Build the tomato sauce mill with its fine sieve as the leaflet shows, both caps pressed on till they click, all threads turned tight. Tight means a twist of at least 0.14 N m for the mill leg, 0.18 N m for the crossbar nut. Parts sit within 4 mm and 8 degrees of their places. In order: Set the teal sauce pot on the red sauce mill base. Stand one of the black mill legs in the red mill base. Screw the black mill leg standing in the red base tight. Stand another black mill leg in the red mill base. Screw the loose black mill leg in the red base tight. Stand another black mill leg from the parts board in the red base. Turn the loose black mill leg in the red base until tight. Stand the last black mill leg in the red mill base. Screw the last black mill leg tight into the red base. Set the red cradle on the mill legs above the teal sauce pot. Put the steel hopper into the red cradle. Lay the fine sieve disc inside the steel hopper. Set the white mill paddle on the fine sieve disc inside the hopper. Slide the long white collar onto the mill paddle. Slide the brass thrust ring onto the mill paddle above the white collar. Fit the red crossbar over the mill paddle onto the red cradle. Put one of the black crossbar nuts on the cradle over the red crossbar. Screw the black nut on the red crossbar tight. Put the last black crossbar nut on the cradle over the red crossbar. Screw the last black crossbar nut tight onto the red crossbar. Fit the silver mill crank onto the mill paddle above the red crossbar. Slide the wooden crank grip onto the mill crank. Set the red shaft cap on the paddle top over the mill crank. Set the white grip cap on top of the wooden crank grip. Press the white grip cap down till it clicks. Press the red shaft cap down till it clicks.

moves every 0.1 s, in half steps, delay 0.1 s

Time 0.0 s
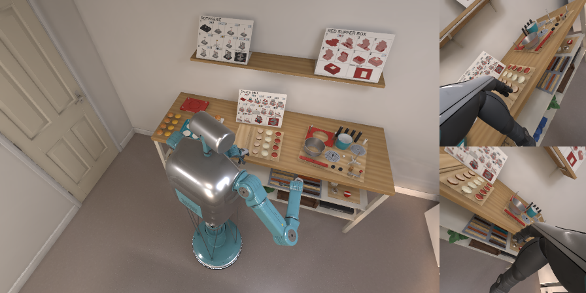C551 R611833430500600500561500579096t515488623i521606624m504606625e572787342 L532826485500600500439500421096t515512623i521394624m504394625e454815468

hold
L495492516e498496522
L487480543500498500500e496492550
L478468567500496500500e496490558
L472460582500494500500e495488552
L465458587500494500500
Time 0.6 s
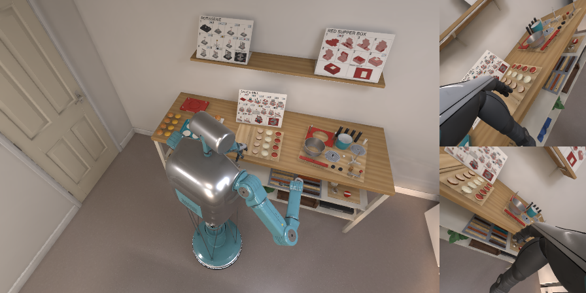C551 R611833430500600500561500579096t515488623i521606624m504606625e572787342 L527820497500600500441500419096t515512623i521394624m504394625e453813479

L459456588500494500500
L456454585500494500500e482480565
L453454583e467468588
L447454581500494500500e460464583
L443454580500494500500e465470561
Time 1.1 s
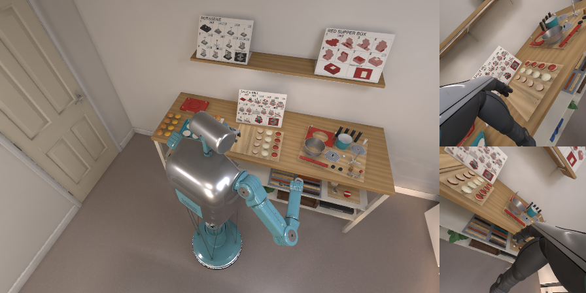C551 R611833430500600500561500579096t515488623i521606624m504606625e572787342 L515808520500600500445500416096t515512623i521394624m504394625e446806498

L439454574500494500500e468476544
L436454569502494501500
L433454567502494501500
L428456566500494500500e459472536
L428456560500494500500e448466541
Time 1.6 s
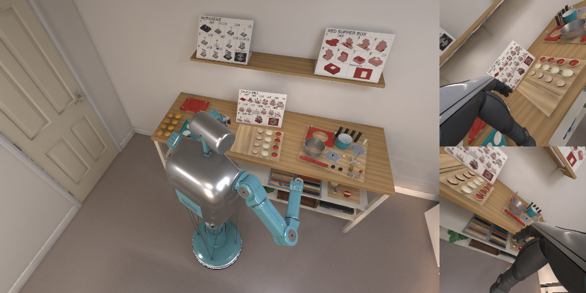C551 R611833430500600500561500579096t515488623i521606624m504606625e572787342 L498795539501600500450500414096t515512623i521394624m504394625e436799508

L427458555e441460540
L432464548500496500500e433456537
L441468540500496500500e427452532
L451474530499496502500e433454524
L462480523e444460517
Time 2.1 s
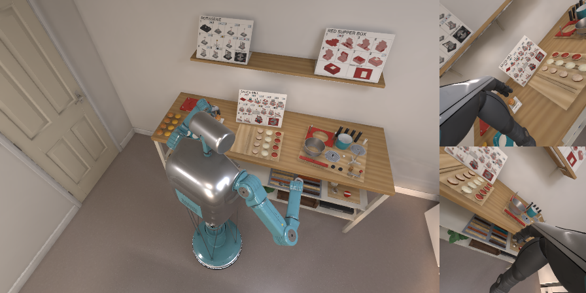C551 R611833430500600500561500579096t515488623i521606624m504606625e572787342 L482786551500600500452500412096t515512623i521394624m504394625e422790516

L476488514500498500500e464476507
Le485490503
hold
hold
L500500500
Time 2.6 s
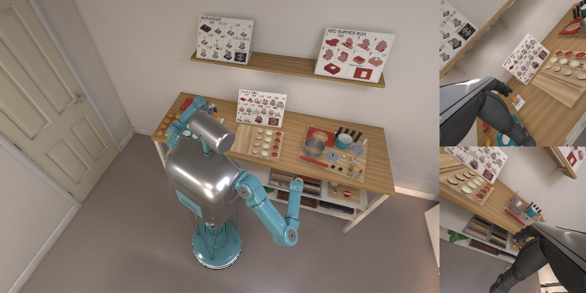C551 R611833430500600500561500579096t515488623i521606624m504606625e572787342 L478784553500600500454500411096t515512623i521394624m504394625e414784519

Lt500501499i500498499
Lt500508497i500491496m500495498
Lt499515492i500485491m500486492
Lt500520487i500479485m500484489
Lt501517487i500484488m500485489
Lt500510491i500490491m500491492
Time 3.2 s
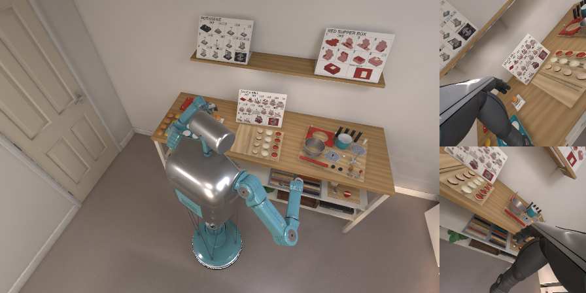C551 R611833430500600500561500579096t515488623i521606624m504606625e572787342 L478784553500600500454500411096t515526616i521381616m504382618e414784519

Li500495495m500492493
Lt500501498
Li500499499m500497498
Lt500500499 B503498499
B509492495
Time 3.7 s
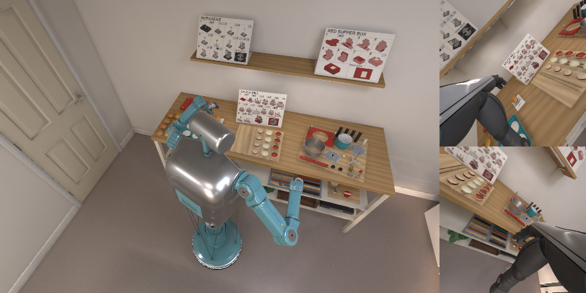C551 R611833430500600500561500579096t515488623i521606624m504606625e572787342 L478784553500600500454500411096t516536607i521370607m504370608e415784519

B518484491
L507500501 B527476486
B534470483
B540465480
B544461477
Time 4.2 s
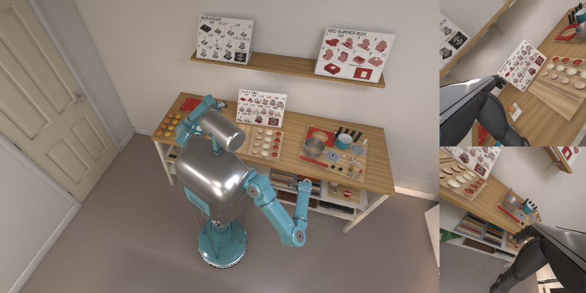C551 R627833427500600500564500577096t515488623i521606624m504606625e584787341 L498784556500600500450500413096t515536606i521370607m504369608e433784524

B546458476
B547458476
B546459476
B544461477
B540464479
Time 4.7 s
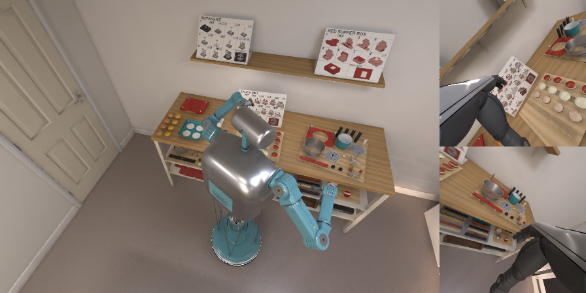C551 R664833418500600500572500570096t515488623i521606624m504606625e615787336 L549784559500600500441500419096t515536606i521370607m504369608e485784534

B534469482
B527476486
B519484490
B510491495
B505496498
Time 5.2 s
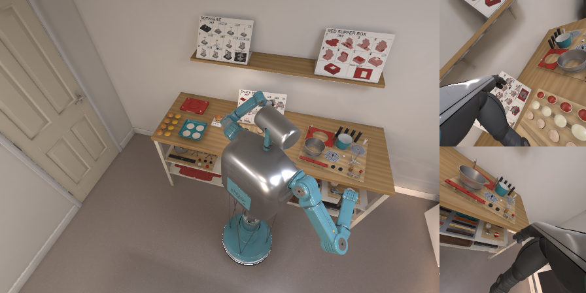C551 R684834411500600500575500566096t515488623i521606624m504606625e628787333 L577784558500600500437500422096t515536606i521370607m504369608e507784537

B508496497
B517491492
B528484487
B538478484
B545473481
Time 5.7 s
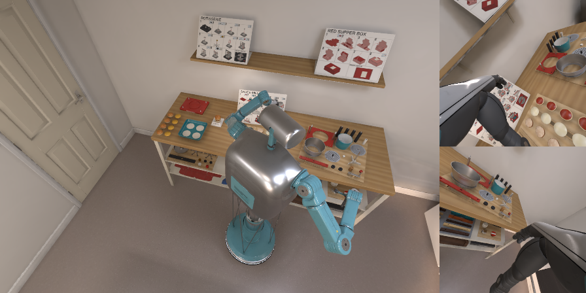C551 R694833409500600500577500563096t515488623i521606624m504606625e638787333 L591784559500600500435500424096t515536606i521370607m504369608e526784541

B550470478
B553468477
B555468476
B554468476
B551470477
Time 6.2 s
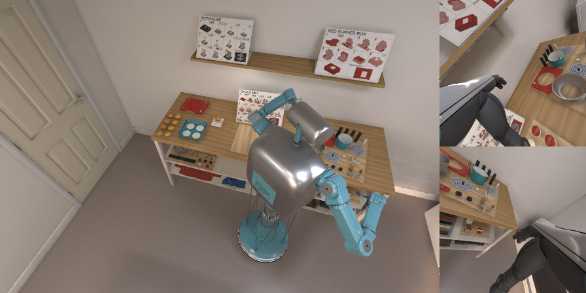C551 R726833402500600500583500556096t515488623i521606624m504606625e664787330 L637784560500600500428500430096t515536606i521370607m504369608e570784548

B547473480
B541476482
B533480485
B525486489
B515492494
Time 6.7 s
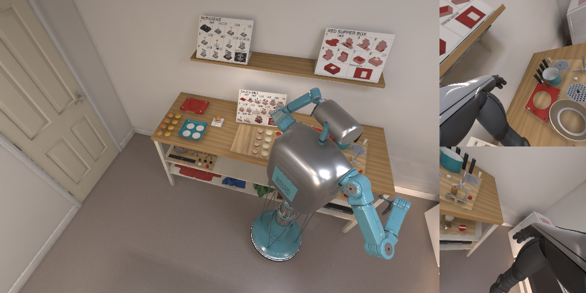C551 R749834394500600500586500551096t515488623i521606624m504606625e679787328 L671784559500600500424499435096t515536606i521370607m504369608e599784550

hold
hold
hold
hold
hold
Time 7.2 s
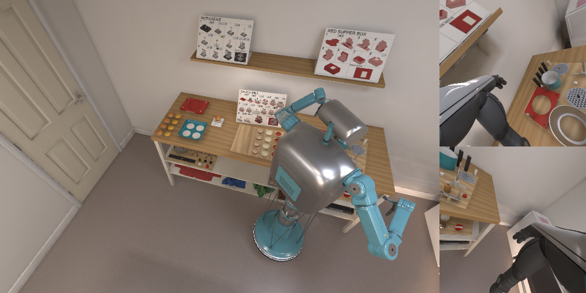C551 R752833393500600500587500550096t515488623i521606624m504606625e682787327 L675784558500600500423500436096t515536606i521370607m504369608e604784551

hold
hold
hold
R500504500 L500504500
R502512501e500512500 L502512501e499510502
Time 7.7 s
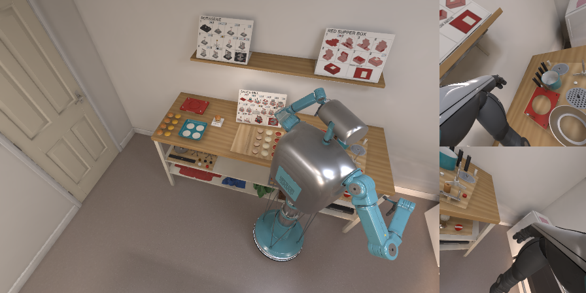C551 R752833393500600500587500550096t515488623i521606624m504606625e682787327 L676784558500600500423500436096t515536606i521370607m504369608e604785551

R500524500e500524500 L500524500e500522503
R498534499e500536500 L500534500e500534503
R500542500e500542500 L500542500e499540502
R500552500e499546502 L500552500e494546501
R500554500e499546502 L500554500e493548499
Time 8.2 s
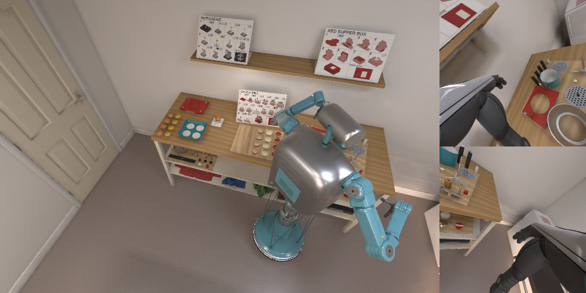C551 R752842393500600500587500550096t515488623i521606624m504606625e682797328 L676793558500600500423500436096t515536606i521370607m504369608e603794551

R500548500e499544502 L500548500e499544502
R500542500e502542501 L500542500e502542501
R500542500e502542501 L500542500e502542501
R500542500e502542501 L500544500e500542503
R500542500e502544501 L500544500e502542504
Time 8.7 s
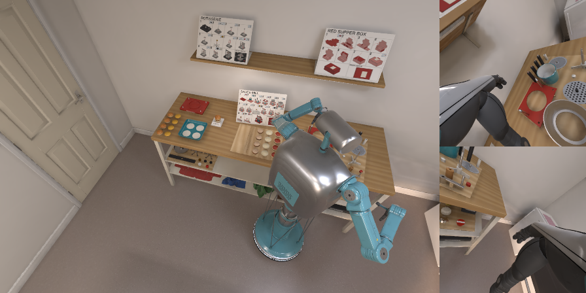C551 R752855393500600500587500550096t515488623i521606624m504606625e682809328 L676806558500600500423500436096t515536606i521370607m504369608e603806551

R500544500e502544501 L500542500e502542504
R500544500e502542501 L500542500e502542504
R500542500e502542501 L500542500e502542504
R500542500e502542501 L500544500e502542504
R500544500e500542500 L500542500e502542504
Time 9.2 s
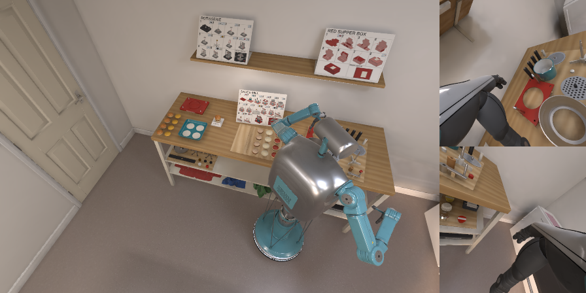C551 R753866393500600500587500550096t515488623i521606624m504606625e682818328 L676817558500600500423500436096t515536606i521370607m504369608e603815552

R500542500e500542500 L500542500e502542504
R500542500e499544502 L500542500e502542504
R500542500e499544502 L500542500e501540506
R500536500e502540501 L500536500e504538508
R500526500e503534500 L500526500e508532509
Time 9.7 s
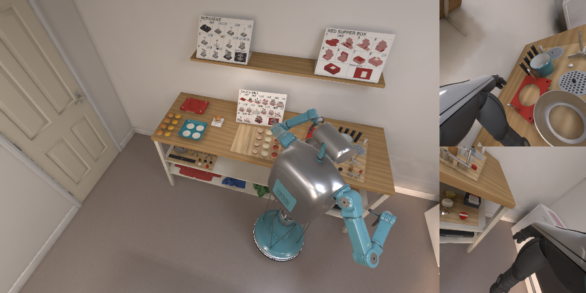C551 R752878393500600500587500550096t515488623i521606624m504606625e682832328 L676829558500600500423500436096t515536606i521370607m504369608e603829554

R500514500e501520498 L500514500e505516507
Re500506500
hold
L498502499
L500502500
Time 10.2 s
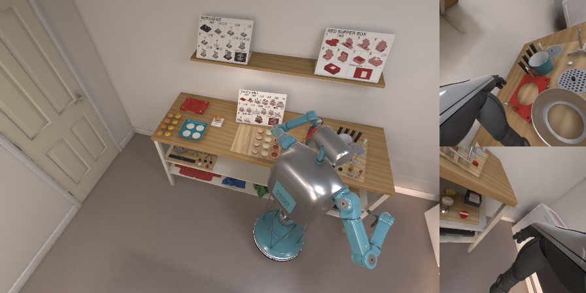C551 R752881393500600500587500550096t515488623i521606624m504606625e682834328 L676831558500600500423500436096t515536606i521370607m504369608e604831555

hold
L513504500t500495505i500505504m500505504e505494504
L540510501500504500500t500489509i500511509m500511509e514482511
L568518500500506500500t500492507i500503502m500502501e529474515
L587524499500508500500t500502499i500501501m500501501e552486505
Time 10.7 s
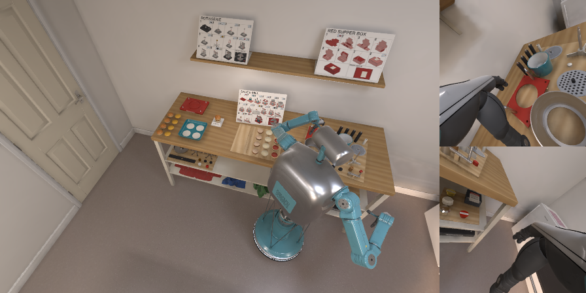C551 R752881393500600500587500550096t515488623i521606624m504606625e682834328 L684834558500600500422499438096t515528613i521377613m504377614e607827557

L597526500500508500500t500501500i500504503m500504503
L602528499501508498500t500499501i500504504m500505504
L602528499501510498500i500504503m500504503
L602526499501510498500t500497502
L602526499500510497500t500497502i500502501
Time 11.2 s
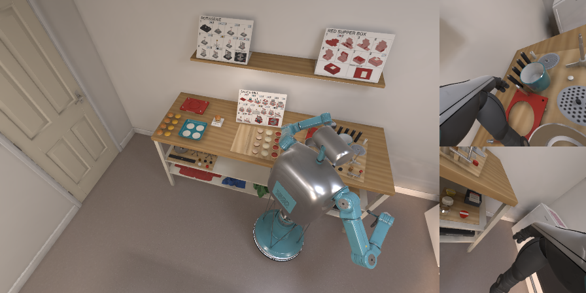C551 R752881393500600500587500550096t515488623i521606624m504606625e682834328 L710841558499600500417499444096t515527614i521381616m504380617e627828552

L602526499500510497500t500491504i500509504m500505501
L601526498501508498500t500501499i500500501m500501500
L598526498501508498500t500501499i500498499
L590524499501508498500i500496498m500498500
L578520498501508498500
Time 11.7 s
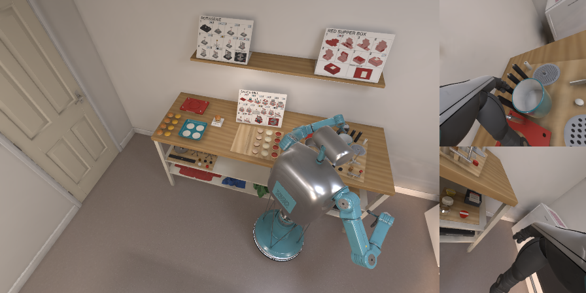C551 R752881393500600500587500550096t515488623i521606624m504606625e682834328 L736848558499600500413499451096t515525615i521382617m504381617e647823544

L562516498501506498500
L550514498501504498500
L534510499
L517504498500502497500
hold
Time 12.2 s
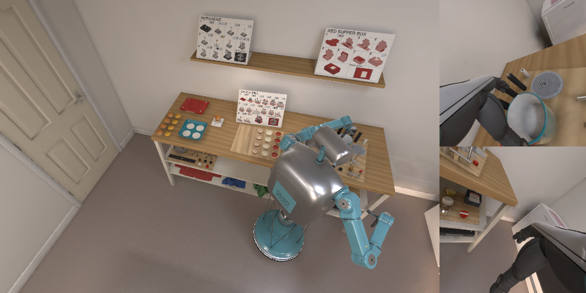C551 R753881393500600500587500550096t515488623i521606624m504606625e682834328 L748851558499600500411499454096t515525615i521381616m504381617e656819538

L500500500
hold
hold
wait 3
L499518504
L499536507
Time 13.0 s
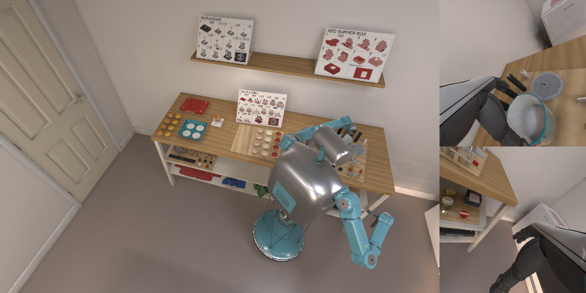C551 R752881393500600500587500550096t515488623i521606624m504606625e682834328 L748852558500600500411500454096t515525615i521381616m504381617e656819538

L498544506
L499540504
L499536502
L500528500
L500516500
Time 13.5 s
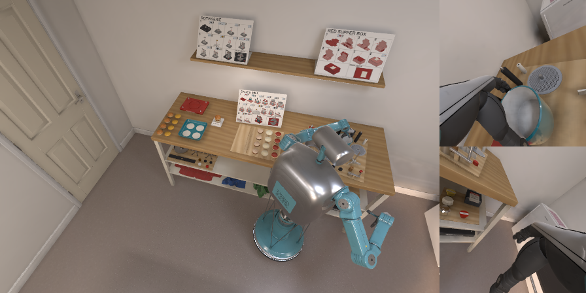C551 R752881393500600500587500550096t515488623i521606624m504606625e682834328 L748862559500600500411500454096t515525615i521381616m504381617e655823536

hold
hold
Lt500499501i500503502m500503502
Lt500496503i500505503m500505503
Li500505503m500505503
Lt500496502i500505503m500504503
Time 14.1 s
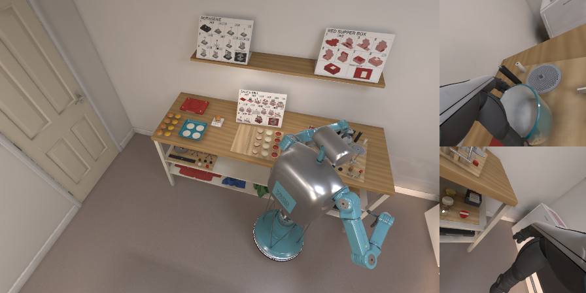C551 R752881393500600500587500550096t515488623i521606624m504606625e682834328 L748863559500600500411500454096t515522617i521386619m504385620e655823536

Li500504503m500504503
Lt500498502i500499500m500504503
Lt500498502m500505503
Lm500505502
Lt500493503m500501500
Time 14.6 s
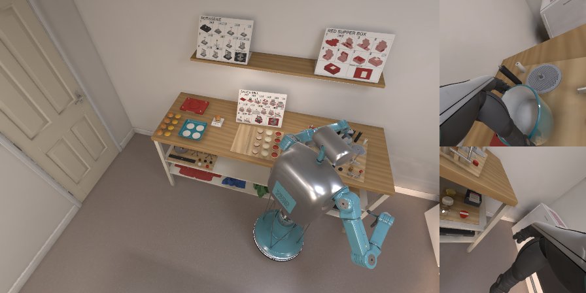C551 R752881393500600500587500550096t515488623i521606624m504606625e682834328 L748863559500600500411500454096t515518620i521385620m504391624e655823536

hold
Lt500494502i500506503m500503501
Lt500486503i500513504m500509501
Lt500476504i499518505m500513502
Lt500474505i499517505m500513502
Lt500474505
Li499514504
hold
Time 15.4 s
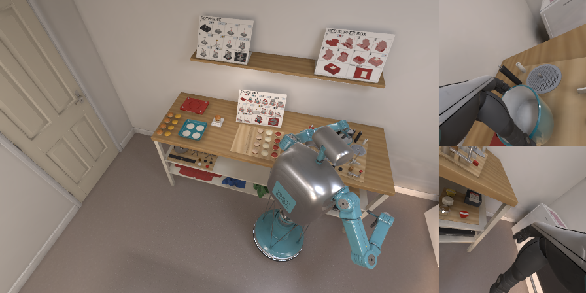C551 R752881393500600500587500550096t515488623i521606624m504606625e682834328 L747862559500600500411500454096t515515621i521390622m504392624e655823536

hold
L500474500
L498442499
L492412494
L479402488
L467408484
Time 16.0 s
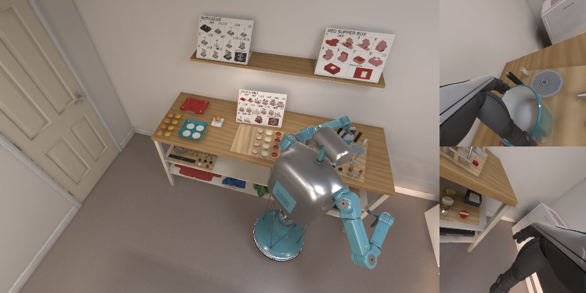C551 R753881393500600500587500550096t515488623i521606624m504606625e682834328 L746850558500600500411500454096t515514622i521389621m504391624e655821538

L458420480
L454436477
L456452478
L461466482
L470476487
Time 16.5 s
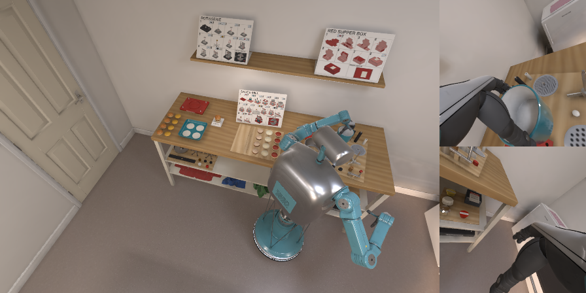C551 R752881393500600500587500550096t515488623i521606624m504606625e682834328 L734832552500600500411500454096t515514622i521389621m503391624e649819544

L483486492t499475504m501513502
hold
hold
hold
hold
B498503500
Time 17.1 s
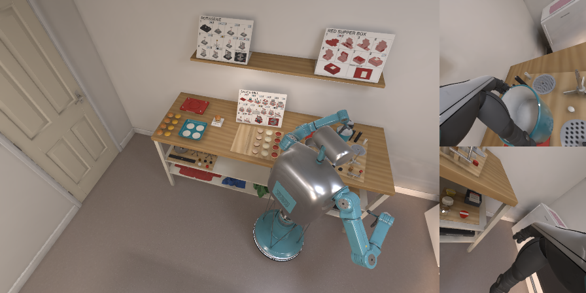C551 R752881393500600500587500550096t515488623i521606624m504606625e682834328 L732830552500600500411500454096t515514622i521389621m504391625e648819545

B494507501
B490512502
L496496499 B486517503
B483522503
B480526504
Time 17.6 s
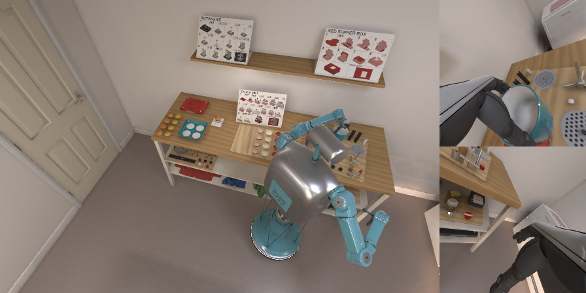C551 R745881397500600500586500550096t515488623i521606624m504606625e677834330 L724830555500600500411500454096t515514622i521389621m504391625e642819547

B476530505
Lt498476503m501514501 B472534505
B469538506
L497498500 B467542506
B465545507
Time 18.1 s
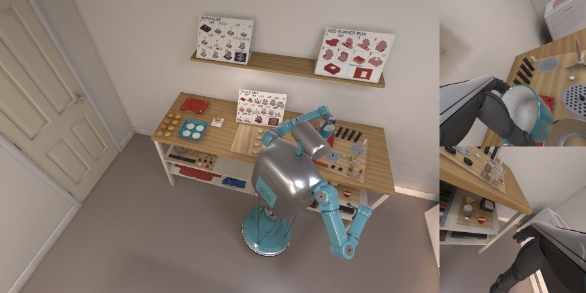C551 R721881409500600500585500552096t515488623i521606624m504606625e652834342 L696830567500600500412500452096t515513622i521388621m504390624e612819558

L499498502t498478503m501516502 B462547507
B460549508
B459552508
B457554508
B456555508
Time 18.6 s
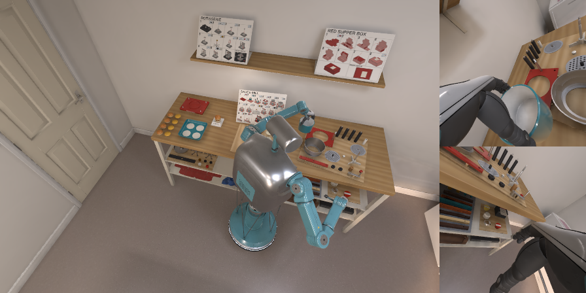C551 R691881424500600500584500555096t515488623i521606624m504606625e628834353 L662830580500600500414500449096t515513622i521388621m504390624e583819568

B456555508
B456555509
B455555509
B456555508
B457554508
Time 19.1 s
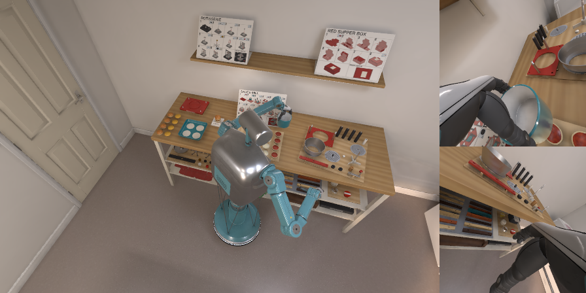C551 R651881442500600500582500558096t515488623i521606624m504606625e587834370 L616830597500600500416500446096t515513622i521388621m504390624e533819583

B458553508
L501498498502500501500 B459551508
Lt499479503m502517502 B461548507
B463546507
B465543507
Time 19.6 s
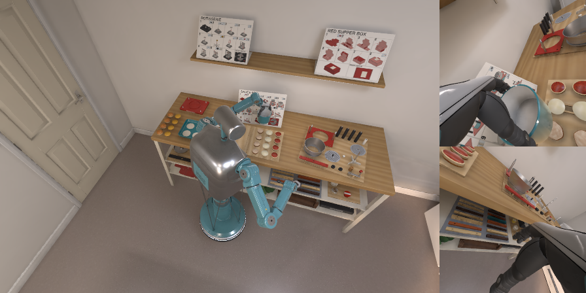C551 R617881455500600500580500560096t515488623i521606624m504606625e555834382 L577830610500600500417500444096t515513622i522388621m505390624e495819593

B468540506
B471536505
B475532505
B478528505
B481524504
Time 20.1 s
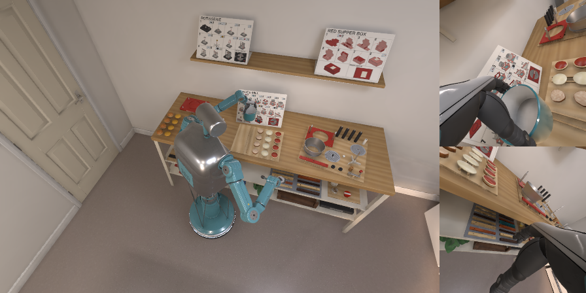C551 R595881463500600500579500562096t515488623i521606624m504606625e536834388 L552830617500600500418500442096t515513622i522388621m505390624e473819599

B485519503
R501500498 B489514502
B492509501
B496505501
hold
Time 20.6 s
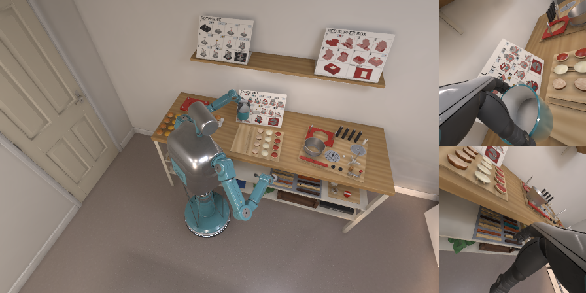C551 R584881467500600500578500562096t515488623i521606624m504606625e525834392 L540830620500600500419500441096t515513622i522388621m505390624e459819602

Lt499480503m500518502
hold
hold
hold
hold
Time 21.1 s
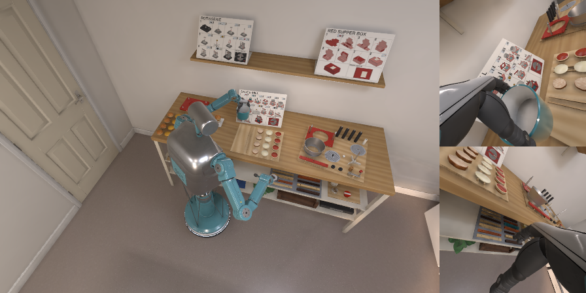C551 R585881467500600500578500562096t515488623i521606624m504606625e525834392 L540830621500600500419500441096t515513622i522388621m504390624e459819602

hold
L475500516500490500500
L446504534500478500500
L425508548500470500500
L415508553500466500500
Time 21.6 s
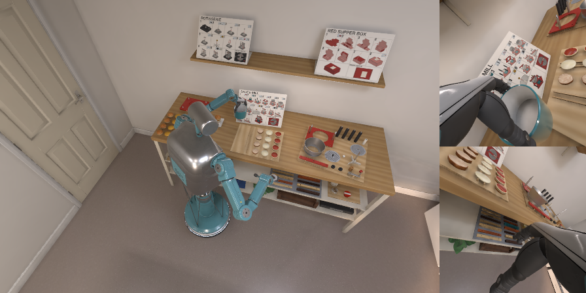C551 R585881467500600500578500562096t515488623i521606624m504606625e525834392 L533831625500600500426500433096t515513622i521388621m504391624e455821603

L411508555500462500500
L410508557500462500500
L410510557500464500500
L410510557502464501500
L413508556502462501500
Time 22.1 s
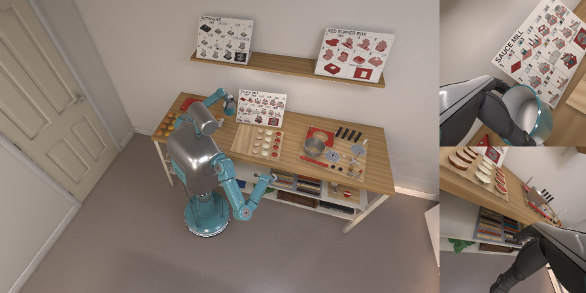C551 R585881467500600500578500562096t515488623i521606624m504606625e525834392 L509834641500600500452500412096t515513622i521388621m504391624e438825607

L413508556500462500500
L410508557500464500500
L410508557500464500500e445492505
L410508557500464500500t498481503i498516504m502518502e448490505
L411508555499462502500e455492503
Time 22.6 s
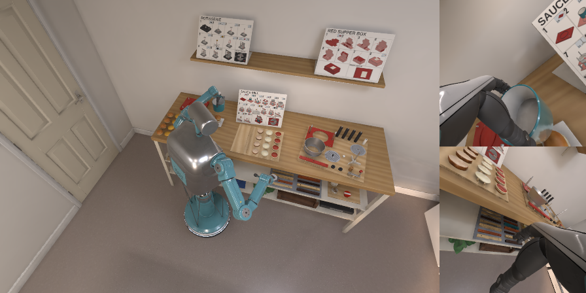C551 R585881467500600500578500562096t515488623i521606624m504606625e525834392 L482837658500600500489500401096t515514622i521389621m504391624e420825609

L411510555500462503500e459492501
L413508556502464501500
L410508557502464501500
L410508557500464500500
L411508555500462500500
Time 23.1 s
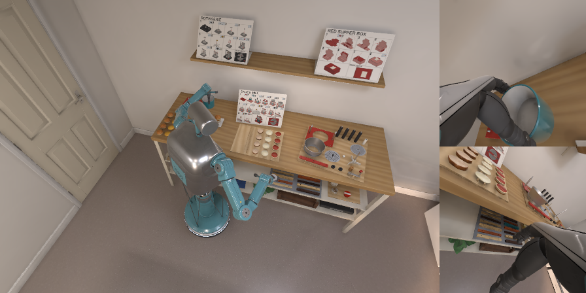C551 R585881467500600500578500562096t515488623i521606624m504606625e525834392 L461840672500600500520500402096t515514622i521389621m505391625e412823609

L411508555502462501500
L411508555502464501500
L413508556502464501500
L414508555502464501500
L419510551502466501500
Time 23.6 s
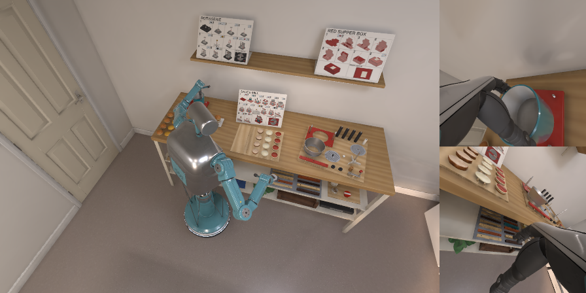C551 R585881467500600500578500562096t515488623i521606624m504606625e525834392 L437843687500600500552500415096t515514622i521389621m505391625e408819610

L434518542501472498500
L451528530501478498500
L474534517502488501500
L491532508
L499520502
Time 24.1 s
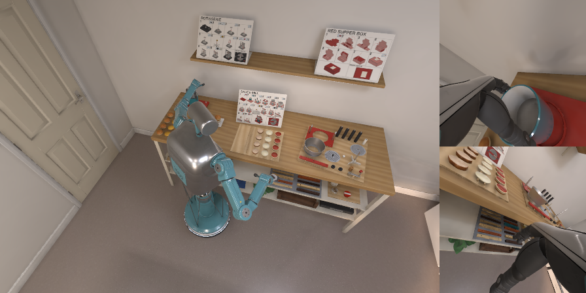C551 R585881467500600500578500562096t515488623i521606624m504606625e525834392 L423850696500600500568500427096t515514622i521390621m505391625e411816612

hold
hold
hold
hold
L500498500
hold
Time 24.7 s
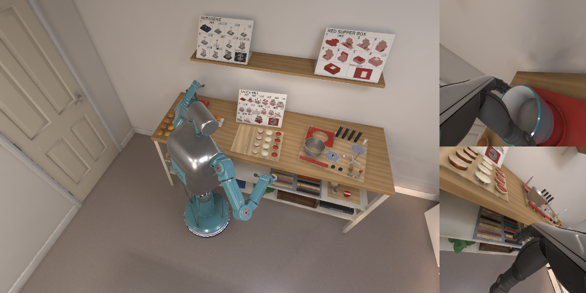C551 R585881467500600500578500562096t515488623i521606624m504606625e525834392 L423852696500600500568501427096t515514622i521390621m505391625e411817611

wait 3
L509502502496500502500
L518506504495500503500
L516514502496500502500
L504520501499500502500
L498522499
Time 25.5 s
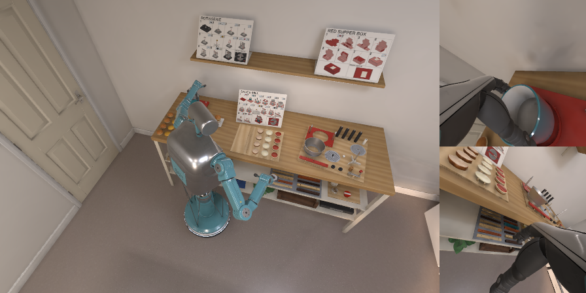C551 R585881467500600500578500562096t515488623i521606624m504606625e525834392 L426854696498600497568499427096t515514622i521390621m505391625e415817612

L500518500
L501516498
L501514498
hold
hold
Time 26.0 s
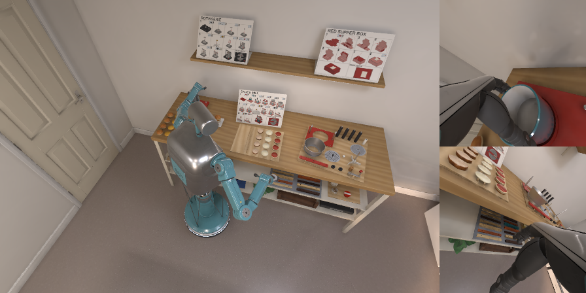C551 R585881467500600500578500562096t515488623i521606624m504606625e525834392 L425859696498600498568500427096t515514622i521389621m505391625e415819611

L500502500
hold
L500498500
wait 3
L500500500t499484503i499512504m500515502
Lt499493502i499505502m500506501
Lt500501500i500500499m500499500
Lt500501500i500499499m500499499
Lt501500500i500498499m500498499
Lt501500500i500498499m501498498
Lt500503499i500496497m501496497
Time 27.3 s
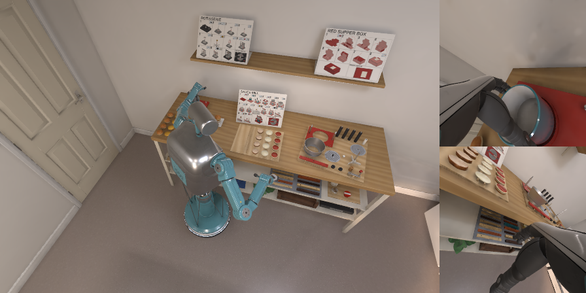C551 R585881467500600500578500562096t515488623i521606624m504606625e525834392 L425859696498600497568499426096t515517621i521387620m504389624e415819611

Lt500509494i500489492m500491493
Lt501510493i500488491m500491493
Lt499506496i500493495m499495497
Lt499501499i500499500m500499500
Li500502502
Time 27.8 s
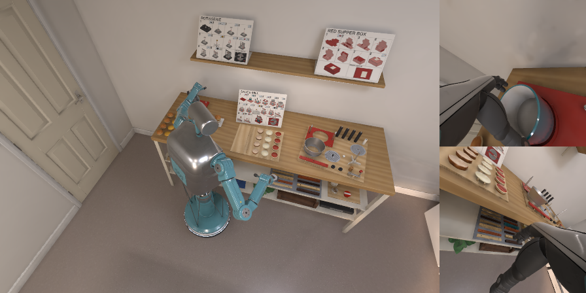C551 R585881467500600500578500562096t515488623i521606624m504606625e525834392 L425859696498600498568500426096t515526616i522375611m504379617e415819611

Lt500499500i500504503m500501500
Li500504503
Li500504503
L500498500
L501478498
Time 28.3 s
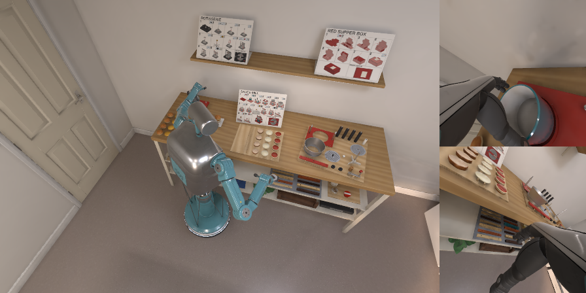C551 R585881467500600500578500562096t515488623i521606624m504606625e525834392 L425859696498600498568500426096t515525616i521381616m504381617e415819611

L501454496
L500438474
L499436449
L498448425
L497464409
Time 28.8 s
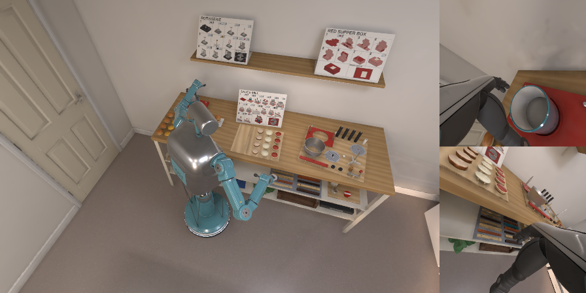C551 R585881467500600500578500562096t515488623i521606624m504606625e525834392 L426846689498600498568500426096t515525616i521381616m504381617e410818611

L499474408
L498476412e435488479
L498480422e421450487
L497482432e428430492
L499486446e449440493
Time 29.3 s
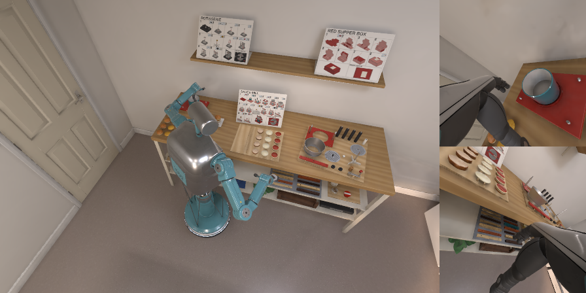C551 R585881467500600500578500562096t515488623i521606624m504606625e525834392 L425839665497600499568501426096t515525616i521381616m504381617e388813605

L499488459e465454493
L500494474e482474496
hold
hold
hold
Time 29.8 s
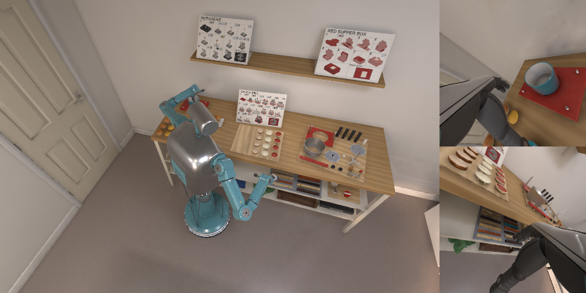C551 R585881467500600500578500562096t515488623i521606624m504606625e525834392 L425837659498600498568500426096t515525616i521381616m504381617e383807604

hold
Lt500499500i500501501
Lt500496503i501505504m500503503
Lt503492505i502511507m501508505
Lt500489506i502512507m502511507
Lt502491504i501508504m502510505
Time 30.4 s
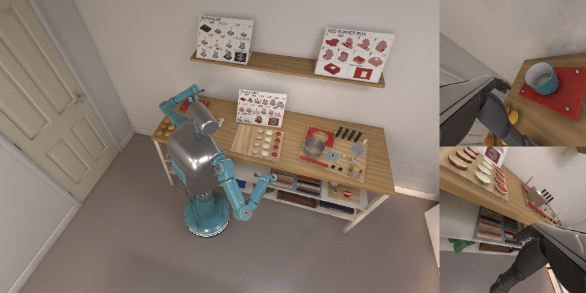C551 R585881467500600500578500562096t515488623i521606624m504606625e525834392 L425837659498600498568500426096t516518620i523390623m505388622e383807604

Lt501495503m501506503
Lt499498501
hold
hold
B503497498
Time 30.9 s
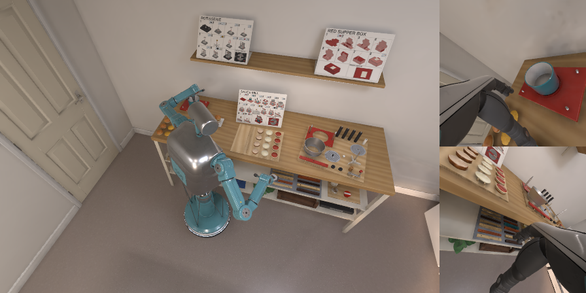C551 R585881467500600500578500562096t515488623i521606624m504606625e525834392 L425837659498600498568500426096t515513623i523397625m506394625e383807604

B509490493
B517481486
B524473480
B530466475
B535460471
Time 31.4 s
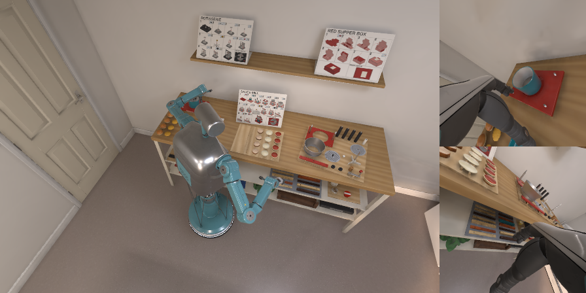C551 R598881457500600500582500557096t515488623i521606624m504606625e534834385 L450837657498600498563499423096t515513623i523397625m506394625e405807605

B539456468
B541453466
B542452465
B541452465
B540454466
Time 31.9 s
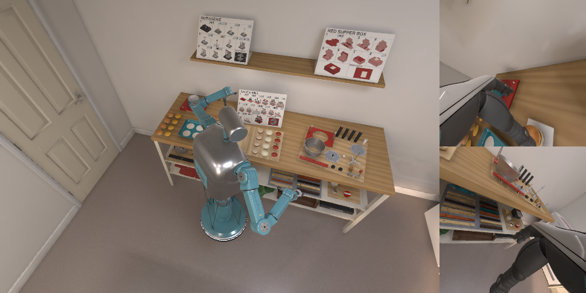C551 R624881433500600500588500547096t515488623i521606624m504606625e550834371 L501837650497600498554500416096t515513623i523397625m506394625e445806603

B537457469
L500500500 B533462472
B528468476
B522475481
B515483487
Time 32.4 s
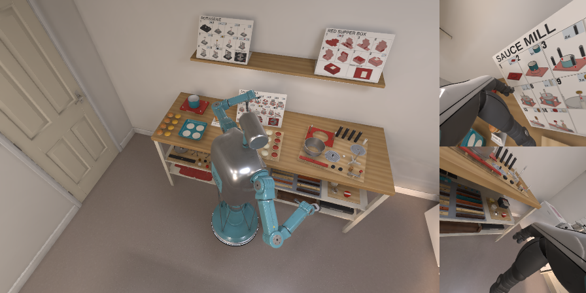C551 R646881407500600500593500537096t515488623i521606624m504606625e567834352 L549837636497600498544500410096t515513623i523397625m506394625e493806596

B508492494
B505497497
B509495495
B518489489
B528483482
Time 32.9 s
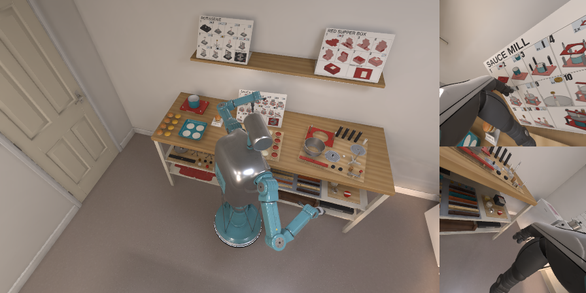C551 R651880402500600500594500534096t515488623i521606624m504606625e571834349 L560837634498600498541499409096t515513623i523397625m506394625e503807595

B537478477
B544474473
B549470469
B553467467
B555466465
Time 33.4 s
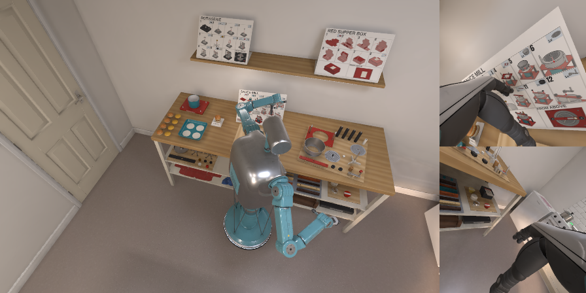C551 R672881383500600500597500524096t515488623i521606624m504606625e587834339 L607837623497600499531500405096t515513623i523396625m506394625e546806591

B555466465
B553467466
B550469468
B545473471
B539477475
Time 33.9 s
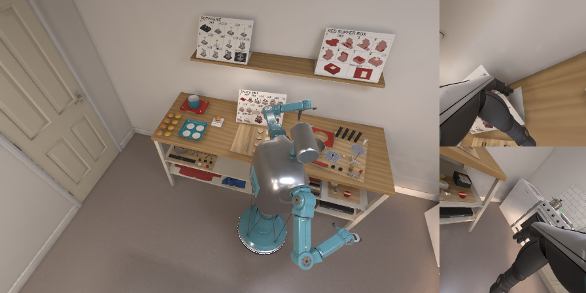C551 R694881357500600500599500511096t515488623i521606624m504606625e603834325 L661837604497600499518500402096t515513623i523396625m506394625e596806580

B532481480
B524486485
B514491491
hold
hold
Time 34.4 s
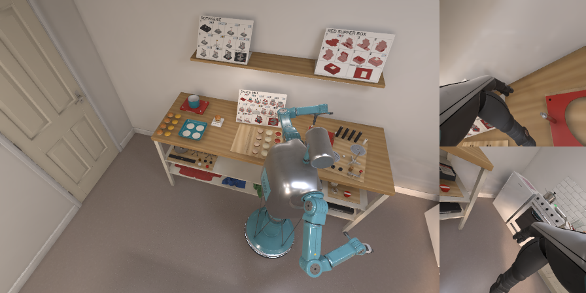C551 R702881346500600500600500506096t515488623i521606624m504606625e609834319 L681837595496600499513500401096t515513623i523396625m506394625e614806574

hold
hold
hold
hold
hold
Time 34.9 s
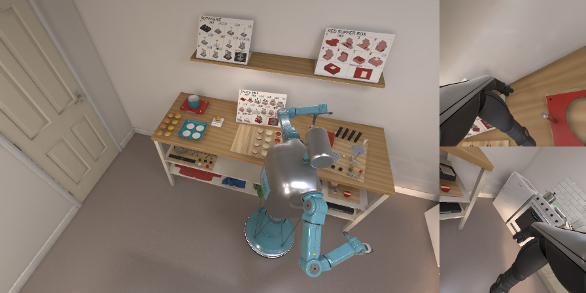C551 R701881347500600500600500506096t515488623i521606624m504606625e609834319 L680837595497600499514500401096t515513623i523396625m506394625e614807574

L531504493500512500500t500494502i501503501m500504501e513470505
L561506487500524500500t500489502i501509501m500510501e530474503
L578506485498532499500t500486501i500511500m500512500e549514493
L589508481500536497500t500489500i500509500m500511500
L593508479500538497500t500491499i500508499m500511499
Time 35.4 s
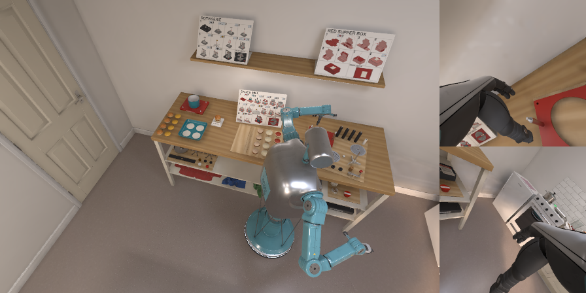C551 R701881347500600500600500506096t515488623i521606624m504606625e609834319 L693838593497600499495499400079t515500625i524407626m506405626e620805574

L593508479500538497500t500489500i500510500m500512500
L593508479500538497500t500487500i500510500m500512500
L592508480501538498500t500488500i500511500m500512500
L592508480501538498500t500490500i500511500m500511500
L592510480500538497500t500499500i500502500m500502500
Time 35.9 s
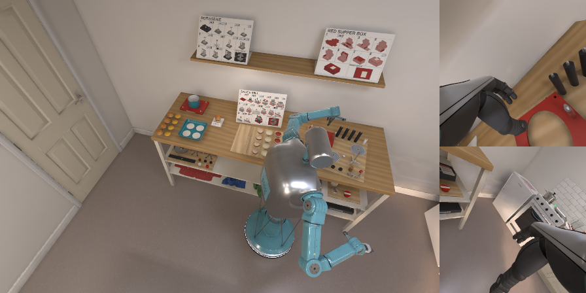C551 R701881347500600500600500506096t515488623i521606624m504606625e609834319 L720841586497600500457499410042t515482625i524424626m506425625e641815565

L590510482500536497500t500491499i500505499m500505499
L588510482500536497500t500498500i500503500m500503500
L579508483500534497500t500495499i500505499m500504499
L570508486500528497500t501487497i499509498m500508498
L557506489500522497500t500501500i500501500m500500501
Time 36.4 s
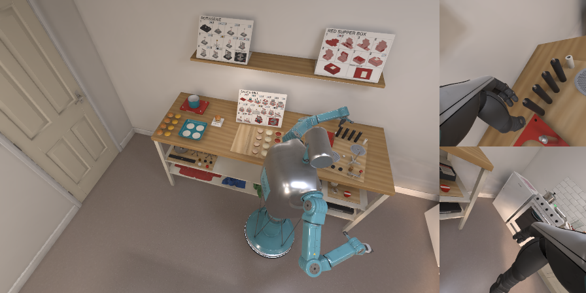C551 R701881347500600500600500506096t515488623i521606624m504606625e609834319 L741842582499600500433499426031t515476624i524429625m506429625e654814558

L542506492500518497500i500498501m500498501
L521504496
L507502498
Li500499500
hold
L499500502
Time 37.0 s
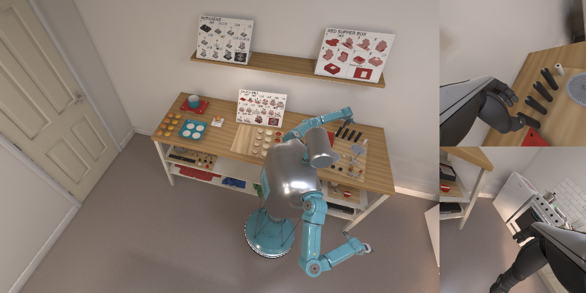C551 R701881347500600500600500506096t515488623i521606624m504606625e609834319 L749843580500600500426500433034t515478624i524429625m506429625e660813553

hold
L499500502
L498500503
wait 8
L501500498
hold
L501500498
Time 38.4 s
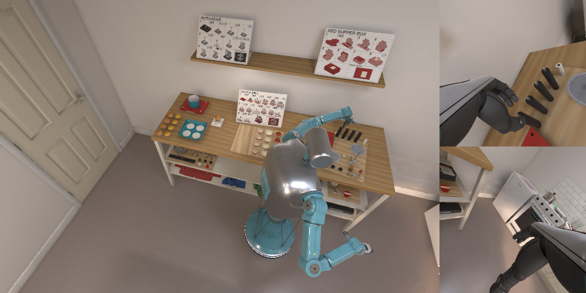C551 R701881347500600500600500506096t515488623i521606624m504606625e609834319 L748843580500600500426500433034t515478624i524429625m506429625e660813554

hold
hold
L495518513
L490536525500502500500
L490546523
L495548513
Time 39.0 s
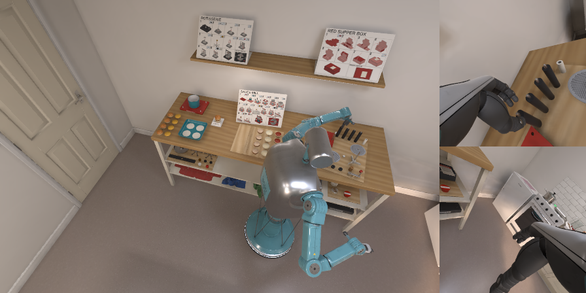C551 R701881347500600500600500506096t515488623i521606624m504606625e609834319 L747848584500600500425500434034t515478624i524429625m506429625e658815554

L498544506
L500538500
L500522500
hold
hold
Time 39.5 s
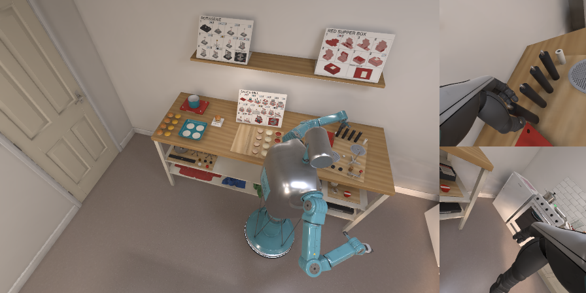C551 R701881347500600500600500506096t515488623i521606624m504606625e609834319 L747857585500600500425500434034t515478624i524429625m506429625e657818554

Lt500498500i500503500m500503500
Lt500492500i500508500m500508500
Lt500497500i500501500m500501500
Lt501485496i499507498m500506497
Lt500498500i500504500m500504500
Lt500502501m500501501
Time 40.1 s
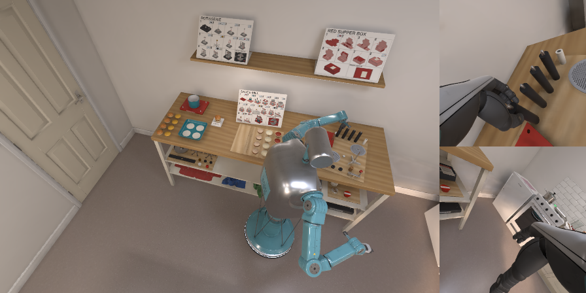C551 R701881347500600500600500506096t515488623i521606624m504606625e609834319 L747857585500600500425500434019t516469623i523436625m506434625e657818554

Lt500493498i500502499m500503499
Lt502477492i499508497m500508496
Lt504466485i498513494m499514493
Li498514495m499515493
Lt503469486i497517494m499518492
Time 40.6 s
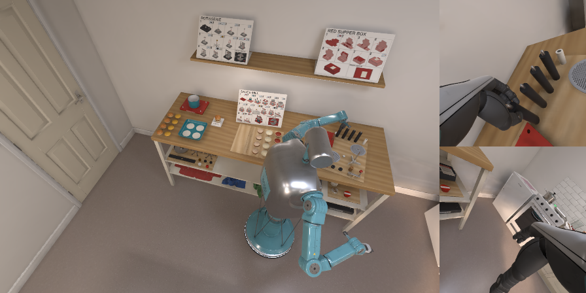C551 R701881347500600500600500506096t515488623i521606624m504606625e609834319 L747857585500600500425500434016t516467623i524437624m506435624e657818554

hold
Lt503470487m500517493
L500494500t503472488i498514495m500515494
L500470500t502474489i499513495m500513494
L500438500t502476490i499512496m500513494
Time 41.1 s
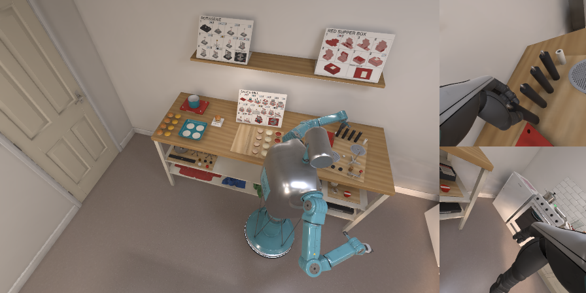C551 R701881347500600500600500506096t515488623i521606624m504606625e609834319 L747855585500600500425500434016t516467623i524437625m505436625e657817554

L500412500t502477491i498511496m500512495
L500398500t502478492i498510497
L500396500t501479492m500511495
L500400500
L500412500t501480493i498510497m500511496
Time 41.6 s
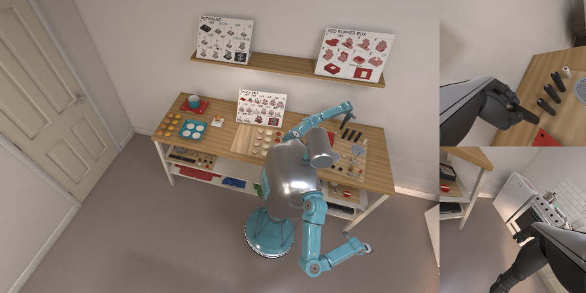C551 R701881347500600500600500506096t515488623i521606624m504606625e609834319 L747829585500600500425500434016t516468623i524437625m506436625e662806555

L498424499
L500440500
L500456500
L500478500
L500492500
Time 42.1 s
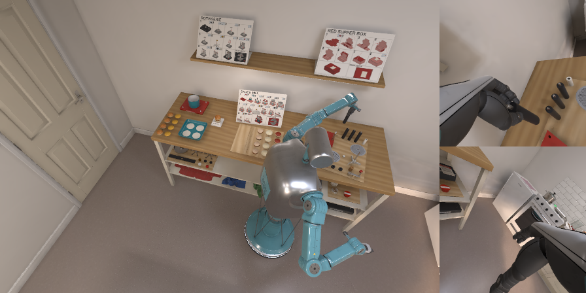C551 R701881347500600500600500506096t515488623i521606624m504606625e609834319 L747815585500600500425500434016t515468623i523437625m506436625e665798553

hold
hold
hold
B497501500
B494503500
B490504500
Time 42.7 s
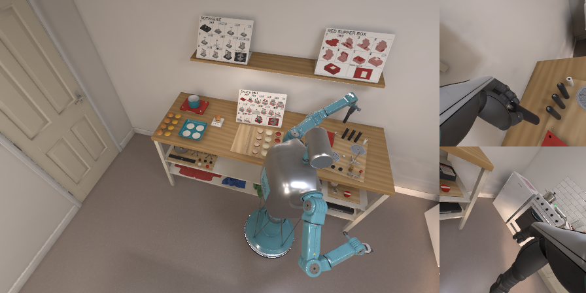C551 R701881347500600500600500506096t515488623i521606624m504606625e609834319 L746815585500600500425500434016t515468623i523437625m506436625e664798553

B485506500
B481507500
B477509500
B473511500
B469512500
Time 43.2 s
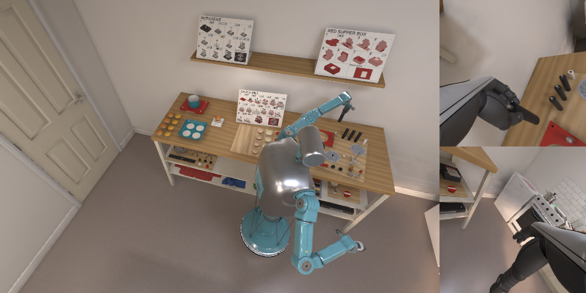C551 R690881350500600500600500506096t515488623i521606624m504606625e600834322 L736815588500600500425500434016t515468623i523437625m506436625e655798556

B465513500
B461515500
B458516500
L499500502 B455518500
B452519500
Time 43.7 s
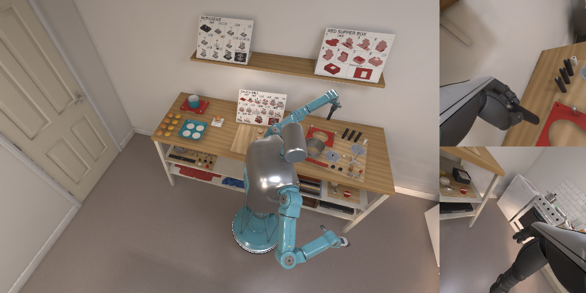C551 R666881358500600500600500506096t515488623i521606624m504606625e574834331 L711815596500600500425500434016t515468623i523437625m506436625e629798565

Lt502479492i499509497m500512494 B449520500
B446521500
B444522500
B442523500
Lt501477492 B439523500
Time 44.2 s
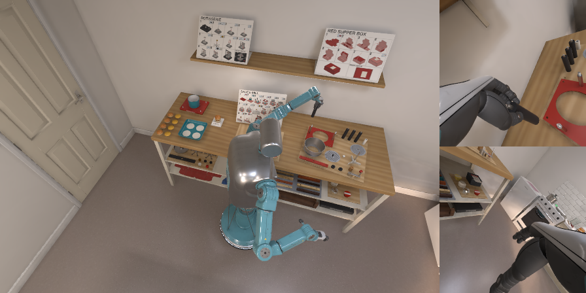C551 R635881368500600500600500506096t515488623i521606624m504606625e543834341 L680815606500600500425500434016t516468623i524438625m506436624e598798575

B437524500
B436525500
B435526500
B434526500
Lt502479492 B433526500
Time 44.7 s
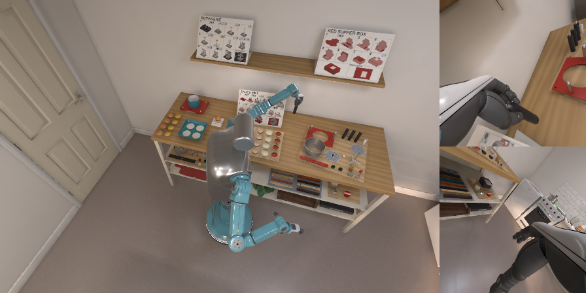C551 R601881379500600500600500506096t515488623i521606624m504606625e513834350 L647815616500600500425500434016t515468624i524437625m506435625e569798584

B432526500
B431526500
B432527500
B432527500
B433526500
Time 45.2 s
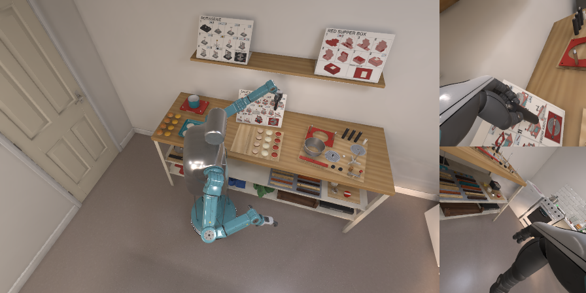C551 R562881391500600500600500506096t515488623i521606624m504606625e474834362 L608815629500600500425500434016t515468624i524437625m506435625e530798596

B434526501
B435525501
B436525500
B437524499
B439524500
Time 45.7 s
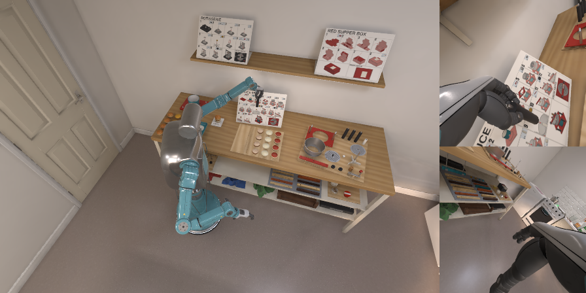C551 R525881403500600500600500507096t515488623i521606624m504606625e437834374 L570815641500600500425500434016t515468624i524437625m506435625e492798608

B442523500
B444522500
B446521500
B449520500
Lt502480492i498508497m500512495 B452518500
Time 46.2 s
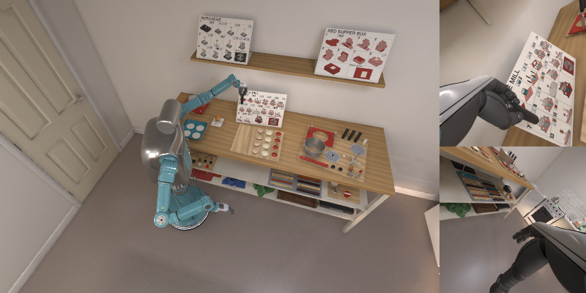C551 R489881414500600500600500506096t515488623i521606624m504606625e398834387 L534815652500600500425500434016t515468624i524437625m506435625e453798620

B455517500
B459516500
Lt502478492 B463515500
Lt503476490i499510497m499513494 B466514500
B469512500
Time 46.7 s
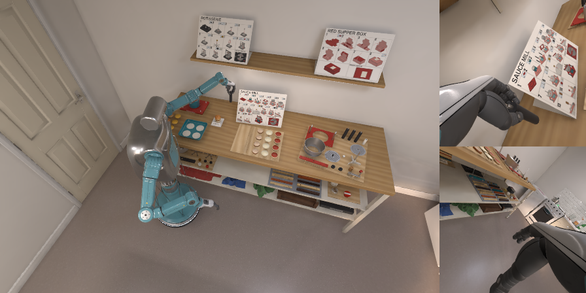C551 R466881422500600500600500506096t515488623i521606624m504606625e375834394 L512815659500600500425500434016t516468623i524437625m507436625e430798628

B473510500
B477509500
B482507500
B486505500
B490504500
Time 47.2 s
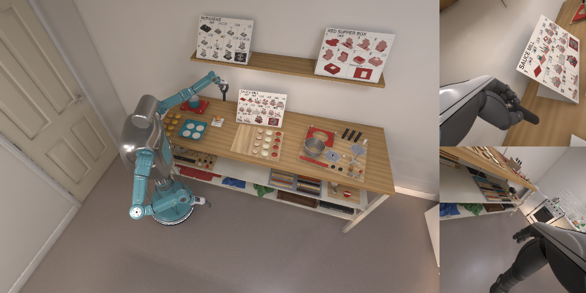C551 R454881425500600500600500507096t515488623i521606624m504606625e362834398 L499815663500600500425500434016t516467623i524437625m506435625e418798631

B494503500
Lt502478491
hold
hold
hold
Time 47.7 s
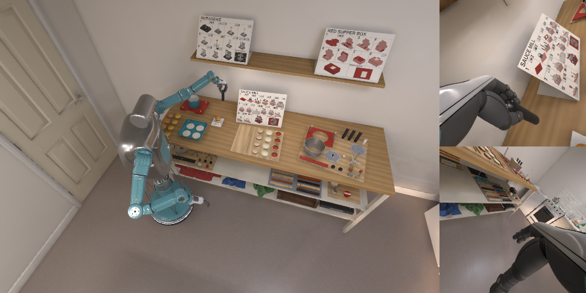C551 R453881426500600500600500506096t515488623i521606624m504606625e361834398 L498815664500600500425500434016t516467623i524437625m506435625e416798632

hold
hold
hold
L476504514500486500500
L451506530500472500500
L438510540500466500500
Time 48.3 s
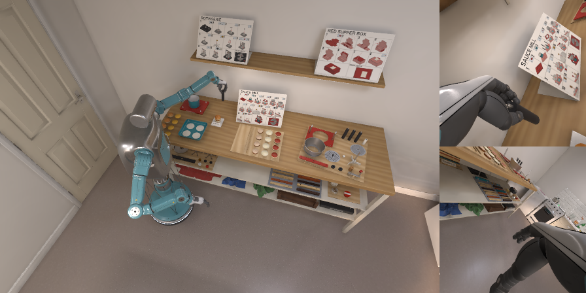C551 R453881426500600500600500506096t515488623i521606624m504606625e361834398 L496815664500600500428500431016t516467623i524437625m506435625e415799633

L436510539500464500500
L438510538500464500500
L436510539499464502500
L435510541499464502500
L436510539500464500500
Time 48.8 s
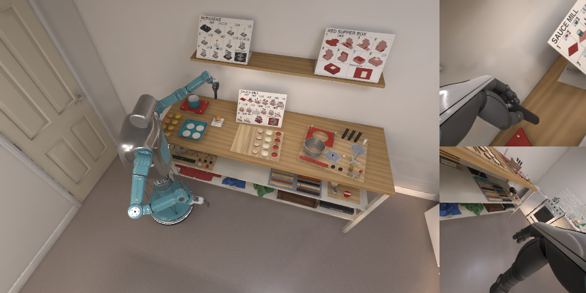C551 R453881426500600500600500507096t515488623i521606624m504606625e361834398 L478818676500600500457500410016t516467623i524437625m506435625e403804642

L436510539500464500500
L436510539500464503500
L436510539500464503500
L436510539500462500500
L436510539500462500500
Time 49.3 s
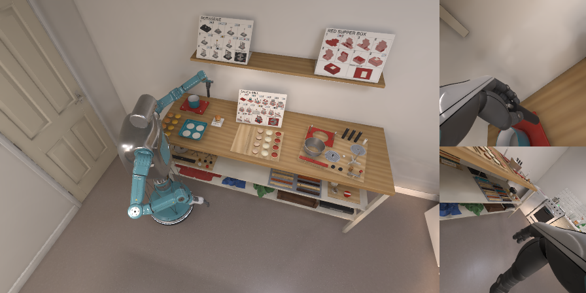C551 R453881426500600500600500507096t515488623i521606624m504606625e361834398 L461821687500600500490500401016t516467623i524437625m506435625e394806646

L436510539500464500500
L436510539500464500500e469494514
L438510538499464502500e470490512
L436508539499464502500
L436510539502464501500
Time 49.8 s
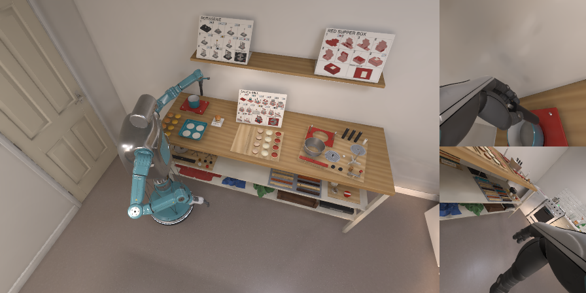C551 R453881426500600500600500507096t515488623i521606624m504606625e361834398 L445823697500600500521500402016t516467623i524437625m506435625e387805649

L436510539502464501500
L436510539500464500500
L436508539500464500500
L438510538500464500500
L438510538500464500500
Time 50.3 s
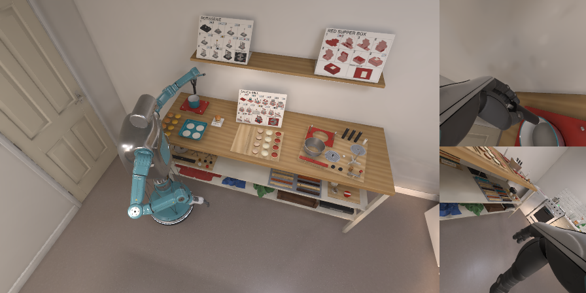C551 R453881426500600500600500507096t515488623i521606624m504606625e361834398 L426826708500600500555500417016t516467623i524437625m506435625e381803651

L438510538500464503500
L442516536500464503500
L448524531500464500500
L456534527500470500500
L463544524502476501500
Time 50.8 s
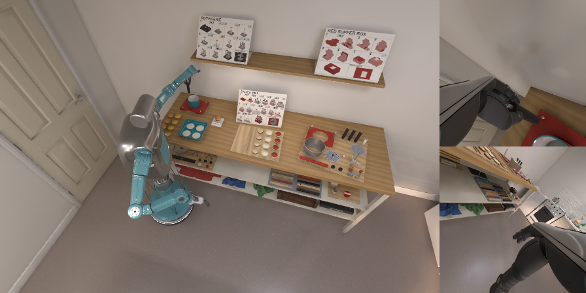C551 R453881426500600500600500507096t515488623i521606624m504606625e361834398 L411831718500600499580499440016t516467623i524437625m506435625e382801651

L471554518
L481560511
L491552505500500500500
L498540503
L500522500
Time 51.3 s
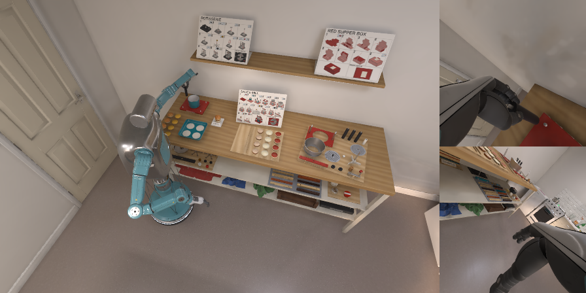C551 R453881426500600500600500507096t515488623i521606624m504606625e361834398 L405845722500600500584500446016t516467623i524437625m506435625e381805651

hold
hold
hold
hold
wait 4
L509502502t501478491i497509497m499514493
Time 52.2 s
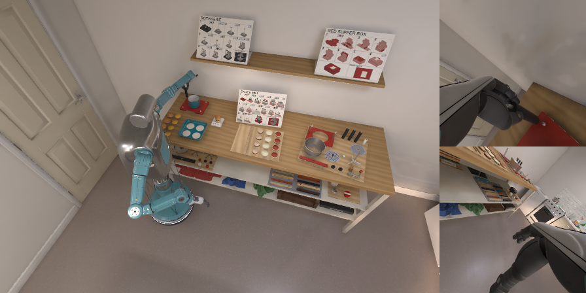C551 R453881426500600500600500507096t515488623i521606624m504606625e361834398 L405847722500600500584500446016t516467623i524437625m506435625e381806651

L516504502
L520504500
L517502501t501476490i499510497m500514493
L510496500t501475490m500515493
L504492501
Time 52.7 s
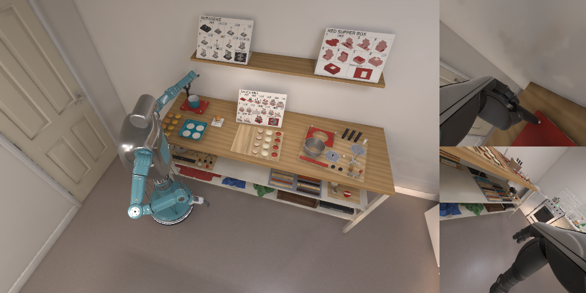C551 R453881426500600500600500506096t515488623i521606624m504606625e361834398 L409847722500600500584500446016t516467623i524437625m506436624e387805649

L500494500
hold
L500498500
hold
hold
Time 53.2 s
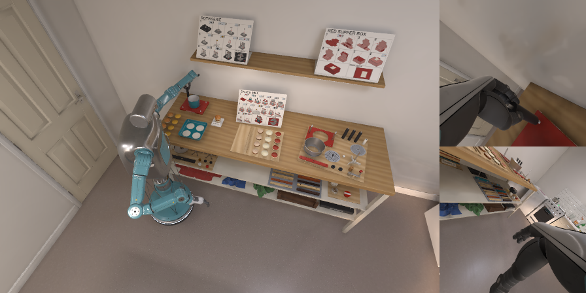C551 R453881426500600500600500507096t515488623i521606624m504606625e361834398 L409846722500600500584500446016t516467623i524437625m506436624e387804649

hold
Lt501476491m500514494
hold
hold
L500506500
L502514501t501477491i498508498
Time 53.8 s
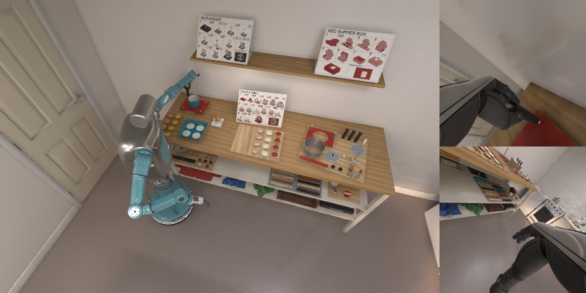C551 R453881426500600500600500507096t515488623i521606624m504606625e361834398 L409847722500600500584500446016t516468624i524437625m507436624e387804649

L502516501
L503514500t501478491m499513494
L500514500
L500514500t501478492
Lt501479492
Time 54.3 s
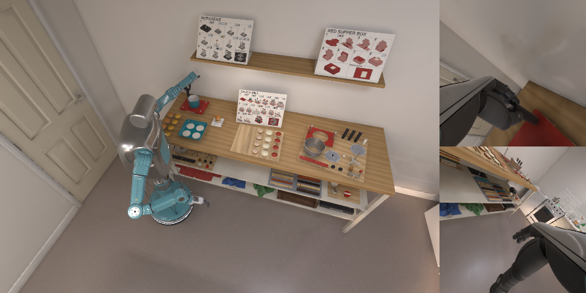C551 R453881426500600500600500507096t515488623i521606624m504606625e361834398 L409851722500600500584500446016t516468623i524437625m507435624e388806649

L502502501
hold
hold
hold
L498504496
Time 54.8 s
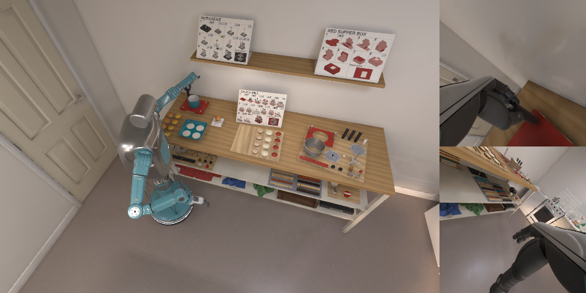C551 R453881426500600500600500507096t515488623i521606624m504606625e361834398 L410852722500600500584500446016t516468623i524437625m507435624e389806649

L497508495t501481493i499507498m499512495
L495508496
L497508498501502498500
L497506500501520498500t501482493i499506498e447508512
L497504500500542500500
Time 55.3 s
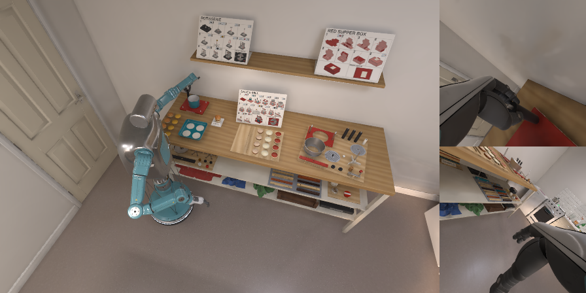C551 R453881426500600500600500507096t515488623i521606624m504606625e361834398 L409853721500600501581500441017t516468623i524437625m507435624e382808650

L497502500500550500500
L497502500497548500500t501478492i498507498m499512494
L500504500497544500500t501476491m499513494e441482507
L501504498500542500500i498508498e450502502
L500502500500542500500
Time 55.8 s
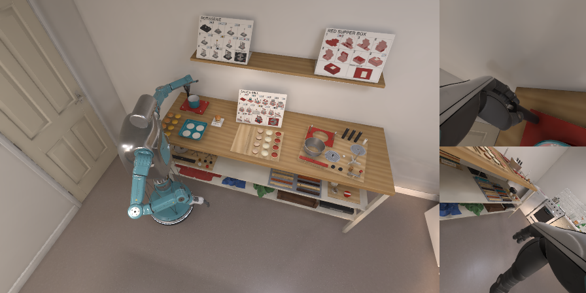C551 R453881426500600500600500507096t515488623i521606624m504606625e361834398 L409853721500600500553500415016t517468623i523437625m506436624e366805653

L499502502500542500500
L500504500498562499500
L500504500498588499500
L499504502500602500500
L499502502502606501500t501478492i499507498
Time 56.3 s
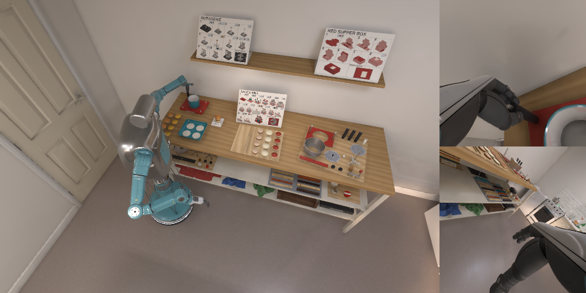C551 R453881426500600500600500507096t515488623i521606624m504606625e361834398 L409853721501600499495499400016t516468623i523437625m506436624e353814650

L499502502502606501500
L500502503501602498500
L500502503501596498500t501479492m500512495
L502504501500590500500
L503504502500582500500t500481493i499506498m500510495
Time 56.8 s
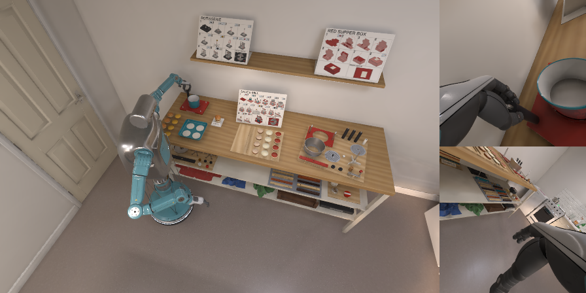C551 R453881426500600500600500507096t515488623i521606624m504606625e361834398 L408853721500600500417500444016t516468623i523437625m507436624e349816649

L503504502500534500500t500491497i500502499m500505498
L502504501500472500500t500499500i500499500m499500500
L502504501500428500500t500499500i500498500m500498500e458546480
L502502501500406500500t501500500i500497501m500498501e478562473
L502502501498396499500t501501499i500497500m500497500e504560475
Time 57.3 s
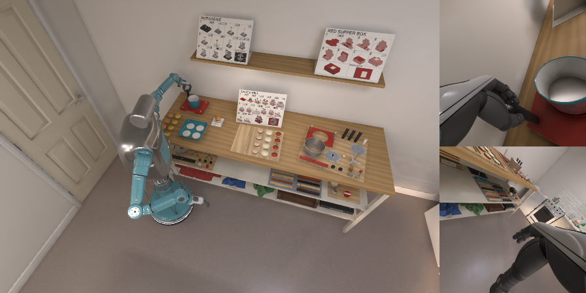C551 R453881426500600500600500506096t515488623i521606624m504606625e361834398 L409854721499600500428499431021t515471624i523436625m507435624e350818648

L502500501501390498500t501501500
L502500501500386500500
L503500500500386500500i500499500m500501500
L502498501502394501500t500501500i500498500m500501500
L500498500502406501500t499502500m500500501
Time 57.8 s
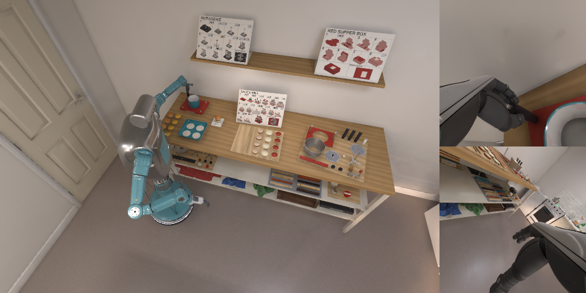C551 R453881426500600500600500506096t515488623i521606624m504606625e361834398 L409854721500600499512499401024t516472624i523434625m506433624e357821648

L500498500501416498500t499500500i500499500m500499501
L500500500501428498500t499497501i500503501m500503501e568464507
L499500502500438500500
L499498502500444500500t500499500i501500500m500501500
L503500500500452500500t501493498i500502499m500502499
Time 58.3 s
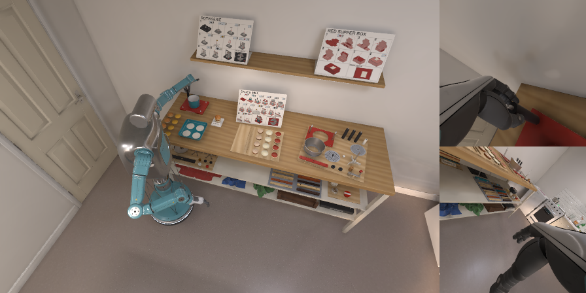C551 R453881426500600500600500506096t515488623i521606624m504606625e361834398 L408854721500600500577500436022t515472625i524434626m506435625e380812650

L503500500500470500500t501498500i500502500m500501500
Lt500499500i500501500m500501500
Lt501495499i500502499m500503499
Lt501490497i499503499m500504498
L503500500t501492498m500503499
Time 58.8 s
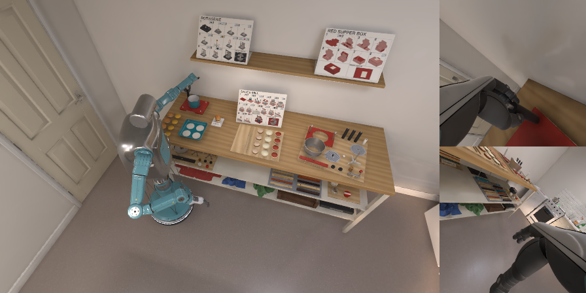C551 R453881426500600500600500506096t515488623i521606624m504606625e361834398 L409854721500600500585500447020t515470624i524436625m506436625e386809648

hold
L499500502500512500500t502488497i499506499m500506498
L499500502500532500500t502480493i499510497m499510496
L497500500500546500500t503477491i499511496m499511495
L500500500500558500500t502477492e421528507
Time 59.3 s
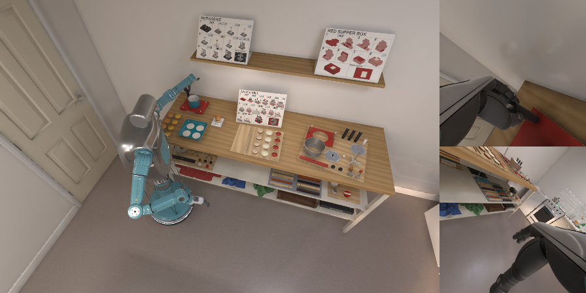C551 R453881426500600500600500507096t515488623i521606624m504606625e361834398 L409854721500600500576500434017t515469624i523437625m506437625e381811649

L501500498500566500500t502478492i499510497m500510496e430540496
L500500500500572500500e440550486
L499500502498582499500
L500500500500596500500t501479493
L500500500500608500500t501480493i498509497m500509496
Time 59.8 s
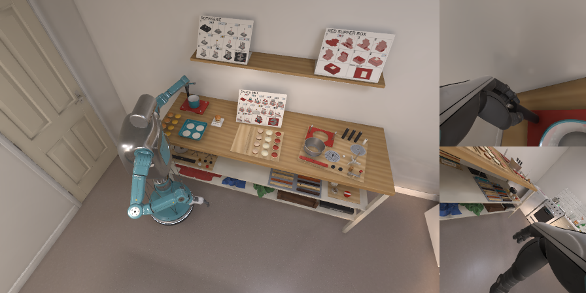C551 R453881426500600500600500507096t515488623i521606624m504606625e361834398 L409854721500600500508500400017t515468624i524437625m506437625e359823647

L499500502500612500500t501481494m500509497
L500500500500610500500t501482494
L500498500500608500500i498508498
L502498501501602498500t501482494m500508497
L503500500501592498500t501483495i499508498
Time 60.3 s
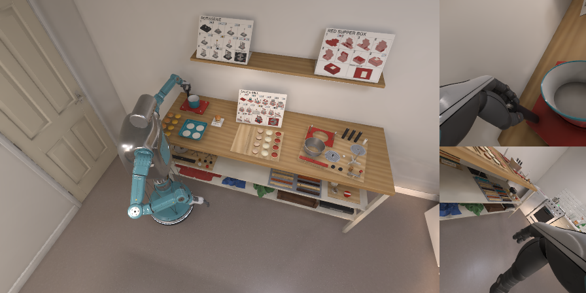C551 R453881426500600500600500507096t515488623i521606624m504606625e361834398 L408854721500600500420500440017t515469624i523437625m506437625e353820648

L503500500500578500500t501486496i499506498m500506498
L503500500500524500500t500494498i500502499m500502499
L501500498500462500500t500500499i500499500m500499500
L500500497499420502500t500500499i500498500m500498500e469564471
L501500498499400502500t501501500i500497500m500498500
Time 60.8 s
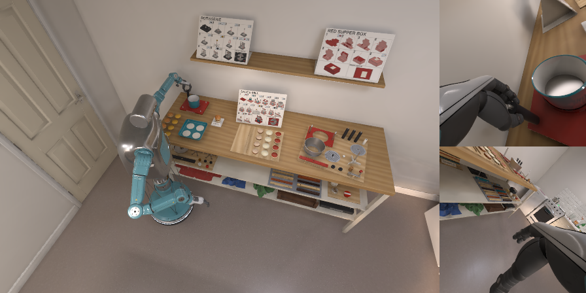C551 R453881426500600500600500506096t515488623i521606624m504606625e361834398 L408854721500600500419500441021t514471624i524436625m507435625e354820648

L501500498502392501500i500497500m500498500
L500500500502390501500t501502500i500497500m500497500
L502500501501388498500i500499500m500498500
L502500501501386498500t500502500
L502500501500392500500i500499500
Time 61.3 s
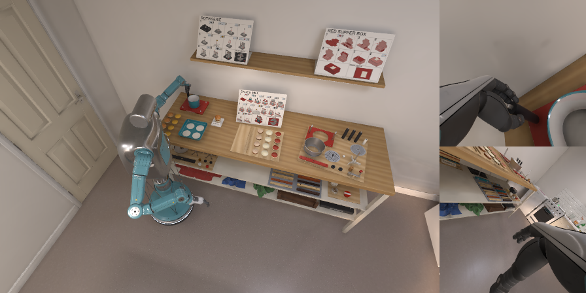C551 R453881426500600500600500506096t515488623i521606624m504606625e361834398 L409854721500600500509500400026t515473624i524433625m507432625e360824647

L500498500500398500500
L500498500500410500500t500496500i500504500m500504500e578458510
L499498502500428500500t501492499i500503500m500504499
L499498502500440500500t500499500i500500501m500502500
L500498500500450500500t500502500i500504500m500503500
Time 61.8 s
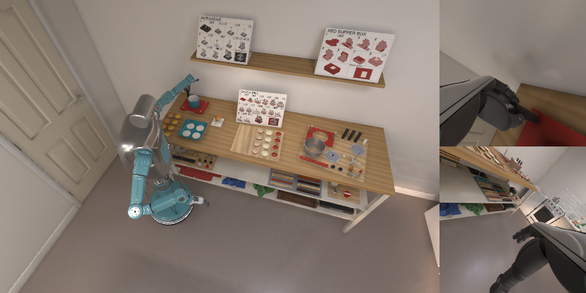C551 R453881426500600500600500506096t515488623i521606624m504606625e361834398 L408854721500600500576500435021t515471624i524434625m507436625e381814648

L503500500502488501500t501490498i499505499m499504499
L503502500500530500500t503475492i498511496m499510495
L501502498501558498500t504467486i498515494m499515493e431546504
L503500500500578497500t503471488i498514495m500513494e426560490
L502500501498592499500i498515495
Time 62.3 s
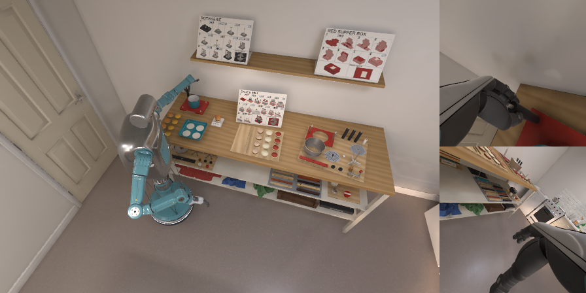C551 R453881426500600500600500507096t515488623i521606624m504606625e361834398 L409854721500600500562500421016t515468623i524437625m506437624e377817648

L499500502500602500500t503474490i498514496
L502500501500610500500t503476491i498513496m499512495
L502500501500612500500t502478492i498511496m499511496
L500500500501612498500t502481493i498510496m499509496
L500500500501612498500t502482494i499509497m500508497
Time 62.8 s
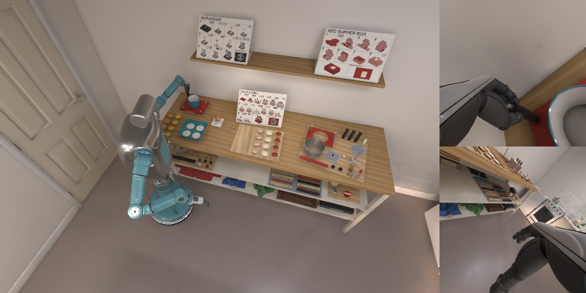C551 R453881426500600500600500507096t515488623i521606624m504606625e361834398 L408854721500600500459500409016t515469624i524437625m506438624e355827645

L502500501500612500500t502484494i499508497
L503500500500600500500
L504500498500588500500t501483494
L502498497500554500500t501490498i499505499m500504499
L501498498500492500500t500499500i500500501m500501500
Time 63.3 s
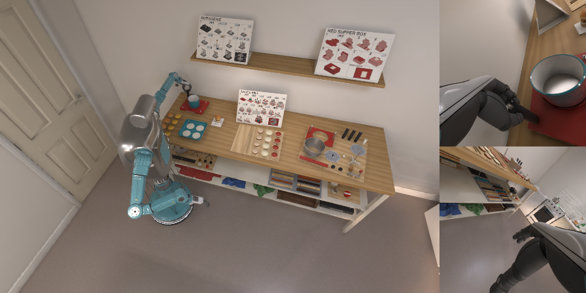C551 R453881426500600500600500507096t515488623i521606624m504606625e361834398 L408854721500600500406500467017t514470624i524437625m506438624e359814651

L501500498500438500500t501500500i500499500m500499500
L500500497502408501500t501500500i500498500m500498500
L500500497500396500500t501501500i500497500m500498500
L501500498500390500500t501502500i500497500m500498500
L502502501500388500500
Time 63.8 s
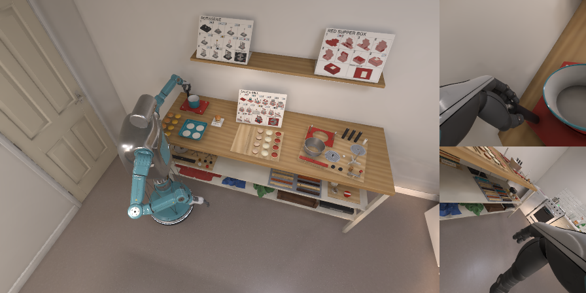C551 R453881426500600500600500506096t515488623i521606624m504606625e361834398 L408854721499600500458499409023t515472624i524434625m506434625e354825646

L502500501501388498500i500499500
L502500501501390498500m500499500
L502498501500396500500t500501500
L500498500500404500500t500499500i500501500m500502500
L498498499500420500500t500498500i499500500m500501500
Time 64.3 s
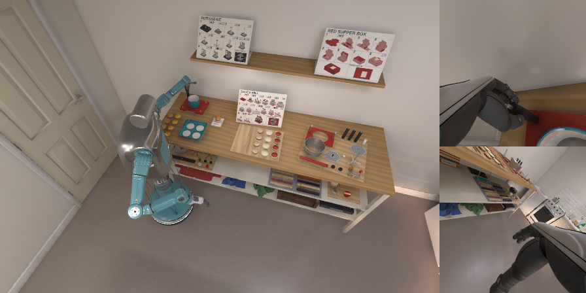C551 R453881426500600500600500506096t515488623i521606624m504606625e361834398 L409854721500600500552500414025t515473624i524433625m506434625e371820648

L500500500500434500500t501489497i499504499m500505498
L502500501500442500500t500498500i500503500m500502500
L502498501502456501500t501492498i500503499m500503499
L500498500502478501500t503483495i499507498m500507497
Lt504479493i499508497m500509496
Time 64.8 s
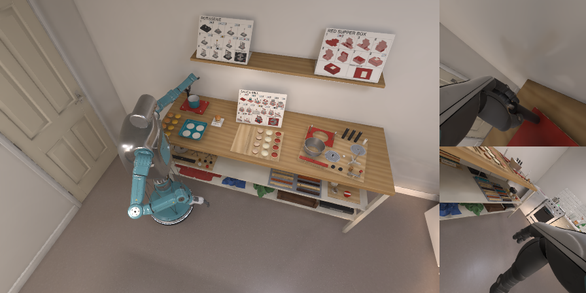C551 R453881426500600500600500506096t515488623i521606624m504606625e361834398 L408854721500600500584500446019t514470623i524436625m506437624e387812647

Lt503482494i499507498m500508497
hold
L502500501500512500500t504475491i498511497m499511496
L502500501498534499500t505472489i498513496m499513495
L500500503498556499500i498514496e428544502
L502500501500578497500e418558494
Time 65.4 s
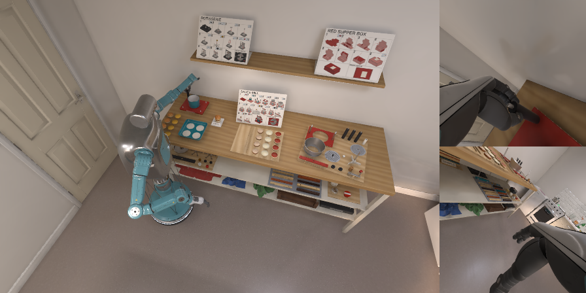C551 R453881426500600500600500507096t515488623i521606624m504606625e361834398 L409854721500600500578500438016t515468623i524436625m505438624e384815648

L502500501500594497500t504475490i498512496m500511495
L500500503500604500500t503477492i498511497m500511496
L502500501500612500500t503479493i498510497m500510496
L502500501500614500500t503480493i499509497m500509496
L502500501501614498500t503482494i499508497m501508497
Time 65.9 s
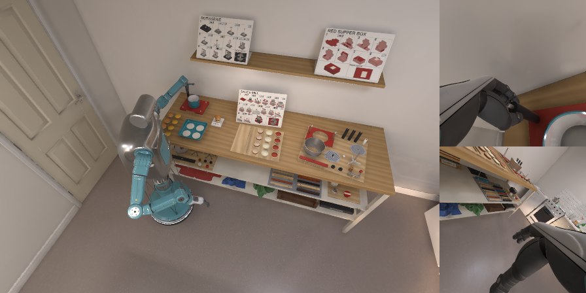C551 R453881426500600500600500507096t515488623i521606624m504606625e361834398 L408854721500600500494500400016t515469624i523436625m505438625e358827645

L503500500501614498500t503483495i499508498m501507497
L503500500501612498500i499507498
L503500500500604500500
L504500498500592500500t502483495
L504500498500564500500t502489497i499505499m500505498
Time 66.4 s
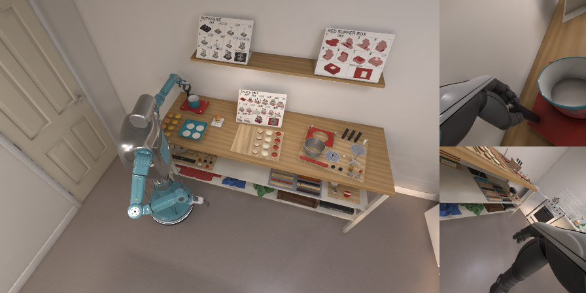C551 R453881426500600500600500507096t515488623i521606624m504606625e361834398 L408854721500600500413500451017t515469624i524437625m506438625e358817650

L502500497498504499500t501497499i500501500m500501500
L502500497498446499500t501500500i500499500m500499500
L500500497500412500500t501500500i500498500m500498500
L500500497500396500500t502501500i500497500m500498500
L501500498500390500500t501501500i500497500m500498500
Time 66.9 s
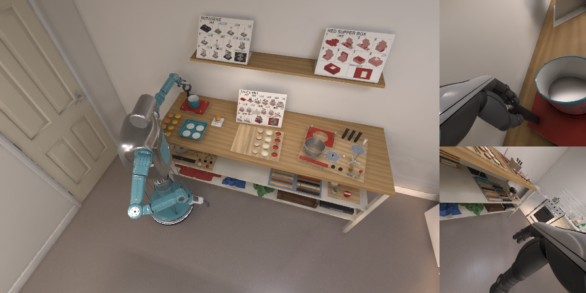C551 R453881426500600500600500506096t515488623i521606624m504606625e361834398 L408854721500600500429500429021t514472624i524435625m507436625e354824646

L502500501500388500500t501502500i500497500m500498500
L502500501500386500500t500502500i500499500
L503500500501388498500
L500498500501396498500m500499500
L499498502500404500500t500499500m500501500
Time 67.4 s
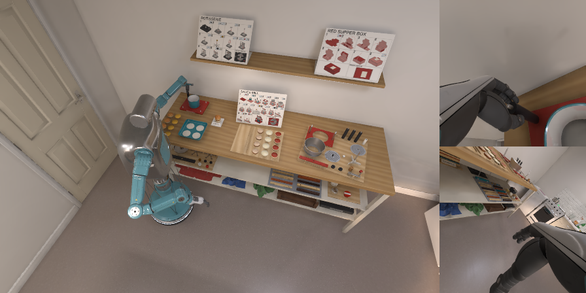C551 R453881426500600500600500506096t515488623i521606624m504606625e361834398 L409854721500600500524500403026t515474624i524433625m507433625e366823647

L499498502500416500500i500499500m500501500
L500498500500432500500t501491498i499503500m500504499
L500498500500442500500t500497500i500502500m500503500
L503500500502458501500t501495499m500502499
L503500500502502501500t502483495i499506498m499507497
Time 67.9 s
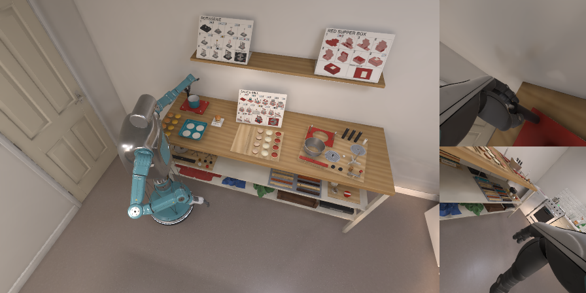C551 R453881426500600500600500506096t515488623i521606624m504606625e361834398 L408854721500600500580500440021t514471624i524435625m507436625e386813647

L502500501500542500500t504470488i498513496m499513494e449538501
L502500501498572499500t504469486i498515495m499515493e428558495
L500500503498592499500t504469486i498515495m499515494
L499500502501604498500t504470487
L499500502501610498500t504471488i498514495m500514494
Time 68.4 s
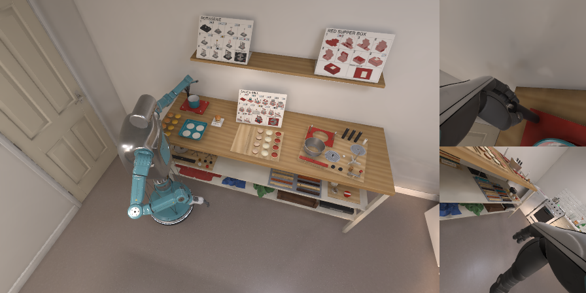C551 R453881426500600500600500507096t515488623i521606624m504606625e361834398 L409854721500600499547500412016t515468623i523436624m505437624e372823647

L500500503500614500500t503474489i499513496m501512495
L502500501500614500500t502476491i499511497m501511496
L502498501501614498500t502478492i499510497m500510496
L502500501500614497500t501480493i498509497m500509496
L503498500501606498500t501481493
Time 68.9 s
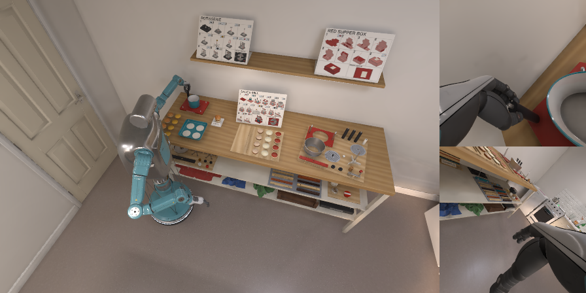C551 R453881426500600500600500507096t515488623i521606624m504606625e361834398 L408854721500600500440500420016t515468624i524436625m506438625e355825646

L503498500501592498500t501482494i499508498m500508497
L504498498500574500500t501486496i499506499m500506498
L504498498500518500500t501495499i500502500m500502500
L503500500500456500500t501500500i500499500m500499500
L501500498500416500500t501500500i500498500m500498500
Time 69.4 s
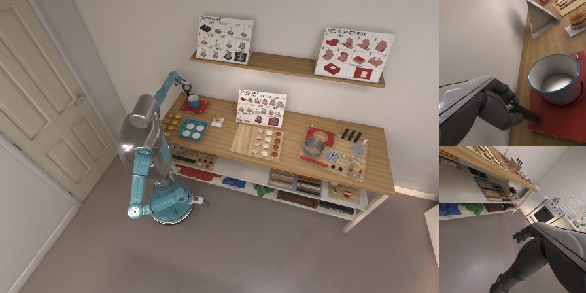C551 R453881426500600500600500507096t515488623i521606624m504606625e361834398 L408854721500600500408500460018t513471624i524437625m506438625e358819649

L501500498500398500500t501500500i500497500m500498500
L501500498500390500500t501501500i500497500m500498500
L500500500502388501500t501502500m500498500
L500500500502388501500t501502499i500500499
L503498500501388498500i500501500
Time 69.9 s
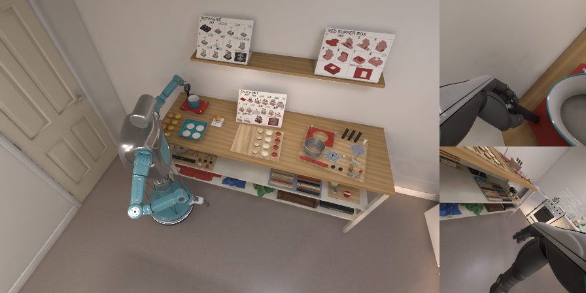C551 R453881426500600500600500506096t515488623i521606624m504606625e361834398 L408854721500600499480499402024t514472624i524433625m506434625e358826646

L503498500501392498500t500502500i500500501m500499500
L502498501500398500500t501502501i500498501m501500500
L499498502502412501500t501497501i500503500m501503500
L499498502502428501500
L500500500500440500500t501492498i500505499m500503499
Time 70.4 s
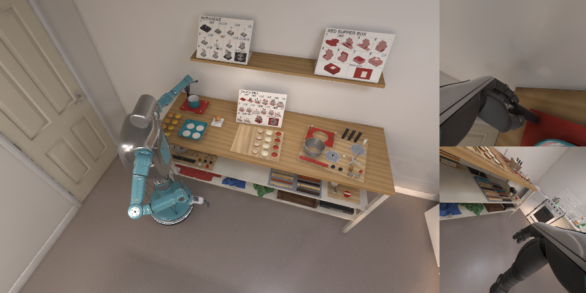C551 R453881426500600500600500506096t515488623i521606624m504606625e361834398 L408854721500600500560500420026t515474624i524433625m507434625e375820648

L503500500500450500500t500499500i500499500m499500500
L503498500500472500500t501494499i500502500m500502500
Lt501490498i499504499m500504499
Lt502488497i499506498m500506498
Lt501491497m500504498
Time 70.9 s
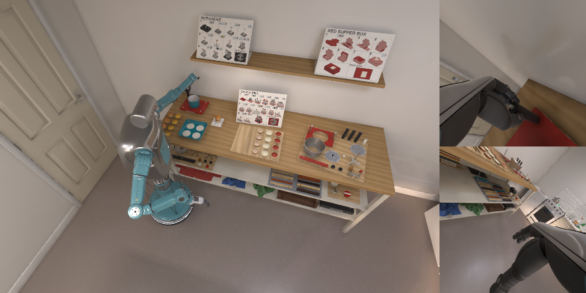C551 R453881426500600500600500507096t515488623i521606624m504606625e361834398 L408854721500600500584500446019t515470624i524436625m507437625e388812647

Lt501492498i499504499m500504499
Lt501494498m500503499
Lt501494499
Li500503499
Lt501495499
Li500502500m500502499
Lt501496499
hold
L503500500500516500500t502492498i499505499m499504499
L502500501500540500500t502486497i499507498m499507498e450542499
L503500500501562498500t502484495i499509497m500508497
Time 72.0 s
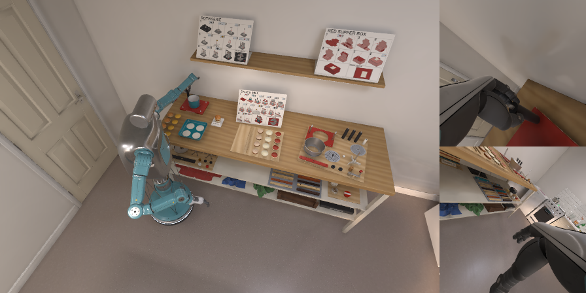C551 R453881426500600500600500507096t515488623i521606624m504606625e361834398 L409854721500600500582500443019t515470624i524436626m506437625e386813647

L503502500501584498500t502483495m500508497e418562492
L502500501500602500500t502483494i498509497m500509496
L502500501500610500500t503484495m500508496
L502500501500612500500
L502500501500612500500
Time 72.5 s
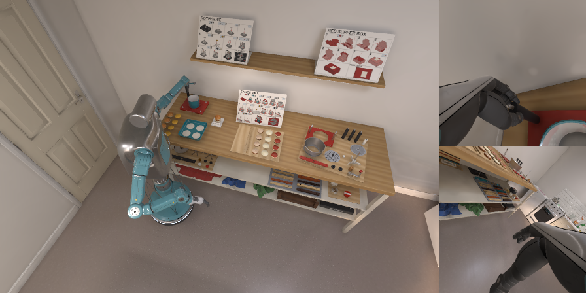C551 R453881426500600500600500507096t515488623i521606624m504606625e361834398 L408854721500600500506500400017t515469624i524437625m506437625e361828645

L503500500500612500500
L503500500500612500500
L503500500500610497500
L503498500500598497500
L504500498500586500500t502484495m500507498
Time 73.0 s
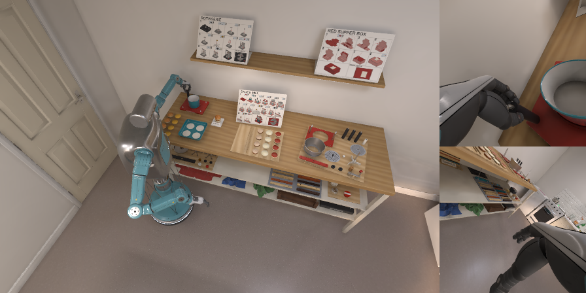C551 R453881426500600500600500507096t515488623i521606624m504606625e361834398 L408854721500600500418500443017t515469624i523437625m506438624e357820648

L504498498500542500500t501492498i500504499m500503499
L501498498500478500500t500499500i500499500m500499500
L501500498500428500500t500500499i500498500m500498500
L501500498500400500500t501500500i500497500m500498500
L501500498498388499500t501501500i500497500m500498500
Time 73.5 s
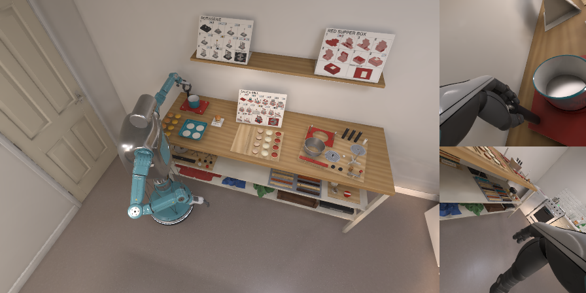C551 R453881426500600500600500506096t515488623i521606624m504606625e361834398 L409853721500600500422500438021t514472624i524436625m506436625e355824646

L501502498498386499500t501502500i500497500m500497500
L500502500500388500500
L502500501500388500500
L502498501500390500500t500501500
L500500500500394500500
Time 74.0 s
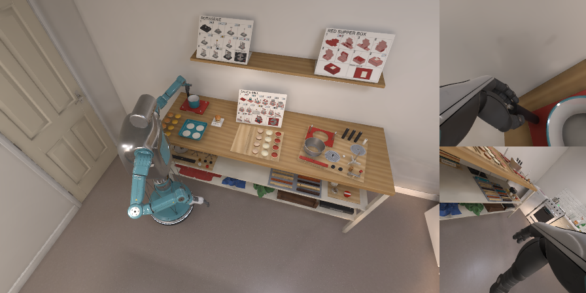C551 R453881426500600500600500506096t515488623i521606624m504606625e361834398 L409854721500600500514499401026t515474624i524433625m506433625e365825646

L500498500502404501500t500496500i500503500m500503500
L500498500502422501500t500493499i500502500
L500498500500436500500t500499500i500500501m500501500
L500500500500450500500i500504500m500504500
L503500500500492500500t501498500i500501500m500501500
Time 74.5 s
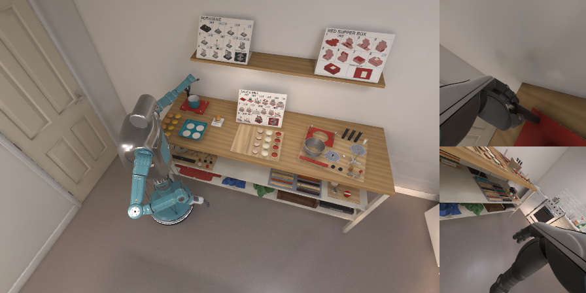C551 R453881426500600500600500506096t515488623i521606624m504606625e361834398 L408854721500600500579500438022t515472624i524434626m506435625e386814647

L503500500501538498500t502483495i499508497m500507497e457540500
L503502500501572498500t503470489i498513495m499513494e427566493
L502500501500592500500t503470487i498515494m499515493
L502500501500606500500t503472488i498514495m499514494
L500500503500612500500t503474489
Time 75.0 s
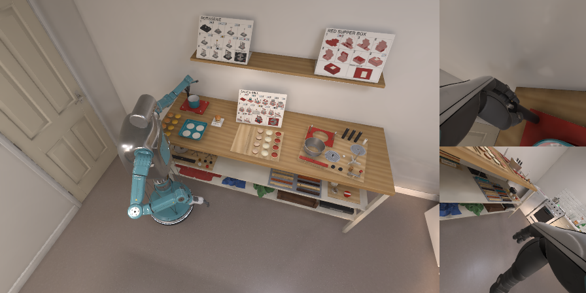C551 R453881426500600500600500507096t515488623i521606624m504606625e361834398 L409854721500600500538500408016t515468623i524437625m505437624e368826645

L500500503500612500500t503475490i498513496m500513495
L502498501500612500500t503476491i498512496m501512495
L502500501500612497500t502477492i498511497m501510496
L502500501500612497500t502479493i498510497
L503498500500606500500t502481493i498509497m500509496
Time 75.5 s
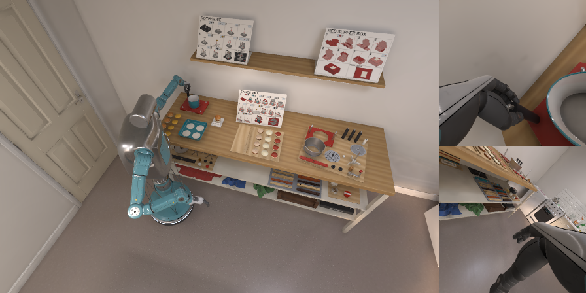C551 R453881426500600500600500507096t515488623i521606624m504606625e361834398 L408854721500600500440500420017t515469624i524437625m506437625e356826646

L504500501500594500500t501482494i499508498m500508497
L506500499501574498500t501487496i499506498m500506498
L504498498501516498500t500495499i500502500m500502500
L503498500500456500500t500499500i500499500m500499500
L501500498499416502500t501500500i500498500m500498500
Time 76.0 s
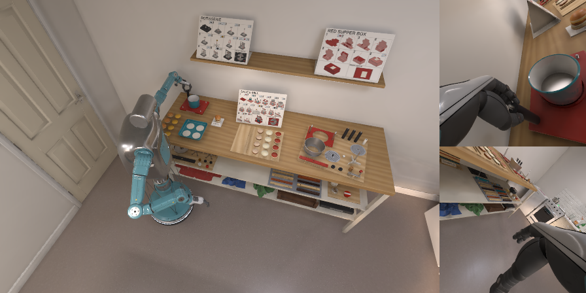C551 R453881426500600500600500507096t515488623i521606624m504606625e361834398 L409854721500600500406500465018t515471624i524437625m506438625e360816650

L501500498500394500500t501500500i500497500m500498500
L501500498501386498500t501501500i500497500m500498500e503546477
L501500498501388498500t501502499i500497500m500497499
L503500500500388500500i500499500
L502502501500388500500m500499500
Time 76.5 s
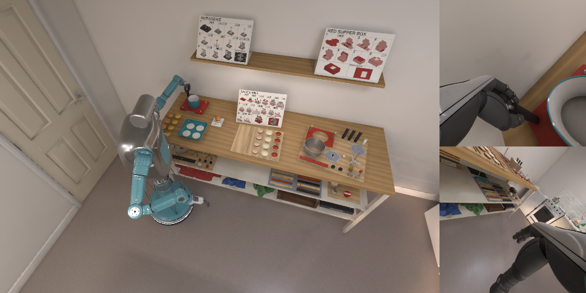C551 R453881426500600500600500506096t515488623i521606624m504606625e361834398 L409854721500600500481500402025t515473624i524433625m507433625e361828645

L502500501500390500500t500501500i500499500
L500498500500396500500t500500501i500500501m500500501
L500498500502412501500t500497501i500503501m500504501
L500498500502428501500i500504500e571452507
L500500500500438500500t500494499i500504499m500503499
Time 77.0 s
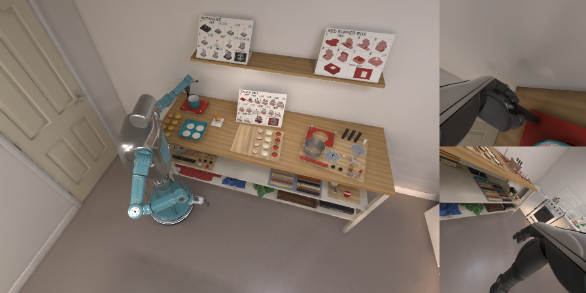C551 R453881426500600500600500506096t515488623i521606624m504606625e361834398 L409854721500600500567500426023t515473624i524434626m507434626e381818647

L500498500500454500500t500498500i500501499m500502499
L503498500500478500500
hold
L500500500i500501500
hold
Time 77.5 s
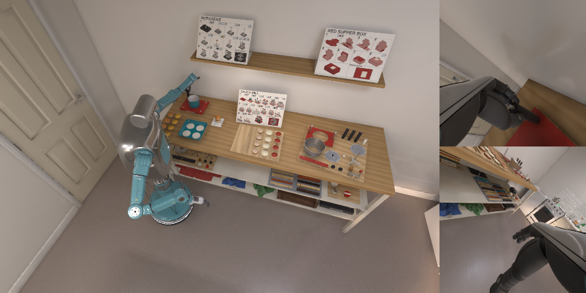C551 R453881426500600500600500507096t515488623i521606624m504606625e361834398 L409853721500600500585500447021t515471625i524435625m507435625e389812647

L503500500500514500500t501490497i499503499m500504498
L501500498500538500500t502482495i499507498m499508497e454548497
L500502500500562500500t502477492i498511497m499511496
L500502500500586500500t502478492i498511496m499512495e420568488
L500500500498604499500
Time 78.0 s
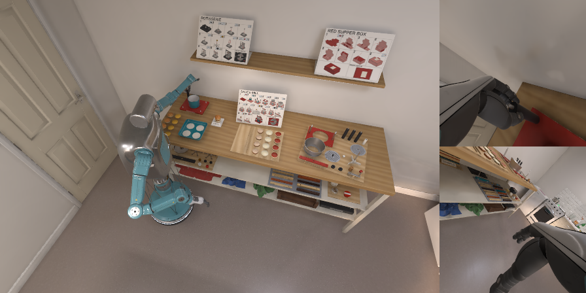C551 R453881426500600500600500506096t515488623i521606624m504606625e361834398 L409854721500600500562500422017t515468624i524437625m506436625e376823646

L499500502498610499500t502479493i499510497
L499500502500612500500t501480493
L500500500501612498500m500510496
L502500501501612498500
L502500501500612500500t501481494i498508498m501509497
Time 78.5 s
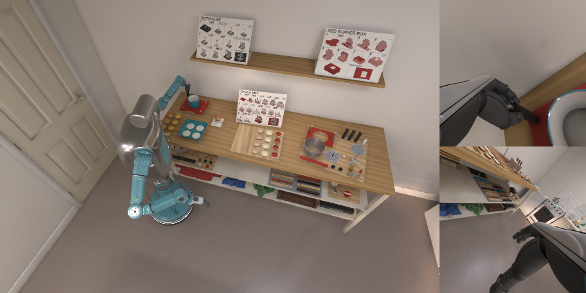C551 R453881426500600500600500507096t515488623i521606624m504606625e361834398 L408854721500600500465500406016t515469624i524437625m505437625e358829644

L502500501500610500500t501482494
L502500501501598498500t501483494i499507498m500508497
L504500501500586500500t501484495i499506498
L503500500500542500500t500492498i499503499m500503499
L503500500500478500500t500499500i500499500m500499500
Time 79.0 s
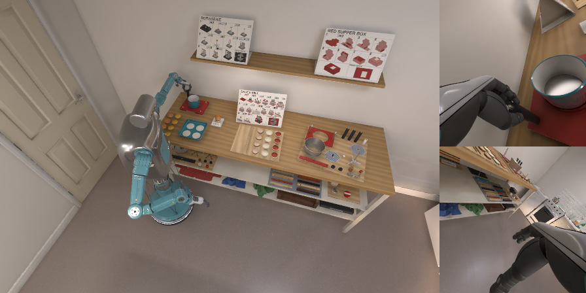C551 R453881426500600500600500507096t515488623i521606624m504606625e361834398 L408854721500600500406500467017t515470624i524438625m506438625e361816650

L501500498499428502500t499500500i500498500m500498500
L500500500499400502500t500500499i500497500m500497500
L501502498500388500500t501501499i500497500m500497500
L501502498500388500500t501502500i500497500m500497500
L501502498500388500500t501503500
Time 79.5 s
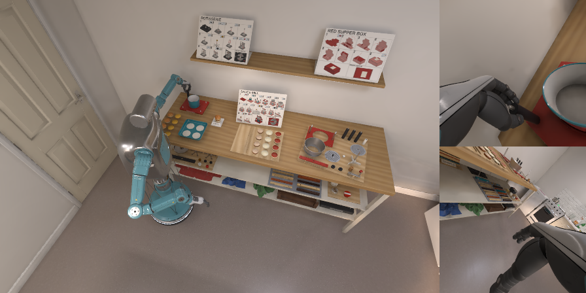C551 R453881426500600500600500506096t515488623i521606624m504606625e361834398 L409853721500600500445500416023t514472624i524435625m506434625e357827645

L502500501500386500500
L502500501501388498500m500499500
L502500501500390500500i500499500
L500498500500402500500t500495500i500504500m500504500
L500496500502422501500t501491499i500503500m500504499
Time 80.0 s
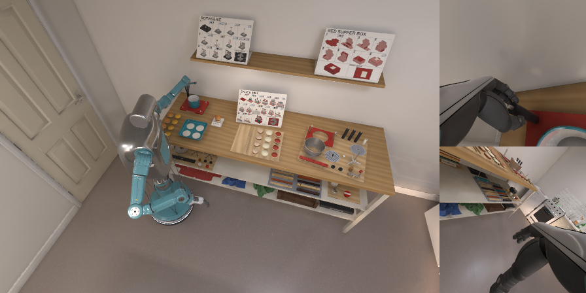C551 R453881426500600500600500506096t515488623i521606624m504606625e361834398 L409854721500600499552499415028t515475624i524432625m506432625e377822646

L500500500502436501500t500499500i500500501m500501500
L500500500500456500500i500501500
L503500500500502500500t501488497i499506498m500506498
L503502500500548500500t503473491i498513496m499513495e451550495
L500500500498582499500t504465484i498518493m499517492e426572488
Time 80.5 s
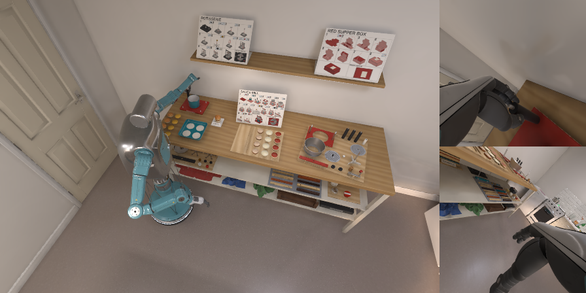C551 R453881426500600500600500507096t515488623i521606624m504606625e361834398 L409854721500600500575500434018t515469624i524436625m506436625e382819646

L500500500498602499500t504469486i498517494
L499500502501610498500m500516493
L499500502501612498500t503472488i497514495m500515494
L500500503500612500500t502474489i497513496m500513495
L502500501500612500500t501477491i498512497m500512496
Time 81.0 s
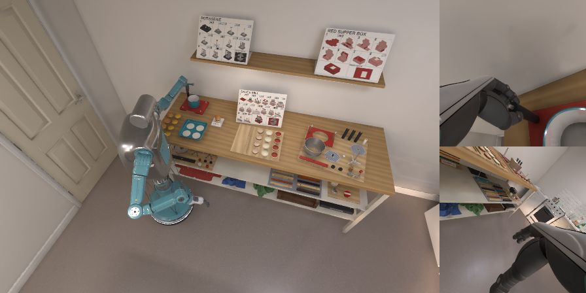C551 R453881426500600500600500507096t515488623i521606624m504606625e361834398 L408854721500600500489500401016t516468624i524437625m506437624e362830643

L502500501501612498500t501479492i498510497m500510496
L502500501500612497500t500481493i498509497m500509496
L503500502500600500500t500483494i498508497
L504500501500588500500t500485495i499507498m500507497
L503500500500554500500t500491498i500504499m500504499
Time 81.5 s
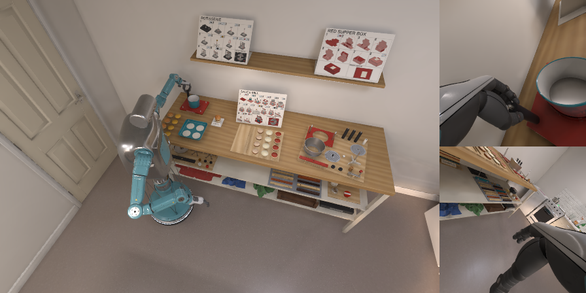C551 R453881426500600500600500507096t515488623i521606624m504606625e361834398 L408854721500600500412500453017t516469624i523437625m506437624e360818649

L502500501500492500500t500498499i500499500m500500501
L502500501500436500500t500499500m500499500
L500500500500404500500t500500499i500498500m500498500
L501500498500390500500i500497500m500497499
L503502500500386500500t502501500i500497500m500497500
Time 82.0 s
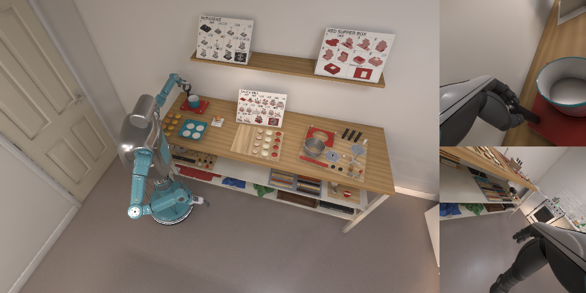C551 R453881426500600500600500506096t515488623i521606624m504606625e361834398 L408853721500600500426500433021t514472624i524436625m506436625e358825646

L503500500501388498500t501502500i500497500m500497500
L503500500501388498500t501502500i500499500m500499500
L502500501500388500500t500502500
L502500501500386500500
L500498500500396500500t499497501i500503501m501504501
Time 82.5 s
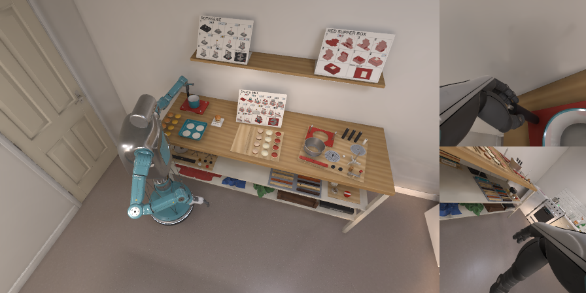C551 R453881426500600500600500506096t515488623i521606624m504606625e361834398 L409854721500600500531500405026t516474624i524433625m506433625e372825646

L500496500502416501500t500494499i500502499m500502499
L500498500500432500500t501481495i499509498m500509497
L500500500500446500500t503474490i498512496m499512495
L500498500500470500500t502484495i499507498m500508497
Lt502484495i499508498m500508497
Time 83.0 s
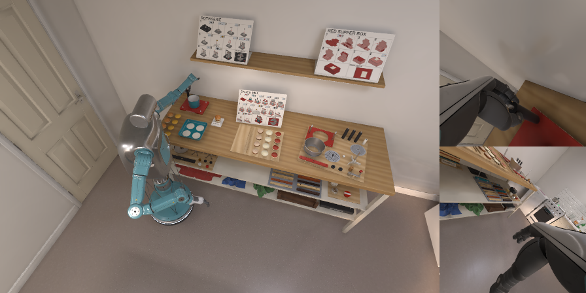C551 R453881426500600500600500506096t515488623i521606624m504606625e361834398 L409854721500600500584500445017t515468623i523436625m506436624e390812646

Lt502485496m500507498
Lt501486496i499507498
L500500500500508500500t502482494i499508497m500508497
L500500500500532500500t502477491i498511496m500511495
L500500500501560498500e431564497
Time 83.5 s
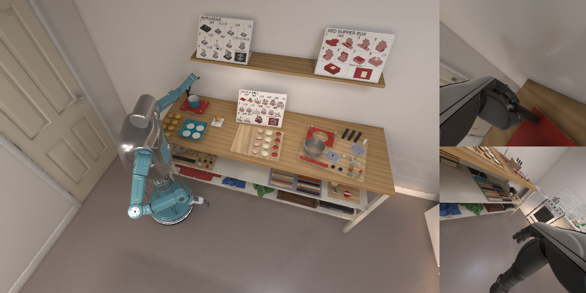C551 R453881426500600500600500507096t515488623i521606624m504606625e361834398 L409854721500600500582500442017t515468624i524436625m506436625e386816646

L500500500501586498500t502475490i498513496m499513495
L500500500500604500500
L500500500500612500500
L502500501500612500500t499476491m500511496
L502500501500612500500t496477491m501509496
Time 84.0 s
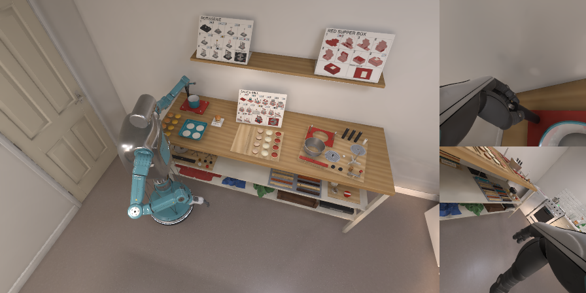C551 R453881426500600500600500507096t515488623i521606624m504606625e361834398 L408854721500600500509500400015t521467623i524436625m505439624e363829644

L504500501501608498500t493478492i498513496
L507498501500584497500t489481493i499513496m501506497
L500500500499474502500t486482493i499512496m501506497
Lt484483493
Li499510497
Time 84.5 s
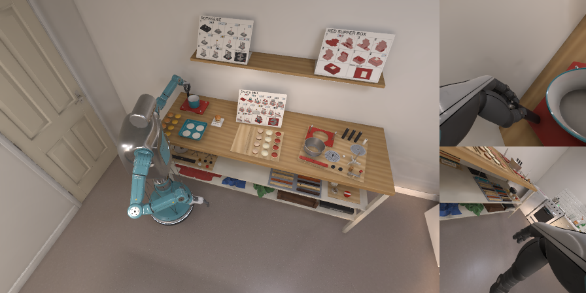C551 R453881426500600500600500506096t515488623i521606624m504606625e361834398 L408854721499600500469500405015t522467624i524437625m505438625e359829644

hold
hold
L497500500501512498500t489478491i498510497m500510496
L497500500500524497500t491469485i497515494m500515493
L496500502498530499500t491468484i497516494
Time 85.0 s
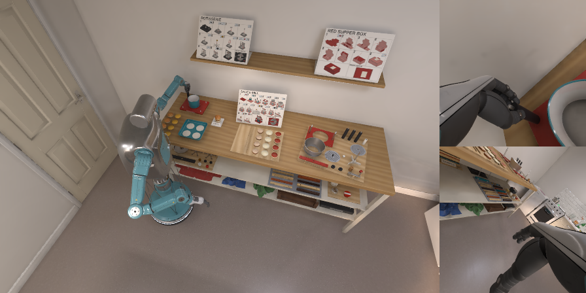C551 R453881426500600500600500506096t515488623i521606624m504606625e361834398 L408854721499600501468500405015t521467623i524437625m506437625e359829644

L496500502500530500500m500516493
L497500500500524500500t488469485
L497500500498516499500
L500500500500496500500
Lt486470485
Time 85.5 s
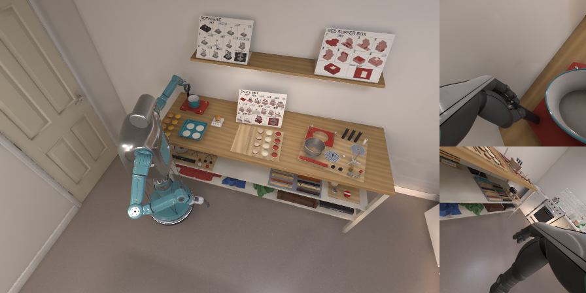C551 R453881426500600500600500507096t515488623i521606624m504606625e361834398 L408854721500600500450501413013t523465623i524437625m505438624e358829644

hold
Lt485469484m501516492
hold
Lt492477490i498511496m501512495
Lt496493498i499503499m500504499
Lt500501500i500499500m499500500
Lt499501500i500499500m499499500
Lt499501500i500499500m500498500
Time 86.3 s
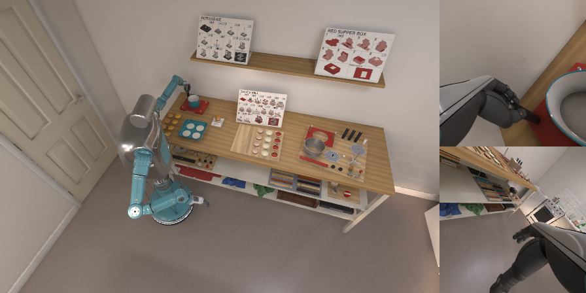C551 R453881426500600500600500507096t515488623i521606624m504606625e361834398 L408854721500600501453501412017t524468623i524435625m504436625e358829644

Lt498502500i500498500m500497500
Lt497508500i500494500m500493500
Lt493512500i500490500m501491500
Li500493500m502494500
Lt495504501i500498500
hold
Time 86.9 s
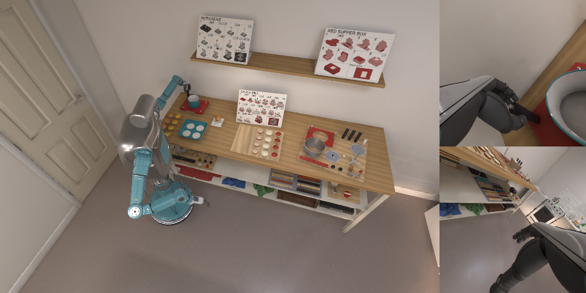C551 R453881426500600500600500507096t515488623i521606624m504606625e361834398 L408854721500600501453501412037t518479624i524426625m506427625e358829644

hold
Lt499500500
L503500500
hold
hold
L500494500
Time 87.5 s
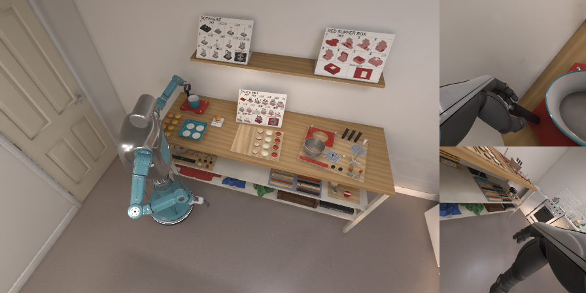C551 R453881426500600500600500507096t515488623i521606624m504606625e361834398 L409854721500600501453501412037t516479624i524427625m506427625e358829644

L500472500
L498448496
L493438477
L484446452
L477466429
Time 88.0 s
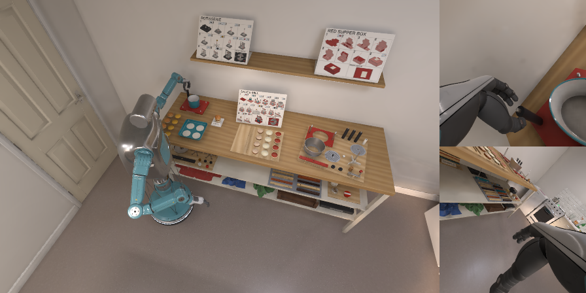C551 R453881426500600500600500507096t515488623i521606624m504606625e361834398 L408843718500600501453501412037t516479624i524427625m506427625e356828644

L471486414
L469494410
L471496414
L475498425
L479498436
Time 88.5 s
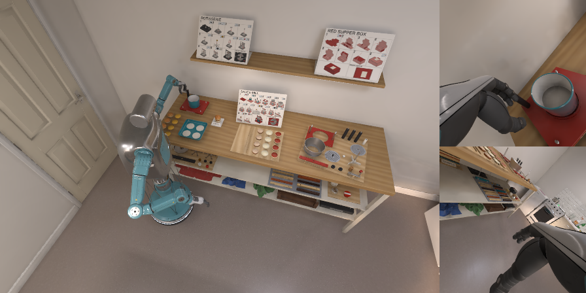C551 R453881426500600500600500506096t515488623i521606624m504606625e361834398 L401839698500600502453502412037t515479624i524427625m506427625e350838637

L484498449
L487500462
L493500479
L498500493
hold
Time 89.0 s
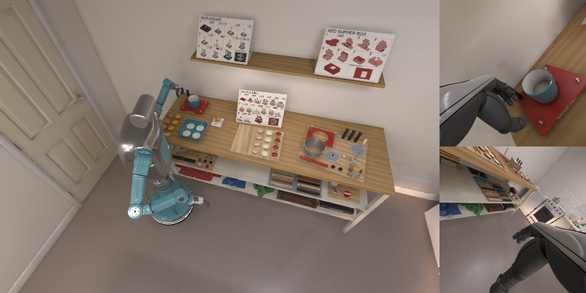C551 R453881426500600500600500506096t515488623i521606624m504606625e361834398 L397838685500600501453501412037t515479624i524427625m506427625e347842632

hold
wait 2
B502499500
B506498500
B510496500
B514494500
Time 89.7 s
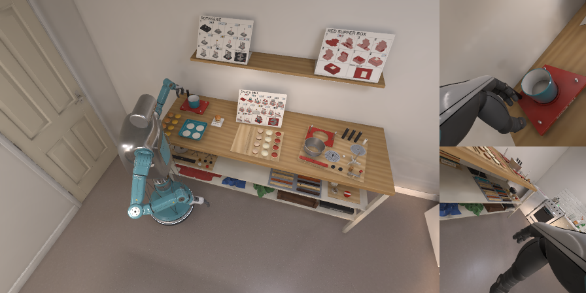C551 R454881426500600500600500507096t515488623i521606624m504606625e362834398 L397838685500600501453501412037t515479624i524427625m506427625e349842631

B519493500
B523492500
B526490500
B530488500
B534487500
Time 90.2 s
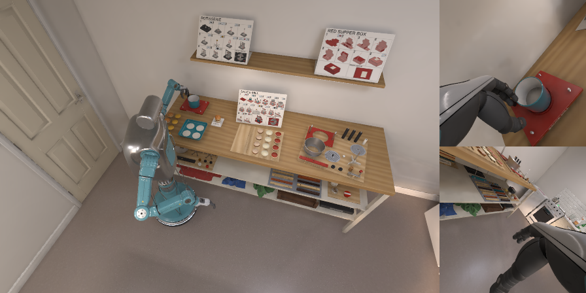C551 R467881422500600500600500507096t515488623i521606624m504606625e377834393 L411839681500600501453501412037t515479624i524427625m506427625e363842627

B537485500
B540484500
B544483500
B547482500
B550481500
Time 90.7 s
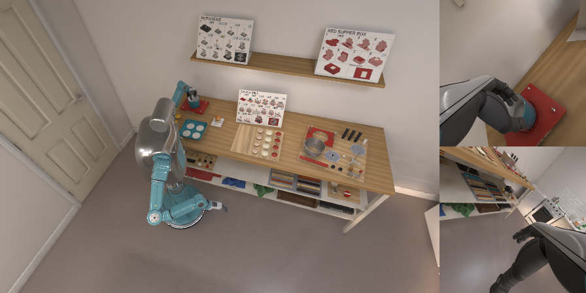C551 R487881415500600500600500506096t515488623i521606624m504606625e395834387 L431838675500600501453501412037t515479624i524427625m506427625e382842621

B553479500
B555478500
B557478500
B560477500
B562476500
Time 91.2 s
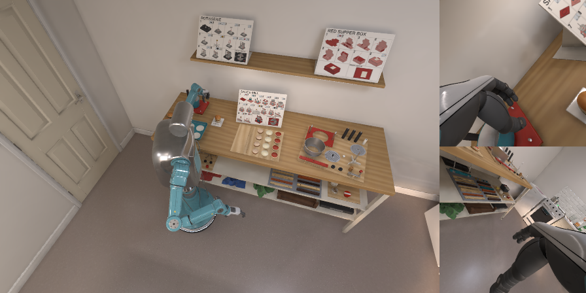C551 R521881404500600500600500506096t515488623i521606624m504606625e433834375 L465838664500600501453501412037t515479624i524427625m506427625e419842609

B563475500
B565475500
B566475500
B567474500
B568474500
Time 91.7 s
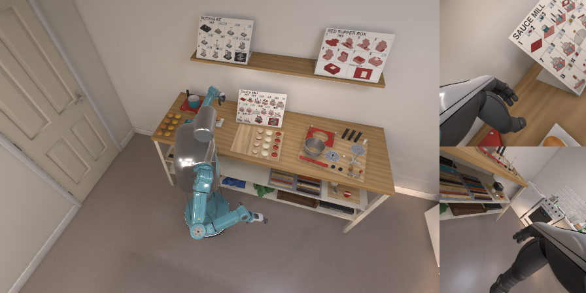C551 R558881393500600500600500507096t515488623i521606624m504606625e470834364 L502839652500600501453501412037t515479624i524427625m506427625e457842597

B568473500
B568473500
B568474500
B568474500
B568474500
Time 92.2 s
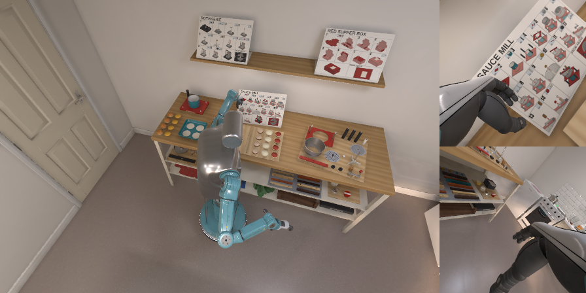C551 R597881380500600500600500507096t515488623i521606624m504606625e509834351 L541838640500600501453501412037t515479624i524427625m506427625e496842585

B567474500
B565474500
B564475500
B563476500
B561476500
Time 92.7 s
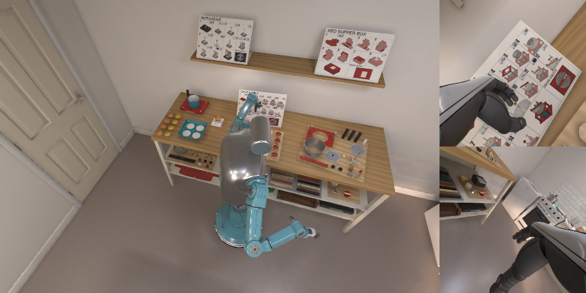C551 R632881369500600500600500507096t515488623i521606624m504606625e540834342 L575838629500600501453501412037t515479624i524427625m506427625e526842575

B559477500
B557478500
B555479500
B552480500
B549481500
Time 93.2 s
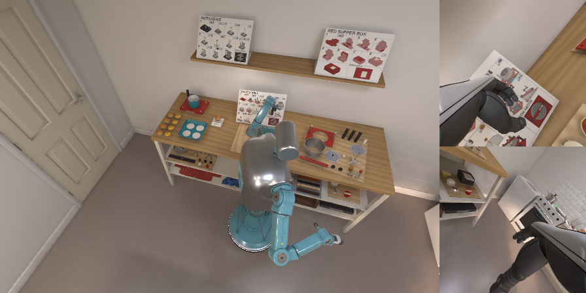C551 R668881358500600500600500507096t515488623i521606624m504606625e579834330 L612838618500600501453501412037t515479624i524427625m506427625e566842563

B546482500
B543483500
B540485500
B536486500
B532487500
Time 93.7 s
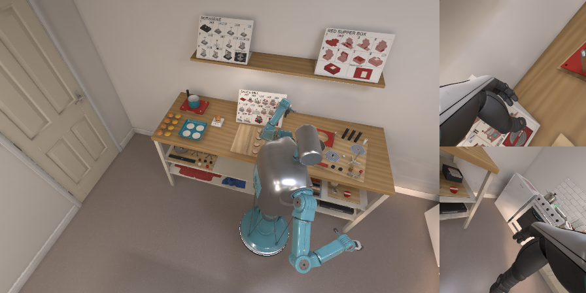C551 R691881351500600500600500507096t515488623i521606624m504606625e599834323 L635838610500600501453501412037t515479624i524427625m506427625e586842557

B529489500
B525490500
B521492500
B517493500
B513495500
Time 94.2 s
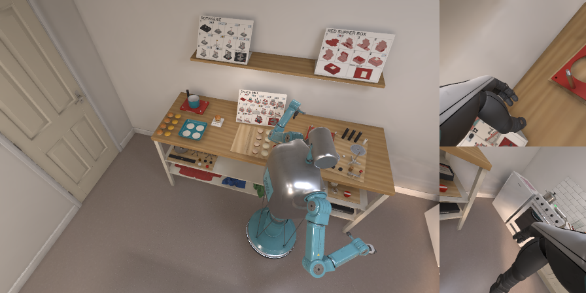C551 R708881346500600500600500507096t515488623i521606624m504606625e617834318 L652838605500600501453501412037t515479624i524427625m506427625e603842551

B509497500
B505498500
hold
hold
hold
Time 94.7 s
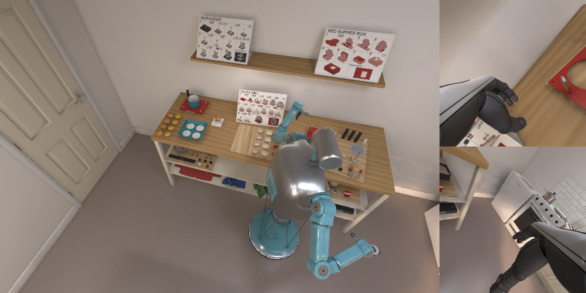C551 R711881344500600500600500507096t515488623i521606624m504606625e619834317 L655838604500600501453501412037t515479624i524427625m506427625e606842550

hold
hold
hold
hold
L528502494t500498500
L557502486t500494499i499502500m500502500
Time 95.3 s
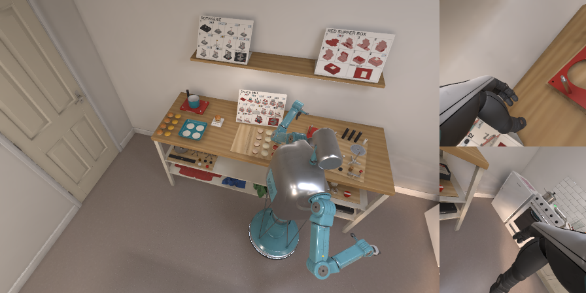C551 R711881344500600500600500507096t515488623i521606624m504606625e619834317 L655839604500600501453501412037t515479624i524427625m506427625e607842551

L582502480500502500500t500498500i499500500m500501500
L591504477t500494499i500503500m500503499
L597506477500502500500t500502500i501500500m500501500
L598504475500504500500
L599504474m500499501
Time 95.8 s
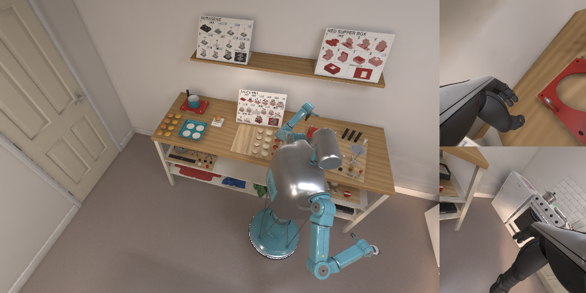C551 R711881344500600500600500506096t515488623i521606624m504606625e619834317 L679840598499600501452500412031t516475624i524429625m506429625e618838556

L598504475
L598504475500502497500
L598504475
L600504476500504497500
L600504476
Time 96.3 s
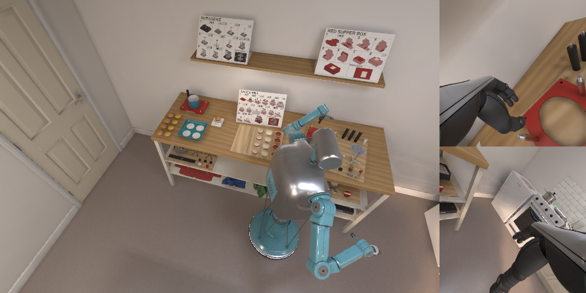C551 R711881344500600500600500506096t515488623i521606624m504606625e619834317 L705841591499600500450500413034t515477624i524428625m506429625e635832559

L598504475
L599506474500504500500
L601506472
L599504474
L595504476500502497500
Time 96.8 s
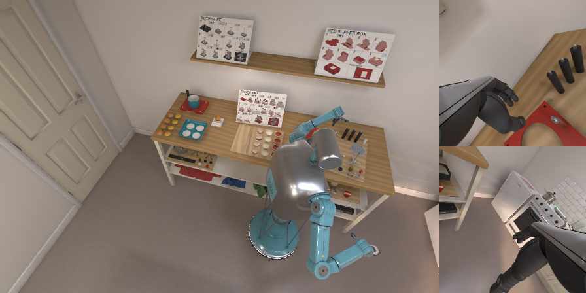C551 R711881344500600500600500506096t515488623i521606624m504606625e619834317 L732842585499600500448500414034t515477624i524428625m506429625e658827553

L590504476500504497500
L580504479
L568504482
L552504485
L539502490
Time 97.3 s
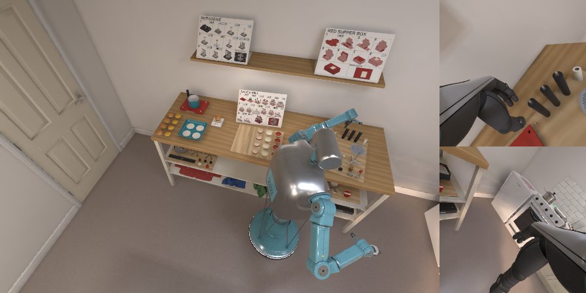C551 R711881344500600500600500506096t515488623i521606624m504606625e619834317 L753843579499600500447500415034t515477624i524428625m506429625e674820543

L522502494
L508500496500502500500
hold
hold
L499502502
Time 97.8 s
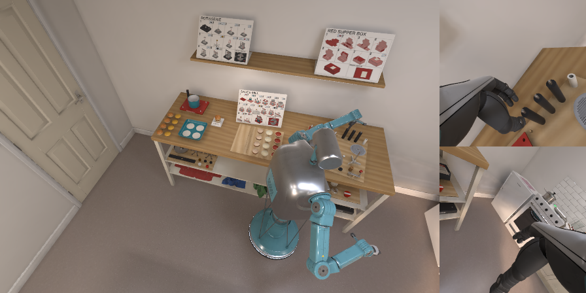C551 R711881344500600500600500507096t515488623i521606624m504606625e619834317 L757843578499600500446500416034t515477624i524428625m506429625e676818542

hold
hold
hold
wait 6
L503520505
L507540508500500497500
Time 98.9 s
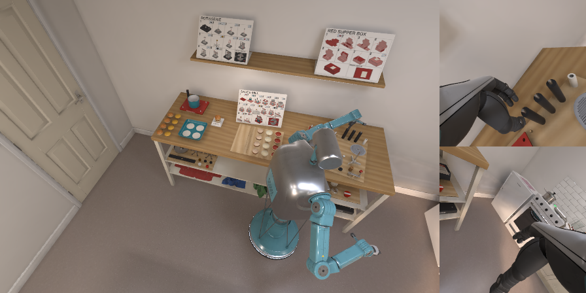C551 R711881344500600500600500507096t515488623i521606624m504606625e619834317 L757845579500600500446500416034t515477624i524428625m506429625e676818542

L506550505
L502548504
L502540501
L502534501
L500518500
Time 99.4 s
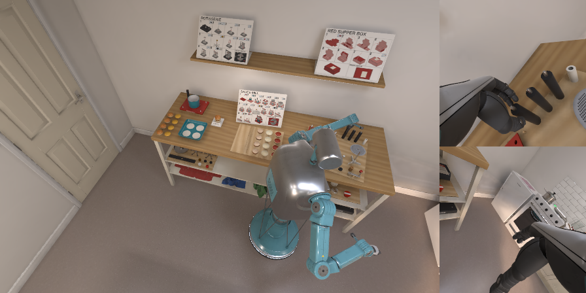C551 R711881344500600500600500507096t515488623i521606624m504606625e619834317 L758857580501600500446500416034t515477624i524428625m506429625e675822540

L500506500
hold
Lt500498501i500502501m500503500
Lt500493501i500508501m500509500
Lt500498500i500503500m500501500
Lt500488497i499506498m500506498
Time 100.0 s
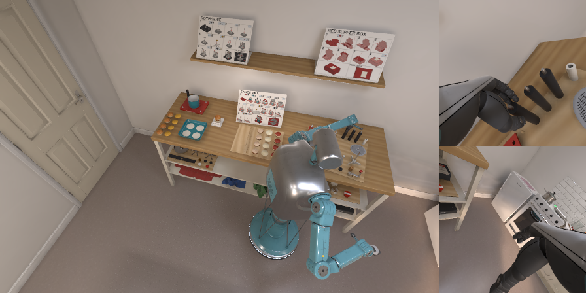C551 R711881344500600500600500507096t515488623i521606624m504606625e619834317 L758857580501600500446500416025t515474625i524433626m506434626e675823540

Lt500497500i500505500m500503500
Lt500498500i500504500m500505500
Lt500494498i499503499m500503499
Lt502478492i498508497m499508496
Lt503469487i498512495m499513494
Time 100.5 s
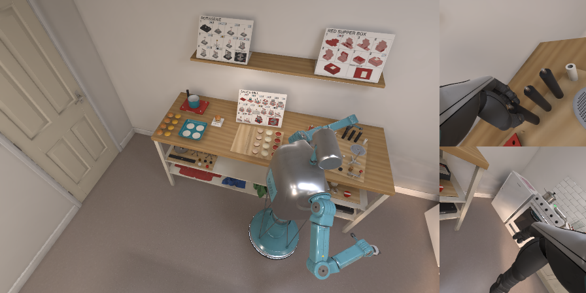C551 R711881344500600500600500507096t515488623i521606624m504606625e619834317 L758857580501600500446500416019t515470624i524437625m506436625e675823540

Lt503472488i498513495
Lt503472488i498515494m500515493
Lt503473489i498515495
Lm500514494
L500494500t502475490i497514495
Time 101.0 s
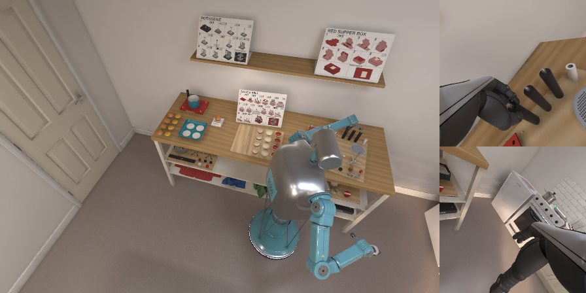C551 R711881344500600500600500507096t515488623i521606624m504606625e619834317 L758857580501600500446500416016t516468623i524437625m506436625e674823540

L500468500t502476491i497513496m499513495
L497438498t502477491i498512496m499512495
L480418487t502478492
L460416476i498512496
L439430465t502479492i498511496m500511495e467512530
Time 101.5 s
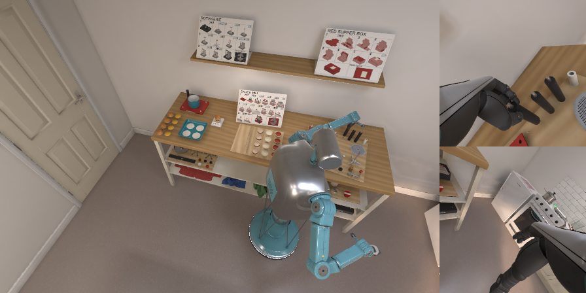C551 R711881344500600500600500507096t515488623i521606624m504606625e619834317 L755844578501600500446501416016t516468623i524437625m506436625e673821543

L423444455t501479493
L417454450
L419458452
L429464457e469504524
L442468464e454462555
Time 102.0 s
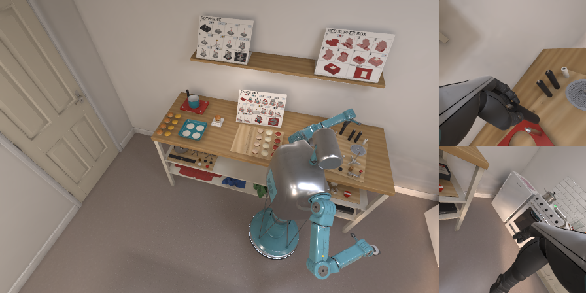C551 R711881344500600500600500507096t515488623i521606624m504606625e619834317 L735830566502600501446501416017t515468624i524437625m506437625e662826550

L454476471t502479492i498510497m500510496e450440567
L462484480e459444552
L479492488e477470526
Le494488508
L500500500499500502500
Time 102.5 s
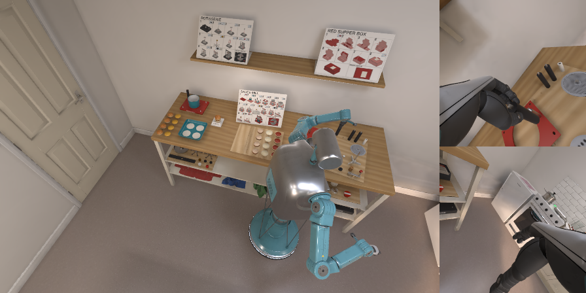C551 R711881344500600500600500507096t515488623i521606624m504606625e619834317 L726825560501600500446501416017t515468624i524437625m506436625e654816561

L500502500
hold
B496503503
B488507507
B479513513
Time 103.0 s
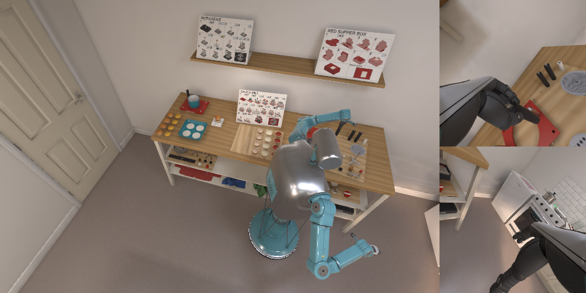C551 R711881345500600500600500507096t515488623i521606624m504606625e618834318 L724825561500600500447500415017t515468624i524437625m506436625e651816562

B471518518
B464522522
B458525526
B453528530
B449530532
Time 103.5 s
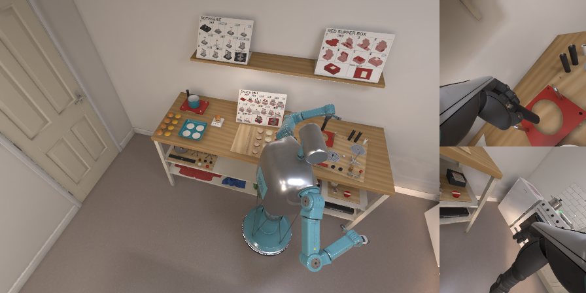C551 R698881364500600500599500515096t515488623i521606624m504606625e607834330 L693825580500600500454500411017t515468624i524437625m506436625e617816576

B445532534
B443533536
B443534536
B444533535
B445532534
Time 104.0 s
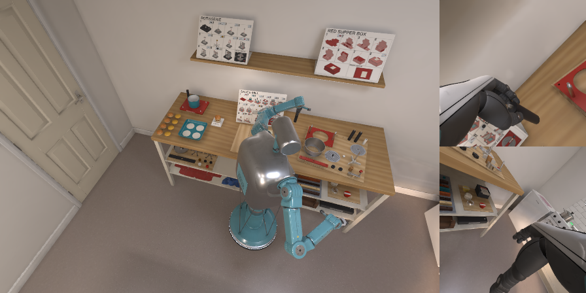C551 R674881391500600500596500529096t515488623i521606624m504606625e589834345 L640825605501600500466500406017t515468624i524437625m506436625e565816591

B448531533
B452528530
B458525527
B464521523
B472517518
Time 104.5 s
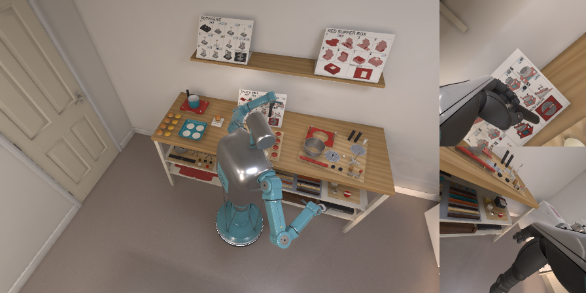C551 R651881412500600500592500540096t515488623i521606624m504606625e572834356 L592825620501600500478500403017t515468624i524437625m506436625e521816597

B479513513
B487508508
B495504504
B497505503
B493511507
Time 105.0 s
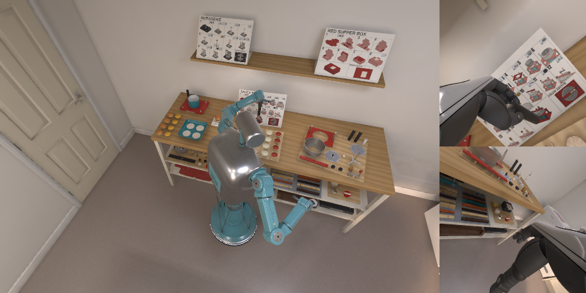C551 R643881418500600500590500543096t515488623i521606624m504606625e568834359 L576825624501600500481500402017t515468624i524437625m506436625e509816598

B486519513
B479526518
B474533523
B470539527
B466544531
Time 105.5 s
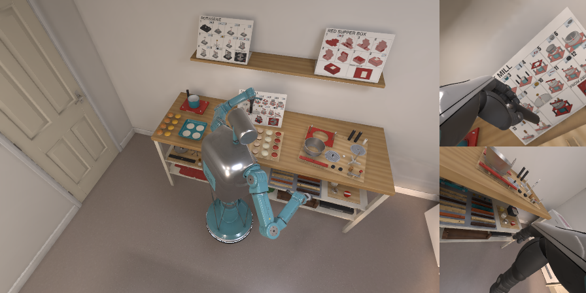C551 R631881434500600500587500549096t515488623i521606624m504606625e558834371 L551825635500600500488500401017t515468624i524437625m506436625e482816606

B463548533
B461550535
B460552536
B459552537
Lt503479493 B460551536
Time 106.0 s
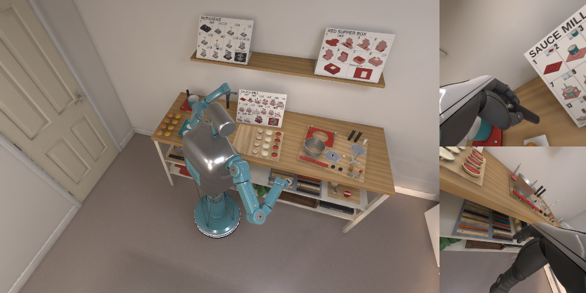C551 R606881461500600500581500559096t515488623i521606624m504606625e543834388 L503825651500600500500500400017t515468624i524437625m506436625e442816613

B461550535
B464547533
B467543531
B470538527
Lt502481493 B475533523
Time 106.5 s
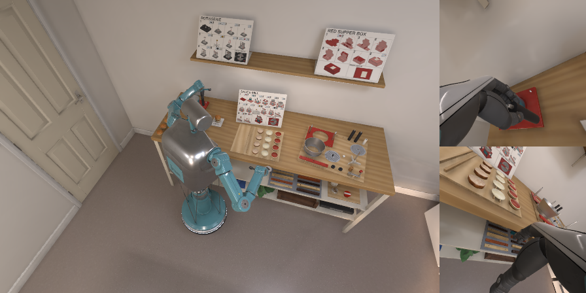C551 R572881489500600500572500570096t515488623i521606624m504606625e519834409 L442825662501600500514500401017t516468624i524437625m507436625e384816616

B480526518
B486519513
B492511508
B497504503
hold
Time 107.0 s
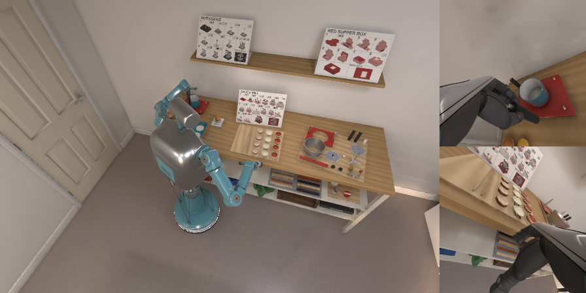C551 R558881498500600500568500574096t515488623i521606624m504606625e511834414 L419825664501600500519500402017t516468624i524437625m507436625e367816615

hold
hold
hold
L479516517e471488495
L459532536500498500500e450484489
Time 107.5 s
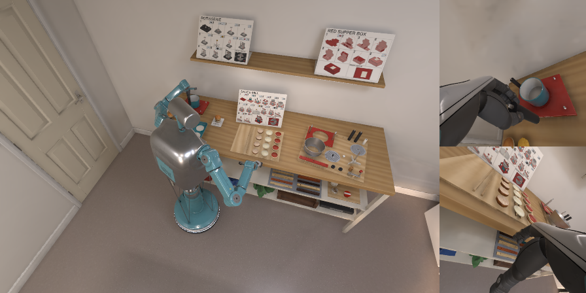C551 R559881498500600500568500574096t515488623i521606624m504606625e511834414 L420825664500600500519500402017t516468624i524437625m507436625e366815615

L441546550e447488484
L434552558500498500500e454496481
L434552558500498500500e458494482
L437550555
L443544550502498501500
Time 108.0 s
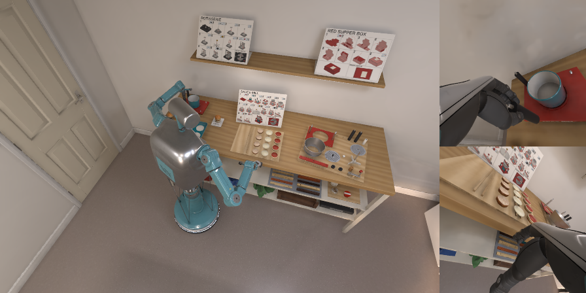C551 R559881498500600500568500574096t515488623i521606624m504606625e511834414 L404838678500600499521499402017t516468624i524437625m507436625e354813610

L451538543502496501500e492510491
L463530534
L473522525
L485510513
hold
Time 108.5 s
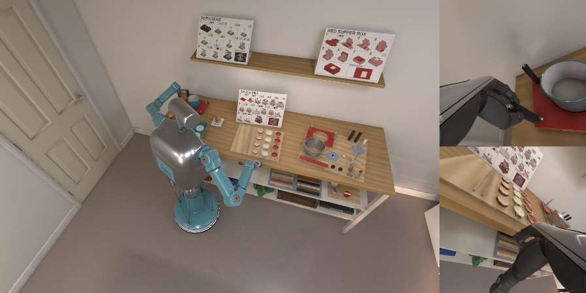C551 R559881498500600500568500574096t515488623i521606624m504606625e511834414 L393847688500600500523500403017t516468624i524437625m507436625e352814609

hold
L501500498
hold
hold
Lt501480493i498510497
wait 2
L503498500
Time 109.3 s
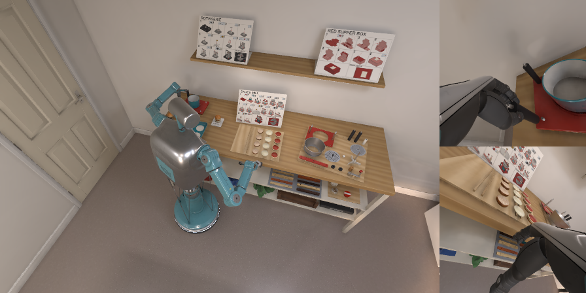C551 R559881498500600500568500574096t515488623i521606624m504606625e511834414 L393847688500600500523500403017t516468624i524437625m507436625e352814609

hold
hold
L500500500
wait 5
L506502499
L513504500
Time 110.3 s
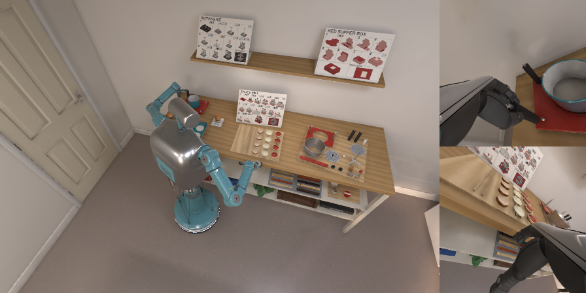C551 R559881498500600500568500574096t515488623i521606624m504606625e511834414 L394847688500600500523500403017t516468624i524437625m507436625e353814609

L517504501
L516502500
L508498499
L503494500
L500494500
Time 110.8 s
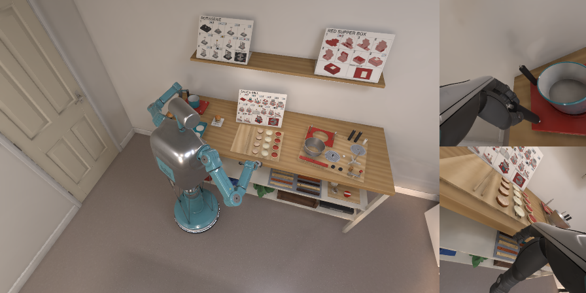C551 R559881498500600500568500574096t515488623i521606624m504606625e511834414 L397847688500600500523500403017t516468624i524437625m507436625e355815610

hold
hold
Lt500481493
hold
hold
L500506500
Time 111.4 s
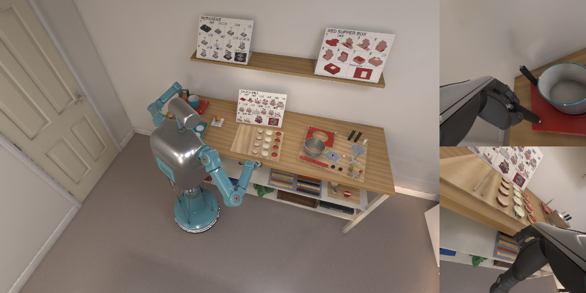C551 R559881498500600500568500574096t515488623i521606624m504606625e511834414 L397847688500600500523500403017t515468624i524437625m507436625e355815610

L500512500
L501514498
L501514498
L500514500
L500514500
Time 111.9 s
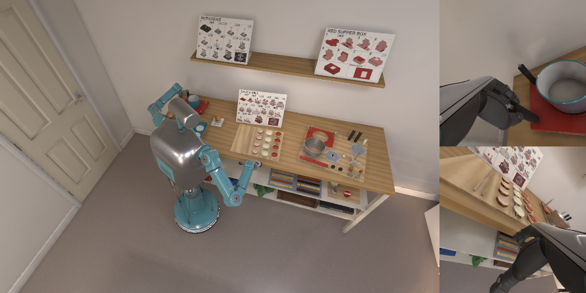C551 R559881498500600500568500574096t515488623i521606624m504606625e511834414 L397850688500600500523500403017t515468624i524437625m507436625e355816610

L500508500
hold
L500500500
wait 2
L499508502i498509497m499510496
L499514502500506497500t501482494
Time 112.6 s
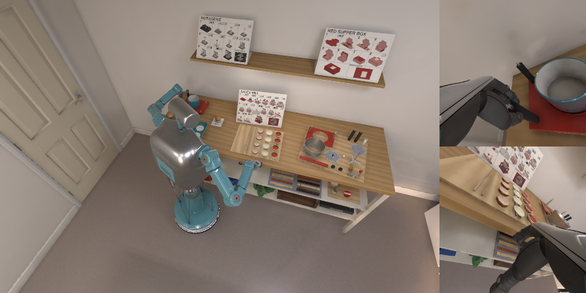C551 R559881498500600500568500574096t515488623i521606624m504606625e511834414 L397852688500600500523500403017t515468624i524437625m507436625e355817609

L499512502498542499500m500509497
L499504502500582500500t501483494i499508498
L500504500500598500500
L500502500501600498500
L500502500501596498500
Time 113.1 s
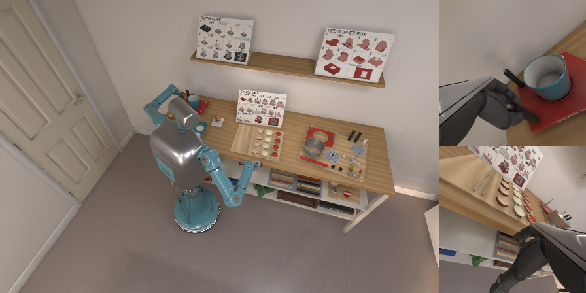C551 R558881498500600500568500574096t515488623i521606624m504606625e511834414 L396853688500600500466500406017t515468624i524437625m507436625e347812606

L499502502500592500500
L500502503500588500500
L502502501500586500500
L503502500500570500500t500488496i499506498m499506497
L503502500500512500500t500496499i500502499m500502499
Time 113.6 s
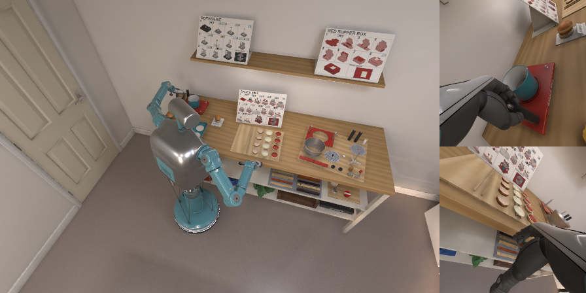C551 R559881498500600500568500574096t515488623i521606624m504606625e511834414 L396853688500600500408500460017t516469624i524437625m507437625e361812614

L500502500499454502500t499500500i500499500m500499500
L498502499500424503500t501500500i500497501m501498501
L500502500502412501500t501501500i500497500m500498500
L503502500501410498500t501502500i500497500m500498500
L503500500501410498500t500502500m500497500
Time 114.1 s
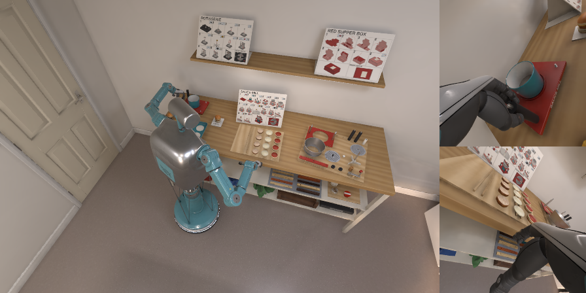C551 R559881498500600500568500574096t515488623i521606624m504606625e511834414 L396854688499600500439499421022t515471624i524434625m507434625e347811607

L503500500500408497500m500498500
L502500501498400499500t500501500i500499500
L500498503500392500500t500501500
L500498503502386501500t500502500
L500500500500386500500t500498500i500503500m500503500
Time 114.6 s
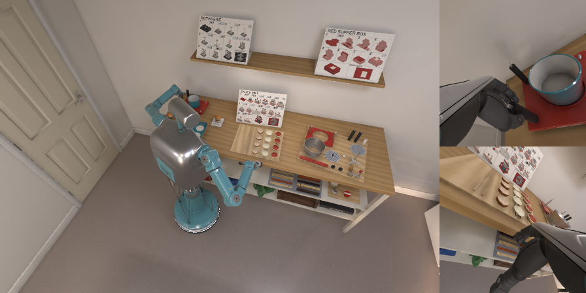C551 R559881498500600500568500574096t515488623i521606624m504606625e511834414 L396854688500600500526500403026t515473624i524432625m507432625e358818610

L501500498500392500500t500496500i500502500m500502500
L501500498499414502500t501487497i499506499m499506498
L501500498499480502500t500501500i500504500m500504500
L500500500499546502500t501493498i499504499m500504499
L498500499500586500500t503480493i499510497m500509496
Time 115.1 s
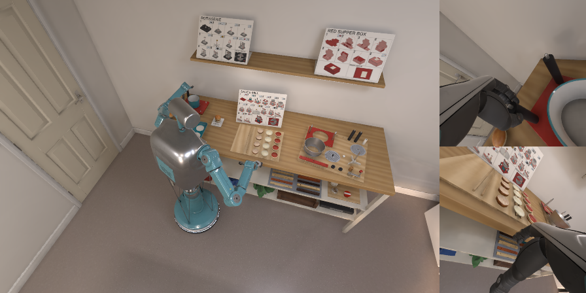C551 R559881498500600500568500574096t515488623i521606624m504606625e511834414 L396854688500600500575500433020t515471624i524436625m506436625e369820613

L500502500500604500500t503467486i498515494m499513493e395476471
L500500500500612500500t503469487i498514495m499512494
L500500500498612499500m499513495
L500498500500606497500t502472488m500512495
L500498500500598497500t502474490i498513496m500511496
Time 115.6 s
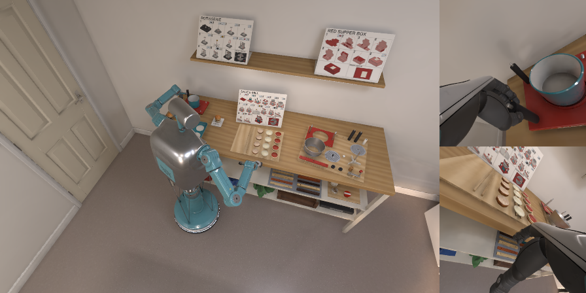C551 R558881498500600500568500574096t515488623i521606624m504606625e511834414 L396854688499600499488499401016t516468623i524437625m505437624e347812607

L502498501501592498500t501476491i498512496
L502500501500590500500t501478492i498511496m500510496
L500500503500590500500t501480493i498510497m500509497
L502500501500588500500t500482494i498509497m500508497
L502500501501580498500t500484495i499508498m500506498
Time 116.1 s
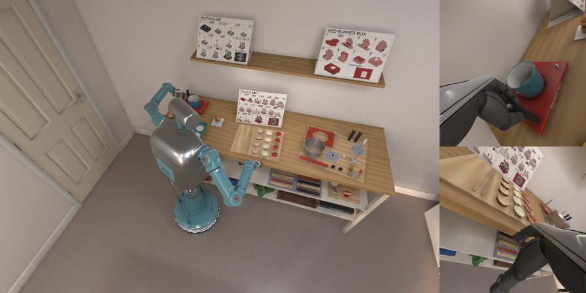C551 R559881498500600500568500574096t515488623i521606624m504606625e511834414 L396854688500600500417500444017t516469624i524437625m506438625e355813611

L503500500500532500500t500493498i500503499m500503499
L501500498500470503500t500499500i501500500m500499500
L500500500500430503500t500500499i500498500m500498500
L501500498500414500500t500501500i500498500m500498500
L501500498498410499500t501501500i499498500m500498500
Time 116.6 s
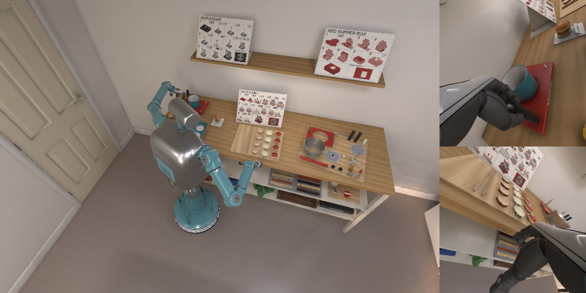C551 R558881498500600500568500574096t515488623i521606624m504606625e511834414 L396854688499600500423499436021t515471624i524435625m506436625e349812608

L503500500500410497500t501502500i500497500m500497500
L503500500501410498500i500498500m500498500
L501500498500402500500m500499500
L500500500500392500500t500501500
L500500503500388500500m500499500
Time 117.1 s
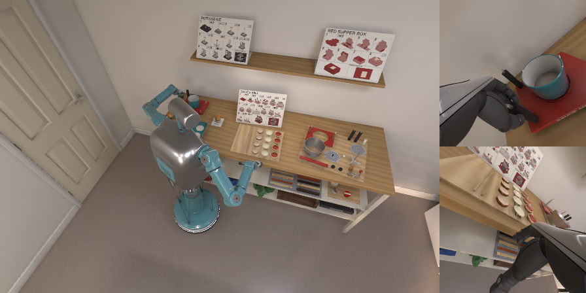C551 R559881498500600500568500574096t515488623i521606624m504606625e511834414 L396854688500600500499500400025t516473624i524433625m506433625e351814608

L500500503500388500500t499500500i500501500m501501500
L500500500500390500500i499500500m501500500
L501500498499398502500t500489498i499505499m500505499
L502500497499432502500t500498500i500503500m500503500
L502500497499472502500t500497500i500501500
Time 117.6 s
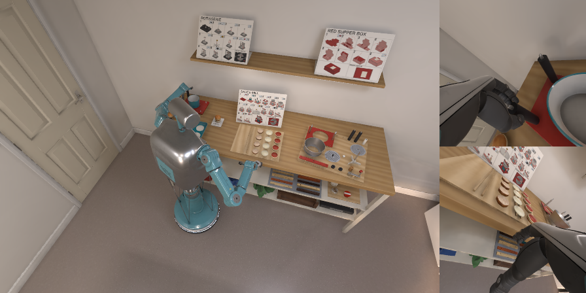C551 R559881498500600500568500574096t515488623i521606624m504606625e511834414 L397854688501600500582500442020t515470623i523435625m506435625e376820615

Lt502488496i499505498m500506497
Lt503478493i499510497m499510496
L500500500500502500500t503479493m499509496
L500500500500524500500t504471487i498514495m499514494
L497500500500556500500i498515495
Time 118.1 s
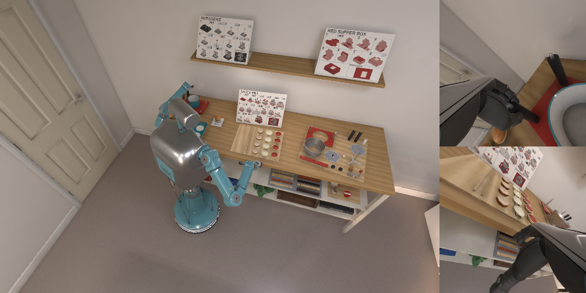C551 R559881498500600500568500574096t515488623i521606624m504606625e511834414 L397854688500600500584500445017t515468623i524436625m506436624e375820615

L496500502500584500500t504470487i498517494m500515493e409492477
L496500502500602500500t503471488i498516495m500514494
L499500502498610499500t503472489m500513495
L499500502498612499500t503474490i497513496m500512496
L500502500501608498500t502477491i497512496m500511496
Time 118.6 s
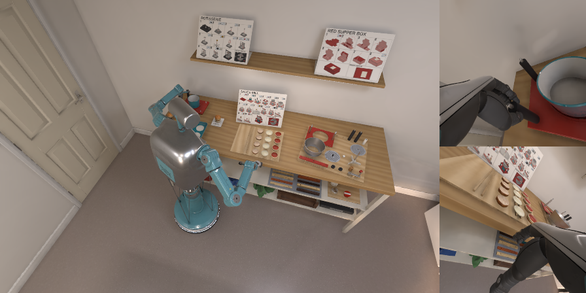C551 R559881498500600500568500574096t515488623i521606624m504606625e511834414 L396854688500600500514500401016t515468623i524437625m506437624e350814608

L502502501501600498500t502480493i498511497m500509496e460458489
L502500501498594499500t502482494i498510497m500509496
L499500502498590499500t502483494i499509497m500508496
L500502500500590500500t502483495m500508497
L500500500503588500500m500507497
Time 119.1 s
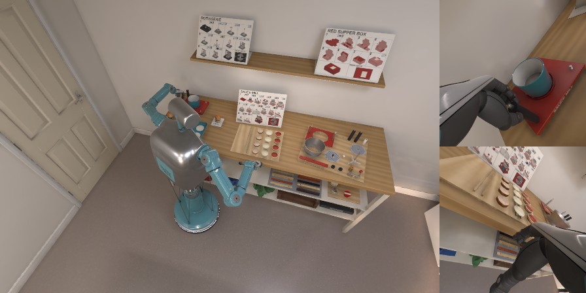C551 R559881498500600500568500574096t515488623i521606624m504606625e511834414 L396854688500600499438499422017t515469624i524437625m506437624e347810607

L502500501500586500500t501482494i498510497m500508497
L503500500500550500500t501491497i499505498m500504498
L503500500502488501500t500500499i500501500m500501500
L498500499500438503500t500500499i500498500m500499500
L498500499502416501500t501500500i500497500m500498500
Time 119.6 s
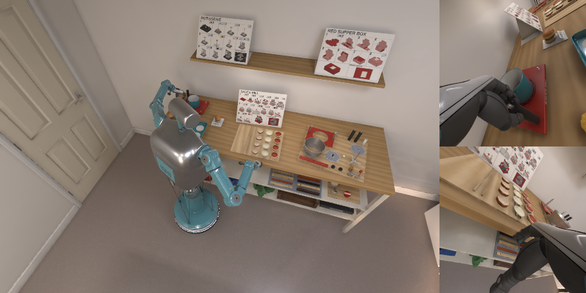C551 R559881498500600500568500574096t515488623i521606624m504606625e511834414 L396854688500600500412500453019t515471624i524437625m506437625e354812611

L501500498501412498500t501501500i500497500m500498500
L501500498501410498500t501502500i500498500m500498500
L501502498500410500500m500498500e492502494
L502500501500406500500
L502500501501396498500
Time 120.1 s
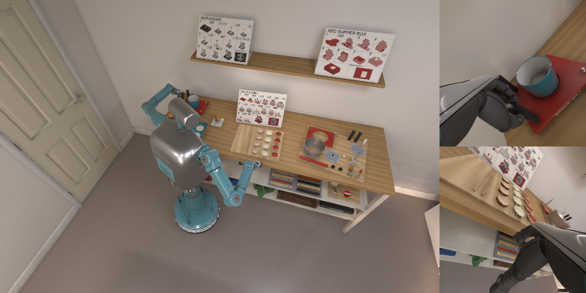C551 R559881498500600500568500574096t515488623i521606624m504606625e511834414 L396854688500600499474499403025t515473623i524433625m506433625e347811607

L500498503501388498500t500501500
L499500502500386500500t500501501i500499500m500499500
L500500500499390502500t500498501i500503500m500503500
L503500500499394502500
L504498498499436502500t500496500i500504500m500504500
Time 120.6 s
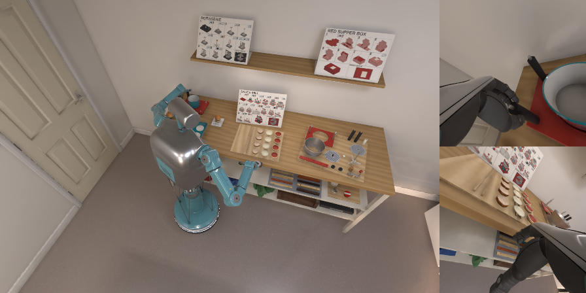C551 R559881498500600500568500574096t515488623i521606624m504606625e511834414 L396854689501600500568500427024t515473624i524434625m506434625e371819614

L502500497499508502500t500501500i500504500m500504500
L498502499500566500500t500495499i499501500m500502499
L498502499500596500500t501486496i499505499m500506498e397480473
L500502500500608500500t502477492i498509497m499508496
L500500500498612499500t502476491i498511496m499510496
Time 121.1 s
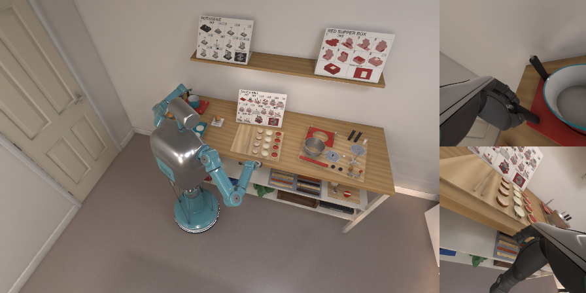C551 R558881498500600500568500574096t515488623i521606624m504606625e511834414 L396854688500600500540500408018t516470624i524437625m506437625e355816610

L500500500498608499500t502476491i498512496m499511495
L500500500501600498500t501475490i498513495m500512495
L500498500501592498500t501476491i498513496
L499498502500588497500t501477492i499512496m500511496
L499498502500586500500
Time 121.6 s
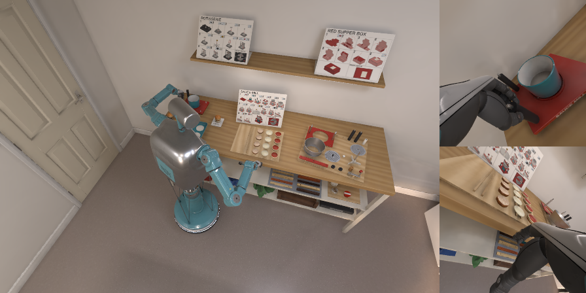C551 R559881498500600500568500574096t515488623i521606624m504606625e511834414 L396854688500600500450500413016t516469624i523437625m506437624e346809607

L499498502500586500500t501479493i499510497m500510496
L499500502500586500500t500481493i498509497m500509496
L502500501502574501500t500486496i498507498m500507498
L503498500502520501500t500495499i499502499m500502499
L500500500499460502500t500500499i501500500m500499500
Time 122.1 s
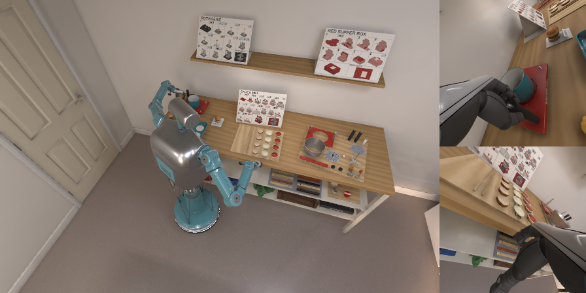C551 R559881498500600500568500574096t515488623i521606624m504606625e511834414 L396854688501600500407501464017t516469624i524437625m506437625e360811614

L498500499499424502500t500500499i501498500m500498500e424492464
L500500500500412500500t500501500i500498500m500498500
L501500498500412500500t500502500i500498500m500498500
L502500497500412500500t500503500i500497500m500497500e479490488
L503500500500408500500i500498500m500498500
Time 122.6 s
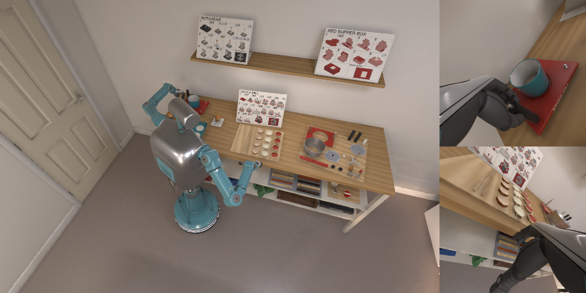C551 R559881498500600500568500574096t515488623i521606624m504606625e511834414 L396854688499600499451499413023t515472624i525434625m506434625e345808607

L502500501501400498500
L500500503501392498500
L499500502500386500500i499500500m500499500
L500500500500386500500t500499500i499502500m501502500
L503500500500392500500t500497500i499504500m501504500
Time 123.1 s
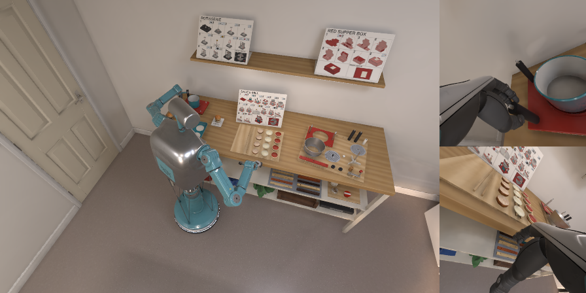C551 R559881498500600500568500574096t515488623i521606624m504606625e511834414 L396854688501600500543500410026t515474624i524433625m506432625e361817612

L501500498499404502500
L501500498499440502500t500501500i500499500m499500500
L501500498499478502500t500495499i500502499m499502499
Lt501486496i499507498m499507497
Lt502478493i499511497m500511496
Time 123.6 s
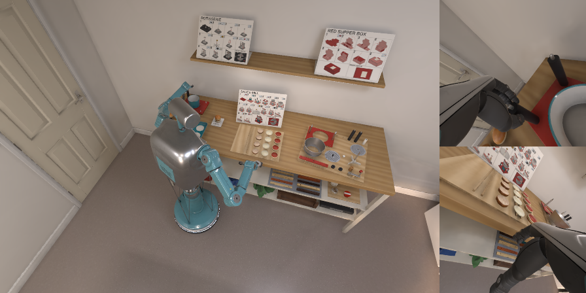C551 R559881498500600500568500574096t515488623i521606624m504606625e511834414 L396854688501600500585500447020t515471623i524436625m506436625e376818616

L500500500500504500500t502475491i498512496m500512495
L500500500500530500500t503469487i498516495m500514494
L497500500500562500500t503470487
L497500500500588500500m499515494
L499502502500604500500t503473489i497514495m499514494e394472470
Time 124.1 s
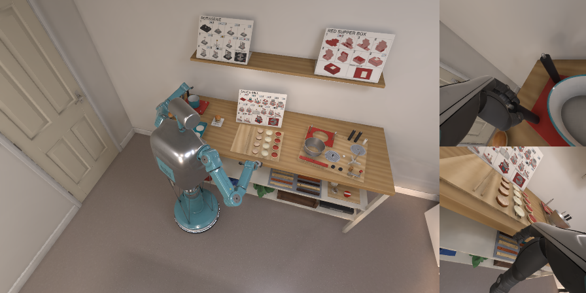C551 R559881498500600500568500574096t515488623i521606624m504606625e511834414 L396854688500600500565500424016t516469623i525438625m507437624e364819612

L499502502500612500500t502475491i497512496m499512495
L500502500498612499500t502478492i497510496m500510495
L500502500498604499500t501481493i498509497m500509496
L500502500500596497500t501483494m500508497
L500500500501590498500t501484495i499509497
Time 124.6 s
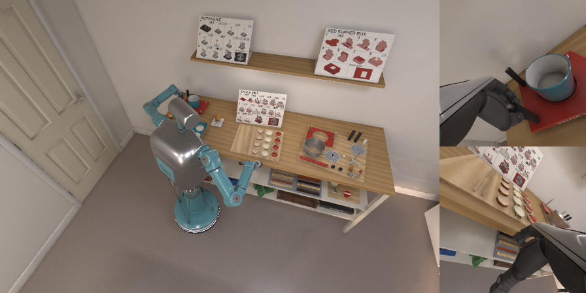C551 R558881498500600500568500574096t515488623i521606624m504606625e511834414 L396854688500600500472500404017t516469623i524437625m506437625e345809607

L500500500500586500500t501483495
L499500502500586500500t501482494i498510497m499509496
L499500502500586500500
L500502500502586501500
L501500498502550501500t500491498i499505499m500504499
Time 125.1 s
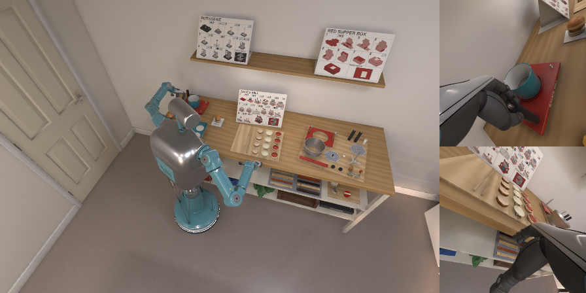C551 R559881498500600500568500574096t515488623i521606624m504606625e511834414 L396854688500600499412500453017t516469623i524437625m506438624e358811613

L500500500502486501500t499500500i501500500m501500500
L499500502500438503500t500501500i500499500m501499500e433496465
L498500499499420502500t500501500i500498500m500498500
L501502498500416500500t501502500i500498500m500498500
L503502500501414498500i500498500m500498500e468494480
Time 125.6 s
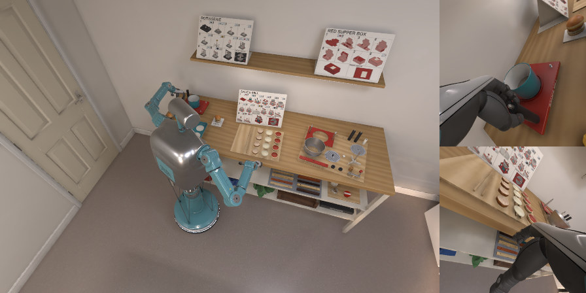C551 R559881498500600500568500574096t515488623i521606624m504606625e511834414 L396854688499600499430499428021t515471624i524435625m506435625e347808608

L503500500501412498500e496522489
L500500500501404498500t500501500
L499500502500396500500i500499500m500499500
L500498503500390500500t499501500m500499500
L502498501500386500500t499502500i500499500m500499500
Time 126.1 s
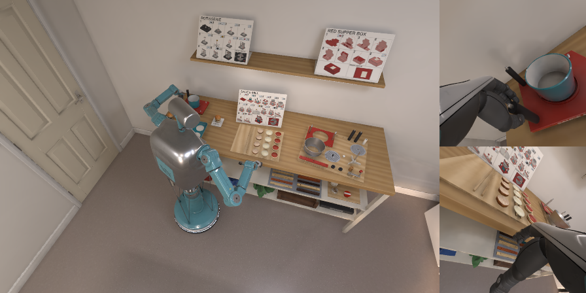C551 R559881498500600500568500574096t515488623i521606624m504606625e511834414 L396854688500600500511500401025t516473624i524433625m506433625e354816609

L500500500500388500500t499497500i499503500m500503500e600522535
L500500500499394502500t500494499i499504499m500503499
L501498498499430502500t500500501i500501500m500501500
L503498500500500503500t501500500i500502500m500502500
L500500500499560502500t502487496i499506498m500506498
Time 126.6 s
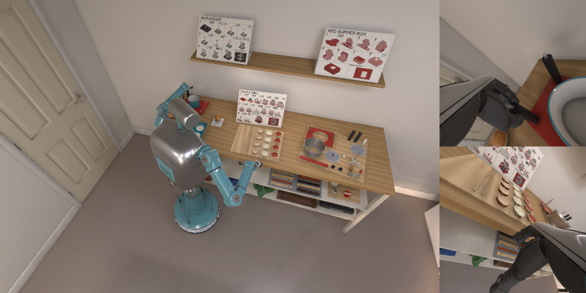C551 R559881498500600500568500574096t515488623i521606624m504606625e511834414 L397854688501600500579499439022t515472624i524435625m506435625e372819614

L498502499500594500500t503472490i498514496m499513495
L498500499500608500500t503465485i498517494m499516493
L498500499500614500500t503468486e404454470
L500500500498610499500t502470487
L500500500500600497500t502473489i497514495m500513495
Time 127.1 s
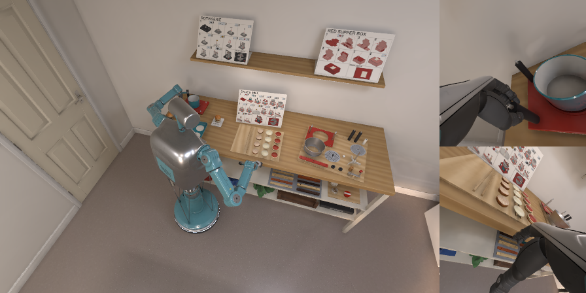C551 R559881498500600500568500574096t515488623i521606624m504606625e511834414 L396854688499600500502500400016t516468623i525438625m506437624e348812607

L500500500500594497500t501476491i497513496m500512495
L500500500500590500500t501478492i497511496m500511496
L499500502500586500500t500481494i498511497m499510496
L499500502500586500500t500484495i498509497m499508497
L499500502500586500500t500485495
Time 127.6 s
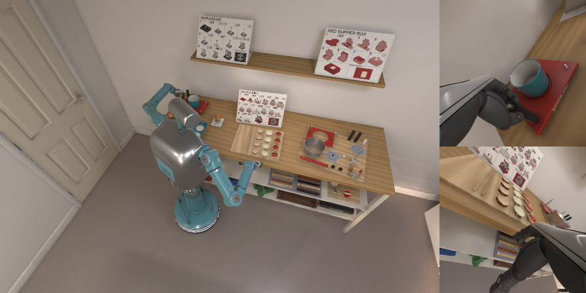C551 R559881498500600500568500574096t515488623i521606624m504606625e511834414 L396854688500600500432500427017t516469624i524437625m506437625e348810608

L502500501502578501500t500488496i499507498m500506498
L502500501502526501500t500495499i500503499m500502499
L500500500500464500500t499500500i500499500m500499500
L498500499500426503500t500500499i500498500m500498500
L498500499500414503500t500501500i500498500m500498500e427480466
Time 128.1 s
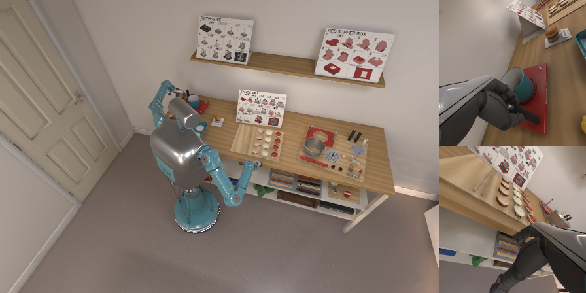C551 R559881498500600500568500574096t515488623i521606624m504606625e511834414 L396854688500600500415500448020t515471624i524436625m506436625e352812610

L500500500501412498500t501502500i500498500m500498500
L503500500500410497500t501503500i500497500m500497500
L503500500498408499500i500497500m500498500e501508496
L502500501500400500500t500502500i500499500
L500500503501392498500
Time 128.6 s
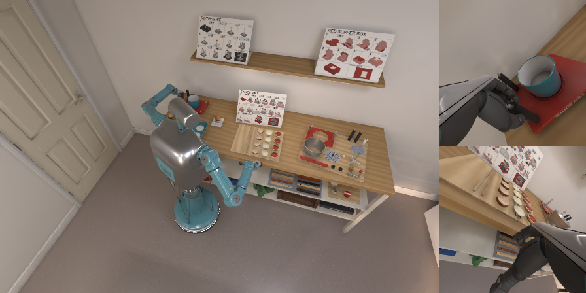C551 R558881498500600500568500574096t515488623i521606624m504606625e511834414 L396854688500600499472499404026t516474624i524432625m506433625e346809607

L499498502501388498500m501499500
L500500500500386500500t499499500i500501500m501501500
L501500498499390502500t499496500i500504500m501504500
L504500498499402502500
L502500497499436502500t500501500i500499500m500499500
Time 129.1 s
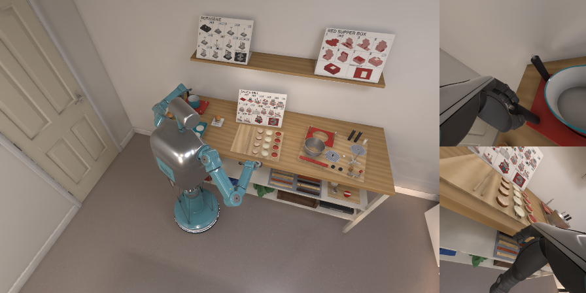C551 R559881498500600500568500574096t515488623i521606624m504606625e511834414 L396854688501600501573499432023t515473624i524435625m507435625e372819615

L501500498t501496499i499501499m499501499
Lt501488497i499505499m499506498
Lt502481495i499509498m499509497
L500500500499502502500t503475491i498513497m500512496
L500500500500528500500t503469487i498515495m500514494
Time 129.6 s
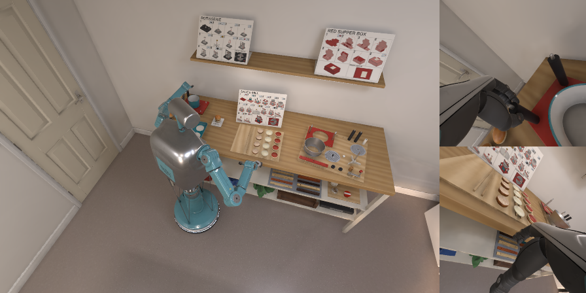C551 R559881498500600500568500574096t515488623i521606624m504606625e511834414 L396854688500600500585500447017t515469623i524437625m506437624e376819616

L497500500500558500500t503471488
L497502500500586500500
L499502502500604500500t503474490i497513495m499512495e394474470
L499502502498612499500t502476491i498512496m499511496
L500502500498612499500t502478492i498511496m499510496
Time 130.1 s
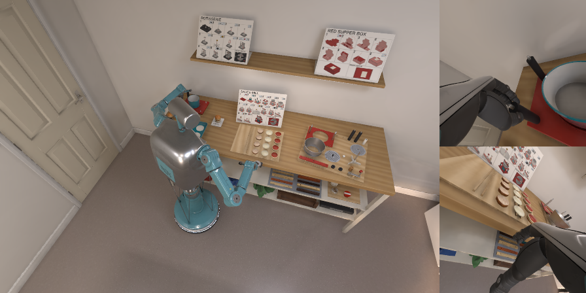C551 R559881498500600500568500574096t515488623i521606624m504606625e511834414 L396854688500600500542501409016t515469624i524437625m506438624e359817611

L500502500498606499500t501480493i498510497m500509497
L500502500501598498500t501481494i498509497m500508497e465462490
L500502500501592498500t501482494
L500500500500586500500t501483495m500508497
L500502500500586500500t501484495
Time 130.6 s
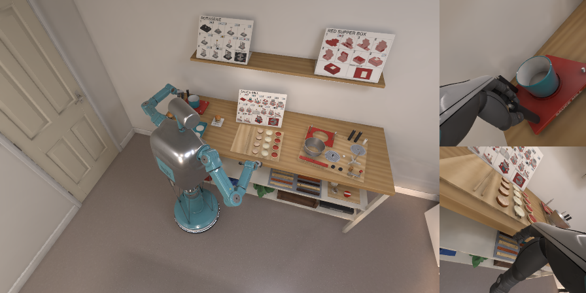C551 R559881498500600500568500574096t515488623i521606624m504606625e511834414 L396854688500600500444500417017t516469624i524437625m506438625e347808607

L500502500500586500500t501483495
L500502500500586500500
L503500500500556500500t500491497i499505498m500504498
L500500500500492500500t500499500i500501500m500501500
L498502499500442503500t500501500i500499500m500499500
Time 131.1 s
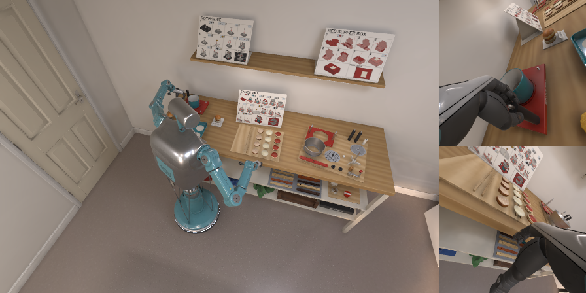C551 R559881498500600500568500574096t515488623i521606624m504606625e511834414 L396854689501600499407500464018t515471624i524437625m506438625e358811613

L498500499500420503500i500498500m500498500
L500502500500414500500t501501500i500497500m500498500
L500502500501412498500t501502500i500497500m500498500e462490478
L501500498501412498500t501502500e490516487
L500498500501408498500
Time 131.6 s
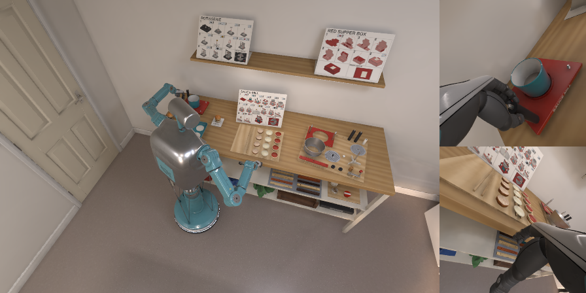C551 R559881498500600500568500574096t515488623i521606624m504606625e511834414 L396854688500600499455499411024t516472624i524433625m506434625e346810606

L500500503500398500500
L500498503502390501500
L502500501502386501500t499501500m500499500
L502500501500388500500t499497500i500503500m500503500e600524535
L503498500499394502500t500495499i500501500m500503499
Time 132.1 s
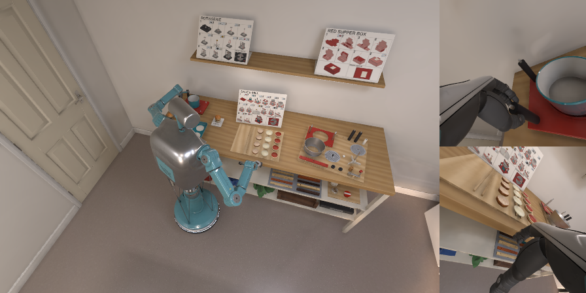C551 R559881498500600500568500574096t515488623i521606624m504606625e511834414 L396854688501600500549500413026t516474624i524433625m506433625e364819612

L501498498499424502500t500499500m500501500
L501500498499492502500t500501500i500504500m500503500
L497502500500556500500m500499500
L497500500500592500500i500504500
L500500500500608500500t501489498i499503499m500504499
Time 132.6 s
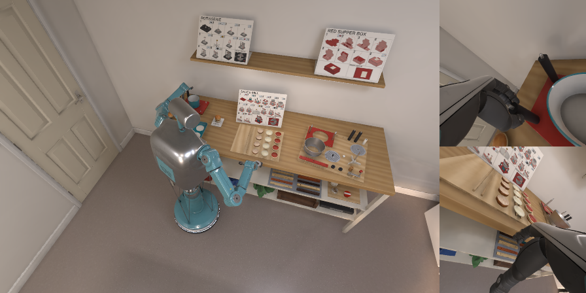C551 R559881498500600500568500574096t515488623i521606624m504606625e511834414 L396854688500600500567500426022t515473624i524436625m506436625e368820613

L503500500500614500500t502476493i498509497m500511496e403460468
L501500498501610498500t504466486i497515494m499516493
L500498500500600497500t503471488i498515494m499513494
L502498501500594497500t502473489m499514494e477470494
L502498501501590498500t502476491i498515495m500513495
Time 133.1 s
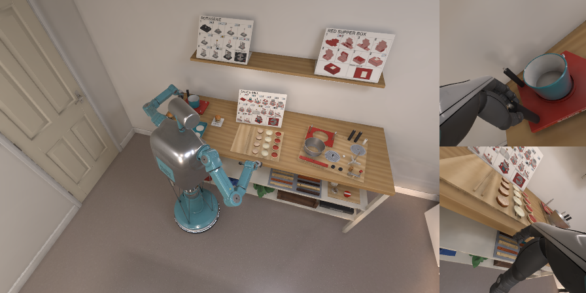C551 R558881498500600500568500574096t515488623i521606624m504606625e511834414 L396854688500600500476500403016t516468624i523436625m506438624e347811607

L500498500500586500500t502477492i498513496m500512496
L499498502500586500500t501480493i498511496m500510496
L500498500500586500500t501483494i499510497m500509496
L500498500500580500500t500486496i499508498m500507497
L503498500502532501500t500494499i500503499m500503499
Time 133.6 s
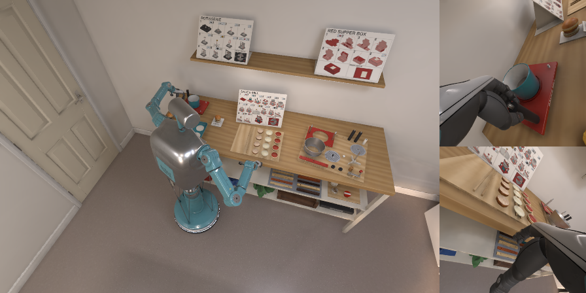C551 R559881498500600500568500574096t515488623i521606624m504606625e511834414 L396854688500600500413500450016t516469624i523437625m506438625e355812611

L501498498502470501500t501500500i499500500m500499500
L497498498502428501500t500500499i500498500
L498500499500414500500t501500499i500498500m500498500
L501500498500412500500t501502500i500498500m500499500
L503500500501410498500t501503500i500496500m500497500
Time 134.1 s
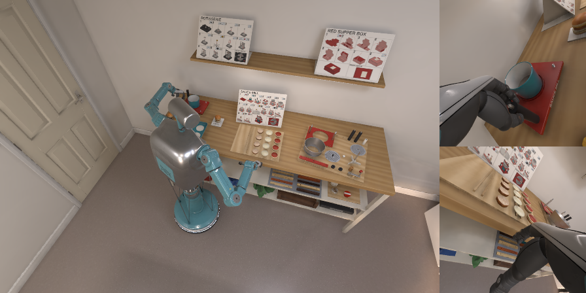C551 R559881498500600500568500574096t515488623i521606624m504606625e511834414 L396854688499600499435499424021t515471624i524434625m506435625e347809607

L503500500501410498500t500503500i500497500
L500500500500402500500i500499500
L499500502500392500500
L500500503501388498500
L502500501501388498500t500500501i500502500m501502500
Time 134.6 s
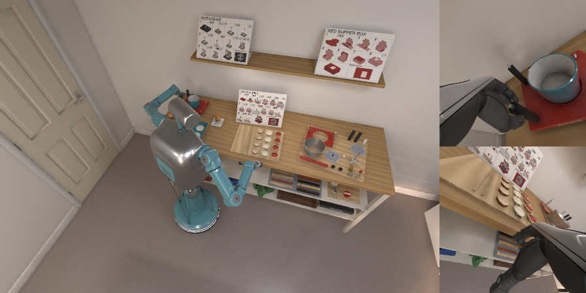C551 R559881498500600500568500574096t515488623i521606624m504606625e511834414 L396854688500600500520500402027t516474624i524432625m506433625e355815610

L500500500500390500500t500496501i500504500m501504500
L501500498499398502500t500498500i500502500m501501500
L504500498499432502500t500494498i500503499m500503499
L502500497499472502500t501488497i499505499m499505498
Lt501483495i499508498m499509497
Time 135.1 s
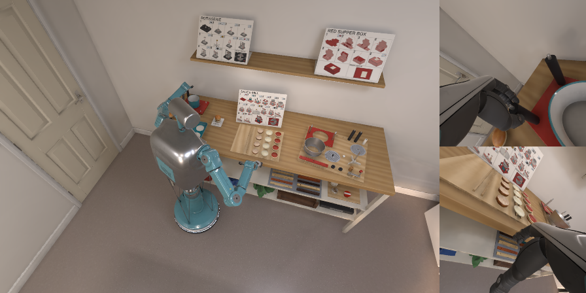C551 R559881498500600500568500574096t515488623i521606624m504606625e511834414 L397854688501600501585500447020t515471624i524436625m507435625e376819616

Li499508498
L500500500499502502500
L500500500499526502500t502476491i498512496m500511495
L499502502500556500500
L497502500500584497500t502476491m500512495
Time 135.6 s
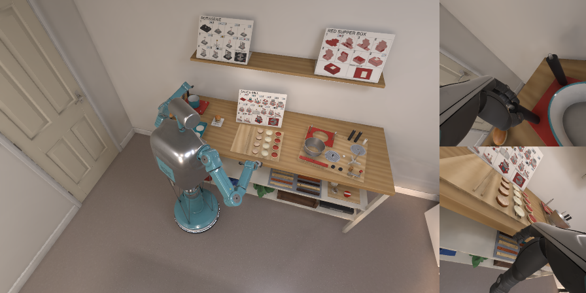C551 R559881498500600500568500574096t515488623i521606624m504606625e511834414 L396854688500600500577500437017t515469623i524437625m506437625e370819614

L497502500498602499500
L499502502500610500500t502477492m499511496e398462468
L500502500500612500500t501478492m499510496
L500502500498606499500t501479493i499510497
L500502500500598497500t501480493m500509496
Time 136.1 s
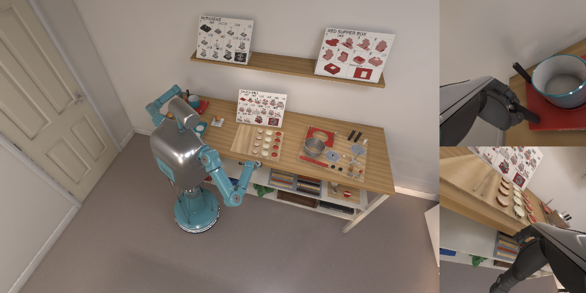C551 R559881498500600500568500574096t515488623i521606624m504606625e511834414 L396854688499600500503500400016t516469624i524437625m506438625e350813608

L500500500500592497500t501481494e485480496
L500500500501588498500i498509497m500508497
L499500502500586500500t501482494
L499500502500584500500t500483494
L500502503502584501500
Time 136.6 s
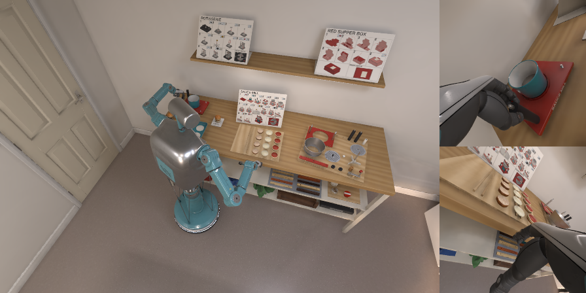C551 R559881498500600500568500574096t515488623i521606624m504606625e511834414 L396854688500600499422500437017t516469624i524437625m506437625e352811610

L502500501502562501500t500490497i499506498m500505498
L500500500502500501500t500498500i500501500m500501500
L500502500500446503500t500501500i500499500m500499500
L498500499499420502500i500498500m500498500
L500502500500412500500t500501500i500497500m500498500
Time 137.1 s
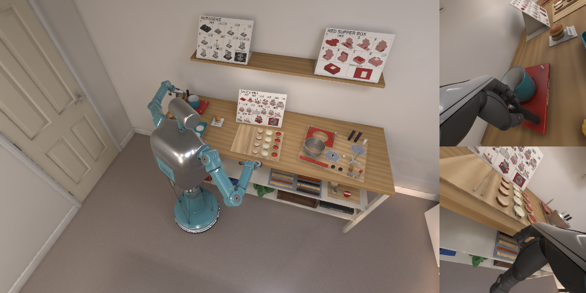C551 R559881498500600500568500574096t515488623i521606624m504606625e511834414 L396854688499600500418499443020t515471624i524436625m506436625e351811609

L503502500501410498500t501502500i500497500m500498500e460488479
L503500500501410498500m500498500e490514487
L500498500501406498500i500499500
L500500500500398500500t500501500m500498500
L502500501500390500500t499501500
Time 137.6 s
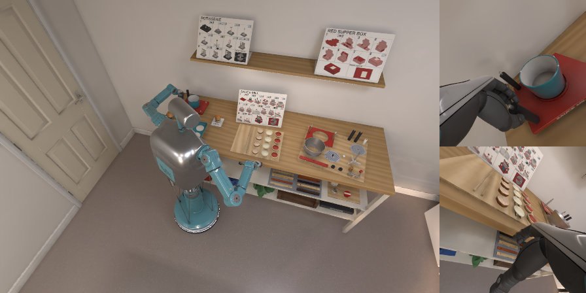C551 R559881498500600500568500574096t515488623i521606624m504606625e511834414 L396854688500600500480500402025t516473624i524433625m506434625e347812607

L502498501500386500500m501499500
L500500500500388500500t499497500i500504500m501504500
L500500500499394502500t500495499i500502500m500503499
L503500500499426502500t500500501i500500501m500501500
L503498500500492503500t501501500i500504500m500504500e506494505
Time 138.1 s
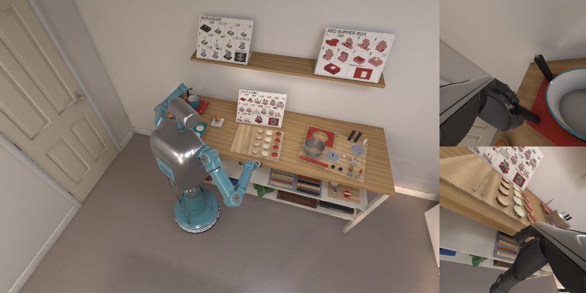C551 R559881498500600500568500574096t515488623i521606624m504606625e511834414 L396854688501600500572499431022t514472624i524435625m506435625e370820614

L500500500499554502500t501490498i499505499m500505499
L497502498500592500500t503475491i498512496m500512495
L498502499500608500500t503470489i498513495m499512494
L500500500500614500500t502470488i498514495m499514494
L500500500498610499500t501473489m499513494
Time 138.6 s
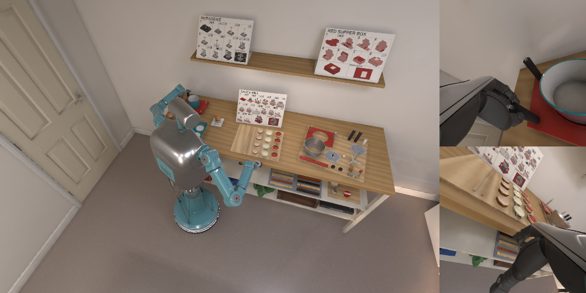C551 R559881498500600500568500574096t515488623i521606624m504606625e511834414 L396854688499600500524500403016t517469624i524438625m506438624e352815609

L500500500498602499500t501476491i498513496m500512495e450456483
L500500500500594497500t500478492i498512496m500511495
L499498502500590497500t500480493i498511496m500510496
L499500502500588500500t500482494i498509497m500509497
L499500502500588500500t500484495m500508497
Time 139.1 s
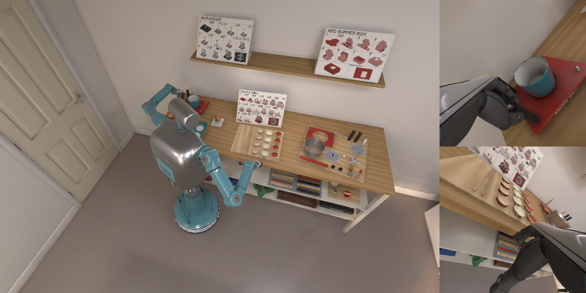C551 R559881498500600500568500574096t515488623i521606624m504606625e511834414 L396854688500600499439499421016t516469624i524437625m506438625e348811608

L499500502500588500500t499485495i499508497
L500500500501578498500t499488496i499507498m500506497
L500500500502526501500t500495499i500502499m500502499
L500500500500464503500t501500500i500499500m500499500
L497498500500426503500t501500500i500498500m500498500
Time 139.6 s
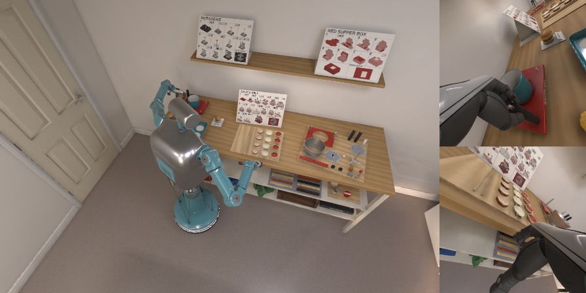C551 R559881498500600500568500574096t515488623i521606624m504606625e511834414 L396854688501600499407500464018t516470624i524437625m506438625e360811614

L498500499500414500500t500501500i500498500m500498500
L502500501501412498500t500502500i499498500m500498500
L503500500501410498500t500503500i499497500m500498500
L503500500500408500500
L500500500500402500500t500502500i500499500m500499500
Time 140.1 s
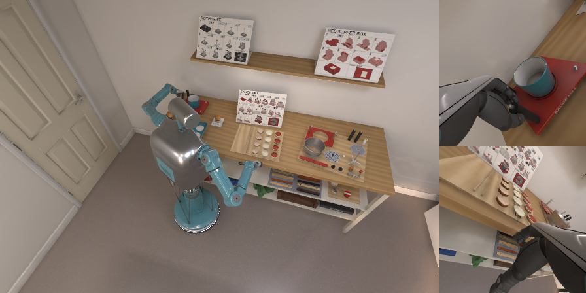C551 R559881498500600500568500574096t515488623i521606624m504606625e511834414 L396854688499600500464499407025t516473624i523433625m506433625e346809607

L500500503501392498500m500499500
L500500503501388498500
L502500501500386500500t499498500i500501500m501502500
L501500498499390502500t499499500m501501500
L502500497499400502500t500492498i500503499m500503499
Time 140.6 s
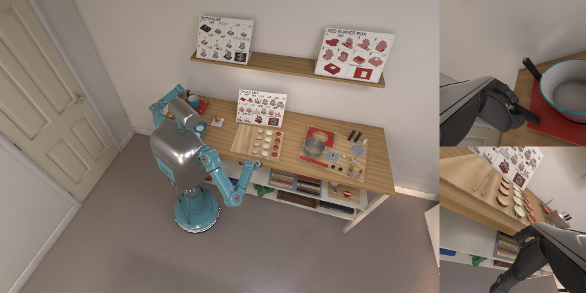C551 R559881498500600500568500574096t515488623i521606624m504606625e511834414 L396854689501600500559500419026t515474624i523433625m506433625e367819613

L502500497499436502500t502481495i499509498m499508497
L501500498t503472490i499513496m499513495
Lt503476491m500511496
Lt503478492
L497500500500502500500t503476491i498511497
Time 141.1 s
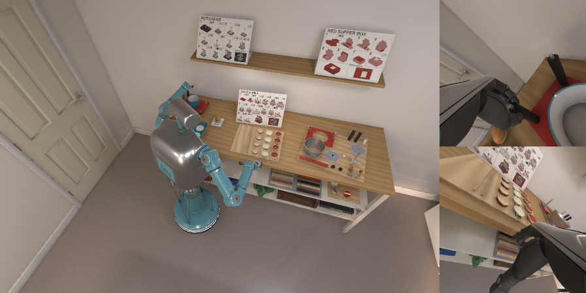C551 R559881498500600500568500574096t515488623i521606624m504606625e511834414 L397854688500600500585500447017t515468623i524436624m506437624e376819616

L499500502500528500500t503472489i498513496m499513495
L499500502500558500500
L497500500498586499500t503473489i498512496m499512495
L496502502498604499500t503475490i498511496m500511495e394474470
L499502502500612500500t503476491i498510497m500510496
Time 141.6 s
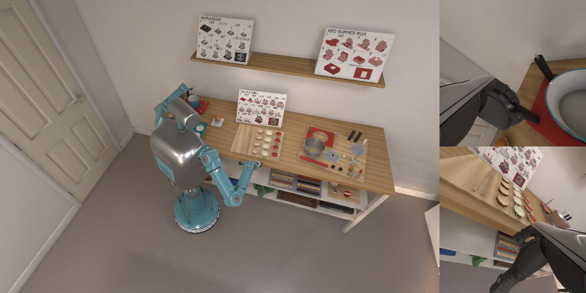C551 R559881498500600500568500574096t515488623i521606624m504606625e511834414 L396854688500600500559500420016t515468624i524437624m506437624e365819613

L499500502500614500500t502477491i498509497m500509496
L502502501498608499500t500478492m500508497
L502500501500598497500t497479492m500507497e465462490
L504500501502582497500t495479492
L503500500500488500500t493480492i499512496e503506500
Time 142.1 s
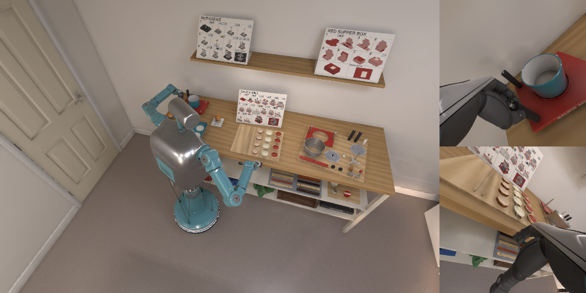C551 R558881498500600500568500574096t515488623i521606624m504606625e511834414 L395854688500600500460500408016t522468623i523435625m506439624e345808607

hold
Lt493480493i499511497
L499500502
hold
L499500502500502500500t495476490i499512496m500509496
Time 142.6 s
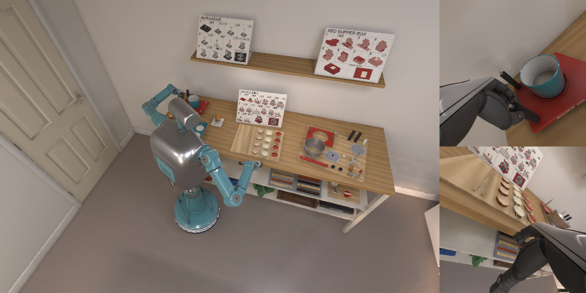C551 R559881498500600500568500574096t515488623i521606624m504606625e511834414 L396854688500600499472499404016t518468624i523436625m506438624e346809607

L499500502500512500500t496469485i498516494m500513494
L499500502501522498500t496468485m500514494
L499500502501528498500t496466484i497518493m500515493
L500500500500528500500
L500500500500522500500
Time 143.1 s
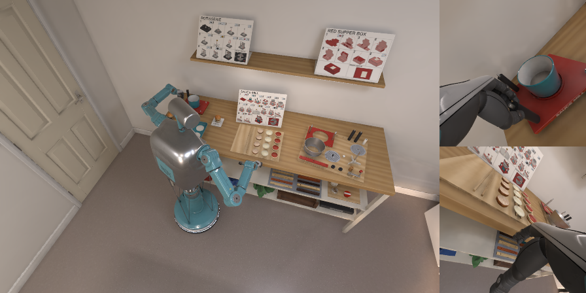C551 R559881498500600500568500574096t515488623i521606624m504606625e511834414 L396854688500600500457500410015t521467623i524436625m506438624e345809606

L500500500500494500500t492467484
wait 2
Lt491467483
hold
Lt496478491i499513496m500510496
Lt498495498i500503499m500502499
Lt500501500i500499500m500499500
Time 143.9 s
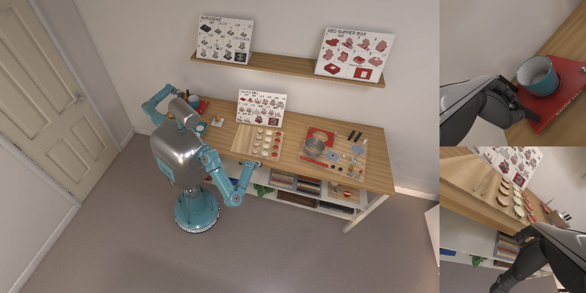C551 R559881498500600500568500574096t515488623i521606624m504606625e511834414 L396854688499600500458500409016t521468624i524435625m506438624e345809606

Lt500501500i499498500m500498500
Lt499501500i499498500m500498500
Lt499502500i500498500m500497500
Lt497508500i500494500m500492500
Lt495510500i500493500m500491500
Lt495507501i500496501m500494501
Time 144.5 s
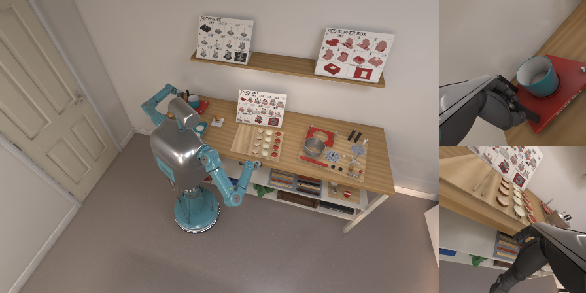C551 R559881498500600500568500574096t515488623i521606624m504606625e511834414 L396854688500600500458500409029t520474624i524429625m506431624e345809606

hold
L502500501i500501500
L503500500t499500500m501500500
L503502500
L503500500
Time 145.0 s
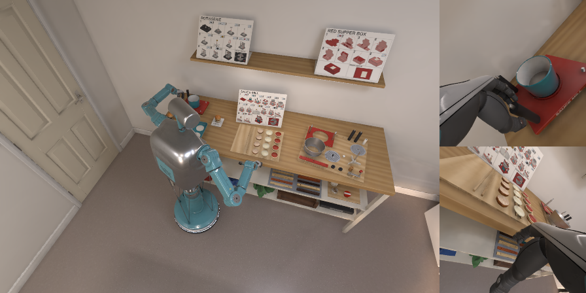C551 R559881498500600500568500574096t515488623i521606624m504606625e511834414 L396854688500600500457500409037t516479625i524427625m506427625e345809607

L503500500
hold
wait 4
L497500500
hold
hold
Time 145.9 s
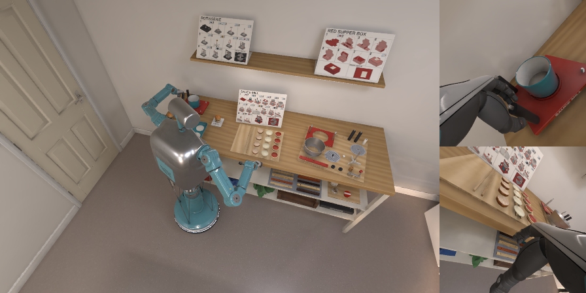C551 R559881498500600500568500574096t515488623i521606624m504606625e511834414 L396854688500600500457500409037t515479624i524427625m507427625e345809607

hold
L500470500
L500442497
L498434476
L496444454
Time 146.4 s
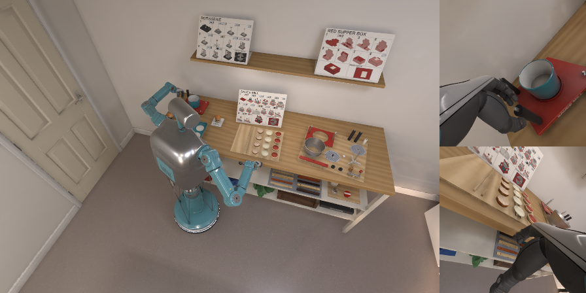C551 R559881498500600500568500574096t515488623i521606624m504606625e511834414 L396848688500600500458500409037t515479624i524427625m507427625e345807607

L496462441
L498482438e463352469
L500494444e481374470
L495494458e488424473
L497498478
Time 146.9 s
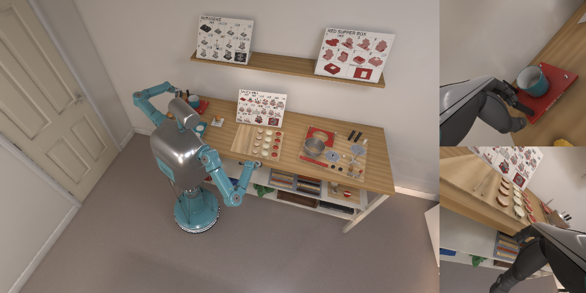C551 R559881498500600500568500574096t515488623i521606624m504606625e511834414 L395839673499600501457500410037t515479624i524427625m507427625e335775599

L498500493
hold
hold
hold
B503496498
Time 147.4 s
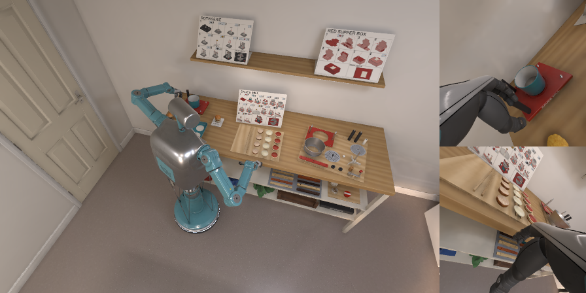C551 R559881498500600500568500574096t515488623i521606624m504606625e511834414 L395839671500600500457500410037t515479624i524427625m507427625e335774598

B507489495
B512481491
B517474487
B522467484
B526461482
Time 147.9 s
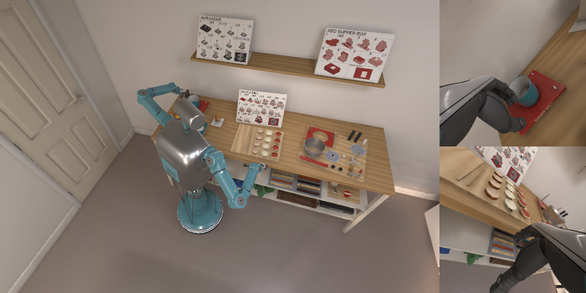C551 R569881492500600500570500571096t515488623i521606624m504606625e518834410 L412839670500600500454500411037t515479624i524427625m507427625e346774599

B529456479
B531451477
B533447475
B535445474
B536444473
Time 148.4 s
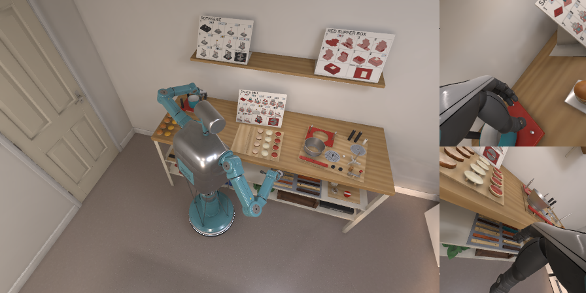C551 R603881470500600500577500564096t515488623i521606624m504606625e545834393 L463839663500600500446500416037t515479624i524427625m507427625e394774599

B536443473
B536444473
B535445474
B533448475
B531452477
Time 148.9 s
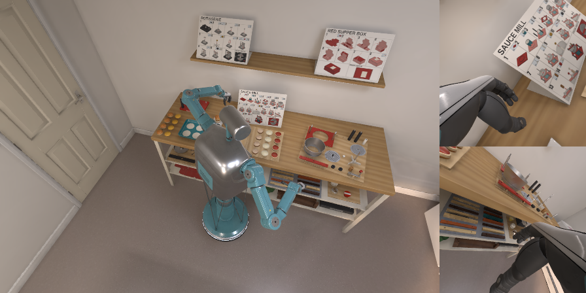C551 R636881445500600500583500556096t515488623i521606624m504606625e570834374 L517839651499600500438500422037t515479624i524427625m507427625e441774594

B528457479
B524463482
B520469485
B516476489
B511483492
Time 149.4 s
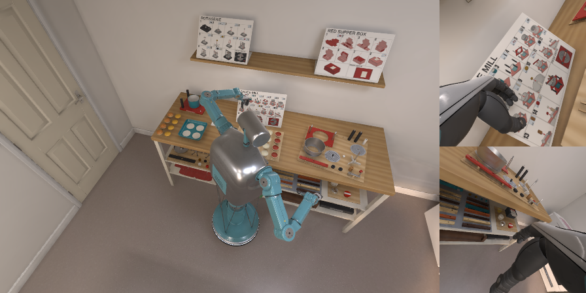C551 R655881426500600500586500550096t515488623i521606624m504606625e585834361 L550839640499600500433500426037t515479624i524427625m507427625e470774589

B506490495
B503496498
B506496497
B512491494
B519484490
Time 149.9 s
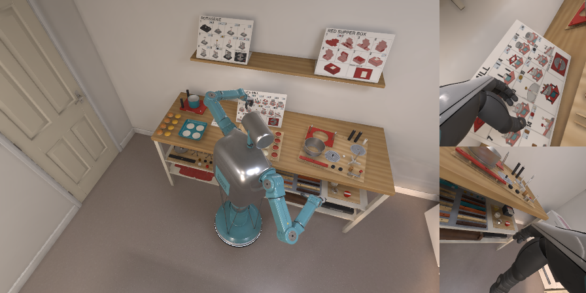C551 R659880423500600500587500549096t515488623i521606624m504606625e589834358 L557839638500600500431500427037t515479624i524427625m507427625e478774588

B526478487
B533473483
B538469481
B542465478
B545462476
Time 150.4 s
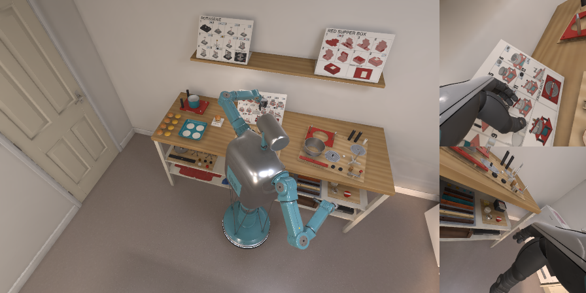C551 R678881411500600500590500544096t515488623i521606624m504606625e601834352 L589839632500600500427500431037t515479624i524427625m507427625e502774587

B548459475
B550458474
B551457473
B552457473
B551457474
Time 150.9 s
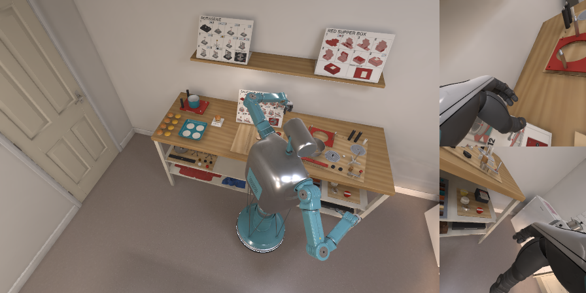C551 R710881386500600500594500533096t515488623i521606624m504606625e629834335 L646839616500600500420500440037t515479624i524427625m507427625e559774580

B549459474
B546461476
B542464478
B538468480
B533473482
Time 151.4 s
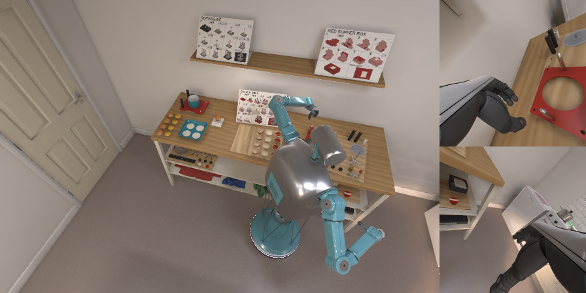C551 R734881363500600500597500525096t515488623i521606624m504606625e649834319 L692839598499600500415500447037t515479624i524427625m507427625e601774570

B528477486
B521482489
B514488492
B507494496
hold
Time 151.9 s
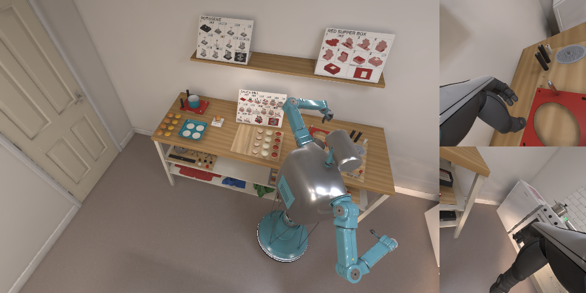C551 R744881353500600500598500521096t515488623i521606624m504606625e656834313 L710839589499600500413500451037t515479624i524427625m507427625e618774565

hold
hold
hold
hold
L527502491t500497500i500501500m500501500
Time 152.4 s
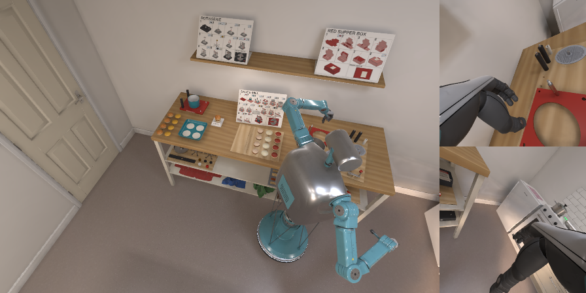C551 R743881353500600500598500521096t515488623i521606624m504606625e656834312 L710839589500600500413500451037t515479624i524427625m507427625e619774565

L551504484500502500500t500499500
Re500500500 L561508484t500497500m500502500e550666511
L564508484t499500500m500501500e569658496
L573504475
L582506473t500501500
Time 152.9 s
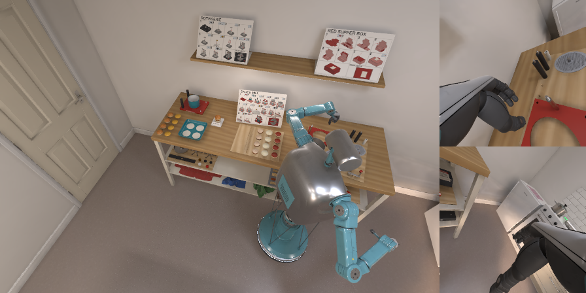C551 R743881354500600500598500521096t515488623i521606624m504606625e657834312 L724840585500600500413500451033t515477624i523428625m507429625e629803566

L595506470500502500500
L600508469500504500500
L599508468
L596506468501502498500
L592506470501502498500
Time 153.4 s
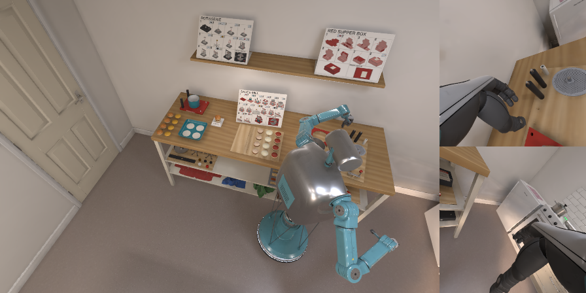C551 R743881353500600500598500521096t515488623i521606624m504606625e657834312 L751842576499600499412499453034t515478624i523428625m507429625e662816556

L581506474
L567506479501502498500
L554504483
L540504488
L522502494
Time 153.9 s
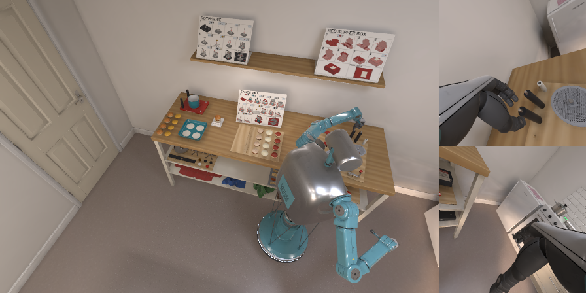C551 R743881353500600500598500521096t515488623i521606624m504606625e657834312 L769843570500600500411499454034t515478624i523428625m507429625e678813547

L508500499
hold
hold
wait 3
L499502502
hold
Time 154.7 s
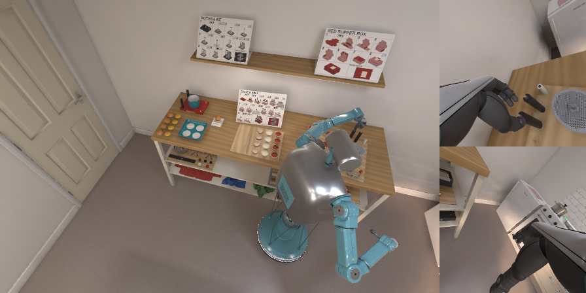C551 R743881353500600500598500521096t515488623i521606624m504606625e657834312 L770844570500600500411500454034t515478624i523428625m507429625e679813546

hold
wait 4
L497518510
L497536520
L498546519
L500546510
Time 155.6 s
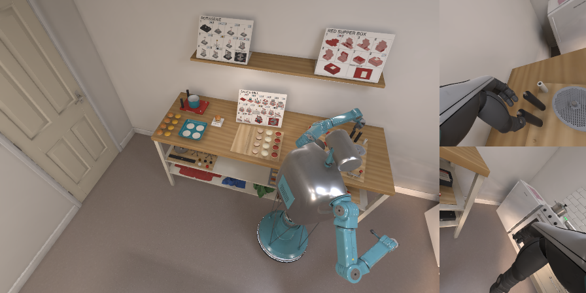C551 R743881353500600500598500521096t515488623i521606624m504606625e657834312 L769847573500600500411500454034t515478624i523428625m507429625e678814546

L499544504
L499534502
L500520500
hold
L500500500
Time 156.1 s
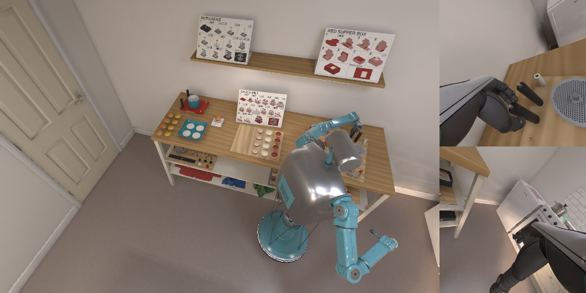C551 R743881353500600500598500521096t515488623i521606624m504606625e657834312 L769857574500600500411500454034t515478624i523428625m507429625e678818545

Lt500497500i500502500m500503500
Lt500491500i500508500m500508500
Lt500496500i500502500m500501500
Lt501485496i499507498m499507497
Lt500497500i500504500m500504500
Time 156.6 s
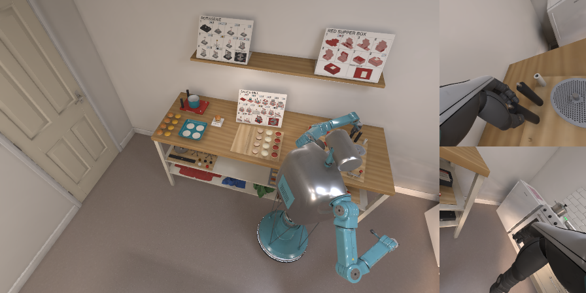C551 R743881353500600500598500521096t515488623i521606624m504606625e657834312 L769857574500600500411500454024t515472624i523433625m507433625e678818545

Lt500503501i501501501m500501501
Lt501489497i500504499m500504499
Lt503473489i498511496m499510495
Lt503468485i498514494m499513493
Lt503472488
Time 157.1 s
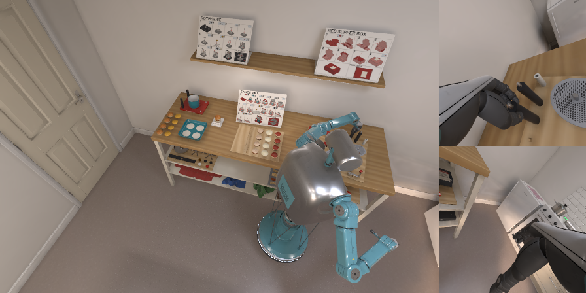C551 R743881353500600500598500521096t515488623i521606624m504606625e657834312 L769857574500600500411500454016t516466623i524435625m506435625e678818545

Lt502472488i498516495m500515494
Lt502471488m500516494
Lt502472488m500515494
L500494500t502474489i497514495m499514494
L500468500t502476491i497513496m499513495
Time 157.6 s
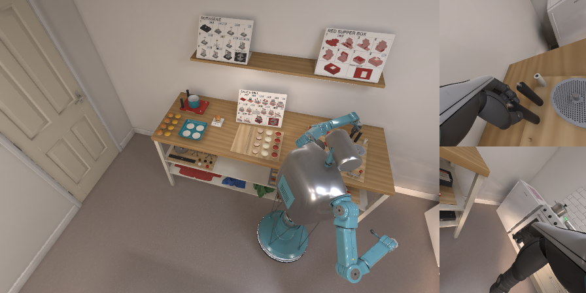C551 R743881353500600500598500521096t515488623i521606624m504606625e657834312 L769857574500600500411500454016t516467623i524436625m507435625e678818545

L500438500t502478491i498512496m499512495
L500412500t501479492i498511496m500511495
L500398500t501480493i498511497
L500394500m500511496
L500400500i498510497
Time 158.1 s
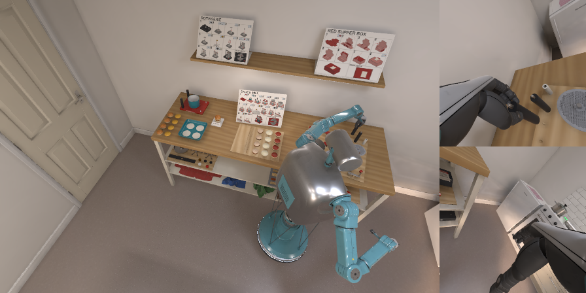C551 R743881353500600500598500521096t515488623i521606624m504606625e657834312 L769834574500600500411500454017t516468624i524436625m507436625e681808547

L500412497
L501426498
L500442500t501480493m499510496
L499456502i499509497
L500476500
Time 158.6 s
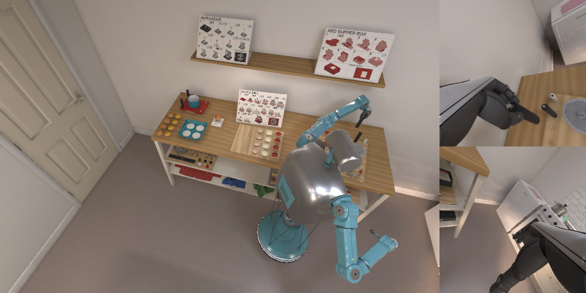C551 R743881353500600500598500521096t515488623i521606624m504606625e657834312 L769817574500600500411500454017t516468624i523436625m506436625e684799546

hold
hold
hold
B499501500
B496503500
B491505500
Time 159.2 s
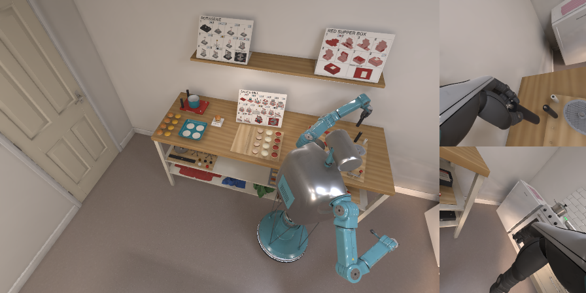C551 R743881354500600500598500521096t515488623i521606624m504606625e656834313 L769815574500600500411500454017t516467624i524436625m506436625e684797546

B486507500
B482510500
B478512500
B474515500
B470517500
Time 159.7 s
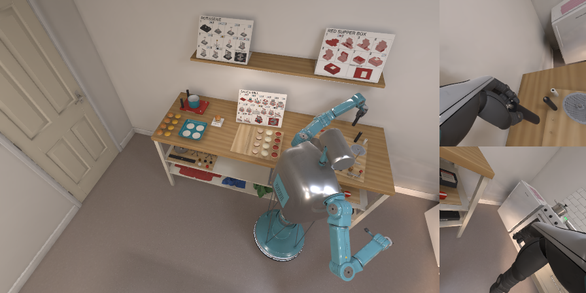C551 R733881357500600500598500521096t515488623i521606624m504606625e644834316 L758815577500600500411500454017t516467624i524436625m506436625e672797550

B466519500
B463521500
B459523500
B456525500
B453527500
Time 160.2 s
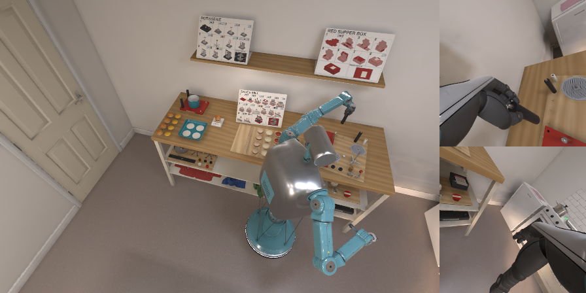C551 R713881363500600500598500521096t515488623i521606624m504606625e626834322 L739815583500600500411500454017t516467624i524436625m506436625e654797555

B450529500
B447530500
B444531500
B442532500
B441533500
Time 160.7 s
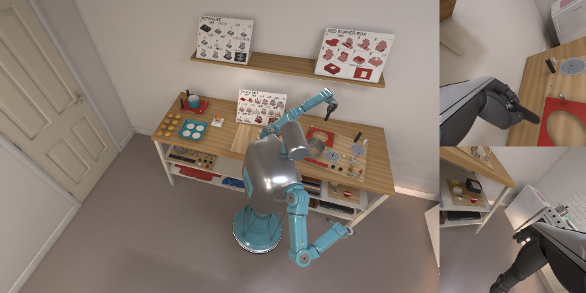C551 R678881374500600500598500521096t515488623i521606624m504606625e587834334 L703815594500600500411500454017t516467624i524436625m506436625e615797567

B440534500
B439535500
B438535500
B437535500
B436536500
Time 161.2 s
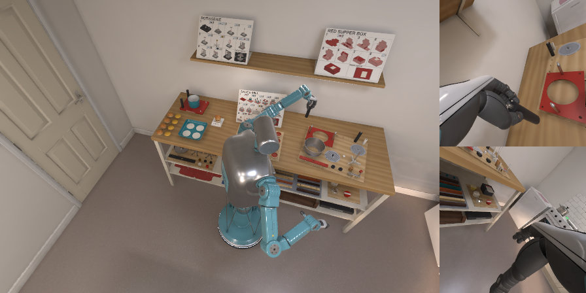C551 R640881386500600500598500521096t515488623i521606624m504606625e549834346 L666815606500600500411500454017t515467624i524436625m506436625e578797579

B437536500
B437536500
B438535500
Lm500511495 B439534500
B440533500
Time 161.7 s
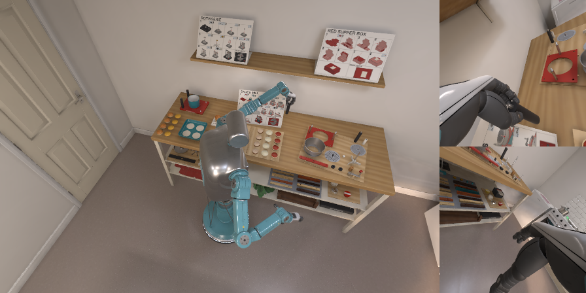C551 R605881397500600500598500521096t515488623i521606624m504606625e518834356 L631815617500600500411500454017t516467624i524436625m506436625e546797589

B442533500
B444532500
B446530500
B449529500
B452528500
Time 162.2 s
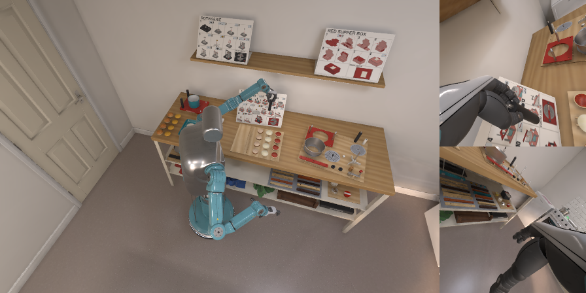C551 R567881408500600500598500521096t515488623i521606624m504606625e477834368 L592815629500600500411500454017t516468624i524436625m506436625e505797602

B454526500
B457524500
B461522500
B465519500
B469517500
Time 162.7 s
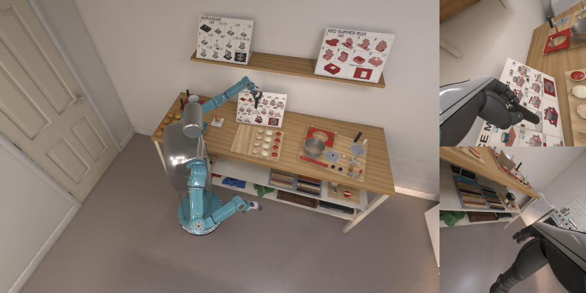C551 R542881416500600500598500521096t515488623i521606624m504606625e456834375 L568815637500600500411500454017t516468624i524436625m506436625e484797608

B473516500
B477514500
B480511500
B485508500
B490506500
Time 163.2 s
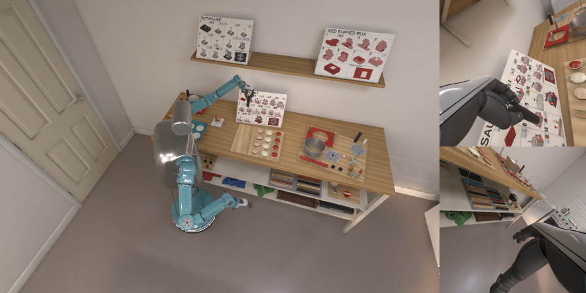C551 R525881421500600500598500521096t515488623i521606624m504606625e438834380 L551815642500600500411500454017t516468624i524436625m506436625e466797614

B494503500
hold
hold
hold
hold
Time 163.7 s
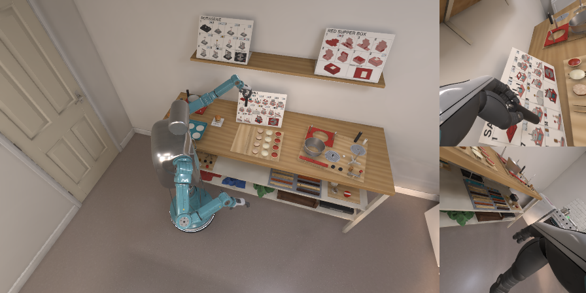C551 R523881422500600500598500521096t515488623i521606624m504606625e436834381 L549815642500600500411500454017t516468624i524436625m506436625e465797614

hold
hold
hold
L489474507
L474456517500496500500
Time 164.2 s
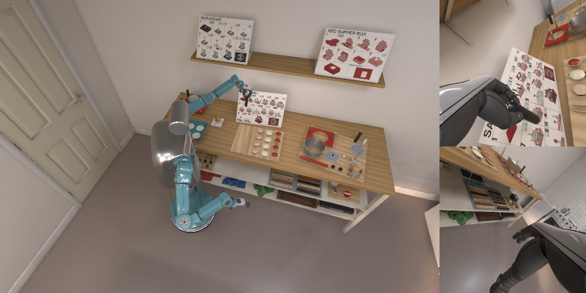C551 R523881422500600500598500521096t515488623i521606624m504606625e436834381 L548813643500600500411500454017t516468624i524436625m506436625e464796614

L447474532500492500500
L425510548500488500500
L414532557500486500500
L413536559499486502500
L414536555499486502500
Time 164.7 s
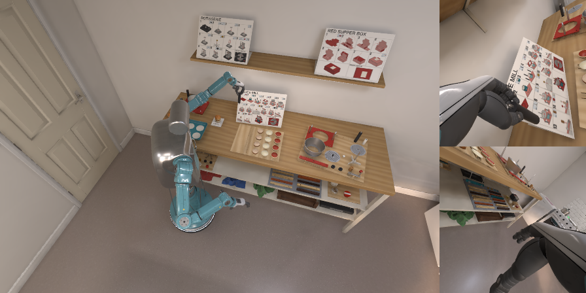C551 R523881422500600500598500521096t515488623i521606624m504606625e436834381 L532814654500600500416500446017t516468624i524436625m506436625e453801623

L414536555500486500500
L413536556500486500500
L413536556499486502500
L414538555499486502500
L414538555500486500500
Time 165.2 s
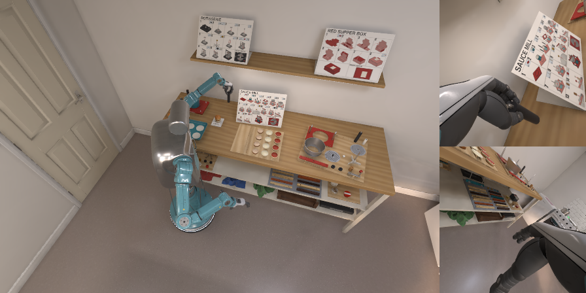C551 R523881422500600500598500521096t515488623i521606624m504606625e436834381 L506825670500600500424500435017t516468624i524436625m506436625e426807633

L413536556500486500500e404474516
L416534556500486500500
L429528546500488500500
L447522532499492502500e450464502
L456520527499494502500e470500497
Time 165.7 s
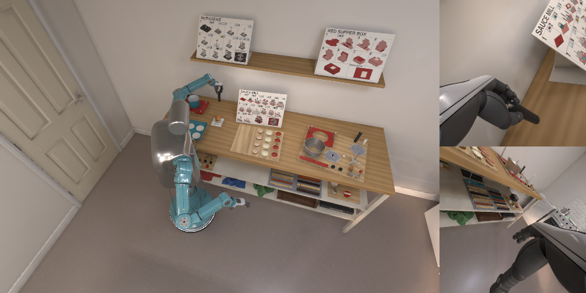C551 R523881422500600500598500521096t515488623i521606624m504606625e436834381 L486832683500600500432500427017t516468624i524436625m506436625e405798635

L449524533500492500500i498508498m500511495e479544491
L429532546502488501500
L417536554502486501500t500479492
L415536553500486500500
L421534550499488502500
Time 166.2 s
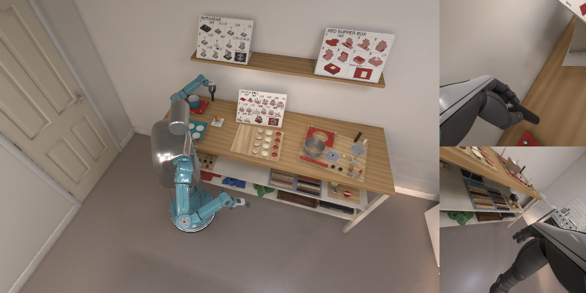C551 R523881422500600500598500521096t515488623i521606624m504606625e436834381 L468841695501600500440500420017t515467624i524436625m507436625e399812632

L433528544500490503500
L444524535502490501500
L455518528502492501500
L470512519
L487506510500498500500
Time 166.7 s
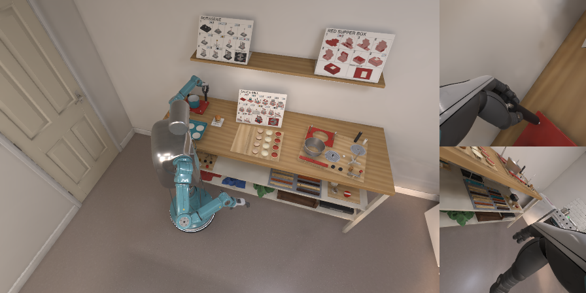C551 R523881422500600500598500521096t515488623i521606624m504606625e436834381 L454847705500600500446500416017t515467624i524436625m507436625e397815630

hold
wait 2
L500498500
Lt502480492m499512494
L501498498
L501498498
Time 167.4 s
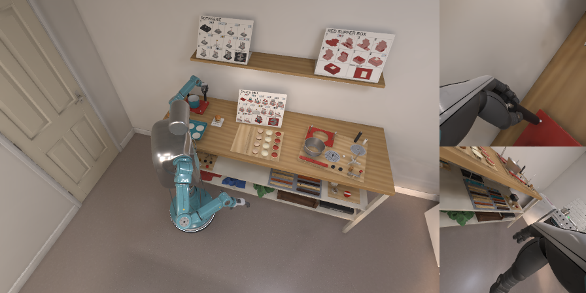C551 R523881422500600500598500521096t515488623i521606624m504606625e436834381 L453847705500600500446500416017t515467624i524436625m507436624e397815630

Lt502478492i499510497m499513494
Lt502477491m499514494
hold
hold
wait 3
L504502498
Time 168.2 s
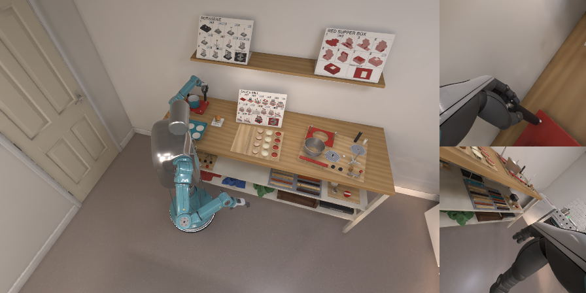C551 R523881422500600500598500521096t515488623i521606624m504606625e436834381 L454847705500600500446500416016t515467623i524436625m506436624e397815630

L509506495
L508512496
L503518500
L500518500
L500516500
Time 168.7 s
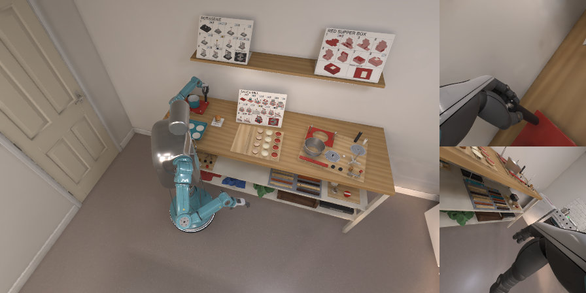C551 R523881422500600500598500521096t515488623i521606624m504606625e436834381 L455850704500600500446500416016t515467623i524436625m506436624e397817630

L500510500
hold
hold
hold
L497508500t502479492m500513494
L494514501501504498500
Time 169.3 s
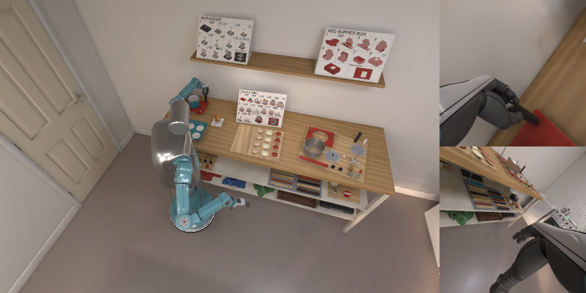C551 R523881422500600500598500521096t515488623i521606624m504606625e436834381 L455852704500600500446500416016t515467623i524436625m506436624e397818629

L496510502501528498500
L500502500501556498500t502479492i498506498m499511495
L502502501500568500500
L502504501500560500500t502484495i499505499m500508497
L502502501500514500500t500495499i500502500m501503499
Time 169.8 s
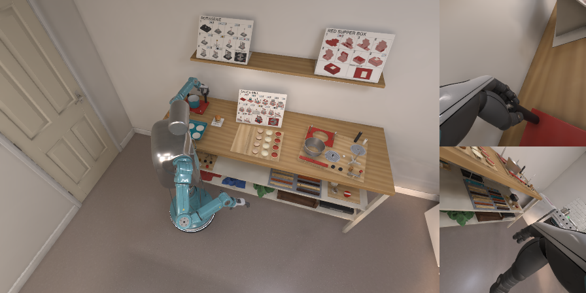C551 R523881422500600500598500521096t515488623i521606624m504606625e436834381 L454853704500600500418500443017t516468624i523437625m506437624e398816630

L502502501500462500500t499500500i501500500m501499500
L503504500499426502500t499501500i500499500m500498500
L501504498499408502500t501501500i500498500m500498500
L502502501500400500500t501501500i500497500m500498500
L502500501503400500500t501501500m500498500
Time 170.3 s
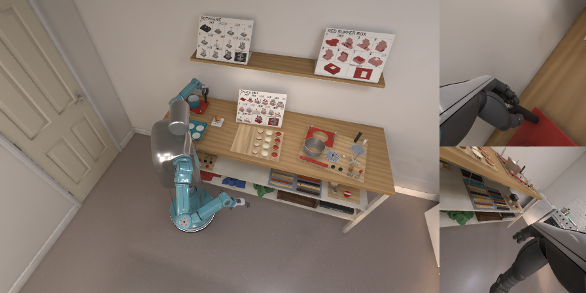C551 R523881422500600500598500521096t515488623i521606624m504606625e436834381 L454854704500600499455499411022t515471624i524435625m507434624e396818629

L503498500503402500500m500499500e535478514
L500500500500406500500m500501500
L499500502500410500500t500502500m500501500
L499500502501414498500i500499500m500499501
L500498500501418498500t500498500i500503500m500502501
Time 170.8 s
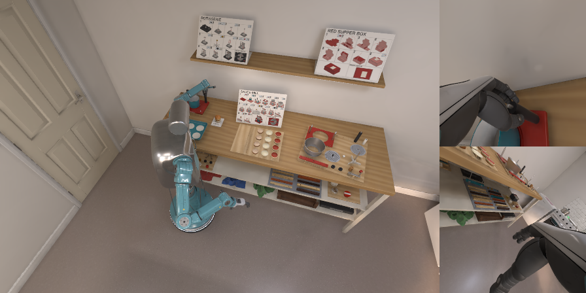C551 R523881422500600500598500521096t515488623i521606624m504606625e436834381 L454854705500600500547500412025t515473624i524433625m507433624e412814632

L503500500500424500500t500496499i499502499m499500500
L504498501500430500500t501486497i499506499m499505498
L504498498500472500500t503477493i498509497m499509496
L503498500500526500500t505467486i498514495m500514494
L498500503500564500500t506469486i498517494m500514494e411528507
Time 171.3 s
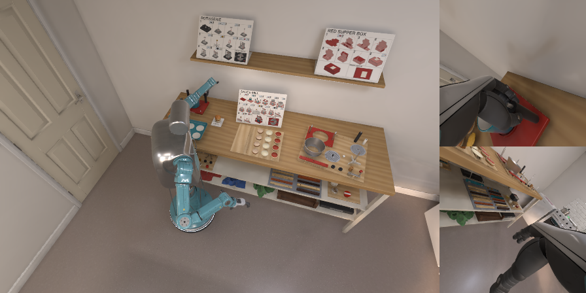C551 R524881422500600500598500521096t515488623i521606624m504606625e436834381 L454854704500600500575500434016t514468623i523436625m506437624e426813631

L499500502500580500500t505468486i498518494m500514494e402528502
L502498501500588500500t505470487i497516495e412532492
L503498502498596499500t504472488i497515495m499512495e420530486
L502498501500602497500t505475490i498513496m499511496
L502498501501604498500t504477491i498512496m499509496
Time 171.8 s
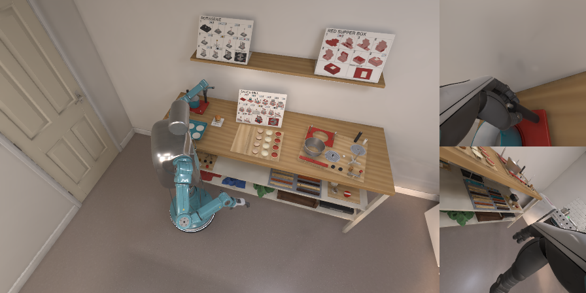C551 R523881422500600500598500521096t515488623i521606624m504606625e436834381 L454854704500600499502499400016t514468623i524437625m506437624e403820629

L502498501501602498500t504479493m500509497
L502498501501600498500t504481493i498511496m500508497
L502498501500600500500t504482494i499510497m500507498
L504500501500596500500t503482494
L504498501501568498500t502489497i499506499m500504499
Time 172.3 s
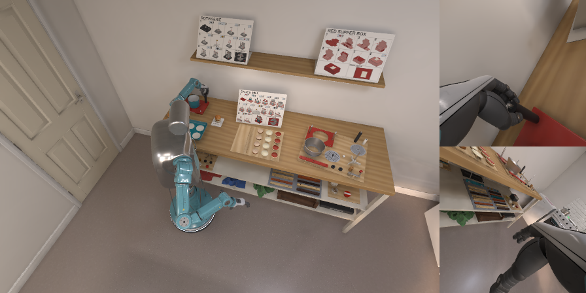C551 R523881422500600500598500521096t515488623i521606624m504606625e436834381 L454854704500600500422500438017t514469624i524437625m506438624e399817630

L503498500501508498500t500498500i499501500m500500499
L502500497500452500500t500500499i500499500m500499500
L502500497499416502500t500500499i500498500m500498500
L501500498499402502500t501500500i500497500m500498500
L503500500500398500500t501501500i500497500m500497500
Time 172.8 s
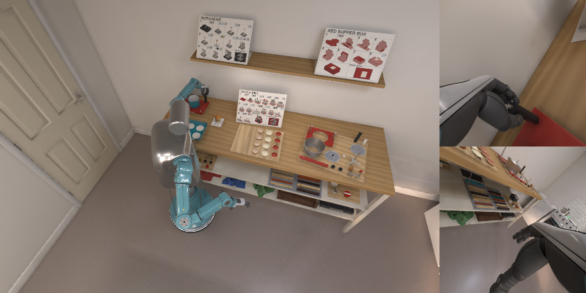C551 R523881422500600500598500521096t515488623i521606624m504606625e436834381 L454854704500600499453499412022t513471624i524435625m506435625e397819629

L502500501502398501500t501502500
L500500500502398501500i500500499
L500500500501400498500t501502500i499500500
L500498500501406498500i500499500
L500498500500414500500t501499501i500500501m501501501e590484505
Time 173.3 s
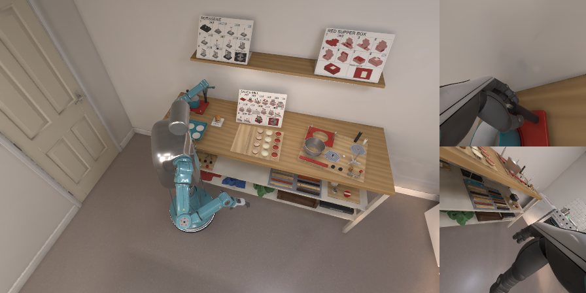C551 R523881422500600500598500521096t515488623i521606624m504606625e437834381 L454854704501600500534500406026t514474624i523433625m506433624e407818631

L502500501500422500500t501498500i500499500m501500500
L502500501500428500500t502487497i499506499m500505499
L504498498500442500500t501500500i500503500m500503500
L504496498502470501500t502490498i500504499m500504499
Lt503482494i499508497m499507497
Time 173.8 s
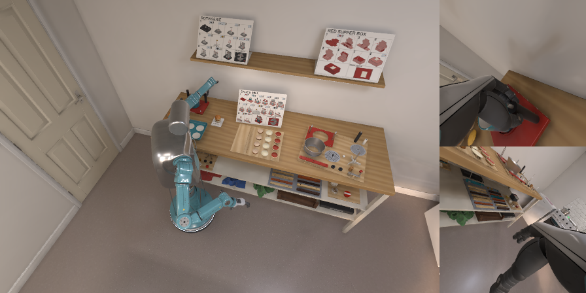C551 R523881422500600500598500521096t515488623i521606624m504606625e436834381 L454854704500600500584500446020t515470624i524435625m507435625e434810630

L500500500500500500500
Lt502484495i499508498m499508497
hold
L499498502500510500500t502478492i498511497m500510496
L498500503500536500500
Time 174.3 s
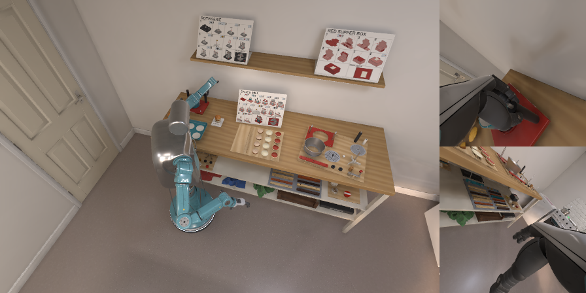C551 R523881422500600500598500521096t515488623i521606624m504606625e436834381 L454854704500600500583500444017t515468623i524436625m506437624e433811630

L498500503500560500500t502480493i499510497m500508497
L499500502500576500500t503478492i499511497m500509496
L502500501498584499500t503475490i499512496m500510495e402520499
L500500500498592499500m500510496e413526491
L499500502500598500500t503476491i498511496
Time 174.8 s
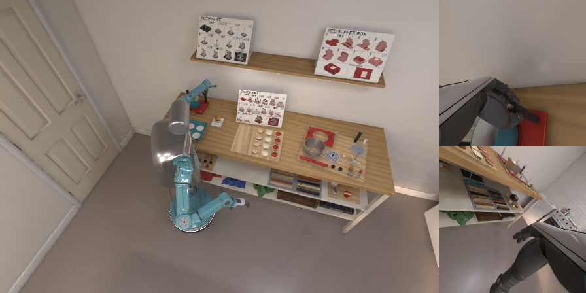C551 R523881422500600500598500521096t515488623i521606624m504606625e436834381 L454854704500600500528500404016t514468623i524437625m506437624e409818630

L500500503501602498500m500510496
L500500503501602498500t503477492i498510497m500509496
L502500501500602500500t503478492
L502500501500602500500t503479493i498509497m500508497
L502500501501598498500t502480493
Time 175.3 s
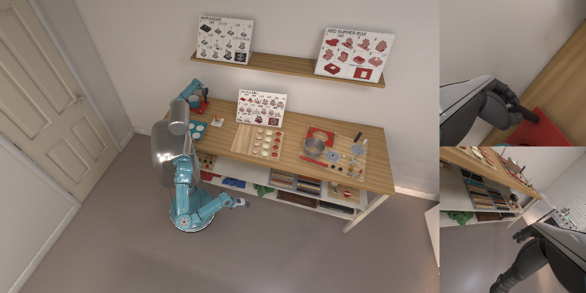C551 R523881422500600500598500521096t515488623i521606624m504606625e436834381 L454854704499600500446499416016t514468623i524437625m506437624e398820628

L502500501501586498500t502484495i499507498m500506498
L502500501500532500500t501494498i500503499m500502499
L502500501500470500500t500500499i500499500m500499500
L501500498500426500500t500501500
L501500498500406500500i500498500m500498500
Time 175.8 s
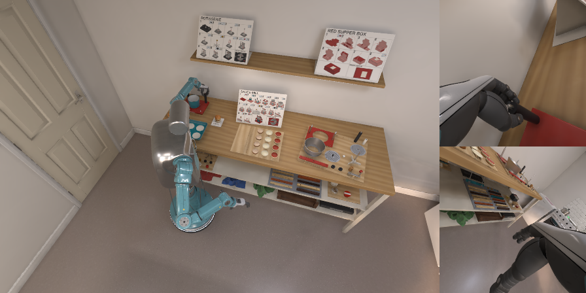C551 R523881422500600500598500521096t515488623i521606624m504606625e436834381 L454854704500600500432500427020t513471623i524436625m506436625e397818629

L503500500500400500500t501501500i500497500m500498500
L502500501500398500500t501501500m500498500
L502500501500398500500i500499500
L500500500500398500500
L499498502500404500500t500502500
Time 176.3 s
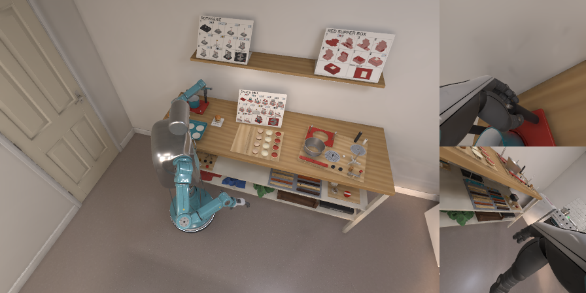C551 R523881422500600500598500521096t515488623i521606624m504606625e436834381 L454854704500600500509500400024t514472624i524433625m506433625e402818630

L500500500500412500500t501502500m500499500
L500500500500418500500t501497501i500503501m500503501e594486500
L502498501500424500500t502492499i500502500m500503500
L503498500502436501500t501500500i500500501m500501500
L503498500503484500500t501501500i500504500m500503500
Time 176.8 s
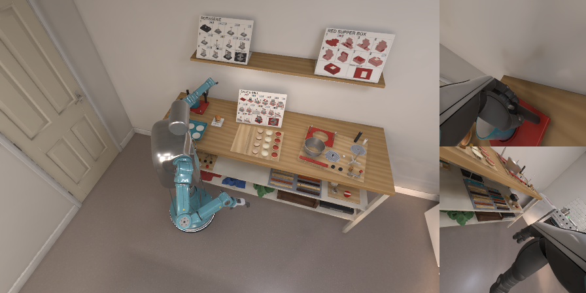C551 R523881422500600500598500521096t515488623i521606624m504606625e436834381 L454854704500600500580500440022t514472624i524435625m506436625e430812630

L502500501501536498500t502490498i499505499m500504499
L499502502500568500500t502477493i498511496m500510496
L501500498500582500500t503468487i498514494m500513493e401520504
L503498500500590500500t502471489m500511495e409526493
L502498501498596499500t502473490i498513496
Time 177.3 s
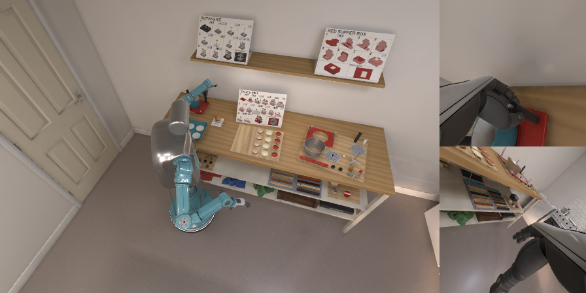C551 R523881422500600500598500521096t515488623i521606624m504606625e436834381 L454854704500600500535500406016t516469624i524438625m507438624e410818631

L500498500498600499500t502475490i498512496
L500498500500602500500t502476491i498511496
L500498500501602498500t502479493i498510497m499510496
L500498500501600498500t501481493m499509496
L502498501500598500500t501482494i499509497m499508497
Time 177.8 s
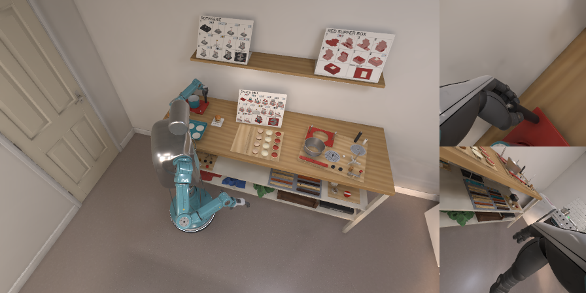C551 R523881422500600500598500521096t515488623i521606624m504606625e436834381 L454854704500600500453500412017t516469624i524437625m506438625e397820628

L503498500502596501500t501484495i499509497
L503498500503558500500t500491498i499504499m500504499
L502498501500494500500t500499500i499500500m501500500
L500498500499442502500t500500499i500498500m500498500
L501500498499412502500t500500499i500498500m500498500
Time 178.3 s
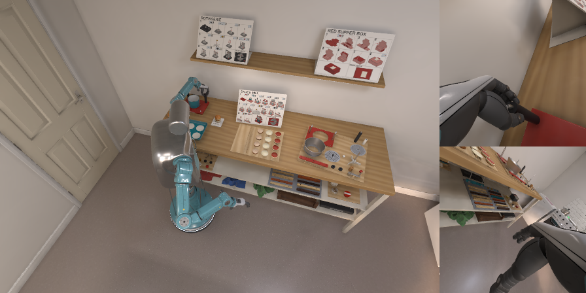C551 R523881422500600500598500521096t515488623i521606624m504606625e436834381 L454854705500600500422500437020t515472625i523437625m506437625e399815631

L501500498500400500500t501501500i500497500m500498500
L501500498500398500500t501502500i500497500m500497500
L501500498501398498500
L502500501501398498500t500502500
L499500502500402500500m500499500e574490512
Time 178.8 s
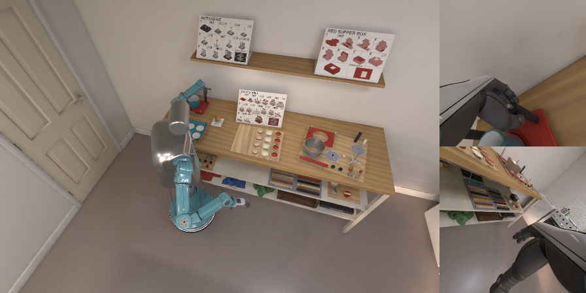C551 R523881422500600500598500521096t515488623i521606624m504606625e436834381 L454854704500600500502500400026t516473624i524433625m506433625e400818630

L499500502500406500500
L500500500500412500500t499497500i500503500m501503500
L503500500500422500500t500495500i500502500m501502500
L503500500500430500500t501484496i499507498m500507498
L503498500500450500500t503474490i498511496m499511495
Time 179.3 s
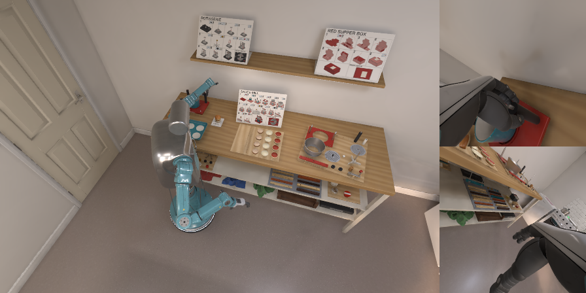C551 R523881422500600500598500521096t515488623i521606624m504606625e437834381 L454854704501600500578499438020t514471624i523436625m507436624e429813630

L503498500502478501500t503475491
Lt503483495i499508498m500507498
L499496502t503486496m500506498
Lt503487497i500506499m500505499
L499498502500516500500t504478492i499511497m500509496
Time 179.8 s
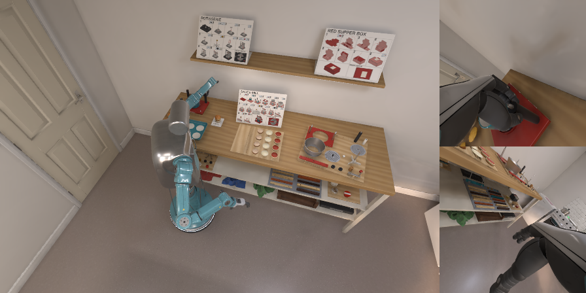C551 R523881422500600500598500521096t515488623i521606624m504606625e436834381 L454854704500600500584500446018t514469624i523437625m506437624e434810630

L499500502500544500500t504476491m500510496
L498500503500568500500t504475491i498512496m500511495
L500500503498580499500t504476491m499511496
L502500501498588499500t504477492i498511497m499509497e411530494
L502500501498596499500t504478493i498510497e421536484
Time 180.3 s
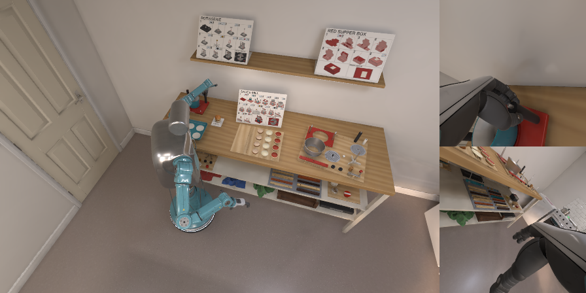C551 R523881422500600500598500521096t515488623i521606624m504606625e436834381 L454854704500600500540500408017t514469624i524437625m506438624e412818631

L500500500501600498500t504480493m500508497
L502500501501602498500t503481494i499509497m500507497
L502500501500602500500t503482494
L502498501500602500500i499508498
L503498500500600500500t503483495m500506498
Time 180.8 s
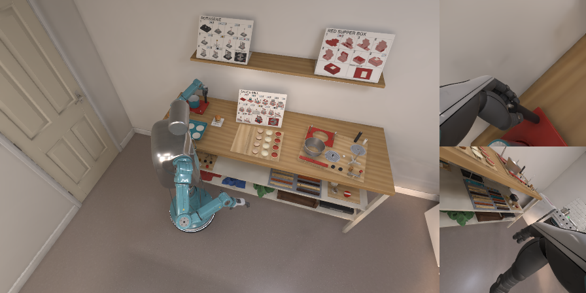C551 R523881422500600500598500521096t515488623i521606624m504606625e436834381 L454854704500600500450499414017t514469624i524437625m506438624e398821628

L503500500501596498500
L501498498501574498500t501489497i499505498m500504498
L501498498500514500500t500497499i500501499m500501499
L501500498500456500500t500501500i500499500m500499500
L501500498500420500500i500498500m500499500
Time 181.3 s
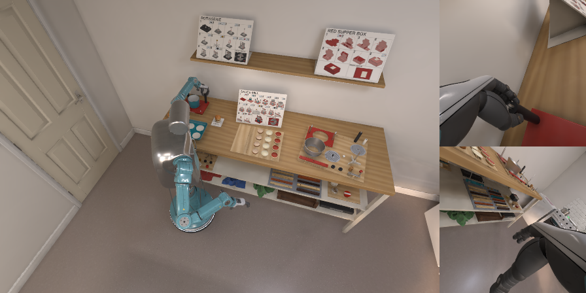C551 R523881422500600500598500521096t515488623i521606624m504606625e436834381 L454854705500600500420500440019t514471624i524437625m506437625e401816631

L501500498500404500500t501501500i500497500m500498500
L501500498500398500500t501502500i500497500m500498500
L500500500500398500500t501503500m500497500
L502500501500398500500
L502500501500398500500
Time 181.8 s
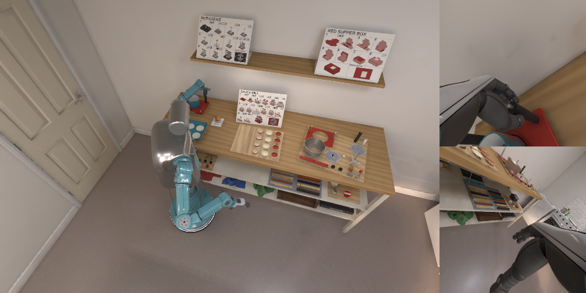C551 R523881422500600500598500521096t515488623i521606624m504606625e436834381 L454854704500600500496500400026t514474624i524433625m506434625e400820629

L499498502500402500500i500499500m500499500
L499498502500408500500t501496500i500502500m500502500
L501500498500418500500i500501500m500501500
L503498500502426501500t502486497i499506499m500506498
L503498500502456501500t502478493i499509498m500509497
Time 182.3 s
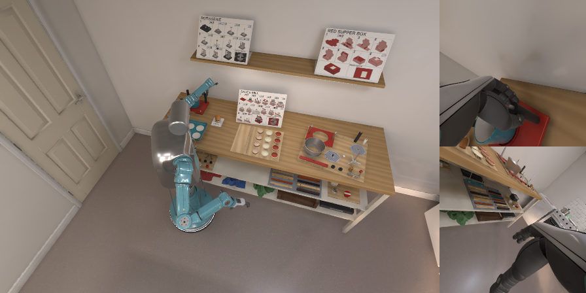C551 R523881422500600500598500521096t515488623i521606624m504606625e437834381 L454854704500600500577500436022t514472624i524435625m506435624e429814630

L502498501500512500500t504468486i498514495m499513494
L499500504501556498500t505469486i498515494m499512494
L500498503501580498500i498517494m500514494e403538500
L500498503500590500500i498515495m500512495
L500498503500598500500t505471487
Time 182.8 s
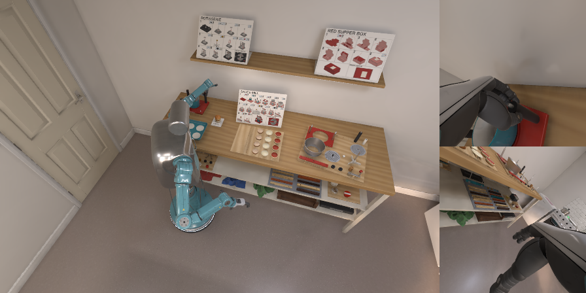C551 R523881422500600500598500521096t515488623i521606624m504606625e436834381 L454854704500600500542500409016t514468623i524437624m506438623e414819630

L503498502501602498500t505472489i497513496m500511496e417516489
L503498502500604497500t504475490m500510496
L502498501501604498500t504477491i498512496m500509497
L503498502501606498500t503478492i498511496m500508497
L503498502500602500500t503480493i498511497
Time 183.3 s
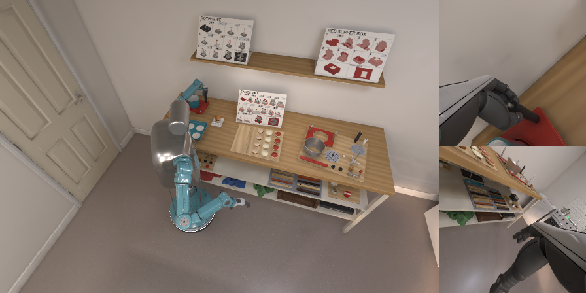C551 R523881422500600500598500521096t515488623i521606624m504606625e436834381 L454854704500600500451500413016t514468623i524436625m506438624e398821628

L503498500500596500500t503481493i498510497m500507497
L503498500501578498500t502486496i499507498m500505498
L503498500501520498500t501496499i500502499m500502499
L503498500500460500500t500501500i500499500m500499500
L502498497500422500500i500498500m500498500
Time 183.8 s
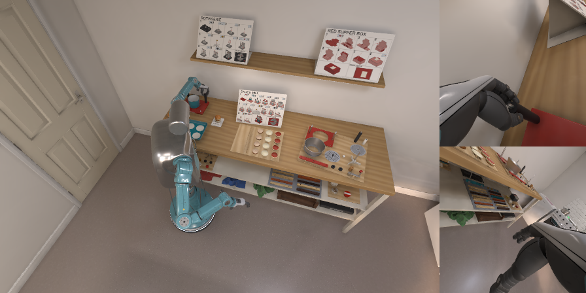C551 R523881422500600500598500521096t515488623i521606624m504606625e436834381 L454854705500600500423500436019t513471624i524436625m506437624e399817630

L501498498500404500500t501501500i500498500m500498500
L503498500502398501500t501501500i500497500m500498500
L503500500502398501500t501502500i500499500m500498500
L502498501503398500500
L499498502501400498500i500501500
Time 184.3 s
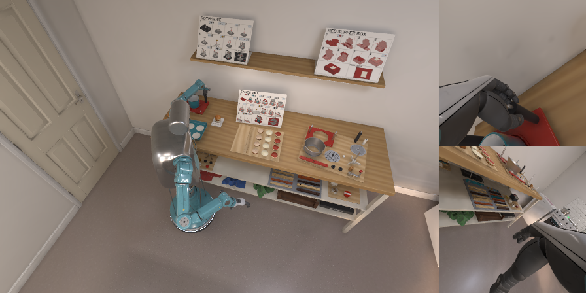C551 R523881422500600500598500521096t515488623i521606624m504606625e436834381 L454854704500600500504500400024t514473624i524433625m506434624e403819630

L499498502500404500500t500502500i500500501
L500500500500410500500t501499500m500499501
L503500500500418500500t501497500i500503500m500503501
L503500500500426500500t501499500i500502500m500499501
L503496500502440501500t501490498i499505499m500503499
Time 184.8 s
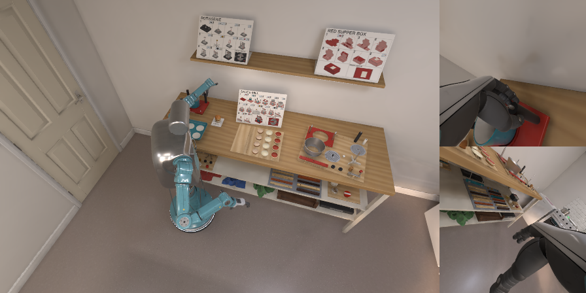C551 R523881422500600500598500521096t515488623i521606624m504606625e437834381 L454854705501600500576499434023t515473624i524435625m506434625e428814630

L503496500502468501500t502481494i499509497m500507497
L503498500500490500500t503478492i499510496m500509496
Lt503485495i499508497m500504498
L499498502t503486496i498509498m500505499
L499498502500510500500t503484496
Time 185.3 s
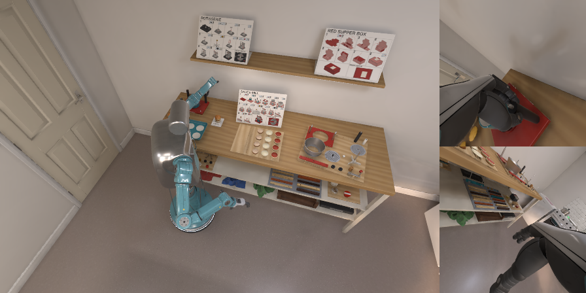C551 R523881422500600500598500521096t515488623i521606624m504606625e436834381 L454854704500600500584500446017t514469623i524437625m506436624e435810629

L499500502501534498500t504476492i498514496m499510497
L499500502501558498500t504474490i498514495m499510496
L499500502500576500500t504473490i498516495m500511496e402536502
L499500502500586500500t503475491i498514496m500509497e406530497
L499500502500594500500t503477492i498513496m500508497
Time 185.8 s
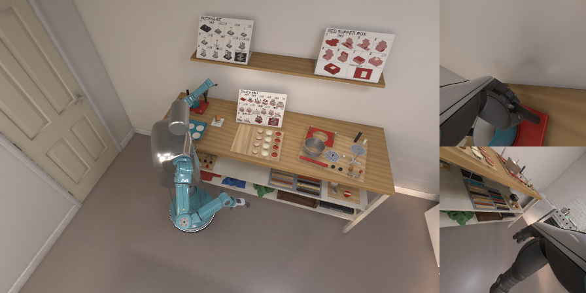C551 R523881422500600500598500521096t515488623i521606624m504606625e436834381 L454854704500600500545500411016t514469624i524438625m506438624e414819630

L502502501500600500500t503479493i498511496m500507497
L502500501500604500500t503482495i498509497m500505498
L500500500498604499500t503484495i498508497m500504498
L500500500498602499500t502486496
L500500500500600500500t502487496m500503498
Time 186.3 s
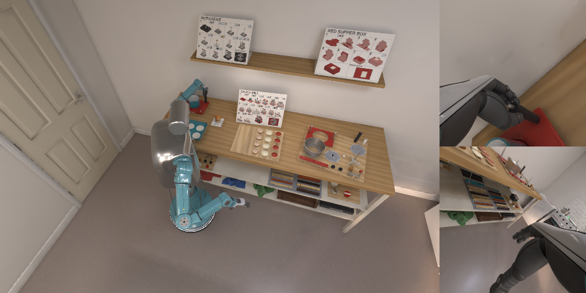C551 R523881422500600500598500521096t515488623i521606624m504606625e436834381 L454854704500600499454500411017t515469624i524437625m506437624e398820628

L502500501503598500500t502486496m500504499
L503500500501586498500t501488497i499507498
L503500500500532500500t500495499i500503500m500501500
L503500500500470500500t500500499i500499500m500499500
L501500498500428500500t500501500i500498500m500498500
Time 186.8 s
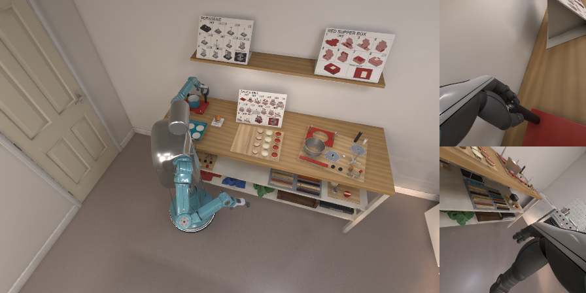C551 R523881422500600500598500521096t515488623i521606624m504606625e436834381 L454854705500600500422500438019t514471624i524437626m506437625e399816630

L500502500500406500500t501501500i500497500m500498500
L500502500500400500500t501501500i500497500m500498500
L501500498500398500500t501502500i500497500m500497500
L503498500500398500500m500499500
L502498501502398501500m500499500
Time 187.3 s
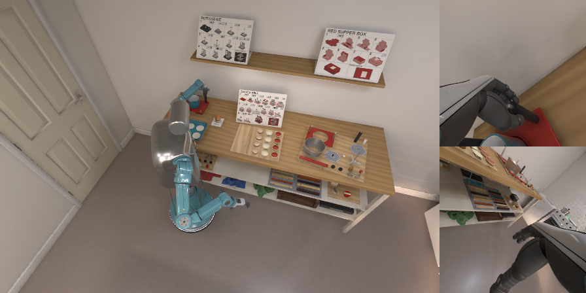C551 R523881422500600500598500521096t515488623i521606624m504606625e436834381 L454854704500600500500500400026t515474624i524432626m506433625e402819630

L499500502500404500500t500501500m500499500
L500500500500412500500
L500500500500418500500t500499500i500501500
L502498501500426500500t501492498i500505499m500503499
L503498500500438500500t500498500i500503499m500501500
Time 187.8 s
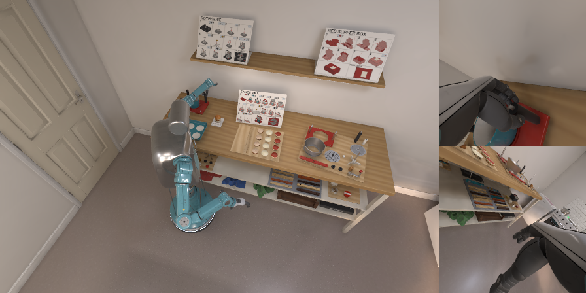C551 R523881422500600500598500521096t515488623i521606624m504606625e436834381 L453854705500600499573499431025t515473624i524434625m506433625e426814631

L503498500503484500500t501501500i500505500m500503501
L502500501503536500500m500503501e441516510
L497502500500568500500i500499500m500504500
L502500497497582500500t501487497i499505498m500505498e402522502
L505498497498590499500t502473491i498511496m500510495e416534490
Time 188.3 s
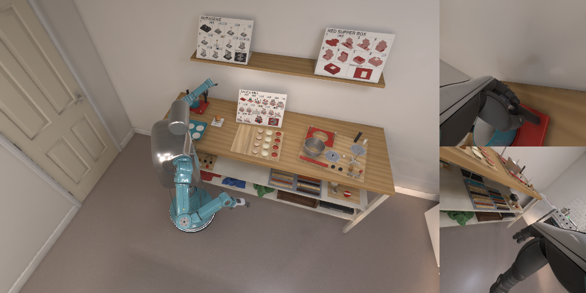C551 R523881422500600500598500521096t515488623i521606624m504606625e436834381 L453854705500600500557500418022t516474624i524437625m506438625e419815631

L503498500501596498500t503466486i497517494m500514493
L500498500501600498500t503470488
L500496500500600500500t503471488
L502496501500600500500t503474490i498515495m499513494
L502498501500602500500t502476491i499514495m499512494
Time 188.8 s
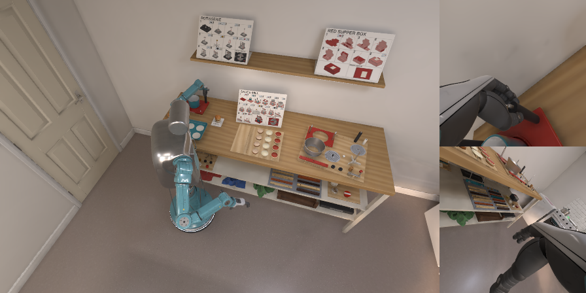C551 R523881422500600500598500521096t515488623i521606624m504606625e436834381 L454854704500600500470500404017t515469624i523437625m507438625e399821629

L500496500500600500500t502478493i499512496m499510496
L501498498500594500500t502481493i499511496m499509496
L503498500501556498500t501490497i499505498m500504498
L501496498501494498500t500499500i499500500m501500500
L501496498500442500500t500501500i499499500m500499500
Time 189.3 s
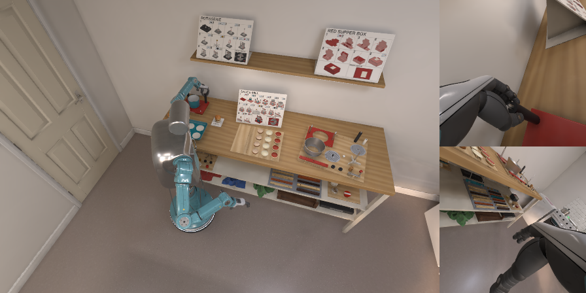C551 R523881422500600500598500521096t515488623i521606624m504606625e436834381 L454854705500600500419500442019t515471624i524437625m507437625e400816630

L501498498499414502500i500498500m500499500
L501500498500402500500t501501500i500498500m500498500
L501502498500398500500t501502500i500497500m500497500
L500502500500398500500e538498507
L500498500500398500500m500498499
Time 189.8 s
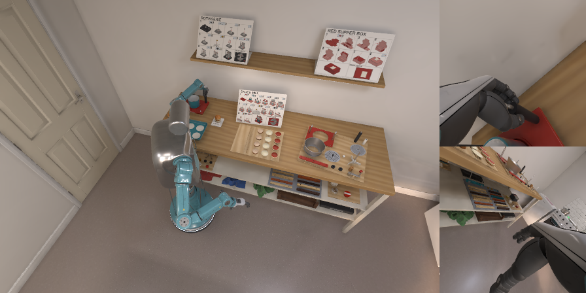C551 R523881422500600500598500521096t515488623i521606624m504606625e436834381 L454854704500600500492500400025t515474624i524434625m507434625e401819629

L500498500500402500500t500501500i500499500m500499500
L500500500500408500500i500499500m500499500
L499500502500414500500t500497500i500502500m500502501e589480506
L502500501502422501500i500501500m500501500
L502498501502428501500t501485497i499507499m499506498
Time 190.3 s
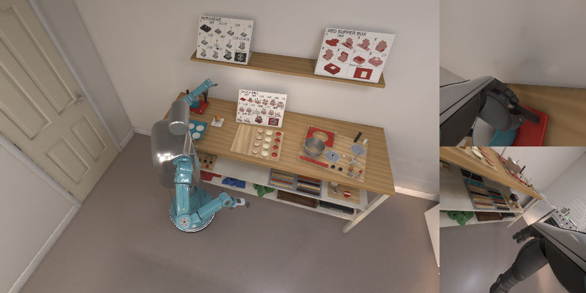C551 R523881422500600500598500521096t515488623i521606624m504606625e437834381 L453854705500600500569500428024t515473624i524434625m507434625e423814631

L503498500500448500500t500499500i500501500m500501500
L503498500500476500500t502489497i500504499m500505499
Lt503484495i499507498m500507498
Lt503485496m500506498
Lt503485496i499507498m500506498
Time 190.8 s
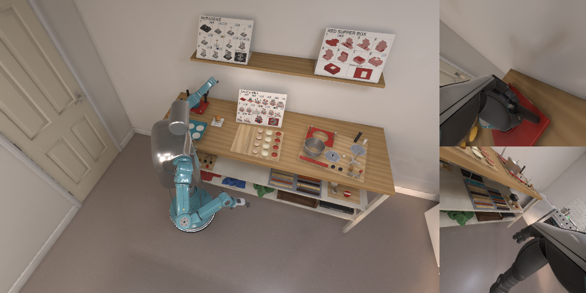C551 R523881422500600500598500521096t515488623i521606624m504606625e436834381 L454854704500600500584500446018t514470624i523436625m506438624e434810630

L500498503501516498500t504478493i499511497m499509497
L500500503501542498500t504475491i498513496m499511496
L498500503500564500500t504475491i498513496
L499500502500578500500
L503500500500588500500t503477492i499511497m500509497e406526497
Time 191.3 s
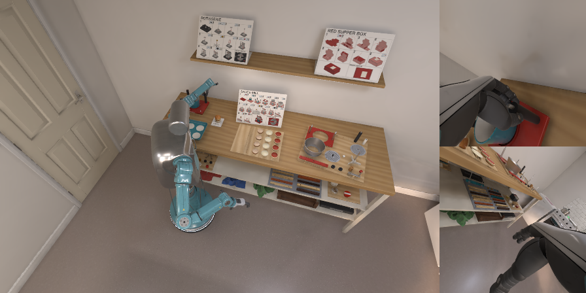C551 R523881422500600500598500521096t515488623i521606624m504606625e436834381 L454854704500600500562500422016t514470624i523437625m506439624e422815631

L502500501498596499500t503478492i499510497m500507497e419530487
L502500501498600499500t502480493i499510497
L502500501500602500500t502482494i498509497m500507497
L502500501501602498500t502483495i498508498m500506498
L502500501501602498500t502484495
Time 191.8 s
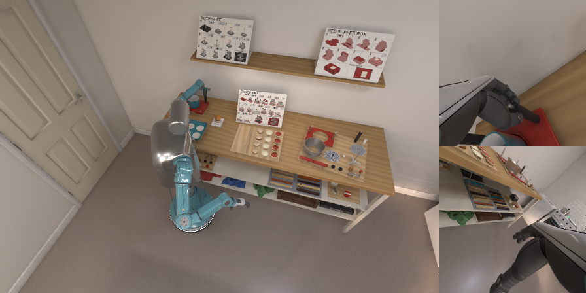C551 R523881422500600500598500521096t515488623i521606624m504606625e436834381 L454854704500600500469500405017t515469624i523437625m506439625e399820628

L502500501500600500500m500505498
L503500500500596500500t502485496
L503500500500578500500t501490497i500505498m500504498
L501500498501520498500t500497500i500501500m500501500
L501498498500460500500t500500499i500499500m500499500
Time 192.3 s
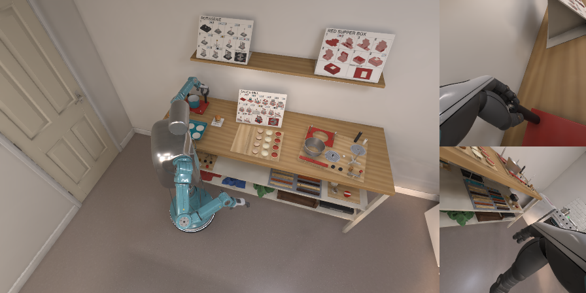C551 R523881422500600500598500521096t515488623i521606624m504606625e436834381 L454854705500600500415500447018t515470624i524437625m506439624e401815631

L501500498499422502500t500500499i500498500m500498500
L501500498500406500500t501501500i500498500m500498500
L501500498502400501500t501502500i500497500m500498500
L500500500500398500500t501503500i500497500m500497500
L502500501500398500500
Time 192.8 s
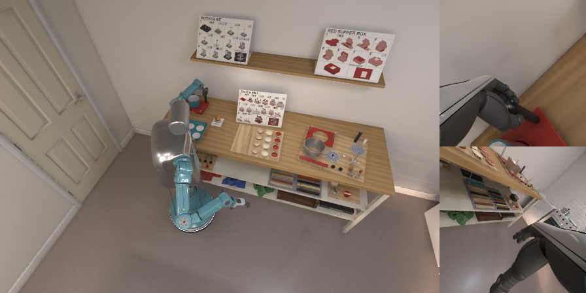C551 R523881422500600500598500521096t515488623i521606624m504606625e436834381 L454854704500600500485500401025t514474624i524433625m506434625e400819629

L500500500500400500500t500501500m500498500
L500498500501406498500
L500500500501412498500t501499500i500501500m501500500
L502500501500420500500e596482501
L502498501500426500500t501490498i500505499m500504499
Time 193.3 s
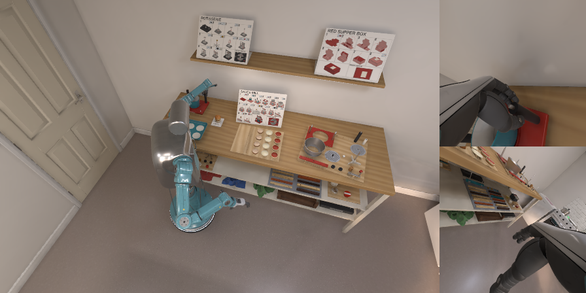C551 R523881422500600500598500521096t515488623i521606624m504606625e436834381 L454854705501600500565500424026t515474624i524433625m506433625e421815631

L503498500500444500500t500498500i500503500m500503500
L503498500502494501500t500502500i500504500m500504500
L499500502502544501500t501499500i500501500m500500501
L499500502500572500500t502484496i499507498m500507497
L504500498498582499500t503469489i498513495m499513494e403520500
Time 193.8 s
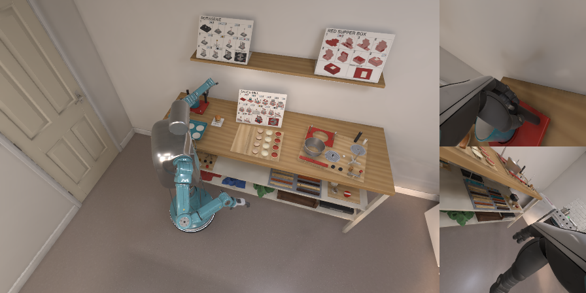C551 R523881422500600500598500521096t515488623i521606624m504606625e436834381 L454854705500600500560500420019t516472624i524437625m506437625e418815631

L504498498498590499500t503465485i498516494m499515493e415530489
L500498500500598500500t502469487m499514494
L499498502501602498500t502471488
L500498500500602500500t502473489i497513495m500513494
L500498500500600500500t502476491i497512496m500511495
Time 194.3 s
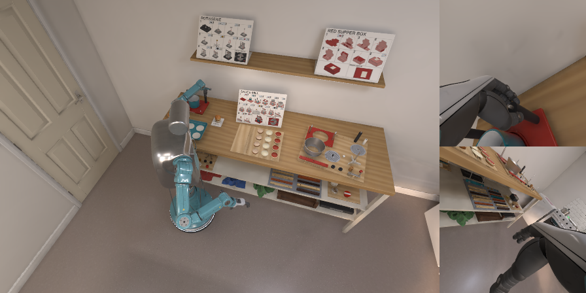C551 R523881422500600500598500521096t515488623i521606624m504606625e436834381 L454854704500600500475500403016t516469624i524438625m506438624e399820629

L499498502500600500500t501479493i498510497m500510496
L500498500500598500500t501481494m500509497
L502498501500592500500t500484495i499509497m500508497
L502498501501546498500t500492498i499504499m500504499
L500498500501482498500t500499500i500499500m500499500
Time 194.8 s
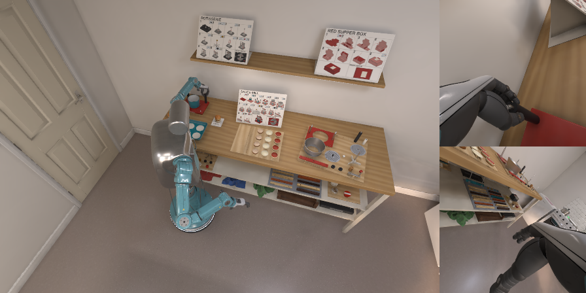C551 R523881422500600500598500521096t515488623i521606624m504606625e436834381 L454854705500600500416500447018t516471624i524438625m506438625e400815631

L500498500500434500500t500500499i500498500
L500500500499410502500t500500499i500498500m500498500
L500500500500400500500t500501500i500498500m500498500
L501500498500398500500t501502500i500497500m500497500
L501500498500398500500t501502500
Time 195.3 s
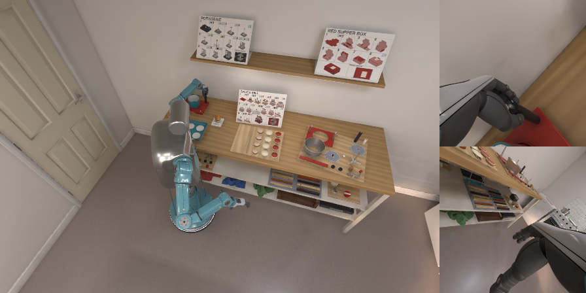C551 R523881422500600500598500521096t515488623i521606624m504606625e436834381 L454854704500600500478500403024t516473624i524434625m506434625e398818629

L502500501500398500500t500502500
L499500502500402500500m500499500e578490510
L499500502500406500500t499501500i500499500m500499500
L501500498500414500500t499496500i500503500m500503500
L503498500502424501500t500493499m500503499
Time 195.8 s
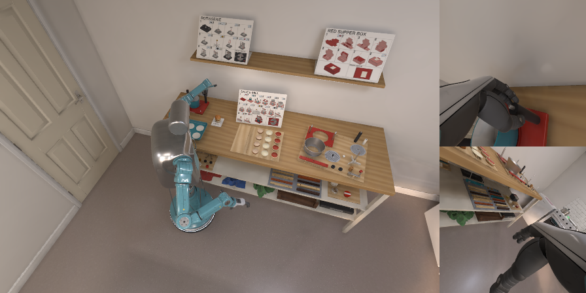C551 R523881422500600500598500521096t515488623i521606624m504606625e436834381 L454854705500600500562500421026t515474624i524433625m506433625e420815631

L503500500500432500500t501482495i499508498m500508497
L503498500500454500500t503472490i498512496m499512495
Lt504475491m499510496
Lt503483495i499508498m500508498
Lt503485495m500507498
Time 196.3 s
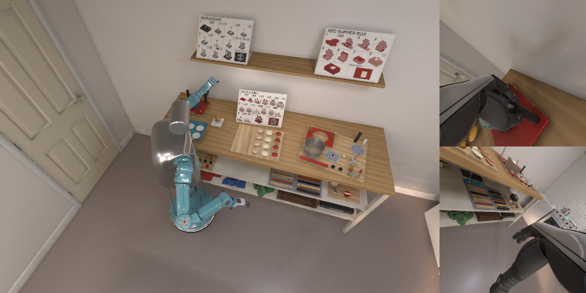C551 R523881422500600500598500521096t515488623i521606624m504606625e436834381 L454854704500600500584500446017t514469623i523437625m506438624e435810630

Li499507498m500506498
L499500502501522498500t504478492i499510497m500509496
L499500502501550498500
L499500502500572500500t504477492i498511497m500511496
L500500503500582500500m500510496e398524504
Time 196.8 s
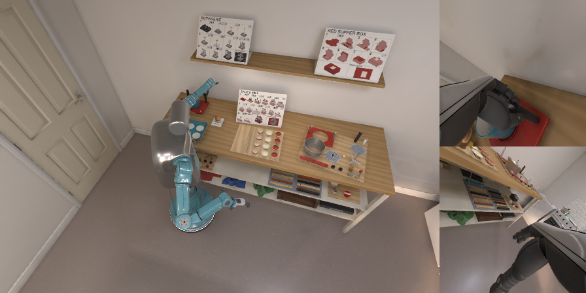C551 R523881422500600500598500521096t515488623i521606624m504606625e436834381 L454854704500600500564500423017t514469624i524438625m506438624e421816631

L502500501500588500500e403518498
L502500501500594500500t503478493i499510497m499509497
L502500501498598499500t503479493i499509497m499508497
L500500500498602499500t502480494
L502500501500602500500t502481494m500507497
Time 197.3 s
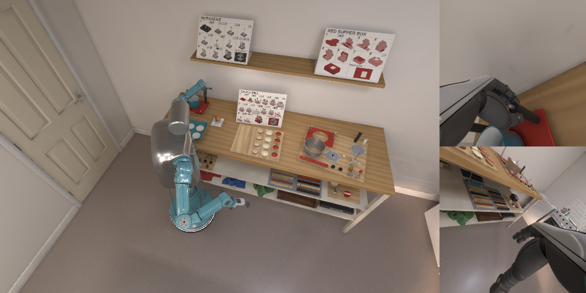C551 R523881422500600500598500521096t515488623i521606624m504606625e436834381 L454854704500600499483499401017t515469624i524437625m506438624e399819629

L500500500501602498500t502482494i499508497
L501500498501600498500t502483495
L503500500500596500500
L503500500502568501500t501490498i499505499m500504499
L501498498501506498500t500498500i500501500m500501500
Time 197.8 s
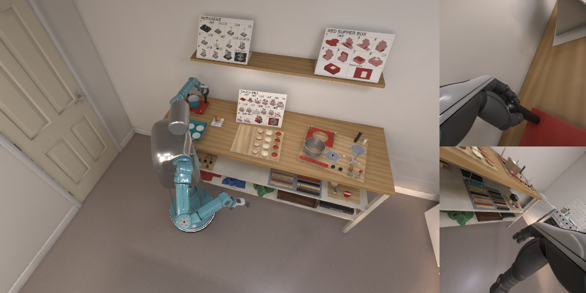C551 R523881422500600500598500521096t515488623i521606624m504606625e436834381 L454854705500600500416500446017t514470624i524437625m506438624e400814631

L501500498500450500500t500500499i500499500m500499500
L500500500499418502500t501501500i500498500m500498500
L501500498500404500500t501501500i500497500m500498500
L501500498502400501500t501502500i500497500m500498500
L500500500501398498500
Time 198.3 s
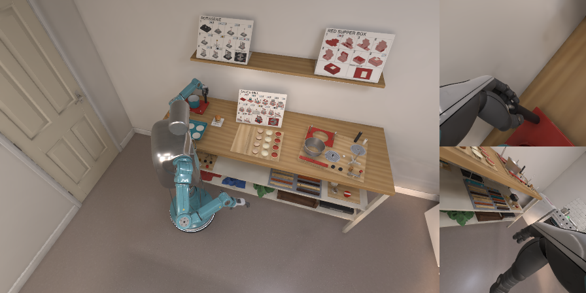C551 R523881422500600500598500521096t515488623i521606624m504606625e436834381 L454854704500600500461500408022t514472624i524434625m506435625e397818629

L502498501501398498500m500499500
L502498501500400500500m500498500
L499500502500406500500t501501500i500499500
L499500502500414500500t501499500i500501500m501502500
L503500500500422500500t501498500i499501500m500501500
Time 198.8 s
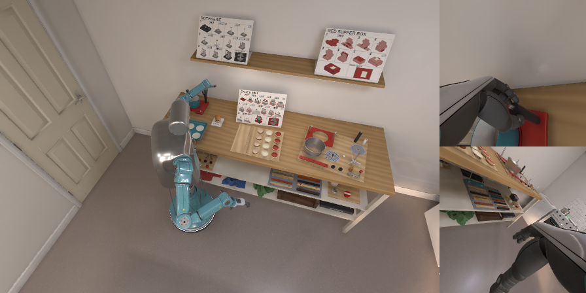C551 R523881422500600500598500521096t515488623i521606624m504606625e437834381 L453854705500600500556500417026t515474624i524433625m506433625e416815632

L503498500500428500500t501488497i499505499m500505498
L503498500502452501500t502479494i498509498m500508497
L503498500503504500500t504469488i498514495m499513494
L499498502501552498500t506467485i498515494m499514493
L498498503500578500500t506467485i498517494m499515493e399526505
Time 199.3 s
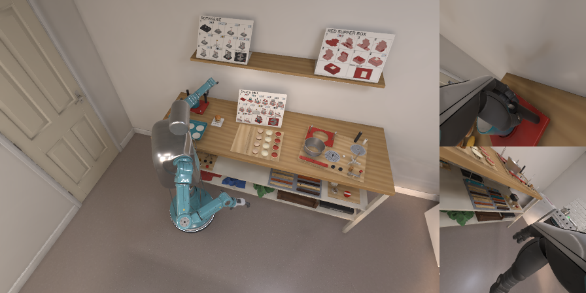C551 R523881422500600500598500521096t515488623i521606624m504606625e436834381 L454854704500600500570500428016t514468623i523436624m505438623e423814631

L502498501500586500500m500514494e410530495
L503498502500594500500t504469486i498515495m500512495e417532489
L500498503498600499500t503471488i498515495
L500498503501604498500t503474490i498513496m500510496
L502498501501604498500t502476490i498512496m500509496
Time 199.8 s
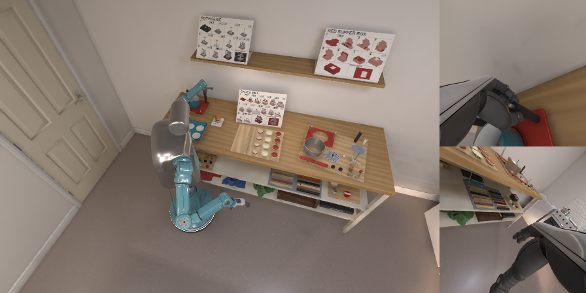C551 R523881422500600500598500521096t515488623i521606624m504606625e436834381 L453854704500600500492499400016t516468623i523436625m505439623e402821629

L503498502501604498500t501478491m501508497
L504498501501604498500t498480493i499512497m501507498
L506498499501600498500t496480493m501506498
L507498498501592498500t495484494i499510497m500504498
L501500498500472500500t496494498i500504498m500501499e495512493
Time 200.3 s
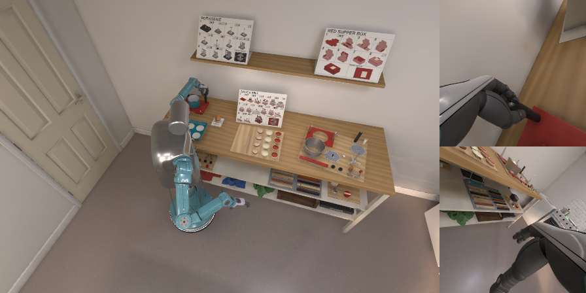C551 R523881422500600500598500521096t515488623i521606624m504606625e437834381 L453854705499600500417500444014t525467623i523434625m505442623e400816631

Lt496501500i500501499m500497500
L502498497t497501500i500499500m500497501
Lt499502500i499499500m500498500
Lt499502500i499498500m500497500
L503498500501496498500i500498500
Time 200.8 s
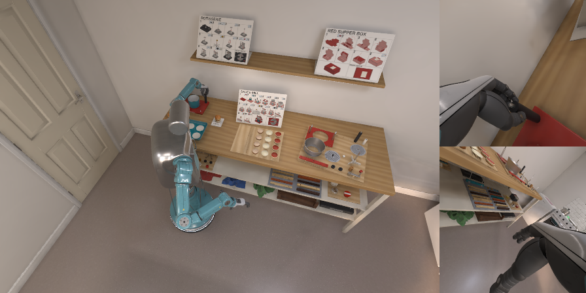C551 R523881422500600500598500521096t515488623i521606624m504606625e436834381 L453854705499600500436499423021t521471623i522433625m505438623e398819629

L503498500501480498500t500501500i501500500
L501498498500458497500i500502500
L501498498498432499500i500502500
L501500498500412500500
L503498500500404500500t498501500m501498501
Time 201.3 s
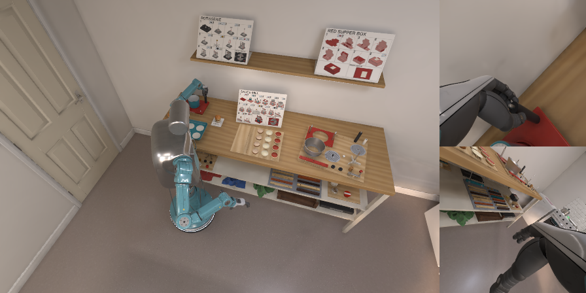C551 R523881422500600500598500521096t515488623i521606624m504606625e436834381 L454854704500600500478500402022t520472623i523433625m505436623e400821628

L502500501500404500500t495499501i501502501m501500502
L499500502500406500500t495498501i501503501
L500498500500418500500t497501501i501500500m501499501
L500498500500452500500t499494499i500502499m500502499
L502498501t500497500i500501500m500501500
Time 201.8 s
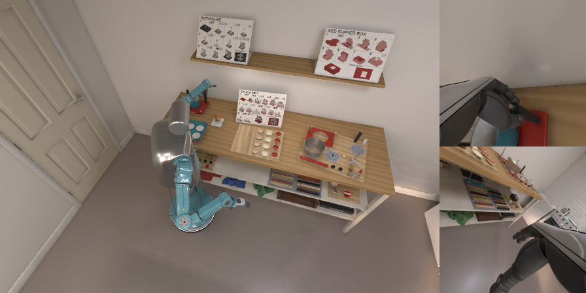C551 R523881422500600500598500521096t515488623i521606624m504606625e437834381 L454854704501600500548499412023t515473625i524435625m506435625e413818631

L500500500t500497499i500501500
Lt501494498i500502499m500502499
L500500500500504500500t501486496i499506498m500505498
L500500500500514500500t502475491i498511496m500510495
L499500502500524500500t504464484i497517494m499515493
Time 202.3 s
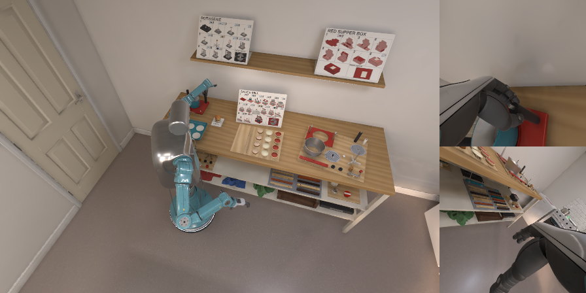C551 R523881422500600500598500521096t515488623i521606624m504606625e436834381 L454854704500600500546500411017t515470624i524437625m506438624e414818631

L499500502500528500500i497518494m499515493
L499498502501528498500t504465484m499515493
L500498503501530498500t503465484i498518493
L500500503500530500500
L500500503500528500500
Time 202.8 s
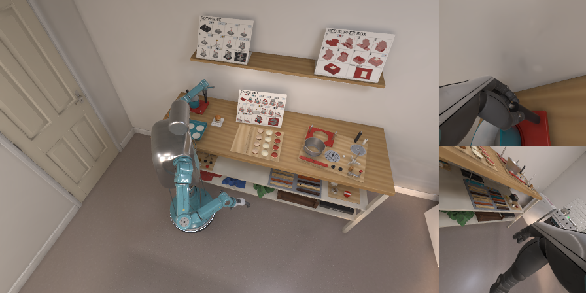C551 R523881422500600500598500521096t515488623i521606624m504606625e436834381 L454854704501600500524500403016t519469624i523437625m505440624e408819630

L502500501500526500500t498466484m500512494
L503500502500520500500
L503498502501514498500t495467485i498517493
L502500501500500500500
Lt493468486m501510495
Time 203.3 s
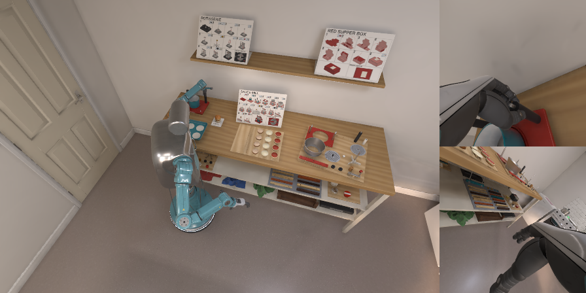C551 R523881422500600500598500521096t515488623i521606624m504606625e436834381 L453854704500600500510500400015t521469624i523437625m505441624e404820629

hold
hold
Lt492468486i498517494
L502500501500500500500
Lt491468485
hold
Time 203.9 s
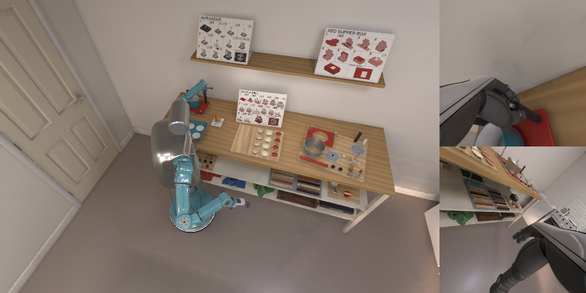C551 R523881422500600500598500521096t515488623i521606624m504606625e436834381 L453854704499600500512500401015t521469624i525437625m506441624e404819630

Lt490468485
hold
L500500500500500500500
Lt489468485
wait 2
Lt494479492i498511497m500507497
L502500501500504497500t497495498i499503499m500502499
L502502501500506497500t500501500i500499500m500499500
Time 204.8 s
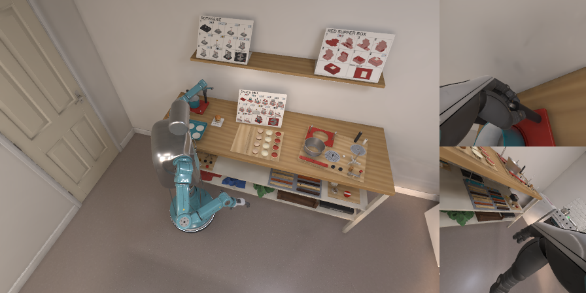C551 R523881422500600500598500521096t515488623i521606624m504606625e436834381 L453854704499600500513500401016t521469624i525436625m506440624e404820630

Lt499501500i500499500m500498500
Lt499501500i500498500m500497500
Lt499502500i500498500m500497500
L502500501t498507500i500493500m500491500
Lt495509500i500493500m500488501
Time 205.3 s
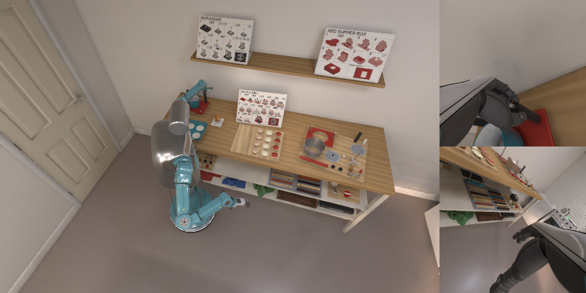C551 R523881422500600500598500521096t515488623i521606624m504606625e436834381 L453854704500600500511500401021t522472624i524434625m506437624e404820629

Lt495506500i500496500m500492501
Li499499500
hold
L501500498t499500500
hold
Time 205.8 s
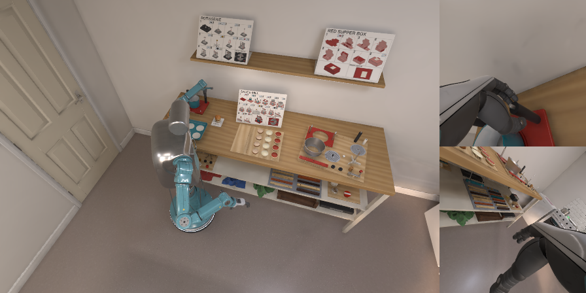C551 R523881422500600500598500521096t515488623i521606624m504606625e436834381 L453854704500600500511500401037t516480624i524428625m506427625e404820630

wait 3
L501500498
hold
L500482500
L500454500
L498426499
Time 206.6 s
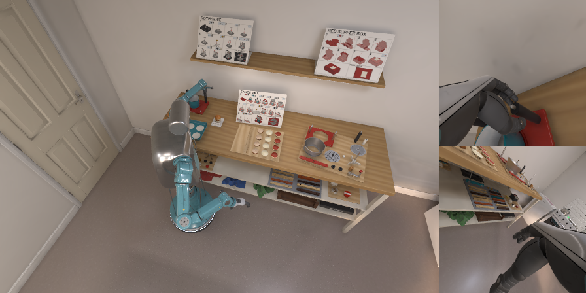C551 R523881422500600500598500521096t515488623i521606624m504606625e436834381 L454851704500600500511500401037t516480624i524428625m506427625e404819630

L497412495
L495406486
L493406474
L490412464
L488422457
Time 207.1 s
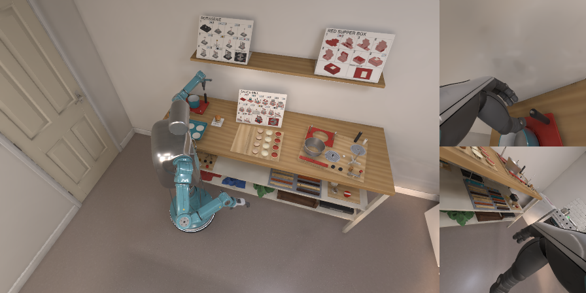C551 R523881422500600500598500521096t515488623i521606624m504606625e436834381 L452825699500600500510500401037t516480624i524428625m506427625e404810633

L486436456
L486452456
L488464463
L491474470
L495484481
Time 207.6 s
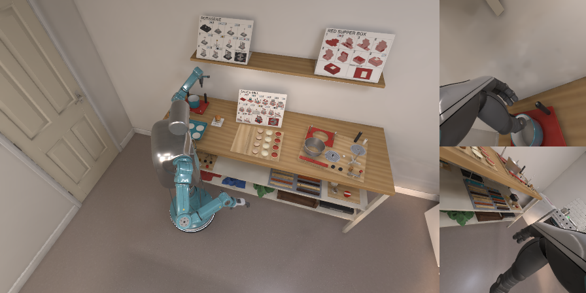C551 R523881422500600500598500521096t515488623i521606624m504606625e436834381 L449812688500600500511500401037t516480624i524428625m506427625e403809633

L499494492
hold
hold
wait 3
L500502500
hold
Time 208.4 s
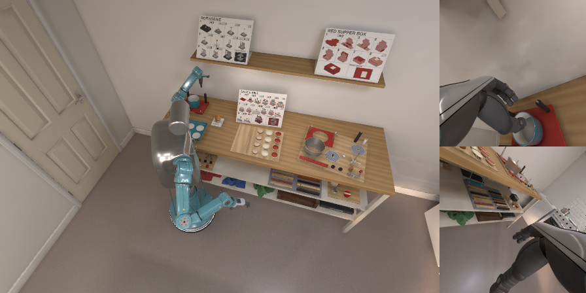C551 R523881422500600500598500521096t515488623i521606624m504606625e436834381 L449811687500600500511500401037t516480624i524428625m506427625e403809633

hold
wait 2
B503498500
B507496500
B511494500
B516491500
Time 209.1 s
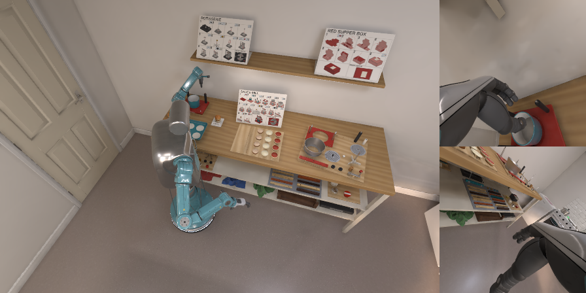C551 R525881421500600500598500521096t515488623i521606624m504606625e439834380 L450812687500600500511500401037t516480624i524428625m506427625e406809632

L500500500 B520489500
B524487500
B528485500
B531482500
B535480500
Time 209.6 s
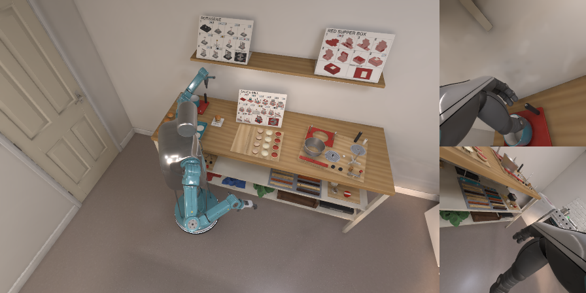C551 R540881417500600500598500521096t515488623i521606624m504606625e455834375 L465812682500600500511500401037t516480624i524428625m506427625e421809627

B538478500
B542477500
B545475500
B548473500
B550472500
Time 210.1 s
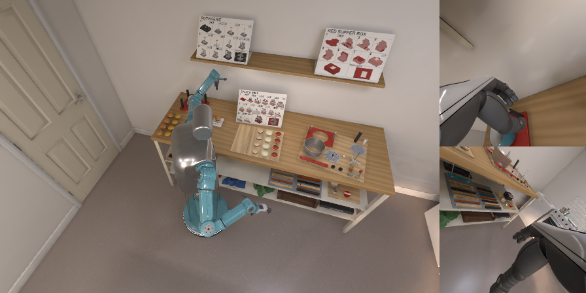C551 R565881409500600500598500521096t515488623i521606624m504606625e481834367 L490812675500600500511500401037t516480624i524428625m506427625e447809619

B553471500
B555469500
B557468500
B559467500
B561466500
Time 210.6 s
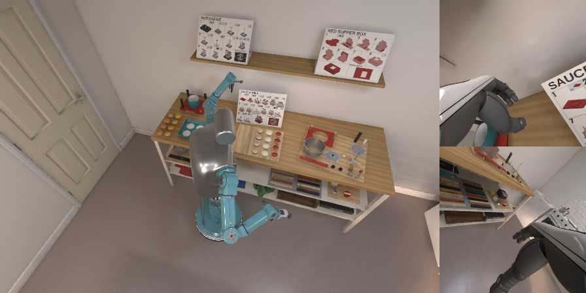C551 R598881399500600500598500521096t515488623i521606624m504606625e515834357 L524812664500600500511500401037t516480624i524428625m506427625e482809609

B562465500
B562465500
B563465500
B563465500
B563464500
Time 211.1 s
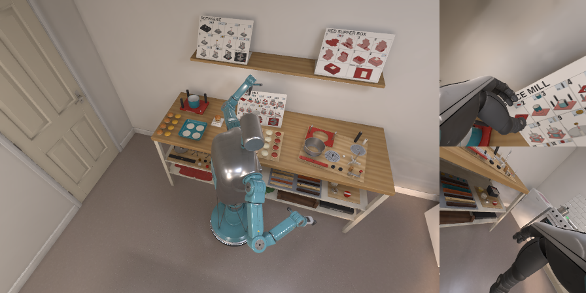C551 R637881387500600500598500521096t515488623i521606624m504606625e554834345 L562812652500600500511500401037t516480624i524428625m506427625e520809597

B563464500
B563465501
B562466501
B561466500
B560467500
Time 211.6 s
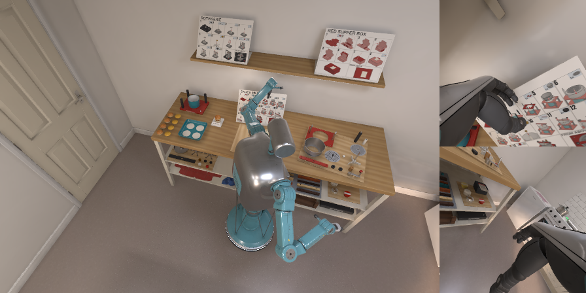C551 R672881376500600500598500521096t515488623i521606624m504606625e585834335 L596812642500600500511500401037t516480624i524428625m506427625e551809587

B558468500
B556469500
B553470500
B551471500
B549472500
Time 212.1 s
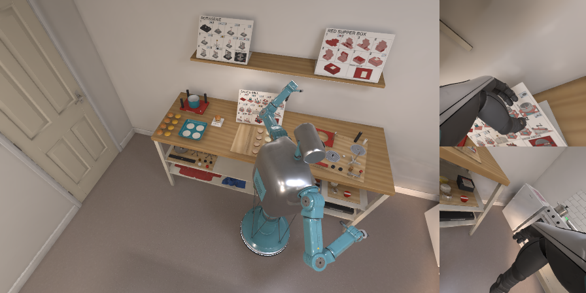C551 R710881365500600500598500521096t515488623i521606624m504606625e626834323 L635812630500600500511500401037t516480624i524428625m506427625e592809575

B546474500
B543476500
B539478500
B536480500
B532482500
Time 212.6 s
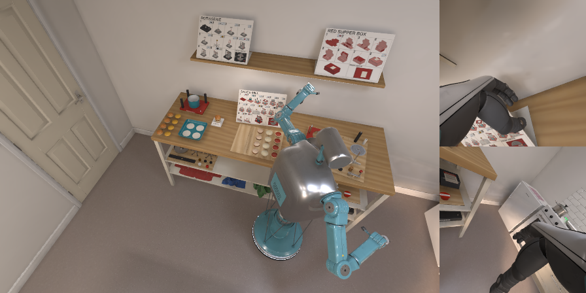C551 R737881357500600500598500521096t515488623i521606624m504606625e652834315 L661812622500600500511500401037t516480624i524428625m506427625e618809567

B529484500
B525486500
B521488500
B516491500
B512493500
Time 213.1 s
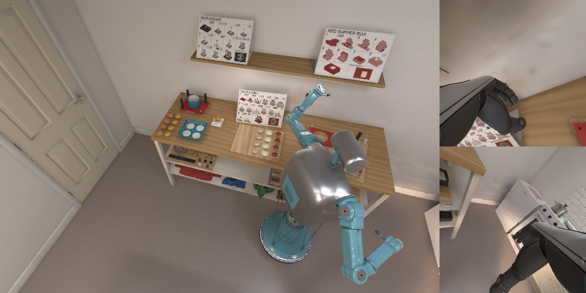C551 R752881352500600500598500521096t515488623i521606624m504606625e666834310 L677812617500600500511500401037t516480624i524428625m506427625e632809563

B509495500
hold
hold
hold
hold
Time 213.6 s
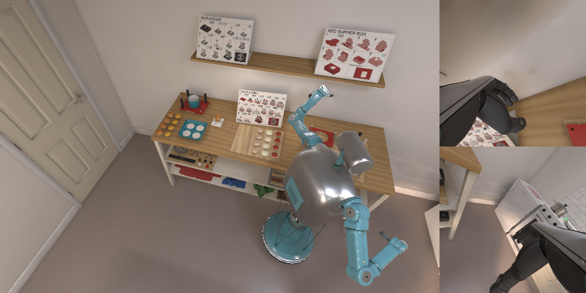C551 R755881351500600500598500521096t515488623i521606624m504606625e669834310 L680812616500600500511500401037t516480624i524428625m506427625e634809562

hold
hold
hold
L504502498t499501500
L528508487500508500500t499499500
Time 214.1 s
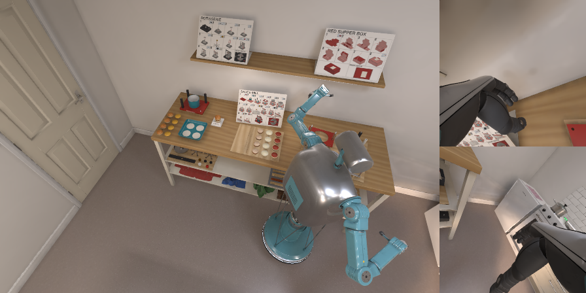C551 R755881351500600500598500521096t515488623i521606624m504606625e669834310 L680812616500600500511500401037t516480624i524428625m506427625e634809562

L554516473500516500500t500493499i500503499m500503499
L577524464500520500500t500499500i500501500m500501500
L590528456500524500500t501493499i500504499m500504499
L595528453501526498500t500502501i500499501m500500501e507468508
L595528453500526497500t500497500i500501500m500501500e508458509
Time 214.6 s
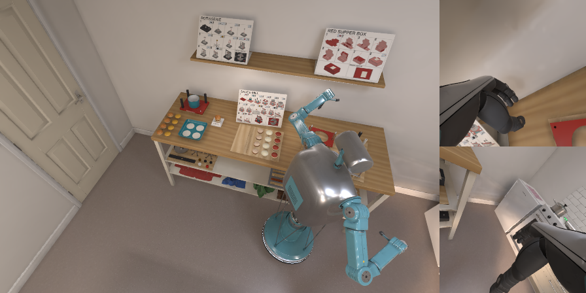C551 R755881351500600500598500521096t515488623i521606624m504606625e669834310 L698817607499600500494500400029t516475623i524431625m506430624e637805563

L591530455498526499500t499503501i500498501m500498501e528474507
L592530457498524499500i500499500m500499500e550506501
L596530456500526497500
L598530452500526497500
L598528452500526500500t500501500
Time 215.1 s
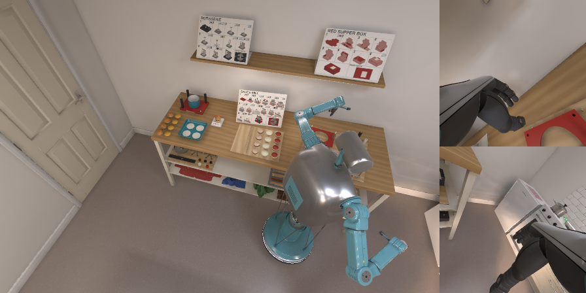C551 R755881351500600500598500521096t515488623i521606624m504606625e669834310 L723826595500600500471500404033t515477624i524429625m506429625e651808562

L595528453500526500500
L595530453501526498500
L594530454500526497500
L594530454500526497500
L594530454500526500500
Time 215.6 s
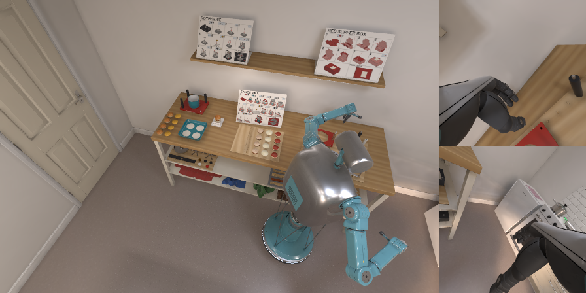C551 R755881351500600500598500521096t515488623i521606624m504606625e669834310 L746833583500600500451500413034t515478624i524429625m506429625e667814557

L594530454500526500500
L590528456501524498500
L578526462501520498500
L567522466501518498500
L554518473500516497500
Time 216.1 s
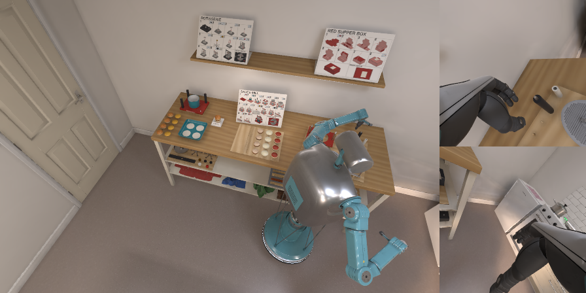C551 R755881351500600500598500521096t515488623i521606624m504606625e669834310 L772841570499600500431500427034t515478624i524429625m506429625e688816545

L539512480500512497500
L521506489500506500500
hold
hold
hold
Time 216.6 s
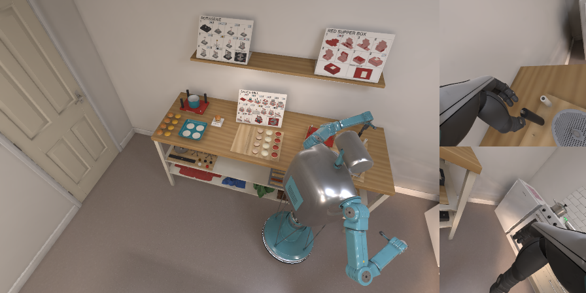C551 R755881351500600500598500521096t515488623i521606624m504606625e669834310 L779843567500600500426500433034t515478624i524429625m506429625e692815542

hold
L500502500
hold
hold
hold
L503520505
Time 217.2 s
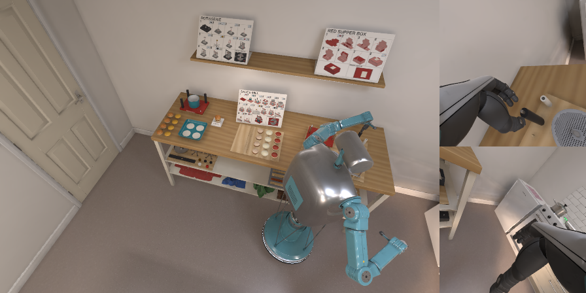C551 R755881351500600500598500521096t515488623i521606624m504606625e669834310 L779843567500600500426500433034t515478624i524429625m506429625e691815542

L507538511
L505548509
L503548505
L500544503
L499534502
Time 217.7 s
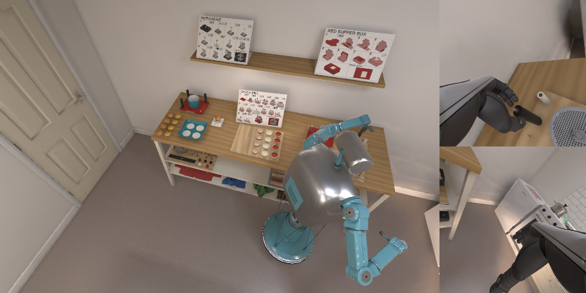C551 R755881351500600500598500521096t515488623i521606624m504606625e669834310 L780855568500600500426500433034t515478624i524429625m506429625e691819540

L500518500
hold
hold
Lt500497500i500502500m500502500
Lt500491500i500508500m500508500
Lt500496500i500501500m500501500
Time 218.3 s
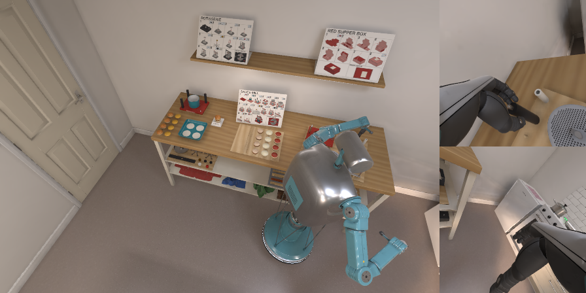C551 R755881351500600500598500521096t515488623i521606624m504606625e669834310 L780857568500600500426500433028t515475624i524431625m506431625e691820540

Lt501485496i499507498m500507498
Lt500497500i500504500m500504500
Lt500503501i500503501m500499501
Lt501491497i500503499m500504498
Lt503474490i499508496m499510495
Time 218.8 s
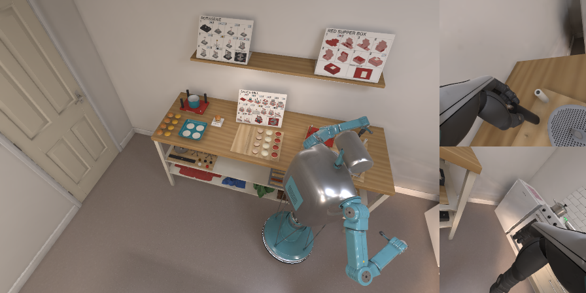C551 R755881351500600500598500521096t515488623i521606624m504606625e669834310 L780857568500600500426500433020t515470624i524436625m506434625e691820540

Lt503473489i499509496m499511495
Lt502479492m500510496
Lm500511496
L500500500i498510497
Lt502479492
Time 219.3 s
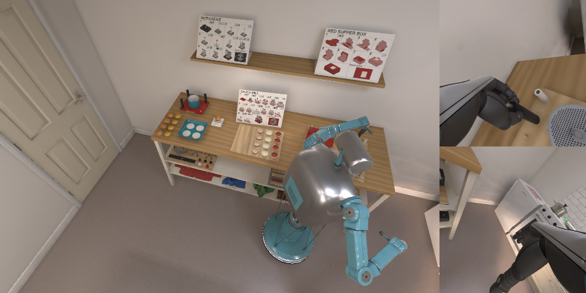C551 R755881351500600500598500521096t515488623i521606624m504606625e669834310 L780857569500600500426500433016t516467623i524436624m506435624e691820540

L500496500t502477491i498512497m500513495
L500472500
L500444500
L496422499t502478492i498511497m500512496
L491408495
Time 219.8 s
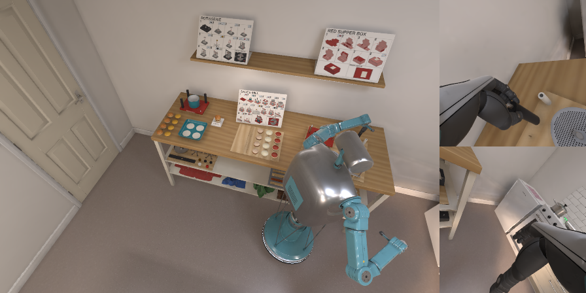C551 R755881351500600500598500521096t515488623i521606624m504606625e669834310 L780850568500600500426500433016t516467623i524436625m506435625e692818541

L481404488t502477491i498511496
L472408483t502475490i498512495m499513494
L465418480
L460426476t502476490i498512496
L460440476
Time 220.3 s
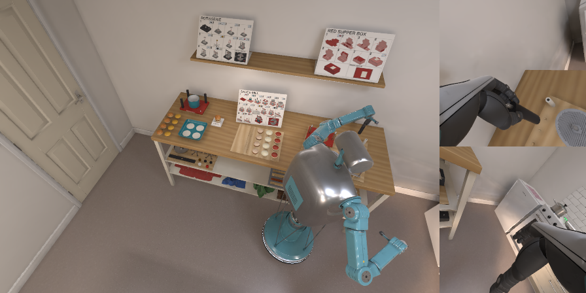C551 R755881351500600500598500521096t515488623i521606624m504606625e669834310 L772824564500600500426500433016t516467623i524436624m506435625e690810545

L463452479
L471464482
L477474487
L488486493
hold
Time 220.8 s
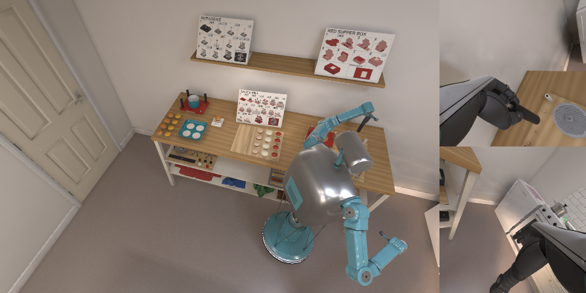C551 R755881351500600500598500521096t515488623i521606624m504606625e669834310 L765815560500600500426500433016t516467623i524436625m506435625e688809548

hold
hold
B498502501
B492506505
B483513512
B474520518
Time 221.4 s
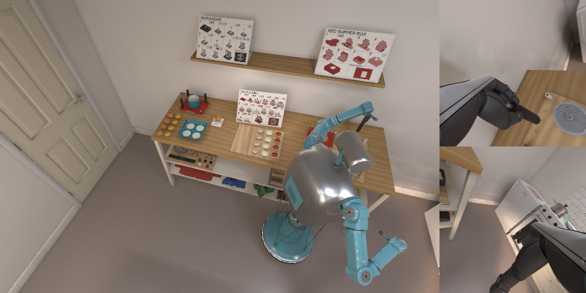C551 R754881353500600500598500522096t515488623i521606624m504606625e667834312 L762815562500600500427500432016t516467623i524436625m506435625e682809550

B466525522
B459530526
B454533530
B451536533
B449537534
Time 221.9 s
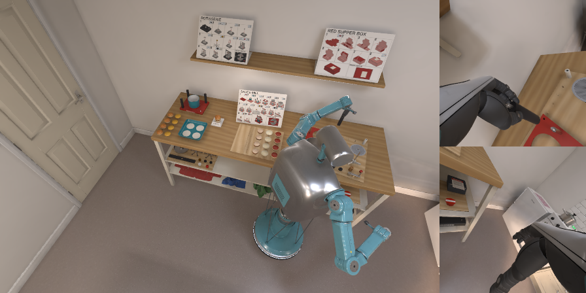C551 R738881372500600500595500531096t515488623i521606624m504606625e656834323 L728815581500600500433500426016t516467623i524436625m506435625e652809561

B448538534
B449537534
B452535532
B456532529
B462528525
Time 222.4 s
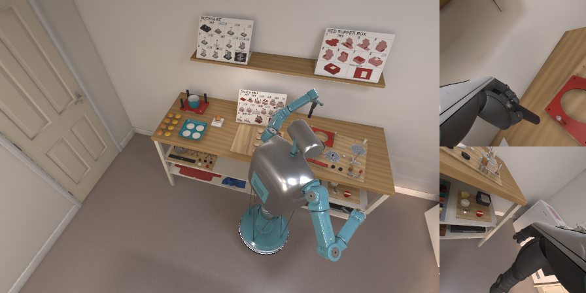C551 R709881400500600500590500544096t515488623i521606624m504606625e634834340 L669815606500600500444500417016t516467623i524436625m506435625e593809576

B469523521
B477517516
L504500498 B485511510
B494505504
B497504503
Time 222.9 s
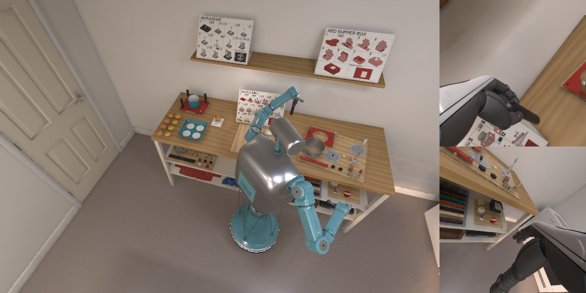C551 R695880411500600500587500549096t515488623i521606624m504606625e625834346 L642815613500600500450500414016t516467623i524436625m506435625e572809579

B493511508
B485521515
B478531520
B472538525
B468544529
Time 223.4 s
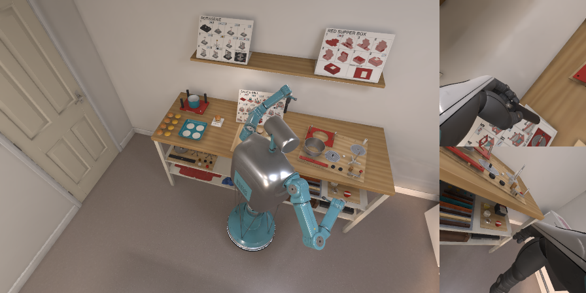C551 R686881423500600500584500554096t515488623i521606624m504606625e617834356 L622815622500600500454500411016t516467623i524436625m506435625e550809585

B465548532
Lt501476491m500512496 B463550534
B462551536
B462551536
B463550534
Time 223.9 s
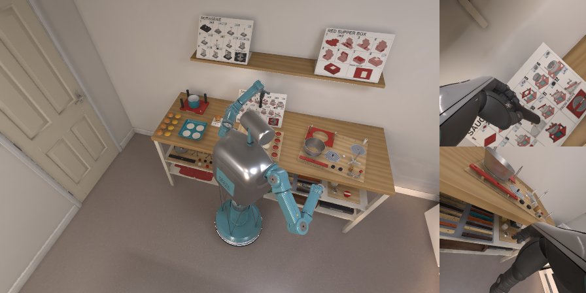C551 R657881451500600500577500564096t515488623i521606624m504606625e597834376 L568815641500600500466500406016t515466623i524436625m506434625e500809595

Lt502478491 B466546531
B470541528
Lt502479492i498511496m500512495 B475535523
B481527518
B487518513
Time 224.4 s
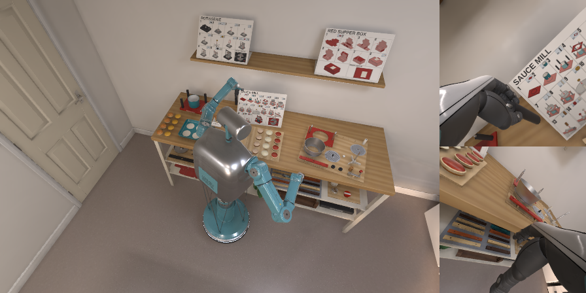C551 R630881472500600500569500572096t515488623i521606624m504606625e580834390 L521815651500600500476500403016t515467623i524436625m507434625e462809597

B493510507
hold
hold
hold
hold
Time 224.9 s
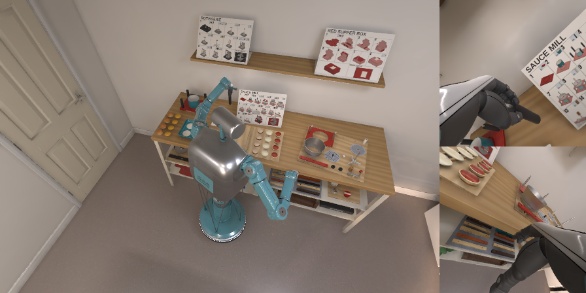C551 R626881475500600500568500573096t515488623i521606624m504606625e578834392 L514815652500600500478500402016t514467624i524436624m507435625e457809597

hold
hold
Lt503479492i498510497
hold
hold
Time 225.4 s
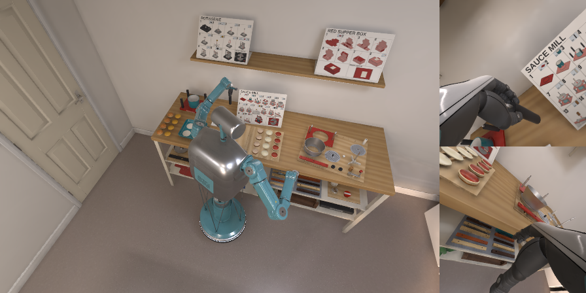C551 R626881475500600500568500573096t515488623i521606624m504606625e578834392 L514815652500600500478500402016t515467624i524436624m507435625e457809598

L475510506500494500500
L446522514500486500500
L424532519500480500500t503479492
L414536522500476500500
L412538522500474500500
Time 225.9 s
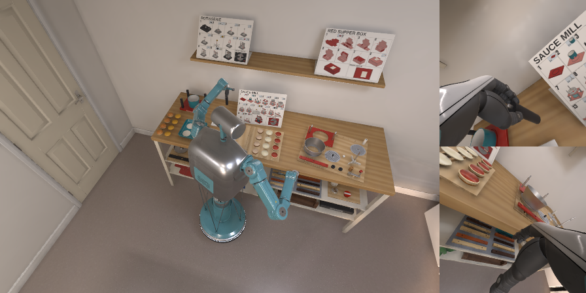C551 R625881475500600500568500573096t515488623i521606624m504606625e578834392 L501820655500600500489500401017t515467624i524436625m507435625e447812596

L409538523500474500500
L409538523500476500500
L409540523500476500500
L409540523499474502500
L409538523499474502500
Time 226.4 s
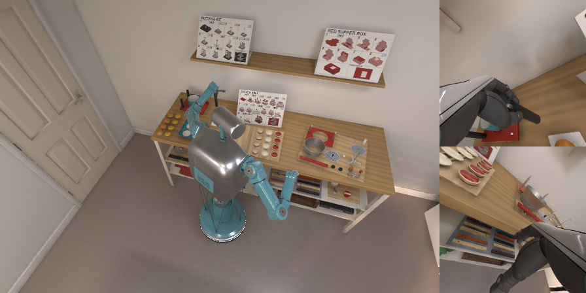C551 R625881475500600500568500573096t515488623i521606624m504606625e578834392 L477831661500600500513500401017t515467624i524436625m507435625e431815592

L409538523500474500500
L412538522502476501500e454494481
L414536522502476501500
L418534520500478500500
L428530517500480500500
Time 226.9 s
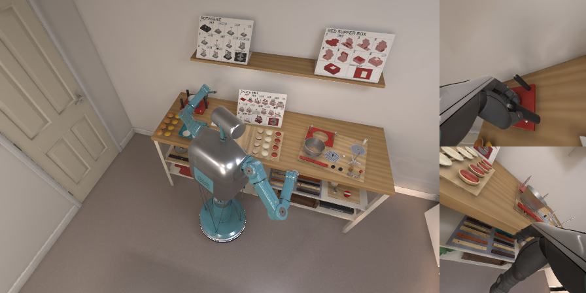C551 R625881475500600500568500573096t515488623i521606624m504606625e578834392 L453841667500600500535500406017t516467624i524436625m507435625e420814587

L440526514500484500500
L453520511502486501500
L465514508502490501500
L481508505
L493502502500498500500
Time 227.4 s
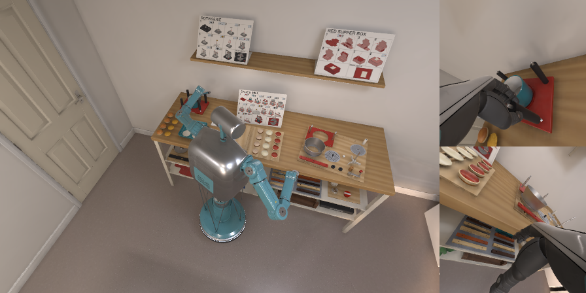C551 R625881475500600500568500573096t515488623i521606624m504606625e578834392 L439847671500600500547500412017t516467624i524436625m507435625e417814585

hold
hold
hold
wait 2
L510504500
L519506502
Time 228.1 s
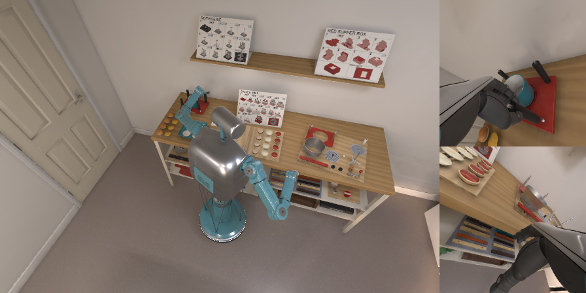C551 R625881475500600500568500573096t515488623i521606624m504606625e578834392 L439847671500600500547500412017t516467624i524436625m507435625e417814585

L513500503
L504494501
hold
hold
L500498500
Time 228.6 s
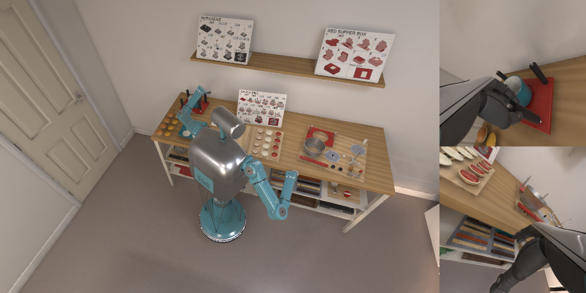C551 R625881475500600500568500573096t515488623i521606624m504606625e578834392 L442847671500600500547500412017t516467624i524436625m507435625e419815586

hold
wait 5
L500506500
L498514499
L498516499
L500514500
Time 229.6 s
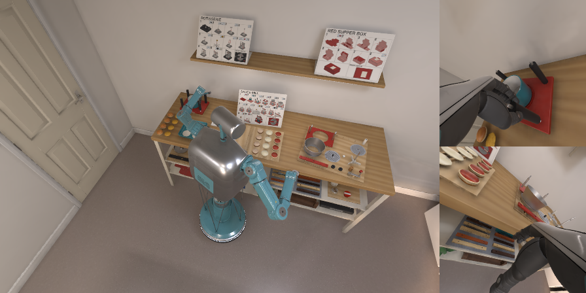C551 R625881475500600500568500573096t515488623i521606624m504606625e578834392 L441849671500600500548500412017t516467624i524436625m507435625e419815586

L500516500
L500516500
hold
hold
hold
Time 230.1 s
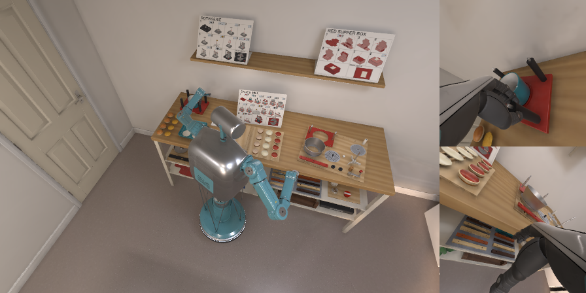C551 R625881475500600500568500573096t515488623i521606624m504606625e578834392 L441852671500600500547500412017t516467624i524436625m507435625e419817585

hold
L502508501
L503514502500506500500t503481493m499511496
L503512502500538500500
L497506500500570500500i499508497m499508497
L497506500500584500500t502480493
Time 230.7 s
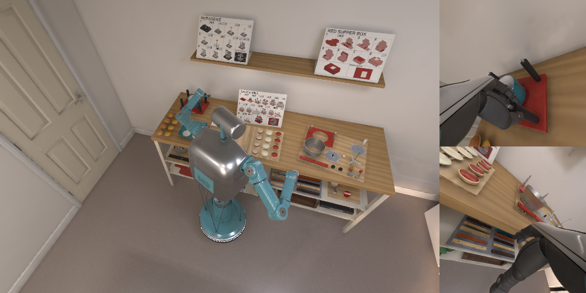C551 R626881475500600500568500573096t515488623i521606624m504606625e578834392 L442853671500600500523500403017t517468624i523437625m506436625e414815583

L499504502500588500500
L499504502500590500500t500479492i498509497
L499504502500588500500
L498504503500586500500t500478492i498510497m500508497
L499504504500580500500t500482494i499508498m500507498
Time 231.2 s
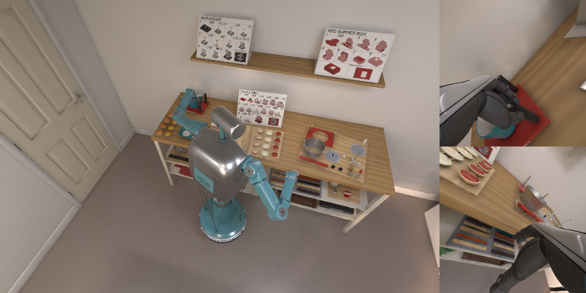C551 R625881475500600500568500573096t515488623i521606624m504606625e578834392 L442853671500600500446500416016t518468624i523436624m506436625e412812583

L500504503500530500500t500493498i500503499m500503499
L502504501500470500500t500501500i500499500m500499500
L503506500500430500500i500498500m500498500e473520473
L502504501500410500500t500501500i500498500m500498500e490536477
L499504502500402500500t500501500i500498500m500498500
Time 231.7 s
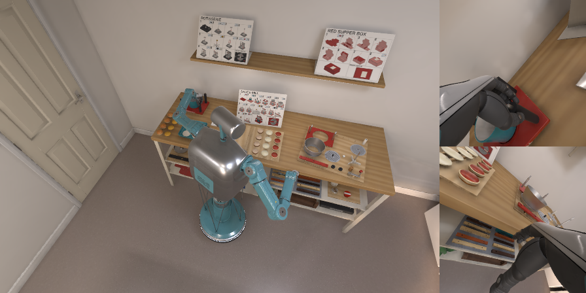C551 R625881475500600500568500573096t515488623i521606624m504606625e578834392 L442854671500600499470499405021t517471624i524435624m506434625e412815581

L500500500500400500500
L502498501501398498500i499500500
L502500501502396501500i500502500
L502500501502398501500
L502500501500398500500t498501500i501498501
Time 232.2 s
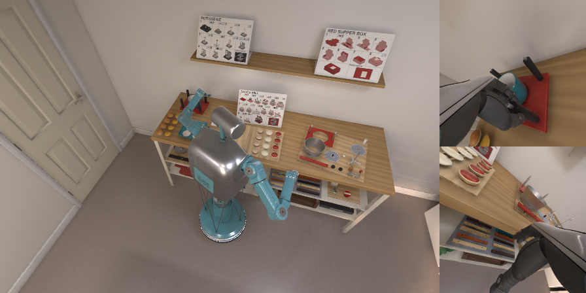C551 R625881475500600500568500573096t515488623i521606624m504606625e578834392 L442854672501600500559500420023t517472624i524435624m506433625e424820587

L500500500499402502500t498499500i500498501
L500500500499412502500t500488497i499503499m500504499
L503498500499462502500t502478493i499509497m500509497
L501498498499524502500t504467486i498515495m500514494e469502491
L496500499500570500500t505467485i498516495m499515494
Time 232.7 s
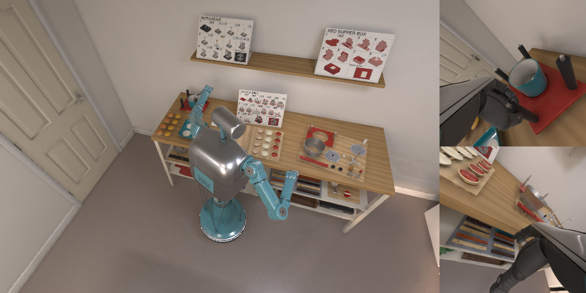C551 R626881475500600500568500573096t515488623i521606624m504606625e578834392 L442854671500600500589500455017t514468623i523436624m506436624e439819592

L494500501500594500500t505467485i498516495m499515494
L496500502500602500500m500514494
L497500500500602500500t504469487i498513496m500512495
L499500502500604500500t503472488i498512496m500510495
L499500502500604500500t502475490i498510496m500509496
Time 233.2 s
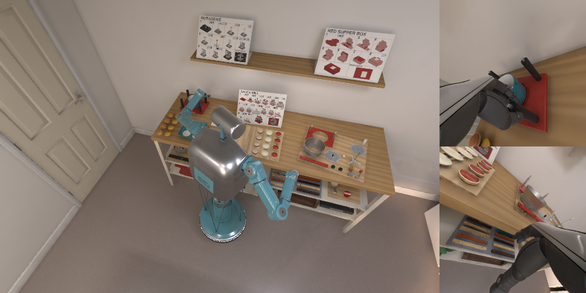C551 R625881475500600500568500573096t515488623i521606624m504606625e578834392 L442854671500600500520500402016t516468624i524436625m506437624e415817583

L499500502501600498500t501478492i498510497m500508497
L500500503501596498500t501479492i498509497m500507497
L500500503500592500500t501480493
L499500502500590500500t501481493
L500498503501556498500t500490497i499505499m500504499
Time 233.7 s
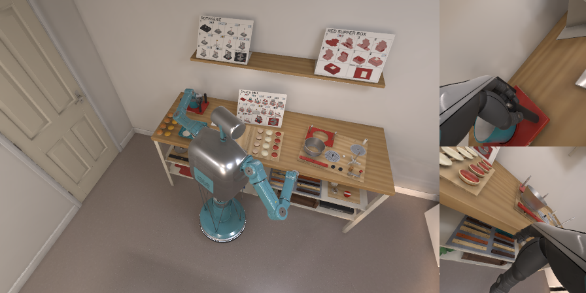C551 R625881475500600500568500573096t515488623i521606624m504606625e578834392 L441854671499600499439499421017t516468624i523436625m506436624e415813584

L502498501501494498500t499500500i500501500m500501500
L503500500500442500500t500501500i500499500m500499500e468508475
L503500500500416500500i500498500m500498500e477522474
L502500501501406498500t501501500i500497500m500498500
L500500500501400498500t501501500m500498500
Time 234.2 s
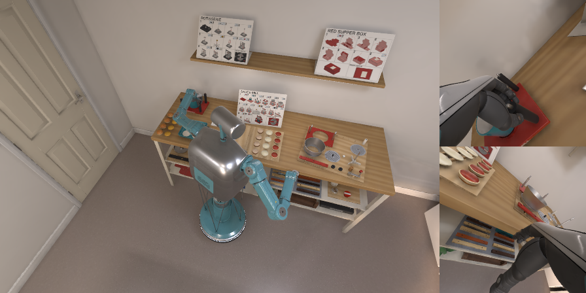C551 R625881475500600500568500573096t515488623i521606624m504606625e578834392 L442854671500600499481499402022t515471624i523434625m506434625e412816581

L500500500500398500500
L500500503500398500500i500501500m500500499
L500498503500398500500t500503500m500501500
L500500500500398500500i500501500m500500501
L500500500499400502500t500501500i500503500m501503501
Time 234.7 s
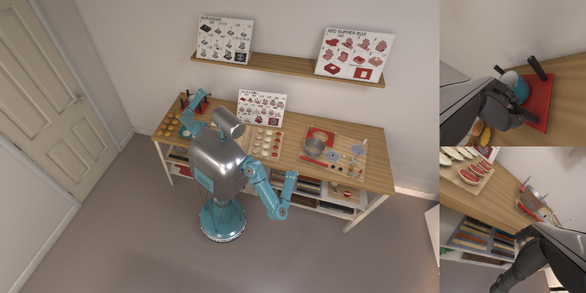C551 R625881475500600500568500573096t515488623i521606624m504606625e578834392 L442854672501600500561499421025t515473624i524433625m506434624e422820586

L502500501499404502500t500493499i500501500m500501500
L503500500499426502500t500499500m500501500
L501500498499462502500t501497500i500501500m500502500
L498500499t502489497i499505499m500507498
Lm500506498
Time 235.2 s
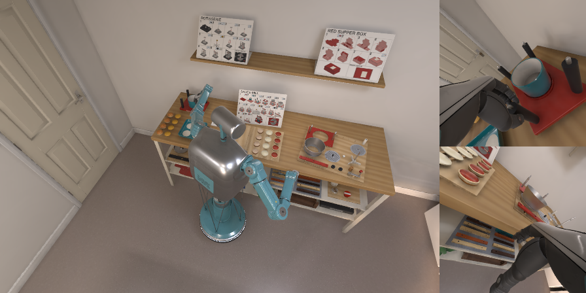C551 R625881475500600500568500573096t515488623i521606624m504606625e578834392 L442854672500600500596500471020t515471624i523436625m506436625e445816595

Lt501491497m500504498
L500500500500512500500t501485495i499506498m500506497
L499500502500538500500t502480493i499509497m499509496
L499500502500566500500t502479493i499510497m499510496
L499500502500588500500t502475490i499511496m499511495
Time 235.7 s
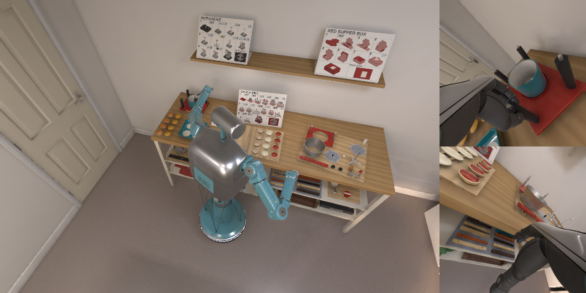C551 R626881475500600500568500573096t515488623i521606624m504606625e578834392 L442854672500600500585500447017t515470623i523437624m506438624e436820591

L499500502501598498500t503472489i498513496m500512495
L499500502501602498500
L499500502500602500500t502473489i498512496
L499500502498602499500t502475490i499511496m500511495
L499500502498602499500t501476491m500510495
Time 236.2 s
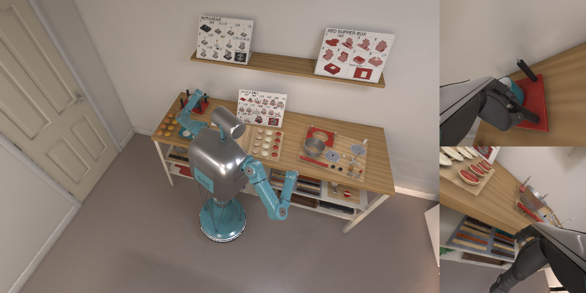C551 R625881475500600500568500573096t515488623i521606624m504606625e578834392 L442854671499600499509499400017t516469623i523437625m506438624e414818582

L502500501501600498500t501478492i499510497m500510496
L502500501501596498500t501479492m499509496e501478511
L499500502500590497500t501480493i498509497
L499500502501568498500t500486496i499506498m500506498
L502500501502512501500t500497499i500502499m501501499
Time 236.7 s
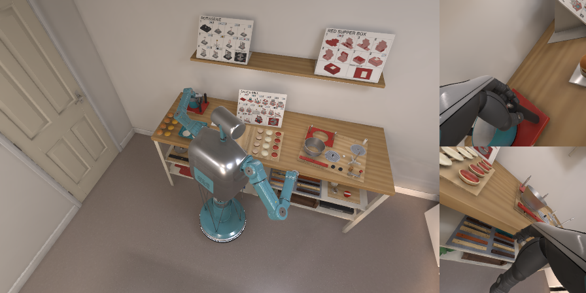C551 R625881475500600500568500573096t515488623i521606624m504606625e578834392 L442854672501600500434500425017t516469623i523437625m506438624e416813585

L502500501499456502500t500501500i500499500m501499500
L501500498499422502500t500501500i500498500m500498500e477524474
L500500500500408500500t500501500i500498500m500498500
L499500502501400498500t500502500i500498500m500498500
L502500501500398500500e529522508
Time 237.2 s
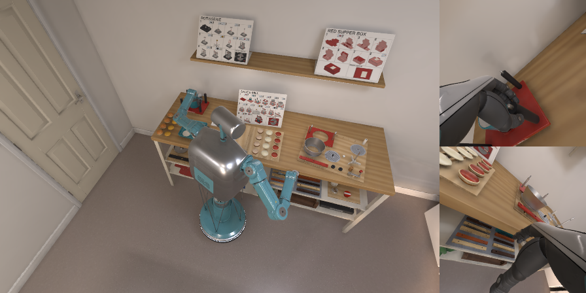C551 R625881475500600500568500573096t515488623i521606624m504606625e578834392 L442854672500600499494499400023t515472624i524434625m506435625e413817581

L502500501500398500500
L502500501502398501500m500499500
L500500500502398501500t500501500i500499500m500498500
L500500500500398500500t500498501i500501501m500502501
L502500501499404502500t500497500i500500501m500501500
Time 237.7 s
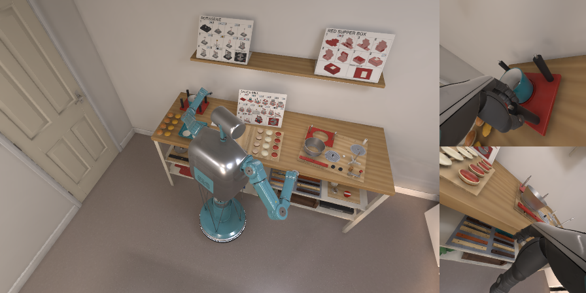C551 R625881475500600500568500573096t515488623i521606624m504606625e578834392 L441854672501600500577500436026t515474624i524433625m507433625e432821589

L503500500499422502500t501487497i499505499m500506498
L501500498499480502500t503476492i499510497m499510496
L498500499499540502500t505467485i498515494m499515493
L497500500500580500500t504468486i498514495m499515493
L497500500500596500500t503467485i498515495m499516493e397508460
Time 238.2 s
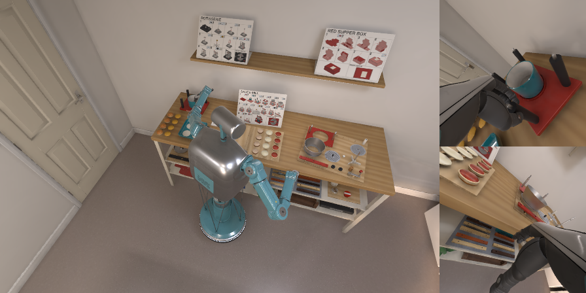C551 R625881475500600500568500573096t515488623i521606624m504606625e578834392 L442854672500600500578500438016t516468623i523437624m506437624e434822590

L497500500500602500500
L497500500498604499500t502470487i498514496m500514494
L497500500498604499500t501472488i498512496m501513495
L499500502500604500500t501475490i498511496m501511495
L499500502501602498500t500477492i498509497m500510496
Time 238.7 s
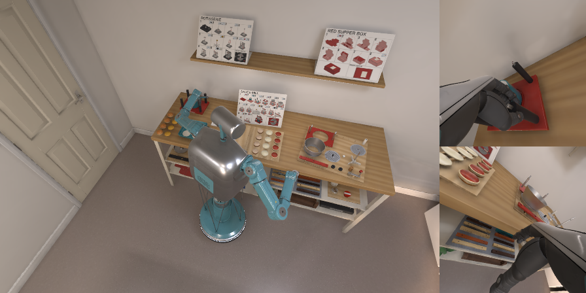C551 R625881475500600500568500573096t515488623i521606624m504606625e578834392 L442854671499600500496499400016t516468623i524438625m506437624e413817581

L499500502500598497500t500480493i499508497m500509496
L498500503500592500500t499481494i499507498
L498500503501582498500t499485495i499506498m500507497
L500500503501532498500t500494498i499502499m500503499
L500500503501472498500t500500499i500499500m500499500
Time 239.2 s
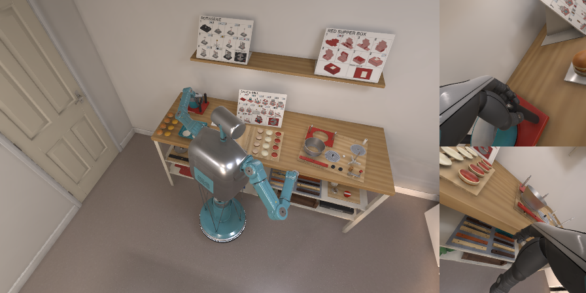C551 R626881475500600500568500573096t515488623i521606624m504606625e578834392 L442854671500600499433500426017t516469624i524437625m506437624e417814585

L500500500500430500500t500500499i500498500e474526472
L500500500500410500500t500501500i500498500m500498500
L500500503500402500500t500501500i500498500m500498500
L500498503500400500500t501502500i500497500m499497500e522520504
L502498501501398498500i500499500m500499500
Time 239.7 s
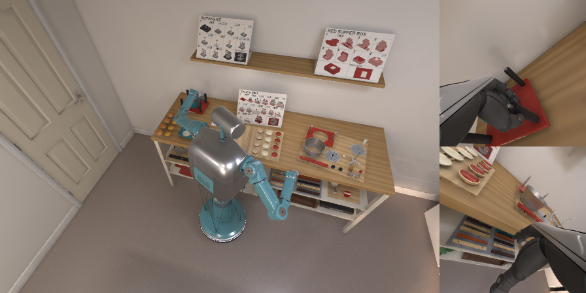C551 R625881475500600500568500573096t515488623i521606624m504606625e578834392 L442854672500600499497499400023t516472623i524434625m506434625e413818581

L500500500502398501500
L500500500500398503500t500501500
L500500500500398500500t499501501i500499501m500500501e591494543
L502500501500400500500t499498501i500503501m500503501
L500500500499408502500
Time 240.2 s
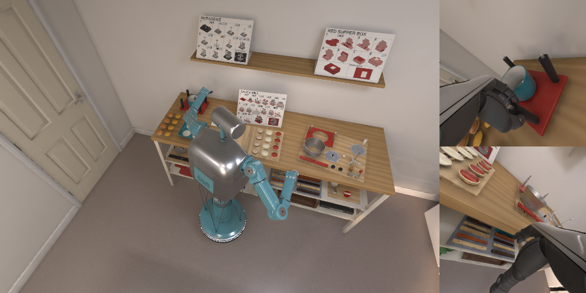C551 R625881475500600500568500573096t515488623i521606624m504606625e578833392 L441854672501600500584500446026t516474624i524433626m506434625e436820591

L504500498499440502500t500499500i500501500m500501500
L501500498499476502500t501493499i500502499m500502499
L498502499t501493498m500502498
hold
L500500500500502500500t500493498i499502499m500503499
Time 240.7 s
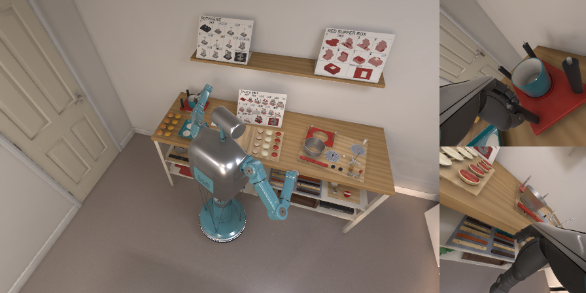C551 R625881475500600500568500573096t515488623i521606624m504606625e578833392 L442854672500600500596500471020t516471624i524436625m506436624e446816595

L500500500500522500500t501485496i499506498m500506498
L498500499500550500500t502476491i498511496m500511495
L497500500500576500500t502473489i498513496m500513495
L497500500500592500500t502472488i498514495m499513494e396512461
L497500500498600499500i498513495
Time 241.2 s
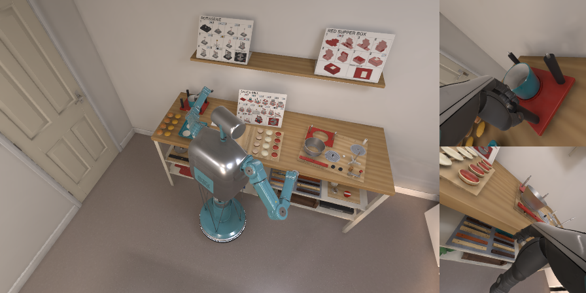C551 R626881475500600500568500573096t515488623i521606624m504606625e578834392 L442854672500600500570500428016t516469623i523438624m506437624e429821588

L497500500498602499500t502474489i498512496m499512495
L497500500500604497500t501476490i498511496m500511495
L497500500501604498500t501477491m500510496
L499500502501600498500t500478492i499510497
L499500502500598500500t500479492m500509496
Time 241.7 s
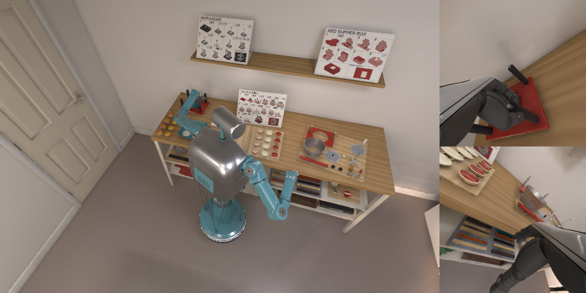C551 R625881475500600500568500573096t515488623i521606624m504606625e578834392 L442854671500600500492500400016t516468623i523437624m505437624e413817581

L498500503500594500500t500480492
L498500503501588498500t500481493i499509497
L499500502501548498500t500490498i499504499m500504499
L500500503501486498500t500499500i499500500m500499500
L502500501500438500500t500501500i500499500e478522476
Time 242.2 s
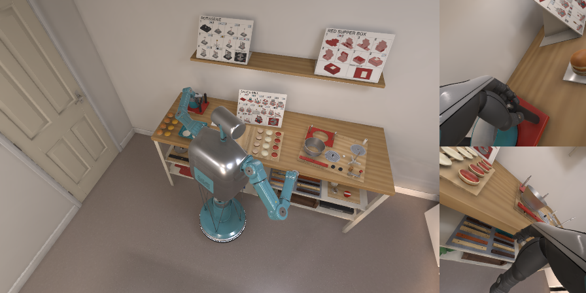C551 R625881475500600500568500573096t515488623i521606624m504606625e578834392 L442854671500600500438500421018t516470624i523437625m505437624e415814584

L500500500500414500500i500498500m500498500
L499500502500404500500t500501500i500498500m500498500e495522486
L499500502500400500500i500498500
L502500501501398498500
L502500501500398500500t500501499
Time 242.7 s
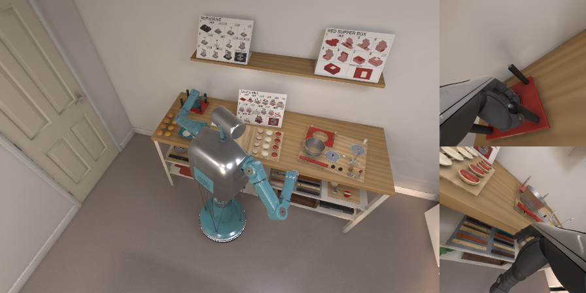C551 R625881475500600500568500573096t515488623i521606624m504606625e578834392 L442854671500600499510499401023t516472624i524434625m505434624e414819581

L502500501500398500500i500501500
L502500501500398500500t501500499e586500542
L500500500500400500500t499503501i500502501m501502501
L500498500499404502500t500494500i500502500m501502500
L503500500499444502500t501483496i499506498m500507497
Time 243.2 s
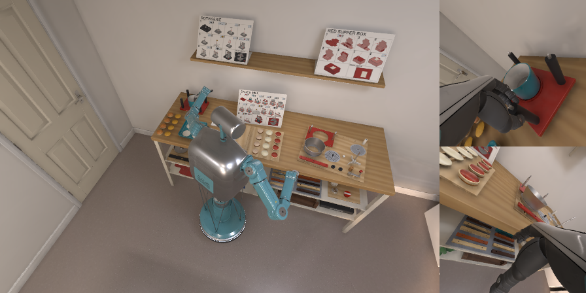C551 R625881475500600500568500573096t515488623i521606624m504606625e578834392 L441854672501600500590499457023t515474624i524435625m506435625e440819593

L503500500499508502500t503470489i498513495m500513494
L497500498500558500500t504467486i498516494m499516493
L496500499500586500500
L497500500500600500500i498516494m499516493e397500460
L497500500500604500500t501469487i498514495m500514494
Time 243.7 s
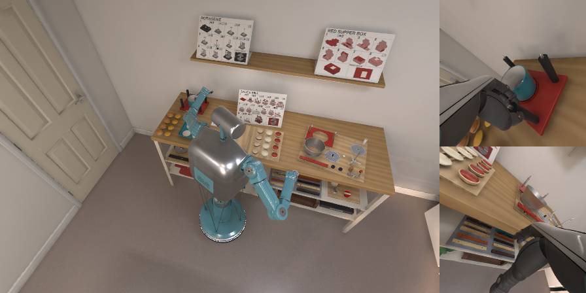C551 R626881475500600500568500573096t515488623i521606624m504606625e578834392 L442854672500600500560500420015t517468623i524438624m505438624e425821587

L497500500500602500500t501472488i498513496m501513495
L497500500500602500500t500474489i498512496m501512495
L499502502498602499500t499477491i498511496m500511495
L499502502500600497500t499480493i498510497m500510496
L499502502501596498500t498482493i498509497m500509496
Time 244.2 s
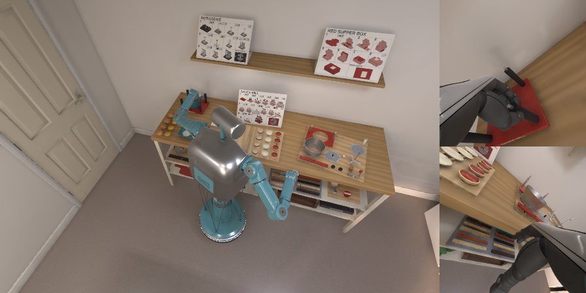C551 R625881475500600500568500573096t515488623i521606624m504606625e578834392 L442854671500600499471499404016t517468623i524438625m506437624e412815581

L498500503501590498500t498483494i498508497
L499500502501564498500t499489497i499505499m500505498
L499500502500504500500t500498500i500501500m500501500
L500502500500450500500t500500499i500499500m500499500
L500502500500418500500t500500499i500498500m500498500e478528473
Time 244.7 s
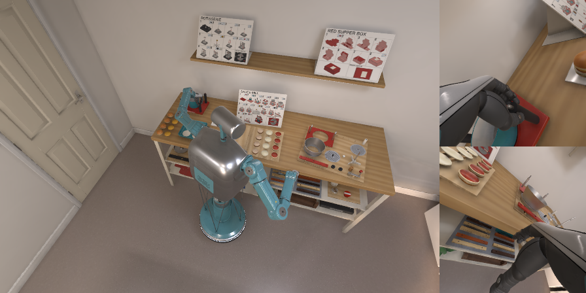C551 R625881475500600500568500573096t515488623i521606624m504606625e578834392 L442854671500600500441499420019t517470624i524437625m506437625e416814585

L499502502500404500500t500501500i500498500m500498500
L500500503500398500500t500502500i500498500m500498500
L502498501500398500500t501502500i500498500
L500500500501396498500
L499500502502396501500t500502500
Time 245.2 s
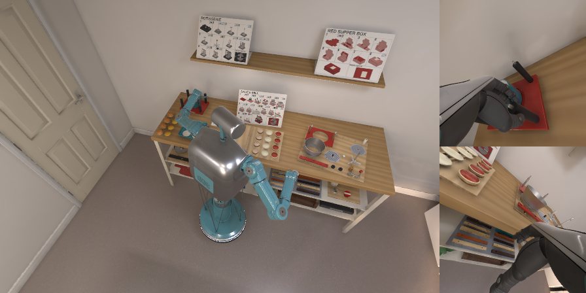C551 R625881475500600500568500573096t515488623i521606624m504606625e578834392 L442854671500600499534499406025t517473623i524433625m506433625e419820584

L500500503500398500500t499502501m500499500
L502498501500400500500t498498501i500503500m501503500
L500500500499404502500
L501500498499422502500t499499500i500499500m501500500
L501500498499458502500t501491498i499503499m500503499
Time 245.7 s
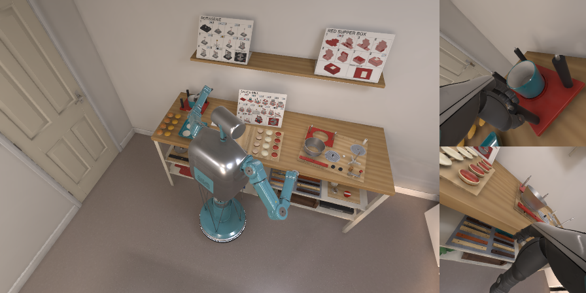C551 R626881475500600500568500573096t515488623i521606624m504606625e578834392 L442854672501600500594499466023t515473624i524435625m507435625e444818594

Lt502483495i499508498m499507497
Lt502481494i499509498m499509497
hold
L500500500500510500500t502477492i498509497m499510496
L500500500500536500500t503472489i498512496m499512495
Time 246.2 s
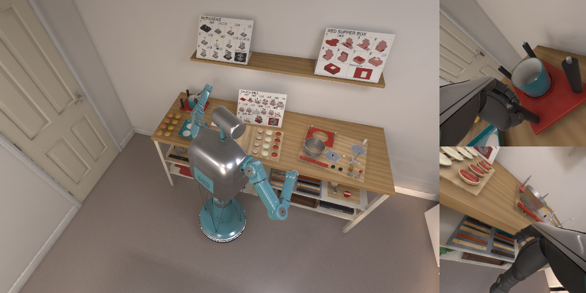C551 R626881475500600500568500573096t515488623i521606624m504606625e578834392 L442854672500600500595500469017t516469624i523437625m506437624e445817594

L497500500500564500500
L497500500500586500500i498513496m500512495
L497502500500598500500t502474490
L497502500500602500500t501476491i499512496m500510496
L497502500498602499500t500477492i499511497
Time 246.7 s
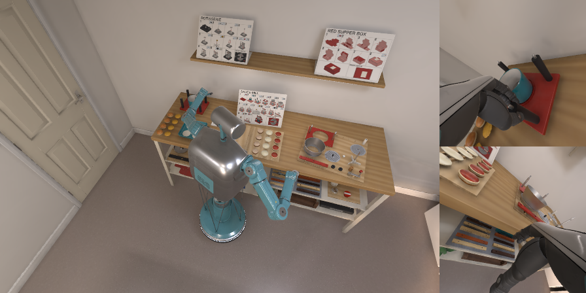C551 R626881475500600500568500573096t515488623i521606624m504606625e578834392 L442854671499600500555500416016t516469624i523437625m506438624e427822587

L499502502498602499500t500478493i499510497m500509497
L499500502500602497500t500480493m500508497
L499500502500600497500t499481493i499509497
L499502502501596498500t499483494i499508497m500507497
L499502502501592498500t499484495
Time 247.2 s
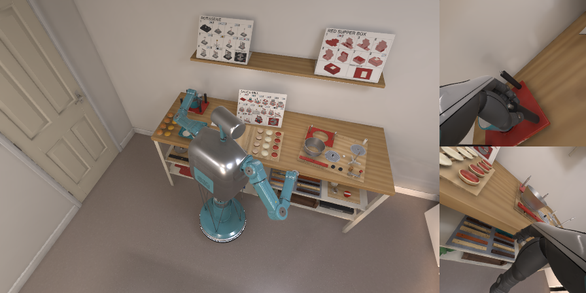C551 R625881475500600500568500573096t515488623i521606624m504606625e578834392 L442854671500600499465499406017t516469624i524437625m506437625e413817581

L499500502501574498500t500488496i499505498m500505498
L499500502500516500500t500497499i500502500m500502500
L502500501500460500500t500501500i500499500m500499500
L500500500500424500500i500498500e474526472
L500502500500408500500t500501500i500498500m500498500
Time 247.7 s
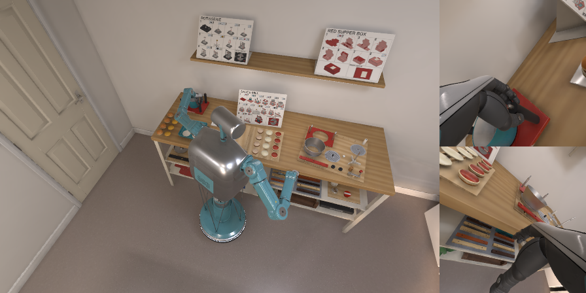C551 R625881475500600500568500573096t515488623i521606624m504606625e578834392 L442854671500600499457499410021t515471624i524436625m506436625e414817582

L502502501500402500500t501502500i500498500m500498500
L502500501500400500500t501502500i500498500m500497500
L500498500500398500500m500498500
L500498500502396501500t500501500
L502500501502398501500t499501500i499499500m500499500
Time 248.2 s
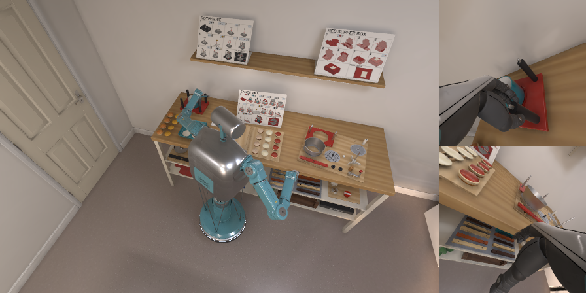C551 R625881475500600500568500573096t515488623i521606624m504606625e578834392 L441854671500600500547500412025t516473624i524433625m506433625e422821585

L502500501500398500500t499498500i499501500m500502500
L500500500500402500500t500497500i499500500m500501500
L500500500499418502500t501488497i499505499m500505498
L501500498499476502500t502477493i499510498m499510496
L500500500500536500500t504467486i498515495m499515494
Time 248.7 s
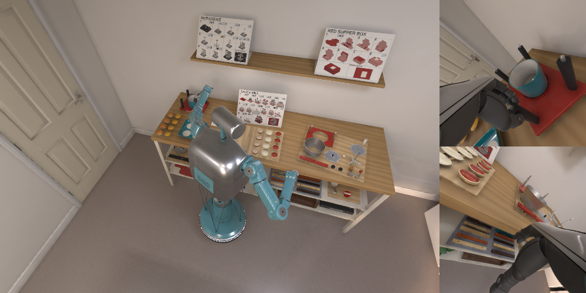C551 R626881475500600500568500573096t515488623i521606624m504606625e578834392 L442854672501600500593499464020t515470624i523435624m506435624e442819593

L494500501500576500500t504468485i498515494m499515493e413520468
L494500501500594500500t504467485i498516495m500516494
L497500500500602500500i498515495m500515494
L497500500500604500500t503469486i498514495m500514494
L499502502500604500500t502472488i498512496m499513495
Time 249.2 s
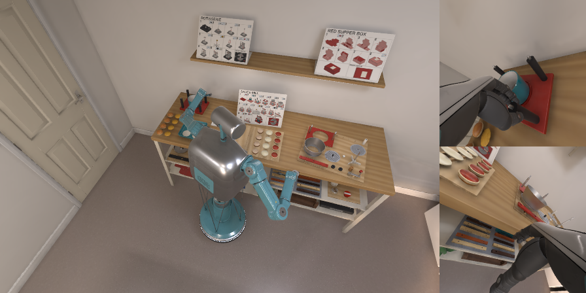C551 R625881475500600500568500573096t515488623i521606624m504606625e578834392 L442854671500600500535500406016t516468624i523437624m506437624e419821584

L499502502498604499500t501475490i499511496m499511495
L499500502498602499500t501478492i499510497m499510496
L499500502501598498500t501480493i499508497m500509496
L498500503501594498500t500481494m500508497
L498500503501586498500t500484495i499507498m500507497
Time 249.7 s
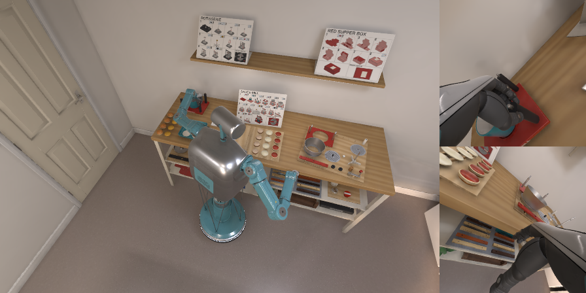C551 R625881475500600500568500573096t515488623i521606624m504606625e578834392 L442854671499600499448499415017t516469624i524437624m506437624e414815583

L500500503501538498500t500493498i499503499m500503499
L502500501501476498500t500500499i500500501m500499500
L500500500500432500500t500500499i500499500e474524472
L500500500500412500500t500501500i500498500m500498500
L499502502500402500500t500501500i500498500m500498500
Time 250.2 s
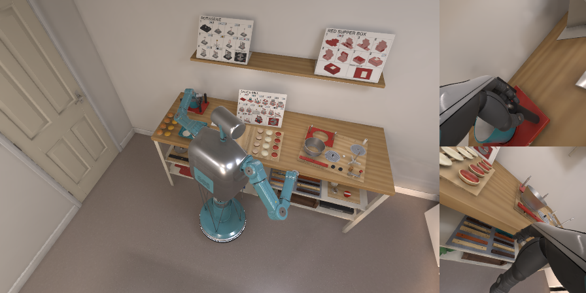C551 R625881475500600500568500573096t515488623i521606624m504606625e578834392 L442854671500600499460499408020t515471623i524435625m506435625e414816583

L502500501500400500500t500502500i500497500m500498500e519520502
L502500501501398498500m500499500
L500500503502398501500t500502500i500499500
L499498502502398501500m500499500
L500498500500398500500t500501501i500499501m501499501e586496542
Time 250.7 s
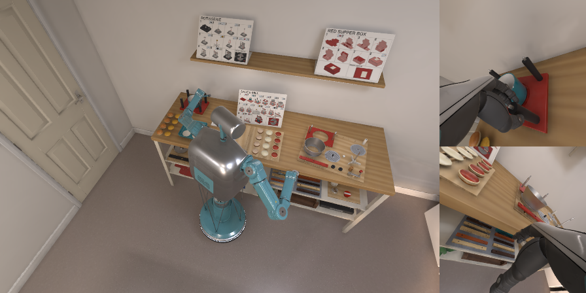C551 R625881475500600500568500573096t515488623i521606624m504606625e578834392 L441854672500600500558500418026t515474624i524432625m506433625e426822586

L500500500500402500500t500497501i500503501m501503501
L500500500499406502500i500504500
L501500498499434502500t500495499i499503499m500502499
Lt501488497i499504498m499503498
Lt501500500i500500501m499500500
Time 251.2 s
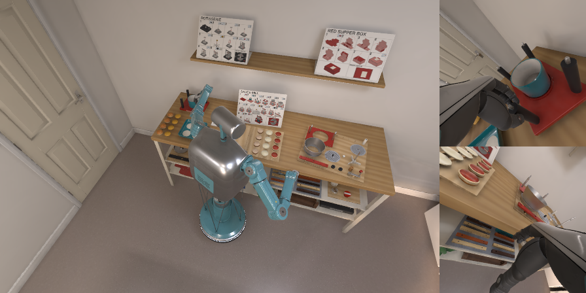C551 R626881475500600500568500573096t515488623i521606624m504606625e578834392 L442854672500600500596500470021t515471624i524436625m507435625e444817594

Lt501497500i500501500m500503500
Lt501492498i500504499m500505499
L500500500500520500500t502481494i499508497m500508497
L500500500500546500500t502476492i499510497m499510496
L497500500500572500500
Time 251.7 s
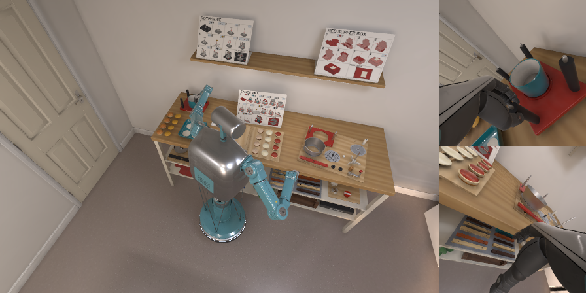C551 R626881475500600500568500573096t515488623i521606624m504606625e578834392 L442854671500600500592500461017t515470624i524437625m506437625e443818594

L497500500498592499500i498510497m500510496
L499500502498600499500t502479492m500509496e398496458
L499500502500602500500t501480493i498509497
L499500502501604498500m500508497
L499500502500604497500t501481494
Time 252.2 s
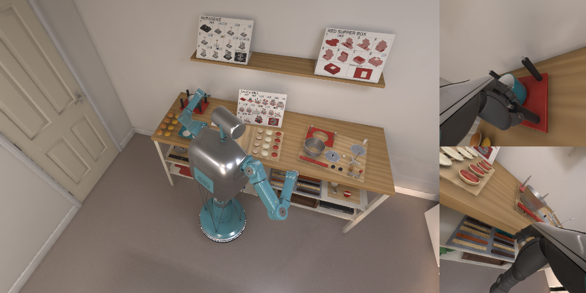C551 R625881475500600500568500573096t515488623i521606624m504606625e578834392 L442854671500600500522500402017t516469624i523437625m506438625e416819583

L500500500498600499500i499509498
L500500500501598498500t500482494i499508498
L500500500501596498500m500508497
L499500502500590500500t500483495m500507497
L500500500500552500500t500491498i499504499m500504499
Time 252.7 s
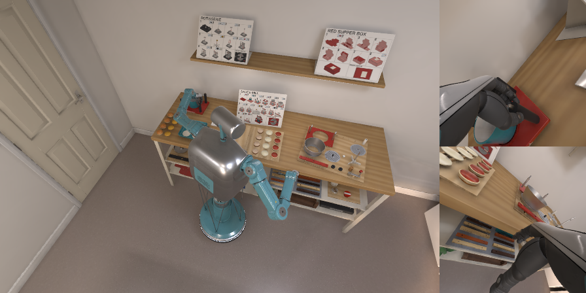C551 R625881475500600500568500573096t515488623i521606624m504606625e578834392 L441854672500600499438499421017t516469624i524437625m506438625e416814585

L500500500500492500500t500499500i500501500m499500500
L501500498500444500500t500501500i500499500m500499500e477524474
L500500500502416501500i500498500m500498500
L500502500502404501500t501501500i500497500m500498500e492524484
L500500500500400500500t501502500i500497500m500498500
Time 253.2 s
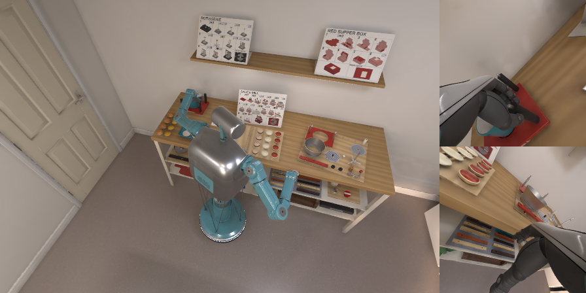C551 R625881475500600500568500573096t515488623i521606624m504606625e578833392 L442854671499600500481500402022t515472624i524434625m506435625e413818581

L502500501501398498500t501503500i500497500m500498500
L500498503500398500500i500499500m500498500
L502500501500398500500t500501500i500499500m500498500
L500500500500398500500
L500500500499400502500t499499500i500502500m500501500e594488543
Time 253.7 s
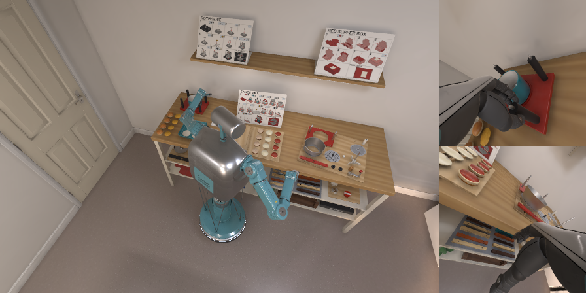C551 R625881475500600500568500573096t515488623i521606624m504606625e578833392 L442854672501600500561499421027t516474624i524432625m506432625e424822586

L500500500499406502500t500493498i499504499m500504499
L502498501500438503500t499498500i500502500m500502500
L503498500500500503500t500501500i500504500m500505500
L498500499500554500500
L496502499498586499500t501493498i500503499m500503498
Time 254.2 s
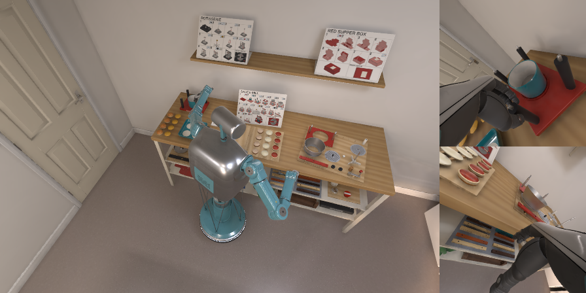C551 R626881475500600500568500573096t515488623i521606624m504606625e578834392 L442854672500600500585500447022t515473624i524437625m506437625e437820591

L498502499498598499500t502479494i499507497m500507496
L500500500500602500500t503469488i498513495m500511494
L500498500501602498500t503469487i498515494m500513494
L500498500500602497500
L502498501500602497500t502472489i497515495
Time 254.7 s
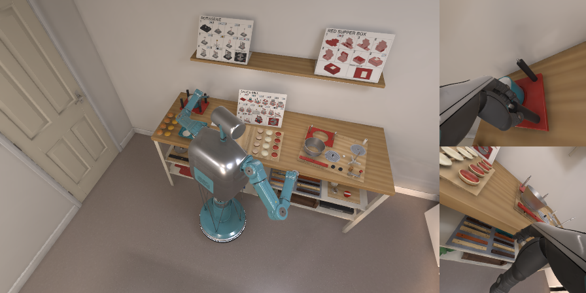C551 R625881475500600500568500573096t515488623i521606624m504606625e578834392 L441854671500600499508499400016t516469623i525437625m507438624e414819582

L502498501501598498500t502474490i497514496m499513495
L502498501501594498500t502476491i497512496m499511495
L500498500500590500500t501479492i498511496m499510496
L500498500500570500500t501486496i499507498m499507498
L500498500500512500500t500497499i500502499m500502499
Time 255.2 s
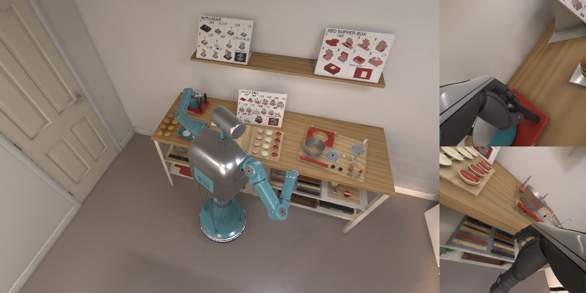C551 R625881475500600500568500573096t515488623i521606624m504606625e578834392 L441854672500600500433500425017t516469624i524437625m506438624e417814586

L503498500500456500500t500501500i500499500m501499500
L501500498499422502500i500498500m501498500e475524470
L501500498500408500500t501501500i500498500m500498500
L500500500500402500500t501502500i500498500m500498500
L500500500500398500500t501503500i500497500m500498500
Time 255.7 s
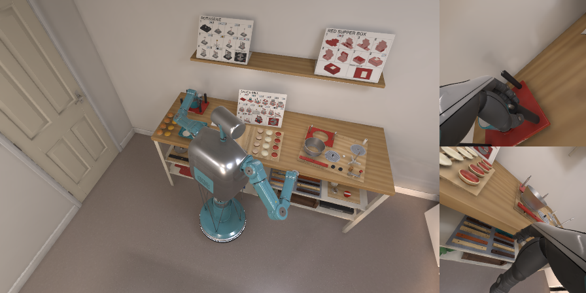C551 R625881475500600500568500573096t515488623i521606624m504606625e578834392 L442854671500600499493499400023t516472624i524434625m507435625e414818581

L502500501502398501500t500502500i500499500
L502500501502398501500i500499500m500499500
L500500500500398500500m500499500
L500500500500398500500t499498500i500502500m500503500
L502500501499402502500t500497500i500501500m499501500
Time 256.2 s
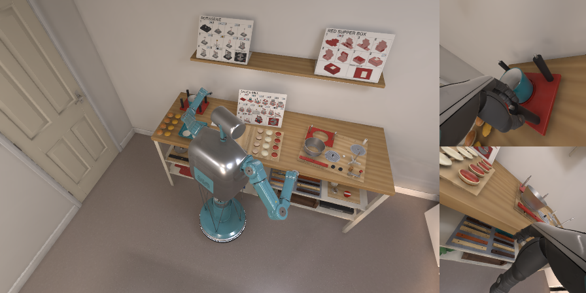C551 R625881475500600500568500573096t515488623i521606624m504606625e578834392 L441854672501600500577500436026t515474624i524433625m507434625e432821589

L503500500499416502500t501486497i499506499m499506498
L501500498499452502500t503475492i498511497m499510496
L498500499499484502500t503473489i498512496m500511495
Lt502481494i499509498m500510497
L497500500500500500500t502483495i499507498m500508497
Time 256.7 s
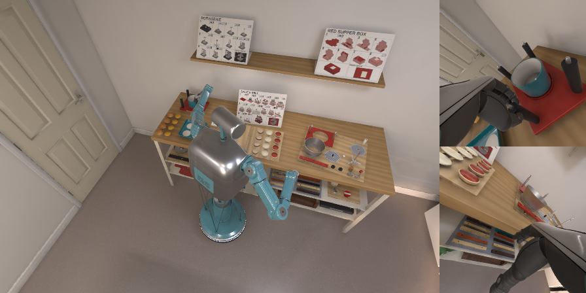C551 R625881475500600500568500573096t515488623i521606624m504606625e578834392 L442854672500600500596500471017t515469623i523437624m506437624e446817594

L497500500500506500500t502479493i499509498m499510497
L497500500500530500500t503475491i498510497m499511496
L497500500498558499500i498511496m499512495e427524473
L497502500498582499500
L497502500500598500500t502477492i499510497m500511496
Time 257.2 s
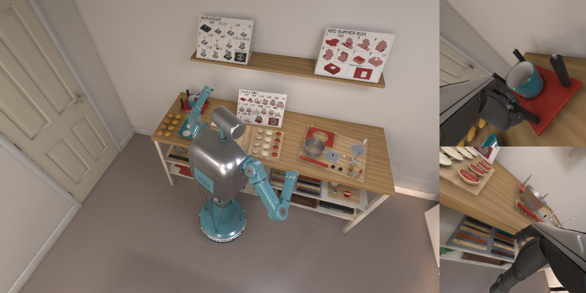C551 R625881475500600500568500573096t515488623i521606624m504606625e578834392 L442854672500600500579500438016t516469624i523438625m505438624e433821590

L497502500500604500500i499509497m500510496
L497502500498604499500t501478492m500509496
L497502500498604499500t500479493
L499502502500602500500i499508498m500508497
L500500500501600498500t500480494
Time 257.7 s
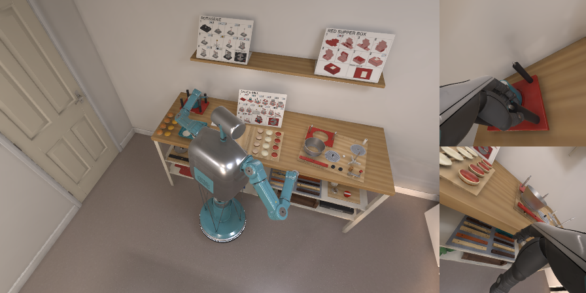C551 R625881475500600500568500573096t515488623i521606624m504606625e578834392 L442854672500600499505499400017t516470624i524438625m505438624e415819582

L500500500501600498500
L499502502500594500500t499482494
L499502502500582500500t499486495i499506498m500507497
L499500502501530498500t500494498i500502499m500503499
L499502502501472498500t500501500i500499500m500499500
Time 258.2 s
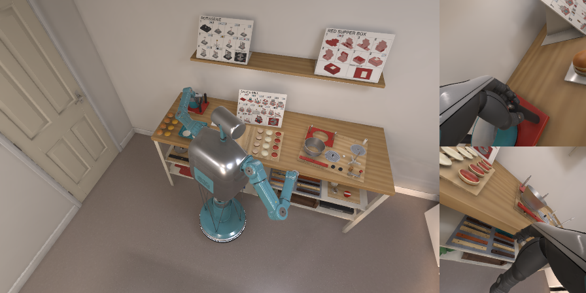C551 R626881475500600500568500573096t515488623i521606624m504606625e578834392 L442854672500600499433499426017t516470624i524437625m506438625e417814585

L500502500500430500500m500498500e471520472
L500502500500408500500t500501500i500498500m500498500e484526478
L502500501500400500500t500502500i500498500m500498500
L502498501500398500500t500503500i500497500m500497500
L502498501502396501500
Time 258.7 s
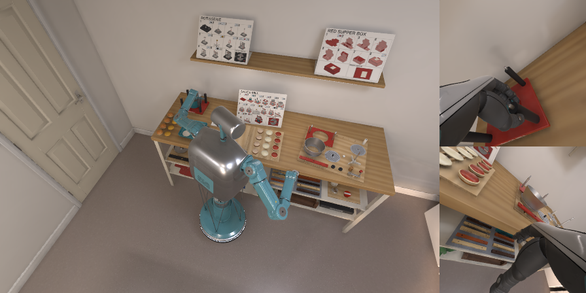C551 R625881475500600500568500573096t515488623i521606624m504606625e578834392 L442854672500600499508499400024t516473624i524434625m506434625e415819582

L500500500502396501500
L500500500500398500500m500499500
L500500500500400500500t499498500i500502500m501501500
L502500501500402500500t500497500i499501500m501501500
L502500501499414502500t501489498i499505499m500505499
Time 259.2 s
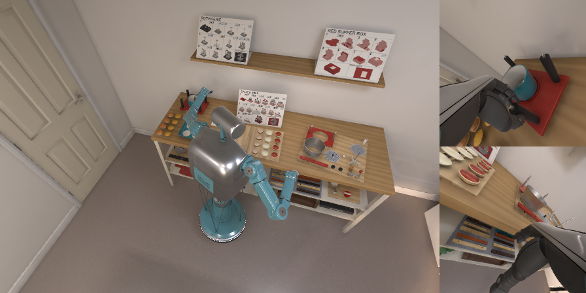C551 R625881475500600500568500573096t515488623i521606624m504606625e578834392 L441854672501600500585499448025t515473624i524433625m506433625e437820591

L501500498499468502500t502478493i498510497m500509496
L498500499500530503500t504468487i498515495m499514494
L496500499500574500500t505468485i498515494m499515493
L496500502500594500500t503467485i498516495m499515494
L498500503500602500500t501468485
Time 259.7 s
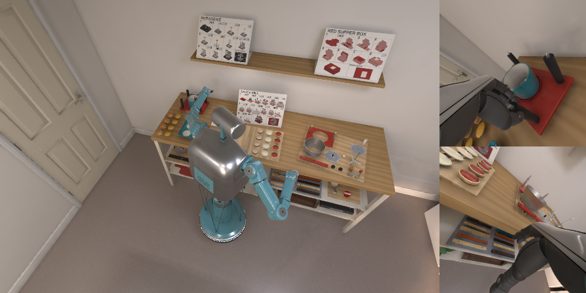C551 R625881475500600500568500573096t515488623i521606624m504606625e578834392 L442854671500600500575500434016t519468623i523436624m505438623e435821590

L499500502500604500500t498469486i498515495m501511495
L499500502498604499500t495472488i499514495m501509496
L500500503500602497500t492476490i499513495m501507496
L502502501502466501500t490476490m501507497
L504500501502424501500t485477490i498515495
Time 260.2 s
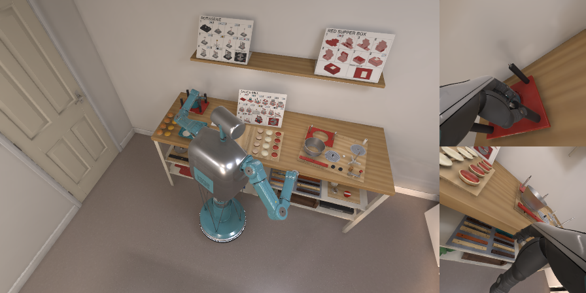C551 R625881475500600500568500573096t515488623i521606624m504606625e578833392 L441854671500600498514499401014t526467623i524436625m505440623e416819582

hold
Lt490476490i498513496m500509496
hold
L499502502501506498500t492470486i498515494m500512494
L499502502500518497500t492468485i498516494m500513494
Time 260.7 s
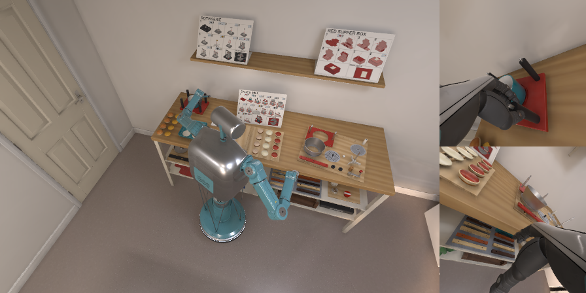C551 R626881475500600500568500573096t515488623i521606624m504606625e578834392 L442854671499600500533500406015t520468623i524437625m505438624e418820583

L497500500500526497500
L499500502500530497500i497516494m501513494
L500500500500494500500
L502500501t488469485
hold
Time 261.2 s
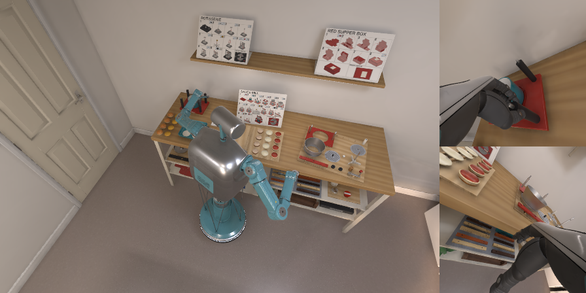C551 R625881475500600500568500573096t515488623i521606624m504606625e578834392 L442854671500600500528500404015t521467623i524436625m505438624e417820583

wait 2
Lt494479491i498511496m500509496
Lt497495498i500503499m500502499
Lt500501500i500499500m500499500
Lt500501500i500499500m500498500
Lt499501500i500498500m500497500
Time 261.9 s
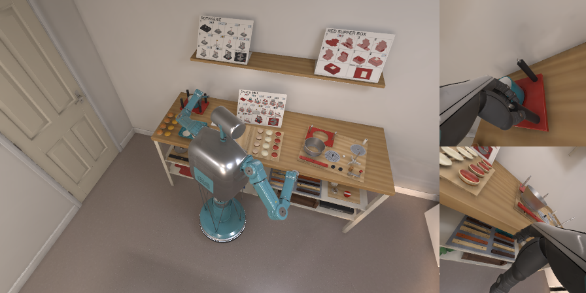C551 R625881475500600500568500573096t515488623i521606624m504606625e578834392 L442854671500600500528500404019t522470624i524435625m505437624e417820583

Lt499502500i500497500m500497500
Lt498508500i500493500m501492500
Lt495511501m501492501
Lt495507501
Lm501498501
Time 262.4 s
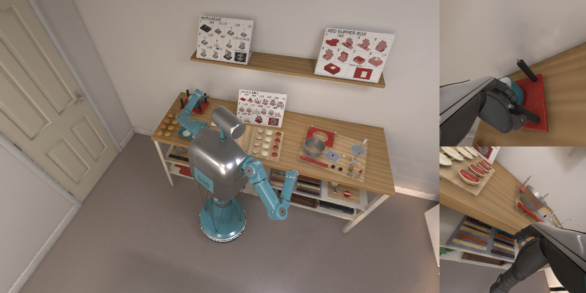C551 R625881475500600500568500573096t515488623i521606624m504606625e578834392 L442854671500600500527500404036t517479624i524428625m506428625e417820583

hold
Li500500501
Lt499500500
hold
L502500501
hold
L500500500
hold
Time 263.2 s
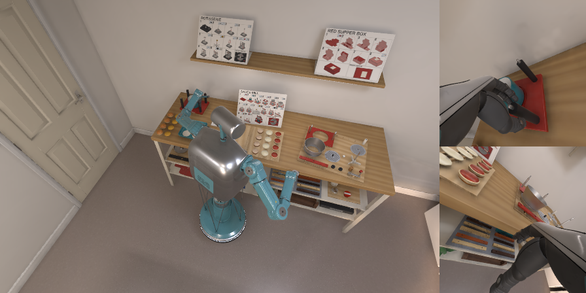C551 R625881475500600500568500573096t515488623i521606624m504606625e578834392 L442854671500600500527500404037t515480625i524428626m506428625e417820583

hold
R500476500 L500476500
R500454500 L500454500
R500446500 L500444500
R500448500 L500448500
R500456500 L500456500
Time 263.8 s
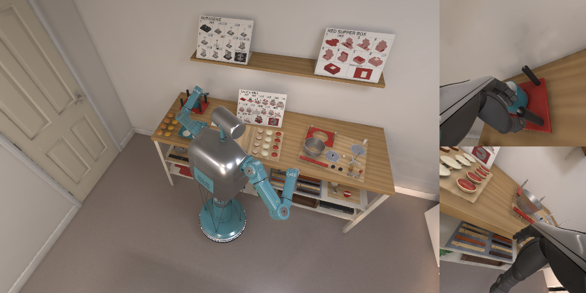C551 R625870475500600500568500573096t515488623i521606624m504606625e581830391 L442843671500600500527500404037t515480625i524428626m506428625e417816585

R500468500 L500468500
R500482500 L500482500
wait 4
Ri501500500
Ri502500500m501500500
Rm502500500
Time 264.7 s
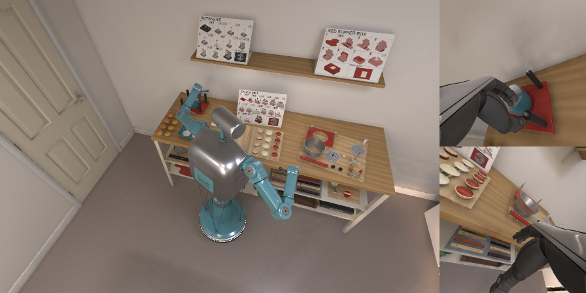C551 R625866475500600500568500573096t515488623i523605624m505606625e582828390 L442839671500600500527500404037t515480625i524428626m506428625e418814586

Rm502500500
Ri501500500
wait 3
B501498500
B503492502
B506484503
B510475505
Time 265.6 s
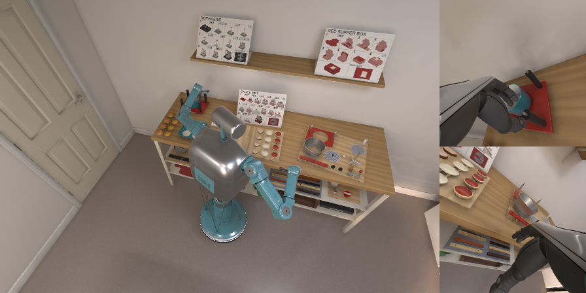C551 R628866475500600500568500574096t515488623i524605624m506606625e586828389 L444839670500600500528500404037t515480625i524428626m506428625e421814584

B514467506
B517460508
B519454509
B521449510
B523444510
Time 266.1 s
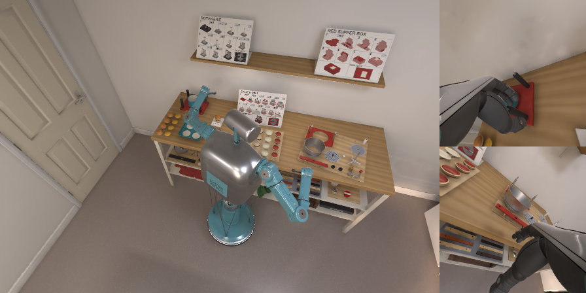C551 R649866471500600500566500576096t515488623i524605624m506606625e606828385 L459839661500600500530500405037t515480625i524428626m506428625e436814576

B524441511
B525439512
B526438512
B526438512
B525439512
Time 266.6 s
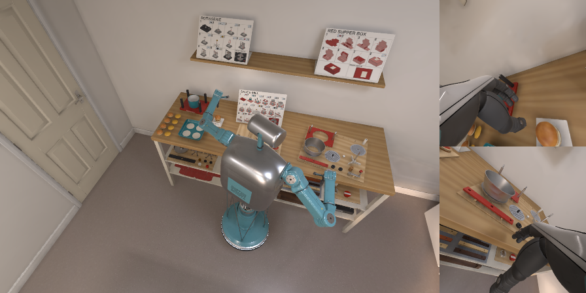C551 R687866465500600500562500579096t515488623i524605624m506606625e651828377 L488839646500600500535500406037t515480625i524428626m506428625e471814558

B524441511
B523445511
B521450510
B518456509
B515462507
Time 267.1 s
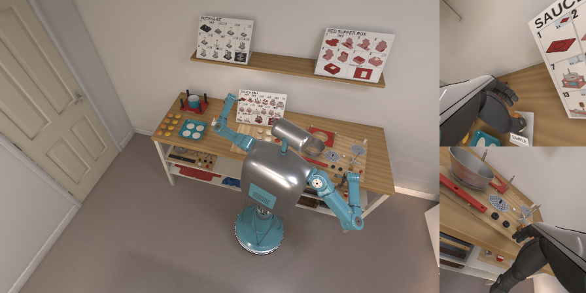C551 R716866462500600500559500581096t515488623i524605624m506606625e680828374 L510839636500600500539500408037t515480625i524428626m506428625e494814548

B513469506
B510477504
B506485503
hold
hold
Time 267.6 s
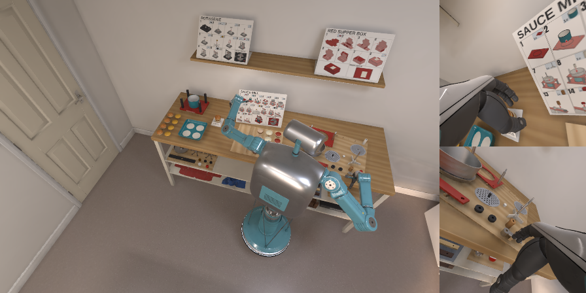C551 R730866461500600500557500582096t515488623i524605624m506606625e698828372 L521839631500600500540500409037t515480625i524428626m506428625e508814542

hold
hold
hold
hold
hold
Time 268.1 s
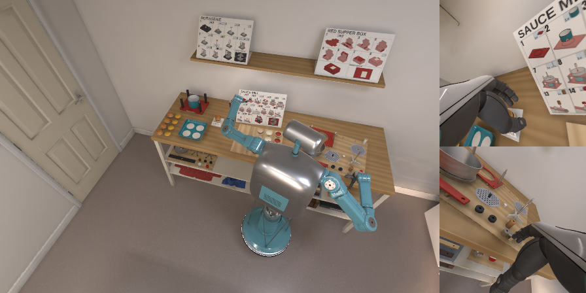C551 R729866461500600500557500582096t515488623i524605624m506606625e698828372 L520839631500600500540500408037t515480625i524428626m506428625e508814543

hold
hold
R502496524499492494500t500501500i500496501m500498500 L532502492503510505500t500498500i500503500m500502500
R501492547497486490500t500507501i500490501m500493500 L562502485507520511500i500502500m500501500
R504492559497482488500t500512501i500486501m500488500 L586504481509526512500t501490498i499506499m500504499
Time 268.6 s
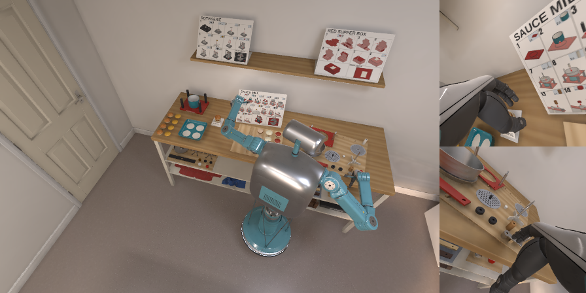C551 R729865465503600499554499584096t515489623i524602625m506605625e700828373 L525839630497600502536503407035t515479625i524429626m506429625e508815542

R505490562495480486500t500515501i500488500m500488500 L596506478510530513500t500498500i500503500m500502500
R504488566497478485500t500513500i500489500m500488500 L600506476512532514500t500495499i500504499m500502499
R501488570497478485500t500512500i500489500m500488500 L600504476510532516500t500488497i499507498m500506498
R503490571497476485500t500513500i500489500m500488500 L600504476509532515500t499500500i500501500m500500501
R503488571497476485500t500512500i500489500m500488500 L600506476510532513500t500495499i500502500m500503500
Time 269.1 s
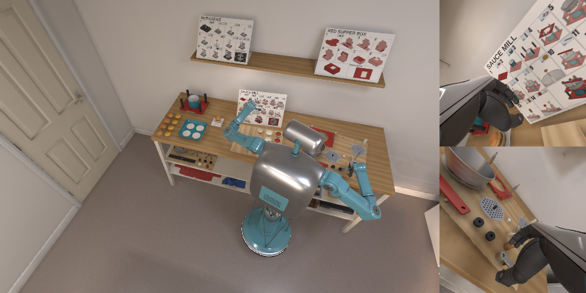C551 R731862484518598497534497594056t515511624i524580626m506584625e711829392 L553840623485598515504516401017t516467622i523437624m506434624e512821542

R501488570497478485500t500510500i500488500m500488500 L598506475512534514500t500507502i501495501m500498501
R500488568497478485500t500509500i500494500m500488500 L598504475512534514500
R499490566498476483500t500507500i500495500m500495500 L598506475510532516500
R499490566498476486500t500503500m500496500 L600506476510532516500
R499490566498478486500t500499500m500499500 L598506475510532513500
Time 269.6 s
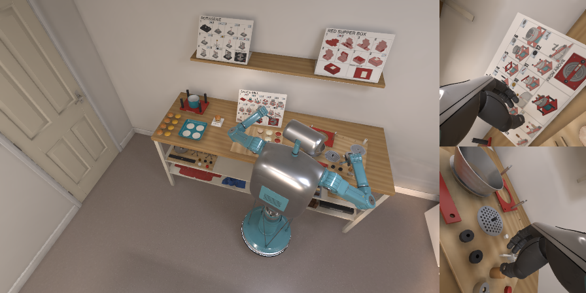C551 R732859502532595499513497599030t515524625i524569626m506570625e714833410 L579842617478592531471524407027t515474624i524432625m506432625e523827545

R499488566497478485500t500504499i500496499m500496499 L598504475510532513500
R499488563498476483500t500502500i500499500m500499500 L597506477510532516500
R499490563498476483500t500504499i500498499m500498499 L597506477510532516500e549508513
R499492563500478484500t500500501i500501500m500501500 L598506475512532514500
R499490563504478485500 L595506476512532514500
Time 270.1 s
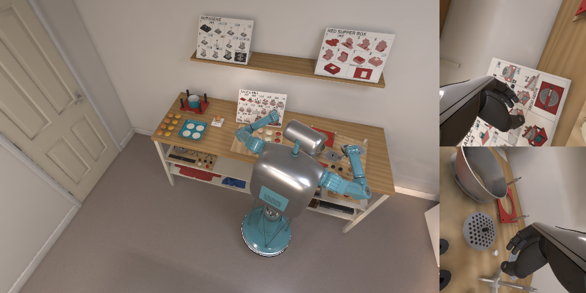C551 R732856520546589505491499600025t515527624i524566625m506567625e714832426 L606843611477585547442527423027t515474624i524432625m506432625e536830549

R498490562505478487500t500499500 L595506476510532513500
R499488560507478485500 L595506476509532515500
R497490559507476485500 L597506477510532516500
R497490559507476485500 L598506475512532514500
R498490557508478486500 L597506474512532514500
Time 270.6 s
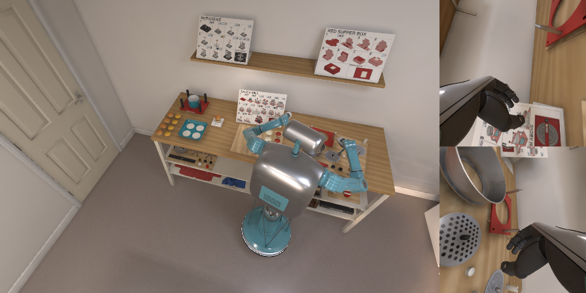C551 R732853537555581520470497595027t515526624i524567625m506568625e713831436 L632844605482577562419523447027t515474624i524432625m506432625e552832550

R496490558508478486500 L595506476512534514500
R496490558508476486500 L594506477510534513500e555486505
R497490556507476485500 L594506477509532515500e558482504
R497490556507478485500 L595506476510532516500
R495490555508478486500 L595506476512532514500
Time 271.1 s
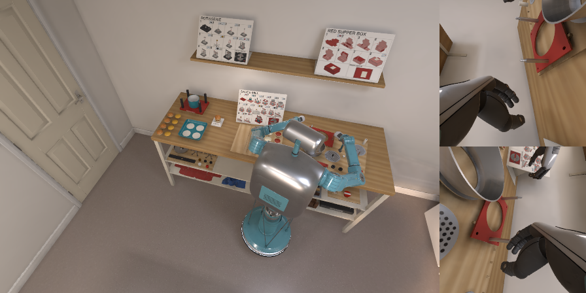C551 R732850553559572537450497587027t515526624i524567625m506568625e711828446 L658845599492568573404514476027t515474624i524432625m506432625e569829550

R495490552508478486500 L594506477510532513500
R496492550507478485500 L590504479510532513500
R496492548507480488500 L580504482510528513500
R495492542506482489500 L569504483507524511500
R496494535505486491500 L555502485505520509500
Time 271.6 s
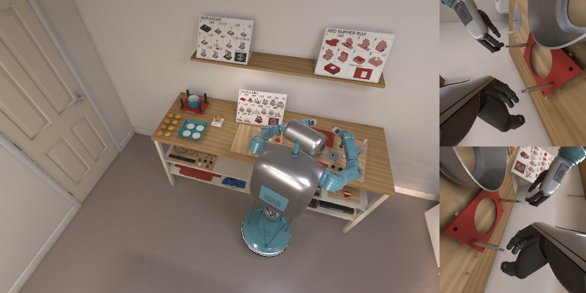C551 R731848567559562552434499575027t515526624i524567625m506568625e709823455 L682847594504560580400503503027t515474624i524432625m506432625e585823547

R498494529503488492500 L541502489505514507500
R498498516 L522500494503508502500
R499498504501498498500 L507500498
hold
hold
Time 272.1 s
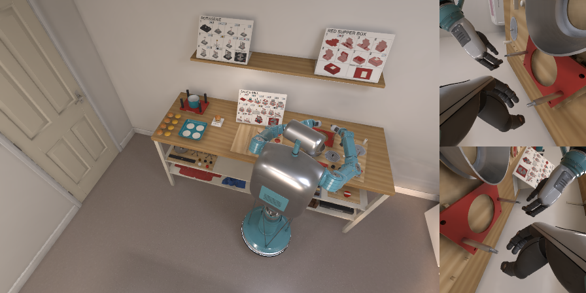C551 R730847571558559557430500572027t515526624i524567625m506568625e707822459 L687847592508559581400500510027t515474624i524432625m506432625e589821546

hold
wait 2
R500522500 L500522500
R500542500 L500544497
R497552500 L500554497
R498550499 L498550499500502500500
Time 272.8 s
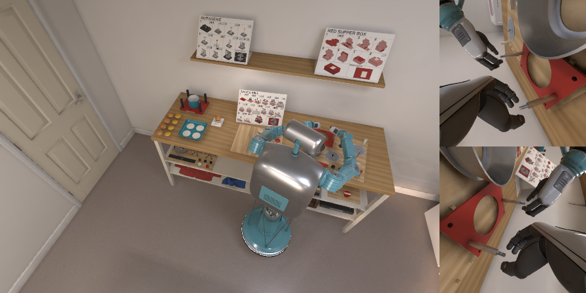C551 R730854571558559556430500572027t515526624i524567625m506568625e706824459 L687854592508559581400500510027t515474624i524432625m506432625e589824544

R500544500 L500546497
R500536500 L501536498
R498522499 L501520498
hold
hold
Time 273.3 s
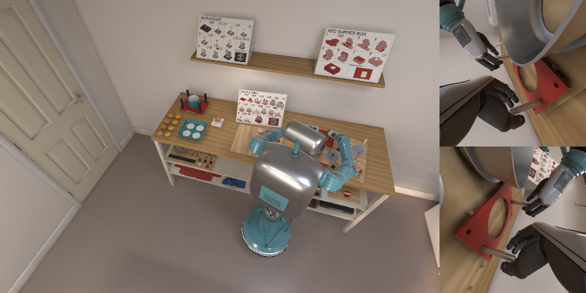C551 R730862571558559557430500572027t515526624i524567625m506568625e704827459 L687862591509559581401500511027t515474624i524432625m506432625e589827542

Rt500502500i500498500m500498500 L499500502t500497500i500502500m500502500
R502500501t500504500i500496500m500496500 Lt500494500i500505500m500504500
Rt500504500i500496500m500496500 Lm500504500
Rt500504500i500495500m500496500 Lt500495500i500505500m500504500
Rt500503500i500495500m500496500 Lt500496500i500505500m500504500
Rt500503500i500495500m500496500 Lt500496500i500505500m500504500
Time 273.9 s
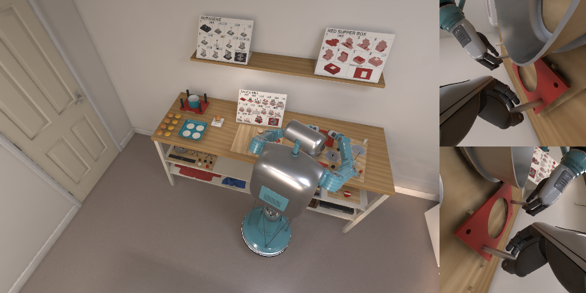C551 R730862571558559557430500572017t515530624i524562625m506563625e704827459 L687862592509559580401500511015t516468624i524438625m506437625e589827542

Rt500503500i500495500m500496500 Lt500496500i500505500m500504500
Rt500499500i500495500m500496500 Lt500501500i500505500m500504500
Ri500499500m500496500 Lt500499500i499501500m500499500
Rm500496500 Lt500493498i499503499m500501499
Rm500498500 Lt501487496i499504498m500503498
Rt500505499i499496499m500499499 Lt501485495i499507497m500506497
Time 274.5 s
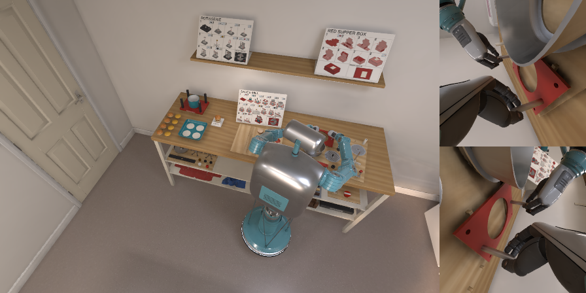C551 R730862571558559557430500572011t515531624i524557626m506557625e704827459 L687862592509559580401500510008t516464624i524441626m507440625e589827542

Rt501510498i499494498m500497498 Lt501487496
Rt501512497i499493498m500496498 Lm499506498
Rm500495498 Li498507498
Ri499493498
Rt500511497
hold
Rt501512497
R500496500t501512496i498493497 L500496500
R498472499m499495497 L498472499
R498442499 L498442499e495472519
R495418493 L495420493e493464525
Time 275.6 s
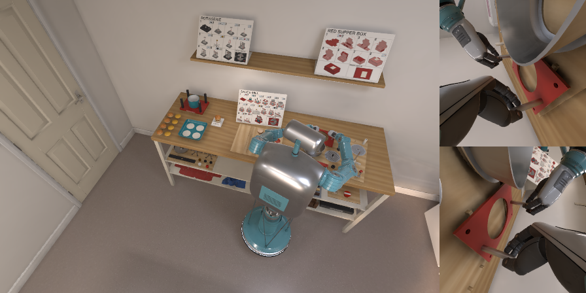C551 R730858571558559556430500572008t516533624i524556625m506556625e705825458 L687858592509559580401500510008t516464624i524442626m506441625e588825544

R490412487 L493412487
R488412480 L488412480
R484414475 L484414475
R476418469 L479418468
R474424465 L476424463
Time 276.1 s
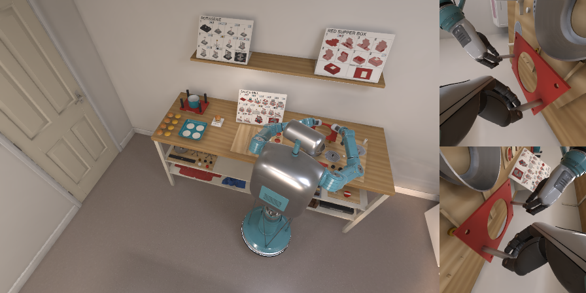C551 R727838567558559556430500572008t516533624i524556625m506556624e710820455 L685838588509559580401500511008t516464624i524442626m506441625e586818549

R476436463 L474434462
R476446466 L476446466
R479458471 L481458472
R486468479 L486468479
R493482489 L491482488
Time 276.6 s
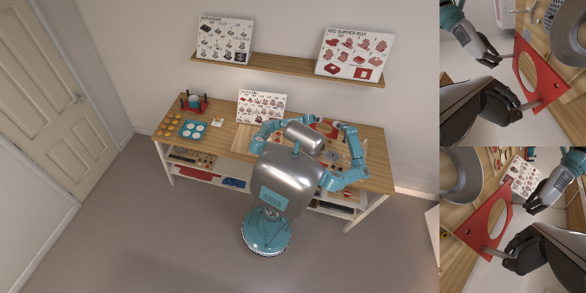C551 R721821558558559557430500572008t516533624i524556625m506556624e716817449 L678821578509559581401500511008t516464624i524442626m506441625e583813552

hold
hold
Rt500512497m500496499
hold
B499505501
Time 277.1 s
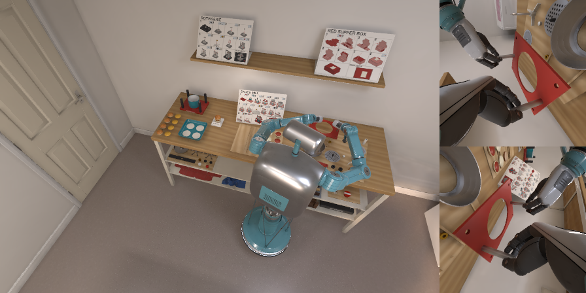C551 R720819557558559557430500572008t516533624i524556625m506556625e716816449 L677819577509559580401500511008t516464624i524442626m506441625e583813552

Lt500488496 B497512502
R494498501 B495521504
B493530506
B491538507
B489544508
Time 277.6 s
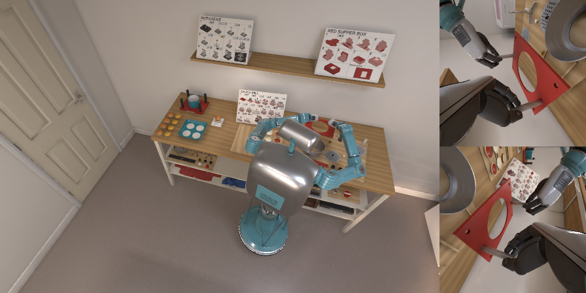C551 R708819563557559557429500571008t516533624i524556625m506556625e703816456 L665819582507559581400500509008t515464624i524442626m506441625e569813557

B488550510
B487555511
B486559512
B485563512
B484565512
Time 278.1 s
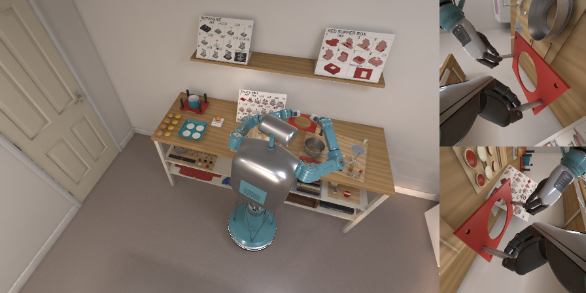C551 R674819578554559560426500568008t516533624i524556625m506556625e672816472 L630819596504559581400500505008t515464624i524442626m506441625e533813567

B484566513
B484566513
B484565512
B485562512
B486558512
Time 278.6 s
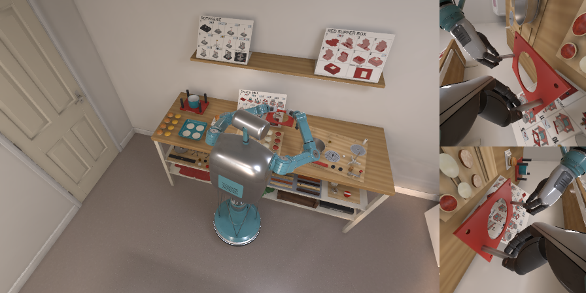C551 R632819595552559562423500564008t516533624i524556625m506556625e635816488 L587819611500559581400500500008t515464624i524442626m506441625e492813577

B487554511
B488549509
B490542508
B491535507
B493527505
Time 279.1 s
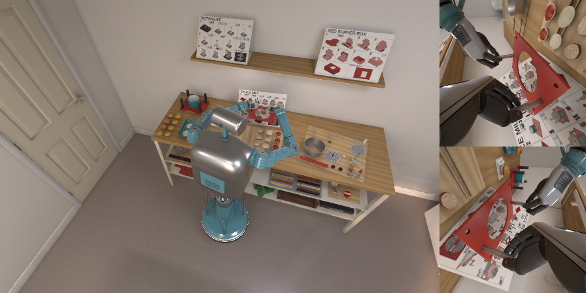C551 R599819607549559564421500561008t516533624i524556625m506556625e609816499 L554819621497559581400500496008t515464624i524442626m506441625e463813583

B496519503
B498511502
B499505501
B499506502
B499514503
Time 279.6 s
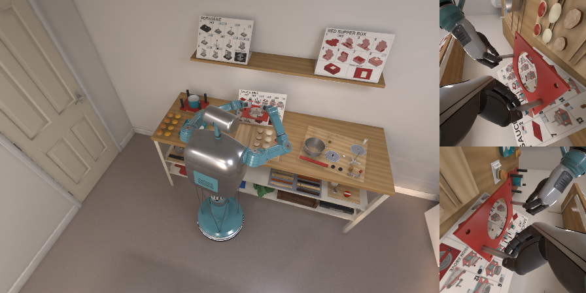C551 R591819609549559565420500560008t516533624i524556625m506556625e602816502 L545819623496559581400500495008t515464624i524442626m506441625e455813584

B498524504
Rt499512496i498492498 B498533506
B497541508
B496547509
Lt499488496 B495553510
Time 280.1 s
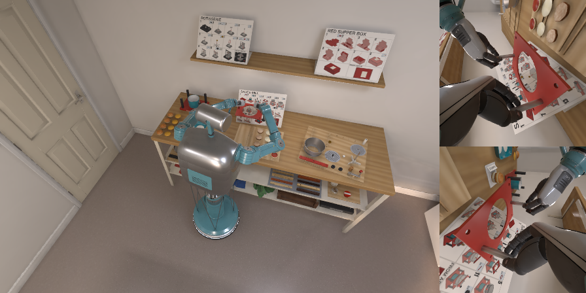C551 R572819618547559566419499558008t515533624i524556626m506556625e584816512 L527819631494559581400500493008t515464624i524442626m506441625e435813590

B495558511
B495562511
B495565512
B494567512
B494567513
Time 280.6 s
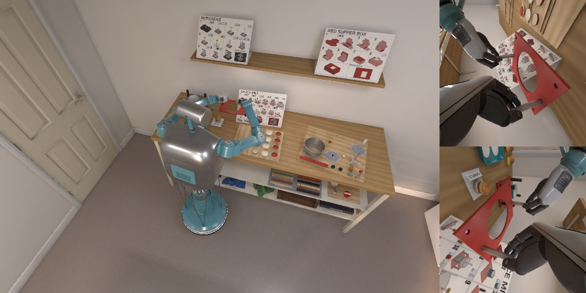C551 R538819632544559568417500555008t515533624i524556626m506556625e557816525 L492819643491559580401500489008t515464624i524442626m506441625e405813598

B494567513
B494565512
B495563511
B495559511
B495554511
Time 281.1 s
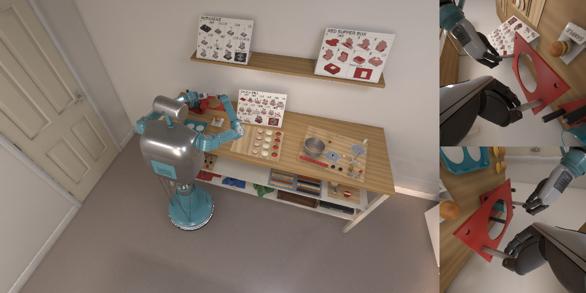C551 R492819649541559570414500551008t515533624i524556626m506556625e513816544 L445819657487559580401500484008t515464624i524442626m506441625e357813609

B496549510
B497543508
B497535506
B498527505
B499518504
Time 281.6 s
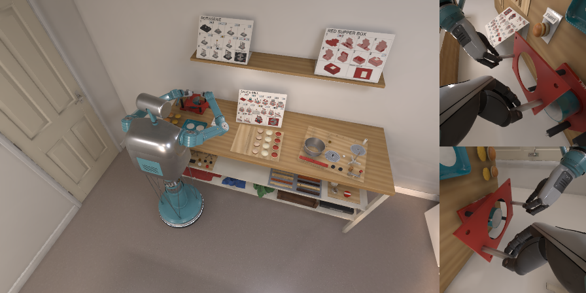C551 R463819658539559571412500548008t515533624i524556626m506556625e490816553 L416819665485559579402500481008t515464624i524442626m506441625e333813613

B499510502
hold
hold
hold
hold
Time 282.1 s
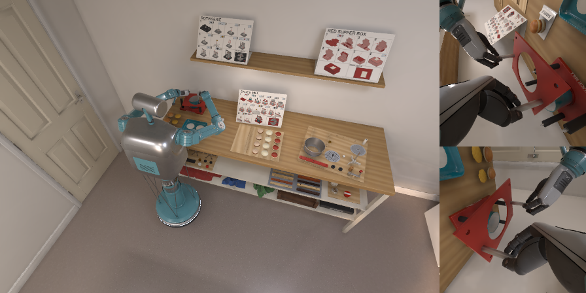C551 R459819659538559571412500548008t515533624i524556626m506556625e488816554 L413819665484559579402500480008t515464624i524442626m506441625e330813613

hold
hold
hold
R490504523500504500500 L489504530500504500500
R477510548500510500500 L479510562500510500500
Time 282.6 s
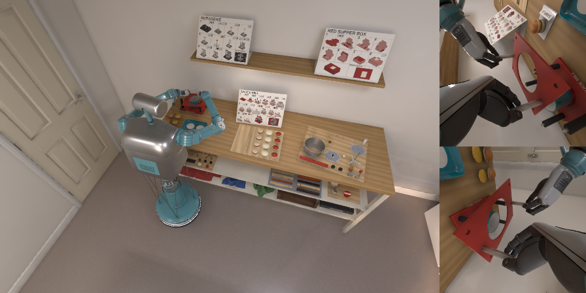C551 R459819659538559571412500547008t515533624i524556626m506556625e488816554 L413819666484559579402500480008t515464624i524442626m506441625e330813613

R467512565500512500500 L471512586500512500500
R463512570501512498500 L469514592500512500500
R466514570501514498500 L471514592502514501500
R466512570501514498500 L471512589503514500500
R468512564500512500500 L473510583501512498500
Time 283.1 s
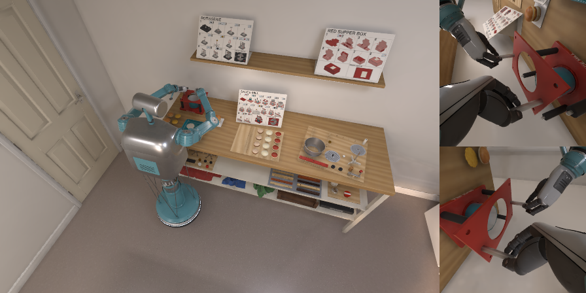C551 R452823675546559567418500557008t515533624i524556626m506556625e473814567 L406823687492559580400499491008t515464624i524442626m506441625e325811615

R470510555500510500500 L476510573500510500500
R480508542503508500500 L482508555500510500500
R484504530503506500500 L488504541
R492502517 L493502522502504501500
R496498505500502500500i498491496
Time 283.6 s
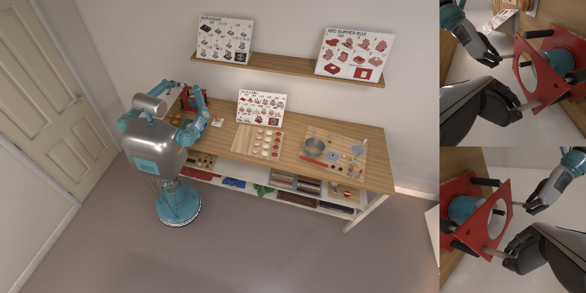C551 R445826689551559563423499564008t515533624i524556626m506556625e456807577 L401826705500559581400500500008t515464624i524442626m506441625e330805616

hold
hold
hold
L500498500
hold
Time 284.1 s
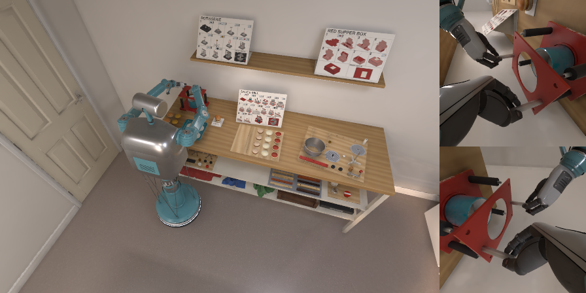C551 R445826689552559562423499564008t515533624i524555625m506556625e456807577 L401826706500558581400500501008t515464624i524442626m506441625e330805616

hold
hold
hold
hold
R506502492498498499500 L506502489498498499500
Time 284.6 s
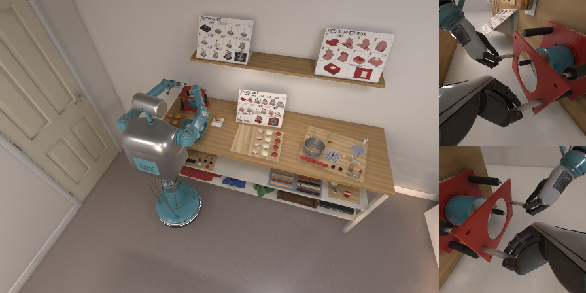C551 R445826689552559562423499564008t515533624i524555625m506556625e456807577 L401826706500558581400500501008t515464624i524442626m506441625e330805616

R510504485496498499500 L509506482497498500500
R507500488 L507502485
R502494497 L502494494
R500494500
Lt500489496i499508497
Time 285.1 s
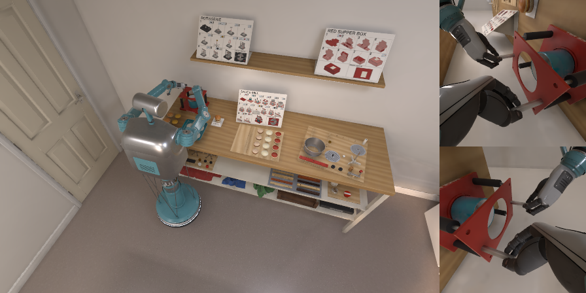C551 R447826687551560562423500564008t515533624i524555625m506556625e458808576 L402826703499560580400499500008t515464624i524442626m506441625e330806615

hold
hold
hold
hold
hold
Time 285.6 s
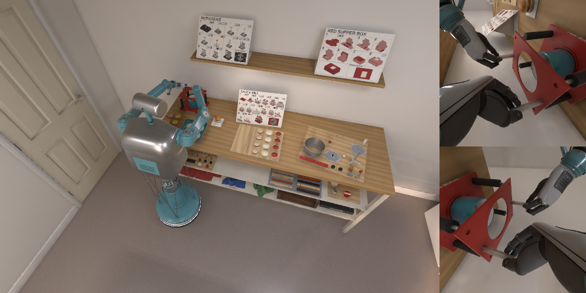C551 R447826687551560562423500564008t515533624i524555625m506556625e458808576 L402826703499560580400500500008t515465624i524443625m506441625e330806615

hold
R500512497 L500512500
R497524498 L499526502498502499500
R498528499500502500500 L497530500
R498522499 L498522499500500500500
R500512497
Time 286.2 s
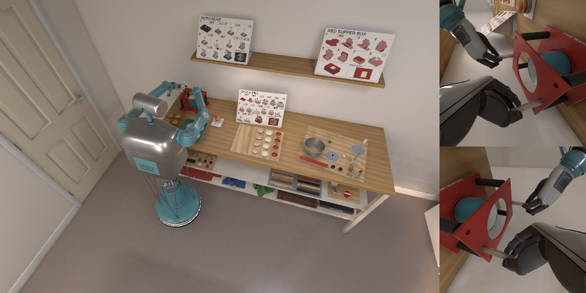C551 R446832687552560561423500564008t515533624i524555625m506556625e458811575 L402832703500560580400500500008t515465624i524443625m506441625e330808615

R501502498
hold
hold
R498504499 L500506500
R498510499502500501500 L500510500
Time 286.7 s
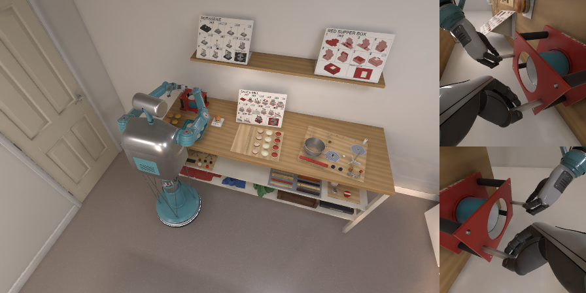C551 R447832687552560561423500564008t515533624i524555625m506556625e458811575 L402832703500560580400500500008t515465624i524443625m506441625e330808615

R500510500 L498508499
hold
R500500497
hold
hold
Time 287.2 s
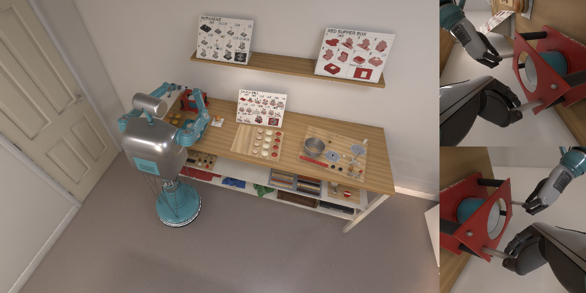C551 R446834687551560562423499564008t515533624i524555625m506556626e458812574 L402834703500560580400500500008t515465624i524443625m506441625e330809615

Rt501509497i499494498m500497499 L500500500t500491497i499505498m500504498
R500500500t500503499i500498499m500499499 Lt500497499i500502499m500501499
Rt500499500i500501500m500501500 Lt500501500i500499500m500499500
Rt500499500i500501500m500501500 Lt500501500i500499500m500499500
Rt500498500i499502500m500502500 Lt500502500i500498500m500498500
Rt500498500i500502500m500502500 Lt500502500i500498500m500498500
Rt500495500i500507500m500507500 Lt500505500i500493500m500495500
Rt500494500i500510500m500509500 Lt500507500i499492500m500494500
Rt500497500
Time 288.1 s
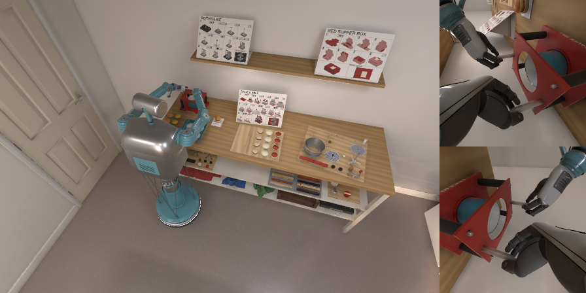C551 R447834687551560562423499564022t515526624i524563626m506564626e458812575 L402834703500560580400500500021t515471624i524435625m506435625e330809615

hold
hold
hold
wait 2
R500494500 L500470500
R500488500 L497440498
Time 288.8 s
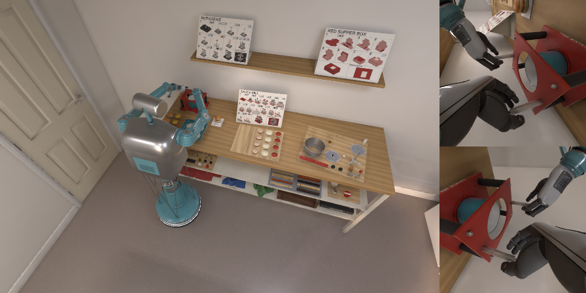C551 R446833687551560562423499564027t515526624i524568626m506568626e458812575 L402832703500560580400500500027t515474624i524432625m506433625e330808615

R500482500 L483432489495494496500
R500482500 L466446481491486493500
R500484500 L447470471489478489500
R500484500 L433496463485472486500e425518495
R500482500 L427506461484470485500
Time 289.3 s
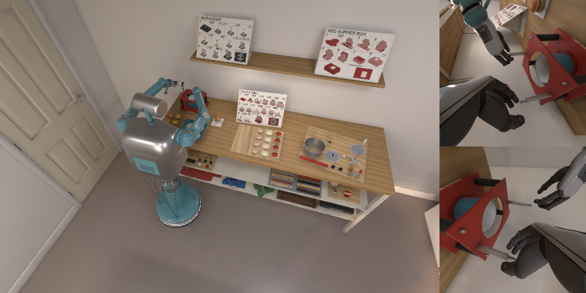C551 R447829687551560561423499564027t515526624i524568626m506568626e458810575 L391821697493567574401507485027t515474624i524432625m506433625e317807615

R500480500 L426508458481470485500
R500482500 L426510458481470485500
R500482500 L428508459483470486500
R500480500 L425508459481470485500
R500478500 L425508459482470484500
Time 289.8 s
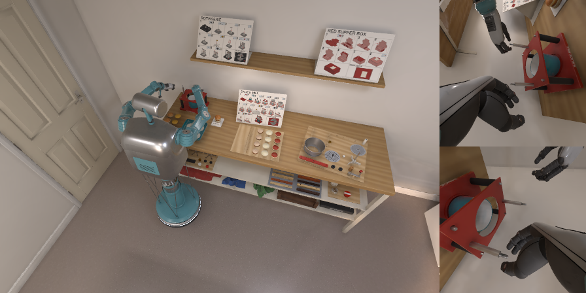C551 R447824687551560562423499564027t515526624i524568626m506568626e458807576 L371823685485579559411515457027t515474624i524432625m506433625e300812611

R500480500 L425508459482470484500
R500482500 L425508459483470486500
R500482500 L425508459483470486500
R500484500 L425508459481470485500
R500484500 L425510459481470485500
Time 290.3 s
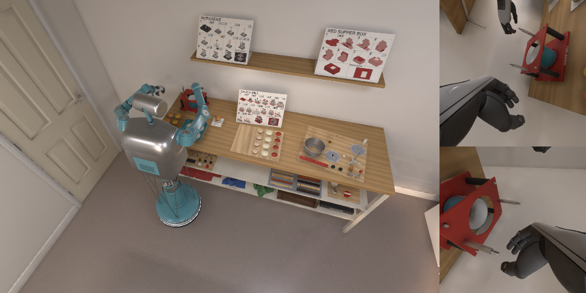C551 R447819687551560562423499564027t515526624i524568626m506568626e458805576 L352825674483589543427518434027t515474624i524432625m506433625e287814605

R500486500 L424510461483470486500
R500486500 L425508459483470486500
R500486500 L425508459481470485500e441478459
R500486500 L422508460481470485500
R500488500 L422508460481470485500
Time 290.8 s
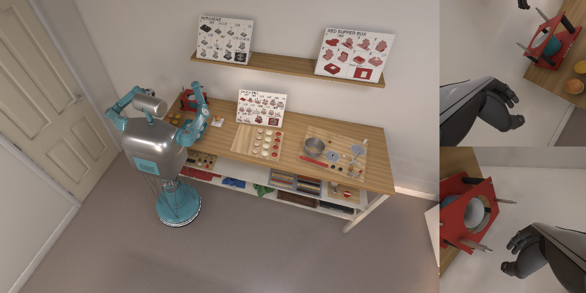C551 R447815687551560562423499564027t515526624i524568626m506568626e458803577 L330828662487597521454513412027t515474624i524432625m506433625e268810592

R500490500 L422510460481470485500
R500492500 L424510461483470486500
R500492500 L430508463485472486500
R500492500 L437506466487476487500
R500490500 L448506472487480490500
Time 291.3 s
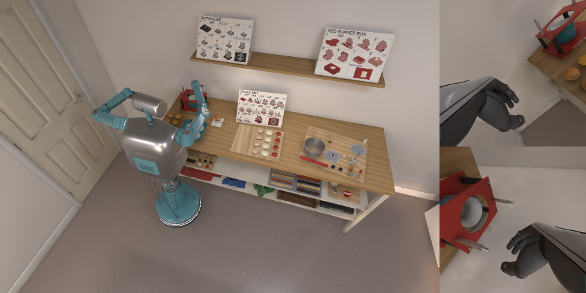C551 R447812687551560562423499564027t515526624i524568626m506568626e458801577 L311831651497600505480504402027t515474624i524432625m506433625e254796576

R500492500 L460504479491486493500
R500496500 L479502488495492496500
R500498500
hold
hold
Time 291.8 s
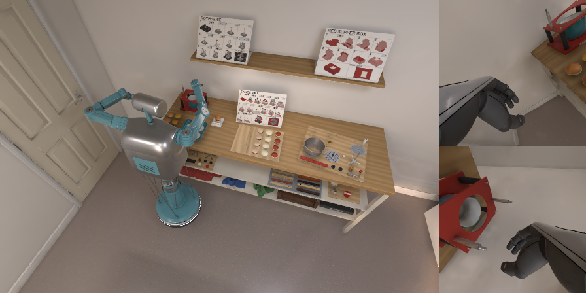C551 R447811687551560562423499564027t515526624i524568626m506568626e458801577 L306831647500600500487500401027t515474624i524432625m506433625e251788571

B500499501
B499493505
B497482513
B496468523
L505496497500500500500 B494457531
B493448537
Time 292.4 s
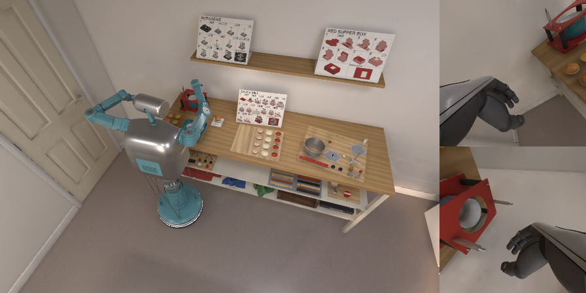C551 R446811687548560564420500560027t515526624i524568626m506568626e465800577 L308831640500600500492500400027t515474624i524432625m506433625e259788557

B493442541
B493440544
B493440544
B494443541
B494450536
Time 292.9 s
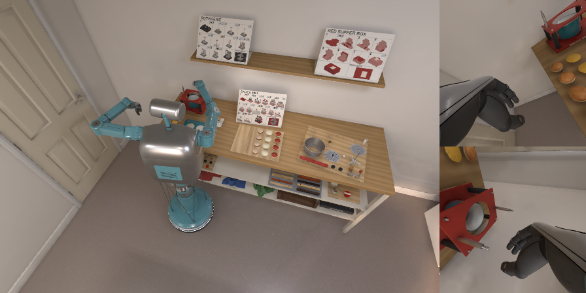C551 R448811683537560571412499547027t515526624i524568626m506568626e484800579 L319831615500600500508500400027t515474624i524432625m506433625e284788525

B495459530
B496470523
B497482514
hold
hold
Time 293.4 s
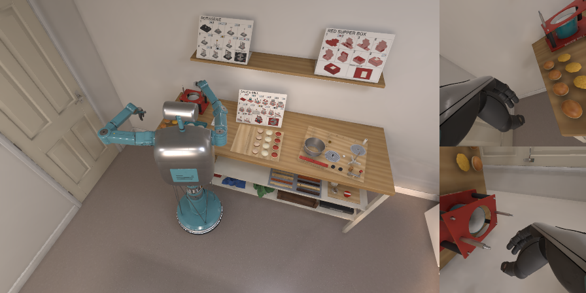C551 R449811682530560574408499538027t515526624i524568626m506568626e492801581 L326831602500600500517500401027t515474624i524432625m506433625e297788512

hold
hold
hold
hold
hold
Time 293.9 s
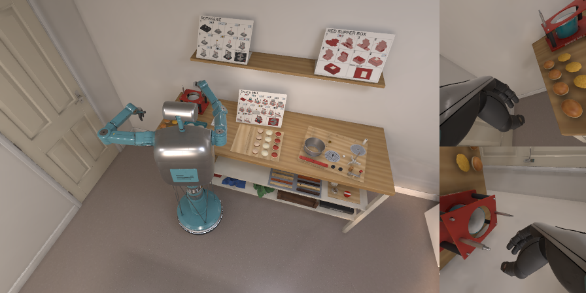C551 R448811682530560574408499539027t515526624i524568626m506568626e492801581 L326831602500600500517500401027t515474624i524432625m506433625e296788513

R527506491502508504500m500501500
R562512480501518508500t500499500i500501500m500502500
R588516475501524511500
R596516471502528514500
R599520468502528514500
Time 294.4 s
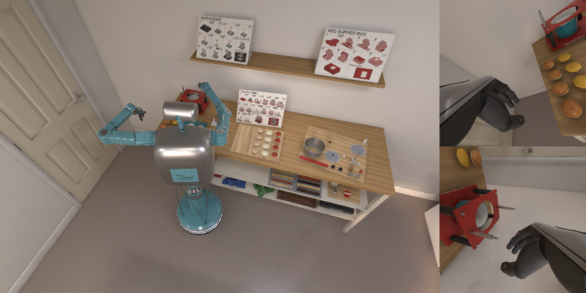C551 R463814678536561570414493551029t515525624i524569626m506569626e506810577 L326831602500600500517500401027t515474624i524432625m506433625e296788513

R601518468502530514500
R603518469502530514500
R601518468502530514500
R601520465502530514500
R600520464502530514500
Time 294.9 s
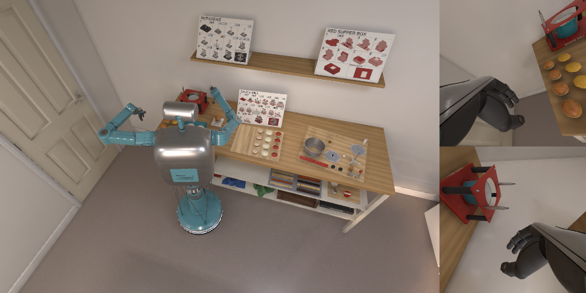C551 R490819668546566560433481572029t515525624i524569626m506569626e523821567 L326831602500600500517500401027t515474624i524432625m506433625e296788513

R600518464502530514500
R601518462502530514500
R600518459502530514500
R596518458503530515500
R597518457503530512500
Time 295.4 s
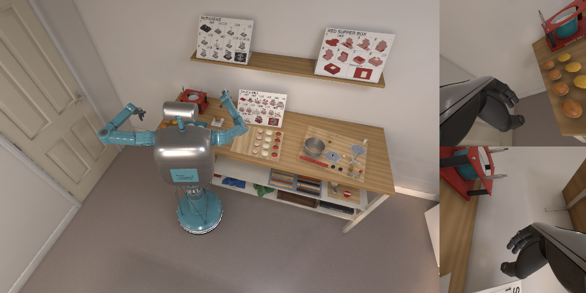C551 R517824657551571548458471586029t515525624i524569626m506569626e536827555 L326831602500600500517500401027t515474624i524432625m506433625e296788513

R597520457502530514500
R597518454502530514500
R595518453502530514500
R595518450502532514500e538498448
R593518449502532514500
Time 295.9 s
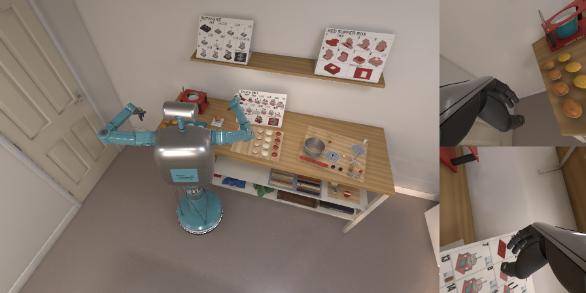C551 R544829644553577536488466593029t515525624i524569626m506569626e547828541 L326831602500600500517500401027t515474624i524432625m506433625e296788513

R593518449502530514500
R593520446503530512500
R593520443508530509500
R591520442513530503500
R588520442513530500500
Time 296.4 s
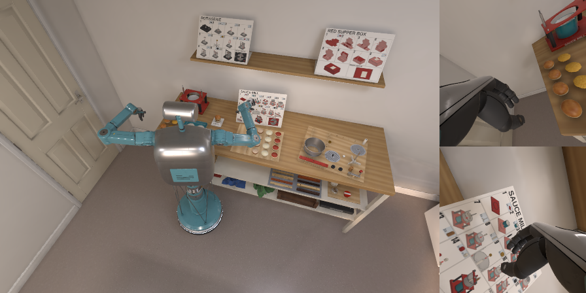C551 R569834628552581525518461590029t515525624i524569626m506569626e554828525 L326831602500600500517500401027t515474624i524432625m506433625e296788513

R587518441514528498500
R586520438514528498500
R586520435513530500500
R585520434513530500500
R585520434513530500500
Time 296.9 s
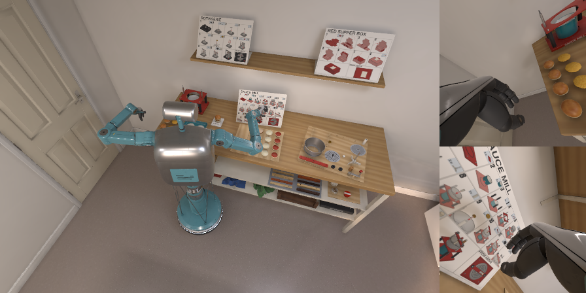C551 R593839611559578521541450576029t515525624i524569626m506569626e555832510 L326831602500600500517500401027t515474624i524432625m506433625e296788513

R583520433514530498500
R583520430514530498500e485522468
R580520430513528500500e487518472
R580520430513528500500e486518479
R579518428516530500500e484518485
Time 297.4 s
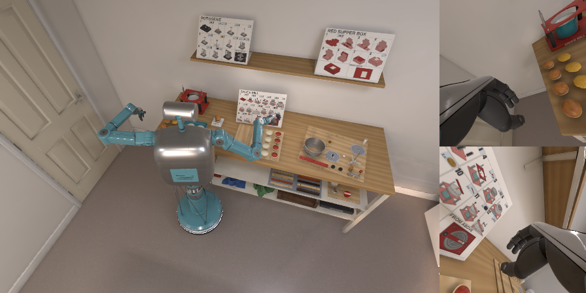C551 R615845592563576514558441556029t515525624i524569626m506569626e551838502 L326831602500600500517500401027t515474624i524432625m506433625e296788513

R578520426516530500500
R578518426513528500500
R576518425513528500500
R575518424513530500500
R575518424513530500500
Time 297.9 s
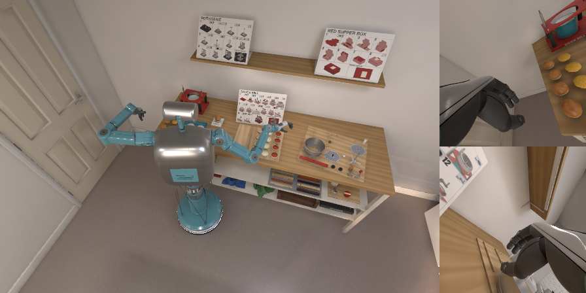C551 R636850572566575507570435530029t515525624i524569626m506569626e547841501 L326831602500600500517500401027t515474624i524432625m506433625e296788513

R574518425513528500500e504498508
R569518427514526498500e508494509
R561514436511524499500
R552512447508520499500
R542508459508516499500
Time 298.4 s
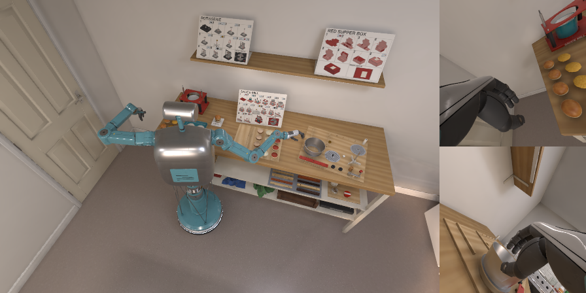C551 R654854552567574500574433505029t515525624i524569626m506569626e549840504 L326831602500600500517500401027t515474624i524432625m506433625e296788513

R530506468506512499500
R516504482
R505500494500502500500
R500500500
hold
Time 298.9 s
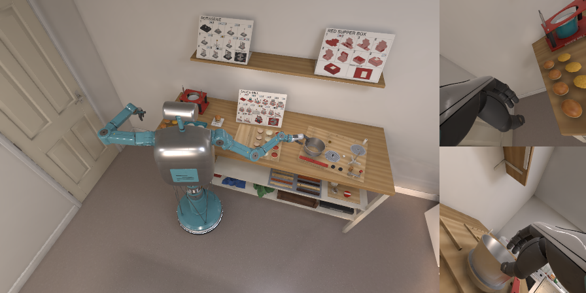C551 R660855546567574497574433497029t515525624i524569626m506569626e550839506 L326831602500600500517500401027t515474624i524432625m506433625e296788513

hold
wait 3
R510518497
R518538494
R519550495
R514550498
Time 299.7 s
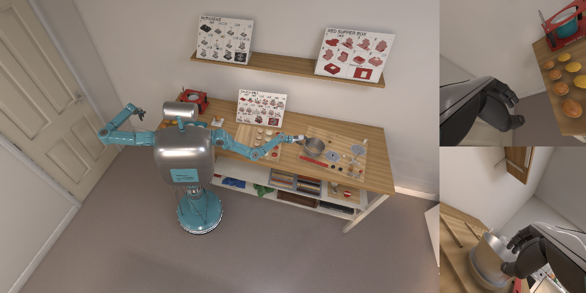C551 R662861546567574497574433497029t515525624i524569626m506569626e551838509 L326831602500600500517500401027t515474624i524432625m506433625e296788513

R508544499
R506536499
R503520500
hold
R500500500
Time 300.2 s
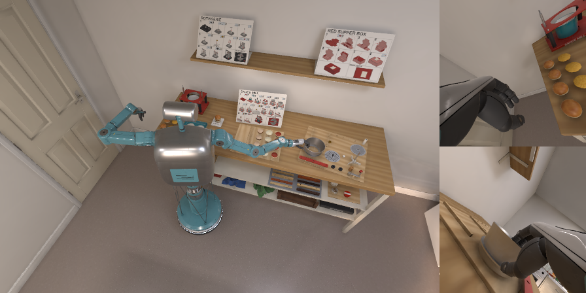C551 R664870546567574497574433497029t515525624i524569626m506569626e551837513 L326831602500600500517500401027t515474624i524432625m506433625e296788513

Rt501503500i500497500m500497500
Rt501505500i500494500m500494500
hold
Rt500504500i500494500m500494500
Rt500504500i500494500m500494500
Ri500494500m500494500
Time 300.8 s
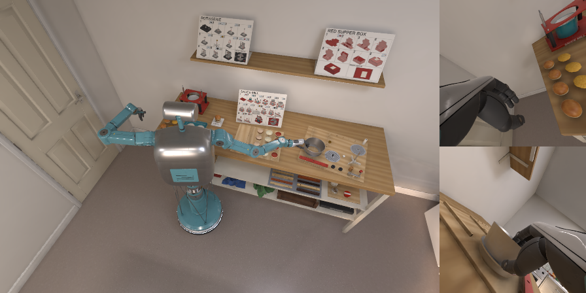C551 R664870546567574497574433497017t515530624i524562626m506562626e551837513 L326831602500600500517500401027t515474624i524432625m506433625e296788513

Rt500504500i500494499m500494499
Rt500504500i500499499m500494499
Rt500504500m500495500
Rt500504500i500501500m501500500
Rt500504500i500501500
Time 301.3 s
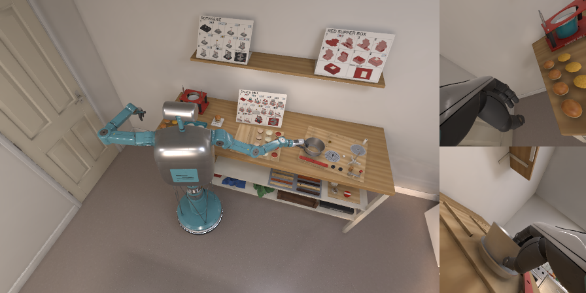C551 R664870546567574497574433497005t516536624i524558625m506555626e551837513 L326831602500600500517500401027t515474624i524432625m506433625e296788513

Rt500501499m500497498
Rt500506498i499498500m499493498
Rt501511496i499495499m499491497
Rt501513495i499494498m499492496
Rm499491496
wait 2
R499468502
R491438505
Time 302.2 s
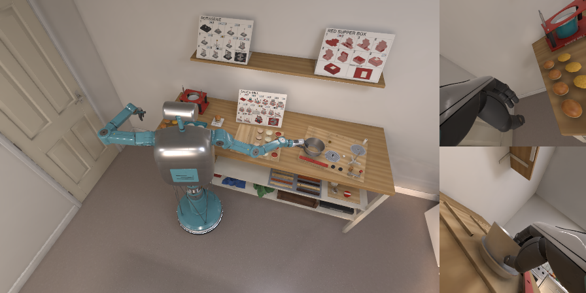C551 R664868546567575497575433497001t515538624i523555624m506553626e551837512 L326831602500600500517500401027t515474624i524432625m506433625e296788513

R465430518501492498500e487518455
R434438532501486498500e478528444
R416454543501482498500e469532448
R409468548501480498500e468530457
R408476550501478498500e468526463
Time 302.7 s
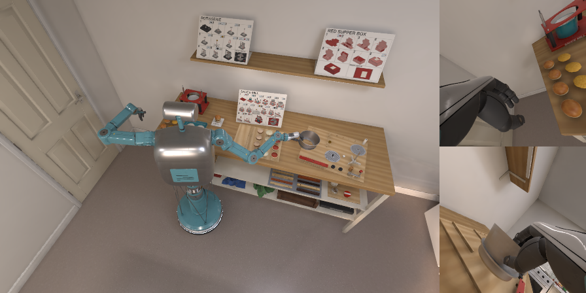C551 R650854554566575505575434505001t515538624i523555624m506553625e547842502 L326831602500600500517500401027t515474624i524432625m506433625e296788513

R408476550501478498500e471522469
R408476550502478497500e474520475
R407476551502480497500e476516479
R405476550501480498500
R408476550503478500500
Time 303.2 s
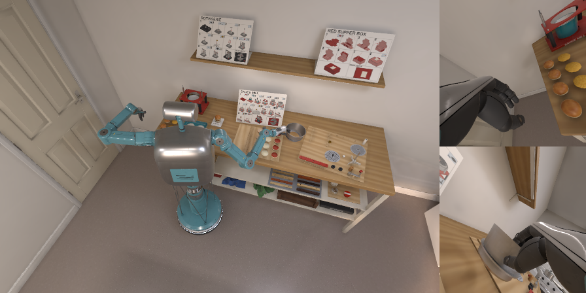C551 R622848569564574520571433520001t515538624i523555624m506553625e538848493 L326831602500600500517500401027t515474624i524432625m506433625e296788513

R408478550503478500500
R408476550502480497500e490508497
R407476551501480498500
R408476550501478498500
R409474551503478500500
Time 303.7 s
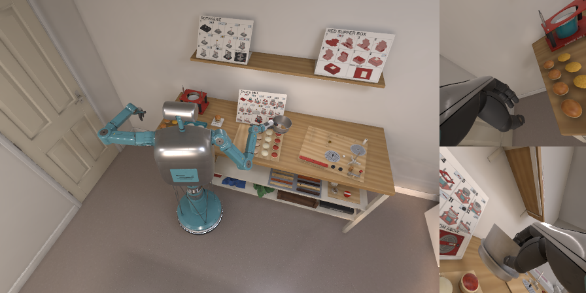C551 R597842583559574533566433533001t515538624i523555624m506553625e535851493 L326831602500600500517500401027t515474624i524432625m506433625e296788513

R408474550503480500500e498504516
R409476548502480497500e500502520
R411476549502478497500e499504524
R409476551503478500500e498506532
R408476550503478500500e498506539
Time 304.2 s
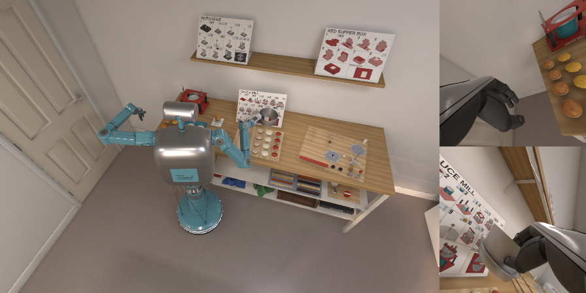C551 R575836596553573544559432543001t515538624i523555624m506553625e535852498 L326831602500600500517500401027t515474624i524432625m506433625e296788513

R409476548501480498500e495506542
R409476548501480498500e494504546
R409476548503478500500e492502549
R408476550503478500500t502514496e489504553
R409476551503478500500e484502559
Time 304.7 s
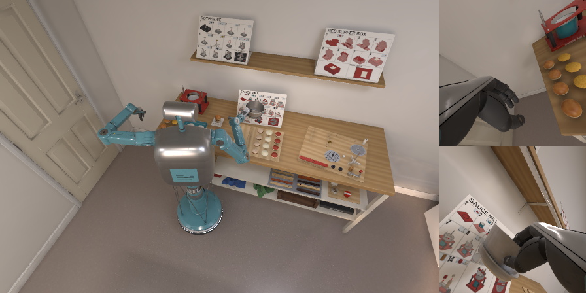C551 R547830611543572555549431553002t515537624i523556624m506553625e533853513 L326831602500600500517500401027t515474624i524432625m506433625e296788513

R416476546503480500500e482502555
R448486528503488500500
R481494508
hold
R501498498
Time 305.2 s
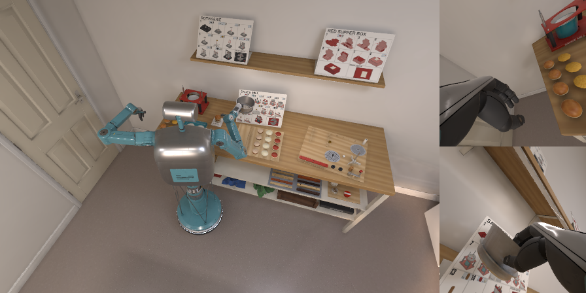C551 R535827618537572559544431557001t515538624i523556624m506553626e530853521 L326831602500600500517500401027t515474624i524432625m506433625e296788513

R495496503501498498500
R463488522501490498500
R428480540503482500500
R411478549504480498500
R406476549502480497500
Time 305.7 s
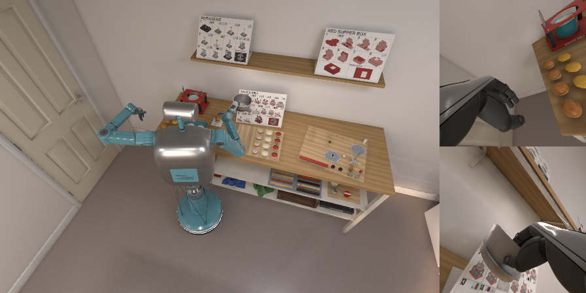C551 R523824625531571563537430560001t516538624i523556624m506552625e525853530 L326831602500600500517500401027t515474624i524432625m506433625e296788513

R409476548501478498500e469488559
R411476549503478500500e470486558
R411476549503478500500e464486556
R408476550503478500500e459484552
R408474550503478500500e459480549
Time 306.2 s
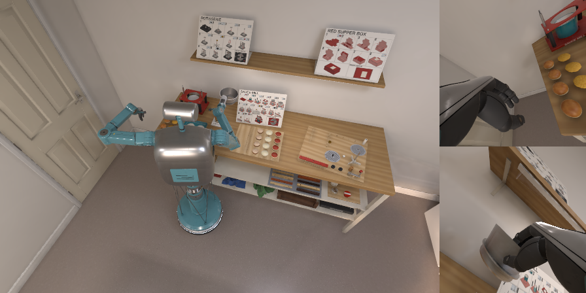C551 R498818639519571568525429566001t516538624i523556624m506552625e515850546 L326831602500600500517500401027t515474624i524432625m506433625e296788513

R409474548503478500500e459478549
R409476548503480500500e459476546
R409476551506480499500e463470544
R409476551504478501500e480460548
R411476549503478500500e485454549
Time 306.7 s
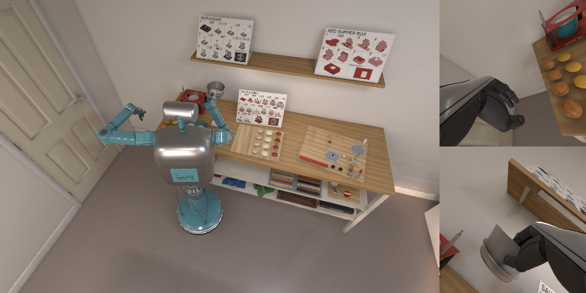C551 R472812653506569572511428569001t516538624i523556624m506552625e505841559 L326831602500600500517500401027t515474624i524432625m506433625e296788513

R411476549503478500500e489444550
R409476548503478500500e496432550
R412476548503478500500e495428549
R413476549504478501500e475436542
R415476550503480502500
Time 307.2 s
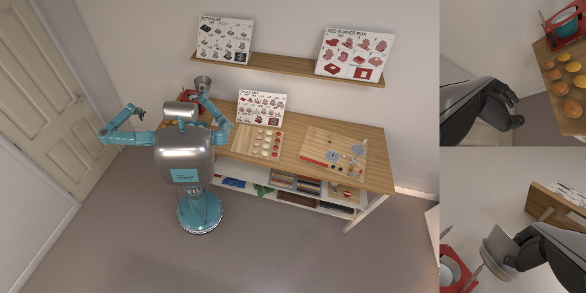C551 R450806666494569572498428569001t516538624i523556624m506552625e503828570 L326831602500600500517500401027t515474624i524432625m506433625e296788513

R417480547502480501500t501514495m500494497
R428492540503482500500
R443506531504484501500
R467524520
R487530507
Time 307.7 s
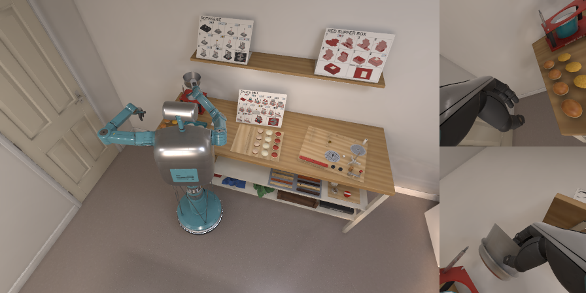C551 R430806677482568571488427567001t516538624i523556624m507553626e489816576 L326831602500600500517500401027t515474624i524432625m506433625e296788513

R497522500
hold
hold
hold
hold
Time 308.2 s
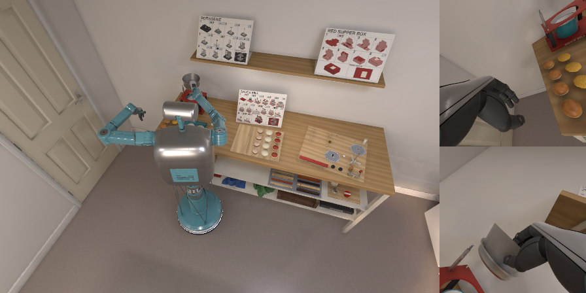C551 R430809677482568571488427567001t516538624i523556624m507553626e488818576 L326831602500600500517500401027t515474624i524432625m506433625e296788513

hold
hold
R495500503498500493500
R488504506494500488500
R490518503497500490500
R496536499
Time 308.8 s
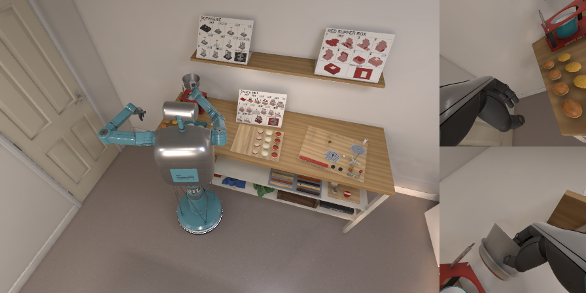C551 R428810678485571569484429569001t516538624i523556624m507553626e486816576 L326831602500600500517500401027t515474624i524432625m506433625e296788513

R501548498
R500548500
R500552500e502522491
R498550499
R501550498
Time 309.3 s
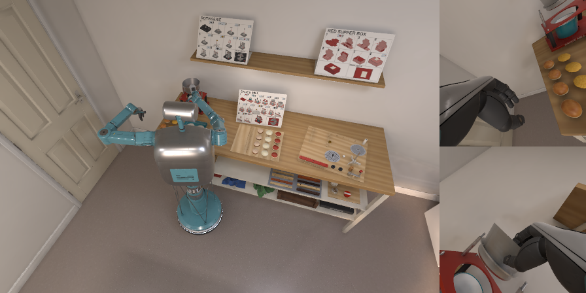C551 R428823678486571569483429569001t516538624i523556624m507553626e486822574 L326831602500600500517500401027t515474624i524432625m506433625e296788513

R501546498
R500540500
R498530499
R501518498
hold
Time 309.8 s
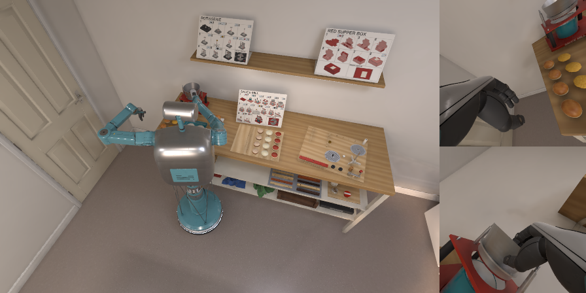C551 R428834678486571569483429569001t516538624i523556624m507553626e485826572 L326831602500600500517500401027t515474624i524432625m506433625e296788513

hold
hold
hold
hold
R500504500
R500510500m499492495
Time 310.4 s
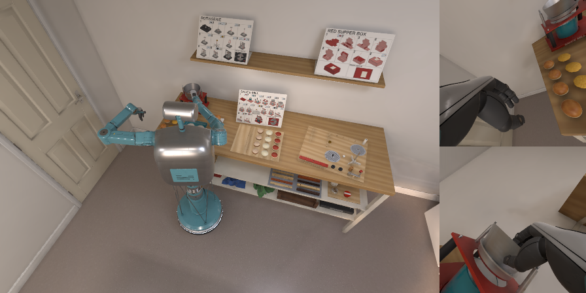C551 R428835678486571569483429569001t516538624i523556624m507553626e485826571 L326831602500600500517500401027t515474624i524432625m506433625e296788513

R500514500
R500514500502500501500e504500501
R501512498e508498503
R501510498e506498502
R501508498
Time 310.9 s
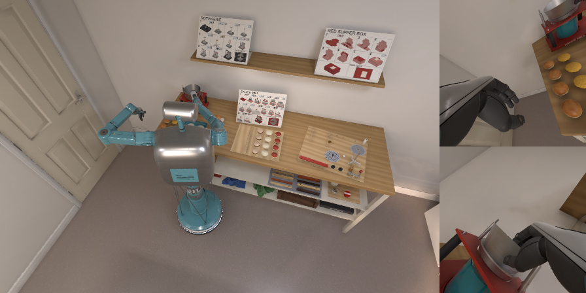C551 R428839678486571569484429569001t516538624i523556624m507553625e485826571 L326831602500600500517500401027t515474624i524432625m506433625e296788513

hold
hold
hold
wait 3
R498498499
R496500499502500501500
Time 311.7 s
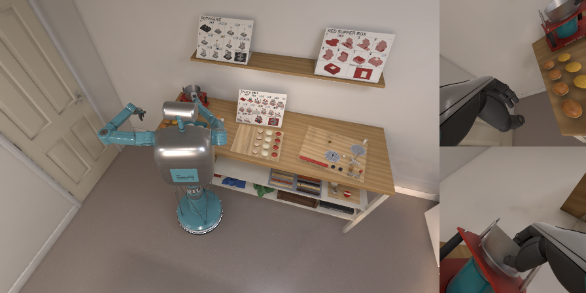C551 R428840678486571569484429569001t516538624i523556624m507553625e485826571 L326831602500600500517500401027t515474624i524432625m506433625e296788513

R496510499
R498520499
R501516498e503502500
Re506498502
hold
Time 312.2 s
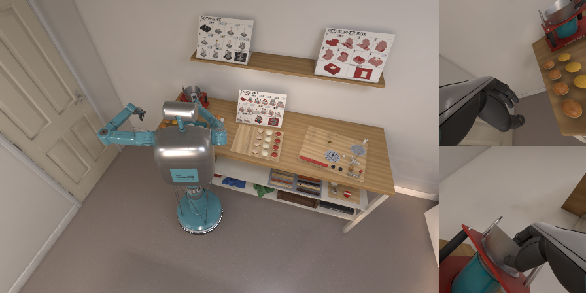C551 R428843678485571569484429569001t516538624i523556624m507553625e485827571 L326831602500600500517500401027t515474624i524432625m506433625e296788513

hold
R500500500500500500500t501507498i500498500m500496498
Rt500501500i500499500m500499500
Rt500499500i500501500m500501500
Rt500498500m500502500
Ri500502499m500502499
Rt500497500i500503500m500503500
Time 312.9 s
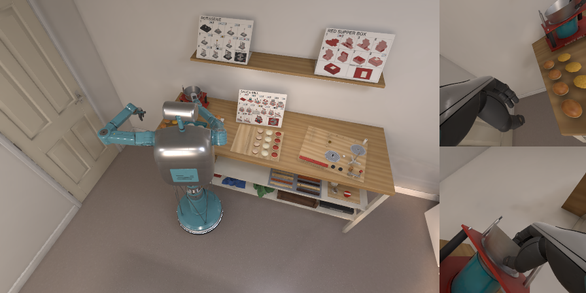C551 R428843678485571569484429569006t515536624i524558625m507555626e485827571 L326831602500600500517500401027t515474624i524432625m506433625e296788513

Rt500491500i500510501m500511500
Rt500490500i500511501m500512500
Ri500507501
Ri500502500
hold
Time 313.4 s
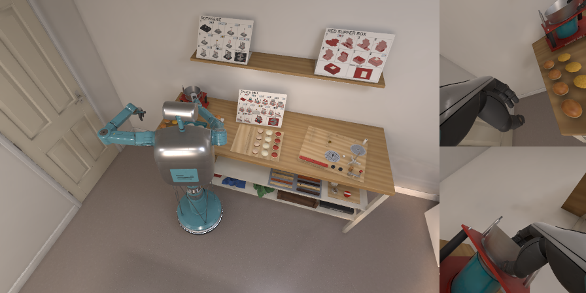C551 R428843678485571569484429569028t515525624i524568625m507568626e485827571 L326831602500600500517500401027t515474624i524432625m506433625e296788513

hold
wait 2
R501476496
R503450490
R504434488
R501432488
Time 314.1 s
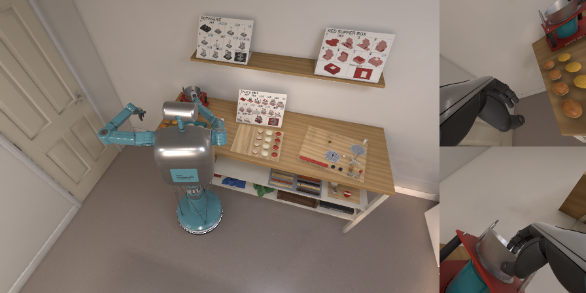C551 R428836677485571569484429569028t515525624i524568625m507568626e487826572 L326831602500600500517500401027t515474624i524432625m506433625e296788513

R501436496
R499446502
R497458510
R496470515
R499484512
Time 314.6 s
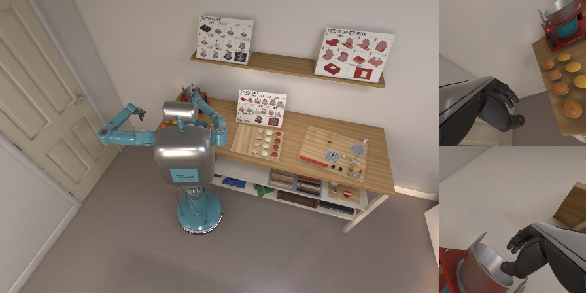C551 R428821677485571569484429569028t515525624i524568625m507568626e488819575 L326831602500600500517500401027t515474624i524432625m506433625e296788513

hold
hold
hold
B500499500
B498495500
B496488500
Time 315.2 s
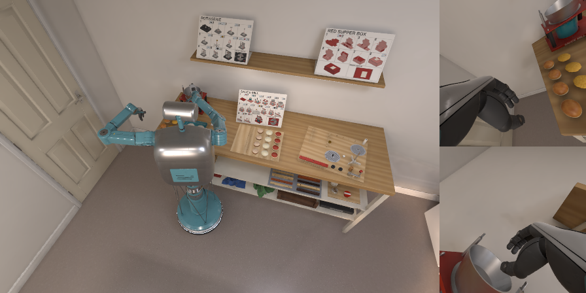C551 R429820678485571569484429569028t515525624i524568625m507568626e489818575 L326831602500600500517500401027t515474624i524432625m506433625e297788512

B494481500
B493475500
B491470500
B489465500
B488459500
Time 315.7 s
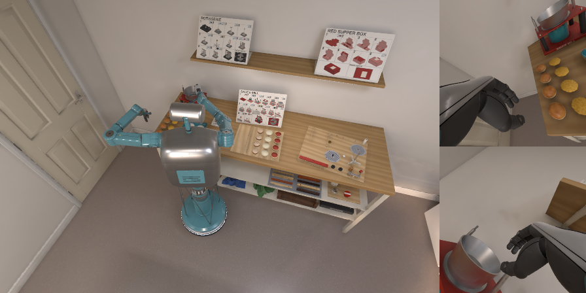C551 R443820673485571569484429569028t515525624i524568625m507568626e504818571 L341831598500600500517500401027t515474624i524432625m506433625e312788508

B486454500
R503500500 B485450500
B483446500
B482442500
B482439500
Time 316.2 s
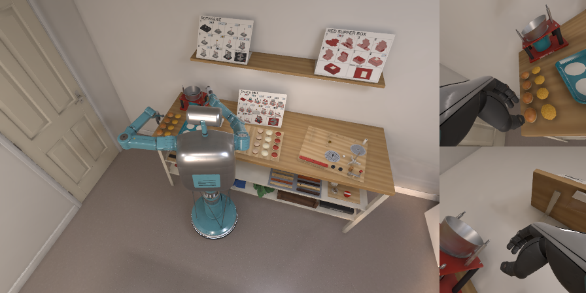C551 R472820664485571569484429569028t515525624i524568625m507568626e532818562 L370831589500600500517500401027t515474624i524432625m506433625e341788499

B481437500
B480435500
B480433500
B480432500
B479432500
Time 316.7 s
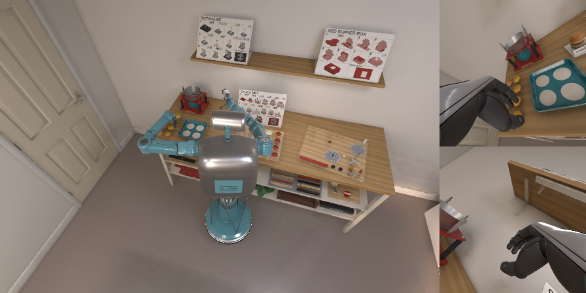C551 R505820654485571569484429569028t515525624i524568625m507568626e562818553 L403831579500600500517500401027t515474624i524432625m506433625e370788490

B479433500
B480434500
B480435500
B481437500
B482440500
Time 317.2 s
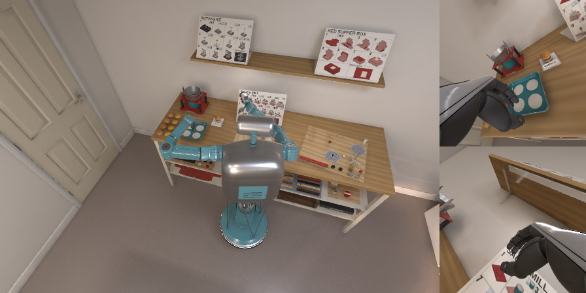C551 R546820642485571569484429569028t515525624i524568625m507568626e606818539 L444831566500600500517500401027t515474624i524432625m506433625e414788477

B483443500
B483446500
B485450500
B486455500
B488460500
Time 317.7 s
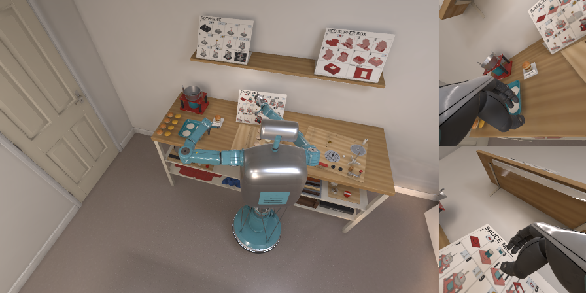C551 R573820633485571569484429569028t515525624i524568625m507568626e630818532 L471831558500600500517500401027t515474624i524432625m506433625e439788469

B489465500
B491470500
B493476500
B495483500
B496489500
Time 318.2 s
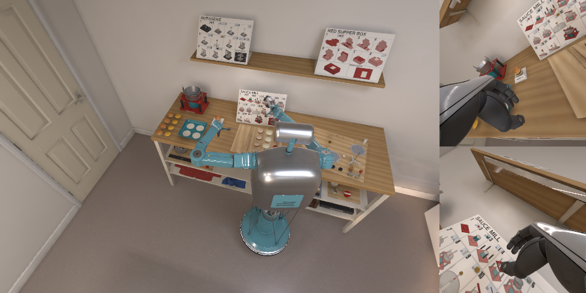C551 R591820628485571569484429569028t515525624i524568625m507568626e651818526 L489831552500600500517500401027t515474624i524432625m506433625e459788463

B498495500
hold
hold
hold
hold
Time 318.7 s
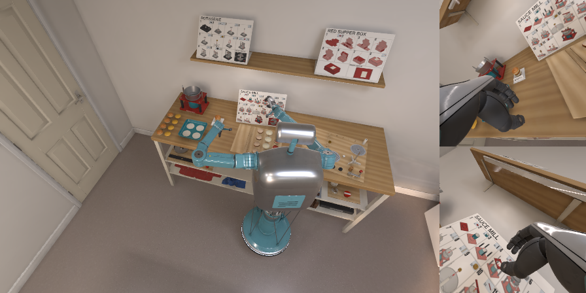C551 R592820628485571569484429569028t515525624i524568625m507568626e652818525 L489831552500600500517500401027t515474624i524432625m506433625e460788462

hold
hold
hold
R529506492497506500500t500503500i500497500m499497500
R561514484492514501500t500505499i500498500m499497499
R584520477490520503500t500503500m500498500
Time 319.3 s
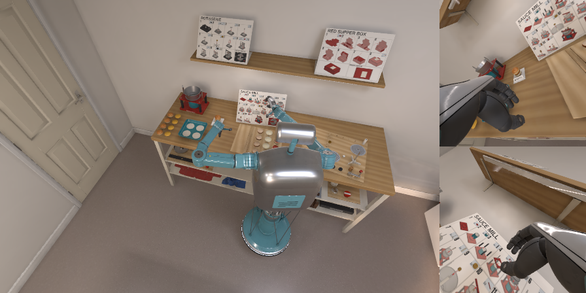C551 R596821626488572569487430571025t515527624i524567625m506567626e656821524 L489831552500600500517500401027t515474624i524432625m506433625e460788462

R594522474488524503500t500503500i500499500m500498500
R598522472488524503500t500507499i500497499m500497499e559524483
R599522471489524501500t500499500i500499500m500500499e560518481
R600524469487524500500m500501500
R600524469486524502500
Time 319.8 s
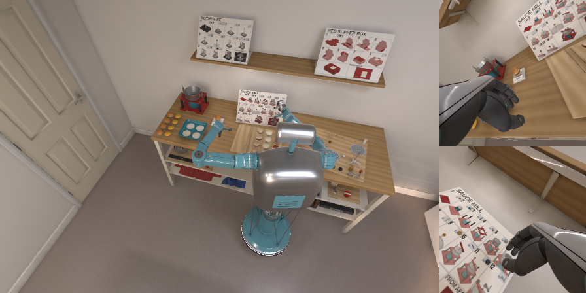C551 R622827619500578562504438578018t515531624i524565625m506564624e672828519 L489831552500600500517500401027t515474624i524432625m506433625e460788462

R599522471486524502500
R597522470488524503500
R597524467488526503500
R598524465486526502500e548506474
R598522465487524500500e551500474
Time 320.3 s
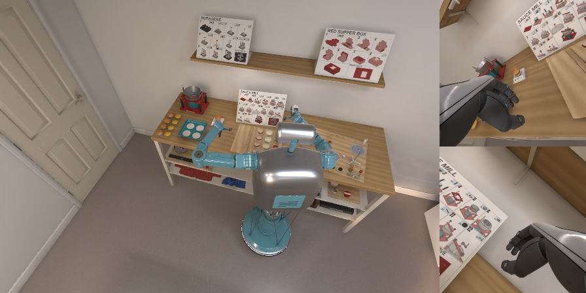C551 R646833610509585552522447582022t515528624i524565625m506565625e682831513 L489831552500600500517500401027t515474624i524432625m506433625e460788462

R598522465487524500500e548502471
R597524464488524503500e543502470
R597522464488524503500
R598522462487524500500
R598524460488524503500
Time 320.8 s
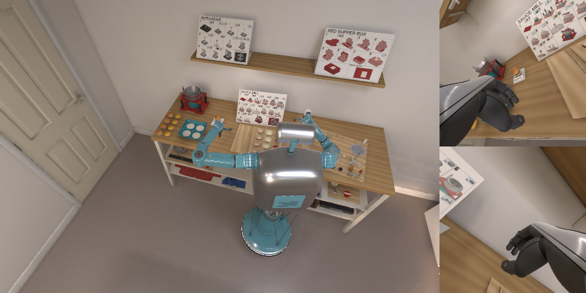C551 R676840599519591538543458580022t515528624i524565625m506565625e697832503 L489831552500600500517500401027t515474624i524432625m506433625e460788462

R596522458489524507500
R596522458491524508500e544492460
R597522457491524508500e545490459
R597524457493524509500e542490456
R597524457493522509500
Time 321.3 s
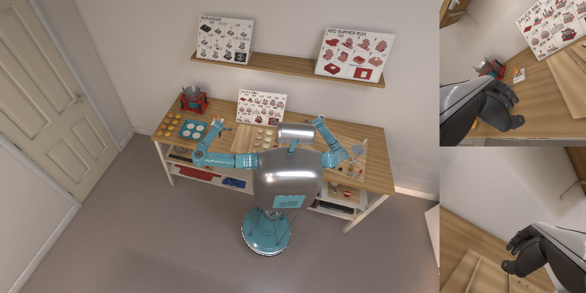C551 R700846588519595526560468573022t515528624i524565625m506565625e706831494 L489831552500600500517500401027t515474624i524432625m506433625e460788462

R596522456493522509500
R594522454493524509500
R595522453493524509500
R595522453493522509500
R595522453494522508500
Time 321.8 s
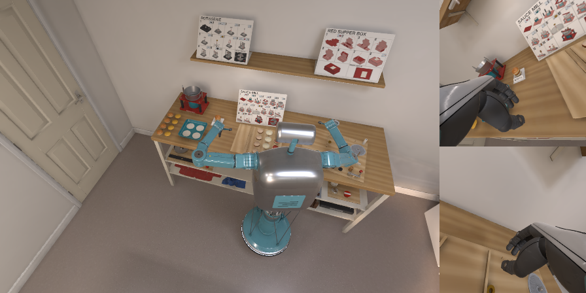C551 R728853574514598515579480558022t515528624i524565625m506565625e717827480 L489831552500600500517500401027t515474624i524432625m506433625e460788462

R595522450494524508500e527476465
R595522450493524509500
R593520449493522509500
R592522447493522509500
R591522449494522508500
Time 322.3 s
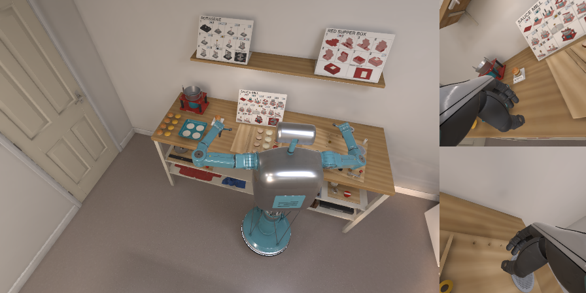C551 R753859560508599507591490541022t515528624i524565625m506565625e723821472 L489831552500600500517500401027t515474624i524432625m506433625e460788462

R587522451494522508500
R576518455495518506500
R565514462495514506500
R551512471496512505500
R537508478498510503500
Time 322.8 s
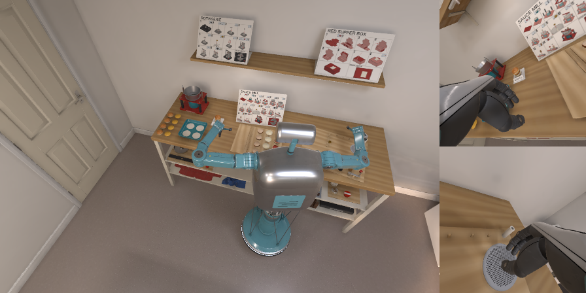C551 R774864547501600501597499526022t515528624i524565625m506565625e724818472 L489831552500600500517500401027t515474624i524432625m506433625e460788462

R520504488
R507502495498502499500
hold
R499500502
hold
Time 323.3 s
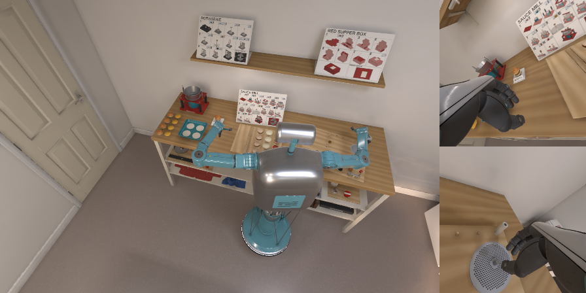C551 R777864545500600500598500522022t515528624i524565625m506565625e724818472 L489831552500600500517500401027t515474624i524432625m506433625e460788462

hold
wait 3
R500520500
R501540498
R501550498
R501548498
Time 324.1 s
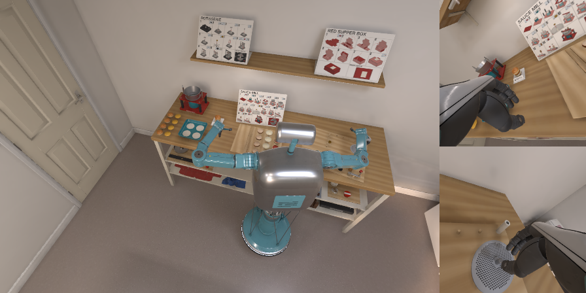C551 R777870545500600500598500522022t515528624i524565625m506565625e723821473 L489831552500600500517500401027t515474624i524432625m506433625e460788462

R500542500
R500532500502500501500
R500518500
hold
R500500500
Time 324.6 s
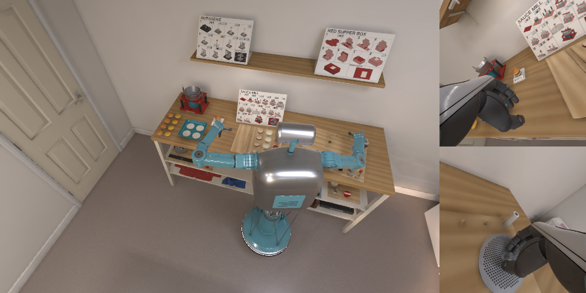C551 R777878545499600500598500522022t515528624i524565625m506565625e721824473 L489831552500600500517500401027t515474624i524432625m506433625e460788462

Rt500502500i500497500m500498500
Rt500505500i500495500m500496500
Ri500495500m500496500
Rt500504500i500495500m500495500
Rt500504500i500495500m500495500
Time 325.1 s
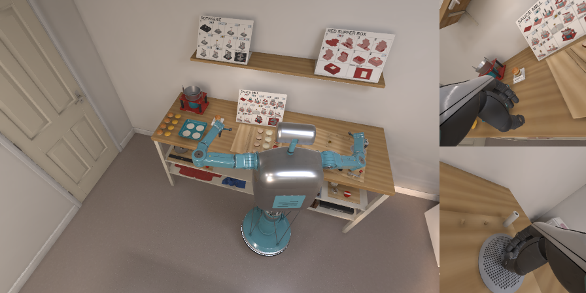C551 R777878545500600500598500522012t516533624i524560625m506561625e721824473 L489831552500600500517500401027t515474624i524432625m506433625e460788462

Ri500495500m500495500
Rt500504500i500495500m500495500
Rt500499500i500499500m500495500
Rm500495500
Rt500505499i499496499m500499499
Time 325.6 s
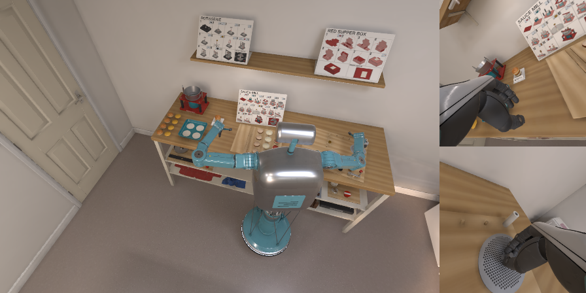C551 R777878545500600501598500522006t515533625i524556626m506554626e721824473 L489831552500600500517500401027t515474624i524432625m506433625e460788462

Rt501511497i499494498m500499498
Rt500509498i499496499m500500499
Rm500498499
Rt501509497i499495498m500497498
Ri499494498
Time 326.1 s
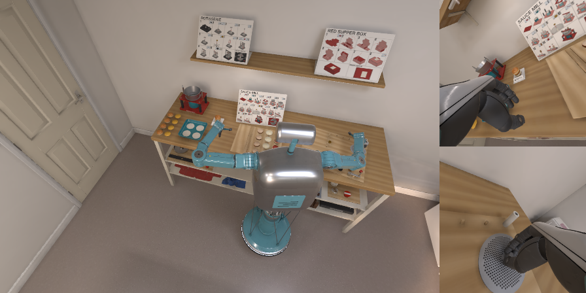C551 R777878545500600501598500522004t515536624i524555626m507555625e721824473 L489831552500600500517500401027t515474624i524432625m506433625e460788462

Rt501509497m499496498
hold
R500496500t501510497
R500470500
R500440500i498494498
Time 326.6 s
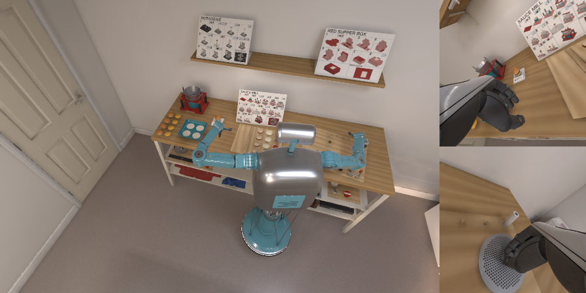C551 R777876545500600501598500522002t515537624i524555626m506554624e722823473 L490831552500600500517500401027t515474624i524432625m506433625e460788462

R497414495t502511497i498492497e524460483
R490402490m500496499
R475402480t502512496i498491496
R459410471m500496498
R444426458e512482449
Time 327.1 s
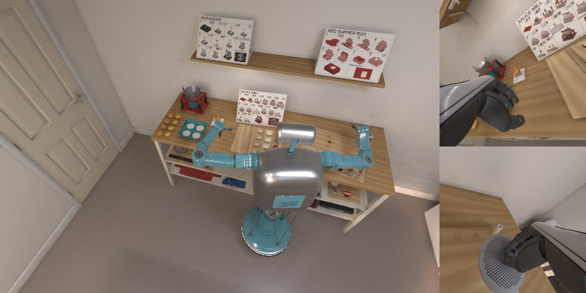C551 R772852541500600501598500522002t515537624i524555626m506553625e728812465 L489831552500600500517500401027t515474624i524432625m506433625e460788462

R433440450e500512452
R429452445
R431460446
R437470451
R446474458
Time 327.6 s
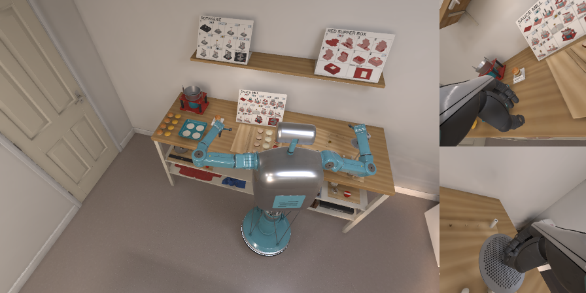C551 R756840529500600501597500522002t515537624i524555625m506553625e727816455 L489831552500600500517500401027t515474624i524432625m506433625e460788462

R460480466
R471486475e500500487
R483494486e503492490
hold
hold
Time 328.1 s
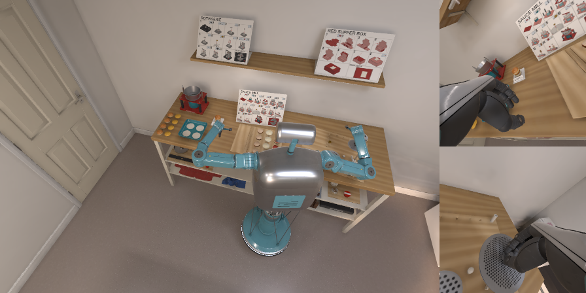C551 R747836522500600501598500522002t515537624i524555625m506553625e725819450 L489831552500600500517500401027t515474624i524432625m506433625e460788462

hold
B501502502
B505509506
B510519512
B514528519
B518537526
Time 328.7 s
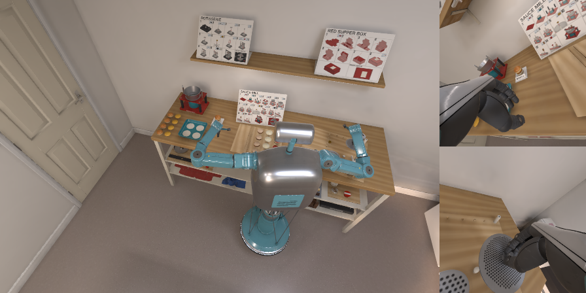C551 R740836529499600501597501525002t515537624i524555625m506553625e718819459 L482831552500600500519500402027t515474624i524432625m506433625e452788461

B522544531
B525550534
B526554537
B527557540
B528559541
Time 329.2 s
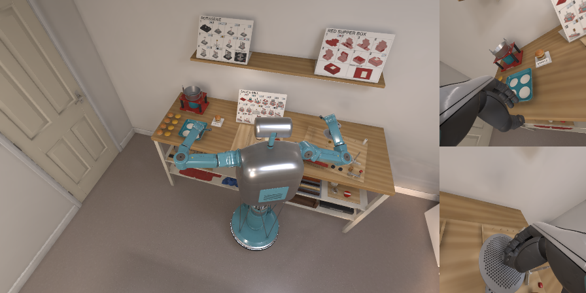C551 R700836560499600500593501537002t515537624i524555625m506553625e686819488 L441831549500600500532500405027t515474624i524432625m506433625e422788454

B528558540
Rt503512496i498490497m500497499 B527556538
B526552536
B523546532
B520539528
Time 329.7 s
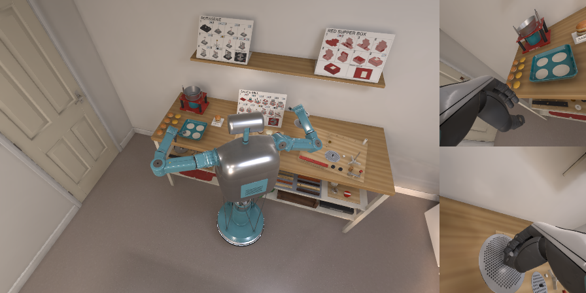C551 R650836588500600500586500550002t515537624i525554626m506554625e648819515 L395831538500600500546500411027t515474624i524432625m506433625e392788443

B516532523
B512524517
B507514510
B503505504
B505504504
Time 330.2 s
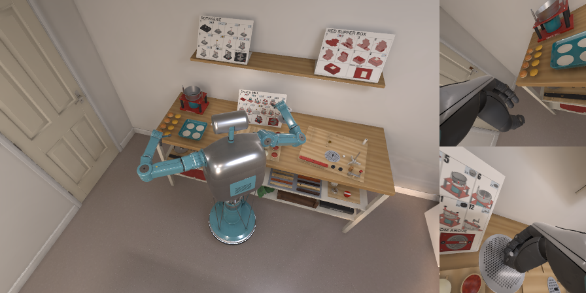C551 R626836598500600500583500556001t515537624i525554626m506554625e632819523 L375831531500600500552500414027t515474624i524432625m506433625e381788437

B512510509
B520518517
Rt504512496i496490496 B528526524
B535532529
B540536534
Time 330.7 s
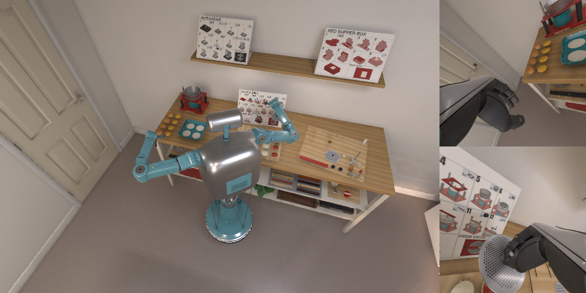C551 R610836608499600500580500560002t515537624i525554626m506554625e620819534 L363831529500600500556500417027t515474624i524432625m506433625e373788436

B544540538
B546543540
B547545541
B547544541
B546543540
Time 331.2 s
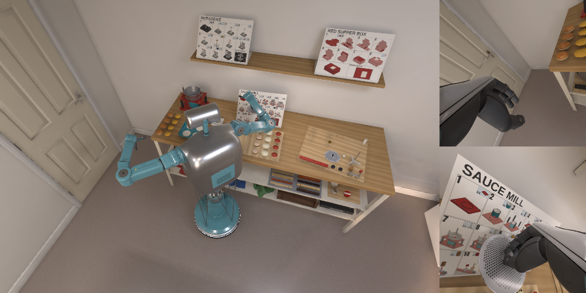C551 R552836637499600500569500572002t516537624i523555626m506553625e569819567 L321831519500600500568500427027t515474624i524432625m506433625e344788427

B544540537
B540537534
B535532530
B529526525
B522519519
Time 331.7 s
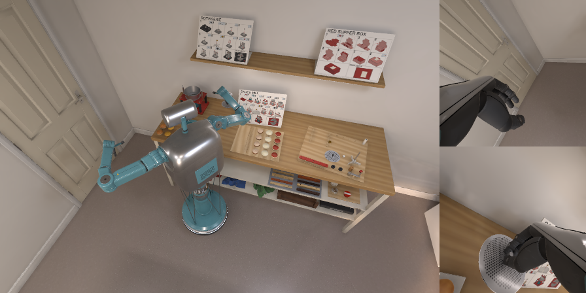C551 R505836652500600500560500580002t516537624i523555626m506553625e536819583 L290831506500600500577500436027t515474624i524432625m506433625e327788419

B514512512
B506506505
hold
hold
hold
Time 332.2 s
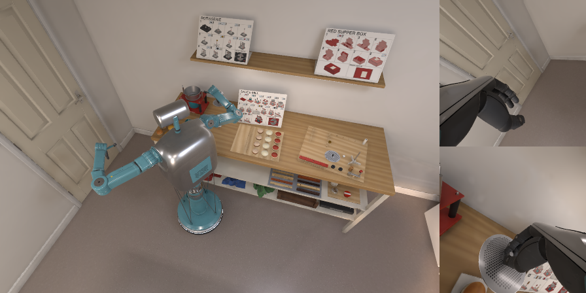C551 R490836655499600500556500583002t516537624i523555626m506553625e523819588 L281831501500600500579500439027t515474624i524432625m506433625e321788416

hold
hold
hold
hold
hold
R497470500t503512496i498489495m500498499e507470511
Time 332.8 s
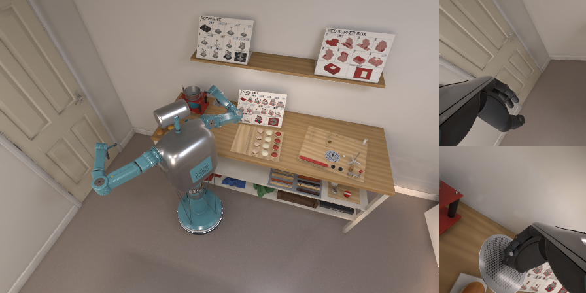C551 R490836655499600500556500583002t516537624i523555626m506553625e523819588 L282831501500600500579500439027t515474624i524432625m506433625e321788416

R492440504e507446523
R476424514500496500500e497432536
R457426525500490500500e491420541
R439446536500478500500
R424468545500468500500
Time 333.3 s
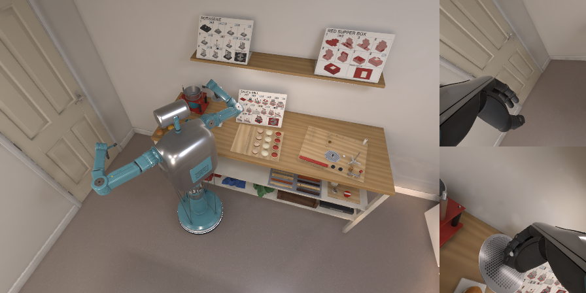C551 R485822658499600500554500584002t515537624i524554626m506553625e523805595 L281831501500600500579500439027t515474624i524432625m506433625e321788416

R415486550500466500500
R411496552500468500500
R410502554502468501500
R408504555502468501500
R408504555500466503500
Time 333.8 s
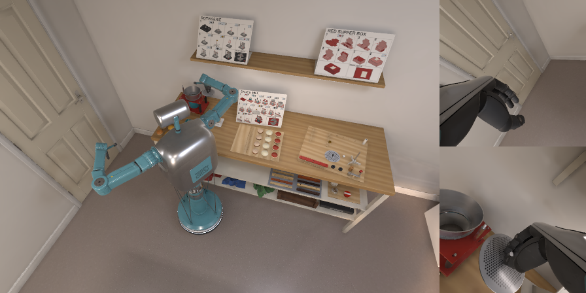C551 R463818672500600500527500596002t515537624i524554626m506553625e515775603 L281831501500600500579500439027t515474624i524432625m506433625e321788416

R407502554500466503500
R407502554502468501500
R407504554502468501500
R411504552502468501500
R418506550502470501500
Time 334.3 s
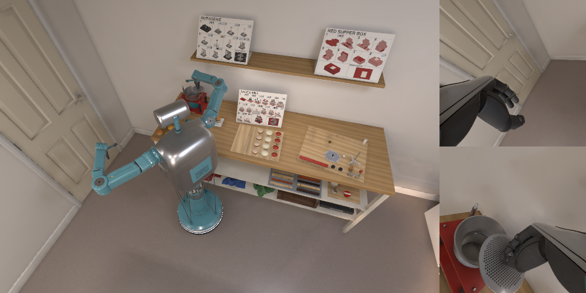C551 R438819686500600499498501600002t515537624i524554626m506553625e492762611 L281831501500600500579500439027t515474624i524432625m506433625e321788416

R431516543502474501500
R449528533502480501500
R472536519502488501500
R491536508
R498522503
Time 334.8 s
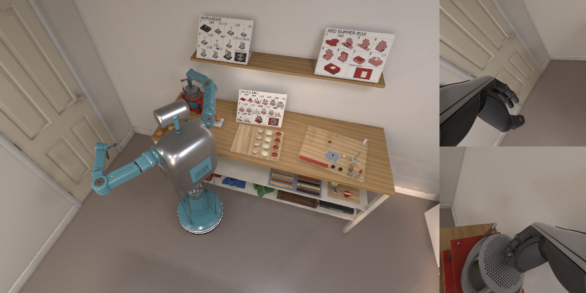C551 R422825696500600499477501597002t515537624i524554626m506553625e474768616 L281831501500600500579500439027t515474624i524432625m506433625e321788416

hold
R500500500
hold
hold
hold
hold
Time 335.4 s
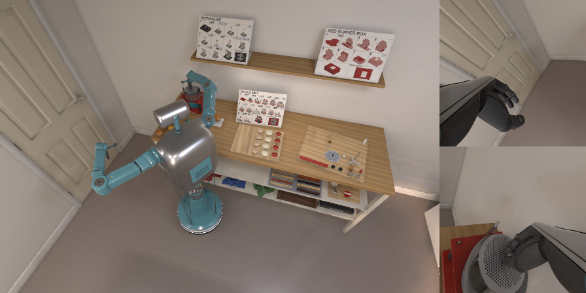C551 R422827696499600500477500597002t515537624i524554626m506553625e474769617 L281831501500600500579500439027t515474624i524432625m506433625e321788416

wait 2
R512502497508500499500
R523506493513500500500
R518502494510500500500
R507496498
R500494500500500500500
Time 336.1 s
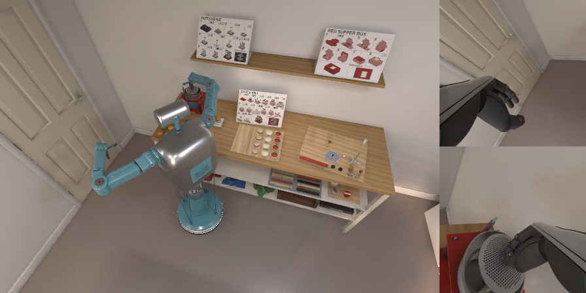C551 R425827696500600507477494597002t515537624i524554626m506553625e479767616 L282831501500600500579500439027t515474624i524432625m506433625e321788416

hold
R500498500
hold
hold
hold
hold
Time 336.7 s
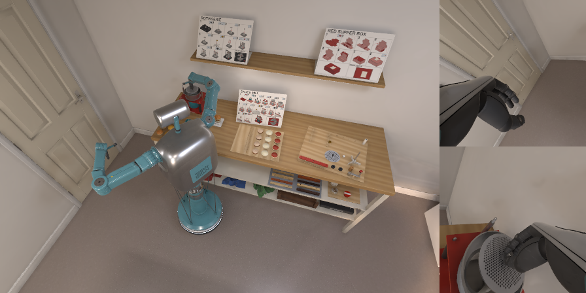C551 R425827696500600506477494597002t515537624i524554626m506553625e479767615 L281831501500600500579500439027t515474624i524432625m506433625e321788416

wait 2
R500522500
R500544500
R500558500
R500558500502500501500
R500558500
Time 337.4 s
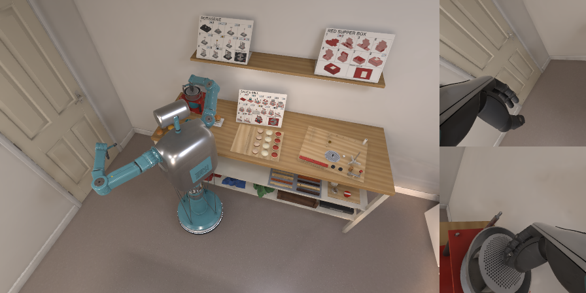C551 R425835696500600506477494597002t515537624i524554626m506553625e478769616 L281831501500600500579500439027t515474624i524432625m506433625e321788416

R498554499
R498546499e485510503
R500536500
R502526501
R504518501501500498500
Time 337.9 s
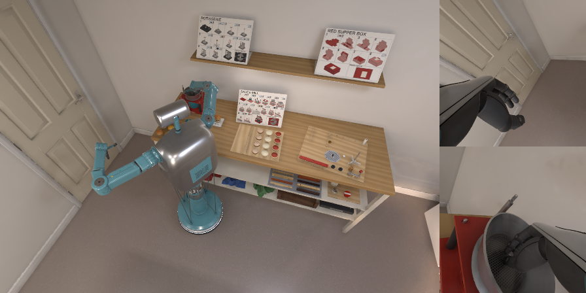C551 R425849696499600507477493597002t515537624i524554626m506553625e475774618 L281831501500600500579500439027t515474624i524432625m506433625e321788416

hold
hold
R502502501
hold
Rt503509497i498492497m500499500
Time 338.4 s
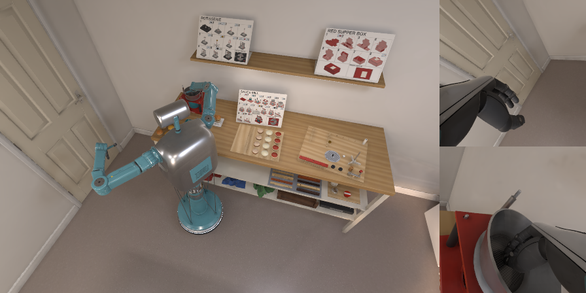C551 R425850696500600507477493597002t515537624i524554626m506554625e475775618 L281831501500600500579500439027t515474624i524432625m506433625e321788416

Rt501503499i499497499
Rt500499500i500501500m500501500
Rt500499500i500501500m500501500
Rt500498500i500502500m500502500
Rt500497500i500502500m500503500
Rt500493500i500507499m500508500
Rt500489500i499510499m500511500
Rt500489501i499507500m500507500
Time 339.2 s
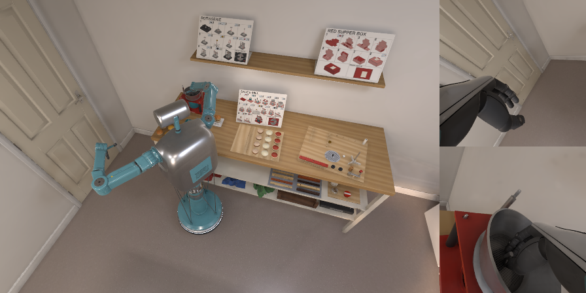C551 R426850696500600507477493597015t515532623i525563625m506562625e475775618 L281831501500600500579500439027t515474624i524432625m506433625e321788416

Rt500490501i499503500
Rt500492501
R500504500i500499500
hold
hold
R501476498
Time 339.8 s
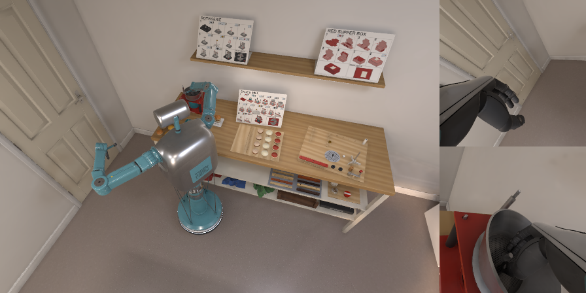C551 R426850696500600507477493597025t515525624i524565625m506565625e475775618 L281831501500600500579500439027t515474624i524432625m506433625e321788416

R501444498t500497501
R502416491t500503500
R504406478t500506500
R509410466
R513422454
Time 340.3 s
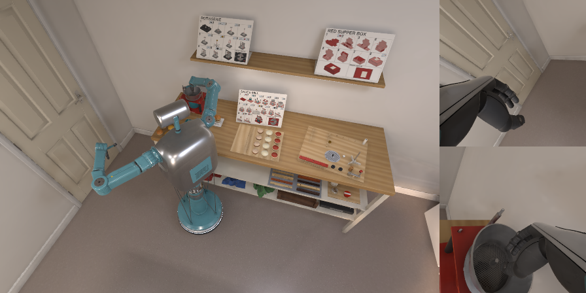C551 R427830692500600508477493597023t515527625i524565625m506565625e483765614 L281831501500600500579500439027t515474624i524432625m506433625e321788416

R517440450
R515456451
R512470459
R509480466
R505490481
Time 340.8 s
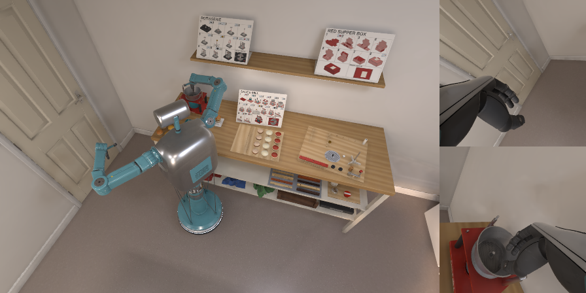C551 R430819680500600508477492597022t515528625i524565625m506565625e494760609 L281831501500600500579500439027t515474624i524432625m506433625e321788416

R502498494
hold
hold
B499499499
B496495493
B489488482
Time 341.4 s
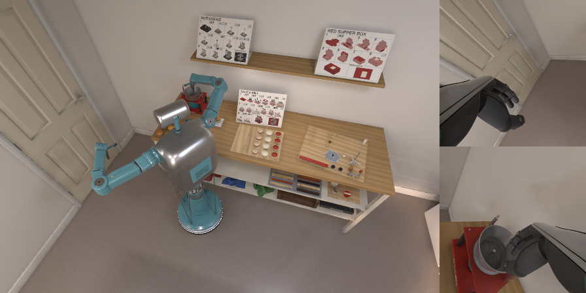C551 R431818679500600507477493597022t515528625i524565625m506565625e497760608 L282831502500600500579500439027t515474624i524432625m506433625e321788417

B480480469
B472473457
B466467447
B461462439
B457458433
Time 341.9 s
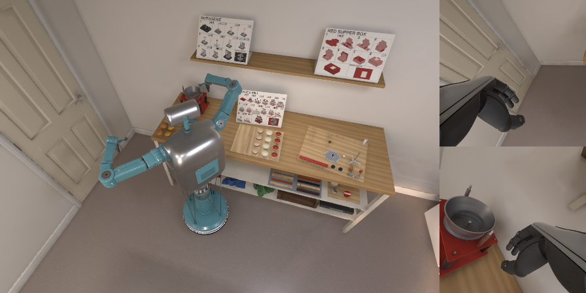C551 R472818677501600507490493599022t515528625i524565625m506565625e526760598 L301831520500600500571500429027t515474624i524432625m506433625e329788430

B454456430
B453456429
B454457430
B458460434
B462464441
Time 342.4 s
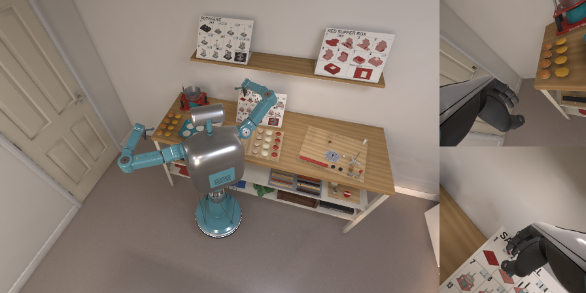C551 R554818655502600507517493598022t515528625i524565625m506565625e585760565 L347831550500600500549500413027t515474624i524432625m506433625e350788456

B467468449
B474474459
B482482471
B490490484
B497495493
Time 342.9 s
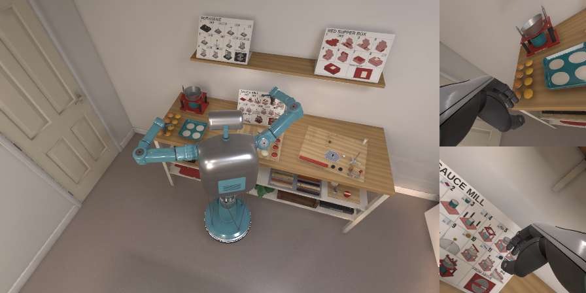C551 R607818627503600506535493593022t515528624i524565625m506565625e620760532 L384831562500600500532500405027t515474624i524432625m506433625e368788470

B499492490
B498481479
B495469465
B492459453
B489450444
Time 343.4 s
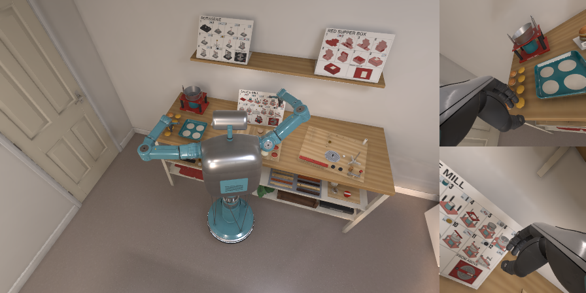C551 R629818618505600506543493590022t515528624i524565625m506565625e639760520 L401831572500600500524500403027t515474624i524432625m506433625e382788484

B488444437
B487440432
B486438429
B486438428
B486440430
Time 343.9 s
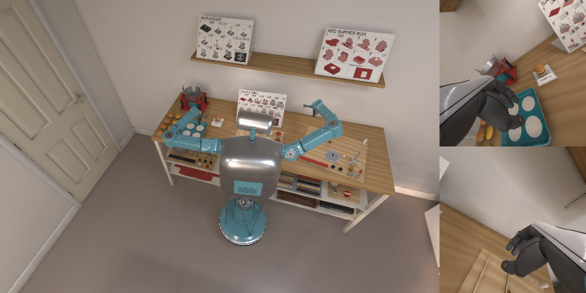C551 R688818582506600505562493578022t515528624i524565625m506565625e672760488 L456831590500600500501500400027t515474624i524432625m506433625e413788506

B487444435
B489450442
B492458451
B494467461
B496477473
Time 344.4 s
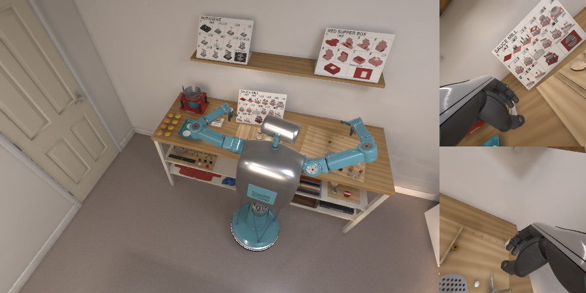C551 R743819528506600503580493560022t515528625i524565625m506565625e704760439 L520831594500600500476500403027t515474624i524432625m506433625e459788525

B498488486
hold
hold
hold
hold
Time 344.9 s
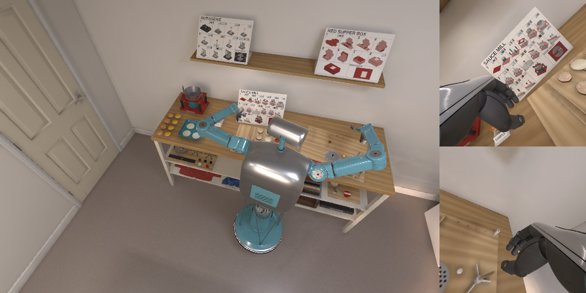C551 R748818520507600503582493557022t515528625i524565625m506565625e706760434 L528831594500600500472500404027t515474624i524432625m506433625e463788526

hold
hold
hold
R509524492499488502500
R520550485498476503500
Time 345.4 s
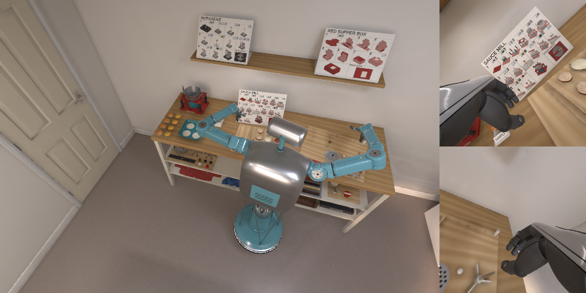C551 R748819519507600503581493558022t515528624i524565625m506565625e707761433 L528831594500600500472500404027t515474624i524432625m506433625e463788526

R526566480496470505500
R526568480498468506500
R525564481498470506500
R522556482498472503500
R518546486499478502500
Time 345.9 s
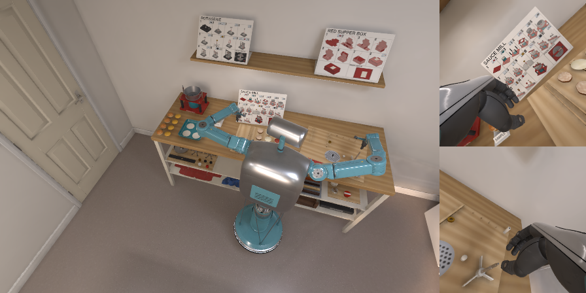C551 R755836514501600501563499578022t515528625i524565625m506565625e710771430 L529831593500600500472500404027t515474624i524432625m506433625e463788526

R513534490499484502500
R508518493499490502500
hold
hold
hold
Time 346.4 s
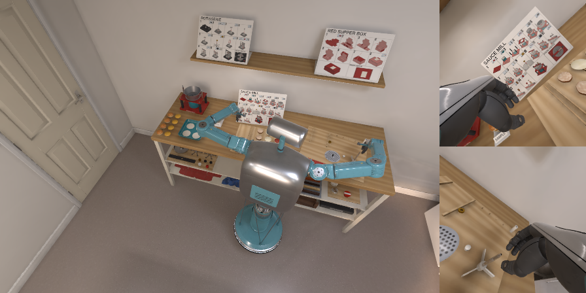C551 R757842512500600500554500584022t515528624i524565625m506565625e711774430 L529831593500600500472500404027t515474624i524432625m506433625e463788526

hold
hold
R499500502
hold
R499502502
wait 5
R496518505
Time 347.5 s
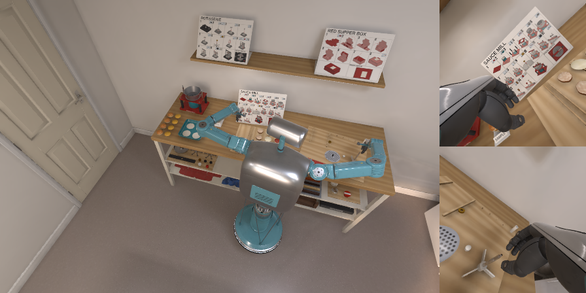C551 R757842512500600500555500584022t515528625i524565625m506565625e711774431 L529831593500600500472500404027t515474624i524432625m506433625e463788526

R493536509
R494546511
R497546508
R498546503
R499546502
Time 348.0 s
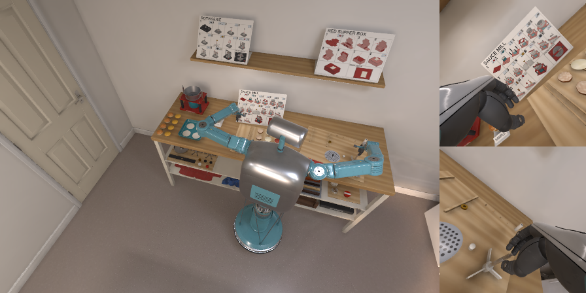C551 R756852514500600500555500584022t515528624i524565625m506565625e711776434 L529831594500600500472500404027t515474624i524432625m506433625e463788526

R500540500e501506521
R500530500e500504516
R500516500e499502507
Re499498504
hold
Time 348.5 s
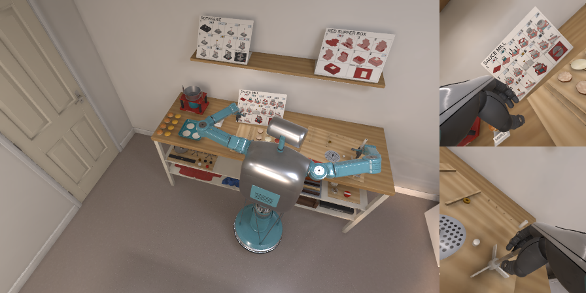C551 R756860514500600500555500584022t515528624i524565625m506565625e711778439 L529831593500600500472500404027t515474624i524432625m506433625e463788526

Rt500503500i500497500m500498500
Rt500505500i500495500m500496500
Rt500505500i500495500m500496500
Rt500505500i500495500m500495500
Rt500505500i500495500m500495500
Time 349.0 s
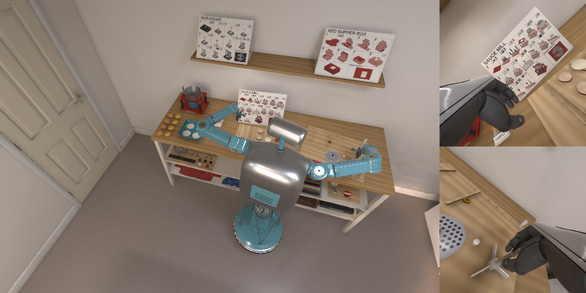C551 R756860514500600500555500584012t516533625i524560625m506560625e711778439 L529831593500600500472500404027t515474624i524432625m506433625e463788526

Rt500505500i500495500m500495500
Rt500505500i500495500m500495500
Rt500505500i500494500m500495500
Rt500501500i500496500m501500500
Rt500506498i499498499m500498499
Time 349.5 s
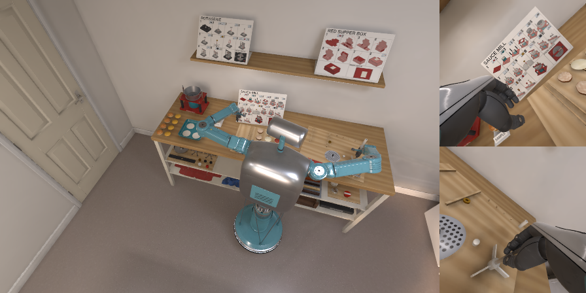C551 R756860514500600500555500584002t516537625i525553626m506555626e711778439 L529831593500600500472500404027t515474624i524432625m506433625e463788526

Rt501511495i498497497m500496497
Rt501514494i498495497m499494496
Rt501513495
Rt501512496i499494498m500494497
hold
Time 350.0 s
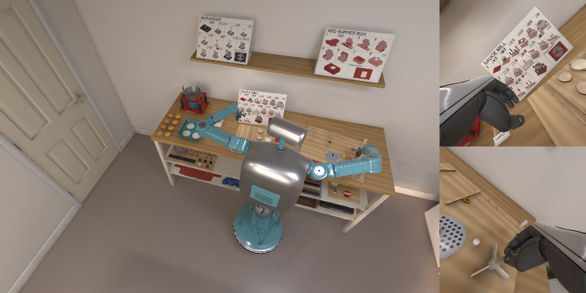C551 R756860514500600500555500584000t516540624i524553625m506555625e711778439 L529831593500600500472500404027t515474624i524432625m506433625e463788526

Rm500494498
hold
R500496500
R500474500
R498446499
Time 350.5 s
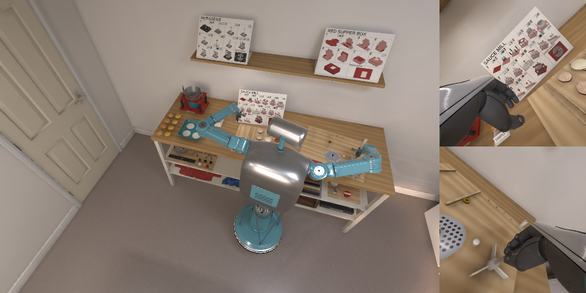C551 R756859514500600500555500584000t516540624i524553625m506555625e711778439 L529831594500600500472500404027t515474624i524432625m506433625e463788526

R494422495
R487410490
R480406487
R472410481
R466418479
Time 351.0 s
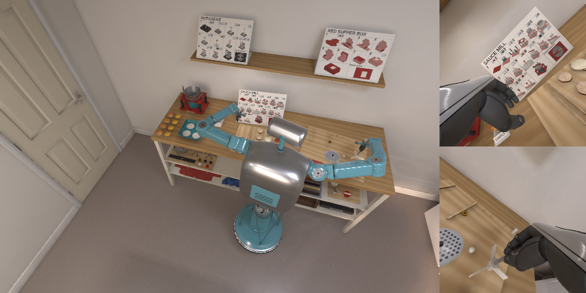C551 R752835511500600501555499584000t516540624i524553625m506556625e709770427 L529831594500600500472500404027t515474624i524432625m506433625e463788526

R463428476
R464440474
R467450477
R474460482
R480470487
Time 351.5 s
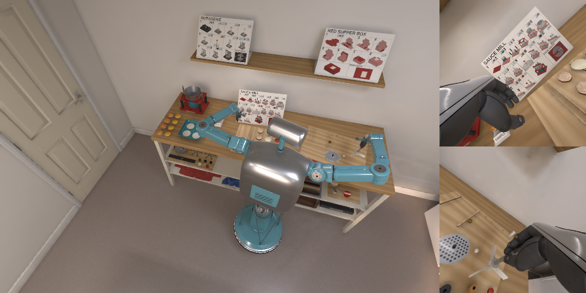C551 R743819505500600501555499584000t516540624i524553625m506556625e707770415 L529831593500600500472500404027t515474624i524432625m506433625e463788526

R489484494
hold
R500500500
hold
B500501501
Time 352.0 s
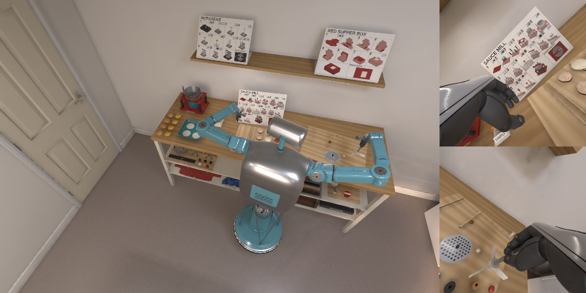C551 R741817505500600500555500584000t516540624i524553625m506556625e707770414 L529831594500600500472500404027t515474624i524432625m506433625e463788526

B501505507
B502513517
B503523530
B505532542
B506539552
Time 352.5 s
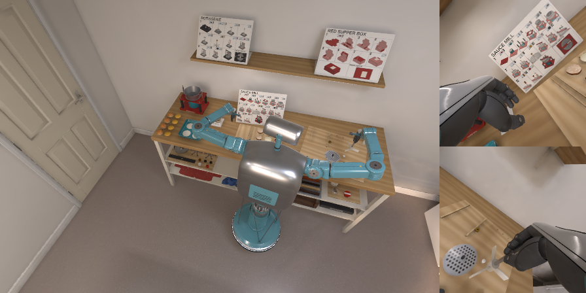C551 R728818524500600500547500588000t516540624i524553625m506556625e702770431 L509831594500600500481500402027t515474624i524432625m506433625e449788521

B506545561
B506550567
B506553571
B506555574
B506555575
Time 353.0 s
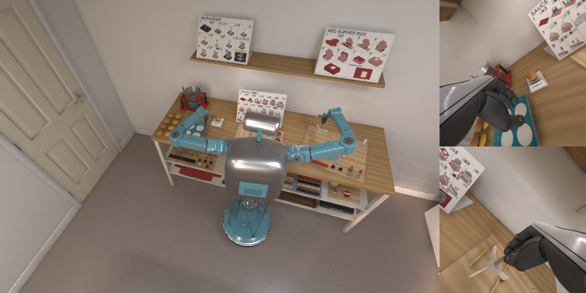C551 R679817574500600500523500597000t516540624i524553625m506556625e678770478 L449831585500600500507500400027t515474624i524432625m506433625e411788499

B505554572
B505551568
B505546562
B505539554
B505532544
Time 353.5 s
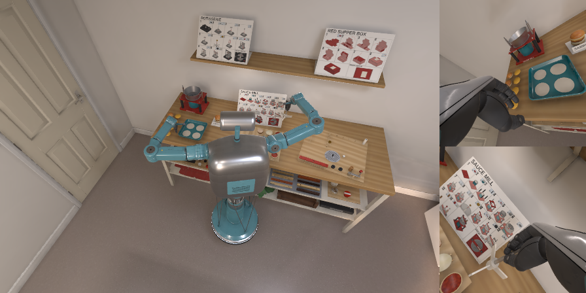C551 R625817607500600500499500600000t516540624i524553625m506556625e649770510 L398831563500600500530500405027t515474624i524432625m506433625e384788473

B504524533
B502515521
B501507509
B503504507
B509507515
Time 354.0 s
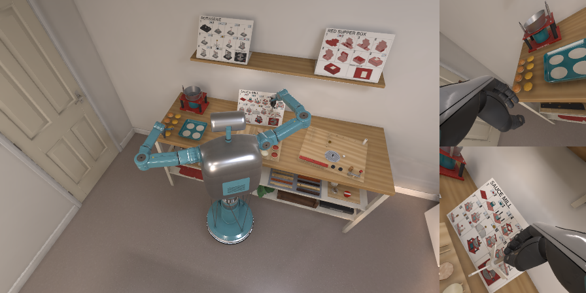C551 R602817616500600500490500599000t516540624i524553625m506556625e632770525 L381831551500600500539500408027t515474624i524432625m506433625e372788458

B516514529
B523521541
B528527552
B532532560
B535536566
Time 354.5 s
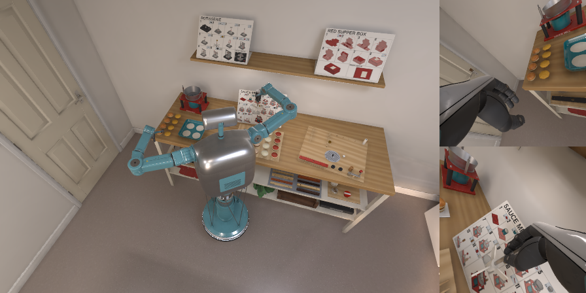C551 R561818639500600500473500596000t516540624i524553625m506556625e606770554 L354831538500600500554500416027t515474624i524432625m506433625e361788444

B538538571
B539539574
B539539575
B538538573
B535536569
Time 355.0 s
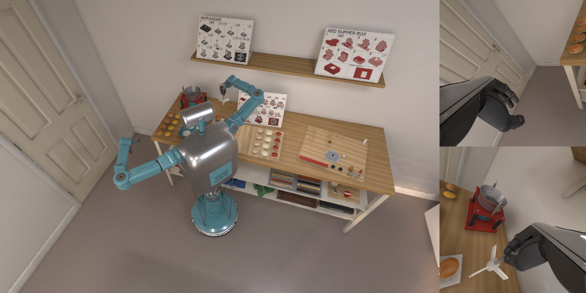C551 R484818661500600500447500585000t516540624i524553625m506556625e551770592 L314831506500600500575500434027t515474624i524432625m506433625e348788418

B532533562
B529529554
B524523545
B518517535
B512511523
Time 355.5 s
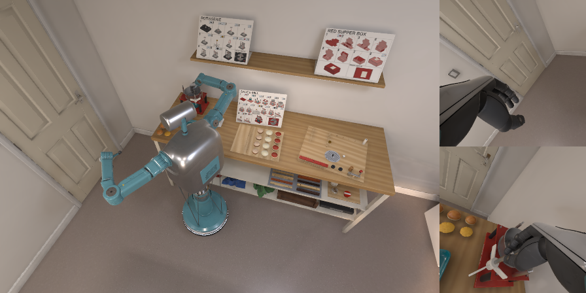C551 R428817663500600500431500573000t516540624i524553625m506556625e508770608 L292831477500600500587500450027t515474624i524432625m506433625e343788398

B506505510
hold
hold
hold
hold
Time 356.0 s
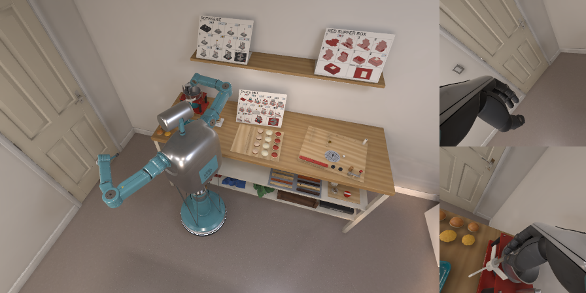C551 R424817663500600500430500572000t516540624i524553625m506556625e505770609 L291831475500600500588500452027t515474624i524432625m506433625e343788396

hold
hold
hold
R498472509
R496450518500502500500
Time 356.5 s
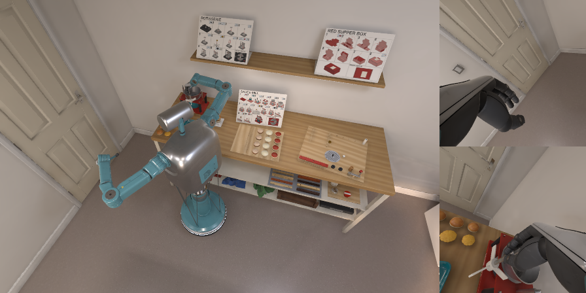C551 R424815663500600500430500572000t516540624i524553625m506556625e504769609 L291831475500600500588500452027t515474624i524432625m506433625e343788396

R497456520500516500500
R497476523500530500500
R495488529500536500500
R494494533500536500500
R494496536500536500500
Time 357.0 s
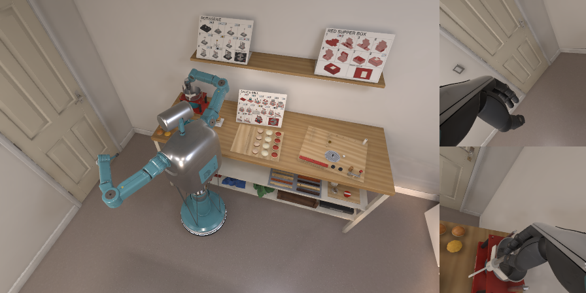C551 R423809670500600500450500587000t516540624i524553625m506556625e496760609 L291831474500600500588500452027t515474624i524432625m506433625e343788396

R494498536502536501500
R496498538502536501500
R495500539501536498500
R495500539501536498500
R493498538500536500500
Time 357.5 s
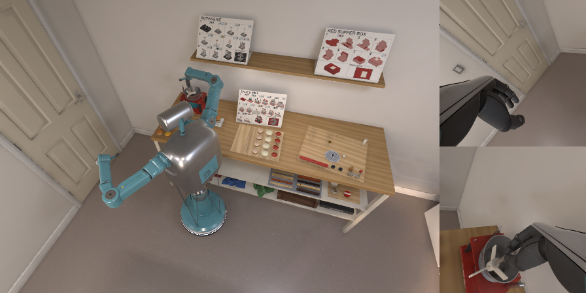C551 R422809681500600500482500598000t516540624i524553625m506556625e483754610 L291831474500600500588500452027t515474624i524432625m506433625e343788396

R493498538500536500500
R493498538500536500500
R495498539500536500500
R495498539503536500500
R494500536503534500500
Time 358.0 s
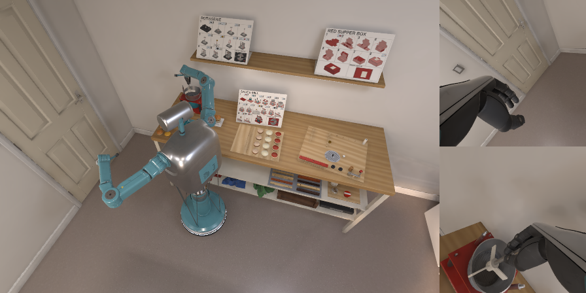C551 R420808691500600500516500599000t516540624i524553625m506556625e466755612 L291831474500600500588500452027t515474624i524432625m506433625e343788396

R495500532500530500500
R497498520500520500500
hold
hold
hold
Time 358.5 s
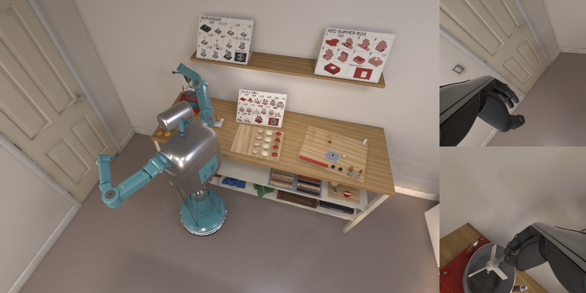C551 R419808696500600500530500595000t516540624i524553625m506556625e456759613 L291831474500600500588500452027t515474624i524432625m506433625e343788396

R500500500
hold
hold
hold
hold
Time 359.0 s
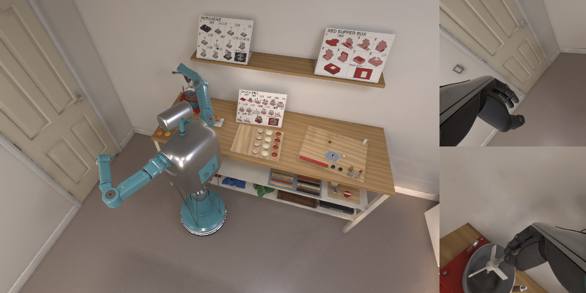C551 R419808696500600500530500595000t516540624i524553625m506556625e456759613 L291831474500600500588500452027t515474624i524432625m506433625e343788396

R503498500
hold
hold
hold
hold
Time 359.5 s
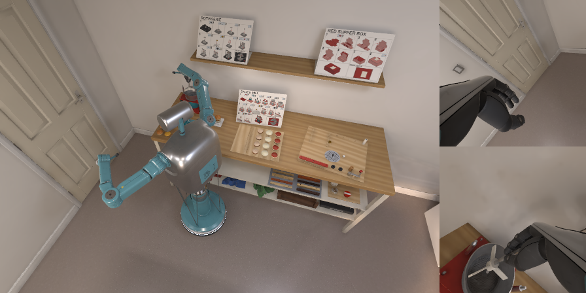C551 R420808696500600500530500595000t516540624i524553625m506556625e457759613 L291831474500600500588500452027t515474624i524432625m506433625e343788396

hold
R500500500
hold
hold
hold
R508500499502498497500
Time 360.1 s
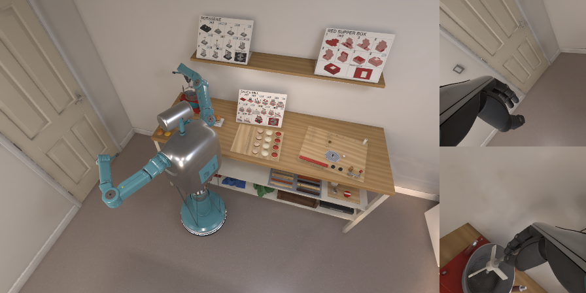C551 R420808696500600500530500595000t516540624i524553625m506556625e457759613 L291831474500600500588500452027t515474624i524432625m506433625e343788396

R517502498506498492500
R522504497507498491500
R521508496506498492500
R512522497504498495500e521506506
R503536500e514516508
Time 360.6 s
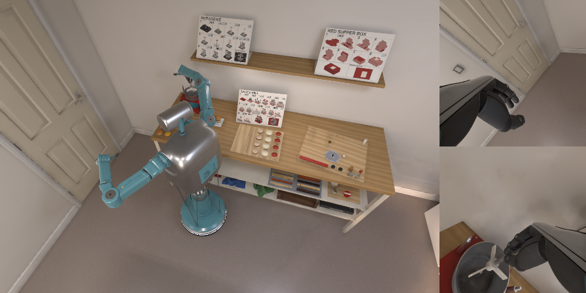C551 R424810695506600505528493596000t516540624i524553625m506556625e462757613 L291831474500600500588500452027t515474624i524432625m506433625e343788396

R502546501
R500544500
R501538498
R500530500
R500516500
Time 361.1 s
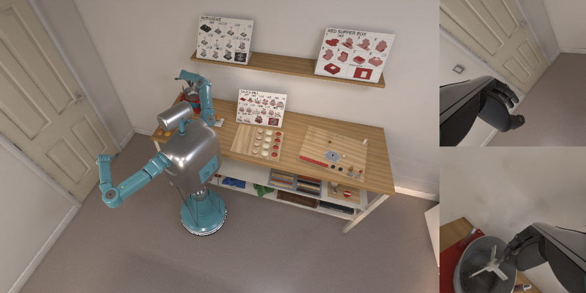C551 R424821695506600506528493596000t516540624i524553625m506556625e463761615 L291831474500600500588500452027t515474624i524432625m506433625e343788396

R500506500
hold
hold
hold
hold
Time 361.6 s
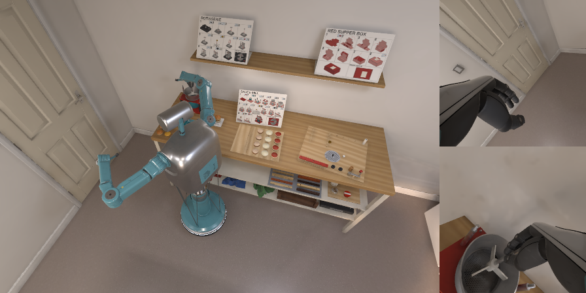C551 R425822695506600506528493596000t516540624i524553625m506556625e463761615 L291831474500600500588500452027t515474624i524432625m506433625e343788396

hold
R500504500
R500512500
R500516500
R500516503500502500500
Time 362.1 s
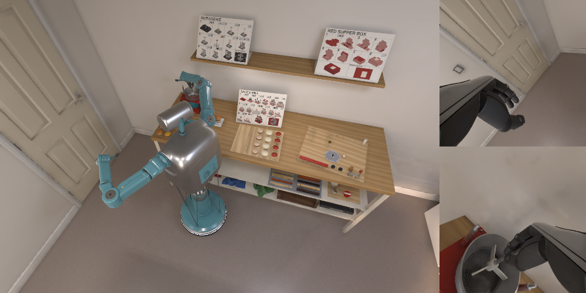C551 R424823695506600506528493596000t516540624i524553625m506556625e463761615 L291831474500600500588500452027t515474624i524432625m506433625e343788396

R500516503
R500514500
hold
R500502500
hold
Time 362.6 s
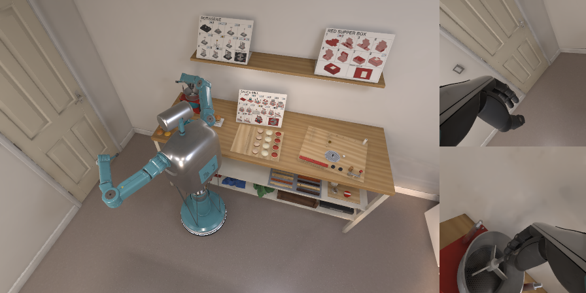C551 R425827696506600505529493596000t516540624i524553625m506556625e462763615 L291831474500600500588500452027t515474624i524432625m506433625e343788396

hold
hold
R500514500503500500500
R498526499504500498500
R498522499
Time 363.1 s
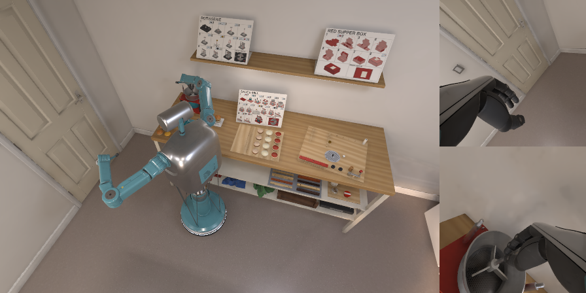C551 R424830696507600507529491595000t516540624i524553625m506556625e461764616 L291831474500600500588500452027t515474624i524432625m506433625e343788396

hold
hold
hold
Rt500509496i498496498m500495497
Rt500501499i500502500m500501499
Rt499491500i500509500m500508499
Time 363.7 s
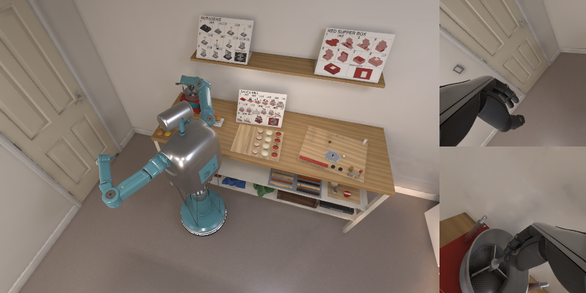C551 R424831696507599507529491595000t516540624i524554625m506556625e461764616 L291831474500600500588500452027t515474624i524432625m506433625e343788396

Rt499488501i500511500m500509500
Ri500511500m500508500
Ri500505501m500504501
Ri500501500
hold
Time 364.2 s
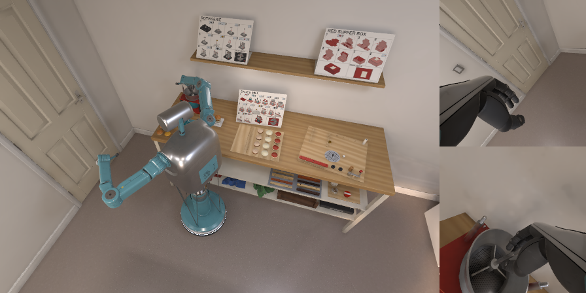C551 R424831696507599507529491595023t515528624i524566626m506566625e461764616 L291831474500600500588500452027t515474624i524432625m506433625e343788396

Rm500499500
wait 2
R500474500
R501444498
R501420498
R503414492
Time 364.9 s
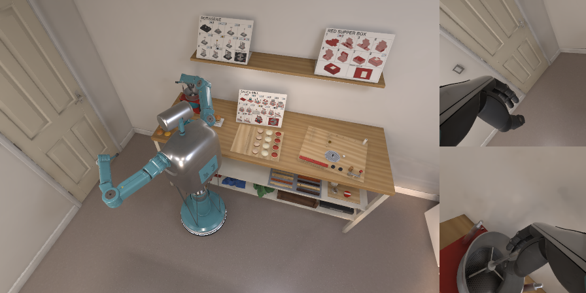C551 R424823695507599507529491595022t515528624i524565625m506565625e462760614 L291831474500600500588500452027t515474624i524432625m506433625e343788396

R509436469
R515470445
R520500439
R518518445
R513522457
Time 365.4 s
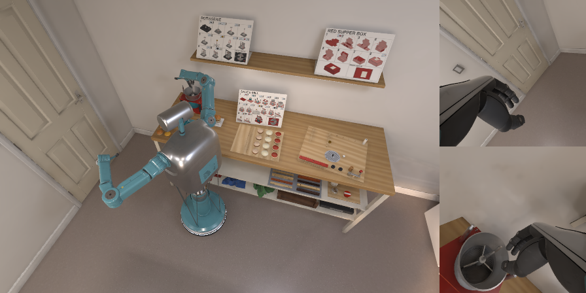C551 R427812686507599508529491595022t515528624i524565625m506565625e471752611 L291831474500600500588500452027t515474624i524432625m506433625e343788396

R510518467
R506510482
hold
hold
hold
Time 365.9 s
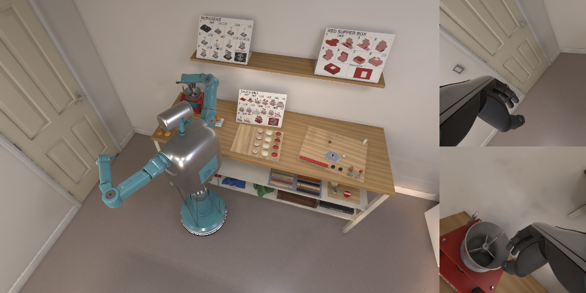C551 R430816679507599507529491595022t515528624i524565625m506565625e477751610 L291831474500600500588500452027t515474624i524432625m506433625e343788396

hold
B499500500
R498500499 B495497497
B489493493
B480488488
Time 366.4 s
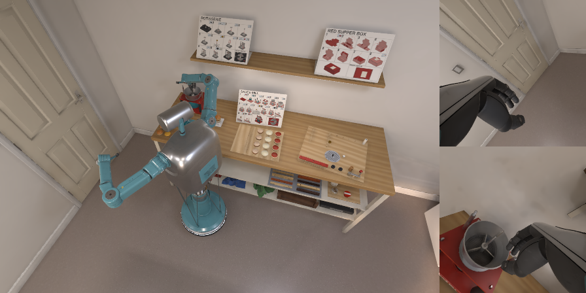C551 R433816678507599507530491595022t515528624i524565625m506565625e481751609 L293832476500600500587500451027t515474624i524432625m506433625e344788397

B472483483
B464478478
B458475474
B453472471
B448470469
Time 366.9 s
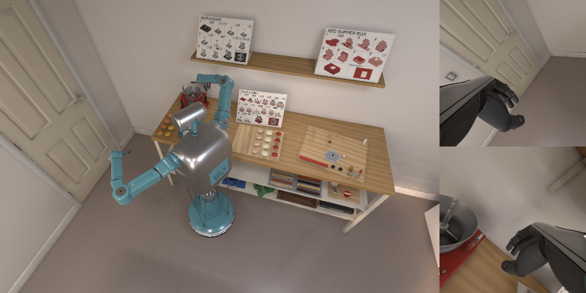C551 R474816675508599506538491592022t515528624i524565625m506565625e515751601 L316831485500600500583500444027t515474624i524432625m506433625e360788402

B445469467
B443468465
B442467464
B443467465
B445467466
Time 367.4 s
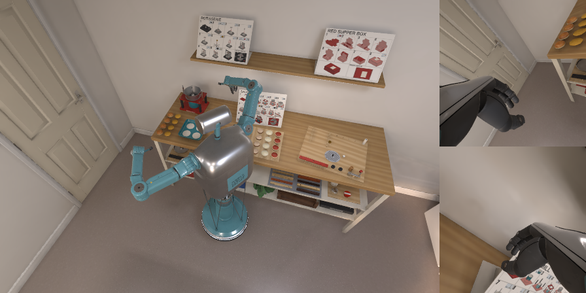C551 R535816662508600505550491586022t515528624i524565625m506565625e565751584 L353831495500600500574500433027t515474624i524432625m506433625e385788407

B447469468
B451472471
B457475474
B463478477
B470482481
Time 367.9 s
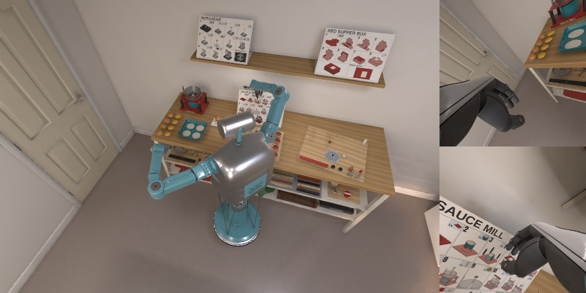C551 R583816645509600504559491580022t515528624i524565625m506565625e604751564 L384831499500600500566500425027t515474624i524432625m506433625e406788408

B478487486
B486491491
B493496496
B496496497
B494491494
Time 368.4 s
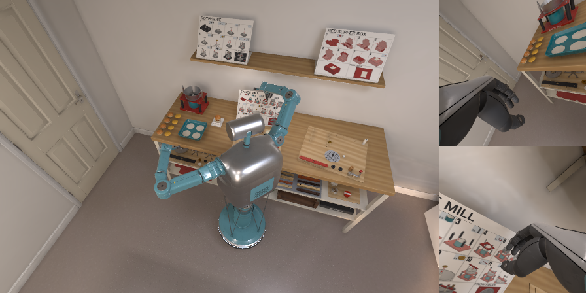C551 R596816640509600504562491578022t515528624i524565625m506565625e615751558 L392831500500600500564500423027t515474624i524432625m506433625e412788408

B488483489
B481475484
B475469479
B470463475
B466458472
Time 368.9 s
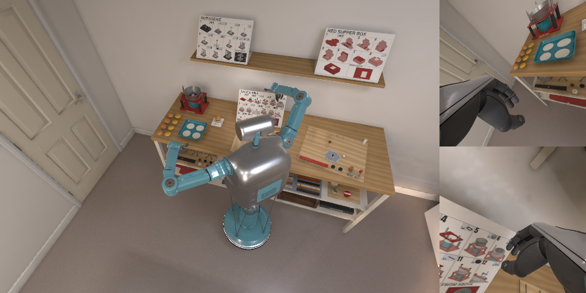C551 R626816633510599503567491574022t515528624i524565625m506565625e640751550 L413831508500600500558500419027t515474624i524432625m506433625e427788414

R503500500 B463454469
B461451467
B459449466
B458448465
B458449465
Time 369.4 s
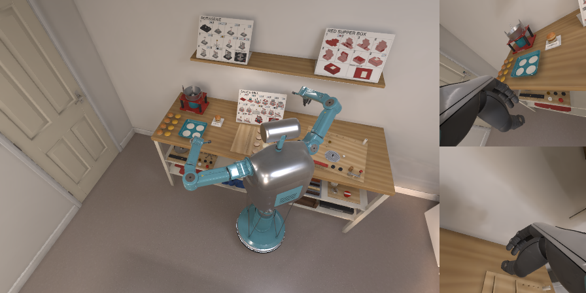C551 R683816613510599502576491565022t515528624i524565625m506565625e685751529 L455831517500600500548500412027t515474624i524432625m506433625e457788423

B460450466
B462452467
B465456470
B468460473
B472465476
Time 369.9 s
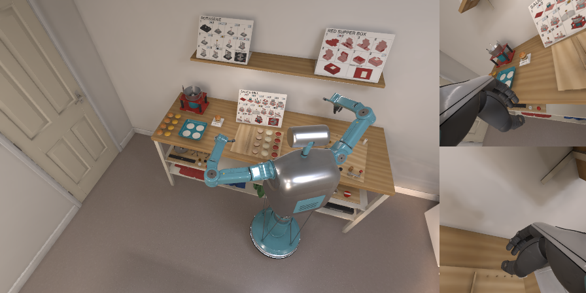C551 R733816588510600501583491555022t515528624i524565625m506565625e725751505 L496831520500600500537500407027t515474624i524432625m506433625e485788427

B477471480
B483478485
B489485490
B495493495
hold
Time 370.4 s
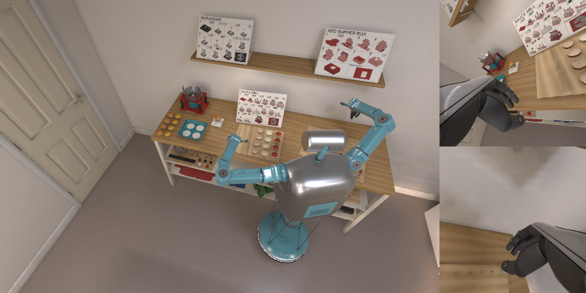C551 R754816576510600501586491550022t515528624i524565625m506565625e741751493 L513831520500600500532500405027t515474624i524432625m506433625e497788428

hold
hold
hold
R507504498i500501500m500501500
R521518493t500497500i500503500m500503500
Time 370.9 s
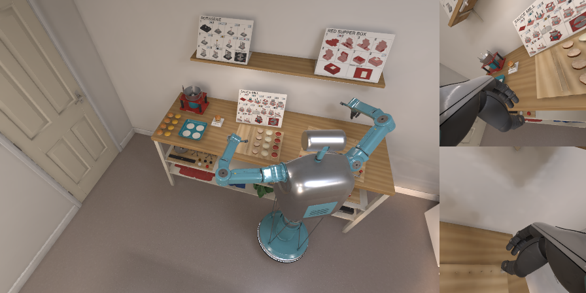C551 R753816576510599500586491551022t515528624i524565625m506565625e741751493 L512831521500600500532500405027t515474624i524432625m506433625e497788428

R540536485500502503500
R560552476499502504500t500498500
R572562473501502506500
R575564472501504506500
R575564472
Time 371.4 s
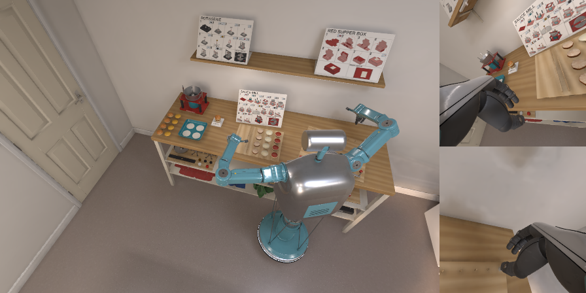C551 R769830570506600500587495549028t515525624i524568625m506568625e750760488 L512831521500600500532500405027t515474624i524432625m506433625e497788428

R575564472500502503500
R573566471501502506500
R572564473501504506500
R568558475
R561550477500502503500
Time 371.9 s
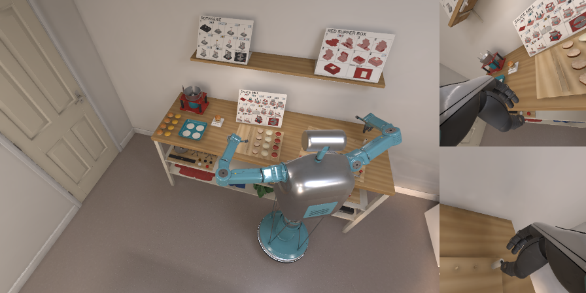C551 R788847563502600500588498547028t515525624i524568625m506568625e758772483 L512831521500600500532500405027t515474624i524432625m506433625e497788428

R552544479
R540534485499502502500
R529526489499502502500
R515514494
hold
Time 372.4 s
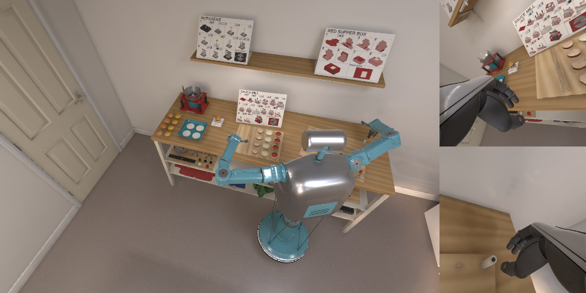C551 R798856559500600500589500545028t515525624i524568625m506568625e759777483 L512831521500600500532500405027t515474624i524432625m506433625e497788428

hold
hold
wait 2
R498500503
hold
hold
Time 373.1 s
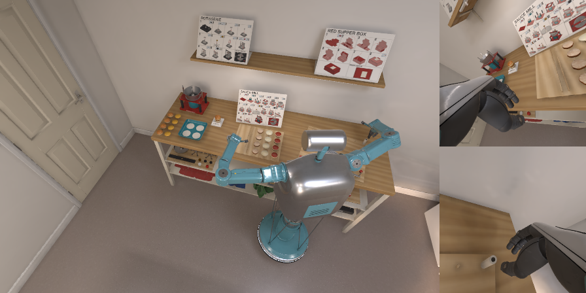C551 R797855559500600500589500545028t515525624i524568625m506568625e759777483 L512831521500600500532500405027t515474624i524432625m506433625e497788428

hold
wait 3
R494518508
R487538513
R490548513
R494548508
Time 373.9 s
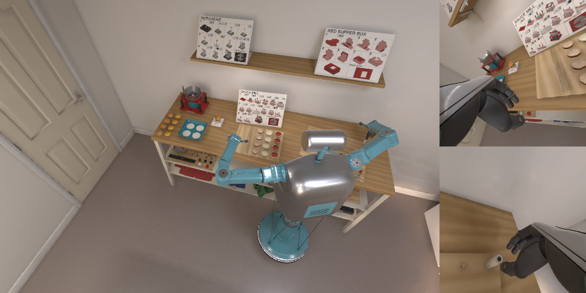C551 R796862561500600499589500545028t515525624i524568625m506568625e756778488 L512831521500600500532500405027t515474624i524432625m506433625e497788428

R498540503
R500532500
R499518502
hold
hold
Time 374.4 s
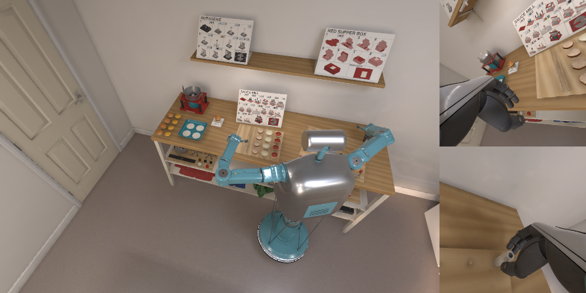C551 R795869562500600500589500545028t515525624i524568625m506568625e755781492 L512831521500600500532500405027t515474624i524432625m506433625e497788428

R501500498t500504500i500498500m500497500
Rt500506500i500496500m500495500
Rm500495500
Rt500505500i500496500m500495500
Rt500505500i500496500m500495500
Ri500496500m500495500
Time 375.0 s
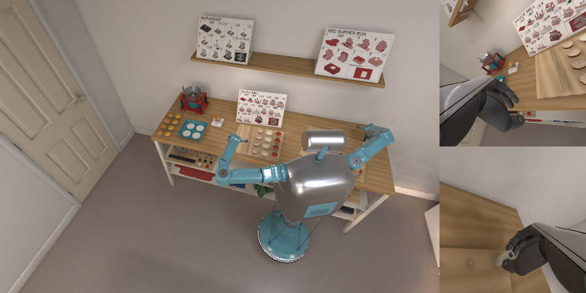C551 R795869561500600500589500545015t515532625i524563625m506562625e755781491 L512831521500600500532500405027t515474624i524432625m506433625e497788428

Rt500500499i500498500m500499500
Rt501505498m500498498
Rt501511497i499497499m500496498
Rt501514496i499495498m500494497
hold
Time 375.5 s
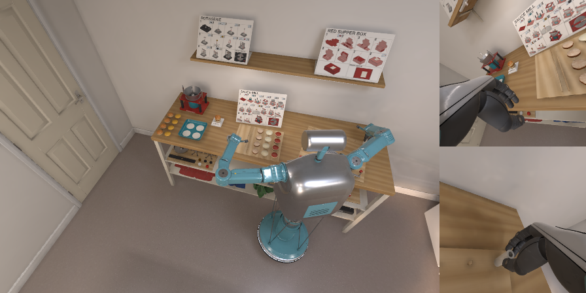C551 R795869561500600500589500545012t515534624i524562625m507560625e755781491 L512831521500600500532500405027t515474624i524432625m506433625e497788428

Ri499493498
hold
Rm499494498
hold
R500494500
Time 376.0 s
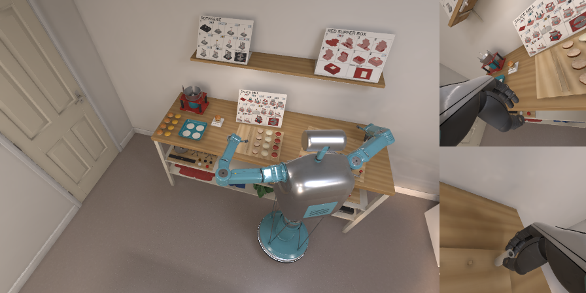C551 R795869561500600500589500545011t515534624i524562625m506559625e755781491 L512831521500600500532500405027t515474624i524432625m506433625e497788428

R500468500
R498442496
R488428486
R478426473
R472440468e533506429
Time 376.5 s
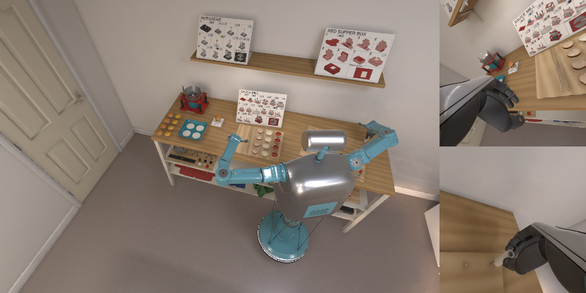C551 R794857559500600500589500545011t515534624i524562625m506559625e760776481 L512831521500600500532500405027t515474624i524432625m506433625e497788428

R469460468e526516437
R466474469e515498455
R465476470e502466471
R461472462e494438472
R452464447
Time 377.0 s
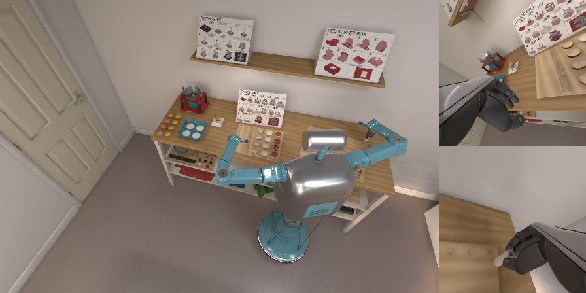C551 R785847551500600500589500545011t515534624i524562625m506559625e763772469 L512831521500600500532500405027t515474624i524432625m506433625e497788428

R445462437
R448466439499500502500
R457472451
R467478464
R477484474
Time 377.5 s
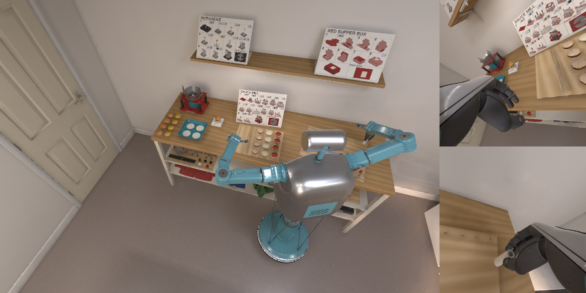C551 R772838536500600500589500546011t515534624i524562625m506559625e758755460 L512831521500600500532500405027t515474624i524432625m506433625e497788428

R490492487
R497498498
hold
hold
B501502501
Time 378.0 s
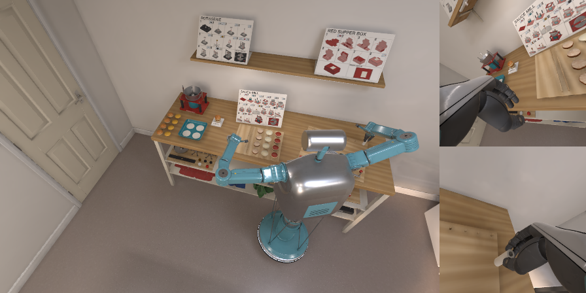C551 R770837534500600500589500546011t515534624i524562625m506559625e758754458 L512831521500600500532500405027t515474624i524432625m506433625e497788428

B504506503
B509513506
B514520509
B519528513
B524534516
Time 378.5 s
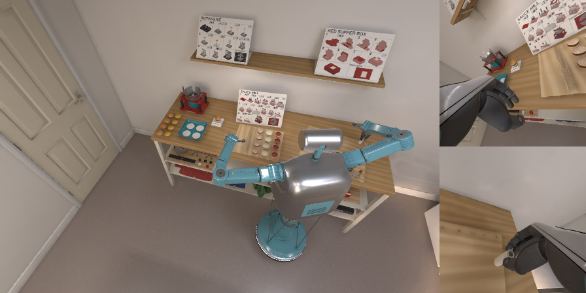C551 R762837539500600500588500547011t515534624i524562625m506559625e751754463 L505831521500600500533500406027t515474624i524432625m506433625e491788428

B528540518
B531545520
B533549523
B535552524
B536555525
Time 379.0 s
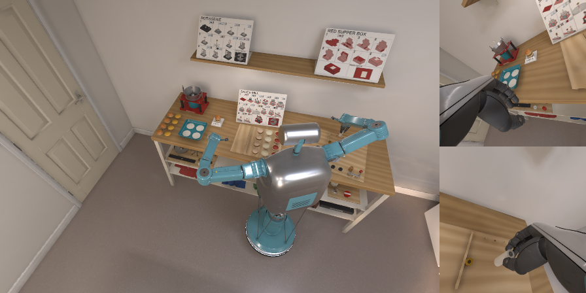C551 R724837562500600500584500554011t515534624i524562625m506559625e716754489 L469831523500600500541500409027t515474624i524432625m506433625e460788429

B537556526
B538556526
B537555525
B536553524
B534550523
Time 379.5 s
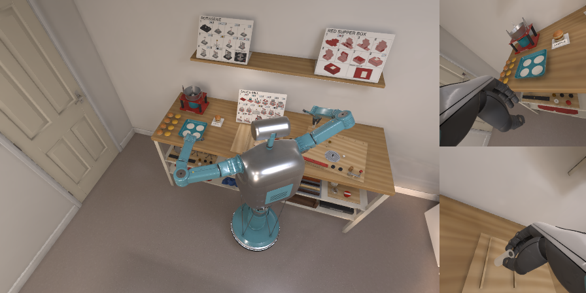C551 R676837586500600500578500562011t515534624i524562625m506559625e675754511 L426831522500600500550500413027t515474624i524432625m506433625e427788427

B531546522
B527541520
B524535517
B520529513
B516522510
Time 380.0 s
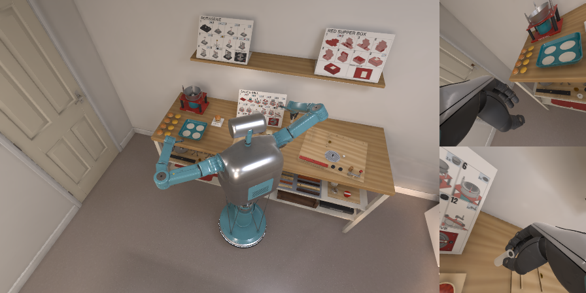C551 R638837600500600500573500568011t515534624i524562625m506559625e646754525 L394831517500600500556500417027t515474624i524432625m506433625e404788423

B511515507
B506508504
B503504502
B506505503
Ri498493497m500495498 B513510507
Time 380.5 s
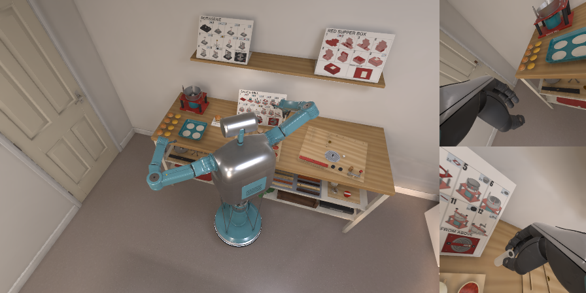C551 R628837604500600500572500570011t515534624i524562625m506559625e639754528 L386831516500600500558500418027t515474624i524432625m506433625e399788422

B521517511
B528523514
B534527517
B539531520
B544535522
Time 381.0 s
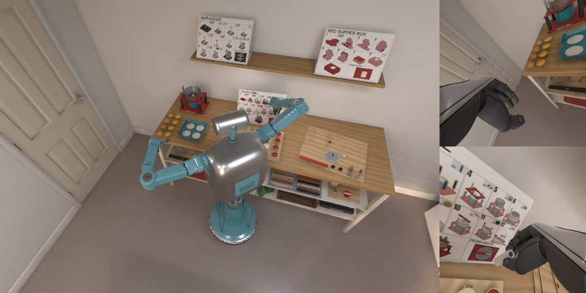C551 R604837616500600500568500573011t515534624i524562625m506559625e615754544 L367831516500600500562500422027t515474624i524432625m506433625e382788424

B547538524
B549541525
B551542526
B552543527
B552542527
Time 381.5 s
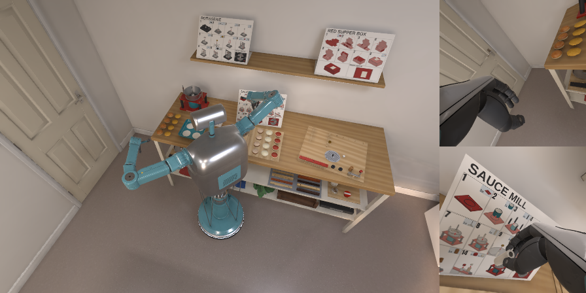C551 R557837637500600500561500579011t515534624i524562625m506559625e574754566 L330831514500600500569500428027t515474624i524432625m506433625e354788424

B551541526
B549540525
Rt500512496i499493498 B546538523
B542534521
B537530519
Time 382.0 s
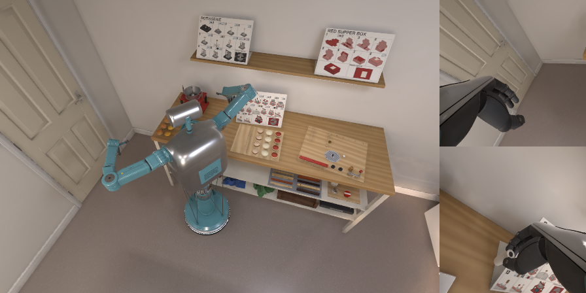C551 R507837653500600500553500585011t515534624i524562625m506559625e533754584 L294831509500600500576500435027t515474624i524432625m506433625e327788421

B532526517
B526521514
B519515510
B512510506
B506504503
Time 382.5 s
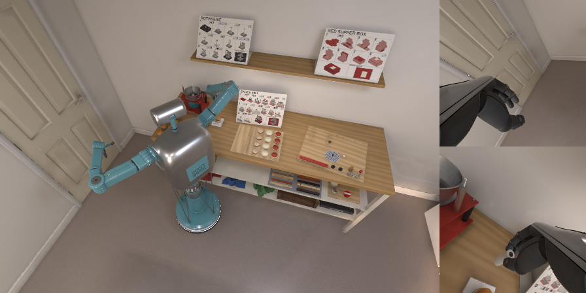C551 R479837660500600500548500588011t514534624i524561625m506559625e512754591 L274831504500600500579500439027t515474624i524432625m506433625e314788419

hold
hold
hold
hold
hold
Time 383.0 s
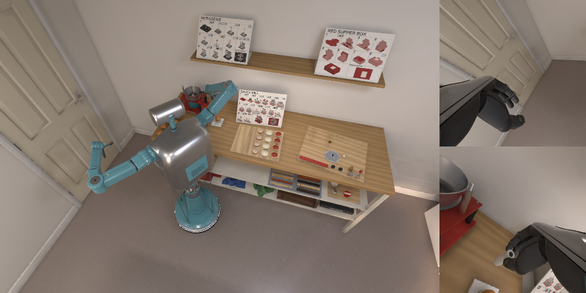C551 R479837660500600500548500588011t514534624i524561625m506559625e511754591 L274831504500600500580500440027t515474624i524432625m506433625e314788419

hold
hold
R499472502
R495442503
R481424511
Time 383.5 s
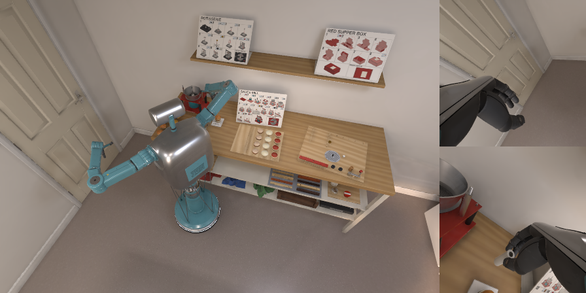C551 R478831661500600500548500588011t514534624i524561625m506559625e511751590 L274831504500600500580500440027t515474624i524432625m506433625e314788419

R464420520500498500500
R447430532500494500500e471488521
R432444541500490500500e459494536
R422460548500490500500e447496545
R419472551500492500500e435494548
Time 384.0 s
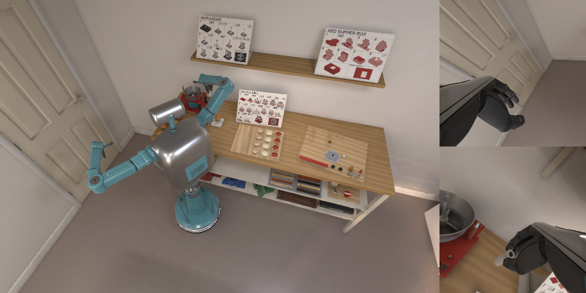C551 R463814670500600500543500590011t514534624i524561625m506559625e502748596 L274831504500600500580500440027t515474624i524432625m506433625e313788419

R418476553500492500500e426490543
R417476552502490501500e421490540
R415476550502490501500
R417476552502492501500
R419478548502492501500
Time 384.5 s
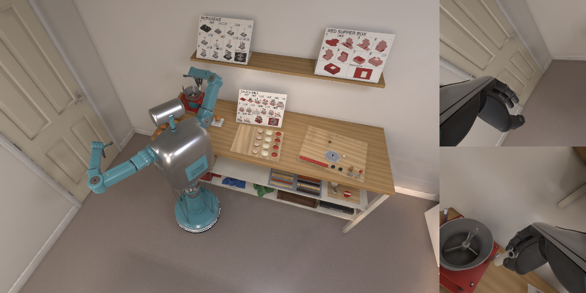C551 R443808683501600500536500593011t514534624i524561625m506559625e485746605 L274831504500600500580500440027t515474624i524432625m506433625e313788419

R423480546502490501500e430522531
R434482539502492501500e443532531
R447486535500494500500e447530525
R458488528
R468490521502496501500
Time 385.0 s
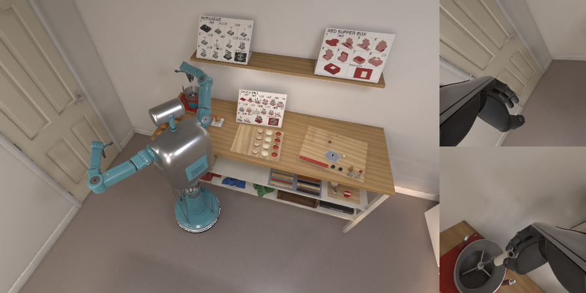C551 R424803694501600499530501595011t514534624i524561625m506559625e463753614 L274831504500600500580500440027t515474624i524432625m506433625e314788419

R481494511502498501500
hold
hold
hold
hold
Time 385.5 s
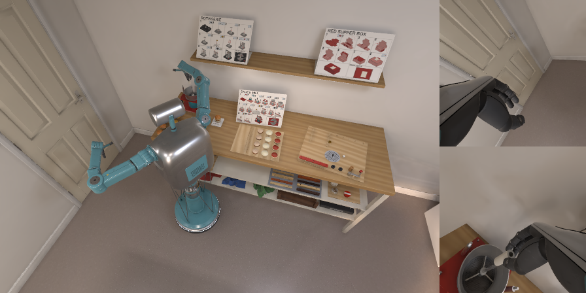C551 R422802696500600500529500596011t514534624i524561625m506559625e460753614 L274831504500600500580500440027t515474624i524432625m506433625e314788419

hold
hold
R503500500t502511497
R504500501
hold
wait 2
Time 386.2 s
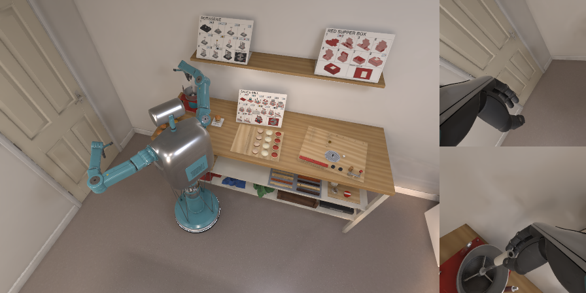C551 R422802696500600500529500596011t515534624i524561625m506559625e461753614 L274831504500600500580500440027t515474624i524432625m506433625e314788419

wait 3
R513504500
R523506500
R517502501
R504496501
R500494500
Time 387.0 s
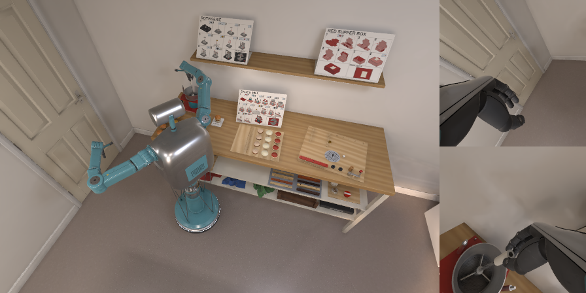C551 R426803696500600500529500596011t515534624i524561625m506559625e464753614 L274831504500600500580500440027t515474624i524432625m506433625e314788419

hold
hold
hold
hold
hold
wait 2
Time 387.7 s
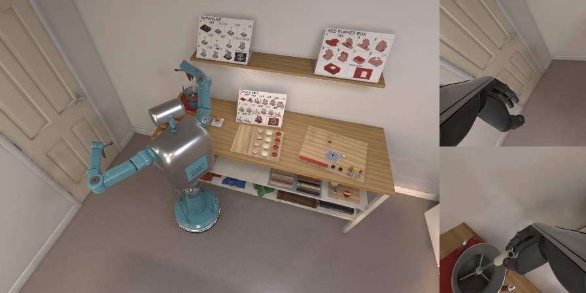C551 R426802696500600500529500596011t515534624i524561625m506559625e464753614 L274831504500600500580500440027t515474624i524432625m506433625e314788419

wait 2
R498512499501500498500t500512497
R498524499503500500500
R498528499503500500500
R500524500
R500522500
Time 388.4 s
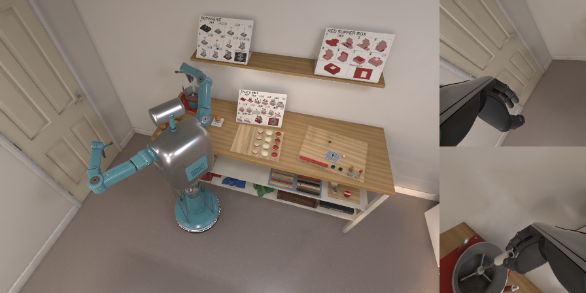C551 R425808696501600501529498596011t514534625i524561625m506559625e465754614 L274831504500600500580500440027t515474624i524432625m506433625e314788419

R500518500
R500512500
hold
hold
hold
R500522500
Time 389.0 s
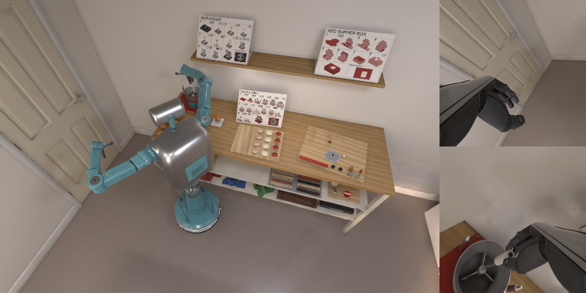C551 R425810696501600501529498596011t514534625i524561625m506559625e465755615 L274831504500600500580500440027t515474624i524432625m506433625e314788419

R500548500
R500560500
R500560500
R500560500
R500560500
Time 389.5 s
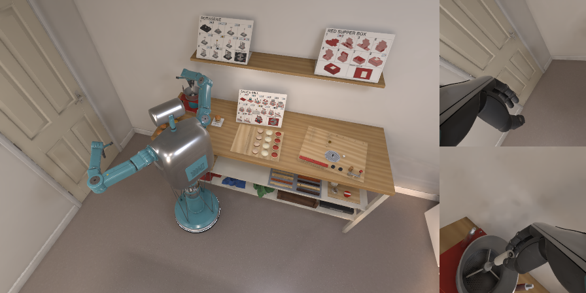C551 R425822696501600501529498596011t514534625i524561625m506559625e465758616 L274831504500600500580500440027t515474624i524432625m506433625e314788419

R500552500
R500540500
R500522500
hold
hold
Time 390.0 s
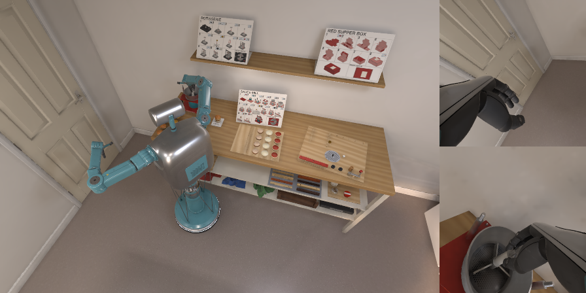C551 R425834696501600501529498596011t514534625i524561625m506559625e464763618 L274831504500600500580500440027t515474624i524432625m506433625e314788419

Rt501509497i499495499m500496498
Rt500503499i500498499m500499499
Rt500499500i500501500m500501500
Rt500499500m500501500
Rt500498500i500502500m500502500
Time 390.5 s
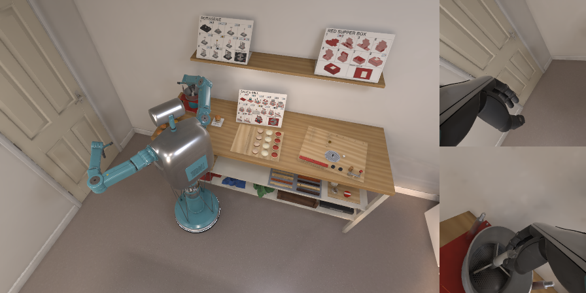C551 R425834696501600501529498596014t514533625i524562625m506560625e464763618 L274831504500600500580500440027t515474624i524432625m506433625e314788419

Rt500498500i500503500m500502500
Rt500493500i500506500m500506500
Ri500506500m500507500
Rt501495500i500503500m500505500
Ri500500501
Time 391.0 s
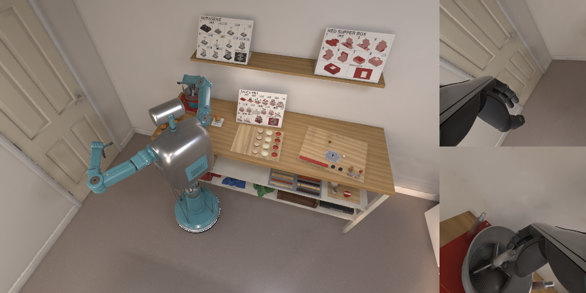C551 R425834696501600501529499596027t514526625i524569625m506567625e464763618 L274831504500600500580500440027t515474624i524432625m506433625e314788419

hold
Ri500499500
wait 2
R500472500
R500442500t500501500
R500416497
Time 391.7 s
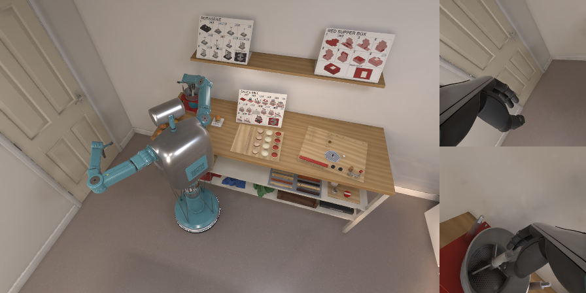C551 R425830696501600501529498596028t515525625i524568625m506568625e464762618 L274831504500600500580500440027t515474624i524432625m506433625e314788419

R502408491
R507416472
R511436453
R514468443
R516496441
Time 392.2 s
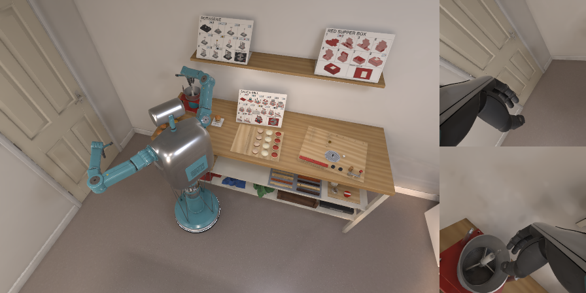C551 R427809689500600502529498596027t515526625i524568625m506568625e470752613 L274831504500600500580500440027t515474624i524432625m506433625e314788419

R513510451
R508512463
R505510481
R502504494
hold
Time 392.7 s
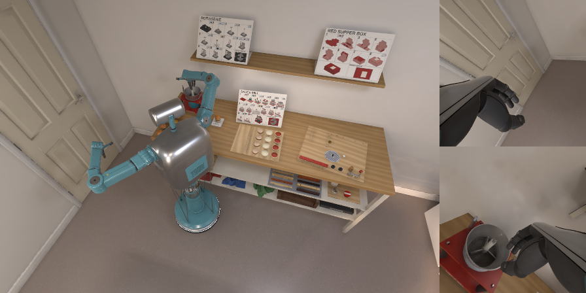C551 R429811679501600502529498596027t515526625i524568625m506568625e479750609 L274831504500600500580500440027t515474624i524432625m506433625e314788419

hold
Rt500498500i500502501
Rt500491501i499511502m499493496
Rt500478502i497524502m499479477
Rt500470500i495531499m499477462
Rt501472497i493525496m502488461
Rt500483496i494513496m501496474
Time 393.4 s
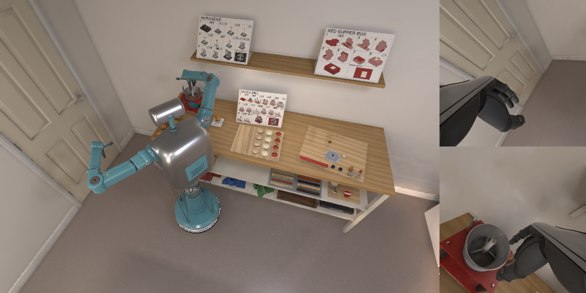C551 R429811679501600501529498596050t515505627i521593628m505547601e479750609 L274831504500600500580500440027t515474624i524432625m506433625e314788419

hold
Rt500497499m500499495
hold
hold
B499499499
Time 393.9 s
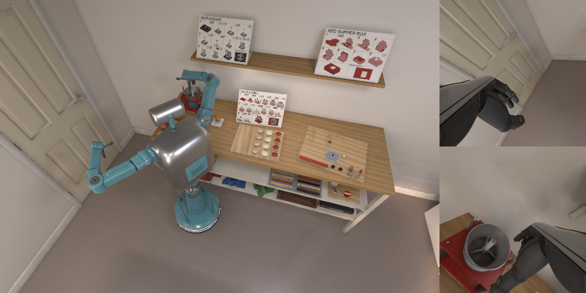C551 R429811679501600501529498596070t515488623i515603625m506544575e479750609 L274831504500600500580500440027t515474624i524432625m506433625e314788419

B494495495
B486489488
B477482480
B469475474
B462470468
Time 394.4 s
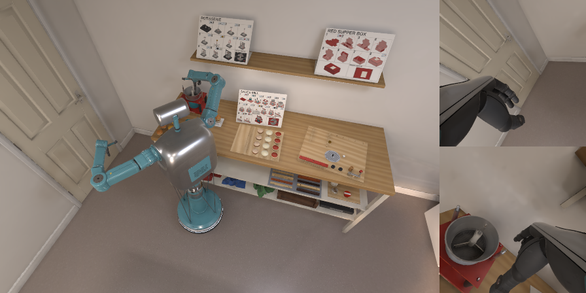C551 R447811677501600501533498594070t515488623i515603625m506544575e490750606 L283831510500600500577500436027t515474624i524432625m506433625e318788422

B456466463
B452463460
B450462458
B449461457
B450462458
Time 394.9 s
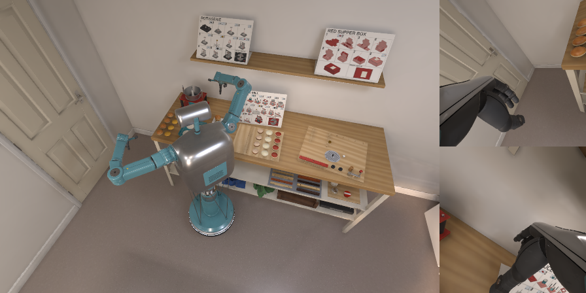C551 R512811663501600501549499587070t515488623i515603625m506544575e546750585 L323831526500600500565500424027t515474624i524432625m506433625e344788434

R498500499501500498500 B452464460
B456467463
B462470467
B469475473
B476481480
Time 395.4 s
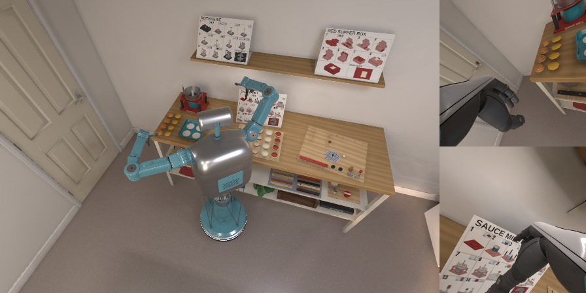C551 R563811644501600502560498580070t515488623i515603625m506544575e585750562 L357831533500600500554500416027t515474624i524432625m506433625e364788440

B484488487
B493495494
B497495496
B495489491
B488479483
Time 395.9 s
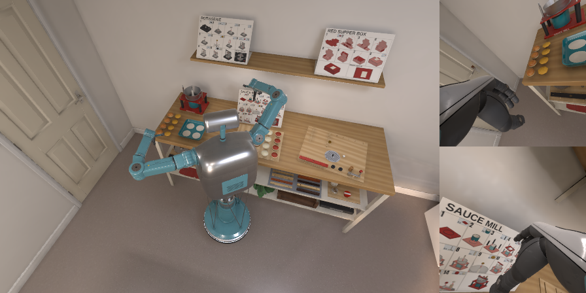C551 R574811639502600501563498578070t515488623i515603625m506544575e595749556 L364832536501600500551500414027t515474624i524432625m506433625e370788442

B482469476
B477460471
B473454466
B469449461
B467446458
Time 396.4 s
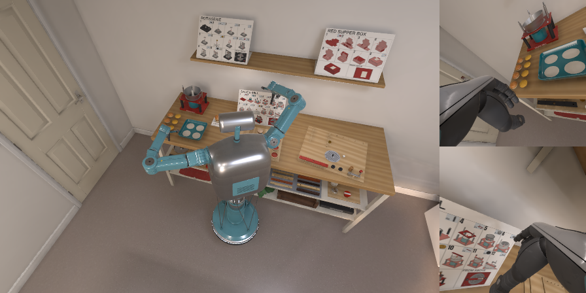C551 R620811624502600501572498570070t515488623i515603625m506544575e630750539 L399831547500600500540500409027t515474624i524432625m506433625e393788453

B466445457
B467446458
B468448459
R497498500 B471451462
B474456466
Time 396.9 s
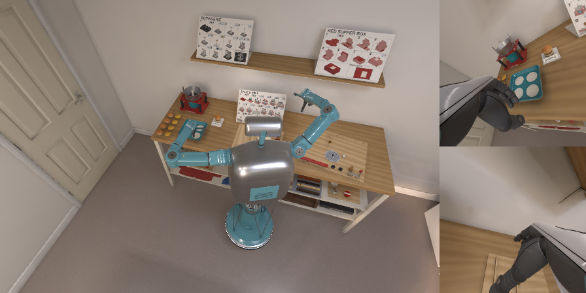C551 R677811595502600501582498557070t515488623i515603625m506544575e673750510 L447831555500600500525500403027t515474624i524432625m506433625e425788463

B478462471
B482470477
B488479484
B494489491
hold
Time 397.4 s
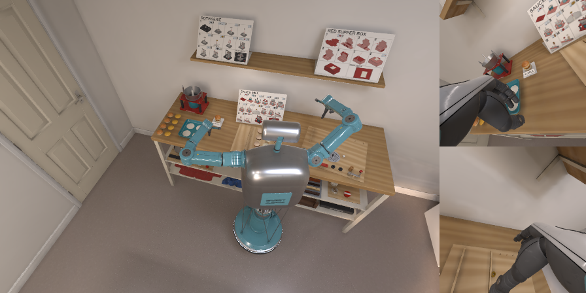C551 R704811578502600501586498551070t515488623i515603625m506544575e692750493 L471831555500600500517500402027t515474624i524432625m506433625e441788466

hold
hold
hold
hold
hold
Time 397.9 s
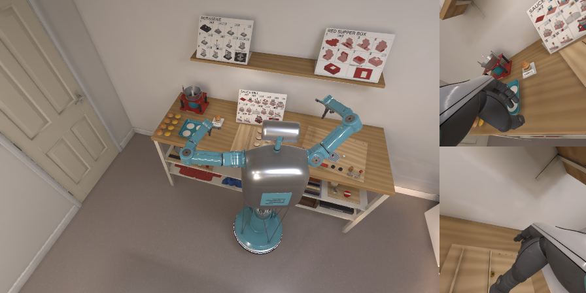C551 R703811578502600501586498551070t515488623i515603625m506544575e692749494 L470831556500600500517500402027t515474624i524432625m506433625e441788466

hold
hold
hold
Re510514500
Re523534500
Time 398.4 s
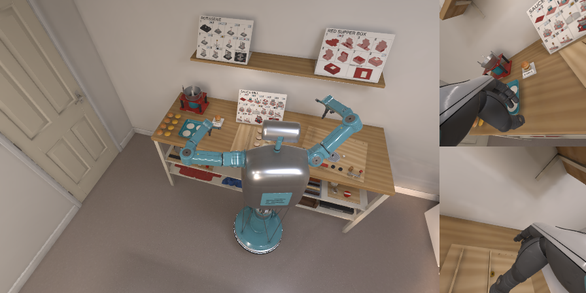C551 R703811578502600501586498551070t515488623i515603625m506544575e692749494 L470831556500600500517500402027t515474624i524432625m506433625e441788466

Re528544499
Re524544501
R500500500e522544502
Re519542502
Re515538504
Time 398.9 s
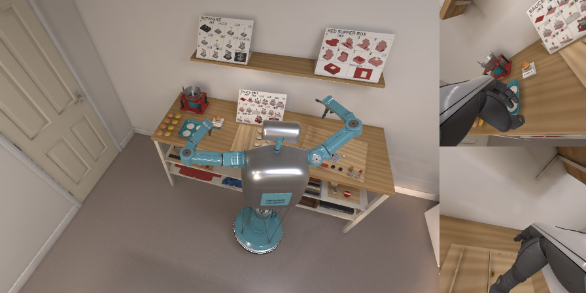C551 R703811578502600501586498551070t515488623i515603625m506544575e699762494 L470831556500600500517500402027t515474624i524432625m506433625e441788466

Re513542505
Re511538506
Re509536505
Re507536508
Re505532507
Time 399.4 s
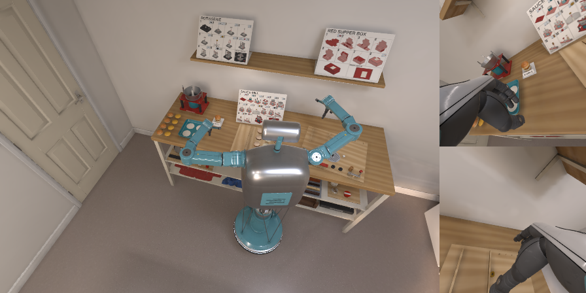C551 R703811578502600501586498551070t515488623i515603625m506544575e702772495 L470831556500600500517500402027t515474624i524432625m506433625e441788466

Re502524507
hold
hold
hold
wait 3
Re498482496
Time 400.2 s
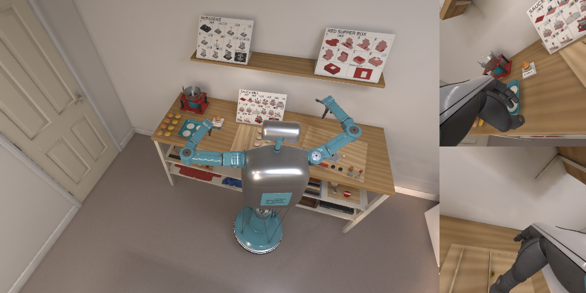C551 R703811578502600501586498551070t515488623i515603625m506544575e702775496 L470831556500600500517500402027t515474624i524432625m506433625e441788466

Re495470496
Re495468493
Re495472493
Re494472495
hold
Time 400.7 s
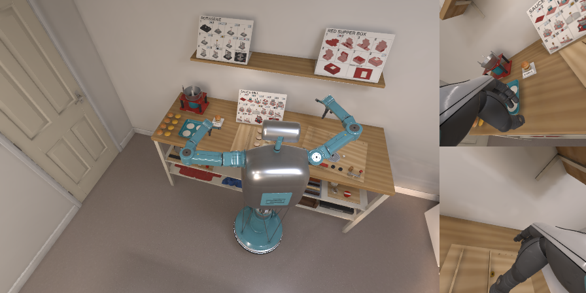C551 R703811578502600501586498551070t515488623i515603625m506544575e701768495 L470831556500600500517500402027t515474624i524432625m506433625e441788466

hold
hold
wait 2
R501500498
R508496496
R515492491
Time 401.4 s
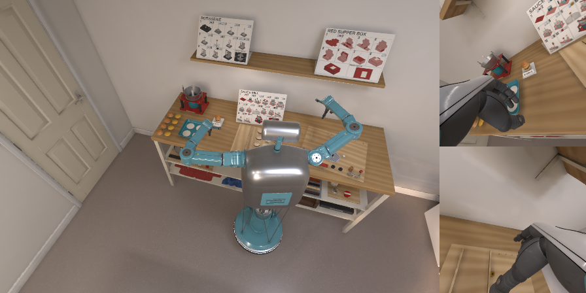C551 R703811578502600501586498551070t515488623i515603625m506544575e701767494 L470831556500600500517500402027t515474624i524432625m506433625e441788466

R523490487498502499500e504492485
R529488482498504499500e505488481
R536482477498504499500e508492476
R542482469498504499500e512498471
R547482466498504499500e513500470
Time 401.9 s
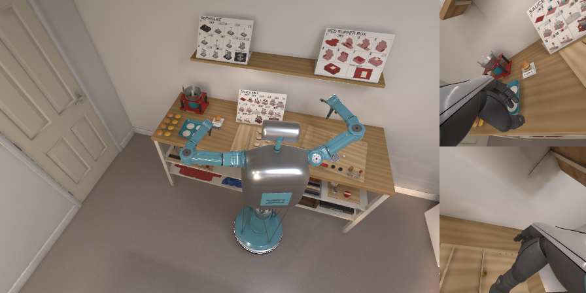C551 R712807572503600500588497548070t515488623i515603625m506544575e703766488 L470831556500600500517500402027t515474624i524432625m506433625e441788466

R551484461497504500500e514502465
R552486457496504502500e515504461
R553490452496504505500e516510460
R552496449496504505500e516514460
R549504447495502506500e516520460
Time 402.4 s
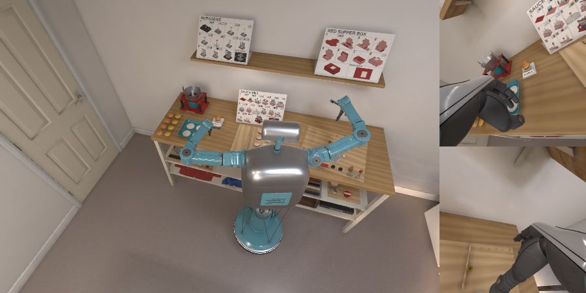C551 R724804562500600497589501545070t515488623i515603625m506544575e707767480 L470831556500600500517500402027t515474624i524432625m506433625e441788466

R543510448495500509500e515524461
R537516450494496511500e514530463
R529524457495494513500e513538467
R520530462495492516500e511538476
R509536469495488516500e509542482
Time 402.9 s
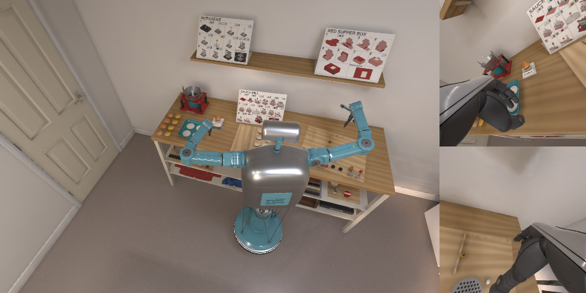C551 R734809547489599492586514548070t515488623i515603625m506544575e711777468 L470831556500600500517500402027t515474624i524432625m506433625e441788466

R498540480495482516500e507550488
R486540492496478518500e506550499
R478540503498476516500e502548507 Le500498500
R466538514499472517500e499548514
R456530524500468516500e497542523
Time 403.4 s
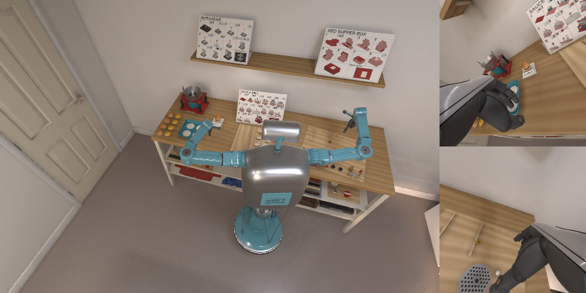C551 R729820546475596486571528565070t515488623i515603625m506544575e712790469 L470831556500600500517500402027t515474624i524432625m506433625e441788466

R447522532500466513500e494536531
R441514540503462510500e491534541
R437504548504460508500e487528546
R440504557508464506500e485524552
R445504574512470504500e480518561
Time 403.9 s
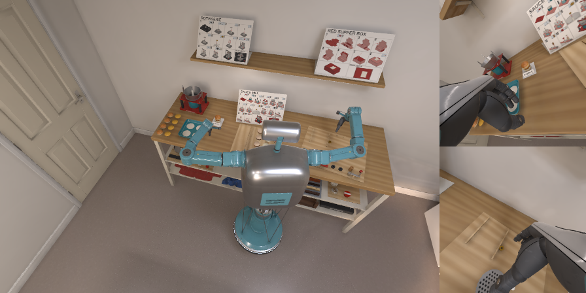C551 R714823557473594480542531585070t515488623i515603625m506544575e710799480 L470831556500600500517500402027t515474624i524432625m506433625e441788466

R446504585513474503500e475514567
R444496588513474500500e471504569
R445486587515476497500e469496565
R446476582516478492500e469488559
R446472575516478490500e470480558
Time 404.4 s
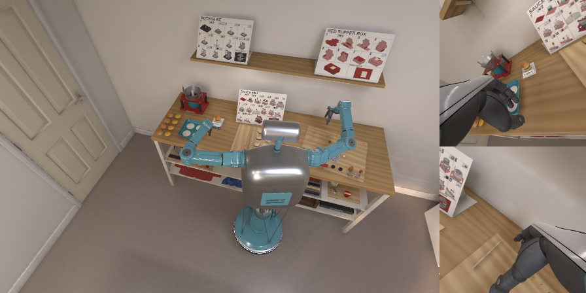C551 R700822578478596485523521595070t515488623i515603625m506544575e703800495 L470831556500600500517500402027t515474624i524432625m506433625e441788466

R449466569514480488500e469476552
R452462561514482488500e471476543
R457460552513484487500e473472537
R463460544511488489500e475472532
R468462538510490487500e477474526
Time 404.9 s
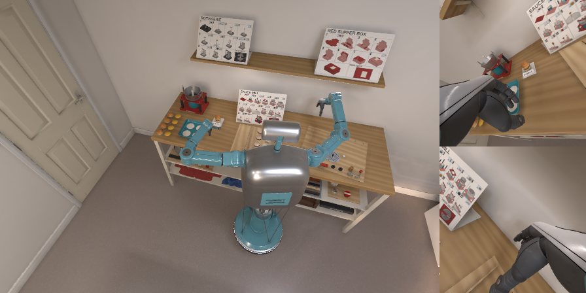C551 R687811597492599494506506600070t515488623i515603625m506544575e694792510 L470831556500600500517500402027t515474624i524432625m506433625e441788466

R473468532509490489500e480476522
R480472525507492491500e484478518
R486478517505496494500
R490486510504498495500
hold
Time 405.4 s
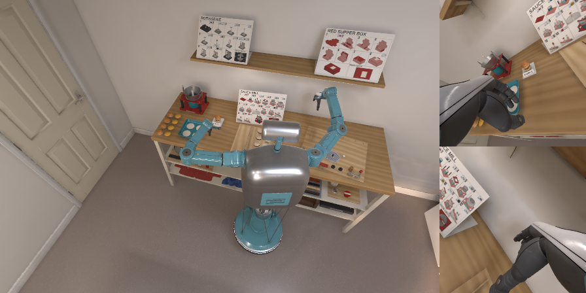C551 R683804603500600500501500600070t515488623i515603625m506544575e690787515 L470831556500600500517500402027t515474624i524432625m506433625e441788466

R499498502
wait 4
R499502502
hold
R497502500500498500500
R498500499
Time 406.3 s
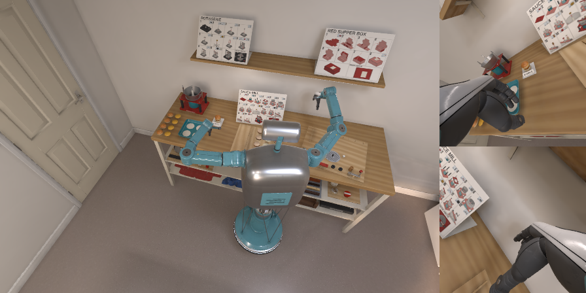C551 R682804603500600500501500600070t515488623i515603625m506544575e689787515 L470831556500600500517500402027t515474624i524432625m506433625e441788466

hold
hold
hold
R517524488500506500500t500508502i500496501
R534548473500510500500t500514502i500491501
R548566461500512500500t500515500i500489500
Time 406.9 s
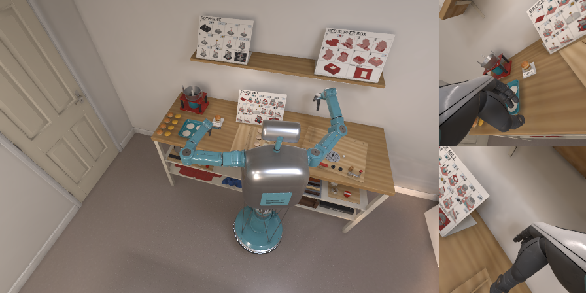C551 R685809601500600500504500600060t515495625i515596627m506544575e693790511 L470831556500600500517500402027t515474624i524432625m506433625e441788466

R554574456500514500500t500511496
R556580455500516500500t500509490i500498497
R556580455500516500500t500511483i500495489
R556580455499516502500t500509486i500489482
R557580453499516502500t501511492i501490485
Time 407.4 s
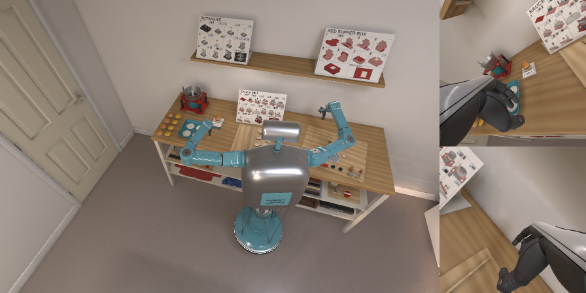C551 R699828590501600500516500599036t516513612i515584620m506544575e702797498 L470831556500600500517500402027t515474624i524432625m506433625e441788466

R557580453500516500500t500504497i501490492
R556580455500516500500t500504499i500497498
R556580455500516500500t500503499i500496499
R556580455500516500500t500501500m500500499
R554578456500514500500t500502499i500496499m500500497
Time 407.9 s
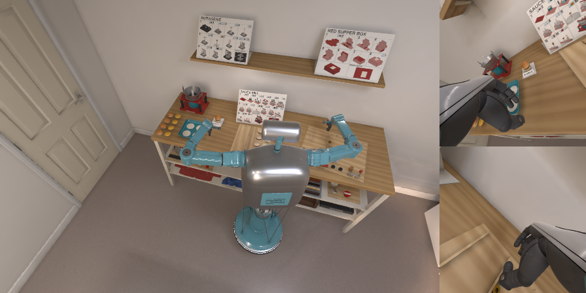C551 R714850577500600500531500595022t516521606i516573607m506544575e709799482 L470831556500600500517500402027t515474624i524432625m506433625e441788466

R552576457500514500500t500501500i500499500m501500500
R545566462500514500500i500498500
R540556468500512500500i500501501m500500502
R531544476500508500500
R523534480500506500500i500501500
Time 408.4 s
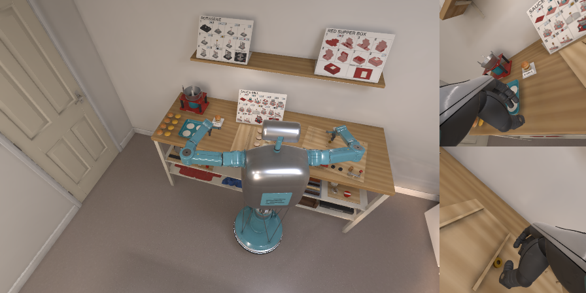C551 R727869566500600500543500591020t516522606i517571608m506544575e711799475 L470831556500600500517500402027t515474624i524432625m506433625e441788466

R513518490
hold
R500500500
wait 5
R494500511
R490498520
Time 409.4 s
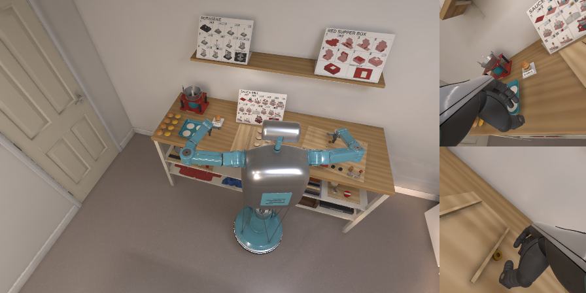C551 R728871565500600500544500590020t516522606i517572607m506544575e711800474 L470831556500600500517500402027t515474624i524432625m506433625e441788466

R490498515
R496500505500498500500
R500500500
hold
hold
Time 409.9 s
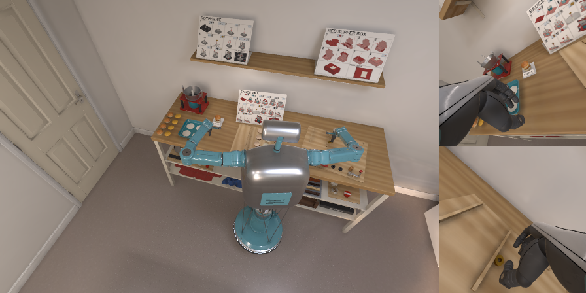C551 R727871568500600500543500590020t516522606i517572607m506544575e710801476 L470831556500600500517500402027t515474624i524432625m506433625e441788466

hold
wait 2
R500520500e498502509
R500538500
R500546500
R500548500
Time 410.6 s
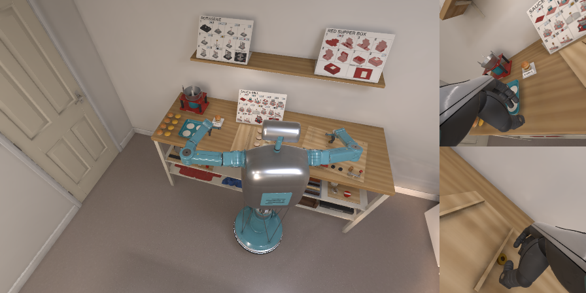C551 R727876568500600500543500590020t516522606i517572607m506544575e710802478 L470831556500600500517500402027t515474624i524432625m506433625e441788466

R502540501
R500530500
R500516500
R500506500
hold
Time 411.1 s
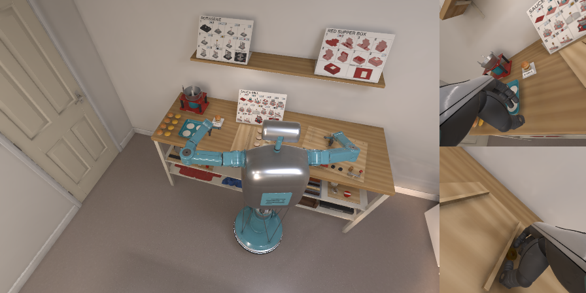C551 R727884568500600500543500590020t516522606i517571607m506544575e708806480 L470831556500600500517500402027t515474624i524432625m506433625e441788466

hold
Rt501505500i500496500
hold
Ri501496501
Ri500496501
Rt500501500i500496500
Rt500502500i500495500
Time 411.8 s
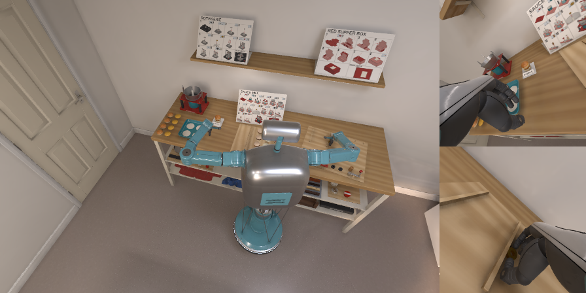C551 R727884568500600500543500590012t517527606i517566608m506544575e708806480 L470831556500600500517500402027t515474624i524432625m506433625e441788466

Rt500503500i500495500
Rt500502500i500500501
R500502500t500501499i500499499m500500499
Rt501503498i501496498m500500497
Rt501505497i501494497
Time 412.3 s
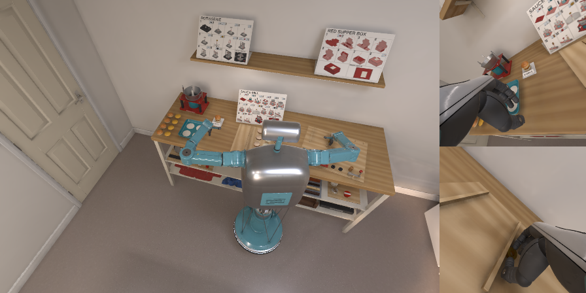C551 R727884568500600500543500590009t517529606i518563607m506544573e708806480 L470831556500600500517500402027t515474624i524432625m506433625e441788466

R500502500m500500497
Rt500505499i501493498m500500497
Rm500500497
R500504500m500500497
Rt500505498m500500497
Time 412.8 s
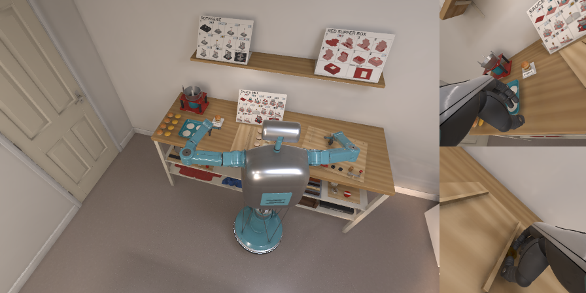C551 R727884568500600500543500590008t518530606i518563608m506544569e708806480 L470831556500600500517500402027t515474624i524432625m506433625e441788466

hold
Rm500500497
hold
Rm500500497
hold
hold
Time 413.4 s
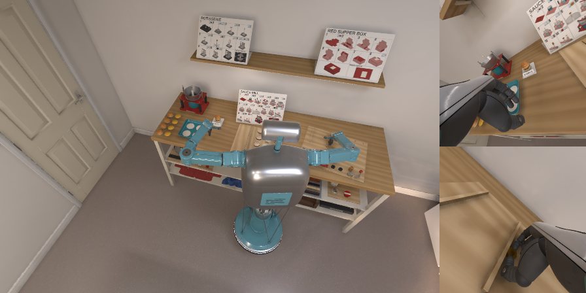C551 R727884568500600500543500590008t518530606i518563608m506544564e708806480 L470831556500600500517500402027t515474624i524432625m506433625e441788466

R497474498m500501499
R492444491
R478424476
R463424456
R451434439
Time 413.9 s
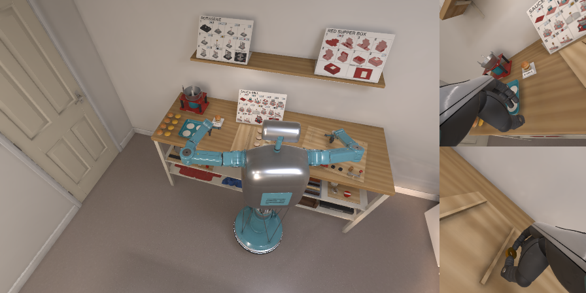C551 R723870563500600500543500590009t518530606i518563608m506545563e711797472 L470831556500600500517500402027t515474624i524432625m506433625e441788466

R445444431
R442448432
R445452434
R452458442
R460466451
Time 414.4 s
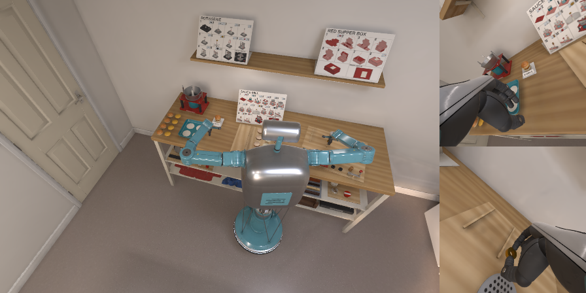C551 R708856545500600500543499590009t518530606i518563608m506545563e712780457 L470831556500600500517500402027t515474624i524432625m506433625e441788466

R467474461
R477480472
R487488485
hold
R500500500
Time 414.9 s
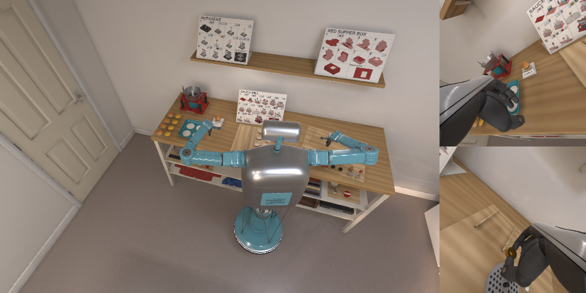C551 R703852539500600500543500590009t518530606i518563608m506545563e711775452 L470831556500600500517500402027t515474624i524432625m506433625e441788466

hold
B501501501
B503506506
B508515515
B514525526
B519535535
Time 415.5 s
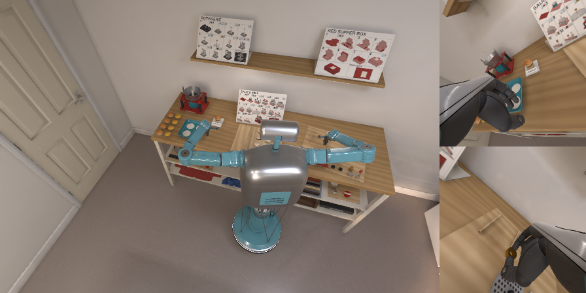C551 R693852548499600500539500592009t518530606i518563608m506545563e704775461 L460831554500600500522500402027t515474624i524432625m506433625e435788463

Rt499505497i502493496 B523544543
B527550550
B528553554
B529555556
B528555555
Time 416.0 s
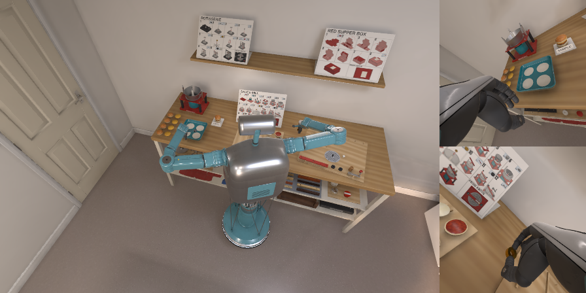C551 R643852582500600500520500598009t518530606i519563608m506545563e671775499 L412831543500600500540500408027t515474624i524432625m506433625e406788449

B527553553
B525548548
B522541542
B518533534
B513523524
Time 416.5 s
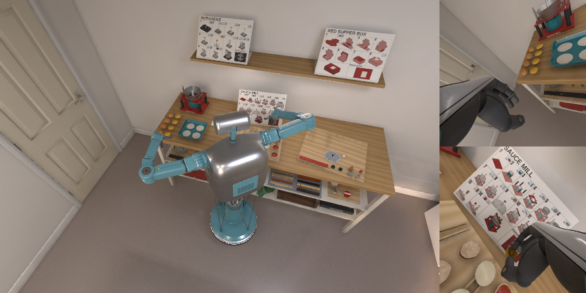C551 R592852603500600500503500600009t518530606i519563608m506545563e635775527 L372831524500600500556500417027t515474624i524432625m506433625e383788431

B507513514
B504505506
B507505508
B516511518
B527519529
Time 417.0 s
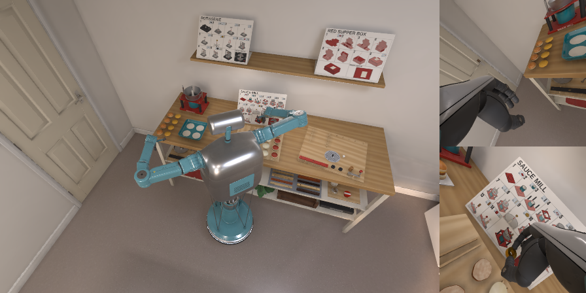C551 R582852607499600500499500600009t518530606i519563608m506545563e628775532 L366830520500600500559500419027t515474624i524432625m506433625e379788427

B535526539
B542531547
B546535552
B549538555
B550539557
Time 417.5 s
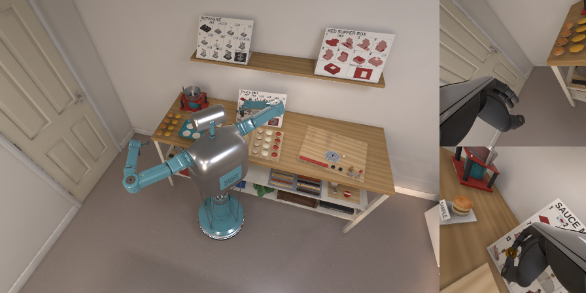C551 R532852629500600500482500598009t518530606i519563608m506545563e595775560 L334831506500600500572500430027t515474624i524432625m506433625e365788418

B549538556
R501500498 B546535553
B541531548
B535526540
B528520531
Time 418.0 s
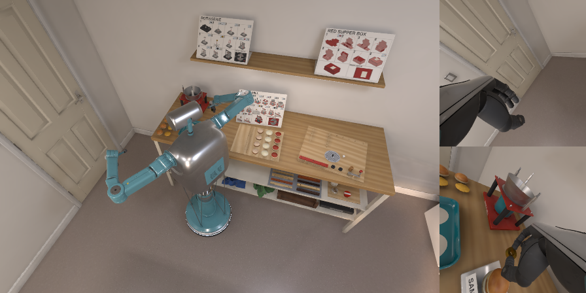C551 R469852644500600500462500593009t518530606i519563608m506545563e544775589 L300831483500600500584500446027t515474624i524432625m506433625e349788402

B519514522
B509507511
Rt499504498
hold
hold
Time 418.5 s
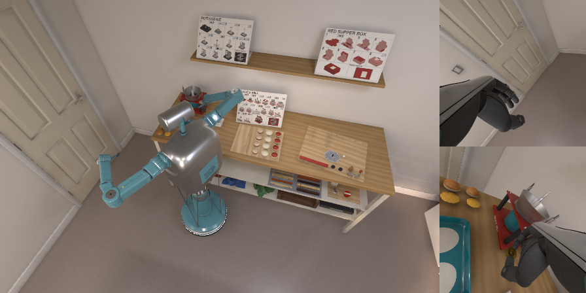C551 R453852645500600500457500590009t518530606i519563608m506545563e525775596 L293831475500600500587500451027t515474624i524432625m506433625e344788396

hold
hold
hold
hold
hold
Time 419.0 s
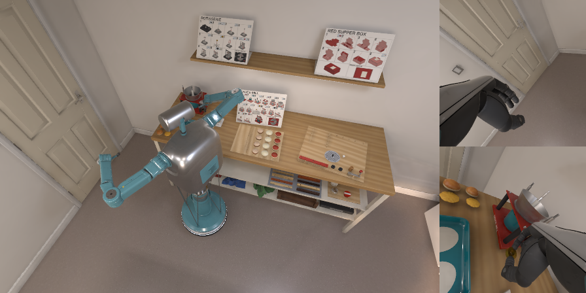C551 R453852645500600500457500590009t517530606i519563608m506545563e525775596 L293831475500600500587500451027t515474624i524432625m506433625e344788396

R500494500
R499470502
R495442506
R487422520
R478416538500502500500
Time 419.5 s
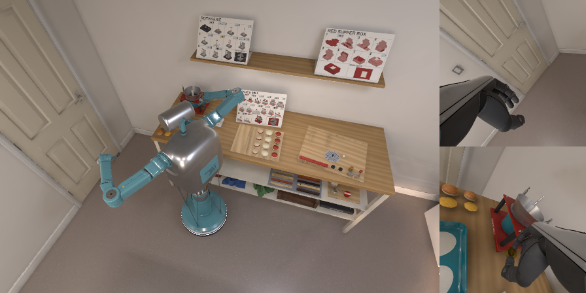C551 R452843646500600500457500590009t517530606i519563608m506545563e526773595 L293831475500600500587500451027t515474624i524432625m506433625e344788396

R464426558500506500500
R456442575500510500500
R450458583500512500500
R449466587500512500500
R448472589503510500500
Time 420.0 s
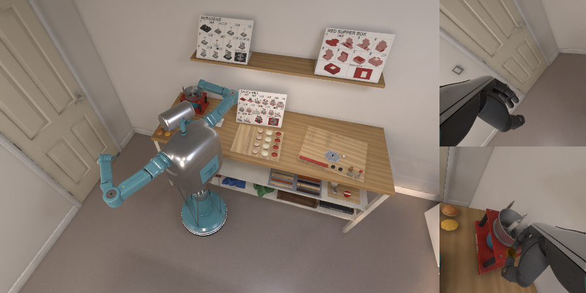C551 R440826667500600499465501594009t517530606i519563608m506545563e512790609 L292831475500600500587500451027t515474624i524432625m506433625e344788396

R448474589503510500500t500504499e389566548
R448472586503510500500e382536540
R449472582503510500500e384510531
R456476572504510498500
R464478563504508498500
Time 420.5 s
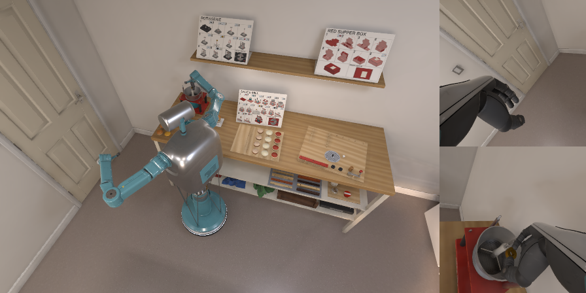C551 R428820687499600498472502596009t517530607i519563608m506545563e487800618 L292831475500600500587500451027t515474624i524432625m506433625e344788396

R472482549504506498500
R480486538
R490492523503504500500
R498498509503502500500
hold
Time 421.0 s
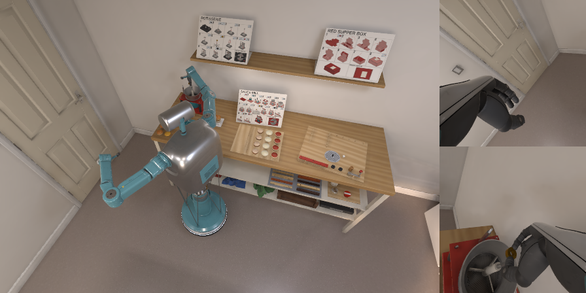C551 R422817697500600499476501597009t517530607i519563608m506545563e470795620 L292831475500600500587500451027t515474624i524432625m506433625e344788396

hold
hold
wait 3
R502498501
hold
hold
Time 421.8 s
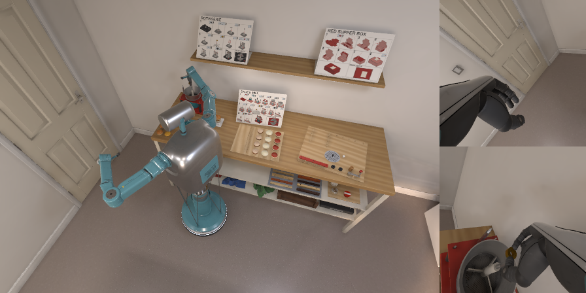C551 R423816697500600500476500597009t517530607i519563608m506545563e470795620 L292831475500600500587500451027t515474624i524432625m506433625e344788396

Rt501505498i500493496
hold
hold
hold
hold
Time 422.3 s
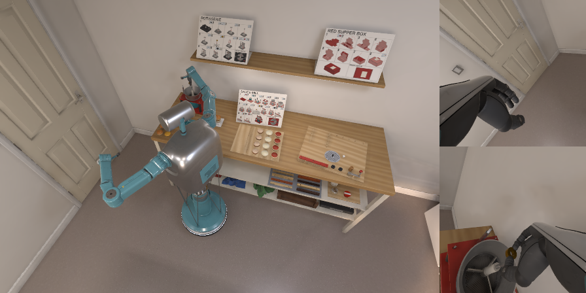C551 R423816697500600500476500597009t518530607i518563607m506545563e470795620 L292831475500600500587500451027t515474624i524432625m506433625e344788396

hold
R511504499
R521506499
R518502499
R507498501
hold
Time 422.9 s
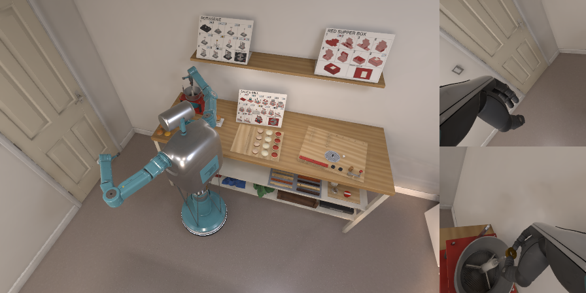C551 R426817697500600500476500597009t518530607i518563607m506545563e473796620 L293831475500600500587500451027t515474624i524432625m506433625e344788396

hold
R500498500
hold
hold
hold
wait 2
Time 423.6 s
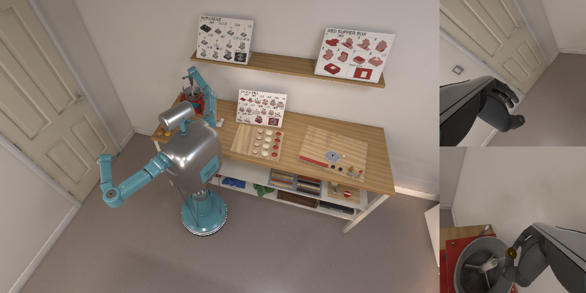C551 R426817697500600500476500597009t518530607i518563607m506545563e473795620 L292831475500600500587500451027t515474624i524432625m506433625e344788396

hold
R500514500
R500526500
R500528500
R500524500
R500522500
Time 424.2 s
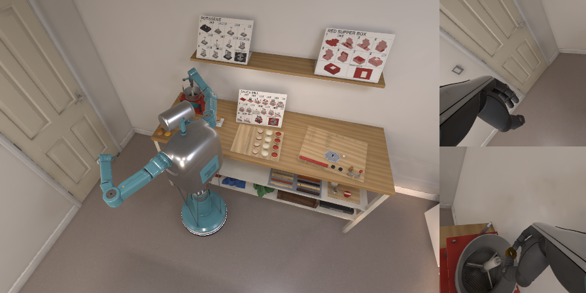C551 R426822697500600500476500597009t518530607i518563607m506545563e474798619 L292831475500600500587500451027t515474624i524432625m506433625e344788396

R500520500
R500512500
hold
hold
hold
R499522502
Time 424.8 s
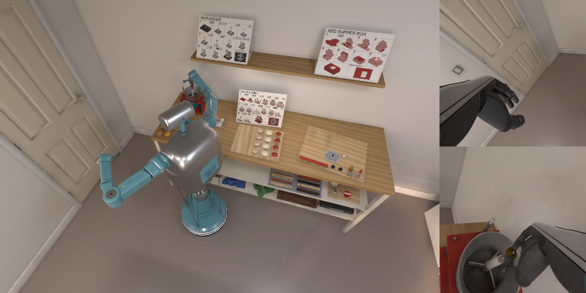C551 R426825697500600500476500597009t518530607i518563607m506545563e475799619 L292831475500600500587500451027t515474624i524432625m506433625e344788396

R499542502
R500546500
R500538500
R500522500
R500506500
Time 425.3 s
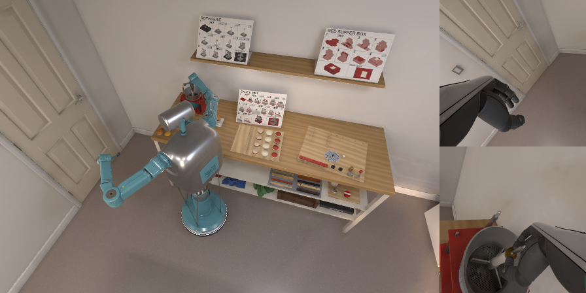C551 R426834697500600500476500597009t518530607i518563607m506545563e476804618 L292831475500600500587500451027t515474624i524432625m506433625e344788396

hold
hold
Rt500503499i501496499
Rt500501500i500499500
Rt500499500i500501500
R500502500t500498500i500502500
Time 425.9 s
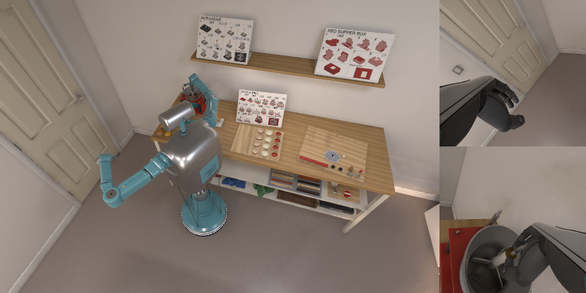C551 R426834697500600500476500597010t518529607i518564608m506545563e476804618 L292831475500600500587500451027t515474624i524432625m506433625e344788396

Rt500497500i500502500
Rt500497500i500503500
Rt499494500i499506500m500499504
Rm500499506
Ri499504500m500500506
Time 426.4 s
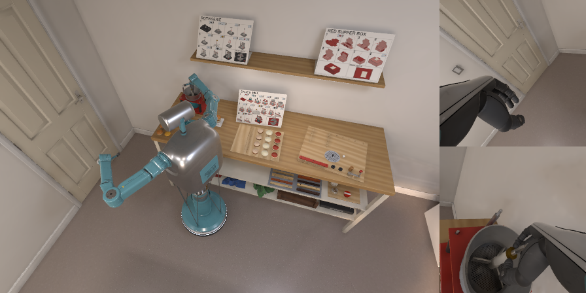C551 R426835697500600500476500597018t518524607i517569608m506544565e477804618 L292831475500600500587500451027t515474624i524432625m506433625e344788396

Rm500500506
Rm500500506
hold
hold
R500468500
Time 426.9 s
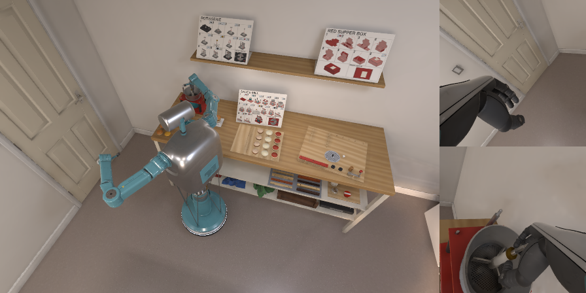C551 R426835697500600500476500597021t517522607i517572608m506544574e477804618 L292831475500600500587500451027t515474624i524432625m506433625e344788396

R501438496
R506418479
R514420460
R522452433e566490493
R528492413
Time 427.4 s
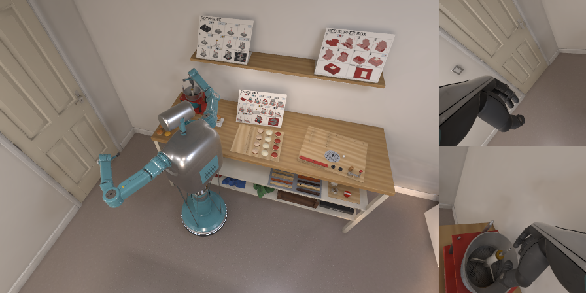C551 R428818691500600501476499597021t517522607i517572608m506544574e478799619 L292831475500600500587500451027t515474624i524432625m506433625e344788396

R531524405
R527536410
R522536420
R520532432
R516526447
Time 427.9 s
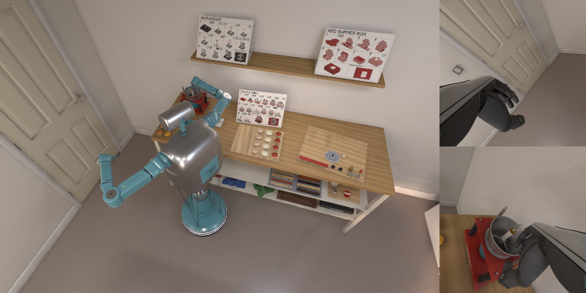C551 R435824666500600501476499597021t517522607i517572608m506544574e505796612 L292831475500600500587500451027t515474624i524432625m506433625e344788396

R511520460
R506512479
hold
hold
hold
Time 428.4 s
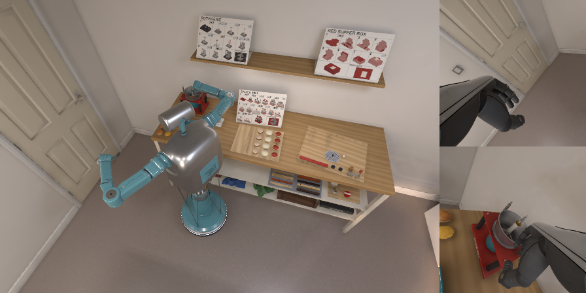C551 R437827661500600500476500597021t517522607i517572608m506544574e510793610 L292831475500600500587500451027t515474624i524432625m506433625e344788396

hold
Rt500499504i500504506m500500505
Rt500490513i501514515m499505523
Rt500478517i504526516m498528544
Rt499471511i506527508m499551542
Rt500478503i505515502m500554525
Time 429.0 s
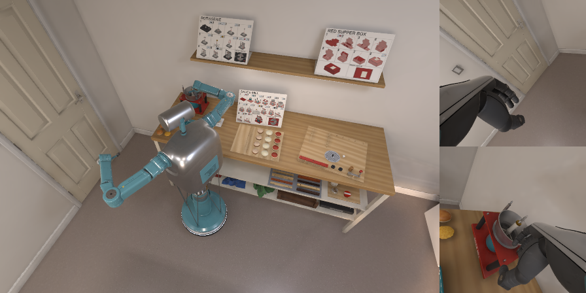C551 R437827661500600500476500597055t517506623i519594625m504558611e510793610 L292831475500600500587500451027t515474624i524432625m506433625e344788396

Rt498489499i504505500m503536507
Rt498495499i502502500m502517500
hold
hold
hold
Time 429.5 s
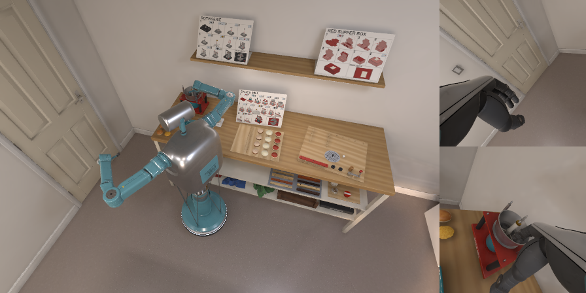C551 R437827661500600500476500597096t515488623i524604625m506606625e510793610 L292831475500600500587500451027t515474624i524432625m506433625e344788396

B499499496
B498498487
B496496475
B493494464
B491493454
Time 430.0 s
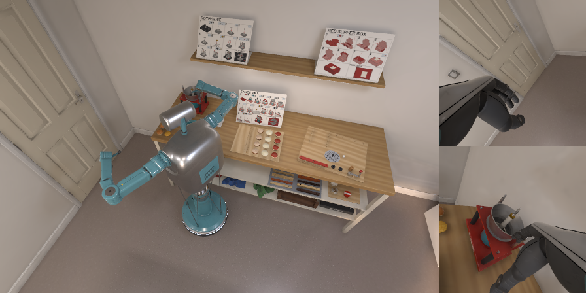C551 R451827661500600500483500599096t515488623i524604625m506607625e520793605 L294831486500600500584500445027t515474624i524432625m506433625e340788404

B490492444
B489490437
B487489431
B486489427
B486489425
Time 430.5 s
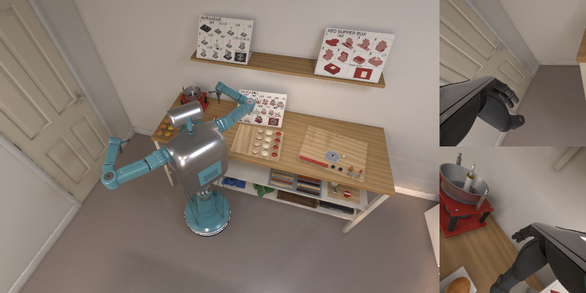C551 R502827654500600500508500600096t515488623i524604625m506607625e555793582 L306831523500600500567500426027t515474624i524432625m506433625e330788432

B486489425
B487489426
B487489429
B488490435
B489491442
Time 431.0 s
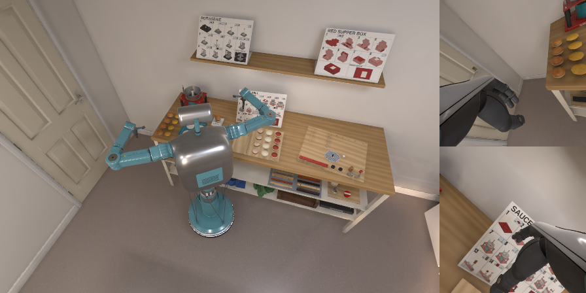C551 R554827630500600500535500594096t515488623i524604625m506607625e586793547 L331831559500600500544500410027t515474624i524432625m506433625e328788465

B491493450
B493494459
B495495470
B497497482
B499499492
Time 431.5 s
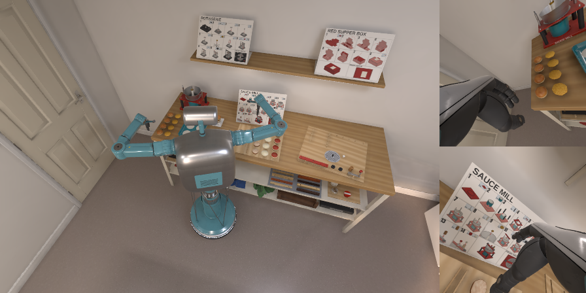C551 R578827613500600500548500588096t515488623i524604625m506607625e597793526 L346831574500600500531500405027t515474624i524432625m506433625e330788481

B500499493
B500496485
B499493472
B499491460
B499489451
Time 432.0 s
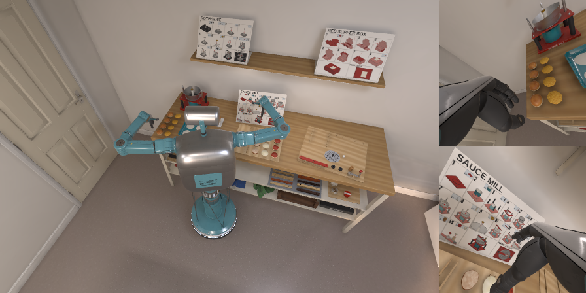C551 R591827604500600500555500583096t515488623i524604625m506607625e603793515 L357831584500600500523500403027t515474624i524432625m506433625e333788493

B498486443
B498485436
B498484430
B498483426
B497482425
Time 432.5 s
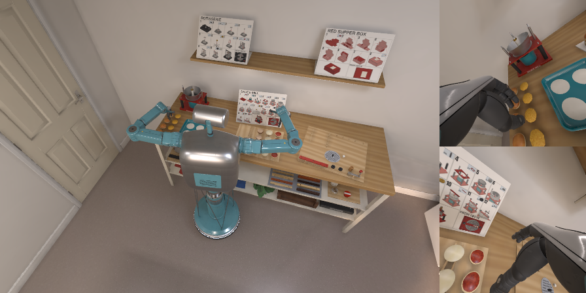C551 R622827573500600500573500569096t515488623i524604625m506607625e613793488 L389831606500600500501500400027t515474624i524432625m506433625e344788519

B497482425
B498483426
B498484430
B498485436
B498487443
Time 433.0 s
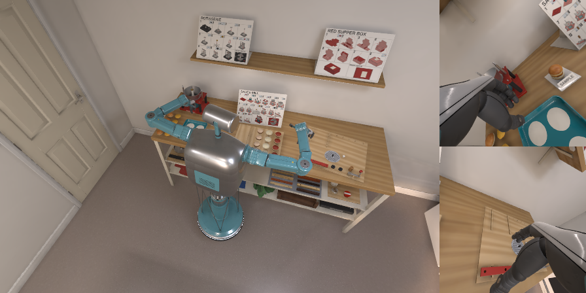C551 R652827521500600500590500544096t515488623i524604625m506607625e618793438 L441831623500600500471500404027t515474624i524432625m506433625e374788556

B498489451
B499491461
B500493471
B500496483
B500499494
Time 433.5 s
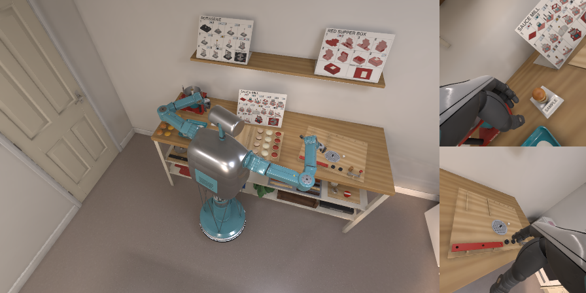C551 R661827495500600500595500531096t515488623i524604625m506607625e615793418 L465831625500600500458500409027t515474624i524432625m506433625e390788568

hold
hold
hold
hold
hold
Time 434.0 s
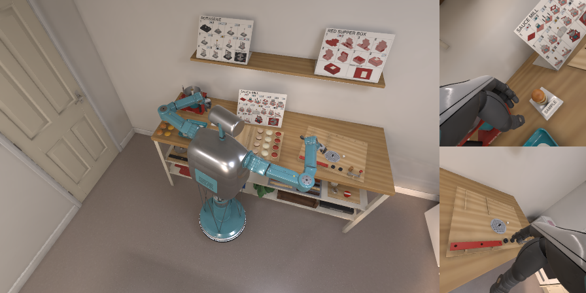C551 R660827495500600500595500531096t515488623i524604625m506607625e615793418 L465831625500600500458500409027t515474624i524432625m506433625e390788568

hold
R511524511500486500500t500503501i500497501m500496500
R524550521500470500500t500508501i500491500m500491500
R529562528500462500500t500511501i500489500m500488500
R531562529500462500500t500512500i500490499m500488500
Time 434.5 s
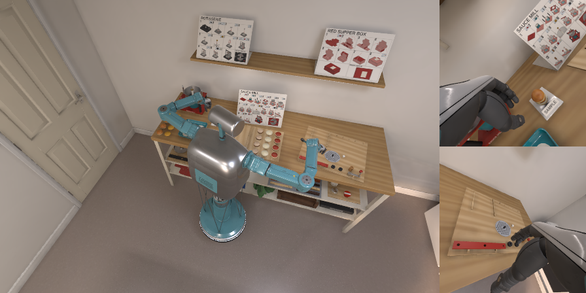C551 R664836499500600500588500547085t515496625i523595626m506598625e615795420 L465831625500600500458500409027t515474624i524432625m506433625e390788568

R531562529501462498500t500511500i500490500m500488500
R529562528501462498500t500512500i500488500m500488500
R529562528500462500500t500513500i500488500m500488500
R531562529500462500500t500512500i500489500m500488500
R529560528501462498500t500509500i500495500m500495500
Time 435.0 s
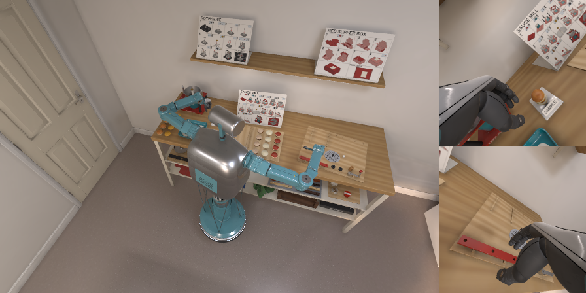C551 R672853506499600500566501575048t515515624i523577625m506579625e617805428 L465831625500600500458500409027t515474624i524432625m506433625e390788568

R527558527501464498500t500502500i500496500m500495500
R523548523501470498500t500502500
R518536519498476499500i500498500
R511520509498486499500
R503506502t500503500i500499500m500499500
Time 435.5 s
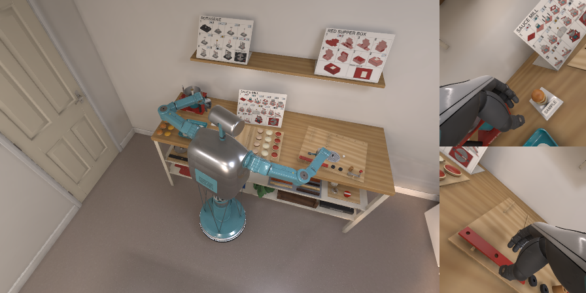C551 R678864512499600500546500589040t515519624i523573625m506574625e618812439 L465831625500600500458500409027t515474624i524432625m506433625e390788568

Rt500501500i500501500m500500501
Rm500501500
Rm500501500
hold
hold
Rm500499500
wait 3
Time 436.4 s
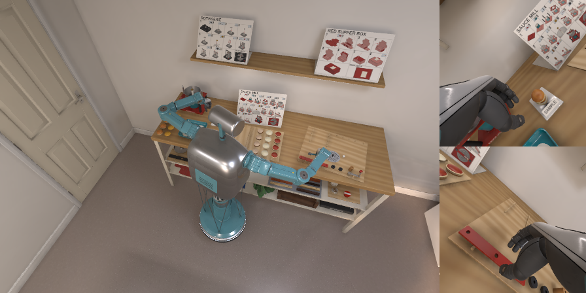C551 R678864512500600500545500589039t515520624i523574625m506574625e618813440 L465831625500600500458500409027t515474624i524432625m506433625e390788568

R497518510500498500500
R496536522
R496548522500498500500
R497548513
R498544506
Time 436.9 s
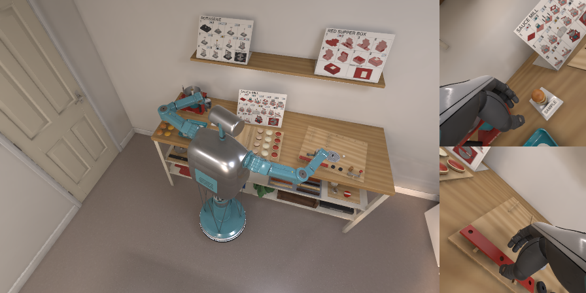C551 R677873515500600500544500590039t515520624i523574625m506574625e617817445 L465831625500600500458500409027t515474624i524432625m506433625e390788568

R499536502
R500520500
hold
R500500500
Rt500503500i500497500m500497500
Rt500505500i500495500m500495500
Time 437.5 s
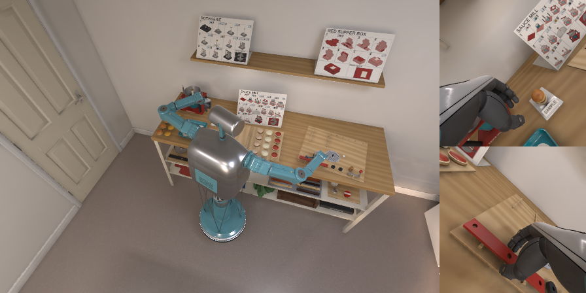C551 R677878516500600500544500590038t515520625i523574625m506573625e616819446 L465831625500600500458500409027t515474624i524432625m506433625e390788568

Rt500505500i500495500m500495500
Rt500505500i500495500m500495500
Rt500505500i500495500m500495500
Rt500504500i500495500m500495500
Rt500501500i500499500m500499500
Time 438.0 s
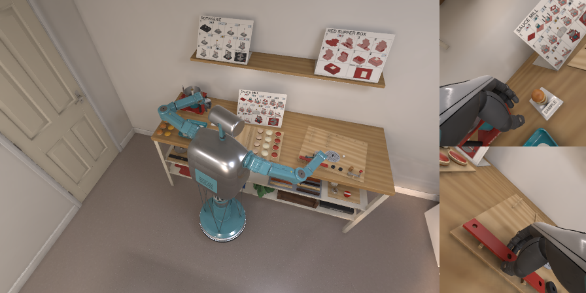C551 R677878516500600500544500590025t515526625i524566626m506566626e616819446 L465831625500600500458500409027t515474624i524432625m506433625e390788568

Rt501510498i500496499m500496498
Rt502519494i499492497m500492496
Rt502525491i499489496m499489495
Rt502523492
Rt502523492i498488496m499488495
Ri498488497
hold
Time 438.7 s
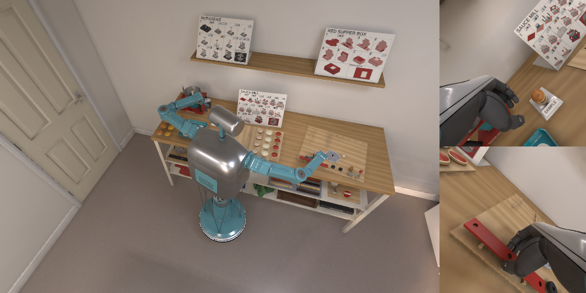C551 R677878516500600500544500590022t515528624i523566625m506566625e616819446 L465831625500600500458500409027t515474624i524432625m506433625e390788568

hold
R500500500
hold
hold
R499500502
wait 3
R498470499
R492440497
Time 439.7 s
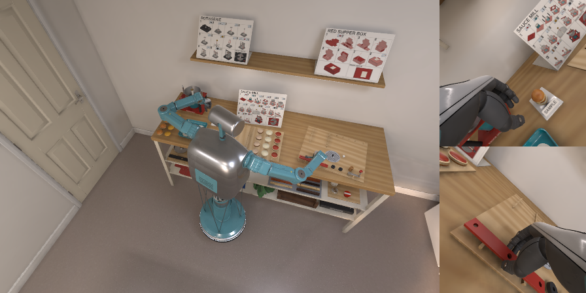C551 R677877516500600500544500590022t515528624i523566625m506566625e616818445 L465831625500600500458500409027t515474624i524432625m506433625e390788568

R474422485
R450422473e503452421
R432432464e497440409
R421444458
R418450459
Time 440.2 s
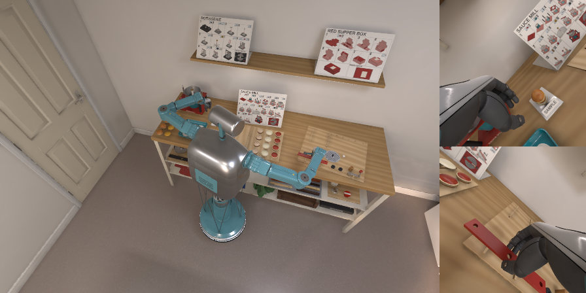C551 R667860511501600500544500590022t515528624i523566625m506566625e617809430 L465831625500600500458500409027t515474624i524432625m506433625e390788568

R421452461
R429458467
R441464472
R454472477
R467478484
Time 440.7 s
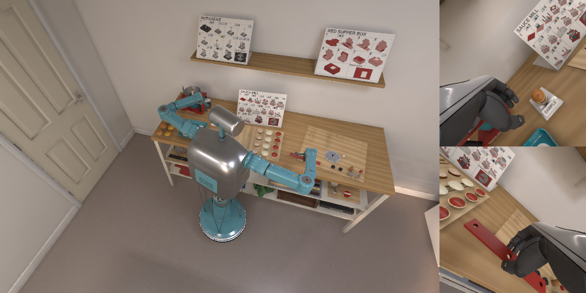C551 R648848502501600500544500590022t515528624i523566625m506566625e612789413 L465831625500600500458500409027t515474624i524432625m506433625e390788568

R482488491t501523492m500488496
hold
hold
hold
B500502503
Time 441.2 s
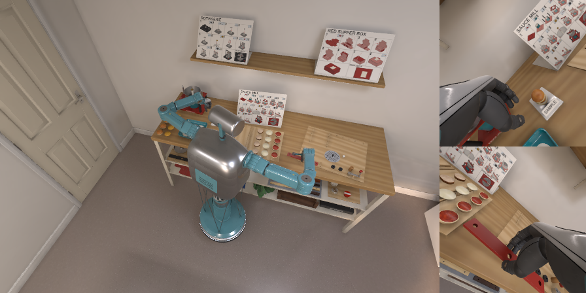C551 R643846499500600500544500590022t515528624i523566625m507566626e610783410 L465831625500600500458500409027t515474624i524432625m506433625e390788568

B500506512
B500512526
B499518539
B499524550
B499528558
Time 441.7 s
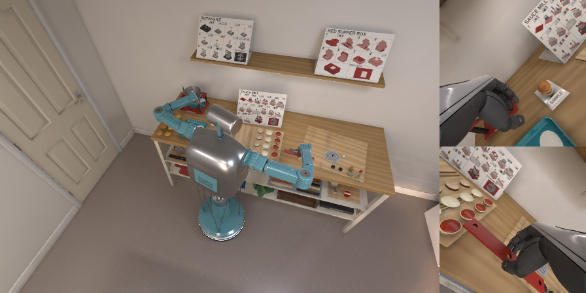C551 R636846517500600500536500593022t515528624i523566625m507566626e610783429 L446831625500600500466500406027t515474624i524432625m506433625e373788560

R497498500 B498531565
B498533571
B498535573
B498535572
B498533569
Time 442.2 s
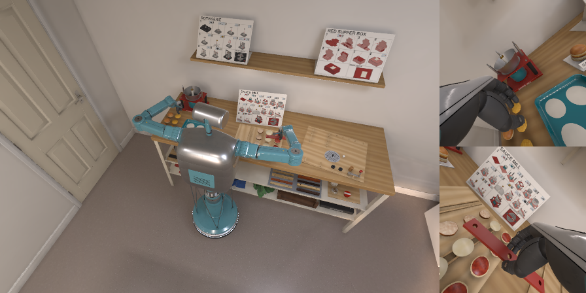C551 R603846562500600500510500600022t515528624i523566625m507566626e602783471 L392831617500600500492500400027t515474624i524432625m506433625e338787534

B498530564
B498526556
B499521547
B499516535
B500511522
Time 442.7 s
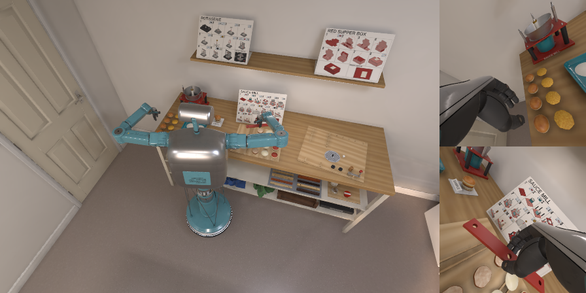C551 R568845591500600500488500599022t515529624i523566625m507566626e589783500 L350831599501600500514500401027t515474624i524432625m506433625e318787508

B500505510
B502503508
B505506517
B508512530
B511518543
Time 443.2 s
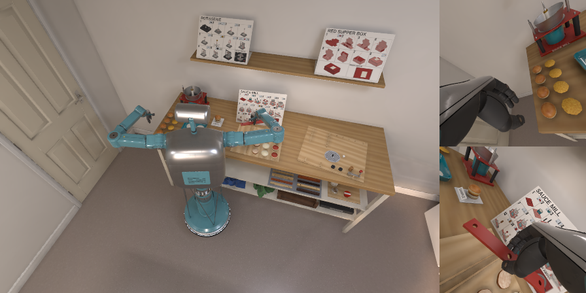C551 R559846599500600500482500598022t515528624i523566625m507566626e584783511 L340831593500600500521500402027t515474624i524432625m506433625e313788501

B514522554
B516526563
B517528569
B518530572
B518530573
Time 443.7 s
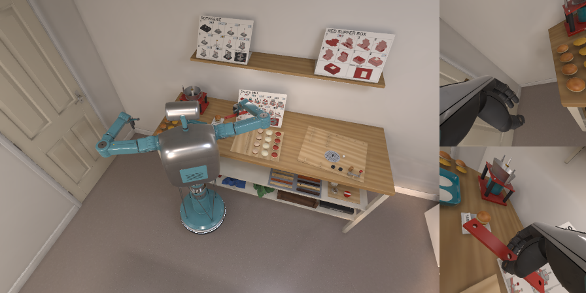C551 R516846629500600500460500591022t515528624i523566625m507566626e559783551 L305831572500600500542500409027t515474624i524432625m506433625e299787475

B517529571
B516527567
Rt503522493m499487495 B515524560
B513521551
B510516540
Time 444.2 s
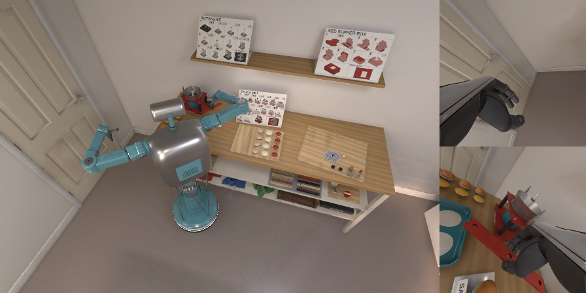C551 R462845648500600500438500578022t515528624i523566625m506566626e526783583 L272831540500600500564500423027t515474624i524432625m506433625e292787446

B507511528
B503506515
hold
hold
hold
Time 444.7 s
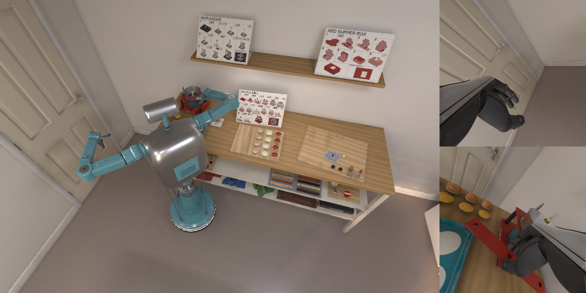C551 R446845651500600500432500573022t516528624i523566625m506565626e517783588 L265831529500600500570500428027t515474624i524432625m506433625e291788439

hold
hold
hold
hold
R500470500
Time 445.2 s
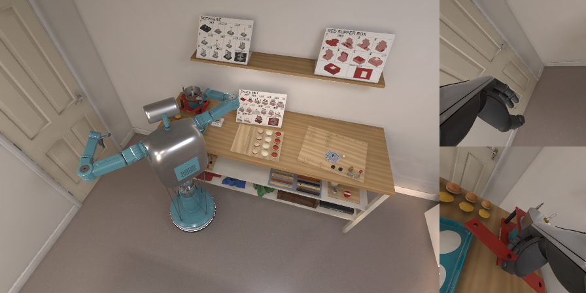C551 R446846651500600500432500573022t516528624i523566625m506565626e517783588 L265831529500600500570500428027t515474624i524432625m506433625e291788439

R499440502
R495418506
R490412515500502500500
R486424527500510500500
R483442535500518500500
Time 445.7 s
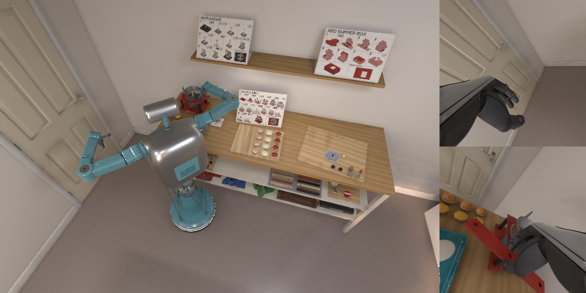C551 R445828653500600500433500574022t516528624i523565625m506565626e517783589 L265831529500600500570500428027t515474624i524432625m506433625e291788439

R479460537500526500500t501523492i499488496m500488495
R479472537500532500500
R479480540500536500500
R477484543498536499500
R473486547498536499500
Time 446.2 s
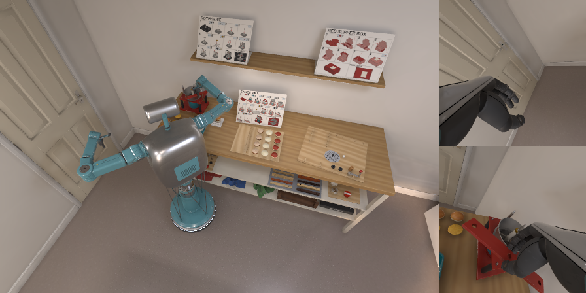C551 R439819665500600499459501591022t515528624i524565625m507565626e501801603 L265831529500600500570500428027t515474624i524432625m506433625e291788439

R471490551500536500500
R471492551501534498500
R471492551501534498500
R471490551501536498500
R472492552500536500500
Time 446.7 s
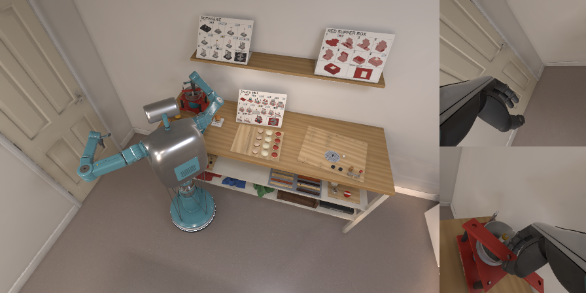C551 R431816679500600498491502600022t515528624i524565625m507565626e481803614 L265831529500600500570500428027t515474624i524432625m506433625e291788439

R472492552500534500500
R472492552501534498500
R472492552503534500500
R473492550502534501500
R478494544500530500500
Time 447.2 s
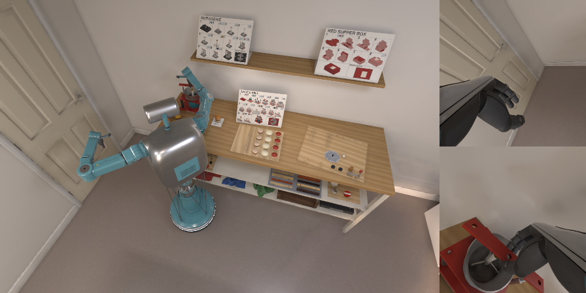C551 R424814692499600498523502597022t515528624i524565625m507565626e461797619 L265831529500600500570500428027t515474624i524432625m506433625e291788439

R483494535501522498500
R490498520503512500500
R497500508
hold
Rt503523493
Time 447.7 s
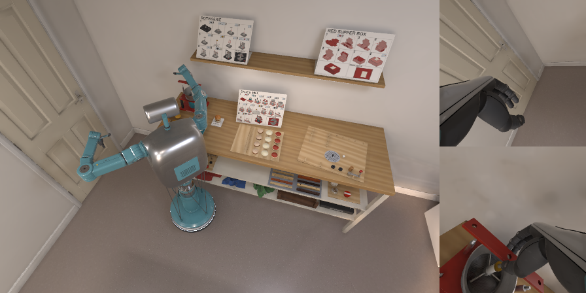C551 R421813697499600498534502594022t515528624i524565625m507565626e452792619 L265831529500600500570500428027t515474624i524432625m506433625e291788439

hold
hold
hold
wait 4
R501498498
hold
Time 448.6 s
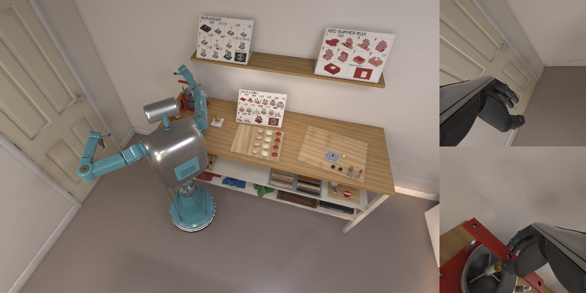C551 R421813697499600499533502594022t515528624i524565625m507565625e453793619 L265831529500600500570500428027t515474624i524432625m506433625e291788439

hold
hold
R508502499500502497500
R515504497501502496500
R518504496504504495500
R517502495
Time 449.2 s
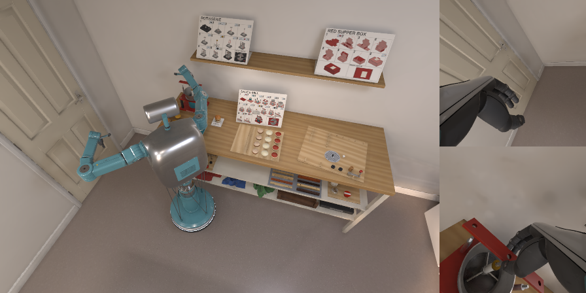C551 R424814697501600500535500594022t515528624i524565625m507565625e455794619 L265831529500600500570500428027t515474624i524432625m506433625e291788439

R510498497t503524492i498489497
R503492500
hold
hold
hold
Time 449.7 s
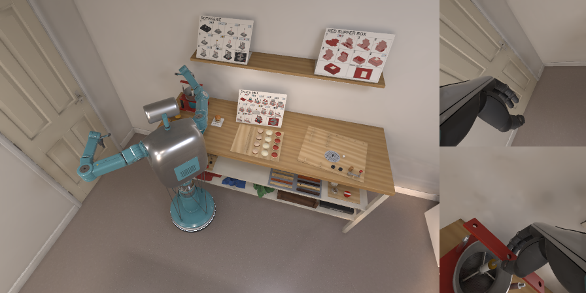C551 R425813696502600500536499593022t516528624i524565625m507565625e456794619 L265831529500600500570500428027t515474624i524432625m506433625e291788439

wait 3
R500512500
R500524500502498501500
R502526501502496501500
R500520500
R500518500
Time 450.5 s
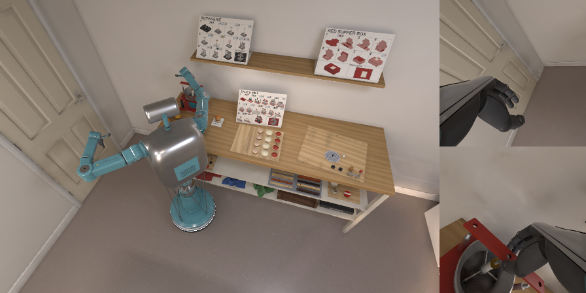C551 R425818697501600501534499594022t516528624i524565625m507565625e458798619 L265831529500600500570500428027t515474624i524432625m506433625e291788439

R500518500502500501500
R500512500
hold
hold
hold
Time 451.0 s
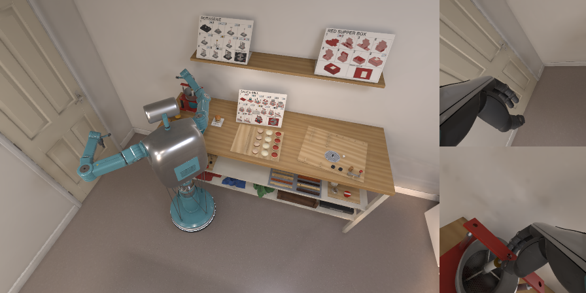C551 R425821697501600502534498594022t516528624i524565625m507565625e459800618 L265831529500600500570500428027t515474624i524432625m506433625e291788439

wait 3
R501506498
R501514498
R501518498
R501516498
hold
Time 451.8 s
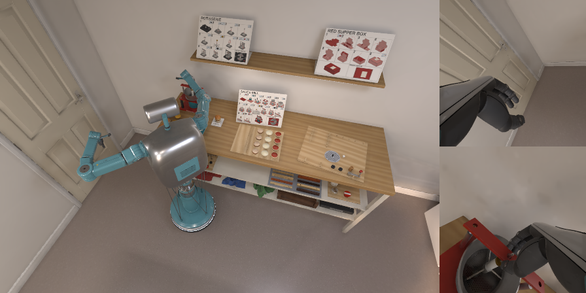C551 R426824696501600502534498594022t516528624i524565625m507565625e460802618 L265831529500600500570500428027t515474624i524432625m506433625e291788439

R500502500
hold
hold
R500512500e508500499
R500524500
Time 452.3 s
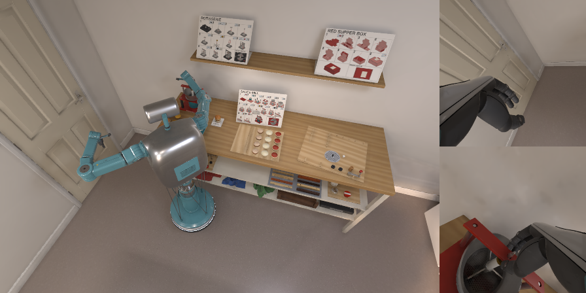C551 R426825696501600502534498594022t516528624i524565625m507565625e460802618 L265831529500600500570500428027t515474624i524432625m506433625e291788439

R500520500
hold
hold
R501500498t501518495i499492498m499491497
Rt500506499i500497499m500497499
Rt500499500i500501500m500501500
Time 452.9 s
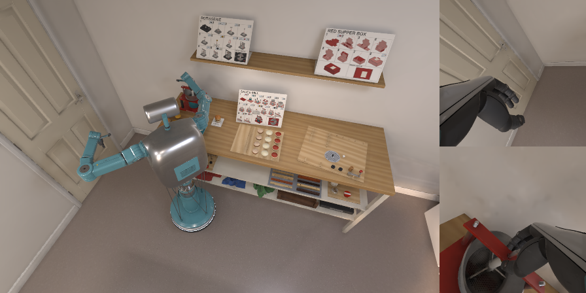C551 R426828696501600502534498594023t516528624i524565625m507565626e461803618 L265831529500600500570500428027t515474624i524432625m506433625e291788439

Rt500499500i500501500m500501500
Rt500499500i500502500m500502500
Rt500498500i500502500m500502500
Rt500495500i500505500m500506500
Rt500494500i500506500m500506500
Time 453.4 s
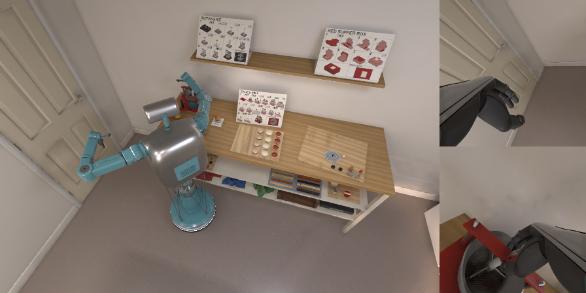C551 R426828696501600502534498594031t516524625i524569626m507569626e461803618 L265831529500600500570500428027t515474624i524432625m506433625e291788439

hold
Rt500498500
Rm499501500
hold
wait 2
R500476500
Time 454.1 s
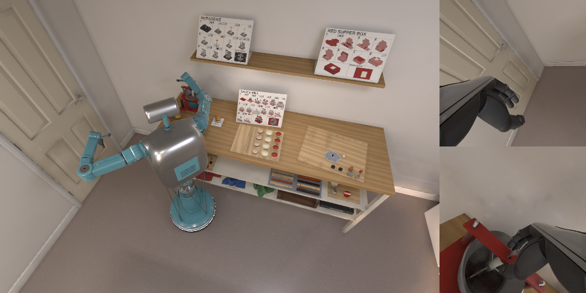C551 R426828696501600502534498594040t516519625i524574626m506574626e461803618 L265831529500600500570500428027t515474624i524432625m506433625e291788439

R501448498
R501428488
R503428477
R509458459
R514496443
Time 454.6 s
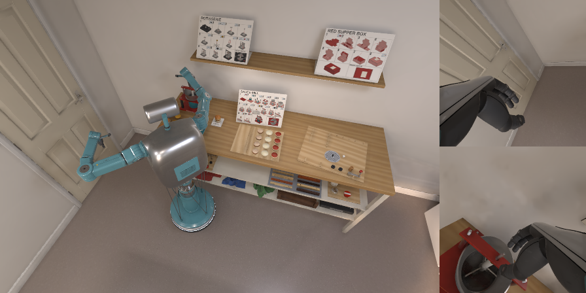C551 R426814693500600502534498594040t516519625i524574626m506574626e461797619 L265831529500600500570500428027t515474624i524432625m506433625e291788439

R513524444
R509532453
R506532464
R505526474
R504514485
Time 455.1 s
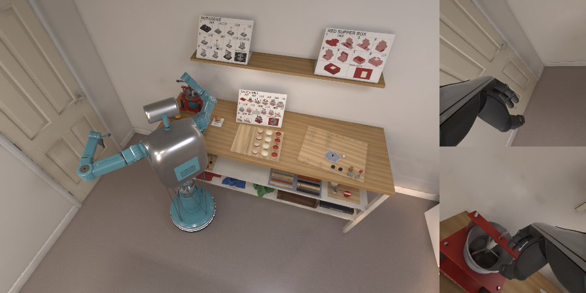C551 R429820680501600502534498594040t516519625i524574626m506574626e471805616 L265831529500600500570500428027t515474624i524432625m506433625e291788439

R501504496
hold
hold
hold
B500499499
B497496492
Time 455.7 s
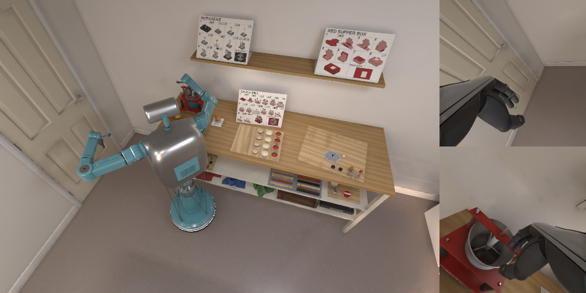C551 R429821679501600502534498594040t516519625i524574626m506574626e473806616 L265831529500600500570500428027t515474624i524432625m506433625e291788439

B491489480
B485481466
B479474453
B474469442
B471466435
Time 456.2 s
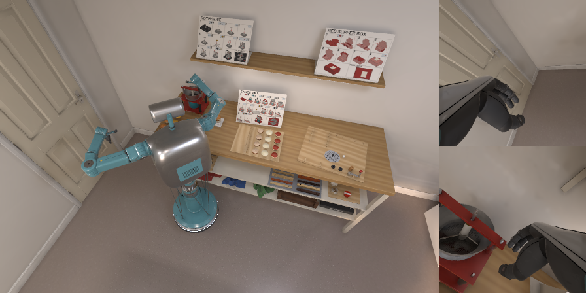C551 R463821675501600502545498589040t516519625i524574626m506574626e503806604 L281831546500600500560500420027t515474624i524432625m506433625e298788456

B469464431
B468463429
B469464431
B471466436
B475470443
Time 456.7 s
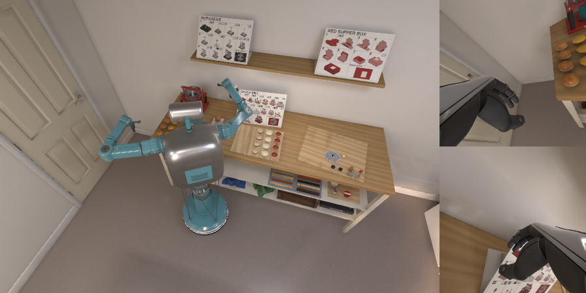C551 R534821651501600501567498574040t516519625i524574626m506574626e554806572 L325831575500600500537500407027t515474624i524432625m506433625e316788483

B480476454
B486482466
B492489480
B497495491
B499494490
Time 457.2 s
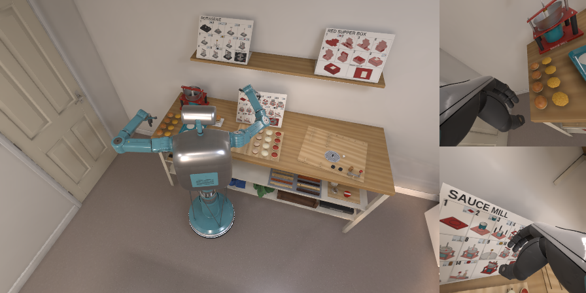C551 R567821631501600501577498564040t516519625i524574626m506574626e572806554 L350831584500600500524500403027t515474624i524432625m506433625e327788493

B498485478
B496475463
B494466450
B493459440
B492454434
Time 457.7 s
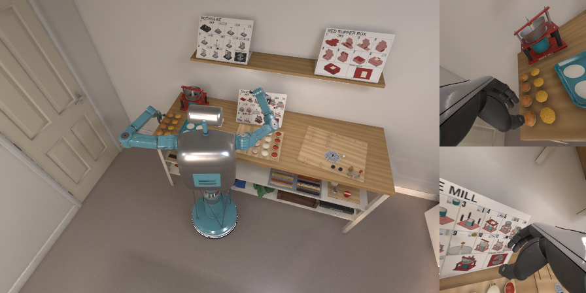C551 R597821615502600501584498554040t516519625i524574626m506574626e597806535 L375831597500600500511500401027t515474624i524432625m506433625e344788512

B491452430
B490452429
B491454431
B492458437
B493463445
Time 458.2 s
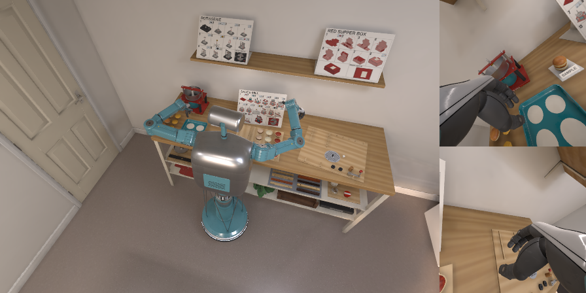C551 R654821570501600501596498529040t516519625i524574626m506574626e631806493 L435831611500600500484500401027t515474624i524432625m506433625e382788538

B495470456
B497479469
B498489483
hold
hold
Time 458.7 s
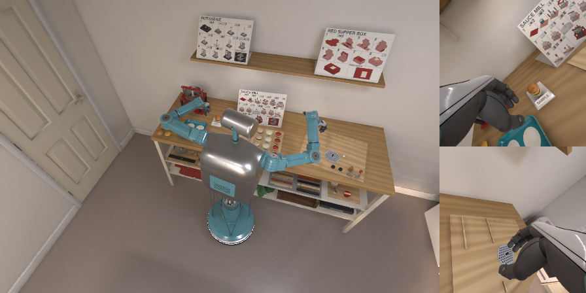C551 R675821543501600501599499517040t516519625i524574626m506574626e641806474 L464831612500600500472500404027t515474624i524432625m506433625e398788545

hold
hold
hold
hold
hold
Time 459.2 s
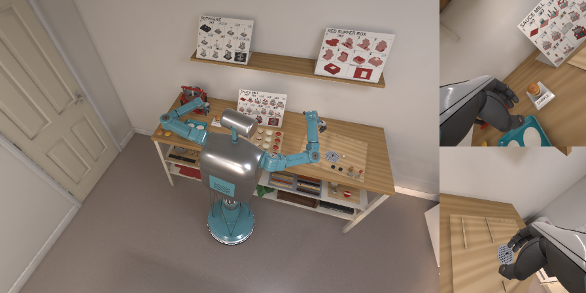C551 R674821544502600500598498517040t516519625i524574626m506574626e641806475 L463831612500600500472500404027t515474624i524432625m506433625e397788544

hold
hold
R516518482500496500500t500501500i500499500m500499500
R532536462500494500500
R545552446500492500500
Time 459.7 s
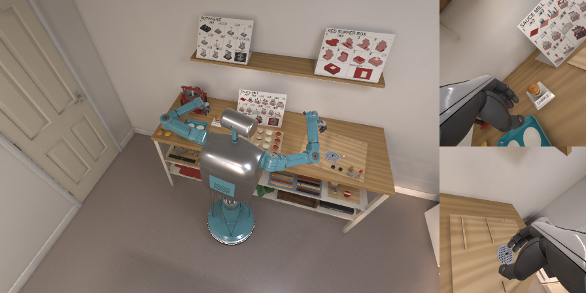C551 R677823542502600500598498519039t516520625i524573626m506574626e642808469 L463831612500600500472500404027t515474624i524432625m506433625e397788544

R552558439500488500500
R555562436499488502500
R553562435500488503500
R553562435502488501500
R555562436500488500500
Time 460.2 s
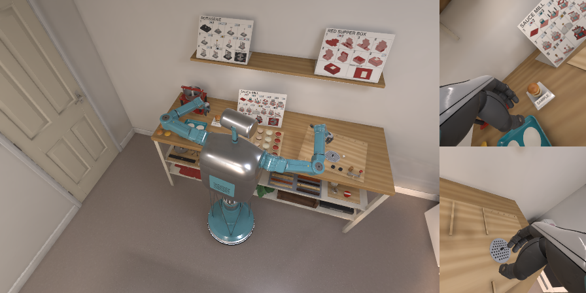C551 R690839525501600500596499529038t516520625i524573626m506573626e643809448 L463831612500600500472500404027t515474624i524432625m506433625e397788544

R555562436500488500500
R555562436500490500500
R554560438500490500500
R550556443500490500500
R545550449500490500500
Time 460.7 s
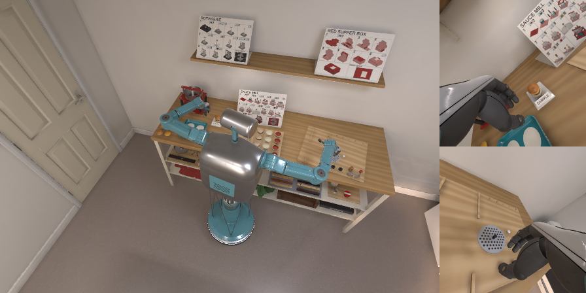C551 R705856508500600500592500539038t516520625i524573626m506573626e642807436 L463831612500600500472500404027t515474624i524432625m506433625e397788544

R537544456500492500500e499494489
R530534465500494500500
R523522474500496500500
R510514487
hold
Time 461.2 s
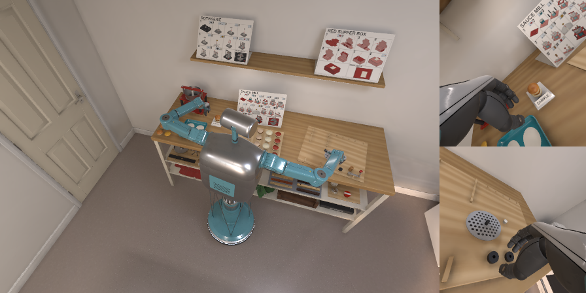C551 R713865498500600500590500545038t516520625i524573626m506573626e642806435 L463831612500600500472500404027t515474624i524432625m506433625e397787544

hold
R500500500
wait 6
R499500502
hold
hold
hold
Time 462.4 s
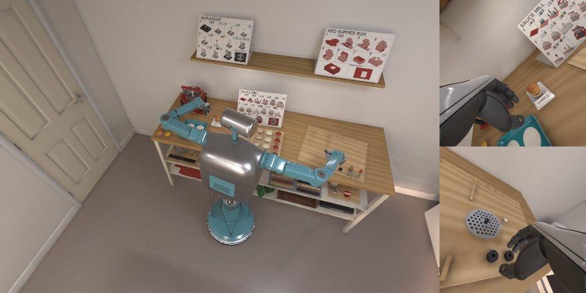C551 R713865498500600500590500545038t516520625i524573626m506573626e642807435 L463831612500600500472500404027t515474624i524432625m506433625e397787544

R499518514
R496536525
R496546525
R498548516
R498544506
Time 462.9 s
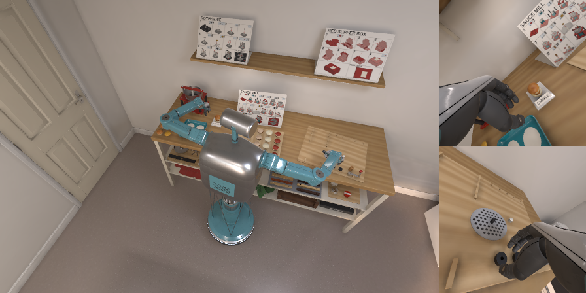C551 R712874503499600500590501545038t516520625i524573626m506573626e641813440 L463831612500600500472500404027t515474624i524432625m506433625e397787544

R499536502
R500520500
hold
R500500500
Rt499503500i500497500m500496500
Rt499509500i500491500m500494500
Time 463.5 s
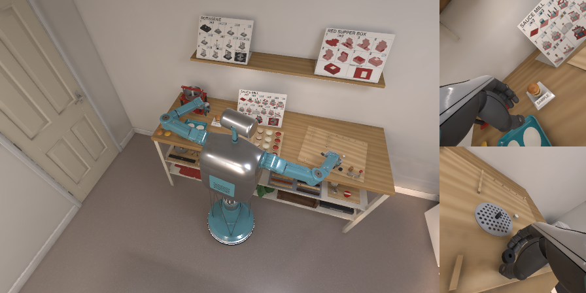C551 R712879503500600500590500545036t515521625i524572626m506572626e640816442 L463831612500600500472500404027t515474624i524432625m506433625e397787544

Rt500506500i500494500m500494500
Rt500506500i500494500m500494500
Rt500501499i500499499m500499499
Rt501514496i499493498m500494497
Rt503525491i498488496m500489495
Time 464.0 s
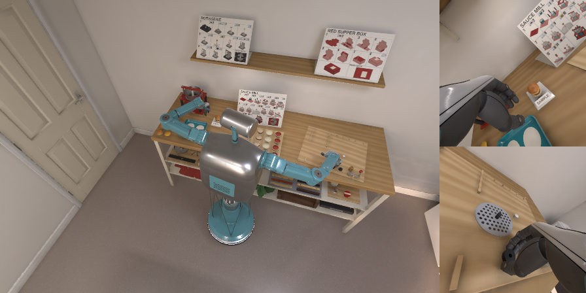C551 R712879503500600500590500545023t515528624i524566625m506566625e640816442 L463831612500600500472500404027t515474624i524432625m506433625e397787544

Rt503531488i498484495m499486494
hold
Ri497483495
Rt504527490i497484495
Rt504525490i497485495m500488495
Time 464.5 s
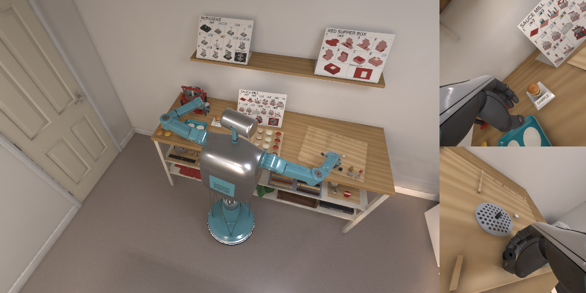C551 R712879503500600500590500545020t514530624i524565625m505564624e640816442 L463831612500600500472500404027t515474624i524432625m506433625e397787544

Rt503523491i498486495m500490496
R500496500t503521493i498487496m501491497
R500474500
R498446499t502520494i498488497m500492497
R491422495
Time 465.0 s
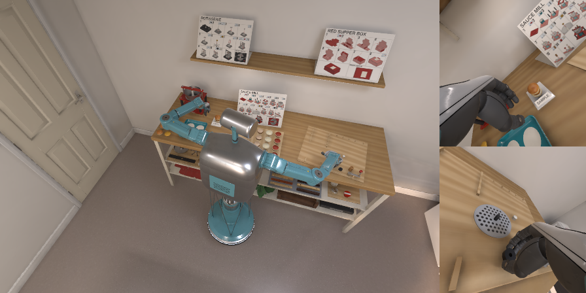C551 R712873503500600500590500545021t515529624i524565625m506565625e641813440 L463831612500600500472500404027t515474624i524432625m506433625e397787544

R481412492t502519494
R470410489500498500500t502518494i499489496m500492497
R461412485m500493497
R449418481t502517495
R440424479t502519494m500492497
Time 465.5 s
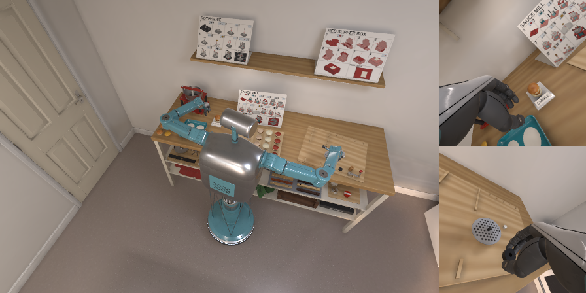C551 R705852500501600500589499545021t515529624i524565625m506565625e642799430 L463831612500600500472500404027t515474624i524432625m506433625e397787544

R433430478t503521494i498488497e480380461
R430434476t503521493i498488496m500491497e470392464
R434438474e463406466
R438442475
R446450478
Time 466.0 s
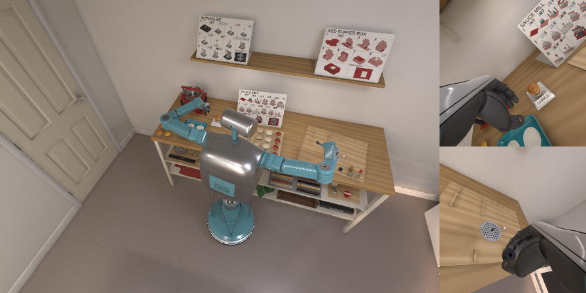C551 R686832493501600500589499545020t515529624i524565625m507565625e633766418 L463831612500600500472500404027t515474624i524432625m506433625e397788545

R455456483
R464466487t502520494m499492497
R475476490
R487486495
hold
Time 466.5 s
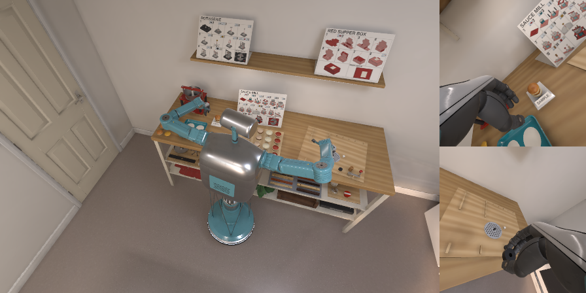C551 R677824490500600500589500545021t515529624i524565625m506565625e627758414 L463831612500600500472500404027t515474624i524432625m506433625e397788544

hold
hold
Rt503519494i498489497 B500503503
B501511510
B502522521
B503533532
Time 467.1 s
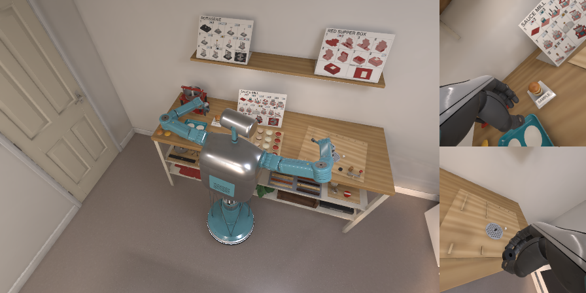C551 R675825495500600500588500547021t515529624i524565625m506565625e625758420 L458831612500600500474500403027t515474624i524432625m506433625e391788543

B503543542
R496498502m500493497 B503551550
Rt502518494 B503557556
B503561559
Rt502519494 B503564561
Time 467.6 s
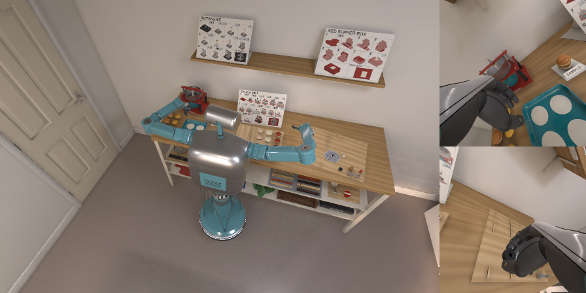C551 R647824532500600500579500561021t515529624i524565625m506565625e611758447 L414831613500600500490500401027t515474624i524432625m506433625e362788535

B503564562
B503561560
B503556556
B502550549
B502542541
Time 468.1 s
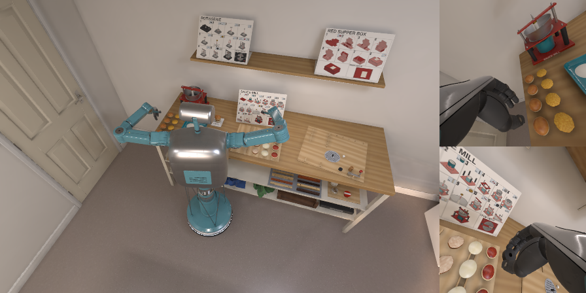C551 R597824576500600500563500577021t515529624i524565625m506565625e582758486 L351831602500600500513500401027t515474624i524432625m506433625e319787513

B502533532
B502522522
B501511511
B502505506
Ri498487496 B507509511
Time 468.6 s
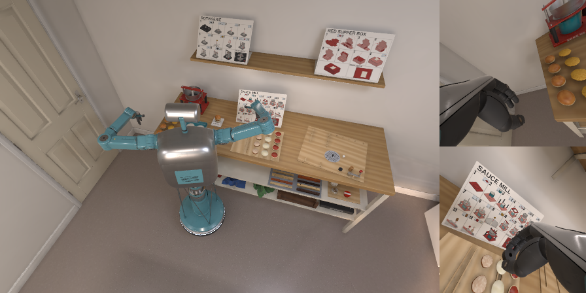C551 R570824593500600500554500584021t515529624i524565625m506565625e565758502 L323831591500600500524500403027t515474624i524432625m506433625e301788499

B514518522
B520528534
B525537544
B529544551
B532549557
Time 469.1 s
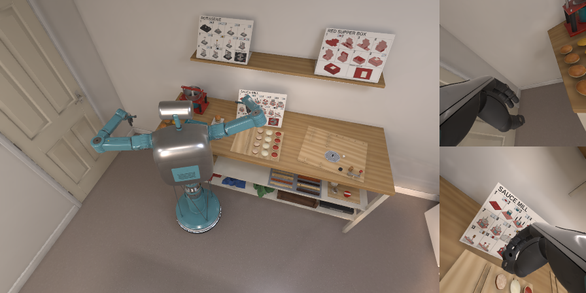C551 R542824616500600500544500590021t515529624i524565625m506565625e545758529 L298831585500600500536500407027t515474624i524432625m506433625e284788490

B534552561
B535554563
B535553562
B533550560
B530546555
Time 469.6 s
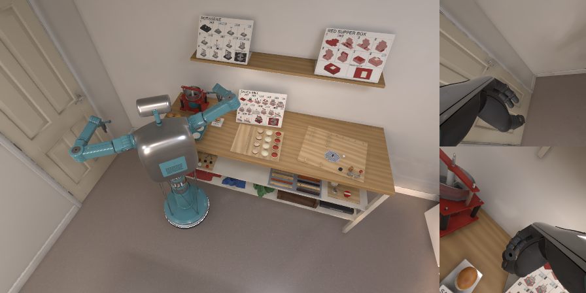C551 R478824653500600500521500598021t515529624i524565625m506565625e501758569 L248831564500600500557500418027t515474624i524432625m506433625e257788468

B527541549
B523534541
B517526531
B511517520
B505507509
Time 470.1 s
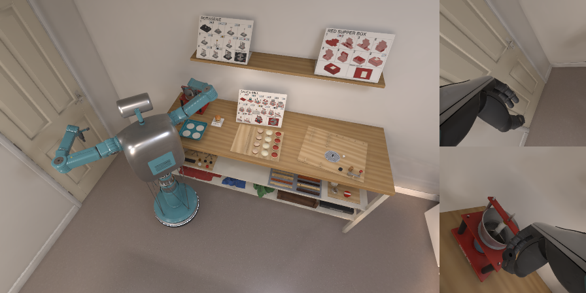C551 R430824667500600500505500600021t515529624i524565625m506565625e471758586 L217832543500600500569500428027t515474624i524432625m506433625e244788452

hold
hold
hold
hold
hold
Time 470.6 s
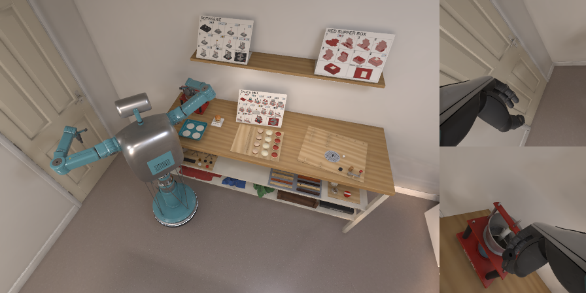C551 R429824668500600500505500600021t515529624i524565625m506565625e471758587 L217831542500600500570500428027t515474624i524432625m506433625e244788452

hold
hold
R487484513500496500500
R471470531500492500500
R454476553500488500500
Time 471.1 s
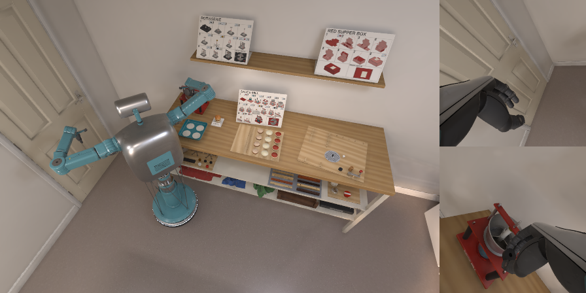C551 R427822670500600500503500600021t515529624i524565625m506565625e470759590 L217831542500600500570500428027t515474624i524432625m506433625e244788452

R443490567500486500500
R445498564500486500500e472556572
R455498554500488500500t501520494m500493498e464512553
R458494551502488501500e451466540
R448492556502486501500e437452542
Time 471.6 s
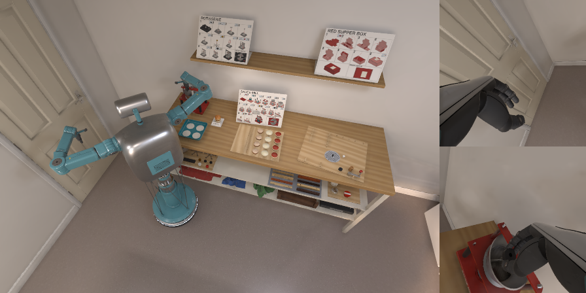C551 R414819685500600499491501600021t514529624i524565625m506565625e461765606 L217831542500600500570500428027t515474624i524432625m506433625e244788452

R441494566502484501500e425460548
R444496562502486501500t503518494
R451498553503488500500
R461496540503490500500
R471498531502492501500
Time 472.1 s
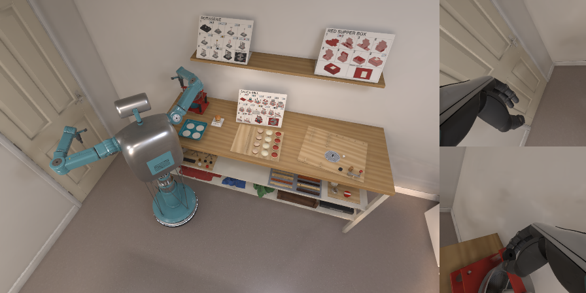C551 R401818701501600499479501598021t514529624i524565625m506565625e444759617 L217831542500600500570500428027t515474624i524432625m506433625e243788452

R485498519
hold
hold
hold
hold
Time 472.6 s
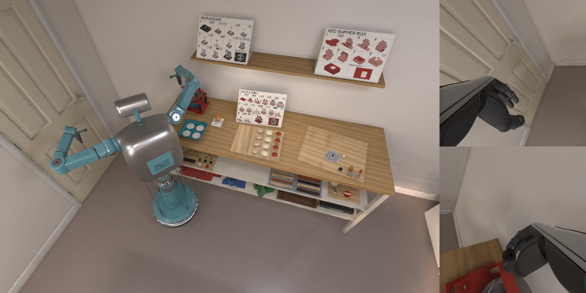C551 R398818704500600500476500597021t514529624i524565625m506565625e441760619 L217831542500600500570500428027t515474624i524432625m506433625e244788452

hold
hold
R501500498
R503500500
hold
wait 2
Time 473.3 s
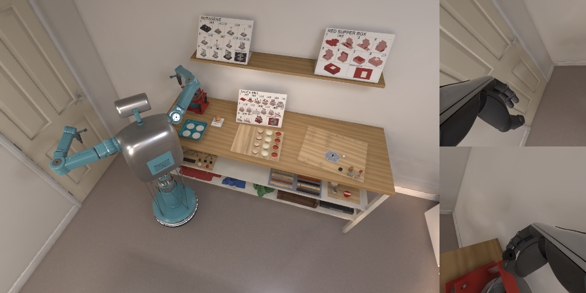C551 R398818704500600500476500597021t514529624i524565625m506565625e441760619 L217831542500600500570500428027t515474624i524432625m506433625e244788452

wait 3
R509504505
R517506508
R513502505
hold
R500496500
hold
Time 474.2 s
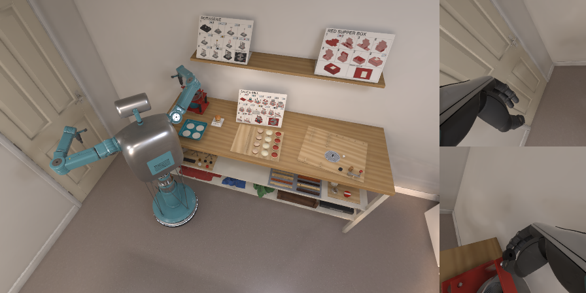C551 R401819705500600500476500597021t514529624i524565625m506565625e442761619 L217831542500600500570500428027t515474624i524432625m506433625e244788452

hold
hold
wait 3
R500512500
R501524498t504518494m500493497
R503528500
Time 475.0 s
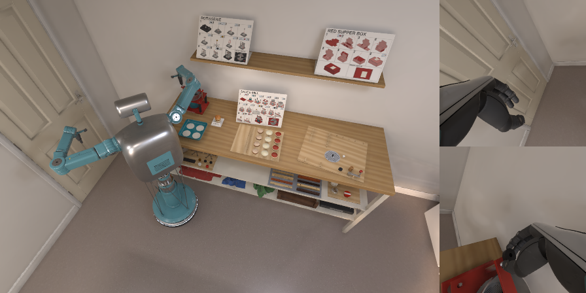C551 R400820705500600500476500597021t514529624i524565625m506565625e442761619 L217831542500600500570500428027t515474624i524432625m506433625e244788452

R500522500
hold
R500508500t502521493i498486495
Rt502522493m500493498
hold
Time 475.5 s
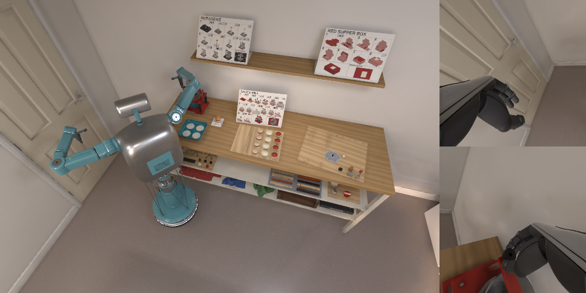C551 R401823705500600500476500597021t515529624i524565625m506564624e442762619 L217831542500600500570500428027t515474624i524432625m506433625e244788452

Rt503523492i498486495
hold
hold
R502506501
R503504502
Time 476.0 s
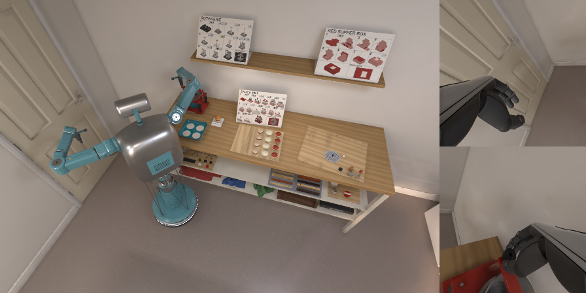C551 R401823705500600500476500597020t515529624i524565625m506564625e442762619 L217831542500600500570500428027t515474624i524432625m506433625e244788452

R500504503
hold
R499504502t503522493
R497504500
R498504499
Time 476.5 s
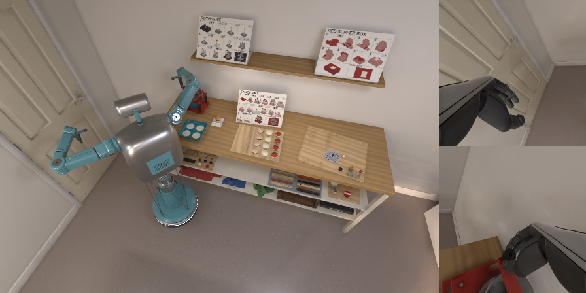C551 R400823705500600500477500597020t515529624i524565625m506564625e442762619 L217831542500600500570500428027t515474624i524432625m506433625e244788452

R500504497
R501504496t502521493i498487496m500494498
hold
R502504497t502520494
R504504498
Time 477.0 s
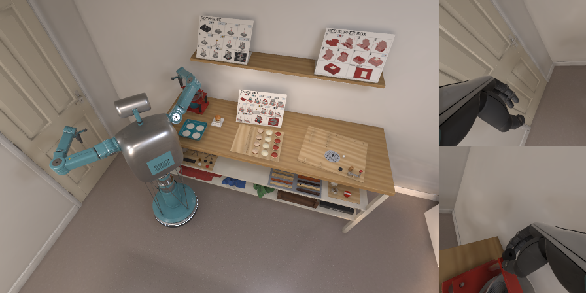C551 R400823705500600500476500597021t515529624i524565625m506565625e442762619 L217831542500600500570500428027t515474624i524432625m506433625e244788452

R506504499m500493498
hold
R504504501
R505504504
R502504504
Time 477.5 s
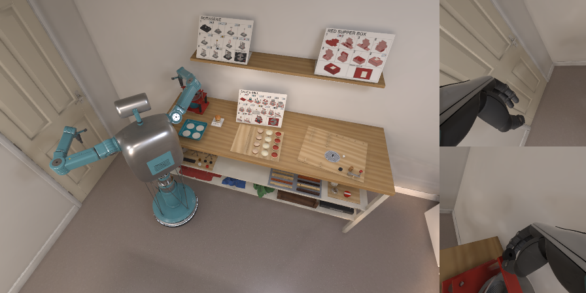C551 R401822705500600500476500597021t515529624i524565625m506565625e442762619 L217831542500600500570500428027t515474624i524432625m506433625e244788452

R500506503
R499508502
R498510499
hold
Rt503519494m500494498
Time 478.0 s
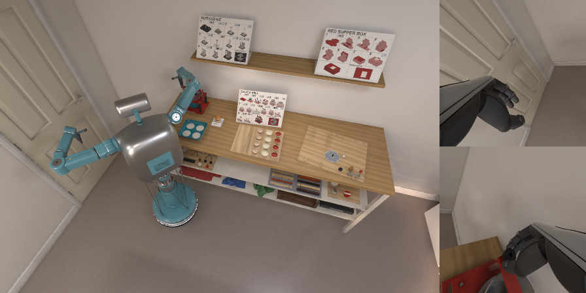C551 R401823705500600500476499597021t514529624i524565625m506565625e442762619 L217831542500600500570500428027t515474624i524432625m506433625e244788452

hold
hold
R500500500
R500494500
R500488500t503520494
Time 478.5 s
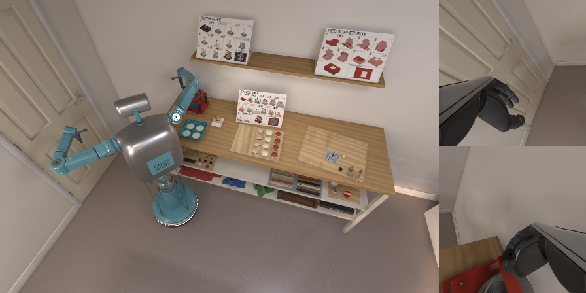C551 R401822705500600500477500597021t514529624i524565625m506565625e442762619 L217831542500600500570500428027t515474624i524432625m506433625e244788452

R498482499
hold
R500496500
hold
hold
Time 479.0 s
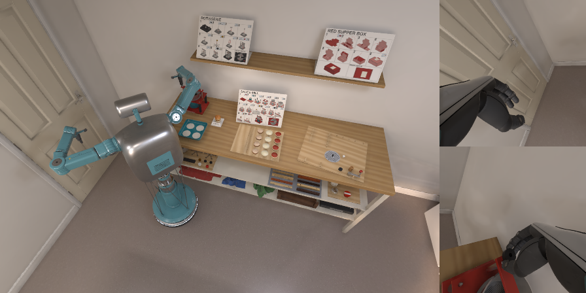C551 R401820705500600500476500597021t515529624i524565625m506565625e442761619 L217831542500600500570500428027t515474624i524432625m506433625e244788452

hold
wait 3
R500508500
R500514500
R502518501
R502516501
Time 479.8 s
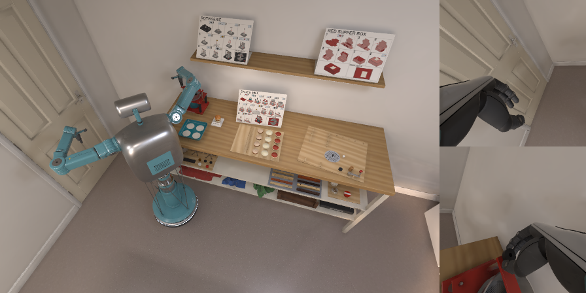C551 R401822705500600500476500597021t515529624i524565625m506565625e442762619 L217831542500600500570500428027t515474624i524432625m506433625e244788452

R500510500
hold
hold
R500506503
R499504504
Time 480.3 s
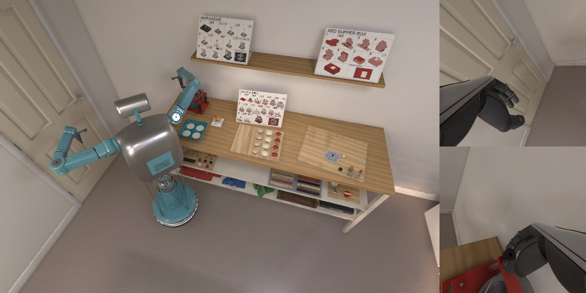C551 R401823705500600500476500597021t515529624i524565625m506565625e442762619 L217831542500600500570500428027t515474624i524432625m506433625e244788452

R498504503
R497504500
R498504496
R501504496
R501504496
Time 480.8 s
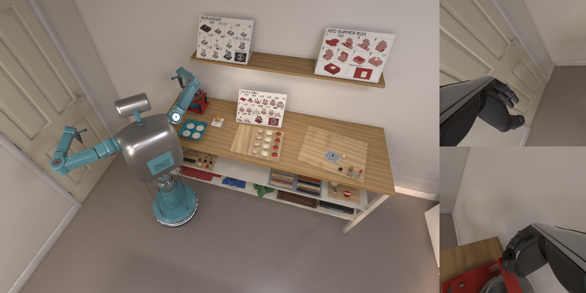C551 R400823705500600500476500597021t514529624i524565625m506565625e442762619 L217831542500600500570500428027t515474624i524432625m506433625e244788452

R504504495
R505504497
R507504498
R507504501
R506504502t504520494
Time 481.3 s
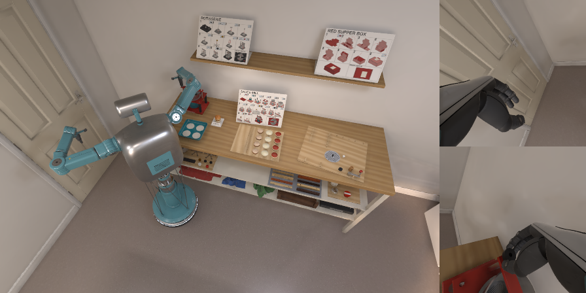C551 R401822705500600500476500597021t515529624i524565625m506565625e443762619 L217831542500600500570500428027t515474624i524432625m506433625e244788452

R505504504
R503504505
R501504506
R499504504
R498504503
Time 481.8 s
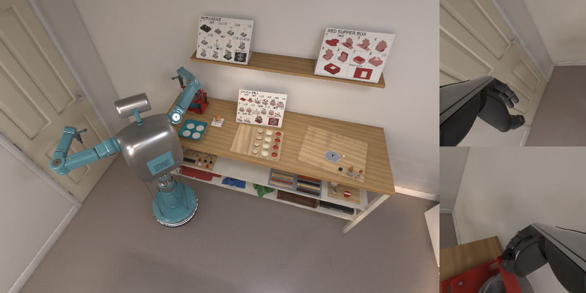C551 R401823705500600500476500597021t516529624i524565625m506564625e442762619 L217831542500600500570500428027t515474624i524432625m506433625e244788452

R496506502
R498508499
R501508496
R502508497t501520494m499495499
hold
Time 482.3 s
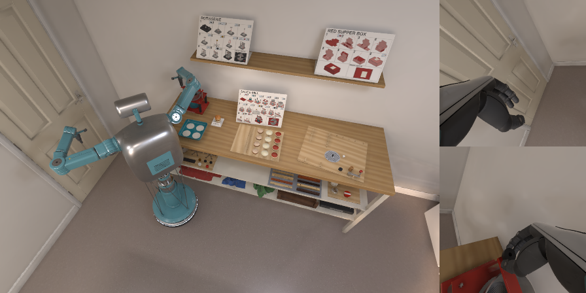C551 R400823705500600500476500597021t516529624i524565625m506564625e442762619 L217831542500600500570500428027t515474624i524432625m506433625e244788452

hold
R503502500
R503494500
R503488500
R500484500t503518494
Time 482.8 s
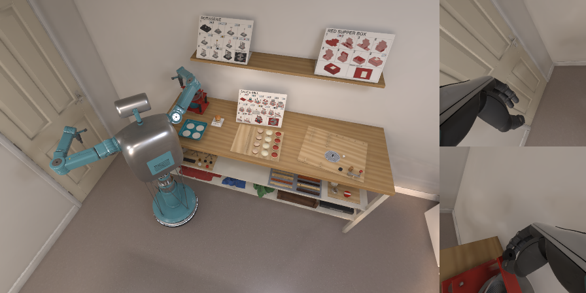C551 R401822705500600500476500597021t514529624i524565625m506565626e442762619 L217831542500600500570500428027t515474624i524432625m506433625e244788452

R500488500
Rt503517495i499488496
hold
R500500500
hold
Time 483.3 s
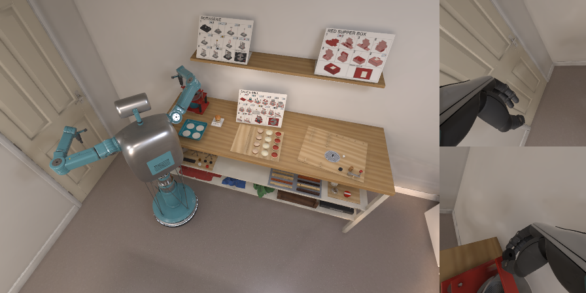C551 R401820705500600500476500597021t515529624i525565625m506565626e442761619 L217831542500600500570500428027t515474624i524432625m506433625e244788452

hold
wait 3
R508502499
R514506498
R511512499
R504514498
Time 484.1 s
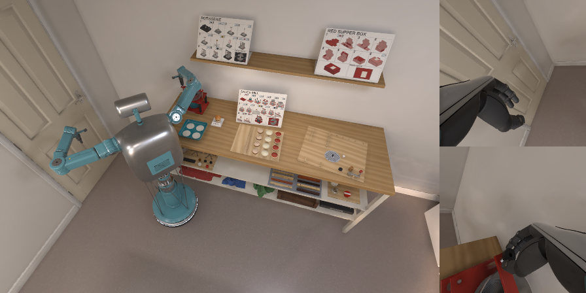C551 R403821705500600500476500597021t515529624i525565625m506565626e444762618 L217831542500600500570500428027t515474624i524432625m506433625e244788452

R500516500
R500514500
R500508500
hold
hold
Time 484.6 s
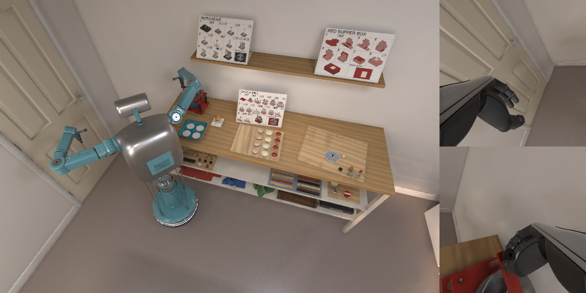C551 R403824705500600500476500597021t515529624i525565625m506565626e444763619 L217831542500600500570500428027t515474624i524432625m506433625e244788452

R499502502
R499504502501504498500t502515495m501496498
R499504502500534500500t502515496
R499502502500566500500i498490497m500497499
R499500502500582500500t504517495i497490497m500496499
R500500500500588500500
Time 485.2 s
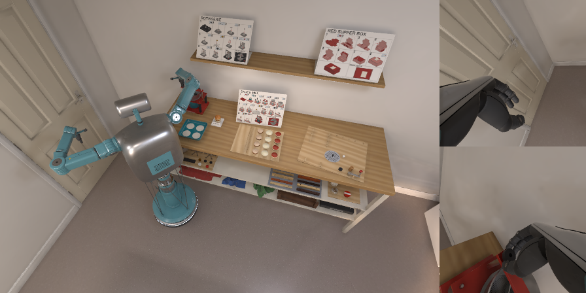C551 R403824705500600500508500600021t514528624i525564625m506565625e435756620 L217831542500600500570500428027t515474624i524432625m506433625e244788452

R499500502500590500500e424494522
R499500502500588500500e431518527
R500500503502588501500e431534530
R502500501500582500500t503514496i499491497
R500502500500530500500t501505499i500497499m500499499
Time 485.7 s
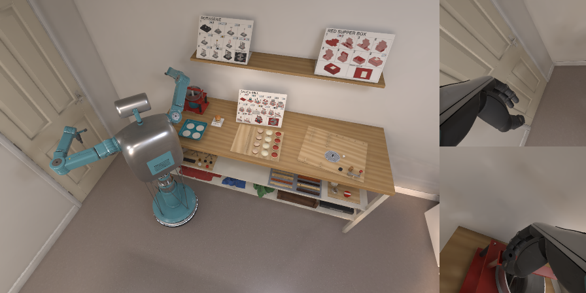C551 R403824705500600500578500563021t514528624i523565625m506565626e415760627 L217831542500600500570500428027t515474624i524432625m506433625e244788452

R500502500500468500500t500499500i500501500m500501500
R503500500500426500500m500501500
R502502501500408500500t500498500i500501500m500502500
R498502499500400500500t500498500i500502500m500503500
R498500499500398500500t500497500i500504500m500504500
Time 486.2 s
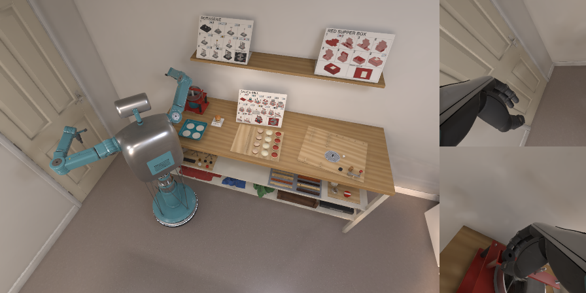C551 R403825705500600500551500586026t515526624i524567625m506566625e428758623 L217831542500600500570500428027t515474624i524432625m506433625e244788452

R500498500499404502500i500503500
R502500501499412502500m500503500
R502500501500416500500m500501500
R500500500500418500500
R500500500500418500500t500503500i500498500m500497500
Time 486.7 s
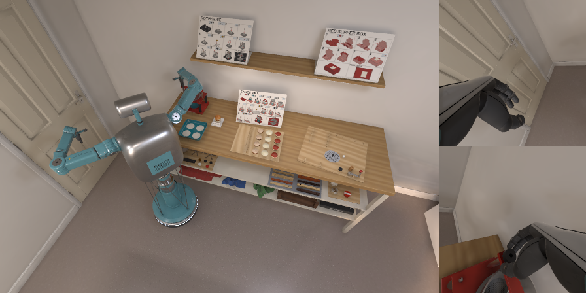C551 R403825705500600500468501595032t515523624i524570625m506571625e446767619 L217831542500600500570500428027t515474624i524432625m506433625e244788452

R502500501500416500500i500499500m500498499
R502500501500422500500t500502500m500498500
R497500500502470501500t500505500i500496500m500495500
R498500499503528500500
R500498497501564498500t501500500i500496500m500495500
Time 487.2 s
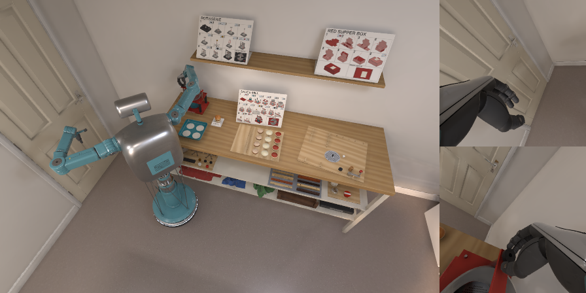C551 R403825705500600500422500563025t514526625i524567625m506566625e443774623 L217831542500600500570500428027t515474624i524432625m506433625e243788452

R498500499500578500500t501505499i500499500m500498499
R500502500500582500500t503517495i499493498m499492496
R500500500502582501500t504528490i498489496m499487494
R500500500502582501500
R499500502500590500500t503525491i498488496
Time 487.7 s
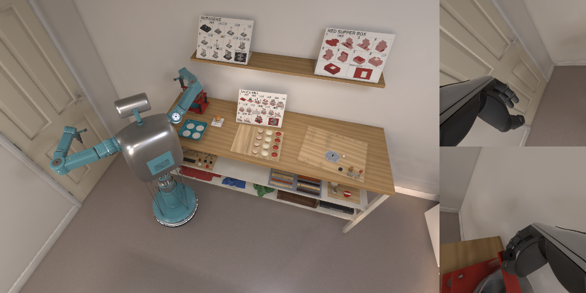C551 R403825705500600500482500598020t515529624i524565625m506565625e443763619 L217831542500600500570500428027t515474624i524432625m506433625e244788452

R499498502500598500500t503524492
R499498502502602501500t503523492
R502498501502602501500t503522493i499489497m500489496
R502498501500598500500t503522493i499490497m500490496e412522528
R500498500500586500500t502517495i499492498m500492497
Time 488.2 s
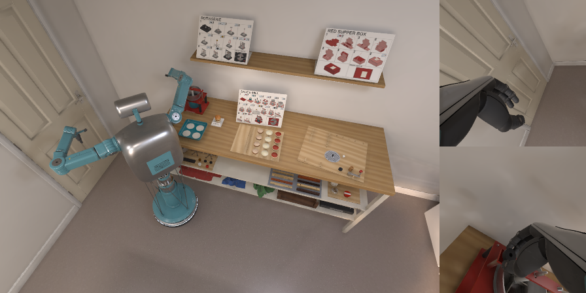C551 R403825705500600500566500575020t515529624i524565625m506564625e420758625 L217831542500600500570500428027t515474624i524432625m506433625e244788452

R500500500500532500500t501507498i499497499m500497499
R500498500500470500500t500500499i499501500m499500500
R503498500500426500500t500499500i500501500m500501500
R502500501500406500500t499499500i500502500m500502500
R498502499500400500500t500499500i500502500m500503500
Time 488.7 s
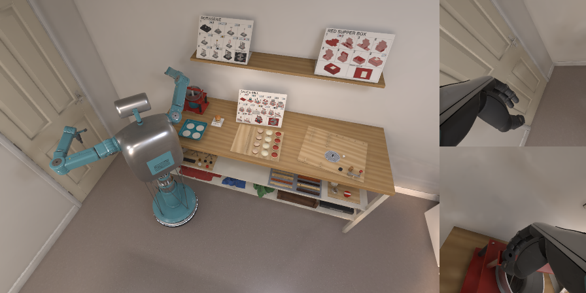C551 R403824705501600500566500575024t515527624i524567625m506565625e423758625 L217831542500600500570500428027t515474624i524432625m506433625e244788452

R498502499499400502500t500497500i500504500m500504500
R500500500499404502500i500501500
R502500501500410503500
R502500501502416501500i500500501m500501500
R500500500500418500500i500501500
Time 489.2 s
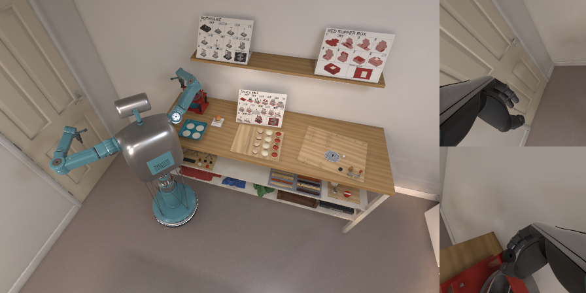C551 R403825705500600500475500597031t515523624i524569625m506570625e446768619 L217831542500600500570500428027t515474624i524432625m506433625e244788452

R500500500500418500500t500503500i500498500m500497500
R502502501500416500500t501504500m500498500
R502500501501418498500t500501500i500499500
R497500500500444500500t500504499i500498499m500498499
R497500498500478500500t501513497i499493499m500493498
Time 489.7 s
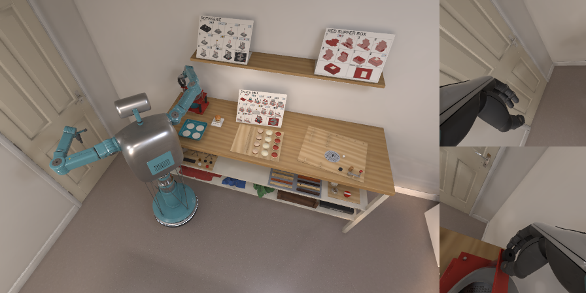C551 R403824705500600500417500556027t515526624i524568625m506568625e438776625 L217831542500600500570500428027t515474624i524432625m506433625e244788452

Rt501516495i499492498m500492497
Rt502515496
Rt501512497m500493498
Rt501511497i499495499m500494498
R499498502t501510498i500496500
R497498500t501508498i500497499m500496499
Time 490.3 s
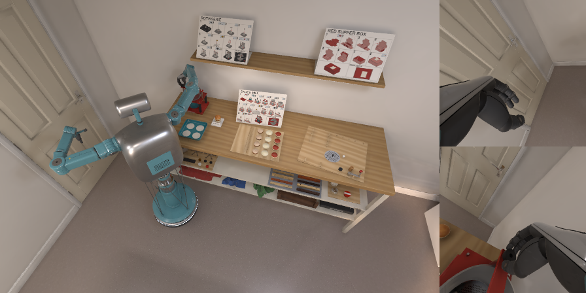C551 R403825705500600500415500552022t515529624i523565625m506566625e438776625 L217831542500600500570500428027t515474624i524432625m506433625e244788452

Rt501506498i500498499m500497499
Rt501505499i500499500m500498500
Rt501504499i499500500
Rt501505499
R500498500500512500500t501512497i499496499m500495498
R500500500500538500500t502522494i499491498m500490496
R500500500500562500500t504530489i499487496m499486494
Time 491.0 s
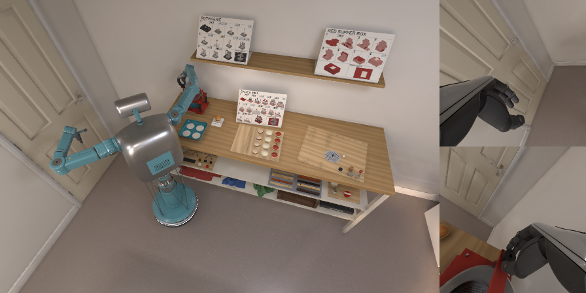C551 R403825705501600500416501555023t515527624i523565625m506566625e439775625 L217831542500600500570500428027t515474624i524432625m506433625e244788452

R497498500502574501500
R497500500502580501500t503528490i498487496m499485494
R497498500502582501500t503526490i498488496m500486494
R499498502500582500500t503524492i498489497m500487495
R500500500499586502500t503522492i498491497m500488495
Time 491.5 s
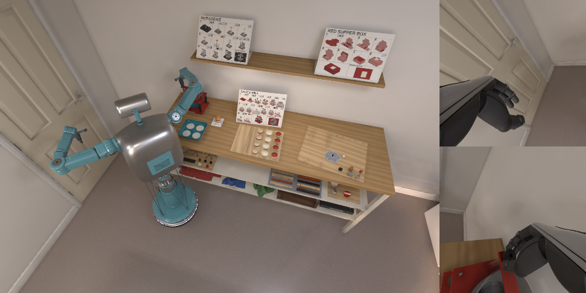C551 R402825705500600500475500597020t515529624i524564625m505565625e444764619 L217831542500600500570500428027t515474624i524432625m506433625e244788452

R500500500500594500500t503521493m500489496
R500500500500600500500t502519494i499492497m500490496
R500498500500604500500t502518494
R499498502500602500500i499492498e403510530
R500498500500596497500t502518495
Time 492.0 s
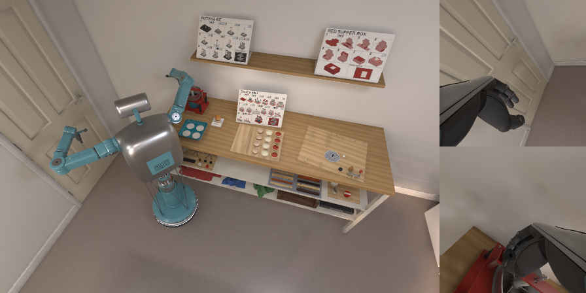C551 R402824705500600500559500581021t515529624i524564625m506565625e422758624 L217831542500600500570500428027t515474624i524432625m506433625e244788452

R500498500500562500500t501510498i499496499m500494498
R498500499500500500500t500501500i500500499m500499500e506506502
R501498498500446500500t500499500i500501500m500501500
R501500498500416500500i500502500m500502500
R500500500500402500500t499499499i500502500
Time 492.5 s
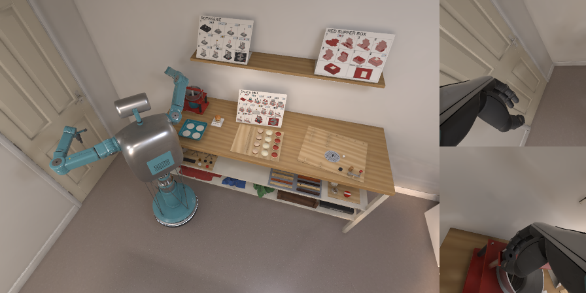C551 R402824705500600500566500575024t516527625i524566625m506566625e426759624 L217831542500600500570500428027t515474624i524432625m506433625e244788452

R500502500498398499500t499498500i500503500m500503500
R500502500500400500500t499497500i500503500m500503500
R500500500500408500500
R500500500500414500500t500498500
R500500500500416500500m501501500
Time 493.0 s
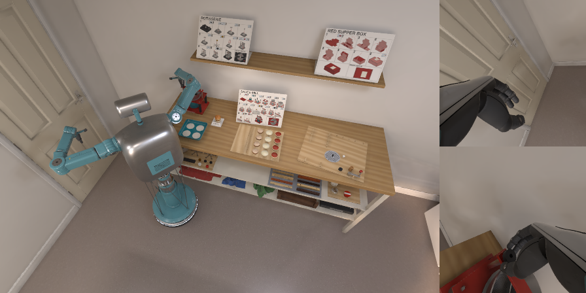C551 R402824705501600500483500599031t515524624i524570625m506570625e445767620 L217831542500600500570500428027t515474624i524432625m506433625e244788452

R503500500500418500500
R503502500500418500500t500504500i500496500m501496500
R502502501500414500500t500508499i500498500m500496499
R497500500500440500500t500504500i500498500m500496500
R497500500502500501500t500499500i500496500m500495500
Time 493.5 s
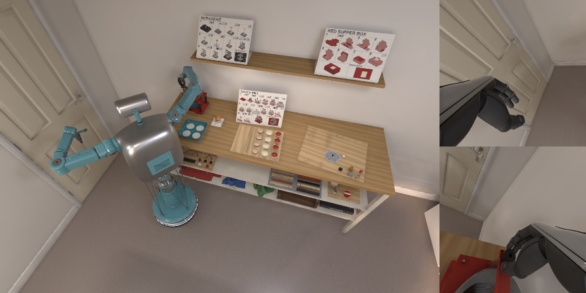C551 R403825705500600500421501561026t516527624i524568625m507567625e440775624 L217831542500600500570500428027t515474624i524432625m506433625e244788452

R498500499500552500500
R498500499500574500500i500496500
R498500499501578498500t501513497i499497499m499494498
R500500500501580498500t502526492i498491497m499488495
R503500500502582501500t503531488i498488495m499484492
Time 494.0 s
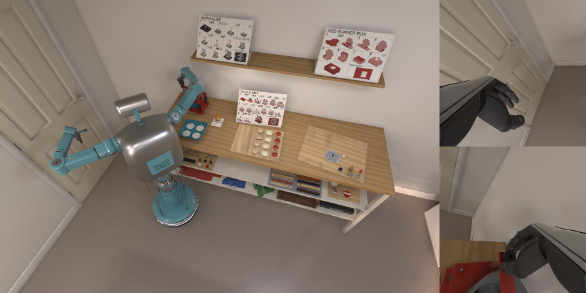C551 R402824705501600500461501592021t516528624i524563625m506565626e445767619 L217831542500600500570500428027t515474624i524432625m506433625e244788452

R502500501502586501500t502527490m499485493e453444501
R502500501500594500500t501524492i499489497
R503498500500600500500t500517495i499493498m500489496
R503498500500604500500t499515496i499494499
R500498500502600501500e411514529
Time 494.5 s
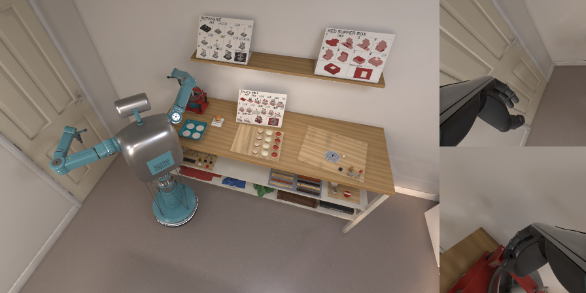C551 R402824705500600500543500590020t517529624i524563625m506565626e426756623 L217831542500600500570500428027t515474624i524432625m506433625e244788452

R501500498502596501500t499513497i499495499m499491497
R501500498500562500500t500508498i499497499m500495498
R500500497498500499500t501501500i500500499m500499500
R501500496500446500500t501499500i500501500m500501500
R502500497500414500500t500498500i500501500m500501500
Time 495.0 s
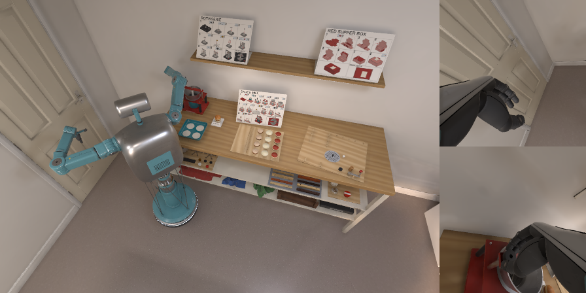C551 R402824705500600500577500564022t517528625i524564625m507566626e420759625 L217831542500600500570500428027t515474624i524432625m506433625e244788452

R500500500500400500500t499498500i500502500m500502500
R497500500500396500500t499498500i500502500m500503500
R498500499500400500500t498497500i500505500m500504500
R500500500499408502500i500505500m500503499
R500500500499414502500i500503500
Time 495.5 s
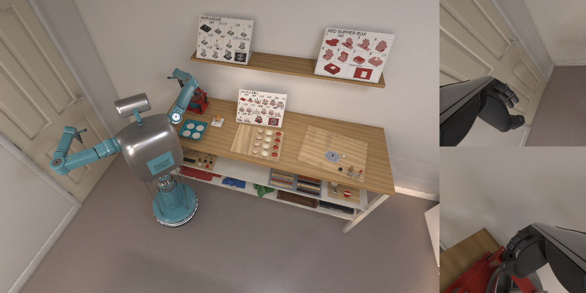C551 R402825705501600500499500600031t516524625i524569625m507570626e443764620 L217831542500600500570500428027t515474624i524432625m506433625e244788452

R500500500502416501500
R502500501502418501500
R502500501501418498500t499505500i500496500m500496500
R502500501500416497500
R497500500500428500500t500503499i499500500m500499500
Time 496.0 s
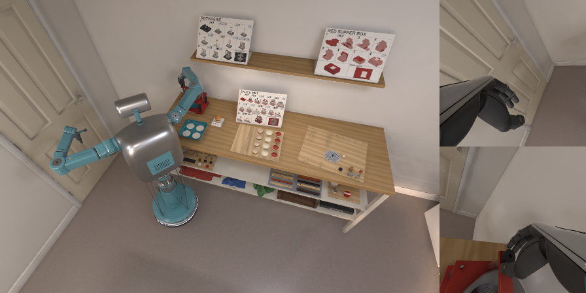C551 R403824705501600500430501572029t515525625i524569625m507569625e442774623 L217831542500600500570500428027t515474624i524432625m506433625e244788452

R496500499502460501500t501510498i499497499m500497499
Rt501516496i499494499m499494498
Rt501520495i499492499m499493498
Rt501514496i500495499m500495498
R498500503500514500500t501519494i499493498m500493497
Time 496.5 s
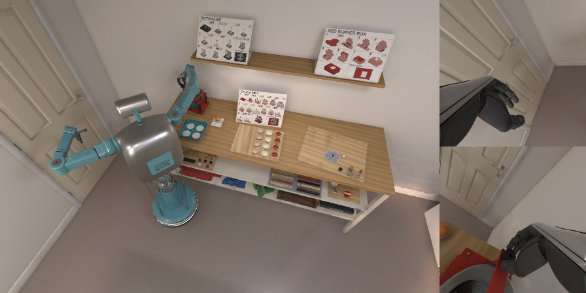C551 R403824705500600500414500552022t516529624i523566625m506566624e438776625 L217831542500600500570500428027t515474624i524432625m506433625e244788452

R499500502500540500500t502528489i499489496m500489495
R499500502500562500500
R497498500501574498500t503529489i498487496m499487496
R499498502501580498500
R499500502502582501500t503528489
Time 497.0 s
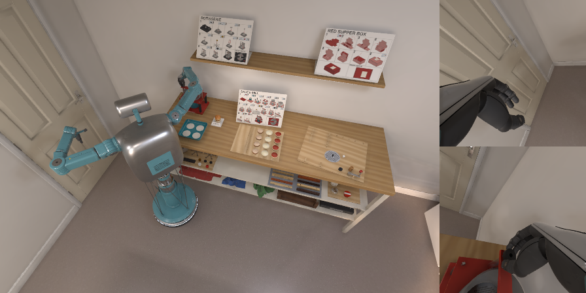C551 R402825705501600500447501585020t515530624i523565624m506566624e446769620 L217831542500600500570500428027t515474624i524432625m506433625e244788452

R500500503502582501500t503527490i499489497m500488495
R502500501500586500500t502525491i499490497m500489496
R502500501500594500500t502522493i499492498m500491497
R502500501500600500500t501518494i499493498m500492497
R502500501502602501500t501515496i499495499m500494498
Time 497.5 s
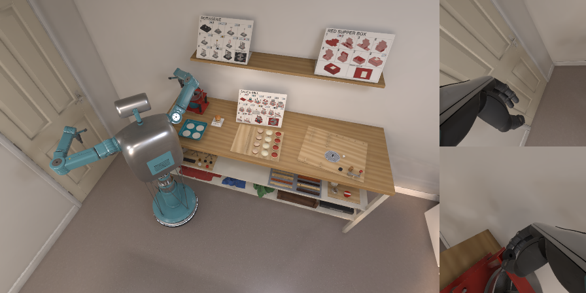C551 R402824705501600500516500599021t516529624i524565625m506565625e437759620 L217831542500600500570500428027t515474624i524432625m506433625e244788452

R502500501502600501500t501514496
R502498501500596500500i499495499e413534531
R503500500500562500500t501508498i500497499m500497499
R503500500500500500500t500501500i500500499m500499500
R502500497500444500500t500499500i500501500m500501500
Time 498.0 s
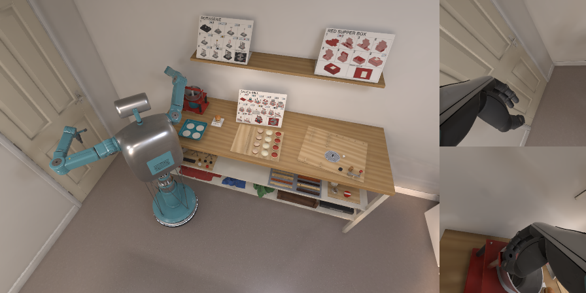C551 R402824705500600501583499556023t515528624i524565625m507566625e416760626 L217831542500600500570500428027t515474624i524432625m506433625e244788452

R502500497499414502500i500502500m500502500
R500500500499402502500t499499500i500502501m500503500
R497502500500398500500t500498500i500503500m500503500
R498500499500400500500t500496500i500503500m500503500
R498500499500406500500i500501500
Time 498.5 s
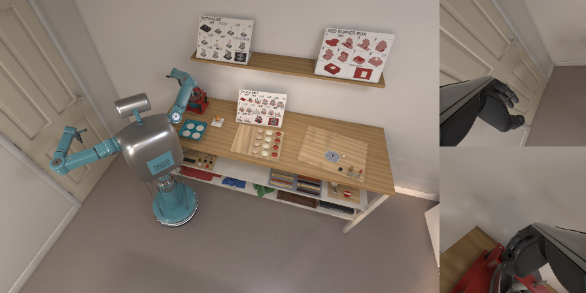C551 R402825705501600500517500599029t516525625i524569625m507569625e440762620 L217831542500600500570500428027t515474624i524432625m506433625e244788452

R500500500502414501500i500501500
R500500500500416500500
R502500501500418500500
R502500501500418500500t500502500i500499500m500499500
R502500501500416500500t500509498i499497499m500497499
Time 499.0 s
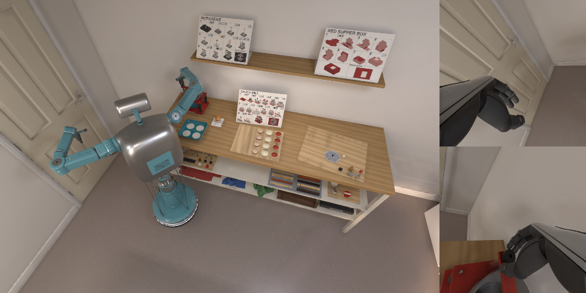C551 R403824705500600500442500581033t516522625i524570625m507570625e445772621 L217831542500600500570500428027t515474624i524432625m506433625e244788452

R497500500500440500500t500505500i500496500m500496500
R496500499500500500500t500504500i500496500m500496500
R498500499500550500500t500497501m500496501
R500500497502574501500t500498500i500496500m500496500
R498500499502580501500t501514497i499495499m500495498
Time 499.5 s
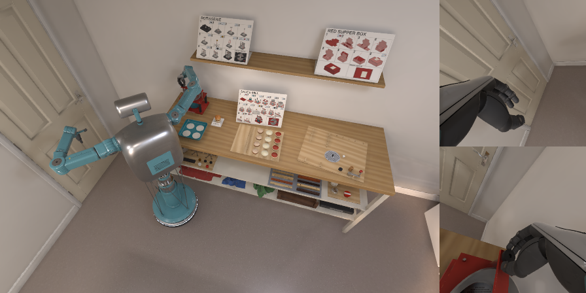C551 R403824705500600500436501577025t515525625i524566625m507566626e445771621 L217831542500600500570500428027t515474624i524432625m506433625e244788452

R500500500500580500500t503527491i498490497m499489495
R503500500500582500500t503531488i498488495m499486493
R502500501500586500500t503526490i499489496
R502500501500594500500t501521493i499490497m499487495
R503498502500600500500t500516495i499492498m499490496
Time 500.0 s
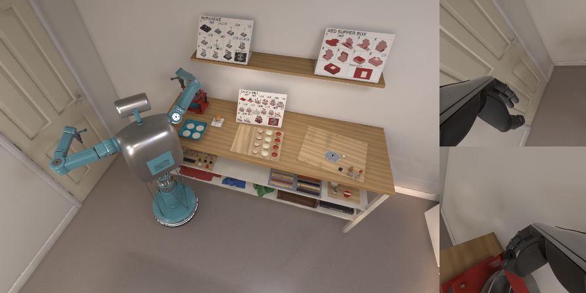C551 R402825705500600500507500600019t516530624i524563624m506566625e437759620 L217831542500600500570500428027t515474624i524432625m506433625e244788452

R504498501500602500500t500515496i498493498m500491497
R503498500501600498500
R503498500501596498500t500517495e410532531
R501500498500564500500t500510497i500496499m499495498
R502500497499500502500t500501500i501500500m499500500
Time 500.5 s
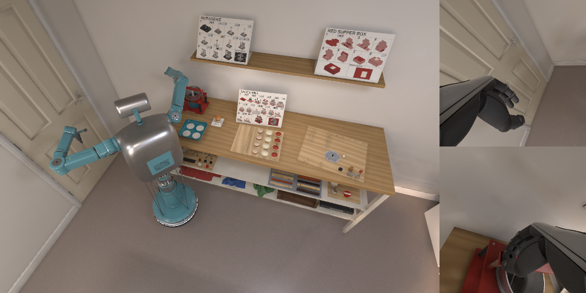C551 R402825705501600500582499558020t515529624i523563625m507566625e415761627 L217831542500600500570500428027t515474624i524432625m506433625e243788452

R502498497500446500500t500499500i500501500m500501500
R502500497500414500500t500499500i500502500m500502500
R501502498500400500500t499499500i500502500m500503500
R500502500499396502500t499499500i500503500m500503500
R498500499499398502500t499497499i500504500m500503500
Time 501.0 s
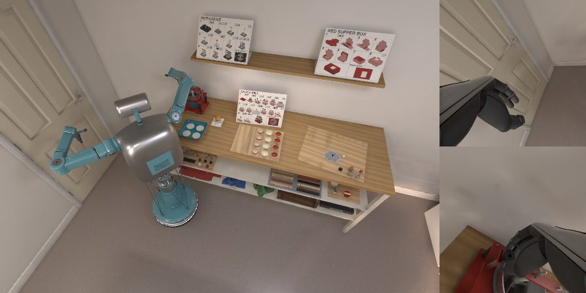C551 R403824705501600500544500590026t517526625i524566625m506568625e431759623 L217831542500600500570500428027t515474624i524432625m506433625e244788452

R498500499502406501500
R497498500502412501500i500501500
R497500500499416502500t499499500
R500500500500416500500i500501501
R502500501500416500500t499504501i500497501m500496500
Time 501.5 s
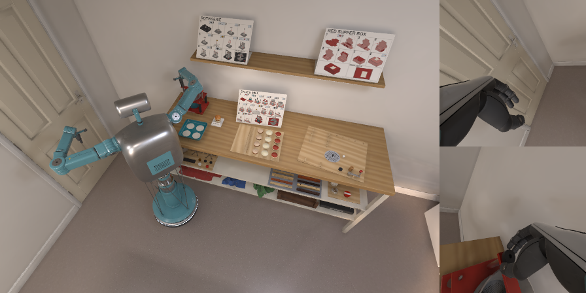C551 R402824705500600499454501589032t516523624i524569625m506571625e446771620 L217831542500600500570500428027t515474624i524432625m506433625e244788452

R502500501500416500500
R497500500502430501500t500501500i500498500m500499500
R496500499502462501500t500505499i499496499m500497499
Rt500503500i500499500m500499500
Rt500503500
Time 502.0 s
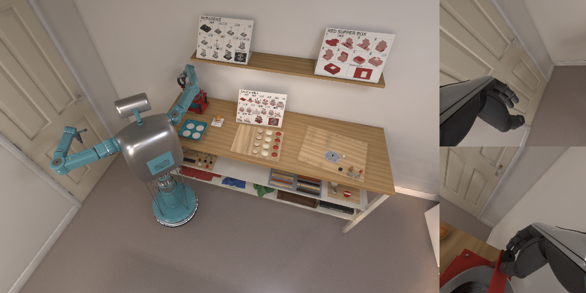C551 R402824705500600500415500552026t515525625i524566625m506567625e438776625 L217831542500600500570500428027t515474624i524432625m506433625e244788452

Rt500503500i500501500
Rt500503499
R499500502500502500500i500497500m500497500
R502500501500524500500t500506499i500497500m500498500
R500500500500552500500t501513497i499494498m500495498
R498500499500570500500t502521494i499491497m500492496
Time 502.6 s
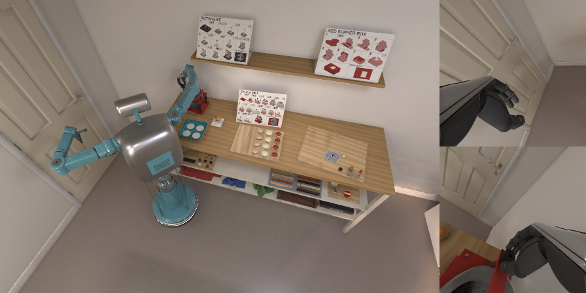C551 R403824705500600500418500558024t515526625i524565626m506565626e440775624 L217831542500600500570500428027t515474624i524432625m506433625e244788452

R498500499502578501500t503523493i498490497m500491496
R499498502502580501500
R499498502500582500500
R499498502500584500500t503520494i499491497
R500500500502590501500t503519494
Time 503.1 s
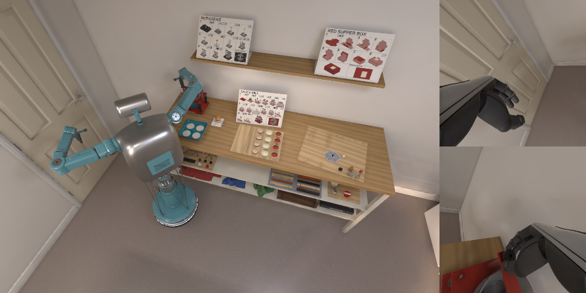C551 R402825705501600500482500598021t514528624i524564625m507565625e442763619 L217831542500600500570500428027t515474624i524432625m506433625e244788452

R500498500502598501500t503517495i499493497m499493497
R502498501500602500500t504518495i498492498m499492497e403466520
R500498503500602500500t503512497i499494499m499494498
R499498502502598501500t503513497m500494498e408520530
R500498500502586501500t502511497i499495498m500495498
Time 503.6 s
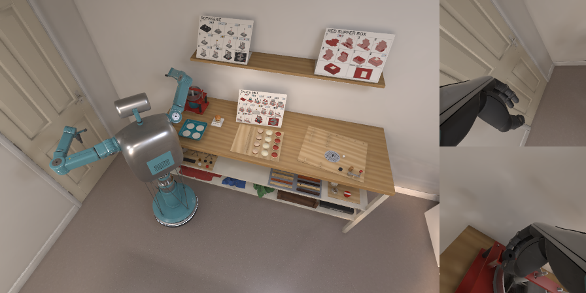C551 R402824705501600500566500575022t515528624i524564626m506565625e419758625 L217831542500600500570500428027t515474624i524432625m506433625e243788452

R501500498500532500500t501504499i499498499m500498499
R500500500498470499500t500499500i500501500m499500500
R501498498500426500500i500501500m500501500e583486481
R501500498500406500500t500499500i500502500m500502500
R500500500499400502500t499498500i500502500m500503500
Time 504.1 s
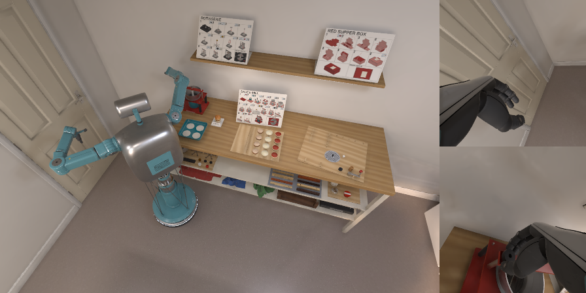C551 R403824705501600500559499581025t516526625i524566626m506566625e429759623 L217831542500600500570500428027t515474624i524432625m506433625e244788452

R497500500499400502500t499496500i500504500m500504500
R498500499502404501500i500504500
R501500498500410500500t500498500
R502500501500416500500i500501500
R502502501500418500500
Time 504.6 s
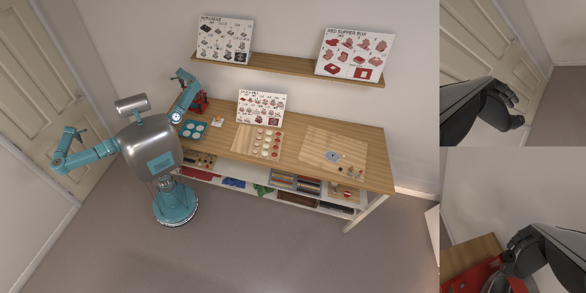C551 R402824705500600500475500597033t515523625i524571626m506570625e446768619 L217831542500600500570500428027t515474624i524432625m506433625e244788452

R502502501500418500500t500504500i500496500m501497500
R502500501500416500500t500505499i499497499m501498499
R500500500500422500500t500502500i500498500m500499500
R498500499501470498500t500504500i500495500m500496500
R496500499501528498500t500499500i500496500
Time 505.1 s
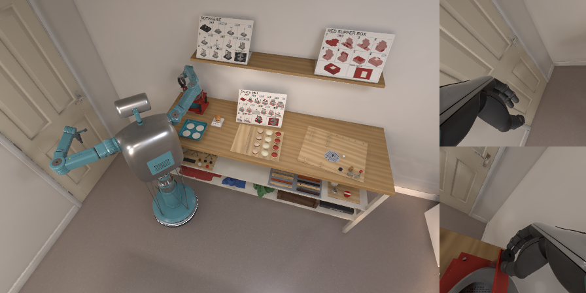C551 R403824705500600500419500559027t515526624i524568625m506568625e441775624 L217831542500600500570500428027t515474624i524432625m506433625e244788452

R498498499500564500500i500496500m500495500
R500500497502578501500t501509498i499497499m500498499
R500500500502582501500t502521494i499492497m499493496
R500500500500582500500t503529490i498487495m499488494
R500500500500582500500m499487495
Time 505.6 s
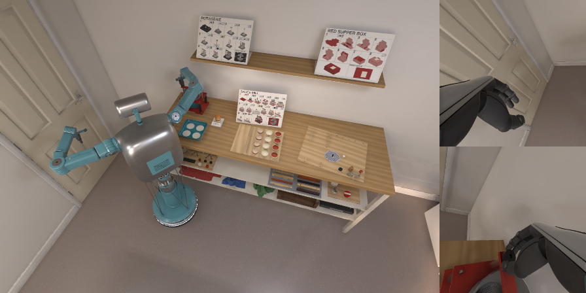C551 R402825705501600500468500595021t515529624i524563625m506566625e444766619 L217831542500600500570500428027t515474624i524432625m506433625e244788452

R502500501502590501500i498487496m500486495
R502498501502598501500t502520493i498490497m500489496
R502500501500602500500t501516496i498492498m500491497
R502500501500602500500t501514496i498493498
R502498501502598501500t501513496i499493498m499492497e407516529
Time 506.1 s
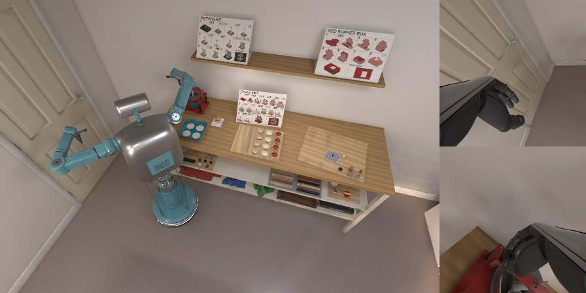C551 R402824705500600500551500586020t515529624i524563625m507566625e424757624 L217831542500600500570500428027t515474624i524432625m506433625e244788452

R501500498500586500500t501511497i499495499m499494498
R502500497500532500500t500504499i500498499m500498499e475516509
R501500498500470500500t499500500i500501500m501500500
R502498497500426500500t500499500i500501500m501501500
R501500498500406500500t499499500i500502500m500502500
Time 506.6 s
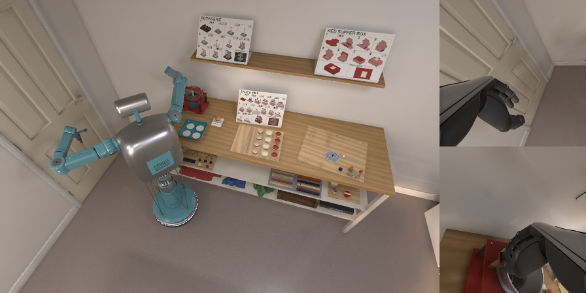C551 R402824705500600500577500563023t516528624i524564625m506566625e418760626 L217831542500600500570500428027t515474624i524432625m506433625e243788452

R498502499500398500500t499499500i500502500m500503500
R498500499500396500500t499497500i500504500m500504500
R498500499500402500500
R498500499500408503500m500501500
R499498502500414503500
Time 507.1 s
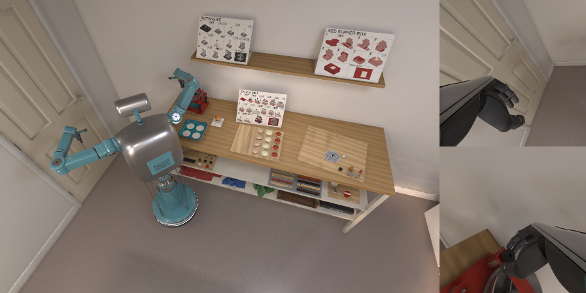C551 R402825705501600500491500600031t515524624i524569625m507570625e444766619 L217831542500600500570500428027t515474624i524432625m506433625e244788452

R502500501500418500500i500501500
R502500501501418498500t500503500i500497500m500497500
R500500500501416498500t500504500i500498500m499499500
R500500500500418500500t500502500m500499500
R497500500500444500500t500505499i499498499m500498499
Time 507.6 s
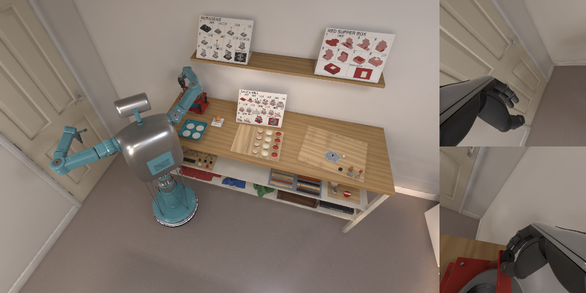C551 R403824705501600500425501566028t515526624i524568625m506569625e441775624 L217831542500600500570500428027t515474624i524432625m506433625e244788452

R497500500502476501500t501514497i499493499m500493498
Rt502522493i499489497m499489496
Rt501518495i499493498m499493498
R497500500500504500500t501514496i499494498m500495498
R499498502500526497500t502524492i498489497m500490497
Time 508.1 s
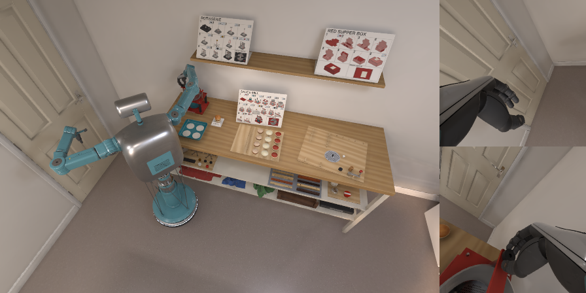C551 R403825705500600500414500551022t515528624i524565625m506565624e438776625 L217831542500600500570500428027t515474624i524432625m506433625e244788452

R499498502501552498500t503529488i498487496m500488495
R499500502502570501500t504531488i498486496m499487495
R499500502500578503500t504530489
R497500500500582500500t503528490
R497500500500582500500t503526491i499487496m500489496
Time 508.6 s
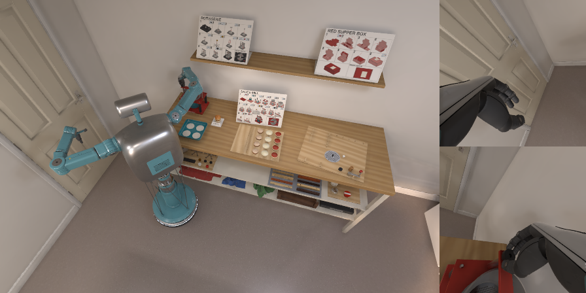C551 R403825705500600500454500589020t515529624i523565625m506564624e446768619 L217831542500600500570500428027t515474624i524432625m506433625e244788452

R499500502500582500500t503524492i499488497m500490497
R500500500500590500500t503522493i499490497m500491497
R500500500500598500500t503520493m500492497
R500500500500602500500t503518494i498491497
R502500501500604500500t503517495m500493497
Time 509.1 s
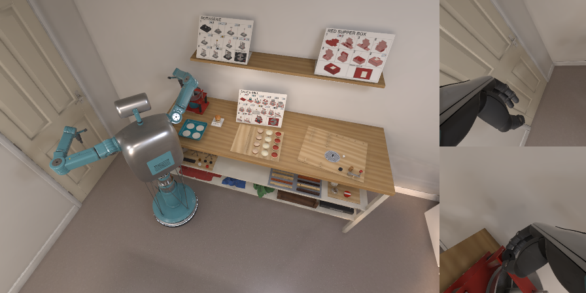C551 R402824705500600500534500594021t514529624i524564625m506565625e430757622 L217831542500600500570500428027t515474624i524432625m506433625e244788452

R499500502500600500500i498492497e404522532
R500500500500586500500t502514496i499494498m500495498
R500500500500532500500t501506499i500498500m500498500
R500500500500470500500t500500499i501500500m500501500
R501500498500426500500t500499500i500501500m500501500
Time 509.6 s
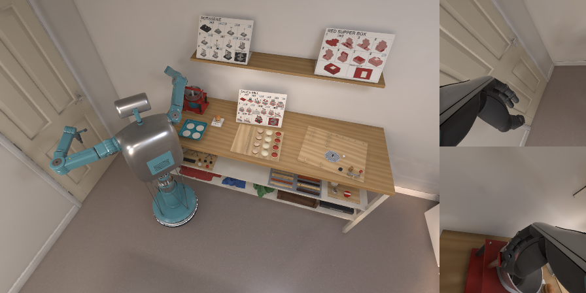C551 R402824705500600500583500556022t515528624i524565625m506565625e415761627 L217831542500600500570500428027t515474624i524432625m506433625e244788452

R501500498500406500500t500499500i500502500m500502500
R498500499500398500500t500498500i500502500m500502500
R497500500500400500500t500496500i500503500m500504500
R500500500500406500500t500497500
R502500501500412500500t500498500m500502500
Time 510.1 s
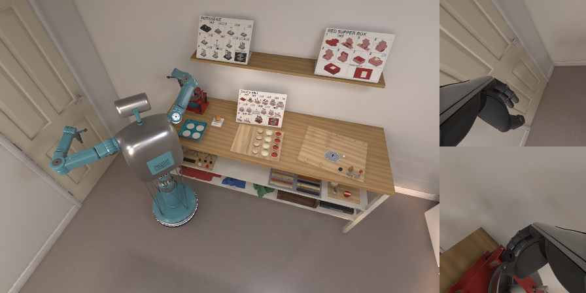C551 R402824705500600500516500599029t515524624i524568625m506568625e438761621 L217831542500600500570500428027t515474624i524432625m506433625e244788452

R502500501500416500500
R500502500500416500500
R502502501500418500500t500503500i500497500m500498500
R503500500498416499500t500504500i500498500m500499500
R500500500500420500500t500501500
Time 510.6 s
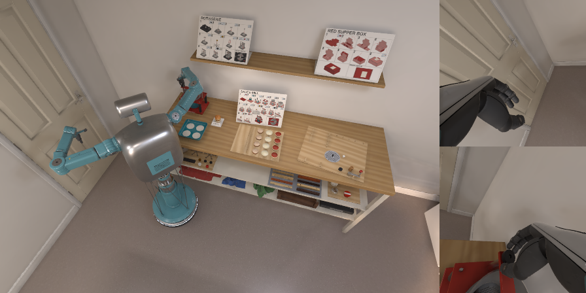C551 R403824705500600500436500577030t515524624i524569625m506569625e443773622 L217831542500600500570500428027t515474624i524432625m506433625e244788452

R497500500502470501500t500504500i500495500m500496500
R497500500501530498500t500504500
R500498497501566498500t500499500m500496500
R500500497502578501500t501506499i499497499
R498500499502580501500t503520494i498490497m500492497
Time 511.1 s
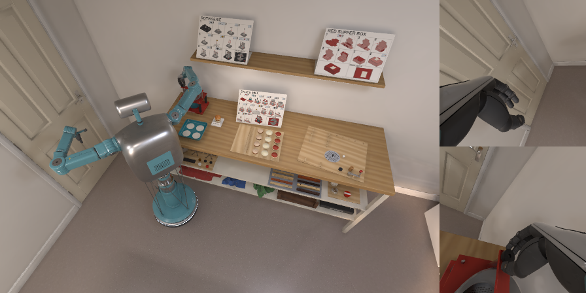C551 R403824705501600500442500581025t514526624i524565626m506566625e446770620 L217831542500600500570500428027t515474624i524432625m506433625e244788452

R500500500500582500500t504531489i498485495m499487494
R502500501500582500500t504528489m499486494
R502500501499590502500t503527490
R502498501499598502500t502520494i497489497m499489496
R502498501500602500500t502515496i498492498m500491497
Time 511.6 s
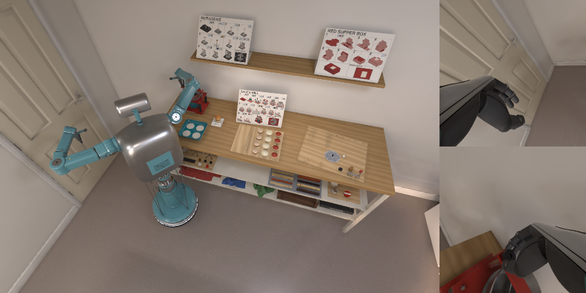C551 R402825705500600499516501599020t515529624i525563625m506565625e434758621 L217831542500600500570500428027t515474624i524432625m506433625e244788452

R502498501503602500500t502513496i498493498m500492497
R502498501503598500500t501512497i499494498m500494498e410522531
R501500498500586500500t501509498i499495499m500495499
R501500498500532500500t500504499i500498499m500498499
R500500497500468500500t500501500i500501500m500501500
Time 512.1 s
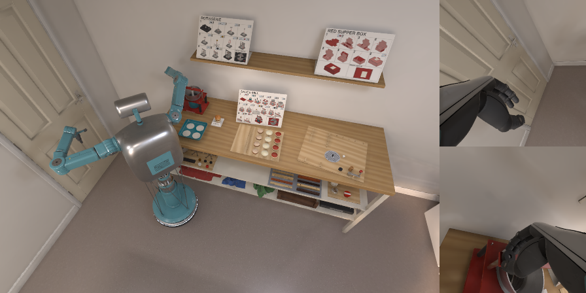C551 R402825705500600500584500554022t515528624i524563625m507565625e415761627 L217831542500600500570500428027t515474624i524432625m506433625e244788452

R502500497500426500500t500499500i500501500m500501500
R501500498500408500500t500499500i500502500m500502500
R500500500498398499500t499498500i500502500m500502500
R498500499499396502500t499496500i500505500m500505500
R498500499499404502500t499497500i499505500m500503500
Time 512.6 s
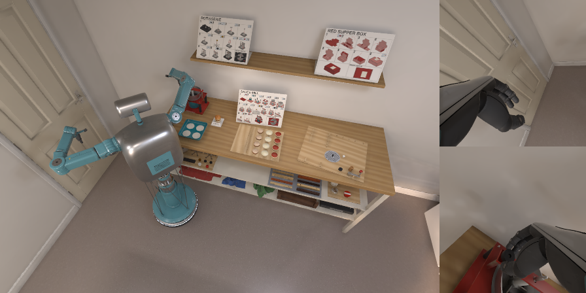C551 R403824705501600500525500597027t516525625i524567626m507568625e438761621 L217831542500600500570500428027t515474624i524432625m506433625e244788452

R500500500502412501500
R502500501502416501500i500501500
R502500501500418500500
R502500501500418500500t500504500i500496500m500497500
R500500500500416497500t500504499i500497499m500498499
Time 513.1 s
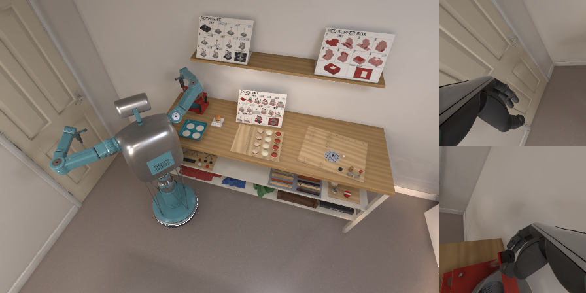C551 R403824705500600500448500585033t515523624i524571626m507570625e445772621 L217831542500600500570500428027t515474624i524432625m506433625e244788452

R500500500501418498500t500502500i500498500m500498500
R497500500502444501500t500504499i500497499m500498499
Rt501513497i499493499m499494498
R498500499500496500500t502522493i498489497m499490496
Rt502518495i499492498m500493498
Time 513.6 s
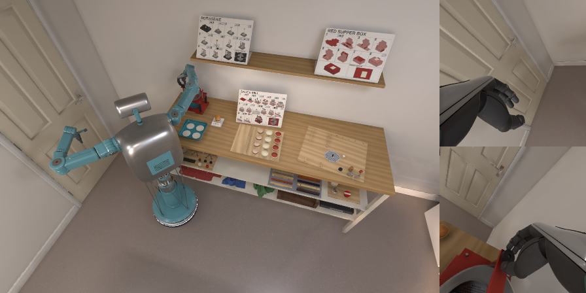C551 R403824705500600500415500552022t515528624i524565625m506565624e438776625 L217831542500600500570500428027t515474624i524432625m506433625e244788452

R497500500500502500500t502516496
R499498502500526500500t503527490i498487496m500489496
R499500502500552500500t504532487i498485495m499487495
R497500500500570500500i498485495m499487495
R497500500500578500500t504530488
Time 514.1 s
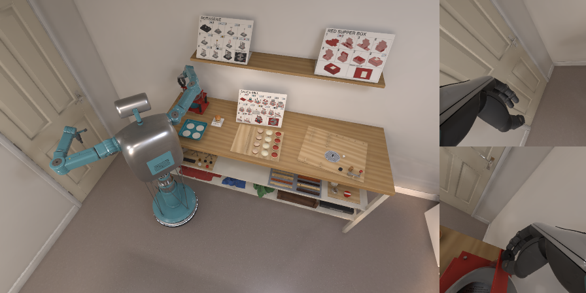C551 R403825705500600500430500572020t514529624i524564625m506564624e444772621 L217831542500600500570500428027t515474624i524432625m506433625e244788452

R497500500500580500500t504528490i498486496m500489496
R497500500500582500500t505526491i498488496m500490496
R499500502500582500500t505524492i498489497m500491497
R500500500500590500500t505522493i498490497m500492497
R500500500501598498500t505520493i499491497
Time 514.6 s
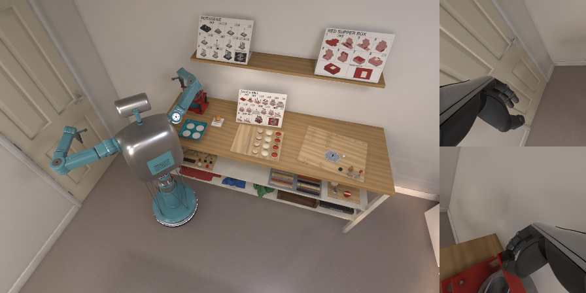C551 R403824705500600500498500600020t514529624i524564625m506564624e439760620 L217831542500600500570500428027t515474624i524432625m506433625e244788452

R499500502501602498500t504519494m499493497
R499500502501602498500t504518495
R499498502500598500500i498491498e406522533
R499500502498586499500t503515496i498493498m500495498
R500500500498534499500t501506498i500497499m500498499
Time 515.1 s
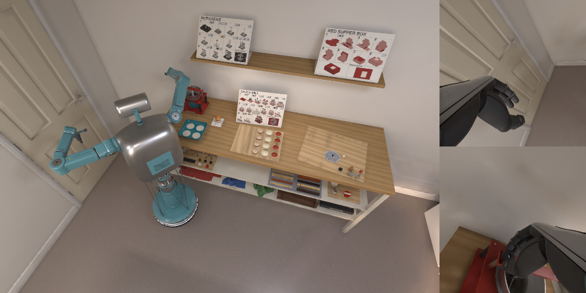C551 R403824705500600500577500563021t514528624i524564625m506564624e416760626 L217831542500600500570500428027t515474624i524432625m506433625e243788452

R500500500500470500500t500500499i501500500m500501500
R500500500500428500500t500499500i501501500m500501500
R500500500500408500500t500499500i500502500m500502500
R500500500500400500500t500498500i500502500m500503500
R498500499500398500500t500497500i500504500m500504500
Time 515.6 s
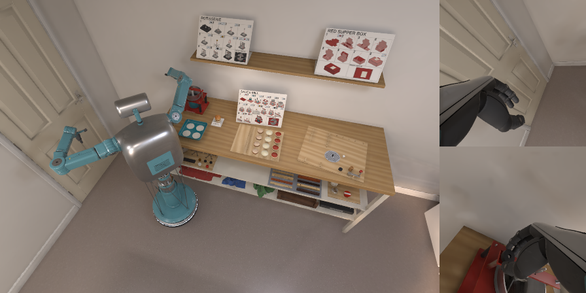C551 R402824705500600500543500590026t514526624i525567625m506567624e433759622 L217831542500600500570500428027t515474624i524432625m506433625e244788452

R500500500500406500500t500497500i500502500m500502500
R502502501500412500500i500502500
R502502501500416500500m501501500
R502500501500418500500t501500500i499501500m501501501
R503500500500418500500t501502500i499497500m500499501
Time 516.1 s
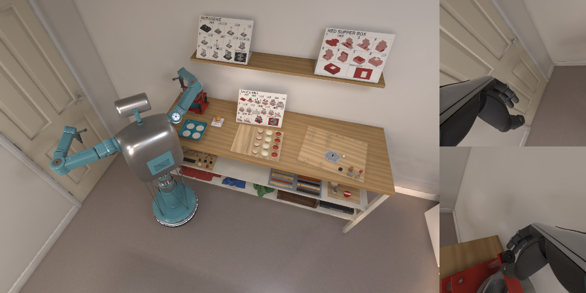C551 R402824705500600500461500592032t514523624i525570625m506570624e446770620 L217831542500600500570500428027t515474624i524432625m506433625e244788452

R503500500498416499500t501503500i499498500m500500501
R500500500501422498500t500501500i500499500m500499500
R497500500502470501500t500504500i500496500m500495500
R498502499500528500500
R500500497500564500500t500499500i500495500m500495500
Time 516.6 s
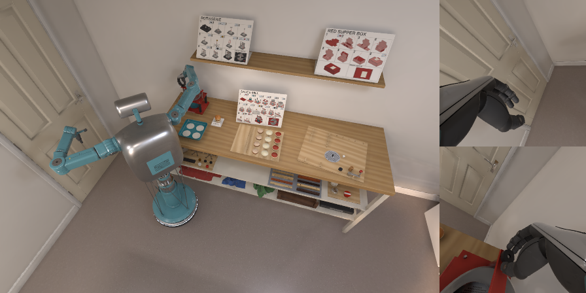C551 R403825705500600500422500563026t515526624i524566625m506567625e442774623 L217831542500600500570500428027t515474624i524432625m506433625e243788452

R498500499500578500500t501509498i499496499m500497498
R500500500500582500500t503521494i498491497m500491496
R500500500500582500500t504531488i498487495m499487493
R500498500502582501500t504529489m499487494
R499498502502590501500t504529489i498486495m499486494
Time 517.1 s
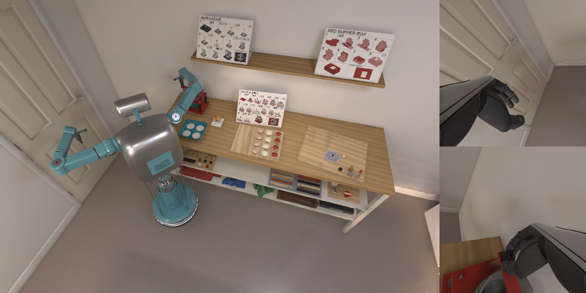C551 R402825705500600500482500598021t515529623i524564625m506565625e442763619 L217831542500600500570500428027t515474624i524432625m506433625e244788452

R500498503500598500500t503526491i498487496m500487495
R502498501500602500500t502519494i498490497m500490496
R502498501500602500500t502516495i499492498m500491497
R502498501502598501500t502515496i499493498m499492497e411520529
R500498500501586498500t502512497i499495498m499494498
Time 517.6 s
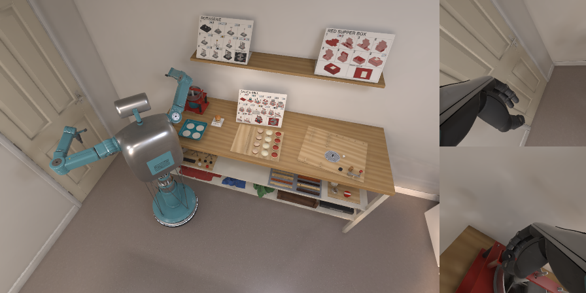C551 R402824705500600500566500575021t514528624i524564625m507565625e419758625 L217831542500600500570500428027t515474624i524432625m506433625e244788452

R501498498500532500500t501505499i499498499m500498499
R501498498500468500500t501500500i500501500m501500500
R503498500500426500500t500499500i500501500m501501500e584486480
R501500498500408500500t500499500i500502500m500502500
R498502499500400500500t499499500i500502500m500503500
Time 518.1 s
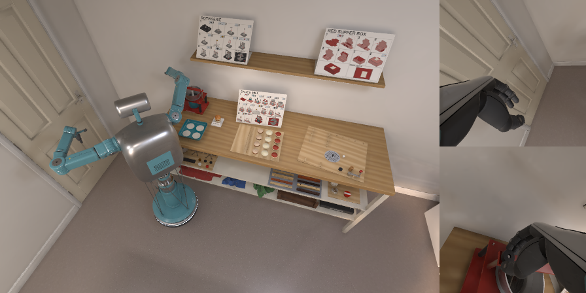C551 R403824705501600500559500581025t515526624i524566625m507566625e429759623 L217831542500600500570500428027t515474624i524432625m506433625e244788452

R497500500500398500500t500496500i500504500m500504500
R498500499500404500500i500503500
R500500500499412502500t500498500
R502500501499416502500i500501500
R502502501500418500500
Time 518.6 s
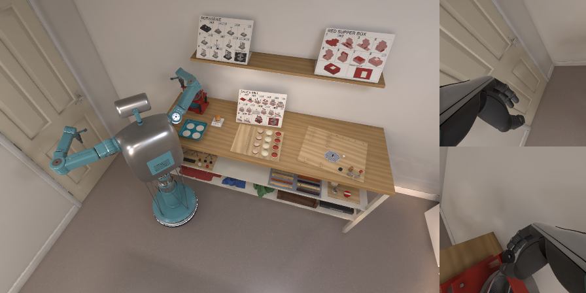C551 R402824705500600500476501597033t515522624i524570625m507570625e445768620 L217831542500600500570500428027t515474624i524432625m506433625e244788452

R502502501501418498500t500503500i500498500m500497500
R502500501500416500500t500504500i500499500m499499500
R500500500500418500500t500501500m500499500
R498500499502444501500t500503500i500499500m500498500
Rt501514497i499493499m500492498
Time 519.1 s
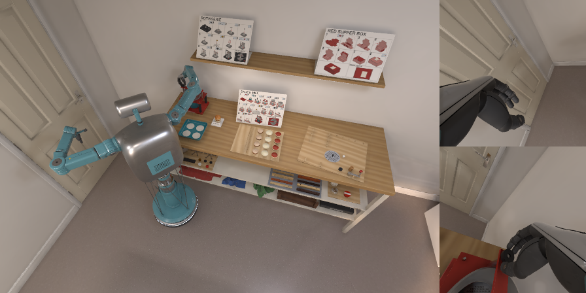C551 R403824705500600500420501560029t515525624i524569625m506569625e440775624 L217831542500600500570500428027t515474624i524432625m506433625e244788452

Rt500502500i500497500m500498500
Rt501506499i500498500m500498499
R497500500500502500500t501512497i499496499m499495498
R499500502500524497500t502523492i498490497m499489496
R500500500498552499500t503529488i498487495m499487494
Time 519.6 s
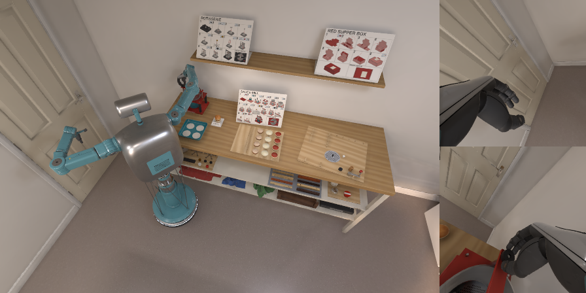C551 R403825705500600500416500554022t515528624i524566625m506565624e440775624 L217831542500600500570500428027t515474624i524432625m506433625e244788452

R500498500502570501500m500488495
R499498502502578501500t504529489i498485496m500486495
R497498500502582501500t505528489
R497498500500582500500t506527490i498487496m499487495
R499500502499582502500t507524491i498489496m499488495
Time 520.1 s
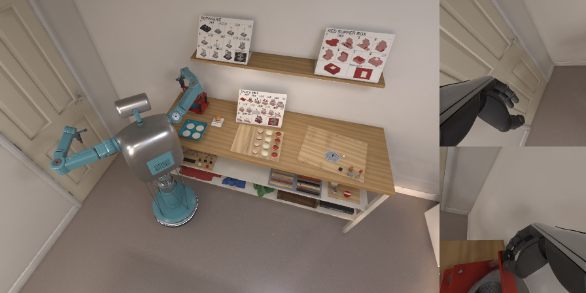C551 R402825705501600500468500595020t511530623i524564625m506564625e445766619 L217831542500600500570500428027t515474624i524432625m506433625e244788452

R500500503499590502500t508521493i498491497m500490496
R502498501500596500500t510519494i498493498m500491496
R500500500500488500500
Rt512519495
hold
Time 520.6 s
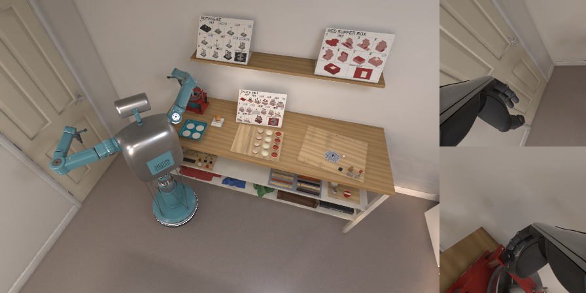C551 R403825705501600500505500600020t512530623i523565625m506564624e440761620 L216831542500600500570500428027t515474624i524432625m506433625e243788452

hold
Rt506519494i499490497m500493498
Rt506522493i499489497m500492497
R497500500500510503500t508533486i498483494m500486494
R494500501500522503500t508535484i497482493m499485493
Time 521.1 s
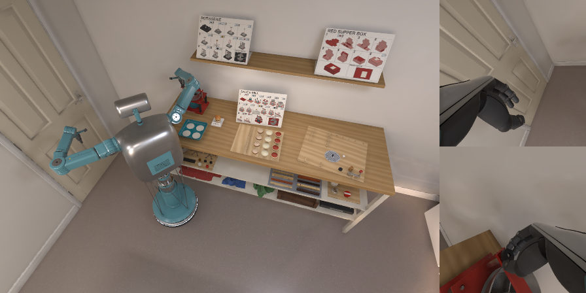C551 R403825705501600500501500600020t514530624i524565625m506563624e441761620 L217831542500600500570500428027t515474624i524432625m506433625e243788452

R494500501500528500500t509536483i497480493m499483492
R496500502500530500500
R496500502500530500500
R497500500499530502500t513535485i496483494m499483493
R497500500499530502500t514533485i496484494m499484493
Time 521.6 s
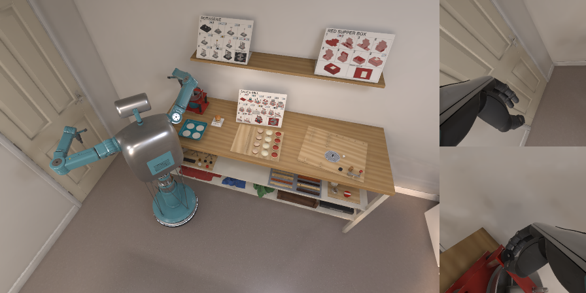C551 R403825705500600500526500597018t509531623i525563625m506564625e434758621 L217831542500600500570500428027t515474624i524432625m506433625e244788452

R497500500500528500500t516531487i496485495m499485493
R500500500500496500500t517530488i497486495m500485494
hold
Ri497485495
hold
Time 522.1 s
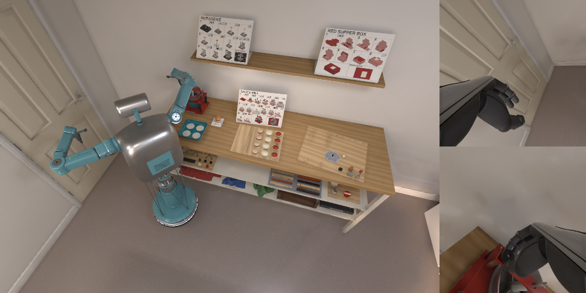C551 R403824705500600500531500595019t511530624i525564625m507564625e433758621 L217831542500600500570500428027t515474624i524432625m506433625e244788452

hold
Rt512524491i497488496m499489495
Rt504508498i499496499m499496499
Rt500499500i500501500m500501500
Rt500499500m500501500
Rt501499500i500502500m500502500
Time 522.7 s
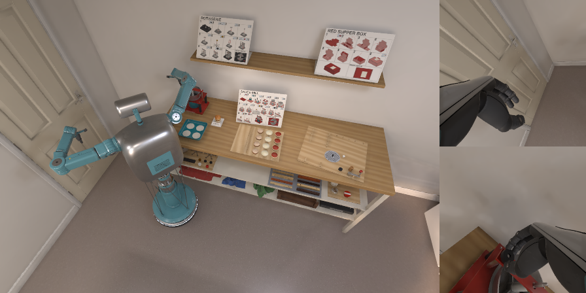C551 R403824705500600500531500595022t509528624i525565625m507565625e433758621 L217831542500600500570500428027t515474624i524432625m506433625e244788452

Rt502498500i500503500m500502500
Rt503494500i500506500m500505500
Rt504489500i499510500m500510500
Rt504492500i499506500m500507500
Rt502496500
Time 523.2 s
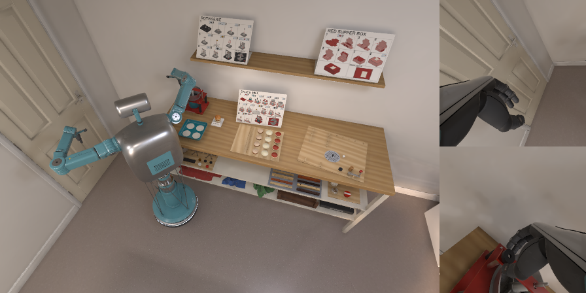C551 R402825705500600500532500595039t513520624i525574625m507573625e433758621 L217831542500600500570500428027t515474624i524432625m506433625e244788452

Rt501500500
R501500498
hold
R503500500
hold
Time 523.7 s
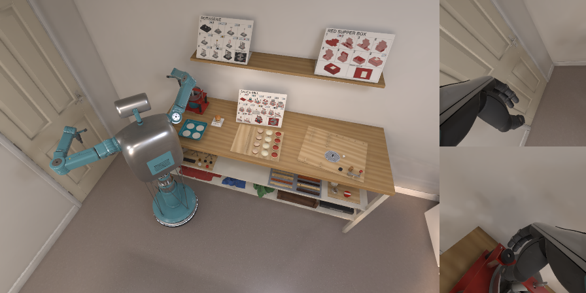C551 R403824705500600500532500595041t514518624i524575625m507575625e433758621 L217831542500600500570500428027t515474624i524432625m506433625e244788452

R501500498
hold
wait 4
R500502500
hold
hold
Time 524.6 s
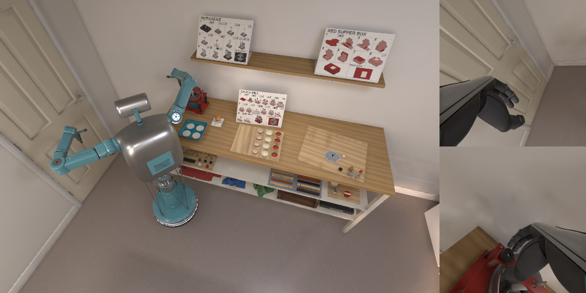C551 R403825705500600500532500595041t514518624i524575625m507575625e434758621 L217831542500600500570500428027t515474624i524432625m506433625e244788452

hold
R500482500
R500464500
R500462500
R500472500
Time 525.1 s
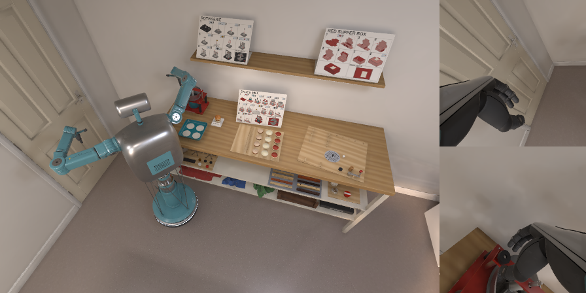C551 R403819705500600500532500595041t514518624i524575625m507575625e434756620 L217831542500600500570500428027t515474624i524432625m506433625e244788452

R500486500
R499494502
hold
R500500500
hold
B497495495
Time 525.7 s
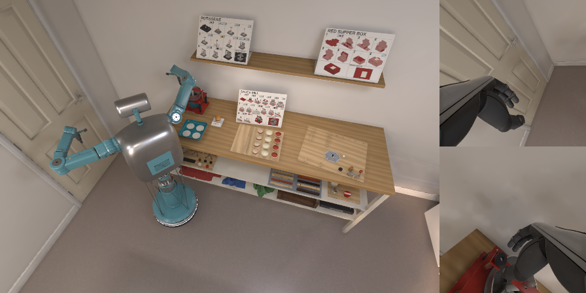C551 R403817705500600500532500595041t514518624i524575625m507575625e434756620 L217831542500600500570500428027t515474624i524432625m506433625e244788452

B491487485
B483478475
B477470466
B472464458
B467458451
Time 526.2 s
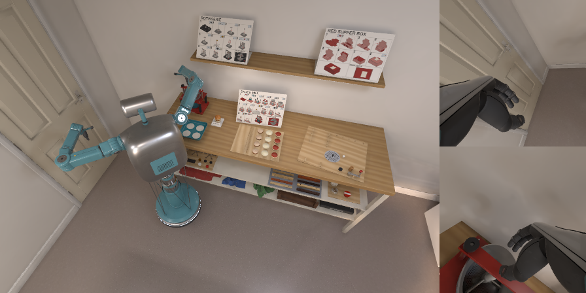C551 R433817700500600500540500592041t514518624i524575625m507575625e461756611 L233831554500600500563500422027t515474624i524432625m506433625e254788464

B463454445
B461451442
B460450441
B459450441
B461452443
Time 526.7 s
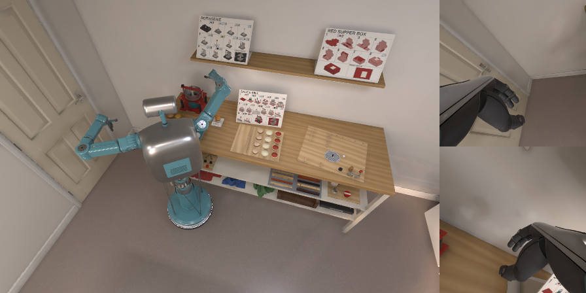C551 R506817676500600500559500581041t514518624i524575625m507575625e515756583 L279831578500600500545500411027t515474624i524432625m506433625e280788485

B464455447
B468460452
B473465459
B479472467
B485480477
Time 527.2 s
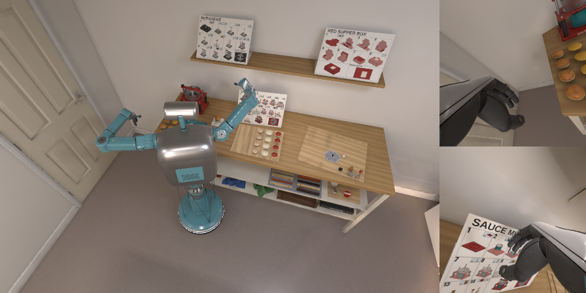C551 R559817646499600500572501569041t514518624i524575625m507575625e547756557 L319831588500600500529500404027t515474624i524432625m506433625e301788496

B492489487
B497495494
B499492492
B499482484
B497470473
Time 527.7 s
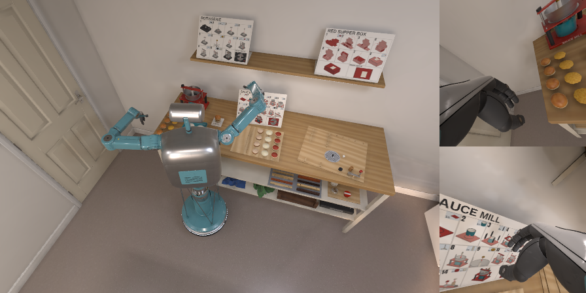C551 R576817635500600500576500565041t514518624i524575625m507575625e561756545 L332832592501600500522500403027t515474624i524432625m506433625e311788502

B494460463
B493452455
B492445450
B491440445
B490437442
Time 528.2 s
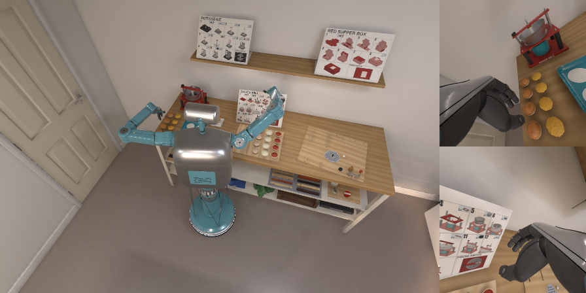C551 R623817609500600500586500551041t514518624i524575625m507575625e597756520 L376831606500600500506500400027t515474624i524432625m506433625e343788522

B489436441
B490437442
B491440444
B491445448
B492451454
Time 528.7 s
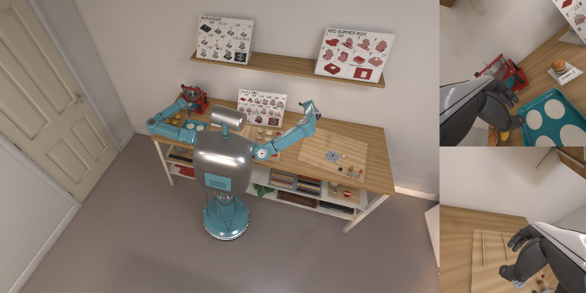C551 R676817565499600500594500533041t514518624i524575625m507575625e628756489 L434831613500600500486500401027t515474624i524432625m506433625e378788536

B494458461
B496467469
B497478479
B499489489
hold
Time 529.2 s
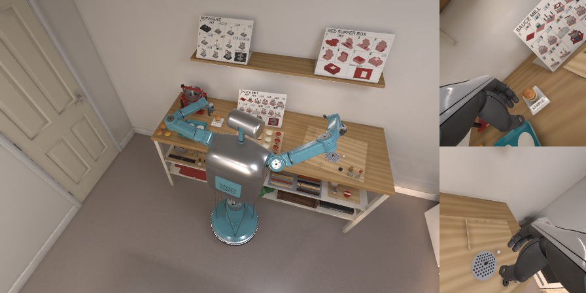C551 R706818530499600500598501520041t514518624i524575625m507575625e647756461 L473831610500600500472500404027t515474624i524432625m506433625e407788543

hold
hold
hold
hold
hold
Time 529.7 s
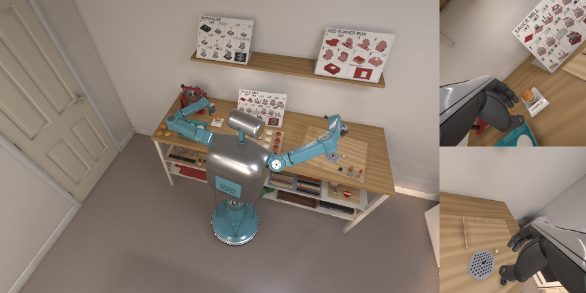C551 R706817529500600500598500519041t514518624i524575625m507575625e648756460 L473831611500600500472500404027t515474624i524432625m506433625e408788543

hold
hold
R505498494
R518490481500502497500
R534480460502504494500
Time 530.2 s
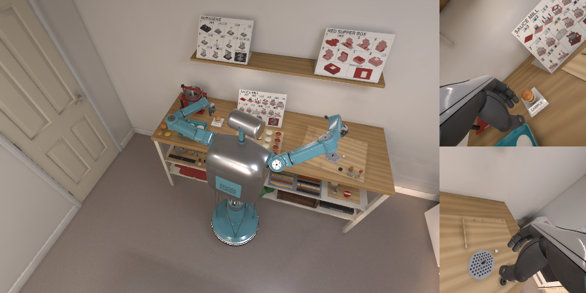C551 R707817528500600500598500519041t514518624i524575625m507575625e648756459 L473831611500600500472500404027t515474624i524432625m506433625e408788543

R545472439503506492500
R557470418502508491500e511518437
R564474398500510490500e512530426
R567484385502510491500e510540419
R563496377501510493500e508554418
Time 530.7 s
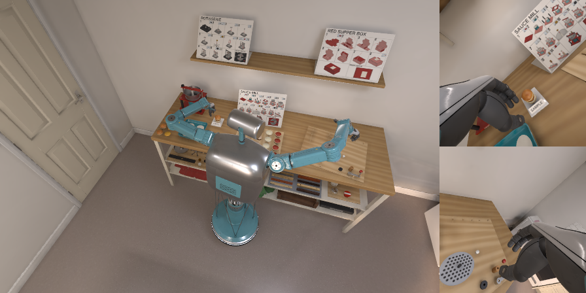C551 R722810507508600502599492512041t514518624i524575625m507575625e650762441 L473831611500600500472500404027t515474624i524432625m506433625e408788543

R556516376499510494500
R546538383500510497500
R533560399500508500500
R522576423498504503500
R511588453498500506500
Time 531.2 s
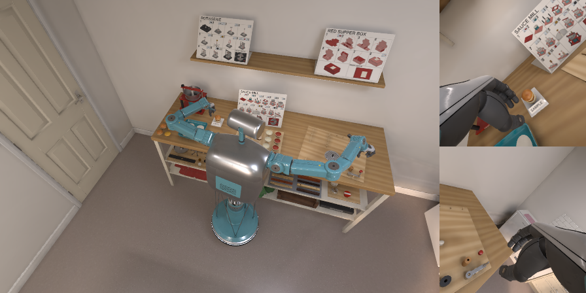C551 R734819476510599502599490504041t514518624i524575625m507575625e651785424 L473831611500600500472500404027t515474624i524432625m506433625e408788543

R501594483497498508500e498608506
R491592511497494508500e496602522
R485584539499490507500e494592536
R481572554499488507500e494578546
R478556564499486504500e495564552
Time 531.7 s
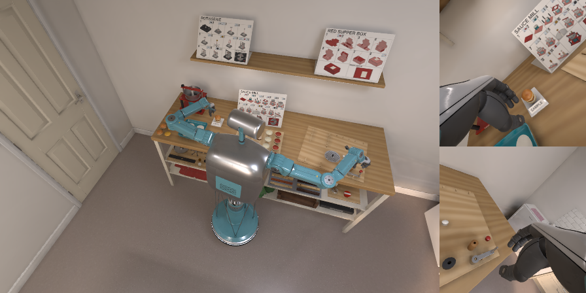C551 R733841476504600501600496509041t514518624i524575625m507575625e651807428 L473831611500600500472500404027t515474624i524432625m506433625e408788543

R478542567498488503500e494552553
R479530562499488502500e495540549
R482518552499490502500e495526539
R487510536500494500500e497516526
R494504518500496500500e499508514
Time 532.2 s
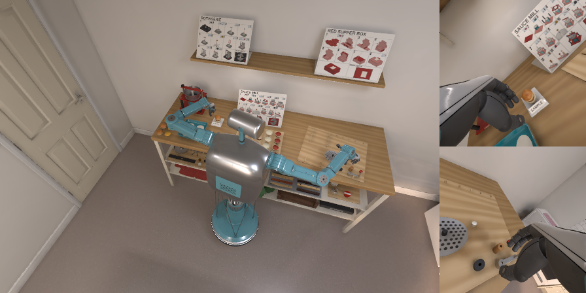C551 R727851493500600500598500520041t514518624i524575625m507575625e649820443 L473831611500600500472500404027t515474624i524432625m506433625e408788543

R498502506
hold
hold
hold
R500508500502514501500t501501500m499499500
R500520500502526501500t501505500i499498500m499497499
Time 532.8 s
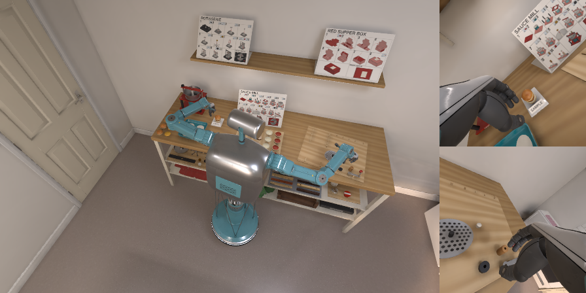C551 R727852495500600500598500520041t514518624i524575625m507575625e649821444 L473831611500600500472500404027t515474624i524432625m506433625e408788543

R499526502500530500500t500502500i500499500m500499500
R499526502500530500500t500504500i500498500m500498500
R500532500500522500500t500499500i500500501m500500501
R500538500500512500500i500500501
R500538500500506500500i500501500m500501500
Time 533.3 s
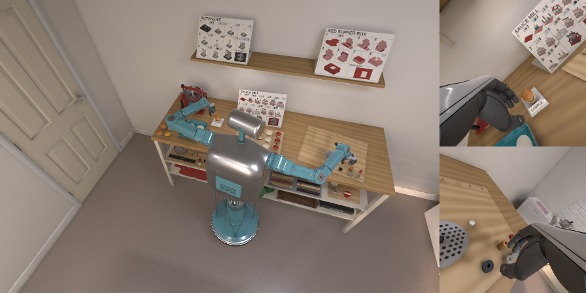C551 R726860495500600501600500497037t515521624i524573626m506573626e647825448 L473831611500600500472500404027t515474624i524432625m506433625e408788543

R500532500i500500499
R500518500
R498506499
hold
R500500500
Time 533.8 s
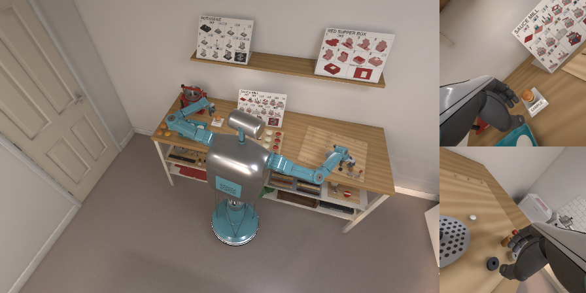C551 R726865495500600501600500495038t515520624i524573625m506574625e647826449 L473831611500600500472500404027t515474624i524432625m506433625e408788543

hold
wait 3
R495518503
R489538507
R491550508
R493548505498500499500
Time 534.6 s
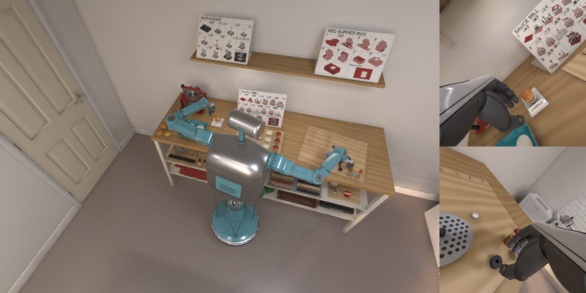C551 R725870496500600500600500495038t515520624i524573625m506574625e645829449 L473831611500600500472500404027t515474624i524432625m506433625e408788543

R498542503
R500534500
R500520500
hold
hold
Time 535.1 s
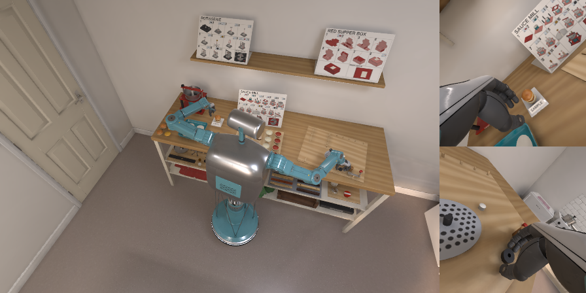C551 R725879496500600500600500495038t515520624i524573625m506574625e644831450 L473831611500600500472500404027t515474624i524432625m506433625e408788543

Rt500502500i500498500m500497500
Rt500507500i500493500m500491500
Rt500503501i500497501m500498500
Rt501510498i499496499m500496498
Rt500501500i500498500m500497500
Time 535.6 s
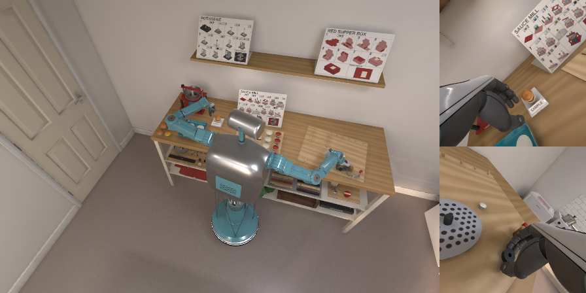C551 R725879496500600500600500495029t515525624i524569626m506569625e644831450 L473831611500600500472500404027t515474624i524432625m506433625e408788543

Rt500503500i500495500m500496500
Rt500497501i500501501m500496501
Rt501508498i500497499m500497499
Rt502522493i499491497m500492496
Rt502525491i499488496m500491495
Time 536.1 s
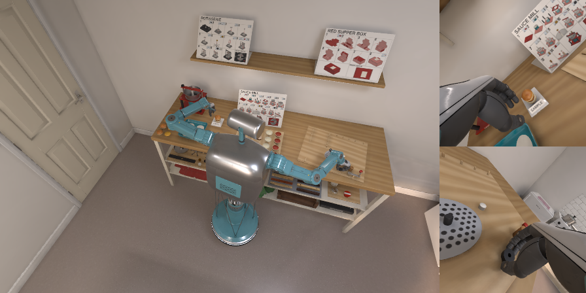C551 R725879496500600500600500495021t516529624i524567625m506564625e644831450 L473831611500600500472500404027t515474624i524432625m506433625e408788543

Rt502521493i498489497
Rt502521493i498488496m499490496
Rm499490497
Rt503520494i498488497m499491497
hold
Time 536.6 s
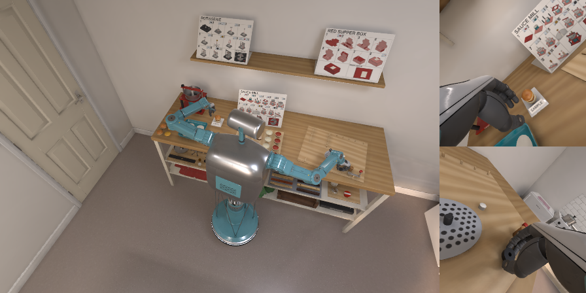C551 R725879496500600500600500495020t515530624i524566625m506563625e644831450 L473831611500600500472500404027t515474624i524432625m506433625e408788543

R500494500t503518494i498490497m500492497
R498470499t502517495m500493497
R491442495t502516495i499490497
R467428490m500494498
R445426482m500493498
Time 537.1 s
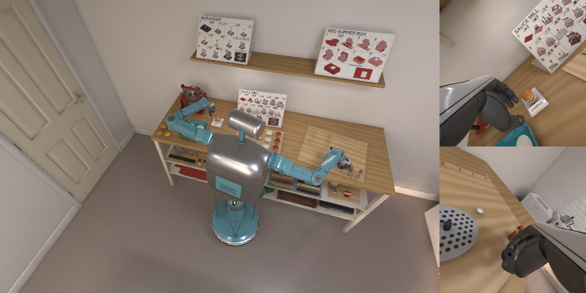C551 R722869495501600500600499495020t515530624i524566625m506563625e644830446 L473831611500600500472500404027t515474624i524432625m506433625e408788543

R427434476t502519494i498489497m500492497
R417444473t503521493i498488497m500491496e490496431
R414450473t503522493m500490496e487498439
R417452473
R427458476t503521493m499491496
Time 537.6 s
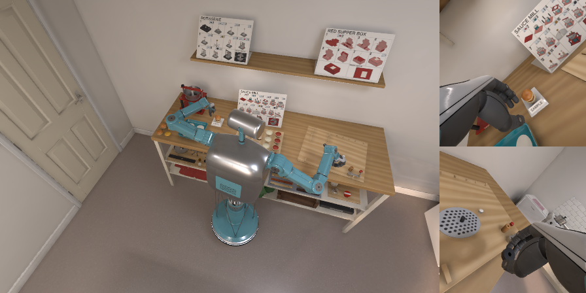C551 R700853489501600500600499495020t515530624i524566626m507563625e641830430 L473831611500600500472500404027t515474624i524432625m506433625e408788543

R439466480
R454474484t502519494m499492497
R464480487
R481490492t502515495i499490497m500494498
Rt502512497i499492498m501495499
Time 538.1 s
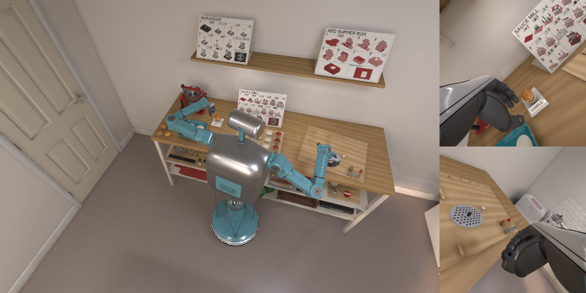C551 R689847485501600500600499495020t515530624i524567626m506563625e639831426 L473831611500600500472500404027t515474624i524432625m506433625e408788543

R499500502
Rm500495498
B500501501
B500506508
B501516520
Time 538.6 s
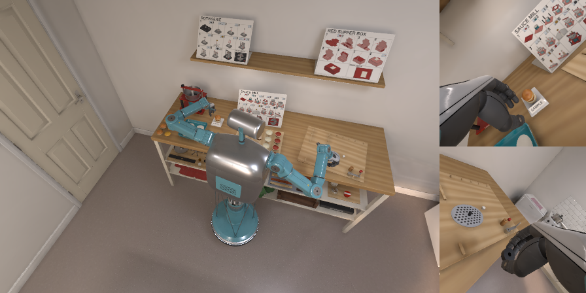C551 R688847487500600500600500496021t516529624i524566626m506563625e638831427 L472831610500600500473500404027t515474624i524432625m506433625e406788542

B502527534
R495496503 B502537547
B501545558
B501550566
B501553570
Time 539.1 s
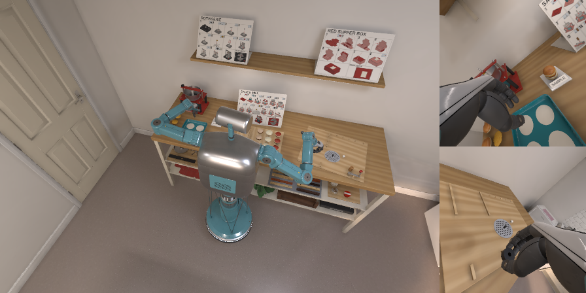C551 R662847528500600500599500515021t516529624i524566626m506563625e625831459 L426831608500600500492500400027t515474624i524432625m506433625e375788528

B501554570
B501553568
B501548564
B501542556
B502534545
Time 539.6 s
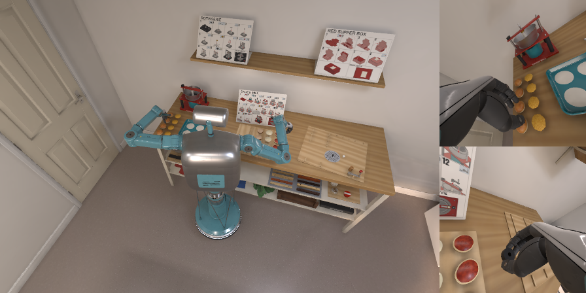C551 R616846572501600500592500539021t516529624i524566626m506563625e598831497 L367831590501600500517500401027t515474624i524432625m506433625e339788501

B502525532
B501514519
B501506508
B504506511
B510514523
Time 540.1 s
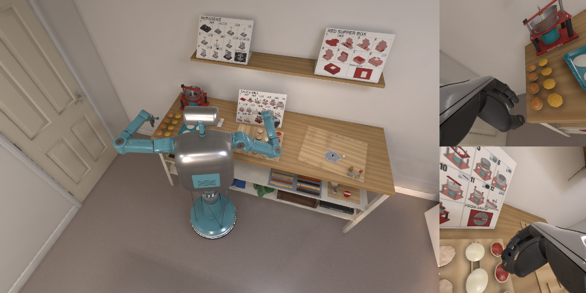C551 R601847584500600500589500546021t516529624i524566626m506563625e588831508 L352831582500600500525500403027t515474624i524432625m506433625e329788491

B516524538
B521532551
B525539561
B527543567
B528545570
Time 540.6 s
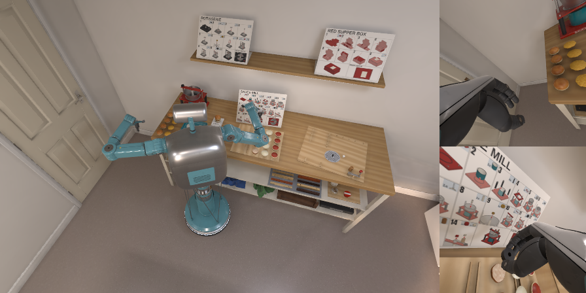C551 R558847619500600500577500563021t516529624i524566626m506563625e561831541 L314831567500600500544500410027t515474624i524432625m506433625e311788473

B528545571
B526544569
B524540563
B522534554
B518527544
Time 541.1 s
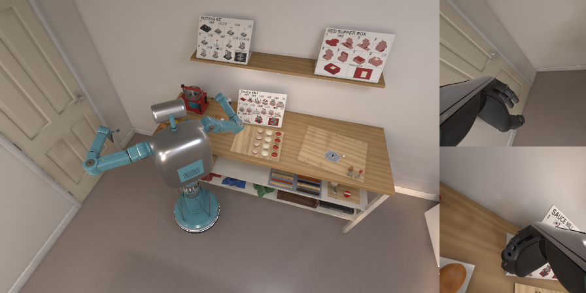C551 R496846648501600500559500581021t516529624i524566626m506563625e518831574 L273831537500600500565500424027t515474624i524432625m506433625e294788445

B512519531
B507511517
hold
hold
hold
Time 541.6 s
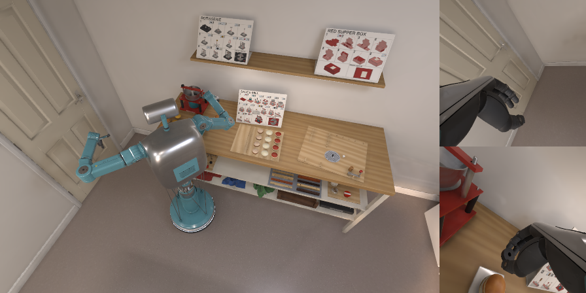C551 R480846653501600500554500584021t516529624i524566626m506563625e507831580 L264831528500600500569500428027t515474624i524432625m506433625e290788437

hold
hold
hold
Rm500497498
hold
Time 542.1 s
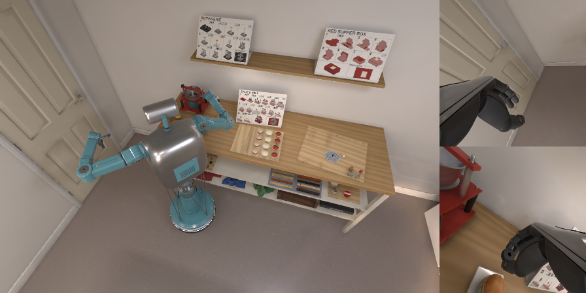C551 R480847653500600500554500584021t516529624i524566626m506563625e507831580 L264831528500600500569500428027t515474624i524432625m506433625e291788438

hold
R499468502
R493436505t501514496m500495499e512454530
R482422516500496500500e522414543
R469424527500488500500e527388544
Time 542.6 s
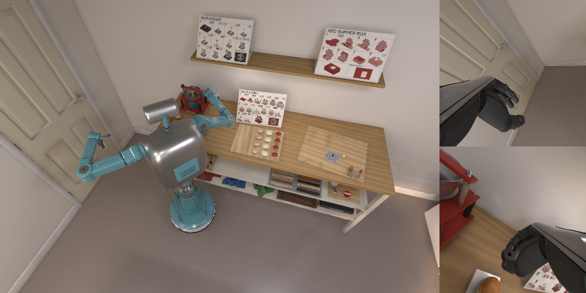C551 R479838654500600500554500584021t515530624i524567626m506564625e508826583 L264831528500600500569500428027t515474624i524432625m506433625e291788438

R463438534500478500500t502515495i498491497e521394534
R458458538499468502500t502517494i498490497m500494497e507420526
R451472543499462502500t503518494i498489497m500493497e493446525
R447478548502462501500t503521493i498487497m500491497e475480532
R444482552502462501500t503522492i498487496m500491496
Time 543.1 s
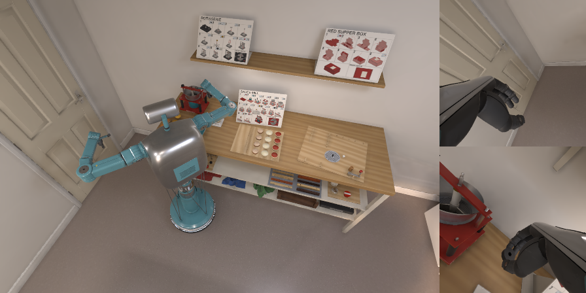C551 R468825664501600500531500595020t515530624i524567625m506564625e511803592 L264831528500600500569500428027t515474624i524432625m506433625e291788438

R436484556500460503500
R434484558502460501500t502516495i499490497m500494498
R436484556502462501500t502515495
R439484552500464500500t502517495i499489497m499493498
R445486548501466498500t503519494m499492497
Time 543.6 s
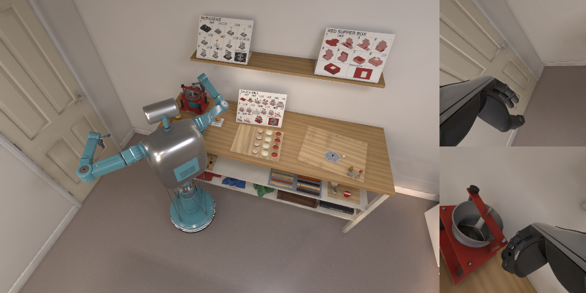C551 R450820680500600499492501600020t515530624i524566625m507564625e491808607 L264831528500600500569500428027t515474624i524432625m506433625e290788438

R454488540503472500500i498488497
R467492530502478501500t503517494i498490497m500494497
R482494516502488501500t502512496i498492497m500496498
Ri498492498
Rt502514496i498491497m500495498
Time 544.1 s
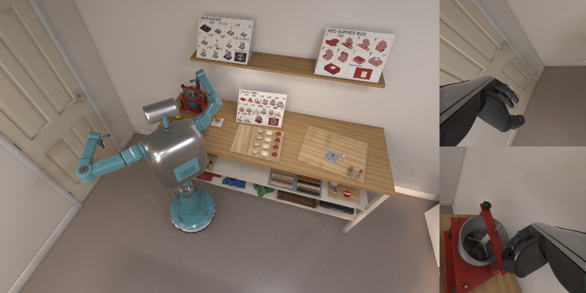C551 R443818687500600500476500597021t516530624i524567625m506564625e483806611 L264831528500600500569500428027t515474624i524432625m506433625e290788438

Rt502517495i499490497m500494498
Rt502518495i499489497m500493498
Rt502518494
hold
hold
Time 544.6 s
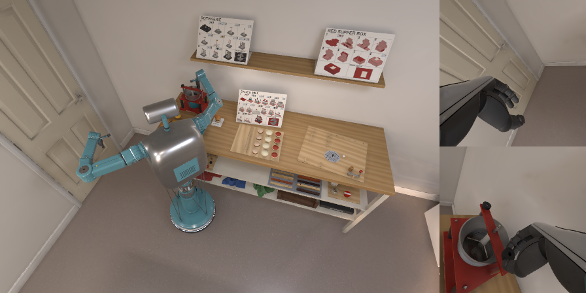C551 R443818687500600500476500597020t515530624i524567625m506564625e483806611 L264831528500600500569500428027t515474624i524432625m506433625e291788438

Rt502516495
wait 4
Rt502515496i498490498m500494498
hold
hold
R513502503t502514495i499491497
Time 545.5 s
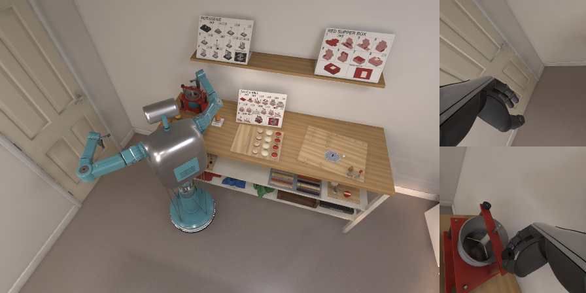C551 R443818687500600500476500597020t515530624i523567626m506564625e483806611 L264831528500600500569500428027t515474624i524432625m506433625e291788438

R523504506
R528506504t502513496m500495498
R525504504t502514496
R515500504t502516495i498490497m500494497
R506498502
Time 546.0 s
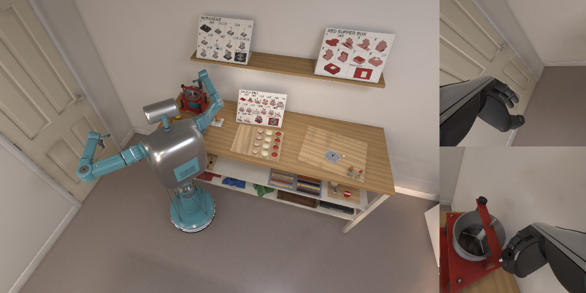C551 R449819688500600500476500597020t516530623i524567625m506563625e486806610 L264831528500600500569500428027t515474624i524432625m506433625e291788438

Rt502517495
R500498500
Rt502518494
Ri499489497m500493497
hold
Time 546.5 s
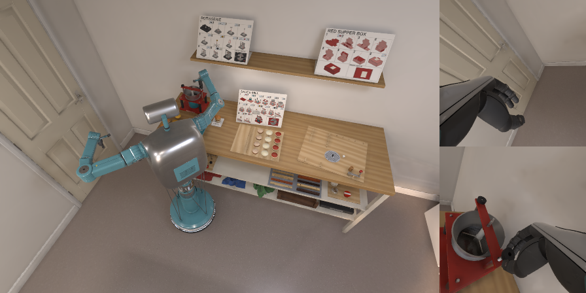C551 R449819688500600500476500597020t516530623i524567625m507563625e486806610 L264831528500600500569500428027t515474624i524432625m506433625e291788438

hold
hold
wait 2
R500506500
R500512500
R500516500
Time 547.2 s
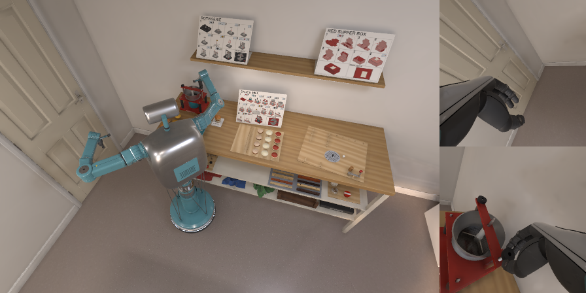C551 R449820688500600500476500597020t516530623i524566625m507563625e486806609 L264831528500600500569500428027t515474624i524432625m506433625e291788438

R500516500498500499500
R500516500
R500514500
R500508500
hold
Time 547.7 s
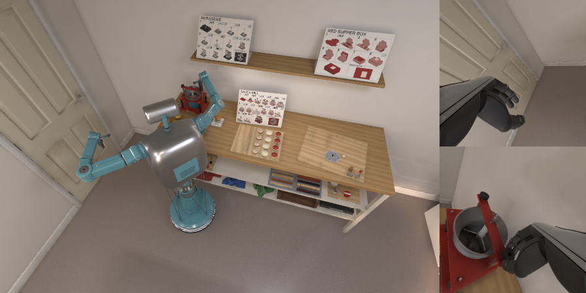C551 R449824688500600499476501597020t516530623i524566625m507563625e487808609 L264831528500600500569500428027t515474624i524432625m506433625e290788438

hold
R497504500500498500500t502517495i498490497m499494498
R494508501500506500500
R494506501500542500500t502516495
R494502501500580500500t503518495
R496502502500600500500t504520493i498490497m500493497
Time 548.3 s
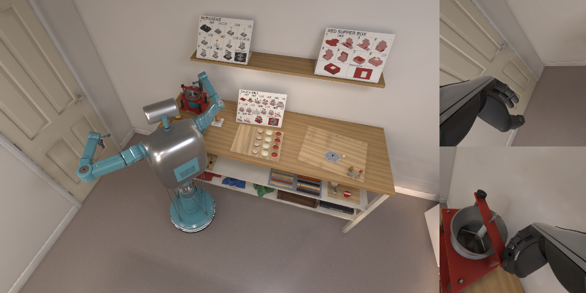C551 R448824688500600499496501600020t514529624i524566625m506563625e483809610 L265831528500600500569500428027t515474624i524432625m506433625e291788438

R496502502501604498500t505522492i498489497m500492497
R496500502501604498500
R498500503500602500500
R499500502501584498500
R497500500501564498500e442462513
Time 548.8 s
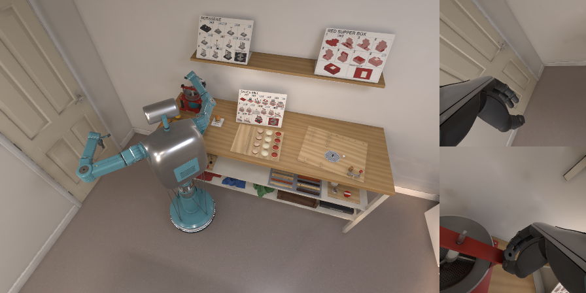C551 R448824688500600499578501563020t514530623i523566625m506563625e462805616 L264831528500600500569500428027t515474624i524432625m506433625e290788438

R496502502500554500500t506521493e461444510
R499500502500544500500t504515496i499492498m500494498e471444508
R500500503500500500500t501505499i500497500m500498500
R500500503500450500500t499500500i500501500m500501500e565516495
R500500503500414500500t500499500i500501500m500501500
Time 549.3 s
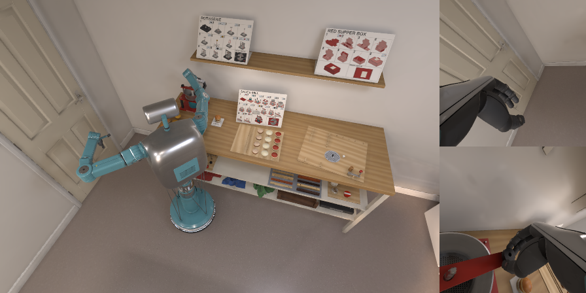C551 R448824688500600499590500543021t514529624i524567626m506564625e463799617 L264831528500600500569500428027t515474624i524432625m506433625e290788438

R499502502500396500500t500499500i500502500m500502500
R500502500499388502500t500499500i500502500m500502500
R498500499499386502500t500497500i500503500m500504500
R498498499500386503500t500497499m500503499e580494469
R500498500500386503500i500500499
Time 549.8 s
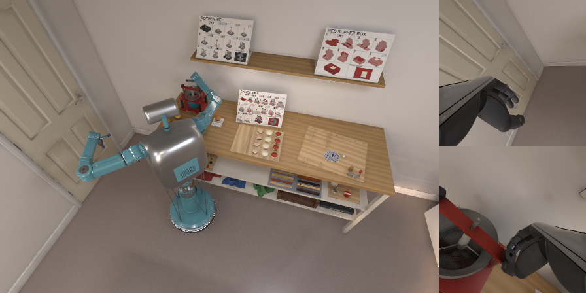C551 R448825688501600499516501599029t514525624i524570625m506568625e488802610 L264831528500600500569500428027t515474624i524432625m506433625e291788438

R502498501499390502500t500499500i500499500m500501500
R502498501499392502500t501500501i500498500m500499501
R502498501500396503500t501502501i500497500m500497501
R502498501502406501500t501503500i500496500m500496500
R498500499503464500500t501504500i500496500m500495500
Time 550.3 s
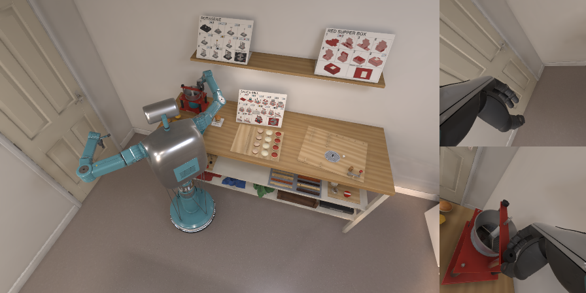C551 R448825688500600499426501567028t515525624i524568625m506568625e485799611 L264831528500600500569500428027t515474624i524432625m506433625e291788438

R498500499501532498500t500504500i500501500m501500500
R501500498500578500500t501504499i500499499m500498499
R501500498500600500500t502517495i499491497m500491496
R498502499500608500500t504528489i498484495m499484493
R497500500500612500500t505531487i498483495m499483493
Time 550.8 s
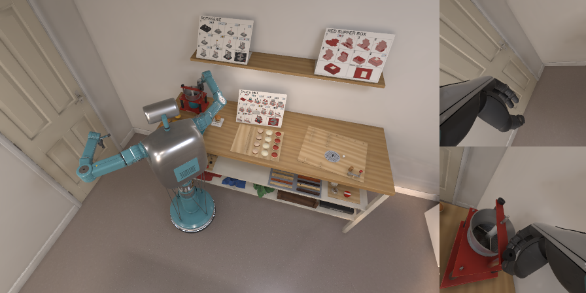C551 R448825688501600499465501594021t514529623i524566625m506565625e491801608 L264831528500600500569500428027t515474624i524432625m506433625e291788438

R497500500500612500500t505531487i498483495e456498521
R499500502501612498500t505530488
R499500502501614498500t505528489i497485495m500486494
R499500502500614500500t504525491i497487496m500488495
R500500500500604500500t504522493i498490497m500490496
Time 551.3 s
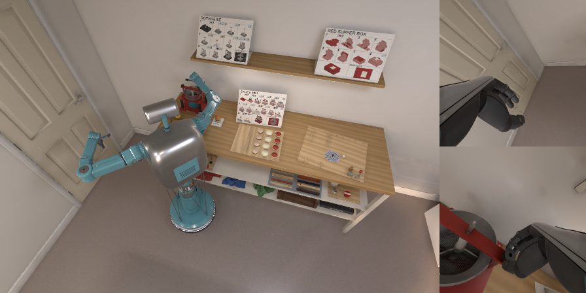C551 R448825688500600500554500584020t514529624i524564625m506564624e478801614 L264831528500600500569500428027t515474624i524432625m506433625e290788438

R500500500500592497500t504520493i499491497m499491496
R500500500500556497500t502511497i499495499m500495498
R500498500500494497500t500501500i500499500m500499500
R500500500498438499500t500499500i500501500m501500500
R500500500499406502500t500499500i500501500m500501500e603526482
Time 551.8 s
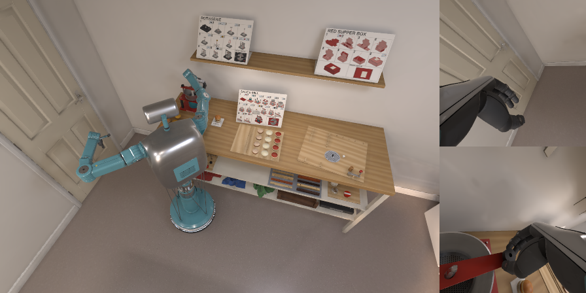C551 R448824688501600500588499547023t514527624i524566625m506565625e465799617 L264831528500600500569500428027t515474624i524432625m506433625e290788438

R500500500499392502500t500499500i500502500m500502500
R498500499498386499500t500498500i500502500m500503500
R498500499500386500500t500496499i500504499m500504499
R501500498499388502500i500502499
R503500500499388502500t500498500i500501500m500502500
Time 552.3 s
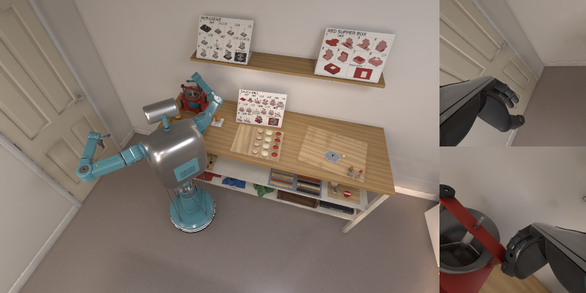C551 R448825688501600500517500598029t514525624i524569625m506568625e486802610 L264831528500600500569500428027t515474624i524432625m506433625e291788438

R502498501499390502500
R500498503499394502500t501503501i500498501m500497501
R499500502499398502500t501504501i500497501
R500500500500414503500t501504500i500497500m500497500
R500500500502452501500t501504499m500498499
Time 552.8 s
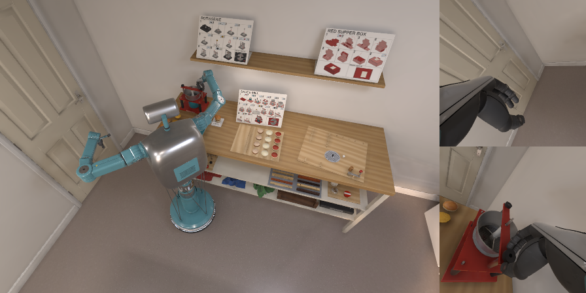C551 R448825688501600499422501562027t515525624i524568626m506568625e484799612 L264831528500600500569500428027t515474624i524432625m506433625e291788438

R500500500t501511497i499494498m500494498
hold
Rt501511498i499495499m500494498
R500500500500512500500t501517495i499492498m499491497
R500500500500540500500t503529489i498487496m499485494e537508486
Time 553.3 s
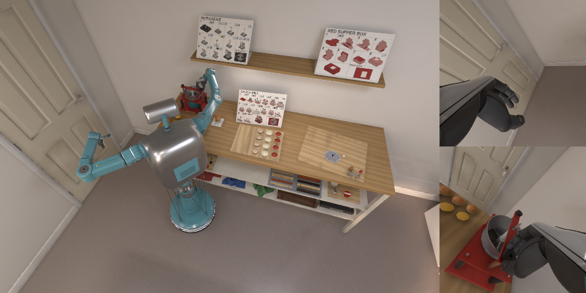C551 R448825688500600500414500551022t516528624i524565625m507566625e483798612 L264831528500600500569500428027t515474624i524432625m506433625e291788438

R502500501500570500500t503532487i498486495m499484493
R502500501500590500500t503531488
R500500500500602500500t502528489i498487496m500485494
R500500500500610500500t502526490i498488496m500486494
R502500501500614500500t501523491i499489497m500487495
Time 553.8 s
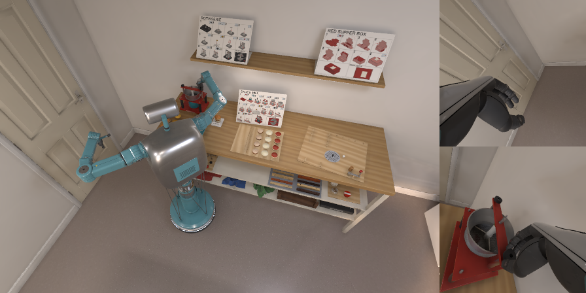C551 R448825688501600499472501596020t516530624i524564625m507566625e491801608 L264831528500600500569500428027t515474624i524432625m506433625e291788438

R502500501502614501500t501521493i499490497m499488496
R502500501502614501500t501520493i498491497m499489496
R502500501500612500500t501518494i498492498
R502500501500608500500t500517495m499490496
R501500498500598497500i499493498
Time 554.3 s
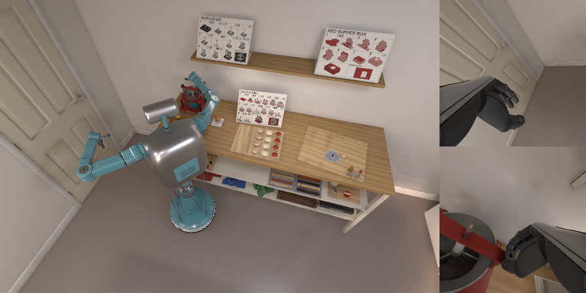C551 R448825688500600500569501572020t516529624i524564625m506566625e469800616 L264831528500600500569500428027t515474624i524432625m506433625e290788438

R501500498500584497500t500515496i499494498m500492497
R501500498501530498500t500506498i500498499m500497499
R501500498500466500500t500500499i500501500m500501500e546512496
R503500500500420500500t500499500i500501500m500501500
R503500500500398500500t500499500i500502500m500502500
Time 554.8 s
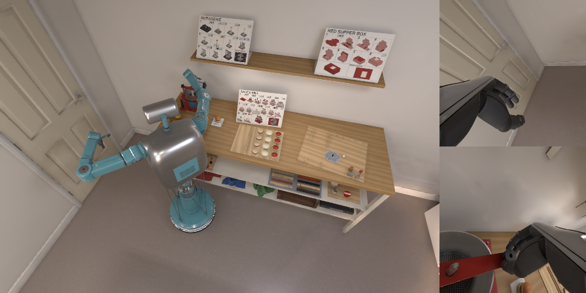C551 R448825688500600500589500546023t516528624i524565625m506566625e462798617 L264831528500600500569500428027t515474624i524432625m506433625e290788438

R501500498499388502500t499499500i500502500m500503500
R501500498499386502500t498497500i500504500m500504500
R500498500499386502500m500502500e584494467
R500498500499384502500m500501500
R498498499500386503500i500501500
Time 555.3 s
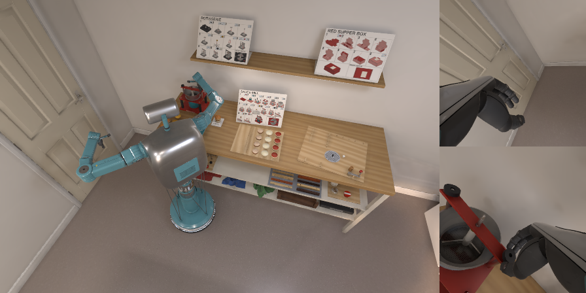C551 R448825688501600499500501600031t516524624i524569625m506570625e490801609 L264831528500600500569500428027t515474624i524432625m506433625e291788438

R499498502502390504500t500501500m500499500
R500498503500394503500
R500498503500400503500t500510498i499496499m500496498
R497498500502450501500t500502500i500498500m500497500
R497498500503520500500i500497501m500496501
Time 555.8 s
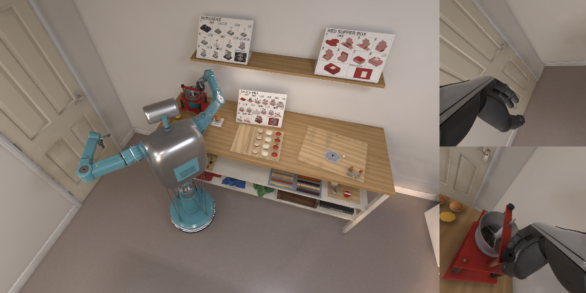C551 R448825688500600499422501563028t515526624i524569625m506569625e486799611 L264831528500600500569500428027t515474624i524432625m506433625e291788438

R500500500501572498500t500498501i500498501
R501500498500596500500t500499500i500496500m500496500
R498500499500606500500t501510498i499496499m500496498
R500502500500612500500t502524493i499490497m500489495
R502500501500614500500t503532488i498486495m499484493
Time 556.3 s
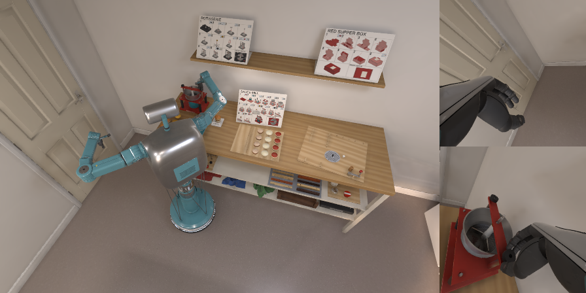C551 R448825688501600499470501595024t515526624i524565625m506566626e492800608 L264831528500600500569500428027t515474624i524432625m506433625e291788438

R502500501501614498500t503529489e436498526
R502500501501614498500i498486495m499483493
R502498501501612498500t502526491i498487496m500485494
R500498500501604498500t502524491i498489496m500486494
R500498500501594498500t501522493i498491497m500488495
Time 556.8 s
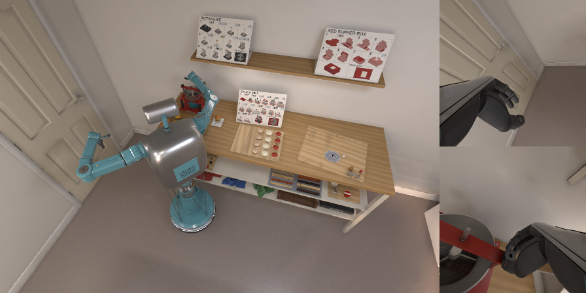C551 R448825688500600499575500567020t516529624i524563625m506565625e467799616 L264831528500600500569500428027t515474624i524432625m506433625e290788438

R501498498501566498500t501514496i499494498m500493497
R501498498501504498500t500503500i500499500m500498500
R501500498500446500500t500499500i500501500m500501500
R501500498499410502500t500499500i500501500e606528481
R501500498499392502500t499499500i500502500m500502500
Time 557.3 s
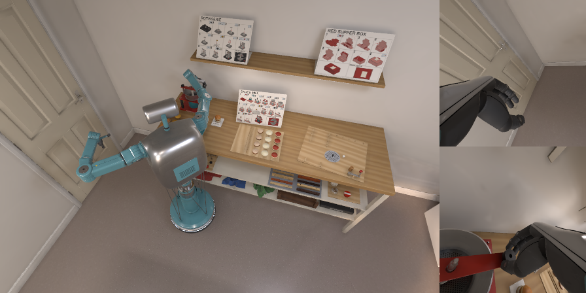C551 R448825688501600500581500559024t516527624i525565625m506566626e470800616 L264831528500600500569500428027t515474624i524432625m506433625e291788438

R500500500500386500500t499498500i500502500m500503500
R500500500500386500500t499496500i500505500m500504500
R500500500499386502500
R500500500499386504500t499498500i499503500
R500498500500388503500
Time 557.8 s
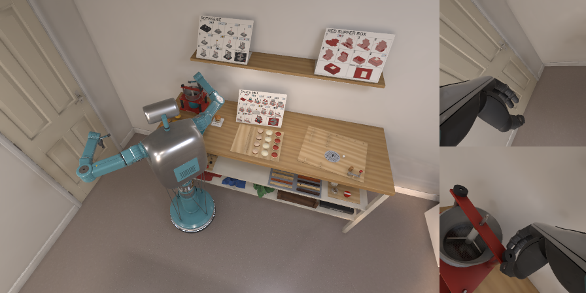C551 R448825688502600499491501600033t515523624i525570625m506570626e491801608 L264831528500600500569500428027t515474624i524432625m506433625e291788438

R502498501500392503500t500505500i499497500m501496500
R500498503500396503500t500506499i500499500m501497499
R499500502502408501500t501515497i499494499m500493498
R497500500502444501500t500501500i501500500m500499500
Rt500509498i500497499m500496499
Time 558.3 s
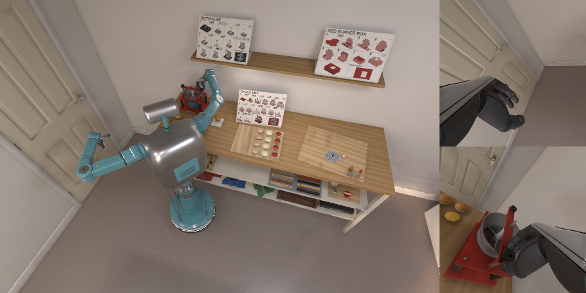C551 R448825688500600499419501558025t516527624i523568625m507566625e485798611 L264831528500600500569500428027t515474624i524432625m506433625e291788438

Rt500514496i500495499m500494498
Rt500514496m500495498
R499500502501506498500t501516496i499495499m499494498
R499500502500534497500t502526490i498490497m499489495
R500500500498564499500t503531487i498488496m499487494e550514475
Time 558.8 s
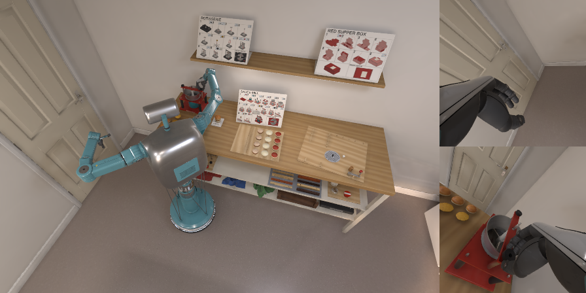C551 R448825688500600500417500555022t516528624i524566625m506565625e485799611 L264831528500600500569500428027t515474624i524432625m506433625e291788438

R498500499500588500500t503531487i498486496m500486494
R498500499503602500500t503529488m500486495
R497500500503608500500t503528489i498487496m500487495
R499500502500612500500t503526490
R499500502499614502500t503524491i499489496m499488495
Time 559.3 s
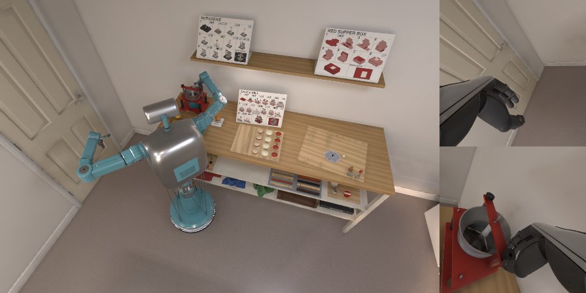C551 R448825688501600500488500599020t515530624i523566625m506565625e490801609 L264831528500600500569500428027t515474624i524432625m506433625e291788438

R499500502500614500500t502523492i499489497m499489496
R499500502501614498500t502522492i499490497e409490533
R502500501501612498500t502522493
R502500501500602500500t503521493i499491498m500490496
R500500500498590499500t503520494i499492498m500491497
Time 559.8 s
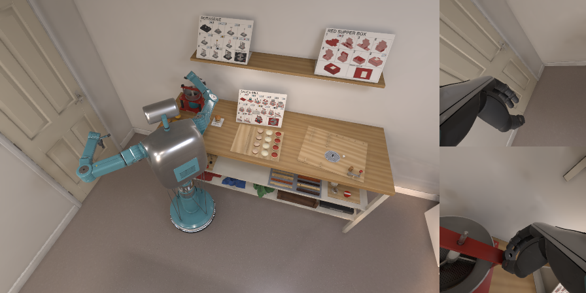C551 R448825688500600500579500561021t515529624i524565625m505564625e466798617 L264831528500600500569500428027t515474624i524432625m506433625e290788438

R501500498498544499500t501510497i499496499m500496498
R501500498498480499500t500501500i500501500m499500500
R501500498500428500500t500499500m500501500
R501500498500400500500t499499500i500501500m500501500
R500500500500390500500t499498500i500502500m500502500e612514471
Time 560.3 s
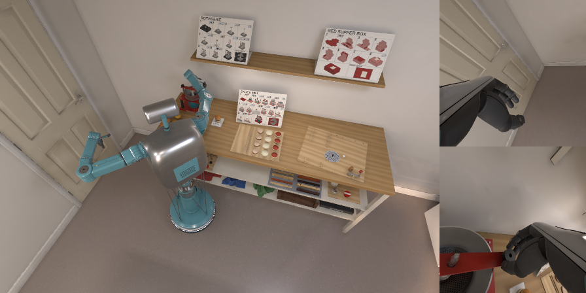C551 R448825688500600500576500565024t515527624i524567625m505566625e473800615 L264831528500600500569500428027t515474624i524432625m506433625e291788438

R500500500499386502500t499497500i500503500m500503500
R501500498499386502500i500502500m500503500
R501500498499386502500t500498500i500499500
R498498499499386502500t500498500i500499500m501502500
R499498502500388503500i500501500
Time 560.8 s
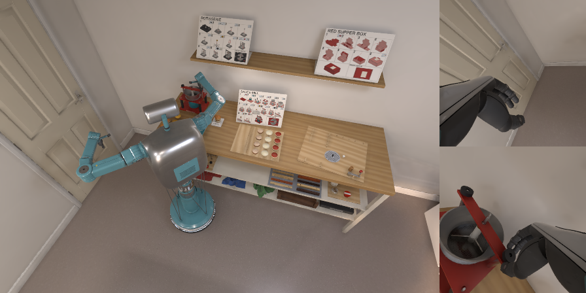C551 R448825688501600499483501599030t514524624i524569625m505569625e492800608 L264831528500600500569500428027t515474624i524432625m506433625e291788438

R500498503500394503500t501501500i500501500
R502500501502398501500t501509499i499497500m500497500
R500500500502438501500t501502500i500499500m500498500
R497500500500506500500t500504500i500496500m500496500
R500498500501564498500t500499500i500496500m500496500
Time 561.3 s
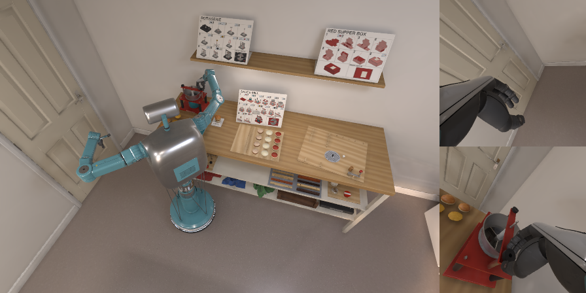C551 R448825688500600499420500560027t515526624i524568625m506568625e487799611 L264831528500600500569500428027t515474624i524432625m506433625e291788438

R501500498501594498500m500496500
R500502497500604500500t501508498m500497499e524498488
R500502500500610500500t502522494i499491497m500491496
R502500501500612500500t504533487i498485495m500485493
R502500501502614501500
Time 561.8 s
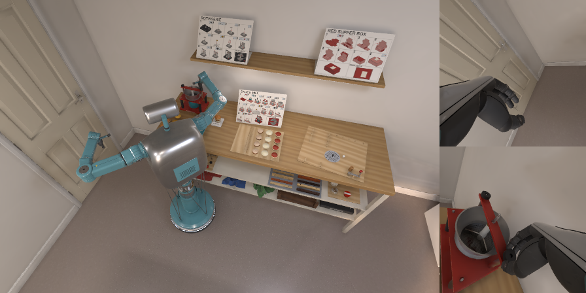C551 R448825688501600499497501600021t515529624i524565625m506566625e489800610 L264831528500600500569500428027t515474624i524432625m506433625e291788438

R502498501503614500500t503529488m499484493
R502498501501614498500t503526490m499485494
R503498500500608500500t502524491i497488496m499486494
R503498500500596500500t502522492i498490496m499487495
R501498498501576498500t501516495i498492498m499491497
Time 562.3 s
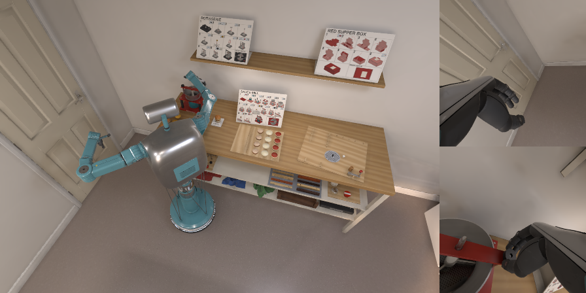C551 R448825688499600499584501555020t515530624i524564625m507566625e463798617 L264831528500600500569500428027t515474624i524432625m506433625e290788438

R501498498501518498500t500506499i500497500m500497499
R501498498501456498500t500499500i501500500m501500500e558514494
R503500500500414500500t500499500i500501500m501501500
R503500500497394500500t500499499i500502499m500502499
R501500498497386500500t499499500i500502500m500503500
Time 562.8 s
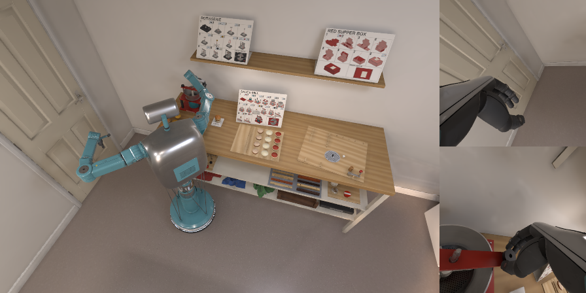C551 R448825688500600500578500563024t516527624i525565625m507567625e469799616 L264831528500600500569500428027t515474624i524432625m506433625e291788438

R501500498500384500500t499498500i500504500m500504500
R500500500500384503500m500502500
R498500499500386503500t500497500
R498498499500388503500t500498500
R499498502500390503500t500502500i499498500m499498500
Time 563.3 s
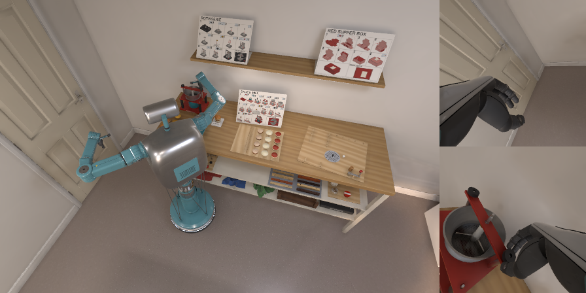C551 R448825688501600499475501597031t515524624i525570625m507571625e492800608 L264831528500600500569500428027t515474624i524432625m506433625e291788438

R500498503500394503500i499499500m499500500
R500500503502404501500t501512498i499495499m500495499
R499500502502436501500t500502500i500497500m500497500
Rt500508498i500497499m500497499
Rt501515496i499495499m500495499
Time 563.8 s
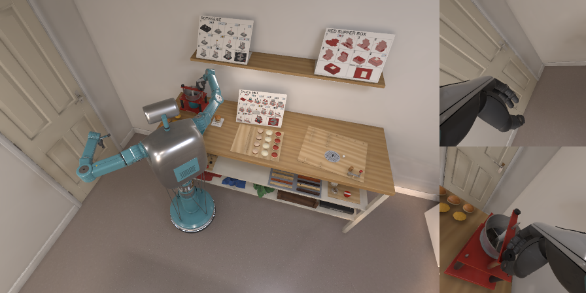C551 R448825688500600499415500553025t516527624i524566625m506567624e484798612 L264831528500600500569500428027t515474624i524432625m506433625e291788438

R500500500501500498500t501517495i499494498m500495498
Rt500516496i499494499m500494498
Rt500514496
R499498502500504500500t500515496i499493499
R499500502500528500500t502526491i499488497m499489496e529502489
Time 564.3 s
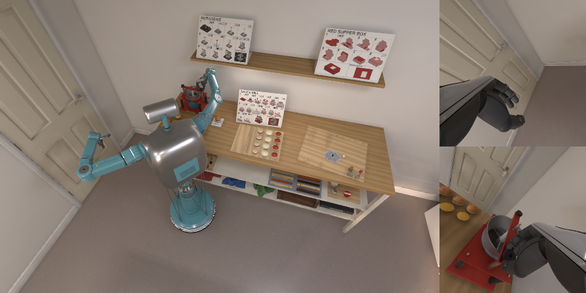C551 R448825688500600500414500551022t516528624i523565625m506566624e483797612 L264831528500600500569500428027t515474624i524432625m506433625e291788438

R500500503501560498500t503531488i498486495m499487495
R500500500501584498500i498486495m499487495
R500500500500600500500t502529489i498487496m500488496
R500500503500608500500t502526490i498488496
R500500503500612500500t502525491m501489496
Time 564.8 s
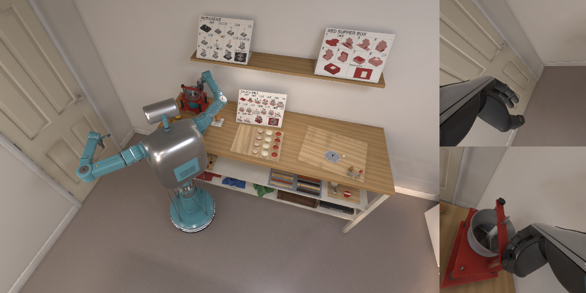C551 R448825688501600499465501594020t516530624i524564625m505565625e492799608 L264831528500600500569500428027t515474624i524432625m506433625e291788438

R502500501500612500500t502523492i498489497m500490496
R502500501502612501500t502521493i498490497
R502500501501614498500t501520493m500491497
R502500501501614498500t501519494i498491497m500492497
R500500500501604498500
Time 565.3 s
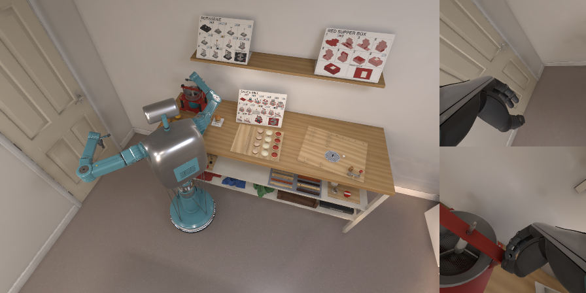C551 R448825688500600499563500578021t516529624i524565625m506565625e472800615 L264831528500600500569500428027t515474624i524432625m506433625e290788438

R501500498500590500500
R501500498500554500500t501511498i499495499m500496499
R501500498501492498500t500501500i500499500m500499500
R501500498500436500500t500499500i500501500m500501500e580518492
R503500500500404500500t500499500i500501500m500501500
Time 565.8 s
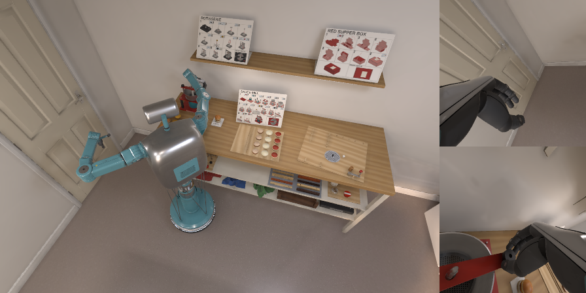C551 R448824688500600500588499547023t516528625i524566625m506566625e466798617 L264831528500600500569500428027t515474624i524432625m506433625e290788438

R500502500500392500500t499498500i500502500m500502500
R500500500499386502500i500503500m500503500
R501500498499386502500t499497499
R501498498499386502500
R500498500499386502500i500501500
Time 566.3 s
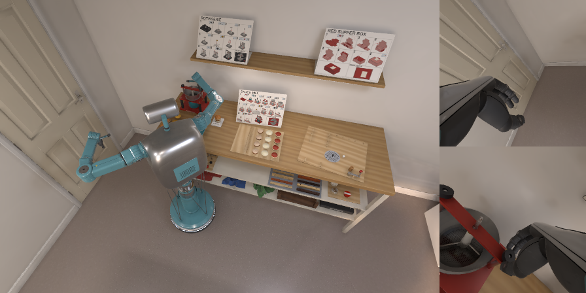C551 R448825688501600499508501600030t516524624i524569625m506569625e490800609 L264831528500600500569500428027t515474624i524432625m506433625e291788438

R499498502500388503500t500499500i500501500m500501500
R500498503500392503500t500504500i500497500m501497500
R500498503500398503500t500506499m500497499
R499498502502426501500t500500501i500499500m500499500
R497500500503492500500t500499500i500496500m500496500
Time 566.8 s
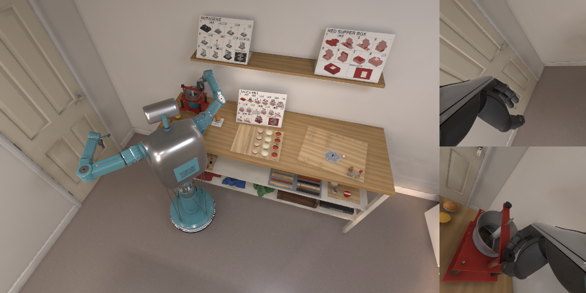C551 R448824688500600499427501568026t516526624i524567625m506568625e488799610 L264831528500600500569500428027t515474624i524432625m506433625e291788438

R500500500501554498500t499498500i500496500
R503502500500586500500m500496500e546504477
R501502498500598500500t501514497i499495498m500495498
R501502498500606500500t502528491i498489496m499489495
R503502500501612498500t504535486i497484494m499484492
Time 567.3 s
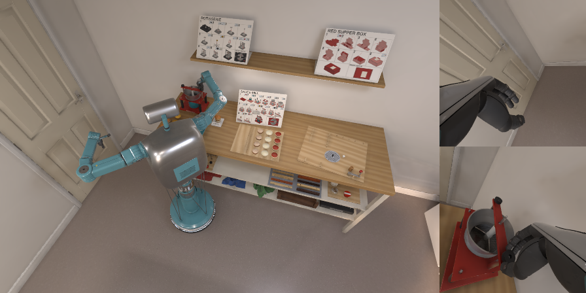C551 R448824688500600499461501592023t515526624i524563625m506566625e492799608 L264831528500600500569500428027t515474624i524432625m506433625e291788438

R502500501501614498500t503531487i497485494
R502500501500614500500t503530488i497484494m500483493
R502500501500614500500t502528489i497485495m500484493
R502500501501610498500t502526490i498487495m499486494
R501500498501598498500t501523492i498489496m499488495
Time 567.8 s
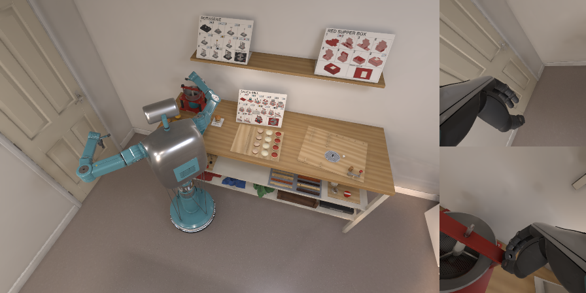C551 R448825688500600499568501573020t516529624i524563625m507565625e470799616 L264831528500600500569500428027t515474624i524432625m506433625e290788438

R501498498501586498500t501519494i499491497m499490496
R501498498501538498500t500509498i499496499m500495499e461478505
R501500498501472498500t500499500i499500500m501500500
R501500498500424500500i499501500m501501500
R501500498499400502500t500499500i500501500
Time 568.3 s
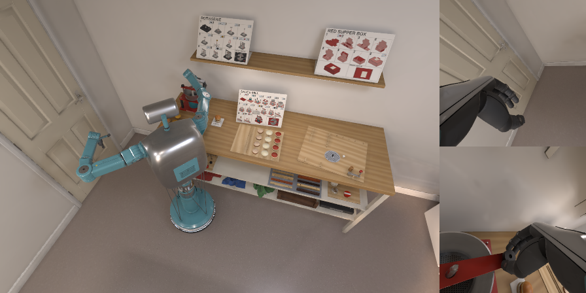C551 R448825688501600500586499551023t517527624i523564625m507566625e468798616 L264831528500600500569500428027t515474624i524432625m506433625e291788438

R500500500499388502500t499499500i500502500m500502500
R500500500500384500500t499497500i500503500m500504500
R501500498500384500500t498497500i500504500
R501498498499386502500i500502500m500502500e565488472
R500496500500388503500i500502500
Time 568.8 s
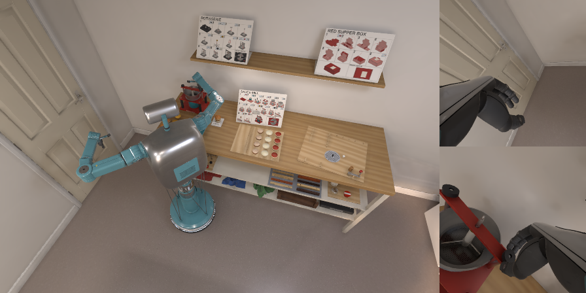C551 R448825688501600499502501600031t516523624i523569625m507570625e491799609 L264831528500600500569500428027t515474624i524432625m506433625e291788438

R499498502500390503500t499501500
R500498503500392503500t500501500
R500498503500396503500t501510499i500496500m499495499
R499498502502424501500t500502500i500498500m499497500
R497500500503464500500t500506499i500498500m499497499
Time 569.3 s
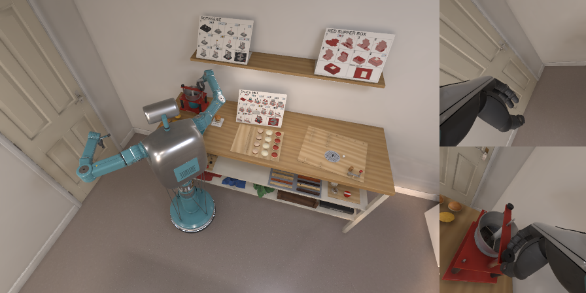C551 R448825688500600499423501564029t515525624i523569625m507569625e487798611 L264831528500600500569500428027t515474624i524432625m506433625e291788438

Rt501516495i499494498m500494497
R500500500t502525492i499490497m500490496
Rt502521494i499492498m500493498
R499498502500502500500t501513497i500495499m500495499
R499498502500520500500t502524492i499489497m500491497
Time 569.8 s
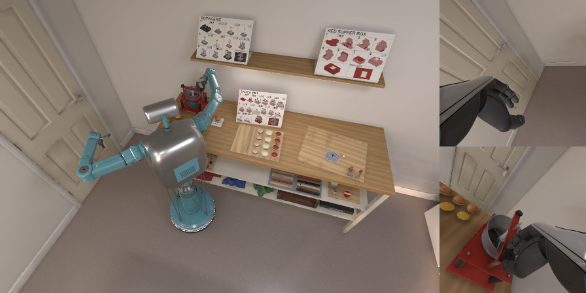C551 R448825688500600500414500551021t516529624i523566625m506565624e484797612 L264831528500600500569500428027t515474624i524432625m506433625e291788438

R499500502500550500500t503531487i498485495m499487495
R499500502500576500500i498486495
R499500502500594500500i498486496m499487495
R499500502501602498500t504529489
R499500502501608498500t504527490i498487496m500489496
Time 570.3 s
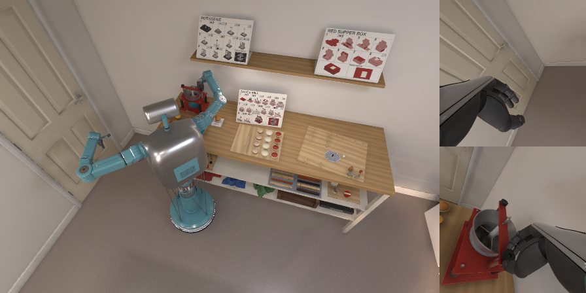C551 R448825688501600499449501586020t515529624i524565625m506564624e492799608 L264831528500600500569500428027t515474624i524432625m506433625e290788438

R499500502502612501500t504525491i498488496
R499500502502614501500t504523492i498489497m500491497e441500527
R499500502501614498500t504522493i499490497
R500500503500614497500t503521493m500492497
R499500502498608499500t503520493i499491497
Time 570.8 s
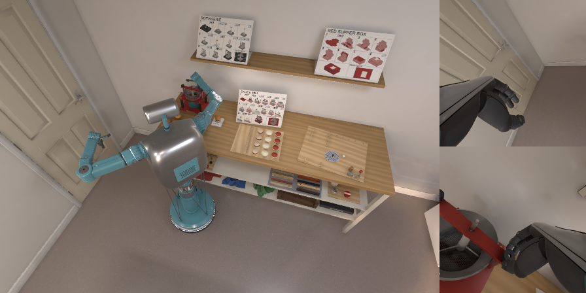C551 R448825688500600500547500588021t515529624i524565625m506564624e481800613 L264831528500600500569500428027t515474624i524432625m506433625e291788438

R500500500500596500500t503520494i498492498
R500500500501578498500t503515496i499494498m500494498
R500500500500520497500t501505499i500498499m500498499
R500500500498456499500t500499500i501500500m500501500e552512495
R502500501500414500500i500501500m500501500
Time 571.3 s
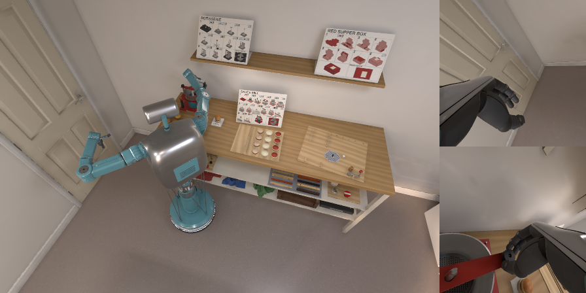C551 R448825688500600500591500542022t515528624i524566625m506565624e464797617 L264831528500600500569500428027t515474624i524432625m506433625e290788438

R501500498500394500500t500499500i500502500m500502500
R501500498498388499500t500499500i500502500m500502500
R501500498497386500500t500497500i500503500m500503500
R501500498497386500500t499497499i500502500m500502500e579490468
R501500498499386502500t500497499
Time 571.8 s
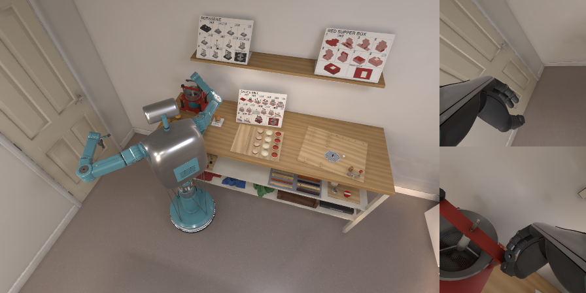C551 R448825688501600499516501599029t515524624i524569625m506568625e489799609 L264831528500600500569500428027t515474624i524432625m506433625e290788438

R501500498499388502500t500499500i500501500m500501500
R502498501502390501500t500501501i500499501m500499501
R500498503502394501500t500504501i500497501m500497501
R500500503499406502500t500505500i499496500m500496500
R500500500500464500500t500505500i499494500m500495500
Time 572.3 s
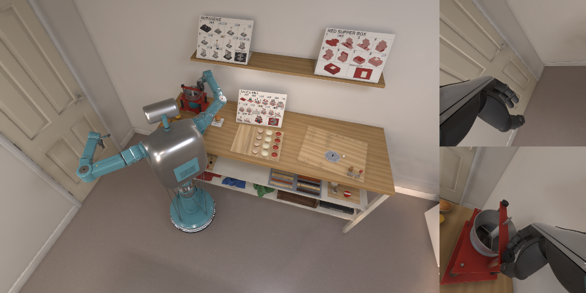C551 R448824688501600499426501567028t515525624i524568626m506567626e486797611 L264831528500600500569500428027t515474624i524432625m506433625e291788438

R498500499501532498500t500505500
R501500498501576498500t501510498i500496499m500496499
R501502498500596500500t503521493i499491496m500491495
R501502498500604500500t504523492i498489496m500488494
R500500500500610500500t503520494i498489497
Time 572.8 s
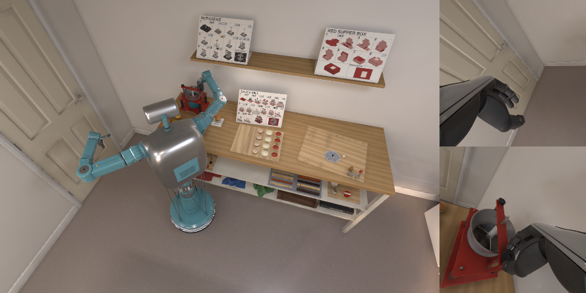C551 R448825688501600499463501593021t514529624i524564625m506566625e492799608 L264831528500600500569500428027t515474624i524432625m506433625e291788438

R500500500503612500500i498488497
R500500500503614500500m499488496
R500500500500614500500t502519494i498489497e413496533
R500500500500614500500t502517495i498490497m499490497
R500500500501604498500t502516495i498491497
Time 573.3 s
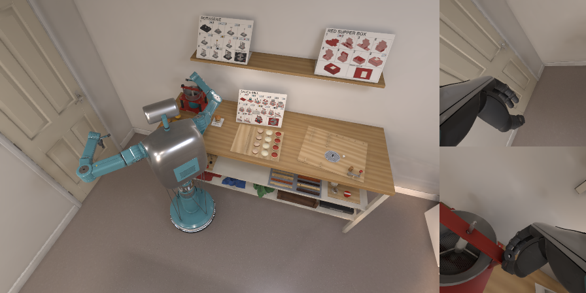C551 R448825688500600500561501579021t515528624i524564626m506565625e474799615 L264831528500600500569500428027t515474624i524432625m506433625e290788438

R500500500500592497500t502515496i499492498m500491497
R500500500498560499500t501510498i499495499m500495498
R498500499500498500500t500502500i500499500m500499500
R500500500500442500500t500499500i500501500m500501500e573518491
R501500498500408500500t500499500i500501500m500501500
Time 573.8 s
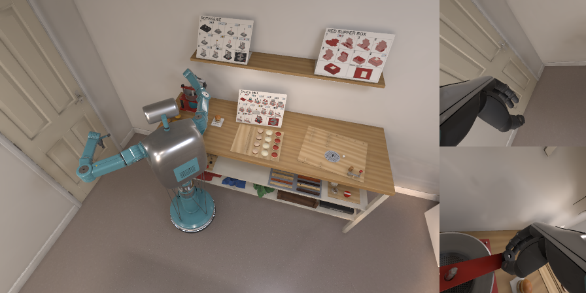C551 R448825688500600500592500540022t514527624i524564626m506565626e461796617 L264831528500600500569500428027t515474624i524432625m506433625e290788438

R501500498500392500500t500499500i500502500m500502500
R501500498499386502500t499498500i500503500m500503500
R500500500499386502500t499496499i500506499m500504499
R498500499499386502500t500497499i499506499
R500498500500386503500t500499500i500503500m500502500
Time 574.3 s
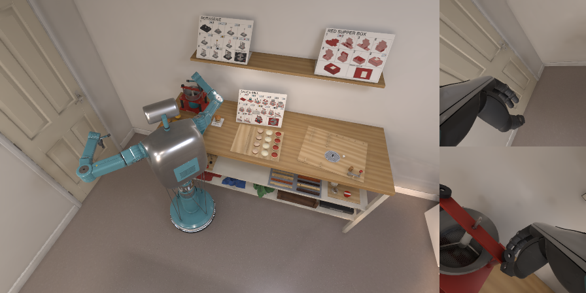C551 R448825688501600499520501598030t515524624i524569626m506569625e487800611 L264831528500600500569500428027t515474624i524432625m506433625e291788438

R502498501500390503500
R500498503500392503500t500504500i500497500m500497500
R500498503500396503500t500505500i500495500m500496500
R499498502502410501500t501506499i500497499m500498499
R497498500502448501500t500499500i500499500m501500500
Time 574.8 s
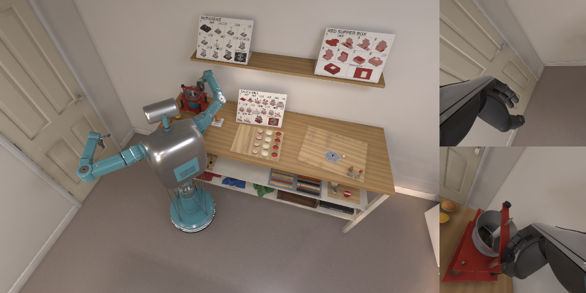C551 R448825688500600499428501569028t515525624i524569625m506568625e489798610 L264831528500600500569500428027t515474624i524432625m506433625e291788438

Rt501503500i500498500m500498500
R500500500501498498500t501513497i499494499m500494499
Rt502521494i499490498m499490497
R502500501500510500500t502520494
R502500501500538500500t502524492i498490497m500490496e537506486
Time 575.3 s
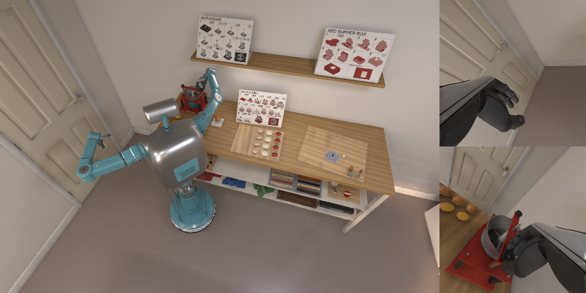C551 R448825688500600500414500552022t515528624i524565625m506565625e484797612 L264831528500600500569500428027t515474624i524432625m506433625e291788438

R500500500500566500500t502523492
R500500500500586500500t503526490i498487496m500488495
R500500500500598500500
R500500500500606500500t503525491
R499500502500612500500t503523492m499489496
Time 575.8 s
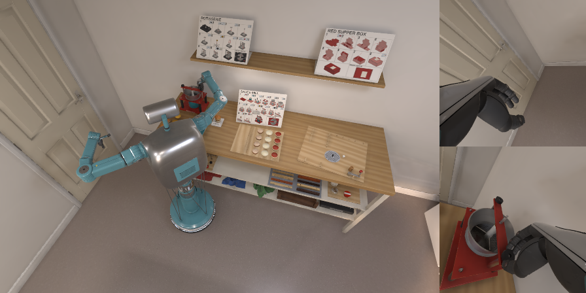C551 R448825688501600500468500595020t515529624i524565625m507565625e493799608 L264831528500600500569500428027t515474624i524432625m506433625e291788438

R499500502500614500500t503522493i498489497
R499500502502614501500t503521493m499490496
R502500501500614500500t503520494i498490497m500491497e407492534
R502500501500612500500t503519494i499491497m500492497
R500500500500602500500t503518494
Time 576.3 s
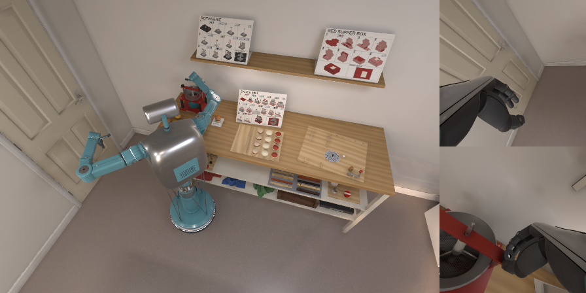C551 R448824688500600500566500575021t515529624i524565625m506564625e472798615 L264831528500600500569500428027t515474624i524432625m506433625e291788438

R500500500500590500500t502517495i499492498m500493497
R500500500498544499500t501508498i499496499m500497499
R500500500498478499500t501500500i499500500m500499500
R501500498500446500500t501499500i500501500m499500500
R501500498500450500500t501498500i500502500m500501500
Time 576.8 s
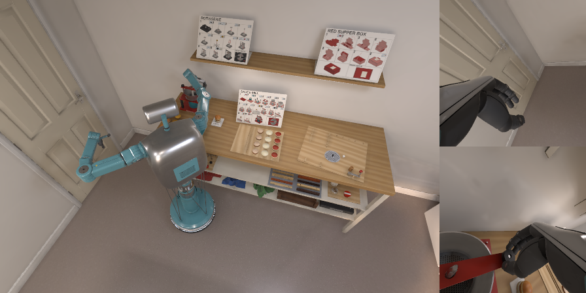C551 R448825688500600499590500544023t514528624i524565625m506565625e462796617 L264831528500600500569500428027t515474624i524432625m506433625e290788438

R498500499500460500500t500498500i500502500m500503500e547506491
R497500500500462500500t500497500i500503500m500504500
R500500500499462502500t500497500i500503500m500504500
R502502501499462502500t500497500i500501500
R500500500500444500500t500499500i500501500
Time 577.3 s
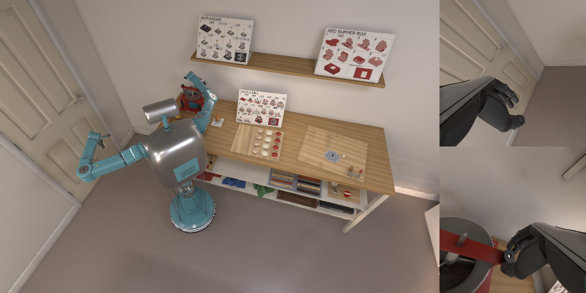C551 R448824688501600500563500578031t515523624i524570625m506570625e477799614 L264831528500600500569500428027t515474624i524432625m506433625e291788438

R500500500500414500500
R501500498499396502500
R503500500499390502500
R502498501499390502500e540488481
R499498502500394503500
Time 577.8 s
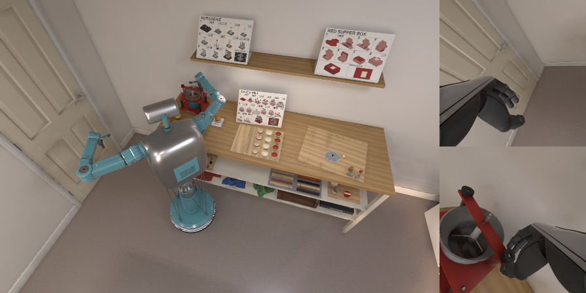C551 R448825688501600499482501598033t515523624i524570625m506571625e493798608 L264831528500600500569500428027t515474624i524432625m506433625e291788438

R500498503500398503500t500505500i500496500m501496500
R500500503499400502500t501508499i499497500m500497499
R500500500500432500500t500501500i500499500m500499500
R498500499502500501500t500499500i500495500m500496500
R500500500501558498500
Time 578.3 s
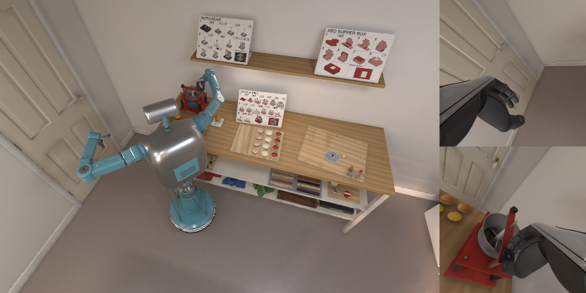C551 R448824688500600499420500560027t515526624i524568625m506568625e488797610 L264831528500600500569500428027t515474624i524432625m506433625e291788438

R501502498500588497500t500499500m500496500
R501502498500600500500t501512497i499495498m500495498
R503502500500608500500t502526492i498490496m499488495
R504500501501612498500t504533487i497485494m499484492
R502500501501614498500t504526491i498487496m499487494
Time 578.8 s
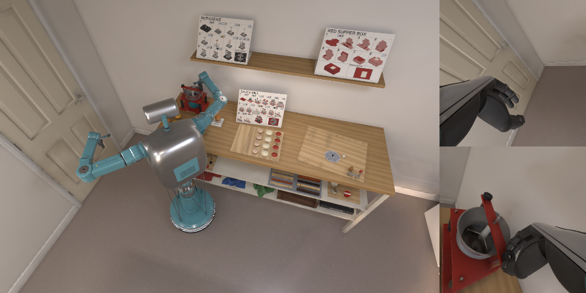C551 R448825688500600499493501600021t514529623i524563625m506566625e490799609 L264831528500600500569500428027t515474624i524432625m506433625e291788438

R503500502501614498500t505526491i498487496m499485494e425496530
R506498502500614500500
R501500498500472500500t507526490
Rt509527490m499484493
hold
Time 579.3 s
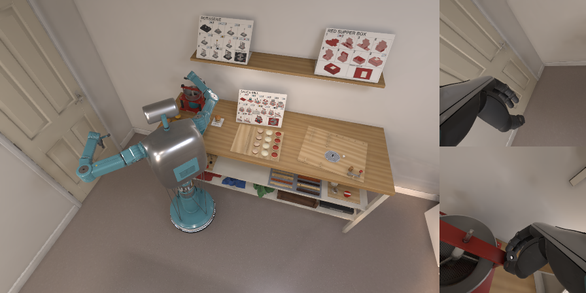C551 R447825689500600499546501589018t513529623i524560624m505565625e481799613 L264832529500600500569500428027t515474624i524432625m506433625e290788438

Rt501525490i497487495m500486494
hold
Rt499522492i498489496m501489495
R501500498499502502500t500527490i498486495m500486494
R501500498500512500500t500531487i497484494m500483493
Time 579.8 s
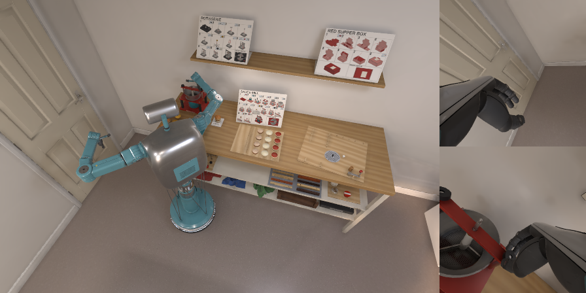C551 R448825688500600499532500595019t518530624i524563625m506565625e484799612 L264831528500600500569500428027t515474624i524432625m506433625e291788438

R500500500500522500500t500531486m500483492
R501500498500528500500
R503500500500528500500
R503500500500528500500
R504500498500530500500
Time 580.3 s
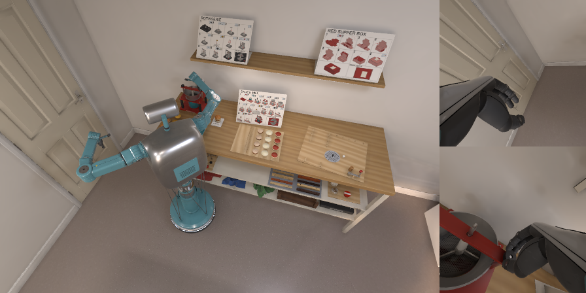C551 R447825688500600500549500587018t514531623i524561625m507566625e480799613 L264831528500600500569500428027t515474624i524432625m506433625e291788438

R504500498500530500500t505530488i498486495
R504500498498528499500
R505500497498528499500t508528489i497488496
R505500497500528500500t509527489i497490496
R505500497500522500500
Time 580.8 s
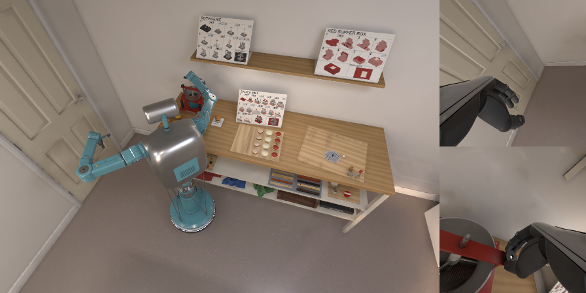C551 R447825689500600500572500570018t510531623i524559624m508567625e471799616 L264831528500600500569500428027t515474624i524432625m506433625e291788438

R505500497498514499500t511526490i497491496m497482492
R501498498500494500500t512526490
Rt513526490
hold
hold
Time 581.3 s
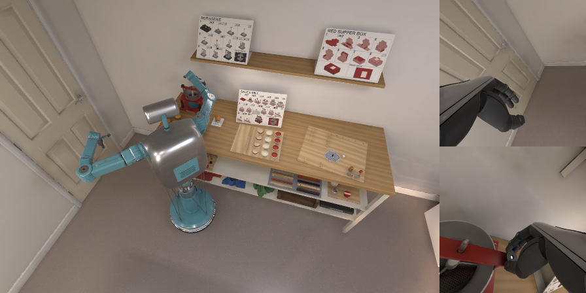C551 R447825689500600500573500568018t510530623i523560624m507567625e471799616 L264831528500600500569500428027t515474624i524432625m506433625e291788438

hold
R501500498500500500500t512527489m499481492
hold
hold
hold
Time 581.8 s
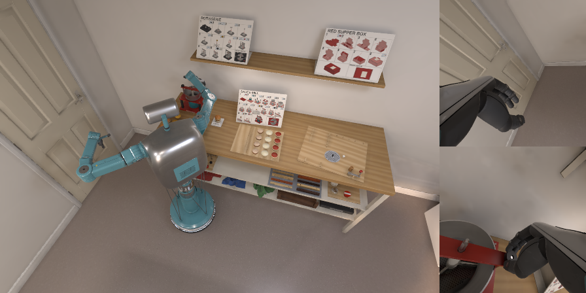C551 R447825689500600500572500569018t512530623i523560624m507567625e471799616 L264831528500600500569500428027t515474624i524432625m506433625e291788438

R500500500500500500500
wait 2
Rt512527489
Rt509520494i499493498m499486495
R502498497500504500500t502506499i500498500m500496499
R504498498t500499500i500501500m500501500
Rt500499500i499501500m500501500
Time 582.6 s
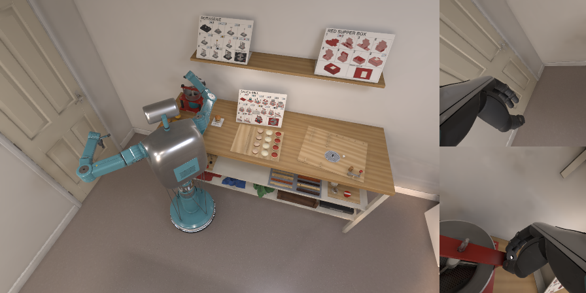C551 R447825689500600501573500569020t513529624i524560625m507568626e471799616 L264831528500600500569500428027t515474624i524432625m506433625e291788438

Rt500499500i499502500m500502500
Rt500499500i500502500m500502500
R501500498t501493500i500507500m500505500
Rt502490500i500512500m499507500
Rt502492500i500512500m499504499
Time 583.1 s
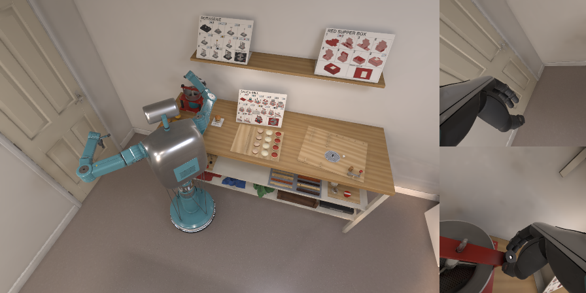C551 R447825688500600500573500568035t513522624i523569625m507574626e471799616 L264831528500600500569500428027t515474624i524432625m506433625e290788438

Rt502497500i500506500
R500500500m500499500
R503500500
hold
R504498501
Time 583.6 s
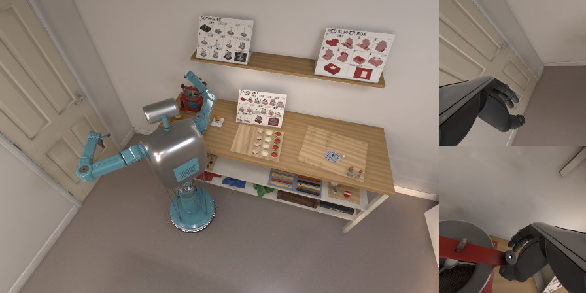C551 R448825688500600500573500568041t515519624i523575625m506575625e472799616 L264831528500600500569500428027t515474624i524432625m506433625e291788438

Ri500500501
hold
hold
R500498500
R500482500
R500464500
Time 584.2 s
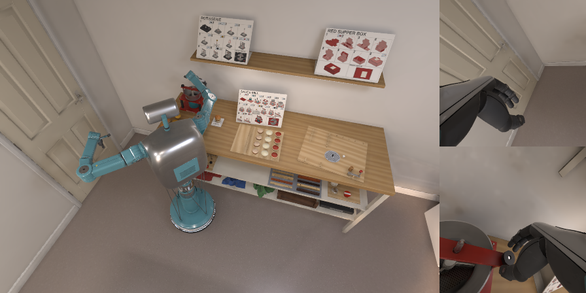C551 R448823688500600500573500568041t515519624i523575626m506575625e472798616 L264831528500600500569500428027t515474624i524432625m506433625e291788438

R500462500
R500474500
R500488500
R500496500
hold
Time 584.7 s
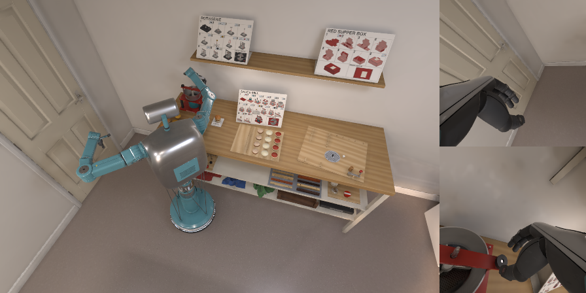C551 R448817688500600500573500568041t515519624i523575626m506575625e470795616 L264831528500600500569500428027t515474624i524432625m506433625e291788438

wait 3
B498498497
B494491488
B488482474
B481474461
B475466450
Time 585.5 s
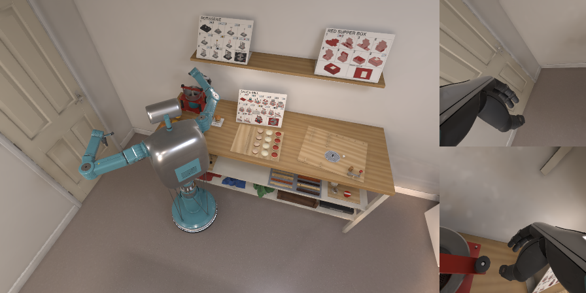C551 R470817685500600500578500563041t515519624i523575626m506575625e487795611 L275831539500600500564500423027t515474624i524432625m506433625e295788447

B470460441
B466456434
B464454430
B463452428
R502500497500502500500 B463453428
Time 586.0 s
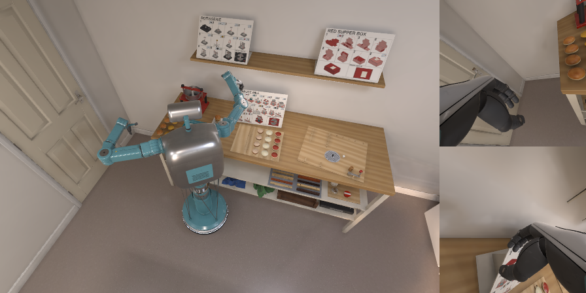C551 R547817661500600500591500541041t515519624i524575626m506575625e544795585 L321831569500600500542500409027t515474624i524432625m506433625e316788475

R500500497 B465455431
B468459437
B473464446
B478470456
B484478467
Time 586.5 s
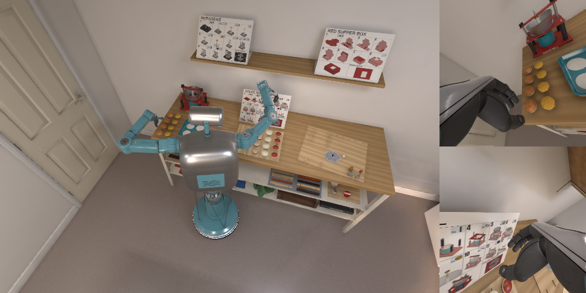C551 R604817625500600501598500520041t515519624i523575626m506575625e582795555 L364831584500600500522500402027t515474624i524432625m506433625e337788492

B491487480
B497494491
B500493492
B500484481
B500472466
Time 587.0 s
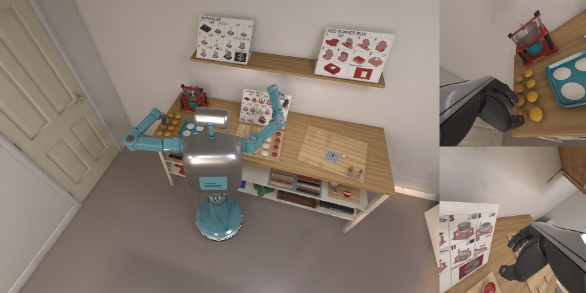C551 R621816612501600500599499512041t515519624i523575626m506575625e599795540 L379832589501600500514500401027t515474624i524432625m506433625e349788500

B499461454
B498453444
B497447436
B496442431
B496440428
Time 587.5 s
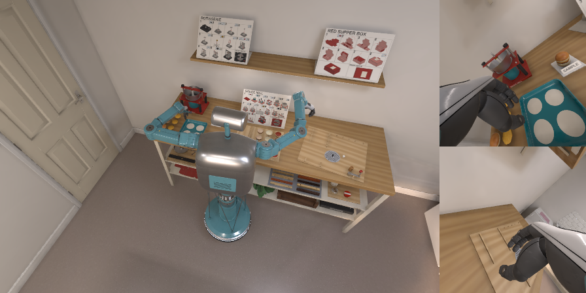C551 R675817574500600500599500490041t515519624i523575626m506575625e636795509 L433831606500600500492500400027t515474624i524432625m506433625e383788526

B496440427
B497442430
B497446435
B498452442
B498460451
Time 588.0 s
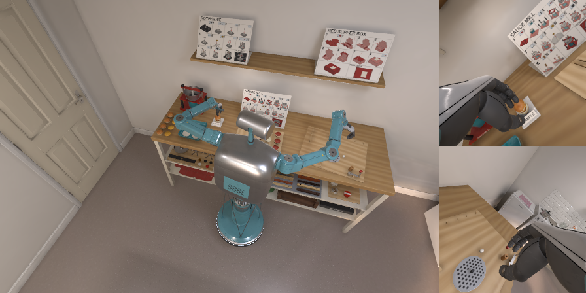C551 R725817516500600501593500464041t515519624i523575626m506575625e670795464 L500831609500600500466500406027t515474624i524432625m506433625e430788546

B499469462
B499480474
B500491488
hold
hold
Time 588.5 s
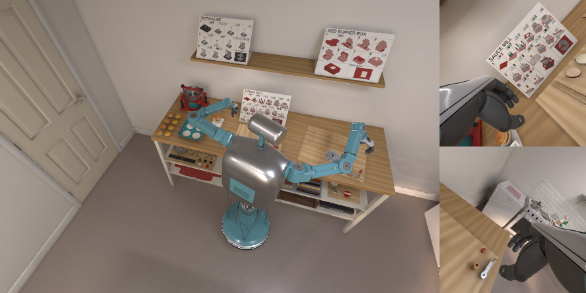C551 R737817495500600501590500457041t515519624i523575626m506575625e678795448 L520831607500600500459500409027t515474624i524432625m506433625e446788550

hold
hold
hold
hold
hold
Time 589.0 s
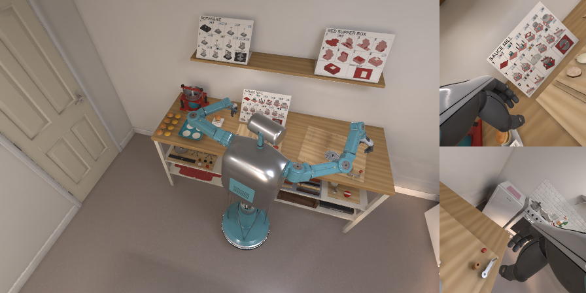C551 R736817496500600500590500457041t515519624i523575626m506575625e678795448 L520831607500600500459500409027t515474624i524432625m506433625e445788550

R501510496501486498500t500503501i500495500m500496500
R501520488501470496500t500504501i500494500m500495500
R501522486502464494500t500504500m500495500
R500520487502464494500t500503499i500497499m500498499
R500520487501464496500t501509498i500495499m500496499
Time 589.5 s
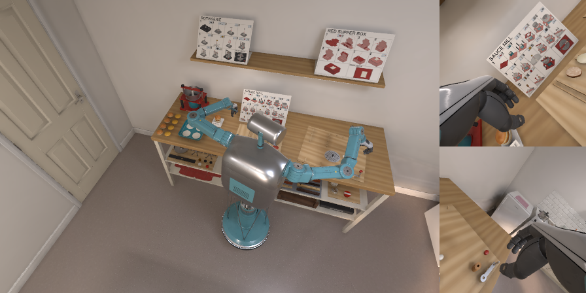C551 R737821493504600502598496479031t515523624i523569626m506569625e679799436 L520831607500600500459500409027t515474624i524432625m506433625e446788550

R500522487501464496500t500501500i500499500m500499500
R500522487504464495500t500504500i500498500m500497500
R500522487504464495500t499498501i500502501m500501501
R501522488501464496500i500502500
R501522488501464496500m500502500
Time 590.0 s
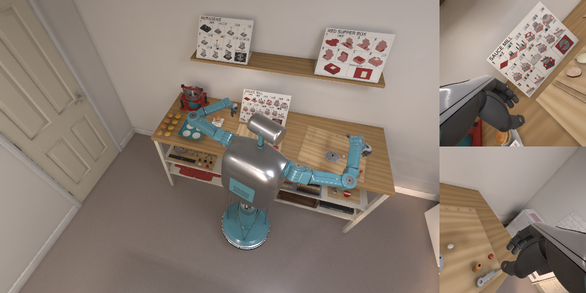C551 R737827490507600505599492513027t515526624i524568626m506568625e677801421 L520831607500600500459500409027t515474624i524432625m506433625e445788550

R500522487502464497500
R500522487504464495500t500499500
R503522487502464494500
R501522488501464496500
R500522490501464496500
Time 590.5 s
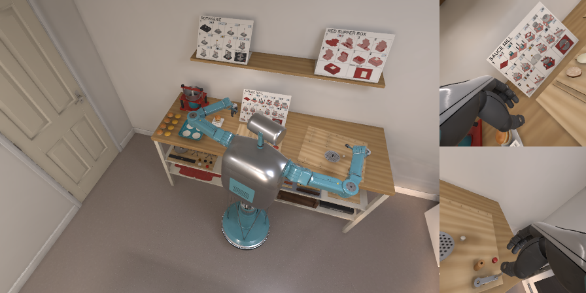C551 R737833487510599509588487545029t515525624i524569625m506569625e674798409 L520831607500600500459500409027t515474624i524432625m506433625e445788550

R500522490504466495500
R501522488504466495500
R501524488501464496500
R500524490501464496500
R502524491502464494500
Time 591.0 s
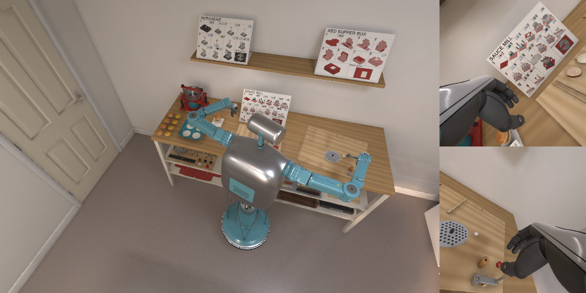C551 R737839484510598514568483571029t515525624i524569625m506569625e672795403 L520831607500600500459500409027t515474624i524432625m506433625e445788550

R502522491502464494500
R502526491501466496500
R500538490502472497500
R501554488501482498500
R500564490500490497500
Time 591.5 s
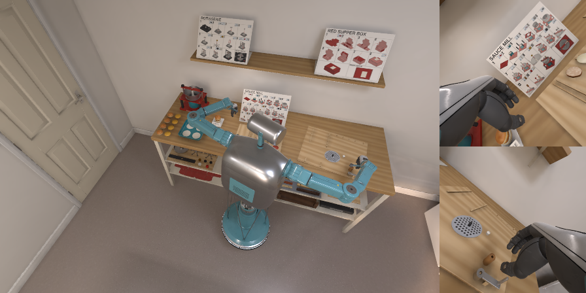C551 R738849482509598519546479586029t515525624i524569625m506569625e672798403 L520831607500600500459500409027t515474624i524432625m506433625e446788550

R499566494
R500554497500500500500
R500540497
R500522500
R500508500
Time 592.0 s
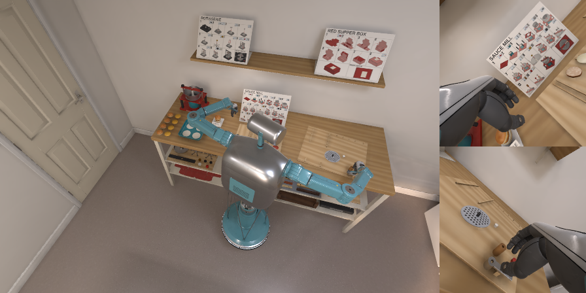C551 R738861481510598519545479587029t515525624i524569625m506569625e672803404 L520831607500600500459500409027t515474624i524432625m506433625e446788550

hold
hold
hold
hold
R499498502
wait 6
R499502514500498500500e504502511
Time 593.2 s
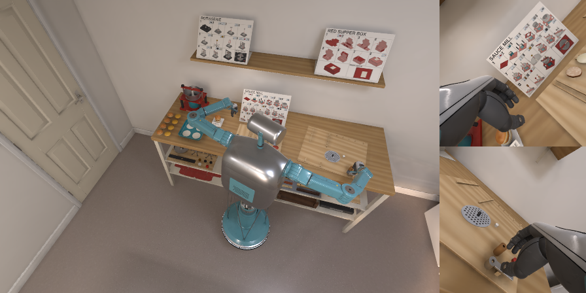C551 R737861481510598519545479587029t515525624i524569625m506569625e672802404 L520831607500600500459500409027t515474624i524432625m506433625e446788550

R497504526500494500500
R497502520
R499500507
hold
R500500500
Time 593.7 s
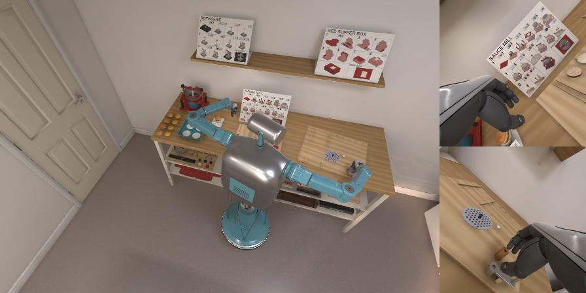C551 R737862485509598519542479588029t515525624i524569625m506569625e673804407 L520831607500600500459500409027t515474624i524432625m506433625e446788550

hold
hold
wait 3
R500522500
R500544500
R500556500
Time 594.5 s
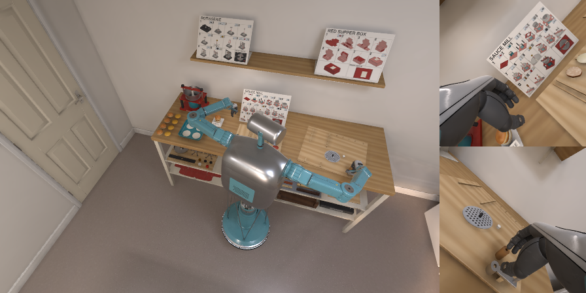C551 R737866485509598519542479588029t515525624i524569625m506569625e673806408 L520831607500600500459500409027t515474624i524432625m506433625e445788550

R500554500
R498546499
R498536499
R501522498
hold
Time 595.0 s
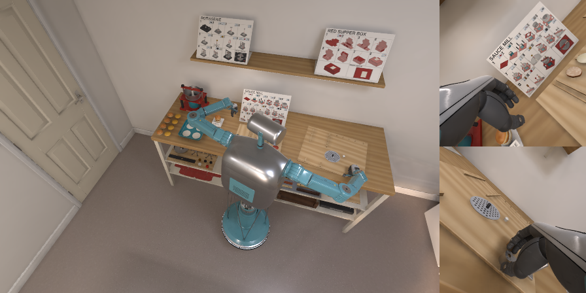C551 R737877485509598519542479588029t515525624i524569625m506569625e672812411 L520831607500600500459500409027t515474624i524432625m506433625e446788550

R500500500
Rt500503500i500498500m500498500
Rt500505500i500495500m500495500
Rt500505500
Rt500505500i500495500m500495500
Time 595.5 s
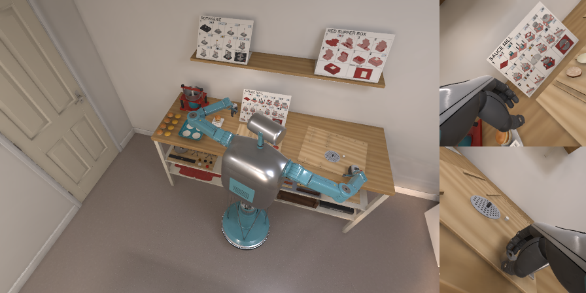C551 R737877485509598519542479588021t515529624i524565625m506565625e672812411 L520831607500600500459500409027t515474624i524432625m506433625e446788550

Rt500504500i500495500m500495500
Rt500499500i500497500m500495500
Rt501505498i500498499m500499499
Rt501514496i499495498m500496498
Rt502522493i499492497m500493496
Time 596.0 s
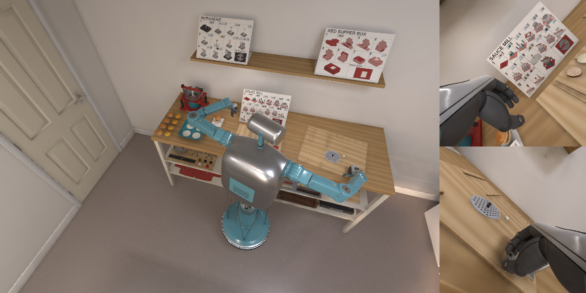C551 R737877485509598519542479588016t515531624i524562625m506562625e672812411 L520831607500600500459500409027t515474624i524432625m506433625e446788550

Rt502521493i498491497m499492496
Ri498490497m499491496
Rt502513496i499492498m500494498
Rm500495498
hold
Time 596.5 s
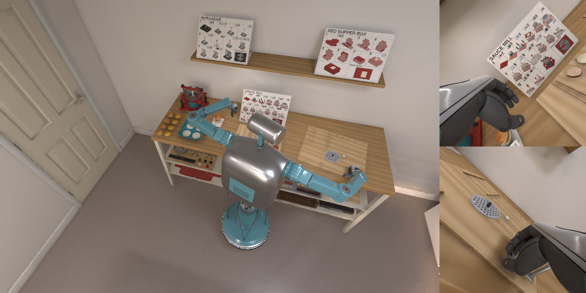C551 R737877484509598519542479588014t515532624i524562625m506561625e672812411 L520831607500600500459500409027t515474624i524432625m506433625e446788550

Rt501514496
R500494500
R500470500
R499440502
R493416499
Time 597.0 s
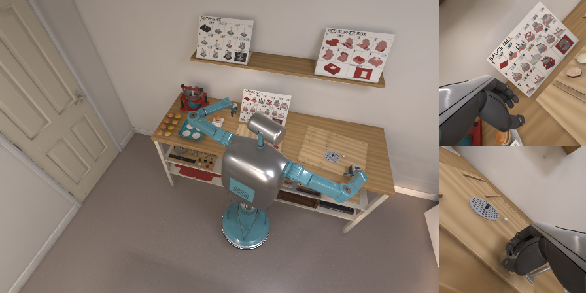C551 R737871485509598519542479588014t515532624i524562625m506561625e672809409 L520831607500600500459500409027t515474624i524432625m506433625e446788550

R482406494499500502500t501516495i498492497m500494498
R470410487t501518494i498491497m500493498
R456422481t502520493i498489496m500492497
R449440481500500500500
R449456481
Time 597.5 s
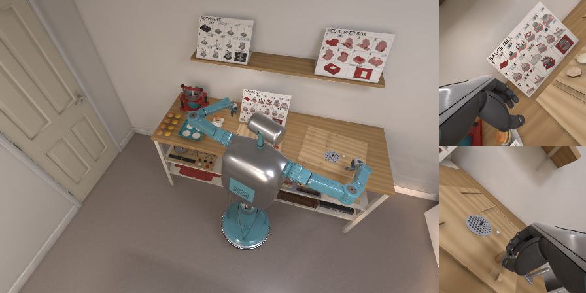C551 R729850482509598518543480588014t515533624i524562625m507561625e671795400 L520831607500600500459500409027t515474624i524432625m506433625e446788550

R457470484
R467482487
R482492494
R494498498
hold
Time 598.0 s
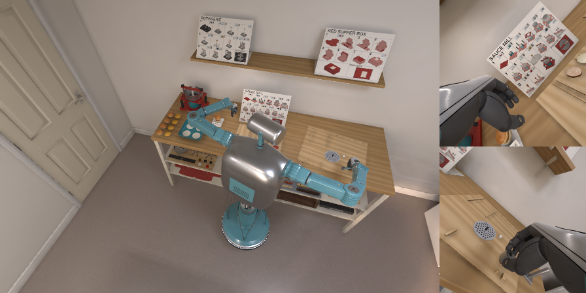C551 R721845478509598518543480588014t515533624i524562625m507561625e667782393 L520831607500600500459500409027t515474624i524432625m506433625e445788550

hold
R500498500 B500501501
B500506505
B499516512
B497527521
B496537530
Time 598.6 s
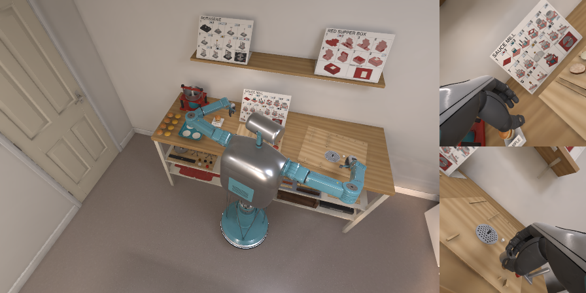C551 R715845488508598519539480590014t515533624i524562625m507561625e663782400 L509831609500600500462500408027t515474624i524432625m506433625e437788549

B496546537
B495554542
B494559547
B493562550
B492564551
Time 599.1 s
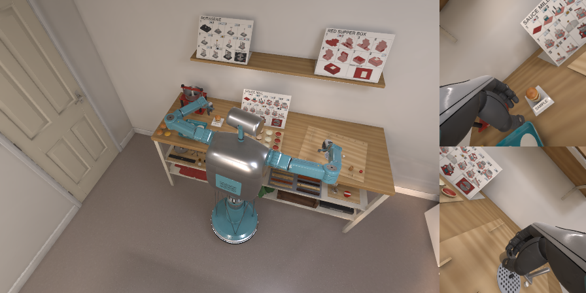C551 R679845529505598520524480595014t515533624i524562625m507561625e644782434 L457831614500600500478500402027t515474624i524432625m506433625e396788542

B492564551
B493561549
B494557546
B495551541
B496543534
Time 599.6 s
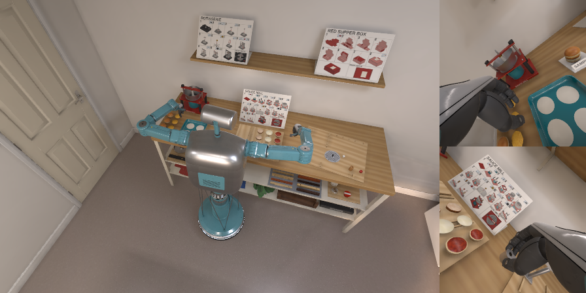C551 R638844563502598520507480598014t515533624i524562625m507561625e622782461 L404831610500600500495500400027t515474624i524432625m506433625e359788530

B497534527
B498524519
B499512511
B500505505
B503508507
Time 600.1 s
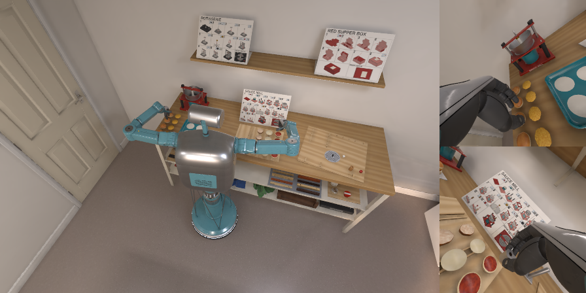C551 R616844577500598520500480598014t515533624i524562625m507561625e606782476 L379831605501600500503500400027t515474624i524432625m506433625e338788520

B507518515
B512530524
B515540532
B517547539
B519553544
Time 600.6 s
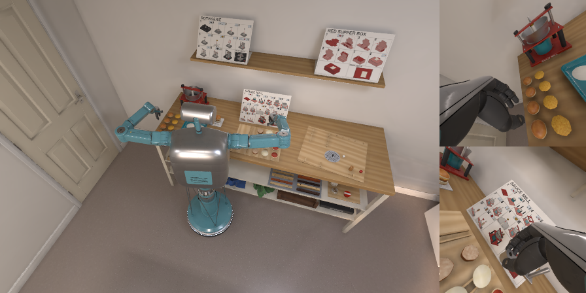C551 R590845600498598520490480597014t515533624i524562625m507561625e589782499 L352831604500600500513500401027t515474624i524432625m506433625e319788515

B520557548
B521560550
B521561550
B521560549
B520556547
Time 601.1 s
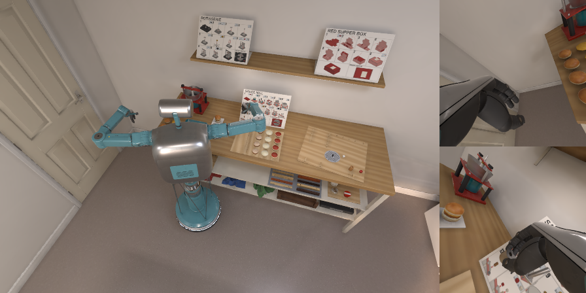C551 R533845636494598519471480594014t515533624i524562625m507561625e552782536 L298831594500600500531500405027t515474624i524432625m506433625e283788500

B518551543
B515544538
B513536531
B510527523
B507518514
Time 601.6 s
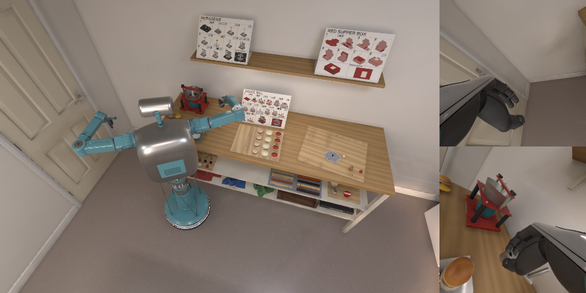C551 R490844653492598518459480589014t515533624i524562625m507561625e522782557 L263831580500600500544500410027t515474624i524432625m506433625e261788486

B503507506
hold
hold
hold
hold
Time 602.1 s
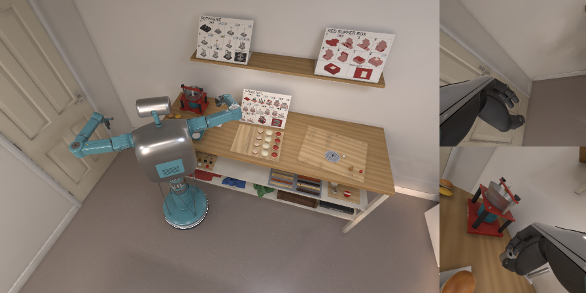C551 R487845655491598518458480588014t515533624i524562625m507561625e520782559 L261831579500600500545500411027t515474624i524432625m506433625e259788485

hold
hold
hold
hold
hold
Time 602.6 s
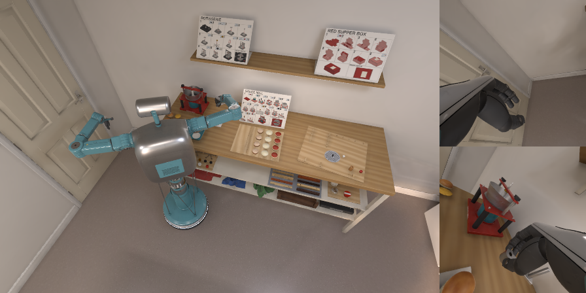C551 R487845655491598518458480588014t515533624i524562625m507561625e520782559 L261831579500600500545500411027t515474624i524432625m506433625e259788485

R499472502
R495442503
R481422511500502500500
R464422520500506500500
R446434534500516500500
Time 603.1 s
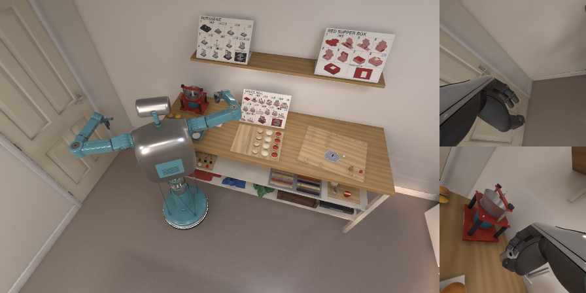C551 R483830657492598519460480589014t515533624i524562625m507561625e520782559 L261831579500600500545500411027t515474624i524432625m506433625e259788485

R434448542500526500500
R428462550500532500500
R421472555500534500500
R416478556501532498500
R414478555501530498500e414538593
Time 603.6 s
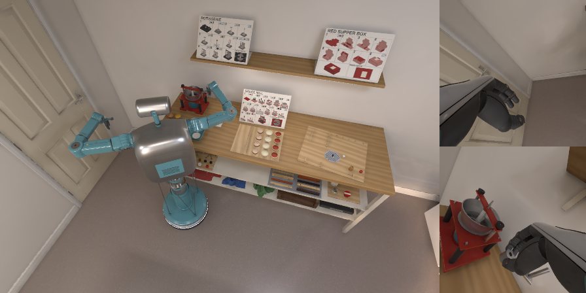C551 R463820670497598520485480597014t515533624i524562625m507561625e506805581 L261831579500600500545500411027t515474624i524432625m506433625e259788485

R414480555501528498500
R414480555501528498500
R415480553501528498500
R415480553501528498500
R419480551503528500500
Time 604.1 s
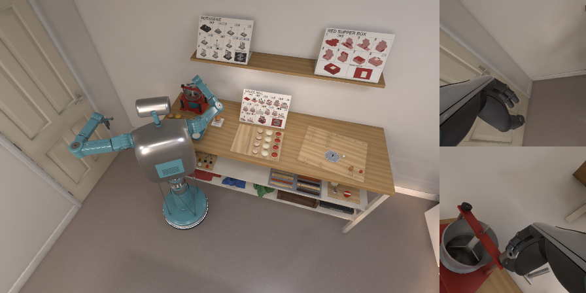C551 R441815685502598520512480597014t515533624i524562625m507561625e479806603 L261831579500600500545500411027t515474624i524432625m506433625e259788485

R425482548503526500500
R434486542500522500500
R444488535500518500500
R458490528501514498500
R468494521501512498500
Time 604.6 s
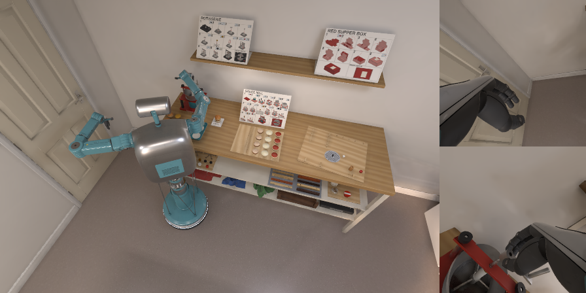C551 R424810696506598519531480593014t515533624i524562625m507561625e455798610 L261831579500600500545500411027t515474624i524432625m506433625e259788485

R483498512
R495498503
hold
hold
hold
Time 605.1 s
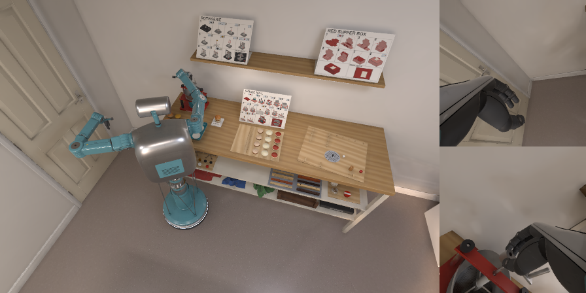C551 R422810697507598520533479592014t515533624i524562625m507561625e451796611 L261831579500600500545500411027t515474624i524432625m506433625e259788485

hold
hold
R500500500
R502502501
hold
Rt501519493
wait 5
R507500498497494498500
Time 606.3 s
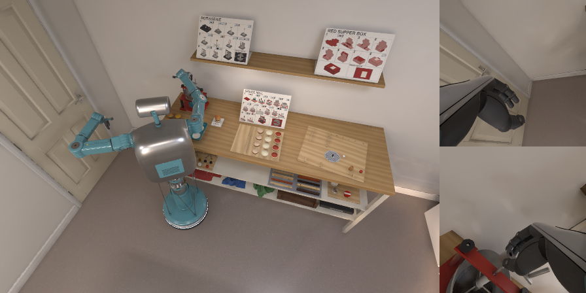C551 R422810698507598520533479592013t515533624i524562625m507561625e451796611 L261831579500600500545500411027t515474624i524432625m506433625e259788485

R512502494492486497500
R515504494490484497500
R515502494492486497500
R508498496496490499500
R501496498
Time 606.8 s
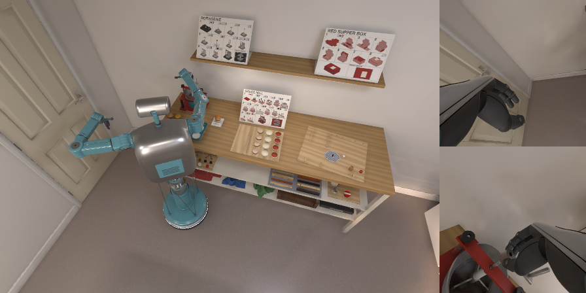C551 R425811696507599514521485596013t515533624i524562625m507561625e455797611 L261831579500600500545500411027t515474624i524432625m506433625e259788485

R500496500498500499500
R500498500
hold
hold
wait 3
R500506500
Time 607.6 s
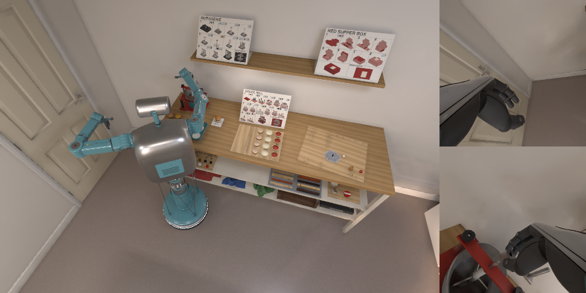C551 R425811696508599513521485597013t515533624i524562625m507561625e454796611 L261831579500600500545500411027t515474624i524432625m506433625e259788485

R501512498
R501516498
R500516500
R500516500
R501514498
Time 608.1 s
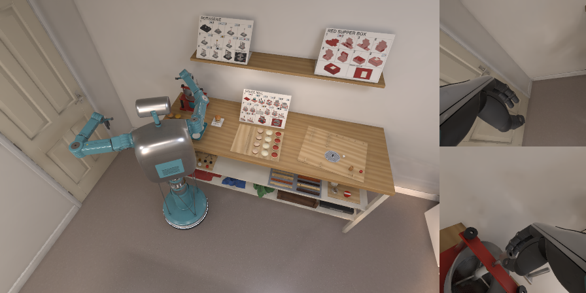C551 R425815696508599513521485597013t515533624i524562625m507561625e455799610 L261831579500600500545500411027t515474624i524432625m506433625e259788485

R503508500
hold
hold
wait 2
R498504499
R498510499
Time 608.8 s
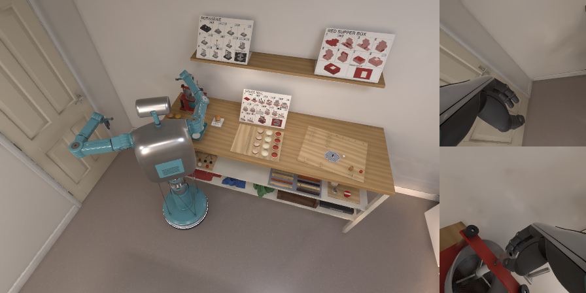C551 R426816696508599513521485597013t515533624i524562625m507561625e456800610 L261831579500600500545500411027t515474624i524432625m506433625e259788485

R500514500
R502512501
R500508500
R500502500
hold
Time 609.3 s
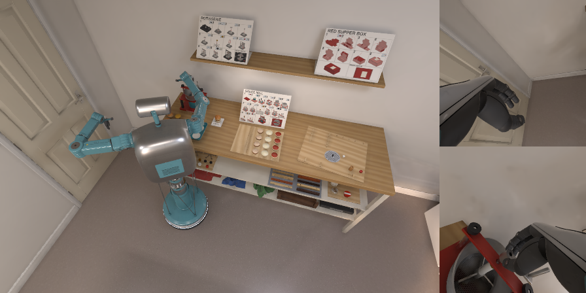C551 R425819696508599513521485597013t515533624i524562625m507561625e456801610 L261831579500600500545500411027t515474624i524432625m506433625e259788485

hold
R500508500
R500520500
R500522500
R500518500
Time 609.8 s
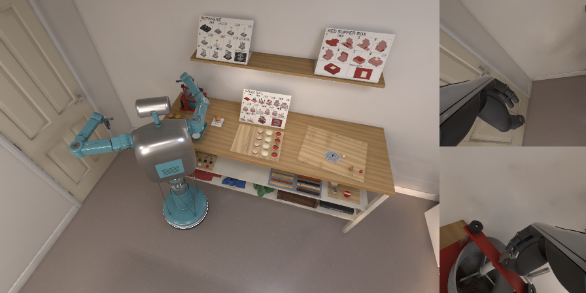C551 R425821696508599514521485597013t515533624i524562625m507561625e456802610 L261831579500600500545500411027t515474624i524432625m506433625e259788485

R500510500
R500504500
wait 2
Rt501509497i499495498m500496498
Rt500499500i500499500m500499500
Ri500501500m500501500
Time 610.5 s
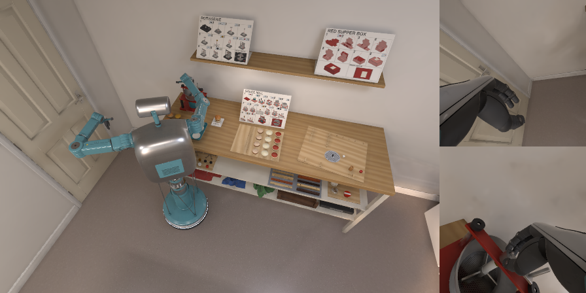C551 R425823696508599514521485597014t515532624i524562625m507561625e457804609 L261831579500600500545500411027t515474624i524432625m506433625e259788485

Rt500499500i500502500m500502500
Rt500499500i500502500m500503500
Rt500498500i500503500m500503500
Rt500494500i500505500m500506500
Rt500495500i500504500
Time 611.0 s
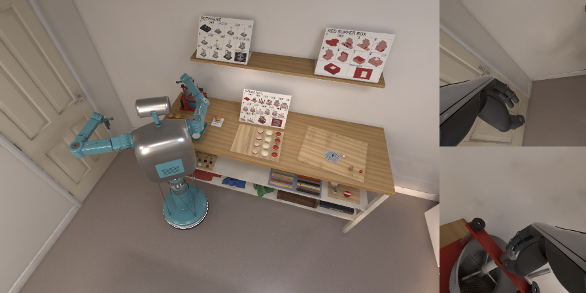C551 R426823696508599513521485597020t515530624i524565625m507564625e457804609 L261831579500600500545500411027t515474624i524432625m506433625e259788485

hold
hold
hold
hold
R500472500e502480501
R501444496
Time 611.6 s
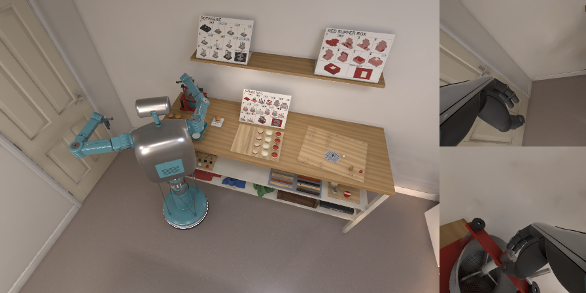C551 R425821696508599513521485597029t515525624i524569625m507569625e457802610 L261831579500600500545500411027t515474624i524432625m506433625e259788485

R505432474
R507440452
R510462442
R510484439500500500500
R509496446
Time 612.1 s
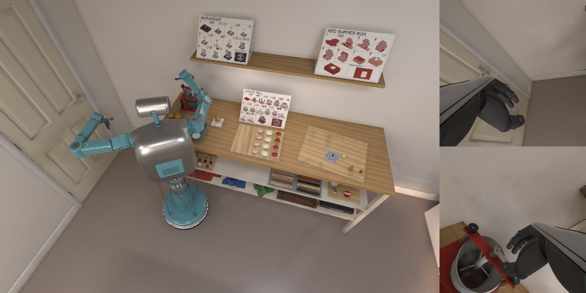C551 R427809686508599514521485596029t515525624i524569625m507569625e461799609 L261831579500600500545500411027t515474624i524432625m506433625e259788485

R506498459
R503500477
hold
hold
hold
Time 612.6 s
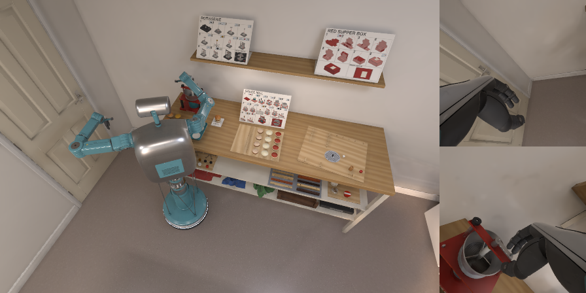C551 R428808678508599514521485597029t515525624i524569625m507569625e466802608 L261831579500600500545500411027t515474624i524432625m506433625e259788485

B500499499
B497494495
B493485487
B488474478
B483464470
B478455463
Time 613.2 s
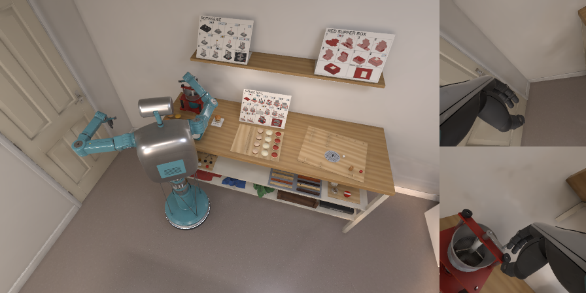C551 R445808675509599513526485595029t515525624i524569625m507569625e484802601 L273831584500600500540500409027t515474624i524432625m506433625e269788492

B475449458
B473446454
B472445452
B472445453
B473447455
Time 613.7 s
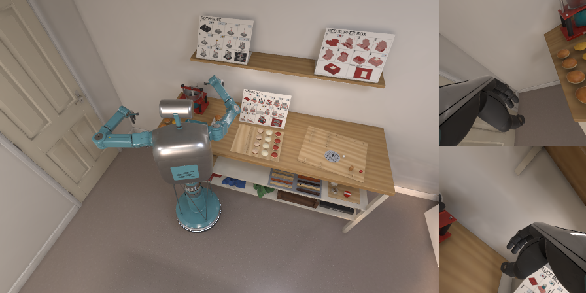C551 R506808657511599512542485589029t515525624i524569625m507569625e532802577 L320831597500600500524500403027t515474624i524432625m506433625e301788507

B475451458
R498500499 B479457463
R497500500 B483465471
B488475479
B493486487
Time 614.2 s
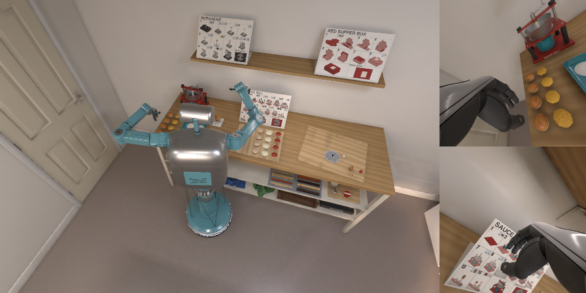C551 R550808636512599510554485583029t515525624i524569625m507569625e561802556 L358831601500600500511500401027t515474624i524432625m506433625e324788513

B498494494
B500492494
B499481486
B498468476
B497457468
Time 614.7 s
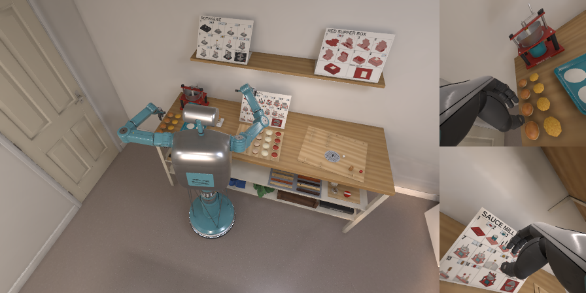C551 R565808628513599509558485580029t515525624i524569625m507569625e576802546 L372832603501600500506500400027t515474624i524432625m506433625e337788519

B495449461
B494443456
B494439453
B494437452
B494438453
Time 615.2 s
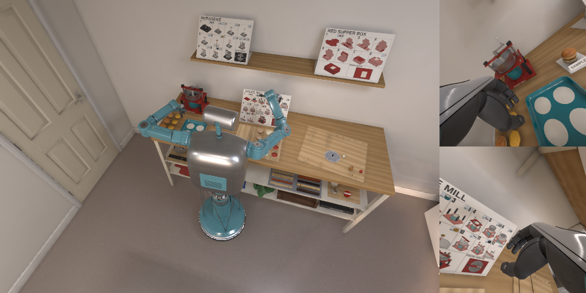C551 R612808606514599508569485571029t515525624i524569625m507569625e608802525 L417831609500600500491500400027t515474624i524432625m506433625e367788530

B494442455
B495448459
B496456466
B497465473
B498476482
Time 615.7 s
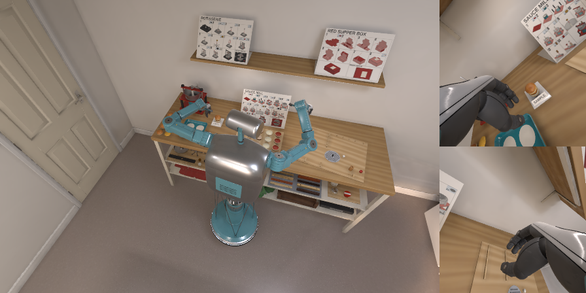C551 R664808570515599505580485558029t515525624i524569625m507569625e647802490 L473831607500600500474500403027t515474624i524432625m506433625e410788539

B499489491
hold
hold
hold
hold
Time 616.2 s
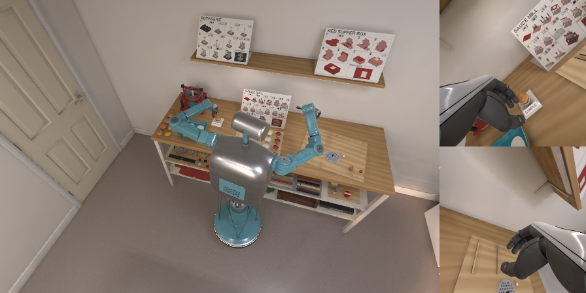C551 R669808565515599505581485556029t515525624i524569625m507569625e649802487 L479831607500600500472500404027t515474624i524432625m506433625e414788539

hold
hold
hold
hold
R505502497t501499500i500501500m500501500
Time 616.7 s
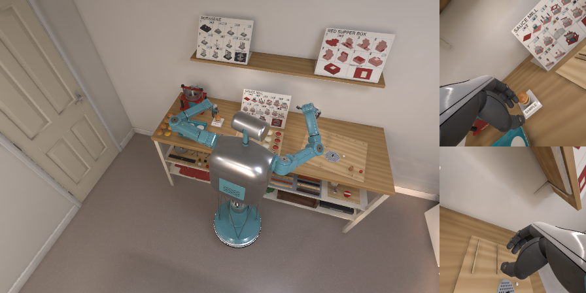C551 R670808565515599505582485556029t515525624i524569625m507569625e649802487 L479831606500600500472500404027t515474624i524432625m506433625e414788539

R520514480501504498500t501497500i500502500m500503500
R540530462501510498500i500502500
R558542446501514498500
R568546436502518497500
R570548433502518497500
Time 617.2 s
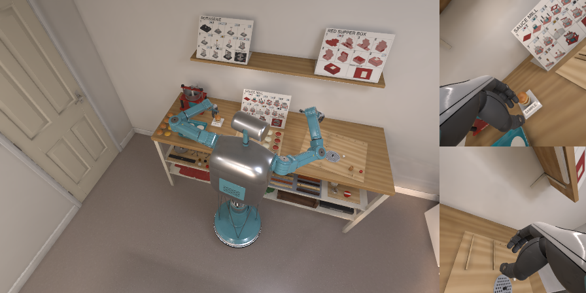C551 R679815556517598504586483549034t515522624i524571625m507571625e654808475 L480831606500600500472500404027t515474624i524432625m506433625e414788539

R570550433502518497500
R570550433502518497500
R570550433502518497500e516508431
R571550431501516498500
R571550431501516498500
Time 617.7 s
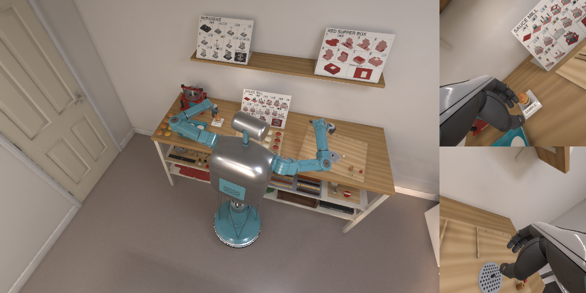C551 R698828537520598504592480534034t515522624i524571625m507572625e658812457 L479831606500600500472500404027t515474624i524432625m506433625e414788539

R572550434502518497500
R572550434501518496500
R570550433501518496500
R570548433502518497500
R570550433502518497500
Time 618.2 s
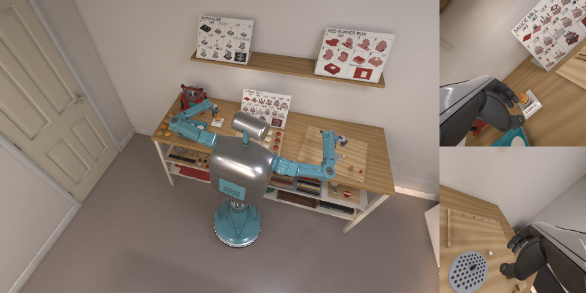C551 R718842519523597502596477518034t515522624i524571625m507572625e659813444 L479831606500600500472500404027t515474624i524432625m506433625e414788539

R569550435502518497500
R569548435502516497500
R566546438502516497500e499500489
R559540444501514496500e498500496
R549534454501512496500
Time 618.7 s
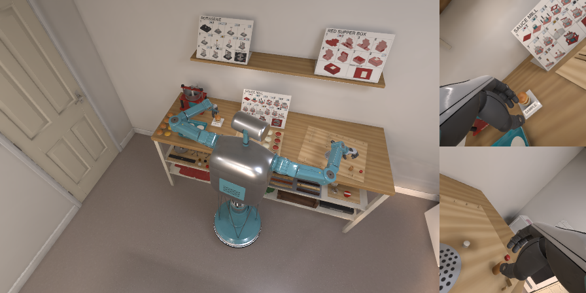C551 R736855501526597500597474502034t515522624i524571625m507572625e658813440 L479831606500600500472500404027t515474624i524432625m506433625e414788539

R538528464502510497500
R528520474501508498500
R515512487
R505504497
hold
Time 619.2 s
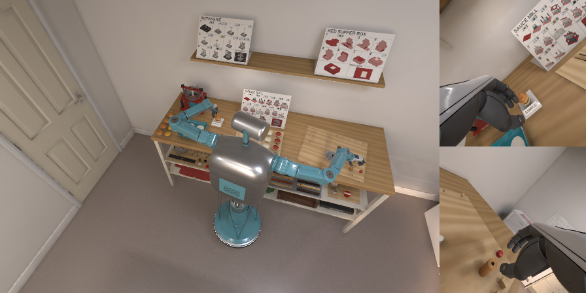C551 R744860494527596499596473496034t515522624i524571625m507572625e658815441 L480831606500600500472500404027t515474624i524432625m506433625e414788539

hold
hold
hold
R499498502
hold
hold
R500500500
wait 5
R501520506
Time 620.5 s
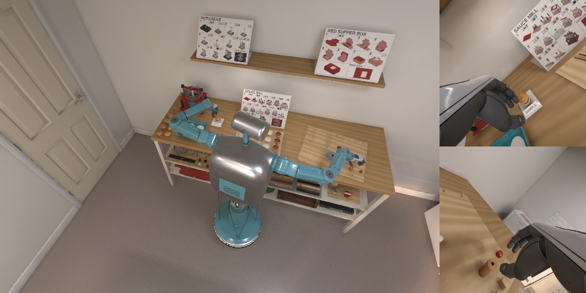C551 R744860494527596499596473496034t515522624i524571625m507572625e658815441 L479831606500600500472500404027t515474624i524432625m506433625e414788539

R500538513
R500548513
R501548506
R500544503
R500534500
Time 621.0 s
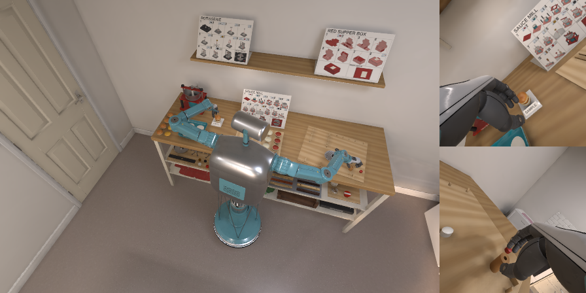C551 R744872496527596499596473496034t515522624i524571625m507572625e656820446 L479831606500600500472500404027t515474624i524432625m506433625e414788539

R500518500
hold
hold
R500500500t500503500i500498500m500498500
Rt500505500i500495500m500496500
Rm500496500
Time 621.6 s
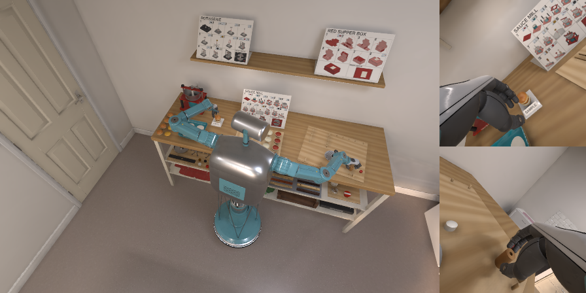C551 R744874496527596499596473496030t516524624i524569625m507570625e655821447 L479831606500600500472500404027t515474624i524432625m506433625e414788539

Rt500504500i500495500m500496500
Rt500503500i500495500m500496500
Rt500503500i500495500m500496500
Rt500498500i499500500m500496500
Rm500496500
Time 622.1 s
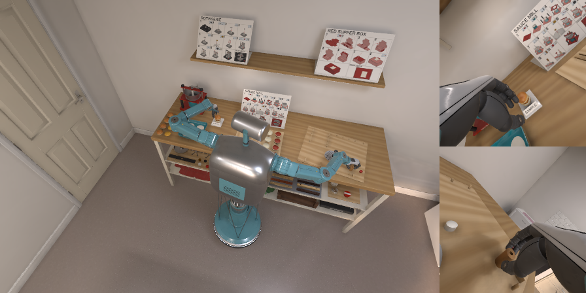C551 R744874496527596499596473496022t515527624i524564626m507564625e655821447 L479831606500600500472500404027t515474624i524432625m506433625e414788539

Rm500495500
Rt500506499i500495499m500499499
Rt501512498i500493499m499498499
Rt500508499i500495499m499500499
Rt501507499i499495499
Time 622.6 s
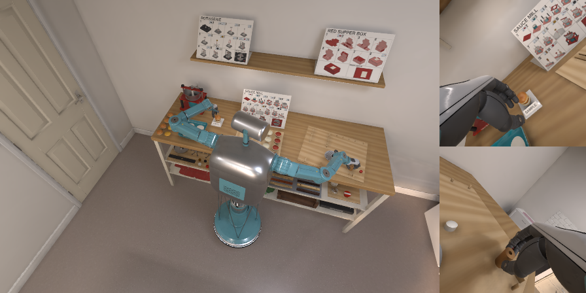C551 R744874496527596499596473496018t515529624i524563626m506561624e655821447 L479831606500600500472500404027t515474624i524432625m506433625e414788539

Ri499493498m500498499
Rt501507498
Rt501509498i499493498
Rt502510498i498492498m500497500
R500496500t502511497m500497499
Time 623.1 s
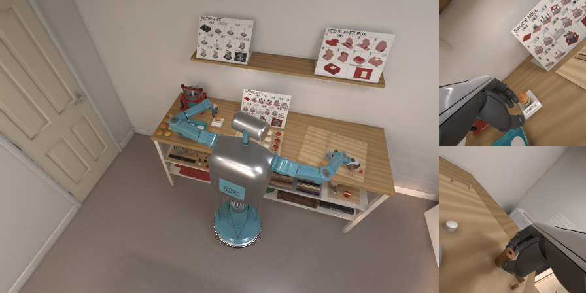C551 R744874496527596499596473496017t515529624i524563626m506560624e655821447 L479831606500600500472500404027t515474624i524432625m506433625e414788539

R500472500
R496444499m500498499
R487422495
R475410490
R460412486t502512497i499491497e513450441
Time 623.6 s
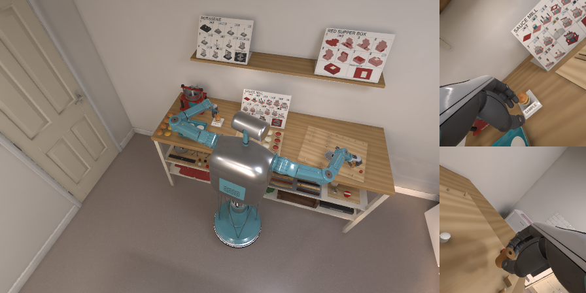C551 R742861495528596499596472496017t515529624i524563626m506559624e657817443 L479831606500600500472500404027t515474624i524432625m506433625e414788539

R445420482t502513497i499490497m500497499
R432432477t502515496m500496499
R423440475i498489497
R421448474
R423454475m500496498
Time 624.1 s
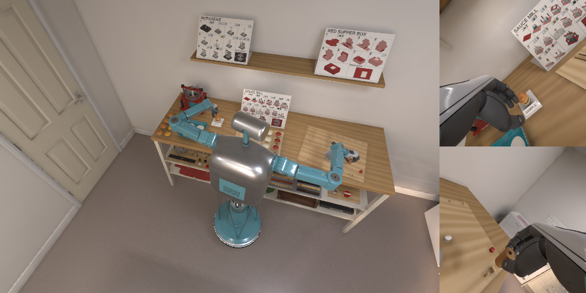C551 R725842490528596499596472496016t515529624i524562626m506559624e658801426 L479831606500600500472500404027t515474624i524432625m506433625e414788539

R433462478
R444468481
R455476485
R466482489
R482490494t503513496i498490496m500498499
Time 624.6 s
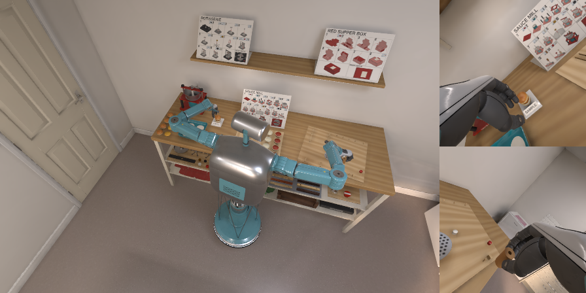C551 R710833485528596499596472496016t515529624i524562626m506559624e656781416 L479831606500600500472500404027t515474624i524432625m506433625e414788539

R494496498500502500500t503511497i498492497m500499500
hold
Rt502511497
B500501501
B501504508
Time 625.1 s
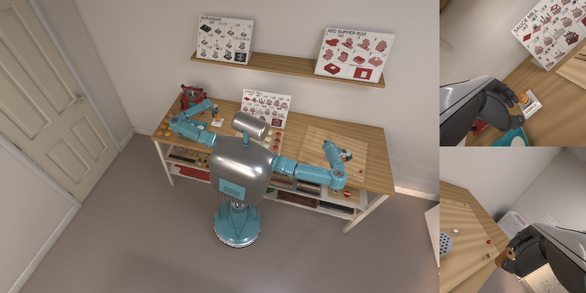C551 R708832485528596499596472495017t516529624i523563626m506559625e655779416 L479831606500600500472500404027t515474624i524432625m506433625e414788539

B501511520
B502519535
B502526548
B503531558
B503535565
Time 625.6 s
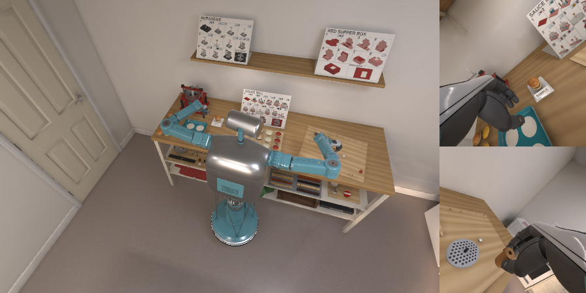C551 R693832517528596503596472509017t516529624i523563626m506559625e651779441 L449831603500600500486500401027t515474624i524432625m506433625e394788527

B503537570
B502538571
B502537569
B502534564
B502530556
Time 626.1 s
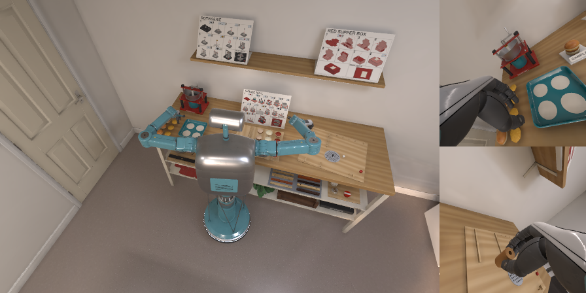C551 R654831568526596510590472534017t516529624i523563626m506559625e634779483 L396831587500600500513500401027t515474624i524432625m506433625e363788498

B502524545
B502517533
B501509519
B501504508
B504504510
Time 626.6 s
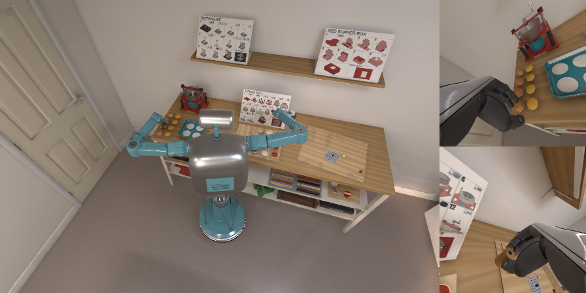C551 R634832586525596513585472544017t516529624i523563626m506559625e623779499 L376831576500600500524500403027t515474624i524432625m506433625e353788484

B508510523
B512517539
B516522551
R497498500t500511497 B519526560
B521529567
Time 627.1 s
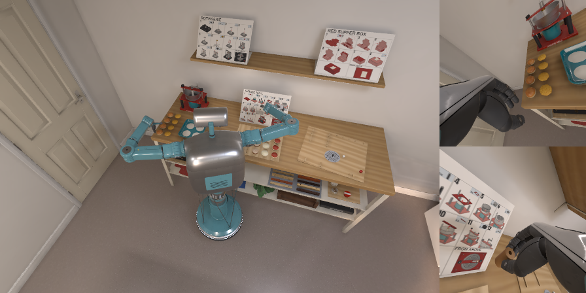C551 R610832609523596516579472555017t516529624i523563626m506559625e613779518 L355831565500600500536500407027t515474624i524432625m506433625e346788474

B521531571
B521532571
B521530568
B519527563
B516523555
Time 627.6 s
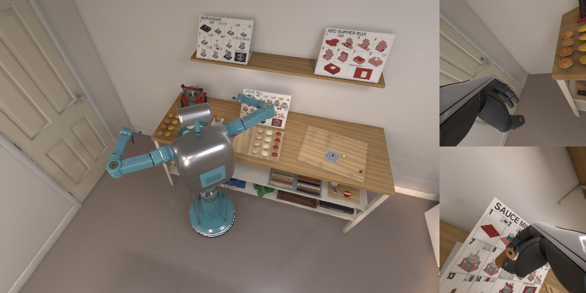C551 R552832646518596521561472574017t515529624i523563626m506559625e579779558 L317831535500600500560500420027t515474624i524432625m506433625e333788445

B513519544
Rt502512497i499491497m500498499 B510513531
B506507517
Rt502513496i499490497
Rt503514496m500497499
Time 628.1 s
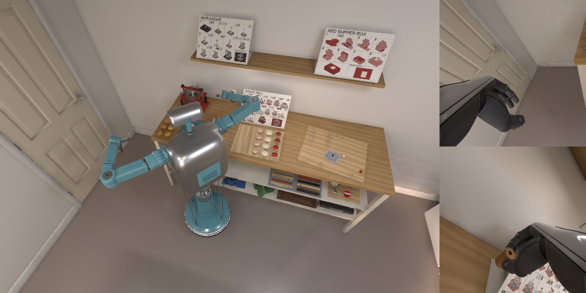C551 R521832657515596523551472581017t515529624i524562625m506559624e555779577 L303831518500600500570500428027t515474624i524432625m506433625e330788427

hold
hold
Rt502511497i498491497m500499499
hold
hold
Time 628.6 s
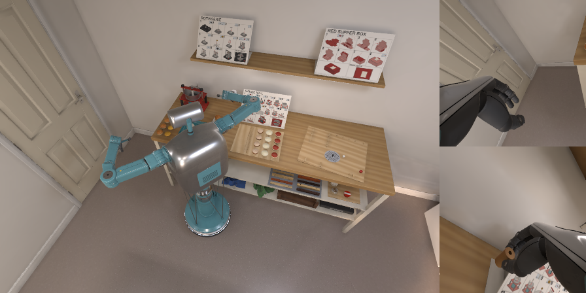C551 R522832657515596523552472581017t515529624i524562625m506559624e556779577 L303831518500600500569500428027t515474624i524432625m506433625e330788428

R474490510500492500500
R446478521500486500500
R425472528500480500500
R416468533500476500500
R410464534500476500500
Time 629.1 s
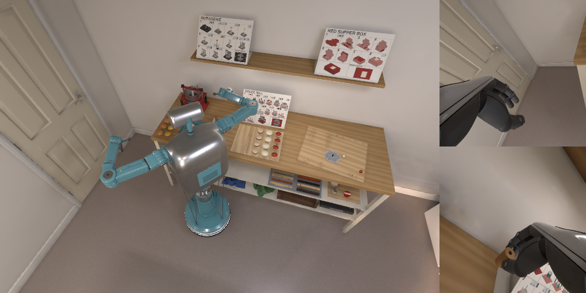C551 R508826663511596525540473587017t515529624i524562625m506559624e550799584 L303831518500600500569500428027t515474624i524432625m506433625e330788428

R407462534500476500500t502513496i498490497m500497499
R404462534501474498500
R406464536501474498500
R407464534502474501500
R409464535502476501500e428494537
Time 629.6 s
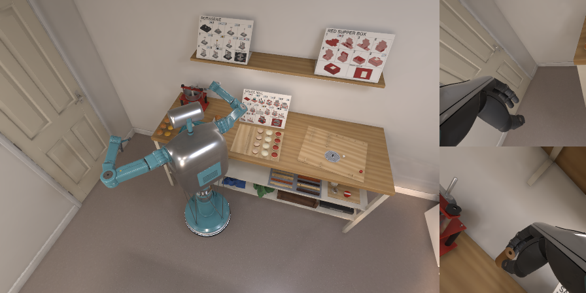C551 R482816672505596527519473594017t515529624i523563626m506559624e528810598 L303831518500600500569500428027t515474624i524432625m506433625e330788428

R409464535500476500500
R409464535500474500500
R407464534502474501500t503516496i498489497
R410464534502476501500
R413464533502476501500
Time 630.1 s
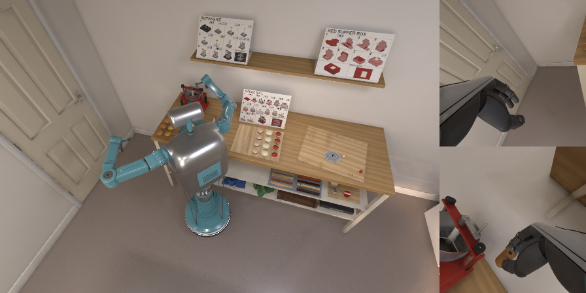C551 R457806682499596527497473596016t516530624i523563626m506559624e506805606 L303831518500600500569500428027t515474624i524432625m506433625e330788428

R417466532502476501500t502515496i499488496
R425472528502480501500
R437476525502484501500
R451480520502486501500
R463486514502490501500
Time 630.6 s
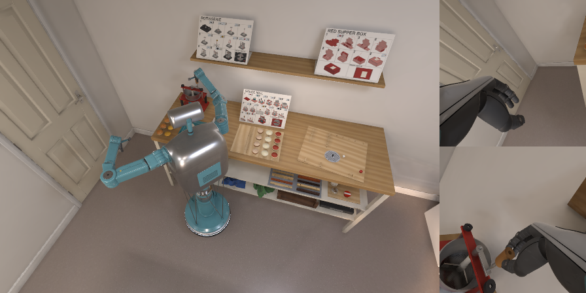C551 R438799689494596527480473594016t515530624i524562626m507559624e489795608 L303831518500600500569500428027t515474624i524432625m506433625e330788428

R479492507500494500500
hold
hold
hold
hold
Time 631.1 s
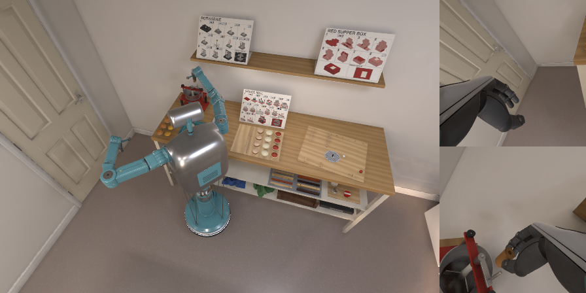C551 R436798690494596526477473593016t515530624i524562626m507559624e487794607 L303831518500600500569500428027t515474624i524432625m506433625e330788428

hold
R502500501
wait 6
R512502501495500503500
R523504503489500507500
R529504505487500507500
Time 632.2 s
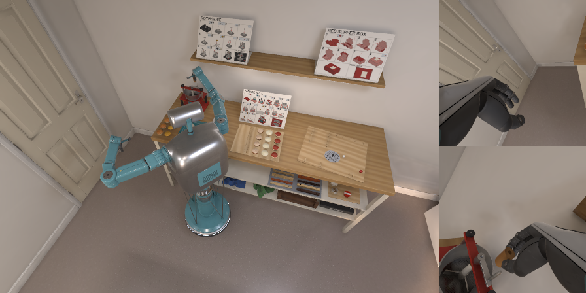C551 R437798690492597524478475594016t515530624i524562626m507559624e488793608 L303831518500600500569500428027t515474624i524432625m506433625e330788428

R525504504487500507500
R513500503
R504496501
hold
Rt504515495i497488496
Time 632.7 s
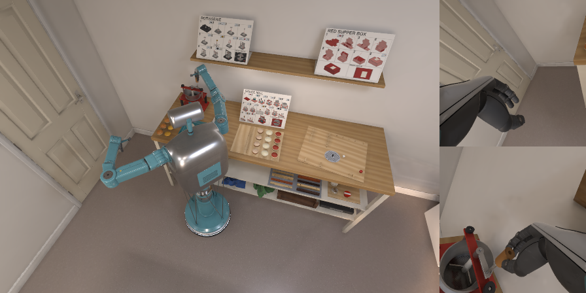C551 R442798691488598517478481596016t515530624i524562626m507559624e489792608 L303831518500600500569500428027t515474624i524432625m506433625e330788428

hold
R500500500499500502500
hold
hold
hold
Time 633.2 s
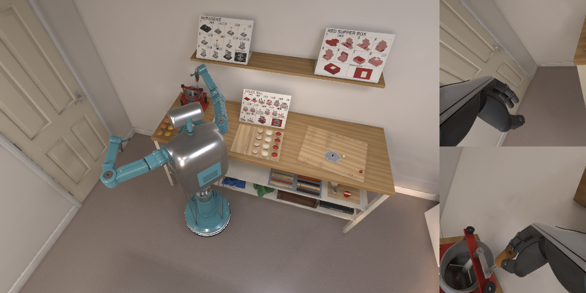C551 R442798691487598516479481596016t517529624i523563626m506559624e489792608 L303831518500600500569500428027t515474624i524432625m506433625e330788428

Rt501516496m500499500
hold
hold
R500504500
R499508502
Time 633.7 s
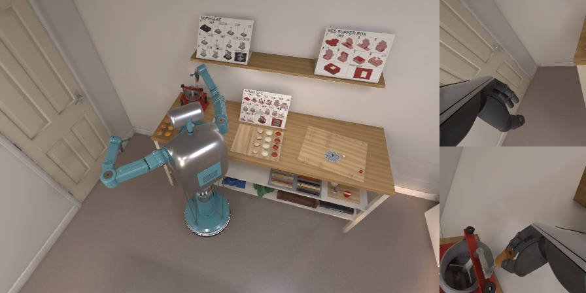C551 R441799691487598517479481596016t516530624i523563626m507559625e489792608 L303831518500600500569500428027t515474624i524432625m506433625e330788428

R499514502
R500518500
R500520500
R500518500
R500512500
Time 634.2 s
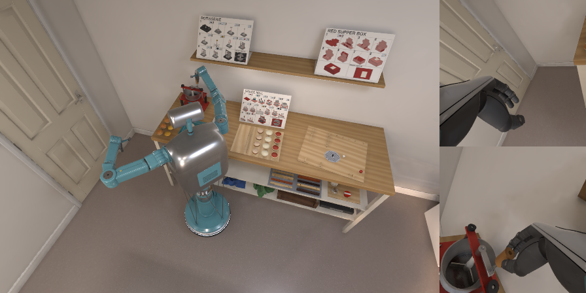C551 R441803691487598516479481596016t516530624i523563626m507559625e490795608 L303831518500600500569500428027t515474624i524432625m506433625e330788428

hold
hold
hold
R500516500
R500532500501500498500
R499540502
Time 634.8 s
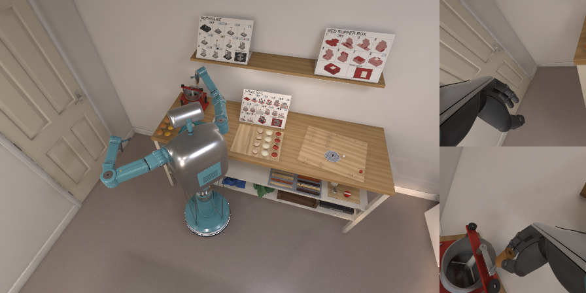C551 R441806691487598517479481596016t516530624i523563626m507559625e491798607 L303831518500600500569500428027t515474624i524432625m506433625e330788428

R497538500
R498534499
R498526499
R498514499
hold
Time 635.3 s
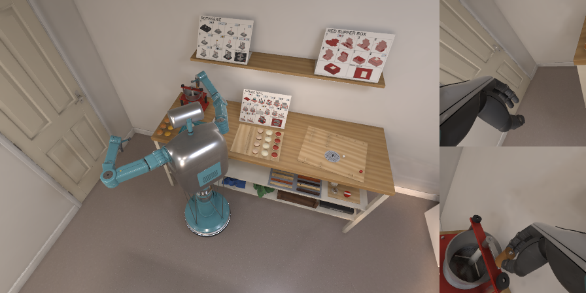C551 R441814691488598517478481596016t516530624i523563626m507559625e492802607 L303831518500600500569500428027t515474624i524432625m506433625e330788428

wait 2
Rt501508498i499494498
Rt500499500i500499500m500499500
Ri500501500m500501500
Rt500499500i500502500m500502500
R500502500t500499500i500502500m500503500
Rt500498500i500503500m500503500
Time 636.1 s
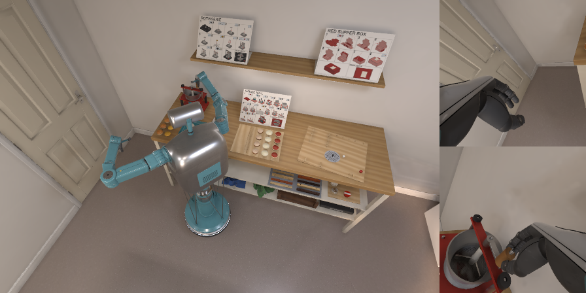C551 R441814691488598517478481596020t515528625i523565626m507560625e492803607 L303831518500600500569500428027t515474624i524432625m506433625e330788428

Rt500493500i500507500m500509501
Rt500495500
Ri500503499m500506500
Rm500503500
hold
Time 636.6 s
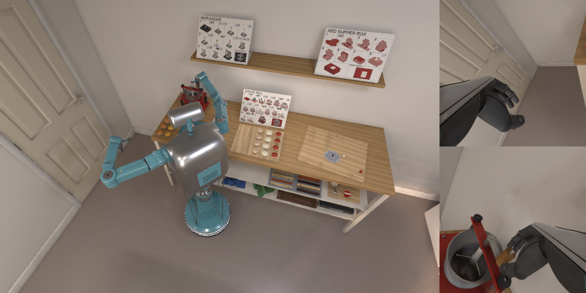C551 R441815691488598517478481596034t515522625i523571625m507571625e492803607 L303831518500600500569500428027t515474624i524432625m506433625e330788428

hold
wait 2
R500472500e499480502
R502446494e499466504
R509444472
R517462450
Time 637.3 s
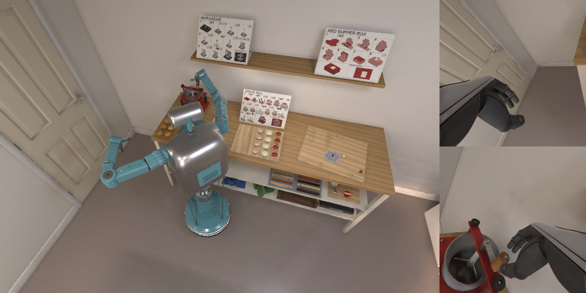C551 R441806688488598517478481596034t515522625i523571625m507571625e493799607 L303831518500600500569500428027t515474624i524432625m506433625e330788428

R522488443
R520510445
R517518452500500500500
R513516464
R506510479
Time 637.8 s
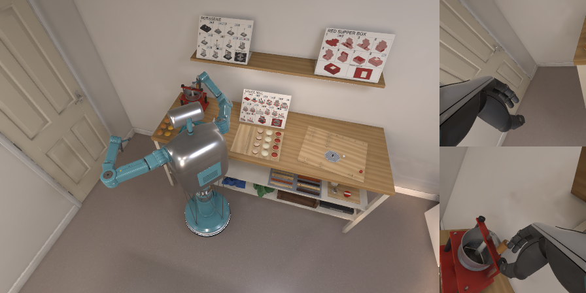C551 R446806676488598518479480596034t515522625i523571625m507571625e503805606 L303831518500600500569500428027t515474624i524432625m506433625e330788428

hold
R500500500
hold
B499499499
B496495492
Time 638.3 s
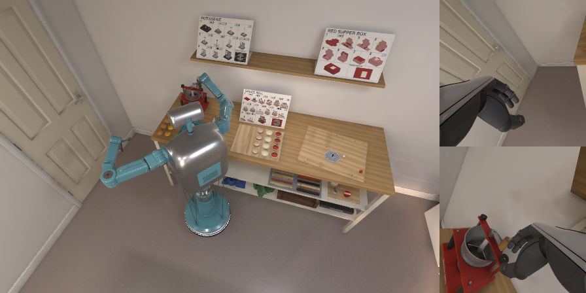C551 R447807674488598518479480596034t515522625i523571625m507571625e505806605 L303831518500600500569500428027t515474624i524432625m506433625e330788428

B490487480
B483478466
B476470453
B470463442
R503500500500500500500 B465459434
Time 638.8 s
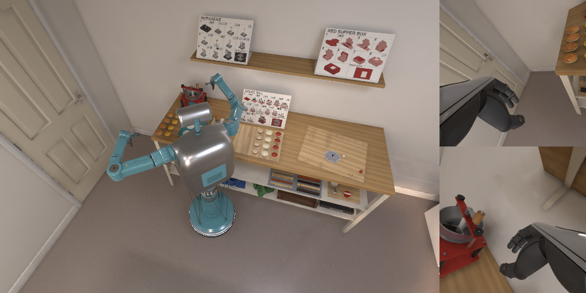C551 R490807671491598519493480598034t515522625i523571625m507571625e539806595 L326831538500600500558500419027t515474624i524432625m506433625e339788445

B463457430
B462456429
R500498497 B463457431
B466461436
B471465444
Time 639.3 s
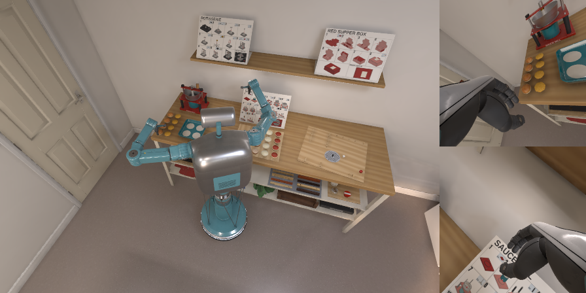C551 R569807649496598521519480596034t515522625i523571625m507571625e594806562 L375831564500600500535500406027t515474624i524432625m506433625e362788470

B476471454
B483479466
B490488480
B497495491
B499492490
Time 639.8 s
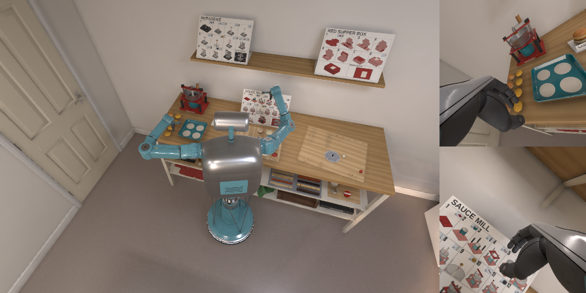C551 R600807633498598521530480593034t515522625i523571625m507571625e615806544 L397831570500600500524500403027t515474624i524432625m506433625e374788479

B498482478
B496469463
B493458450
B491450440
B490446434
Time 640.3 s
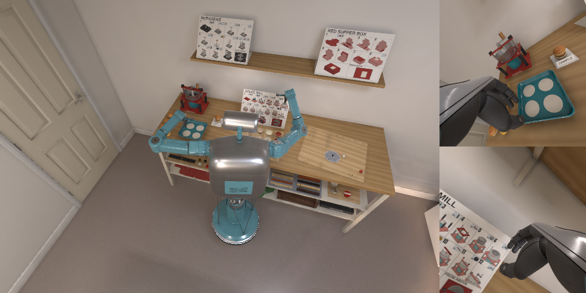C551 R635807619502598521542480589034t515522625i523571625m507571625e634806532 L426831583500600500511500401027t515474624i524432625m506433625e388788493

B489443430
B489442429
B490445432
B491450438
B492457446
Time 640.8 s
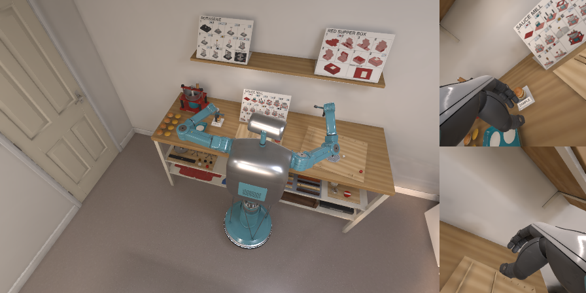C551 R706807570507598520565480573034t515522625i523571625m507571625e684806483 L496831596500600500482500402027t515474624i524432625m506433625e437788522

B494465457
B496476470
B498487484
hold
hold
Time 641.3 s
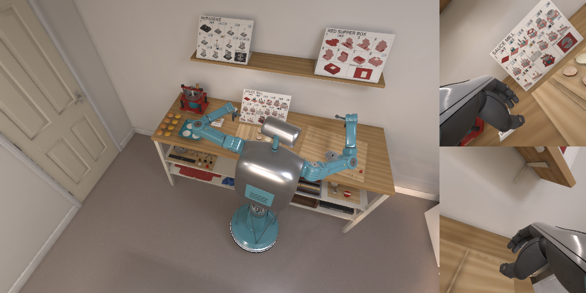C551 R727807548509598519572480566034t515522625i523571625m507571625e696806464 L520831595500600500472500404027t515474624i524432625m506433625e455788527

hold
hold
hold
hold
hold
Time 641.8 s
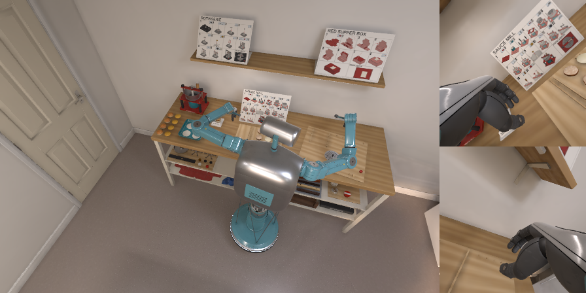C551 R726807549509598519572480566034t515522625i523571625m507571625e696806464 L519831595500600500472500404027t515474624i524432625m506433625e454788527

R512518481499506502500t500501500i501499501m500499500
R525536461498514503500
R535552446496520505500i500499500
R537558440496524505500t500501500
R539562437496526505500
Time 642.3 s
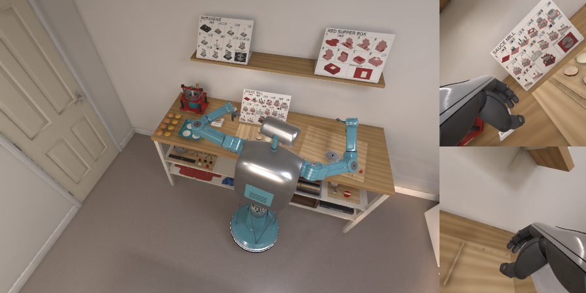C551 R731816540509598516580483558032t515523625i524570626m507570625e697810458 L519831595500600500472500404027t515474624i524432625m506433625e454788527

R541562435495526506500
R542562434493524505500
R542562434493524505500
R542564434495526506500
R542564434496526505500
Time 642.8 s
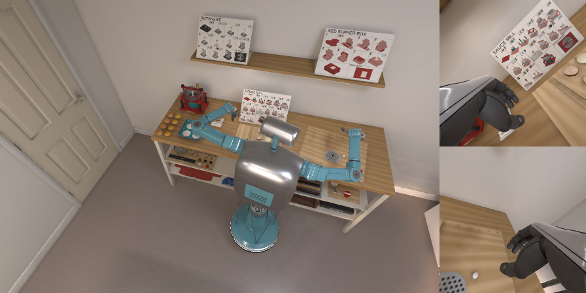C551 R743834520507599509593490536032t515523625i524570625m507570625e698816441 L519831595500600500472500404027t515474624i524432625m506433625e454788527

R542562434495524503500
R541562435493524505500
R541562435495526506500e500500464
R541562435496526505500
R539560437495524503500
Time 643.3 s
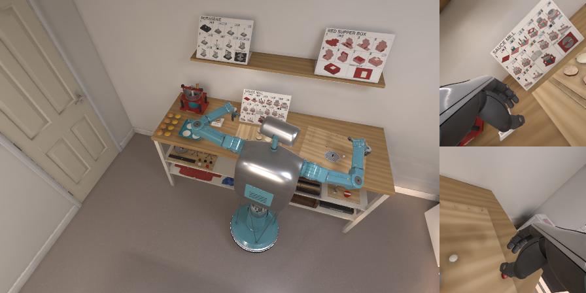C551 R753849504504600505599496516032t515523625i524570625m507570625e698817433 L519831595500600500472500404027t515474624i524432625m506433625e454788527

R537556440495522503500
R532548449496520505500
R528540458498516503500
R521532466499512502500
R515524474499510502500
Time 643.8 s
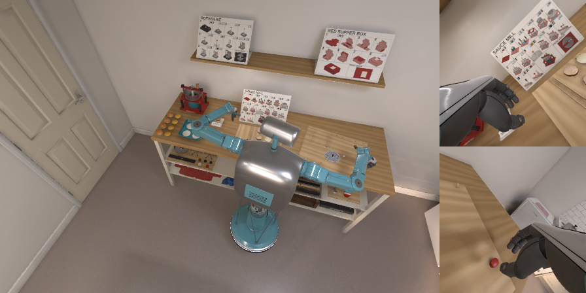C551 R762863490501600501600500498032t515523625i524570625m507570625e697818428 L519831595500600500472500404027t515474624i524432625m506433625e454788527

R510514485
hold
R500500500498500499500
hold
R499500502
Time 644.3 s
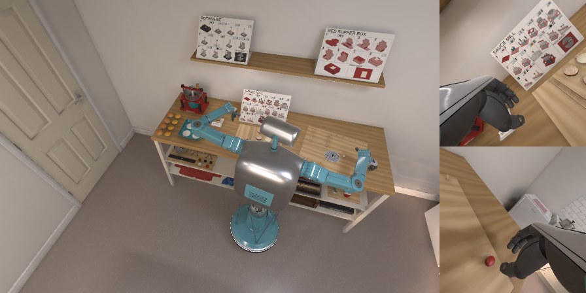C551 R763865487500600500600500494032t515523625i524570625m507570625e697819428 L519831595500600500472500404027t515474624i524432625m506433625e454788527

hold
hold
R499500502
R498500503
hold
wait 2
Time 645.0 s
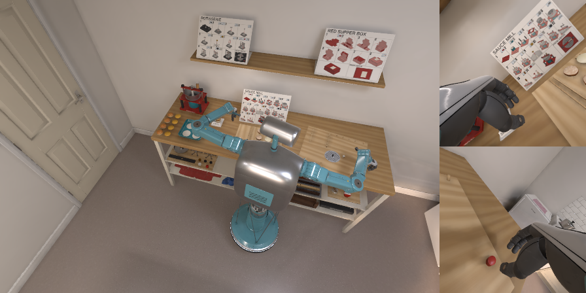C551 R763865488500600500600500495032t515523625i524570625m507570625e697819428 L519831595500600500472500404027t515474624i524432625m506433625e454788527

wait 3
R498518509
R495536516
R495546516
R495548509
R498544503500500500500
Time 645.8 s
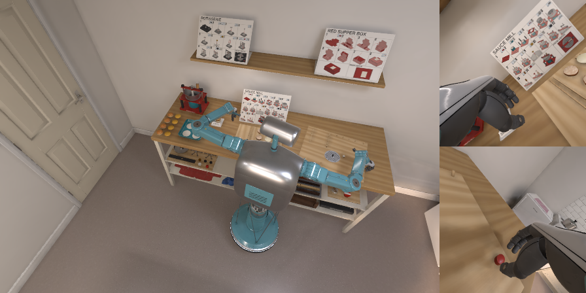C551 R762873490500600500600500495032t515523625i524570625m507570625e696822431 L519831595500600500472500404027t515474624i524432625m506433625e454788527

R499536502
R502520501
R500506500
hold
Rt500503500i500498500m500497500
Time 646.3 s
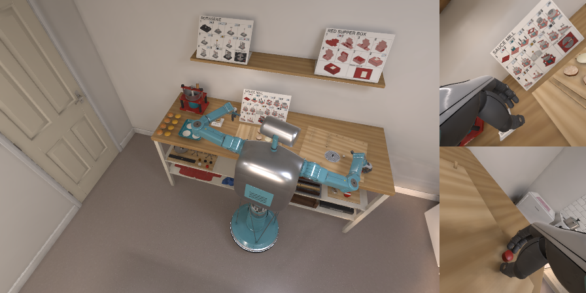C551 R762879491500600500600500495032t515523625i524570625m507570625e694825432 L519831595500600500472500404027t515474624i524432625m506433625e454788527

Rt500506500i500495500m500495500
Rm500495500
Rt500505500i500495500m500495500
Rt500505500i500495500m500495500
Rt500505500i500495500m500495500
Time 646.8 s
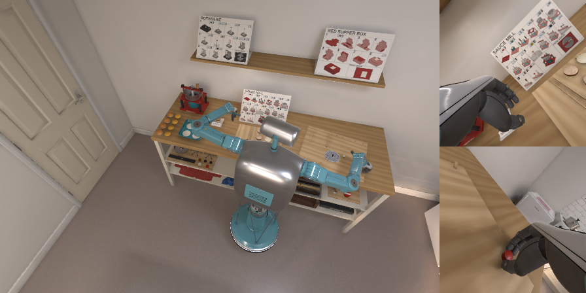C551 R762879491500600500600500494018t515530625i524564626m507563626e694825432 L519831595500600500472500404027t515474624i524432625m506433625e454788527

Rt500500499i501500500m500494500
Ri500501500m500497500
Rt501509498i499495499m500497499
Rt501516496i499492498m499496497
Rt500511498i499495499m500498498
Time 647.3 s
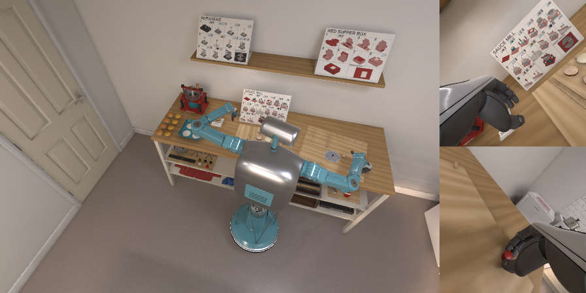C551 R762879491500600500600500494014t515532624i524562626m506560626e694825432 L519831595500600500472500404027t515474624i524432625m506433625e454788527

Rt500511497i499494498m500496498
Rt501512497i499493498m500495498
Rt502513496i499492497m499494497
hold
R500496500t502514496
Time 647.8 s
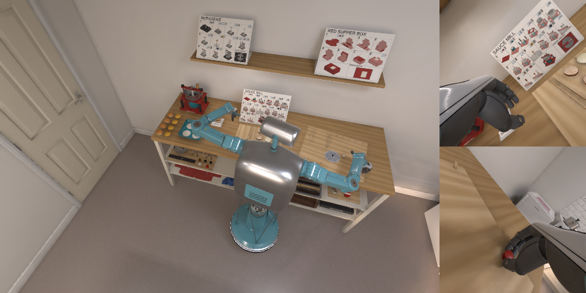C551 R762879491500600500600500494013t515533624i525562625m506560625e694825432 L519831595500600500472500404027t515474624i524432625m506433625e454788527

R500472500i498492498
R497442498
R489420494t502514495
R477412490t502515495i498490497m500494498
R465414486e513456464
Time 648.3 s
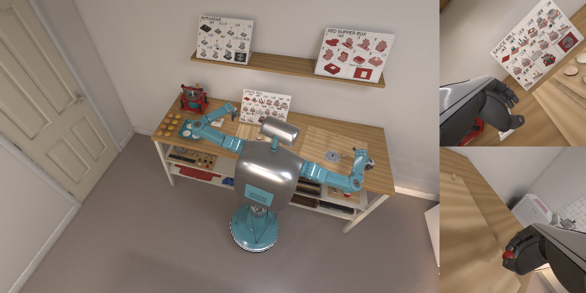C551 R760863490500600500600500494013t515534624i524563626m506560625e697819428 L519831595500600500472500404027t515474624i524432625m506433625e454788527

R456424481t503517494i498489496m500493497
R455438480
R455454480
R461468485
R470478487
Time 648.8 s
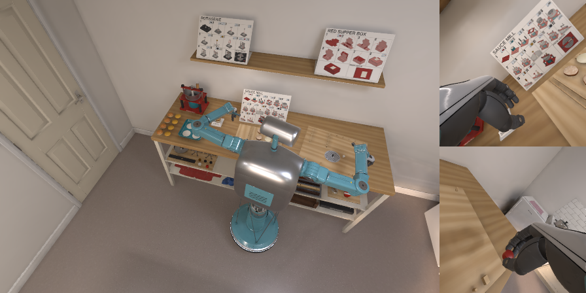C551 R748848485501600500600499495012t515534624i524563625m506559625e698809417 L519831595500600500472500404027t515474624i524432625m506433625e454788527

R483488492
hold
R500500500500500503500
hold
hold
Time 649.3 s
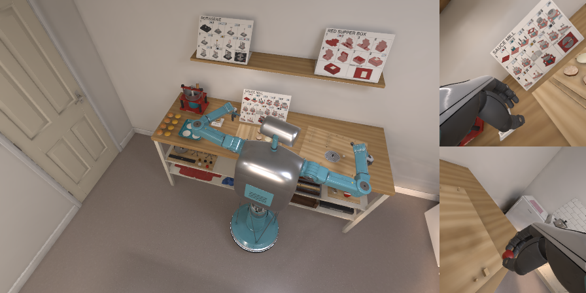C551 R746846484499600500600501494012t515534624i524563625m506559625e698807416 L519831595500600500472500404027t515474624i524432625m506433625e454788527

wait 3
R503500500
hold
R500500500
hold
hold
B500503501
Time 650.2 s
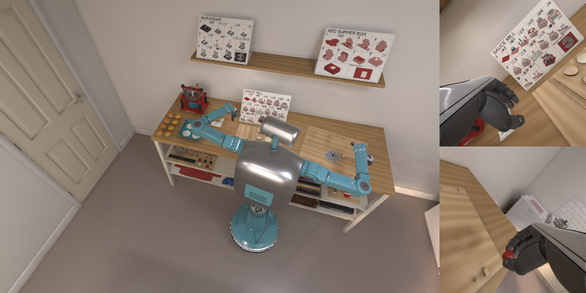C551 R746846484499600500600501495012t515534624i524563625m506559625e698807416 L519831595500600500472500404027t515474624i524432625m506433625e454788527

B500510505
B501519511
Rt501517495i498488496 B501529517
B501538521
B501547525
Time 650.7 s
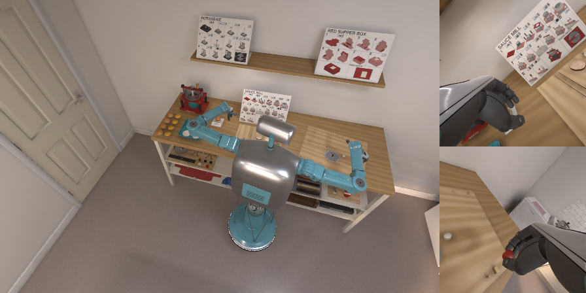C551 R736847495499600500600501498012t515533624i524562625m506559625e689807428 L505831598500600500476500403027t515474624i524432625m506433625e440788527

B500554529
B500559533
B500562535
B500565537
B500566537
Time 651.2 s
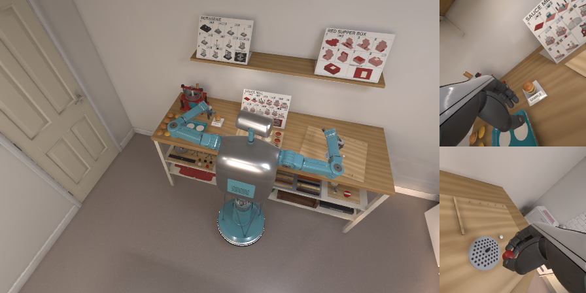C551 R700846529499600500599501511012t514533624i524562625m506559625e660807457 L458831602500600500488500401027t515474624i524432625m506433625e401788524

Rt503517494m500494498 B501566537
B501564535
B500560533
B500555531
B500548528
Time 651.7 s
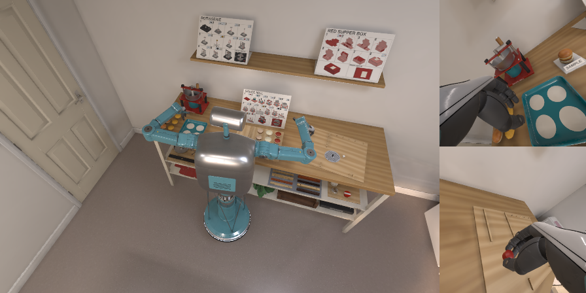C551 R656846561499600500597501524012t514534624i524562625m506560625e627807484 L406831600500600500502500400027t515474624i524432625m506433625e361788515

B501541523
B501533518
B501523513
B500513508
B500506503
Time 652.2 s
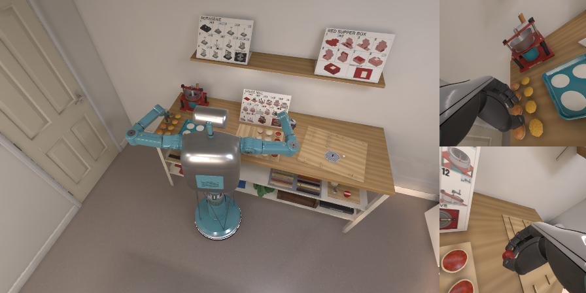C551 R631846575500600500595501531012t514534624i524562625m506560625e612807494 L379831596501600500509500400027t515474624i524432625m506433625e344788509

B503506504
B507514509
B510524514
B514534519
B517541525
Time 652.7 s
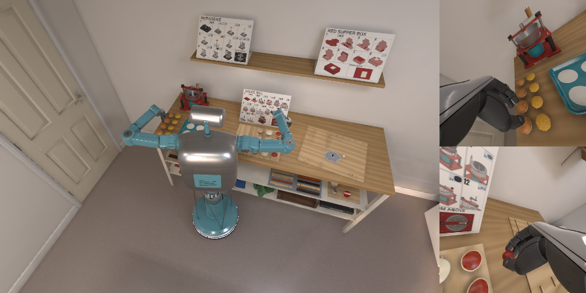C551 R620846584499600500594501535012t514534624i524562625m506560625e600807505 L367831596500600500513500401027t515474624i524432625m506433625e332788508

Rt504517494i497487495m500493497 B519548529
B521553532
B523557534
B524560536
B524561536
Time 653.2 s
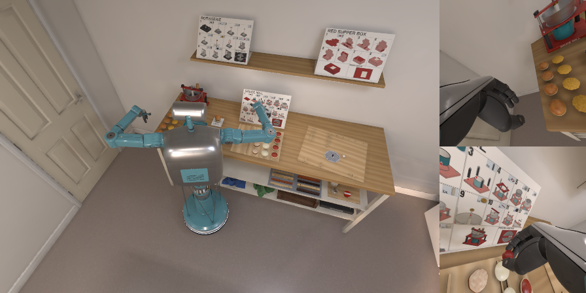C551 R583846610499600500590501544012t515533624i524562625m506559625e574807528 L330831595500600500523500403027t515474624i524432625m506433625e307788504

R500500500 B524561536
B523560536
B522557535
B521552532
B519546528
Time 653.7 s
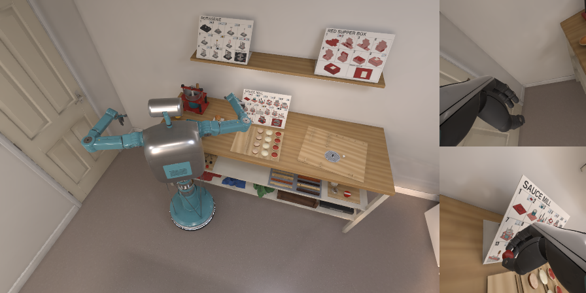C551 R525846641499600499582501558012t516533624i524562625m506559625e526807560 L278831587500600500538500407027t515474624i524432625m506433625e267788493

B517540524
B514533520
B510524515
B506515509
B503506504
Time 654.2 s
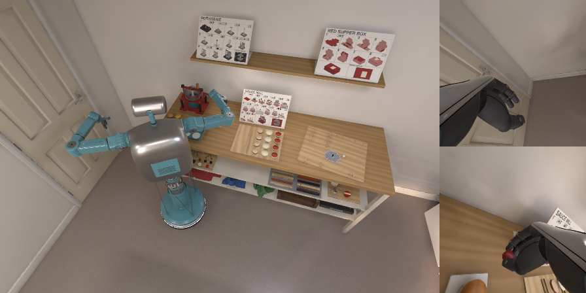C551 R494846653500600499577501564012t516533624i524562625m506559625e505807571 L252832580500600500545500411027t515474624i524432625m506433625e250788486

hold
hold
hold
Rt502518494i498488496m500495498
hold
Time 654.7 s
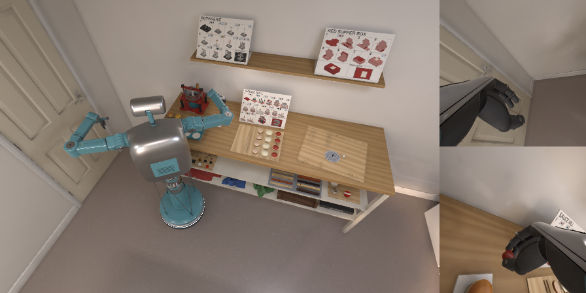C551 R493846653499600500577501564012t516533624i524562625m506559625e504807571 L252831580500600500545500411027t515474624i524432625m506433625e250788486

hold
hold
R497470500
R492436504
R479416511500498500500
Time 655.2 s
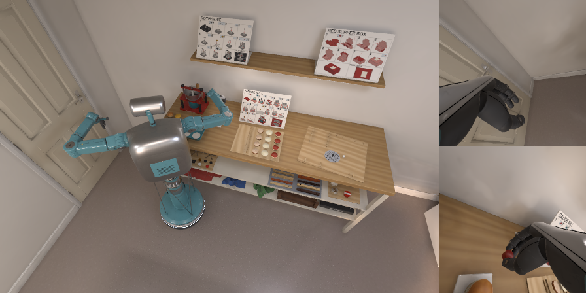C551 R493842654499600500577501564012t515533624i524562625m506559625e504806572 L251831580500600500545500411027t515474624i524432625m506433625e250788486

R464414520500494500500
R444422532500486500500
R430434541500480500500
R419446546500478500500
R415454547500480500500
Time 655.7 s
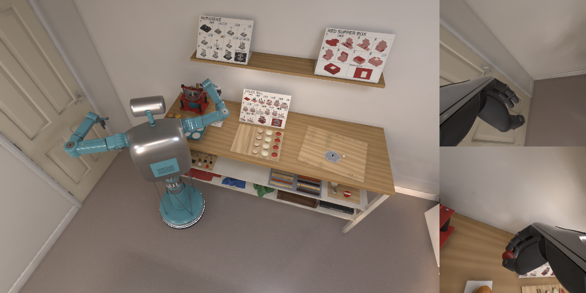C551 R479822662499600500569501572012t515533624i524562625m506559625e491808589 L251831580500600500545500411027t515474624i524432625m506433625e250788486

R412458548500480500500
R412460548501480498500
R413460549501480498500t501517494
R413460549502480501500
R412460548502478501500
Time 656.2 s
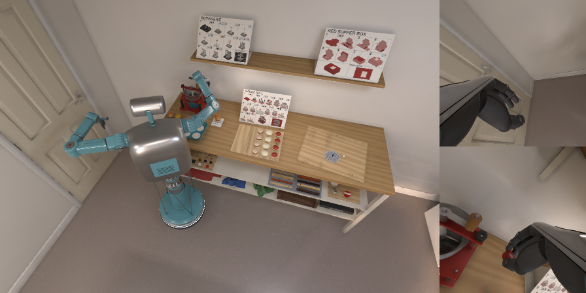C551 R456810675500600499554501584012t515533624i524562625m506559625e472802604 L251831580500600500545500411027t515474624i524432625m506433625e250788486

R412460548501478498500
R412460551501480498500
R413464549502480501500
R415480547502478501500
R420502544502478501500
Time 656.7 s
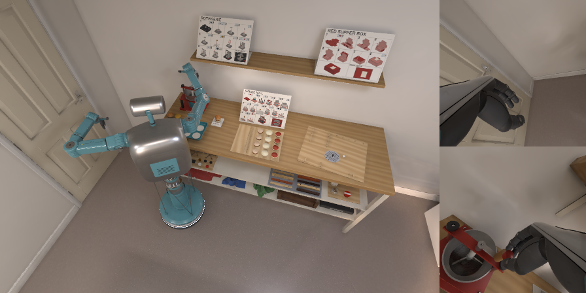C551 R432800688500600499537501593012t514533624i524562625m506559625e450790612 L251831580500600500545500411027t515474624i524432625m506433625e250788486

R443532531502486501500
R468554518
R488558509
R498544503
R502524501
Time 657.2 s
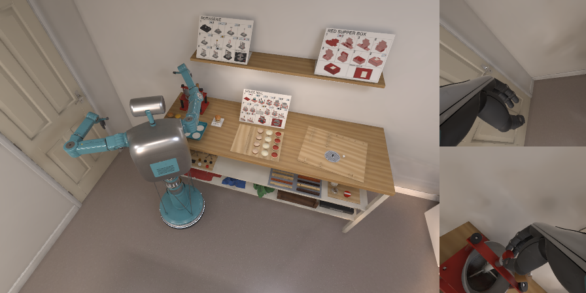C551 R421810694500600500529501596012t514533624i524562625m506559625e445794613 L251831580500600500545500411027t515474624i524432625m506433625e250788486

hold
hold
hold
hold
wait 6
R509502502t503517495
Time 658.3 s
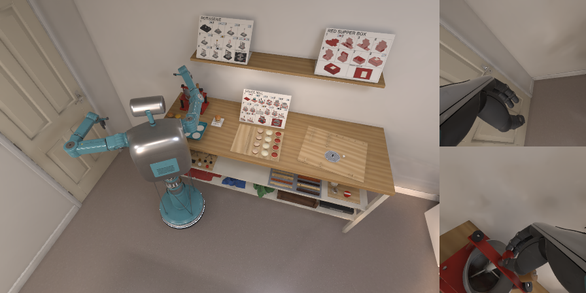C551 R421812694500600500529500596012t514533624i524562625m506559625e445795613 L251831580500600500545500411027t515474624i524432625m506433625e250788486

R516504505501500498500
R519506508
R518504509
R511500506
R503494502
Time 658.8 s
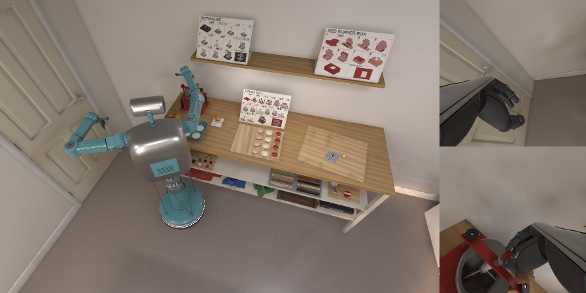C551 R425813696500600500529500596013t515533624i524562625m506559625e447795612 L251831580500600500545500411027t515474624i524432625m506433625e250788486

hold
hold
hold
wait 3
R500512500
R500524500
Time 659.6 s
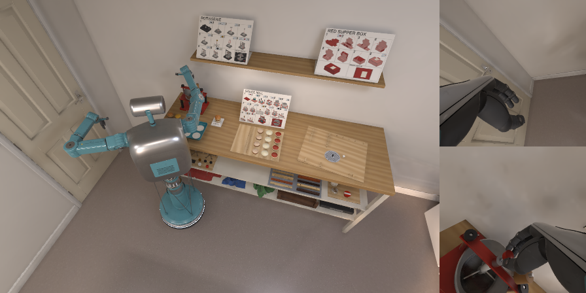C551 R425813696500600500529500596013t515533624i524562625m506559625e447795612 L251831580500600500545500411027t515474624i524432625m506433625e250788486

R500526500e511510499
R500520500e510506500
hold
hold
R498500499
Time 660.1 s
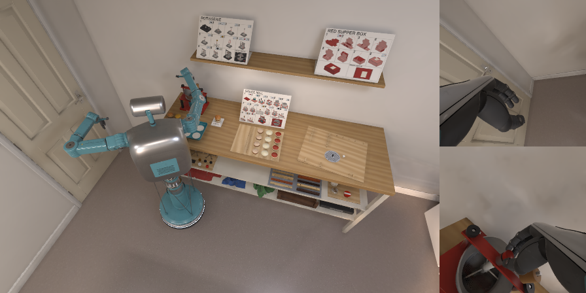C551 R425818696500600500529500596013t515533624i524562625m506559625e448797612 L251831580500600500545500411027t515474624i524432625m506433625e250788486

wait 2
R500500500
hold
R500504500
R500506500
hold
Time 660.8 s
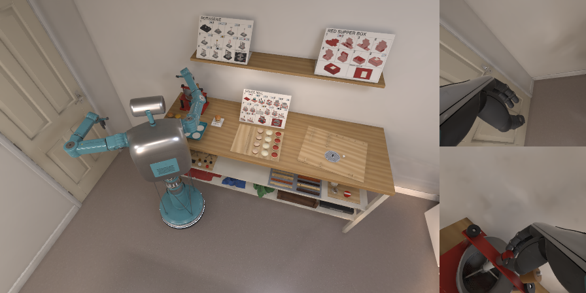C551 R425818696500600500529500596013t515533624i524562625m506559625e449798612 L251831580500600500545500411027t515474624i524432625m506433625e250788486

hold
R500500500
hold
Rt502513496i498490497m500496498
Rt501504499i499497499m500499499
Rt500499500i500501500m500501500
Rt500499500i500501500m500501500
Rt500498500i500501500m500502500
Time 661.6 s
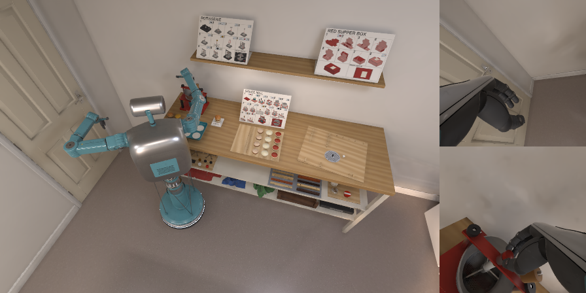C551 R425818696500600500529500596015t515532625i524563626m506560625e449798612 L251831580500600500545500411027t515474624i524432625m506433625e250788486

Rt500498500i500502500m500503500
Rt500494500i500505500m500507500
Rt500493500i500508500m500508500
Ri500505500
Rt501497500i500501500
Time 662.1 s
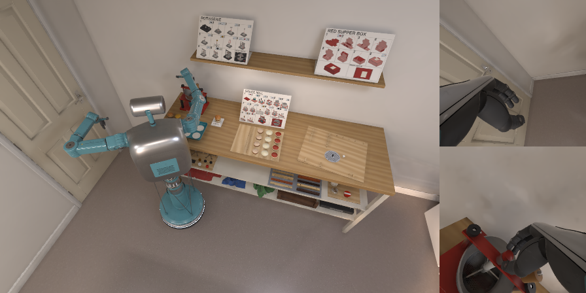C551 R425818696500600500529500596030t514525625i524571626m506569625e449798612 L251831580500600500545500411027t515474624i524432625m506433625e250788486

hold
hold
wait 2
R500472500
R499444494
R501432473
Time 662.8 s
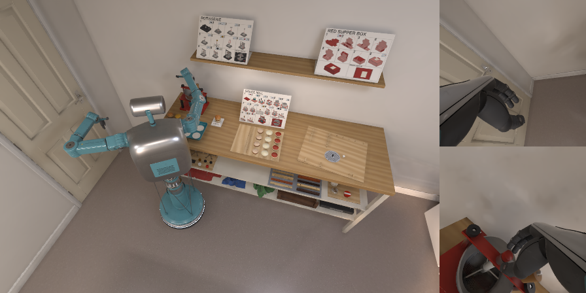C551 R425814696500600500529500596032t515523625i524570626m506570625e448795612 L251831580500600500545500411027t515474624i524432625m506433625e250788486

R504440452
R508462441
R508484438
R506496447497500500500
R504498460
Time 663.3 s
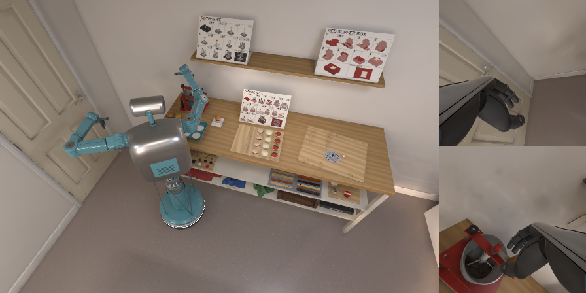C551 R427803682500600501529499596032t515523625i524570626m506570625e456797611 L251831580500600500545500411027t515474624i524432625m506433625e250788486

R500500477
hold
hold
hold
B500499500
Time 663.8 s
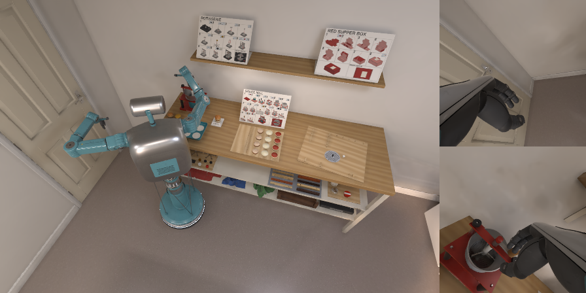C551 R427803678500600500529500596032t515523625i524570626m506570625e457798610 L251831580500600500545500411027t515474624i524432625m506433625e250788486

B497495497
B493486492
B488476487
B484467482
B479460478
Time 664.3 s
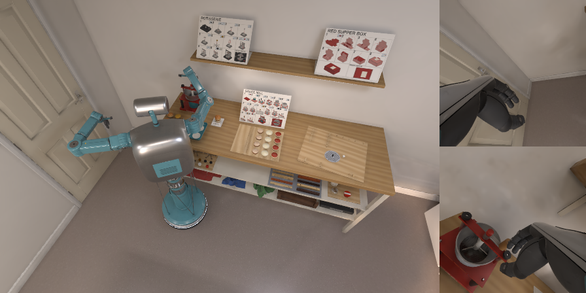C551 R439803676500600500532500595032t515523625i524570626m506570625e466798608 L261831583500600500543500410027t515474624i524432625m506433625e256788488

B476453474
B473448471
B471445469
B470443468
B470442468
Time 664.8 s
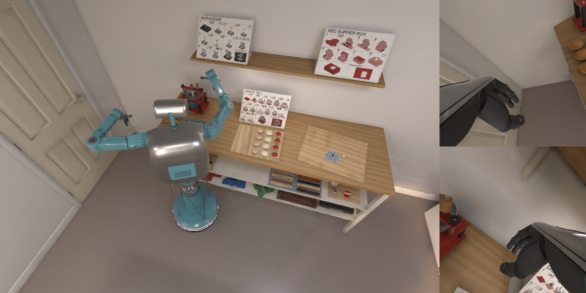C551 R494804660500600500543500590032t515523625i524570626m506570625e514798588 L306831590500600500531500405027t515474624i524432625m506433625e291788497

B471444469
B473447471
B475451473
B478457476
B482465480
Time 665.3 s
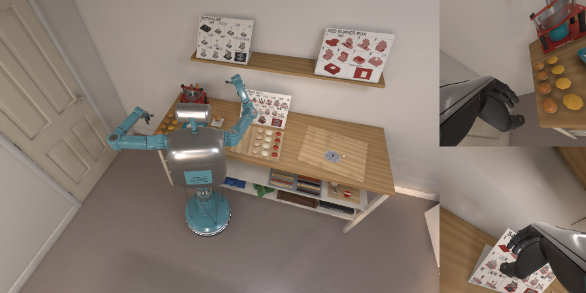C551 R542804641500600500553500585032t515523625i524570626m506570625e554798567 L347831591500600500521500402027t515474624i524432625m506433625e322788500

B486473485
B491482490
B496492495
B499495497
B499489494
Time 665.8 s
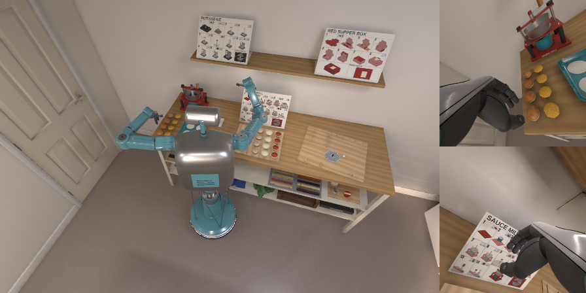C551 R557803633500600500556500583032t515523625i524570626m506570625e566798559 L360831591500600500517500402027t515474624i524432625m506433625e331788501

B497478489
B494467484
B492457479
B490449475
B489444471
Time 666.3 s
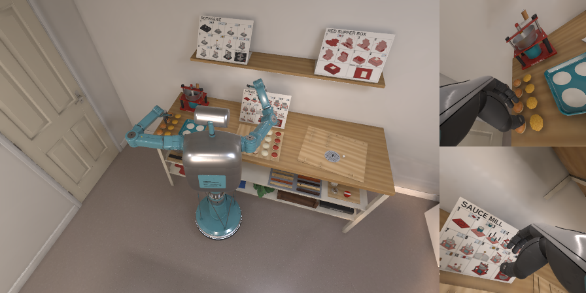C551 R586803624500600500561500579032t515523625i524570626m506570625e590798549 L387831594500600500511500401027t515474624i524432625m506433625e352788507

B489440469
B488437468
B488436468
B488438468
B489441469
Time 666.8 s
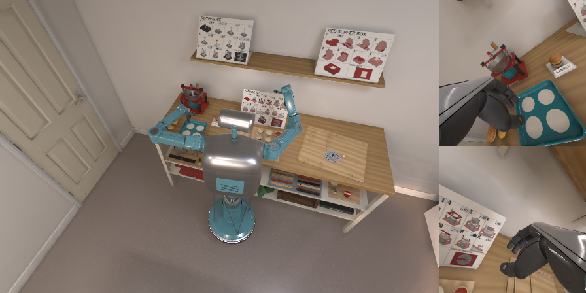C551 R637804600500600500571500571032t515523625i524570626m506570625e632798526 L436831596500600500498500400027t515474624i524432625m506433625e391788513

B490445472
B491451475
B492458479
B494467483
B496477488
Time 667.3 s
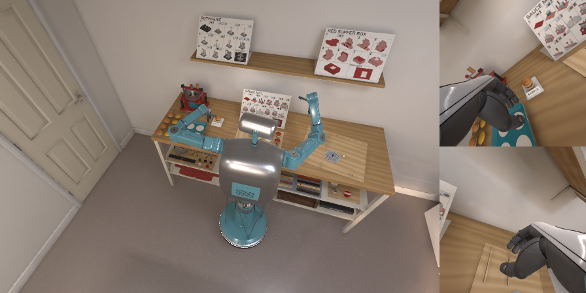C551 R673804579500600500577500564032t515523625i524570626m506570625e661798505 L473831593500600500489500401027t515474624i524432625m506433625e419788515

B498488494
hold
hold
hold
hold
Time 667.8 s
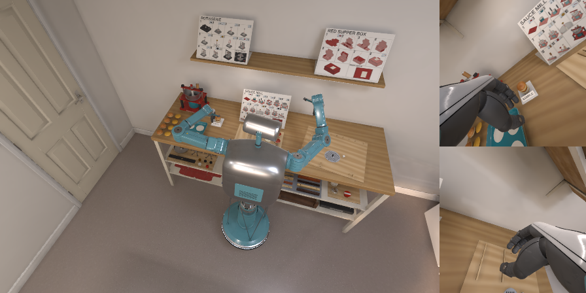C551 R676803576500600500577500563032t515523625i524570626m506570625e664798503 L476831592500600500488500401027t515474624i524432625m506433625e423788515

hold
hold
hold
hold
hold
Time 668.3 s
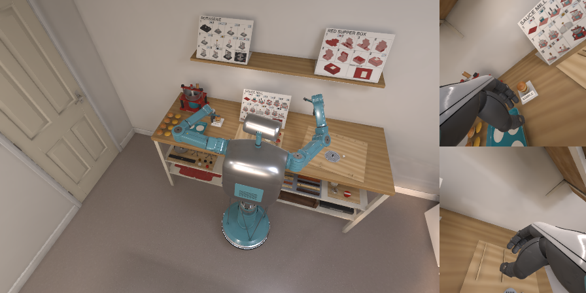C551 R676803576500600500577500563032t515523625i524570626m506570625e664798503 L476831592500600500488500401027t515474624i524432625m506433625e423788515

R521520483500504500500t500503500i500499500
R543540468500508500500t500507498i500497499m500498499
R560554456500512500500t500503500i500499500m500499500
R567562451500514500500t500499500i500499500m500499500
R569566447500514500500m500499501
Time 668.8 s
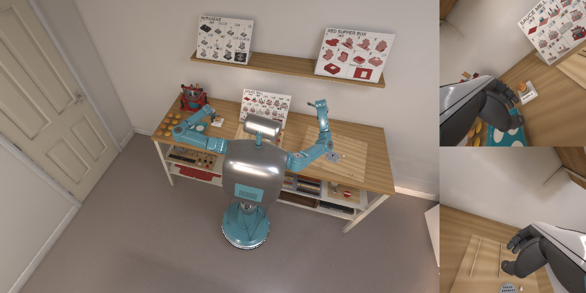C551 R688814567500600500582500557027t515527624i524569625m506569625e670806493 L476831592500600500488500401027t515474624i524432625m506433625e423788515

R570566446500514500500
R572564444500516500500
R570564446500516500500
R569566447500514500500
R570566446500514500500
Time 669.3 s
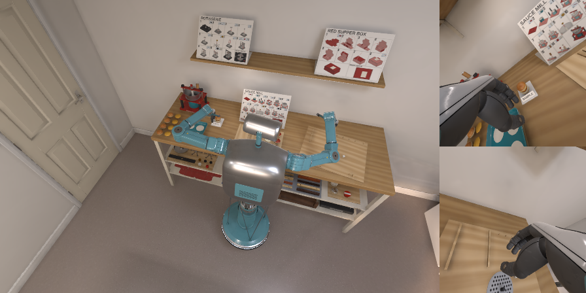C551 R707832553500600500589500545028t515525624i524568625m506568626e676814475 L476831592500600500488500401027t515474624i524432625m506433625e423788515

R570566446500514500500e516506441
R570566446500514500500
R570566446500516500500
R570566446500516500500
R569564447500514500500
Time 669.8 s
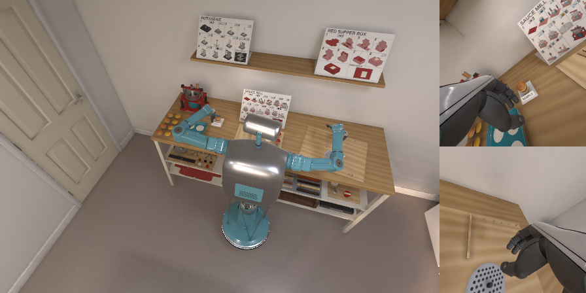C551 R726850538499600500595501532028t515525624i524568625m506568626e679816462 L476831592500600500488500401027t515474624i524432625m506433625e423788515

R567562451501514498500
R559554457500512497500
R550546463498510499500
R538536471500508500500
R527528478500506500500
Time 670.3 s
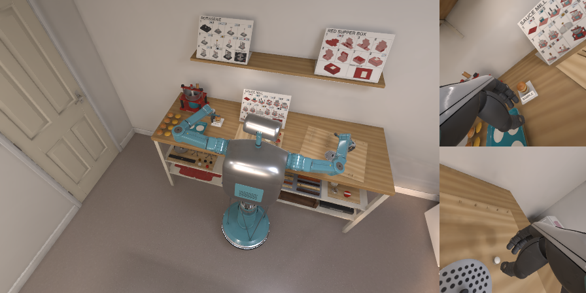C551 R741864527499600500597501522028t515525624i524568625m506568626e678817459 L476831592500600500488500401027t515474624i524432625m506433625e423788515

R515514487
hold
R500500500
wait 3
R499500502
hold
hold
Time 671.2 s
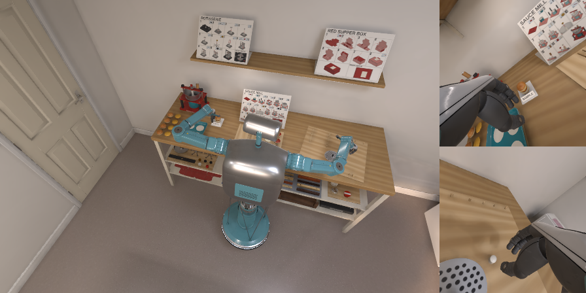C551 R743865525500600500598500521028t515525624i524568625m506568626e678818459 L476831592500600500488500401027t515474624i524432625m506433625e423788515

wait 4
R498518509
R495536516501502498500
R496546515
R499546507
R500542503
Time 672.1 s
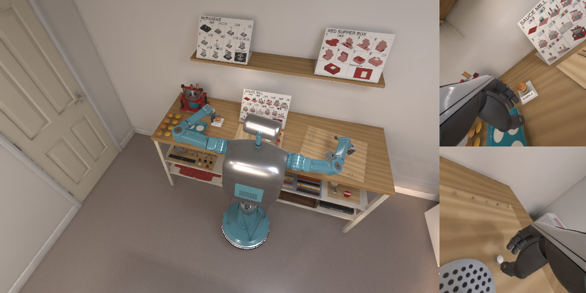C551 R742872528500600500598500520028t515525624i524568625m506568626e677821461 L476831592500600500488500401027t515474624i524432625m506433625e423788515

R499534502
R499518502
R500506500
hold
Rt500502500i500497500m500497500
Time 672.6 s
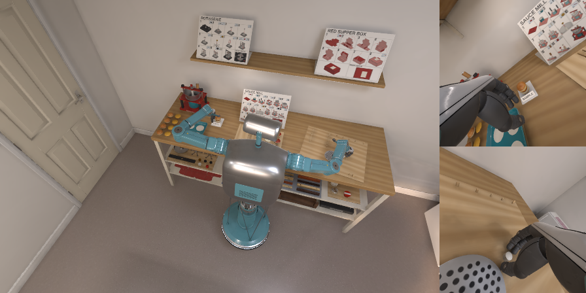C551 R742879528500600500598500520028t515525624i524568625m506568626e675823463 L476831592500600500488500401027t515474624i524432625m506433625e423788515

Rt500505500i500495500m500495500
Ri500495500m500494500
Rt500504500i500495500m500494500
Rt500504500i500495500m500494500
Rt500504500i500495500m500494500
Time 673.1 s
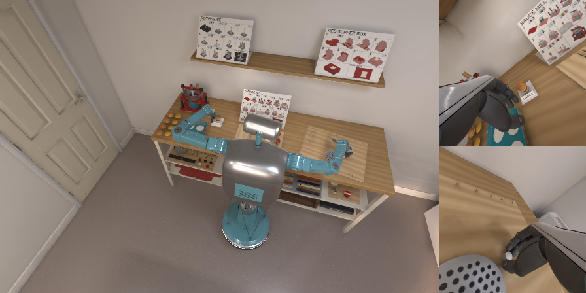C551 R742879528500600500598500520016t515530624i524562625m506561626e675823463 L476831592500600500488500401027t515474624i524432625m506433625e423788515

Rt500504500i500495500m500494500
Rt500501500i500499500m500499499
Rt500507498i499497499m500497498
Rt501514496i499495498m500495497
Rt501517494i499493497m500493496
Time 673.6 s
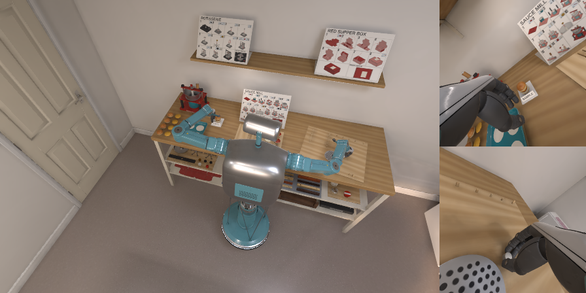C551 R742879528500600500598500520011t515532625i524559626m506558626e675823463 L476831592500600500488500401027t515474624i524432625m506433625e423788515

Rt501515495
Rt501516495i498491497m499491496
Rt501515495
hold
R498496499
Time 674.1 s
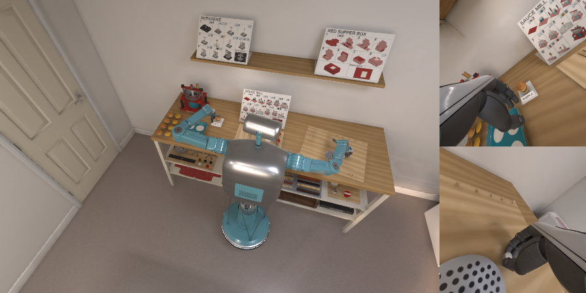C551 R742879528500600500598500520009t516533624i524558625m506557625e675823463 L476831592500600500488500401027t515474624i524432625m506433625e423788515

R498472499
R497444498
R491420493
R480410487e520462465
R466414481e520458455
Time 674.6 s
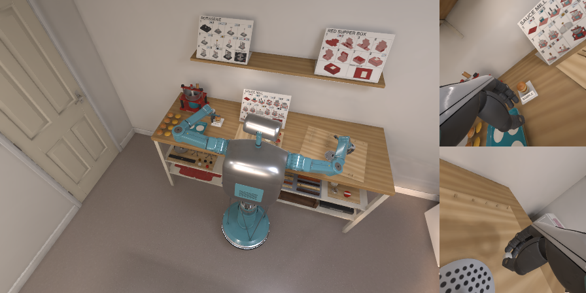C551 R740863527501600500598499520009t516533624i524558625m506557625e678818458 L476831592500600500488500401027t515474624i524432625m506433625e423788515

R458424475
R454440474
R457454477
R463468479
R472478483t501516495m500493497
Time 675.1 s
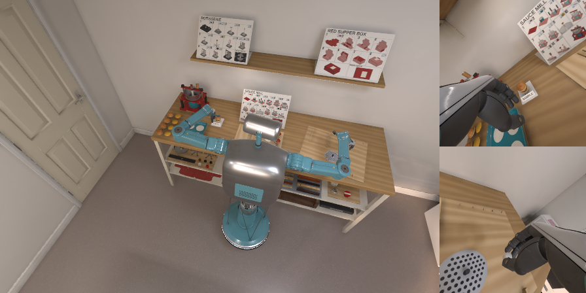C551 R729848521501600500598499520009t516533624i524558625m506557625e682808445 L476831592500600500488500401027t515474624i524432625m506433625e423788515

R485488490
hold
R500500500
hold
B500501500
B501506503
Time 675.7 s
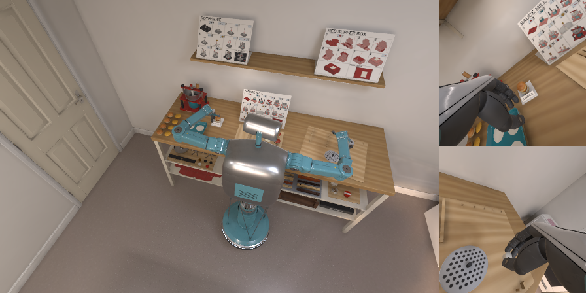C551 R726846519500600500598500520009t516533624i524558625m506557625e682805444 L476831592500600500488500401027t515474624i524432625m506433625e423788515

B502515507
B504526513
B505536518
B506545522
B507552525
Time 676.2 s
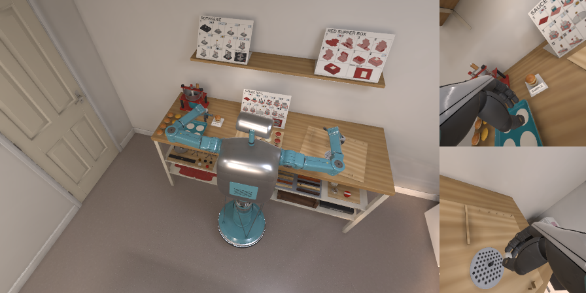C551 R708847536500600500597500526009t516533624i524558625m506557625e668805458 L454831595500600500494500400027t515474624i524432625m506433625e405788514

B508558528
B508562530
B508564531
B508564531
B508562530
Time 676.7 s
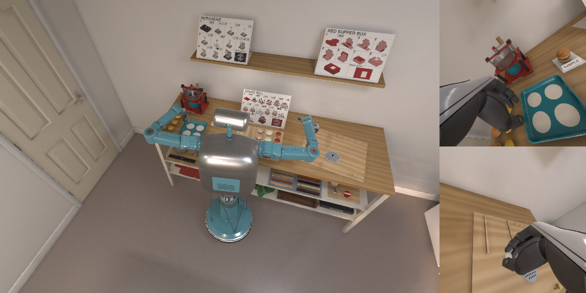C551 R666846567500600500593500537009t516533624i524558625m506557625e635805485 L407831596500600500505500400027t515474624i524432625m506433625e367788511

B508558529
B508554527
B507547523
B505539519
B504530515
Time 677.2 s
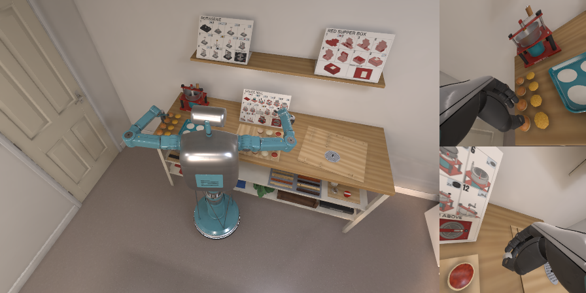C551 R628846590501600500589499545009t516533624i524558625m506557625e605805504 L367831593501600500515500401027t515474624i524432625m506433625e337788504

B503520510
B501509504
B502505502
B505510506
B510520511
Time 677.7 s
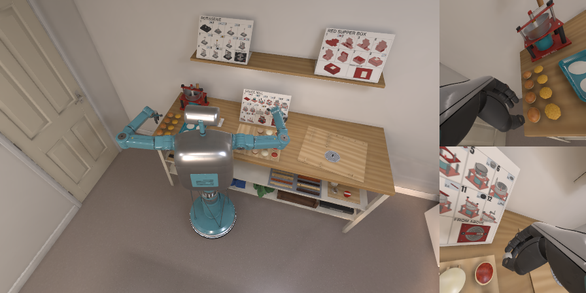C551 R619847595500600501588500548009t516533624i524558625m506557625e597805510 L359831592500600500517500402027t515474624i524432625m506433625e329788503

B514531517
B518540521
B521547525
B524552528
B525556530
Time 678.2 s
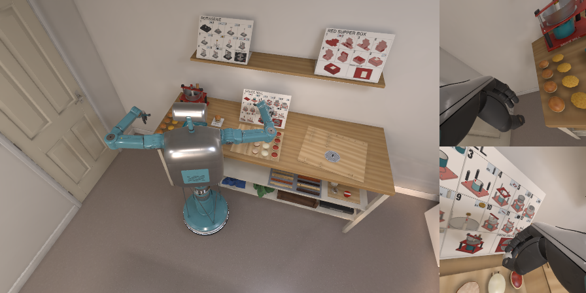C551 R586847618500600500583500555009t516533624i524558625m506557625e572805531 L326831592500600500526500403027t515474624i524432625m506433625e305788501

B526559531
B526560532
B526558532
B525555530
B523551528
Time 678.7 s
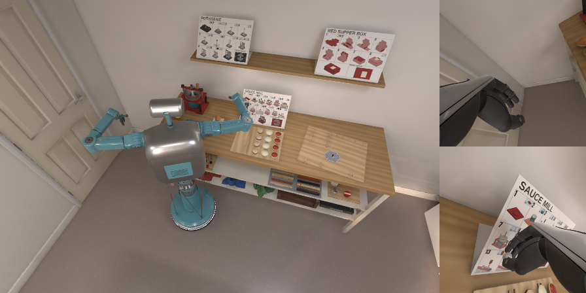C551 R540846643500600500577500564009t516533624i524558625m506557625e540805552 L285831589500600500536500407027t515474624i524432625m506433625e277788496

B520546525
B517539521
B514530516
B510521512
B506511507
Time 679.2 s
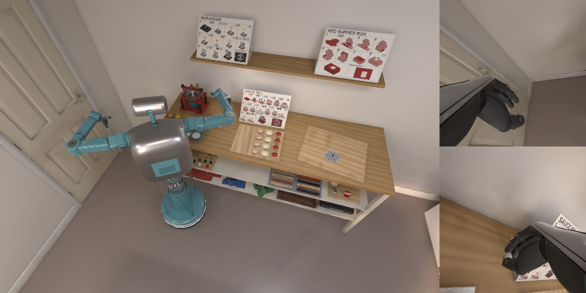C551 R504846658500600500571499570009t516533624i524558625m506557625e510805569 L254831583500600500544500410027t515474624i524432625m506433625e253788489

hold
hold
hold
hold
hold
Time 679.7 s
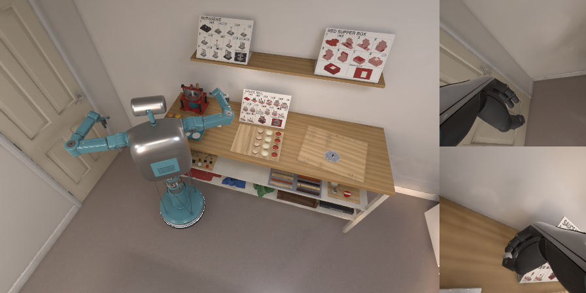C551 R502846659500600500571500571009t516533624i524558625m506557625e506805571 L253831582500600500544500410027t515474624i524432625m506433625e250788488

hold
hold
R477482510500494500500
R450464522500488500500
R431450533500484500500
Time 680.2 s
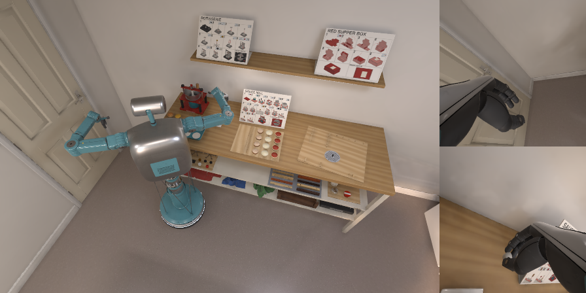C551 R498844660500600501569500573009t516533624i524558625m506557625e505806572 L253831582500600500544500410027t515474624i524432625m506433625e250788488

R423444536500482500500
R419440538500482500500
R418440537500480500500
R418438537500480500500
R419438538500480500500
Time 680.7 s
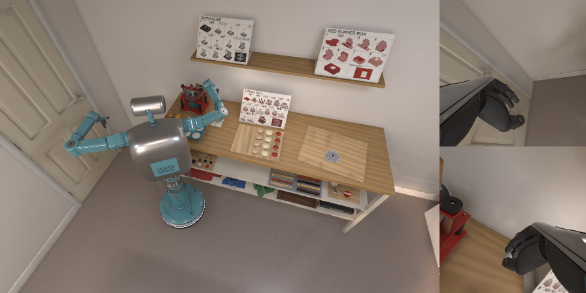C551 R477828670500600500555500583009t516533624i524558625m506557625e493811587 L252831582500600500545500410027t515474624i524432625m506433625e250788488

R418440540500480500500
R418440537500482500500
R420440537500482500500
R424444535500482500500
R433450531500484500500
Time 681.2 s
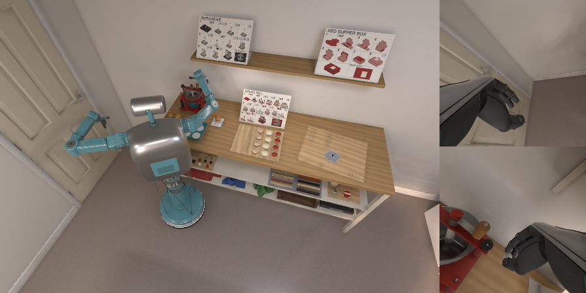C551 R454811681500600500538500592009t516533624i524558625m506557625e472802605 L252831582500600500545500410027t515474624i524432625m506433625e250788488

R443458527502486501500
R456468521502488501500m500494498
R468476515500492500500
R481486508
R493496502503498500500
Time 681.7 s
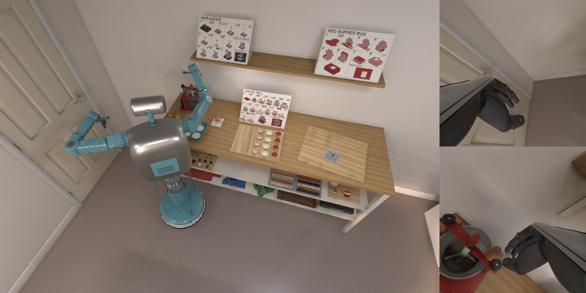C551 R443803686500600499530501595009t515533624i524558626m507558626e463796610 L252831582500600500544500410027t515474624i524432625m506433625e250788488

hold
R503500500t502516495m499492497
hold
hold
hold
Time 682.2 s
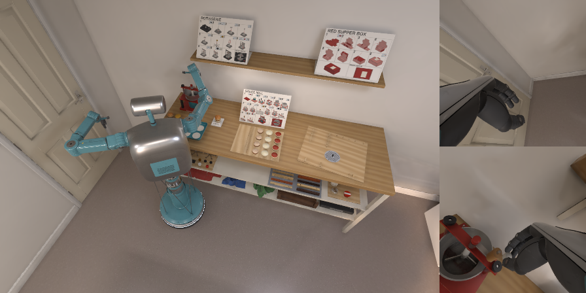C551 R443802687500600501529499596009t516533624i524558626m506557626e463796610 L252831582500600500544500410027t515474624i524432625m506433625e250788488

hold
R503502500
hold
hold
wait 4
R494502508497500500500
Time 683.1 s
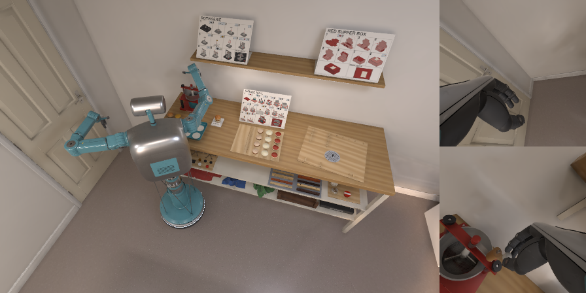C551 R443803687500600501529499596009t516533624i524558626m506557626e463796610 L252831582500600500544500410027t515474624i524432625m506433625e250788488

R488504516
R485504519
R486502517
R493498509
R498494503
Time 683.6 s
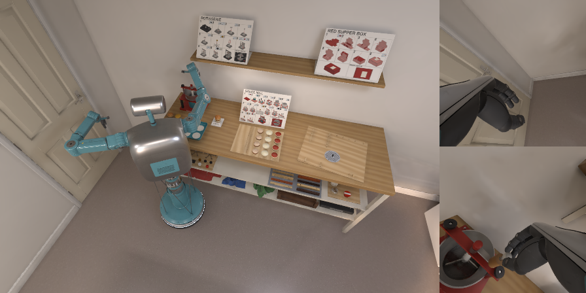C551 R440803690500600499529501596009t516533624i524558626m506557626e458793611 L252831582500600500544500410027t515474624i524432625m506433625e250788488

R499494502
hold
hold
hold
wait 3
R503512500
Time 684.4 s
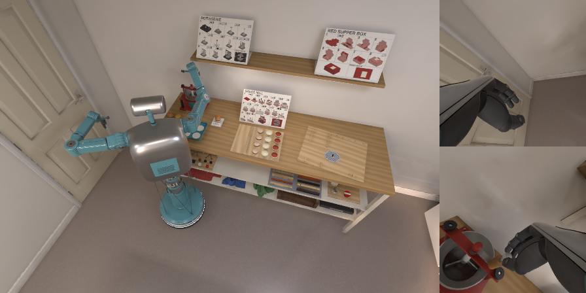C551 R440803691500600499529501596009t516533624i524558626m506557626e458793611 L252831582500600500544500410027t515474624i524432625m506433625e250788488

R504524498
R503526500
R500522500
hold
hold
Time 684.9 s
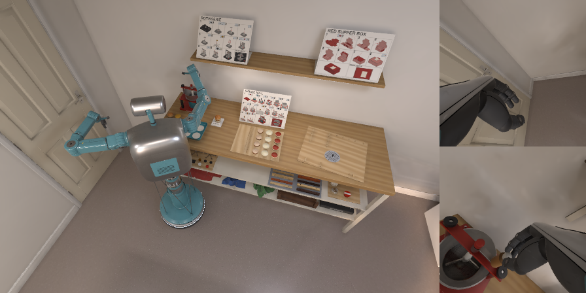C551 R440808690500600499529501596009t516533624i524558626m506557626e459797611 L252831582500600500544500410027t515474624i524432625m506433625e250788488

hold
R500504500
R500506500
hold
hold
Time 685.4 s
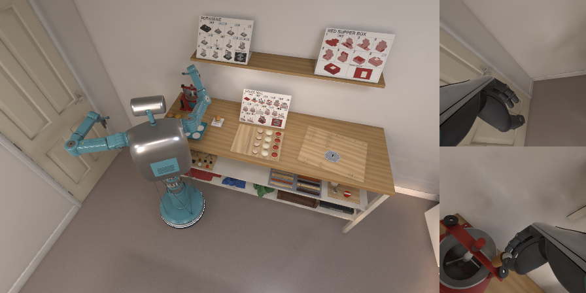C551 R440808690500600499529501596009t516533624i524558626m506557626e460797611 L252831582500600500544500410027t515474624i524432625m506433625e250788488

Rt501512496i499493497m500494497
Rt500504499i500498499m500498499
Rt500499500i500501500m500501500
Rt500499500i500502500m500501500
Rt500499500i499502500m500502500
Rt500498500i500502500m500502500
Rt500495500i500506500m500507500
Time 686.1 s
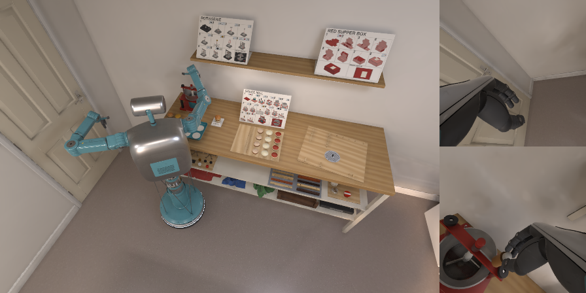C551 R440808690500600499529501596014t516531624i524561625m506559626e460797611 L252831582500600500544500410027t515474624i524432625m506433625e250788488

Rt500493500i500507500m500510499
Rt500496500m500507499
hold
hold
hold
hold
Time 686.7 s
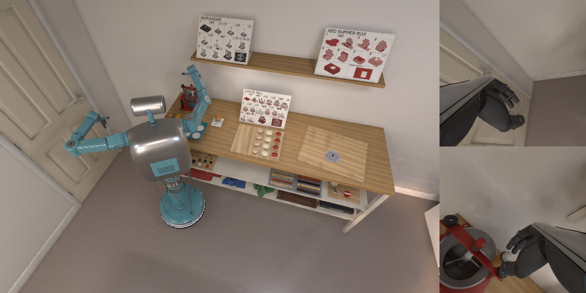C551 R440808690500600499529501596028t515525624i524568625m506568625e460797611 L252831582500600500544500410027t515474624i524432625m506433625e250788488

R500484500
R500470500t500504500i500497500m500497500
R500478500t500506500i500495500m500495500
R500492500t500506500i500495500m500495500
R500500500t500505500i500494500m500495500
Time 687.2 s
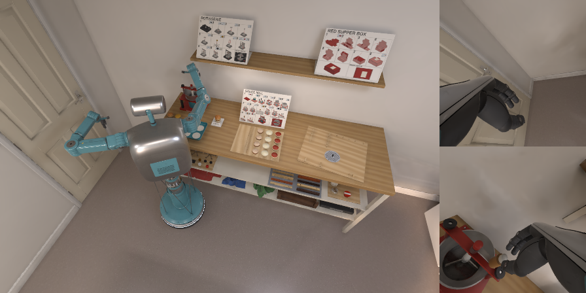C551 R440804690500600499529501596019t516530625i524564626m506564625e459794611 L252831582500600500544500410027t515474624i524432625m506433625e250788488

Rt500505500i500494500m500495500
Rt500505500i500494500m500495500
Rt500505500i500494500m500495500
Rt499505500i500494500m500495500
Rt499505500i500494500m500495500
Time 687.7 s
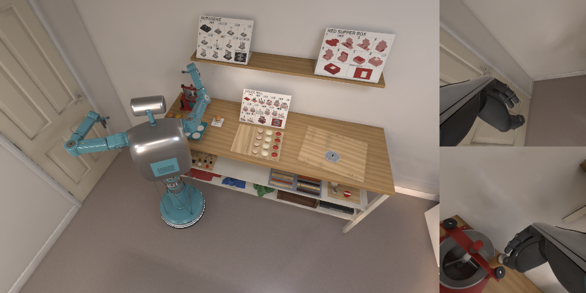C551 R440804690500600499529501596003t515537625i524555626m506556626e459795611 L252831582500600500544500410027t515474624i524432625m506433625e250788488

Rt500505500m500495500
Rt500503499i499497499m500498499
Rt501508497i498495498m500496498
Rt501513495i498493497m499494497
hold
Rt501503499i500498499m500499500
Rt501502500
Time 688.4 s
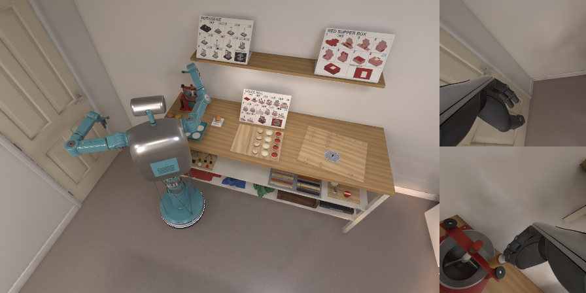C551 R440804690500600499529501596000t515543624i524550625m506551625e459795611 L252831582500600500544500410027t515474624i524432625m506433625e250788488

R500504500501500498500
R498510499
R498514499
R500514500
R502516501t501507497i498495499m500497499
R502518501t501506498m500498499
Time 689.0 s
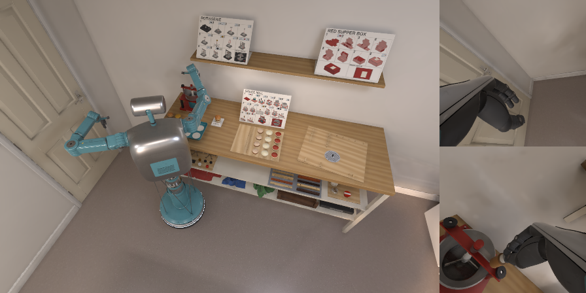C551 R440806690501600501529499596000t515542624i524551625m506551625e459796611 L252831582500600500544500410027t515474624i524432625m506433625e250788488

R502522501
R502526501
hold
R502526501497502500500
hold
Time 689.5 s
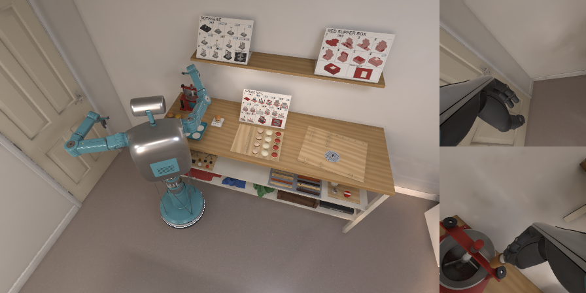C551 R440806690500600502529498596000t515542624i524550626m506551624e460797610 L252831582500600500544500410027t515474624i524432625m506433625e250788488

hold
R502530501
R503536502
hold
R500532503
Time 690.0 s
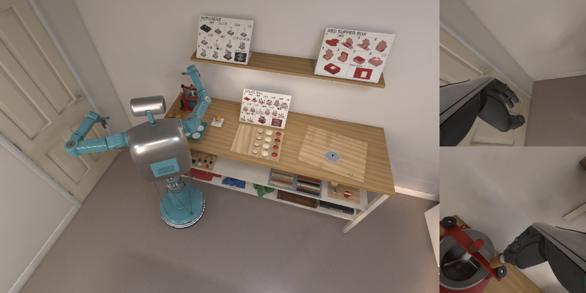C551 R441807690500600502530498595000t515542624i524550626m506551624e460798610 L252831582500600500544500410027t515474624i524432625m506433625e250788488

hold
hold
R498500503
R491476505e488470506
R470478515i499497499
R448496518t501507498
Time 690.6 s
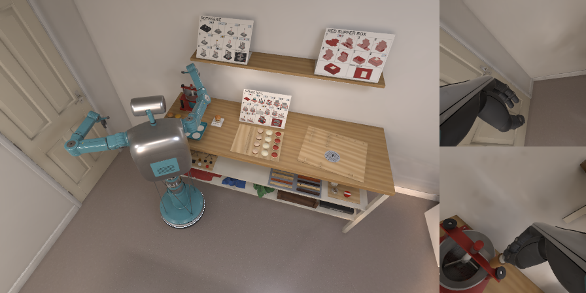C551 R438804692500600500530500595000t515542624i523550625m506551625e457793612 L252831583500600500545500410027t515474624i524432625m506433625e250788488

R440522519t501508497i499497498m500497499
R448540521i499496498
R461542518t501510496i499495498m499496498
R472532513t501511496m499495498
R483516505t501512496i498494498
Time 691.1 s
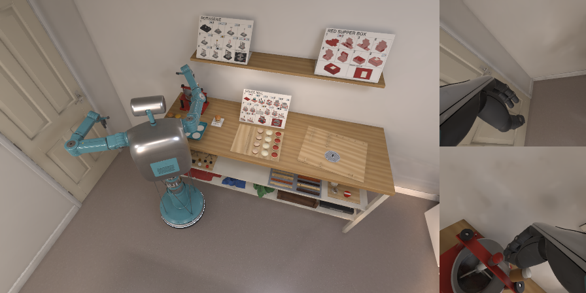C551 R426812696500600500530500595000t515544624i524550625m506551625e447794613 L252831582500600500544500410027t515474624i524432625m506433625e250788488

R494504501t501504499i499497499m500498499
Rt501502499i499498499m500499499
Rt501502499
hold
Rm500499500
Ri500498499
hold
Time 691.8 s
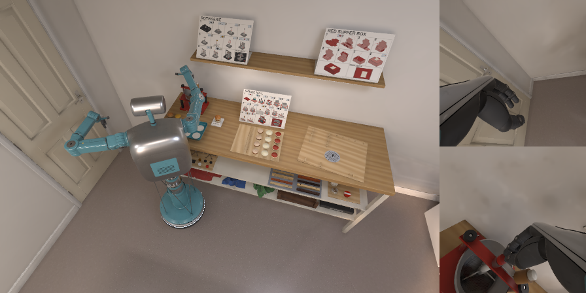C551 R425812696500600500530500595000t515543624i524550625m506551625e447795613 L252831582500600500544500410027t515474624i524432625m506433625e250788488

hold
R500510500500498500500
R498518499
R500520500
R500516500
R500516500
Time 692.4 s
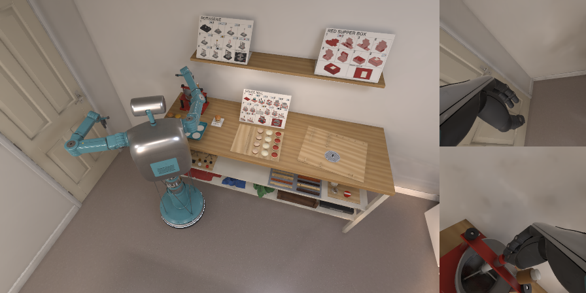C551 R425815696500600501529499596000t515543624i525550625m506550624e448797613 L252831582500600500544500410027t515474624i524432625m506433625e250788488

R500520500t501506498i498495499m500498499
R500522500
R502526501
R502526501m500499500
Rt501506498
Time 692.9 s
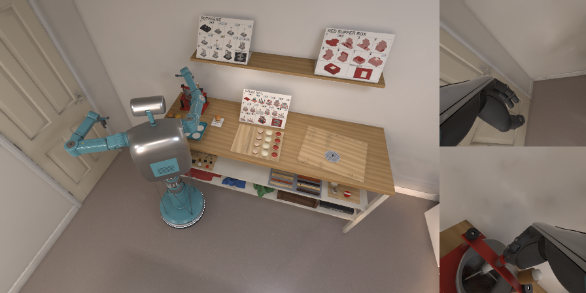C551 R425815696500600502529498596000t515542624i524549625m506549623e448798613 L252831582500600500545500410027t515474624i524432625m506433625e250788488

hold
hold
hold
R503530502
R503534502
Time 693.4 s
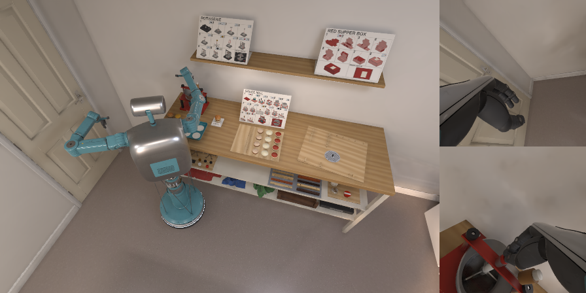C551 R425815696500600502529498596000t515542624i524549625m506549623e448798613 L252831582500600500544500410027t515474624i524432625m506433625e250788488

R504534501
hold
hold
R503502500
R502472494i499497499m500500501
R495446468t500497500i501506501m501508502
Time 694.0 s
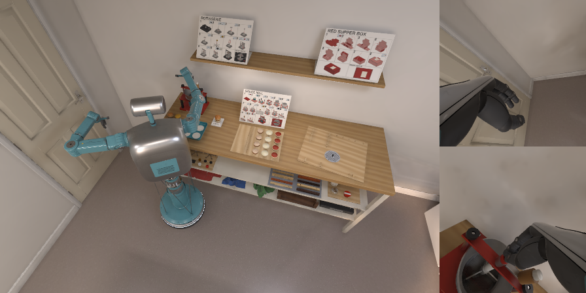C551 R425815696500600500529500596000t515543624i524549625m506550624e448796613 L252831582500600500545500410027t515474624i524432625m506433625e250788488

R486436433t500480502i503520502m501522502
R481456411t501473501i500533500m501532501
R480478406t500472500i501528499m500524500e532524492
R479492413i498518498m499513499e529520492
R481492424t500491499e539492492
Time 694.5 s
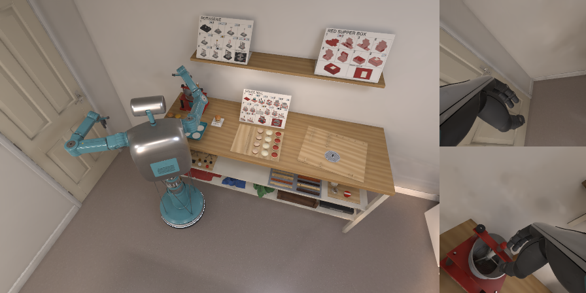C551 R421803677500600501529499596051t515515625i525580626m507581626e455800611 L252831582500600500544500410027t515474624i524432625m506433625e250788488

R487494439e545472492
R492496455m500501500e539466492
R494500475e521478496
R499500492
hold
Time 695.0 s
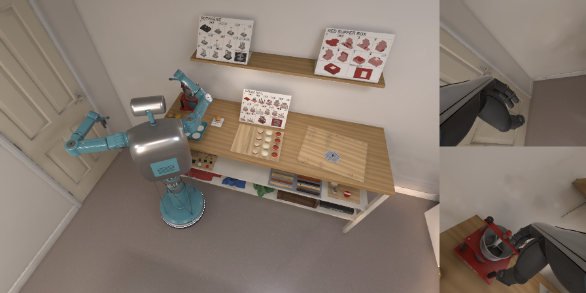C551 R418802665500600501529499596060t515509624i524585626m506584626e463795610 L252831582500600500544500410027t515474624i524432625m506433625e250788488

hold
R500500500
hold
hold
hold
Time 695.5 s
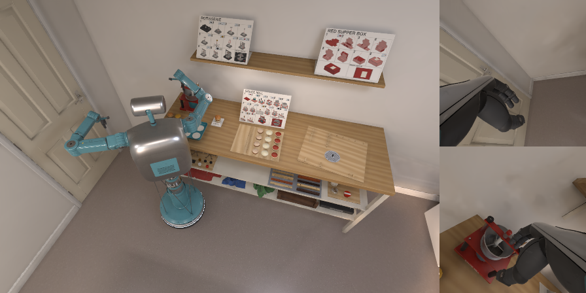C551 R418802664500600500529500596060t515509624i524585626m506584626e463794610 L252831582500600500544500410027t515474624i524432625m506433625e250788488

hold
hold
hold
hold
hold
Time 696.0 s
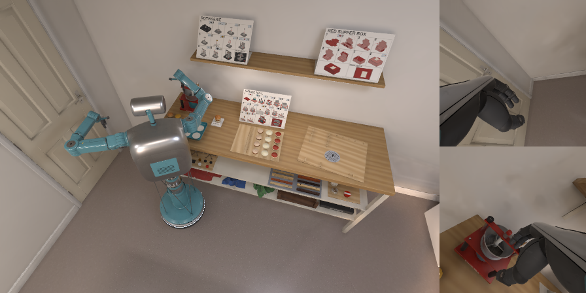C551 R418802664500600500529500596060t515509624i524585626m506584626e463794610 L252831582500600500544500410027t515474624i524432625m506433625e250788488

done
